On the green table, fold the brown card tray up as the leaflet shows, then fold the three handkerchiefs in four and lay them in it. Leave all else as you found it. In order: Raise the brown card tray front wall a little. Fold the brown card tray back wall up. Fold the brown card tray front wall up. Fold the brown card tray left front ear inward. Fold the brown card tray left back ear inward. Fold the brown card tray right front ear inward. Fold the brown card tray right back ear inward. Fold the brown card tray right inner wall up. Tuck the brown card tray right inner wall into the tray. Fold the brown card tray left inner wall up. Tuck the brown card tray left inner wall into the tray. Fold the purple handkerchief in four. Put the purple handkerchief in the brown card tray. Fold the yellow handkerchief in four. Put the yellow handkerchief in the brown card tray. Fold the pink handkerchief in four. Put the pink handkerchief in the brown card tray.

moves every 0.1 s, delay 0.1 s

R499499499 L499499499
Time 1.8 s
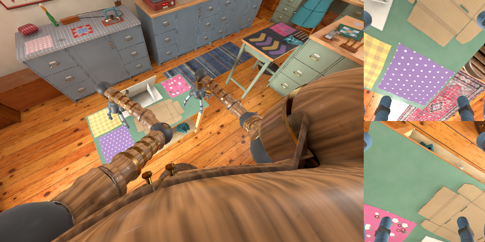C563 R528715408500600500405500469195t500390679i609500679m500609679r391500679e591649324 L391700368500600500595500531196t500610679i610500679m500390679r390500679e473637303 E481563

L501485499500498500500
L502464501500496500500
L503450503500495500500e507476518
L503447502500495500500e514460526
L506453506500494500500e518449530
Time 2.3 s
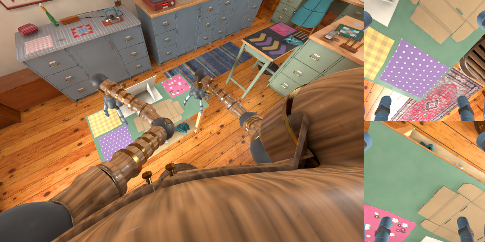C563 R528715408500600500405500469195t500390679i609500679m500609679r391500679e591649324 L392681369500600501593500538196t500610679i610500679m500390679r390500679e477627310 E481563

L509462514499493500500e512456524
L510467519499492500500e504469517
L509469520500492500500e501475514
L510470519500493500500e501475513
R500498498 L510470519500493500500e505465514
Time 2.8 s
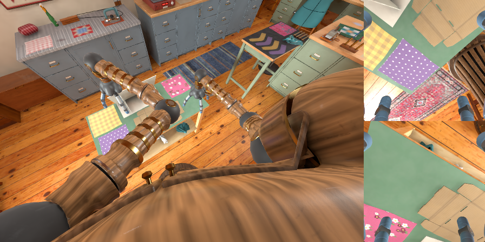C563 R528715408500600500405500469195t500390679i609500679m500609679r391500679e591649324 L398663379500600500586500551196t500610679i610500679m500390679r390500679e482609319 E481563

L508477514500495500500e505467512
L503489505500498500500
hold
hold
hold
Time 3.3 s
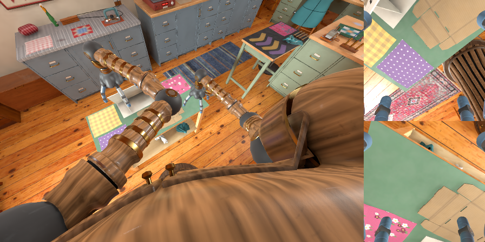C563 R528715408500600500405500469195t500390679i609500679m500609679r391500679e591649324 L400657383500600500584500555196t500610679i610500679m500390679r390500679e483600322 E481563

hold
L500499498
L500499497
hold
hold
hold
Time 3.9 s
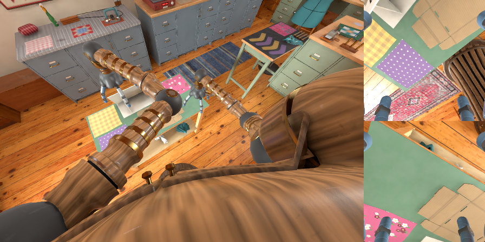C563 R528715408500600500405500469195t500390679i609500679m500609679r391500679e591649324 L400657383500600500584500555196t500610679i610500679m500390679r390500679e484601322 E481563

L499499499
L499497501501499500500
L498494505502499500500
L497491508503498501500e494500503
L495488512504497501500e491503503
L495485516505497501500e490502504
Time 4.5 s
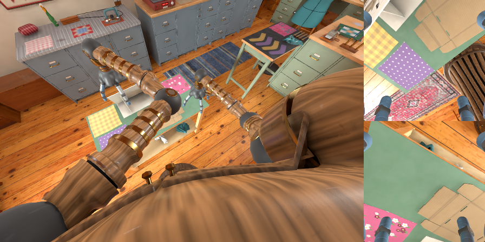C563 R528715408500600500405500469195t500390679i609500679m500609679r391500679e591649324 L399654387499600504582499557196t500610679i610500679m500390679r390500679e482601322 E481563

L495482520506497501500e489501505
L495479522507496501500e488501505
L495475524508496501500e486501506
L496473526509496500500e485501506
L497471528509495500500e483503506
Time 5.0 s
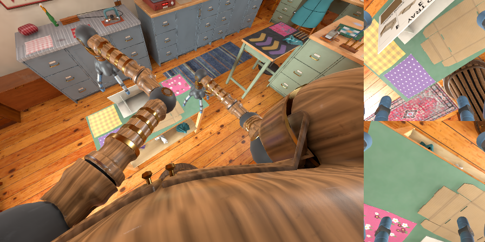C563 R528715408500600500405500469195t500390679i609500679m500609679r391500679e591649324 L397641401497599516578492563196t500610679i610500679m500390679r390500679e476601325 E481563

L499469529510495500500e482503506
L501469529510496500500e482503505
L503468529510496500500e481502506
L505468529509496499500e480503505
L509469527509497498500e478503506
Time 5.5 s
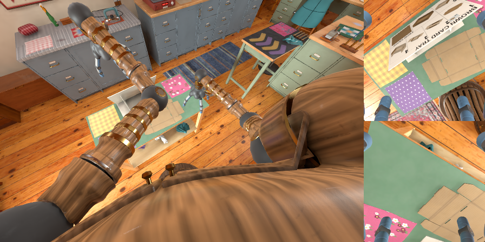C563 R528715408500600500405500469195t500390679i609500679m500609679r391500679e591649324 L398624419494595531572482567196t500610679i610500679m500390679r390500679e467602328 E481563

L512471526508497498500e478504505
L514474524507498497500e478504504
L517478522506498497500e478504503
L518482520505498497500e477505502
L520488517504498496500e475505503
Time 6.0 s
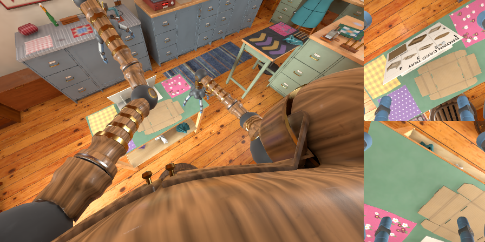C563 R528715408500600500405500469195t500390679i609500679m500609679r391500679e591649324 L407611433495591540567473569196t500610679i610500679m500390679r390500679e455605330 E481563

L520492514502499496500e476504502
L519497511501499496500e476504502
L518503509500499496500e475505501
L516508506498499496500e474504500
L513512503497498496500e474503500
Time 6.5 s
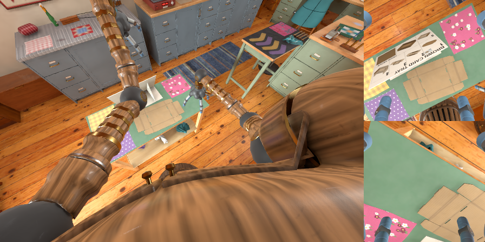C563 R528715408500600500405500469195t500390679i609500679m500609679r391500679e591649324 L418611440499592539563470572196t500610679i610500679m500390679r390500679e443607330 E481563

L510516500496498497500e475504499
L507521498495498497500e475504498
L504524496495497497500e475504498
L501526493494496497500e475504497
L499528491493496498500e476503497
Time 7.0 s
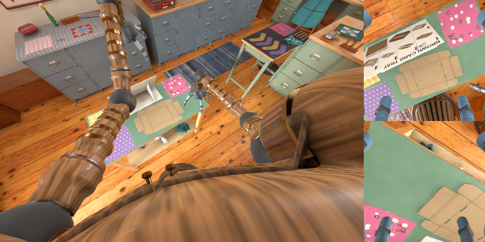C563 R528715408500600500405500469195t500390679i609500679m500609679r391500679e591649324 L422623439500596529557476579196t500610679i610500679m500390679r390500679e430611329 E481563

L496530489493496498500e477503497
L495531488492496498500e479501497
L494529487492496498500e480500497
L492528486493496498500e482501497
L492527486493496498500e484501496
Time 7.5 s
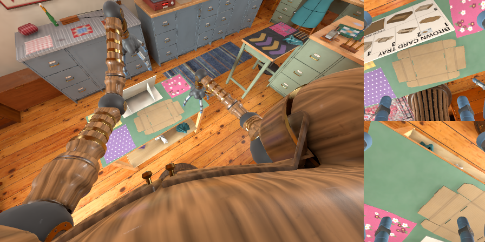C563 R528715408500600500405500469195t500390679i609500679m500609679r391500679e591649324 L420640432499599515550487586196t500610679i610500679m500390679r390500679e419614326 E481563

L492525486493496499500e485500496
L493523486494496499500e487500498
L493520487495496499500e489500498
L494517488495496499500e491498499
L494514490496497499500e493497500
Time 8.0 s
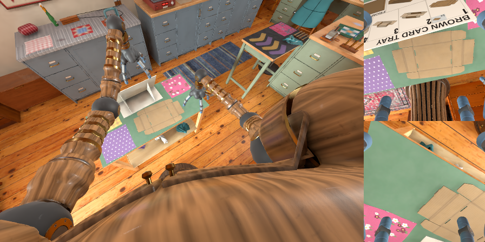C563 R528715408500600500405500469195t500390679i609500679m500609679r391500679e591649324 L416653426500600504543497590196t500610679i610500679m500390679r390500679e412616324 E481563

L495510492497498500500e495497500
L496507493498498500500e497497501
L498504495e499497502
hold
hold
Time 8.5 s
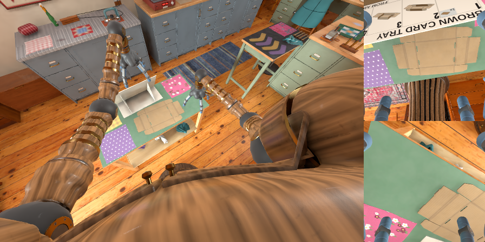C563 R528715408500600500405500469195t500390679i609500679m500609679r391500679e591649324 L415657423500600500540500592196t500610679i610500679m500390679r390500679e410617323 E481563

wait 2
B501499501
B506496504
B513492509
B521487514
B528482518
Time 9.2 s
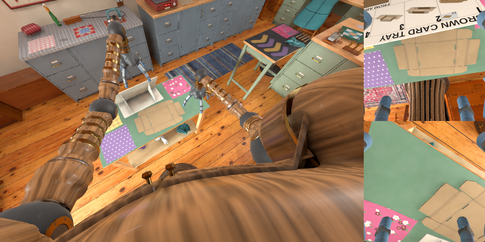C563 R529715409500600500405500469195t500390679i609500679m500609679r391500679e591649326 L415657425500600500540500592196t500610679i610500679m500390679r390500679e411617325 E481563

B534479521
B537477523
B539476525
L501498497500500500500 B539476525
B538477525
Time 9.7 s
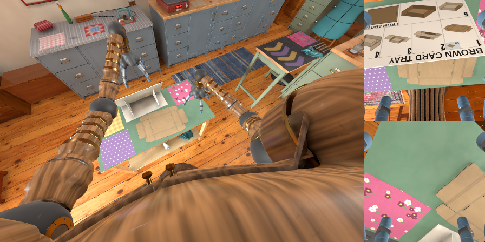C563 R528716407500600499405500469195t500390679i609500679m500609679r391500679e590649323 L415658423500600500540500592196t500610679i610500679m500390679r390500679e410617321 E481563

B534479524
L500497495 B529482520
B523486515
B517490511
B509495506
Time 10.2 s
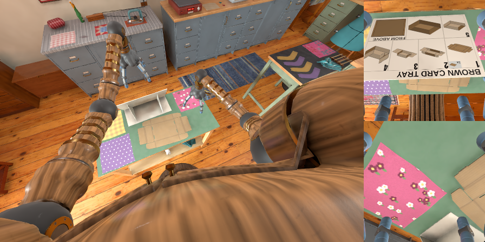C563 R528715407500600499405500469195t500390679i609500679m500609679r391500679e591649323 L415657423500600500540500592196t500610679i610500679m500390679r390500679e410617322 E481563

hold
hold
hold
hold
hold
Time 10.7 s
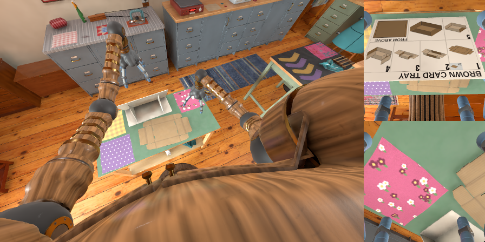C563 R529715408500600500405500469195t500390679i609500679m500609679r391500679e591649325 L415657424500600500540500592196t500610679i610500679m500390679r390500679e410617323 E481563

hold
hold
hold
hold
hold
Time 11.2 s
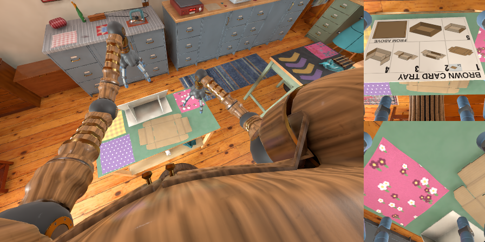C563 R528715408500600500405500469195t500390679i609500679m500609679r391500679e591649324 L415657423500600500540500592196t500610679i610500679m500390679r390500679e410617323 E481563

E508499
E530495
E555491
E570489
E563490
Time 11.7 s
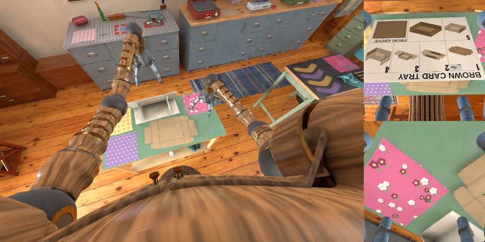C561 R560716398500600500401500487195t500390679i609500679m500609679r391500679e606650304 L451658435500600500556500583196t500610679i610500679m500390679r390500679e428617337 E492561

hold
hold
hold
hold
hold
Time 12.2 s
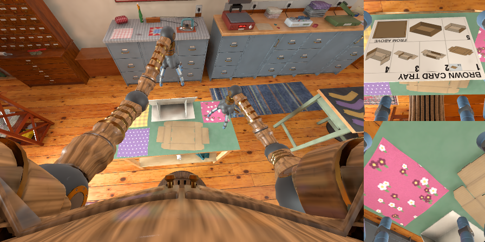C560 R581716388500600500400500501195t500390679i609500679m500609679r391500679e614650288 L479658439500600500567500574196t500610679i610500679m500390679r390500679e442617345 E500560

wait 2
Ri502500499r498500499
Ri510500496r490500496
Ri521500490r479500490
Ri525500487r475500487
Ri522500487r478500487
Ri516500489r484500489
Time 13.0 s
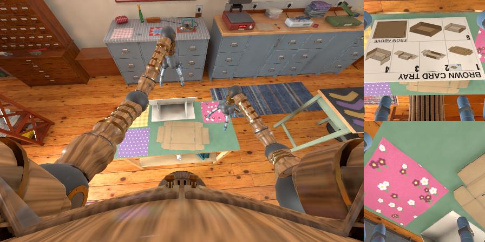C560 R581716388500600500400500501195t500390679i635500667m500609679r365500667e614650288 L479658439500600500567500574196t500610679i610500679m500390679r390500679e442617345 E500560

Ri511500491r489500491
hold
hold
Ri502500498r498500498 Li501500500r499500500
Li509500496r491500496
Li521500490r479500490
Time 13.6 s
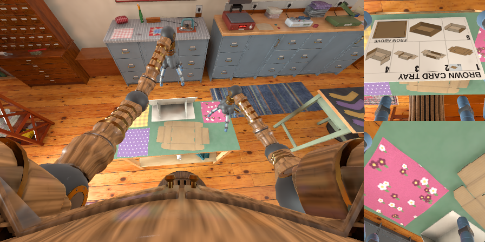C560 R581716388500600500400500501195t500390679i646500658m500609679r354500658e614650288 L479658439500600500567500574196t500610679i611500679m500390679r389500679e442617345 E500560

Li529500483r471500483
Li522500487r478500487
Li515500489r485500489
Li509500493r491500493
Li507500495r493500495
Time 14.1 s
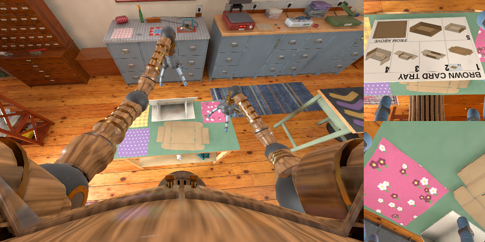C560 R581716388500600500400500501195t500390679i646500657m500609679r354500657e614650288 L479658439500600500567500574196t500610679i641500662m500390679r359500662e442617345 E500560

hold
R498499497500502500500t500505500m500496500 L498499494500503500500t500496500m500505500
R496500493500505500500t500510500m500490500 L498499484500510500500t500490500m500510500
R493501490500508500500t500512500m500488500 L497499476500516500500t500488500m500512500e486515491
R492502488500510500500t500510500m500489500 L496499473500518500500t500490500m500510500e472510494
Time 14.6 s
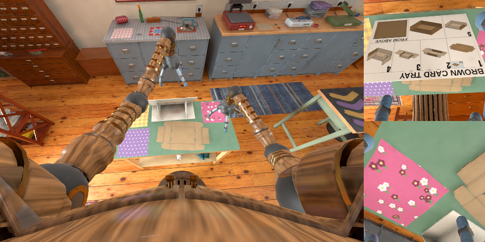C560 R580716386500600500400500506185t500398679i646500657m500602679r354500657e612652286 L478658434500600500575500567185t500603679i645500659m500398679r355500659e438623342 E500560

R492502488500510499500t500507500m500489500 L496499473500519500500t500498501i501500499m500507502r499500499e463502498
R492502488500509500500t500505500m500489500 L495499473499519499500t500506500m500500499e463499498
R493502488500509500500t500505500m500489500 L496500473498518499500t500501499i502500498m500501499r498500498e468498498
R493502488500510500500t500506500m500489500 L497500473498518499500t500497499m500500499r498500498e472498497
R493502488500510500500t500507500m500489500 L497499473499518500500m500501500e474498496
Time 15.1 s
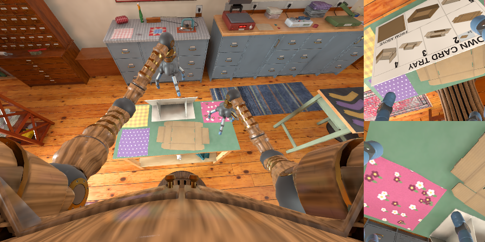C560 R577718380500600500403499525157t500409679i646500657m500586679r354500657e608658280 L477658420500600501593500536175t500599679i644500660m500405679r356500660e420625339 E500560

R492502488500509500500t500508500m500489500 L496499473499518500500t500487502i499500500m500519502r501500500e476498496
R493502489500509499500t500508500m500489500 L496499473498519499500t500498500i503500497m500501500r496500497e478498496
R492502489499509499500t500508500m500489500 L496499473498519499500i504500496m500497500e480498496
R493502489499509500500t500508500m500488500 L497499474499518500500t500505499i503500497m500490499r495500496e479496496
R493502488500509500500t500508500m500488500 L497499474499518500500i503500497r497500497e475490498
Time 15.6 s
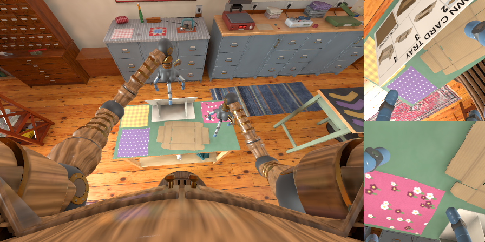C560 R573719375500600500409500542129t500421679i646500657m500569679r354500657e602662275 L476658406500600501600500501166t500593679i642500661m500408680r356500659e406625336 E500560

R493502488500510500500t500508500m500488500 L497498473499518499500e471484500
R492502488500510500500t500509500m500487500 L497498473499518499500i503500497e470480501
R493502488500509499500t500511500m500487500 L496499473499518500500i503500497e471476502
R493502488500509499500t500512499m500487497 L496499473498518500500i503500497e472474502
R493502489500509500500t500512500m500487492 L497499474498518499500i503500497e474471502
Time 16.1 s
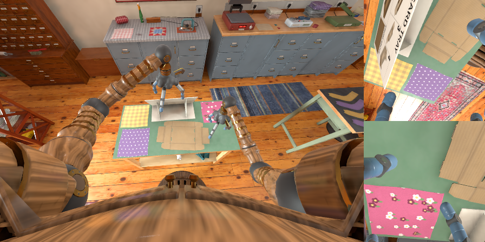C560 R569721369500600501419500558096t500435679i646500657m500551679r354500657e595667268 L475658392499600502594501466170t500595679i639500664m500406679r354500657e390615336 E500560

R493502489500509500500t500512500m500488489 L497499474499519499500e474468502
R493502488499509500500t500512500m500488486 L497499473499519500500e476466503
R494503488499510500500t500512496m500496494 L497499473499518500500i506500495e479466503
R493503488500509500500t500512491m500496495 L497500477499518499500i506500495e485477500
R492503488500507499500t500510489m500498498 L498504485499518499500e492491498
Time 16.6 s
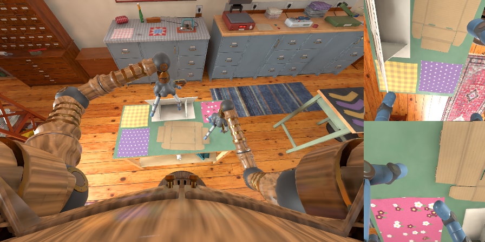C560 R566722363499600500431500572060t500455677i646500657m500535665r354500657e586671262 L473658378499600501577501436170t500595679i638500665m500405679r354500657e378599336 E500560

R492503489500506499500t500512488m500497498 L499507492499518500500i505500496
R492503490500506500500t500509496i499500501m500494496r501500501 L499508496499518500500i505500496
R492503490499506500500t500498503i500500501m500499500r500500501 L499509496499518500500i505500496
R493503490499506500500t500498500e496501495 L499509495500519500500i504500496
R491502489500506500500t500500496e502500495 L500508495500519500500i503500497
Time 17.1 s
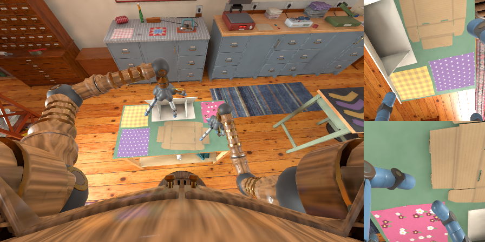C560 R561724359500600500440500580045t500465668i646500657m500530662r354500657e579673257 L473662374500600500549500413170t500595679i643500660m500405679r354500657e376598335 E500560

R492502489500506500500t500505495m500497499e505499495 L500508495500518500500
R492503489500506500500t500508495i497500502m500488493r503500502e505499496 L499508495500518500500
R492503489500506500500t500500499i501500499m500500499r499500499e506499497 L499509495500518500500
R492503490500505500500t500499500i503500497m500504502r497500497e506499497 L499509495500518500500
R492503490500505501500i503500497r497500497e506499498 L499508495500518500500
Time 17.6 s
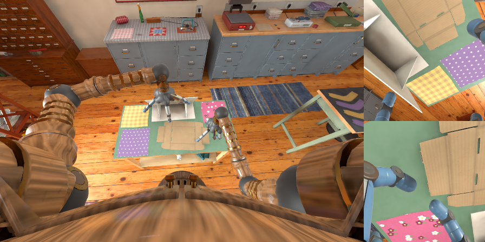C560 R557726353501600501450500587036t500470662i641500662m500526660r359500662e584673253 L472668372500600500515500401170t500595679i646500658m500405679r354500657e375597335 E500560

R492503489499506501500i505500496m500504502r495500496e507498498 L499508495500518500500
R492502489499506500500e506498499 L499508495500518500500
R492502490500506500500i503500497r497500497e506498499 L500508495500518500500
R493503490500506501500i504500497r496500497e507499498 L500508495500518500500e500508497
R492503490500506501500e506498499 L499508495500518500500e499508496
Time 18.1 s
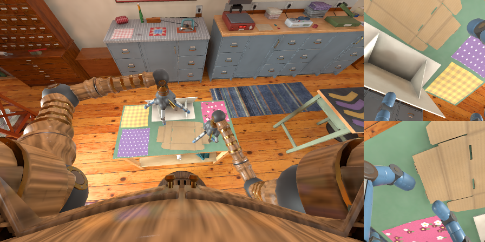C560 R552728348501600500460500592044t500468663i643500660m500532663r357500660e589671251 L472673370500600500479500402170t500595679i646500658m500405679r354500657e374598334 E500560

R492503490500505500500e506498500 L499509495500518500500e499501498
R492503490500505500500i501500499r499500499e506498500 L499509495500518500500e499497500
R492503490500506501500e506499500 L500508495500518500500e499498501
R492502490500506501500e506498500 L500508495501518500500e499497501
R492502490500506500500e505498501 L500508495501518500500
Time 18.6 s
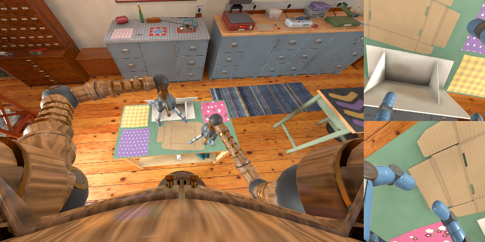C560 R548730343500600500471500596044t500468663i646500658m500532663r354500658e594670250 L471678368500600500446500416170t500595679i646500658m500405679r354500657e374597334 E500560

R491503490500506500500e504498501 L499508495500518500500
R492503490500505500500e505498501 L499509495500518500500
R492503490500505501500e505498501 L499509495500518500500
R492503490500506501500e505498501 L499508495500518500500
R492502490500506500500e504498502 L500508495500518500500
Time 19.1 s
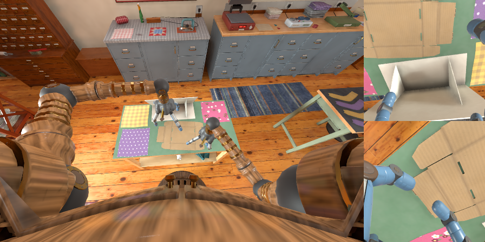C560 R543732339500600501482499598044t500468663i646500658m500532663r354500658e598668250 L471683365500600500420500440170t500595679i646500658m500405679r354500657e373595335 E500560

R492502490500506500500e504498502 L499509494500518500500
R492503490499506501500e504498502 L499508495500518500500
R492503490499506501500e504499502 L499508495500518500500
R492503490500505500500e504499502 L499508495500518500500
R492503490500505500500e504498502 L500508495500518500500
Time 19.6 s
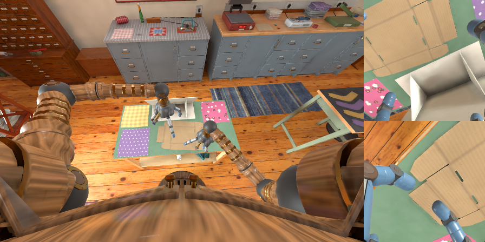C560 R538733334500600500494500600044t500468663i646500658m500532663r354500658e601667250 L471688363500600500404500472170t500595679i646500658m500405679r354500657e373593335 E500560

R492502490500506500500e503498502 L499508495500518500500
R492502490500506500500e503499502 L499509495500518500500
R491503492500505500500e502499504 L499515495500515500500
R490505495e499500507 L500528497500508500500
R489505498e498501509 L500539499
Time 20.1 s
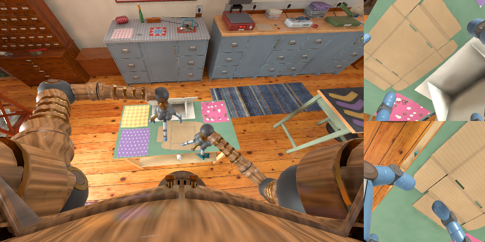C560 R533735329501600500504500600044t500468663i646500658m500532663r354500658e603666252 L470696361500600500400500503170t500595679i646500658m500405679r354500657e375594336 E500560

R488505500e497501511 L500543500
R487505500e496500511 L500543499
R487505500e496500510 L500543498
R488505499e495501509 L500543499
R488505499 L501543499
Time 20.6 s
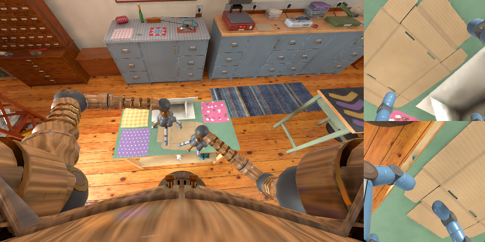C560 R527739329501600500504500600044t500468663i646500658m500532663r354500658e601666258 L470720361500600499400500504170t500595679i646500658m500405679r354500657e380608334 E500560

R488505499 L501543499
R487505499 L500543499
R490504500 L499536499
R495502500 L500518498
L500503499
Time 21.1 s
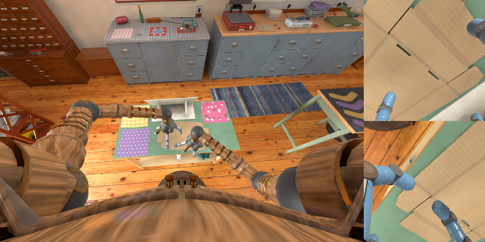C560 R521742329501600500503500600044t500468663i646500658m500532663r354500658e597668259 L470742361500600499400500504170t500595679i646500658m500405679r354500657e386619331 E500560

hold
hold
hold
hold
L501499500
hold
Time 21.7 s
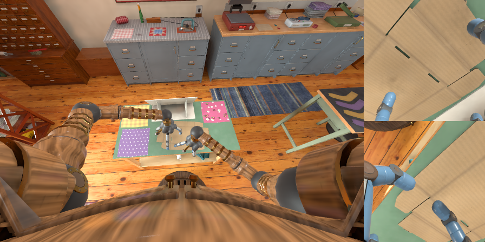C560 R520742330500600500503500600044t500468663i646500658m500532663r354500658e597668259 L470742361500600500400500504170t500595679i646500658m500405679r354500657e386619331 E500560

hold
L500504500
L500508501e504502501
L499510501e504503501
L498509501e504504500
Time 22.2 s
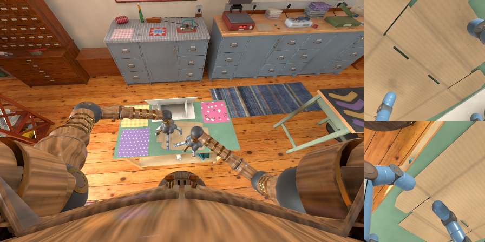C560 R520741330500600500503500600044t500468663i646500658m500532663r354500658e597668259 L470745362500600500400500504170t500595679i646500658m500405679r354500657e387620331 E500560

L499507500
L500504500
L500503499
L500503499
L500503499
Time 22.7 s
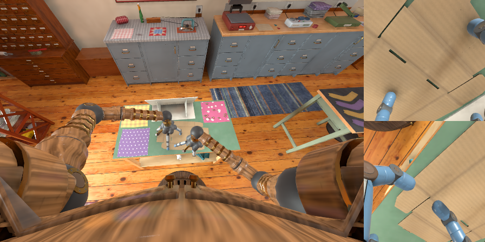C560 R520741330500600500503500600044t500468663i646500658m500532663r354500658e597668259 L470748363500600500400500504170t500595679i646500658m500405679r354500657e388622330 E500560

hold
hold
R499506499503500500500
R499514498505500500500 L500503499m500499500
R499517497505500500500 L500504499
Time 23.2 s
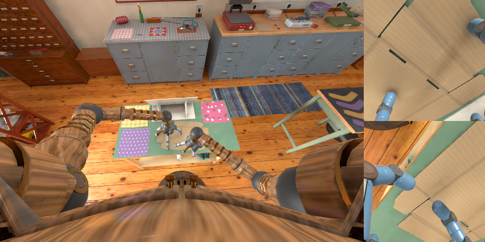C560 R520745330501600504504496600044t500468663i646500658m500532663r354500658e598668259 L470748363500600500400500503170t500595679i646500658m500406679r354500657e388622331 E500560

R499515498505500500500
R500511499504500500500 Lm499499500
R500506499 Lt500499500
R500503499
R500503499
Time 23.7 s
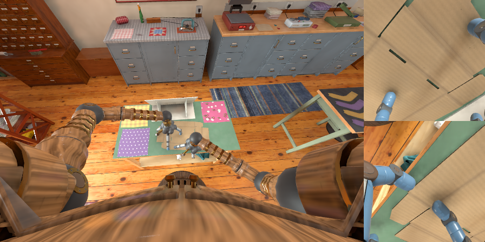C560 R520750330501600509504491600044t500468663i646500658m500532663r354500658e600667259 L470748363500600500400500503170t500595679i646500658m500406679r354500657e388622331 E500560

R500503499
R500503499
R500502500 Lm499498500
hold
hold
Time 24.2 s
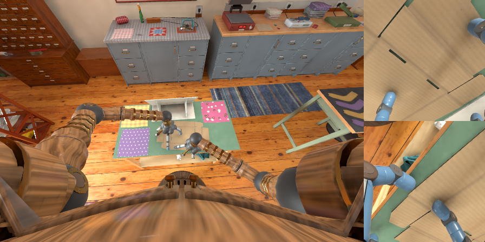C560 R520752330501600509504491600044t500468663i646500658m500532663r354500658e600667259 L470748363500600500400500503170t500595679i646500658m500405679r354500657e388622331 E500560

Lt500498501
hold
R500500500
Lm498498500
R500501501
R500501502
R501501502
R501501502
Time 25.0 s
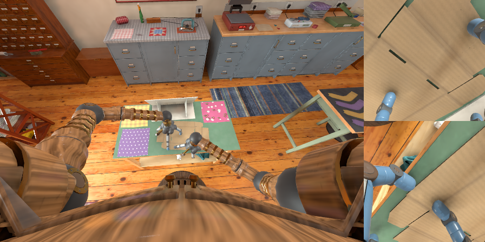C560 R520752331501600509504491600043t500469662i646500658m500532663r354500658e599667259 L470748363500600500400500504170t500595679i646500658m500405679r354500657e388622331 E500560

R500500502
R500500502
Re496502498
R501501501
R501501502t500499501
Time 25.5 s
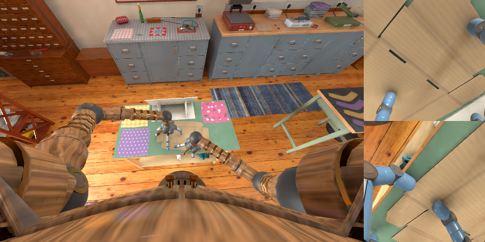C560 R520752332501600509504491600043t500469662i646500658m500532663r354500658e598668259 L470748363500600500400500504170t500595679i646500658m500405679r354500657e388622331 E500560

R500500502 L500504499
R500500501
R500501501 Lm499498501
Rt500500501
hold
hold
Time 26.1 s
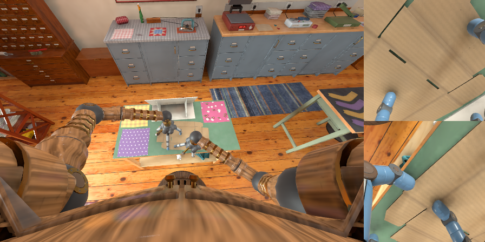C560 R520752332501600509503491600044t500467663i646500658m500532663r354500658e598668259 L470748363500600500400500504170t500595679i646500658m500405679r354500657e388622331 E500560

R500501501t500501501
R500501502
R501501503
R501501503 Lm499498499
R500500502 Lt500497500m500503500r501500501
R500498501t500502500 Lt500493501i495500504m501510502r505500504
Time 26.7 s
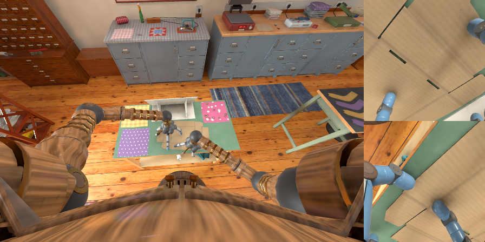C560 R520751333501600508503492600045t500467664i646500658m500532663r354500658e597668259 L470748363500600500400500503172t500595679i646500658m499403679r354500657e388622331 E500560

R500497500 Lt500489501i492500506m501516502r507500506
R500496500 Lt500491501i492500506m501514502r508500506
R500495500t500503498 Lt500492501i492500506m501511502r508500506
R500494501 Lt500497501i492500506r508500506
R500494501 Lt500499501i492500505m501504501r508500505
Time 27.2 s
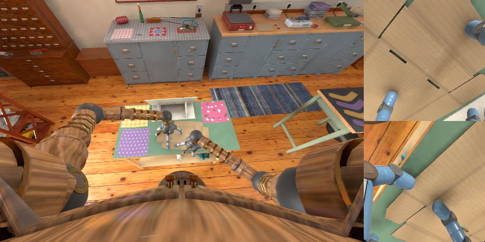C560 R520749334501600509504491600043t500469663i646500658m500532663r354500658e597668259 L470747363500600500400500503164t500591679i635500666m500408679r365500666e388622331 E500560

R500495500t500499500 Li493500505m500503500r508500505
R500495500 Lt500501500i497500502m500501500r504500502
R500496500 Li502500499r498500499
R500497500 Lt500502500i506500497m501500501r494500496
Li507500495r492500495
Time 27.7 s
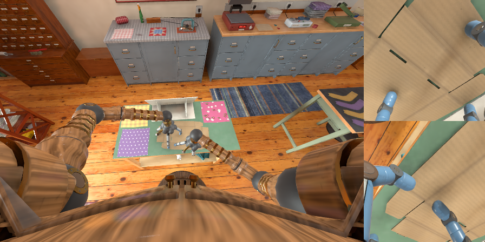C560 R520747334501600509504491600044t500468663i646500658m500532663r354500658e598668259 L470747363500600500400500503164t500591679i632500668m499408679r369500668e388622331 E500560

Li506500495m501499501r493500495
Li506500495r494500496
Li506500495r495500495
Li506500495r495500495
Li506500495r496500495
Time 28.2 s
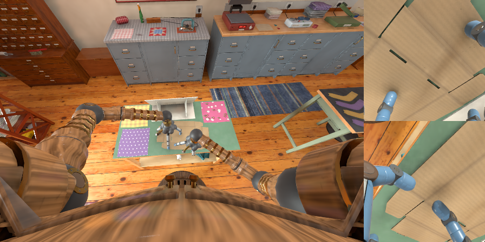C560 R520747334501600509504491600044t500468663i646500658m500532663r354500658e598668259 L470747363500600500400500503164t500591680i636500666m500408679r360500662e388622331 E500560

Lr500500499
hold
Li506500495
Li506500495
hold
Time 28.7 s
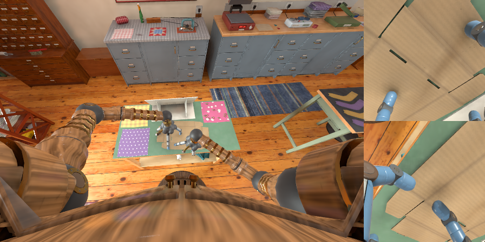C560 R520747334501600509504491600044t500468663i646500658m500532663r354500658e598668259 L470747363500600500400500503164t500591680i642500661m500408679r360500660e388622331 E500560

hold
hold
hold
B499499500
B498499501
B497498502
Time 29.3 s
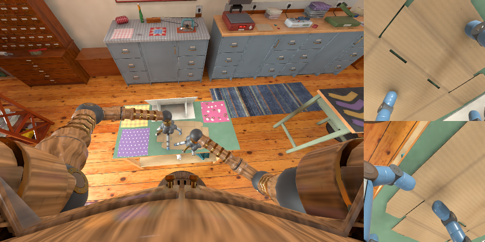C560 R520747334501600509504491600044t500468663i646500658m500532663r354500658e598668259 L470747363500600500400500503164t500591680i645500659m499408679r360500660e388622331 E500560

B496497502
B495496502
B494496502
Lt500499500i505500495 B493496502
Lt500497501m503501501 B492496503
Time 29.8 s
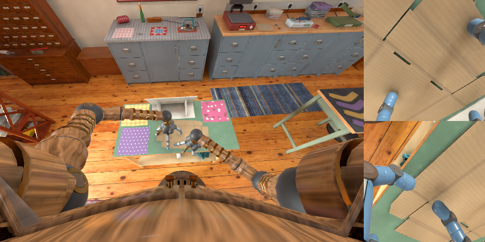C560 R520747334501600509504491600044t500468663i646500658m500532663r354500658e598668259 L470747363500600500400500503169t500595679i645500658m498406679r360500660e388622330 E500560

Li505500495m502503501 B492495503
Lt500496501i505500495m502504501 B492495503
Li505500495m502505501 B491494504
Li505500495 B491494504
B491494503
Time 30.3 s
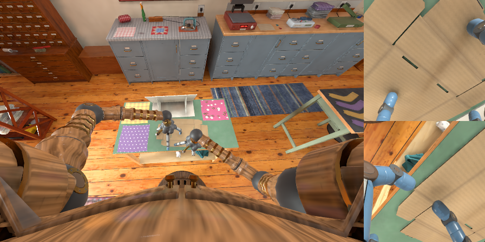C560 R520747334501600509504491600044t500468663i646500658m500532663r354500658e598668259 L470747363500600500400500503167t500594679i651500652m497407679r360500660e388622331 E500560

Lm503503501 B491495503
B492495504
B492495503
Lm502502501 B493495503
B493496503
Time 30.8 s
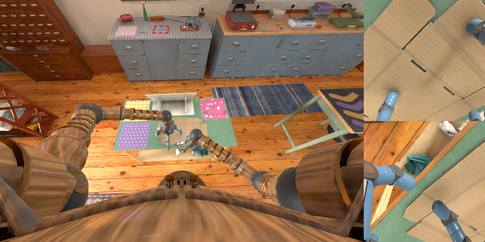C560 R520747334501600509504491600044t500468663i646500658m500532663r354500658e598668259 L470747363500600500400500503166t500593679i653500651m498408680r360500660e388622331 E500560

B494497502
B495497502
B496497502
B497498501
Lm503502501 B498499501
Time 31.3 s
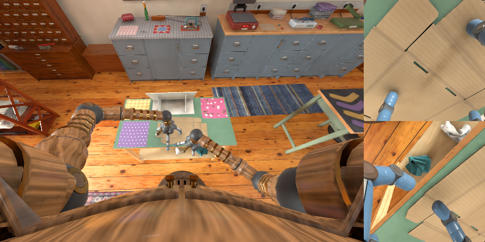C560 R520747334501600509504491600044t500468663i646500658m500532663r354500658e598668259 L470747364501600500400500503165t500593679i653500651m497408680r360500660e388622331 E500560

hold
hold
L500499499500500500500
hold
hold
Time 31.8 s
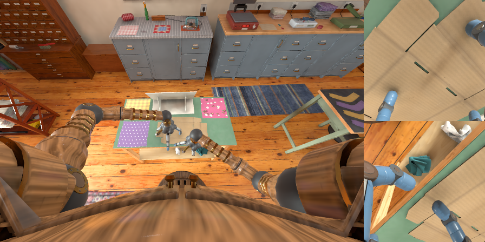C560 R520747334501600509504491600044t500468663i646500658m500532663r354500658e598668259 L470747363501600500400501503162t500592680i653500651m500410681r360500660e388621330 E500560

hold
L500500499
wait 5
L500499499
hold
hold
hold
hold
R510494509499494500500 L499498505
R519489519498488500500 L498496510
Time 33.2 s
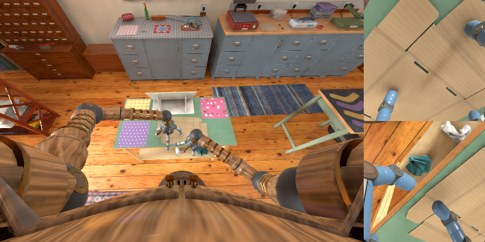C560 R522746335501600508500492600044t500468663i646500658m500532663r354500658e599667260 L470747364501600500400501504162t500591680i653500651m500410681r360500660e388621331 E500560

R523488524497486500500 L497496512
R523488524497486499500 L497496512
R522488523497486499500 L498496512
R522488522497486500500 L498496511
R522487523498486500500 L497496511
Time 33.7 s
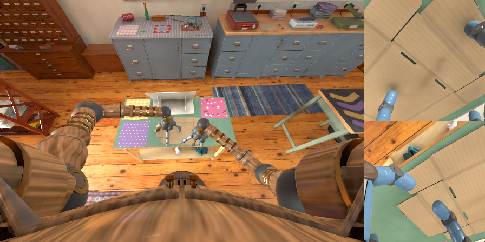C560 R534740348500600502473498596044t500468663i646500658m500532663r354500658e604663269 L468745371501600500400501503162t500591680i653500651m500410681r360500660e388619332 E500560

R521488521498487499500 L497496510
R512493512499492500500 L499497506
R504497504
hold
L499499498
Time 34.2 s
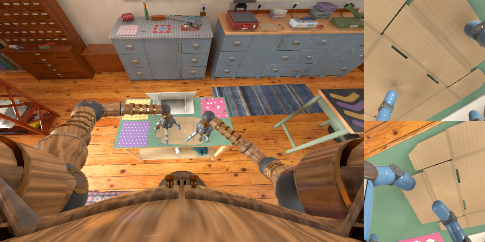C560 R539736354499600500461500592044t500468663i646500658m500532663r354500658e607660274 L468744374501600500400501503162t500591680i653500651m500410681r360500660e389619332 E500560

hold
hold
R500500498
L499500499
L499500499
hold
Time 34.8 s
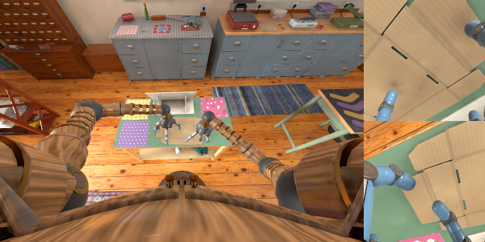C560 R539736354500600500461499592044t500468663i646500658m500532663r354500658e607660274 L467744374501600500400501503162t500591680i653500651m500410681r360500660e388619332 E500560

hold
Rt500503501i495500504m500500502r505500504
Rt500517506i470501521m500504513r530501521
Rt500538506i429503533m499504522r571502533
Rt500553496i404505528m499498522r596503528
Rt500543491i413504513m499496513r587503513
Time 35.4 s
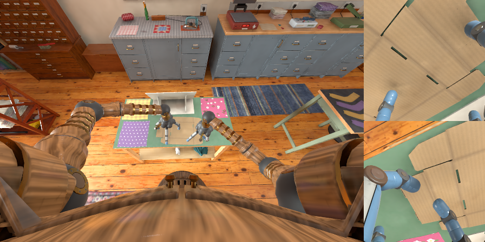C560 R539736354500600500461500592025t500493671i605502684m500538681r395501684e607660274 L467744374501600500400501503162t500591680i653500651m500410681r360500660e388619332 E500560

Rt500526488r555502501
Rt500507496m500492500
Rt500499500i491500498m500494498r510500498
Rt500497503i485499489m500490490r508499490
Rt500484511i493497471m501494471r507497471
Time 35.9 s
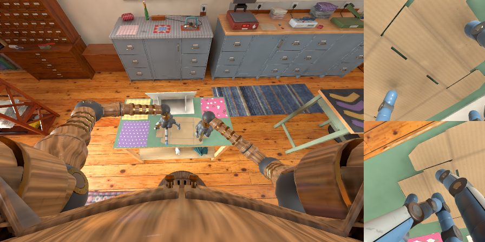C560 R539736354500600500461500592000t500525663i533505689m499531688r468504689e607660274 L467744374501600500400501503162t500591680i653500651m500410681r360500660e388619332 E500560

Rt500478515i498496452m501502452r498497451
Rt500475516i512496454m501504455r491497457
Rt500475515i514498472m501500462r489499474
Rm500503487
Rt500497501i505500497m500504496r496500496
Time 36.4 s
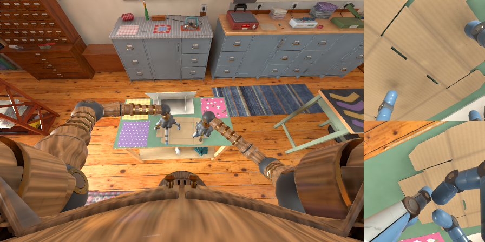C560 R539736354500600500461499592010t500502678i531500634m500532636r468500637e608660274 L467744374501600500400501503162t500591680i653500651m500410681r360500660e388619332 E500560

Rm500501497r498500496
R502501505500496499500 L500499503
R505503518500489499500 L500499510
R508505527500485500500m500500499 L501500515
R509506530500483501500 L501500516500500499500e510498507
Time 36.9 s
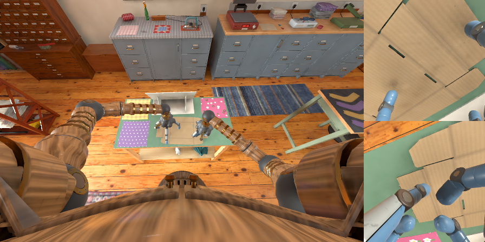C560 R541738359501600500451500587015t500500679i534500632m500534633r466500633e608657282 L467744377501600500400501503162t500591680i653500651m500410681r360500660e391619334 E500560

R509506529500483501500 L500499516
R509505528501483500500 L500498516500500499500
R509504528501483500500 L501498515
R509504529501483500500 L500499515500500499500
R509505529501483501500 L500499516
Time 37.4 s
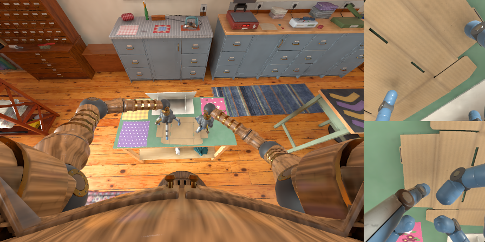C560 R546741376500600499425501567014t500500679i534500632m500534632r466500633e609649297 L468744386502600499400502503162t500591680i653500651m500410681r360500660e394618336 E500560

R509505529501484501500 L500499516501500499500
R508505528501484500500 L500499516501500498500
R508505528501483500500 L500499516
R507505522501487500500 L500500511
R503504510501494500500 L500502505
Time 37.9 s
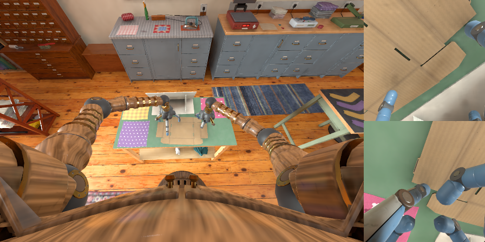C560 R551745392500600499408500540014t500500679i534500632m500534632r466500633e606642310 L468744395504600499400504504162t500591680i653500651m500410681r360500660e398619337 E500560

R500504500 L500503500
R500505498 L499503499e506501502
R501505498 L499503499
R500504499 L500503499
R500503499 L501503498
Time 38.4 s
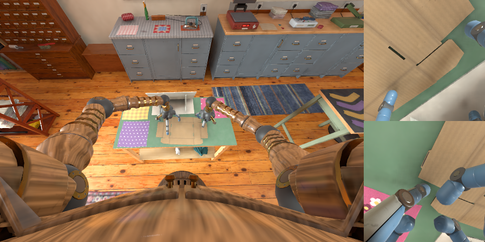C560 R551748393500600500407500537014t500500679i534500632m500534632r466500633e605643310 L468746396504600500400504504162t500591680i653500651m500410681r360500660e400620337 E500560

L500501499
hold
R499502499t500498501
hold
R499501498
R499501496t500497502 L500500497
R498501495 L500500495
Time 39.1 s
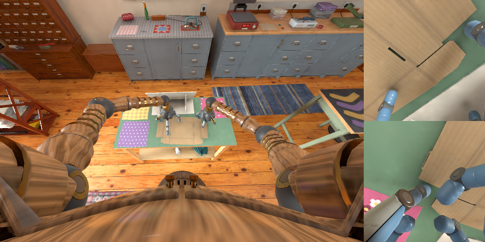C560 R551748393500600500407500537013t500501678i534500632m500534632r466500633e605643310 L468747396504600500400504504161t500591680i653500651m500410681r360500660e400620337 E500560

R498501494 L499500494
R500501492t500496502 L500500492
R502501489 L502500489500499499500
R503501487t500495502 L503500487
R503500486500499500500e506500495 L504500485
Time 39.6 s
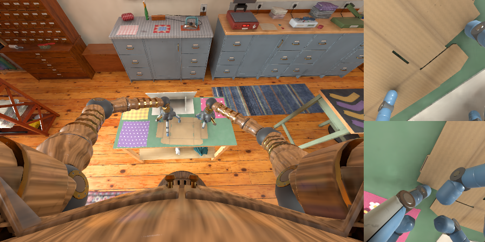C560 R552748390500600500407500537013t500501678i534500632m500534632r466500633e607644306 L469747392504600500400504503162t500591680i653500651m500410681r360500660e398620336 E500560

R503501486 L504500485500499499500
R504501487t500495503 L504500486
R503501487499499500500 L504500486
R503501487 L504500486499499499500e499501499
R504501487 L504500486e499500500
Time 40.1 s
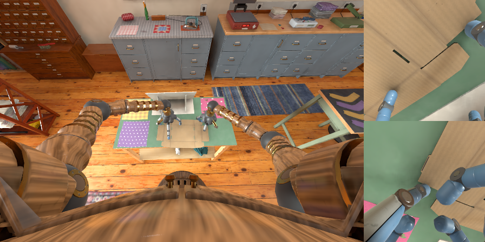C560 R554748384500600501406500535014t500500679i534500632m500534632r466500633e611645301 L471747385504600500400504502162t500592680i653500651m500410681r360500660e395621334 E500560

R504501487 L504500486500499499500
R503501487 L504500486
R503501486499499500500 L504500486500499500500
R504502487 L504500485
R504501487500499500500 L503500486500499499500
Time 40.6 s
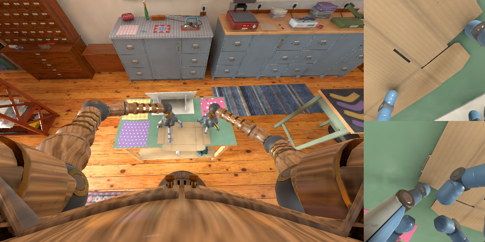C560 R556748377500600500406500534015t500500679i534500632m500534632r466500633e615646296 L473747378504600500400504501162t500592680i653500651m500410681r360500660e394621333 E500560

R504501487 L503500486
R504501487 L503500486499499499500
R504501487 L504500486
R503501487499499500500 L504500486500499499500
R503501487 L504500486e500501499
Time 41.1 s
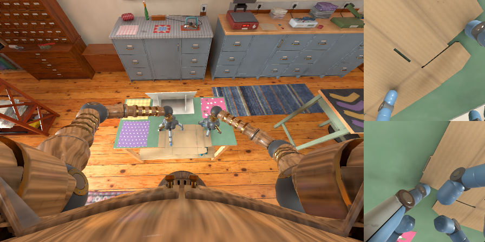C560 R558748371500600501406499534015t500500679i534500632m500534632r466500633e618646291 L475747371504600500400504499162t500592680i653500651m500410681r360500660e391623331 E500560

R504501487 L504500486500499500500
R504502487t500496502 L504500486
R504501487500499500500 L504500486500499499500
R503501489 L502500490
Rt500495502 L501500494
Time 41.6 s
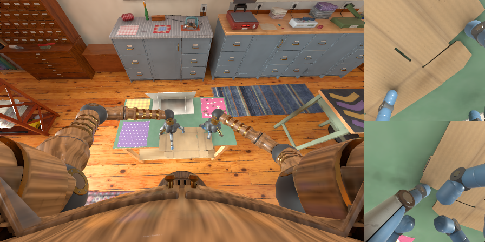C560 R560748365499600501405499532014t500500679i534500632m500534632r466500633e621647286 L477747364504600501400504498162t500592680i653500651m500410681r360500660e391624330 E500560

hold
hold
R502494503 L499494499
R504488507499499500500t500497502 L499490498
R503490508498493501500t500501500 L499492492501500500500
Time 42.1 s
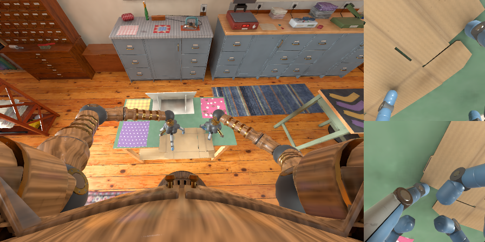C560 R560746366500600500405499532018t500496680i534500632m500534632r466500633e622645287 L477746363504600500400504498162t500591680i653500651m500410681r360500660e389623330 E500560

R500496506496487503500t500504499 L500497485502500500500
R499499504495485505500t500504498 L500499482503500500500
R499499504496484505500 L499500482503500501500
R499499504496484505500t500501499 L499500482503500501500
R500499504495484505500 L499500482503500501500e497502497
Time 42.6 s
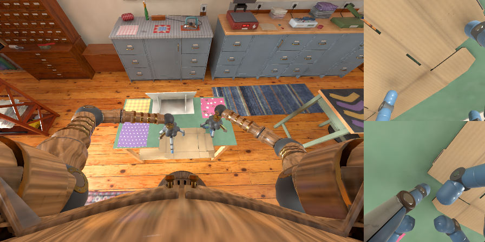C560 R561745369494599492400494507014t500500679i534500632m500534632r466500633e622641295 L477744355503600505400503498161t500591680i653500651m500410681r360500660e386624327 E500560

R500499504495484505500 L499500482503500501500
R499500504496485505500 L499500482502500501500
R499499504496485504500e493491520 L500499482502500500500
R499499504496484504500e491490522 L499500481503500500500
R498499504496484505500 L499500482503499501500
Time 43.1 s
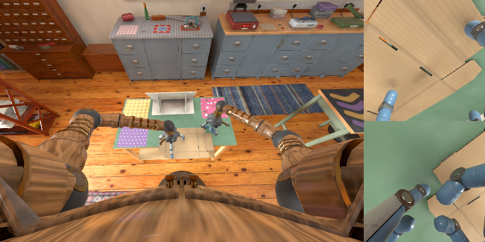C560 R560745371489597480404485477014t500500679i534500632m500534632r466500633e620636305 L477744346502599510400503498161t500591680i653500651m500410681r360500660e383626324 E500560

R498499504495484505500 L500500482503500501500
R499499504495484504500 L500500482503500501500
R499500504496485504500 L499500482503500501500
R499500504496485504500 L499500481
R499499504496484505500 L499500481502500500500
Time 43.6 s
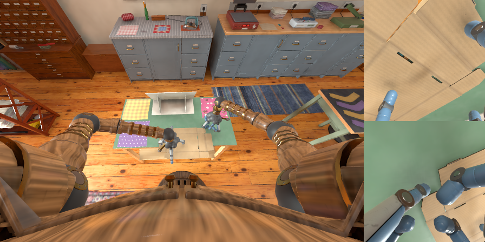C560 R560745374488594468417473452014t500500679i534500632m500534632r466500633e613633314 L476745336501599516400501498161t500591680i653500651m500410681r360500660e382630320 E500560

R498499504496484505500 L499500482503500501500
R498500504496484504500 L500500482503500501500
R498499504496484504500 L500500482503500501500
R499499503496486504500 L499501483503500501500
R499501502497491502500 L499503489
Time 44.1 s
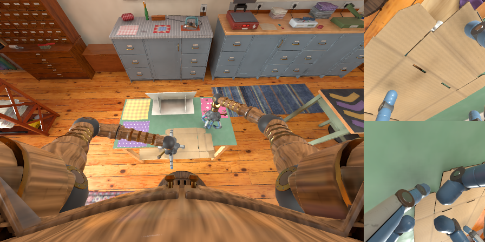C560 R559745376491590457438462432014t500500679i534500632m500534632r466500633e603631323 L476745327500598521400500498161t500591680i653500651m500410681r360500660e382633316 E500560

R498503500 L500504496
R498503499 L500504499
R499503498 L500504499
R499502499 L500503499
R499502499 L499503498
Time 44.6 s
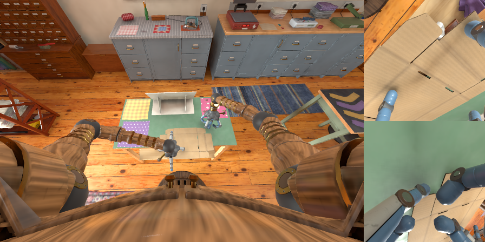C560 R559747376493589455442459429014t500500679i534500632m500534632r466500633e600632324 L476747325499598521400500498161t500591680i653500651m500410681r360500660e383635316 E500560

R499501499 L499503498
R498501499 L500502499
L500502499
R499500499 L500502498
hold
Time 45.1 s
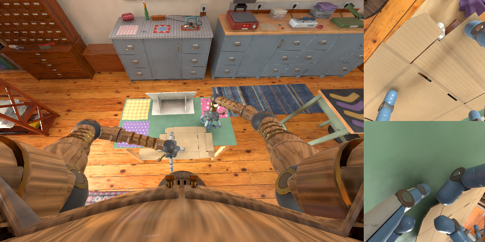C560 R558748376493589455442460429014t500500679i534500632m500534632r466500633e599632325 L476749325499598521400500498162t500591680i653500651m500410681r360500660e383635315 E500560

hold
hold
hold
hold
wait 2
R490499498e494498505
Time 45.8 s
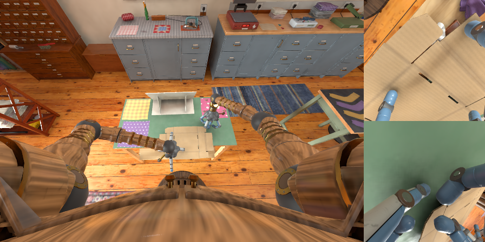C560 R558748376493589455442460429014t500500679i534500632m500534632r466500633e599632325 L476749325500598521400500498161t500591680i653500651m500410681r360500660e383635315 E500560

R480499497e489499506
R477499497e486501506
R477499497
R477499498
R478499498
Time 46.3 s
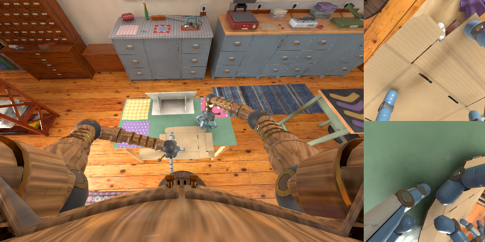C560 R546748376493589455442460429014t500500679i534500632m500534632r466500633e594633327 L476749325500598521400500498162t500591680i653500651m500410681r360500660e383635315 E500560

R478499498
R479499498
R479499498
R479499497
R479499497e485499506
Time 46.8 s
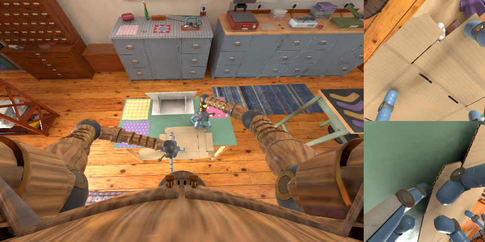C560 R534748375493589455442460429014t500500679i534500632m500534632r466500633e587634329 L476749325500598521400500498162t500591680i653500651m500410681r360500660e383635315 E500560

R480499498e485498506
R488499499e489499504
hold
hold
hold
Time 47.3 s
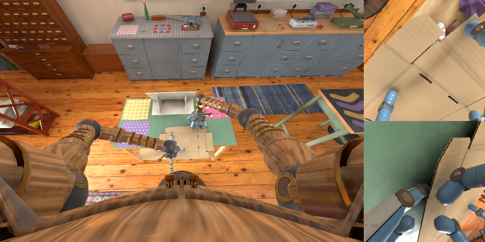C560 R529748375493589455442460429014t500500679i534500632m500534632r466500633e584633330 L476749325500598521400500498162t500591680i653500651m500410681r360500660e383635315 E500560

hold
L500498500
L500496500
L500495500
L500495500
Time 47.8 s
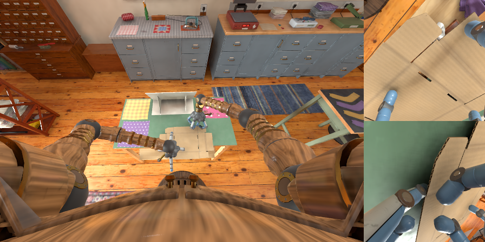C560 R529748375493589455442460429014t500500679i534500632m500534632r466500633e584633330 L476747325500598521400500498162t500591680i653500651m500410681r360500660e383635315 E500560

L500494505498500500500
L500492510496500500500
L500491513495500500500
L500492514495500500500
L499495518496500500500
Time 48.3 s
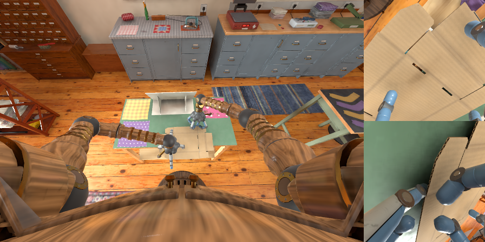C560 R529748375493589455442460429014t500500679i534500632m500534632r466500633e584633330 L476744330499599515400500498162t500591680i653500651m500410681r360500660e382631319 E500560

L499498523496500499500e503489512
L500499525496500499500e505489512
L499499524497500500500e505492510
L499501514498500500500e505496507
L500504504498500500500
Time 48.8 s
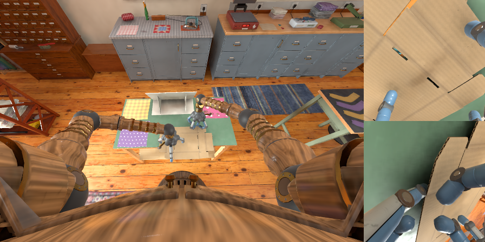C560 R529748375493589455442460429014t500500679i534500632m500534632r466500633e584633330 L476744342500600508400500498162t500591680i653500651m500410681r360500660e384626324 E500560

L500505500497500500500
L500505499497500500500
L500504500498500499500
L500505500497500500500
L500507500497500501500
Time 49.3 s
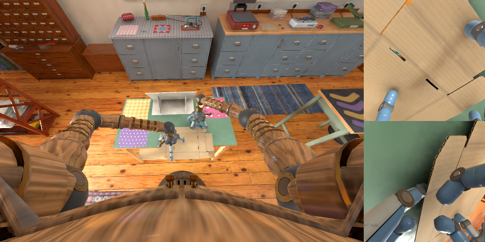C560 R529748375493589455442460429015t500500679i534500632m500534632r466500633e584633330 L476746343501600502400501498161t500591680i653500651m500410680r360500660e385626325 E500560

L500508499497500501500
hold
hold
L499507496508500501500
L499507495514499501500
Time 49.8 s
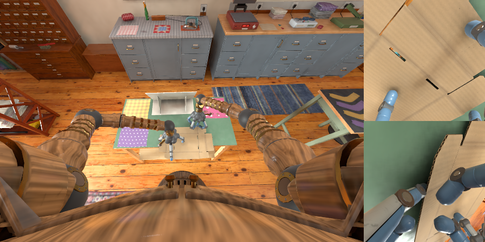C560 R529748375492589455442459429014t500500679i534500632m500534632r466500633e584633330 L476747342501600505400501498162t500591680i653500651m500410680r360500660e385627324 E500560

R500496498 L500506495510499501500
R500492498
R500490497
R501490495t500503498 L499507499
R500490494t500504498
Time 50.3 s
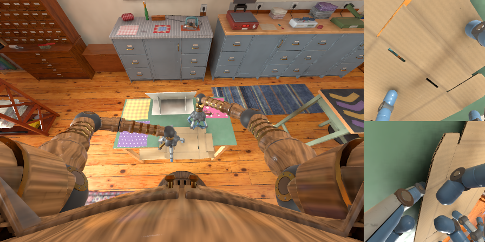C560 R529745374493589455442460429018t500496681i534500632m500534632r466500633e587633329 L476746342500599513400501498162t500592680i653500651m501411680r360500660e384628323 E500560

R500491494t500506497
R500492494t500507497
R500493493t500508496
hold
Rt500507496
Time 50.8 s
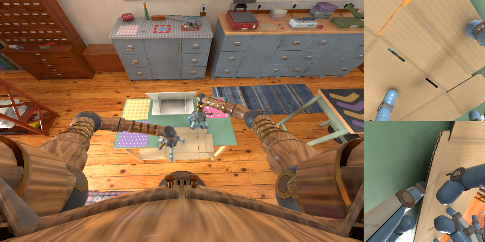C560 R529742371493589456442460429018t500497681i534500632m500534632r466500633e591633328 L476746342500599513400501498162t500592680i653500651m502410680r360500660e384628323 E500560

R499498498t500507496
Rt500508495
Rt500509495
Rt500510494 L499508502
L499508504
Rt500510494 L499508506501499501500
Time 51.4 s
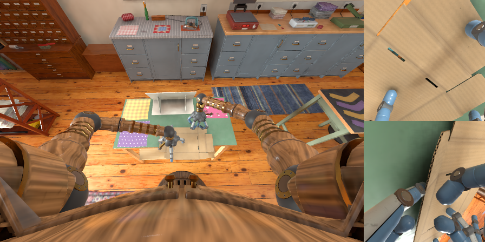C560 R529742371493589455442460429017t500498680i534500632m500534632r466500633e591633328 L476746342501599513400501498162t500592679i653500651m503411680r360500660e384628323 E500560

Rt500510494 L498508508
L498508510
L498508511
Rt500511494 L498508511
L498508510
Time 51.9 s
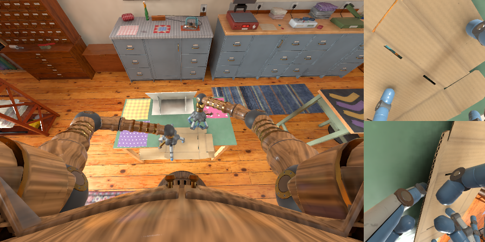C560 R529742372493589456442460429016t500498679i534500632m500534632r466500633e591633328 L476746345501599513400502498164t500593679i653500651m508410680r360500660e385628324 E500560

L498507510
Rt500511493 L498507510
L498508509
L498507509
L498507509
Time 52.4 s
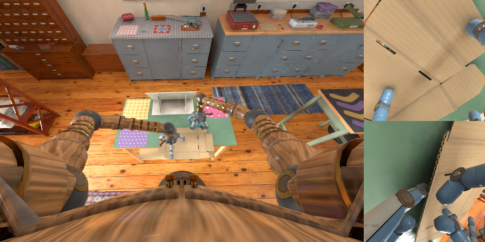C560 R529742371493589456442460429014t500500679i534500632m500534632r466500633e591633328 L476747348502599513400502499165t500593679i653500651m508408679r360500660e385627324 E500560

L499507508
hold
hold
L498506503
hold
R499498498 L498506502
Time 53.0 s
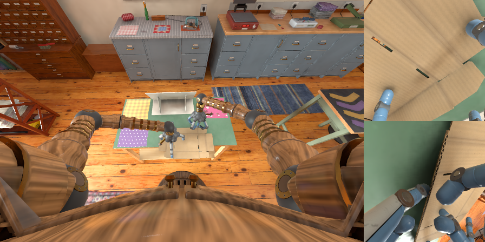C560 R529742371493589456442460429014t500501678i534500632m500534632r466500633e591633328 L477747350502599513400502499166t500593680i653500651m507407679r360500660e385627325 E500560

R499496495 L498506499
R499494491t500509495 L499506496
R499494488 L499506496
R499494487t500509495
R499496487
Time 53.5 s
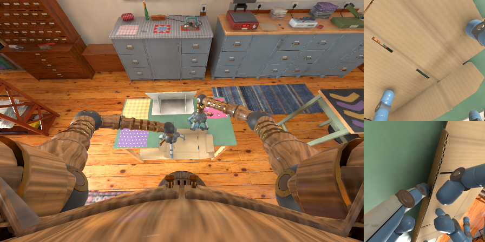C560 R529740367493589456442460429015t500500679i534500632m500534632r466500633e595633325 L477747349502599514400502499166t500592680i653500651m506407679r360500660e385627324 E500560

R499498487 L498506499
R499499488e504500498 Lm497503501
R500500489t500506496
R500500493
Rt500504497 Lm498503501
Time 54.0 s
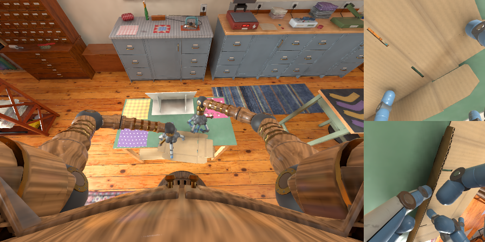C560 R529740362493589456442460429010t500505676i534500632m500534632r466500633e599634323 L476747349500599514400500499166t500592680i653500651m504407680r360500660e386627325 E500560

Rt500502498
Rt500501499
R499499500t500501499
R499498506
R499498512t500502499
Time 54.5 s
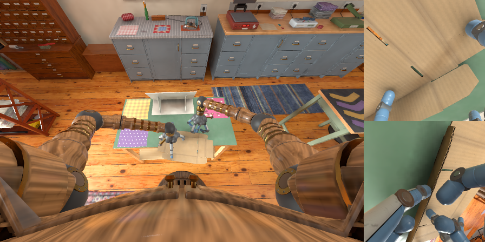C560 R529740364493589455442460429013t500502677i534500632m500534632r466500633e598634324 L476747349500599514400500499166t500592680i653500651m504407680r360500660e386627325 E500560

R499500515
R499503516t500502499
R500506514t500499500
R500506512t500497502
R500504506t500496502
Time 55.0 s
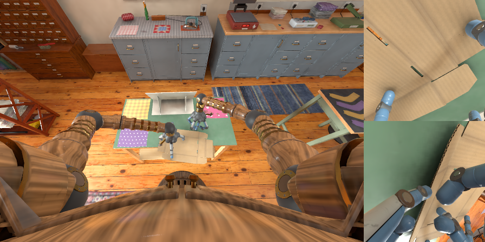C560 R529742372492589455442459429012t500503677i534500632m500534632r466500633e590633328 L476747349500599514400500499166t500592680i653500651m504407680r360500660e386627325 E500560

R500501501t500497502
hold
hold
hold
R509493500
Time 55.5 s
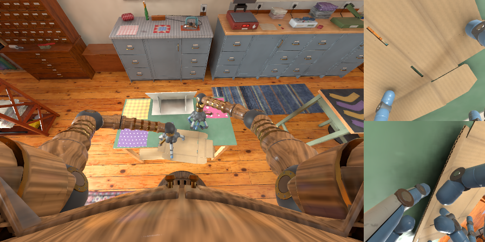C560 R529742372493589455442460429015t500500679i534500632m500534632r466500633e590633328 L476747349500599514400500499166t500592680i653500651m504407680r360500660e386627325 E500560

R518486500
R521484501e518491499
R520485498500501500500e518491498
R517490490502507499500
R513496480504514498500
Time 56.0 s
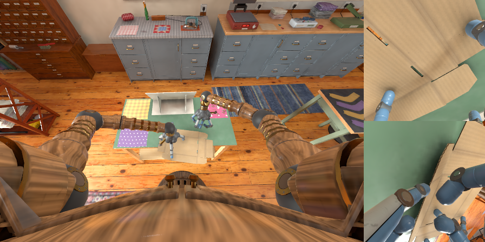C560 R539736371491590458438462431015t500500679i534500632m500534632r466500633e603630324 L476747349500599514400500499166t500592680i653500651m504407680r360500660e386628324 E500560

R511499474505517498500
R511498474506517498500
R510498475506517498500
R510499476505517498500e527506466
R510499475505517498500
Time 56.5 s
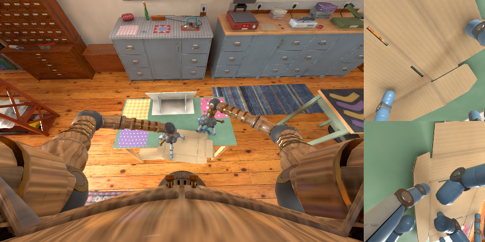C560 R544735358483595473417472451015t500500679i534500632m500534632r466500633e622635304 L476747350500599514400500499166t500592680i653500651m504407680r360500660e386628325 E500560

R511498475505516498500
R510498475505516498500
R510499475505517498500
R510499475505517498500
R510499475505516498500
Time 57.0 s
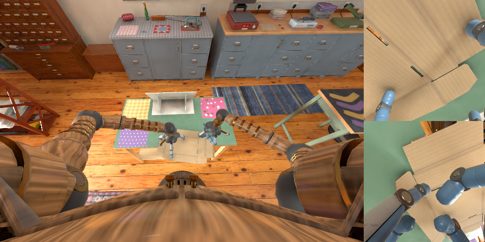C560 R550735346481598489405479478015t500500679i534500632m500534632r466500633e633639280 L476747350500599514400500499166t500592680i653500651m504407680r360500660e386628325 E500560

R510499475505516497500
R509499475505517497500
R505501475502517497500
R502504476499517497500
R500505476498516496500
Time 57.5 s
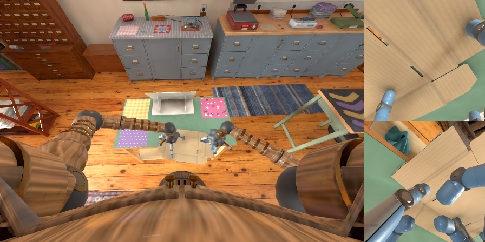C560 R554735333484599501402484509015t500500679i534500632m500534632r466500633e636642260 L476747350500599514400500499166t500593680i653500651m504407680r360500660e386628325 E500560

R500505476498516496500
R500505476498517496500e498504484
R500505475498517496500e503498492
R501505475498516496500e505495497
R501505476498516496500e505495499
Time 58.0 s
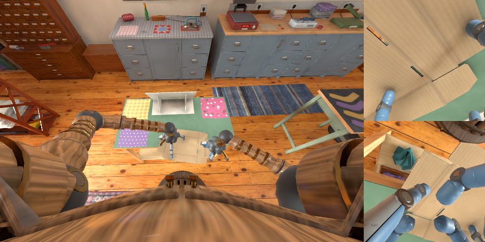C560 R555739320492600502409492540015t500500679i534500632m500534632r466500633e636643251 L476747350500599514400500499166t500593680i653500651m504407680r360500660e386628325 E500560

R501505476498517496500e504496500
R501505476498517496500e504496500
R500505476499516496500e503497500
R500506478499515496500e503497502
R500511486499509498500e503496512
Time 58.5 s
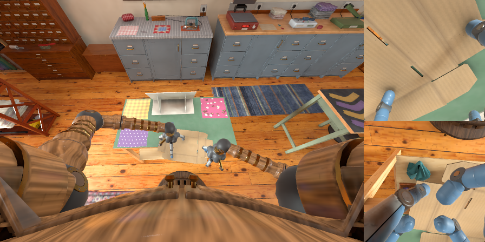C560 R556742307500600501426499567015t500500679i534500632m500534632r466500633e638641251 L476747350500599514400500499166t500592680i653500651m504407680r360500660e386628325 E500560

R500516495499503500500e504494520 L499503499
R500518499e500499516
R499517500 L499502500
R500510503
R501502506
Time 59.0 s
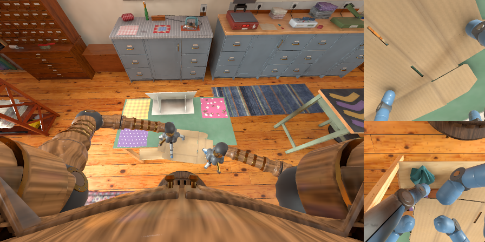C560 R556750306500600500428500569015t500500679i534500632m500534632r466500633e638640256 L476747350500599514400501498166t500592680i653500651m503407680r360500660e386628325 E500560

R501499508
R501499508
R502500509
R502500509 L499502499
R502499508
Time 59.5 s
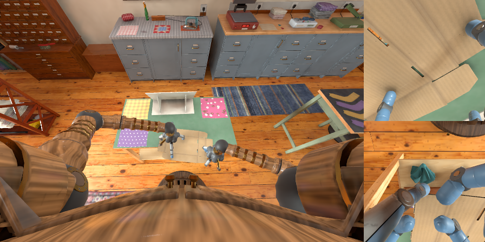C560 R557750311500600500428500569015t500499679i534500632m500534632r466500633e638640259 L476747350500599514400500497165t500592680i653500651m500407680r360500660e386628325 E500560

R502499508
R502500509t500502499 Lm503502500
R501500509
R501499509
R501499509
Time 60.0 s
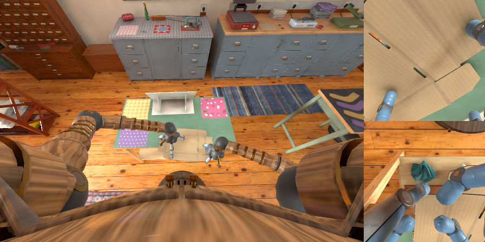C560 R558750316500600500428500569015t500499679i534500632m500534632r466500633e638640261 L476747350500599514400500497165t500592680i653500651m501408680r360500660e386628325 E500560

R501500508e494505498
R501500508t500502499e493508494
R501499508e494506498
R501499508
R501500509
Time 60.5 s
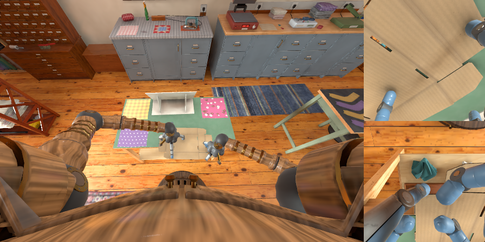C560 R559750321500600500428500569015t500500679i534500632m500534632r466500633e635642260 L476747350500599514400500497165t500592680i653500651m501408680r360500660e386628325 E500560

R501500509
R500499505
Rt500502499
hold
hold
R498487490 L499498499500501500500
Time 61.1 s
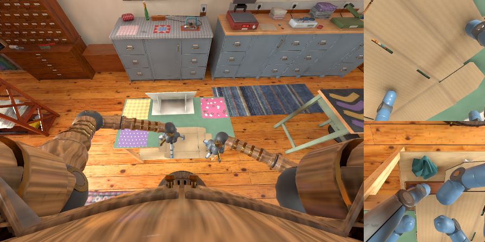C560 R560750324500600500428500569014t500500679i534500632m500534632r466500633e635643262 L476747350500599514400500497165t500592680i653500651m501408680r360500660e386628325 E500560

R496476481501501500500 L499495499500502500500
R487483478504506501500t500499500 L500496497499502500500
R477495479506512502500 L502498494498501500500
R475500482506513502500e491511484 L502499494498500500500
R480501485505510501500t500499501e498502500 L502499495498500500500
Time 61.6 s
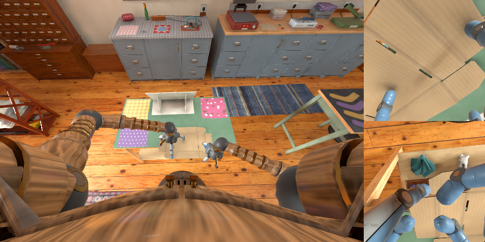C560 R552744314498600508438493578014t500500678i534500632m500534632r466500633e635644252 L477746348500599512400500499163t500591680i653500651m503409680r360500660e386627326 E500560

R487501490504506501500e508489525 L501500496498500500500
R494500496e510485532 L501500497
Re505492519
Le502498503
hold
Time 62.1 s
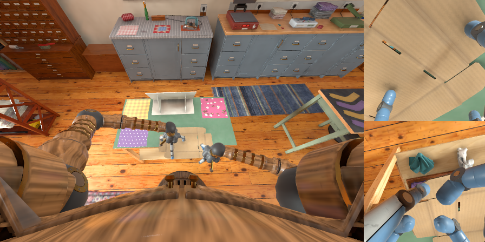C560 R548744311498599511443489581015t500500679i534500632m500534632r466500633e638639260 L477746347500600510400500499163t500591680i653500651m503409680r360500660e386627326 E500560

hold
R490500500499502500500 L500500497499500500500
R477499501497504500500 L501500495498500500500
R468498502496504500500 L502500494497500500500
R465498501495505501500 L502499494497499500500
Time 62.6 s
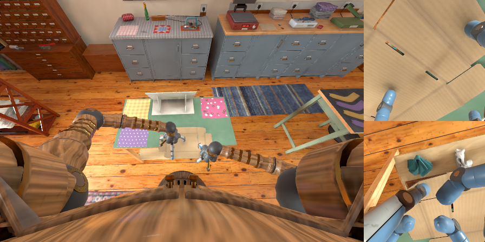C560 R540744312497600508446492584015t500500679i534500632m500534632r466500633e632645263 L478746345500600507400500499163t500591680i653500651m503409680r360500660e387627327 E500560

R470499499497508501500 L501500495
R478501496500513500500 L500501496499500500500
R484501494502516500500
R485501494503517501500 L500500499
R485501495503517501500 L500501500
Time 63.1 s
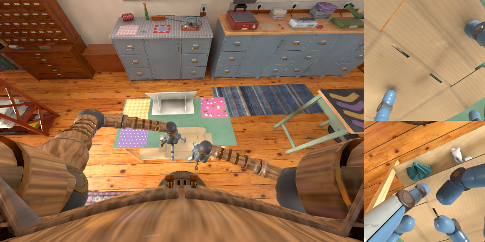C560 R528744311497600507469492595015t500500679i534500632m500534632r466500633e621655259 L478746344500600505400500498163t500591680i653500651m503409680r360500660e388627326 E500560

R485501495503517500500e487510497
R485501494502517500500e491505509 L499501500
R485502494502516501500e493502515 L499501500
R488505492502512501500e498497524 L500502499
R495509488e506488538 L501503499500500501500
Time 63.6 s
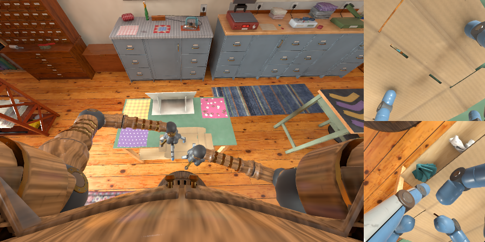C560 R521746308500599512498488599015t500500679i534500632m500534632r466500633e617657264 L479747344500600505400500498162t500591680i653500651m503409680r360500660e388628326 E500560

R500511488e508484542 L500504499500500503500
R501512493e504488532 L500506499
R501512499500500500500e500494519 L500507498500500504500
R500511504501500500500e498497512
R500510507503500500500e498498510 L499508498
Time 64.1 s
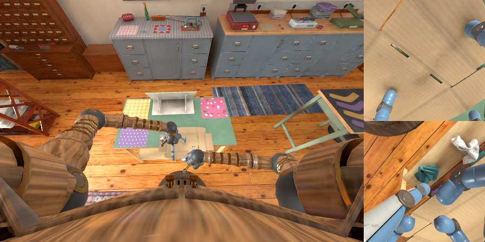C560 R521753306500599513499487599015t500500679i534500632m500534632r466500633e618652279 L479747344500600505400500498161t500591680i653500651m503410679r360500660e389628327 E500560

R500509508504500501500e498498509 L499509498
R501507507e499498507
R500503503501499500500
hold
hold
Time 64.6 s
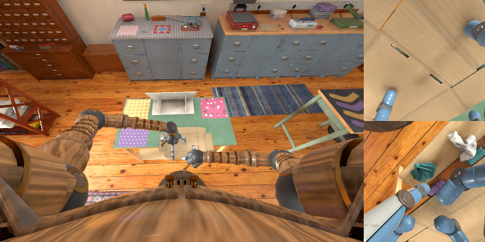C560 R520756309500599517499483599015t500500679i534500632m500534632r466500633e617652282 L479747345500600505400500498161t500591680i653500651m503410679r360500660e389628327 E500560

hold
R500498501
R500496503
R500492503
R500489502
R500487502501500500500
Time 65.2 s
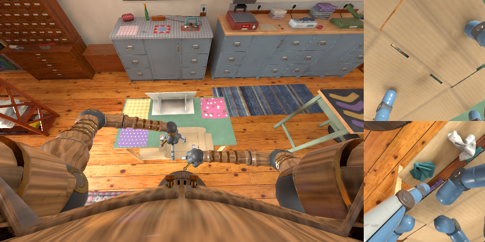C560 R521754310500599517499483599016t500499680i534500632m500534632r466500633e618651283 L479747345500600505400500498161t500591680i653500651m503410679r360500660e389628327 E500560

R500486503502500500500t500502499
R500489504502500500500
R500491504t500505497
R500492504502501500500
R500493504t500508496
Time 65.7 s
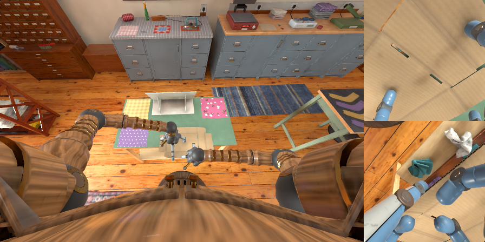C560 R521748312500598519499481598020t500495681i534500632m500534632r466500633e619650283 L479747345500600505400500498161t500591680i653500651m503410679r360500660e389628327 E500560

R500493504501500500500t500509495
R500492504501500500500t500510494
R500492505502500500500t500510494
R500493505t500509495
R499492507
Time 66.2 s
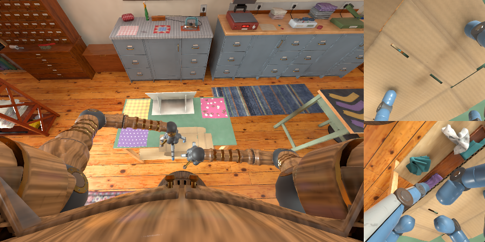C560 R521745314500598522499478598015t500499679i534500632m500534632r466500633e620649284 L479747345500600505400500498161t500591680i653500651m503410679r360500660e389628327 E500560

R499492509
R500493511t500508496
R499493512t500509495
R499495509 L499509498
hold
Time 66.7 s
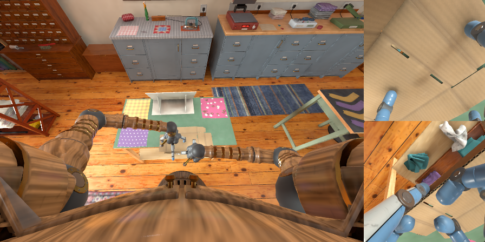C560 R521742318500598522499478598015t500499679i534500632m500534632r466500633e620648285 L479747345500600505400500498161t500591680i653500651m501410679r360500660e389628327 E500560

Rt500508495
hold
hold
R499498506
R499498511
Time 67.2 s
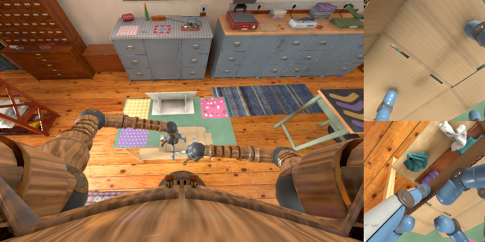C560 R521741319500598522499478598014t500501678i534500632m500534632r466500633e620648286 L479747345500600505400500498161t500591680i653500651m502410679r360500660e389628327 E500560

R499499512
R499501511
R499502512t500506497
R499503512t500505497
R499504511t500504498
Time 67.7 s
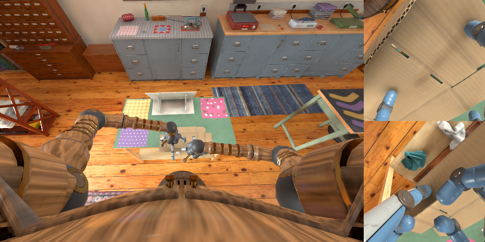C560 R520742325500598522499478598012t500503677i534500632m500534632r466500633e619648287 L479747345500600505400500498161t500591680i653500651m502410679r360500660e389628327 E500560

R500505510t500503498
R500504506t500502498
hold
Rt500502499
hold
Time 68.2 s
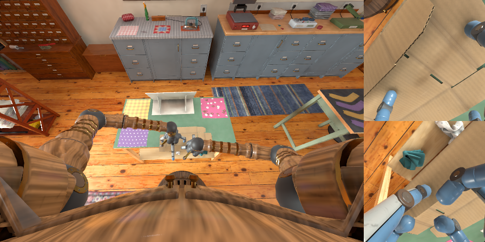C560 R520743328500598522499478598013t500502677i534500632m500534632r466500633e618649288 L479747345500600505400500498161t500591680i653500651m501410679r360500660e389628327 E500560

R500500500
R500498496t500501499
R500495491t500501499
R500494486
R500495484t500501500
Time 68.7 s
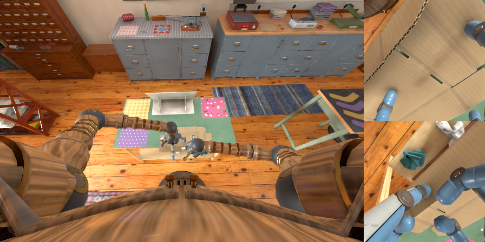C560 R520741324500598522499478598013t500501678i534500632m500534632r466500633e619648286 L479747345500600505400500498161t500591680i653500651m502410679r360500660e389628327 E500560

R500497483t500501500
R500500483
R500500489
R500500496t500499500
hold
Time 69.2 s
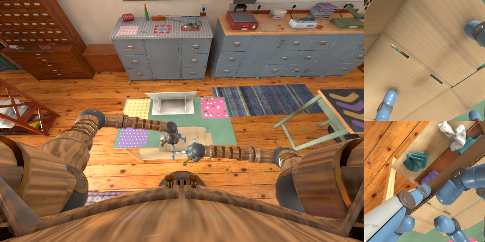C560 R520740318500597523499477597013t500501678i534500632m500534632r466500633e620648285 L479747345500600505400500498161t500591680i653500651m502410679r360500660e389628327 E500560

hold
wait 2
R500500500
hold
hold
R500502495499500500500
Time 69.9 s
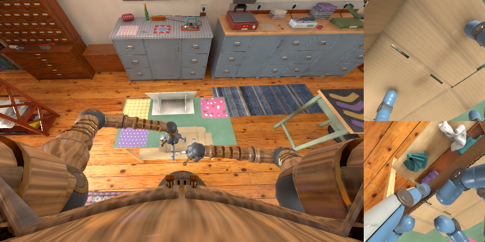C560 R520740318500597522499478597014t500500678i534500632m500534632r466500633e620648285 L479747345500600505400500498161t500591680i653500651m502410679r360500660e389628327 E500560

R500503491497500500500
R500503489496500500500
R500504489496500500500
R500504489496500500500
R500503490496500500500
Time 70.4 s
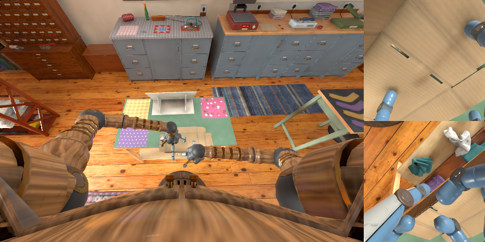C560 R521743312500599516499484599014t500500678i534500632m500534632r466500633e620649284 L479747345500600505400500498161t500591680i653500651m502410679r360500660e389628327 E500560

R500501493
hold
hold
hold
R500498506
R501495513500499500500
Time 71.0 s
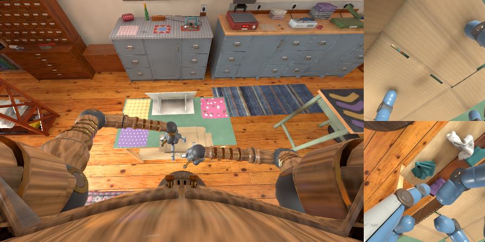C560 R521743311500599514499486599014t500500678i534500632m500534632r466500633e620649284 L479747345500600505400500498161t500591680i653500651m502410679r360500660e389628327 E500560

R501494515
R501494516500499500500
R500494518
R500495520
R500499521t500501500
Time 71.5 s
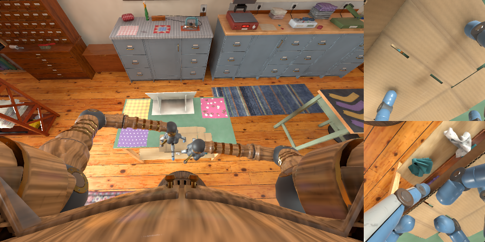C560 R521740320499599514498486599015t500499679i534500632m500534632r466500633e620647288 L479747345500600505400500498161t500591680i653500651m502410679r360500660e389628327 E500560

R500503520
R499506518
R500509514
R500510511t500502499
R500509509
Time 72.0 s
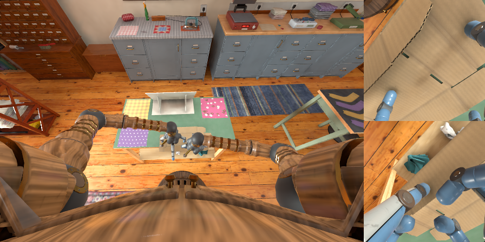C560 R521742329500599513498487599015t500500679i534500632m500534632r466500633e617648290 L479747345500600505400500498161t500591680i653500651m502410679r360500660e389628327 E500560

R500509507
R500512507
R500512507t500502498
hold
hold
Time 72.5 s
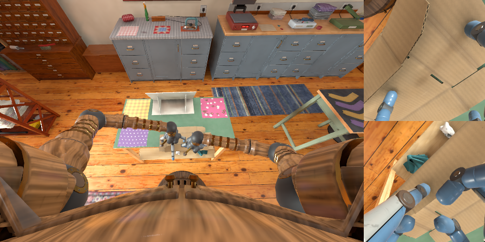C560 R521743332499599513497487599014t500500678i534500632m500534632r466500633e617648292 L479748346500600505400500498161t500591680i653500651m500410679r360500660e389628328 E500560

Rt500502499 L500509498500501504500
R500508504t500501500
R500504501
R500500498t500502499
R500497496t500501500
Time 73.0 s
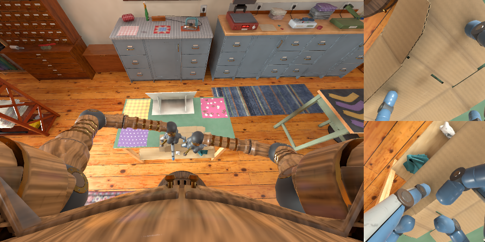C560 R521743331499599513497487599014t500500678i534500632m500534632r466500633e617648290 L479747345500600505400500497161t500591680i653500651m500410679r360500660e389628327 E500560

R500494491
R500492485
R500493481
R500496478
R501498480
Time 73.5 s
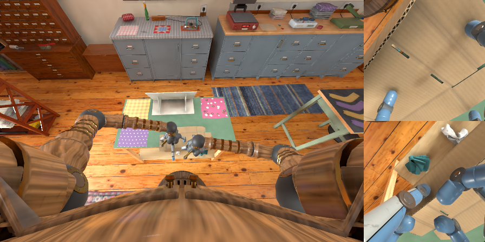C560 R521739322499599514498486599014t500501679i534500632m500534632r466500633e620648287 L479747345500600505400500497161t500591680i653500651m500410679r360500660e389628327 E500560

R501498483
R500498484t500499500
R500498485
R500499489
R500499495
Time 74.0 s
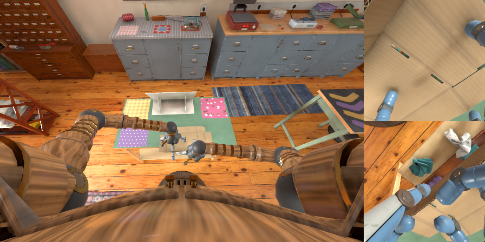C560 R521738314499599514498486599014t500500678i534500632m500534632r466500633e621648285 L479747345500600505400500497161t500591680i653500651m500410679r360500660e389628327 E500560

R500500498
hold
hold
R504492501
R509484502
R511482502
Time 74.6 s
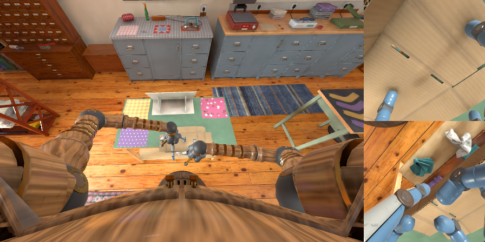C560 R523735315500599514498486599015t500500679i534500632m500534632r466500633e624646285 L479747345500600505400500497161t500591680i653500651m500410679r360500660e389628327 E500560

R510483502500499500500
R509489507500492500500
R508496512500485500500
R508500514500482500500
R508500514500482500500
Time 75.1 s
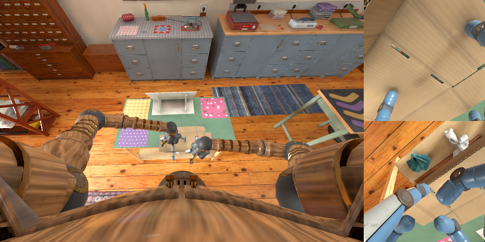C560 R528730319497599514479486597015t500500679i534500632m500534632r466500633e630637291 L479747345500600505400500497161t500591680i653500651m500411679r360500660e389628327 E500560

R509499514500482500500
R509498514500482500500e508473525
R508498514500482500500
R508499514500482500500
R508499514499482501500
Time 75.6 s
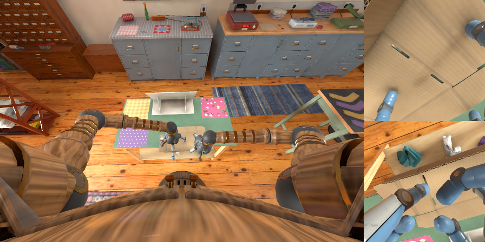C560 R533730327493599512447486584015t500500679i534500632m500534632r466500633e633623304 L479747345500600505400500497161t500592680i653500651m500411679r360500660e388628326 E500560

R508499514499482501500
R508499514500482500500
R508499514500482500500
R508498514500482500500
R508498514500482500500
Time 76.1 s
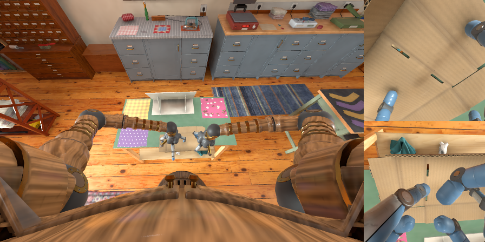C560 R537729335489599508421486560015t500500679i534500632m500534632r466500633e634608315 L479747345500600505400500497161t500592680i653500651m500411679r360500660e388628326 E500560

R508499514500482500500e495470523
R509499514500482501500e494471521
R508498514500482501500e498483510
R508498514500482500500e500491504
R509499514500482500500e501495501
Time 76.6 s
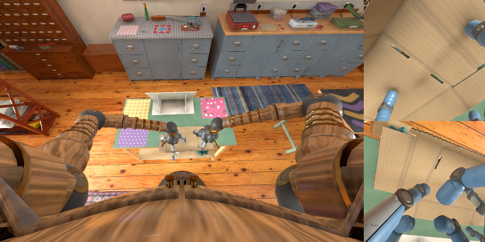C560 R542729343486599504405486529015t500500679i534500632m500534632r466500633e633597322 L479747344500600505400500497161t500592680i653500651m500411679r360500660e388628326 E500560

R507499515500482500500e502501497
R501501515499482500500e497504501
R496502516499482501500e488499512
R493503517499482501500e488502511
R493503518499482500500e487505510
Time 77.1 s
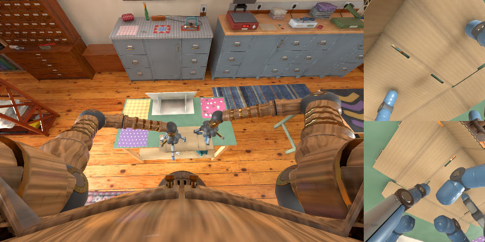C560 R542730352485599498401485495015t500500679i534500632m500534632r466500633e630597325 L479747344500600505400500497161t500592680i653500651m500411679r360500660e388628326 E500560

R493503516498481500500
R493503517498481501500
R493503517499482501500
R493503517499482501500
R493502517499482501500
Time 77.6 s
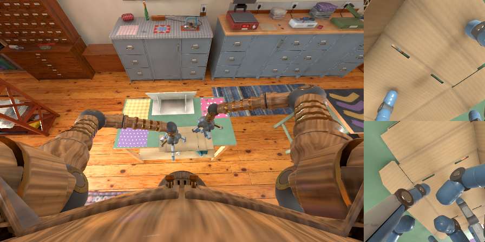C560 R538732361486598489409483461015t500500679i534500632m500534632r466500633e621596333 L479747344500600505400500497161t500592680i653500651m500411679r360500660e389628326 E500560

R493503517499482500500
R493503516499482500500
R493503517499482501500
R494503517499482501500e479504511
R493503516499482501500
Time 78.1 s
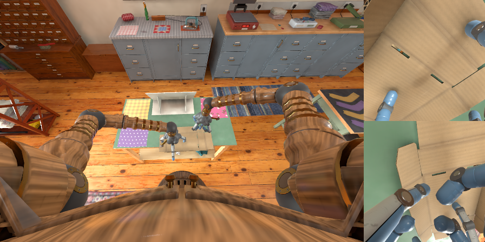C560 R535733370490598482428480433015t500500679i534500632m500534632r466500633e610598339 L479747344500600505400500497161t500592680i653500651m500411679r360500660e388628326 E500560

R492503516499481500500
R493503517499481500500
R493503517499482501500
R493503517499482501500
R493503516499482500500e471508509
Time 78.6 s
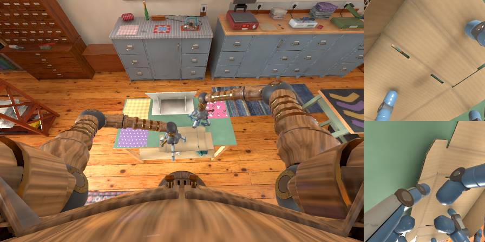C560 R531735380495597476457477413015t500500679i534500632m500534632r466500633e598602344 L479747344500600505400500497161t500592680i653500651m500411679r360500660e389628326 E500560

R492504515499484500500e471506508
R487512509500490500500e471512505
R481520503e471518501
R479524500e471521499
R480522498501500500500e473520498
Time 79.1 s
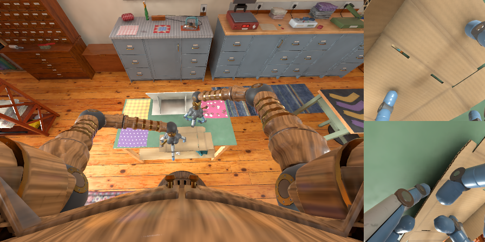C560 R523743384499597474471475407015t500500679i534500632m500534632r466500633e583609346 L479747344500600505400500497162t500592680i653500651m500411679r360500660e389628326 E500560

R488514494e485512498
R497506490
R502502488
R501501488
R501500493
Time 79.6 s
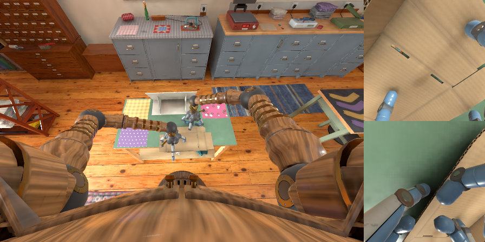C560 R520748379499597475471476407015t500500679i534500632m500534632r466500633e581612345 L479747344500600505400500497162t500591680i653500651m500410679r360500660e389628326 E500560

hold
hold
R500500499
hold
R500499496 L499509497503501504500
R501497494 L499509496505501504500
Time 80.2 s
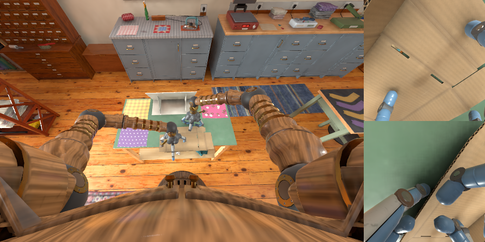C560 R520748378499597475471476407015t500500679i534500632m500534632r466500633e582612345 L479747344500600507400500497162t500591680i653500651m500410679r360500660e389628326 E500560

R501494494 L499509497504501504500
R500493495
R500492495
R500492495
R501492493e503493502
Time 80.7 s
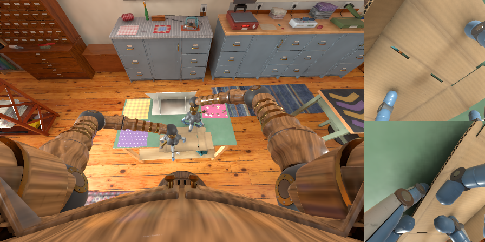C560 R520744376499597475471476407016t500498679i534500632m500534632r466500633e585609345 L479747344500599510400500497162t500591680i653500651m500410679r360500660e388629325 E500560

R501491490t500502499
R501492488t500503499
R501495486t500505498
R501497486
R500498486
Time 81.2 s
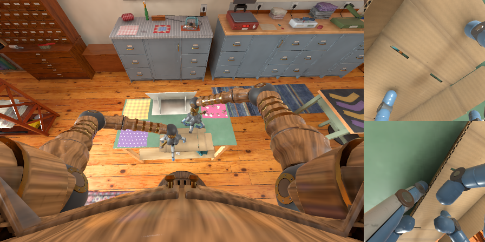C560 R521741370499597476471477407019t500495681i534500632m500534632r466500633e589606345 L479747344500599510400500498162t500591680i653500651m502410679r360500660e388629325 E500560

R500500487t500506497
R500502486
R499503485t500507496e500502500
R499503486e499502500
R499504487t500508495e499504499
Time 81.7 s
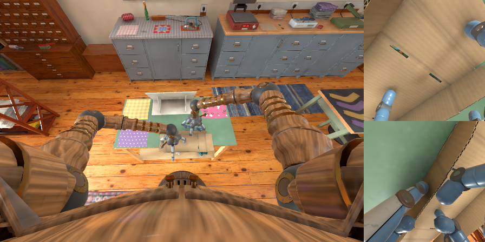C560 R521741365499597476471477407018t500497680i534500632m500534632r466500633e591605345 L479747344500600510400500499162t500591680i653500651m504410679r360500660e388628325 E500560

R499505488t500509494e499505498
R499506489t500509494
R499505490t500508495
Rt500509495
hold
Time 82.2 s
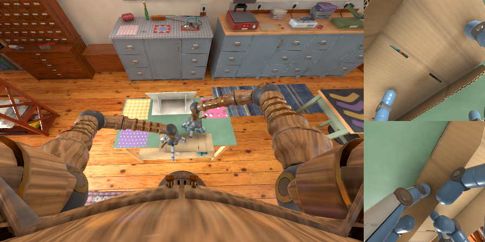C560 R521743362499597476471477407015t500500678i534500632m500534632r466500633e592606344 L479747344500600510400500499162t500591680i653500651m504410679r360500660e388628325 E500560

hold
Rt500507496
R499502495t500507496
hold
R499499498
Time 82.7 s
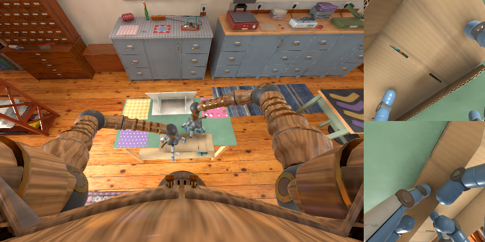C560 R521743362499597476471477407013t500501678i534500632m500534632r466500633e592606344 L479747344500600510400500499162t500591680i653500651m504410679r360500660e388628325 E500560

R498494503t500506497
R498491510
R498492514t500503498
R499495517t500503498
R499498518t500503498e490501503
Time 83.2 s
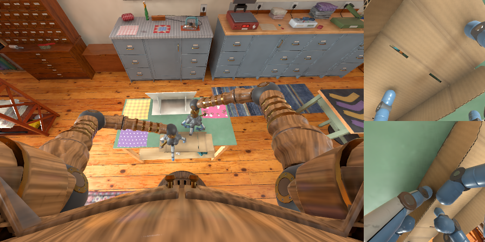C560 R521740368499597475471476407009t500505676i534500632m500534632r466500633e591605345 L479747344500600510400500499162t500591680i653500651m504410679r360500660e388628326 E500560

R503499517t500500499e492501502
R510499515t500499500e499501500
R515499513t500494503
R516498512t500494504
R512498509
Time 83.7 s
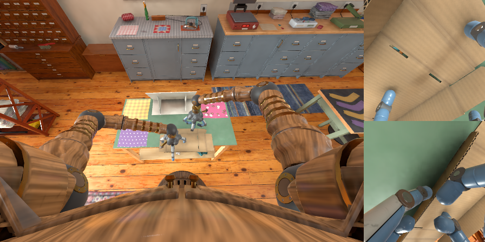C560 R526739376499597475471476407012t500502677i534500632m500534632r466500633e591604345 L479747344500600510400500499162t500591680i653500651m504410679r360500660e388628326 E500560

R506499504
hold
hold
R505501498500508500500
R511502497501515501500
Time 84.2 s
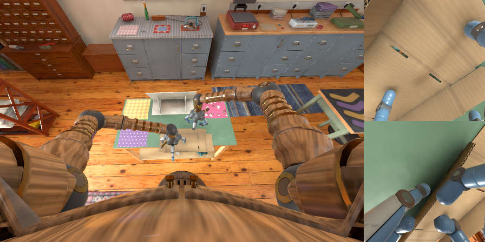C560 R528739377498597475467476409014t500500679i534500632m500534632r466500633e593605345 L479747344500600510400500499162t500590680i653500651m504409679r360500660e388628326 E500560

R515503496501518502500e521501491
R515503496501518502500
R514502496501518501500
R514502496501518501500
R513502496501518501500
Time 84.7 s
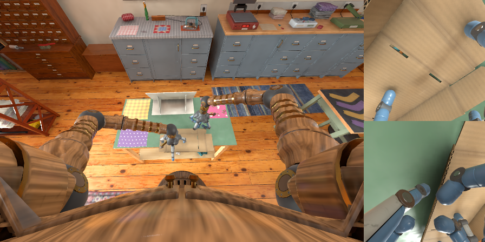C560 R535741375488597480438476425014t500500679i534500632m500534632r466500633e606605339 L479747344500600510400500499162t500591680i653500651m504410679r360500660e388628326 E500560

R513503496501518501500e518503489
R514502496501518501500e518501489
R514502496501518501500
R513502496501518502500e522512480
R513502495501517502500e522515477
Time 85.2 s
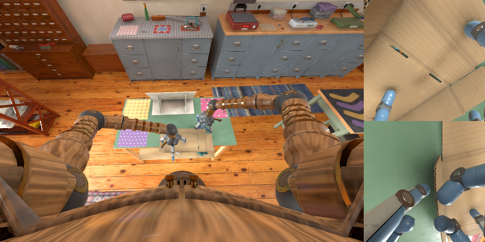C560 R543743374480597487417476450014t500500679i534500632m500534632r466500633e617607331 L479747344500600510400500499162t500591680i653500651m504410679r360500660e388628326 E500560

R509500492500510501500e516507484
R504498488500503500500
R502496486
R502496486
R500496487
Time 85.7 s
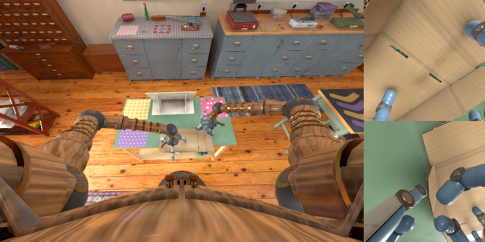C560 R546741368478597490413476458015t500500679i534500632m500534632r466500633e624607325 L479747344500600510400500499162t500591680i653500651m504410679r360500660e388628326 E500560

R498495487
R497495487
R496496487
R494496489
R492497490e498498503
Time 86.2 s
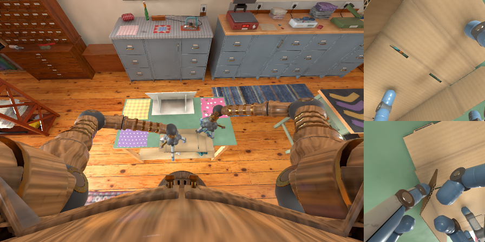C560 R544739362478597490413476458015t500499679i534500632m500534632r466500633e627606324 L479747344500600510400500499162t500591680i653500651m504410679r360500660e388628326 E500560

R491497490e497498504
R491498491t500501499
R489498493
R488499494
R488499495
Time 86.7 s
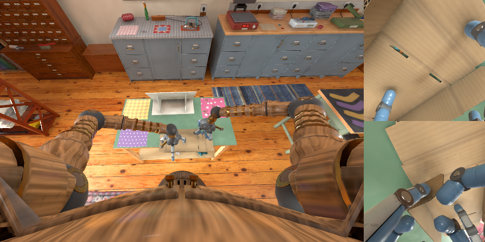C560 R538738358478597489413476458015t500500679i534500632m500534632r466500633e625606325 L479747344500600510400500499162t500591680i653500651m504410679r360500660e388628326 E500560

R488499495
R488500497
R488500499
R488500500t500501500
R488501500
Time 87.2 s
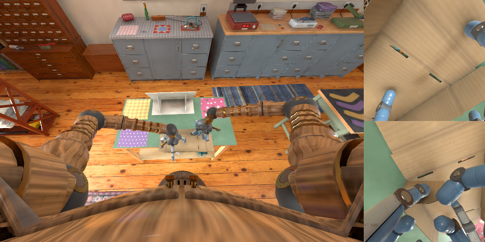C560 R532738357478597489413476458015t500500679i534500632m500534632r466500633e622607327 L479747344500600510400500499162t500591680i653500651m504410679r360500660e388628326 E500560

R488501502
R489502504
R489502504e489502507
R490501504
R494500503
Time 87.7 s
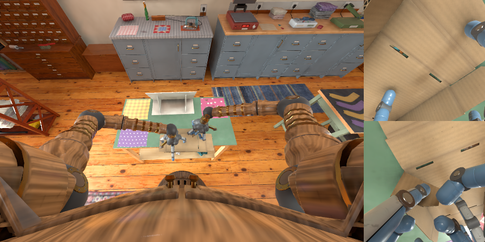C560 R526739359478597489413476458014t500500679i534500632m500534632r466500633e617609330 L479747344500600510400500499162t500591680i653500651m504410679r360500660e388628326 E500560

hold
hold
hold
R509497494
R519495490
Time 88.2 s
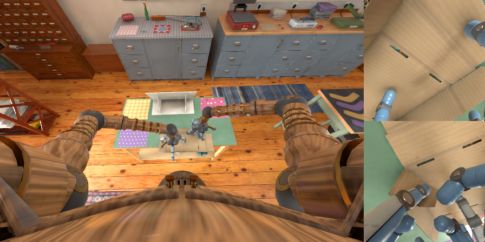C560 R527739358478597489413476458014t500500679i534500632m500534632r466500633e618609329 L479747344500600510400500499162t500591680i653500651m504410679r360500660e388628326 E500560

R524495493
R525498498
R521499503t500499500
R516500506e505495498
R513500506e502496500
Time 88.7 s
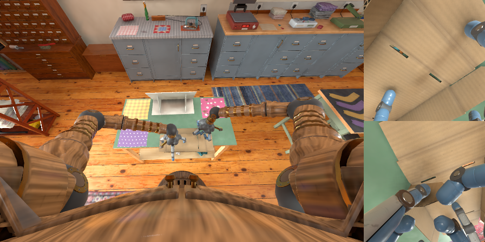C560 R539738358478597489413475458014t500500679i534500632m500534632r466500633e626605325 L479747344500600510400500499162t500591680i653500651m504410679r360500660e388628326 E500560

R513500504500501500500e505497497
R513497496500507500500
R512493488500513500500
R511490484500515500500
R511490483500515500500
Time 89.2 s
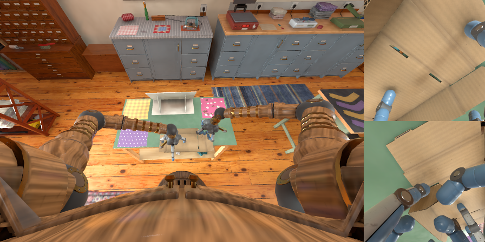C560 R546735355476597493407475472015t500500679i534500632m500534632r466500633e634604318 L479747344500600510400500499162t500591680i653500651m504410679r360500660e388628326 E500560

R511491483500515500500
R510492485500514500500
R506495491500508500500
hold
R499500499
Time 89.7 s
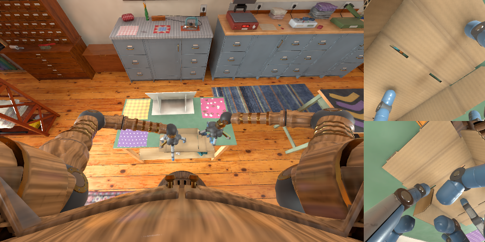C560 R550732350475597498404475490015t500500679i534500632m500534632r466500633e641604309 L479747344500599510400500499162t500591680i653500651m504410679r360500660e388628326 E500560

hold
hold
hold
R498500483500507499500
R497500466500515499500
R496499459500517500500
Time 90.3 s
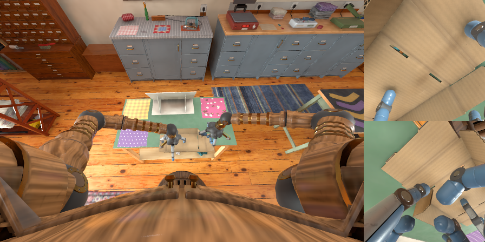C560 R550732344476597499403476497015t500500679i534500632m500534632r466500633e644607302 L479747344500600510400500499162t500591680i653500651m504410679r360500660e388628325 E500560

R495499460500517500500
R495500460500517500500
R495500461500517500500
R495500461500517500500
R495502463500516500500
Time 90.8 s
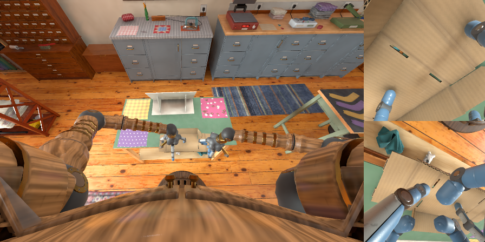C560 R548732323477597507408475529015t500500679i534500632m500534632r466500633e649620276 L479747344500599510400500499162t500591680i653500651m504410679r360500660e388628326 E500560

R495509476500509500500
R495518490
R496522496499500499500
R496520498
R498511504
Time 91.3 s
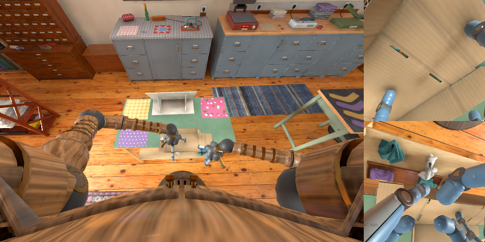C560 R545740315478597510412476540015t500500679i534500632m500534632r466500633e646628268 L479747345500600510400500499162t500591680i653500651m504410679r360500660e388628326 E500560

R501502511
R502498515
R501497516
R499497514
R497497513
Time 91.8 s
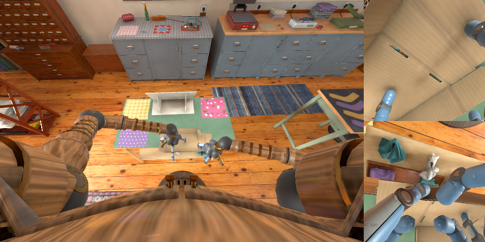C560 R546741321478597510412476540015t500499679i534500632m500534632r466500633e645627274 L479747345500600510400500499162t500591680i653500651m504410679r360500660e388628326 E500560

R496497512t500501500
R495496512
R493497510
R491498509
R491498508
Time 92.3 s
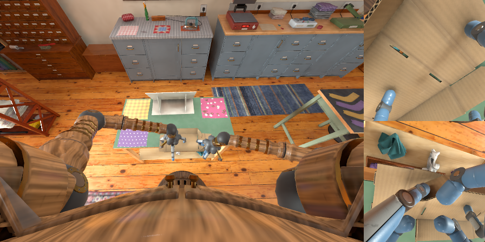C560 R543740328478597510411476540015t500499679i534500632m500534632r466500633e643628279 L479747345500600510400500499162t500591680i653500651m504410679r360500660e388628326 E500560

R490498508
R489499507
R489500505t500502499
R488500503
R488500503
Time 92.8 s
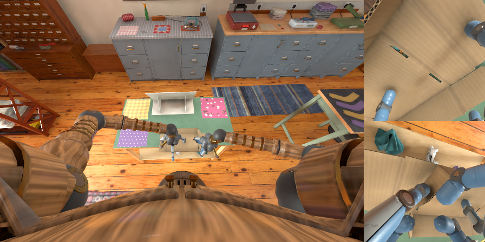C560 R538739331478597510411476540014t500500679i534500632m500534632r466500633e639631283 L479747344500600510400500499162t500591680i653500651m504410679r360500660e388628326 E500560

R488500502
R488500500
R487500498
R488500498
R489501497t500500499
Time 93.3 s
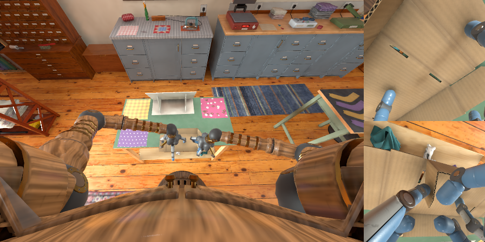C560 R531739332478597510411476540014t500500679i534500632m500534632r466500633e635635285 L479747344500600510400500499162t500591680i653500651m504410679r360500660e388628326 E500560

R489501495
R489501493
R490501494
R494501496t500502499
hold
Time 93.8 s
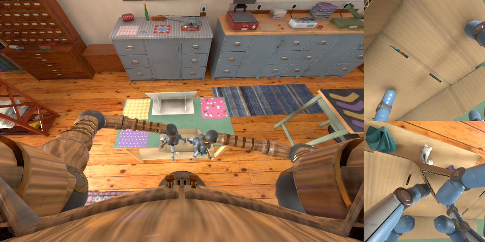C560 R526740330478597510411476540014t500500678i534500632m500534632r466500633e632638285 L479747344500600510400500499162t500591680i653500651m504410679r360500660e388628326 E500560

Rt500502499
hold
Rt500501500
R501499501
R508498505t500500501
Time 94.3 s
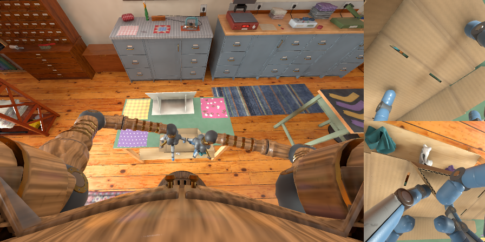C560 R526740330478597510411476540012t500502677i534500632m500534632r466500633e632638285 L479747344500600510400500499162t500591680i653500651m504410679r360500660e388628326 E500560

R517496509t500498501
R524496507
R526497502t500498501
R526498495
R524498492
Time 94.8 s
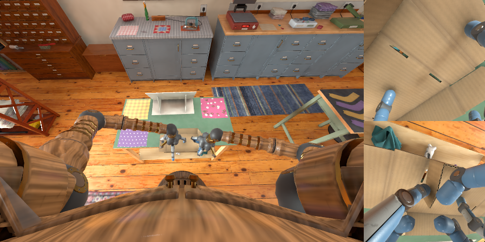C560 R537739332478597510412476540015t500500679i534500632m500534632r466500633e640630282 L479747344500600510400500499162t500591680i653500651m504410679r360500660e388628326 E500560

R516493497499495497500
R508487502498491495500
R504485506498489494500e498484528
R504485507498489493500
R504484506498489493500
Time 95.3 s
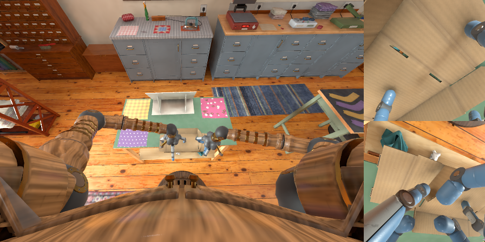C560 R544733332484599505406483528015t500500679i534500632m500534632r466500633e642621291 L479747344500600510400500499162t500591680i653500651m504410679r360500660e388628326 E500560

R504485505498489493500
R503491503
hold
hold
hold
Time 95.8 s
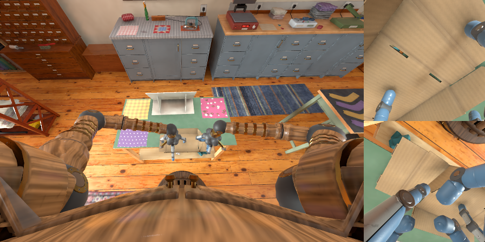C560 R546728334491600502402491517015t500500679i534500632m500534632r466500633e641616298 L479747344500600510400500499162t500591680i653500651m504410679r360500660e388628326 E500560

L498498497499500503500
L498486496498500502500
L499475497497500501500
R497498499500499500500 L497471498497500499500
R488499504500495504500 L491473505497500496500
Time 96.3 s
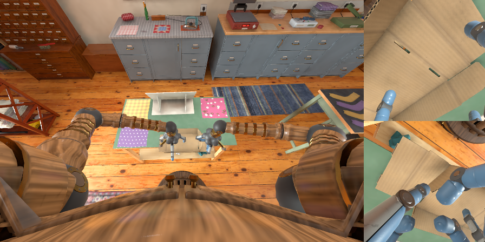C560 R546728333491600501402491516015t500500679i534500632m500534632r466500633e641616298 L478738342500600506400500499162t500591680i653500651m503409680r360500660e384624326 E500560

R478499510501490509500 L485475513497500492500e473477497
R474499513501489511500 L481475516496500491500
R473500513501490511500 L480476518496500491500
R473504510501494507500 L484485522498500490500
R474508507500498503500 L487495527499500489500
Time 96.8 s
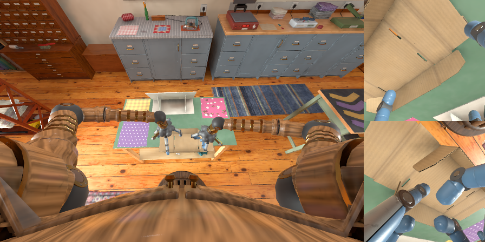C560 R532729340475597500403475500015t500500679i534500632m500534632r466500633e637617304 L470726352516599500401516499162t500591680i653500651m503409680r360500660e369613323 E500560

R474510505 L488500529500500489500
R474509505 L488500530501500489500
R475509505501500500500 L488500529501500489500
R476509505 L489500527501500490500
R485506502 L494500516500500493500
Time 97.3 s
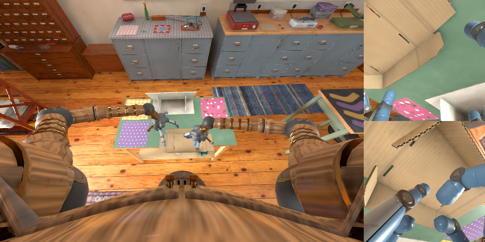C560 R518734343474597499403474499015t500500679i534500632m500534632r466500633e626625310 L465726368535594500406535499162t500591680i653500651m503409680r360500660e363612317 E500560

L498500504
R501499499 L501499499501499500500
hold
hold
hold
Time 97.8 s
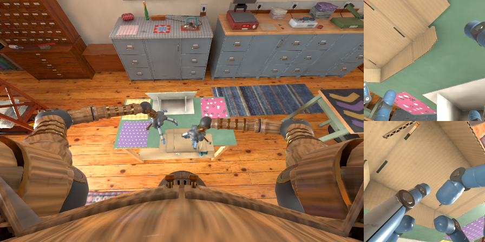C560 R517735344474597500403474499015t500500679i534500632m500534632r466500633e625626310 L464726370537593501407537499162t500591680i653500651m503409680r360500660e362612316 E500560

hold
hold
L501500498
hold
hold
hold
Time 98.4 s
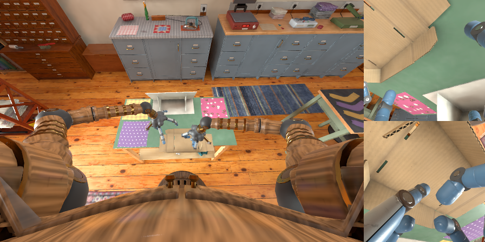C560 R517735344474597500403474499015t500500679i534500632m500534632r466500633e625626310 L465727369537593501407537499162t500591680i653500651m503409680r360500660e363613316 E500560

Lt500494502i495500505m500503501r505500504
Lt500464508i472499523m499520506r525499517
Lt500433505i427496539m498537510r568498530
Lt500410491i402495535m497545509r590497526
Lt500413472i409496519m497542504r581497514
Lt500442472m498525501r549498502
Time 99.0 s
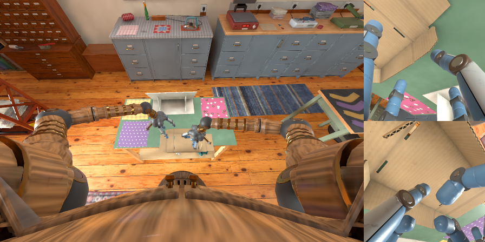C560 R517735344474597500403474499015t500500679i534500632m500534632r466500633e625626310 L465727369537593501407537499028t500498678i564495692m500451691r441497692e363613316 E500560

Lt500475483m499511500
Lt500496496i491500498m500504499r508500498
Lt500506505i487501490m500511491r510501491
Lt500517513i491503470m500510469r510503471
Lt500522514i494504450m501506450r503503451
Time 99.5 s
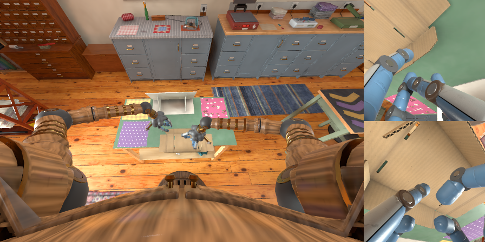C560 R517735344474597500403474499015t500500679i534500632m500534632r466500633e625626310 L465727369537593501407537499000t500479666i526496680m499472682r473498680e363613316 E500560

Lt500519512i507504452m501495451r494502456
Lt500520512i510502474m501500466r494501469
Lt500507504m500495487r493501488
Lt500502501i505500496m500496496r496500495
Lt500502501
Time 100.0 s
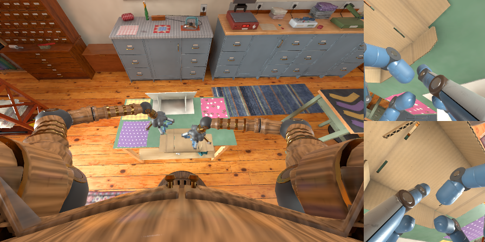C560 R517735344474597500403474499015t500500679i534500632m500534632r466500633e625626310 L465727369537593501407537499010t500496677i532500635m500467634r468500633e363613316 E500560

R500506499 L501505500t500504501r498500499
R500517499 L502517502500500499500t500503501e509510503
R500525499 L503525504500500498500e512515502
R501526499 L503527505500500497500e513518500
R500521499 L503521503
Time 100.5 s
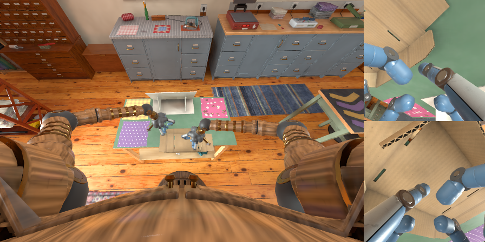C560 R517744344474597499403474499015t500500679i534500632m500534632r466500633e622630309 L466736371540592500408540499015t500500679i534500632m500466632r466500632e367618316 E500560

R500512499 L501512500
R500505499 L500506499
R501504499 L500506498
R500505499 L501506498
R499506499t500496502 L501506499
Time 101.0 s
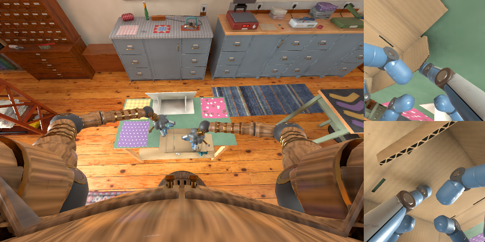C560 R517748344474597500403474499010t500504676i534500632m500534632r466500633e621631309 L466741372540591500409540499015t500500679i534500632m500466632r466500632e369622316 E500560

R499506499 L500504500
hold
Rt500490505
Rt500489506
Rt500487507
Rt500489506
Rt500488507
Rt500488507
Rt500487508 L500499500
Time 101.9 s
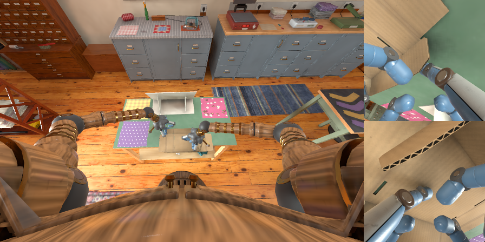C560 R517749344474596500404474499009t500506675i534500632m500534632r466500633e621632309 L466743372540591500409540499015t500500679i534500632m500466632r466500632e369622316 E500560

Rt500485508
Rt500482509
Rt500483508
Rt500481510 L500499498
L499497493
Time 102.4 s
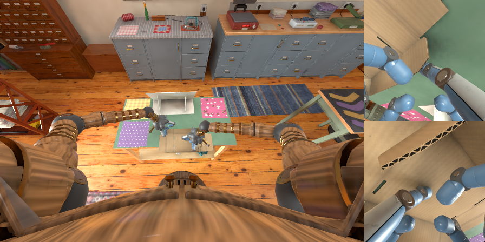C560 R517748344473596500404473499010t500504676i534500632m500534632r466500633e621632309 L466742372540591500409540499015t500500679i534500632m500466632r466500632e369622316 E500560

L497496489
Rt500479510 L496496487
Rt500478510 L497497486
L500496486
Rt500478510 L503495487
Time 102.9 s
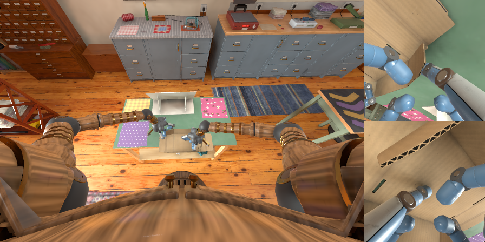C560 R517748344473596500404473499011t500503677i534500632m500534632r466500633e621632309 L465741365540591501409540499015t500500679i534500632m500466632r466500632e365621312 E500560

Rt500477510 L504495488
Rt500476511 L504496488e498497500
L507496489
L509497490
Rt500476511 L510497490
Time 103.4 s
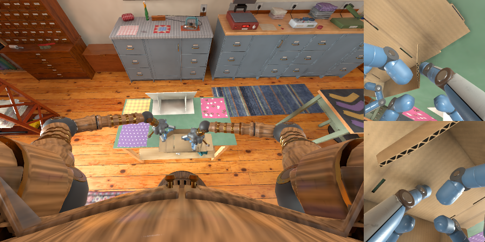C560 R517748344473596500404473499012t500502677i534500632m500534632r466500633e621632309 L468739360540591501409540499015t500500679i534500632m500466632r466500632e364621311 E500560

Rt500475511 L510497491
L511498493
Rt500474511 L512499494
Rt500473511 L512499495
L512499496t500499500
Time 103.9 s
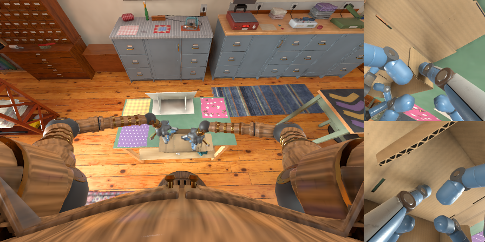C560 R517748344473596500404473499012t500502678i534500632m500534632r466500633e621632309 L474738356540592500409540499015t500500679i534500632m500466632r466500632e366623311 E500560

Rt500472511 L512500498
Rt500471511 L513500499
L512500500
Rt500472511 L512501501t500501500
Rt500474511 L511501502
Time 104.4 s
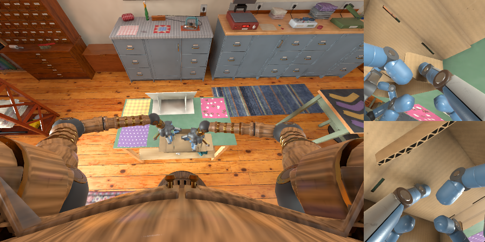C560 R517748344473596500404473499014t500500677i534500632m500534632r466500633e621632309 L480739356540591500409540498015t500500679i534500632m500466632r466500632e370626313 E500560

Rt500474511 L511501503
L511501505t500499500
L510502505
L506501503
Lt500501500
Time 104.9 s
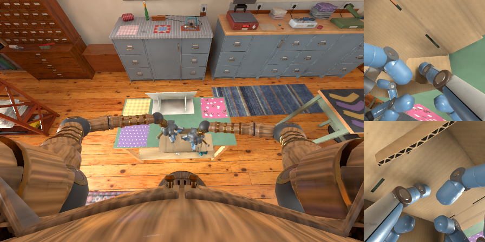C560 R517748344473596500404473499014t500501677i534500632m500534632r466500633e621632309 L485739358540592500408540499015t500500679i534500632m500466632r466500632e374627316 E500560

Lt500498498
Lt500499499
Rt500477511
Rt500474512
L495498496
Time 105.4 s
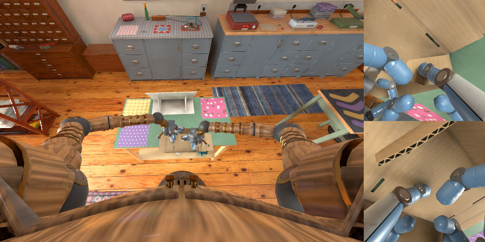C560 R517748344473596500404473499013t500501677i534500632m500534632r466500633e621632309 L485739358540591500409540499014t500499678i534500632m500466632r466500632e374627316 E500560

L486496490t500501500
Rt500473511 L478495491
L475496495e483488494
L478498500
L483500504
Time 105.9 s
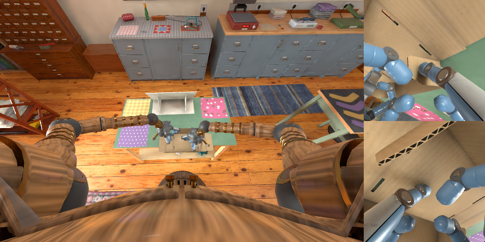C560 R517748345473596500404473499013t500501678i534500632m500534632r466500633e621632309 L474737356540591501409540499015t500500678i534500632m500466632r466500632e366623312 E500560

L486500506
Rt500474511 L486500506
L486497498
L487491485
Rt500475510 L487487477
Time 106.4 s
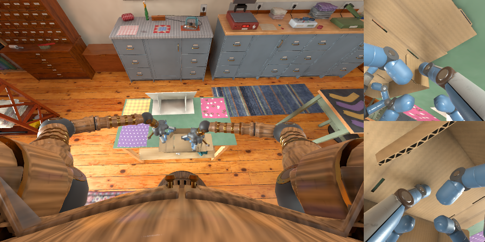C560 R517748344473596500404473499013t500501678i534500632m500534632r466500633e621632309 L466736355540591501409540499015t500500678i534500632m500466632r466500632e360619308 E500560

L487486475
L492490472
Rt500477511 L499496467
Rt500478511 L504499464
Rt500479510 L505500462
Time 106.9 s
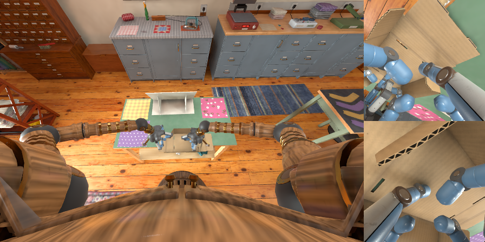C560 R517748344473596500404473499013t500502677i534500632m500534632r466500633e621632309 L463732339540591501409540499015t500500678i534500632m500466632r466500632e352618297 E500560

L505500462
Rt500478509 L504500462
Rt500480510 L504499462
Rt500481510 L505500462
Rt500482509 L505506471
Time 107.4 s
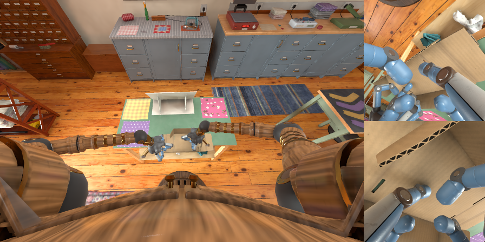C560 R517748345473596500404473499012t500503677i534500632m500534632r466500633e621632309 L465732318541591501409541499015t500500678i534500632m500466632r466500632e349623284 E500560

Rt500480509 L504515486
Rt500479509 L504520495
L504521497
Rt500481509 L503515497
Rt500483509
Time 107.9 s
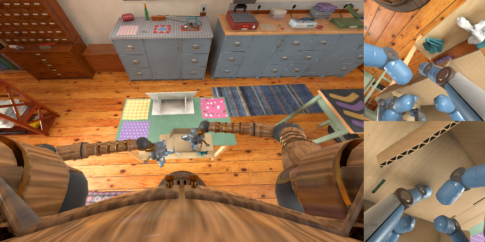C560 R517748344473596500404473499012t500502676i534500632m500534632r466500633e621632309 L467741314540591500409540499015t500500678i534500632m500466632r466500632e352628282 E500560

Rt500484509
hold
Rt500480509
Rt500481508 L499500504
Rt500480509 L498499510
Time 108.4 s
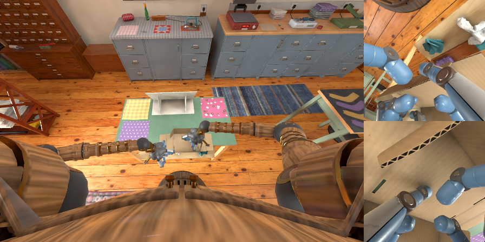C560 R517748345473596500404473499011t500503676i534500632m500534632r466500633e621632310 L466741314540591501409540499015t500500678i534500632m500466632r466500632e352628283 E500560

Rt500480510 L498498514
Rt500480510 L498498516
Rt500481509 L500498515t500499500
Rt500479509 L502497513t500498500
Rt500479510 L503497512
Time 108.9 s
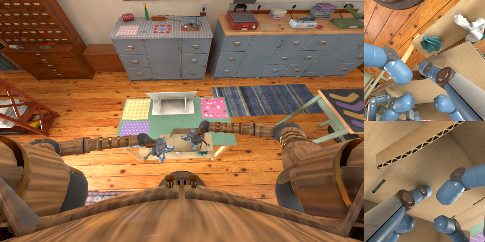C560 R517748345473596500404473499012t500503676i534500632m500534632r466500633e621632309 L466740322540591500409540499015t500500679i534500632m500466632r466500632e353626289 E500560

Rt500480510 L504497512t500499500
Rt500482509 L506497511t500501500
Rt500480509 L508497510t500499499
Rt500479509 L509498508t500501500
Rt500478510 L509499508
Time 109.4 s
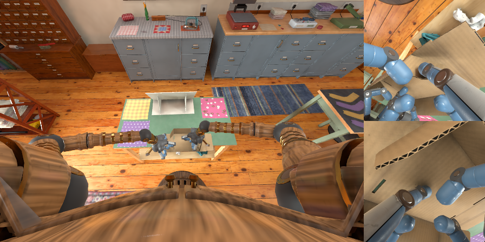C560 R517748345473596500404473499011t500503676i534500632m500534632r466500633e621632309 L469739328540591500409540499015t500500679i534500632m500466632r466500632e355626294 E500560

Rt500479510 L510499507
Rt500481509 L511499505t500499500
L512499504
L512499504
Rt500484509 L512500503t500501500
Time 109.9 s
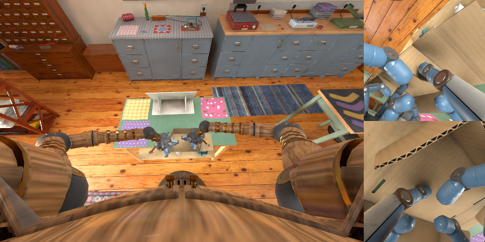C560 R517748344473596500404473499012t500503676i534500632m500534632r466500633e621632309 L475739331540591500409540499015t500500679i534500632m500466632r466500632e360629297 E500560

Rt500485508 L512501501
L512501499
Rt500482509 L512500499t500499499e508509499
Rt500481509 L511500498
L511501495
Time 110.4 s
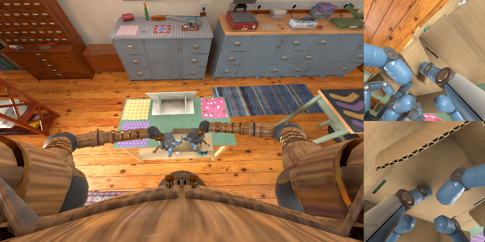C560 R517748344473596500404473499011t500504676i534500632m500534632r466500633e621632309 L481739332540591500409540499016t500501679i534500632m500466632r466500632e364633298 E500560

Rt500481509 L511502494
Rt500483509 L511501494t500499500
Rt500485508 L508501495
Rt500484509
Rt500481509
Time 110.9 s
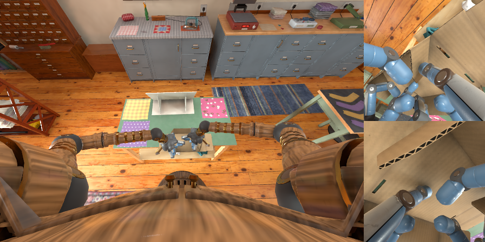C560 R517748344473596500404473499010t500504676i534500632m500534632r466500633e621632309 L485740329540592501408540499015t500500679i534500632m500466632r466500632e366636297 E500560

Rt500480509
Rt500478510
L494498503
Rt500480510 L485496508
Rt500479509 L478496508
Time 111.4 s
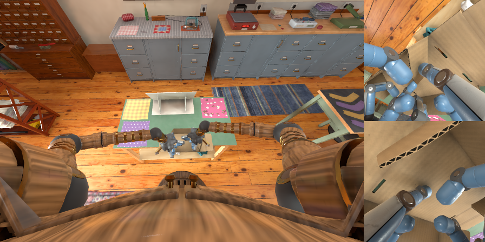C560 R517748345473596500404473499011t500504677i534500632m500534632r466500633e621632309 L482739331540592501408540499014t500499678i534500632m500466632r466500632e364634298 E500560

L475497503t500501500
Rt500478510 L475498497
Rt500479510 L475498492
Rt500480510 L474500490
Rt500479510 L474501494
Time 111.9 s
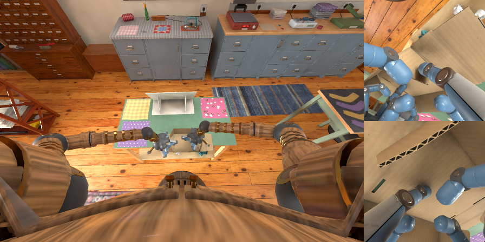C560 R517748345473596500404473499012t500503677i534500632m500534632r466500633e621632309 L468738330540591501409540499015t500500678i534500632m500466632r466500632e355626293 E500560

L474501497
Rt500478510 L473501497
L473502497
Rt500477510 L474502497
L481501498
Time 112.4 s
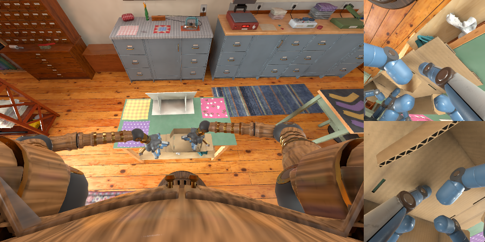C560 R517748345473596500404473499011t500503677i534500632m500534632r466500633e621632309 L453739328540591501409540499015t500500678i534500632m500466632r466500632e347617290 E500560

Rt500476510 L492500498
hold
Rt500476510
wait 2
Rt500478510
L502500499
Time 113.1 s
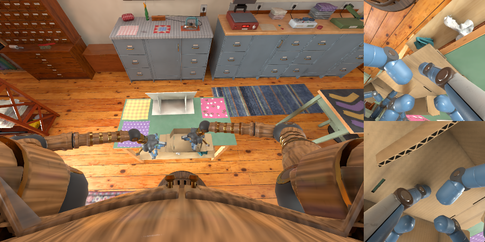C560 R517748345473596500404473499013t500502677i534500632m500534632r466500633e621632309 L451740328540591500409540499015t500500678i534500632m500466632r466500632e346616289 E500560

Rt500479510
Rt500477510
Rt500480510
hold
Rt500479510 L499501499501501499500
Rt500479509 L492506499505503498500
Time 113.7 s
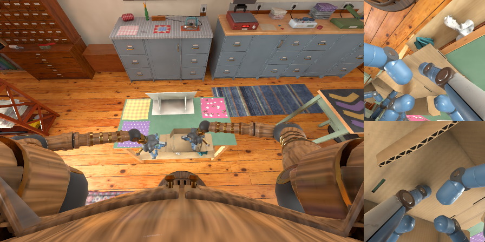C560 R517748345473596500404473499012t500503677i534500632m500534632r466500633e621632309 L451740328541591501409541499015t500500678i534500632m500466632r466500632e346616289 E500560

L485511499508505497500
L482513498510505496500
Rt500483509 L484515498509505496500
L491517498505503497500e500506492
Rt500484508 L498518499502501499500e505514492
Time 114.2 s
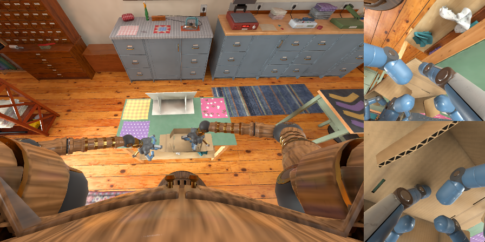C560 R517748345473596500404473499011t500503677i534500632m500534632r466500633e621632310 L444748328547588510412546513015t500500678i534500632m500466632r466500632e344616283 E500560

Rt500480509 L502518499e507517493
L503517500e508516495
R501506498t500482509 L507511500
R501507498t500482509 L511504500
R501508498 L513502499
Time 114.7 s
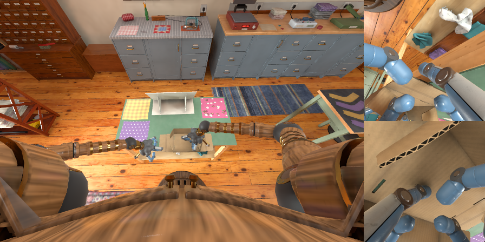C560 R517748345473596500404473499012t500503676i534500632m500534632r466500633e621632309 L446755328548587510412546513015t500500678i534500632m500466632r466500632e347624280 E500560

Rt500483509 L512502499
R501508498t500483509 L508501500
Rt500484509
hold
Rt500481509
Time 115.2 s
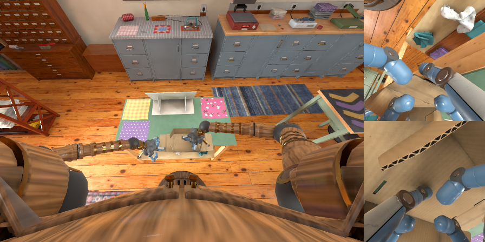C560 R517749345473596500404473499009t500506676i534500632m500534632r466500633e621632309 L449756328547588510412546513015t500500678i534500632m500466632r466500632e349626280 E500560

Rt500482509
Rt500481509
Rt500479510 L500499499
L499500499
Rt500477511
Rt500479510
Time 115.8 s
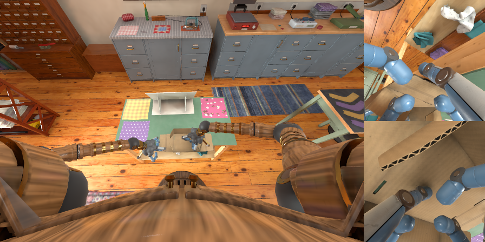C560 R517749345473596500404473499010t500504675i534500632m500534632r466500633e621632309 L449756328547588510412546513015t500500678i534500632m500466632r466500632e349626280 E500560

Rt500480510
Rt500479510
Rt500481510 L501496499
L501490499
Rt500480510 L501486500
Rt500478510 L502486500
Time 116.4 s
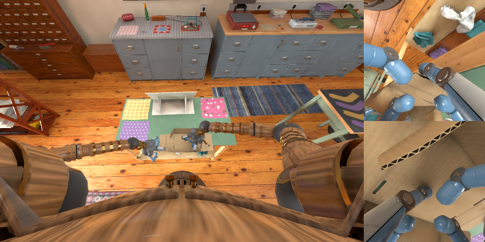C560 R517748345473596500404473499010t500505676i534500632m500534632r466500633e621632309 L449753328547588510412546513015t500500679i534500632m500466632r466500632e347624279 E500560

L503486500
Rt500476511 L503486500t500499500
Rt500476511 L504486500
L504487499
Rt500476511 L505487499
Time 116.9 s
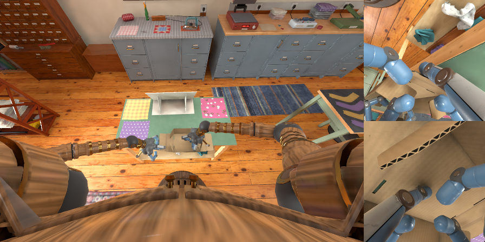C560 R517748345473596500404473499011t500504676i534500632m500534632r466500633e621632309 L451746328547588510412546513016t500501679i534500632m500466632r466500632e345622278 E500560

L506488500t500498499
L507489500
L507490500e500502497
L507489500e500502497
L507489499t500497499
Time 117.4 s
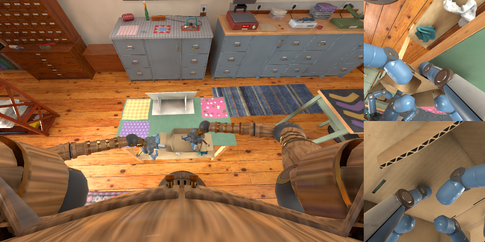C560 R517748345473596500404473499011t500503676i534500632m500534632r466500633e621632309 L453740328547588510412546513016t500501679i534500632m500466632r466500632e345622277 E500560

L507490499t500497498
L506490499t500498499
L508490500t500498499
Rt500477511 L510490500t500498498
L511491500t500498499
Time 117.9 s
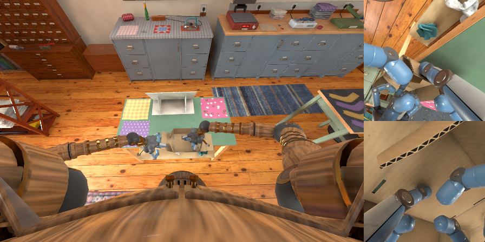C560 R517748345473596500404473499011t500503676i534500632m500534632r466500633e621632309 L457734328547588510412546513016t500501680i534500632m500466632r466500632e345622277 E500560

L512491500t500499499
L512491499t500498498
Rt500476511 L512492499
Rt500475511 L509494500t500497498
Rt500474511 Lt500496498
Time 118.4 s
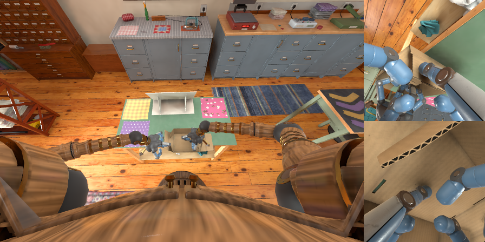C560 R517748345473596500404473499010t500504677i534500632m500534632r466500633e621632309 L463730328547588510412546513015t500500678i534500632m500466632r466500632e346624277 E500560

Rt500475510
Rt500474511
Rt500474512 L501499499t500498499
Rt500477511 L503498499
Rt500475511 L506496499t500499500
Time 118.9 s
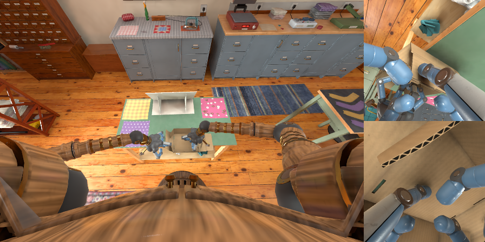C560 R517748345473596500404473499011t500503677i534500632m500534632r466500633e621632309 L463729328547588510412546513014t500499678i534500632m500466632r466500632e347624277 E500560

Rt500473511 L508495500t500499500
L509495500
Rt500475512 L509495499
L509495499t500499499
Rt500477511 L509496500
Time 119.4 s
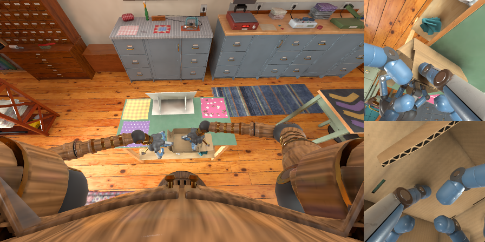C560 R517748345473596500404473499012t500502676i534500632m500534632r466500633e621632309 L467727328547588510412546513015t500500679i534500632m500466632r466500632e348626279 E500560

Rt500478510 L510497500
Rt500477510 L510497500
Rt500478510 L510497500
Rt500480510 L510498499
Rt500481510 L510499499
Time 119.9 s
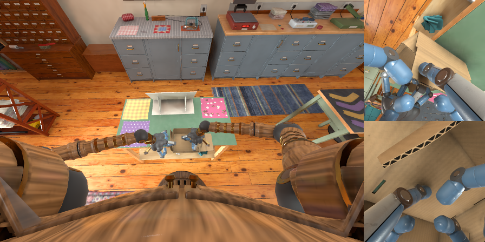C560 R517748345473596500404473499011t500503676i534500632m500534632r466500633e621632309 L472725328547588510412546513015t500500679i534500632m500466632r466500632e351629280 E500560

Rt500482510 L510499499
Rt500483510 L510500499
Rt500480510 L510501500
Rt500480509 L510501500
Rt500472511 L510501499t500499500
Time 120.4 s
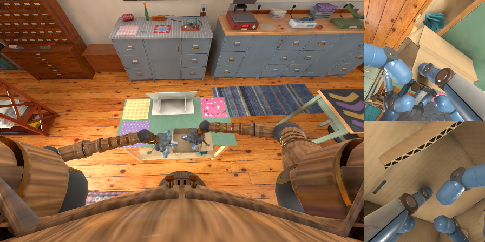C560 R517748345473596500404473499009t500506676i534500632m500534632r466500633e621632309 L477725328547588510412546513014t500499678i534500632m500466632r466500632e354632282 E500560

Rt500477511 L510501499e508509500
Rt500477511 L510501500
Rt500476511 L509502500
Rt500477511 L509504499t500501500
Rt500478511 L509504499
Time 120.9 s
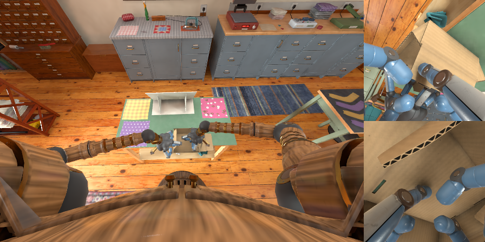C560 R517748345473596500404473499011t500503676i534500632m500534632r466500633e621632309 L482726328547588510412546513014t500499678i534500632m500466632r466500632e358636282 E500560

Rt500481510 L507503499
Rt500477510
Lt500501501
Rt500476511
Rt500478511
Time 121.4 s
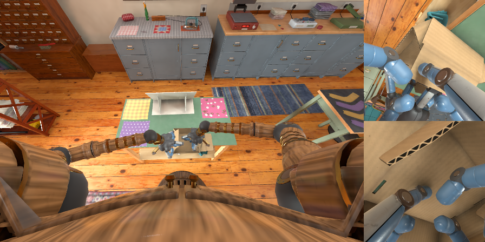C560 R517748345473596500404473499011t500503676i534500632m500534632r466500633e621632309 L484727328547588510412546513014t500499678i534500632m500466632r466500632e359637282 E500560

Rt500479511 Lt500502501
hold
Rt500478510
Rt500476510 Lt500502501
Rt500475511
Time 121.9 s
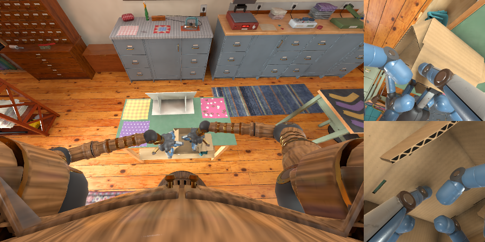C560 R517748345473596500404473499010t500504676i534500632m500534632r466500633e621632309 L484727328547588510412546513014t500499678i534500632m500466632r466500632e359637282 E500560

Rt500477511
Rt500476511 L500501500t500503501
Rt500477511
Rt500478511
hold
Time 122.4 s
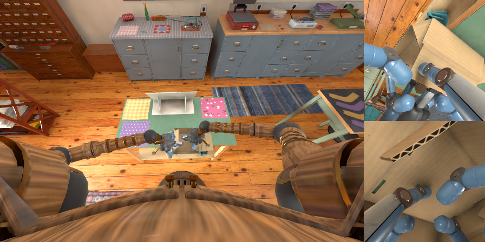C560 R517748345473596500404473499011t500503676i534500632m500534632r466500633e621632309 L484727328547588510412546513015t500500678i534500632m500466632r466500632e359637283 E500560

Rt500479510 Lt500501501
Rt500479510 L501500500
Rt500478510 L500501500
L500504500
L500506499
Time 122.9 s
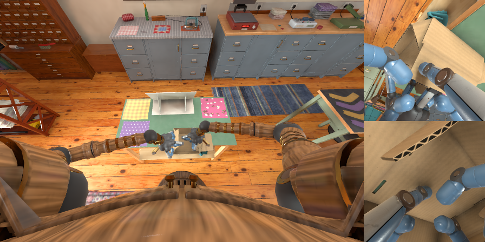C560 R517748345473596500404473499010t500504676i534500632m500534632r466500633e621632309 L484728328547588510412546513015t500500679i534500632m500466632r466500632e359637283 E500560

Rt500477511 L501505499
L501505499
L501505500
Rt500476511 L501506500
Rt500475511 L501506500t500503502
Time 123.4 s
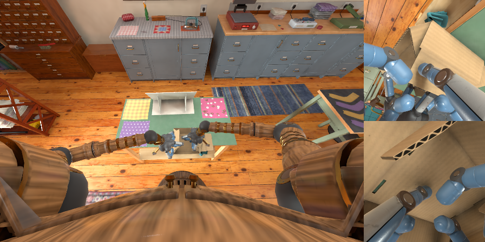C560 R517748345473596500404473499010t500504677i534500632m500534632r466500633e621632310 L484730328547588510412546513014t500499678i534500632m500466632r466500632e360638283 E500560

L502507499
Rt500474511 L502507499t500505503
Rt500473511 L502505499
Lt500505502
Rt500475511 Lt500505502
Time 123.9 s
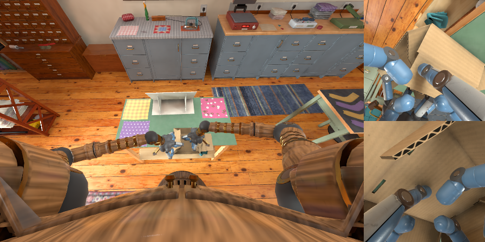C560 R517748345473596500404473499012t500502676i534500632m500534632r466500633e621632310 L485732328547588510412546513013t500498678i534500632m500466632r466500632e360639283 E500560

Rt500477511 L501502500t500506503
hold
Rt500478511
Rt500479511
Rt500480510
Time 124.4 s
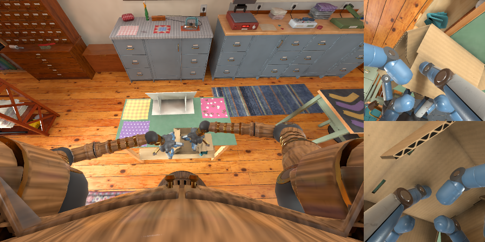C560 R517748345473596500404473499011t500504676i534500632m500534632r466500633e621632309 L484732328547588510412546513017t500502680i534500632m500466632r466500632e360639283 E500560

Rt500477511 L501501499
Rt500476511 L498498499t500502501
Rt500475511 L494494499
Rt500474511 L491491499t500501500
L491491499t500499499
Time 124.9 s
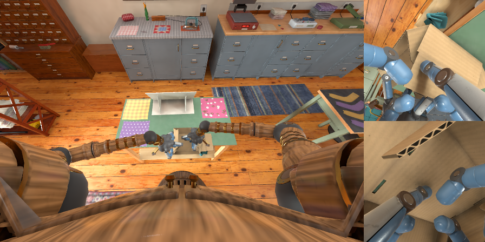C560 R517748345473596500404473499011t500504676i534500632m500534632r466500633e621632309 L482730328547588510412546513020t500505681i534500632m500466632r466500632e358636282 E500560

Rt500475511 L489494500t500497498
Rt500477511 L488497499t500497498
Rt500478511 L487498499t500497498e491492495
Rt500479510 L486499499
Rt500477511 L485501499t500498499
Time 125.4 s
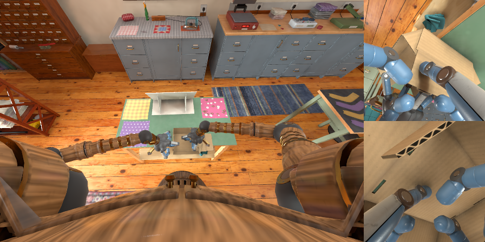C560 R517748345473596500404473499011t500504676i534500632m500534632r466500633e621632309 L475728328547588510412546513016t500501679i534500632m500466632r466500632e353632280 E500560

Rt500476511 L484503500t500498499
Rt500477511 L483504500t500498499
Rt500476511 L484504499t500499500
L483506499
Rt500475511 L484507499t500500501
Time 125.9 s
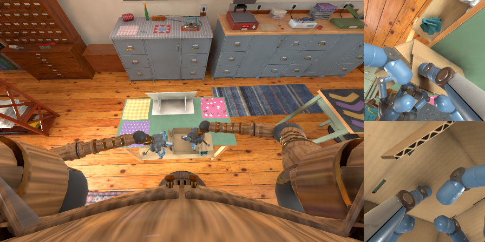C560 R517748345473596500404473499011t500504677i534500632m500534632r466500633e621632309 L466730328547588510412546513015t500500678i534500632m500466632r466500632e348626278 E500560

Rt500474511 L483507499
L484507499
Rt500474511 L485506500
L486504499
Rt500476511 L486503499
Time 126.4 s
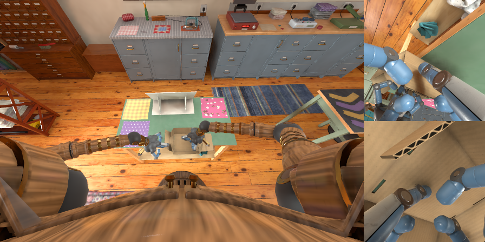C560 R517748345473596500404473499012t500502676i534500632m500534632r466500633e621632309 L457734328547587510412546513015t500500679i534500632m500466632r466500632e344621278 E500560

Rt500478511 L486503499e496494498
Rt500479511 L491502500e497497498
Le499499501
Rt500476511
hold
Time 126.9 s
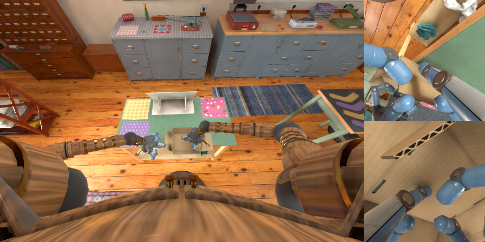C560 R517748345473596500404473499011t500504677i534500632m500534632r466500633e621632309 L453734328547588510412546513015t500500679i534500632m500466632r466500632e343618277 E500560

Rt500475511
R501498499t500474511 L493496503499499501500
R501484499 L484491508497498501500
R502474500t500479508 L479489511496498501500
R501468500t500494502 L479489511496498501500
R507470499500500494500t500515494 L479487514495498501500
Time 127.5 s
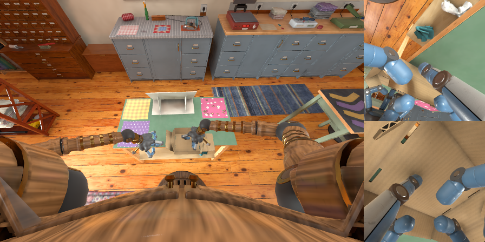C560 R517739344474597500403474499036t500479687i534500632m500534632r466500633e625627310 L446731331546589507411545509015t500500679i534500632m500466632r466500632e340609281 E500560

R517475499500500487500t500520492 L478485519495497502500
R520478499500500484500t500518493 L478484522494497502500e498477518
R521479499500500483500 L478485521494497502500e498490504
R514486499500500488500 L486489514496498501500e499500497
R505494499 L495496504
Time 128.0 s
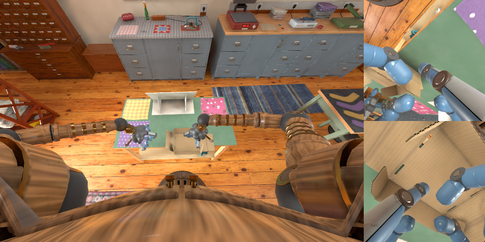C560 R527727344497600500400497499015t500499679i534500632m500534632r466500633e623618319 L434723342543590501410543499015t500500679i534500632m500466632r466500632e338600286 E500560

R502499499500500498500
hold
hold
hold
hold
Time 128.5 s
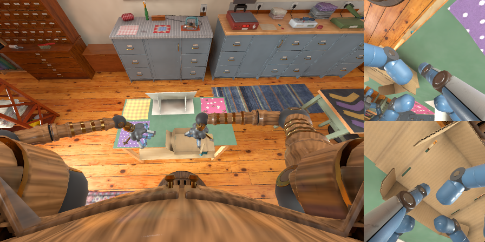C560 R527726344500600500400500500015t500500679i534500632m500534632r466500633e622618320 L433723342543590500410543499015t500500679i534500632m500466632r466500632e338600286 E500560

R501501498
hold
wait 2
Rt500496501i501500502m500501502r499500502
Rt500467510i513500521m500513521r486500521
Rt500425510i550500540m500550540r449500540
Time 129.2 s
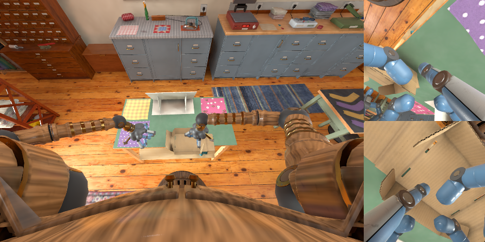C560 R528727344500600500400500500024t500492682i536500638m500536637r464500638e622618320 L433723342543590500410543499015t500500679i534500632m500466632r466500632e338600286 E500560

Rt500393493i588500531m500588531r412500531
Rt500397471i590500508m500590508r411500508
Rr441500490
Rt500469479i526500489m500526489r474500489
hold
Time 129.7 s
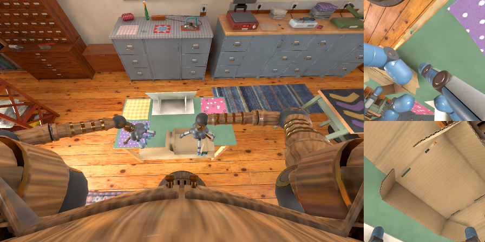C560 R528727344500600500400500500195t500366661i636500663m500636663r365500663e622618320 L433723342543590500410543499015t500500679i534500632m500466632r466500632e338600286 E500560

hold
Lt500503501i501500504m500500502r499500503
Lt500519507i514500525m500492520r486500524
Lt500559512i552500544m500467542r448500544
Lt500587505i590500532m500438543r410500533
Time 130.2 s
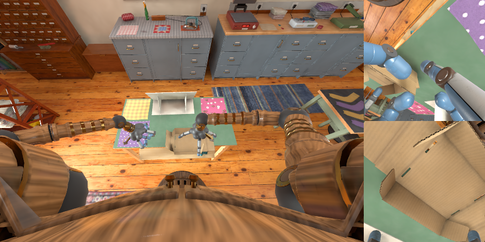C560 R528727344500600500400500500195t500363658i638500662m500638662r362500662e622618320 L433723342543590500410543499044t500521687i548500658m500457653r452500657e338600286 E500560

Lt500585494i587500508m500439526r409500507
Lt500552490i563500484r439500485
Li531500483
Lt500510496m500490499r492500494
Lt500506497i506500495
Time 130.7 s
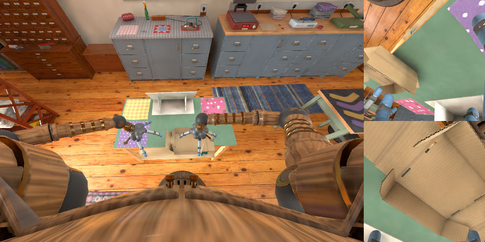C560 R528727344500600500400500500195t500363658i638500662m500638662r362500662e622618320 L433723342543590500410543499190t500605681i645500659m500395680r363500665e338600286 E500560

hold
Lm499500500r493500493
R502507499 Lt500490500m500507500
R503518498e495505500 L502500499t500486500m500512500
R503526498 L503501499m500511500
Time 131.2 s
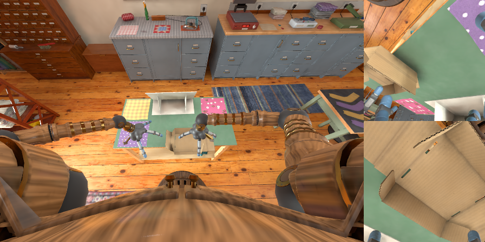C560 R528731344500600500400500500195t500363658i638500662m500638662r362500662e621620320 L433723342543590500410543499184t500601679i646500657m500397679r359500662e338601286 E500560

R503527498 L503501499t500493499m500510499
R503527498 L503501499t500496500m500510500
R503526498 L503500499t500496500m500511500
R502520498500499500500 Lt500494500m500512500
R501508499 Lt500493500m500511500
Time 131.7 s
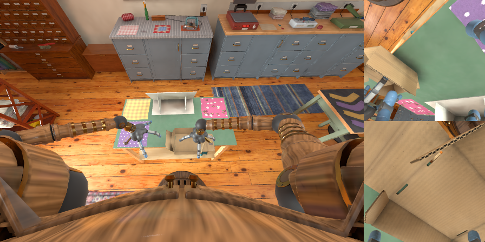C560 R529745343500600500400500499195t500363658i638500662m500638662r362500662e618626318 L434724342543590500410543499157t500591679i646500657m500414679r359500662e338601286 E500560

Lt500492500m500511500
R501499499 Lt500492500m500512500
Lt500492500m500511500
L501500499500499501500t500492500m500512500
Lt500492500m500512500
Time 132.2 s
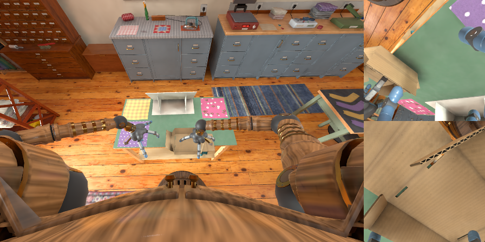C560 R529745343500600500400500499195t500363658i638500662m500638662r362500662e618626318 L434724342542591501409542498128t500578679i646500657m500431679r359500662e338602286 E500560

R501499499 L502499499500500500500t500492500m500512500
Lt500492500m500512500
Lt500489500m500512500
R500499499 Lt500488500m500513500
Lt500488500m500513500
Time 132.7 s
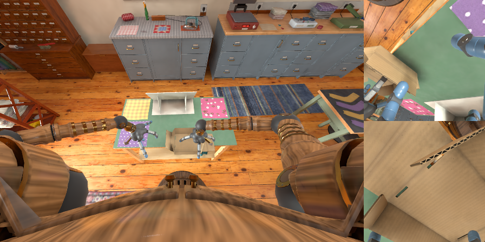C560 R529745343500600500400500499195t500363658i638500662m500638662r362500662e618626318 L435724342542591500409542498095t500564679i646500657m500449679r359500662e339602286 E500560

Lt500488500m500513500
Lt500488500m500513500
Lt500488500m500513500
Lt500488500m500506500
Lt500488500m500506499
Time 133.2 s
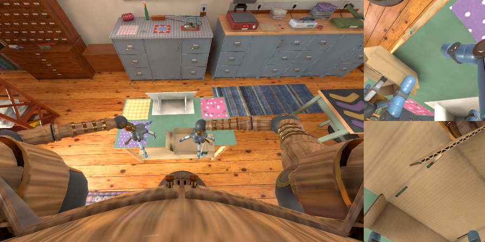C560 R529745343500600500400500499195t500363658i638500662m500638662r362500662e618626318 L435724342542591500409542498059t500545679i646500657m500466679r359500662e339602286 E500560

Lt500488500
Lt500498499m500506498r495500495
Lt500490495i495500504m500518492r497500498
Rt500503503i497500501m500497501r503500501 Lt500496500i500501500m500500501r495500495
R501498499t500509508i491500504m500491504r509500504 L502500499t500494499i499500501m500505498r496500496
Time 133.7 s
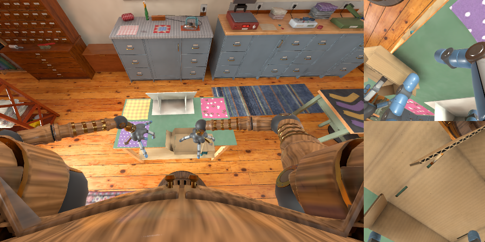C560 R529745343500600500400500499195t500363659i638500662m500637662r362500662e618626318 L435724342542591500409542498033t500531676i644500659m500479675r358500661e339602286 E500560

R501496499t500513511i487500507m500487508r513500507 L504502499t500489496i494500505m500512494r501500501
R501495499t500511509i488500508m500487508r513500508 L505502499t500500501i501500499m500494502r498500498
R501496499t500510508i489500508m500488508r511500508 L505502499
R501496499t500509507i498500501m500487509r499500499 L505502499r498500498
R501496499t500509506i501500499m500489508 L506502499r497500497
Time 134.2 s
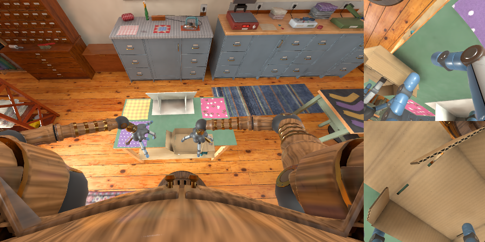C560 R529743343500600500400500499195t500380673i623500671m500619673r375500670e619625318 L437726342542591500409542499039t500530678i645500658m500471678r359500662e340604287 E500560

R500496499t500510505i503500497m500488506 L505502499r497500497
R500495499t500509504m500486503 L505502499r495500496
R501495499t500507502m500486501 L505502499
R501496499t500505501m500495500 L505502499r495500496
R501496499m500496500 L505502498r496500496
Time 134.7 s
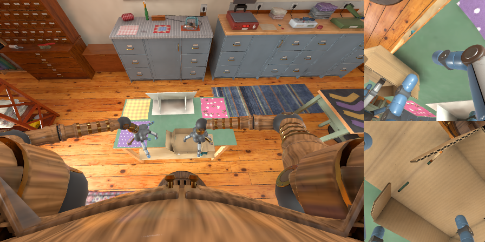C560 R529741343500600500400500499188t500393679i626500668m500600679r372500667e619624318 L439727342542591500409542498042t500531679i645500658m500470679r356500659e341606288 E500560

R501496499 L505502498r498500498
R501497499t500501500 L505502499
Rt500501500 L505502500
Rt500501500 L505502499
Rt500501500 L506502499
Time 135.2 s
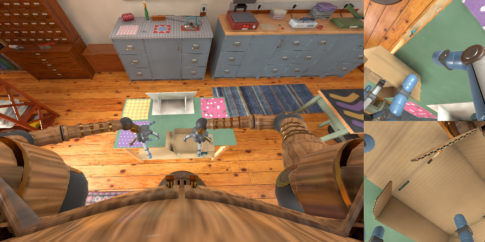C560 R529740343500600500400500499184t500395679i626500668m500599679r372500667e620623318 L441729342542591500409542498042t500531679i645500658m500470679r354500657e342608289 E500560

L506502499
Rt500501500 L505502499
Rt500501500 L505502499
Rt500502500 L505502499
Rt500502500 L505502499
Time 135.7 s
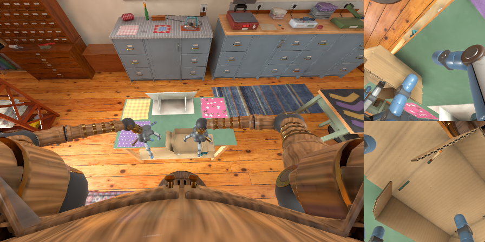C560 R529740343500600500400500499182t500397679i626500668m500599679r372500667e620624318 L444730342542591500409542498042t500531679i645500658m500470679r354500657e344610290 E500560

Rt500502500 L505502499
Rt500500499 L505502499
Rt500501500 L505502498
R500501499t500501500
R500503499t500501501i496500502m500496501r504500502
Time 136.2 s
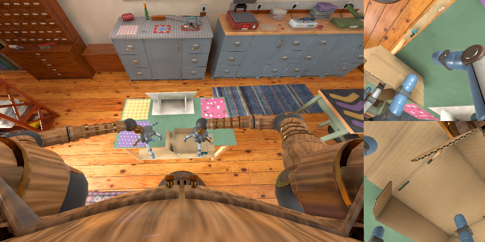C560 R529740343500600500400500499180t500399679i626500668m500599679r372500667e619624318 L446732342542591500409542498042t500531679i645500658m500470679r354500657e345612290 E500560

R500506499t500511503i482500508m500481503r517500508
R501508499t500502500i496500503m500500499r504500503 L501499500
R501508499i495500505m500505499r506500505
R501508500t500505500i493500502m500492500r508500503
R500507500t500521502i471500508m500468502r529500509
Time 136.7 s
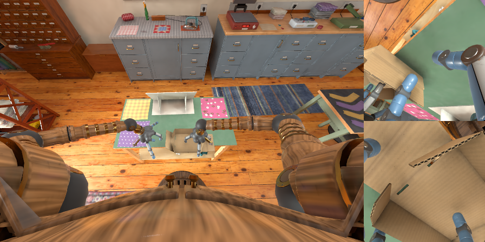C560 R529744343500600500400500499171t500404679i619500673m500595680r380500672e618626317 L446732342542591500409542498042t500531679i645500658m500470679r354500657e345612291 E500560

R500506499t500532502i456500509m500450498r543500510
Rt500525500i461500507m500461496r539500508
Rt500479497i500500501m500532497r504500502
R501501499i509500498r493500499
Ri511500498m500544499r492500499
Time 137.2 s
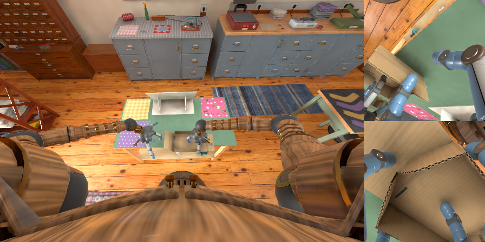C560 R529746343500600500400500499152t500410680i594500680m500582681r405500680e618627317 L446732342542591500409542498042t500531679i645500658m500470679r354500657e345612291 E500560

Ri508500498r494500499
hold
Rt500499500
hold
Ri499499500r501500500
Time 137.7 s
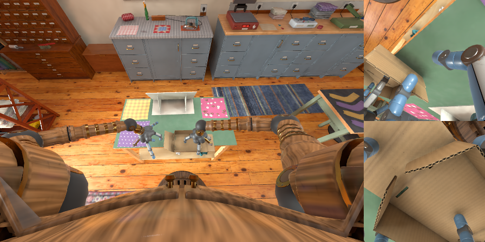C560 R529746343500600500400500499178t500401679i602500678m500598679r399500679e618627317 L446732342542591501409542498042t500531679i645500658m500470679r354500657e345612291 E500560

hold
R501501500i498499500r502500500 L503501499
R501503500i497500500r502500500 L506503499
R500504499i497500501 L507503499
R500504499i496500501r502500500 L507503499
R501504499r503500501 L507504499
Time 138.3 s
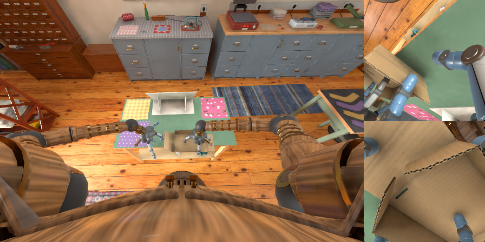C560 R529748343500600500400500499178t500401679i601500678m500598679r399500678e617627317 L449733342542591500409542498042t500531679i645500658m500470679r354500657e346614291 E500560

R501504499i496500501 L507504499
R501504499 L505502499
Rt500501500i496501501r503500501
Ri497501501r503500501
Ri497501502
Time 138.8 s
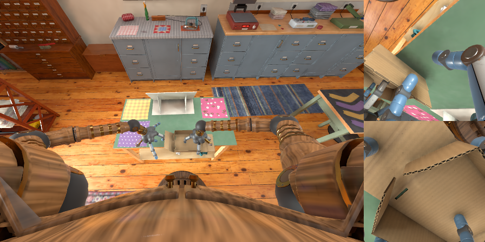C560 R529748344500600500400500499178t500401678i599500678m500598679r400500678e617628317 L451734342543590501410543498041t500531679i645500658m500470679r354500657e348615292 E500560

Rr504500502
Rt500501501
Rm500501501 Lm500498500
Ri498500501 L502500499m500498501
L505500500
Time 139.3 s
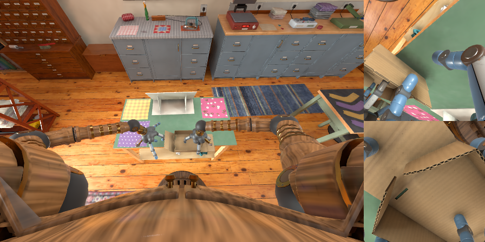C560 R529748344500600500400500499178t500401679i598500680m500598679r402500680e617627317 L451734342543590501410543498041t500531679i645500658m500470678r354500657e348615292 E500560

L509499500
Rt500501500i498500500r502500500 L510497499
L510496499m499495502
L510496499m499494502
Rt500502501i499499500m499502500r501500500 L510495499
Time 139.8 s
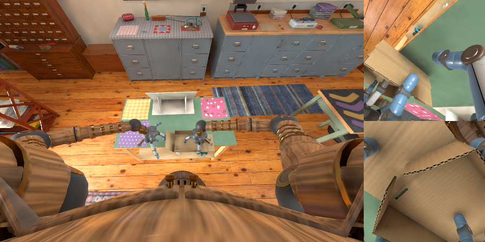C560 R529748344499600500400499499178t500401679i597500679m500598679r403500679e617627317 L455732342543590501410543498040t500531679i645500658m500471678r354500657e348616293 E500560

Rm499502499 L510495500m500494502
Ri500499500r500500499 L510495500
L511494500
Ri500500499 L513494500m500499500
Ri500500499r499500500 L513494499m499500500
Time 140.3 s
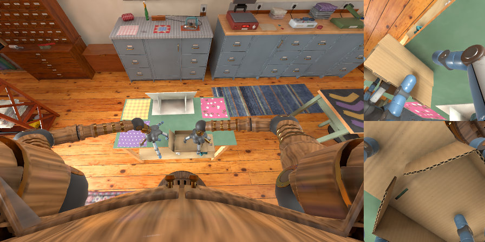C560 R529748343500600500400500499178t500401679i598500679m500599679r403500678e617627317 L460729342543591501409543498045t500531679i645500658m500466680r354500657e350617295 E500560

L513494499m500501500
Rt500501500i501500500r499500501 L513494499m500502500
L512495500
L511496500
L511497500m500501499
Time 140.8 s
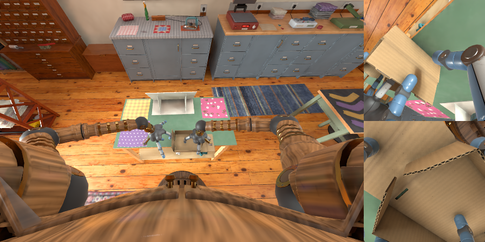C560 R529748343500600500400500499178t500401679i599500678m500599678r400500679e617627317 L466727342542591501409542498043t500531679i645500658m500469679r354500657e353619298 E500560

Rt500501500 L512498499
L512499499
Rr502500501 L513499499
R500504499 L512499500
Ri499500501m499501501 L510500500
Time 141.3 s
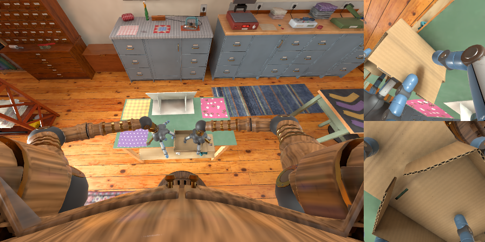C560 R529748343500600500400500499178t500401679i599500678m500599678r400500679e617628317 L473726342542591500409542498041t500531679i645500658m500470678r354500657e356622300 E500560

Rr503499501 L509500499m500498501
Rr503499500 L508500499
L508501499
Rr503500500 L508502500
L508503500m500496502
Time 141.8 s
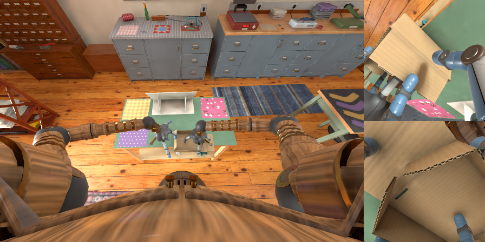C560 R529748343499600500400499499178t500401678i600500679m500598679r402500679e617627317 L477727342542591500409542498040t500531679i645500658m500471678r354500657e359624302 E500560

Rt500502501 L508503499
Rm500502499r501500500 L508504499
Ri498500500 L508505499m500495502
L508506499m500494502
Rr500500501 L508506499
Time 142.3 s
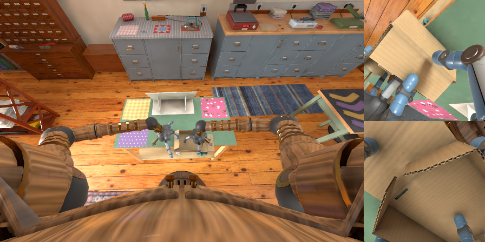C560 R529748343500600500400500499178t500401679i599500679m500599679r403500679e617627317 L481729342542591500409542498040t500531679i645500658m500472678r354500657e362627303 E500560

L507507500m500493503
Rr500500501 L506507500
Ri499500501 L505507499m500492503
Rr501500500 L505507499
L504507499m500493503
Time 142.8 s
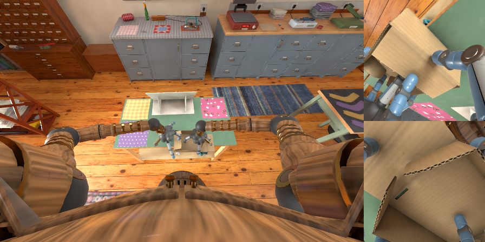C560 R529748344500600500400500499178t500401679i599500679m500599679r401500679e617628317 L483733343542591500409542498042t500531679i645500658m500469679r354500657e365630303 E500560

hold
L501501499
Rr500500499
Lm500497501
L501501500m500498501
Ri498500500r499500500 L501505500500500501500m500499500
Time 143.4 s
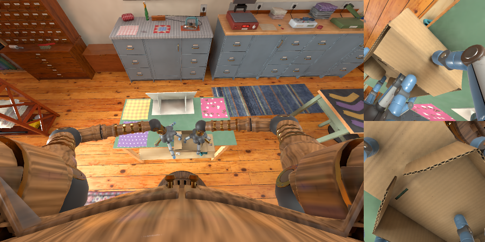C560 R529748343500600500400500499178t500401679i599500679m500599679r402500678e617627317 L484734343542591501409542498045t500531679i645500658m500466680r354500657e366631303 E500560

L501508499500500502500
L501509499500500503500m499500500
Rm500501500 L501509500500500503500m500501500
L501508500500500503500m500502499
Rm500501501 L501507499500500503500m499503499
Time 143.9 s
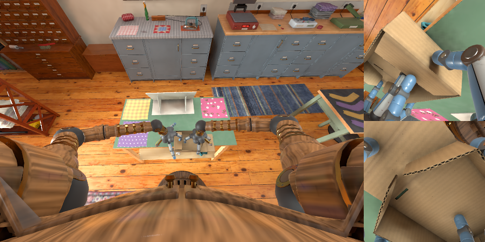C560 R529748344500600500400500499178t500401679i598500679m500599679r401500679e617628317 L484738343539592500408539499045t500531679i645500658m500466680r354500657e369632305 E500560

Ri499501500
Lm500503499
Lm500503500
hold
L500501500500500501500t500497500m500502499
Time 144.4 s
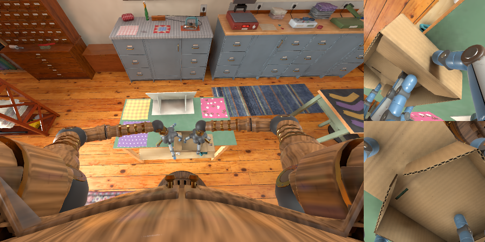C560 R529748344500600500400500499178t500401679i598501679m500599679r401500679e617627317 L484739342538593500407538498044t500531679i645500658m500468680r354500657e369633305 E500560

Rm500501500 L500504500500500505500t500496500m500501499
Ri500499500 L499506500500500508500t500496500
L499506500500500510500t500495500
L499505500500500512500t500496500
L500505499500500513500t500496500m500501500
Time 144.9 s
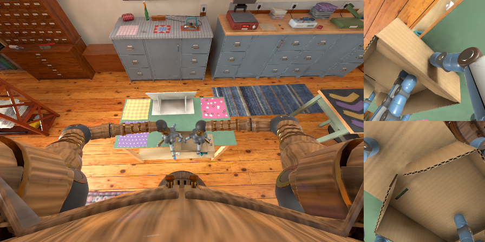C560 R529748344500600500400500499178t500401679i598500679m500599679r401500679e617627317 L483742343524597500403524498037t500524679i645500658m500468679r354500657e375634311 E500560

Ri500500501m500501499 L500505499500500512500t500495500m499500500
Rt500501500 L499504499500500511500m500500501
L499504499500500510500t500495500m501500500
L499503499500500509500t500495500m500501500
L498502499500500508500t500495500m500501500
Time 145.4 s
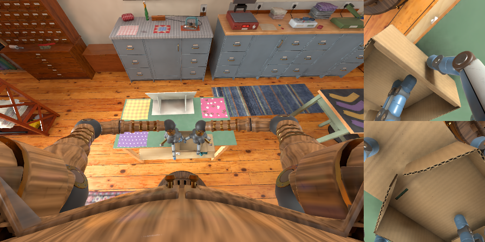C560 R529748343500600500400500499178t500401679i600500679m500599678r401500679e617628317 L482743343506600500400506499031t500518679i645500658m500467679r354500657e385634318 E500560

L497501499500500506500t500495500
Ri498500500 Lt500495500
L498501499500500502500t500495500
Ri498500500m500500501 Lt500499499m500503499
Lt500496497i498500502m500510496r503500503
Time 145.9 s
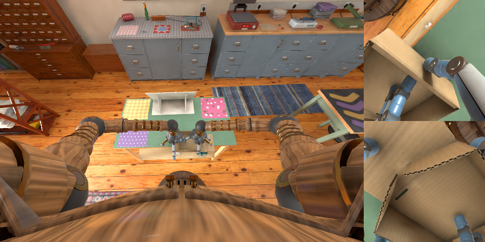C560 R529748343500600500400500499178t500401679i599500679m500599678r401500679e617628317 L481744342500600500400500499026t500512679i645500658m500466679r354500657e387634320 E500560

Lt500495497i495500504m500512496r505500505
Li494500505
Lt500494497i494500505
Li495500504m500510496
Rt500501501 Lt500493496i496500503m500511495r502500501
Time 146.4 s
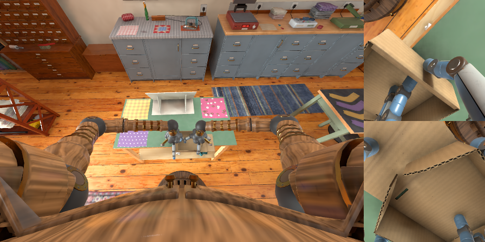C560 R529748343500600500400500499178t500401679i599500679m500599679r401500679e617627317 L481744342500600500400500498020t500510678i639500663m500471678r358500662e388634320 E500560

Lt500493496i496500503m500512495r502500502
Lt500492495m500512494r503500502
Lt500491495i497500502m500512495r505500504
Lt500490495i497500502m500513494r504500503
Lt500490494i497500502m500514493r504500503
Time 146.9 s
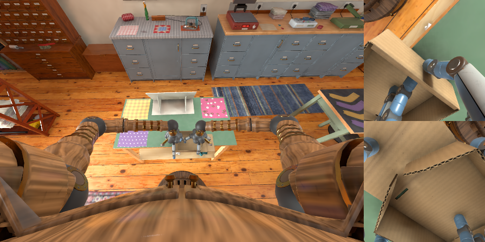C560 R529748343500600500400500499178t500401679i599500679m500599679r401500679e617628317 L481744342500600500400500499017t500510678i634500667m500473678r364500666e388634320 E500560

Lt500489493i497500502m501515492r503500502
Lt500488493m501516492r503500502
Lt500487492i497500502m500517491r503500502
R500506499 L500500499m500518491r503500502
R500507499 L500503499t500486491i497500502m500519490r503500502
R500508499 L500505499t500485491m501520490r503500502
R500509499 L500507499t500485490i497500502m501521489r503500502
R501510499t500502500 L500508499t500484490m501522489r503500502
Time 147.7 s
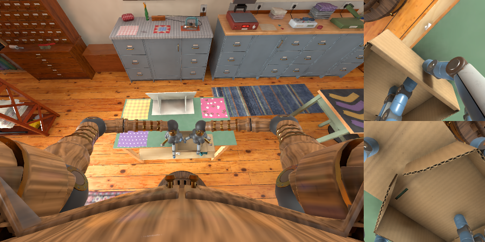C560 R529748344500600500400500499178t500401679i599500679m500599679r401500679e617628317 L481745343500600500400500498016t500509677i629500670m500473677r370500670e388635320 E500560

L499508499t500483489i497500501m500524487
hold
L498508499t500482489i498500501m500526486r502500501
L497507499t500481488i498500501m500527485
L497506499i498500502m500528484r502500501
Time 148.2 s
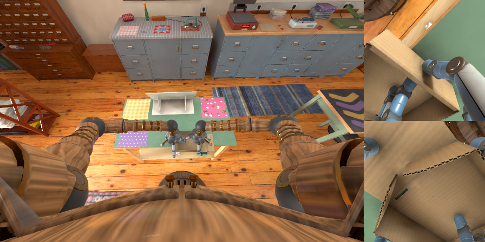C560 R529748344500600500400500499178t500401678i599500679m500599679r401500679e617628318 L481745343501600500400501498015t500508677i625500672m500473677r373500672e387635320 E500560

Rt500502501 Lt500481487i497500502m500529484r503500501
Lt500480487m500530483r503500502
Ri500500501 Lt500480486i497500501m500531482r504500502
Lt500479485i497500501m500532481r504500502
hold
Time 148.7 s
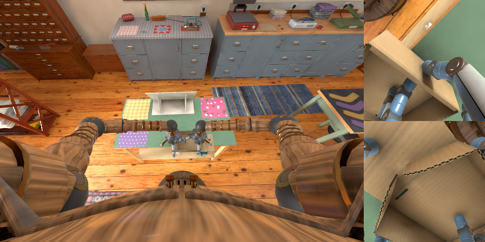C560 R529748344500600500400500499178t500401678i600500679m500599679r401500679e617628318 L481745343501600500400501499015t500508676i621500675m500474676r378500674e387635320 E500560

Rt500502502 L498504499t500478484i498500501m500534479r503500501
Ri498500500 L498501499
Ri497500500 L498499499t500477483i497500501m500535477r503500501
L498497499
Rm500500501 L497496500
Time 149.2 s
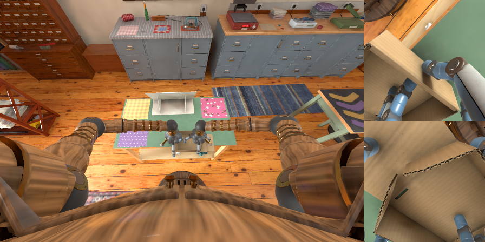C560 R529748344500600500400500499178t500401679i599500679m500599679r401500679e616628317 L480744343501600500400501499014t500507676i617500676m500474676r382500676e387634319 E500560

L495496500t500477483i499500501m501535477r502500501
Rt500502500 L494496499
L494496499
L495496500
Lt500482487i499500500m500528482
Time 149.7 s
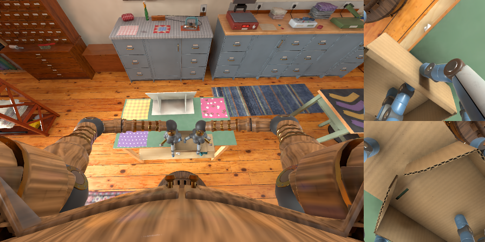C560 R529748344499600500400499499178t500402679i598500679m501600679r401500679e617628317 L479744342500600500400500499003t500502674i616500677m500480674r384500677e386634319 E500560

Rm499498501
Lm500528481
Lt500481486m500530480
Rt500500501 L498498500
R501510499i500499500 L498500500
Rm499497501 L499501500
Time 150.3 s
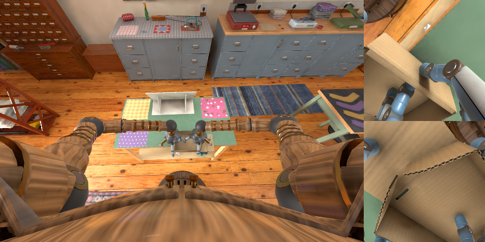C560 R529748344500600500400500499178t500402679i598500679m500599679r401500679e616628317 L479744342500600500400500499003t500502674i615500677m500480675r384500677e386634319 E500560

L499502500
L499504500e502500503
Rt500501500 L500506500e503500502
L500506500
hold
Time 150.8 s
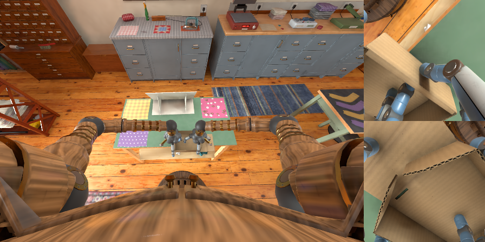C560 R529748344500600500400500498178t500401679i599499679m500599679r401500679e616628318 L479745343500600500400500499003t500502674i615500677m500480674r384500677e386634320 E500560

hold
L499503499
Ri500501500m499498502 L499500499501500501500
L499500498506501501500
L500500497511503501500
L500500497513503501500
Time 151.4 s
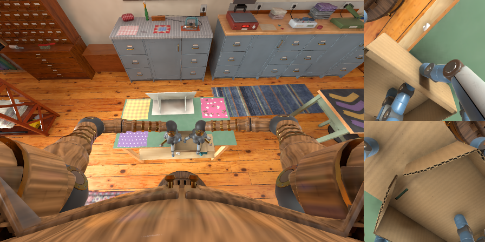C560 R529748344500600500400500499178t500401679i599500679m500599679r401500679e617628317 L479745342500600506400500500003t500502674i615500677m500480675r384500677e385634319 E500560

Rt500501501m499497501 L500500497514503501500
L500501497514503501500
L500501497513503501500
L500501497514503501500
Ri499499500 L500501498514503502500
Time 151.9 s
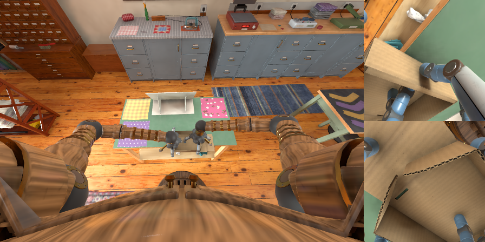C560 R529748344500600500400500498178t500401679i599500679m500599679r401500679e617628317 L479745342500595530400498505003t500502674i615500677m499480675r384500677e384637315 E500560

L500501498514503502500
Rm499497501 L500501498514503502500
L500501498514503502500m502530479
Ri500500501 L500501498514503502500
L500501498514502502500
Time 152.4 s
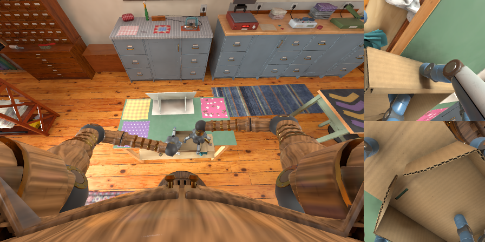C560 R529748344500600500400500498178t500401679i598500679m500599679r401500679e617628318 L479745342499584554401493510003t500502674i615500677m498480675r384500677e387641312 E500560

L500501498513502502500
L500500498508502502500
Ri499500500
hold
hold
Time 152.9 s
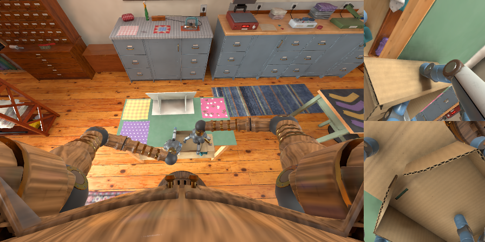C560 R529748344500600500400500498178t500401679i599500679m500599679r401500679e616628318 L479745342499576565401489511003t500502675i615500677m498480675r384500677e389644311 E500560

Ri499500500 Lm504530479r505500501
Lr517500506
Ri499500500 Lr517500506
Lr517500505
Lr518500504
Ri499501500 Lr518500503
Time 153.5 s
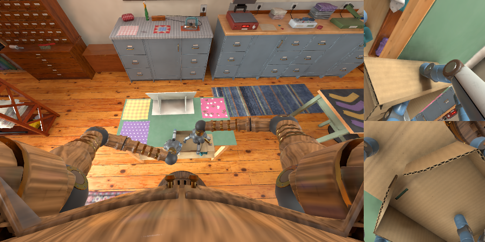C560 R529748344500600500400500498178t500401679i599500679m500599679r401500679e616628318 L479745342499576565401489511003t500502675i615500677m498480675r406500683e389644311 E500560

Rm499496501 Lr518500503
Lr514500501
hold
hold
L500501499498500500500r508500499
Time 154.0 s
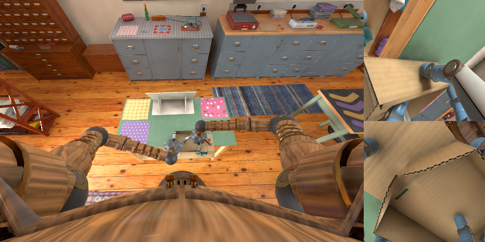C560 R529748344500600500400500498178t500401679i598500679m500599678r401500679e616628318 L479745342499576565401489511003t500502675i615500677m498480675r423500686e389644311 E500560

L500502500495500500500r509500499
L500504500494500500500
L500505500494500500500
L499507500494500500500r511501501
Ri500499500 L499508500494500500500
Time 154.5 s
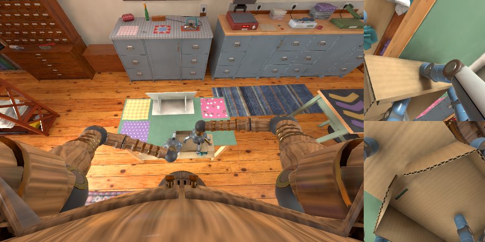C560 R529748344500600500400500498178t500401679i598500679m500599678r401500679e616628318 L479745343499580560401491512003t500502675i615500677m498480675r421499684e388642312 E500560

L500508500494500500500
hold
Rm500496502
Rt500502501
hold
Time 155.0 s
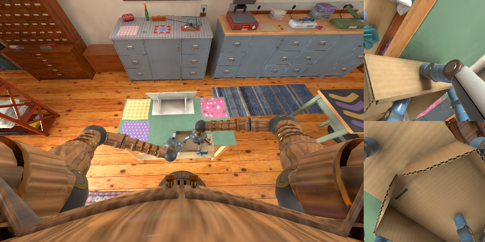C560 R529748344500600500400500498178t500401679i598500679m500599679r401500679e616628318 L479745343500580560401491512003t500502675i615500677m498480675r421499684e388642313 E500560

Ri500501500 L499508500
L498509500493499500500
L498509500491497500500
L497510501489497499500
L497511501489498499500
L497511501490498500500
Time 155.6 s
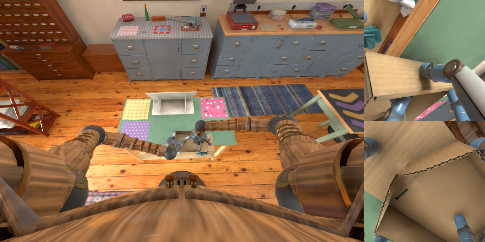C560 R529748345500600500400500498178t500401679i598500679m500599679r401500679e616628318 L479745343501584555401494510003t500502674i615500677m498480674r417493684e386641313 E500560

L497511500491497500500
Rm500495502 L497512500
hold
hold
L498508500497499502500
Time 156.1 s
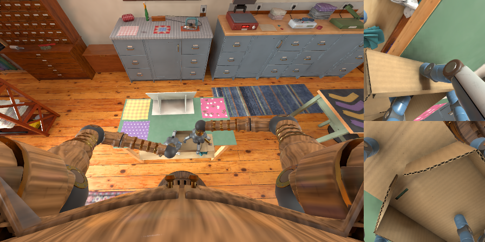C560 R529748345500600500400500498178t500401679i598500679m500599679r401500679e616628319 L479745343501584554401495510003t500502674i615500677m498480675r416492683e385641313 E500560

L499505499503500503500
Ri500499500 L499502498507500502500
L500500498508499501500
L500500499505499500500
hold
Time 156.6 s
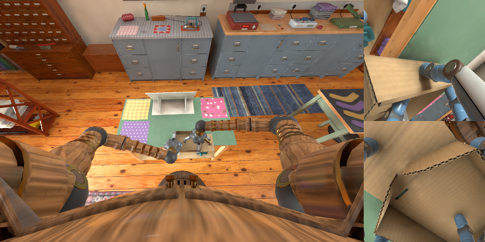C560 R529748344500600500400500499178t500401679i599500679m501599679r401500679e616628318 L479745342500576564401491510003t500502675i615500677m499480675r425497685e388643311 E500560

Rm499495501 L500499499500499500500
hold
Ri501500500 Lr508503500
Lt500485490m502523485r506502500
Rt500502500m498495502 Lt500495497m501508496r502501500
L501500499499499500500t500501500m500499500r500501500
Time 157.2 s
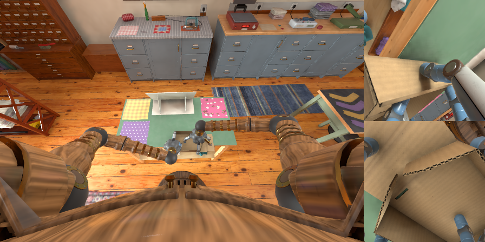C560 R529748344500600500400500499178t500401679i599500679m500599678r401500679e616628318 L479745342499576565401491509004t500503675i615500677m499480675r425497685e388644310 E500560

Ri499500500 L501499500494498500500m500499500r500501500
L501499501489498499500t500501499m500498499r501500500
L500499502487498498500t500501499m500498500
Rm499494502 L500500502486497499500t500507500i510500495m500495501r478502498
Rt500502501 L501501503485497499500t500514501i517500491m501495502r462505492
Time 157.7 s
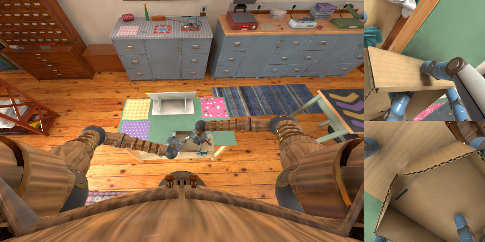C560 R529748344500600500400500498178t500401678i599500679m500599679r401500679e616628318 L480744342498586551400494507012t500508676i617500676m499477675r418493684e386641312 E500560

L500501503485497499500t500515501i514500493m501498502r461506490
L499500505486497499500t500507501i509500495m501501501r466507489
Rt500501501m504493502 L499499506486496499500t500500501m500503501r471507489
Rm505493502 L501499502485497498500t500500501i506500496r484502492
Rm505493502 L501499501486497499500t500502501i510500493m500502501r485500491
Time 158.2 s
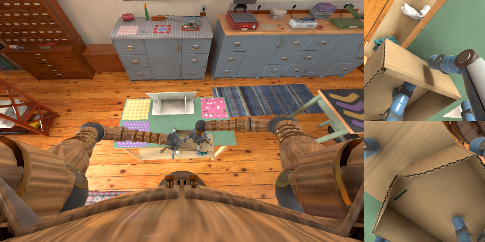C560 R529748344500600500400500500178t500402679i599500679m495600679r401500679e617628317 L480744342498596527400497504024t500520678i633500668m500476677r374500672e386638315 E500560

Rt500501501m506492502 L502499501487497499500t500503501i511500492r485500490
Rm507492502 L502499501487497498500t500503501i509500493r487500490
Rm508492502 L502498502487498498500m500500501r490500492
Rm509492502 L502498502488498499500i503500497
Rt500501501m510492502 L501499501492499500500r496500497
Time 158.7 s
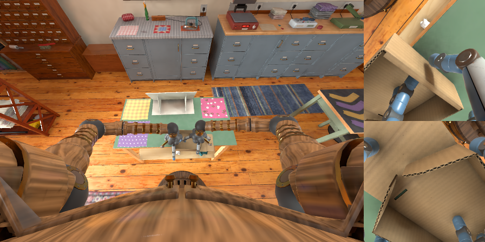C560 R529748344500600500400500500178t500401679i599500679m496600678r401500679e617628317 L482744342500600503400500499028t500523679i645500659m500476679r356500660e387636318 E500560

Rm510492502 Lr498500498
Rm511492502 L500500499
Rt500500501
Rt500498500i503500500m510494502r497500500
R502508497t500491500i508500500m508501503r492500500
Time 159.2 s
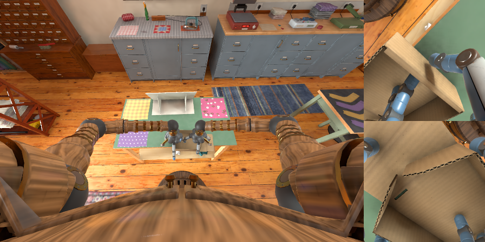C560 R529748344500600500400500500178t500401679i599500679m500599679r401500679e616628317 L481744342500600500400500499028t500523679i646500658m500476679r355500658e388636319 E500560

R502505497t500484498i514500499m508509502r487500499
R502503498500500500500t500481495i515500496m507517497r485500496
R500500499t500487494m505517494
R499497500500500499500t500491495m502513494
R499496501t500497499m496507497
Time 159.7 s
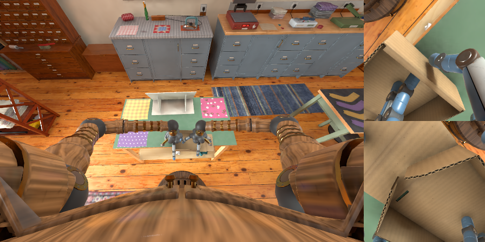C560 R529747344499600500400499501195t500381674i616500675m508617676r384500675e617628316 L481744342499600500400499499028t500523679i646500658m500476679r354500658e387636318 E500560

R500496500t500501501m493501499
R503495499m493498500
R507490499t500503501
R510482499
R513475498t500501500m499500500e516482502
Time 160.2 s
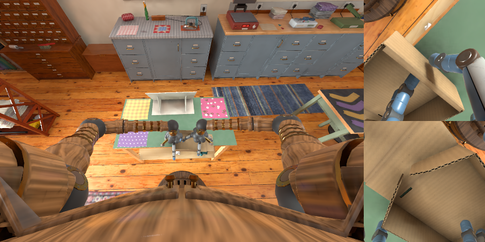C560 R531742344500600500400500501195t500383675i617500675m501617675r383500675e620625316 L481744342499600500400499499028t500523679i646500658m500476679r354500658e387636318 E500560

R517471499
R521468499
R522469498
R514481498
hold
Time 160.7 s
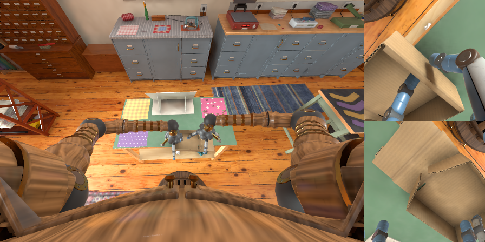C560 R541727343500600501400500501195t500383675i617500675m500618675r383500675e631613314 L481743342499600500400499499028t500523679i646500658m500476679r354500658e387636318 E500560

hold
hold
hold
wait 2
R499500499
hold
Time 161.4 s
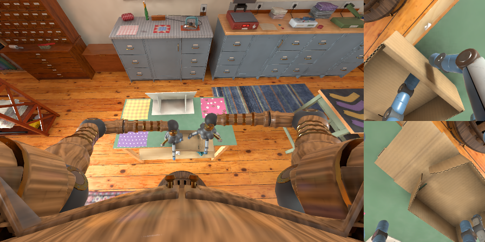C560 R541727343500600500400500501195t500383675i617500675m500618675r383500675e631613314 L481743342499600500400499499028t500523679i646500658m500476679r354500658e387636318 E500560

hold
R499499499
hold
R507499495501499504500 L501499499t500506500m500495500
R520500488503498510500 L502499500t500511500m500489500
R530500482504497514500 L504499500500501501500t500516500m500484500e507497507
R533500479504497516500 L505500500500502501500t500517500m500481500
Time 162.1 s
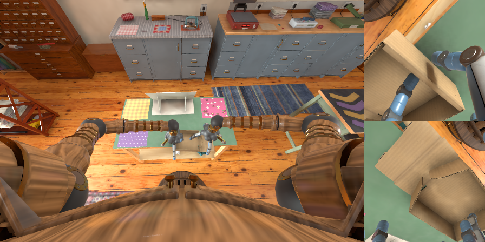C560 R548727339488599503401488498195t500383675i617500675m500618675r383500675e643610302 L482743342499600500400499499046t500534679i646500658m500468679r354500658e389635319 E500560

R533500479505497517500 L504500501500502501500t500518500m500481500
R531500480505497517500 L503500502500501501500t500518500m500481500
R530500480504497516500e527475458 L503499502500501501500t500515500m500484500
R530500481503497516500e522475463 L503500501500501501500
R525500486503498513500 L502500501500501501500
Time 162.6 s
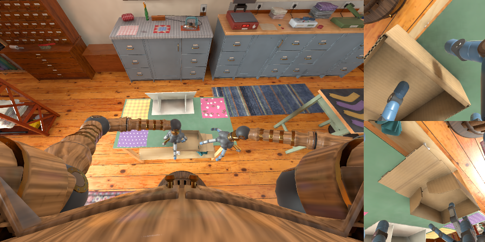C560 R563727329458590509409459490195t500383675i617500675m500617675r383500675e659598275 L484743344497600500400497502097t500559679i646500658m500442679r354500658e392635322 E500560

R513499494
hold
R498499499500500500500
hold
hold
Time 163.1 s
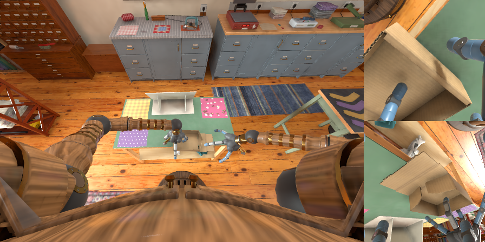C560 R567727328453587511412454488195t500383675i617500675m500617675r383500675e661595273 L484744344496600500400496503100t500560679i646500658m500441679r354500658e392635322 E500560

R500500499
Rt500501500m500499500r501500500
Rt500522510i491501505m500489505r509501505
Rt500561517i464503514m500470513r534502514
Rt500597508i436504515m499431515r567503516
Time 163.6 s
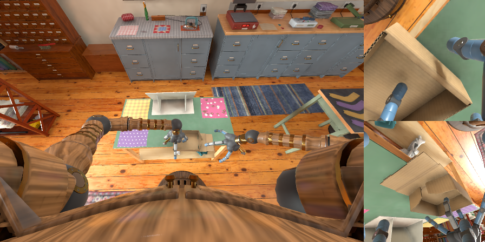C560 R567728328453587511412454488183t500406685i608501680m500608680r392501680e661595273 L484744344496600500400496503100t500560679i646500658m500441679r354500658e392635322 E500560

Rt500615481i431505511m499423509r575503510
Rt500589469i449503503m499443503r557502502
Rt500550473i475502500m500473499r529501498
R499499499t500510493i490500499m500498500r505500500
Rt500497502i490499496m500498497r501499497
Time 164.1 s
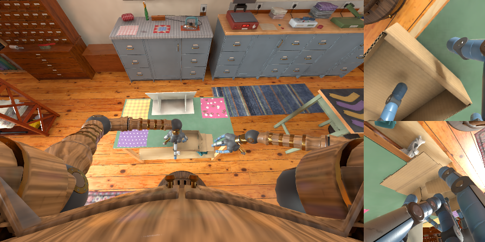C560 R567727328453587511412454488000t500526662i540505691m499537690r465503690e661595273 L484744344496600500400496503100t500560679i646500658m500441679r354500658e392635322 E500560

Rt500487510i487497482m500493483r506498483
Rt500489508i491496459m501493459r507497459
Rt500485509i504496449m501498449r501497449
Rt500485508i511497461m501503457r493498460
Rt500492504m500503478r491500480
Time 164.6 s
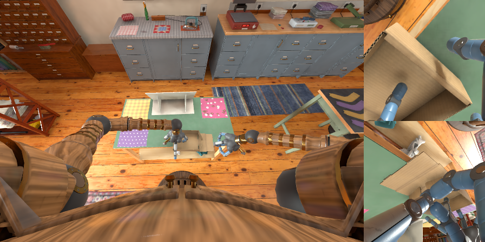C560 R567727328453587511412454488001t500507675i529500639m500528639r472500639e661595273 L484744344496600500400496503100t500560679i646500658m500441679r354500658e392635322 E500560

Rt500496502i505500494m500506497
Rt500496502i502500497m500504498r496500498
R499501499
R500511499e497517490 L503501501
R502522499e494533478 L508502503
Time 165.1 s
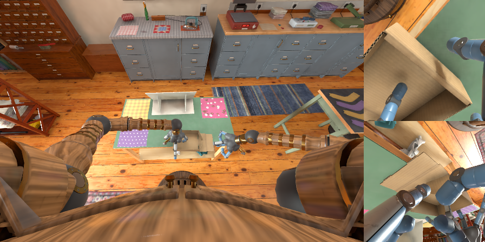C560 R567730328453588511412454488014t500500679i534500632m500534632r466500632e660598271 L485744344496600500400496503100t500560679i646500658m500441679r354500658e393635323 E500560

R502527499e491539474 L510502503
R502527499e489538475 L509502503
R502527499e489530486 L509503504
R501527499e490521498 L508503503
R500524500 L504503502
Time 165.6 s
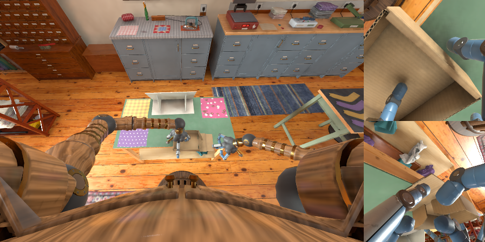C560 R568745328452587511412454488014t500500679i534500632m500534632r466500632e655615262 L490745346496600500400496503100t500560679i646500658m500441679r354500658e399637325 E500560

R499521499 L501504501
R498519499e490519495 L500503499
R498517499e488524487 L499503499
R493511499e490519491 L499504499
R488505500 L498504499m501498501
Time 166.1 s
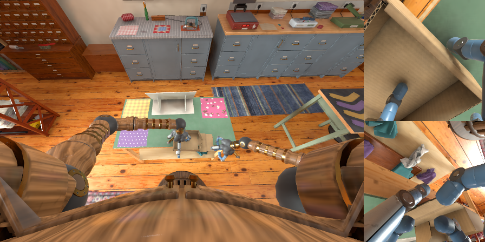C560 R567755328452587511412454488014t500500679i534500632m500534632r466500632e650625260 L491747347497600500400497503098t500560679i646500658m499442678r354500658e399637324 E500560

R487502501 L498504499m501497501
R487502500 L498505499m501496502
R492500499
R497499499 Lm501495503
Lm501494503
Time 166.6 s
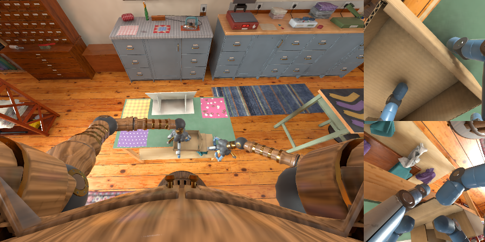C560 R562756328453588511412454488014t500500679i534500632m500534632r466500632e648627260 L491747347499600500400499502097t500560679i646500658m500443678r354500658e399638324 E500560

hold
Lm501493503
R499494499
R499488499 Lm501492503
R499485500
R498485500 Lm501491503
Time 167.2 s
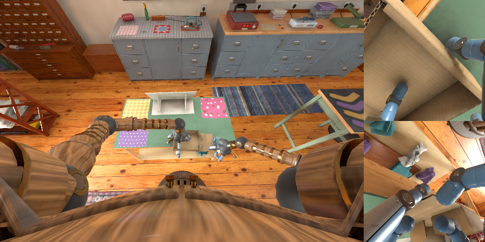C560 R562752328453588511412454488015t500500679i534500632m500534632r466500632e649625260 L491747347499600500400499502098t500560679i646500658m500442678r354500658e399638324 E500560

R497486500
R496486499 Lm501490503
R496486499
R495486500t500501499
R494487500 Lm501489503
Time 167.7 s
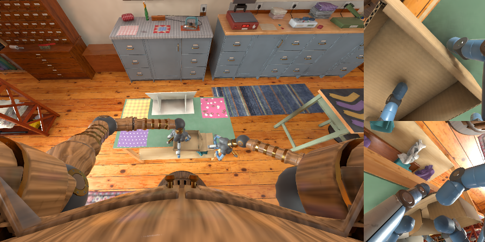C560 R561745328453588511412454488016t500499679i534500632m500534632r466500632e651622258 L491747347499600500400499502098t500560679i646500658m500442678r354500658e398637324 E500560

R494488499
R493489499 Lm501488503
R493489500t500503498
R493489500t500504498
R493488500t500505497 Lm501487503
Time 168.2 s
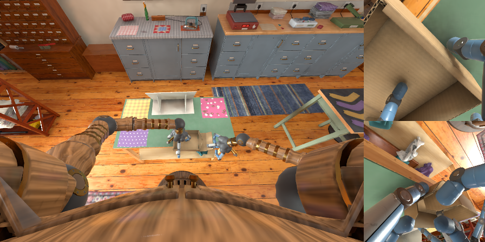C560 R558739328453588511412454488018t500497680i534500632m500534632r466500632e652621258 L491747347499600500400499502098t500560679i646500658m500442678r354500658e398637324 E500560

R494488500
R493489500t500506497
R491489499t500506497 Lm501486503
R489490499
R488490500t500507496
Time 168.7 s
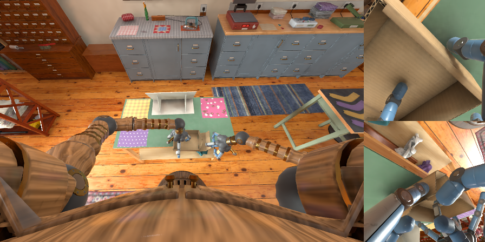C560 R554734329453588511412454488016t500498680i534500632m500534632r466500632e652621258 L491747347499600500400499502098t500560679i646500658m500442678r354500658e398637324 E500560

R488491500t500507496 Lm500485503
R488491499
R488491499
R492494500t500504498 Lm500485503
Lm500484503
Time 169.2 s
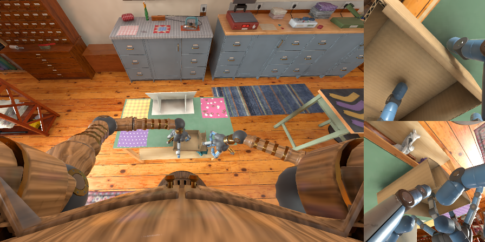C560 R549730329453588511412454488012t500503677i534500632m500534632r466500632e652622259 L491747347499600500400499502099t500560679i646500658m500441679r354500658e398637324 E500560

Rt500502499
R499500499t500501500
R500499499t500500501
R506496499e502496496 Lm500483503
R514493499t500501499
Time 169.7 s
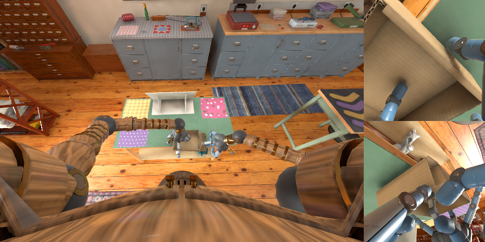C560 R550729329453588511412454488013t500502678i534500632m500534632r466500632e652621258 L491747347499600500400499502099t500560679i646500658m500441679r354500658e398637324 E500560

R517492499t500499500
R517492499499501500500t500498501 Lm500483503
R513493503496506501500t500497501
R509494507492512502500
R507494509490514501500 Lm500488502
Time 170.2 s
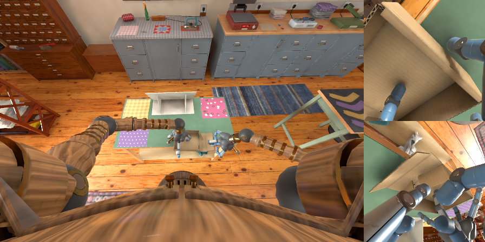C560 R558726330453587510412452500014t500500678i534500632m500534632r466500632e655616256 L491747347499600500400499503104t500560679i646500658m500436680r354500658e398638324 E500560

R506494509490514501500 Lm500489502
R506495509490514501500 Lm500490502
R507495509490514502500 Lm500491502
R507494509491514502500 Lm500492502
R506494508491514501500 Lm500493502
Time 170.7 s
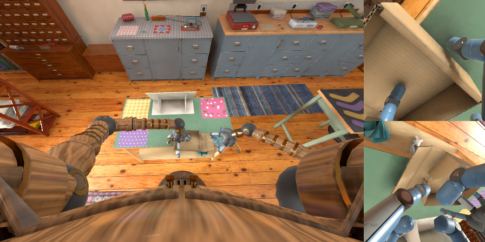C560 R562723335452588506418453532014t500500678i534500632m500534632r466500632e654618256 L491747347499600500400499503104t500560679i646500658m500436680r354500658e398638323 E500560

R506494509490514501500
R506495509490514502500 Lm500494501
R506495509490514502500
R507494508490514501500 Lm500495501
R507494509491514501500 Lm500496502
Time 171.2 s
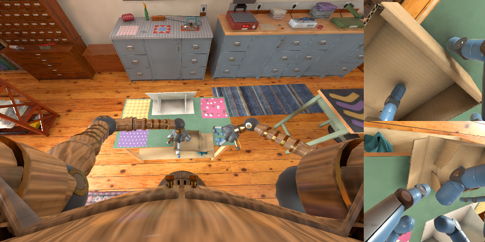C560 R566720340451587503432460562014t500500678i534500632m500534632r466500632e654619258 L491747347499600500400499503103t500560679i646500658m500437679r354500658e398638323 E500560

R506495508492513501500
R503497505495508501500 Lm500497502
R500498501 Lm500497502
Lm500498502
hold
Rt500499501i500500501m500500501r500500501 Lm500499501
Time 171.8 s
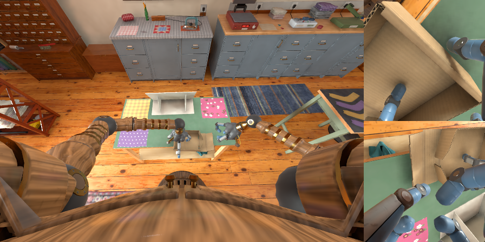C560 R568719343450586502441464573014t500500678i534500632m500534632r466500632e653619258 L491747347499600500400499503103t500560679i646500658m500437679r354500658e398638323 E500560

Rt500484507i504500514m500504513r496500513
Rt500448513i524500537m500524537r476500537 Lm501500501
Rt500420507i555500545m500555545r445500545
Rt500412495i569500532m500569532r431500532 Lm501501502
Rt500441490
Rt500467490i527500500m500527500r473500500 Lm501502502
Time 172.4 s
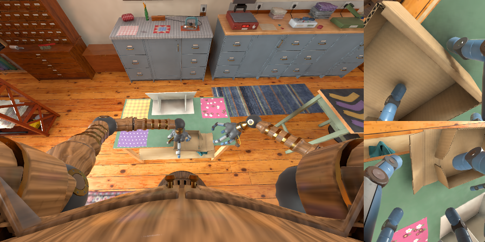C560 R568719343450586502441464573164t500411686i594500681m500594681r406500681e653619258 L492747347499600500400499503102t500560679i646500658m500438679r354500658e398638323 E500560

hold
Rm500503499r498500499 Lm501502501
Rt500497499 Lm501503501
Rt500499499
R499500499t500511500i495500500m500495500r505500500
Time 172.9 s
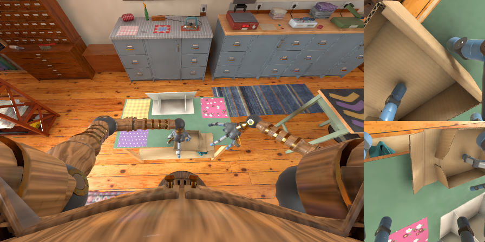C560 R568719343450586502441464573195t500389679i610500679m500610679r391500679e653619258 L492747347500600500400500502102t500560679i646500658m500438679r354500658e398638323 E500560

R499502499t500513500i489500500m500489500r511500500 Lm501503501
R499503499t500512500i489500499m500488500r512500500 Lm501504501
R499503499500500501500t500507499i490500499m500489499r511500499
R499503500t500505500i490500500m500489500r511500500 Lm501504500
R500503500500500501500t500504500i488500500m500488500r512500500 Lm501505500
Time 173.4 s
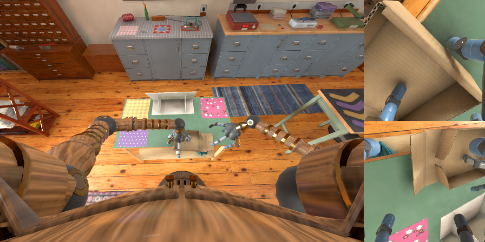C560 R568720343449586502442464573170t500405679i596500679m500595679r406500679e652620258 L492747347500600500400500502102t500560679i646500658m500439679r354500658e398638323 E500560

R500503499t500505500i488500500m500488500r512500500
R499503499500500501500t500507500i489500500m500488500r512500500
R499503499t500508500i488500500m500488500r512500500 L496505499m501505501
R499503499500500501500t500508500i488500500m500488500r512500500 Lm501506501
R499503499t500508500i488500500m500488500r512500500
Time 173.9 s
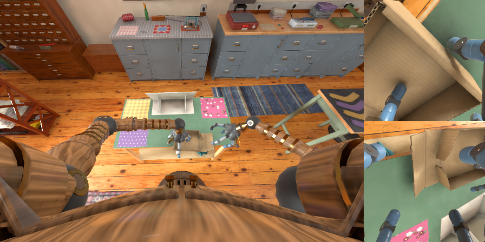C560 R568722343447585502442463573143t500415679i578500679m500577679r423500679e652622257 L492747347499600500400499503102t500560679i646500658m500439679r354500658e398638323 E500560

R500503499t500509500i488500500m500488500r512500500
R500503499500500501500t500510500i488500500m500488500r512500500
R499503499t500510500i488500500m500488500r512500500 Lm501507500
R498503500t500510500i488500500m500488500r512500500
R499503500500500501500t500512500i488500500m500488500r512500500
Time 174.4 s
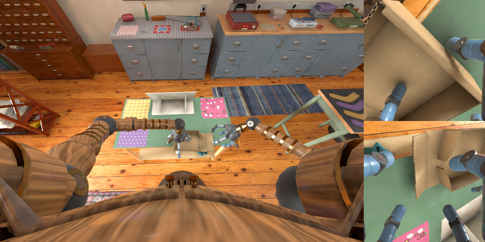C560 R568724342446584502443462573111t500429679i561500679m500560679r441500679e651623257 L492747347500600500400500503101t500560679i646500658m500439679r354500658e398638323 E500560

R499503499t500512500i488500500m500488500r512500500 Lm501508500
R500503499t500512500i488500500m500488500r512500500
R500503499500500501500t500512500i488500500m500488500r512500500
R499503499t500512500i489500500m500495500r505500500
R499503499t500512500i494500500m500495500r505500500 Lm501508500
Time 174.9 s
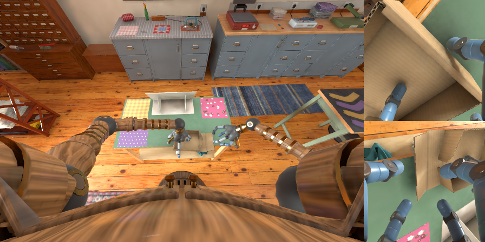C560 R568726342444583501444461573075t500447679i543500679m500542679r458500679e650625256 L492747347500600500400500503101t500560679i646500658m500439679r354500658e398638323 E500560

R499503499t500512500i496500500m500496500r503500500 Lm501509500
R499503500500500501500t500503499i493500498m500492498r508500498
R499503500t500511495i481500492m500480492r520500492
R499503499500500501500t500503500i500501500m500499500r500501500
R499503499t500508499i494500498m500494498r506500498
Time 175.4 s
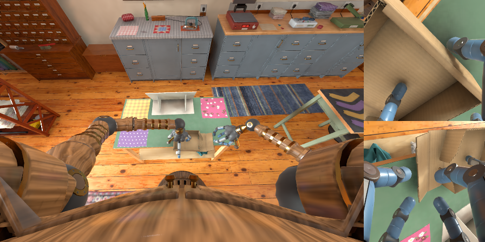C560 R568728343443582501444460573047t500462676i528500675m500529675r471500675e649626256 L492747347500600500400500503100t500560679i646500658m500440679r354500658e398638323 E500560

R500503499501500501500t500496503i511500504m500510504r490500504
R500503499t500498501i507500502
R500503499500501501500
R499503499
R499503500
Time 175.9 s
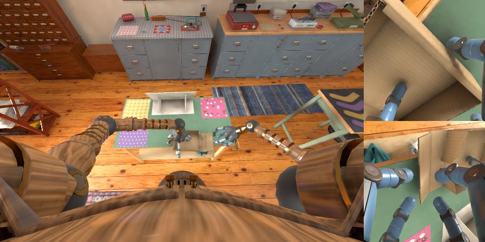C560 R568730342441581502446458573055t500462679i537500678m500537678r463500678e648628255 L492747347499600500400499503100t500560679i646500658m500440679r354500658e398638323 E500560

R499503500500500501500
R499503499
R499503499
R499502499500500501500 Lm500508500
R499502499
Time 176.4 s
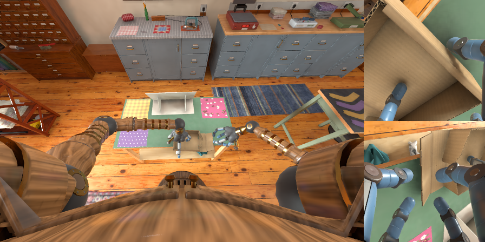C560 R568732343440580502446458573056t500462679i538500679m500537679r463500679e646630255 L492747347499600500400499503100t500560679i646500658m500440679r354500658e398638323 E500560

R499503499
R499503499
R500503500500500501500
R500503500
R499503499501500501500
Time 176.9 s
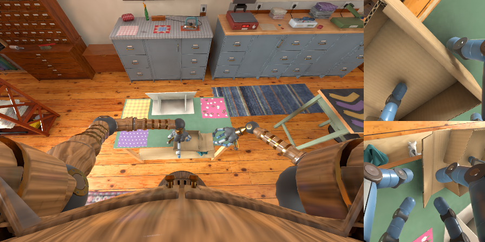C560 R568734343439579502447457573056t500462679i538500679m500537679r463500679e645631255 L492747347499600500400499503100t500560679i646500658m500440679r354500658e398638323 E500560

R499503499
R499503499500500501500
R499503499
R499503500 Lm501505500
R500503500500500501500
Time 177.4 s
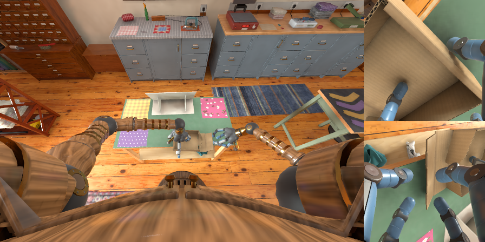C560 R568736342437578502448456573056t500462679i538500679m500537679r463500679e644633254 L491747347499600500400499503096t500560679i646500658m500445678r354500658e398638324 E500560

R500503499 Lm501501501
R500503499 Lm500500501
R499503499500500501500 Lm500499502
R499503499 Lm500497502
R499502499
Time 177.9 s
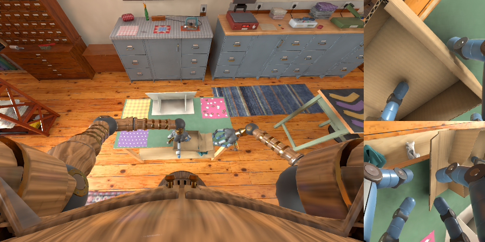C560 R568738342436577502449455573056t500462679i538500679m500537679r463500679e643635254 L491748347499600500400499503095t500560679i646500658m500445678r354500658e399638324 E500560

Lt500499500m500496502
Lm500495502
Lm500494502
Lm500493503
R496502500 Lm500492503
R490505500 Lm500491503
R485508500
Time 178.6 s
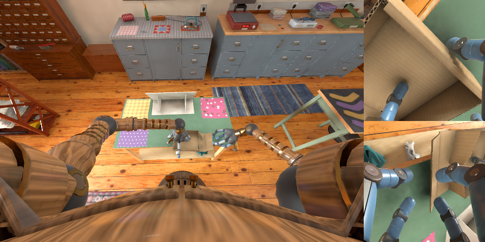C560 R567740343436577502449455573056t500462679i538500679m500537679r463500679e642636255 L491747347499600500400499503096t500559679i646500658m500444678r354500658e399638324 E500560

R484509500e495506508 Lm500490503
R484507499 Lm500489503
R484504499 Lm500488503
R484501500501500499500
R484500500 Lm500487503
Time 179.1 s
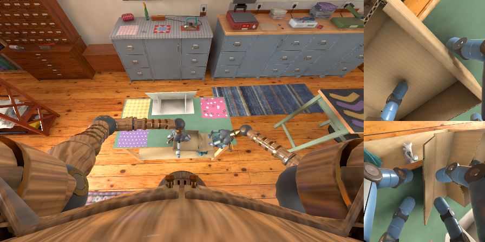C560 R559743343436577502448455573056t500462679i538500679m500537679r463500679e640638258 L491747347499600500400499503096t500559679i646500658m500444678r354500658e399637324 E500560

R486501500500500498500 Lm500486503
R489500500500500497500
R491499500500500496500 Lm499485503
R492500499500500496500
R492500499500500496500 Lm499484503
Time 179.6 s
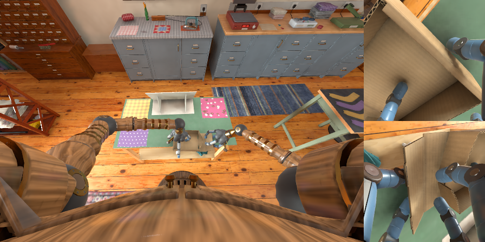C560 R553744343440580502446458573055t500462679i538500679m500537679r463500679e639638261 L491747347499600500400499503097t500559679i646500658m501443678r354500658e399637324 E500560

R491499500500500496500 Lm499483503
R491499500500500495500
R491500499500500494500e500496514 Lm499482503
R491500499500500494500
R491499500500500493500 Lm499482503
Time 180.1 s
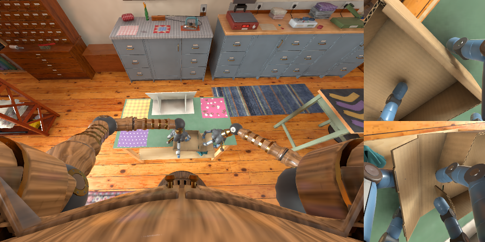C560 R549744343448585502442463573056t500462679i538500679m500537679r463500679e639637267 L491747347499600500400499503097t500559679i646500658m500443678r354500658e399637324 E500560

R493499500500500494500t500501500 Lm499481503
hold
Lm498480503
Rt500501500
Lm498479503
R498499499500500498500
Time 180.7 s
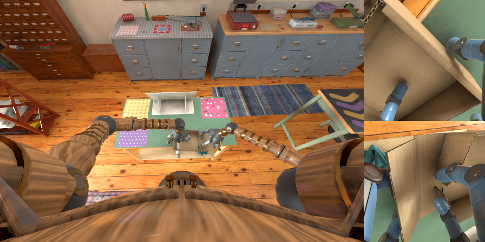C560 R547744343453588502440467573055t500462679i538500679m500537679r462500679e639637269 L491747347499600500400499503097t500559679i646500658m500442678r354500658e399637324 E500560

R495499499500500493500r499501500 Lm498478503
R493498499499500489500t500501500
R493498499499500487500r500501500
R493497500500500487500
R494496500500500489500
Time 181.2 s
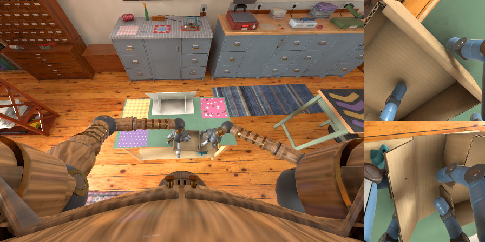C560 R546744343468595501435478573056t500462679i538500679m500537679r461500679e636637276 L491747347499600500400499503101t500559679i646500658m500439679r354500658e398637324 E500560

R494496500500500491500
R494496500500500492500 Lm499483503
R494496499500500492500
R494496499500500492500m500501501r501501500
R493495500500500491500t500502499i500500501r502501500 Lm499484502
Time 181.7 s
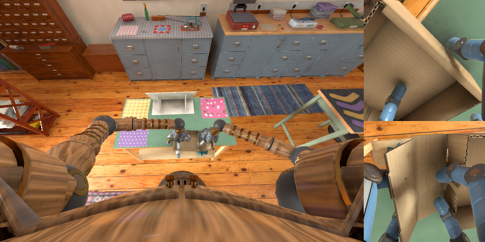C560 R544743343484599501433489573056t500461679i538500679m500537679r461500679e632638283 L491747347499600500400499503102t500559679i646500658m500438679r354500658e398637324 E500560

R493495500499500491500 Lm499485502
R494495500500500496500m500501500
R495495500500501503500t500503499 Lm500486502
R496495499500500509500 Lm499487502
R496495499501500511500
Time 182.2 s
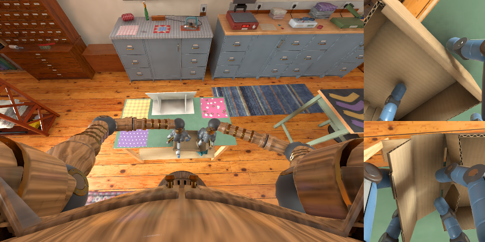C560 R542740343489599500432492573057t500461679i537500679m500538679r462499679e632638285 L491747347499600500400499503102t500559679i646500658m500438679r354500658e398637323 E500560

R496497499501500509500m500500499r502502499 Lm499488502
hold
Rt500504499 Lm500489502
Ri500500499r502502499
Rm500500501 Lm500490502
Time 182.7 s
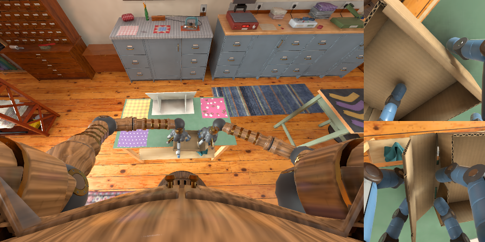C560 R541739343479598501433485573056t500462679i537500679m500538678r462500679e634638282 L491747347499600500400499503102t500559679i646500658m500438679r354500658e398637323 E500560

hold
Lm500491502
Rt500502499
R497499499500500503500 Lm500492502
R496498499500500510500m501501500
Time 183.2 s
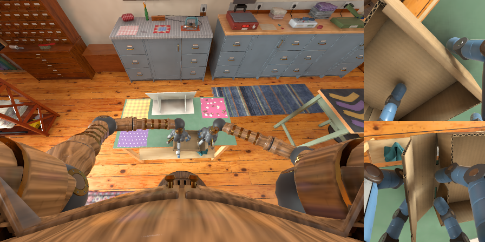C560 R541739343478598501433484573055t500463679i537500678m500537679r463500678e634638281 L491747347499600500400499503102t500559679i646500658m500438679r354500658e398637323 E500560

R496497499500500517500
R496496499500500519500r501501500 Lm500493502
R496496500500500516500
R494496500501500510500t500501500
R492496500501500505500m499500500 Lm500494502
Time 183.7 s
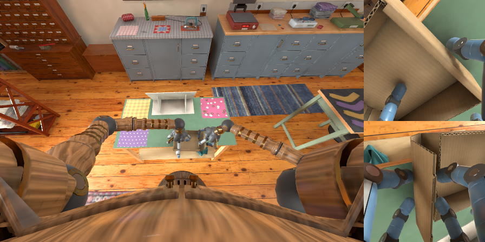C560 R538737344453588501440467573055t500463678i537500678m501538679r463500679e638637272 L491747347499600500400499503101t500559679i646500658m500438679r354500658e398637324 E500560

R491496500500500503500
R491496500t500501500
R491498499500501499500t500500499r501500501
R492498499500501497500t500499500r500500501 Lm501495501
R492498499500500497500
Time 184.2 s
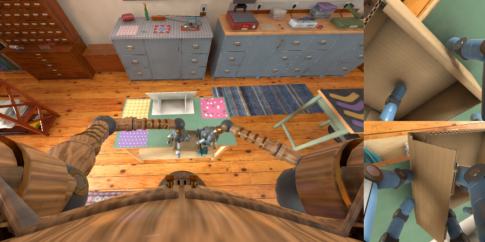C560 R535735344452588502441466573055t500463678i537500678m500538679r463500679e637638272 L491747347499600500400499503101t500559679i646500658m500439679r354500658e398638323 E500560

R492499499500500497500
R492499499500500497500 Lm501496502
R493499499500500497500r500501499
R494499500500500497500e497500510
R495499500500500498500 Lm501497502
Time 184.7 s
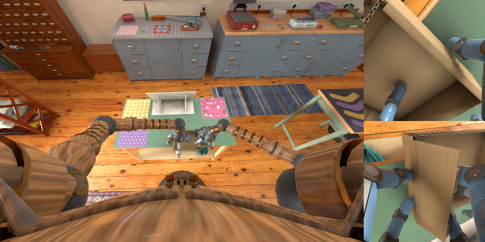C560 R531735344457590501439469573056t500462679i537500678m500538679r462499679e635639276 L491747347499600500400499502101t500559679i646500658m500439678r354500658e398638323 E500560

hold
Rr502502500
Rt500501501
hold
Rr502502499 Lm501497502
hold
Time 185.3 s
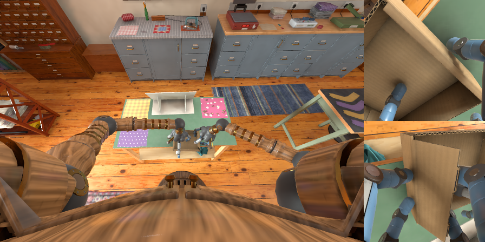C560 R531735344457590501439470573056t500463679i537500678m500538679r462500679e635639277 L491747347499600500400499502101t500559679i646500658m500439678r354500658e398638323 E500560

R505497499 Lm501498503
R515494499500500501500t500500499
R523492499500500502500
R525491498500500503500
R523489499
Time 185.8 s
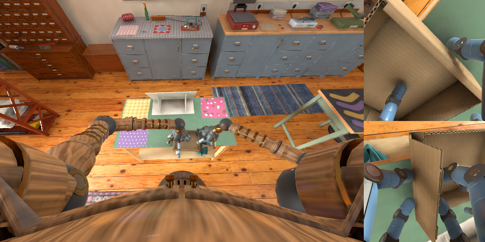C560 R538732343456590502439469573056t500463679i537500678m500538679r463501679e640634272 L492747347499600500400499502100t500559679i646500658m500439679r354500658e398638323 E500560

R520486499500500501500r500499500 Lm501498501
R519484499
R518483499500500501500 Lm501498501
R518483499r499500500
R518483499 Lm501499501
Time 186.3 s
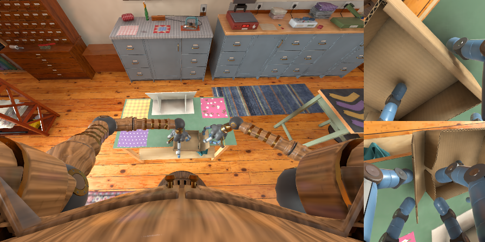C560 R550724343454589502440467573056t500463679i537500678m500538679r463500678e647626267 L492747347499600500400499502101t500559679i646500658m500439679r354500658e398638323 E500560

R520488499
R522496499
R524501499
R524502498 Lm501500502
R519509498
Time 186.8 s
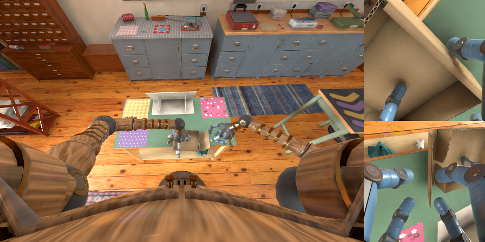C560 R562721343453588502440467573056t500463679i537500678m500538679r462500678e652621261 L491747347499600500400499502100t500559679i646500658m500439679r354500658e398638323 E500560

R512519499
R506525499
R505526499500500500500
R504518499 Lt500501500
R502507499
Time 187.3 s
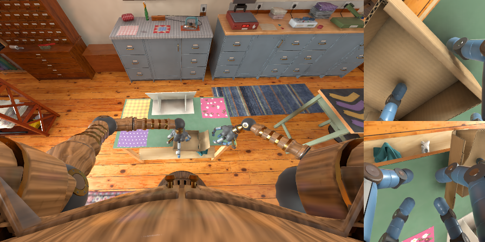C560 R568732342453588501440467573056t500463679i537500678m500538679r462500678e649625260 L491747347499600500400499502100t500559679i646500658m500440679r354500658e398638323 E500560

hold
Lm501500501
hold
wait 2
R499499500
hold
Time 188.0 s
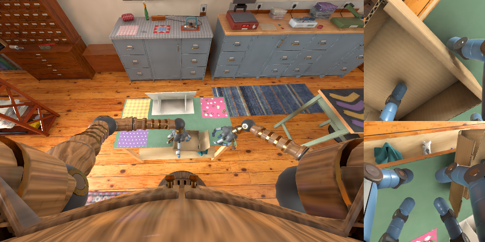C560 R568733343453588502440467573056t500463679i537500678m500538679r462500678e649625260 L491747347499600500400499502101t500560679i646500658m500440679r354500658e398638323 E500560

Lm501501501
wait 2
R493500499
R488501499
R486502500 Lm502501502
R487502500
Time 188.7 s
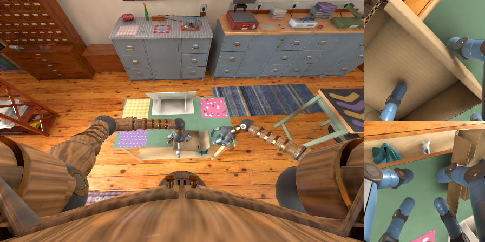C560 R564734343453588502440467573056t500463679i537500678m500538679r462500678e648627262 L491747347499600500400499502101t500560679i646500658m500440679r354500658e398638323 E500560

R488502500e496503508
R487501499e497502508
R486499500500500501500
R484497500500500502500
R484496500500500502500i501501501
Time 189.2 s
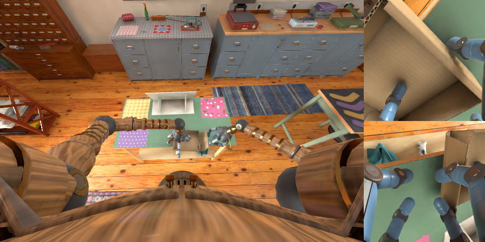C560 R557734343452588501441466573056t500463679i537500678m500538679r462500678e646629264 L491747347499600500400499502101t500560679i646500658m500440679r354500658e398638323 E500560

R484496500500500502500 Lm501501501
R485497500501500502500
R485498500501500503500
R485498499500500503500
R485498499500500502500
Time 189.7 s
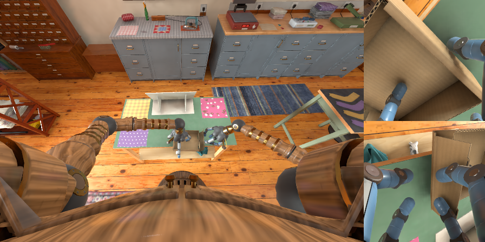C560 R549732343448585502442463573056t500463679i538500679m500538679r462500678e644632265 L492747347499600500400499502101t500560679i646500658m500440679r354500658e398638323 E500560

R486499500
R487499500500500501500i501500500
R488499499500500502500
R488500499 Lm502501501
R488500500500500501500m501500500
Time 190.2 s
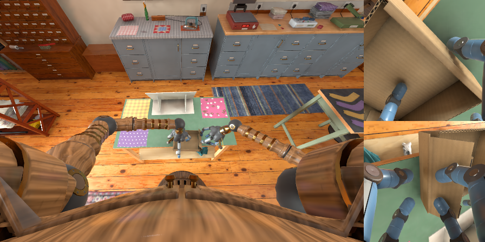C560 R542732343445584502443461573056t500463679i537500679m499538679r462500678e641634267 L492747347499600500400499502101t500560679i646500658m500440679r354500658e398638323 E500560

R488500500500500502500
R488500499
R487501499
R487502500501500501500
R487502500
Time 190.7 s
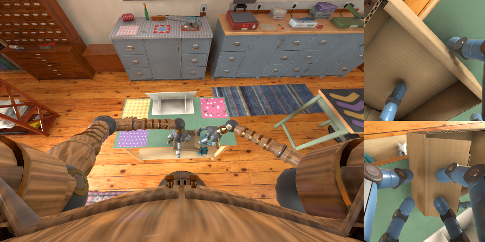C560 R536733344443582502444460572055t500463679i537500679m500537679r462500678e638637268 L492747347499600500400499502101t500560679i646500658m500440679r354500658e398638323 E500560

R487503499500500501500
R486504499i502501500
R491503500i503501501 Lm502501500
R496501500
Lt500499500
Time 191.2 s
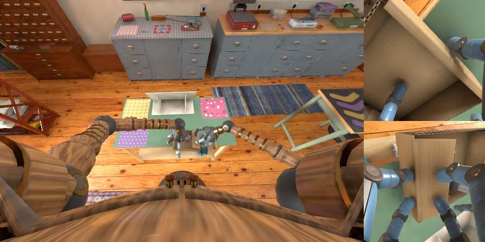C560 R532734344442582502445459573055t500463679i539501679m501537678r462500679e636639269 L491747347499600500400499502100t500560679i646500658m500441678r354500658e399638323 E500560

hold
Rm500501501 Lm501500502
Ri500499500r501501500
R498502499500500497500m500502501
R497504499500500493500m499502501r501501501
R496505499500500490500i499499500 Lt500498500m501499502
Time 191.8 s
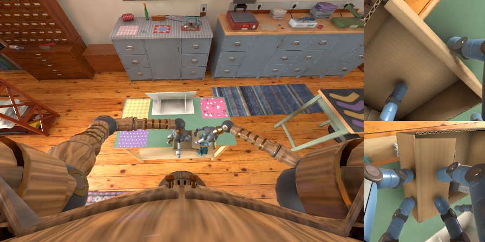C560 R531735344446584502443462573055t500463679i539501679m501538679r462500679e636640271 L491747347499600500400499502100t500561679i646500658m500441678r354500658e399638324 E500560

R496505500500500489500 L498506498
R495506500499500488500r501500500
R495506499499500487500i499499500
R496506499500500487500i499500500 Lm501498502
R496506500500500487500 Lt500498499
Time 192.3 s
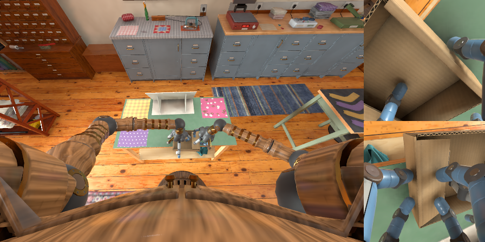C560 R530738344465594501436475573056t500463679i538500679m500539679r462500679e631641280 L492747347499600500400499502100t500560679i646500658m500441678r354500658e399638323 E500560

R496506500500500487500m499500500r500500499 L498507498m501498503
R497506500500500488500 Lt500497499m501497503
R497506500500500488500
R498506500500500488500
R498507500500500490500m499499500 L498508498t500497500m501496503
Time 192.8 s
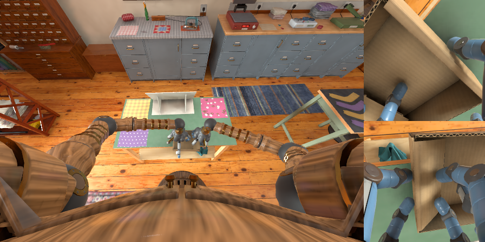C560 R530741344486599500432490573057t500462679i538500679m500539679r462500679e624643290 L492747347500600500400500502099t500560679i646500658m500441679r354500658e399638323 E500560

R498507499500501491500
R499507499500501492500 L498508498
R499507500500500492500t500500501 Lm501496503
R499505500500500494500 Lm501495503
Rm499498499
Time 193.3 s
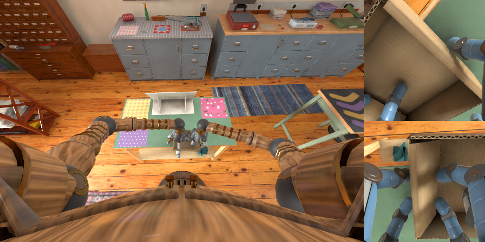C560 R530744344499600500432499573057t500462680i538500679m500539679r462500679e617645295 L492747347500600500400500502099t500560679i646500658m500441679r354500658e398638323 E500560

Rt500501500 L498509498t500497500
Rt500501499
Rt500502499r500501500
Rt500513495i483500493m499483493r516500494 Lm500494503
Rt500524489i469500484m500468484r530500485
Rt500530484i461500477m500460477r539500477
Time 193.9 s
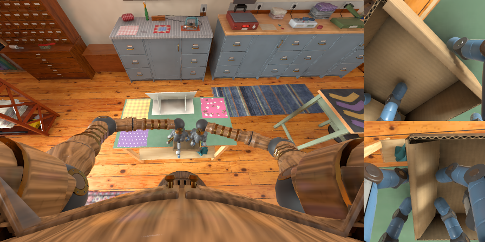C560 R530745344500600500432500573048t500465678i531501677m500532677r466499677e617645295 L492747347501600500400501502099t500560679i646500658m500441679r354500658e398638323 E500560

Ri476499486m499474486r532502481
Rt500524486i484494492m494484491r526505484 Lt500497499m500493502
R497499500t500524486i489491495m492489495r525507485
R498499499i489490495
R499499499t500523486i489489495m490489495 Lm500493503
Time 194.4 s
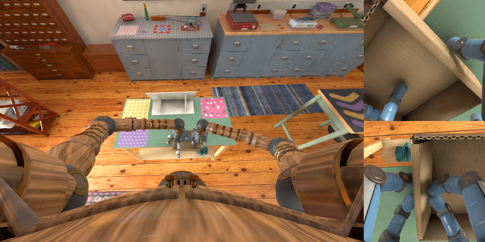C560 R530745344499600500432499573025t500472676i517505670m505517670r477495673e618645295 L491747347500600500400500503099t500560679i646500658m500441678r354500658e398638323 E500560

Ri489487494m490489494r524507484 Lm500493503
R499500500
R499500500t500522486i490486494m489490494r524508484
R499499499 Lm500492504
R498498499t500519489i490491495m494491496r523506485
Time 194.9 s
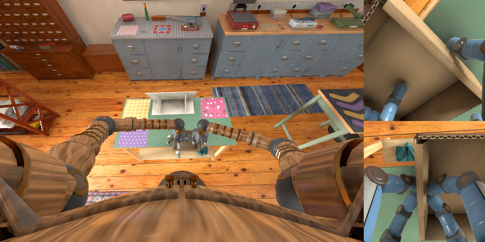C560 R532745344500600500432500573013t500480672i513500669m501513668r482497670e618644295 L491747347500600500400500503099t500560679i646500658m500441678r354500658e398638323 E500560

R499498499
R499498499
R500498499m492490494
Ri489489493 Lm499490503
R501499499
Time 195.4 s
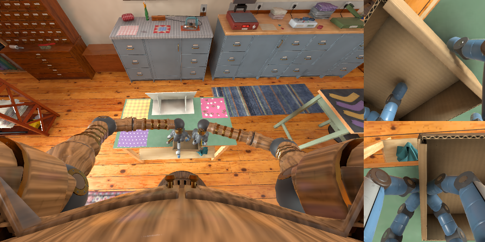C560 R532745344500600500432500573012t500482672i514501670m501514670r484498671e619644294 L492747347501600500400501503099t500560679i646500658m500441679r354500658e398638323 E500560

R501498499
R502498499 Lt500496500
R502497499t500517488i488487493m491489493r522506484 Lm499490503
R503497499 L499508498
hold
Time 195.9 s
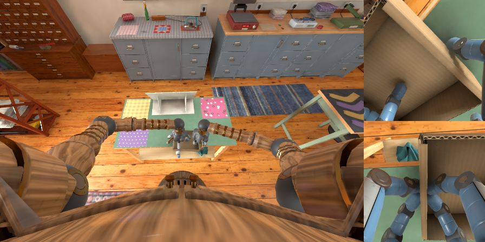C560 R533745344500600500432500573012t500482672i514501671m502514670r485498671e620644294 L492747347501600500400501503099t500558679i646500658m500440679r354500658e398638323 E500560

R501497500 Lt500499500
Rt500517488i488486492m490489493r522507484
hold
Lm499493504
R500499499i488485492m489489493r522508484 Lt500500499
R501501499 Lt500501500
R501503499 Lm499493503
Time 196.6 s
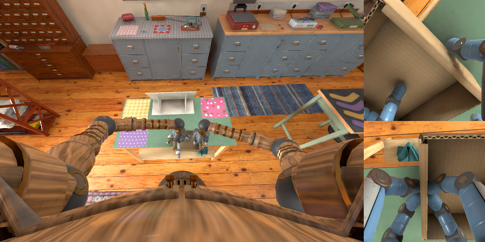C560 R533745344499600500432499573012t500483672i515501671m502514671r485498671e620644294 L492747347501600500400501503100t500558679i646500658m500439679r354500658e398638323 E500560

R501506499i488484491r522508483 Lt500501500m499494503
R501508499
R501509499 Lm500494502
R501510499t500512493i481499487m498482487r518503488
Lm500494502
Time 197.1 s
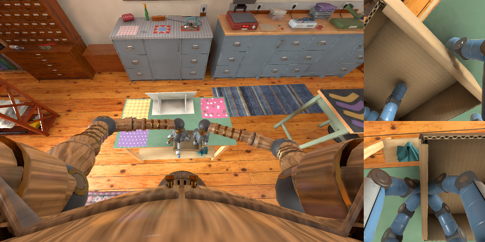C560 R534745345499600501432499573011t500483671i515501670m502514670r486497670e620644294 L492747348501600500400501503101t500559679i646500658m500439679r354500658e398638324 E500560

Lm500495502
hold
hold
R500506499 L498506499
R500505499 L498503499m500496502
R499503499 L498500498
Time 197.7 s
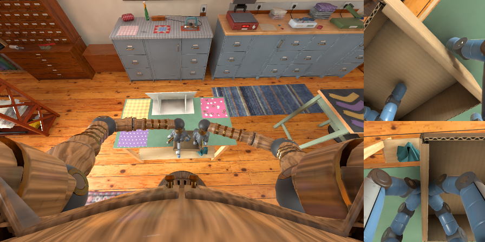C560 R534745344500600500432500573010t500484671i514502670m504513669r487496669e620644294 L492747347500600500400500503102t500559679i646500658m500438679r354500658e398638324 E500560

R499501499 L499497498m500497502
R499500499 L499491499
R499500499 L499485499m501500500
R499499499 L498481499m500504498
R499498498500500500500 L498480498m500505498
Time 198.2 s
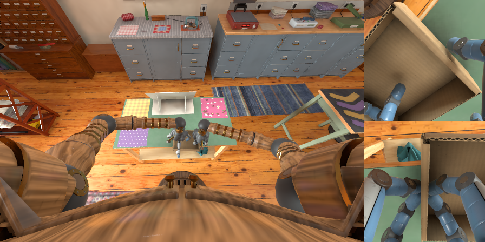C560 R533745344500600500432500573010t500484671i514503670m504513669r487496669e619644293 L491741346497600500400497503103t500559679i646500658m500437680r354500658e398635324 E500560

L498478499
L499475499
L500473499e495488508
L500472499
L499480500
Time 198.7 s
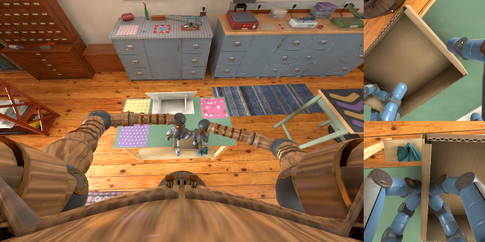C560 R533745343500600500432500573009t500484671i514503670m503513670r487496669e620644293 L491727346497600500400496503100t500559679i646500658m500440679r354500658e394630328 E500560

L499492499
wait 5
R500500499
hold
hold
R500499501 L499499500
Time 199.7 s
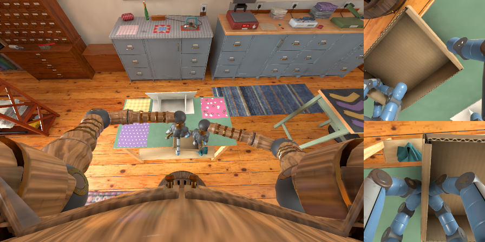C560 R533745343500600500432500573009t500484671i514503670m503513670r487496669e620644293 L491725346496600500400496503100t500559679i646500658m500440679r354500658e394629328 E500560

R500499507 L493496503
R500499513500499500500 L486493507500499499500
R499500516 L482492509
R499499517500499500500i482496488m497483488r516505489e493496514 L482492509500499499500
R499499517 L483492508
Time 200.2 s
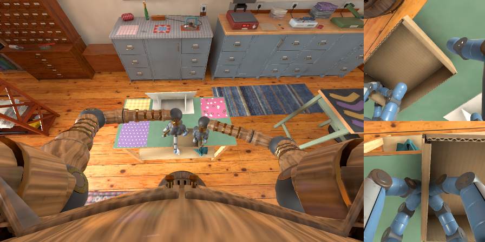C560 R533745350500600499431500572010t500484671i514503670m503513670r487496669e618643298 L484722350497600500400497501100t500559679i646500658m500440679r354500658e388626327 E500560

R499499517501499500500 L484491508500499500500
R499500516501499500500 L484491508500499499500
R500499517 L483491508500499499500
R500499517500499500500 L483492509
R499499517 L483492509500499500500
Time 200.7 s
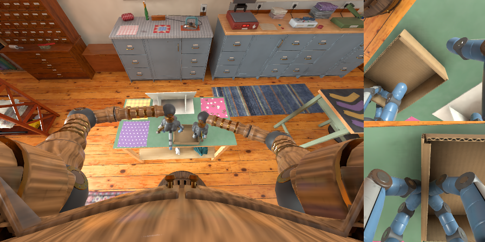C560 R533745360500600499429500571010t500484671i514503670m503513670r487496669e614642303 L475717356499600500400499500100t500559679i646500658m500440679r354500658e380622324 E500560

R499499517501499500500 L483492509500498500500
R500499516501499500500 L484491508e488490498
R500499516m498483489 L484491508500499499500e488489498
R500500515500499500500 L484492508
R499499509 L491495504
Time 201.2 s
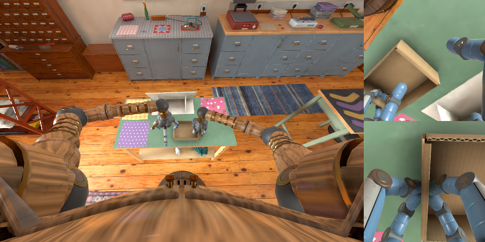C560 R533745370500600499428500569010t500484671i514503670m503513670r487496669e610640308 L466713361500600500400500498100t500559679i646500658m500440679r354500658e373617322 E500560

Rm498483488
R501499499501500500500 L500499499
hold
Rt500508495i486496491m498487492r512504492
Rt500503498i495499497m499495497r504501497
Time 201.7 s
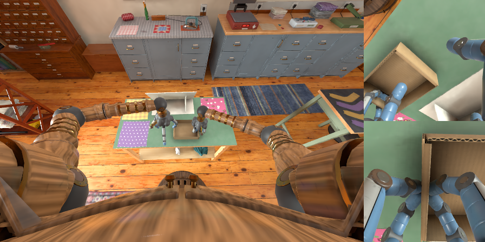C560 R533745371500600500428500569010t500484671i514503670m503514670r487496669e610640309 L465713361500600500400500498100t500559679i646500658m500440679r354500658e372617322 E500560

R499500499t500499500i501500500m500501500r499500500
Rt500499500i501500500m500501500r499500500
Rt500498500i502500500m500502500r498500500
Rt500498500i502500500m500502500r498501500
Rt500492502i508499502m499507502r491501503
Rt500485505i516498506m498515506r482503507
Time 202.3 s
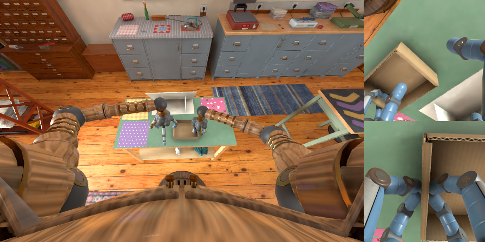C560 R533745370500600500428500569016t500481672i518503671m504517670r484495670e610640309 L465713361500600500400500498100t500559679i646500658m500440679r354500658e372617322 E500560

Rt500485505i518497507m497517507r482504507
Rt500489504m498514505r486503505
Rm498509503r493502503
Rt500497502r496501502
Ri502500501
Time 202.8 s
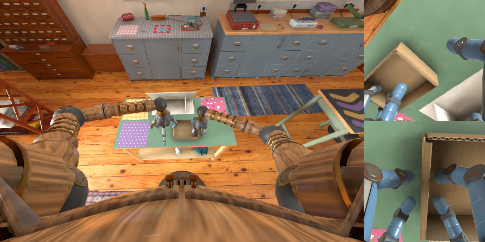C560 R533745370500600500428500569052t500464678i536500678m501535678r465500678e610640309 L465713361500600500400500498100t500559679i646500658m500440679r354500658e372617322 E500560

Rr498500501
Rm500501501
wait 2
R501485499 L500500499501504500500t500495500m500506499
R501471499 L500500500501507500500t500489500m500512499
R500465499e510487508 L500500500500508500500t500489500m500512500
R500465499500499500500e509485510 L501500499500509500500t500489500m500511500
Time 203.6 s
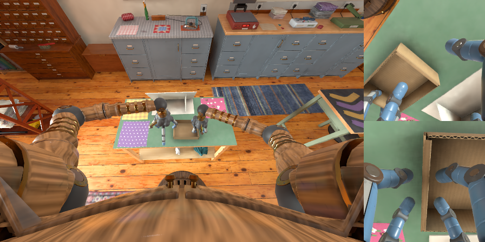C560 R533737370500600500428500569055t500462679i537500679m500538679r462500679e614637310 L465713361500600500400500505086t500552679i646500658m500447678r354500658e372616323 E500560

R500470499500492500500 L501500499500509500500t500489500m500511500
R499478499499485500500 L500499500500509500500t500489500m500512500
R498487499499482500500 L500499500500509500500t500489500m500512500
R497493498500481500500 L500500500500508500500t500499500m500501500
R498496498500481500500 L500500499500508500500t500492497i497500502m500511496r503500503
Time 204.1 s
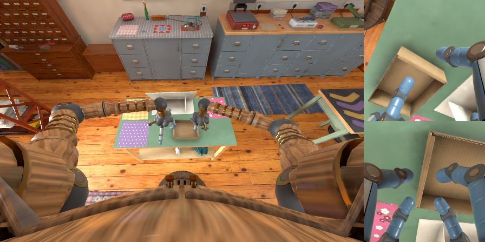C560 R532725370500600500414500551055t500462679i537500679m500538679r462500679e617629314 L466713362500600500402500522053t500536679i646500658m500463679r354500658e373613325 E500560

R498497497500482500500 L500500499500509500500t500498500i501500500m500502500r499500500
R498497497500482500500 L501500499500509500500t500497501m500503501
R498497497500482500500 L501500500500508500500t500501501m500498501r499500499
R498496498500482500500 L500500500500508500500t500490496i496500503m500515494r502500502
R498496498500482500500e498487512 L500500500500509500500t500499500i500500501m500502500r499500499
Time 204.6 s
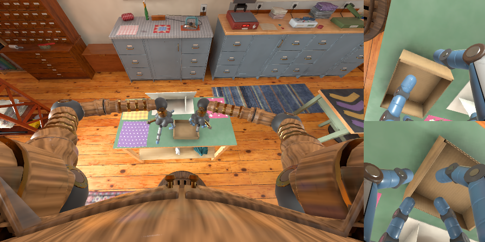C560 R531723369500600500402500518055t500462679i537500679m500538679r462500679e618623319 L466713362500600500407500538047t500533678i646500657m500467678r355500659e373610327 E500560

R498497498500482500500e498487512 L500499500500509500500t500495498i498500502m500508497r500500499
R498497498500482500500 L500499499500509500500t500504502i502500498m500494503r498500498
R498497497500481500500 L500500499500509500500r497500497
R498496498500481500500 L500500499500508500500t500503502
R498496498500482500500 L500500500500508500500
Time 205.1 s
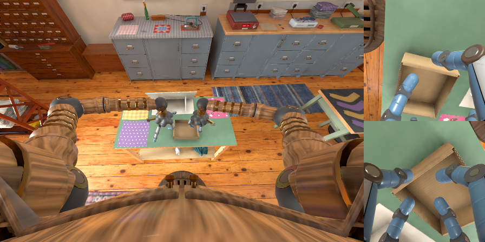C560 R530722368500600500402500482055t500462679i537500679m500538679r462500679e618617324 L466713362500600500415500553042t500531678i645500658m500470678r358500661e374608329 E500560

R498496498500482500500 L500500500501509500500r495500496
R498497498500482500500 L500500500501509500500i501500500e503494505
R498497498500482500500 L501500499500509500500r497500497
R498496497500482500500 L501499499500509499500
R498496497500482500500 L500499499500508500500
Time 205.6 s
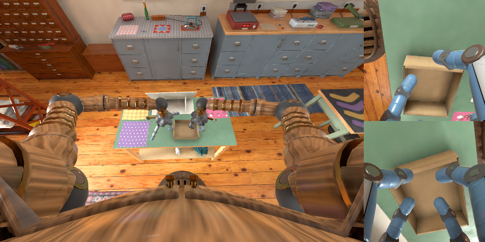C560 R529721368500600500414500449055t500462679i537500679m500538679r462500679e617611328 L466714362500600500426500567043t500532679i647500657m500469678r354500657e374605331 E500560

R498497498500482500500 L500500500500508500500
R498497498500482500500e496488509 L500500500500509500500
R498497498500482501500 L500500499500509500500
R498496498500482500500 L500500499500509500500
R498497497500482500500 L501500499500508500500
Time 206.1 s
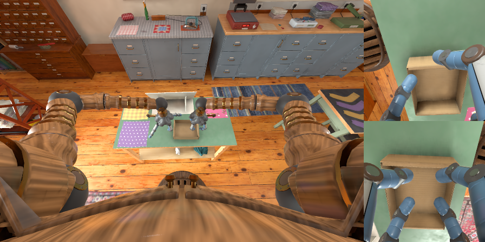C560 R528719367500600500437500423055t500462679i537500679m500538679r462500679e616605332 L466714363500600500438500578043t500532679i646500657m500469678r354500657e375602333 E500560

R498496497500482500500 L501499500500508500500
R498496498500482500500 L500500500500509500500
R497496498500481500500 L500500500500509500500
R498497498500481500500 L500500499500509500500
R498497497500482500500 L500500499500509500500
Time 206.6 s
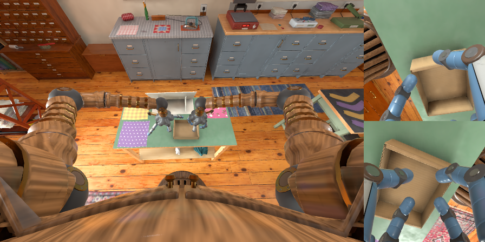C560 R526718366500600500468500405055t500462679i537500679m500538679r462500679e614600335 L466715363500600500452500588043t500532679i646500657m500469678r354500657e376600334 E500560

R498497497500482500500e494489508 L500500499500508500500
R498496498500482500500 L500499499500508500500
R498496498499482500500 L500499500500509500500e504494505
R498497497499482500500 L501500500500509500500
R499497498500482500500 L501500500501509500500
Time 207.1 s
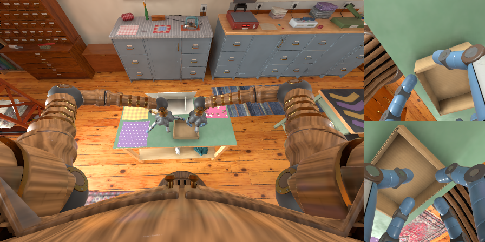C560 R525716365500600500503500400055t500462679i537500679m500538679r462500679e612594339 L466715363500600500468500595043t500532679i646500657m500469678r354500657e378597336 E500560

R498497498500483500500 L500500500500508500500
R499497498500490500500 L500499499500505500500
hold
hold
hold
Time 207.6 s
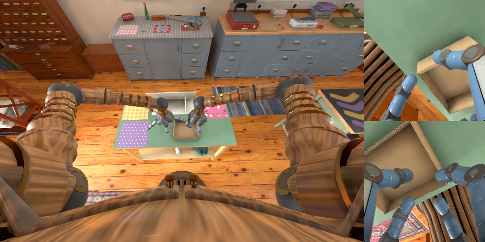C560 R525715365500600500523500403055t500462679i537500679m500538679r462500679e611592340 L467715363500600500477500597043t500532679i646500657m500469678r354500657e378596337 E500560

Rt500496501i506500502m500504501r494500502
Rt500479505i522500505m500521505r475500505
Rt500458506i573500500m500546506r427500499
Rt500442501i584500490m500562500r417500490
Rt500449495i577500479m500553495r425500479
Ri547500476r455500477
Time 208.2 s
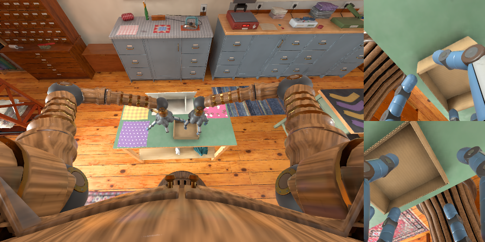C560 R525715365500600500522499403156t500412685i610500679m500588685r390500679e611592340 L467715363500600500477500597043t500532679i646500657m500469678r354500657e378596337 E500560

Rt500486496r477500485
Ri512500490r487500490
hold
hold
R502502499t500509500m500495500
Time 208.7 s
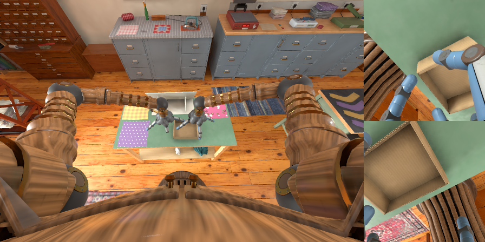C560 R525715365500600500522500403195t500390679i645500658m500609679r354500658e611592340 L467715363500600500477500597043t500532679i646500657m500469678r354500657e378596337 E500560

R504505499t500513500m500489500
R505507499
R505507498t500508499m500490499
R505507498t500506500m500490499
R505506498t500505500m500490500
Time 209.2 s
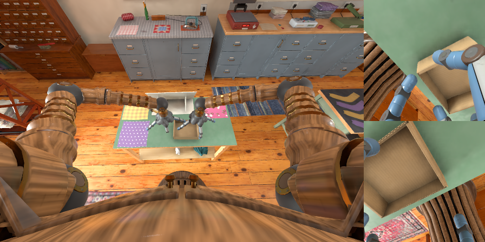C560 R527719365500600499522499403171t500404679i646500657m500596679r354500658e612594339 L467715363500600500477500597043t500532679i646500657m500469678r354500657e378596337 E500560

R504506498t500505500m500489500
R504506498t500507500m500488500
R505506499501501500500t500507500m500489500
R505506499t500508500m500488500
R505507498t500508500m500488500
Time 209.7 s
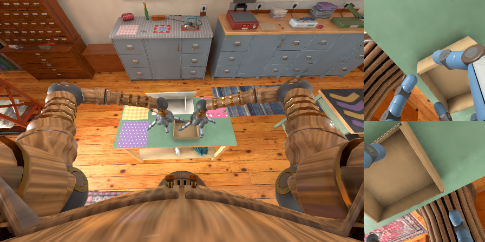C560 R529723365500600500522500402145t500414679i646500657m500579679r354500658e613596338 L467715363500600500477500597043t500532679i646500657m500469678r354500657e378596337 E500560

R505507498t500508500m500488500
R505506499t500508500m500488500
R505505499500501500500t500508500m500490500
R503504500500502500500t500508500m500495500
R501503501500503500500t500510500m500496500
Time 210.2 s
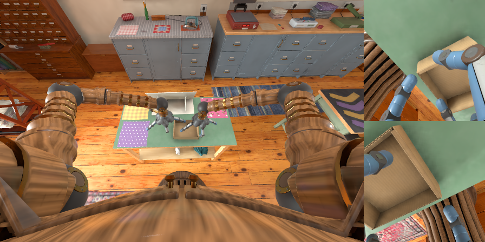C560 R532726364500600500521500402116t500427679i646500657m500562679r354500658e614598336 L467715363500600500477500597043t500532679i646500657m500469678r354500657e378596337 E500560

R500502501500503500500t500512500
R500501501500503500500t500503500i500500501m500493499
R500501501500504500500t500511498i496500504m500481496r503500503e497500502
R500501501500504500500t500503500i500499500m500501500r500500499e497500502
R500501502500503500500m500505501r500500499e498503500
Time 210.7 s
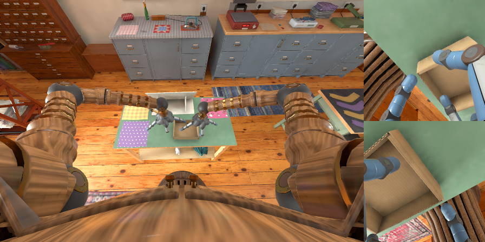C560 R532728365500600500514500401090t500440678i644500659m500550677r355500659e613598336 L467715363500600500477500597043t500532679i646500657m500469678r354500657e378596337 E500560

R499502501500503500500i502500498r498500498
R500502501501503500500
R500501501501503500500
R500501501500503500500m500501500
R500502502500504500500
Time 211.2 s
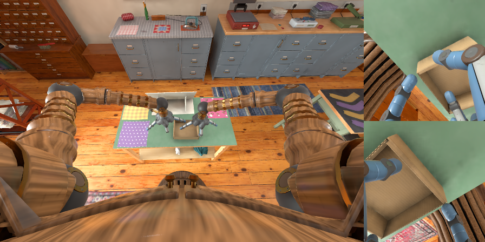C560 R532729367500600500508500400099t500440679i646500658m500559679r354500657e613600336 L466715363500600500477500597043t500532679i646500657m500469678r354500657e378596337 E500560

R500502502500504500500
R500501501500503500500
R500501500500503500500
R500502501500503500500
R500502501500503500500
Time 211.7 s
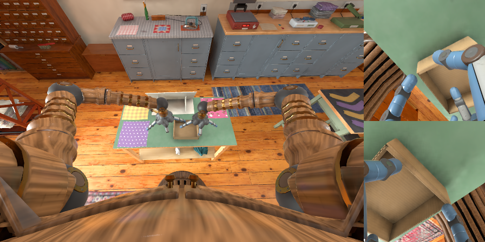C560 R532730368500600499501499400099t500440679i646500658m500559679r354500657e613602335 L467715363500600500477500597043t500532679i646500657m500469678r354500657e378596337 E500560

R500502501501503500500
R500504501501502500500
R501506500
R500506499
R500506498
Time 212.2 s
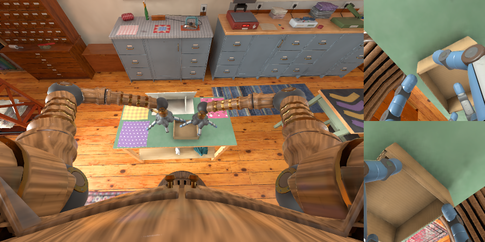C560 R532732369500600500498500400099t500440679i646500658m500559679r354500657e612604335 L467715363500600500477500597043t500532679i646500657m500469678r354500657e378596337 E500560

R500508498
R501510499
hold
R501509498
Rm500500502
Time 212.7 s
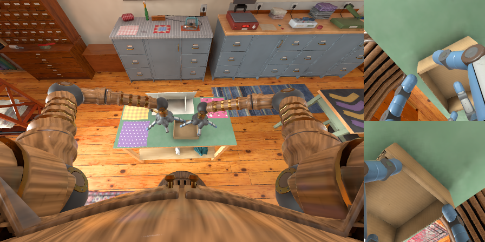C560 R532733370500600500498500400100t500441678i646500658m500560678r354500657e612605336 L467715364500600500477500597043t500532679i646500657m500469678r354500657e378597338 E500560

hold
Rt500504500i498500502m500495501r503500502
Rt500507499i493500506m500490499r507500506
Rt500510498m500487498r508500506 L499499500
R501505498t500519495i492500506m500473493r508500506 L495499500
R501499497t500530491i492500506m500460487r508500506 L491499499
R502492494499497500500t500528490i492500506m500464486r508500505 L489498498
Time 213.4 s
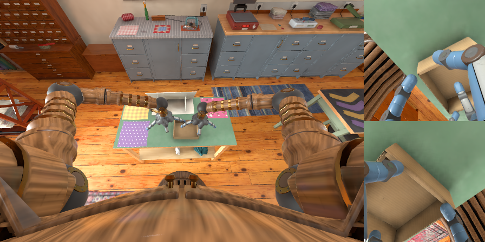C560 R532733369500600500498500400070t500453675i638500664m500543674r363500664e612605335 L465715364500600500477500597043t500532679i646500657m500469678r354500657e377596336 E500560

R503486493500494500500t500521493i492500505m500474490r508500505 L490498498
R496486492500492500500t500514497i492500505m500485496r508500505 L495500498
R487487494500492500500t500483511i514500489m500522515r485500489 L501504498
R482488495500492500500t500485511m500520516 L503506498
R483489496500492500500t500492508m500519512 L503506499
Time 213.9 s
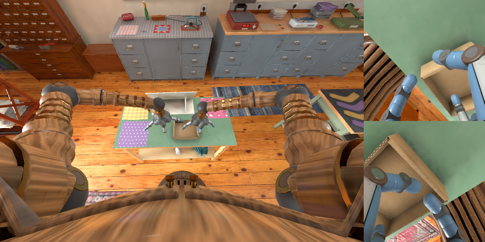C560 R529727366500600500510500401032t500470674i636500666m500522671r365500666e611600337 L462716363500600500477500597043t500532679i646500657m500469678r354500657e375596335 E500560

R490493497500495500500t500515497i502500499m500490496r498500499e490494508
Rt500526489i492500506m500471484r506500505
Rt500527484i492500506m500461476 L500499498
R500499499500500500500t500489504i503500497m500511506r497500497
R494494497500497500500t500479510m500525514 L502502499
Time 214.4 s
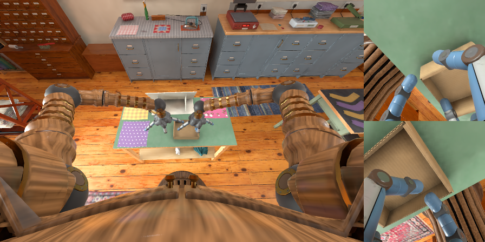C560 R526725365500600500516500401000t500490667i637500664m500504663r361500664e610598339 L463717363500600500477500597043t500532679i646500657m500469678r354500657e376597335 E500560

R488489495500494500500 L503505499
R489491496500495500500m500513505 L502504499
L501501499
R500499499500499500500t500499500
hold
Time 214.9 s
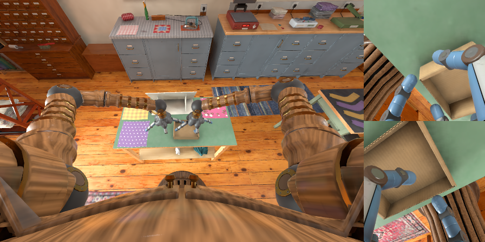C560 R522722364500600500523500403044t500468679i645500658m500532679r354500658e608596341 L464719363500600500477500597043t500532679i646500657m500469678r354500657e377598335 E500560

hold
B500503500
B500510500
B500519501
B501527502
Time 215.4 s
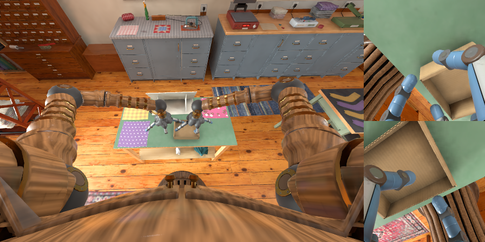C560 R521722364500600500523500403045t500467679i645500658m500533679r354500657e604596341 L463719363499600500477500597043t500532679i646500657m500469678r354500657e374598335 E500560

B501535502
B501542502
B501548502
B501553503
B501558503
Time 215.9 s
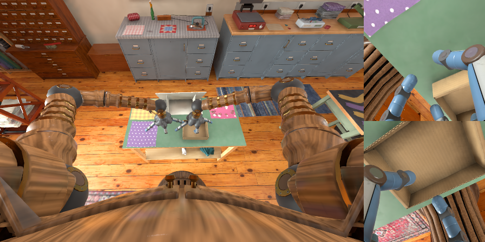C560 R522722364500600500523500403045t500467679i645500658m500533679r354500657e605596341 L464719363500600500477500597043t500532679i646500657m500469678r354500657e374598335 E500560

B501562504
B501563503
B501563503
B502563503
B502563503
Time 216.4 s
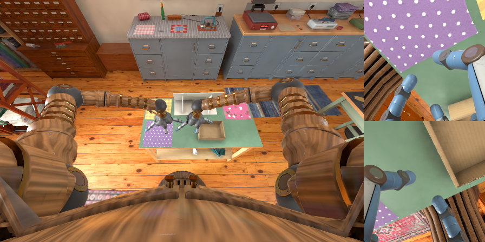C560 R522722364500600500523500403045t500467679i645500658m500533679r354500657e604596341 L464719363500600500477500597043t500532679i646500657m500469678r354500657e373598335 E500560

B501561503
B501557503
B501552503
B501547502
B501540502
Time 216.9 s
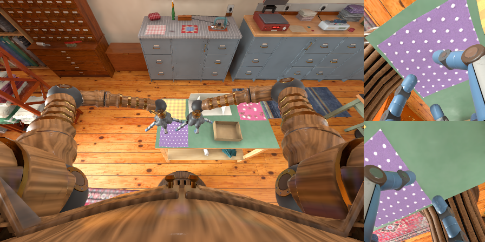C560 R522722364500600500523500403045t500467679i645500658m500533679r354500657e606596341 L464719363500600500477500597043t500532679i646500657m500469678r354500657e375598335 E500560

B501533502
B500526501
B501521497
B500513497
hold
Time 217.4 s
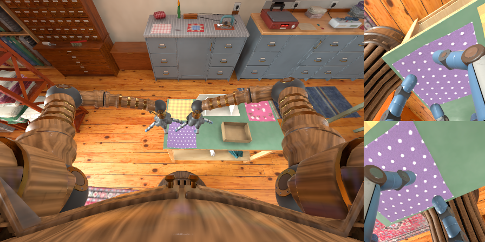C561 R519722360500600500523500403045t500467679i645500658m500533679r354500657e602596336 L461719359499600500477500597043t500532679i646500657m500469678r354500657e370598329 E500560

hold
hold
hold
hold
hold
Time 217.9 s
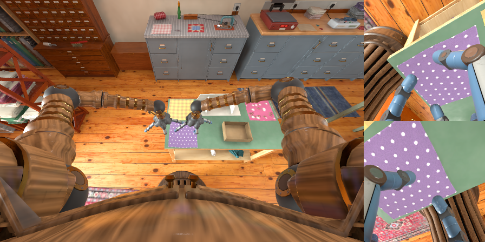C560 R519722361500600500523500403045t500467679i645500658m500533679r354500657e603596338 L461719360500600500477500597043t500532679i646500657m500469678r354500657e371598331 E500560

hold
hold
hold
hold
R501512499 L505513500
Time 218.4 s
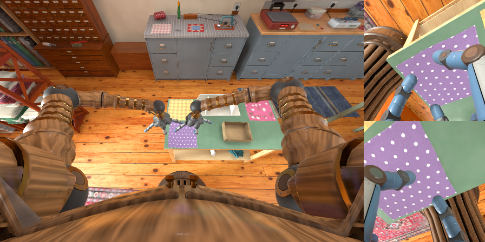C560 R519721361500600500523500403045t500467679i645500658m500533679r354500657e603596338 L461719359500600500477500597043t500532679i646500657m500469678r354500657e371598330 E500560

R503523498500501500500 L511526500500501500500
R503527497500502500500 L513531500
R503527496 L512530501501501500500
R503527496500501500500 L511529500501502499500
R502526496 L511529500
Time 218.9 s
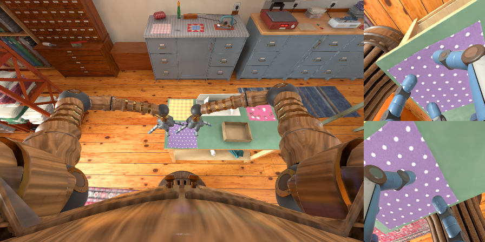C561 R520734360500600500521500402045t500467679i645500658m500533679r354500657e601605335 L467732360499600500479500598043t500532679i646500657m500469678r354500657e380609331 E500560

R502526497501502500500 L512529500501501500500
R503525497 L511528500501501500500
R502517497 L506519500
R500508498 L501510499
R498505499 L498506499
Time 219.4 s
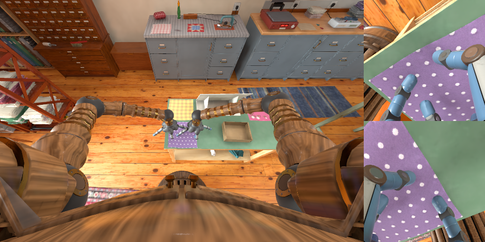C561 R522745359500600500519500402045t500467679i645500658m500533679r354500657e600612332 L472745361500600500480500598043t500532679i646500657m500469678r354500657e387616331 E500560

R498505499 L498506498e514503505
R499505499 L499505499
R499505498 L500504499
R499504498 L500503499
hold
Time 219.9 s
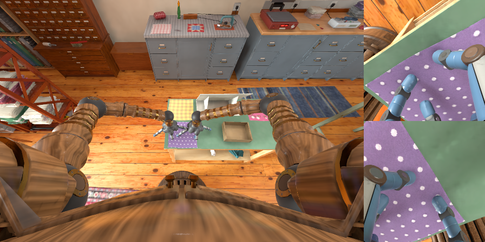C560 R522748359500600500519500402045t500467679i645500658m500532678r354500657e599613332 L472748361500600500480500598043t500531679i646500657m500469678r354500657e389617332 E500560

hold
Rt500503500m500499501 Lt500498500m500502500
Rt500505500m500496501 L499502499t500496500m500504500
Lt500496500
R500502499t500505500m500496500 Lt500496501m500504501
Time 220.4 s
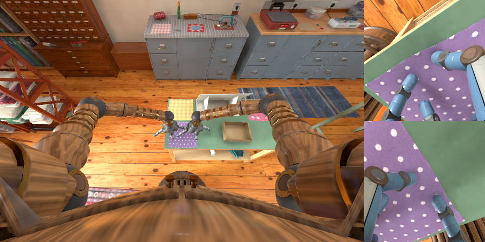C560 R522748360500600500519500402037t500472679i645500658m500528678r354500657e599613333 L472748361500600501480499598036t500527678i646500657m500472678r354500657e389617332 E500560

Rt500505500m500496500 Lt500496501m500504501
Rt500505500m500496501 Lt500496501m500504501
Rt500505500 Lt500495500m500505500
Rt500505500m500496501 Lt500495500m500505500
Rt500505500m500496501 Lt500495500m500505500
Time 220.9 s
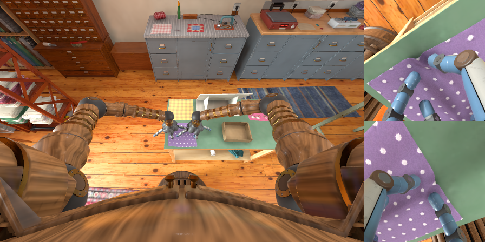C560 R522748360500600500519501402023t500479679i645500658m500522678r354500657e599613333 L472748361500600500480500598022t500520679i646500657m500478679r354500657e389617332 E500560

Rt500505500m500496501 Lt500496500m500505500
Rt500505500m500496500 Lt500496500m500505500
Rt500505500m500496500 Lt500496500m500505500
Rt500505500m500496501 Lt500496500m500504500
Rt500505500m500496501 Lt500496500m500504500
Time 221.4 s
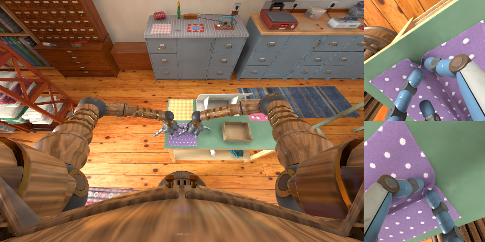C560 R522748360499600501519501402009t500486679i645500658m500515679r354500657e599613333 L472748361500600500480500598008t500513679i646500657m500485679r354500657e389617332 E500560

Rt500505500m500496500 Lt500496500m500505500
Rt500506500m500495500 Lt500496500
Rt500506499m500495500 Lt500495500m501500500
Rt500506499 L498503499t500495500
Rt500507497m501492496r501500501 Lt500498499m501502499
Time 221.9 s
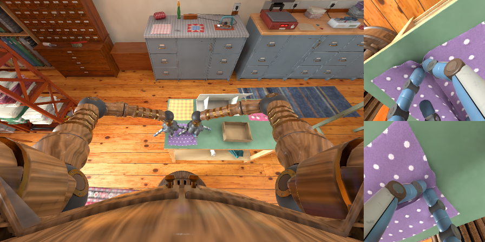C560 R522748360499600501519501402000t500491680i645500658m499510680r354500657e599613333 L472748361500600500480500598002t500508680i646500657m499487679r354500657e389617332 E500560

Rt500519488i495500504m501476484r506500505 Lt500490493i498500502m501518490r504500503
Rt500529480i492500506m501462471r508500506 Lt500480485i494500505m501533478r507500506
Rt500532477m501458466r508500506 Lt500473479i491500508m501540468r508500506
Ri492500506r508500506 Lt500476482i491500507m501535471r508500506
Ri492500506r508500506 Li492500506r508500506
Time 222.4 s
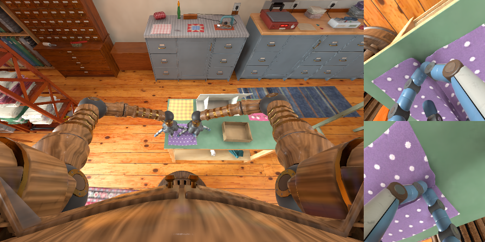C560 R522748360499600501519501402000t500493680i637500664m499509679r363500664e599613333 L472748361500600500480500598000t500504676i638500664m499493676r362500663e389617332 E500560

Ri492500505r508500505 Li492500506r508500505
Ri492500505r508500505 Li492500505r508500505
Ri492500505r508500505 Li492500505r508500505
Ri493500504r508500505 Lm501536470r508500505
Ri493500504r508500504 Li493500504r507500504
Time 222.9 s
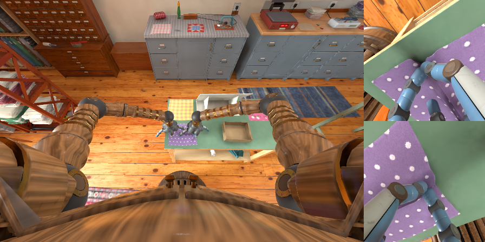C560 R522748360499600501519501402000t500493680i625500672m499509679r375500672e599613333 L472748361500600500480500598000t500505677i627500672m499492677r373500671e389617332 E500560

Ri493500504r509500504 Li494500503r508500504
Ri494500503r507500503 Li494500503r507500504
Ri494500503 Li496500502r506500503
Li496500502r505500502
Rr501500501 Li496500502
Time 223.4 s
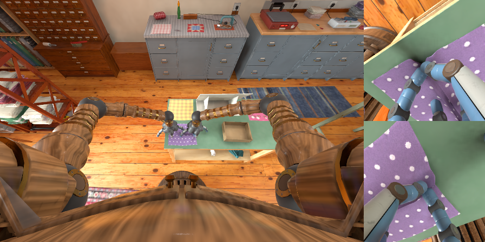C560 R522748360499600501519501402000t500493680i616500676m499509679r384500676e599613333 L472748361500600500480500598000t500505677i619500676m499492677r384500676e389617332 E500560

Li497500501
hold
Li498500500
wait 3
R499500498 L499498499
R499497498e498497503 L499495499
R499494499t500527479m501462468e499496503 L499493499
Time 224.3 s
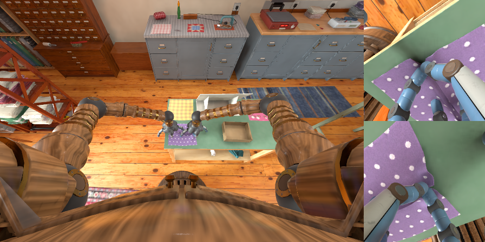C560 R522747359500600500519501402000t500496678i616500677m499506678r384500677e599612333 L472747361500600500480500598000t500505677i615500677m499492677r385500677e388617332 E500560

R499492499 L500493499
R499491498t500528479 L499492500
R499490499 L499490500
R499490500 L499489500
R499489500t500527479m501462468 L499490500
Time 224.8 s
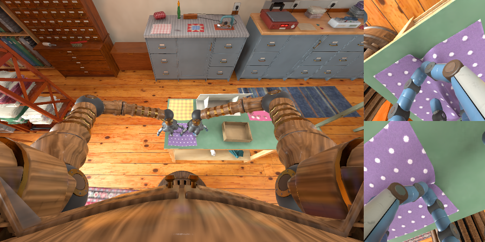C560 R522742360500600501519501402000t500495679i616500677m499507678r384500677e600609334 L472742361500600500480500598000t500505677i615500677m499492677r385500677e387614333 E500560

R499489500 L499490501
R499489501t500525481i496500502m501465471r504500501 L499489501t500481486i493500503m501529478r506500503
R499489502t500519486i491500504m501473479r509500504 L499488503t500487491i491500503m501521485r508500503
R499488504t500513490m501481486r509500503 L499488505t500494495i491500503m501513492r509500503
R499487505t500506495i491500503m501491493r509500503 L499488505t500500498i491500503m501503497r509500503
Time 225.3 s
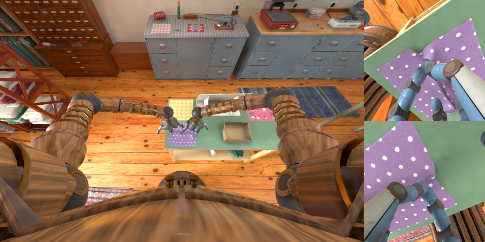C560 R522736361500600501519501402000t500494678i611500679m499507678r390500679e602604335 L472736363500600501480499598000t500506677i609500679m499492677r391500679e385610334 E500560

R499487505t500500499m501500499 L499488504t500502500i503500500m501499500r498500500
R499488505t500500499i508500497r491500497 L499488505t500502500i513500495m501498500r487500496
R499488506i517500493m501500499r483500493 L499487506i519500492r481500492
R499487508i520500491r480500491 L499487509t500504501i537500478m501495502r464500478
R499487511i515500492r484500492 L499487512t500501501m500499502
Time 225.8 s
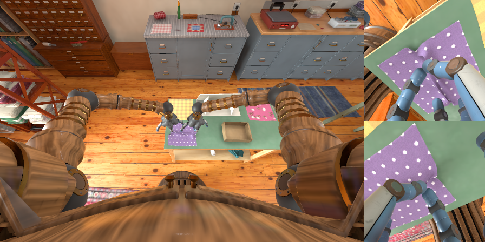C561 R522729365500600501519501402000t500492678i616500677m500509678r384500677e603600336 L472728366500600500480500598000t500509677i619500675m500490677r381500675e384605335 E500560

R499486513i510500495m500498499r489500494 L499487513t500500501
R499486513i506500496 L499487513m500502501r492500494e515492511
R499487512t500499501i519500486m500502502r481500486 L499487513t500497500m500504500
R499488511m500501502 L499488512m500504500
R500492507 L499492507t500492495i498500501m500515491r502500502
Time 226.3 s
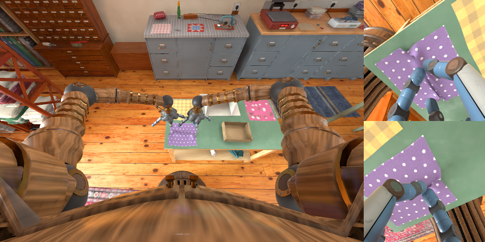C561 R522721373500600500519501402000t500491678i637500665m499510678r363500665e603595338 L472721374500600500480500598000t500509679i646500658m500490680r353500657e384600338 E500560

Rt500498500m501501500 Lt500481487i495500504m500530478r506500505
Rt500509494i498500502m501486490r502500502 Lt500478484i493500506m500533473r509500508
Rt500520486i495500505m500471478r505500505 Lt500485490i492500506m500523483r508500507
Rt500526480i492500506m500464469r508500506 L498501499t500492494i492500506m500514490r508500506
Rt500519486i492500506m500472478r508500506 Lt500498498i492500506m500504496r508500506
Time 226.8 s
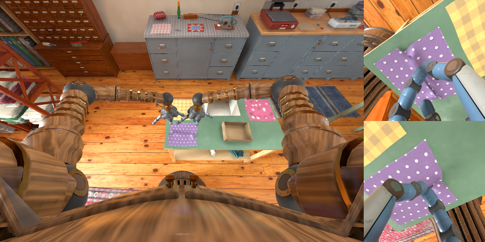C561 R522720374500600500519501402000t500494677i643500660m500507676r357500660e603594338 L472719375500600500480500598000t500507677i638500664m500494678r362500664e384599338 E500560

R498501499t500512491i492500506m500481486r508500506 L498501499t500501500i492500505m500500499r509500506
Rt500506496i492500505m500489493r508500505 L497502499t500501500i492500505r501500500
R499501498t500499499i492500505m500499498r508500505 Li494500504r495500496
Rt500497501i492500505m500503501r508500505 Lt500505501i513500491m500495501r482500486
Rt500497500i492500505r508500505 Lt500501501i518500487m500499501r479500484
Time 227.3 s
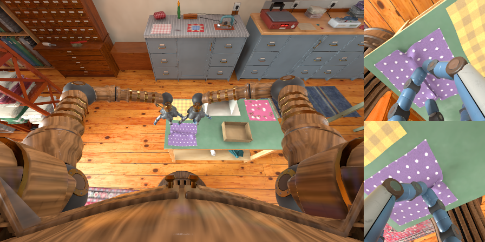C561 R522720374500600500519501402000t500492676i630500669m500508676r370500669e603594338 L472720375500600500480500598000t500509677i628500671m500492678r374500673e384600338 E500560

Ri496500503r505500503
Rt500509495i502500499m500488492r498500499
Rt500520487i503500498m500473480r497500499 Lt500498500m500503500r496500496
Rt500525483i498500501m500466472r501500501 Lt500497500i501500499
Rt500518487i491500505m500473479r509500505
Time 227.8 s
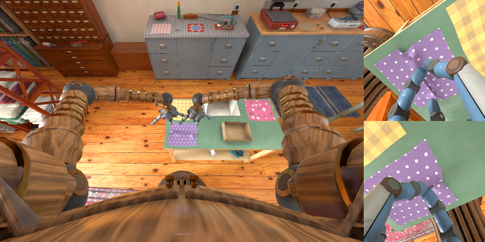C561 R522720374500600500519501402000t500493675i627500671m500507675r372500671e603594338 L472720375500600500480500598000t500510678i645500658m500491679r355500658e384600338 E500560

Rt500511492m500482487r509500505 Lt500496497i499500500m500507495r501500500
Rt500505496i491500504m500490493r509500504 Lt500485490i495500504m500524484r506500505
Rt500499500i491500504m500499499r509500504 Lt500477483i492500506m500534473r508500506
Rt500496502m500505502r505500502 Lt500484490i492500506m500525483r508500506
Rt500496501i503500499r497500498 Lt500491494i492500506m500515490r508500506
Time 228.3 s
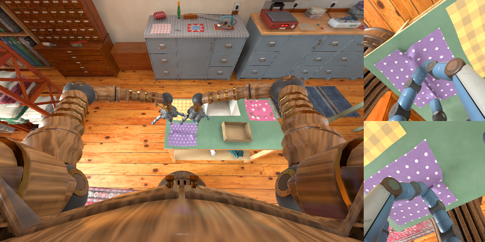C561 R522720374500600500519501402000t500492676i614500678m500508675r385500678e603594338 L472720375500600500480500598000t500507677i640500662m500494677r361500662e384600338 E500560

Ri510500495r490500495 Lt500498498i492500506m500506496r508500505
Rt500509494i515500492m500486491r486500493 Lt500502500i492500505m500501499r508500505
Rt500521487i510500495m500471479r491500495 Li492500505m500500499r508500505
Rt500525483i501500499m500466472r499500500 Li493500504r503500503
Rt500518488i491500504m500474481r509500504 Li498500502
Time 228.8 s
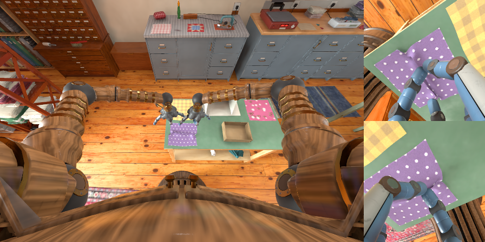C561 R522720374500600500519501402000t500493674i627500672m500506674r374500672e603594338 L472720375500600500480500598000t500510678i628500670m500493677r372500670e384600338 E500560

Rt500511493i491500505m500482488 Lt500491494i503500499m500514491r498500499
Rt500505497i491500504m500491495r509500504 Lt500481487i502500499m500528479r501500500
Rt500499500i491500504m500500499r509500504 Lt500478484i494500503m500531474r507500504
Rt500495501m500505502r508500503 Lt500485489i492500505m500522483r508500505
Rt500496501i504500498r497500499 Lt500492494i491500505m501513490r509500505
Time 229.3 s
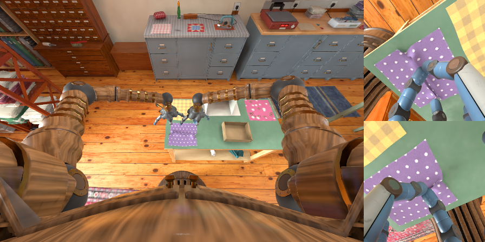C561 R522720374500600500519501402000t500492676i613500678m500508675r386500678e603594338 L472720375500600500480500598000t500508676i626500672m499495676r374500672e384600338 E500560

Rt500499500i513500494m500500501r488500494 Lt500498498i491500504m501504497r509500504
Rt500513493i515500493m500482489r484500493 Lt500503501i492500504m501497501r509500504
Rt500523485i508500496m500468476r491500496 Lt500503501i498500500m500497501r501500501
Rt500522485i497500502m500469475r502500501 Li507500497r493500497
Rt500515490i491500504m500478483r509500504 Lt500493495i512500494m500511493r487500493
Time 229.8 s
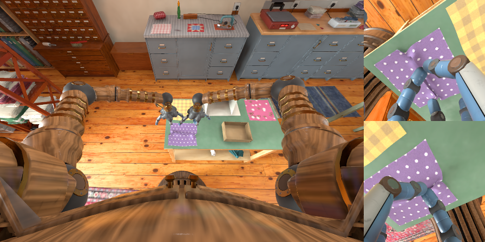C561 R522720374500600500519501402000t500493674i625500672m500507674r374500672e603594338 L472720375500600500480500598000t500511677i616500677m500492676r384500677e384600338 E500560

Rt500508494i491500504m500486490r509500504 Lt500481488m500526481r490500495
Rt500502498i491500504m500495496r509500504 Lt500475482i502500499m500535471r498500499
Rt500495502i491500504m500504502r509500504 Lt500481487i493500503m500527479r509500504
Rt500495502i498500501m500505502r503500501 Lt500487492i491500505m500519486r509500505
Ri508500497r493500497 Lt500494496i491500504m500511493r509500504
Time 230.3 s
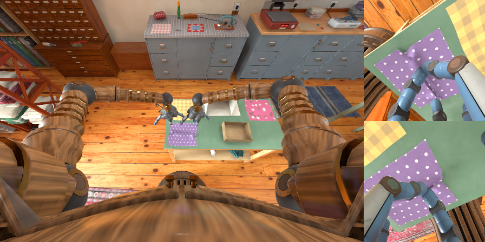C561 R522720374500600500519501402000t500490675i612500679m500509675r388500678e603594338 L472720375500600500480500598000t500508675i622500674m500495675r379500675e384600338 E500560

Rt500507496i515500493m500491494r485500493 Lt500500499i491500504m500502499r509500504
Rt500519489m500475482 Lt500504501m500496502r507500503
Rt500526483i504500498m500465473r496500498 Li502500499m500496502r497500499
Rt500518488i493500503m500474481r508500504 Li510500495r489500495
Rt500511492i491500504m500482488r509500504 Lt500492496i515500492m500510494r485500492
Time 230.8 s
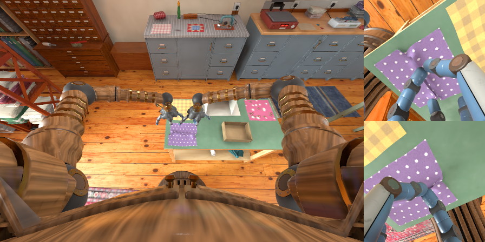C561 R522720374500600500519501402000t500494675i625500673m500507674r375500673e603594338 L472720375500600500480500598001t500512676i614500678m500492676r385500678e384600338 E500560

Rt500505496i491500504m500490494r509500504 Lt500481488i511500494m500526481
Rt500499500i491500504m500499500r509500504 Lt500474483i502500499m500535471r498500499
Rt500495502i491500503m500505503r508500503 Lt500481487i491500504m500528478r509500504
Ri503500499m500505502r497500499 Lt500487492i491500504m500520486r509500504
Ri512500495r488500495 Lt500494496i491500504m500511493r509500504
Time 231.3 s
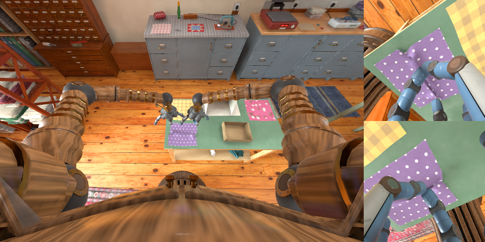C561 R522720374500600500519501402000t500489676i610500679m500509676r389500679e603594338 L472720375500600500480500598000t500508675i621500674m500495675r379500674e384600338 E500560

Rt500508496i517500492m500490494r483500492 Lt500500499i491500504m500502498r509500504
Rt500519488m500474482r489500494 Lt500504502i494500503m500496502r507500503
Rt500526482i502500499m500465472r498500499 Lt500504501i503500499r498500499
Rt500519487i491500504m500474480r508500504 Li511500495r489500495
Rt500512492i491500504m500482488 Lt500493496i515500493m500511494r484500493
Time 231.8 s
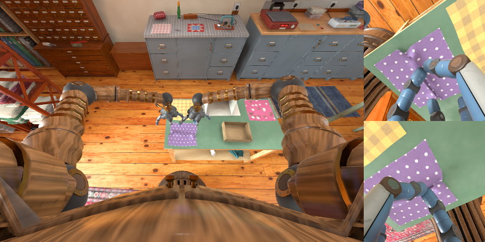C561 R522720374500600500519501402000t500493675i625500672m500506674r375500672e603594338 L472720375500600500480500598001t500512677i614500677m500491677r386500677e384600338 E500560

Rt500506496i491500504m500491494r509500504 Lt500481489m500527481r489500495
Rt500499500i491500504m500499500r509500504 Lt500474483i502500499m500535471r498500499
Rt500495502m500505503r508500503 Lt500480487i491500504m500528478r508500504
Ri503500499r498500499 Lt500487492i491500504m500520486
Rt500499500i512500495m500503501r489500495 Lt500494495i491500504m500511492r509500504
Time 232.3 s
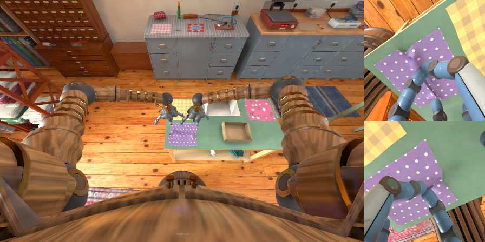C561 R522720374500600500519501402000t500489676i611500679m500509676r388500679e603594338 L472720375500600500480500598000t500508675i621500674m499495675r378500674e384600338 E500560

Rt500512493i515500493m500484489r485500493 Lt500500499i491500504m500502498r509500504
Rt500523485i509500495m500469476r491500495 Lt500504501m500496501r508500504
Rt500524483i499500500m500468473r500500499 Li503500499r498500499
Rt500516489i491500504m500476482r509500504 Lt500503501i511500495r490500495
Rt500510494m500484489 Lt500491495i515500493m500514492r485500492
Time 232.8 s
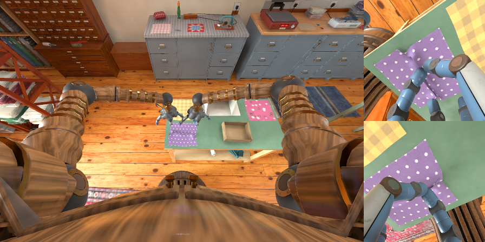C561 R522720374500600500519501402000t500494674i623500673m500507674r377500673e603594338 L472720375500600500480500598001t500512676i614500677m499491676r386500678e384600338 E500560

Rt500503497i491500504m500493495r509500504 Lt500479487i510500495m500529479r489500495
Rt500497501i491500504m500501501r509500504 Lt500475483i501500500m500534472r498500499
Rt500495502i494500503m500506503r506500503 Lt500482488i491500504m500525481r509500504
Rt500496502i505500498r494500498 Lt500489493i491500504m501517488r509500505
Ri513500494m500504502r487500494 Lt500496497i491500504m501508495r509500504
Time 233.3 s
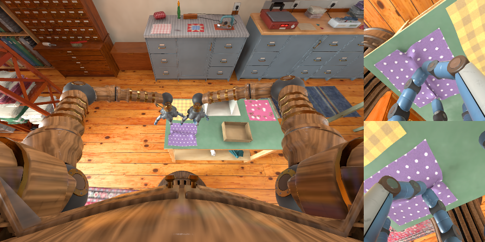C561 R522720374500600500519501402001t500489676i611500679m500510676r389500679e603594338 L472720375500600500480500598000t500508675i620500675m499495674r379500675e384600338 E500560

Rt500510495i516500492m500487492r484500492 Lt500502500i491500504m501500500r509500504
Rt500521487i510500495m500471479r490500495 Lt500504501i494500503m500495502r506500502
Rt500525483i501500500m500465472r499500500 Lt500504501i505500498r495500498
Rt500519487i491500504m500472479r509500504 Lt500502501i512500494r488500494
Rt500512491i491500504m500480486r509500505 Lt500489494i515500492m500515491r485500493
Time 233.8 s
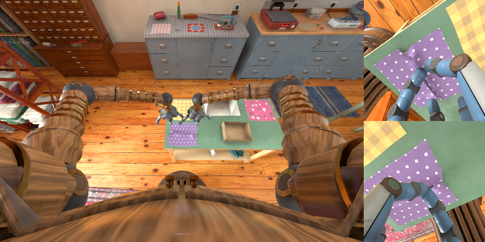C561 R522720374500600500519501402000t500494675i625500673m500507674r375500672e603594338 L472720375500600500480500598003t500513676i615500677m500491676r385500677e384600338 E500560

Rt500506495i491500504m500489492r509500504 Lt500478486i509500495m500530478r491500495
Rt500500499i491500504m500498498r509500504 Lt500474483i501500500m500535472r499500500
Rt500495502i491500504m500505503r509500504 Lt500483489i492500504m500525482r509500504
Ri501500500m500506503r499500499 Lt500489493m500516489r509500504
Ri511500495m500504502r490500495 Lt500496497i491500504m500508495r509500504
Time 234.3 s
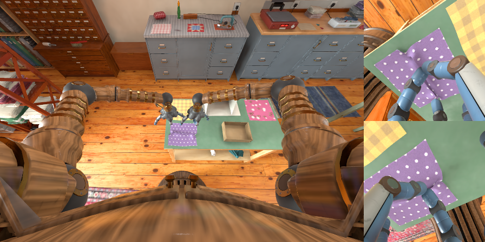C561 R522720374500600500519501402000t500490676i611500679m500509675r389500679e603594338 L472720375500600500480500598000t500508675i621500674m500495675r379500674e384600338 E500560

Rt500510494i516500492m500486491r484500492 Lt500502500i491500504m500499500r509500504
Rt500522486i511500495m500470478r489500495 Lt500504501i494500503m500496502r506500503
Rt500525483i502500499m500466473r498500499 Lt500503501i505500498r495500498
Rt500519488i491500504m500474480r509500504 Lt500501500i512500494m500499500r487500494
Rt500512492i491500504m500481487r509500504 Lt500488493i515500493m500516489r485500493
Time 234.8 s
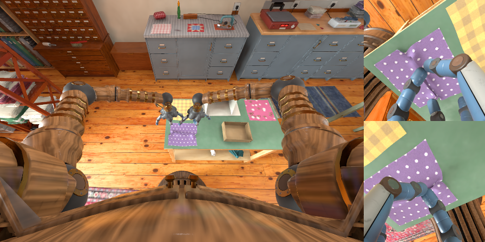C561 R522720374500600500519501402000t500494674i624500673m500507674r376500673e603594338 L472720375500600500480500598001t500512676i615500677m500492676r385500677e384600338 E500560

Rt500505496i491500504m500490493r509500504 Lt500477486i508500496m500531477r492500496
Rt500499500i491500504m500498499r509500504 Lt500476483i499500501m500533473r501500501
Rt500495502i491500504m500505503 Lt500482488i491500504m500525480r509500505
Ri503500499r497500499 Lt500489492i491500504m501517487
Rt500497501i512500495m500504502r488500495 Lt500495496i491500504m501509494r509500504
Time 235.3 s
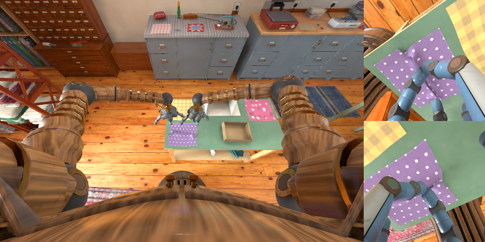C561 R522720374500600500519501402000t500490676i610500679m500509676r389500679e603594338 L472720375500600500480500598000t500508675i621500675m499495674r379500675e384600338 E500560

Rt500507496i517500492m500490494r484500492 Lt500501500i491500504m501500500r509500504
Rt500519488m500474481 Lt500504502m500495503r504500502
Rt500526483i502500498m500465472r498500499 Lt500504501i504500499r496500498
Rt500520486i494500503m500472477r507500504 Li512500495r489500494
Rt500513491i491500504m500480485r509500504 Lt500490494i516500492m500513491r486500492
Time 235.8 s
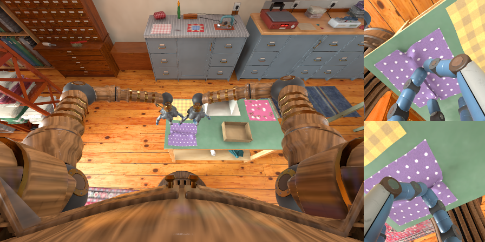C561 R522720374500600500519501402000t500494675i625500672m500507674r375500672e603594338 L472720375500600500480500598002t500513676i614500678m500491677r385500678e384600338 E500560

Rt500507495i491500504m500488492r509500504 Lt500478487i510500495m500529478r491500495
Rt500500499i491500504m500497498r509500504 Lt500474483i501500499m500535471r499500500
Rt500495502i491500504m500505503r509500504 Lt500482489i491500504m500526480r509500504
Rt500495502i500500501r500500501 Lt500489493i491500505m500519487r509500504
Ri509500496r490500496 Lt500495497i491500504m500510494r509500504
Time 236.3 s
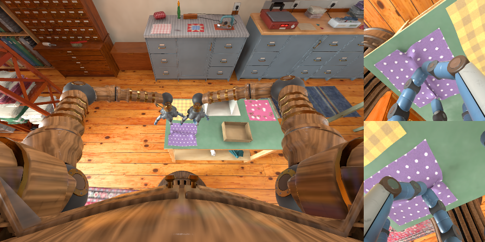C561 R522720374500600500519501402000t500490676i612500679m500509675r389500679e603594338 L472720375500600500480500598000t500508675i621500674m500494675r379500675e384600338 E500560

Rt500506497i515500493m500492495r484500492 Lt500501500i491500504m500501499r509500504
Rt500518489i512500493m500475483 Lt500505502i493500503m500496502r507500503
R498501496t500518489i508500496m500475482r492500496e497502501 L499502497t500506502i499500500m500495502r501500501
R498505491t500501497i510500494m500494494r490500494 L499505492t500512502i513500494m500487503r487500494
R498508487t500482502i516500489m500518502r484500489 L499508487t500519502i517500491m500478503r474500486
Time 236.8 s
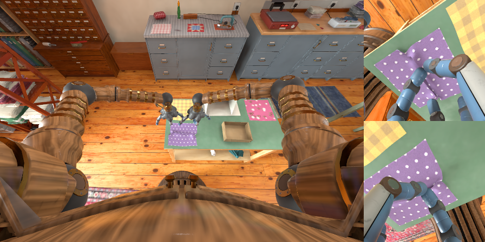C561 R522720373500600501519501402000t500493675i627500671m500506674r372500671e602594338 L472720375500600500480500598004t500514677i612500678m500490677r387500678e384600337 E500560

R497508485t500479502i516500488m500529505r484500488 L500509486t500520501i525500486m500476502r480500489
R497508485t500475504i513500490r487500490 L500508486t500513501i517500489m500483501r484500489
R498509486t500486503 L499508486t500505500i516500489m500492500r486500489
R499510487t500494502m500505502 L499510487t500500501i510500492m500498500
R498512489t500500501 L500513490t500498500m500501500
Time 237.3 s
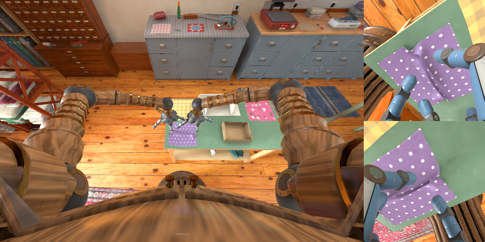C561 R521725366500600501519501402048t500466678i646500657m500534679r354500657e603598337 L472725368500600500480500598048t500534679i641500662m500467679r359500661e383604336 E500560

R497514490t500502500m500498500 L500514492
R497514492 L499514492
R498514492 L499515492t500499500m500501500
R498514491t500501500m500499500 L500515492
R498514491t500501500m500499500 L500514492
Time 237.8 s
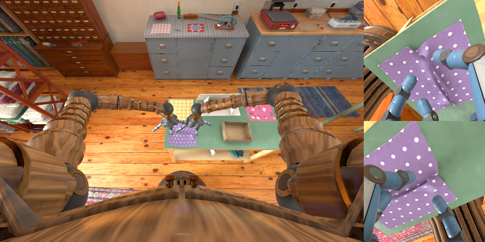C561 R520733362500600500519500402046t500467679i646500657m500533679r354500657e602604335 L473733364500600500480500598045t500532679i645500658m500468679r354500658e385609334 E500560

R498514492t500501500m500499500 L500514492t500499500m500501500e516509503
R498515492 L500515493
R499516495t500501500m500499500 L499516496
R499517498 L498517498
R499517498 L499517499
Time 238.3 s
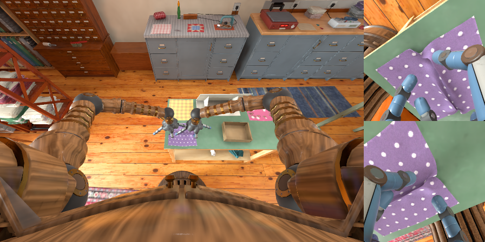C560 R520741359500600500519500402043t500469679i646500657m500532679r354500657e599610334 L473741361500600500480500598043t500531679i645500658m500469679r354500658e387614333 E500560

R499515499 L499515499
R499510499 L499510499
R499505498 L498506499
R499504498 L499504498
R499504499 L499504498
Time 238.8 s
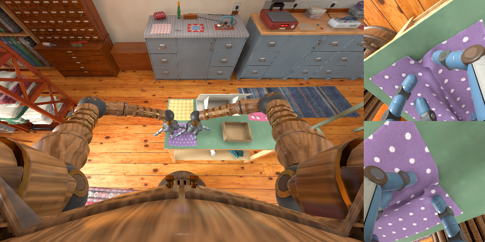C561 R520747359500600500519500402042t500469679i646500657m500531679r354500657e598613333 L473747361500600500480500598043t500531679i645500658m500469679r354500658e389617332 E500560

R499504499 L499505499
R499504499 L499505499
hold
hold
hold
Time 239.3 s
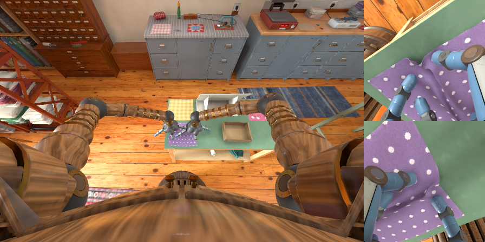C560 R520748360500600500519500402041t500469679i646500657m500531679r354500657e597614333 L473748362500600501480499598042t500530678i645500658m500469678r354500658e389618332 E500560

Rt500504500m500496500 Lt500497501m500504501
Rt500509500m500490500 Lt500491500m500509500
Rt500511500m500489500 Lt500489500m500511500
Rt500502499m500496498 Lt500497499m500505498
Rt500513493i497500503m500481489r503500503 Lt500488493i498500502m500520489r505500504
Rt500522486i493500506m500468478r507500506 Lt500479487i494500505m500533479r508500506
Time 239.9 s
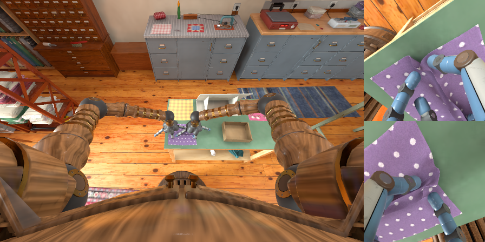C560 R520748360500600501519501402022t500479678i646500658m500521677r354500657e597614333 L473748361500600500480500598022t500520677i645500658m500479678r354500658e390618332 E500560

Rt500526485i491500508m500465476r509500508 Lt500475484i490500508m500536475r508500506
Rt500516490i492500507m500478485r508500507 Lt500484490i491500507m500523484r508500506
Ri492500506r508500506 Li492500506r508500506
Ri492500506r508500506 Li492500506r508500505
Rt500515490i494500504m500480486r506500504 Lt500484490i492500505m500520485r508500505
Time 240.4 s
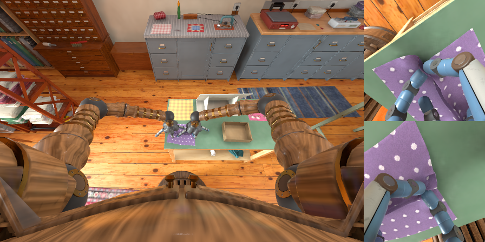C560 R520748359500600501519501402000t500489674i634500667m500506670r367500668e597614333 L473749361500600500480500598000t500511673i634500667m500493671r366500667e390618331 E500560

Rt500513493i494500504m500484490 Lt500486492i493500504m500518488r508500505
Rt500511494i497500502m500488493r501500501 Lt500488493i497500502m500515490r508500505
Rt500509495i496500502m500490494r503500502 Lt500490494i495500503m500514491r508500504
Rt500507496m500492496r504500502 Lt500491495i495500503m500512493r508500504
Rt500505498m500495498r502500501 Lt500493496i497500501m500510494r507500504
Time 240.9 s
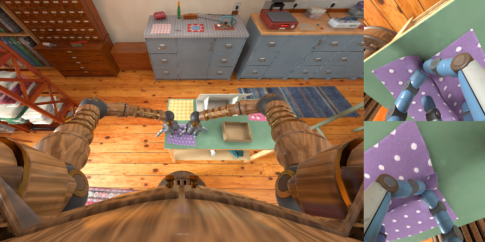C560 R520749359500600500519501402000t500489675i627500672m500507672r372500672e597614333 L473749361500600500480500598000t500511674i625500673m500492672r378500674e390618331 E500560

Rt500503499i496500502m500497499r501500501 Li498500501m500509495r505500503
Rt500502499i495500503m500499500r503500502 Lt500495497i498500501m500507496
Rt500501500i495500503m500501501r503500501 Lt500496498i496500502m500506497
Rt500499501m500503502r499500499 Li497500501m500505498
Rt500498501i501500499m500504503r497500498 Lt500497498m500504498
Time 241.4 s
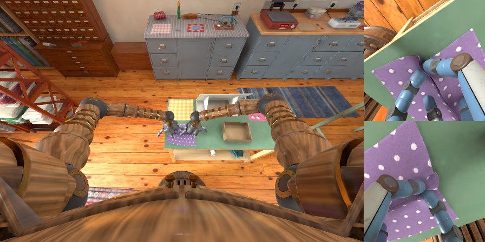C560 R520749359500600500519501402000t500488676i621500675m500508674r377500674e597614333 L473749361500600500480500598000t500512675i620500676m500492673r384500677e390618331 E500560

Rt500498501i505500497m500504503r498500499 L500500499t500497499i498500501m500503499
Rt500498501i508500495m500504502r497500498 Lt500498500i497500501m500501500
Rt500496502i518500488m500507503r486500490 Lt500499500m500500501
Rt500496502i516500489 Lm500499501
Rt500496502i516500488r486500490 Lt500501501i501500499m500497502r499500499
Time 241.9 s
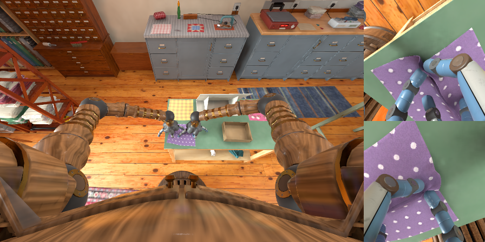C560 R520748359500600500519501402009t500485678i633500668m500514677r367500668e597614333 L473749361500600500480500598001t500512676i616500677m500491674r384500677e390618332 E500560

Rt500497501i510500492m500505502r490500492 Lt500502501i506500497m500496502r494500497
Rt500497501 Lt500503502i510500495m500496503r490500495
Rt500497501m500505502 Li512500494m500497502r487500493
Ri501500499 Li512500493m500497501r488500493
Rt500498501m500504502 Li511500493m500498501r489500493
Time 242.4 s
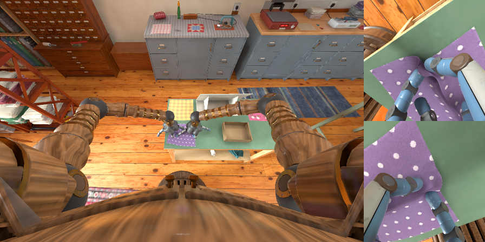C560 R520748359500600500519501402015t500482679i646500658m500517678r354500658e597614333 L473749361500600500480500598008t500514677i626500672m500487677r373500672e390618332 E500560

Lt500501501i509500494r491500494
Rt500498501m499504502 Li508500495r493500495
Rm499504503 Li506500496r494500496
R499500498 Li504500497r495500497
R499497497 Li504500497r497500497
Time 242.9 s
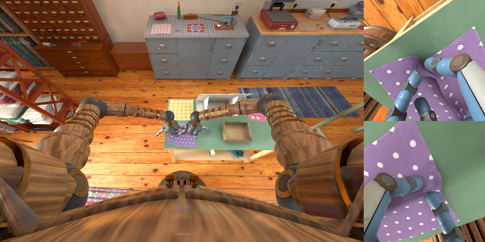C560 R520748359500600500519501402016t500481679i646500658m500517679r354500658e597613333 L473748361500600500480500598009t500514678i640500663m500485678r361500663e390618332 E500560

R499495497t500501500m500504502
R499496498m500501500e500497502 Lt500502501i505500496r497500498
R499498498m501498498 Lm500499501
R499499498m500497498
hold
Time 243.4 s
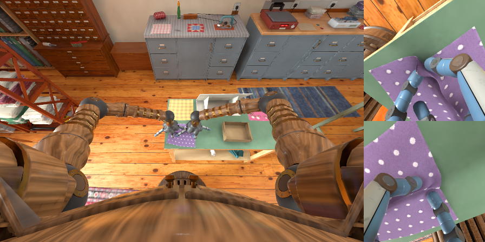C560 R520746359500600501519501402018t500482679i646500658m500520680r354500658e598611334 L473748361500600500480500598009t500514678i644500660m500485678r359500662e390618332 E500560

hold
Rt500498500m500501500 Lr498500498
Rt500493500m500507500
Rt500488500m500512500
hold
hold
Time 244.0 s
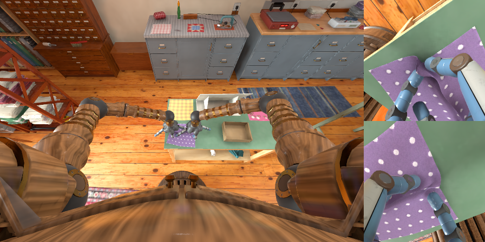C560 R520746359500600500519501402033t500473679i646500658m500526679r354500658e598611334 L473748361500600500480500598010t500515678i643500660m500485678r359500662e390618332 E500560

hold
hold
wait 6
R499503498
R499506498
R499507499
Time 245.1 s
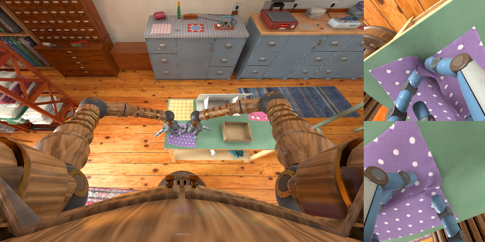C560 R520747359500600500519500402041t500469679i646500658m500530679r354500658e598612333 L473748361500600500480500598010t500515678i643500660m500485678r359500662e390618332 E500560

R499506499
hold
Rt500499500
Rm500502501
hold
Rt500501500m500500501 Lt500499500m500502499
Rt500504501m500497501 Lt500491495i499500500m500513492r498500498
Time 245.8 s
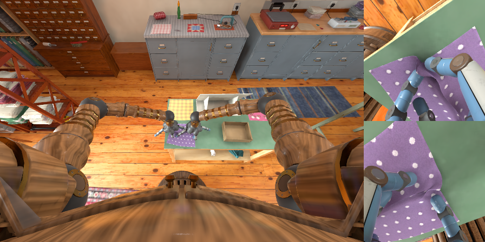C560 R520748359500600500519501402039t500470678i646500658m500529678r354500658e597613334 L473748361500600500480500598010t500515678i643500660m500486678r359500662e390618332 E500560

Lt500482489i497500503m500526482r501500501
Rt500504501m500496501 Lt500475483i494500505m500534473r505500504
Rt500505500m500496500 Lt500478484i493500505r507500505
Rt500505500m500496500 Li493500505m501531476r507500505
Rt500505500m500496500 Li494500505r506500505
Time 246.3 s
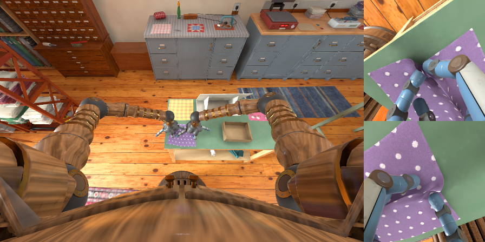C560 R519748359499600501519501402024t500479678i646500658m500522678r354500658e597613333 L473748361500600500480500598000t500510676i634500668m499491675r367500668e390618332 E500560

Rt500504501m500497501 Li493500505r508500505
Rt500504501m500497501 Li494500504r506500504
Rt500504501m500497501 Li498500501r502500501
Rt500505500m500496500 Li501500499
Rt500505500m500496500
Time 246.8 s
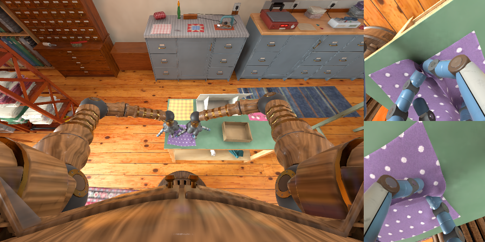C560 R519748359499600501519501402010t500487679i646500658m500516678r354500658e597613333 L473748361500600500480500598000t500510676i625500674m499491675r376500674e390618332 E500560

Rt500504500m500496500
Rt500504501m500497501
Rt500503501m500497501
Rm500496501
Rt500504498m500495498
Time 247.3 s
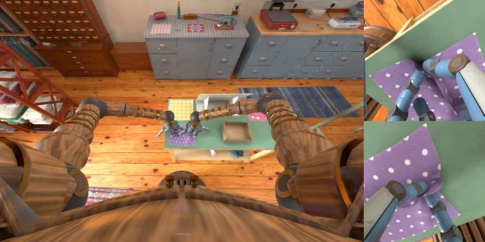C560 R519748359499600501519501402001t500492680i646500658m500512680r354500658e597613334 L473748361500600500480500598000t500510676i625500674m499491675r376500674e390618332 E500560

Rt500516490i495500504m500479486r503500502
Rt500527481i493500506m500465473r506500505
Rt500531477i492500506m500459467r508500507
Rt500531478i492500506r508500506
Ri492500506r508500506
Ri492500505r508500506
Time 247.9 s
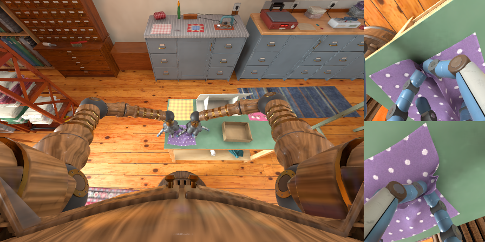C560 R519748359499600501519501402000t500493679i636500665m500512679r363500665e597613334 L473748361500600500480500598000t500510676i625500674m499491675r376500674e390618332 E500560

Ri492500505r508500505
Ri492500505r508500505
Ri492500505
Ri491500505r506500504
Ri491500504r506500503
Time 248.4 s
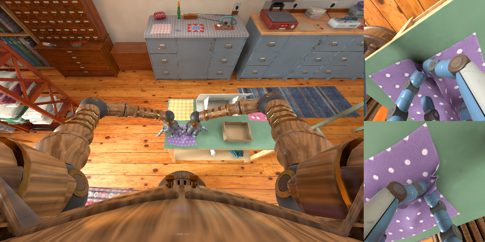C560 R519748359499600501519501402000t500493679i625500673m500512679r374500672e597613334 L473748361500600500480500598000t500510676i625500674m499491675r376500674e390618332 E500560

Ri493500503
Ri495500502r502500501
Rr503500501
Rr503500501
hold
Rr503500501
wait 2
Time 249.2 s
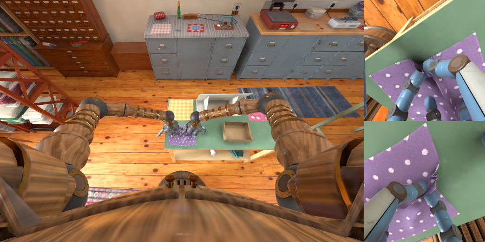C560 R519748359499600501519501402000t500493679i616500677m500512679r384500677e597613334 L473748361500600500480500598000t500510676i625500674m499491675r376500674e390618332 E500560

hold
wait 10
R500502499 L499499498
R500500499 L499497498
R500498499 L499496499
R499496500 L499495498
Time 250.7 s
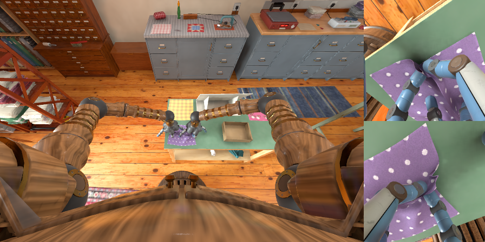C560 R520747359500600500519501402000t500493679i616500677m500512679r384500677e597612333 L473747361500600500480500598000t500510676i625500674m499491675r376500674e389617332 E500560

R499493500 L499494498
R499491499 L499493499
R499491498 L499492499
R499492499 L499491499
R499492499 L499491499
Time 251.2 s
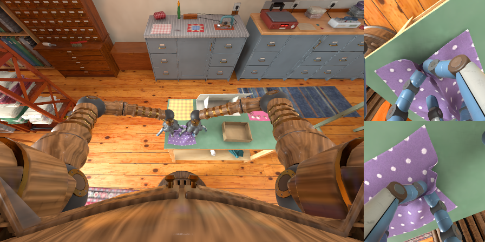C560 R520743359500600501519501402000t500493679i616500677m500512679r384500677e599610334 L473743361500600500480500598000t500510676i625500674m499491675r376500674e388615332 E500560

R499491499 L499492500
R499489500 L499490501
R499487501 L499487502e510492509
R498487501 L499486502
R499488502 L499488502
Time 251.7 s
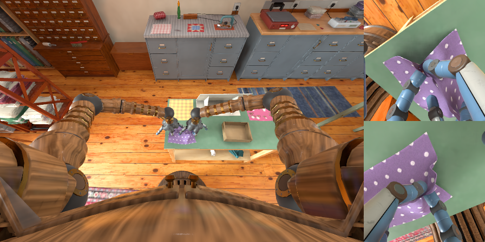C561 R520737360500600501519501402000t500493679i616500677m500512679r384500677e601606335 L473737362500600501480500598000t500510676i625500674m499491675r376500674e386610334 E500560

R500493501 L498493501
R499498499
L499501499
hold
hold
hold
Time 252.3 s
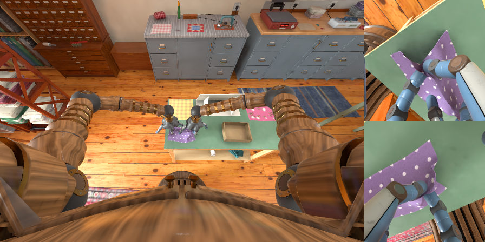C561 R520734361500600500519501402000t500493679i616500677m500512679r384500677e601604335 L473734363500600500480500598000t500510676i625500674m499491675r376500674e386609334 E500560

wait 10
R499500499
hold
hold
R499497500 L499497501
R500492503 L499493504
R500490506 L498490506
R500489506 L498489506
R500489506 L498489506
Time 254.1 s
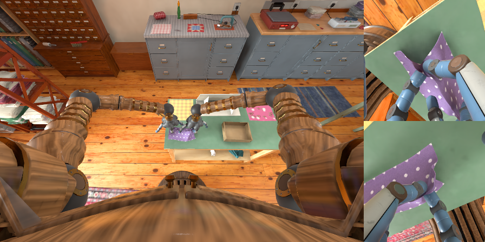C561 R520731363500600501519501402000t500493679i616500677m500512679r384500677e602602336 L473731365500600500480500598000t500510676i625500674m499491675r376500674e385607335 E500560

R499489506 L498489506
R499490508 L498490508
R499491511 L499492511
R500493513 L499493513
R500493512e496496504 L499493513
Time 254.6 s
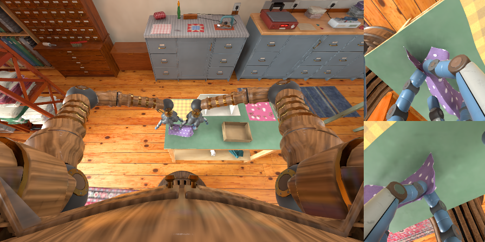C560 R520725369500600500519501402000t500493679i616500677m500512679r384500677e602598338 L473725370500600500480500598000t500510676i625500674m499491675r376500674e385603337 E500560

R499492512 L499492513
R498492512 L499492513
R499494509 L499494509
hold
hold
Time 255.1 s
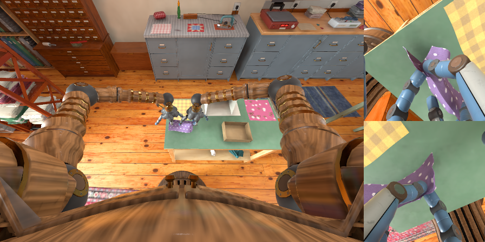C561 R520721375500600500519500402000t500493679i616500677m500512679r384500677e601595339 L473721377500600500480500598000t500510676i625500674m499491675r376500674e386601338 E500560

hold
hold
hold
hold
hold
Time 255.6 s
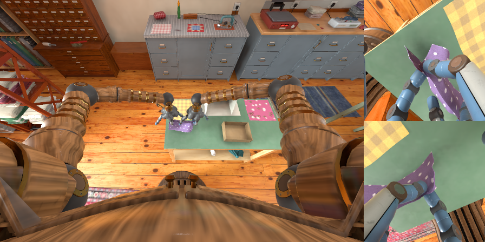C561 R520721375500600500519501402000t500493679i616500677m500512679r384500677e601595339 L473721377500600500480500598000t500510676i625500674m499491675r376500674e386601338 E500560

hold
hold
hold
hold
hold
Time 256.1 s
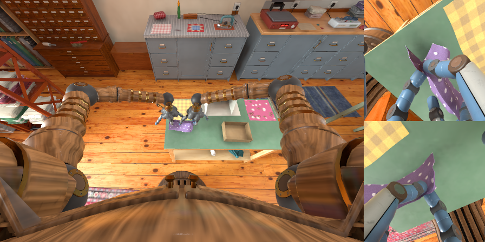C561 R520721375500600500519501402000t500493679i616500677m500512679r384500677e601595339 L473721377500600500480500598000t500510676i625500674m499491675r376500674e386601338 E500560

hold
hold
hold
hold
hold
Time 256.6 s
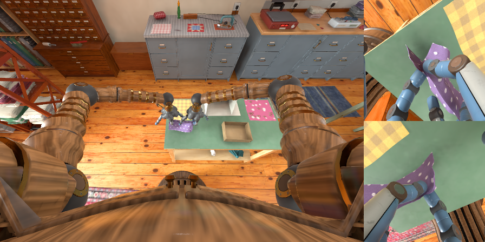C561 R520721375500600500519501402000t500493679i616500677m500512679r384500677e601595339 L473721377500600500480500598000t500510676i625500674m499492675r376500674e386601338 E500560

hold
hold
hold
hold
hold
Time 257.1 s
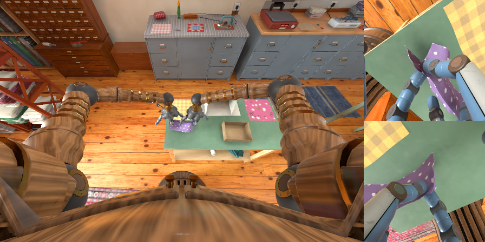C561 R520721375500600500519501402000t500493679i616500677m500512679r384500677e601595339 L473721377500600500480500598000t500510676i625500674m499492675r376500674e386601338 E500560

hold
hold
hold
hold
hold
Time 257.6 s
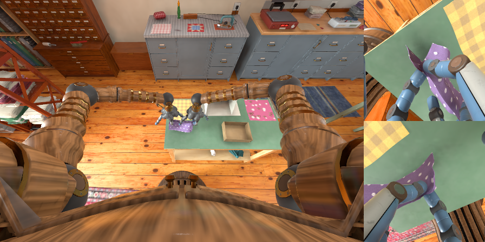C561 R520721375500600500519501402000t500493679i616500677m500512679r384500677e601595339 L473721377500600500480500598000t500510676i625500674m499492675r376500674e386601338 E500560

hold
hold
hold
hold
hold
hold
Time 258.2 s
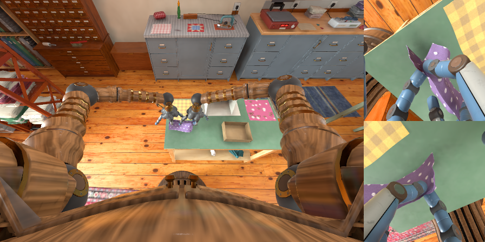C561 R520721375500600500519501402000t500493679i616500677m500512679r384500677e601595339 L473721377500600500480500598000t500510676i625500674m499492675r376500674e386601338 E500560

hold
hold
hold
hold
hold
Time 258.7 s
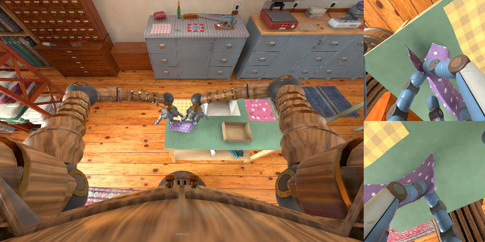C561 R520721375500600500519501402000t500493679i616500677m500512679r384500677e601595339 L473721377500600500480500598000t500510676i625500674m499492675r376500674e386601338 E500560

hold
hold
hold
hold
hold
hold
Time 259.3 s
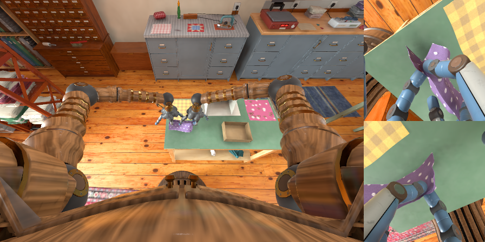C561 R520721375500600500519501402000t500493679i616500677m500512679r384500677e601595339 L473721377500600500480500598000t500510676i625500674m499492675r376500674e386601338 E500560

hold
hold
hold
hold
hold
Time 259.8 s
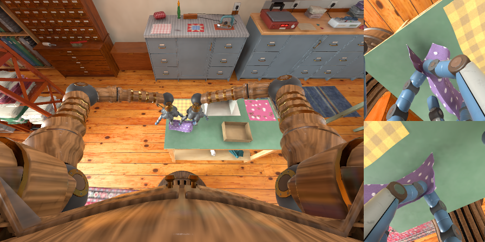C561 R520721375500600500519501402000t500493679i616500677m500512679r384500677e601595339 L473721377500600500480500598000t500510676i625500674m499492675r376500674e386601338 E500560

hold
R499504496504500500500 L499505497505501501500
R499508493509500501500 L499509494509501502500e514504505
R499510491511500502500 L499510491511500502500
R500509491512500503500 L499508491512500502500
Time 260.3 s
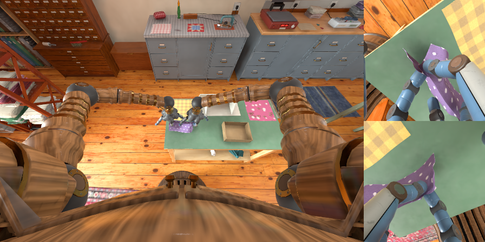C561 R520724374498599511519511403000t500493679i616500677m500512679r384500677e603597337 L473724375498599511481489598000t500510676i625500674m499492675r376500674e386602337 E500560

R500509490511500502500 L499508490511500502500
R499507489509500502500 L499508490509500502500
R499507488509500502500 L499508489509500502500
R498507487509500502500 L499507488509500502500
R499505486508500501500 L499505486508500501500
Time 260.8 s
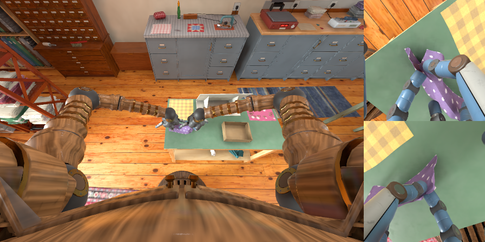C561 R520728369494596529518530406000t500493679i616500677m500512679r384500677e610605330 L473728371494596529482471594000t500510676i625500674m499492675r376500674e386607335 E500560

R499504484508500501500 L500503484508500501500
R499503483507500501500 L499503484507500502500
R499504483506500501500 L499504484507500502500
R499504486505500501500 L499504485505500501500
R499504487504500501500 L499504487504500501500
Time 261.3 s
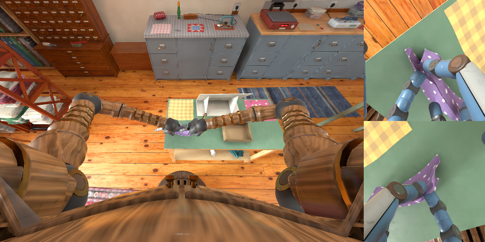C560 R520729362492591540518541410000t500493679i616500677m500512679r384500677e614613323 L473729363492591540483459589000t500510676i625500674m499492675r376500674e386613333 E500560

R499504489504500500500 L499504489503500501500
R499504488503500500500 L499504488503500501500
R499504488503500501500 L499504488503500500500
R499504489503500501500 L498504489503500500500
R499503492502500500500 L498503493
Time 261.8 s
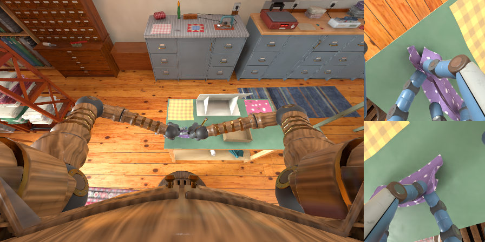C560 R520731356491588546517547413000t500493679i616500677m500512679r384500677e616618318 L473731358492589545483454587000t500510676i625500674m499492674r376500674e387616331 E500560

L499501497501500501500
hold
hold
hold
hold
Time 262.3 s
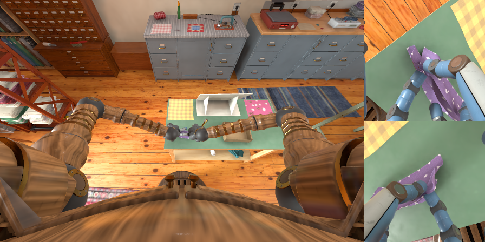C560 R520731356491588546517547413000t500493679i616500677m500512679r384500677e616619318 L473731358491588546483453587000t500510676i625500674m499492675r376500674e387617331 E500560

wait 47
R499495501503500500500 L499496501503500500500
R499490502506500501500 L499491503506500501500
R499489502507500501500 L499489503507500501500
R500490504507500501500 L499490504507500501500
R499493507506500501500 L499493508506500501500
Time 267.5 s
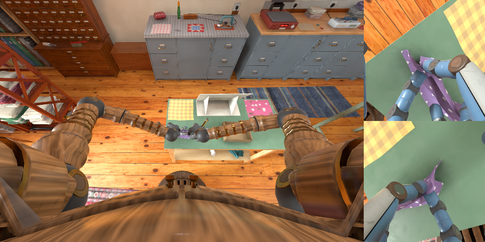C560 R520727358490584553516554417000t500493679i616500677m500512679r384500677e618619316 L473727359490584553484446583000t500510676i625500674m499492674r376500674e388616332 E500560

R499497511505500501500 L499497511505500501500
R499498513505500501500 L499499513505500501500
R499498512505500501500 L499499512505500501500
R499498512505500501500 L499498512505500501500
R500498512505500501500 L499498512505500501500
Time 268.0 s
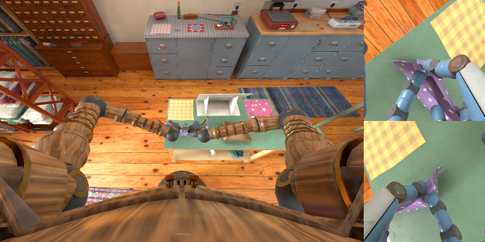C560 R520725365488579561515562423000t500493679i616500677m500512679r384500677e618620315 L473725366488579561485438577000t500510676i625500674m499492674r376500674e390616333 E500560

R500498512505500501500 L499498512505500501500
R499498512504500501500 L499498512505500501500
R499499512504500500500 L499499512504500501500
R499501511504500500500 L499501511504500501500e515500507
R499501511504500501500 L499502511504500501500
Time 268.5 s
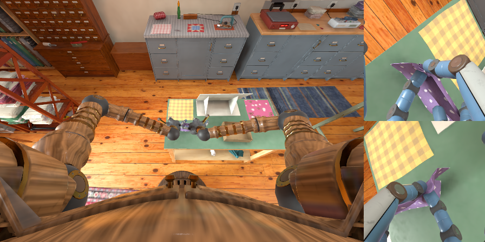C560 R520723372487573567514568428000t500493680i616500677m500512679r384500677e618621315 L473723374487573567486432572000t500510676i625500674m499492674r376500674e393616335 E500560

R499501511504500501500 L499501511504500500500m501530476
R499501511504500501500 L499501511503500500500
R499501510503500501500 L499501511503500501500
R499501511503500500500 L500501511504500501500
R499502510504500500500 L499502510504500500500
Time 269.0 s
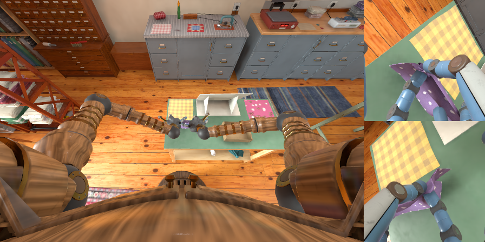C560 R520723379486569571513572432000t500493680i616500677m500512679r384500677e617622314 L473723381486569571487427567000t500510676i625500674m499492674r376500674e396616336 E500560

R499501505 L499501505
L499500501
hold
hold
R499501499
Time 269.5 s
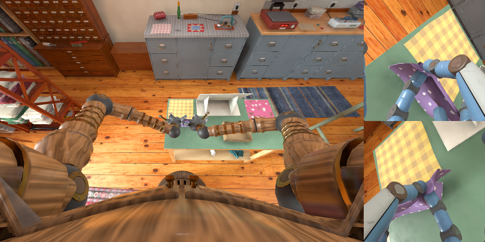C560 R520724382486567573513574434000t500493680i616500677m500512679r384500677e617623314 L473724383486567573487426566000t500510676i625500674m499492674r376500674e396616336 E500560

hold
hold
hold
hold
hold
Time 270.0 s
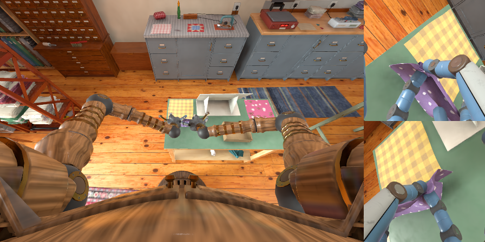C560 R520724382486567573513574434000t500493680i616500677m500512679r384500677e617623314 L473724383486567573487426566000t500510676i625500674m499492674r376500674e396616336 E500560

hold
hold
hold
hold
hold
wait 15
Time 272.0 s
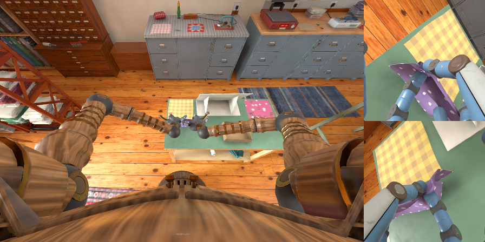C560 R520724382486567573513574434000t500493680i616500677m500512679r384500677e617623314 L473724383486567573487426566000t500510676i625500674m499492674r376500674e396616336 E500560

hold
hold
hold
hold
hold
hold
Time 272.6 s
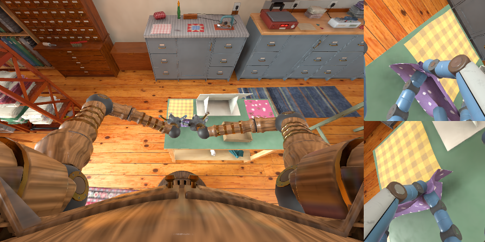C560 R520724382486567573513574434000t500493680i616500677m500512679r384500677e617623314 L473724383486567573487426566000t500510676i625500674m499492674r376500674e396616336 E500560

hold
hold
hold
hold
hold
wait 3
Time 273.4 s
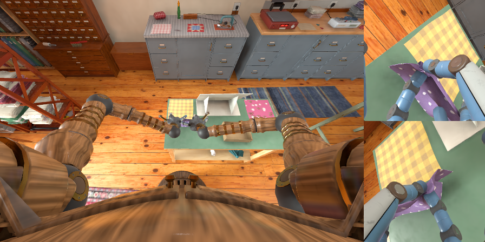C560 R520724382486567573513574434000t500493680i616500677m500512679r384500677e617623314 L473724383486567573487426566000t500510676i625500674m499492674r376500674e396616336 E500560

hold
hold
hold
hold
hold
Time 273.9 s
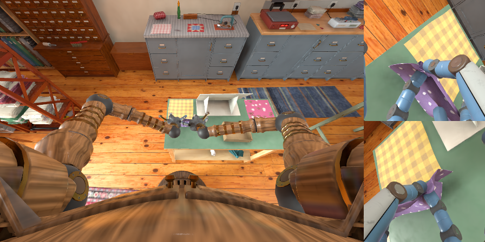C560 R520724382486567573513574434000t500493680i616500677m500512679r384500677e617623314 L473724383486567573487426566000t500510676i625500674m499492674r376500674e396616336 E500560

hold
hold
hold
R498498488495500499500 L498499488495500499500
R498497477490500498500 L498497477491500498500
R498496473489500498500 L498496473489500498500
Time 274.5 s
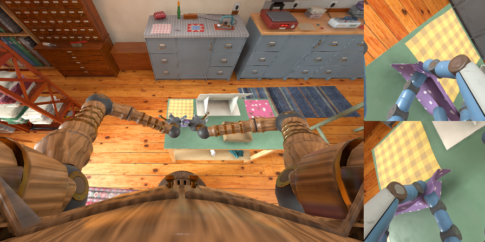C560 R520723378486571570514571431000t500493680i616500677m500512679r384500677e617620315 L473723380486571569486429569000t500510676i625500674m499492674r376500674e393615335 E500560

R498496473489500498500e504485507 L499497473488501498500
R498496473488500497500e503485508 L498497474489500498500
R498497473488500497500 L498497474489500498500
R498497474488500497500 L498497474488500498500
R497497474488500498500 L498497474488500498500
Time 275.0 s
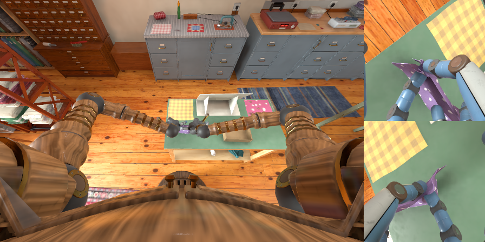C560 R520722364490584553516554418000t500493679i616500677m500512679r384500677e618613320 L473721365490584553484446582000t500510676i625500674m499492674r376500674e387611334 E500560

R497498473488500498500 L499498473489500498500
R498499472488500497500 L498499473489500498500
R498500472488500497500 L498500473488500498500
R498500472488500497500 L498500473488500497500
R498500472488500497500 L498500474489500497500
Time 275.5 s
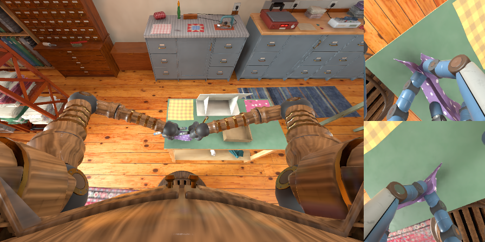C560 R520721349493594534518535408000t500493679i615500677m500512679r384500677e616608325 L473721350493594534482465592000t500510676i625500674m499492675r376500674e381609332 E500560

R498500472488500498500 L498500473489500498500
R498500472488500498500 L498501473488500498500
R498500472489500497500e499495503 L498501473488500498500
R498502472491500497500 L498502473491500498500
R498505472492500498500 L498504473493500499500
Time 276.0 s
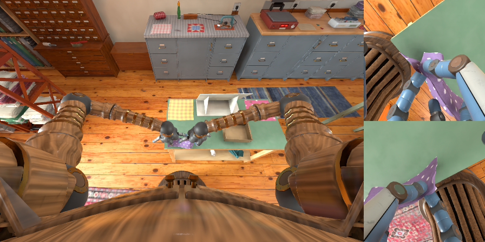C560 R520721333497599515519515403000t500493679i615500677m500512679r384500677e613607327 L473721335497599514481486597000t500510676i625500674m499492675r376500674e377609330 E500560

R498505473493500499500 L498506473493500499500
R498505473494500499500 L498506473494500499500
R498506472494499498500 L498506473494500499500
R498507473493499498500 L498507474493500499500
R498513482493500499500 L498513482493500498500
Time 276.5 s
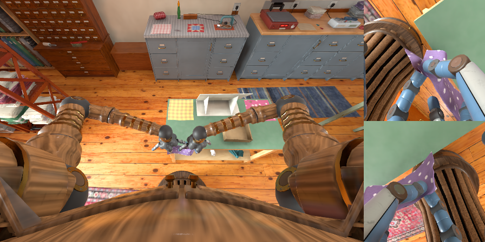C560 R519724319500600503520503402000t500493679i615500677m500512679r384500677e611611327 L472723320499600502481498598000t500510676i625500674m499492675r376500674e375612327 E500560

R499520490493500499500 L498521490494500498500
R499523493493500498500 L498524493493500499500
R499522494493500498500 L498523495493500499500
R499516501494500499500e499503499 L499516502494500498500
R499509509495500499500e500500500 L498509509495500498500
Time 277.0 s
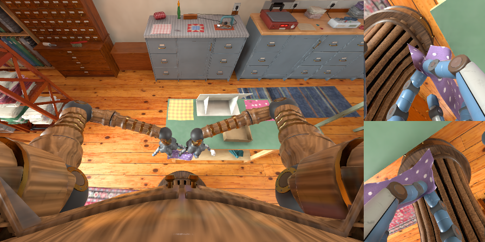C560 R519734314502599490519489402000t500493679i615500677m500512679r384500677e607615327 L472734315502599489481511597000t500510676i625500674m499492675r376500674e376616325 E500560

R499506512496500499500e498497503 L498506513496500499500
R499506513496500499500 L499506514496500499500
R499506513496500499500 L499506513496500499500
R499506513495500499500 L499506513496500499500
R499505515495500499500 L499505515495500499500
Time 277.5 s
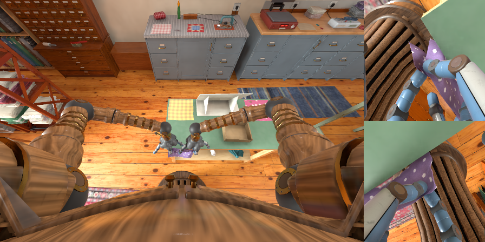C560 R519737321504598481519481404000t500493679i615500677m500512679r384500677e603614329 L472737322504598481481520596000t500510676i625500674m499492675r376500674e378615327 E500560

R499504516495500499500 L499504516495500499500
R499503517494500499500 L498504517495500499500
R499503517494500499500 L499504517494500498500
R499504516495500498500 L499504517494500498500
R499504516495500498500 L499504517495500499500
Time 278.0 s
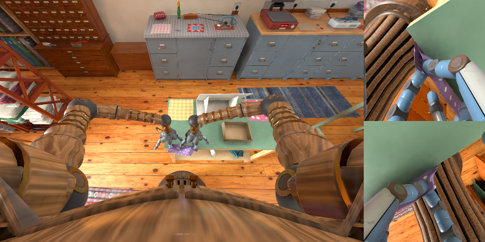C560 R519739330506595470519470407000t500493679i615500677m500512679r384500677e598614332 L472739332506595470482531593000t500510676i625500674m499492675r376500674e381616328 E500560

R499504516495500499500 L498504516495500499500
R499504516496500499500 L499504515496500499500
R500504515496500499500 L499504514496500499500
R499504515496500499500 L499504515496500499500
R499504515496500499500 L498505515496500499500
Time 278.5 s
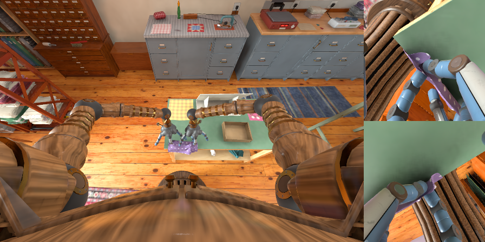C560 R520741339507592461518461410000t500493679i615500677m500513679r384500677e592617334 L473741340508592461482540590000t500510676i625500674m499492675r376500674e386619329 E500560

R499504514496500499500e483506503 L499505515496500499500e525507508
R499504514496500499500e481506504 L499504515496500499500
R500504516496500499500 L499504516497500499500
R499503516497500499500 L499504516497500499500
R499502516497500499500 L499503516497500500500
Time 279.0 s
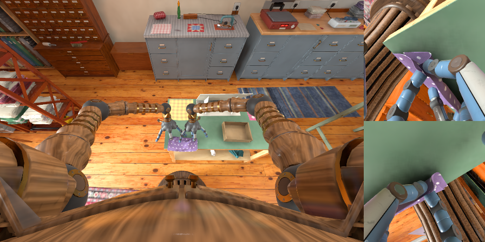C561 R520743347509588453517453414000t500493679i615500677m500513679r384500677e584619335 L473743349509588454483547587000t500510676i625500674m499492675r376500674e394622331 E500560

R499503515497500499500 L499503516497500500500
R499503516497500499500 L499503516496500499500
R500503516497500498500 L498503516496500499500
R499503516497500498500 L499503516497500499500
R499503516496500499500 L499503516497500500500
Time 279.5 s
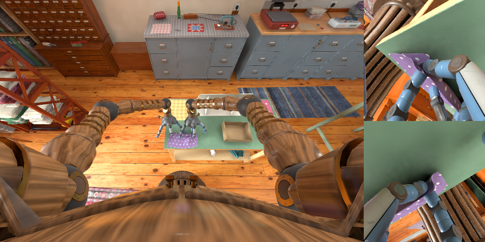C561 R520745357510584447516446417000t500493679i615500677m500513679r384500677e572622336 L473745359511584447484554583000t500510676i625500674m499492675r376500674e404625333 E500560

R499502514497500499500 L498503514497500500500
R500501508499500499500 L499501508
L499500501e527501506
R499500498
hold
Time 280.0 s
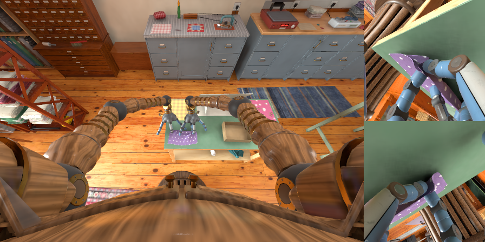C561 R520745362511582444515443419000t500493679i615500677m500513679r384500677e566623336 L473746364511582444484557580000t500510676i625500674m499492675r376500674e411625334 E500560

R499500498500499500500
hold
hold
hold
hold
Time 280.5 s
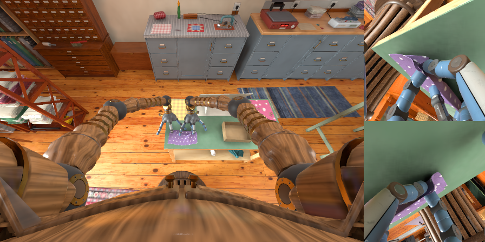C561 R520746362511582444516443420000t500493679i615500677m500513679r384500677e565623336 L473746364511582444484557581000t500510676i625500674m499492675r376500674e410625334 E500560

hold
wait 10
R500499501498500499500 L498500502498500499500
R501499504496500499500 L497500504496500499500
R501499505496500499500 L496499504496500499500
R501499504497500499500 L497499504496500499500
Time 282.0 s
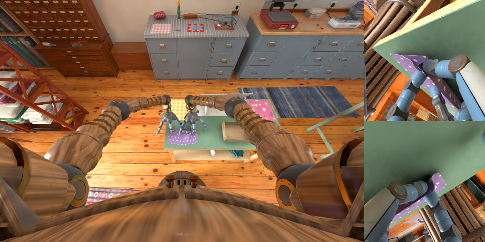C561 R520746364512579440515439422000t500493679i615500677m500513679r384500677e558625336 L472745366512579440485561578000t500510676i625500674m499492675r376500674e416626334 E500560

R502499503497500499500 L497499504496501500500
R503497501496500499500 L497498502497501500500
hold
L496497496500500500500
L497497495
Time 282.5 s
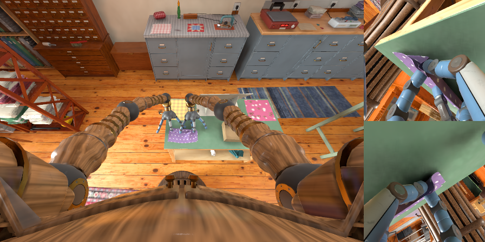C561 R521746367512576436515435426000t500493679i615500677m500513679r384500677e548627335 L472745368512576436486565575000t500510676i625500674m498492675r376500674e425628335 E500560

hold
hold
hold
hold
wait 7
Re480509491
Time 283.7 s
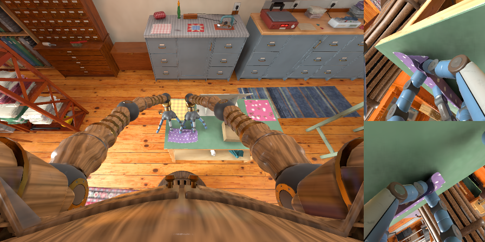C561 R521746367512576436515435425000t500493679i615500677m500513679r384500677e548627335 L472745368512576436486565575000t500510676i625500674m498492675r376500674e425628335 E500560

hold
Re482510492
hold
Re481507493
Li504500498r497500498
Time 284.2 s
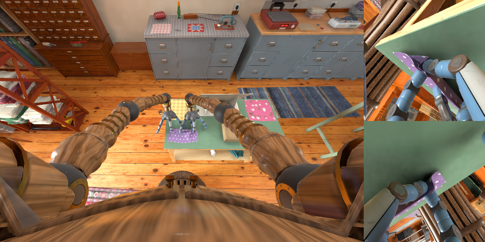C561 R521746367512576436515435425000t500493679i615500677m500513679r384500677e548631332 L472746368512576436486565575000t500510676i625500674m498492675r376500674e426628335 E500560

Rt500524482i505500498m500465473r496500498 Lt500483488i507500495m502525481r492500495
R501495494t500506492i514500493m500484487r484500492 Lt500496496i508500495m502508494r483500488
Rt500489499i523500487m500504498r477500487 L498496496t500508502i512500491m502491503r485500489
R501495494t500485500i521500487m500510500r479500487 Lt500511503i511500492m502486504r484500487
Rt500484502i516500489m500512502r487500490 L498496495t500512504i510500492m501484506r488500490
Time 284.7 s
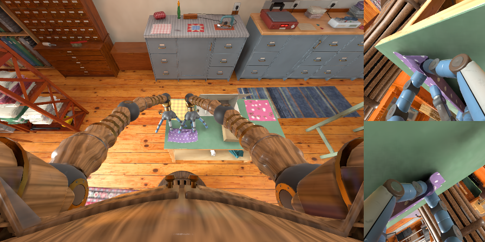C561 R521746367512576436515435425003t500489677i632500668m500511676r366500668e548631332 L472745369512576436485565575004t500514676i635500667m500490675r365500667e426628335 E500560

R501495494t500491502i510500492m500509503r493500494 Lt500507502i509500492m500490503
Rt500498501m500503501r495500496 L498496496t500502500m500497501r492500493
R500495494i503500497 Lr497500497
Rt500501500r495500496 Lt500499500m500501500
R500496495r497500497
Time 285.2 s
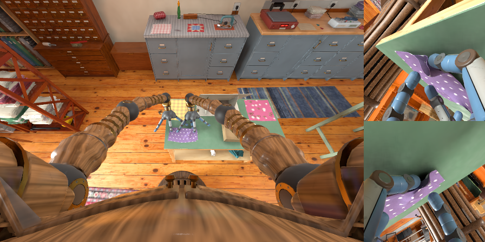C561 R521745367512576436515435425025t500478679i645500659m500522679r356500660e550631332 L472745369512576436486565575025t500522678i641500662m500477679r355500658e425628335 E500560

R501495497i503500497e473501499 L498495498r497500497
R501492499r498500498e469499500 L498493501
R501491497e470495503 L498492502500500500500
R501490499r496500496e475491505 L499492501e546502500
R501489502502500500500e485491506 L499491502501500500500e533500501
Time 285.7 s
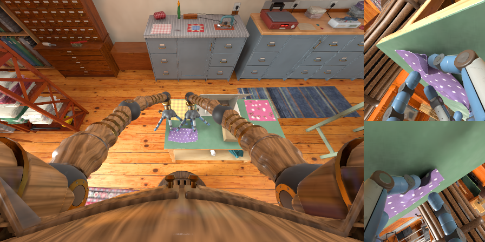C561 R521744369512576436515435426025t500478679i643500660m500522679r356500660e545630333 L471744371512576436485565575024t500522679i641500662m500478679r356500660e430627336 E500560

R501489504504500501500 L499489503504500501500
R501489503505500501500i504500496 L498489503505500501500
R501488503505500501500r497500497 L498488504506500501500
R500487505506500501500 L499487506506500501500
R500488505508500501500i503500497r496500496 L499487505508500501500
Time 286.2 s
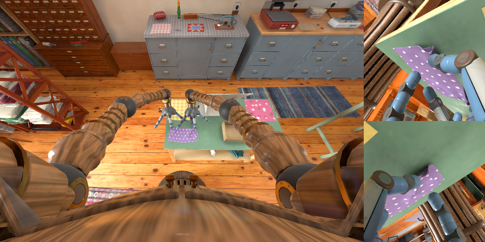C561 R521739374512581442516441421025t500478679i643500660m500522679r357500660e559626335 L472739376511581442484559580024t500522679i641500662m500478679r356500660e419621338 E500560

R500489500510500502500 L499488501510500502500
R500489496510500503500r497500497 L499489497510500502500
R500488495511500503500i503500497e531495497 L500488496511500501500e487486504
R500486495513501503500 L499486495514499502500e484482505
R500484495515501503500r497500497 L499484495516499503500e484480505
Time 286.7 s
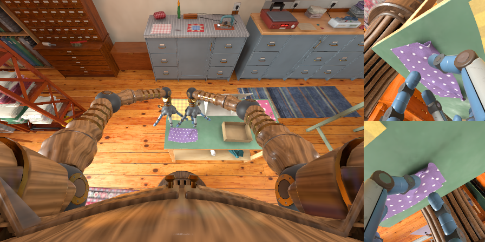C561 R521733375508591460518459410025t500478679i642500661m500522679r358500661e583623332 L472733377508591459483541589024t500522679i641500662m500478679r356500660e400611339 E500560

R500483494516500504500i503500497 L499483493516500503500e487480505
R499484493515500504500r497500497 L499483493516500503500e491481505
R499490495509500502500r497500497 L499489496510500501500e501490505
R499497498503500501500i503500497 L499497498
Ri503500497r497500497
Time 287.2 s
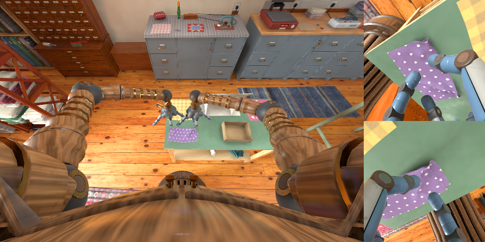C560 R521725374503599483519483403025t500478679i640500663m500522679r360500663e598621328 L472725376503599484481517597024t500522679i641500662m500478679r356500660e389601340 E500560

R499501499i503500497r494500494
Rt500497500i503500497m500502500 L497500499500500500500
R499500495503500500500t500492500i503500497m500508500r493500494 L483497499503500501500
R498500493506500501500t500486500i504500496m500514500 L468494500506500501500
R497500492508500501500t500483500m500518500r497500497 L460493501508500501500e481490494
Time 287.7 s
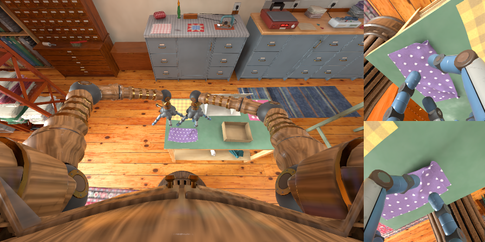C561 R521726373503599486519486403033t500473679i637500665m500526679r358500661e601622325 L467724376503599486481514597024t500522679i641500662m500478679r356500660e383599337 E500560

R497501492508500501500t500482500i506500495m500519500r497500497 L460494501508500501500
R498501492507500501500m500514500 L460494503507500502500
R497502493507501502500r495500496 L463495502507500502500
R495503494504507501500i505500496 L475496501
R493504494501514500500i505500496 L488499500
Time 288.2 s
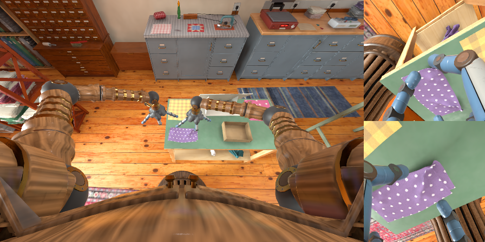C560 R520726371500600500517500401074t500453679i639500664m500547679r356500659e606624321 L447721378500600500480500598024t500522679i641500662m500478679r356500660e369592331 E500560

R491504495500517500500i505500496r499500499 L494500500
R492504495500517500500i505500496 L494500500
R491504494500516500500 L493499499
R492504494500516499500 L493499499e510500507
R491505494500517499500i502500498 L494500499
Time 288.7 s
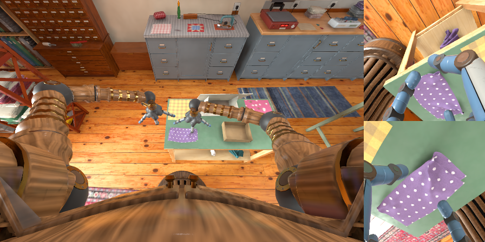C561 R516728368500600500486500401075t500453679i644500659m500548679r354500657e602631317 L443720379500600500480500598024t500522679i641500662m500478679r356500660e367591330 E500560

R492504495501517500500 L494500500
R492504494500516500500 L494500500
R492504495500516500500 L494499500
R491505495500516500500 L494499499
R492504495500517500500 L494499499
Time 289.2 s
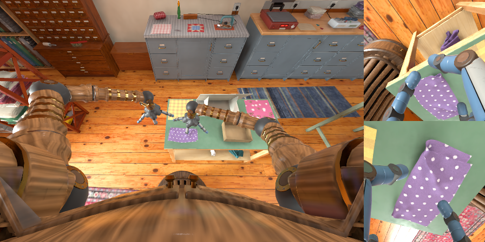C561 R512730366500600500455500411075t500453679i644500659m500548679r354500657e598638313 L441720379500600500481500598024t500522679i641500662m500478679r356500660e366590329 E500560

R491504494500517500500 L494500499
R491505494501516499500 L494500500
R492504495501516499500 L493500500
R492504495500517500500 L493499499
R491504495500517500500 L494499499
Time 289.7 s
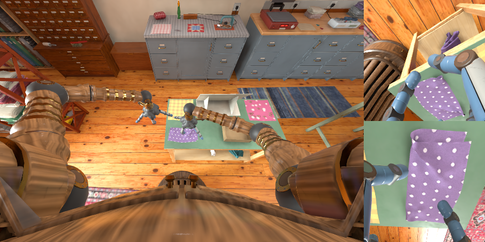C560 R508733364500600500428500430075t500453679i644500659m500548679r354500657e594645308 L438720380500600500480500598024t500522679i641500662m500478679r356500660e364590328 E500560

R491504494500516500500e491508496 L494500500
R492504494501516500500 L494500500
R492505494500516500500 L494500500
R492505495500516500500 L493499499
R491504495500517499500 L493499499
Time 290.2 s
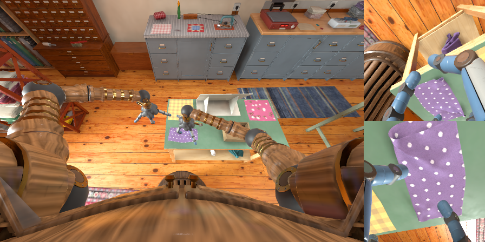C560 R504735362499600500410499457075t500453679i644500659m500548679r354500657e589651304 L435719380500600500480500598024t500522679i641500662m500478679r356500660e363589327 E500560

R491504495500517499500 L494500500
R491505494501516500500 L494500500
R492505495501516500500 L494500500
R492504495500517500500 L494499500
R492504494500517500500 L493499500
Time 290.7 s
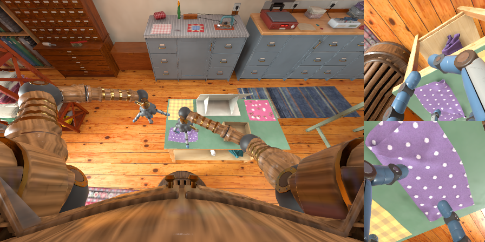C560 R499737360500600500401500488075t500453679i644500659m500548679r354500657e583657298 L432718381500600500481500598024t500522679i641500662m500478679r356500660e361588326 E500560

R492505495501515500500 L493500499
R495509497501509499500
R498514498
R499516499500500500500
R500515499
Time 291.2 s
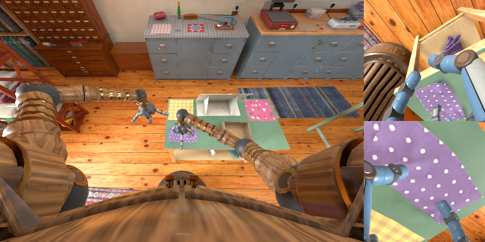C560 R497742359500600500400500506075t500453679i644500659m500548679r354500657e579660295 L431718381500600500481500598024t500522679i641500662m500478679r356500660e361588325 E500560

R500512498 L499500499
R499508498
R500506499
R499505499e501497506
R499505498
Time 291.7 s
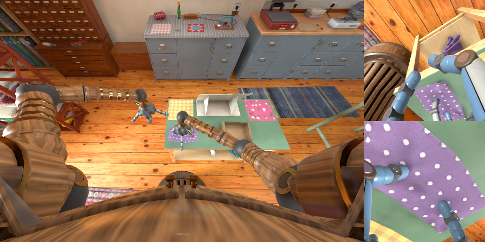C560 R497747359500600500400500506075t500453679i644500659m500548679r354500657e578660295 L431718381500600500481500598024t500522679i641500662m500478679r356500660e360588325 E500560

R500505499
R500504499
hold
hold
Rt500504500i502500498m500496500
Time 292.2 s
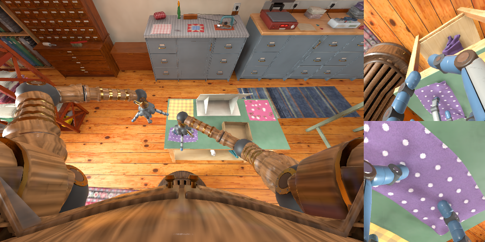C560 R497748359500600500400500506075t500453678i644500659m500548679r354500657e578660296 L431718381500600500481500598024t500522679i641500662m500478679r356500660e360588325 E500560

hold
Rm500496500
Rt500504500m500496500
Rt500503501m500496501
Rt500503501
Rt500503501m500496501
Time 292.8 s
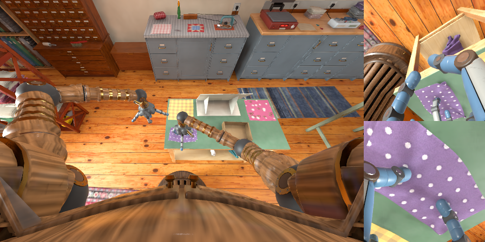C560 R497748359500600500400500506063t500459678i643500660m500542679r354500657e578660296 L431718381500600500481500598024t500522679i641500662m500478679r356500660e360588325 E500560

Rt500504500m500495500
Rt500505500m500494500
Rt500505500m500494500
Rt500504500m500495500
Rt500504501m500495500
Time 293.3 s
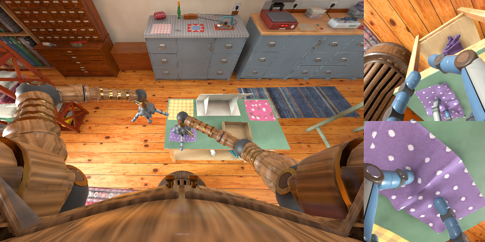C560 R497748359500600500400500506050t500466678i643500660m500536679r354500657e578660295 L431718381500600500481500598024t500522679i641500662m500478679r356500660e360588325 E500560

Rt500504501m500495500
Rt500504501m500495500
Rt500504500m500495500
Rt500504500m500495500
Rt500504500m500495500
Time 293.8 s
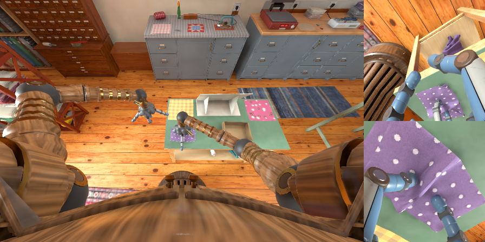C560 R497748359500600500400500506036t500473678i643500660m500529679r354500657e578660296 L430718381500600500481500598024t500522679i641500662m500478679r356500660e360588325 E500560

R499503498t500504501m500495500
Rt500504501m500495500
Rt500504501m500495500
Rt500504500m500495500
Rt500504500m500495500
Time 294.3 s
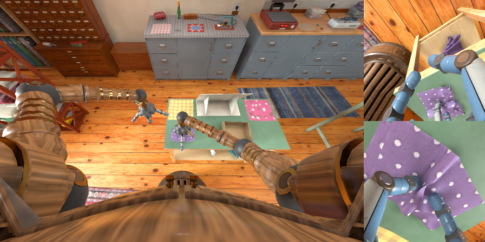C560 R497748359500600500400500506022t500481679i643500660m500522679r354500657e578660296 L430718381500600500481500598024t500522679i641500662m500478679r356500660e360588325 E500560

Rt500504501m500495500
Rt500504501m500495500
Rt500504501m500495500
Rt500504500m500494499
Rt500505500m500494499
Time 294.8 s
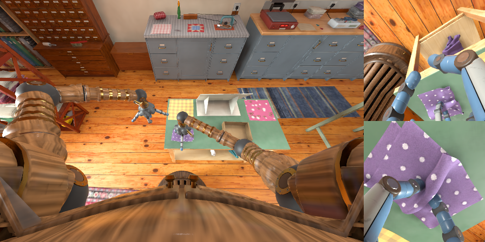C560 R497748359500600500400500506008t500488679i643500660m500516679r354500657e578660295 L431718381500600500481500598024t500522679i641500662m500478679r356500660e360588325 E500560

Rt500505500m500494499
Rt500499500
Rt500499500m500498499
Rt500511494i501500499m500483490r503500503
Rt500522487i497500502m500470479r507500506
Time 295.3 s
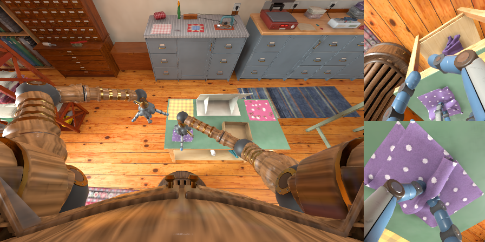C560 R497748359500600500400500506001t500491678i643500660m500512679r354500657e578660295 L431718381500600500481500598024t500522679i641500662m500478679r356500660e360588325 E500560

Rt500529480i494500505m500460468r507500506
Rt500528479i492500506r508500506
Ri494500504r508500506
Ri496500503r508500506
Ri499500501r508500505
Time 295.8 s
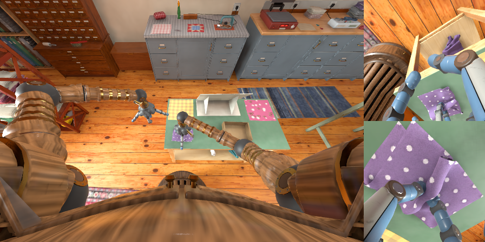C560 R497748359500600500400500506000t500493678i629500671m500512679r365500666e578660295 L430718381500600500481500598024t500522679i641500662m500478679r356500660e360588325 E500560

Ri501500499r508500505
Rr508500505
Rr508500505
Ri497500502r508500504
Ri495500503r505500502
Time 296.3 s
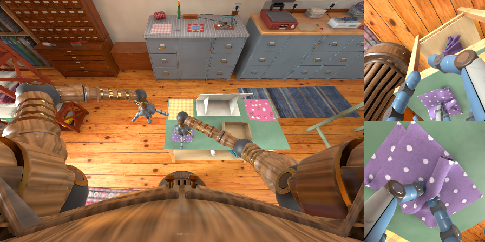C560 R497748359500600500400500506000t500493678i629500671m500512679r376500674e578660295 L430718381500600500481500598024t500522679i641500662m500478679r356500660e360588325 E500560

Rr503500501
Ri498500501r504500502
Ri498500501r504500502
Ri498500501
hold
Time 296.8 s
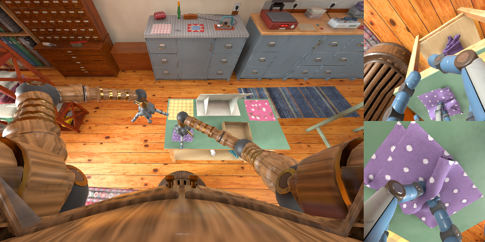C560 R497748359500600500400500506000t500493678i624500674m500512679r384500677e578660295 L430718381500600500481500598024t500522679i641500662m500478679r356500660e360588325 E500560

Ri498500501
Ri498500501
hold
Ri498500501
hold
hold
Ri499500500
Ri499500500
Ri498500500
Ri497500501
Ri496500501
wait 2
R499500498
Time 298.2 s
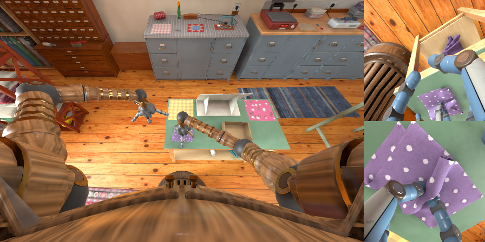C560 R497748359500600500400500506000t500493678i615500677m500512679r384500677e578660295 L430718381500600500481500598024t500522679i641500662m500478679r356500660e360588325 E500560

R499497498
R500495498
R500493499
R500491499
R500489499
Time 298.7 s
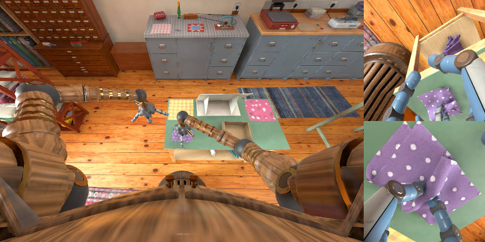C560 R497744358500600500400500506000t500493678i615500677m500512679r384500677e579660295 L431718381500600500480500598024t500522679i641500662m500478679r356500660e360588325 E500560

R500488498
R500487498
R500488499
R499488499
R499488499
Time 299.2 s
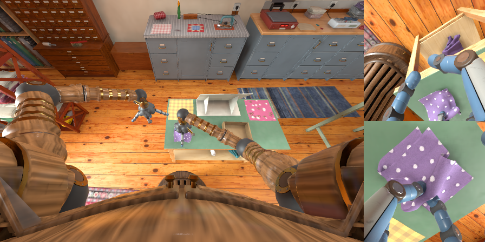C560 R498737358500600500400500506000t500493678i615500677m500512679r384500677e581659296 L430718381500600500481500598024t500522679i641500662m500478679r356500660e360588325 E500560

R500488499
R502487499
R504485499
R505484499
R505484500
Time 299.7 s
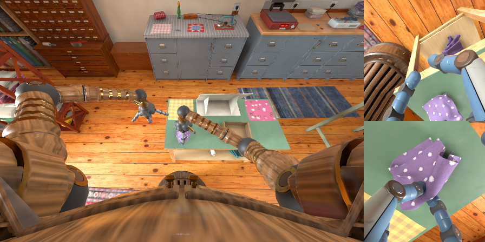C560 R499729359500600500400500506000t500493678i615500677m500512679r384500677e583658296 L431718381500600500481500598024t500522679i641500662m500478679r356500660e360588325 E500560

R505484500e508492508
R506484500
R513488500
R520492500
R523494500
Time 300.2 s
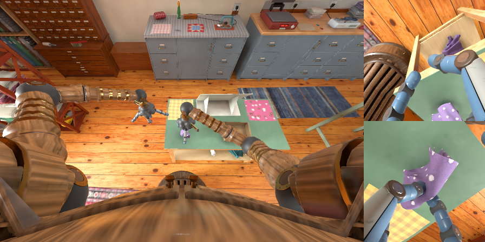C560 R506722359500600500400500506000t500493678i615500677m500512679r384500677e589656296 L431718381500600500481500598024t500522679i641500662m500478679r356500660e360588325 E500560

R523494499
R523494500
R523493500
R523494500
R521494501
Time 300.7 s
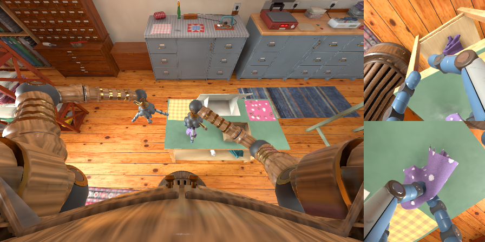C560 R519718360500600500400500506000t500493678i615500677m500512679r384500677e598655291 L430718381500600500481500598024t500522679i641500662m500478679r356500660e360588325 E500560

R513496500
hold
hold
hold
hold
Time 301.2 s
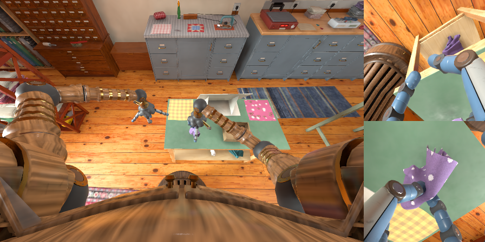C560 R523717360500600500400500506000t500493678i615500677m500512679r384500677e600654290 L430718381500600500481500598024t500522679i641500662m500478679r356500660e360588325 E500560

hold
hold
hold
hold
hold
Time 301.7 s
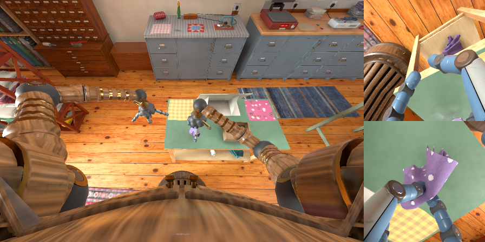C560 R523717360500600500400500506000t500493678i615500677m500512679r384500677e600654290 L430718381500600500481500598024t500522679i641500662m500478679r356500660e360588325 E500560

hold
hold
hold
hold
hold
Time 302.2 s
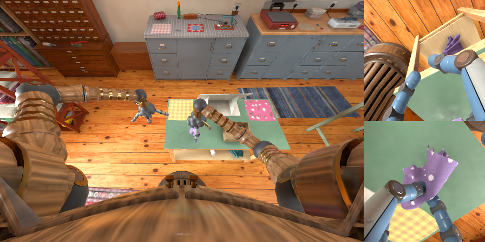C560 R523717360500600500400500506000t500493678i615500677m500512679r384500677e600654290 L430718381500600500481500598024t500522679i641500662m500478679r356500660e360588325 E500560

hold
hold
hold
R514502500
R528503501
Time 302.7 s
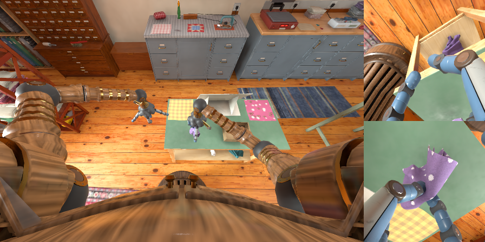C560 R525717360500600500400500506000t500493678i615500677m500512679r384500677e601654289 L430718381500600500481500598024t500522679i641500662m500478679r356500660e360588325 E500560

R534503501
R534503501
R533504501
R533503501
R533503501
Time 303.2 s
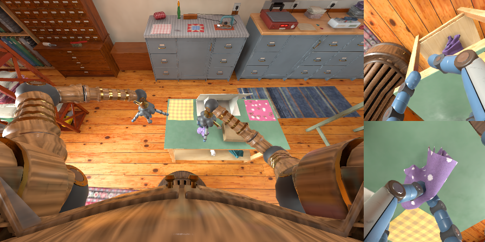C560 R544719361500600500400500506000t500493678i615500677m500512679r384500677e611652281 L430718381500600500481500598024t500522679i641500662m500478679r356500660e360588325 E500560

R532503501
R533503501
R533503501
R533503501
R531504501e514490498
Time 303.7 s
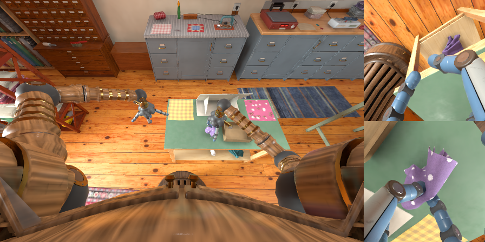C560 R562720363500600500400500506000t500493678i615500677m500512679r384500677e620648274 L430718381500600500481500598024t500522679i641500662m500478679r356500660e360588325 E500560

R524505500500500501500
R516505499500500503500
R512505498500500503500
R512505498500500503500
R512506498501500503500
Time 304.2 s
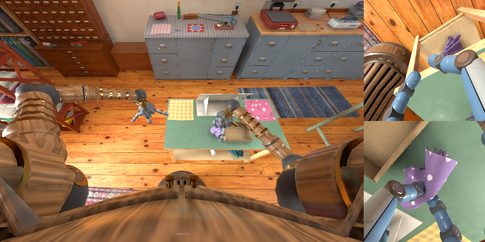C560 R572723363495600500400495506000t500493678i615500677m500512679r384500677e625646269 L430718381500600500481500598024t500522679i641500662m500478679r356500660e360588325 E500560

R513506498501500503500
R512506498500500504500
R512506498500500504500
R512506498500500503500
R512506498501500503500
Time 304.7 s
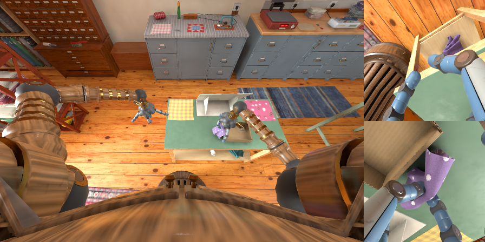C560 R579726362488599500401488506000t500493678i615500677m500512679r384500677e626646264 L430718381500600500481500598024t500522679i641500662m500478679r356500660e360588325 E500560

R512505498501500504500
R512504498500500505500
R513503498500500504500
R513503498501500504500
R513504498501500504500
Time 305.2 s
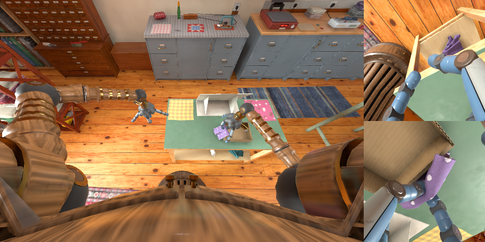C560 R586729362480598502402480506000t500493678i615500677m500512679r384500677e628646259 L430718381500600500481500598024t500522679i641500662m500478679r356500660e360588325 E500560

R511504497500500505500
R512504497500500504500
R512504498500500503500
R512504498500500503500
R512504498500500503500
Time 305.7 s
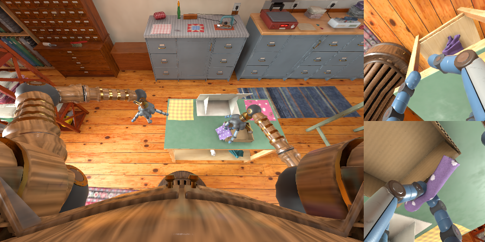C560 R593731362472596502404472505000t500493678i615500677m500512679r384500677e629646256 L430718381500600500481500598024t500522679i641500662m500478679r356500660e360588325 E500560

R511504498500500503500
R511504498500500502500
R511505498501500502500
R512507498
R511507497500500501500
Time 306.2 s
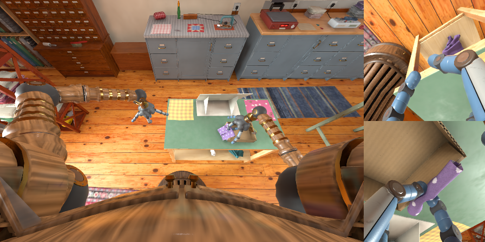C560 R600733362468595502406468505000t500493678i615500677m500512679r384500677e629646255 L430718381500600500481500598024t500522679i641500662m500478679r356500660e360588325 E500560

R510508497
R506508498500500500500
hold
hold
hold
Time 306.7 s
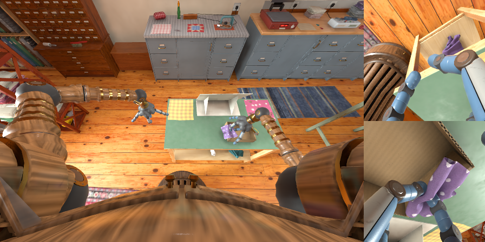C560 R602736361467594502406466505000t500493678i615500677m500512679r384500677e629645255 L430718381500600500481500598024t500522679i641500662m500478679r356500660e359588325 E500560

hold
hold
hold
R499499498
hold
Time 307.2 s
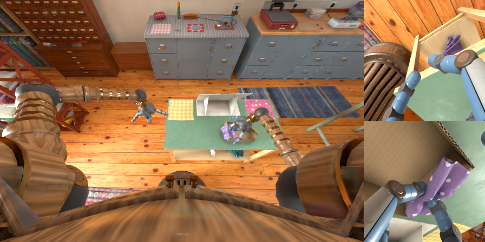C560 R602735361467594502406467505000t500493678i615500677m500512679r384500677e629645255 L430718381500600500481500598024t500522679i641500662m500478679r356500660e359588325 E500560

hold
hold
hold
hold
R499500499
R501500499
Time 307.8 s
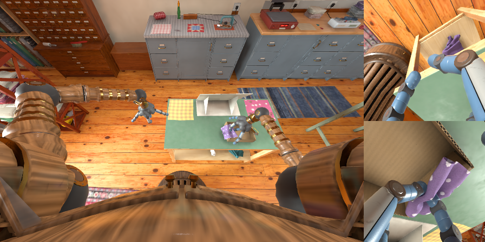C560 R602735361467594502406467505000t500493678i615500677m500512679r384500677e629645255 L430718381500600500481500598024t500522679i641500662m500478679r356500660e359588325 E500560

R505501498
R509501498
R511501498500500501500
R512501498
R511501498
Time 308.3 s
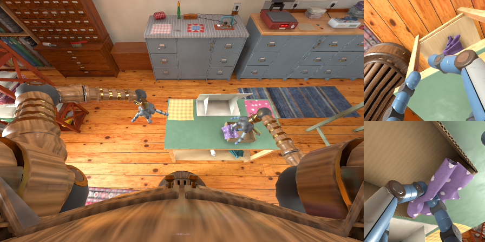C560 R608736361466594502406466505000t500493678i615500677m500512679r384500677e630645255 L430718381500600500481500598024t500522679i641500662m500478679r356500660e359588325 E500560

R511502498
R510504498e503494517
R510505498500499499500
R510506498500499498500
R510506498500500498500
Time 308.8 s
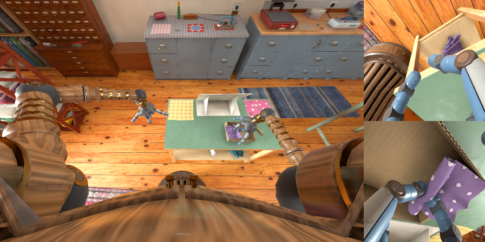C560 R614738361467594501406467504000t500493678i615500677m500512679r384500677e632643256 L430718381500600500481500598024t500522679i641500662m500478679r356500660e359588325 E500560

R510505498500501498500
R510505498500500497500
R509504498500500496500
R509504498500500496500
R509503498500500495500
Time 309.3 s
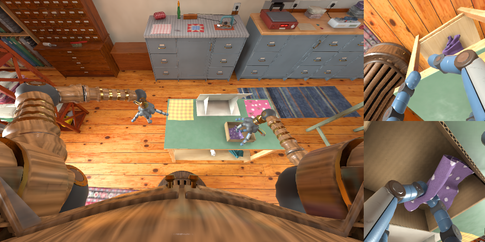C560 R620741360472596501404472505000t500493678i615500677m500512679r384500677e632642257 L430718381500600500481500598024t500522679i641500662m500478679r356500660e359588325 E500560

R508503498500500495500
R508503498500500495500
R509503498500500494500
R508503498500500493500
R506503498500500493500
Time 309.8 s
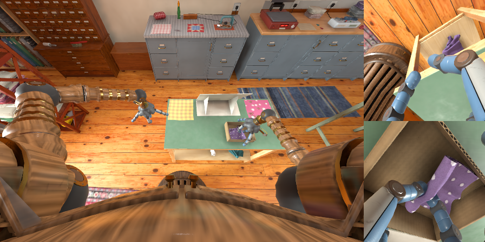C560 R626743360482598501402482505000t500493678i615500677m500512679r384500677e633641257 L430718381500600500481500598024t500522679i641500662m500478679r356500660e359588325 E500560

R503501498500500495500
R500500499
hold
hold
hold
R499499498500500499500t500526480i502500500m500462469r499500499
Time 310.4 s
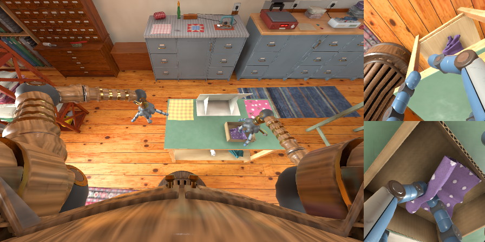C560 R627743360486599501401486505000t500493678i615500677m500512679r384500677e633641257 L430718381500600500481500598024t500522679i641500662m500478679r356500660e359588325 E500560

R500498498500500498500t500515488i510500495m500474481r490500495
Rt500496497i518500490m500496494r479500488
Rt500486501i523500486m500509500r473500482
Rt500485502i520500487m500512501r479500485
R500500499t500487503i515500489m500514504
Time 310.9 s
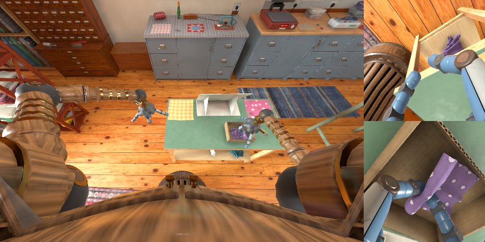C560 R627743360488599501401488505015t500481678i638500664m500516677r359500662e634641257 L430718381500600500481500598024t500522679i641500662m500478679r356500660e359588325 E500560

R501499499500500498500t500496501m500506502
R503497498500500496500
R503496498500500495500t500502500
R503496498500500495500
R504496498500500496500
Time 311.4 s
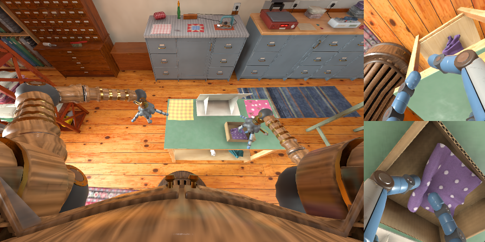C560 R629742360494600501400494505025t500478679i646500658m500522679r354500658e634640257 L430718381500600500481500598024t500522679i641500662m500478679r356500660e359588325 E500560

R505496498500500496500
R505495499499500495500
R505494499499500495500
R504493498500500496500
R504492498500500497500e503493513
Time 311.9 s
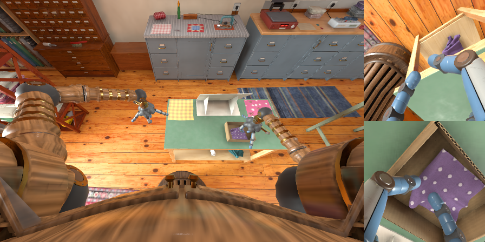C560 R633739360502600500400502505024t500478679i646500658m500522679r354500658e636638257 L430718381500600500481500598024t500522679i641500662m500478679r356500660e359588325 E500560

R504491498500500498500
R503490499500500498500
R501488499
R499486499500500500500
R498485498500500501500
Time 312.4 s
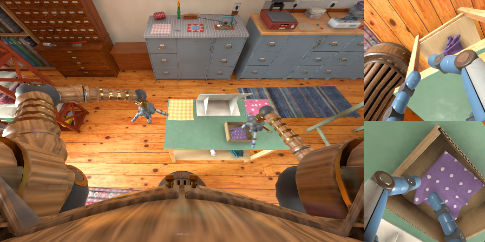C560 R634733360505600500400505505024t500478679i646500658m500522679r354500658e639635256 L430718381500600500481500598024t500522679i641500662m500478679r356500660e359588325 E500560

R498484498
R496480498500500502500
R493477499500500503500
R492475499
R493476499499499502500
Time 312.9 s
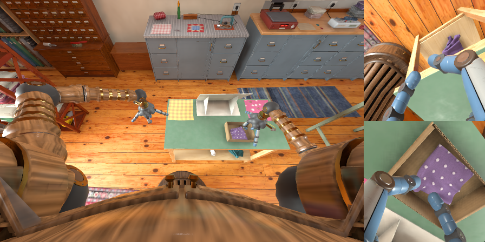C560 R632721360502600501400502505024t500478679i646500658m500522679r354500658e641632254 L430718381500600500481500598024t500522679i641500662m500478679r356500660e359588325 E500560

R496486499
R498496499500500501500
hold
R499500499
hold
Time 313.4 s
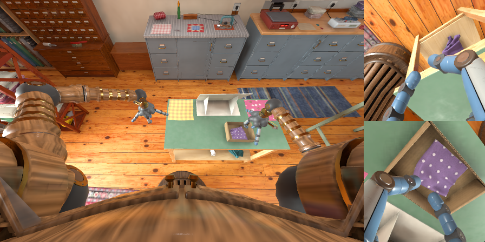C560 R631718360500600500400500505024t500478679i646500658m500522679r354500658e642631254 L430718381500600500481500598024t500522679i641500662m500478679r356500660e359588325 E500560

hold
hold
R499500499
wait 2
R486500499500493500500t500497500m500502500 L500501499500501500500t500503500m500497500
R472500500500487500500t500492500m500508500 L501502499t500508500m500492500
R467499501500484500500t500487500m500513500 L502503499501501500500t500514500m500487500
R467499501500484500500t500483500m500517500 L501503500501502500500t500517500m500483500
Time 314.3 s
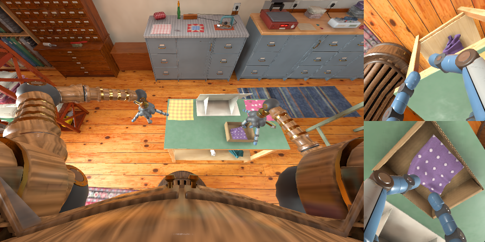C560 R623718361500600500400500492033t500473679i646500658m500526679r354500658e642631257 L430718381500600500482500598033t500527679i641500662m500474679r356500660e360589326 E500560

R468499501500484500500t500482500m500519500e499496522 L502502500500502500500t500518500m500481500
R468499500500484500500t500487500 L502501499t500513500m500485500
R469499500500485500500m500509500 L502502499500502500500
R468499500500485500500t500497500 L502502499
R467499500500484500500 L502502499500501500500e515502512
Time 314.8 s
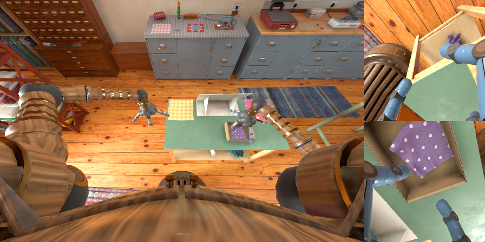C560 R606717361500600500407500462074t500453679i646500658m500547679r354500658e642629263 L432719381500600500485500599075t500547679i641500662m500453679r356500660e361589327 E500560

R467499501500484500500 L502502499500501500500
R468500501500484500500 L502502500501502500500
R468500501500485501500 L502502499
R468502502500484501500 L503503499500501500500
R469504503500483500500 L504504499
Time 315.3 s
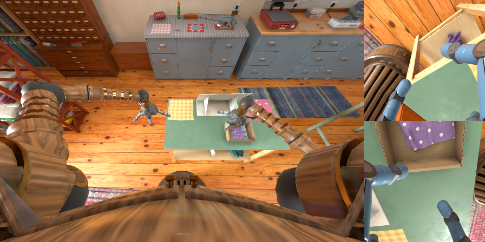C560 R589717363500600500423500436076t500452679i646500658m500548679r354500658e640628273 L434720381500600500487500599076t500548679i641500662m500452679r356500660e363589328 E500560

R469505504500484500500 L505505499499500500500
R469505505500484500500 L506505499
R468506505500483500500 L506504499
R468506505501483500500 L505504498500500499500
R468505504501484501500 L505504498
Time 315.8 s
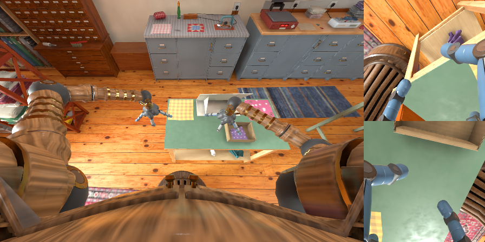C560 R572720366500600500448500415076t500452679i646500658m500548679r354500658e635627286 L437722381500600499488501599076t500548679i641500662m500452679r356500660e366591329 E500560

R469505504500484500500 L505504499499500500500
R469506504500483500500 L505504499
R468506505500483500500 L506504499
R468505505500484500500 L506504499
R468505504501484501500 L505504499
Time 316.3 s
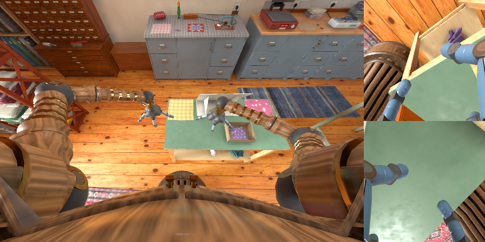C560 R555723369501600499478500402076t500452679i646500658m500548679r354500658e626627300 L441724381500600498488502599076t500548679i641500662m500452679r356500660e369593331 E500560

R469506504501483501500 L505505498499500499500
R469506505500484500500 L507505498
R466508507499489500500 L516508499499500500500
R464511509497494500500 L526511500498500500500e537515518
R463513510497496500500 L530512500498500500500
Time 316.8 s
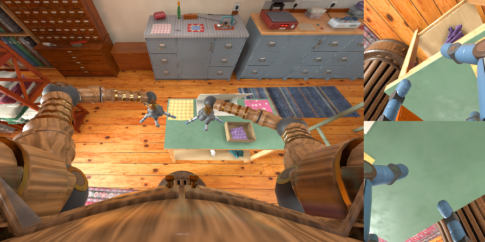C560 R538727373500600498504498400076t500452679i646500658m500548679r354500658e614627313 L448727381501600495487505599076t500548679i641500662m500452679r356500660e376597334 E500560

R462512511497496500500 L531512500498500500500
R462511509497495500500 L531511499498500500500
R465510508497496500500 L528510499499500499500
R478507505499498500500 L516507498
L505502498
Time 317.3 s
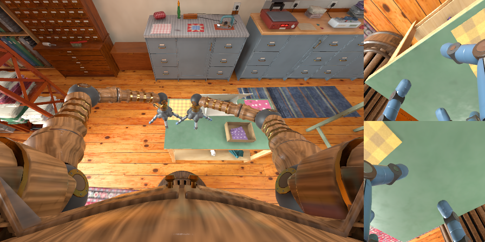C561 R519733379501600491512491401076t500452679i646500658m500548679r354500658e595629323 L464733381501600491487509599076t500548679i641500662m500452679r356500660e389604338 E500560

hold
L499500499500500500500
R499500498 Le516503506
hold
hold
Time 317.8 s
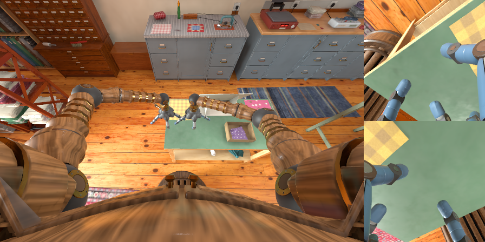C561 R518733379501600492512492401076t500452679i646500658m500548679r354500658e595629323 L465734381501600491487509599076t500548679i641500662m500452679r356500660e389603339 E500560

R500507506 L500507505
R501514512 L502514512
R501517514 L503518514
R501517513 L502517514
R501514509 L502514508
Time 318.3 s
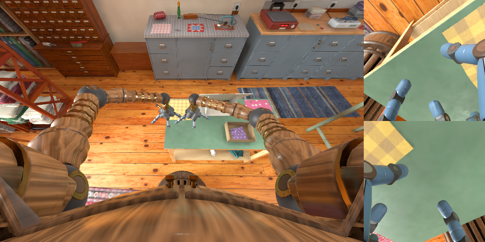C561 R519739384501600491512491401076t500452679i646500658m500548679r354500658e590631325 L466740386501600491487510599076t500548679i641500662m500452679r356500660e396609339 E500560

R500510503 L500511503
R499509501 L500510501
R499510500 L500509501
R499508500e489500504 L499507501
R500505500 L499505500
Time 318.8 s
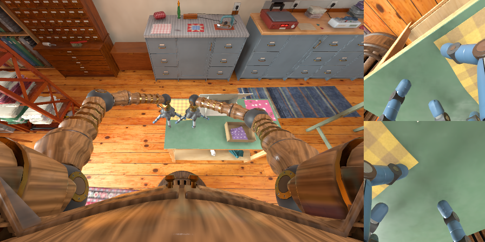C561 R519746387501600491512491401076t500452679i646500658m500548679r354500658e586632325 L467746389501600491487509599076t500548679i641500662m500452679r356500660e400613338 E500560

R500503500 L499504499
R499503498 L499504498
R499502498
hold
hold
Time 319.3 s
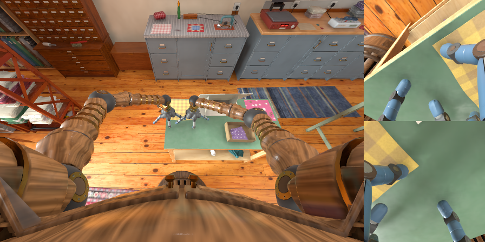C560 R519747387501600492512492401075t500453679i646500658m500548679r354500658e586632326 L467747389501600492487508599076t500547678i641500662m500452679r356500660e400614338 E500560

R499502494 L499502495
R499501489 L499502490t500501501e514504502
R500501485 L499502485
R500502483 L500502483
R500502482 L500502482t500501501
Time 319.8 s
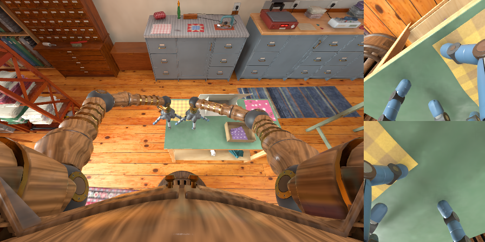C561 R519747383501600492512492401076t500452679i646500658m500548679r354500658e589633323 L467747385501600492487508599076t500547679i641500662m500452679r356500660e397613338 E500560

R501501482 L500503482
R500501482 L500503482
R500502483 L500503482
R500502483 L499503482e510505502
R501501483 L499503483
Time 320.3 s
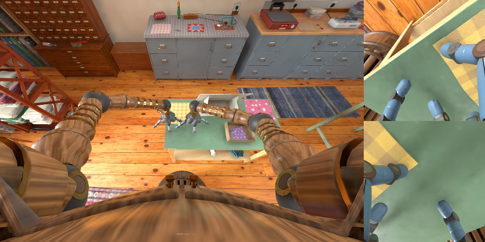C560 R520747375501600493512493401076t500452679i646500658m500548679r354500658e594635319 L467747377501600493487507599076t500548679i641500662m500452679r356500660e393612337 E500560

R500501489 L499503489
Rt500501499 L499503495t500501500
R500502498
hold
hold
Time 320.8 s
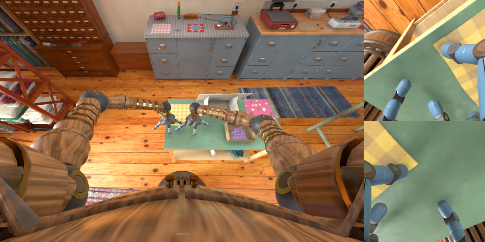C560 R520747372501600492512492401075t500453678i646500658m500548679r354500658e595636318 L467747374501600493487508599076t500548679i641500662m500452679r356500660e393612337 E500560

R500501491 L499502490
R500501484t500500501 L500502482
R501501480 L500502479
R501501480 L500502479
R500501481 L500502480
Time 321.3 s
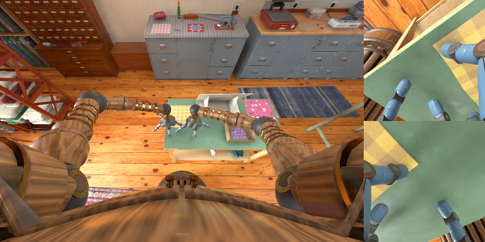C560 R520747365501600493512493401076t500452679i646500658m500548679r354500658e599637314 L468747368501600492487508599077t500548679i641500662m500452679r356500660e390612335 E500560

R500501481 L499503481t500500501e509504502
R501502481 L499503481
R501502481 L500503480
R500502480 L500503479
R500501480 L500503479
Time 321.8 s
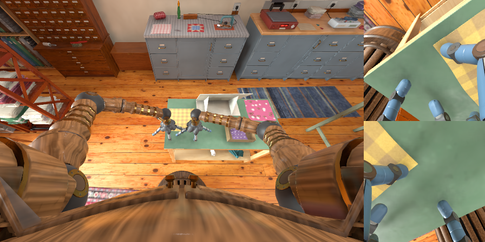C560 R521747356501600493512493401076t500452679i646500658m500548679r354500658e603639310 L468747358501600493487507599076t500548679i641500662m500452679r356500660e387612334 E500560

R500501480 L500503480
R500502481 L499503480
R501502481 L499503479
R501502482 L499503480
R500502486 L500503484
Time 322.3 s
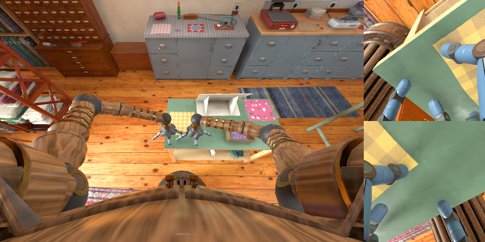C560 R521747346501600493512493401075t500452679i646500658m500548679r354500658e607640305 L469747348501600493487507599076t500548679i641500662m500452679r356500660e385613332 E500560

R500502490 L499503489
R500502491 L499503491
R500502492 L499503491t500501500
R500502494 L499503493
hold
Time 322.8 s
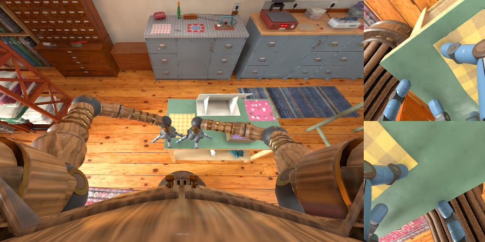C560 R522747342501600493512493401076t500452679i646500658m500548679r354500658e608640304 L469747344501600493487508599076t500548679i641500662m500452679r356500660e384614331 E500560

hold
hold
R500499499 L499500498
R500496499 L499497498
R499493500 L499494499t500499500
R499492501 L498493501
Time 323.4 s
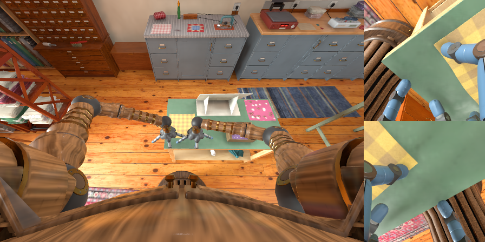C560 R522745342501600492512492401075t500452679i646500658m500548679r354500658e609640304 L469745343501600492487508599077t500549679i641500662m500452679r356500660e384613331 E500560

R496492506 L497492507501500500500
R494492512501500500500 L497492513502500500500e511493509
R493492515502499500500 L497492516502500500500
R494493518503500500500 L497493517502500500500
R497496525503500500500 L498496524502500501500
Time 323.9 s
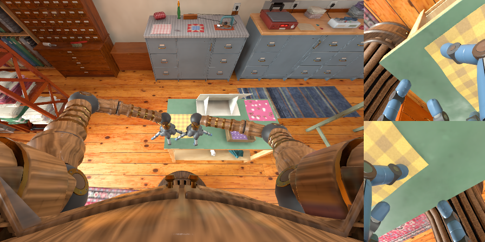C560 R520741349501600494512494401075t500452679i646500658m500548679r354500658e607638308 L468741351501600494487506599076t500548679i641500662m500452679r356500660e383609333 E500560

R499498532503500500500 L499499532503500501500
R500500535503500501500 L499500536503500500500
R499500536 L499500536503500500500
R499500536503500500500 L499500536
R499501534503500500500 L500501534502500500500e525502511
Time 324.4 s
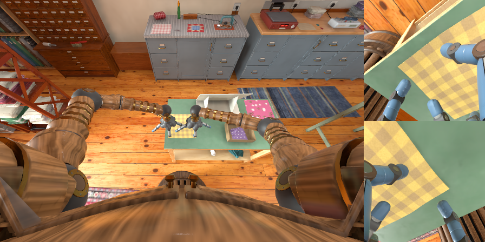C561 R520741369500600498512498401075t500453679i646500658m500548679r354500658e601635315 L468741370500600498487502599076t500548679i641500662m500452679r356500660e389608336 E500560

R500504525 L500504526e524504509
R500507517 L499507517502500500500
R499508513 L499509513
R499508512 L499509512
R499508507 L499508508
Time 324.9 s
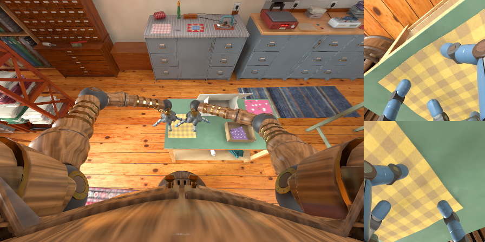C561 R520744380500600499512499401075t500453679i646500658m500548679r354500658e595634319 L469744381500600500487500599076t500548679i641500662m500452679r356500660e394609338 E500560

R499507502 L499507503
R499506500 L499506500
R500505500501500500500 L499505499
R499505499 L499505499
R499504498 L499505499
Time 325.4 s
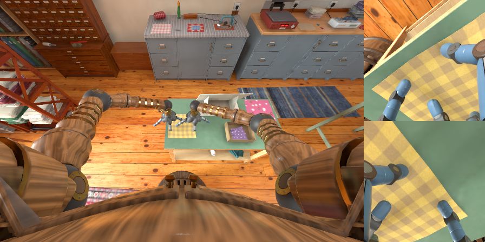C561 R520747381500600500512500401075t500453679i646500658m500548679r354500658e594635319 L469747383500600500487500599076t500548679i641500662m500452679r356500660e396612338 E500560

R499504498 L499504499
R499504499 L499503499
L499503499
hold
Rt500499500
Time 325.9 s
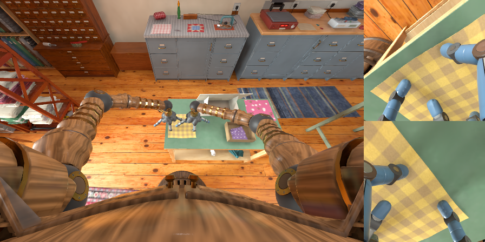C560 R520748381500600500512500401075t500453679i646500658m500547678r354500658e593635320 L469748383500600500487500599076t500547679i641500662m500452678r356500660e396612338 E500560

Lt500501500
Rt500503500m500498501 Lt500498500m500502501r498500498
Rt500505500m500496500 Lt500495500m500504500
hold
Rt500505500m500496500 Lt500495500m500504500
Rt500504500m500496500 Lt500496500m500504500
Rt500504501m500497501 Lt500496500
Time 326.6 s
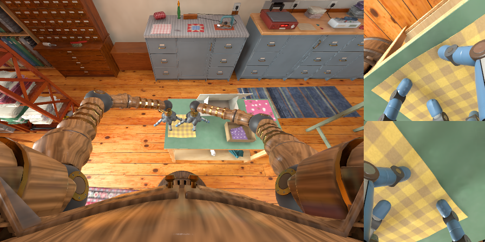C560 R520748381500600500512500401065t500459678i646500658m500543678r354500658e593635319 L469748383500600500487500599066t500542679i641500662m500456678r357500661e397612338 E500560

Rt500504501m500497501 Lt500496501m500503501
Rt500504500m500497501 Lt500496501m500503501
Rt500505500m500496501 Lt500496501m500503501
Rt500505500m500496500 Lt500495500m500504500
Rt500505500m500496500 Lt500494500m500505500
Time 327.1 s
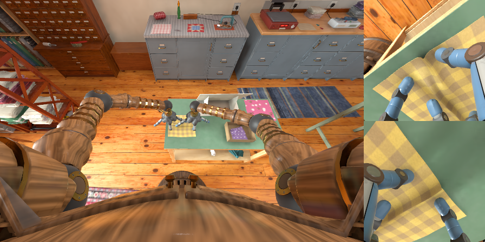C560 R520748381500600500512500401052t500466679i646500658m500537679r354500658e593635320 L469748383500600500487500599055t500535679i641500662m500461679r357500661e396612338 E500560

Rt500505500m500496500 Lt500494500
Rt500504500m500496500 Lt500495500m500504500
Rt500504501m500497501 Lt500495500m500504500
Rt500504501m500497501 Lt500495500m500504500
Rt500504501m500497501 Lt500496500
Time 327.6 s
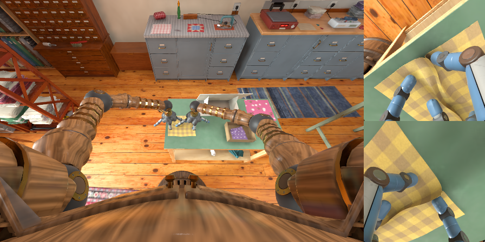C560 R520748381500600500512500401038t500473679i646500658m500532678r354500658e593635319 L469748383500600500487500599039t500526679i641500662m500468678r357500661e396612338 E500560

Rt500505500m500496500 Lt500496501m500503501
Rt500505500m500495500 Lt500496501m500503501
Rt500505500m500496500 Lt500496501m500503501
Rt500504500m500496500 Lt500495500m500504500
Rt500504500m500496500 Lt500495500m500505500
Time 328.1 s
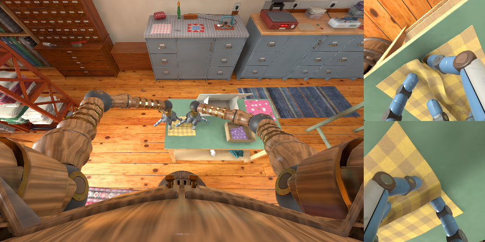C560 R520748381500600500512500401023t500482678i646500658m500525678r354500658e593635319 L469748383500600500487500599026t500519679i641500662m500473679r357500661e396612338 E500560

Rt500504501m500496501 Lt500495500
Rt500504501m500497501 Lt500496500m500504500
Rt500504501m500497501 Lt500496500m500504500
Rt500505500m500496500 Lt500496501m500504501
Rt500505500m500496500 Lt500496501m500503501
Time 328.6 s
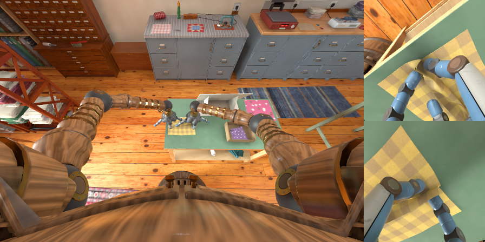C560 R520748381500600500512500401010t500489679i646500658m500519679r354500658e593635319 L469748383500600500487500599011t500510678i641500662m500480678r357500661e397612338 E500560

Rt500505500m500496500 Lt500496501m500504501
Rt500504501m500496501 Lt500495500m500504500
Rt500505501m500496500 Lt500495501m500505500
Rt500503500m500499499 Lm500506500
Rt500513493i498500502m500482490r503500503 Lt500489493i503500497m500516491r498500498
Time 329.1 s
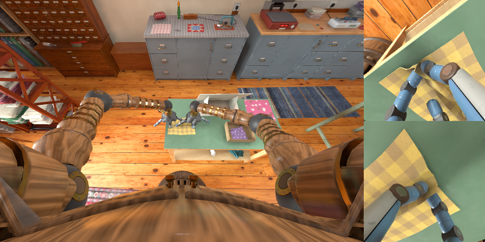C560 R520747382500600500512500401001t500495681i646500658m500516680r354500658e593635320 L469748384500600500487500599002t500504680i641500662m500483680r357500661e396612338 E500560

Rt500524484i495500505m500467478r507500506 Lt500476485i500500499m500532478r502500501
Rt500531478i492500507m500458468r507500506 Lt500466477i496500503m499542466r506500505
Ri492500507r508500506 Lt500467478i495500504r507500506
Rt500530478i492500506r508500506 Li495500503r506500504
Ri491500506r508500506 Lt500468478i497500502r505500503
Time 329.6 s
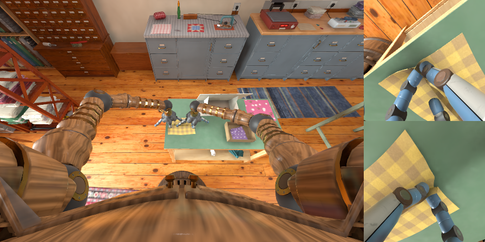C560 R520748382500600500512500401000t500497680i638500664m500516679r363500665e593635320 L469748384500600500487500599000t500502680i633500668m501484680r365500667e396612338 E500560

Ri493500505r508500505 Li498500501r505500503
Ri492500505r508500505 Li501500499r507500504
Ri492500505r508500505 Li502500499r508500505
Ri494500503r508500505 Lr507500504
Ri495500503 Lr506500503
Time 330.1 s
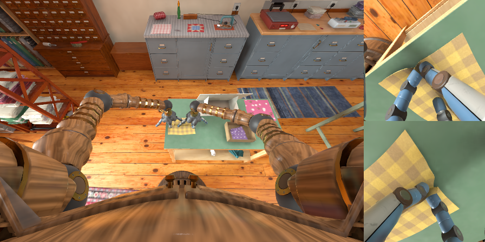C560 R520748382500600500512500401000t500497680i626500673m500516679r374500672e593635320 L469748384500600500487500599000t500502680i626500673m501483680r375500673e396612338 E500560

Ri496500502r504500502
Ri495500502 Lr504500502
Ri497500501 Lr504500501
Ri497500501r502500501
Ri496500502 Lr503500501
hold
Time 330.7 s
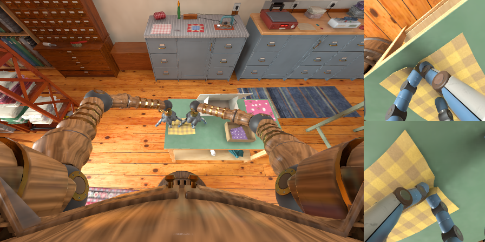C560 R520748382500600500512500401000t500497680i619500676m500516679r379500675e593635320 L469748384500600500487500599000t500502680i628500672m501483680r383500676e396612338 E500560

Ri497500501
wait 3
Rr501500500
hold
Rr502500500
Rr503500501
Rr503500501
R499500498 L498501498
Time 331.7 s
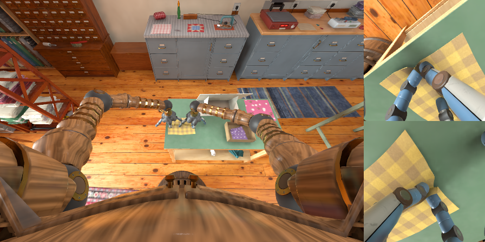C560 R520748382500600500512500401000t500497680i615500677m500516679r383500676e593635320 L469748384500600500487500599000t500502680i628500672m501483680r384500677e396612338 E500560

R499498498 L498498497
R500495498 L499496498
R500493497 L499494498
R499493497 L499493498
R499493498 L499493498
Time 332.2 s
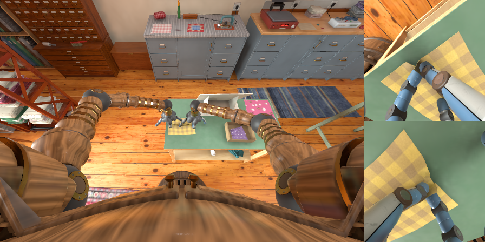C561 R520745381500600500512500401000t500497680i615500677m500516679r384500677e595634319 L469745383500600500487500599000t500502680i628500672m501483680r384500677e395610338 E500560

R499492499 L499492499e513498506
R499490499 L499491499
R500489498 L499490498
R500489498 L499489498
R499489498 L499489498
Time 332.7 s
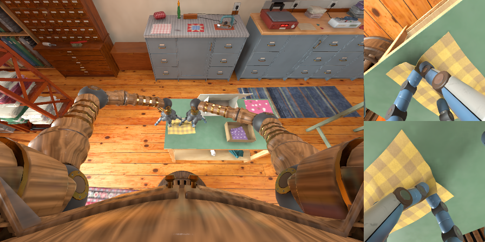C561 R520739380500600500512500401000t500497680i615500677m500516679r384500677e597632319 L469739382500600500487500599000t500502680i628500672m501483680r384500677e393606339 E500560

R499489498 L499489498
R499490498 L498489499
R499490498 L499489498
R499488497e502493505 L499488497
R499486497501500500500 L499487497
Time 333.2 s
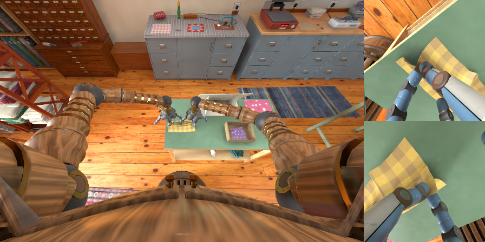C561 R520733380500600500512500401000t500497680i615500677m500516679r384500677e600630320 L469733382500600500487500599000t500502680i628500672m501483680r384500677e390602339 E500560

R499486497 L499486497501501500500e509494506
R499487496 L499486496e508493506
R499486496501500500500 L499487496501500500500e508495505
R499486496 L499487496501500500500
R499486496501500500500 L499486496501500500500
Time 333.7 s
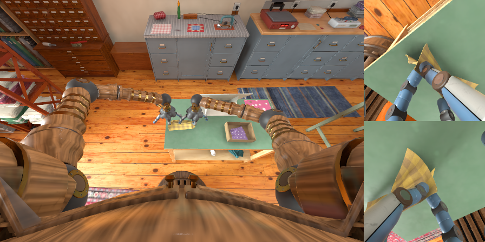C561 R520725379499600502512503401000t500497680i615500677m500516679r384500677e603627320 L469725380500600502488498599000t500502680i628500672m501483680r384500677e387597340 E500560

R499487496501500500500 L499487496501500500500
R499492497
L498498499
hold
hold
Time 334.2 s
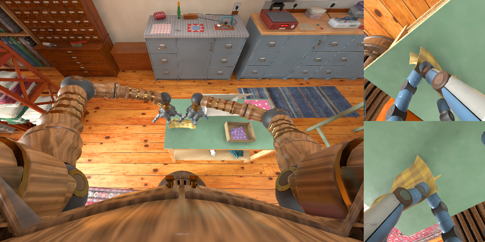C561 R520721378499600503512503401000t500497680i615500677m500515679r384500677e605626320 L469721380500600503488497599000t500502680i628500672m501483680r384500677e385595340 E500560

L499501498
hold
hold
hold
hold
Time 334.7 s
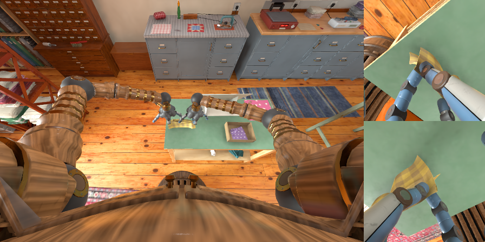C561 R520721378499600503512503401000t500497680i615500677m500515679r384500677e605626320 L469722380500600503488497599000t500502680i628500672m501483680r384500677e385595340 E500560

hold
hold
hold
hold
hold
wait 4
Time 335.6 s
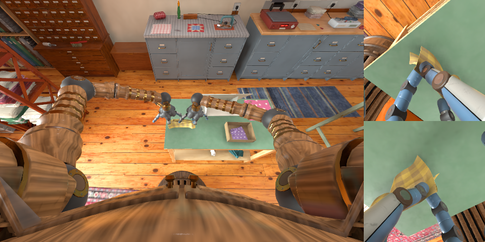C561 R520721378499600503512503401000t500497680i615500677m500515679r384500677e605626320 L469722380500600503488497599000t500502680i628500672m501483680r384500677e385595340 E500560

hold
hold
hold
hold
hold
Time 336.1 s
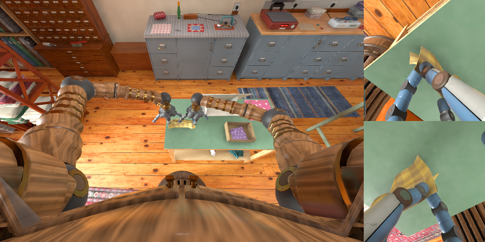C561 R520721378499600503512503401000t500497680i615500677m500515679r384500677e605626320 L469722380500600503488497599000t500502680i628500672m501483680r384500677e385595340 E500560

hold
hold
hold
hold
hold
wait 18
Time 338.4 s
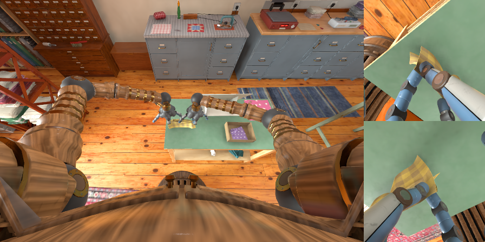C561 R520721378499600503512503401000t500497680i615500677m500515679r384500677e605626320 L469722380500600503488497599000t500502680i628500672m501483680r384500677e385595340 E500560

hold
hold
hold
hold
hold
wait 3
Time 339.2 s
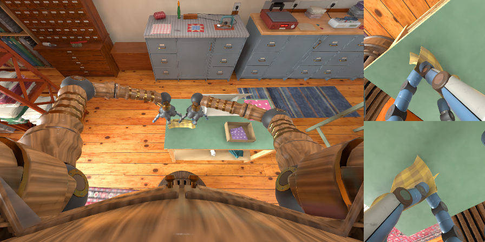C561 R520721378499600503512503401000t500497680i615500677m500515679r384500677e605626320 L469722380500600503488497599000t500502680i628500672m501483680r384500677e385595340 E500560

hold
hold
hold
hold
hold
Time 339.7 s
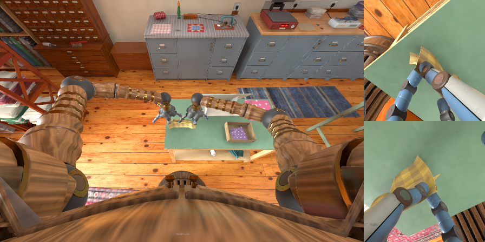C561 R520721378499600503512503401000t500497680i615500677m500515679r384500677e605626320 L469722380500600503488497599000t500502680i628500672m501483680r384500677e385595340 E500560

hold
hold
hold
hold
hold
hold
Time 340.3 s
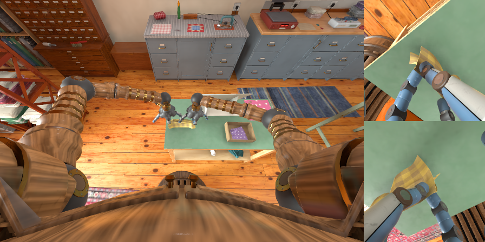C561 R520721378499600503512503401000t500497680i615500677m500515679r384500677e605626320 L469722380500600503488497599000t500502680i628500672m501483680r384500677e385595340 E500560

hold
hold
hold
hold
hold
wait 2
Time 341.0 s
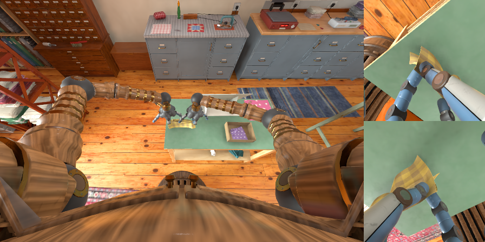C561 R520721378499600503512503401000t500497680i615500677m500515679r384500677e605626320 L469722380500600503488497599000t500502680i628500672m501483680r384500677e385595340 E500560

hold
hold
hold
hold
hold
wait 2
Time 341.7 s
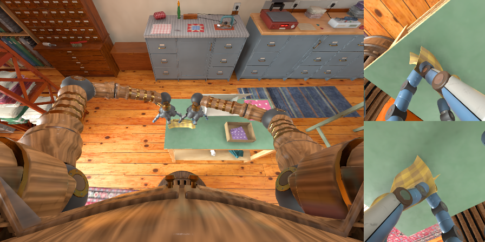C561 R520721378499600503512503401000t500497680i615500677m500515679r384500677e605626320 L469722380500600503488497599000t500502680i628500672m501483680r384500677e385595340 E500560

hold
hold
hold
hold
hold
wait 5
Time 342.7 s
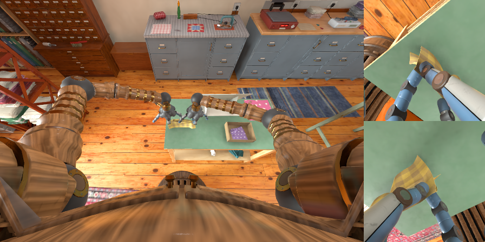C561 R520721378499600503512503401000t500497680i615500677m500515679r384500677e605626320 L469722380500600503488497599000t500502680i628500672m501483680r384500677e385595340 E500560

R499500488501499500500 L499500488501499500500
R499500477502499500500 L499500477502499501500
R499499472 L498499473503500501500
R499499472502499500500 L498499473502499500500e504504501
R499500473 L498500474501499500500e505503502
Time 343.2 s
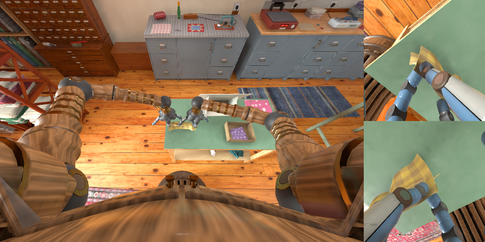C560 R520721369499600506513506401000t500497680i615500677m500515679r384500677e610628315 L468721371499600506487494599000t500502680i628500672m501483680r384500677e382595338 E500560

R499500475501499500500 L499501474501499500500
R499500475501499500500 L498501474502499500500
R499500473501499500500 L498500474
R499500473502499499500 L498499474501500501500
R499500473 L498500473502499501500
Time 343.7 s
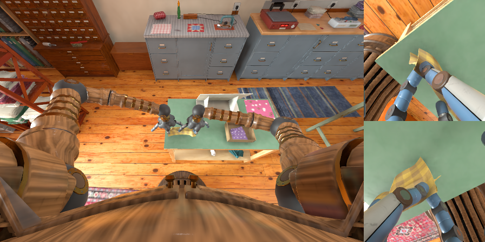C560 R520720355498600509515509402000t500497680i615500677m500515679r384500677e615630309 L468720357499600509485491598000t500502680i628500672m501483680r384500677e378596336 E500560

R499500474501499500500 L498501473
R499500474 L498501474501499500500
R499500474501499500500 L498500474
R499500474501499500500 L498500473502500501500
R499500474501499500500e509503487 L498500474502499501500
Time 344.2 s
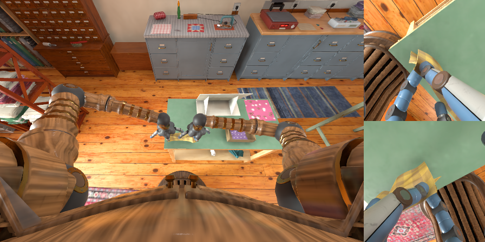C560 R520720342497599512517512402000t500497680i615500677m500515679r384500677e619631304 L468720344498599511483488598000t500502680i628500672m501483680r384500677e376600333 E500560

R499501474 L498501474
R499502477 L498502477
R499503482498500499500 L499504482498500500500
R499504484496500498500 L498505484496500500500
R499504483496500498500 L498504484496500499500
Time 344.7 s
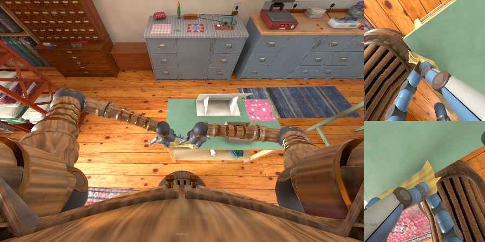C560 R520720331498599511517511402000t500497680i615500677m500515679r384500677e619634301 L468721332498599511482489598000t500502680i628500672m501483680r384500677e375604331 E500560

R499504483496500499500 L498504483496500499500
R498504483496500500500 L498504483496500499500
R498503483496500499500 L499504483496501499500
R499503483496500499500e503501495 L499504483497501500500
R499504483496499499500e504502494 L498504484497500500500
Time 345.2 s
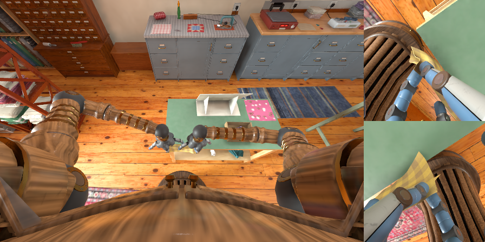C560 R519722321499600504517504402000t500497680i615500677m500515679r384500677e619635299 L468722323499600504483496598000t500502680i628500672m501483680r384500677e374605330 E500560

R499505484496499499500 L498505484496500499500
R498508489497500499500 L498508489496500499500
R498511494497500499500 L498511494497500499500
R499512496496500499500 L498513496497500499500
R499512496496500499500 L498513496496500500500
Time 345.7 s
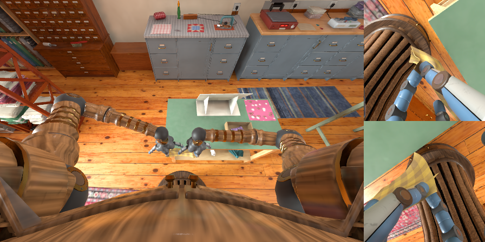C560 R519726316501600497518497402000t500497680i615500677m500515679r384500677e617637299 L467726317501600497483503598000t500502680i628500672m501483680r384500677e373608328 E500560

R499512496497500499500 L499513496496500500500
R499513496497500500500 L499513496497500499500
R499513496497500500500 L498512495497500499500
R499512496497500499500 L498512497497500499500
R499509501497500499500 L499510502497500499500
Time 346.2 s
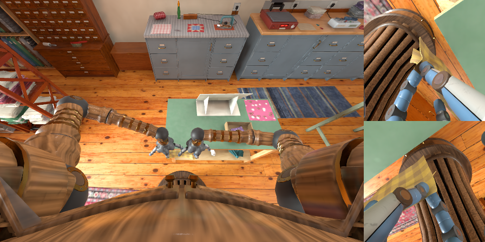C560 R519733314501600491518491402000t500497680i615500677m500515679r384500677e615639299 L467733315501600490483510598000t500502680i628500672m501483680r384500677e375611327 E500560

R499506508497500499500 L499507507497500499500
R499504510496500499500 L499505509497500499500
R499505509496500500500e498500502 L498505510497500500500
R499505509497500500500e498500501 L498504510496500500500
R499504509497500499500 L499504509496500499500
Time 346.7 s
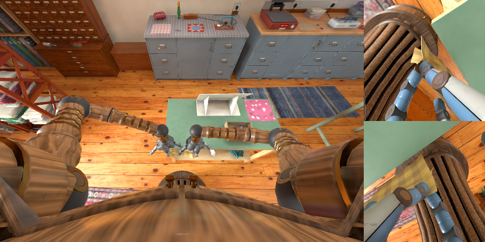C560 R519736318502599484518484403000t500497680i615500677m500515679r384500677e612639301 L467736320502599484483516597000t500502680i628500672m501483680r384500677e377610329 E500560

R499504509497500499500 L499505509497500499500
R499505509497500499500 L499505510497500499500
R499504511497500499500 L498504511497500499500
R500504512497500499500 L498504512496500499500
R500503512496500499500 L499503512496500499500
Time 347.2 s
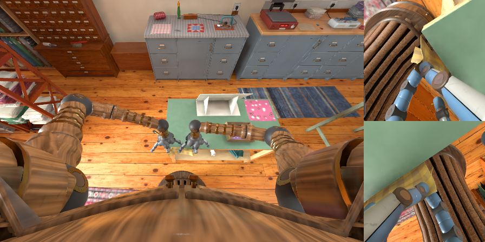C560 R519738324504597478517477404000t500497680i615500677m500515679r384500677e608639305 L467738325504597477483523596000t500502680i628500672m501483680r384500677e378610330 E500560

R499503512496500499500 L499503512496500499500e514501508
R499503513496500499500 L498503512496500499500
R499503512496500499500 L499503513496500499500
R499502512496500499500 L499503513496500499500
R499502512496500499500 L499503512496500499500
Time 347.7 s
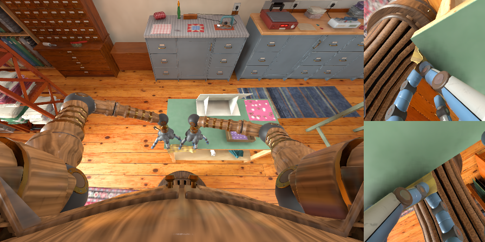C560 R520740331506595469517469406000t500497680i615500677m500515679r384500677e603639310 L468740333506595469484531594000t500502680i628500672m501483680r384500677e381610331 E500560

R499503513496500499500 L499503512496500499500
R499504512497500499500 L499503512496500499500
R500503511497500499500 L499504511497500500500
R499503512497500500500 L499504512497500500500e520507507
R499503512497500500500 L499503512497500499500e520507507
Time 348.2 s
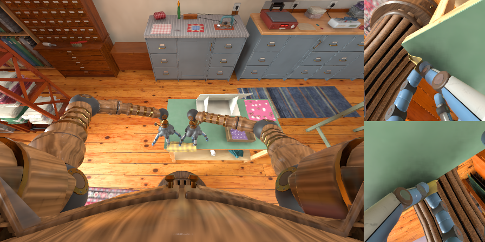C560 R520741338507592462516462409000t500497680i615500677m500515679r384500677e597638314 L468741339507592462484538591000t500502680i628500672m501483680r384500677e385613332 E500560

R499503512497500499500 L499503512497500499500
R500503512497500499500 L499504512497500499500
R499503511497500499500 L499504512497500499500
R499503511497500499500 L498503511497500500500
R499503512497500499500 L499503512497500500500
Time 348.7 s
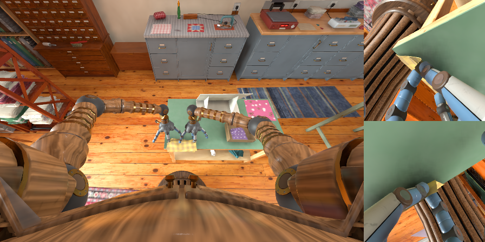C560 R520742345508590456516455412000t500497680i615500677m500515679r384500677e590638319 L468743346508589456485545588000t500502680i628500672m501483680r384500677e389616333 E500560

R500503511497500499500 L499503511497500500500
R500503511498500499500 L499503510498500499500
R499502510498500499500 L499502511498500499500
R499501510498500499500 L499502511498500500500e528507507
R499502510498500500500 L499502511498500500500e529506508
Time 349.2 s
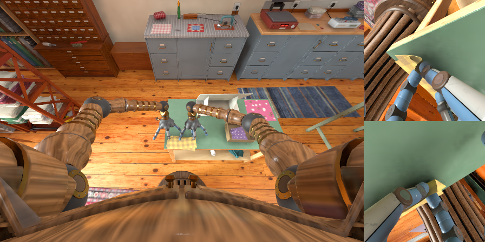C561 R520744351509587451515450415000t500497680i615500677m500516679r384500677e583636323 L468744353509587451485550585000t500502680i628500672m501483680r384500677e395619334 E500560

R500502510498500500500 L499502510498500500500
R500502511498500499500 L499502510498500499500
R499501510498500499500 L499502510498500499500
R499502510498500499500 L499502510498500500500
R500502510498500499500 L499502510498500500500
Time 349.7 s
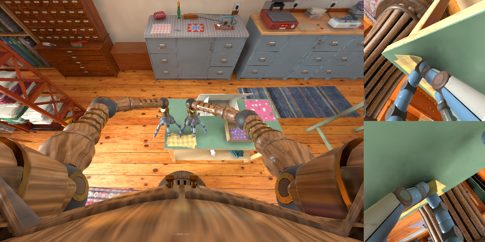C561 R520745358509584447515446417000t500497680i615500677m500516679r384500677e574635326 L468745359510584447485554583000t500502680i628500672m501483680r384500677e402621335 E500560

R500501510498500499500 L499502511497500500500
R499501509498500500500 L499502509
R499501504 L499501504499500500500
hold
R500499498
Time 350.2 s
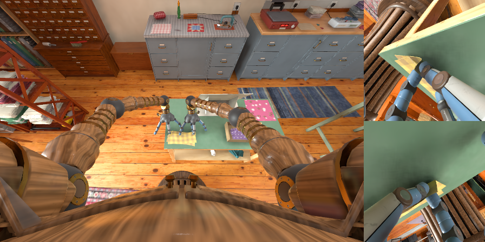C561 R520745362510582444515443419000t500497680i615500677m500516679r384500677e568634328 L468746364510582443485558580000t500502680i628500672m501483680r384500677e409623335 E500560

hold
hold
hold
hold
Re484495506
Re484492509
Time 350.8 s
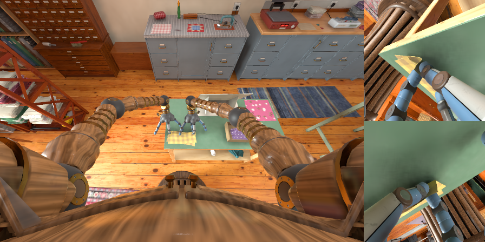C561 R520745362510582444515443419000t500497680i615500677m500516679r384500677e568634329 L468746364510582444485557581000t500502680i628500672m501483680r384500677e409623335 E500560

Re484489511
Re483486513
R500500501498500499500e475486514 L498500502499500499500
R500499504497500499500e465487515 L498500505497500499500
R500497509497500499500e458496507 L499500506496500499500
R500499506496500499500e451501501 L499499506496501499500
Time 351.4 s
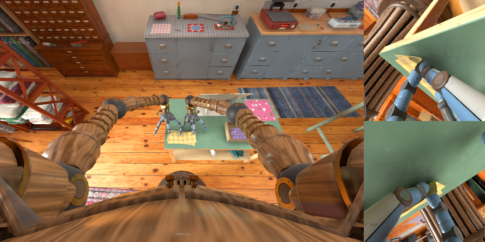C561 R520745364510580441514440421000t500497680i615500677m500516679r384500677e561630332 L468746366511580441486560579000t500502680i628500672m501483680r384500677e415624335 E500560

R499497508497500499500e445501499 L499499504497501500500
R499495505498499499500e443502496 L499498503497500500500
R501496494497499499500e451503494 L498497500
R502498488e466503496 L498496496499500500500
R501496490500500499500e478501499 L498497495
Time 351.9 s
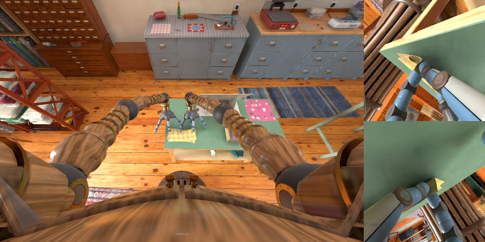C561 R520745368511576436514435425000t500497679i615500677m500516679r384500677e545632331 L468746369511576436486565575000t500502680i628500672m501483680r384500677e425627335 E500560

Re482498501
hold
hold
hold
R501495492500500500500t500528479i501500500m500460469r499500500 Lt500470479m499542468r499500500
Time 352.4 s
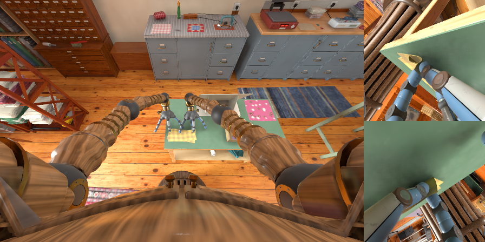C561 R520746368512576436513435425000t500497679i615500677m500516679r384500677e545631331 L468746369511576436486565575000t500502680i628500672m501483680r384500677e426627335 E500560

Rt500515488i511500495m500472481r490500495 Lt500487491i505500496m499530479r490500495
Rt500492498i517500491m500493494r480500488 Lt500505497i509500493m499509493r480500488
Rt500483501i525500484m500506500r478500486 Lt500518500i517500486m499496499r478500487
Rt500482500i522500484m500509501 Lt500520500i518500486m499493499r480500487
Rt500484500m500511503r489500492 Lt500519499m500490502r487500490
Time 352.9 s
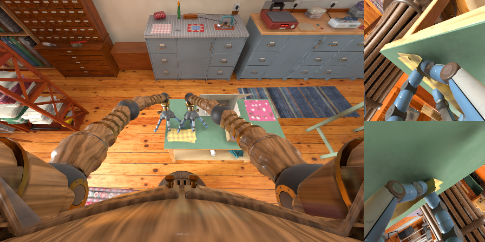C561 R520746368511576436513435426008t500486679i635500666m500515677r365500665e544631331 L468746369511576436486565575007t500512679i634500667m500485677r363500665e426627335 E500560

Rt500494499m500505501r492500494 Lt500507499i509500492m500495501
Rt500499500m500501500r494500495 Lr496500496
Lt500501502r496500496
R501496493502500500500t500501501 L499497496501500500500i504500496
R501496494503500500500 L499497496502500500500r495500496
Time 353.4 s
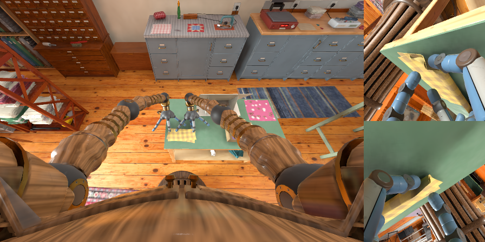C561 R520746368511576436513435425025t500478678i646500658m500522679r355500658e547632331 L468746370511576436486565575024t500521678i643500661m500478679r358500661e426627336 E500560

R502495495503500501500 L499496496503500500500
R501495497502500501500 L499494497503500500500
R501495499502500500500 L498494500503500500500i504500496r499500499
R500494500503500500500 L498495502503500501500t500499500
R500494501503500501500 L498495502503500501500
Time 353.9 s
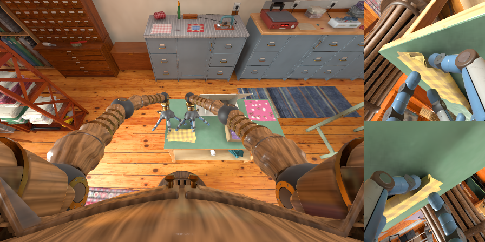C561 R520744369511579440514439422024t500478679i646500658m500522679r354500657e556632331 L468744371511580440486561578026t500523679i643500660m500478679r353500657e418624337 E500560

R500495502503500501500 L500495502503500500500i503500497
R500496502503500501500 L499496503503500500500
R500495502504500500500 L499495504504500501500i503500497
R500493504504500500500 L499493504505500501500
R500492505505500501500 L499492505505500500500e512493507
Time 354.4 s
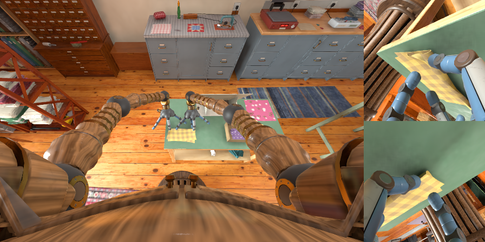C561 R520742372510583446515445418024t500478679i646500657m500522679r354500657e562631331 L468742374509583446485555582025t500522679i642500661m500478679r354500657e413620338 E500560

R500492505505501501500 L499492506505500501500i503500497e513493506
R500492505505500501500 L500491507506500501500e512495505
R500492505505500501500 L500492505506500501500e511496504
R499491503506500501500 L498491504506500501500i503500497e507494505
R499487499509500502500 L499487500509500501500
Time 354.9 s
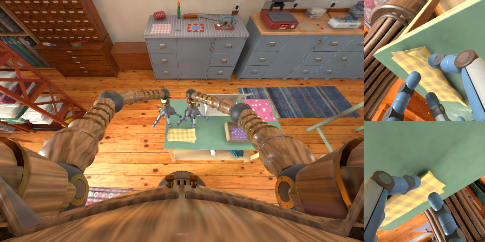C561 R520738376508588454515453413024t500478679i646500657m500522679r354500657e572630331 L468738378508589455484546587025t500522679i641500662m500478679r354500657e407614340 E500560

R500483496512500502500 L499482497512500502500i503500497
R500481494513500502500 L499480495513500502500i503500497
R500481494512500503500 L500481494512500502500i503500497
R500482494512500503500 L499482494512500502500i503500497e496480506
R500485495510500502500 L499485495511500501500i503500497e499483506
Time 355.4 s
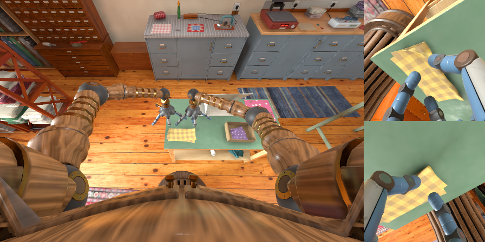C561 R520728376504597476517476405024t500478679i646500657m500522679r354500657e593630324 L468728377504597475483525595025t500522679i639500664m500478679r354500657e392599342 E500560

R499492497505500501500 L499492497506500500500e506494505
L499499498i505500496
hold
hold
R501504486e503501497 Li505500496
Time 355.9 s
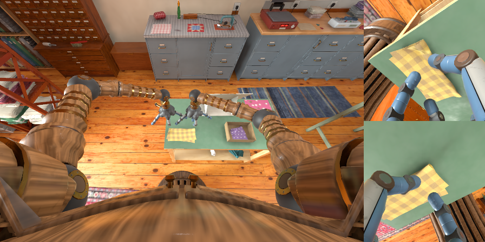C561 R520725375503598483518483403024t500478679i646500657m500522679r354500657e596630322 L468725377503598483483518597025t500522679i641500662m500478679r354500657e390595342 E500560

R503508474 Li505500496
R504511470499500500500
R504511471
R504511472498500499500
R503511472
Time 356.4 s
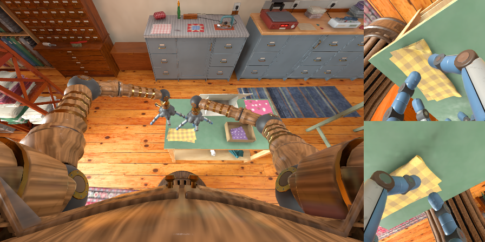C560 R522730362503598482517482403024t500478679i646500657m500522679r354500657e602634315 L468725377503598483483518597025t500522679i646500658m500478679r354500657e390596342 E500560

R503512471
R504512472499500500500
R504513476
R503516480 L499500499
R503519482499500499500
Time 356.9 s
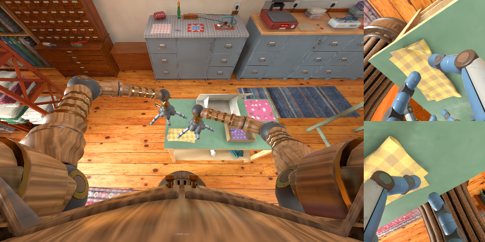C560 R525737349503598480517480404024t500478679i646500657m500522679r354500657e606639307 L468725377503598483483518597025t500522679i646500657m500478679r354500657e390596342 E500560

R502518484
R501513489
R500509495
R500507498
R499506498
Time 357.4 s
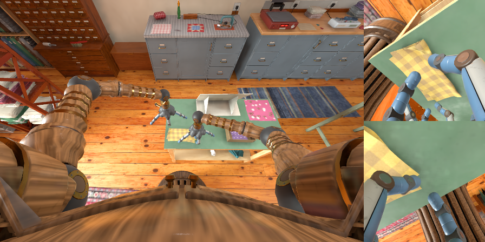C560 R526744343504598480517479404024t500478679i646500657m500522679r354500657e606642304 L468725377503598483483518597025t500522679i646500657m500478679r354500657e390596342 E500560

R499505498
R499505499
R499504499
R499503499
hold
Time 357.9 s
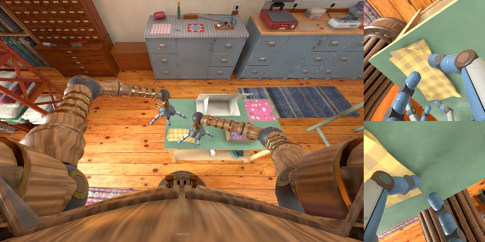C560 R526747343504598480517479404023t500479678i646500657m500522679r354500657e605642304 L468725377503598483483518597025t500522679i646500657m500478679r354500657e390596342 E500560

hold
R500502496t500498501
R499502495
R499501494t500497501
R499501493
R499502494
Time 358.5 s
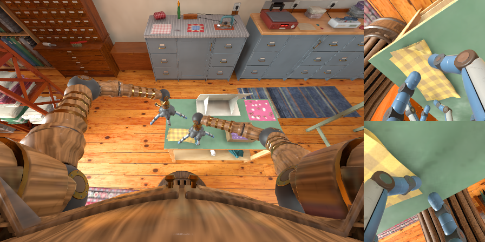C560 R526747342503598480517480404023t500479678i646500657m500522679r354500657e606643303 L468726377503598483483518597025t500522679i646500657m500478679r354500657e390596342 E500560

R498502494t500498501
R498501493t500497502
R499501494
R499502496
hold
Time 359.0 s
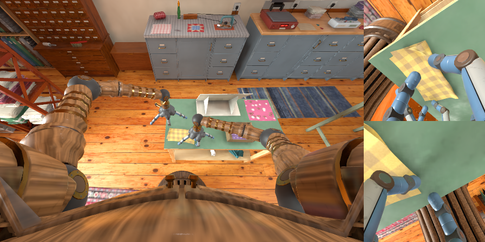C560 R525747340504598480517480404024t500478679i646500657m500522679r354500657e606643302 L468726377503598483483518597025t500522679i646500657m500478679r354500657e390596342 E500560

hold
R500499498t500497502
R500497498
R499496498
R499495499500501500500t500500499
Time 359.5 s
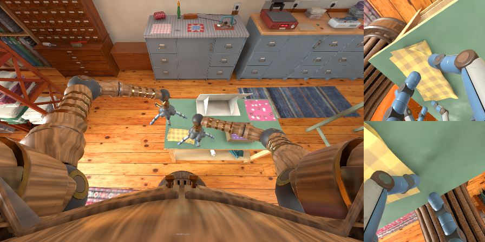C560 R525746339504598480517479404026t500476680i646500657m500522679r354500657e606643302 L468725377503598483483518597025t500522679i646500657m500478679r354500657e390596342 E500560

R499495500502507500500t500502499
R498496501504514499500t500502499
R498497500504517499500
R498497500504517499500
R498497501505517499500
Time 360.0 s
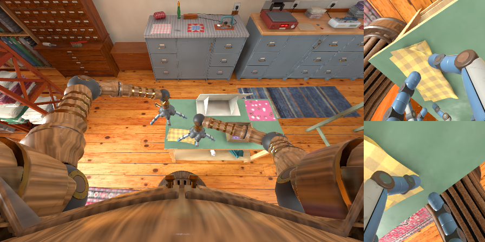C560 R525743340500599485493485401024t500478679i646500657m500522679r354500657e609645296 L468725377503598483483518597025t500522679i646500657m500478679r354500657e390596342 E500560

R498498501505517498500
R497498501504517498500
R498497501504517499500
R499497501505517499500
R497497500505517499500
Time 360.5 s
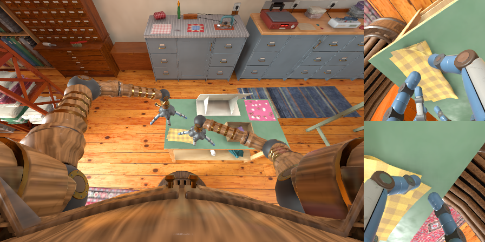C560 R524741342499600494460494408024t500478679i646500657m500522679r354500657e609650288 L468726377503598483483518597025t500522679i646500657m500478679r354500657e390596342 E500560

R498497501505517498500
R498498501504515498500
R498499500503509499500
hold
hold
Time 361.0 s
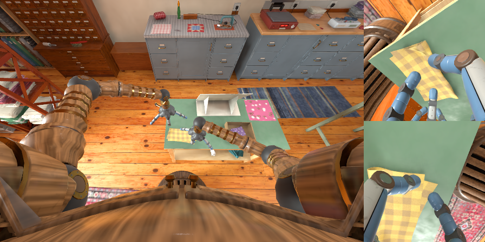C560 R524740343500600500441500419024t500478679i646500657m500522679r354500657e607653283 L468725377503598483483518597025t500522679i646500657m500478679r354500657e390596342 E500560

R499501499500500500500
hold
hold
hold
R500501498
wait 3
R498506497500496500500
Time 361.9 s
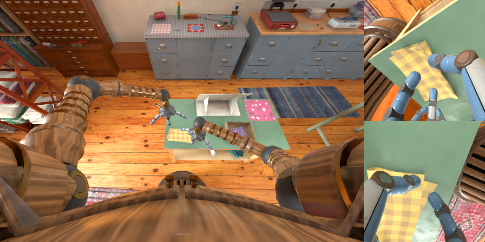C560 R524741343500600500441500419024t500478679i646500657m500522679r354500657e607653283 L468725377503598483483518597025t500522679i646500657m500478679r354500657e390596342 E500560

R497512495500492500500
R497514494500491499500
R497513495500492500500
R498509496500495500500
R499505498
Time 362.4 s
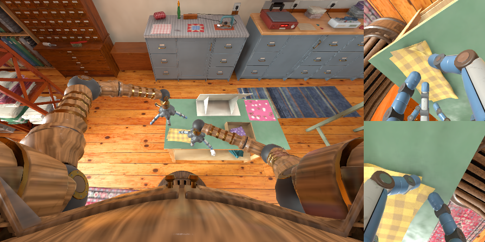C560 R523747341500600500453500412024t500478679i646500657m500522679r354500657e607652285 L468726377503598483483518597025t500522679i646500657m500478679r354500657e390596342 E500560

R499503499
R499503499
R499504498
R499504498
hold
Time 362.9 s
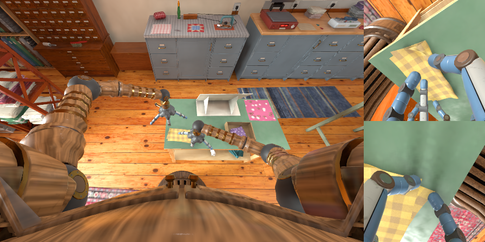C560 R523748341500600500453500412023t500479679i646500657m500522679r354500657e607653285 L468725377503598483483518597025t500522679i646500657m500478679r354500657e390596342 E500560

hold
R499503497500504500500t500502500m500498500e497504495
R500503496500509500500t500504500m500495500e496507490
R500503494499512500500
R499502494499513500500t500503501m500496501
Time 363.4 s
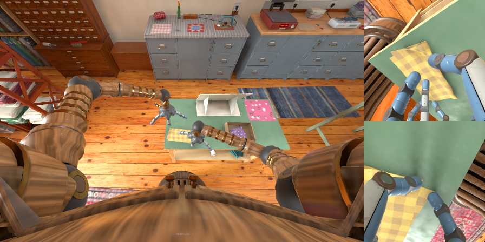C560 R523748340500600500445500416016t500483678i646500657m500519678r354500657e606655282 L468726377503598483483518597025t500522679i646500657m500478679r354500657e390596342 E500560

R499502495500513500500t500503501m500496500
R498502495500513500500t500503501m500496500
R498503495500512500500t500503501m500496500
R498503495500510500500t500503501m500496501
R499502495500508499500t500503501m500496501
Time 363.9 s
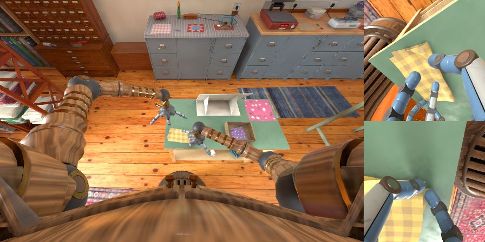C560 R522748339499600500427500431003t500490678i646500657m500512678r354500657e604658276 L468726377503598483483518597025t500522679i646500657m500478679r354500657e390596342 E500560

R499503496500506499500t500503501m500496501
Rt500504500m501494501
R499503498499501500500t500505501m501494502
Rt500506501m501494501
R500505499t500514493i497500503m500482491r503500503
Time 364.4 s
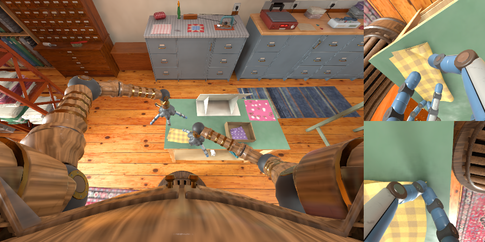C560 R522747338500600500423500437000t500492681i646500657m500506682r354500657e603659275 L468726377503598483483518597025t500522679i646500657m500478679r354500657e390596343 E500560

Rt500525482i494500505m500463476r506500505
Rt500533473i492500506m500450461r508500506
R500504498t500533475i492500506m500451462r508500506
R500501499i492500506r508500506
R500499499i492500505r508500505
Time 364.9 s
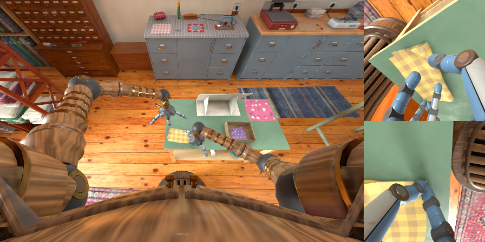C560 R522747338500600500423499437000t500493681i637500664m499505682r363500664e603659275 L468726377503598483483518597025t500522679i646500657m500478679r354500657e390596342 E500560

R500498499i492500505r508500505
R499498498i492500505r508500505
Ri492500505r507500504
R499500499i492500504r507500504
Ri492500504r507500504
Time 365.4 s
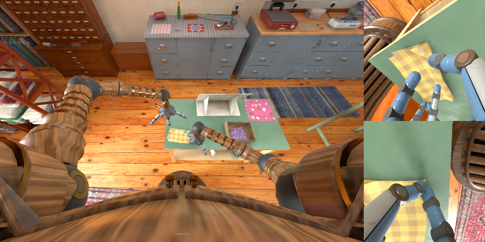C560 R522747338500600500423500437000t500493681i625500672m499505682r374500671e603659275 L468725377503598483483518597025t500522679i646500657m500478679r354500657e390596342 E500560

Rt500502498i503500499m501501497r498500500
Ri513500493r488500493
Rt500501498i518500489m501501497r483500489
Rt500506496m500492494
Rt500509494i495500503m500486491r505500503
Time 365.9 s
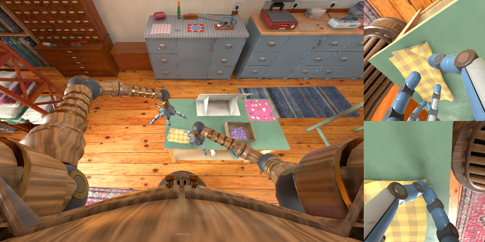C560 R522747338500600500423500437000t500493680i635500666m500509681r365500666e603659275 L468726377503598483483518597025t500522679i646500657m500478679r354500657e390596342 E500560

Rt500500498i494500504m500495495r506500504
R499500499t500478502i502500499m500518500r498500499
Rt500465502i513500491m500540503r487500490
Rt500467501i514500489m500537501r486500490
Rt500478498i508500493m500528499
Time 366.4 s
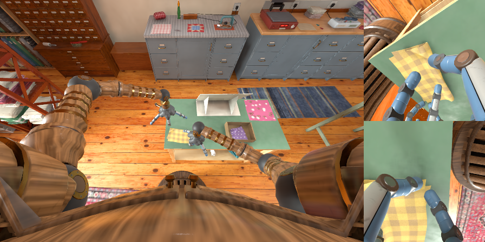C560 R522746338500600500423500437042t500468681i641500662m500530681r360500662e603659275 L468726377503598483483518597025t500522679i646500657m500478679r354500657e390596342 E500560

Rt500488499
Rt500494499i504500496m500505499
hold
hold
hold
R499499498
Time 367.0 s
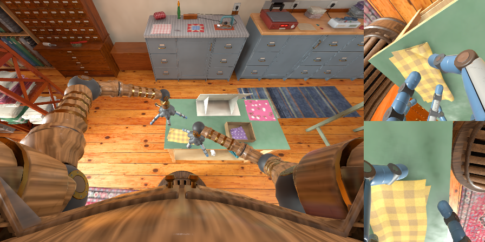C560 R522746338500600500423500437076t500452679i643500660m500548679r354500657e603659275 L468726377503598483483518597025t500522679i646500657m500478679r354500657e390596342 E500560

R499498498
R500497499
R500496499e500501500
R499495499
R499494499
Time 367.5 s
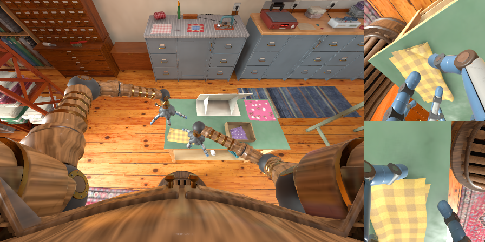C560 R522744338500600500423500437076t500452679i643500660m500548679r354500657e604659274 L468725377503598483483518597025t500522679i646500657m500478679r354500657e390596342 E500560

R498490502500505500500
R496486505500512500500
R495484507500515499500
R495484507500515499500
R495484507500515500500
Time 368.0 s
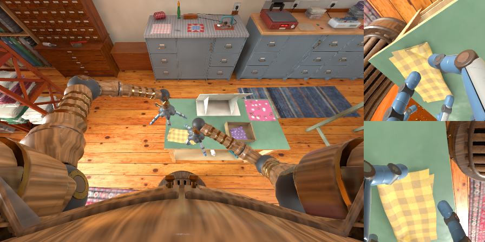C560 R521736341500600500411500454076t500452679i643500660m500548679r354500657e600661273 L468725377503598483483518597025t500522679i646500657m500478679r354500657e390596342 E500560

R495484507501514500500e485507497
R497490504501509499500
R498497500500504499500
hold
hold
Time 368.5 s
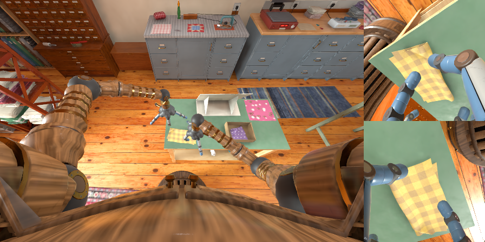C560 R520732343500600500405500468076t500452679i643500660m500548679r354500657e595664272 L468725377503598483483518597025t500522679i646500657m500478679r354500657e390596342 E500560

R495501501501502500500 L486497499502500501500
R491502503500505500500 L472494498503500501500
R489502503500506500500 L466493498503500501500
R489501502500506500500 L467494498503500501500e490493497
R490501502501506500500 L468494499503500502500e492491498
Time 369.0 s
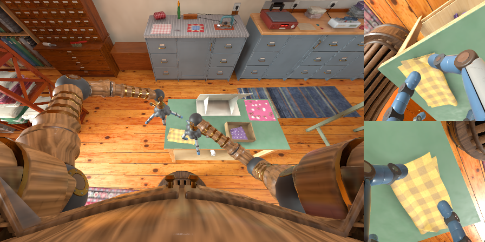C560 R516732345500600499403499476076t500452679i643500660m500548679r354500657e590666272 L456723377502599487483513598025t500522679i646500657m500478679r354500657e380591339 E500560

R490502503501506500500 L470494499503500502500e492494497
R485505505500509500500 L471495497503500501500e491496496
R479507507500513500500 L471496498504499500500e490496495
R476509508501514499500 L472496497504499500500
R476509508501514499500 L472496497504499500500
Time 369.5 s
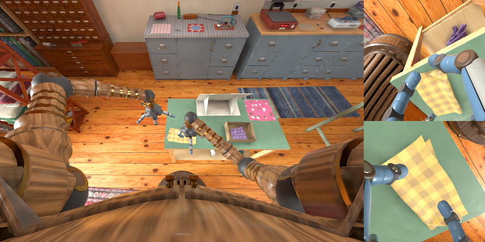C560 R507735349500600499400500496076t500452679i643500660m500548679r354500657e578669273 L440719377500600494482506598025t500522679i646500657m500478679r354500657e368584333 E500560

R477509508501514500500 L473496497505499500500
R478509507501513500500 L475497497504499500500
R484510506501509500500 L484498498502500500500
R489512504501505501500
R492514504502503501500
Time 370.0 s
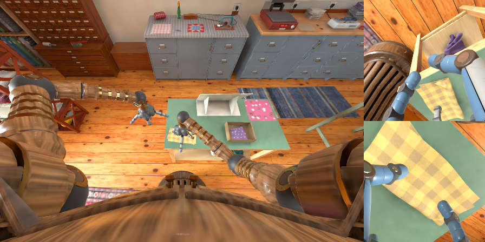C560 R498740353500600499401500516076t500452679i643500660m500548679r354500657e569670278 L431718377501600500481500598025t500522679i646500657m500478679r354500657e361582327 E500560

R493514502501502500500
R495510501
R497507500
R499506499
R500506498
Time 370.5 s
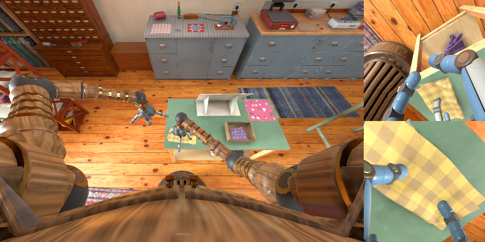C560 R495746354500600500402500517076t500452679i643500660m500548679r354500657e567669279 L431718376500600500481501598025t500522679i646500657m500478679r354500657e361582327 E500560

R500506498
R500505499
R500505499
R500504498
R500503498
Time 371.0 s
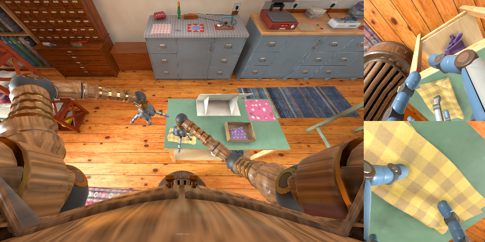C560 R495748354500600500402500517076t500452679i643500660m500548678r354500657e567669278 L430718377500600499481501598025t500522679i646500657m500478679r354500657e361582327 E500560

Ri503500498
Rt500504499i501500499m500495499r502500502
Rt500507498i497500502m500490497r506500505
Rt500512497i492500506m500483495r507500506
Rt500519493i492500506m500473489r508500506
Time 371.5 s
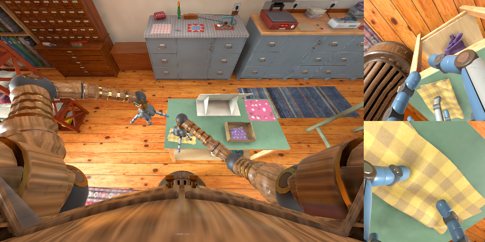C560 R496748355500600500402500517061t500459677i641500662m500539676r359500662e567669278 L431718377500600499481501598025t500522679i646500657m500478679r354500657e361582327 E500560

R499501498t500525489i492500506m500467483r508500506
Rt500521490i492500506m500472486r508500506
Rt500487508i510500492m500518511r491500493
Rt500485512m500522517
Rt500489510m500518515
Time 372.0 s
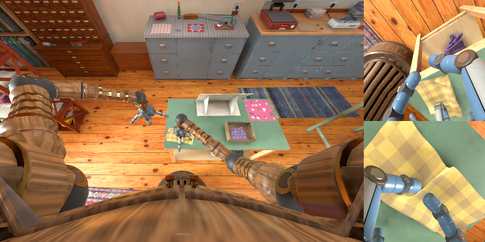C560 R495748354500600500402500517038t500468676i641500661m500526675r358500661e567669279 L431718377500600500481501598025t500522679i646500657m500478679r354500657e361582327 E500560

Rt500506502m500503504r496500496
Rt500460506m500498501
Rt500433500m500497501
Rt500439499m500496500
Rt500469496m500495500
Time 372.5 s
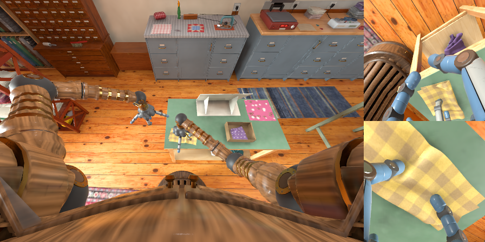C560 R496748355501600500402501517090t500416681i646500657m500526679r354500658e567669280 L431718377500600500481501598025t500522679i646500657m500478679r354500657e361582328 E500560

Rt500503497m500496500
Rt500511499m500497501
Rt500510500m500498501
Rt500507500m500498501
Rt500506500m500497501
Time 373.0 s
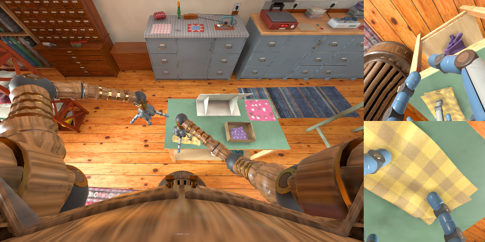C560 R495748355500600500402500517076t500423679i646500657m500519678r354500657e567669279 L431718377500600500481501598025t500522679i646500657m500478679r354500657e361582328 E500560

Rt500505500m500497501
Rt500506500m500497501
Rt500505500m500497501
Rt500505500m500497501
Rt500505500m500497501
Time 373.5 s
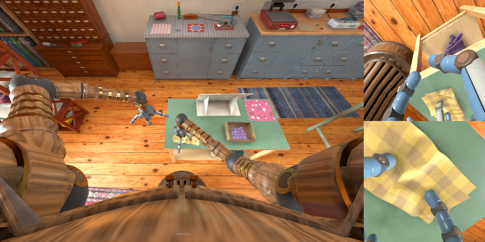C560 R495748355500600500402500517062t500430679i646500657m500512678r354500657e567669279 L431718377500600500481501598025t500522679i646500657m500478679r354500657e361582328 E500560

Rt500505500m500497501
Rt500505500m500497501
Rt500505500m500497501
Rt500505500m500496502
Rt500505500m500496503
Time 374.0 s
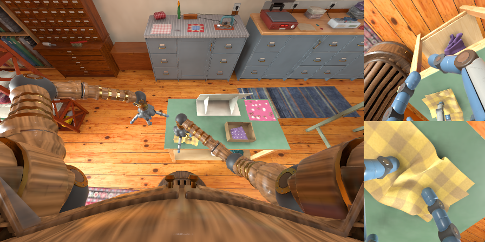C560 R495748355500600500402500517048t500437679i646500657m500505678r354500657e567669279 L431718377500600500481501598025t500522679i646500657m500478679r354500657e361582328 E500560

Rt500504500m500496502
Rt500504500
Rt500504500
Rt500504500
Rt500504500
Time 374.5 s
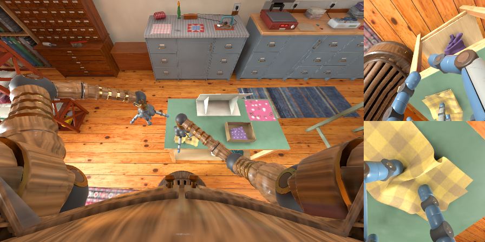C560 R495748355500600500402500517035t500444679i646500657m500499679r354500657e567669279 L431718377500600499481501598025t500522679i646500657m500478679r354500657e361582328 E500560

Rt500504500
Rt500504500
Rt500504500
Rt500505500m500504502
Rt500505500
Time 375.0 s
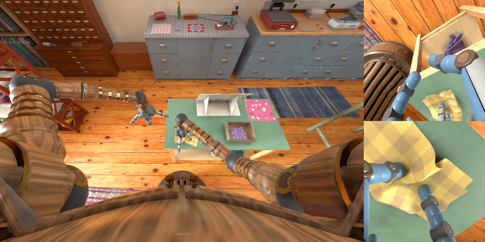C560 R495748355500600500402500517030t500449679i646500657m500499679r354500657e567669279 L431718377500600500481501598025t500522679i646500657m500478679r354500657e361582328 E500560

Rt500505500
Rt500505500
Rt500505500
Rt500505500
Rt500505500
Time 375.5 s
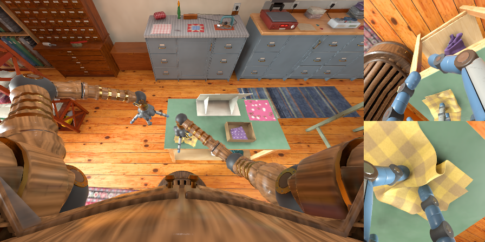C560 R495748355500600500402500517023t500457679i646500657m500499679r354500657e567669279 L431718377500600500481501598025t500522679i646500657m500478679r354500657e361582328 E500560

Rt500505500
Rt500505500
Rt500505500
Rt500506500
Rt500506500
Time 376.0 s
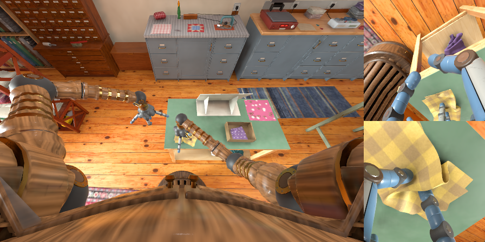C560 R495748355500600500402500517015t500464679i646500657m500499679r354500657e567669279 L431718377500600500481501598025t500522679i646500657m500478679r354500657e361582328 E500560

Rt500506500
Rt500506500
Rt500506500
Rt500506500
Rt500506500
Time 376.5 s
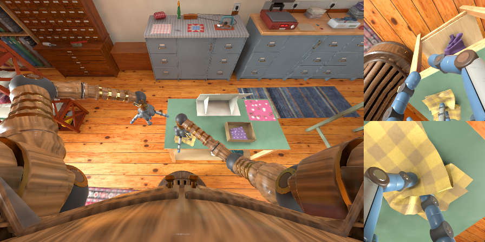C560 R495748355500600500402500517006t500473679i646500657m500499679r354500657e567669279 L431718377500600500481501598025t500522679i646500657m500478679r354500657e361582328 E500560

Rt500506500
Rt500506500
Rt500506500
Rt500505498m500497499
Rt500515491i495500504m500479487r505500504
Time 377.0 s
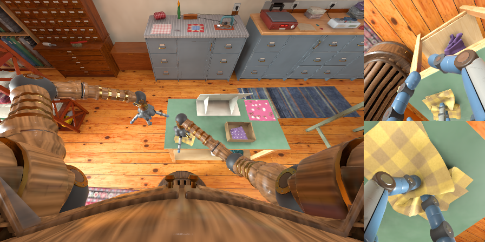C560 R496747355500600500402500517002t500479680i646500657m500501680r354500657e567669279 L430718377500600500481501598025t500522679i646500657m500478679r354500657e361582328 E500560

Rt500525484i493500506m500464473r508500506
Rt500529481i492500506m500458466r508500506
Ri492500506r508500506
Ri492500506r508500506
Ri492500505r508500505
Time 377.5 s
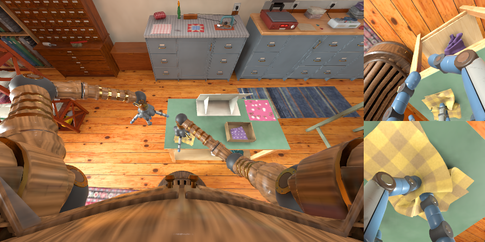C560 R495748355500600500402500517000t500480679i636500666m500499679r365500666e567669279 L431718377500600500481501598025t500522679i646500657m500478679r354500657e361582328 E500560

Rt500528481i494500504m500461468r506500504
Rt500513489i501500499m500482485r499500499
R500504498t500489498i510500493m500515499r489500493
Rt500479499i512500491m500548501r485500490
Rt500471502i511500492m500553500r488500491
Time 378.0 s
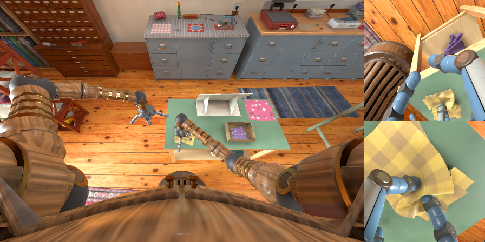C560 R495748354500600500402500517015t500473676i638500664m500507676r360500663e567669279 L431718377500600499481501598025t500522679i646500657m500478679r354500657e361582327 E500560

Rt500472503i507500494m500548501
Rt500479502i505500496m500534499
Rt500486501i502500498m500521499
Rt500496500m500506500
Rt500514497i495500504m500479497r504500504
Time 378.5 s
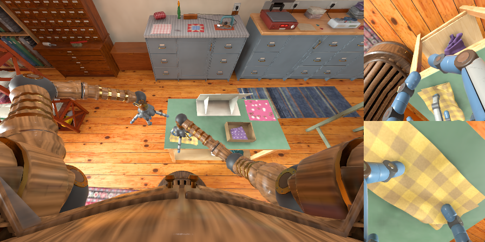C560 R495748354501600500402501517095t500445678i646500657m500560676r355500658e567669279 L431718377500600500481501598025t500522679i646500657m500478679r354500657e361582327 E500560

Rt500527492i493500506m500460490r508500506
Rt500532489i492500506m500455484
Ri492500506m500469487r508500506
Rt500482508i506500495m500523511r492500494
Ri507500495r492500494
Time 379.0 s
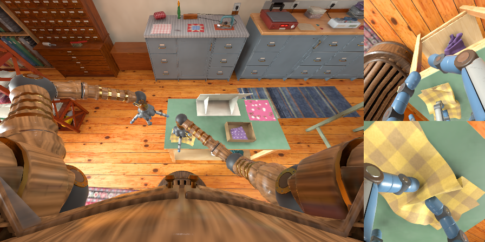C560 R495749354500600500402500517024t500474670i637500664m500517666r362500664e567669278 L430718377500600499481501598025t500522679i646500657m500478679r354500657e361582327 E500560

Rm500531513r492500494
Rt500490502i503500497m500513503
Rt500494501m500508502
Rt500496499m500507502
Rt500496498m500507501
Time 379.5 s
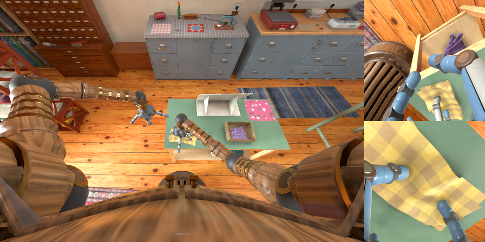C560 R495748355500600500402500517074t500452678i645500658m500546678r354500658e567669279 L431718377500600500481501598025t500522679i646500657m500478679r354500657e361582328 E500560

Rm500507502
Rt500500501i501500500m500508502
hold
Rt500501502
Rm499507502
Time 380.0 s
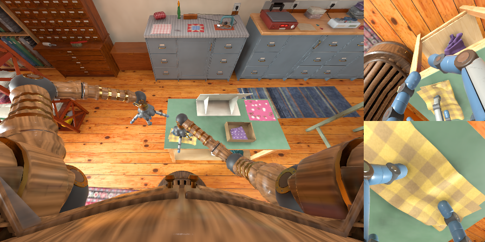C560 R495748355499600500402499517078t500451678i646500657m500549678r354500658e567670278 L430718377500600500481501598025t500522679i646500657m500478679r354500657e361582328 E500560

hold
Rt500500501m499506503
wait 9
Rt500499500
hold
hold
hold
R499500498500500499500
R500496498
R504496497
R507499497m500498499
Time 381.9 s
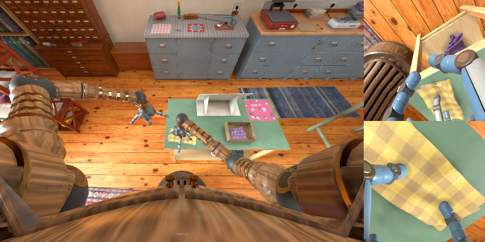C560 R496746354500600500402500518083t500451679i646500657m499554681r354500658e567670277 L431718377500600499481501598025t500522679i646500657m500478679r354500657e361582327 E500560

R505503497m501495498
R502505497
R500506498
R500506499
hold
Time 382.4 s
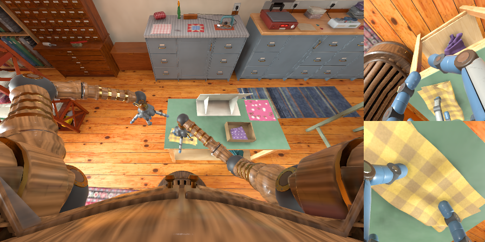C560 R497748354500600500402500517078t500451679i646500657m500549679r354500658e568670276 L430718377500600500481501598025t500522679i646500657m500478679r354500657e361582328 E500560

Rt500501500
Rm499500501
hold
Rt500503500m499498501
Rt500505500m499496500
Rm500496500
Rt500505500m500496500
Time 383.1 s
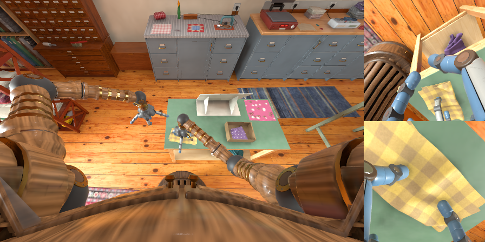C560 R498748354500600500402500517071t500455679i646500657m500546678r354500658e568670276 L431718377500600500481501598025t500522679i646500657m500478679r354500657e361582328 E500560

Rt500505500m500496500
Rt500505500
Rt500505500m500497501
Rt500504500m500497501
Rt500504500m500497501
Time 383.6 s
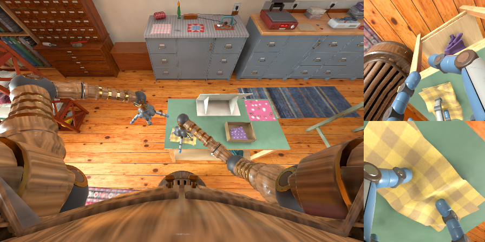C560 R498748354500600500402500517059t500462679i646500657m500541678r354500658e568670276 L430718377500600500481501598025t500522679i646500657m500478679r354500657e361582328 E500560

Rt500504500m500497501
Rt500504500m500497501
Rt500504500m500497500
Rt500504500m500496500
Rt500504501m500497501
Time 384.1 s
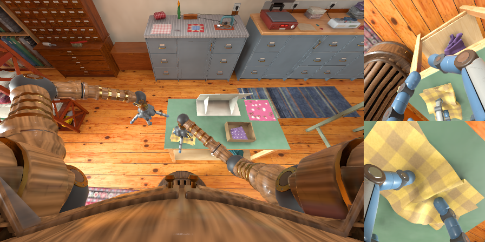C560 R498748354500600500402500517048t500468678i646500657m500536678r354500658e568670276 L430718377500600500481501598025t500522679i646500657m500478679r354500657e361582328 E500560

Rt500504500m500497501
Rt500504500m500497501
Rt500505500m500496501
Rt500504500m500497501
Rt500504500m500497501
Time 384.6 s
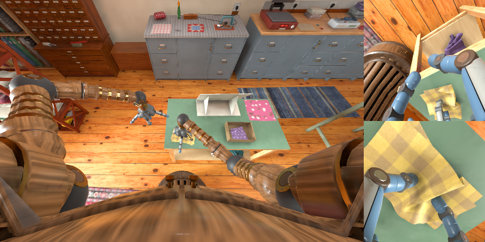C560 R498748354500600500402500517035t500474679i646500657m500529678r354500658e568670276 L430718377500600500481501598025t500522679i646500657m500478679r354500657e361582328 E500560

Rt500504500m500496500
Rt500504501m500497501
Rt500504501m500497501
Rt500504500m500497501
Rt500505500m500496501
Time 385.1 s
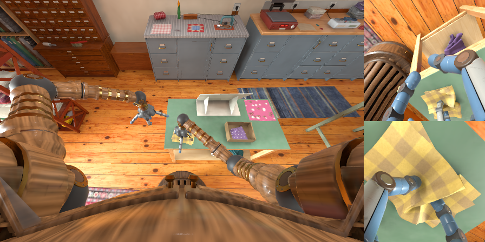C560 R498748354500600500402500517023t500481679i646500657m500523678r354500658e568670277 L430718377500600500481501598025t500522679i646500657m500478679r354500657e361582328 E500560

Rt500505500m500496501
Rt500504500m500497501
R499504498t500505500m500496501
Rt500504500m500496501
Rt500504501
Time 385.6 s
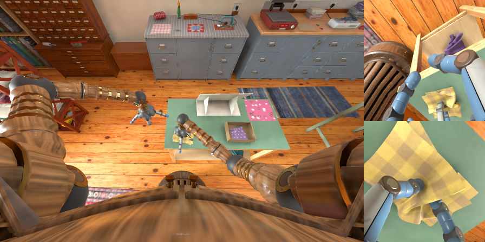C560 R498748354500600500402500517007t500488679i646500657m500516678r354500658e568670277 L430718377500600500481501598025t500522679i646500657m500478679r354500657e361582328 E500560

Rt500504500m500496500
Rt500505500m500501500
Rt500511494i498500502m500485492r503500502
Rt500521486i495500505m500471480r506500505
Rt500526479i491500508m500461470r508500506
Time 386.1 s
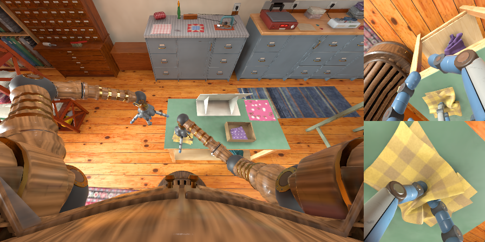C560 R498748354500600500402500518000t500493678i645500659m500513678r357500660e567670277 L430718377500600499481501598025t500522679i646500657m500478679r354500657e361582328 E500560

Ri491500507r508500506
Ri492500506r508500506
Ri492500506r508500505
Ri492500505r508500505
Ri492500505r508500505
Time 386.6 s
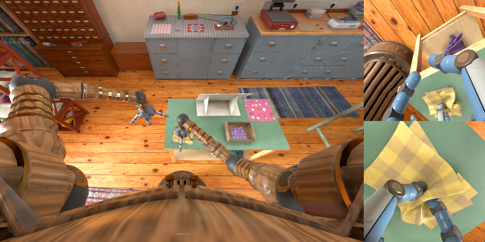C560 R498748354500600500402500518000t500493678i632500669m500512677r369500668e567670277 L430718377500600500481501598025t500522679i646500657m500478679r354500657e361582328 E500560

Ri494500504r508500505
Ri493500504r508500505
Rr508500504
Ri497500502r508500504
Ri497500501r506500503
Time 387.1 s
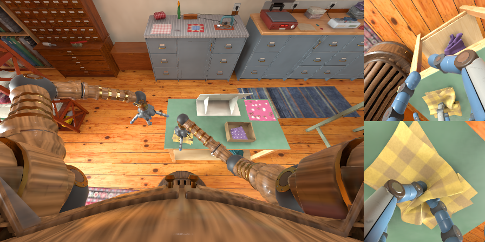C560 R498748354500600500402500518000t500493678i622500674m500512677r381500675e568670277 L430718377500600500481501598025t500522679i646500657m500478679r354500657e361582328 E500560

Rr504500502
Ri499500500
Ri497500501
Ri496500502
hold
Ri497500501
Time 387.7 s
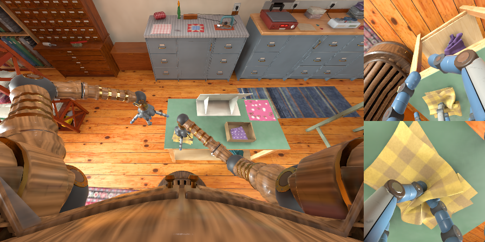C560 R498748354500600500402500518000t500493678i617500677m500512677r384500677e567670277 L430718377500600500481501598025t500522679i646500657m500478679r354500657e361582328 E500560

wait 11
R499500498
R499498498
R499496498
R500494498
R500494498
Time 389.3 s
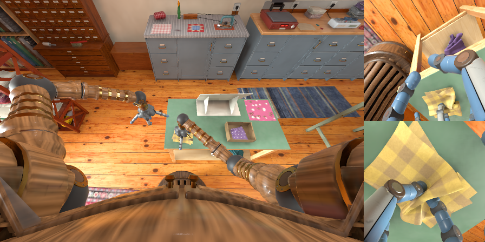C560 R498746354500600500402500517000t500493678i615500677m500512677r384500677e568670276 L431718376500600499481501598025t500522679i646500657m500478679r354500657e361582327 E500560

R500495499
R500495499
R500494499
R499492498
R500489498
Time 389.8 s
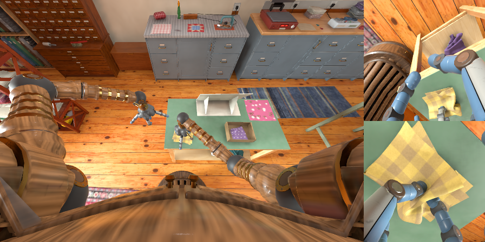C560 R498743354500600500402500517000t500493678i615500677m500512677r384500677e568670276 L430718377500600499481501598025t500522679i646500657m500478679r354500657e361582327 E500560

R500488498
R499487498e506495511
R499488498e506495511
R500488499e505495510
R500488499e504496510
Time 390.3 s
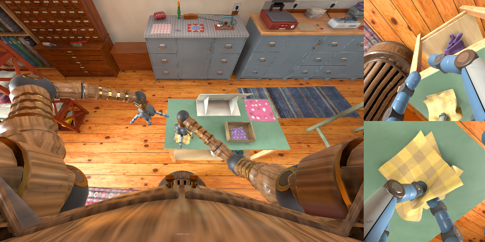C560 R498736354500600500402500517000t500493678i615500677m500512677r384500677e569669277 L430718377500600499481501598025t500522679i646500657m500478679r354500657e361582327 E500560

R500487499e505496510
R501487499
R502486499500499500500
R503485500500498500500
R503486500500498500500
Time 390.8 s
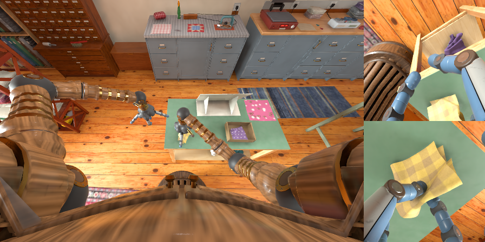C560 R498728354500600500401499517000t500493678i615500677m500512677r384500677e571669279 L430718377500600499481501598025t500522679i646500657m500478679r354500657e361582327 E500560

R503486499500498500500
R502486499500498499500
R502485500499498499500
R502486500499498500500
R502492500
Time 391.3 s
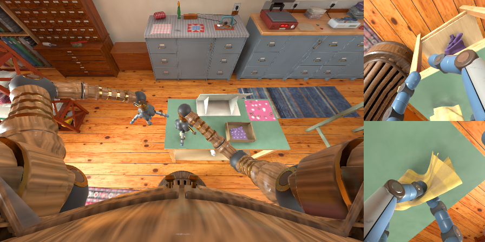C560 R500719355500600500401500513000t500493678i615500677m500512677r384500677e572668282 L430718377500600499481501598025t500522679i646500657m500478679r354500657e361582327 E500560

hold
hold
hold
hold
hold
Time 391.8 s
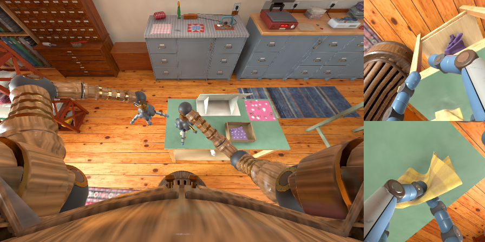C560 R501718355500600500401500512000t500493678i615500677m500512677r384500677e572667282 L430718376500600499481501598025t500522679i646500657m500478679r354500657e361582327 E500560

hold
hold
hold
hold
hold
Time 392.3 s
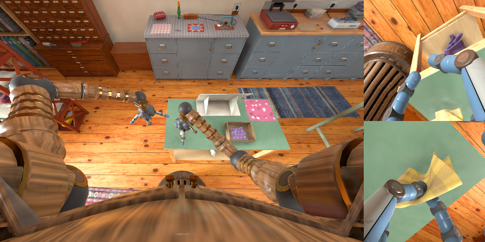C560 R501718355500600500401500512000t500493678i615500677m500512677r384500677e572667282 L430718376500600499481501598025t500522679i646500657m500478679r354500657e361582327 E500560

hold
hold
R502500498
R515500500501499500500
R529501502
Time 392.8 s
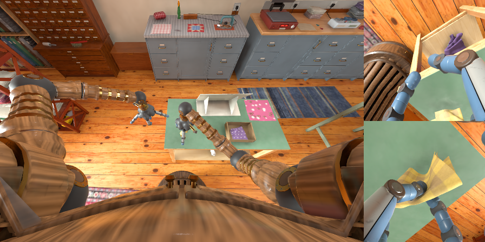C560 R502718355500600500401500512000t500493678i615500677m500512677r384500677e574668280 L431718376500600499481501598025t500522679i646500657m500478679r354500657e361582327 E500560

R536501503500499499500e519498494
R536501503e521496497
R536502503499499499500
R536501502
R536501502500499499500
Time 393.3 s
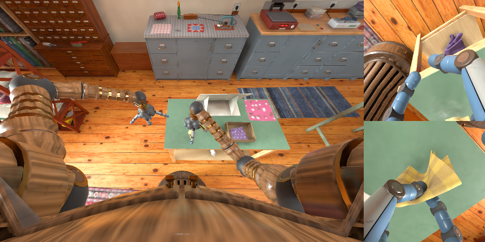C560 R521718357500600500401500510000t500493678i615500677m500512677r384500677e582668273 L430718377500600500481501598025t500522679i646500657m500478679r354500657e361582327 E500560

R535501502500499499500
R535501502500499500500
R536501502500499500500
R536501502499499499500
R536501502499499499500
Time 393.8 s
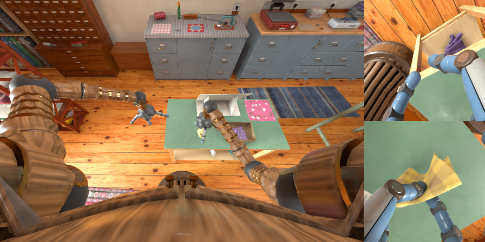C560 R541718360499600501400499508000t500493678i615500677m500512677r384500677e591667267 L430718377500600500481501598025t500522679i646500657m500478679r354500657e361582327 E500560

R535501503500499499500
R535501502500499499500
R535501502
R536501502500499500500
R536500502
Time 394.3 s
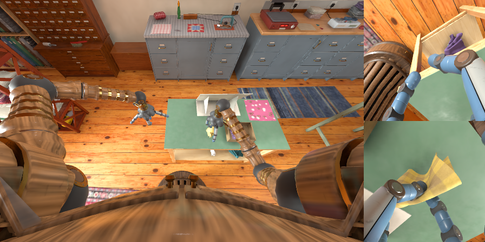C560 R561719362500600500400500506000t500493678i615500677m500512677r384500677e600664264 L430718377500600499481501598025t500522679i646500657m500478679r354500657e361582327 E500560

R534500502500499500500
R526502501500499501500
R518503499500500502500
R515503497500500503500
R515503497501500503500
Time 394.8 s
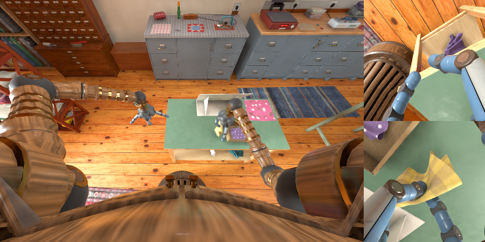C560 R576720363497600500400497505000t500493678i615500677m500512677r384500677e605662260 L430718377500600499481501598025t500522679i646500657m500478679r354500657e360582327 E500560

R514504497501500503500
R514504497500500504500
R515503498500500504500
R515503498500500503500
R514503497500500503500
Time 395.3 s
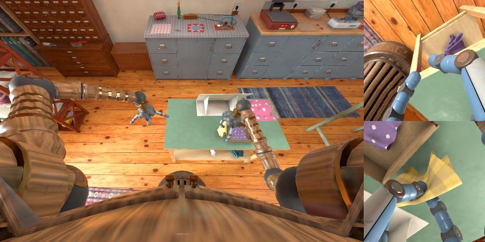C560 R585721362490599501401490505000t500493678i615500677m500512677r384500677e608661257 L430718377500600500481501598025t500522679i646500657m500478679r354500657e360582327 E500560

R514504497500500504500
R513505498501500504500
R510506498501500504500
R510506497500500504500
R510506497500500504500
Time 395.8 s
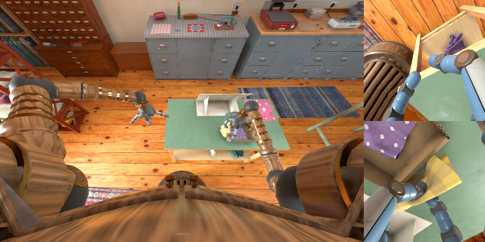C560 R591724362482598501402482505000t500493678i615500677m500512677r384500677e609660255 L430718377500600500481501598025t500522679i646500657m500478679r354500657e360582327 E500560

R510506498500500504500
R510506498501500504500
R510506497501500504500
R510506497500500504500
R510506497500500503500
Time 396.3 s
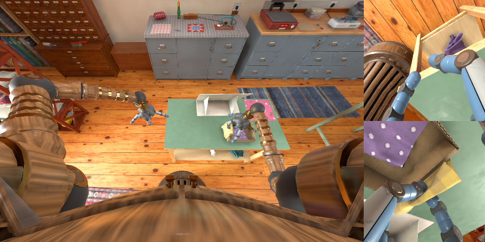C560 R597727362474597502403474505000t500493678i615500677m500512677r384500677e610660254 L430718377500600500481501598025t500522679i646500657m500478679r354500657e360582327 E500560

R509506498500500502500
R510506498500500502500
R509505498501500503500
R506503497
R501501497
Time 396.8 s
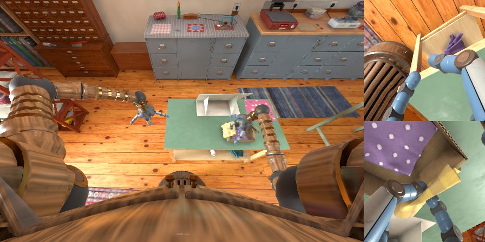C560 R603730362469595502405469504000t500493678i615500677m500512677r384500677e611659254 L430718377500600499481501598025t500522679i646500657m500478679r354500657e360582327 E500560

hold
hold
hold
hold
hold
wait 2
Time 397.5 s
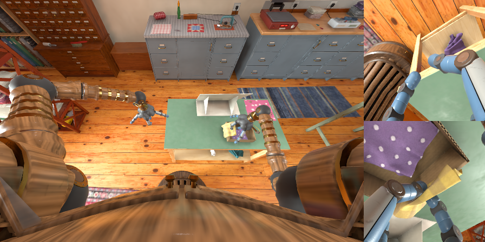C560 R603730362469595502405469504000t500493678i615500677m500512677r384500677e611659254 L430718377500600499481501598025t500522679i646500657m500478679r354500657e360582327 E500560

hold
R504503497499500501500
R509506496
R511507495500500501500
R511507495501500501500
R511507496501500502500
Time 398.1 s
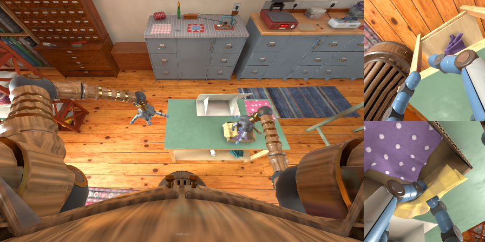C560 R608733360467594502406467504000t500493678i615500677m500512677r384500677e612658254 L430718377500600499481501598025t500522679i646500657m500478679r354500657e360582327 E500560

R510507496
R510507496
R510506497500500499500
R510505497500500498500
R509505498500500498500
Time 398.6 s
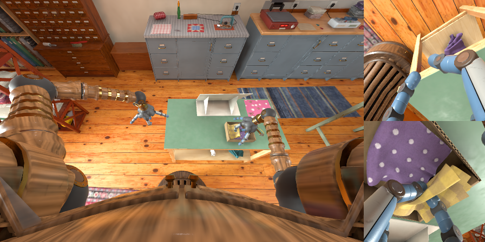C560 R614736360467594502406467504000t500493678i615500677m500512677r384500677e614657254 L430718377500600499481501598025t500522679i646500657m500478679r354500657e360582327 E500560

R509506498500500498500
R510506497500500498500
R509505497500500496500
R509503497500500495500e510491513
R508503498500500495500
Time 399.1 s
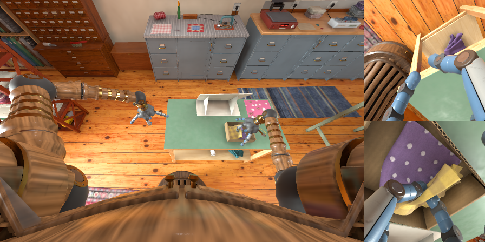C560 R620739359472596502404472504000t500493678i615500677m500512677r384500677e616656254 L430718377500600499481501598025t500522679i646500657m500478679r354500657e360582327 E500560

R509503498500500495500
R508503497500500496500
R509503497500500495500
R509503497499500493500
R509503498499500492500
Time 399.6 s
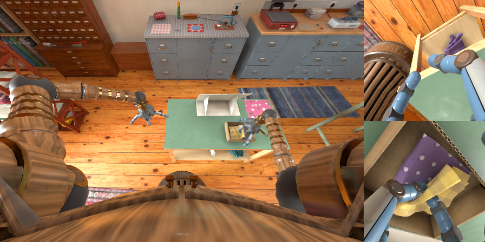C560 R626741359481598501402481505000t500493678i615500677m500512677r384500677e617655254 L430718377500600499481501598025t500522679i646500657m500478679r354500657e360582327 E500560

R505502498500500495500
hold
hold
R499499498500500499500
hold
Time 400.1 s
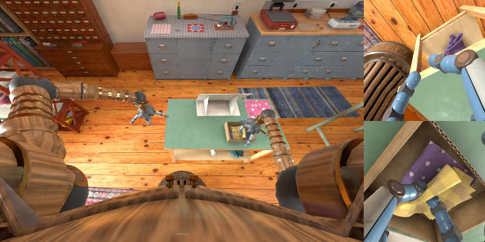C560 R627742359486599501401486505000t500493678i615500677m500512677r384500677e618655254 L430718377500600499481501598025t500522679i646500657m500478679r354500657e360582327 E500560

R499500498
Rt500526481m500463472
Rt500517487i508500496m500473481r492500496
R499501498500500499500t500500496i520500489m500493494r480500489
R499501498500500498500t500488500i520500489m500508501r478500486
Rt500486501i521500486m500512502r484500489
Rt500486503i515500489m501515505r486500489
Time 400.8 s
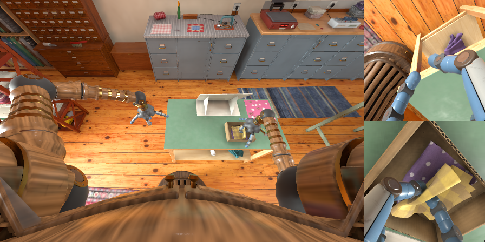C560 R628742359488599501401488505006t500486677i634500667m500512676r366500666e617655254 L430718377500600499481501598025t500522679i646500657m500478679r354500657e360582327 E500560

R500500498t500494501m500507502
R502499498500500498500t500499501
R503498498500500496500t500502500m500499500
R503497498500500496500i502500498
R504497497500500495500
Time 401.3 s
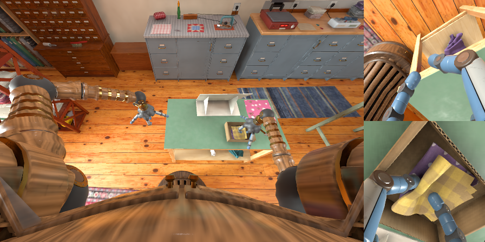C560 R629742359492600501400492505025t500478679i644500659m500522679r355500658e618655254 L430718377500600499481501598025t500522679i646500657m500478679r354500657e360582327 E500560

R504497497500500495500
R505496498500500495500
R506496498499500494500
R505495498499500494500
R503494498500499495500
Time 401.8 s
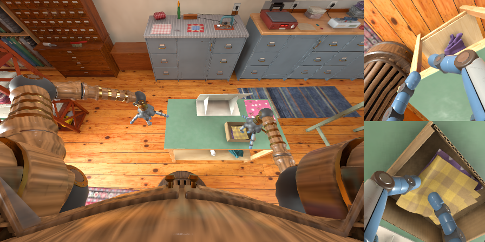C560 R633739359501600500400501505024t500478679i644500659m500522679r355500658e619654253 L430718377500600499481501598025t500522679i646500657m500478679r354500657e360582327 E500560

R502493497500500497500
R503493497500500498500
R502492498500500498500
R500489499
R498486499500500501500
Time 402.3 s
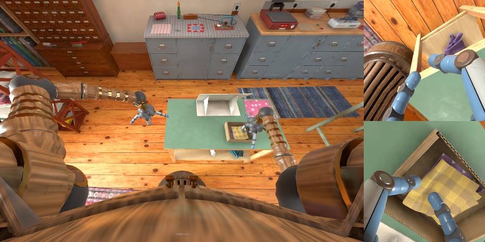C560 R635735359507600500400507505024t500478679i644500659m500522679r355500658e620653252 L430718377500600499481501598025t500522679i646500657m500478679r354500657e360582327 E500560

R498485498500500503500
R498484498
R496480498500500502500
R493475498500499503500
R492473498
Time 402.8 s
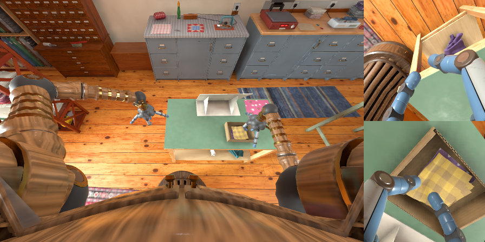C560 R633725359503600501400503505024t500478679i644500659m500522679r355500658e622652251 L430718377500600499481501598025t500522679i646500657m500478679r354500657e360582327 E500560

R492475499500500502500
R495485499e509491514
R498496498499500501500
hold
hold
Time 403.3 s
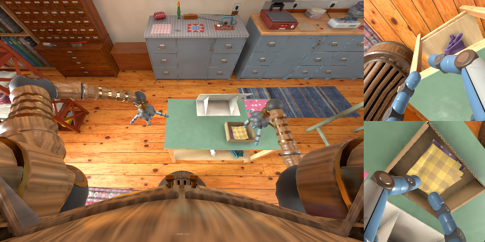C560 R631717359500600500400500505024t500478679i644500659m500522679r355500658e624650252 L430718377500600499481501598025t500522679i646500657m500478679r354500657e360582327 E500560

R502501499500493500500t500497500m500502500
R505501499500486500500t500492500m500508500
R506501499500484500500t500486500m500513500
R506501499500484500500t500483500m500517500
R506502499500484500500t500482500m500519500
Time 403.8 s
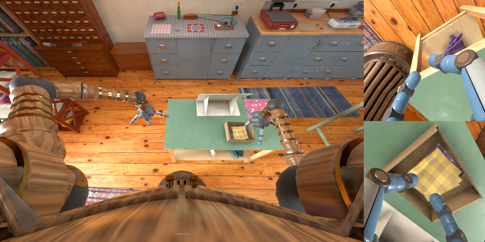C560 R634717359500600500401500485042t500468679i644500659m500530679r355500658e628647252 L430718377500600500481501598025t500522679i646500657m500478679r354500657e360582327 E500560

R506501498501484500500t500487500m500515500
R506501499501484500500
R506501499500485500500
R506501499500485500500
R505502499500484500500
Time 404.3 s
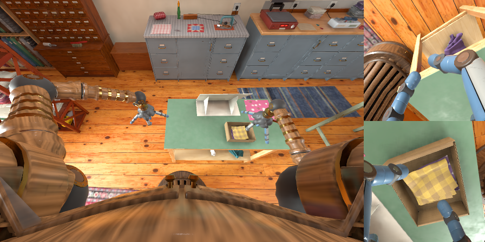C560 R638718359500600500410500456075t500452679i644500659m500548679r355500658e633642252 L430718377500600500481501598025t500522679i646500657m500478679r354500657e360582327 E500560

R506501499500484500500
R506501499500484500500
R506501498501484500500
R506501498501485500500
R506501499500485500500
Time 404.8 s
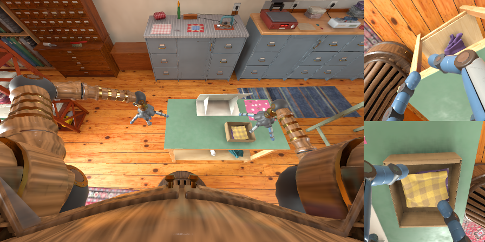C560 R641719359500600500428500430076t500452679i644500659m500548679r355500658e637637252 L430718377500600499481501598025t500522679i646500657m500478679r354500657e360582327 E500560

R506502499500484500500
R506504499500484500500
R507507498500485500500
R507508498500485500500
R506509498501484500500
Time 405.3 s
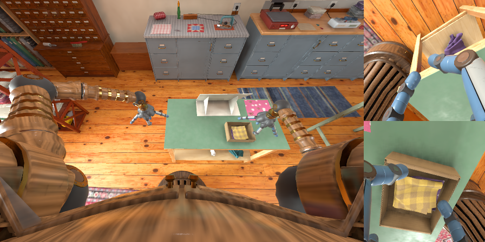C560 R645722359500600499453499412076t500452679i644500659m500548679r355500658e641633254 L430718377500600499481501598025t500522679i646500657m500478679r354500657e360582327 E500560

R506509498501484500500
R507508498500485499500
R507508498500485499500
R505508499501485500500e503492518
R504507499501488500500e510481521
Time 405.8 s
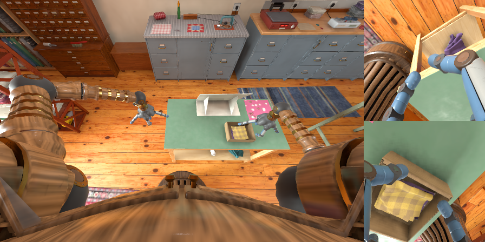C560 R649727359500600500482500402076t500452679i644500659m500548679r355500658e643629255 L430718377500600500481501598025t500522679i646500657m500478679r354500657e360582327 E500560

R503505499500490500500e517468527
R502504499500491500500e521455535
R503504499501494500500e517455537
R504507498501497500500e506474532
R501512498e496495526
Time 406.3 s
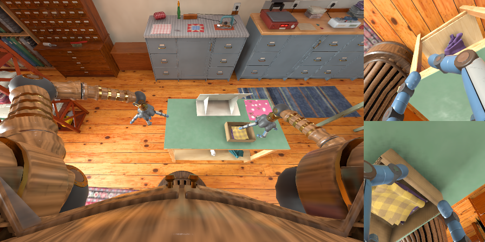C560 R651731359501600500498500400076t500452679i644500659m500548679r355500658e654608265 L429718377500600499481501598025t500522679i646500657m500478679r354500657e360582327 E500560

R499515498e492504525
R499514498e492504525
R498514499e492503526
R498512499e491505524
R499506499500500500500e491507519
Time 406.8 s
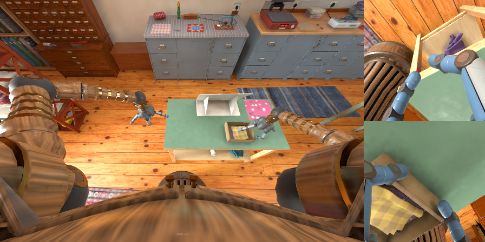C560 R651739359500600500499500400076t500452679i644500659m500548679r355500658e653605271 L429718377500600500481501598025t500522679i646500657m500478679r354500657e360582327 E500560

hold
hold
hold
R499499499
hold
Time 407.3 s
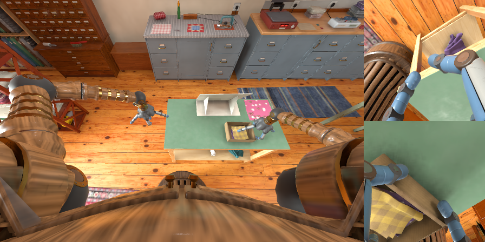C560 R652740359500600500499500400076t500452679i644500659m500548679r355500658e653605272 L429718377500600500481501598025t500522679i646500657m500478679r354500657e360582327 E500560

R498498500
hold
hold
hold
R497500498
R495500499
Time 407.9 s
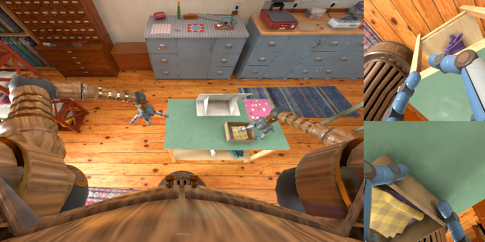C560 R651740359500600500499500400076t500452679i644500659m500548679r355500658e653605272 L429718376500600499481501598025t500522679i646500657m500478679r354500657e360582327 E500560

R494499499
R494499499
R495499499
R494499499
R494499499
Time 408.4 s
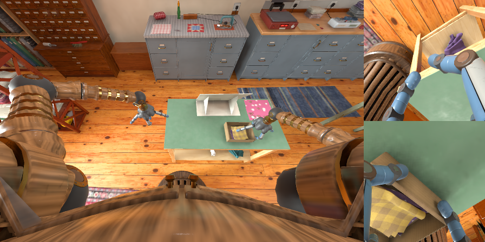C560 R649739359500600500499500400076t500452679i644500659m500548679r355500658e653605272 L429718377500600499481501598025t500522679i646500657m500478679r354500657e360582327 E500560

R493500499
R490500499
R486499499
R485499499
R485500499
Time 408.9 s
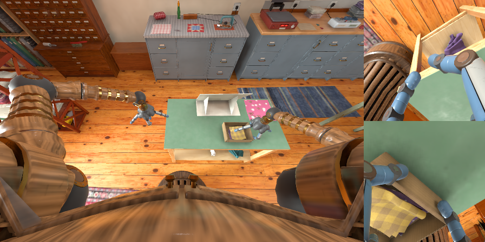C560 R643739359500600500499500400076t500452679i644500659m500548679r355500658e653606272 L429718377500600499481501598025t500522679i646500657m500478679r354500657e360582327 E500560

R484500499
R484499499
R484499499
R485500499
R485500499e492507516
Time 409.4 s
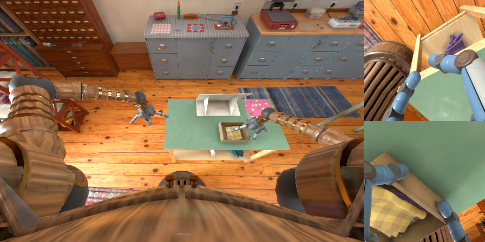C560 R635739359500600500499500400076t500452679i644500659m500548679r355500658e652606273 L430718377500600499481501598025t500522679i646500657m500478679r354500657e360582327 E500560

R484500499
R485499499
R485500498
R485500498
R485500499
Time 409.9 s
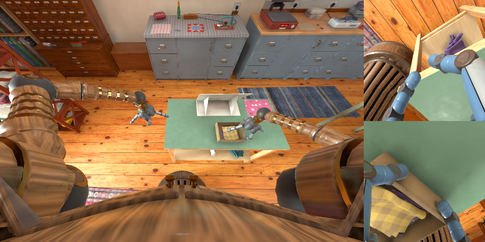C560 R628739359500600500499500400076t500452679i644500659m500548679r355500658e651607275 L430718376500600499481501598025t500522679i646500657m500478679r354500657e360582327 E500560

R484500499
R483500499
R484500499
R486500499
R488500498
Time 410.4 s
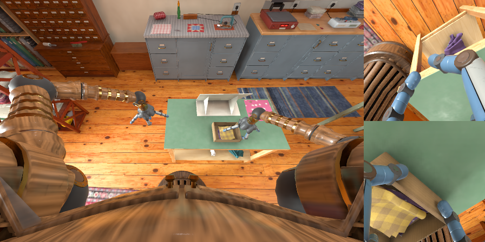C560 R620739360500600500499500400076t500452679i644500659m500548679r355500658e650608277 L430718376500600499481501598025t500522679i646500657m500478679r354500657e360582327 E500560

R490499498
R492499499
R493500499
hold
R498500499
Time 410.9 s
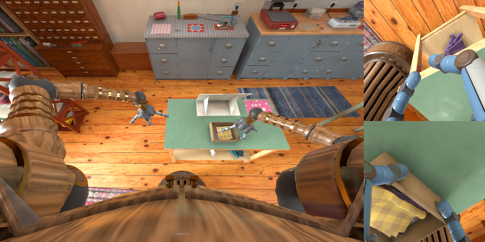C560 R616739359500600500499500400076t500452679i644500659m500548679r355500658e650609278 L430718376500600499481501598025t500522679i646500657m500478679r354500657e360582327 E500560

hold
hold
R501495499 Lt500503500m500497500
R503491499 Lt500509500m500492500
R504489499 Lt500514500m500486500
R503489498 Lt500517500m500483500
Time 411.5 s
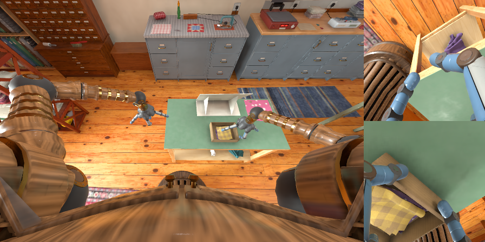C560 R617736360500600500499500400076t500452679i644500659m500548679r355500658e651607277 L430718376500600499481501598039t500530679i646500657m500471678r354500657e360582327 E500560

R499485500500499500500 L504501498t500517500m500481500
R494480502500498500500 L508501498501501500500t500512500
R491478503500498500500e498492515 L510501498501502500500t500507500
R490478503500498500500 L510502498500502500500e520505515
R491478503499498500500 L510502498
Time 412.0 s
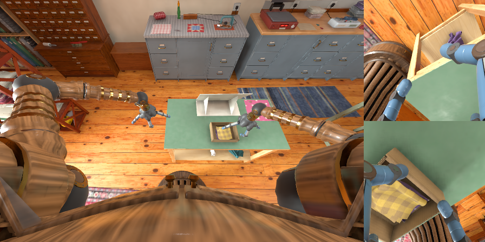C560 R615726361500600501502501400076t500452679i644500659m500548679r355500658e653600278 L434718376500600500483500599075t500548679i646500657m500453678r354500657e363583329 E500560

R488480502499498500500 L511501498500501500500
R475488503500498500500 L512501498500501500500
R460496503499498500500 L513502498
R453501503499498500500 L513502498
R452501504499498499500 L513502499499500500500
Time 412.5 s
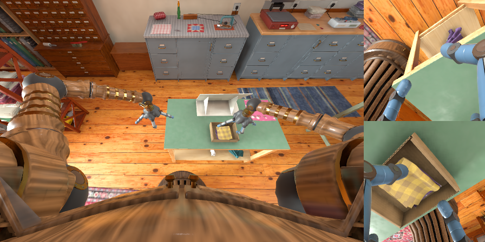C560 R599720364500600500505500400076t500452679i644500659m500548679r355500658e650600285 L441719376500600500484500599076t500548679i646500657m500453679r354500657e367584332 E500560

R453501503499498499500 L513502498
R452500503499498500500 L514502498
R453500503499498500500e478511530 L514501497e523507513
R453500503500498500500e476511530 L514501497499500499500e523507513
R453500503500498500500e475512529 L514502498
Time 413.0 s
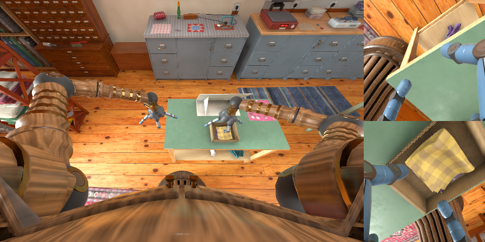C560 R574721366501600498509498400076t500452679i644500659m500548679r355500658e640604300 L450720375500600498484502599076t500548679i646500657m500453679r354500657e373586336 E500560

R453500504499498500500 L513502498
R453501504499498500500 L513502498499500500500
R453501503 L514502498
R453500503500498500500 L514502498
R454500503 L514501498
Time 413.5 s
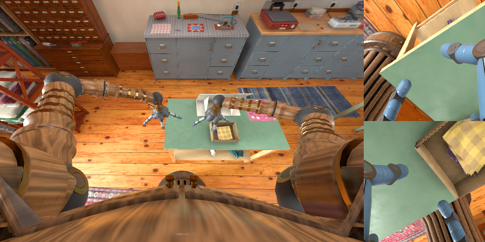C561 R549720369501600496512496401076t500452679i644500659m500548679r355500658e626610314 L458720374501600496484504599076t500548679i646500657m500453679r354500657e378588338 E500560

R453500503499498500500 L514501498
R453500503499498500500 L513502498499500500500
R452500503500498500500 L513502498e524508510
R456501503500498500500 L513501498e524507510
R473500501 L507501498e519507507
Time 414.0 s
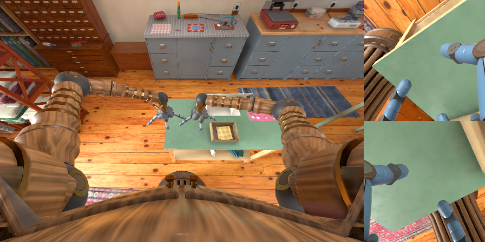C561 R524721371501600495516495401076t500452679i644500659m500548679r355500658e608614326 L466721374500600495484505599076t500548679i646500657m500453679r354500657e385590341 E500560

R491500499 L502501498e515508505
Le512506504
hold
hold
hold
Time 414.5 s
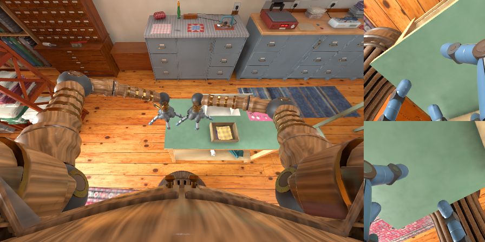C560 R522721371501600495516495401076t500452679i644500659m500548679r355500658e606615327 L467721374500600495484505599076t500548679i646500657m500453679r354500657e385590341 E500560

hold
R499501499 L498501499
hold
R499501498
L499500499
hold
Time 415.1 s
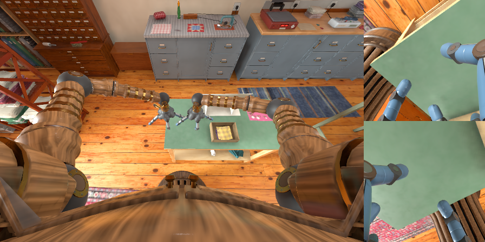C561 R522721371501600495516495401076t500452679i644500659m500548679r355500658e606615327 L467721374501600495484505599076t500548679i646500657m500453679r354500657e385590341 E500560

B500499500
B500495500
B500490500
B500485500
B500480500
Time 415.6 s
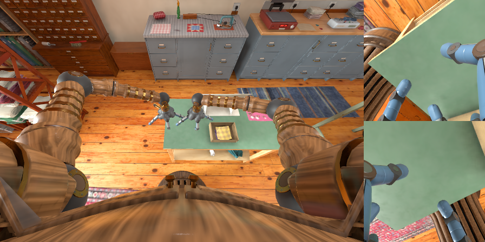C561 R523721371501600495516495401076t500452679i644500659m500548679r355500658e608615327 L468721374501600495484505599076t500548679i646500657m500453679r354500657e386590341 E500560

B500475500
B500471499
L502502502499500500500 B500467500
B500462500
L503501503 B500456499
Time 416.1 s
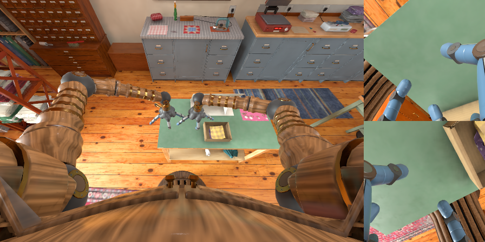C560 R526721375501600495516495401076t500452679i644500659m500548679r355500658e611615331 L471721377501600495484506599076t500548679i646500657m500453679r354500657e392591346 E500560

B500452500
B500449500
B499447500
B499444500
B499441500
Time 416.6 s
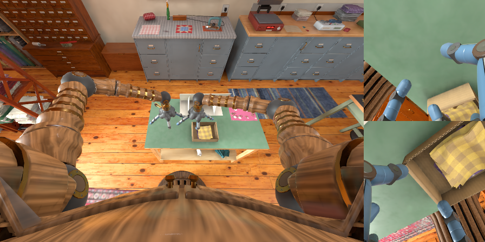C560 R525721375501600495516495401076t500452679i644500659m500548679r355500658e611615330 L470721377501600495484505599076t500548679i646500657m500453679r354500657e391591346 E500560

B500438499
B500436499
B500435500
B499434500
B499433499
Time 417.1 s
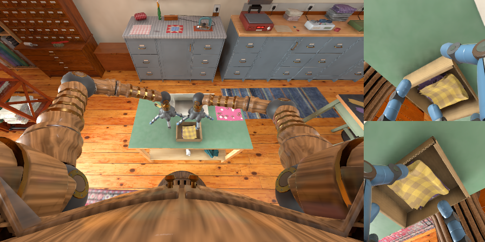C560 R526721375501600495516495401076t500452679i644500659m500548679r355500658e611615331 L471721378501600495484505599076t500548679i646500657m500453679r354500657e392591346 E500560

B499432500
B500432499
B500432499
B500433500
B499435500
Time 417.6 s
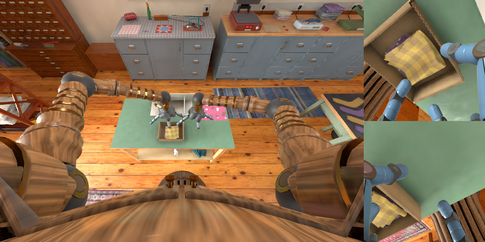C560 R525721375501600495516495401076t500452679i644500659m500548679r355500658e609615330 L470721377501600495484506599076t500548679i646500657m500453679r354500657e390591345 E500560

B499437500
B500439500
B500441499
B500443499
B500446500
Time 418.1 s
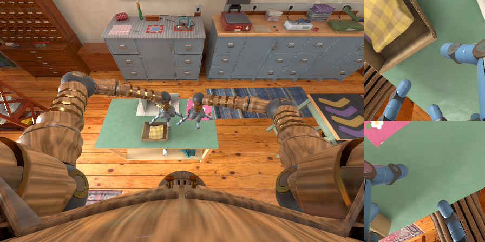C560 R525721375501600495516495401076t500452679i644500659m500548679r355500658e610615330 L470721377501600495484505599076t500548679i646500657m500453679r354500657e391591345 E500560

B499449500
B499451499
B500456500
B500461500
B500466500
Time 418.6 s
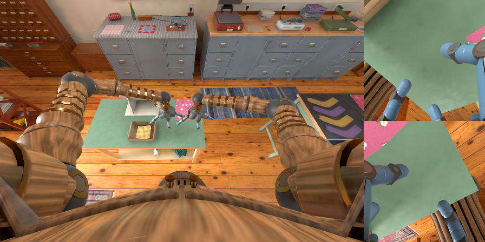C560 R525721375501600495516495401076t500452679i644500659m500548679r355500658e610615330 L470721377501600494484506599076t500548679i646500657m500453679r354500657e391591345 E500560

B500470500
B500474500
B500479500
B500485500
B500490500
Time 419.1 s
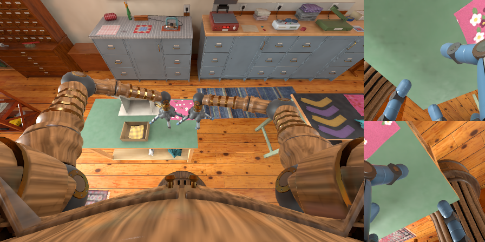C560 R525721375501600495516495401076t500452679i644500659m500548679r355500658e609615330 L469721377501600495484505599076t500548679i646500657m500453679r354500657e390591346 E500560

B500494500
hold
hold
hold
R497511506499500500500 L499511506499500500500
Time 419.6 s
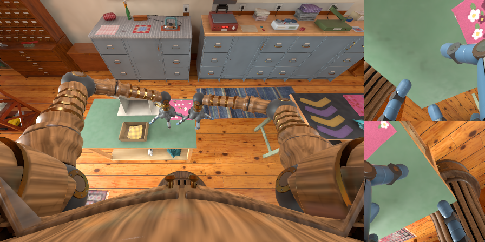C560 R525721375501600495516495401076t500452679i644500659m500548679r355500658e610615330 L470721377501600495484505599076t500548679i646500657m500453679r354500657e391591346 E500560

R496523514498500500500 L499523513498500500500
R495527517498500500500 L499528516498500500500
R495525517498500500500 L498526515499500499500
R496522514 L498523513e516518500
R497519513 L499519512
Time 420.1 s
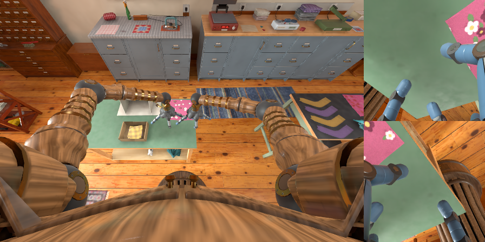C560 R523735383501600490516490402076t500452679i644500659m500548679r355500658e598621332 L469735385502600491484509598076t500548679i646500657m500453679r354500657e398602345 E500560

R498517513 L500517512
R499516513 L500516511
R500513509 L499513508
R500510503 L500509504
R500507502 L500507502
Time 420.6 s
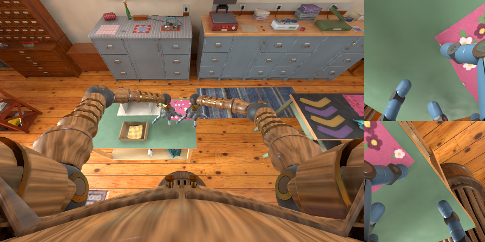C560 R522744389501600490516490402076t500452679i644500659m500548679r355500658e591625333 L469744390502600491484509598076t500548679i646500657m500453679r354500657e404609344 E500560

R500506502 L500506502
R500505501 L500506500
R500504499 L500504499
R500503499 L500503499
R500503499 L500503499
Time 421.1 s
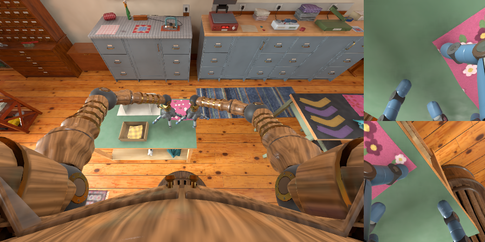C560 R522747390501600491516491402076t500452679i644500659m500548679r355500658e589626333 L469747391502600492484509598076t500548679i646500657m500453679r354500657e406611343 E500560

hold
R500501498
hold
hold
R500501494 L500501495
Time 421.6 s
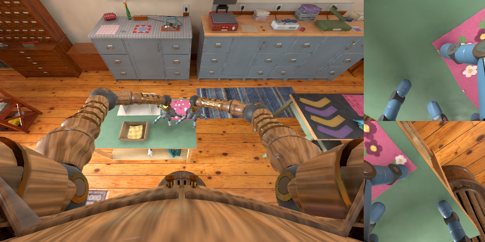C560 R522747390501600492516492402075t500453679i644500659m500548679r355500658e589627333 L469747392502600492484508598075t500547679i646500657m500453679r354500657e406611344 E500560

R500500490t500499501e500499501 L500501490
R500500485 L500500485e499499501
R500501482t500499501 L499500482
R499501480t500499500 L499501480
R500501480 L500501480t500501500
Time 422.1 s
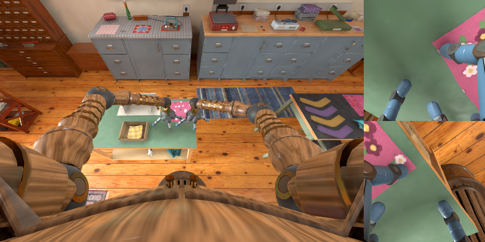C560 R522747383501600493516492402076t500452679i644500659m500548679r355500658e594626331 L469747385502600493484507598075t500547679i646500657m500453679r354500657e402609343 E500560

R500501480 L499501480
R499501480 L499500480t500501501
R499501480 L499500480
R499501480 L499500480e497500499
R500501480 L499501480e499500500
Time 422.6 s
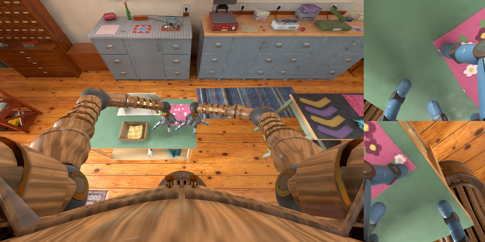C560 R521747373501600493516492402076t500452679i644500659m500548679r355500658e598628328 L469747375502600493484507598076t500548679i646500657m500453679r354500657e397608342 E500560

R500501480 L499501480
R500501480 L499501480
R500501480 L499501480e493510492
R499501480 L499501480e489516487
R500501480t500500501 L499501479e491513489
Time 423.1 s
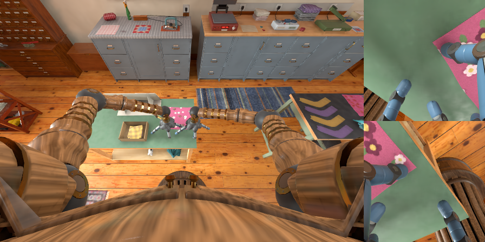C560 R521747364501600492516492402076t500452679i644500659m500548679r355500658e602629325 L468747365502600493484507598076t500548679i646500657m500453679r354500657e392611339 E500560

R500501481 L499501480
R499501480 L500501480t500499499
R500501480 L499501480
R500501480 L499501481
R500501480 L499500481
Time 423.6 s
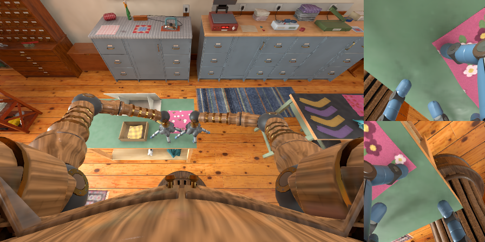C560 R521747354501600492516492402076t500452679i644500659m500548679r355500658e606631322 L468747355502600493484508598075t500547678i646500657m500453679r354500657e388613336 E500560

R500501481e501501499 L499500481
R500501485t500500499 L499500485t500501501
R500501489 L500500490
R500501491 L500500492
R500501492 L500501492
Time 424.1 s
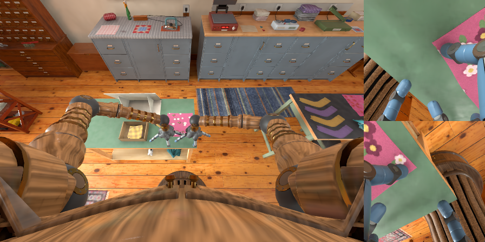C560 R520747347501600492516492402076t500452678i644500659m500548679r355500658e608631320 L468747348502600492484508598076t500548679i646500657m500453679r354500657e386613334 E500560

hold
Rt500500501 L500501497
hold
hold
R501498498 L500498499
R501495498 L500495500
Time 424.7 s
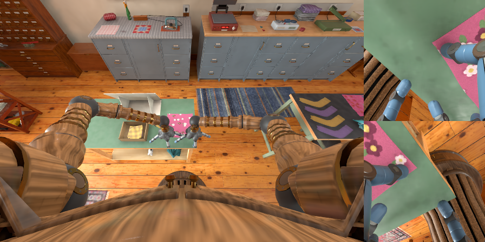C560 R520747346501600492516492402075t500453679i644500659m500548679r355500658e608631320 L468747347502600493484508598076t500548679i646500657m500453679r354500657e386613334 E500560

R500493499 L500493501499500500500
R499492501 L500492501
R496491507501500500500 L499491506501500500500
R492490513502500500500 L497490511502500501500
R491490515502500500500 L496490514502500501500
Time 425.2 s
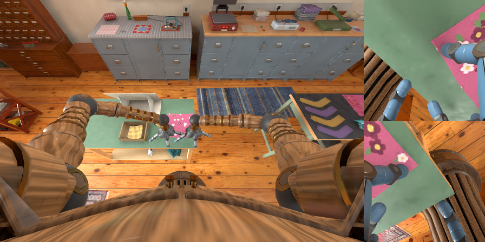C560 R519743348501600493516492402076t500452679i644500659m500548679r355500658e607629322 L467743350501600493484507598076t500548679i646500657m500453679r354500657e385610335 E500560

R492492517502500500500 L497492516502500500500
R495495524503500500500 L498495524502500500500
R498497532 L500497532502500501500e512495509
R501499536502500501500 L501499536502500501500e515496510
R501500536503500501500 L501500537503500500500e513498508
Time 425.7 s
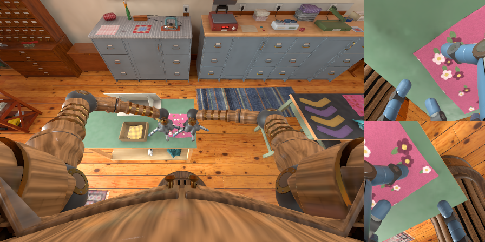C560 R517740363501600496516496401076t500452679i644500659m500548679r355500658e602627327 L466740363500600496484504599076t500548679i646500657m500453679r354500657e388607339 E500560

R501499536503500501500 L501499536503500500500
R501499534503500501500 L500499534503500500500
R500502527 L500503526
R500506518 L500507517
R501508514 L500508514
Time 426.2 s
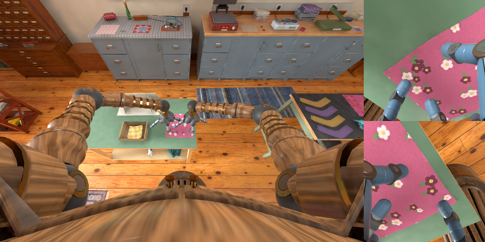C560 R517741380500600499516499401076t500452679i644500659m500548679r355500658e596626331 L466742381500600499484501599076t500548679i646500657m500453679r354500657e394608340 E500560

R500508512 L501507513
R500507507 L501506508
R500505502 L500506502
R500505500 L500505500
R500505500 L500505500
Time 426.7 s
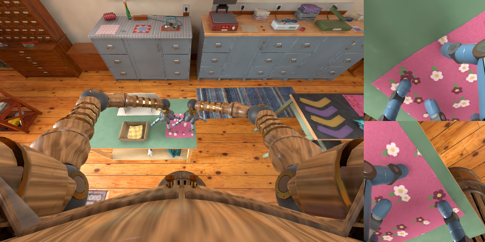C560 R517745385500600499516499401076t500452679i644500659m500548679r355500658e593627331 L467746385500600499484501599076t500548679i646500657m500453679r354500657e397611340 E500560

R500504500 L500504499
R500503499 L500503499
R500503499 L500503499
R501503499 L500503499e507501502
Le506501502
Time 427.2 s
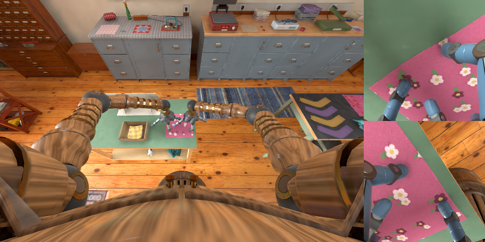C560 R517748385500600500516500401075t500453679i644500659m500548679r355500658e592628331 L467748386500600500484500599076t500548679i646500657m500453678r354500657e399612341 E500560

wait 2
Lm500499501
Rt500503500i502500498m500498501 Lt500497500m500501501
Rt500505500m500496501 Lt500495500m500504501
Rt500505500 Lt500495500
Rt500505500m500495500 Lt500495500m500505500
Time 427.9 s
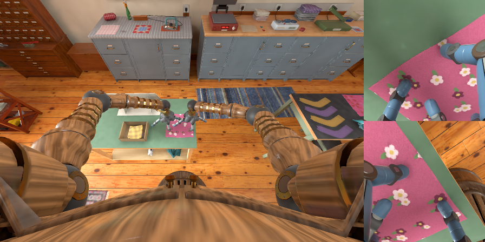C560 R517748385500600499516500401070t500456679i643500660m500545679r355500658e592628331 L467748386500600500484500599070t500544679i646500657m500455679r354500657e399612341 E500560

Rt500505500m500495500 Lt500495500m500505500
Rt500505500m500495500 Lt500495500m500505500
Rt500505500m500496500 Lt500496500m500504500
Rt500505500m500496500 Lt500496500m500504500
Rt500505500m500496501 Lt500496500m500504500
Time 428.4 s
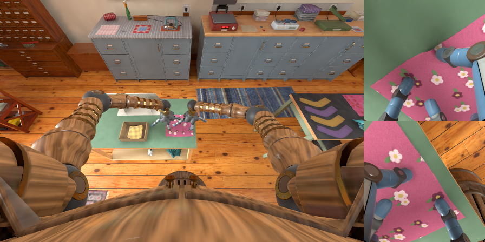C560 R517748386500600500516500401056t500462679i643500660m500539678r355500658e592628331 L467748386500600500484500599056t500537678i646500657m500461678r354500657e399612341 E500560

Rt500505500m500496501 Lt500496501
Rt500505500m500496501 Lt500497501m500503501
Rt500505500m500496500 Lt500497501m500503501
Rt500505500m500495500 Lt500496500m500504500
Rt500505500m500495500 Lt500495500m500505500
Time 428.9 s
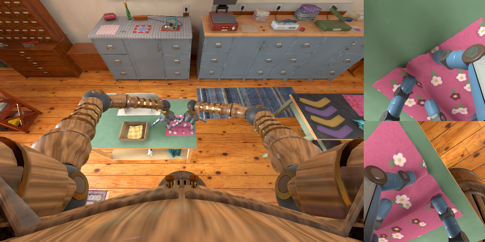C560 R517748386500600500516500401043t500470679i643500660m500532679r355500658e592628331 L467748386500600500484500599045t500531679i646500657m500466679r354500657e399612341 E500560

Rt500505500 Lt500495500m500504500
Rt500505500m500496501 Lt500496501m500504501
Rt500505500m500496501 Lt500496501m500504501
Rt500505500m500496501 Lt500496501m500504501
Rt500505500m500495500 Lt500495500m500505500
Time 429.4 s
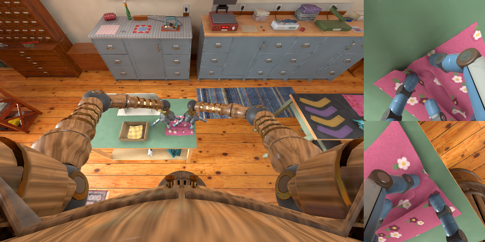C560 R517748385500600500516500401028t500477679i643500660m500525679r355500658e592628331 L467748386500600500484500599030t500523679i646500657m500473679r354500657e399612341 E500560

Rt500505500m500495500 Lt500495500m500505500
Rt500506500m500495500 Lt500495500m500505500
Rt500506499m500496500 Lt500496500m500504500
Rt500505500m500496501 Lt500496500m500504500
Rt500505500m500496500 Lt500496501m500504501
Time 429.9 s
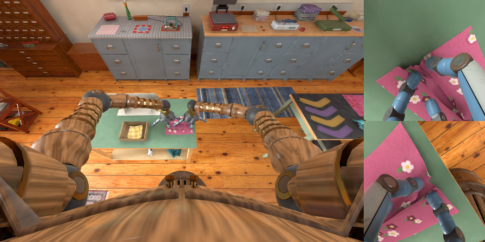C560 R517748386500600500516500401012t500486679i643500660m500517678r355500658e592628331 L467748386500600500484500599015t500515678i646500657m500481678r354500657e399612341 E500560

Rt500504500m500496500 Lm500504501
Rt500505500m500495500 Lt500496501m501504501
Rt500505500 Lt500495500m501505500
Rt500505500m501496501 Lt500495500m501505500
Rt500507500m501495500 Lt500497499m500502499
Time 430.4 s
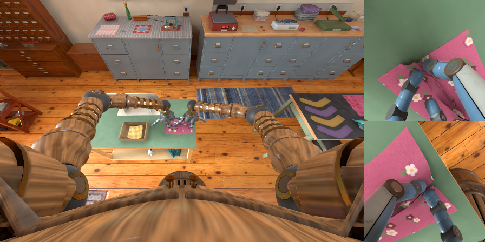C560 R517748386500600500516500401002t500491680i643500660m499512679r355500658e592628331 L467748386500600500484500599004t500509680i646500657m500485680r354500657e399612341 E500560

Rm501497499 Lt500488493i497500503m500518490r503500503
Rt500515491i501500499m501481489r503500503 Lt500477484i493500506m500533477r507500506
Rt500526482i497500502m501465475r506500505 Lt500470478i493500506m501542467r507500506
Rt500533475i493500505m501456464r508500506 Li492500506r508500506
Ri492500506r508500506 Li492500506r508500506
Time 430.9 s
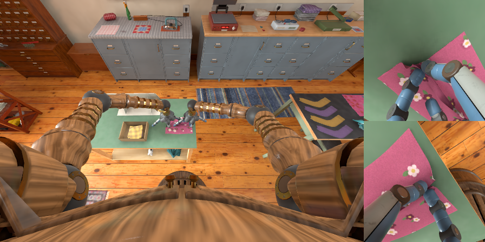C560 R517748386500600500516500401000t500493681i639500663m499511680r358500661e592628331 L467748386501600500484500599000t500506678i640500663m500488679r360500663e399612341 E500560

Ri495500504m501457465r508500506 Li492500506m500540468r508500506
Ri498500501r508500505 Li492500505r508500505
Rr508500505 Li492500505r508500505
Ri499500500r508500505 Li492500505r508500505
Ri495500503r508500505 Li492500505r508500505
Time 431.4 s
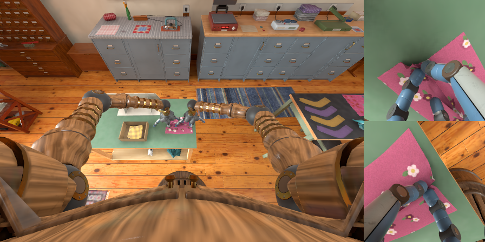C560 R517748386500600500516500401000t500493681i630500670m499511680r370500669e592628331 L467748386501600500484500599000t500506678i628500671m500488679r372500671e399612341 E500560

Ri493500504r508500504 Li493500504r508500504
Ri493500504r508500504
Rr507500504
Ri496500502r505500503 Li498500501r504500502
Ri496500502r504500502
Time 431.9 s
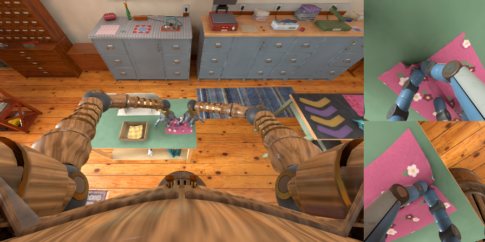C560 R517748386500600500516500401000t500493681i622500674m499511680r381500675e592628331 L467748386501600500484500599000t500506678i620500675m500488679r381500675e399612341 E500560

hold
Rt500532477m501458467 Lt500473480i499500500m500539469
Rt500515487i506500497m501475479r493500497 Lt500488489i506500496m500524481r493500496
Rt500487497i516500490m501510496r483500491 Lt500520501i516500491m500490496r483500490
Rt500464499i525500483m501534500r477500487 Lt500536501i520500488m500466500r472500482
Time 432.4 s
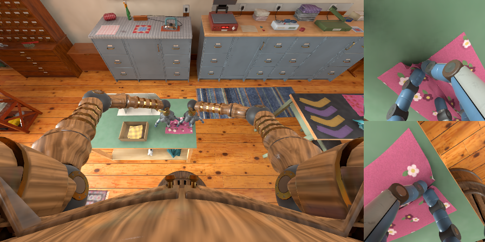C560 R517748386500600500516500401000t500492678i625500673m499511677r377500674e592628331 L467748386501600500484500599000t500509677i625500673m500490675r378500674e399612341 E500560

Rt500459500m501535501r484500489 Lt500539501i517500488m500459503r477500484
Rt500463500i513500490m500534503r486500489 Lt500533501
Rt500473499m500517501r495500496 Lt500525499i505500496m500486501r496500496
R500500499t500482499m500510501r489500491 L500500499t500516499m500493501r495500496
Rt500498501m500507501r492500493 Lt500507500i508500493m500497501r495500496
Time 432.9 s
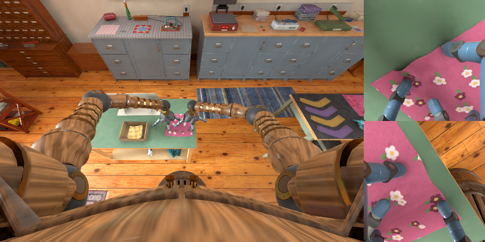C560 R517748385500600500516500401086t500442677i645500659m500548678r358500661e592628331 L467748386500600500484500599084t500557677i640500663m500453678r358500661e399612341 E500560

Rt500508502m500506501r496500496 Lt500488499i504500496m500509498r498500498
Rt500507500i499500500m500489497r500500499 Lt500474496i499500501m500524492r504500503
Rt500516496i496500503m500470490r504500504 Lt500467490i495500504m500537483r508500506
Rt500525490i493500506m500454479r506500505 Lt500476492i493500505m500530486r508500506
Rt500522492i493500506m500466485r507500506 Lt500514506i505500495m500478508r490500491
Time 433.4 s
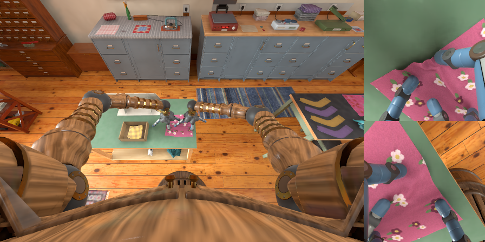C560 R517748385500600500516500401046t500459674i638500665m500525670r360500663e592628331 L467748386500600500484500599023t500526669i637500665m500484665r367500668e399612341 E500560

Rt500492505i510500492m500524509r494500495 Li509500492
Ri510500492r493500494
Rr492500493 Lt500509502r491500492
Rt500495501r496500496 Lt500505500r495500496
Rt500496501 Lr495500496
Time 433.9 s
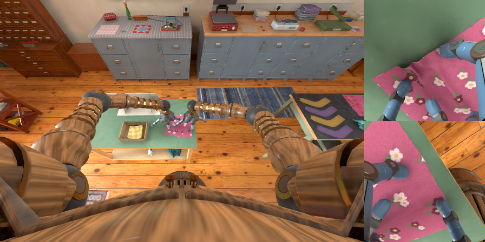C560 R517748385500600500516500401073t500454679i645500658m500546678r355500659e592628331 L467748386500600500484500599076t500547679i646500657m500452679r356500659e399612341 E500560

Rt500498499m500503501 Lt500503498r498500498
Rt500497499m500503501 Lt500501499
hold
Rt500499500m500504501 Lt500499502r498500498
Rt500500501
hold
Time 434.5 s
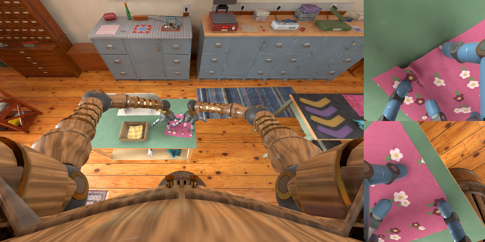C560 R517748385500600499516499401077t500451678i646500658m500548678r354500657e592628331 L467748386500600500484500599078t500549678i646500657m500452678r356500659e399612341 E500560

hold
Rm500503501 Lm501499501
hold
hold
Rt500500501
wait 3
Lt500503500m501497501
Rt500499500m500502501 Lt500510500m501490501
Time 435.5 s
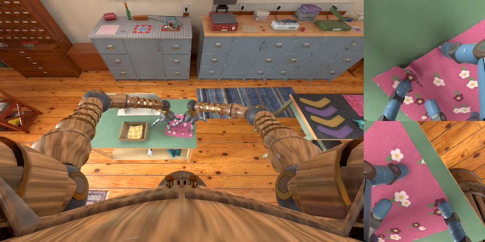C560 R517748386500600500516500401078t500452679i646500658m500549679r354500657e592628331 L467748386500600500484500599078t500549679i646500657m500451679r356500659e399612341 E500560

Lt500517499m501482500
Lt500518499m500479500
Lt500511499m500481499
Rt500499500 Lt500502500
Lm500498500r498500498
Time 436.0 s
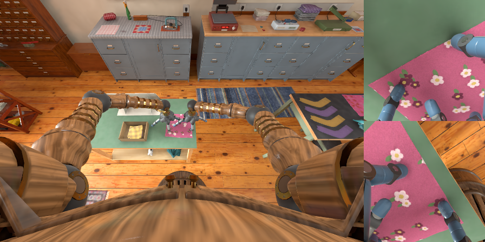C560 R517748385500600500516500401078t500452679i646500658m500549679r354500657e592628331 L467748386500600500484500599116t500567678i646500657m500432678r356500659e399612341 E500560

Lt500488499i496500504m500520498r501500500
Lt500478496i493500506m500537492r504500503
Lt500471493m500546486r507500505
L500500499t500478494i492500506m500531490r507500505
Lt500516504i506500495m500475507r489500490
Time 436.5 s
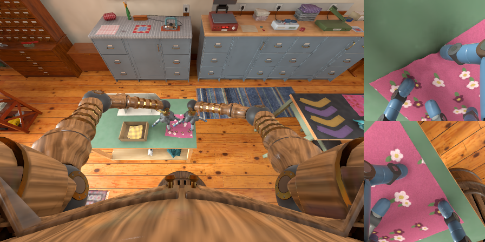C560 R517748385500600500516500401078t500451679i646500658m500549679r354500657e592628331 L467749386500600500484500599045t500538672i639500663m500474667r368500669e399612341 E500560

Lt500525507
Lm500466509
Lt500511502
Lt500505500m499491501r492500493
Lt500505500r495500496
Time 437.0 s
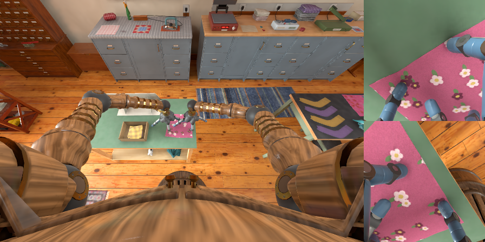C560 R517748385500600500516500401078t500451679i646500658m500549679r354500657e592628331 L466748386500600500484500599099t500560678i646500658m500441678r358500661e399612341 E500560

Lt500506500m499492501r495500496
Lt500502500m500493501r499500499
Lm500493501
Lt500501501r499500499
Lt500501501m500493502
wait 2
R500498499 L500499499
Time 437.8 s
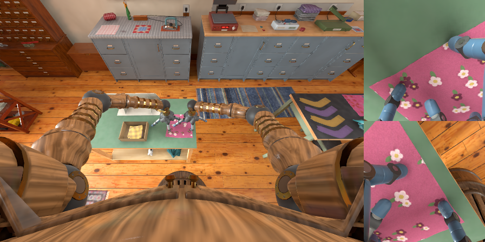C560 R517748385500600500516500401078t500451679i646500658m500549679r354500657e592628331 L466748386501600500484501599106t500562679i646500658m500437679r356500659e399612341 E500560

R501496499 L500496498
R501494499m500501500 L500494498
R500493498m500499499 L500493499t500499500m500502500
Rm500498499 Lm500505499
R500498499
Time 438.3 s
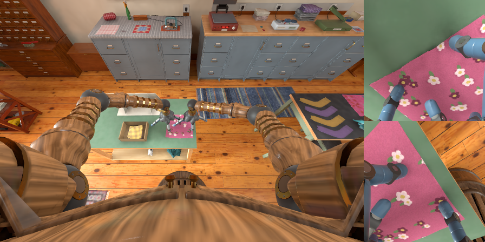C560 R517746385500600500516500401079t500451679i646500658m500550679r354500657e593627331 L466746386500600500484500599110t500563679i646500658m500434680r356500659e397610341 E500560

hold
hold
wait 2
L501498498
R501498499 L502497498
hold
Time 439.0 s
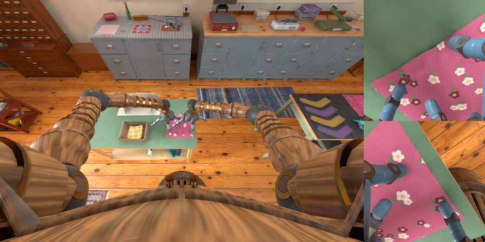C560 R517745385500600500516500401078t500451679i646500658m500549679r354500657e593627331 L467745386500600500484500599107t500563679i646500658m500437679r356500659e397610341 E500560

R501499499 L501499499
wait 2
R500499498t500504500m500496500 Lt500495500m500504500
R500499497t500510500m500491500 L501499498t500490500m500510500
R500499497500501500500t500512500m500488500 L501498498500501500500t500487500m500512500
R500499497t500512500m500488500 Lt500487500m500513500
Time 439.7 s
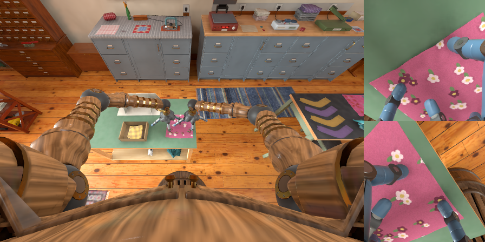C560 R517745385500600500516500401067t500457679i646500658m500544679r354500657e594627331 L467745385500600500484500599095t500556679i646500658m500442679r356500659e398610341 E500560

R499498497t500512500m500488500 L501499499t500487500m500513500
Rt500503499m500495499r501500501 L501499498t500487500m500513500
R500499497500501500500t500512494i495500504m500482492r505500504 L501499498500501500500t500487500m500513500
Rt500502500i500500499m500496500r500501500 Lt500487499m500513499
R500499498t500507498i499500501m500491497r501500501 L501499499t500494499m500512499
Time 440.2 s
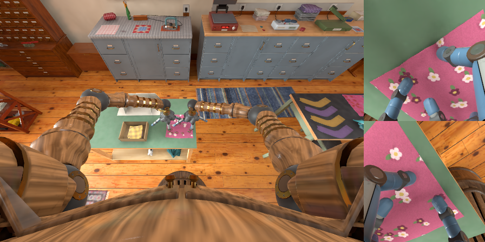C560 R517745383500600500514500401034t500472676i644500659m500526675r356500659e594627330 L468745385500600500486500599056t500536679i646500658m500461679r356500659e398610341 E500560

Rt500512494i495500504m500483491r505500504 Lt500495500m500506500
Rt500497501i502500499m500503501r498500499 Lm500505500
Rt500502499i498500502m500495498r502500502 Lt500494498i499500501m500507497r500500499
Rt500491506i504500496m500513508r496500496 Lt500499500i500500499m500502500r498500498
Rt500500501i499500500m500500501r501500501 Lr497500497
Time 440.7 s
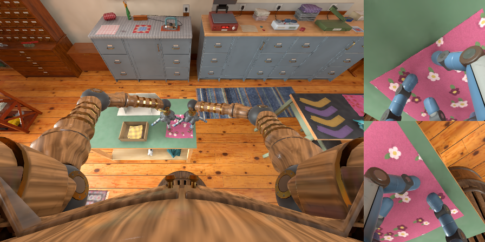C560 R517745383500600500514500401024t500476676i644500660m500520674r356500660e594627330 L468745385500600500486500599035t500527678i646500658m500473678r357500660e398610341 E500560

Rt500506497i494500504m500492496r506500505
Rt500497501i502500498m500505502r498500498 Li505500496
Ri503500498 Li505500496
Rt500493504
Rt500496501i502500498m500507502 Li502500498
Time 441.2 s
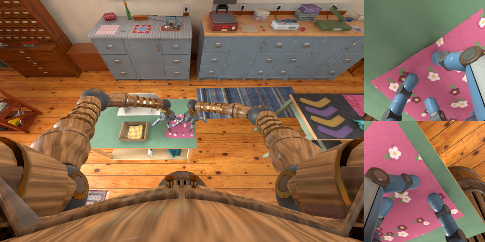C560 R517745383500600500514500401034t500472678i645500658m500526678r356500659e594627330 L468745385500600500486500599038t500529679i645500659m500471679r357500660e398610341 E500560

L500499498
R501500498
R501500497 L500500497
Ri501500500
R500500498 L500500497
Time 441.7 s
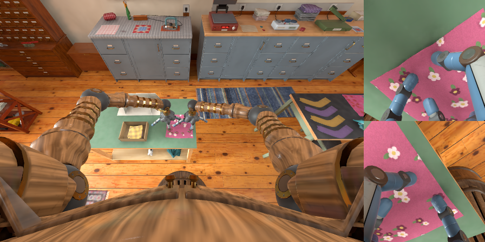C560 R517745383500600500514500401041t500470678i645500657m500531679r354500657e594628330 L468745385500600500486500599038t500529679i646500658m500471679r357500660e398610341 E500560

R501500498
R501500498 L500500498
R500500499
R500500499
hold
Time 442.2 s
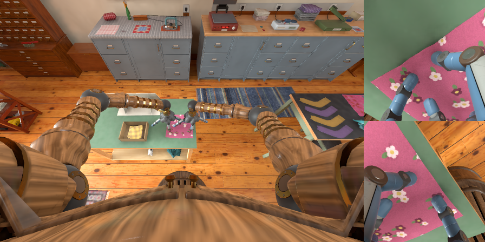C560 R517746383500600500514500401041t500470678i646500657m500531679r354500657e594628330 L468746384500600500486500599038t500529679i646500658m500471679r356500660e397610341 E500560

hold
R500501499 L500501499
R500503499501500499500 L500503499
R500503499 L500504499501500501500
R500503499 L500504500
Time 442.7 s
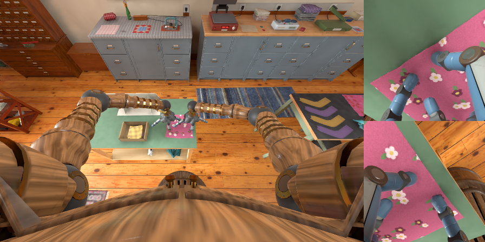C560 R517747383501600500514500401041t500470678i646500657m500531679r354500657e594628330 L468747384500600500486500599038t500529679i646500658m500471679r356500660e398611341 E500560

R500503499 L500503500
R500503499 L499503500
hold
hold
hold
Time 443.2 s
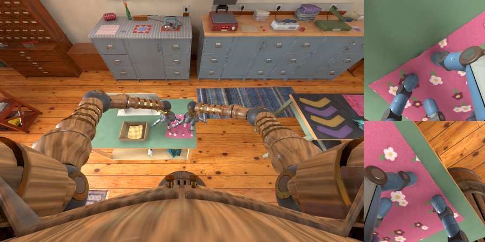C560 R517748383501600500514500401041t500470678i646500657m500530678r354500657e593629330 L468748385500600500486500599037t500528679i646500658m500472678r357500660e399612341 E500560

Rt500502501m500499501 Lt500497500m501502500r498500498
Rt500507501m500493501 Lt500495500m500507500
Rt500511500m500489500 Lm500509500
Rt500506497i499500501m500492496r501500501 Lt500496500m500504500r497500497
Rt500516491i496500503m500476487r504500504 Lt500496501m500504501
Rt500524485i492500507m500466477r507500506 Lt500501500m500499500
Rt500524486i492500507m500468478r508500506 L500501498t500491495i496500503m500515493r498500498
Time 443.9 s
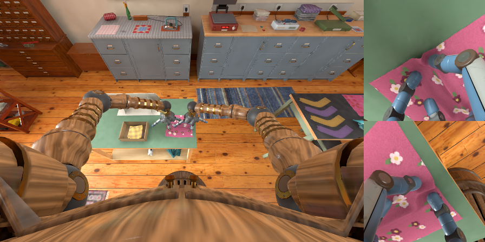C560 R517748383501600500514500401006t500486673i643500660m500511672r356500659e593629330 L467748385500600501486499599020t500520679i646500658m500480678r358500661e399612341 E500560

Rt500515491i492500506m500479485r508500506 Lt500481489i493500506m500528483r502500501
Ri492500506m500481486r508500506 Lt500480488i492500506m500529481r506500505
Rt500511493i492500506m500486491r508500505 Lt500489493i492500506m500517489r507500505
Rt500510495i492500505m500489494r508500505 Lt500493496i492500506m500511493r506500504
Rt500507497i493500504m500493498r508500505 Lt500495498i492500505m500507496r505500503
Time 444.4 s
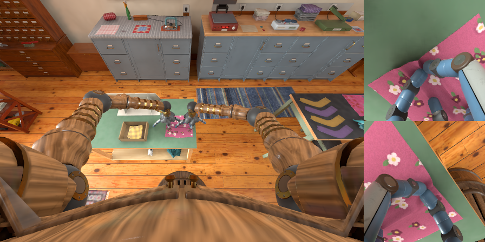C560 R517748383501600500514500401000t500490673i632500669m500503669r369500668e593629330 L468749384500600500486499599000t500511673i637500665m500494672r366500668e399612340 E500560

Rt500506499i497500502m500497501r508500505 Lt500497499i492500505m500505497r507500504
Rt500504500i495500503m500500503r508500505 Lt500498499i492500505m500503498r508500505
Rt500503500i494500503m500502503r509500504 Lt500499500i492500505m500500501r508500505
Rt500495501i515500489m500513507r483500489 Lt500502501i492500505m500497502r507500504
Rt500492502m500514506r479500487 Lt500503502i491500504m500495503r503500501
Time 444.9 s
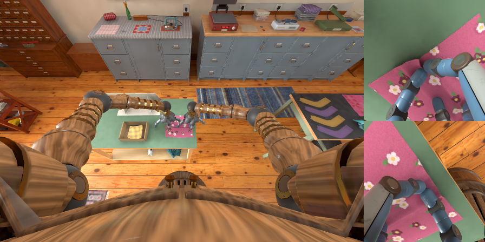C560 R517748383501600500514500401000t500489677i623500674m500505673r380500675e593629330 L467749384500600500486499599000t500512675i625500673m500493673r376500674e399612340 E500560

Rr482500488 Lt500504502i497500501m500495503r499500499
Rt500494502i510500491r488500491 Lt500503502i504500498m500495503r496500497
Rm500505502 Lt500503502i510500495m500496503r493500496
Rt500496502m500505502 Lt500505503i519500489m500493503r484500489
Rt500496502m500506502 Lt500505503i516500489r484500489
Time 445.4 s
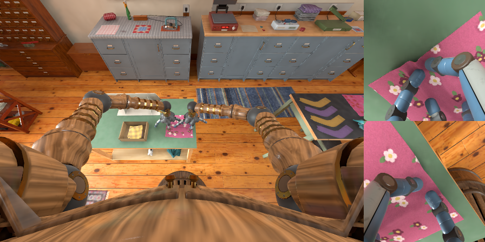C560 R517748383501600500514500401013t500483678i644500658m500516678r355500658e593629330 L468748385500600501486499599009t500515677i626500672m500487677r374500672e399612341 E500560

Rt500495502 Lt500506503i515500489m500494502r484500489
R500497499m500506503e498497504 L500497499t500505503m500495502r490500493
R500495500 L500496499t500505503i506500495r494500495
Rm500502501 Li505500496m500499500
Rt500502499m500498499 L500498499t500499499i505500496r499500499
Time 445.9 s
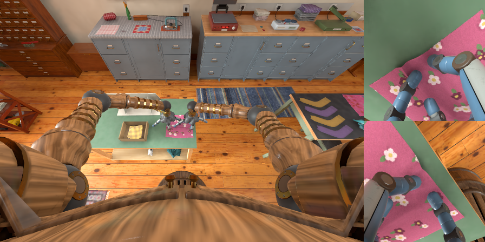C560 R517747383501600500514500401024t500479680i646500657m500522680r354500658e594627331 L468747384500600501486499599022t500521680i642500661m500480679r356500659e398611341 E500560

Lt500497499m500501500r495500496
Rm500497499 L500499499t500498498r495500496
Rt500501500 Li502500498r497500497
hold
R500498499t500495500m500505500 L500499499t500505500m500496500
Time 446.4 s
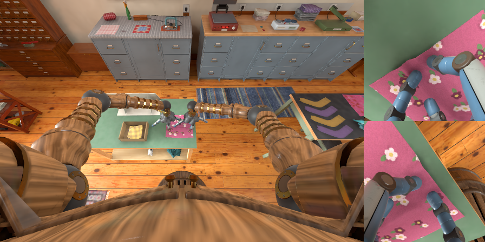C560 R517747383501600500514500401018t500481679i646500657m500519679r354500658e594628331 L468747384500600500486499599019t500519679i644500659m500481679r355500658e398611341 E500560

R500497500t500489500m500511500 L499497498t500510501m500490500
R499496500500499500500t500484500m500516500 L499495498500499500500t500515501m500485500r497500497
R499495499m500513500 L499495498t500512500m500486500
R499495499500499500500 L499495498500499500500
R500496500500499500500 L499495498500499500500r496500496
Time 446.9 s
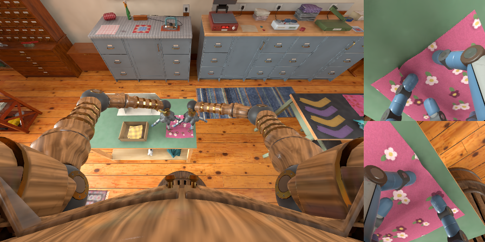C560 R517745383501600500515500401048t500465679i646500657m500533679r354500658e594627331 L467745384500600500485500599048t500534679i644500659m500467679r357500660e397610341 E500560

R499496500 L499496498500499499500
hold
R500499499
hold
hold
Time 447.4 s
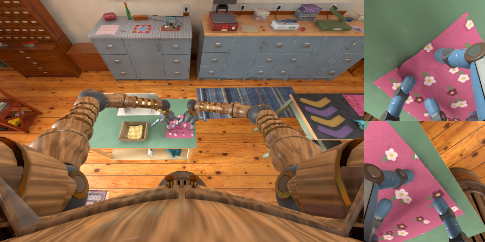C560 R517744383501600500516500401051t500464679i646500657m500535679r354500658e594626331 L467744384500600500484500599052t500535679i644500659m500464679r357500660e396610340 E500560

hold
R500500499
hold
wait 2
L498497503492500500500
L497494506485500498500
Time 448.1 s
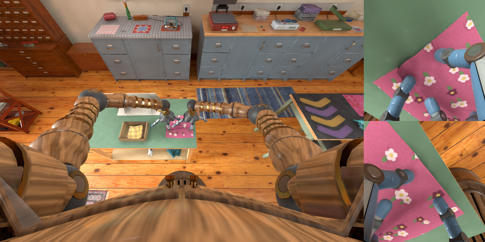C560 R517744383501600500516500401051t500464679i646500657m500535679r354500658e594626331 L466744384500600496484504599052t500535679i644500659m500464679r357500660e397610341 E500560

L497492506482500497500
L498492505483500497500
L499497503489500498500
L500503500
L499506499
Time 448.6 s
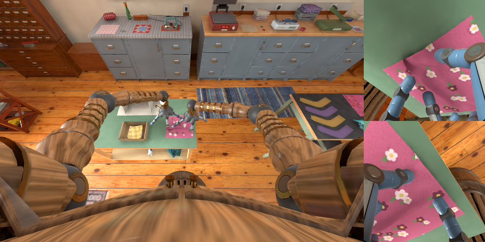C560 R517745383500600500516500401051t500464679i646500657m500535679r354500658e594626331 L465742386505596472485528595052t500535679i644500659m500464679r357500660e404615341 E500560

L500506499
L500506500
L500505501e509503501
L501503502e509502501
L501500505e510502501
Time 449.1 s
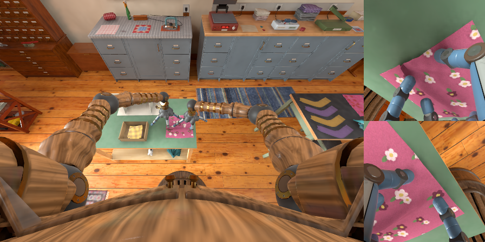C560 R517744383501600500516500401051t500464679i646500657m500535679r354500658e594626331 L466745387504596473484528595050t500534678i644500659m500464679r357500660e407616341 E500560

L500500505t500502501e511503502
L501500505e511503501
L501500505t500503501e511503501
L501500505t500504502
L501499506
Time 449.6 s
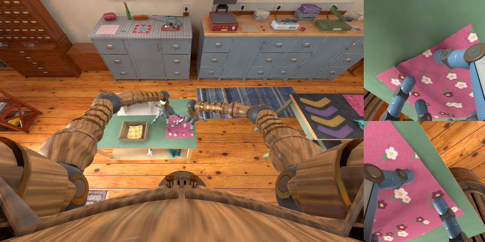C560 R517744383500600500516500401051t500464679i646500657m500535679r354500658e594626331 L466745390504596473484528595050t500533678i644500659m500464679r357500660e410616342 E500560

L501499506t500505502
L502500505
L501500505t500505502
L501500505
L501500505
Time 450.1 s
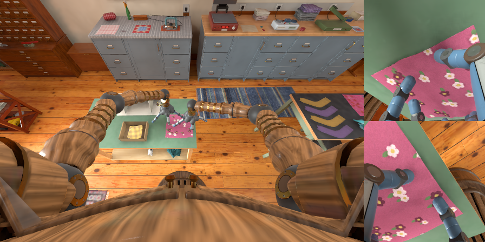C560 R517744383500600500516500401051t500464679i646500657m500535679r354500658e594626331 L467745394504596473484528595051t500535679i644500659m500464679r357500660e414617343 E500560

Lt500505502
hold
Lt500506501
hold
hold
L500498499
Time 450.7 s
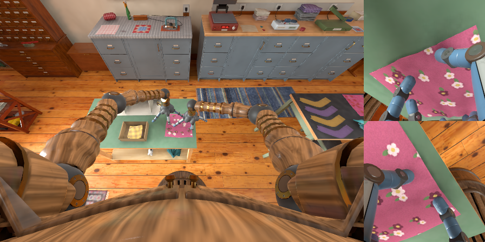C560 R517744383500600500516500401051t500464679i646500657m500535679r354500658e594626331 L467745395504596473484527595053t500536678i644500659m500464679r357500660e415617343 E500560

L500495499t500504502
L499493499
L499491499t500498500
L500491498t500496499
L500493497501500500500t500496499
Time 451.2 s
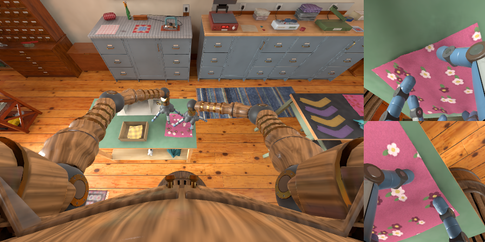C560 R517744383500600500516500401051t500464679i646500657m500535679r354500658e594626331 L467742395504596473484527595055t500538680i644500659m500464679r357500660e413615343 E500560

L499497493505500501500
R500499500 L499501488510501501500e480490499
R499498500500501500500 L498503484512501502500
R499498500500502500500 L498503484512501502500
R499499500 L499503484512502501500
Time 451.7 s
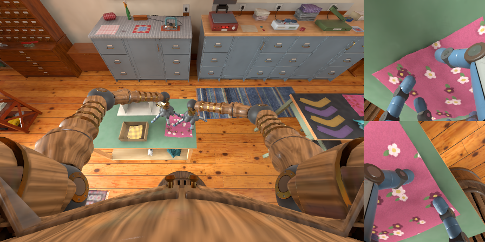C560 R517744384500600500515500401051t500464679i646500657m500535679r354500658e594626331 L466743390501599490485510598053t500536679i644500659m500464679r357500660e402610343 E500560

R499499500500501500500 L499503485511502501500
R500503499 L500506490
R501508499 L500509496502500500500
R500508499 L500508499
R500505499 L500505499
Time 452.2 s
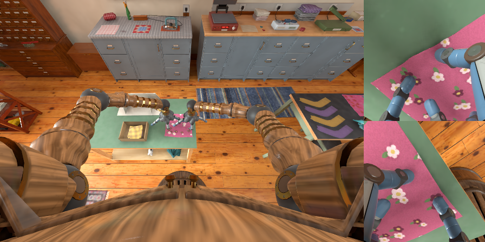C560 R516747384501600500514500401051t500464679i646500657m500535679r354500658e592628331 L466747386500600500487500599053t500536679i644500659m500464679r357500660e398610341 E500560

R500503500 L500503499
R500503499 L501503498
hold
L500502499
Rm500501501
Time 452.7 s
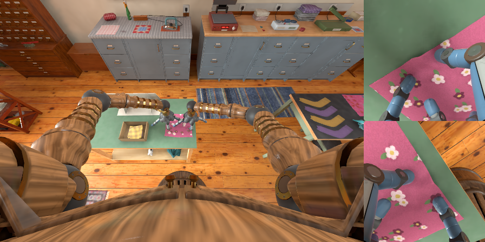C560 R516748384500600500514500401050t500465679i646500657m500535678r354500658e591628331 L466748387500600501487499599051t500535679i644500659m500465678r357500660e398611341 E500560

Rm500502501
Rt500502501m500499501 Lt500498500i502500498m500502500r497500497
Rt500504500m500496500 Lt500495500m500504500
Rt500504500
Rt500505500m500496500 Lt500496501m500503501r497500497
Rm500496501 Lt500496501m500503501
Rt500504501 Lt500496501m500503501
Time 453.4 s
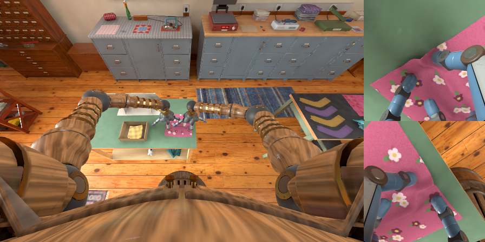C560 R516748384500600500514500401038t500472678i646500657m500529678r354500658e591628331 L466748387500600501487499599039t500528679i643500660m500470678r358500661e398611341 E500560

Rt500504501m500496501 Lt500495500m500504500
Rt500504500m500496500 Lt500495500m500504500
Rt500505500m500496500 Lt500495500m500504500
Rt500504500m500496500 Lt500496501m500504501
Rt500504501m500497501 Lt500496501m500504501
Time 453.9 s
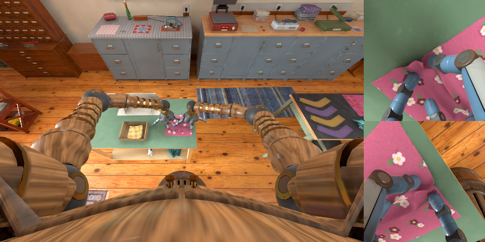C560 R516748384500600500514500401023t500479678i646500657m500523678r354500658e591628331 L466748387500600501487499599024t500520678i643500660m500476678r358500661e399611341 E500560

Rt500503501m500497501 Lt500496501m500504501
Rt500503501m500497501 Lt500496500m500504500
Rt500504500m500496500 Lt500495500m500505500
Rt500504500m500496500 Lt500496500m500504500
Rt500504500m500496500 Lt500496501m500504501
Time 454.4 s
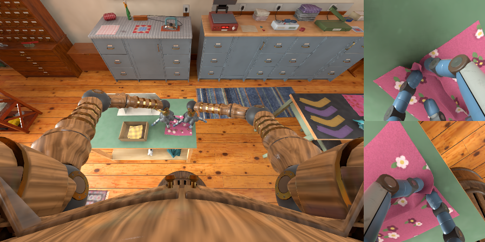C560 R516748384500600500514500401010t500486678i646500657m500516678r354500658e591628331 L466748387500600501487499599008t500511678i643500660m500484678r358500661e399611341 E500560

Rt500503501m500497501 Lt500496501m500504501
Rt500503501m500497501 Lt500496501m500504501
Rt500503501m500497501 Lt500495500m500505500
Rt500504500m500496500 Lt500494497m500508496
Rt500502500m500495500 Lt500483489i499500500m500524485r499500499
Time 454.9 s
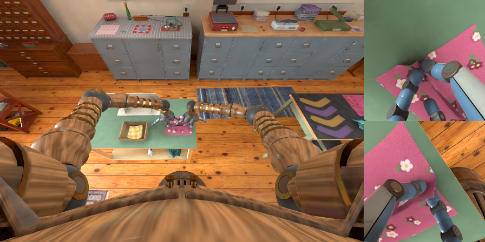C560 R516748385500600500514500401002t500491680i646500657m500512679r354500658e591628331 L466748387500600501487499599001t500507680i643500660m500487680r358500661e398611342 E500560

Rt500511493i499500502m500484491r503500502 Lt500473481i496500504m500538472r503500502
Rt500522486i496500504m500470479r507500506 Lt500470478i493500506m500541467r506500505
Rt500531477i492500506m500459466r508500506 Li493500505r507500505
Rt500531478i492500506m500460467r508500506 Li493500505r505500504
Ri492500506r508500506 Li493500505r504500503
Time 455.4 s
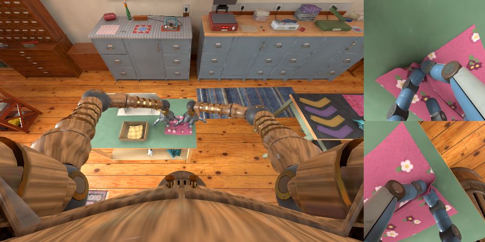C560 R516748384500600500514500401000t500491679i639500663m500511679r362500664e591628331 L466748387500600501487499599000t500506679i633500668m500489679r367500668e399611341 E500560

Ri492500506r508500505 Li492500505r505500504
Ri492500505r508500505 Lr503500502
Ri492500505r508500505
Ri492500505r508500505 Li496500502r501500500
Ri492500505r508500505 Li496500502r501500501
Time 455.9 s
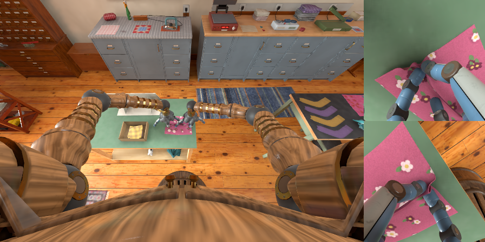C560 R516748384500600500514500401000t500491679i628500670m500511679r374500671e591628331 L466748387500600501487499599000t500506679i625500673m500489679r372500671e398611341 E500560

Ri492500504r509500504 Li496500502r502500501
Ri491500504r508500504 Li496500502r504500502
Ri493500504 Li496500502r502500501
Lr503500501
Li497500501r504500502
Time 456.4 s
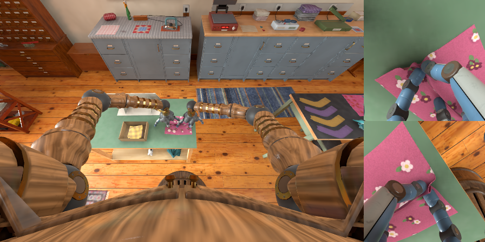C560 R516748384500600500514500401000t500491679i617500677m500511679r383500677e591628331 L466748387500600501487499599000t500506679i620500676m500489679r375500673e398611341 E500560

hold
Ri499500500 Li498500501r505500502
Li498500501
Lr503500501
Lr503500501
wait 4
L499500499
L499498499
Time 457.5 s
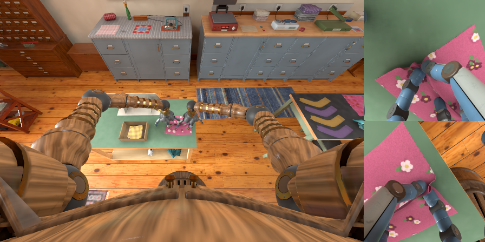C560 R516748384500600500514500401000t500491679i615500677m500511679r384500677e591628331 L466748387500600501487499599000t500506679i616500677m500489679r384500677e398611341 E500560

L500496499
L500494499e501495503
Rr501500500 L500493499
L500493499
L500494499
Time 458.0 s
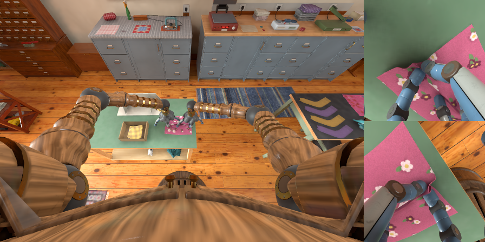C560 R516747384500600500514500401000t500491679i615500677m500511679r384500677e592628331 L466745386500600501487499599000t500506679i616500677m500489679r384500677e397608342 E500560

L500495499
L500496499
hold
hold
hold
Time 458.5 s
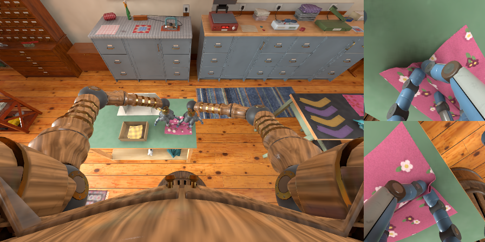C560 R516748384500600500514500401000t500492679i615500677m500511679r385500677e592628331 L466743386500600500487500599000t500506679i616500677m500489679r384500677e397607342 E500560

R501499499 L500499499
R501496499 L500498499
R500493499 L500497499
R500491499 L500496499
R501491498 L500497498
R500492498 L500497498
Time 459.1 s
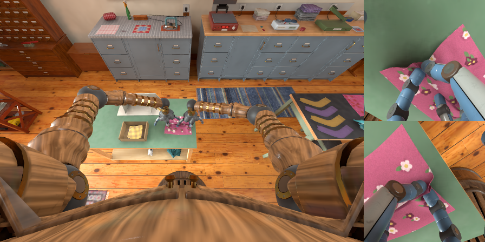C560 R516744384500600500514500401000t500491679i615500677m500511679r385500677e594627331 L466742386500600500487500599000t500506679i616500677m500489679r384500677e396607342 E500560

R500493499
R500492499 L500497499
R500490498 L500493499
R500489498 L500490499
R501489499 L500489498
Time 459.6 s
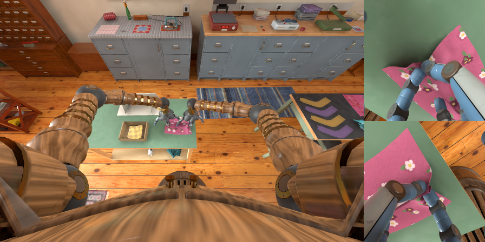C560 R516740383500600500514500401000t500491679i615500677m500511679r385500677e596625331 L466740386500600500487500599000t500506679i616500677m500489679r384500677e395605342 E500560

R500489499 L500489498
R500489498 L500489499
R500490498e502494503 L500489499
R500489498e501493504 L500489498
R501489499 L500488498
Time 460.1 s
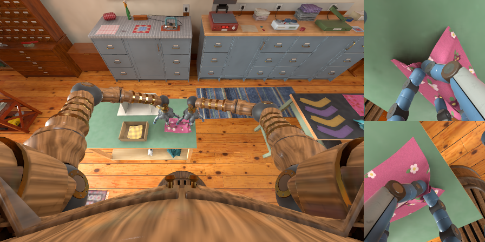C560 R516734383500600500514500401000t500491679i615500677m500511679r385500677e598622333 L466734385500600501487499599000t500506679i616500677m500489679r384500677e393601343 E500560

R501488498 L500487498
R500487497 L500487497e500491503
R500486497501500501500 L500487496
R500486497 L500486497501500501500
R501486497501500500500 L501486497
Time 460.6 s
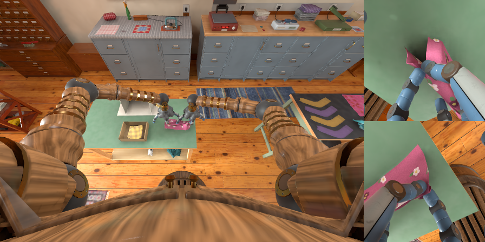C560 R516727382500600501514501401000t500491679i615500677m500511679r385500677e601619333 L466727384500600501487499599000t500506679i616500677m500489679r384500677e390596344 E500560

R500485497 L500485497501500500500
R500486497501500500500 L499486497
R500486496 L499486497501500500500
R500486496 L500486496
R500487497501500500500 L501487497
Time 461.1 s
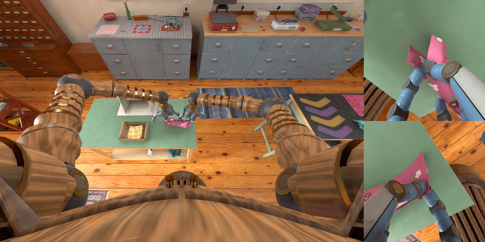C560 R516720381500600503514503401000t500491679i615500677m500510679r385500677e604616333 L466720383500600503487497599000t500506679i616500677m500489679r384500677e387592343 E500560

R500492498 L500492498
hold
L500499499
hold
R500499499
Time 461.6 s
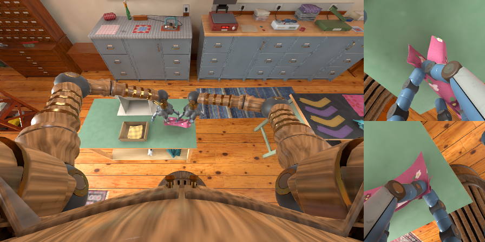C560 R516718381500600503514503401000t500491679i615500677m500510679r385500677e605616333 L466718383500600503487497599000t500506679i616500677m500489679r384500677e386590343 E500560

L500499499501500500500
hold
hold
hold
hold
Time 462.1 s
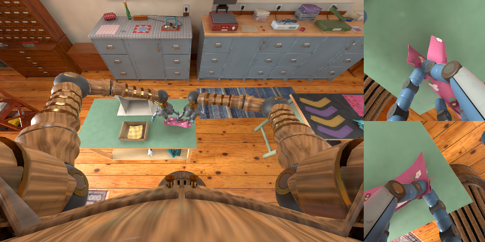C560 R516718381500600503514503401000t500491679i615500677m500510679r385500677e605615333 L466718383500600504487496599000t500506679i616500677m500489679r384500677e386590343 E500560

hold
hold
hold
hold
hold
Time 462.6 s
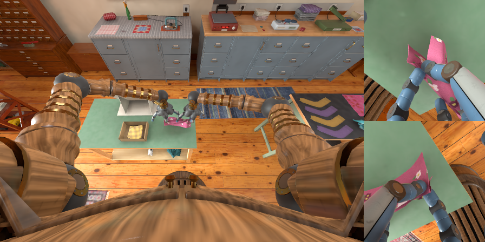C560 R516718381500600503514503401000t500491679i615500677m500510679r385500677e605615333 L466718383500600504487496599000t500506679i616500677m500489679r384500677e386590343 E500560

hold
hold
hold
hold
hold
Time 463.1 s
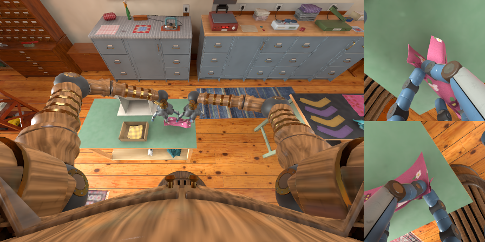C560 R516718381500600503514503401000t500491679i615500677m500511679r385500677e605615333 L466718383500600504487496599000t500506679i616500677m500489679r384500677e386590343 E500560

hold
hold
hold
hold
hold
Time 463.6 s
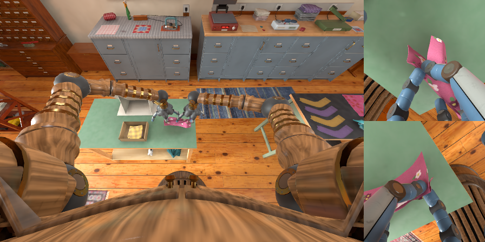C560 R516718381500600503514503401000t500491679i615500677m500511679r385500677e605615333 L466718383500600504487496599000t500506679i616500677m500489679r384500677e386590343 E500560

hold
hold
hold
hold
hold
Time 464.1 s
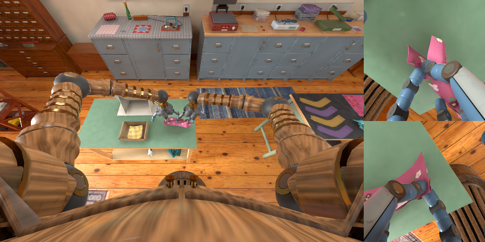C560 R516718381500600503514503401000t500491679i615500677m500511679r385500677e605615333 L466718383500600504487496599000t500506679i616500677m500489679r384500677e386590343 E500560

hold
hold
hold
hold
hold
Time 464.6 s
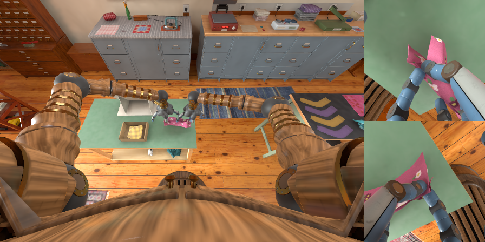C560 R516718381500600503514503401000t500491679i615500677m500511679r385500677e605615333 L466718383500600504487496599000t500506679i616500677m500489679r384500677e386590343 E500560

hold
hold
hold
hold
hold
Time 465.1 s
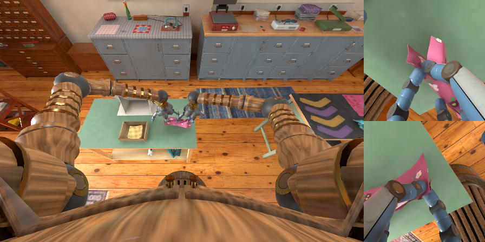C560 R516718381500600503514503401000t500491679i615500677m500511679r385500677e605615333 L466718383500600504487496599000t500506679i616500677m500489679r384500677e386590343 E500560

hold
hold
hold
hold
hold
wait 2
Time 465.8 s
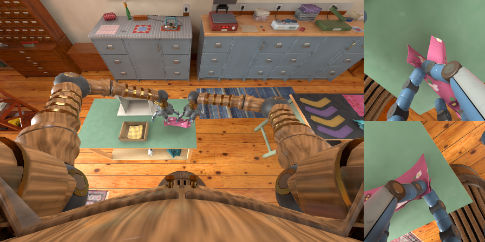C560 R516718381500600503514503401000t500491679i615500677m500511679r385500677e605615333 L466718383500600504487496599000t500506679i616500677m500489679r384500677e386590343 E500560

hold
hold
hold
hold
hold
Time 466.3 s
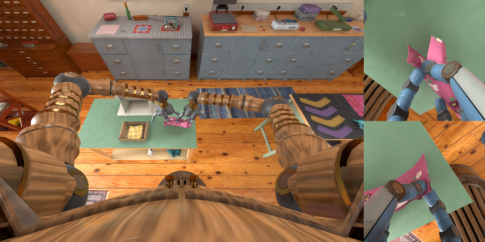C560 R516718381500600503514503401000t500491679i615500677m500511679r385500677e605615333 L466718383500600504487496599000t500506679i616500677m500489679r384500677e386590343 E500560

hold
hold
hold
hold
hold
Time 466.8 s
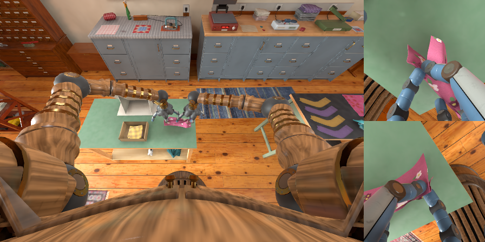C560 R516718381500600503514503401000t500491679i615500677m500511679r385500677e605615333 L466718383500600504487496599000t500506679i616500677m500489679r384500677e386590343 E500560

hold
hold
hold
hold
hold
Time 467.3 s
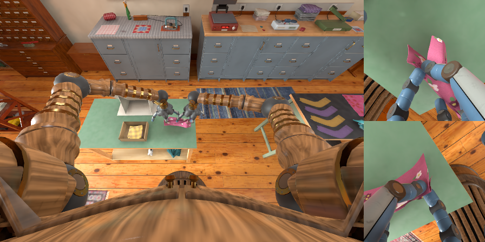C560 R516718381500600503514503401000t500491679i615500677m500511679r385500677e605615333 L466718383500600504487496599000t500506679i616500677m500489679r384500677e386590343 E500560

hold
hold
hold
hold
hold
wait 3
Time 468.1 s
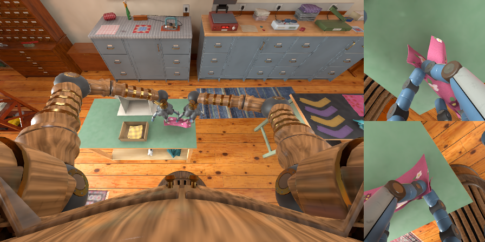C560 R516718381500600503514503401000t500491679i615500677m500511679r385500677e605615333 L466718383500600504487496599000t500506679i616500677m500489679r384500677e386590343 E500560

hold
hold
hold
hold
hold
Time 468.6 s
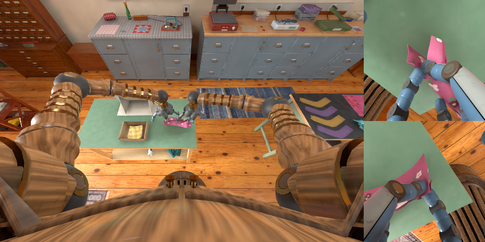C560 R516718381500600503514503401000t500491679i615500677m500510679r385500677e605615333 L466718383500600504487496599000t500506679i616500677m500489679r384500677e386590343 E500560

hold
hold
hold
hold
hold
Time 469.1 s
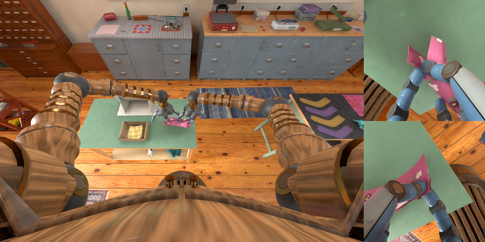C560 R516718381500600503514503401000t500491679i615500677m500510679r385500677e605615333 L466718383500600504487496599000t500506679i616500677m500489679r384500677e386590343 E500560

hold
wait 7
R500499488501500500500 L501499488
R500499478 L500499477501499501500e497499499
R500499473502500500500 L500499473502499501500e495498498
R501499473502499500500 L500499473502500500500e494500497
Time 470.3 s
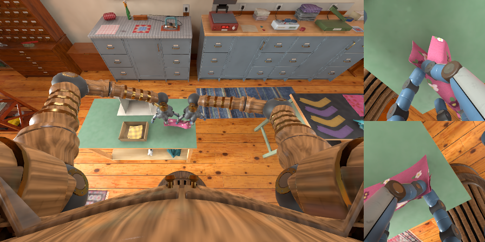C560 R516717373499600505514505401000t500491679i615500677m500510679r385500677e608617330 L466717376499600505486495599000t500506679i616500677m500489679r384500677e384589342 E500560

R501499474502499500500 L500499474502500500500
R501499475 L499499474
R500499475501500501500 L499500474501499501500
R500500474501499501500 L500500474
R500500474502499500500 L500499473501499500500
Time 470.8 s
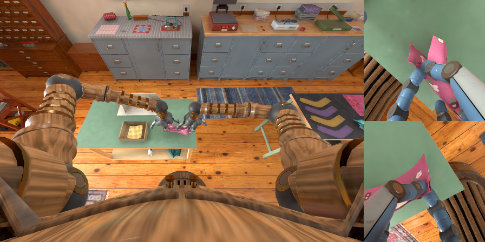C560 R516717360498600509515509402000t500491679i615500677m500510679r385500677e614619326 L465717362499600508485492599000t500506679i616500677m500489679r384500677e380591340 E500560

R500499474 L499499473502499500500
R500499474501500500500 L500500474
R500500474501499500500 L500499474501500501500
R500500474501499500500 L499499474502500501500
R501499474501499500500 L499500474
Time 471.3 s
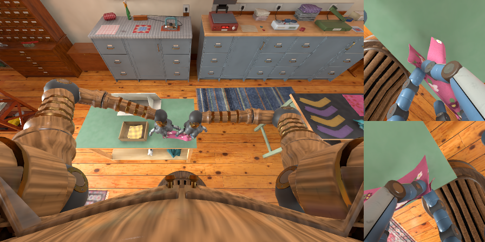C560 R516717346498599511516512402000t500491679i615500677m500510679r385500677e617621322 L465717348498599512484488598000t500506679i616500677m500489679r384500677e377594337 E500560

R501499474502499500500 L500500474501499500500
R500499475 L500500474501499501500
R500501478499500500500 L499501478500500501500
R500503482497500499500 L500502482498500500500
R500504484496500499500 L500503484496500499500
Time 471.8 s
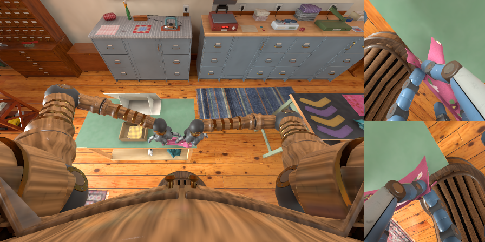C560 R516717335498599512517512402000t500491679i615500677m500510679r385500677e618623320 L465717336498599512483488598000t500506679i616500677m500489679r384500677e375598335 E500560

R500503484496500499500 L499503484496500499500
R500503483496500499500 L499503483496500500500
R500503483496500499500 L500503482496500500500
R500503483496500499500 L500503483496500499500
R500503483496500499500 L500503484497500499500
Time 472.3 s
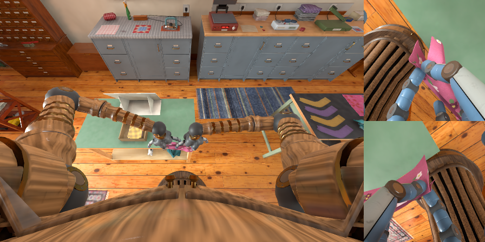C560 R516719325500600504517504402000t500491679i615500677m500510679r385500677e617625319 L465719327499600504483496598000t500506679i616500677m500489679r384500677e374600333 E500560

R500503484497500500500 L500503484497500500500
R500504485497500500500 L500504484496500500500
R500507489496500499500 L500508488496500499500
R500511493496500499500 L500511494497500499500
R500513495497500499500 L499513496497500499500
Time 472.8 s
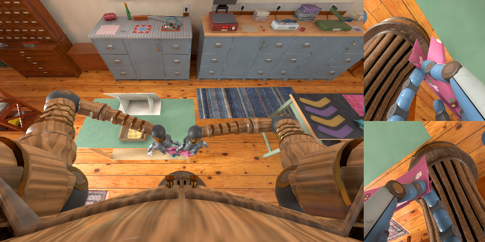C560 R516723319501600497517497401000t500491679i615500677m500510679r385500677e616627318 L465723321500600498483502599000t500506679i616500677m500489679r384500677e374603332 E500560

R501513496497500500500 L499513496496500499500
R501513496496500500500e498506496 L499513496496500500500
R500513496496500499500 L500512496497500500500
R500513496497500499500 L500512496497500499500
R500512497497500500500 L500512497497500499500m500540468
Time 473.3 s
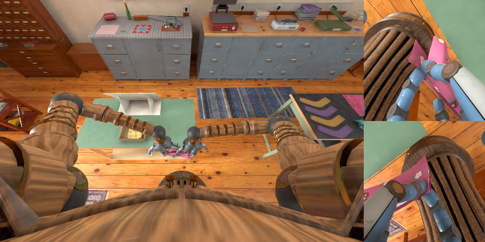C560 R516731317502600491517491402000t500491679i615500677m500511679r385500677e613631317 L464731319501600491483509598000t500506679i616500677m500489679r384500677e375606331 E500560

R500508502497500500500 L500509502497500499500
R500505508497500499500 L500506507497500500500
R500504510497500499500 L500504510496500500500
R501504511497500500500 L500504511496500499500
R500504511497500500500 L500503511497500499500
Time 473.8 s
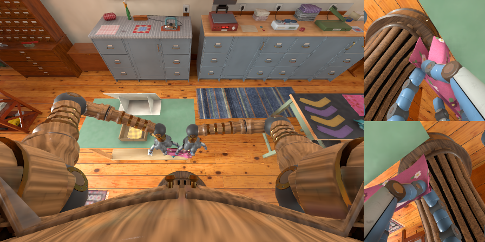C560 R516735321503599485517484403000t500491679i615500677m500511679r385500677e611631318 L464735322502599484483516597000t500506679i616500677m500489679r384500677e377606333 E500560

R500504509497500500500 L500503510497500499500
R501504509497500499500 L499504509497500500500
R501503511497500499500 L500504510497500500500
R500503511497500499500 L501503511497500499500
R500503512497500499500 L500502512497500499500
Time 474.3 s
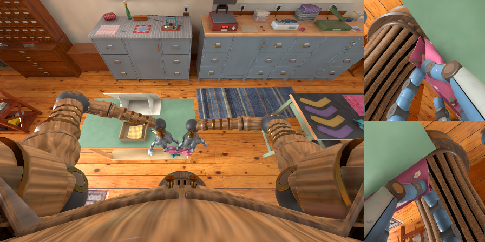C560 R516737326504598478517478404000t500491679i615500677m500511679r385500677e608631321 L465737328503598478484522596000t500507679i616500677m500489678r384500677e380606334 E500560

R501502513497500500500 L500502512497500499500
R501502512497500500500 L500502513497500499500e506499504
R500502512497500499500 L500502513497500500500e507499505
R500502512497500499500 L500502513497500500500e506501503
R501502513497500500500 L500502512497500500500e506503502
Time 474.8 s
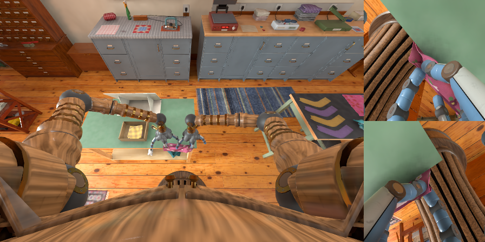C560 R516739333505596472516471406000t500491679i615500677m500511679r385500677e603630324 L465739335504596472484528595000t500507679i616500677m500489678r384500677e383606336 E500560

R500502513497500500500 L499502512497500499500e506503502
R500502512498500499500 L500502512497500499500
R500502512498500499500 L500502512
R501502511498500500500 L500502512498500500500
R501502511498501500500 L500502511498500500500
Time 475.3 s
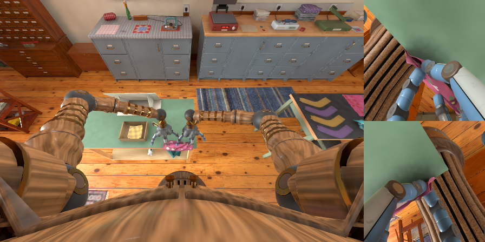C560 R516740340506594467516466407000t500492679i615500677m500511679r385500677e599630326 L465740342505594467484533593000t500507679i616500677m500489678r384500677e386608337 E500560

R501502512498500500500 L501502511498500500500
R500503512498500499500 L501502512498500499500
R500502512 L499502513498500499500
R500502511499500500500 L499502512498500500500
R501502511498500500500 L500502512498500500500
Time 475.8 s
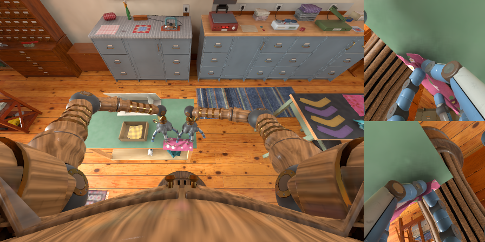C560 R516742347506593463515463409000t500492679i615500677m500511679r385500677e594630328 L465742349506593463485538591000t500507679i616500677m500489678r384500677e389611337 E500560

R501502512498500500500 L501502511e510504503
R501502512 L501502511499500500500e510503503
R501502510499500499500 L500501511e509503503
R500501510 L500501510e508503502
R500501511 L500501510500500500500e509504502
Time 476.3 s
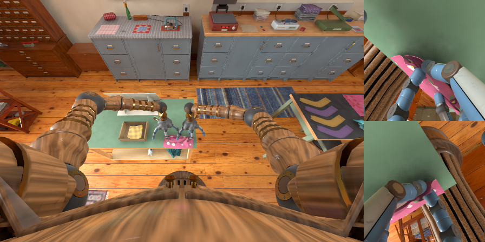C560 R516743354507591460515459410000t500492679i615500677m500511679r385500677e589630331 L465743356506592461485540590000t500507679i616500677m500489678r384500677e393612338 E500560

R501501511500500500500 L500501510499500500500e509504501
R501501510 L500501511e509504501
R500501510500500500500 L500501511e510505502
R500501510 L500501510500500500500e510505502
R501501510500500500500 L500502510499500500500e511505501
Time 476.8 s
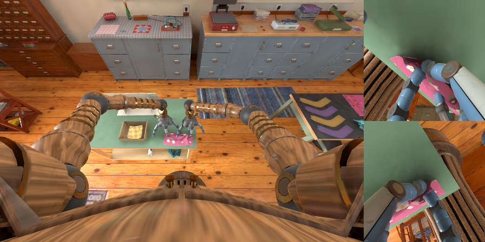C560 R516744360507591459515459410000t500492679i615500677m500511679r385500677e584630333 L465744362507591459485541590000t500507679i616500677m500489678r384500677e397614339 E500560

R501501511499500500500 L500501510e512505502
R501501511 L500501510e511504502
R500501510 L500501511500500500500e512504502
R501501509 L500501510e512504502
R501500509 L500500509
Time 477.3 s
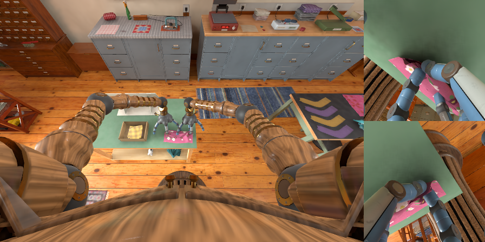C560 R516745366507590458515457411000t500492679i615500677m500511679r385500677e579629334 L465745368507591458485542589000t500507679i616500677m500489678r384500677e402616340 E500560

R500500508 L501500508
R501500508 L500500508
R501500504 L500500504
hold
hold
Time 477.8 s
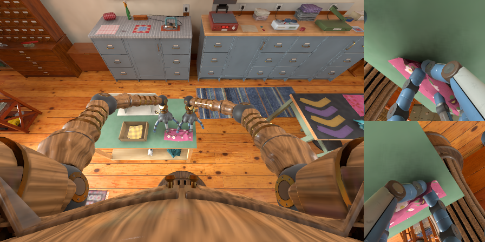C560 R516745369507591458515457411000t500492679i615500677m500511679r385500677e576629335 L465745371507591458485542589000t500507679i616500677m500489678r384500677e405616340 E500560

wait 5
Rt500530478
Rt500524482i505500498m500466473r495500498 Lt500476482i504500498m500533474r496500498
Rt500507492i516500491m500486488r485500492 Lt500494492i516500491m500514489r485500492
Rt500491498i527500483m500506498r475500485 Lt500513500i522500486m500494499r477500487
Rt500487501i523500485m500512501 Lt500514500i518500489m500488501r479500487
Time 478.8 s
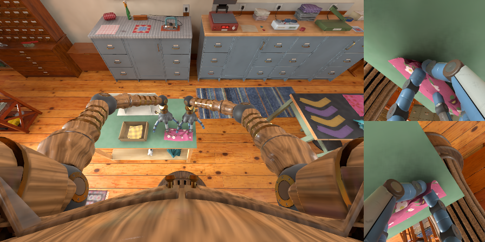C560 R516745370507591458515458411000t500490677i629500670m500510676r372500670e576629335 L465745371507591458485542589000t500510677i628500670m500490676r371500670e404616340 E500560

Rt500485502i517500488m500514503r486500490 Lt500515502i516500489m500486503r484500488
Rt500492502m500510503r491500493 Lt500507501i510500492m500490503r490500492
Rt500498500m500503501 Lt500501500i507500494m500497501
Rt500501500r496500497
R500499499
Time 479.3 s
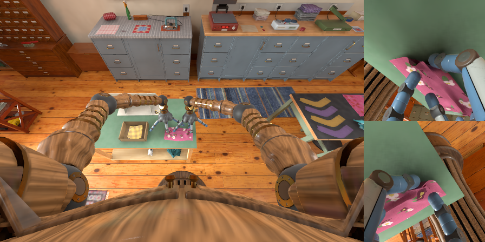C560 R516745370507591458515458411025t500477679i646500658m500522679r354500658e576629335 L465745371507591458485542589025t500522679i645500658m500478679r354500658e404616340 E500560

R500498499t500501500 L500498499
R500497500501500500500 L500497500501500500500
R500496500502500500500 L500496501502500500500
R501496501502500501500 L501496502502500500500
R501496504502500501500 L501496503502500500500
R501496505502500500500 L501496504502500501500
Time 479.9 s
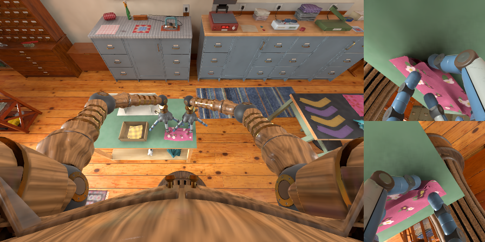C560 R516744371506592460515460410024t500478679i646500658m500522679r354500658e578628335 L465744373507592461485540590024t500522679i646500658m500478679r354500657e403615341 E500560

R501497505502500500500 L500496505503500501500
R501497505503500501500 L500496505
R501496505503500501500 L500496505502500500500
R501494504503500500500 L500495505503500500500
R500492505504500500500 L500493505504500501500e499491503
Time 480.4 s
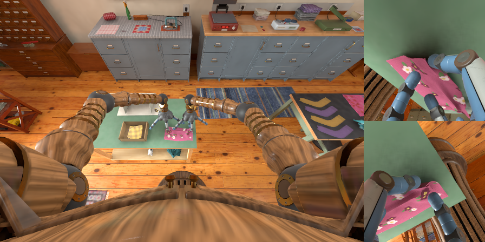C560 R517743374506593465516464408024t500478679i646500658m500522679r354500658e580627336 L465743376506593464485536592024t500522679i646500658m500478679r354500657e402613341 E500560

R500492506505500501500 L500491505505500501500
R500492505504500501500 L501491505505500501500
R501491505504500501500 L501491506505500501500
R500491506505500501500e505493503 L501491506504500501500
R501488503505500501500 L500488503505500501500
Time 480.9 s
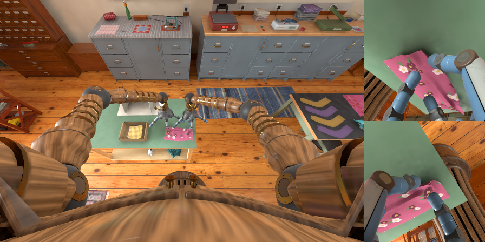C560 R516738378505596473516472405024t500478679i646500658m500522679r354500658e585624336 L465738380504596473484527595024t500522679i646500658m500478679r354500657e400607343 E500560

R501483499506500501500 L500484498506500501500
R501481496507500501500 L500480496507500501500e488481503
R500480496507500501500 L501479496507500501500e490480503
R500480496506500502500 L501480496506500501500e491482502
R500481496506500502500 L500481497506500501500e492483502
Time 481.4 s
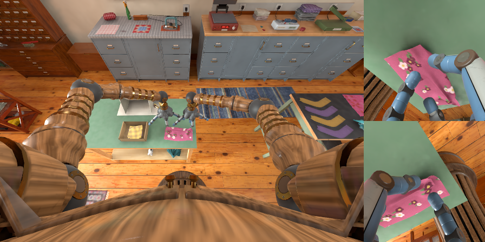C560 R516729378503599485516485403024t500478679i646500658m500522679r354500658e596619335 L465729380502599485484515597024t500522679i646500658m500478679r354500657e393596345 E500560

R501487497504500501500 L500487497504500501500e497490502
L501494498502500500500e500497501
R500499499
hold
hold
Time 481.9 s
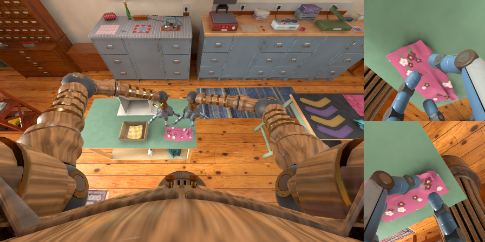C560 R517725378502599489517489402024t500478679i646500658m500522679r354500658e599618334 L465725379502600490483510598024t500522679i646500658m500478679r354500657e391592345 E500560

hold
R517496498502500500500 L501499496502497501500t500504500m500496500
R534492497504500500500 L503499494504494501500t500510500m500491500
R541490496505501501500e537491484 L504499493504493501500t500515500m500485500
R541491496505500501500e536489483 L504498492504493501500t500515500m500484500
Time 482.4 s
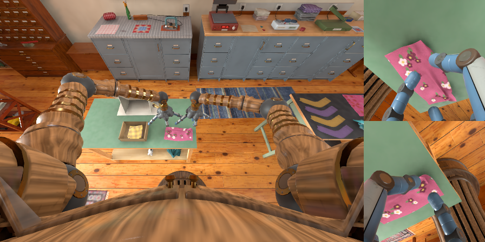C560 R526723377501600493517493402024t500478679i646500658m500522679r354500658e611615329 L466725378502600494477506597035t500528679i646500658m500473679r354500657e391592345 E500560

R540491497504500501500e534490482 L504499492504493501500
R537492496503501501500 L504500493504492501500
R528494498502501500500 L506502492503488501500
R519497498 L508504492501484501500
R514497498 L510505492500483500500e507511500
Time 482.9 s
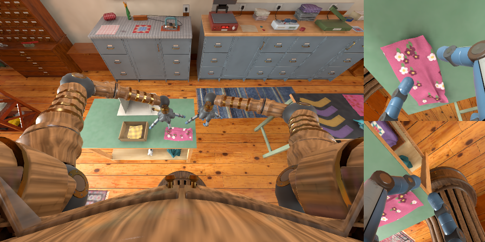C560 R544719376500600500516500401024t500478679i646500658m500522679r354500658e625611321 L468726375500600500459500591062t500541679i646500658m500459679r354500657e390594345 E500560

R514497498 L510505492500483500500e507510500
R514497498 L510505491500483500500
R514497498 L511505491500482500500
R514497498 L510505491500482500500
R514497498 L510505492501483500500
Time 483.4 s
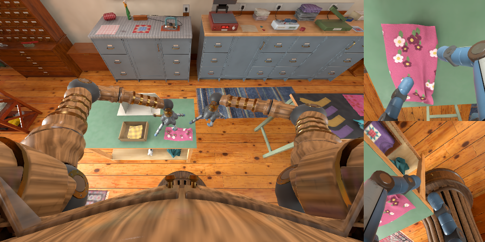C560 R552718376500600500516500401024t500478679i646500658m500522679r354500658e631609317 L474729371500600500431500572062t500541679i646500658m500459679r354500657e392601343 E500560

R514497498 L510505492500483500500
R514497498 L510505492500483500500e506513497
R513497498 L510505491500483500500e506512497
R514497498 L510505491501483500500e505513496
R514497498 L510505492501482499500e505515495
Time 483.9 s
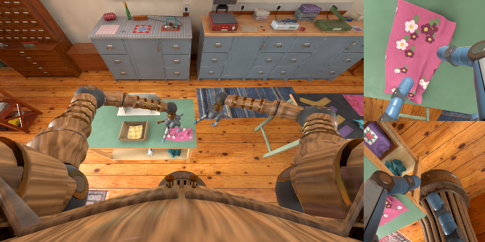C560 R560717375500600500516500401024t500478679i646500658m500522679r354500658e635607313 L480732367500600500411500545062t500541679i646500658m500459679r354500657e395608341 E500560

R513497498 L509506492500483499500
R507498498 L508508493500487500500
L508510494500490500500
R499499499 L508512495500492500500
L507512495500492500500
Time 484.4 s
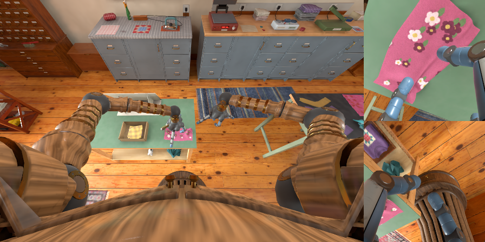C560 R565716375500600500516500401024t500478679i646500658m500522679r354500658e637606311 L485737363500600500402500520062t500541679i646500658m500459679r354500657e398616339 E500560

L508511495501492500500
L507511495501492500500
L504510496
L500509498
L498509500
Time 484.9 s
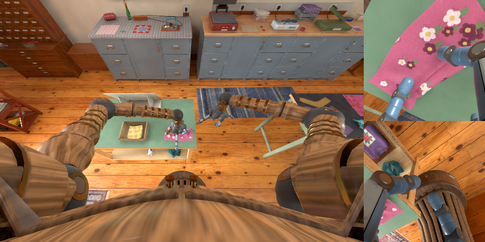C560 R565716375500600500516500401024t500478679i646500658m500522679r354500658e637606311 L489743362500600500400500508062t500541679i646500658m500459679r354500657e402622337 E500560

L499508499
L500506499
L499505499e504501501
L499505499
L499504499
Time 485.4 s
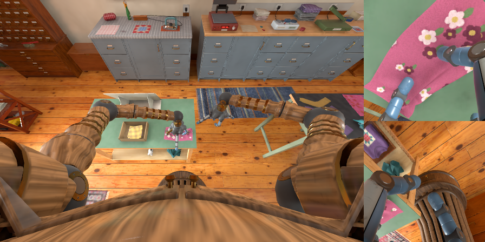C560 R565716375500600500516500401024t500478679i646500658m500522679r354500658e637606311 L489748362500600500400500508062t500541679i646500658m500459679r354500657e403623336 E500560

hold
L499502499
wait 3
Lt500501501m500499501
R498499500
hold
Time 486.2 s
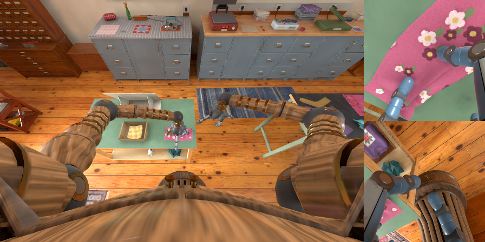C560 R565716375500600500516500401024t500478679i646500658m500522679r354500658e637606312 L489748362500600500400500508061t500540679i646500658m500460679r354500657e403623336 E500560

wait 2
Lt500495500m500504500
hold
Lt500495500m500504500
Lt500496500m500504500
Lt500496500m500504500
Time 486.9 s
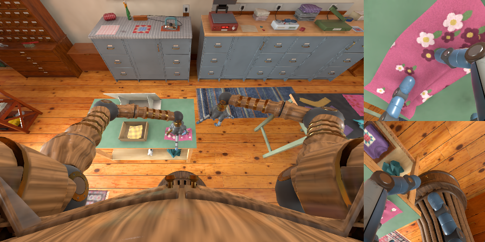C560 R564716375500600500516500401024t500478679i646500658m500522679r354500658e637606312 L489748362499600500400499508052t500535678i646500658m500464678r354500657e403623336 E500560

Lt500496501
Lt500496501m500503501
Lt500496501m500503501
Lt500496500m500504500
Lt500495500m500504500
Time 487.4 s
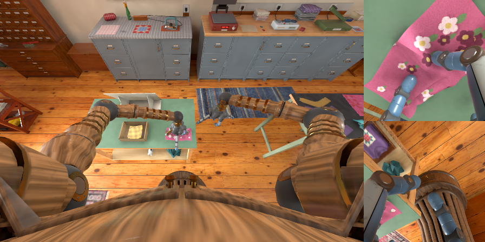C560 R564716375500600500516500401024t500478679i646500658m500522679r354500658e637606312 L489748362499600500400499508039t500528679i646500658m500469679r354500657e403623336 E500560

Lt500496500m500504500
Lt500496501m500504501
Lt500497501m500503501
Lt500496501m500504501
Lt500496500m500504500
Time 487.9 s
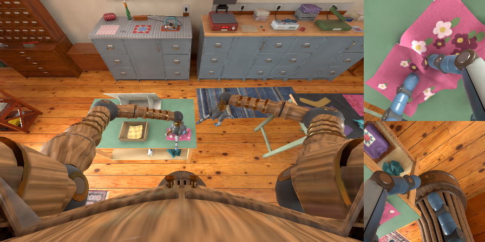C560 R564716375500600500516500401024t500478679i646500658m500522679r354500658e637606312 L489748362500600500400500508026t500520679i646500658m500475679r354500657e403623336 E500560

Lt500495500m500505500
Lt500495500m500505500
Lm500504500
Lt500496500m500504500
Lt500496500m500504500
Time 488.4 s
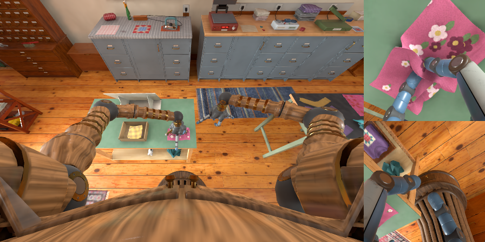C560 R564716375500600500516500401024t500478679i646500658m500522679r354500658e637606312 L489748362500600500400500508012t500513678i646500658m500481678r354500657e403623336 E500560

Lm500504501
Lt500496501m500504501
L499502499t500496500m500505500
Lt500496500m500499500
Lt500494496i499500501m500510495r501500501
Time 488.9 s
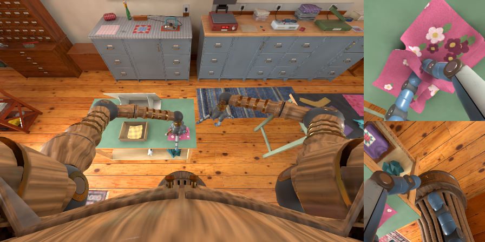C560 R564716375500600500516500401024t500478679i646500658m500522679r354500658e637606312 L489748362500600500400500508003t500508679i646500658m500486680r354500657e403623336 E500560

Lt500484489i494500505m500525484r504500504
Lt500475481i492500506m500538472r507500506
Lt500473480i492500506m500540469r509500507
Li492500506r510500508
Li492500506r507500505
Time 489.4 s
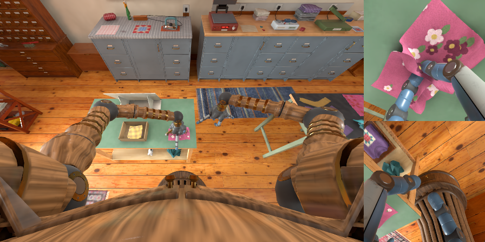C560 R564716375500600500516500401024t500478679i646500658m500522679r354500658e637606312 L489748362500600500400500508000t500506678i638500664m500487678r364500666e403623336 E500560

Li492500505r503500502
Li492500505r502500501
Li492500505r503500502
Li492500505r505500503
Li491500505r505500503
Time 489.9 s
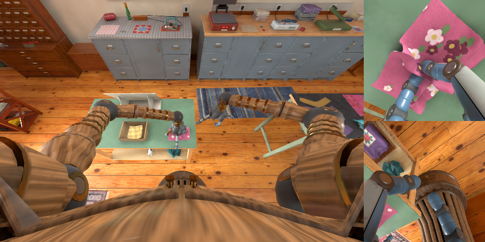C560 R564716375500600500516500401024t500478679i646500658m500522679r354500658e637606312 L489748362500600500400500508000t500506678i626500672m500487678r371500671e403623336 E500560

Li492500504r503500502
Li494500503r503500501
Li496500502r502500501
hold
L499500499r504500502
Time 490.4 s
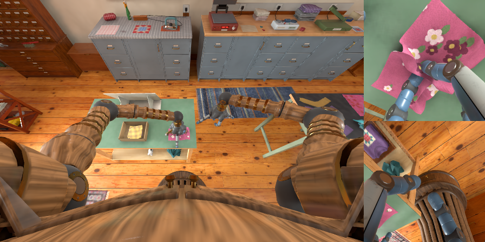C560 R564716375500600500516500401024t500478679i646500658m500522679r354500658e637606312 L489748362500600500400500508000t500506678i616500677m500487678r376500674e403623336 E500560

L499498499r503500501
L499496499r503500501
L499494499r503500501
L499493499r504500502
L499493499r504500502
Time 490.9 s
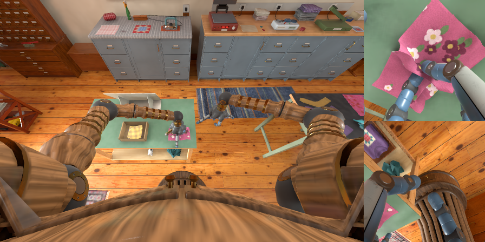C560 R564716375500600500516500401024t500478679i646500658m500522679r354500658e637606311 L489746362500600500400500508000t500506678i616500677m500487678r381500676e402622336 E500560

L500493499
L500493499
L499492499
L499491499
L499490499
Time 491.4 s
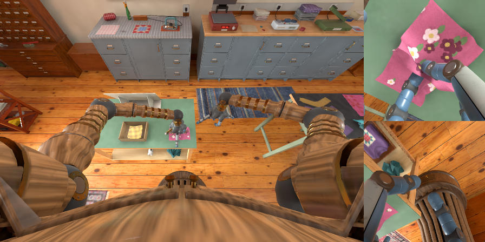C560 R564716375500600500516500401024t500478679i646500658m500522679r354500658e637606311 L489742362500600500400500508000t500506678i616500677m500487678r384500677e401621337 E500560

L499489499
L499489499
L499489499e499493504
L499489499e499493504
L500489499e499494503
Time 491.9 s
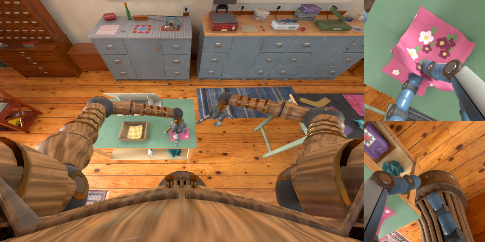C560 R564716375500600500516500401024t500478679i646500658m500522679r354500658e637606311 L489736362500600501400500508000t500506678i616500677m500487678r384500677e399617338 E500560

L499489500
L499488499
L499488499
L498487500500499500500
L496486500
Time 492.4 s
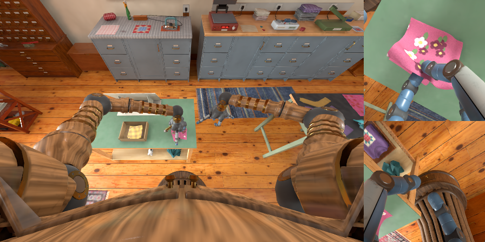C560 R564716375500600500516500401024t500478679i646500658m500522679r354500658e637606311 L489730362500600500400500508000t500506678i616500677m500487678r384500677e397614339 E500560

L495485500500499500500
L496485500
L497485499499499500500
L496486500e497491503
L496486501500499500500e496490503
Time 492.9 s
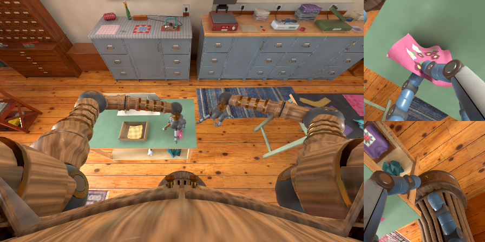C560 R564716375500600500516500401024t500478679i646500658m500522679r354500658e637606311 L487722362500600500400500506000t500506678i616500677m500487678r384500677e394610340 E500560

L496485500
L496485499
L497489500
L498495500
hold
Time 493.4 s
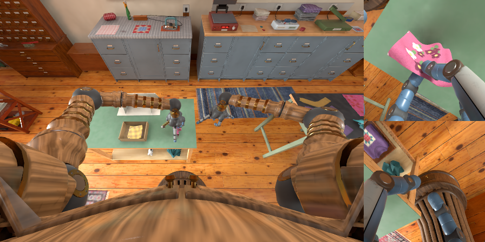C560 R564716375500600500516500401024t500478679i646500658m500522679r354500658e637606311 L486716363500600500400500505000t500506678i616500677m500487678r384500677e391606340 E500560

R499499499
hold
hold
hold
hold
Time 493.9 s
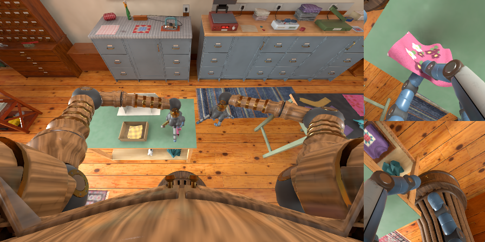C560 R564716375500600500516500401024t500478679i646500658m500522679r354500658e637606311 L486716363500600500400500505000t500506678i616500677m500487678r384500677e391606340 E500560

L498499499
hold
hold
hold
hold
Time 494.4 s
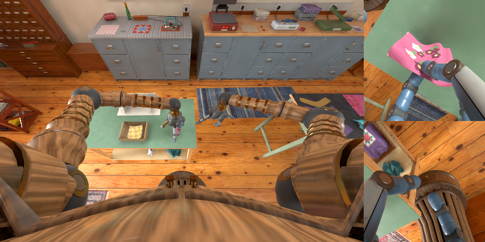C560 R564716375500600500516500401024t500478679i646500658m500522679r354500658e637606311 L485716363500600500400500505000t500506678i616500677m500487678r384500677e391606340 E500560

hold
hold
hold
hold
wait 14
L483500500500499500500
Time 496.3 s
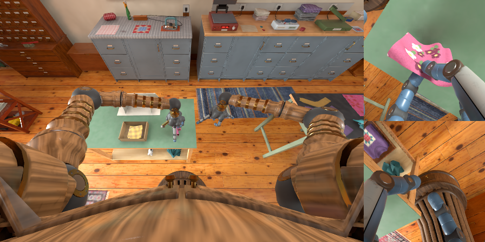C560 R564716375500600500516500401024t500478679i646500658m500522679r354500658e637606311 L485716363500600500400500505000t500506678i616500677m500487678r384500677e391606340 E500560

L466500501
L458500502500499499500e469492486
L458500502e471490487
L459500502500499500500e473491486
L461500502e474492485
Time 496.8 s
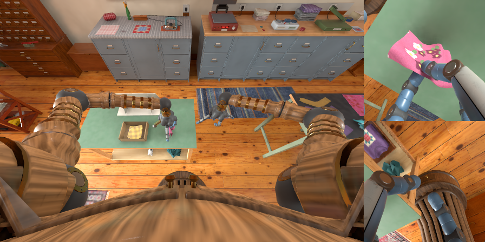C560 R565716375500600500516500401024t500478679i646500658m500522679r354500658e638606311 L467716364500600500400500504000t500506678i616500677m500487678r384500677e375602333 E500560

L460500502500498501500e476492485
L460500502e477492485
L461500502e477491484
L462500502500499500500e479491484
L470501501500499499500e483494486
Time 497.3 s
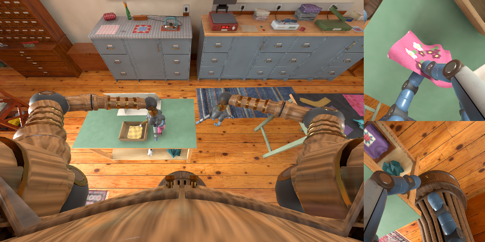C560 R565716375500600500516500401024t500478679i646500658m500522679r354500658e638606311 L445716366500600500400500502000t500506678i616500677m500487678r384500677e361597323 E500560

L481502500500500498500
L485503500500500497500
L486502500500500497500
L486503499500500497500
L486503499500500497500
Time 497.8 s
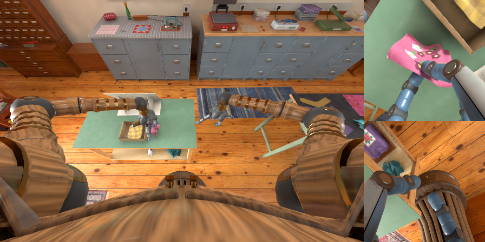C560 R565716375500600500516500401024t500478679i646500658m500522679r354500658e638606311 L435718366505600500400505502000t500506678i616500677m500487678r384500677e354596316 E500560

L485502498500500497500
L485502499500500497500
L485503499500500497500
L487503499500499497500
L492501499
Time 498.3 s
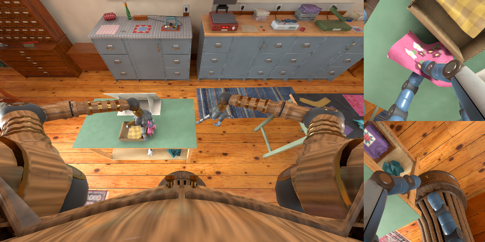C560 R565716375500600500516500401024t500478679i646500658m500522679r354500658e638606311 L427720366511599500401511502000t500506678i616500677m500487678r384500677e349597309 E500560

L497499499501500499500
hold
L501499499500500500500
hold
hold
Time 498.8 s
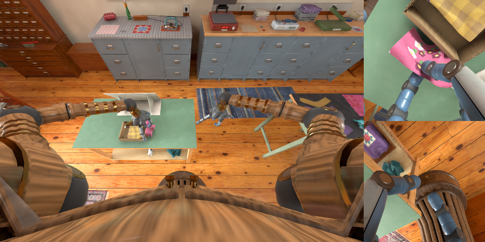C560 R565716375500600500516500401024t500478679i646500658m500522679r354500658e638606312 L426720367512599500401512501000t500506678i616500677m500487678r384500677e348597308 E500560

hold
hold
hold
hold
hold
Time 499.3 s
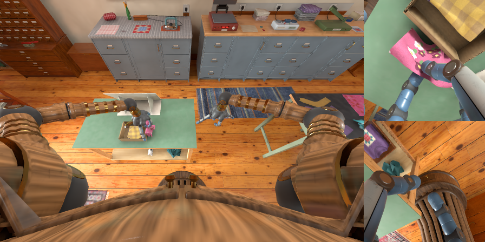C560 R565716375500600500516500401024t500478679i646500658m500522679r354500658e638606312 L426720366512599500401512501000t500506678i616500677m500487678r384500677e349597308 E500560

hold
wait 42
L496502499500500498500e499499499
L491504498500500497500
L488505498500500496500
L488505498500499496500
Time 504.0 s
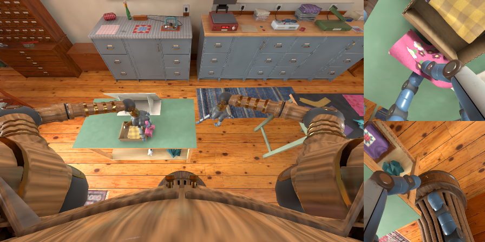C560 R565716375500600500516500401024t500478679i646500658m500522679r354500658e638606311 L424721366515599500401515501000t500506678i616500677m500487678r384500677e347597305 E500560

L488506498501499496500
L489506498501499496500
L489505498500500496500
L489505498500500496500
L489505499500500496500
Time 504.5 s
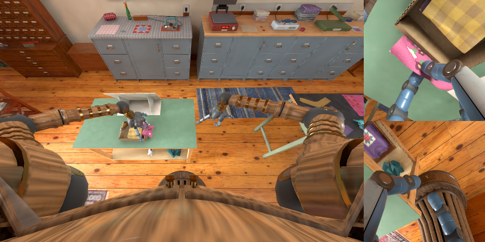C560 R565716375500600500516500401024t500478679i646500658m500522679r354500658e638606312 L418725366523597500403523500000t500506678i616500677m500487678r384500677e343600298 E500560

L489505499500500497500
L489505499500499497500
L490505499500499497500
L489504499500500497500
L489504499501500497500e500504497
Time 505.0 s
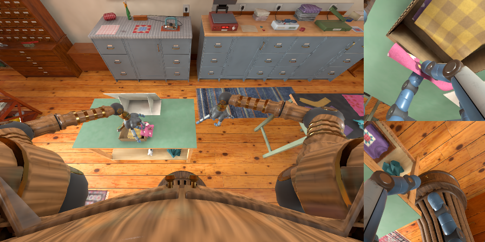C560 R565716375500600500516500401024t500478679i646500658m500522679r354500658e638606312 L412728366529596500404529500000t500506678i616500677m500487678r384500677e342603293 E500560

L489505499501500498500e500503497
L489505499500500499500
L489505499500500499500
L489505499500500499500
L489505499500500498500
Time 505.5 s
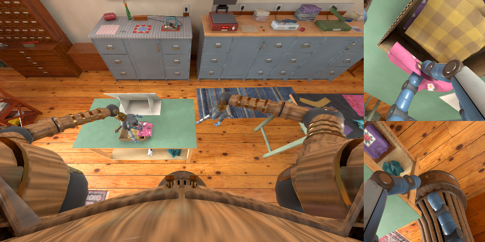C560 R565716375500600500516500401024t500478679i646500658m500522679r354500658e638606312 L406731366533595500405533500000t500506678i616500677m500487678r384500677e341605290 E500560

L489504499
L489504499
L489504499500500501500
L489504499500500502500
L490504499500500502500
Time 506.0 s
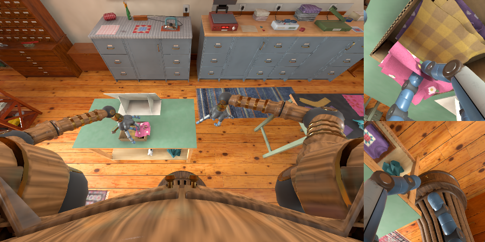C560 R565716375500600500516500401024t500478679i646500658m500522679r354500658e638606312 L399734366533594500406533500000t500506678i616500677m500487678r384500677e341607288 E500560

L490504499500500502500
L490504499500500502500e501499504
L490503499501500503500e501497507
L490502500501500504500
L491501499500500505500
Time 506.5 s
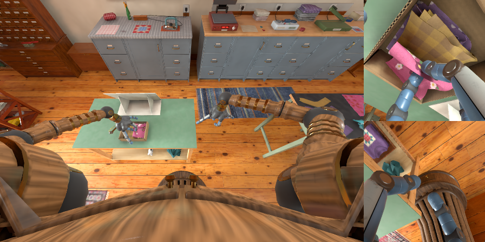C560 R565716375500600500516500401024t500478679i646500658m500522679r354500658e638606312 L393737366529596500404529500000t500506678i616500677m500487678r384500677e341606288 E500560

L491501499500500505500
L491501499500500505500
L491502499500500505500
L491502499500500506500
L491502499500500506500
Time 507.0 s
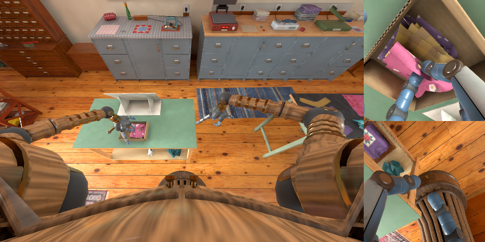C560 R565716375500600500516500401024t500478679i646500658m500522679r354500658e638606312 L388738366521598500402521500000t500506678i616500677m500487678r384500677e341603291 E500560

L492501499500500506500
L492501499500500506500e502502502
L495500499
hold
hold
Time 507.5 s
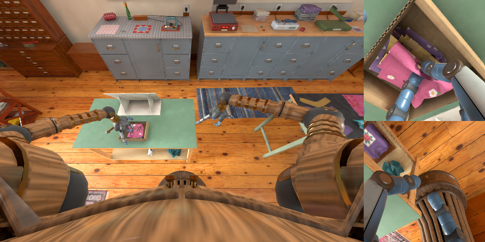C560 R565716375500600500516500401024t500478679i646500658m500522679r354500658e638606312 L383739366512599500401512500000t500506678i616500677m500487678r384500677e341603291 E500560

hold
hold
hold
L502499499
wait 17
L500500499500500501500t500474481i501500499m500538470r500500499
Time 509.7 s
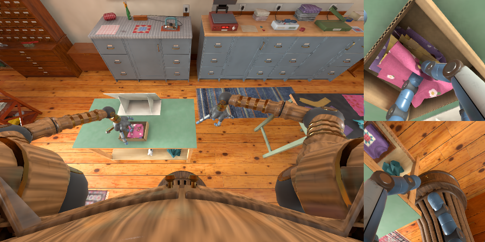C560 R565716375500600500516500401024t500478679i646500658m500522679r354500658e638606312 L384739366512599500401512500000t500506678i616500677m500487678r384500677e341603292 E500560

L500500499500500502500t500486489i510500495m500526482r490500495
Lt500504497i517500491m500504495r481500489
Lt500515501i522500487m500492500r479500487
Lt500516502i518500488m500489502r484500489
L499499499t500514503i513500490m500487504r487500490
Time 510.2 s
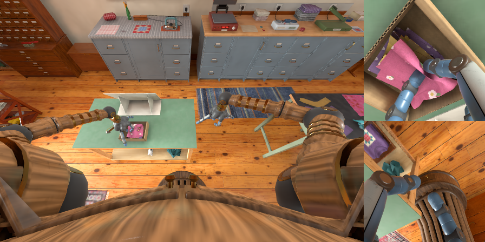C560 R565716375500600500516500401024t500478679i646500658m500522679r354500658e638606312 L384739366510599500401510500016t500518678i637500665m500483677r364500665e342603292 E500560

L496498499500500504500t500504501i509500492m500494502r491500493e502501503
L494497499500500507500m500499500r493500495e503502505
L495496499500500508500t500498500i503500497m500501500e503503503
L495496499500500507500e502503502
L495496499500500506500
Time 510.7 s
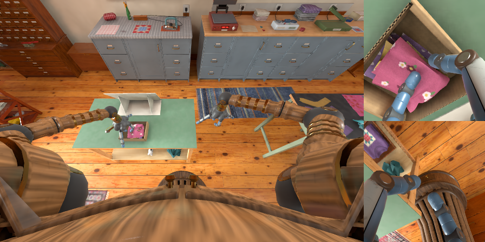C560 R565716375500600500516500401024t500478679i646500658m500522679r354500658e638606312 L380738366500600500400500500025t500522679i646500657m500478679r354500657e342604292 E500560

L496496499500500506500
L497494499500500505500
L497492499500500503500
L498492499500500502500
L499491499500500502500
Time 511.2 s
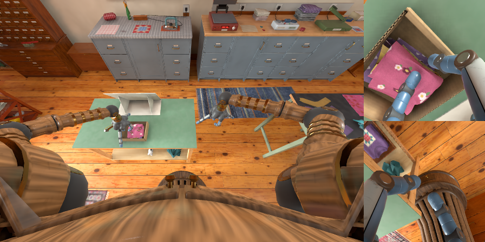C560 R565716375500600500516500401024t500478679i646500658m500522679r354500658e638606312 L378735366493600500400493500024t500522679i646500657m500478679r354500657e341601294 E500560

L500488499
L501485499500500499500
L502484499500500497500
L503484499500500497500
L504483499500500498500
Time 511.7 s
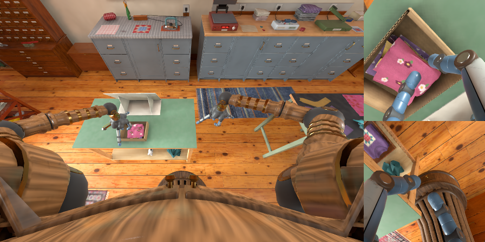C560 R565716375500600500516500401024t500478679i646500658m500522679r354500658e638606312 L378728366495600500400495500024t500522679i646500657m500478679r354500657e339596292 E500560

L505481500500500498500
L505480499500500498500
L505481499500500497500
L505481499500500497500e497489500
L505482499
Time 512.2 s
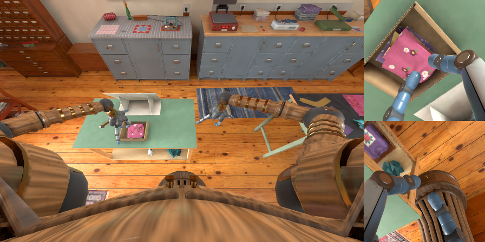C560 R565716375500600500516500401024t500478679i646500658m500522679r354500658e638606312 L381717366499600500400499500024t500522679i646500657m500478679r354500657e336590290 E500560

L503488499500500499500
hold
hold
hold
R501491488t500494500m500505500 L499490488t500505500m500495500
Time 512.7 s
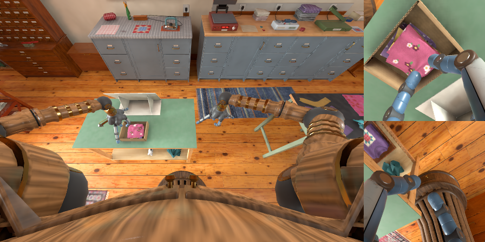C560 R565716375500600500516500401024t500478679i646500658m500522679r354500658e638606312 L382715366500600500400500500024t500522679i646500657m500478679r354500657e336589289 E500560

R501484477t500489500m500511500 L497480477t500511500m500489500
R500480472t500484500m500516500 L495476471t500516500m500484500
R500480472t500483500m500519500 L495477471t500518500m500481500
R501482474t500482500m500519500 L495477473t500518500m500481500
R501483475t500482500m500519500 L496478474t500518500m500481500e492480481
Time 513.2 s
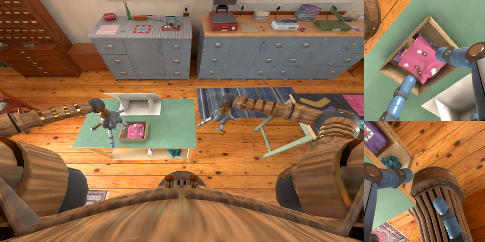C560 R564706362500600501516501401065t500457679i646500658m500542679r354500658e645602305 L379703352500600501400500500065t500543679i646500657m500458679r354500657e329580277 E500560

R501482475t500482500m500519500 L496478474t500518500m500481500e493479481
R500483476t500482500m500519500 L496479475t500518500m500481500
R500490484t500482500m500519500 L498487483t500518500m500481500
Rt500482500m500519500 Lt500517500m500481500
Rt500482500m500519500 Lt500517500m500481500
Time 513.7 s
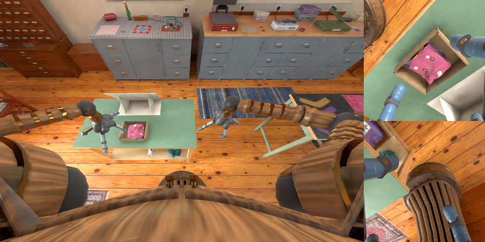C560 R564700353500600500516500401122t500429679i646500658m500570679r354500658e649599301 L377695343500600501400500500121t500571679i646500657m500430679r354500657e326572268 E500560

Rt500482500m500519500 Lt500518500m500481500
Rt500482500m500519500 Lt500518500m500481500
Rt500485500m500519500 L501498498t500516500m500481500
R502498497t500483500m500519500 L500497497t500515500m500481500
Rt500485500m500517499 Lt500516499m500483499
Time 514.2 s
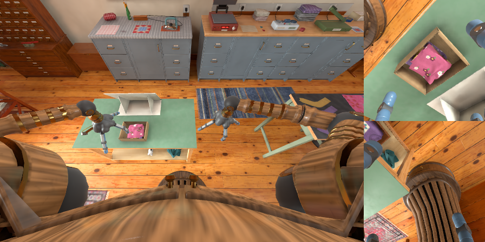C560 R565700353500600500516500401178t500402679i646500658m500599679r354500658e649598300 L377695342500600500400500500178t500598679i646500657m500401679r354500657e327572268 E500560

L501498499
Rt500494500m500504500 Lt500505500
Lt500502500m500499500
R501500499
Rt500501500
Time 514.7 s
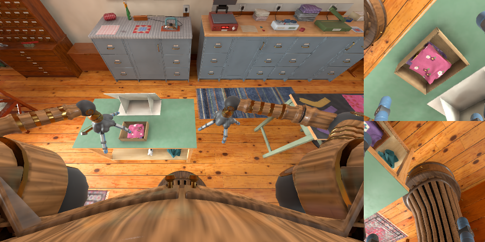C560 R565700353500600500516500401195t500389679i646500658m500610679r354500658e649598300 L377695343500600500400500500196t500610679i646500657m500390678r354500657e327572268 E500560

hold
hold
hold
hold
hold
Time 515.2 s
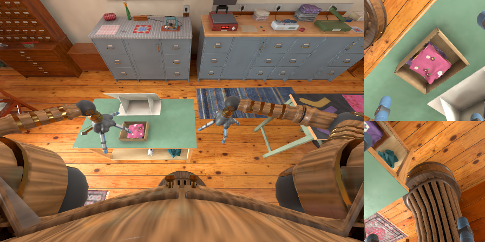C560 R565700353500600500516500401195t500391679i646500658m500610679r354500658e649598300 L377695343500600500400500500196t500610679i646500657m500390679r354500657e327572268 E500560

hold
hold
hold
hold
hold
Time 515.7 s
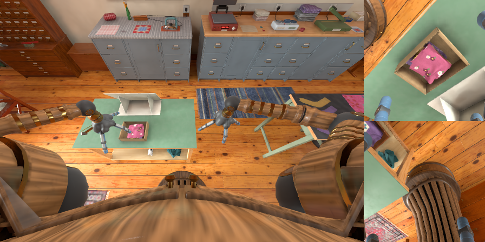C560 R565700353500600500516500401195t500391679i646500658m500610679r354500658e649598300 L377695343500600500400500500196t500610679i646500657m500390679r354500657e327572268 E500560

done
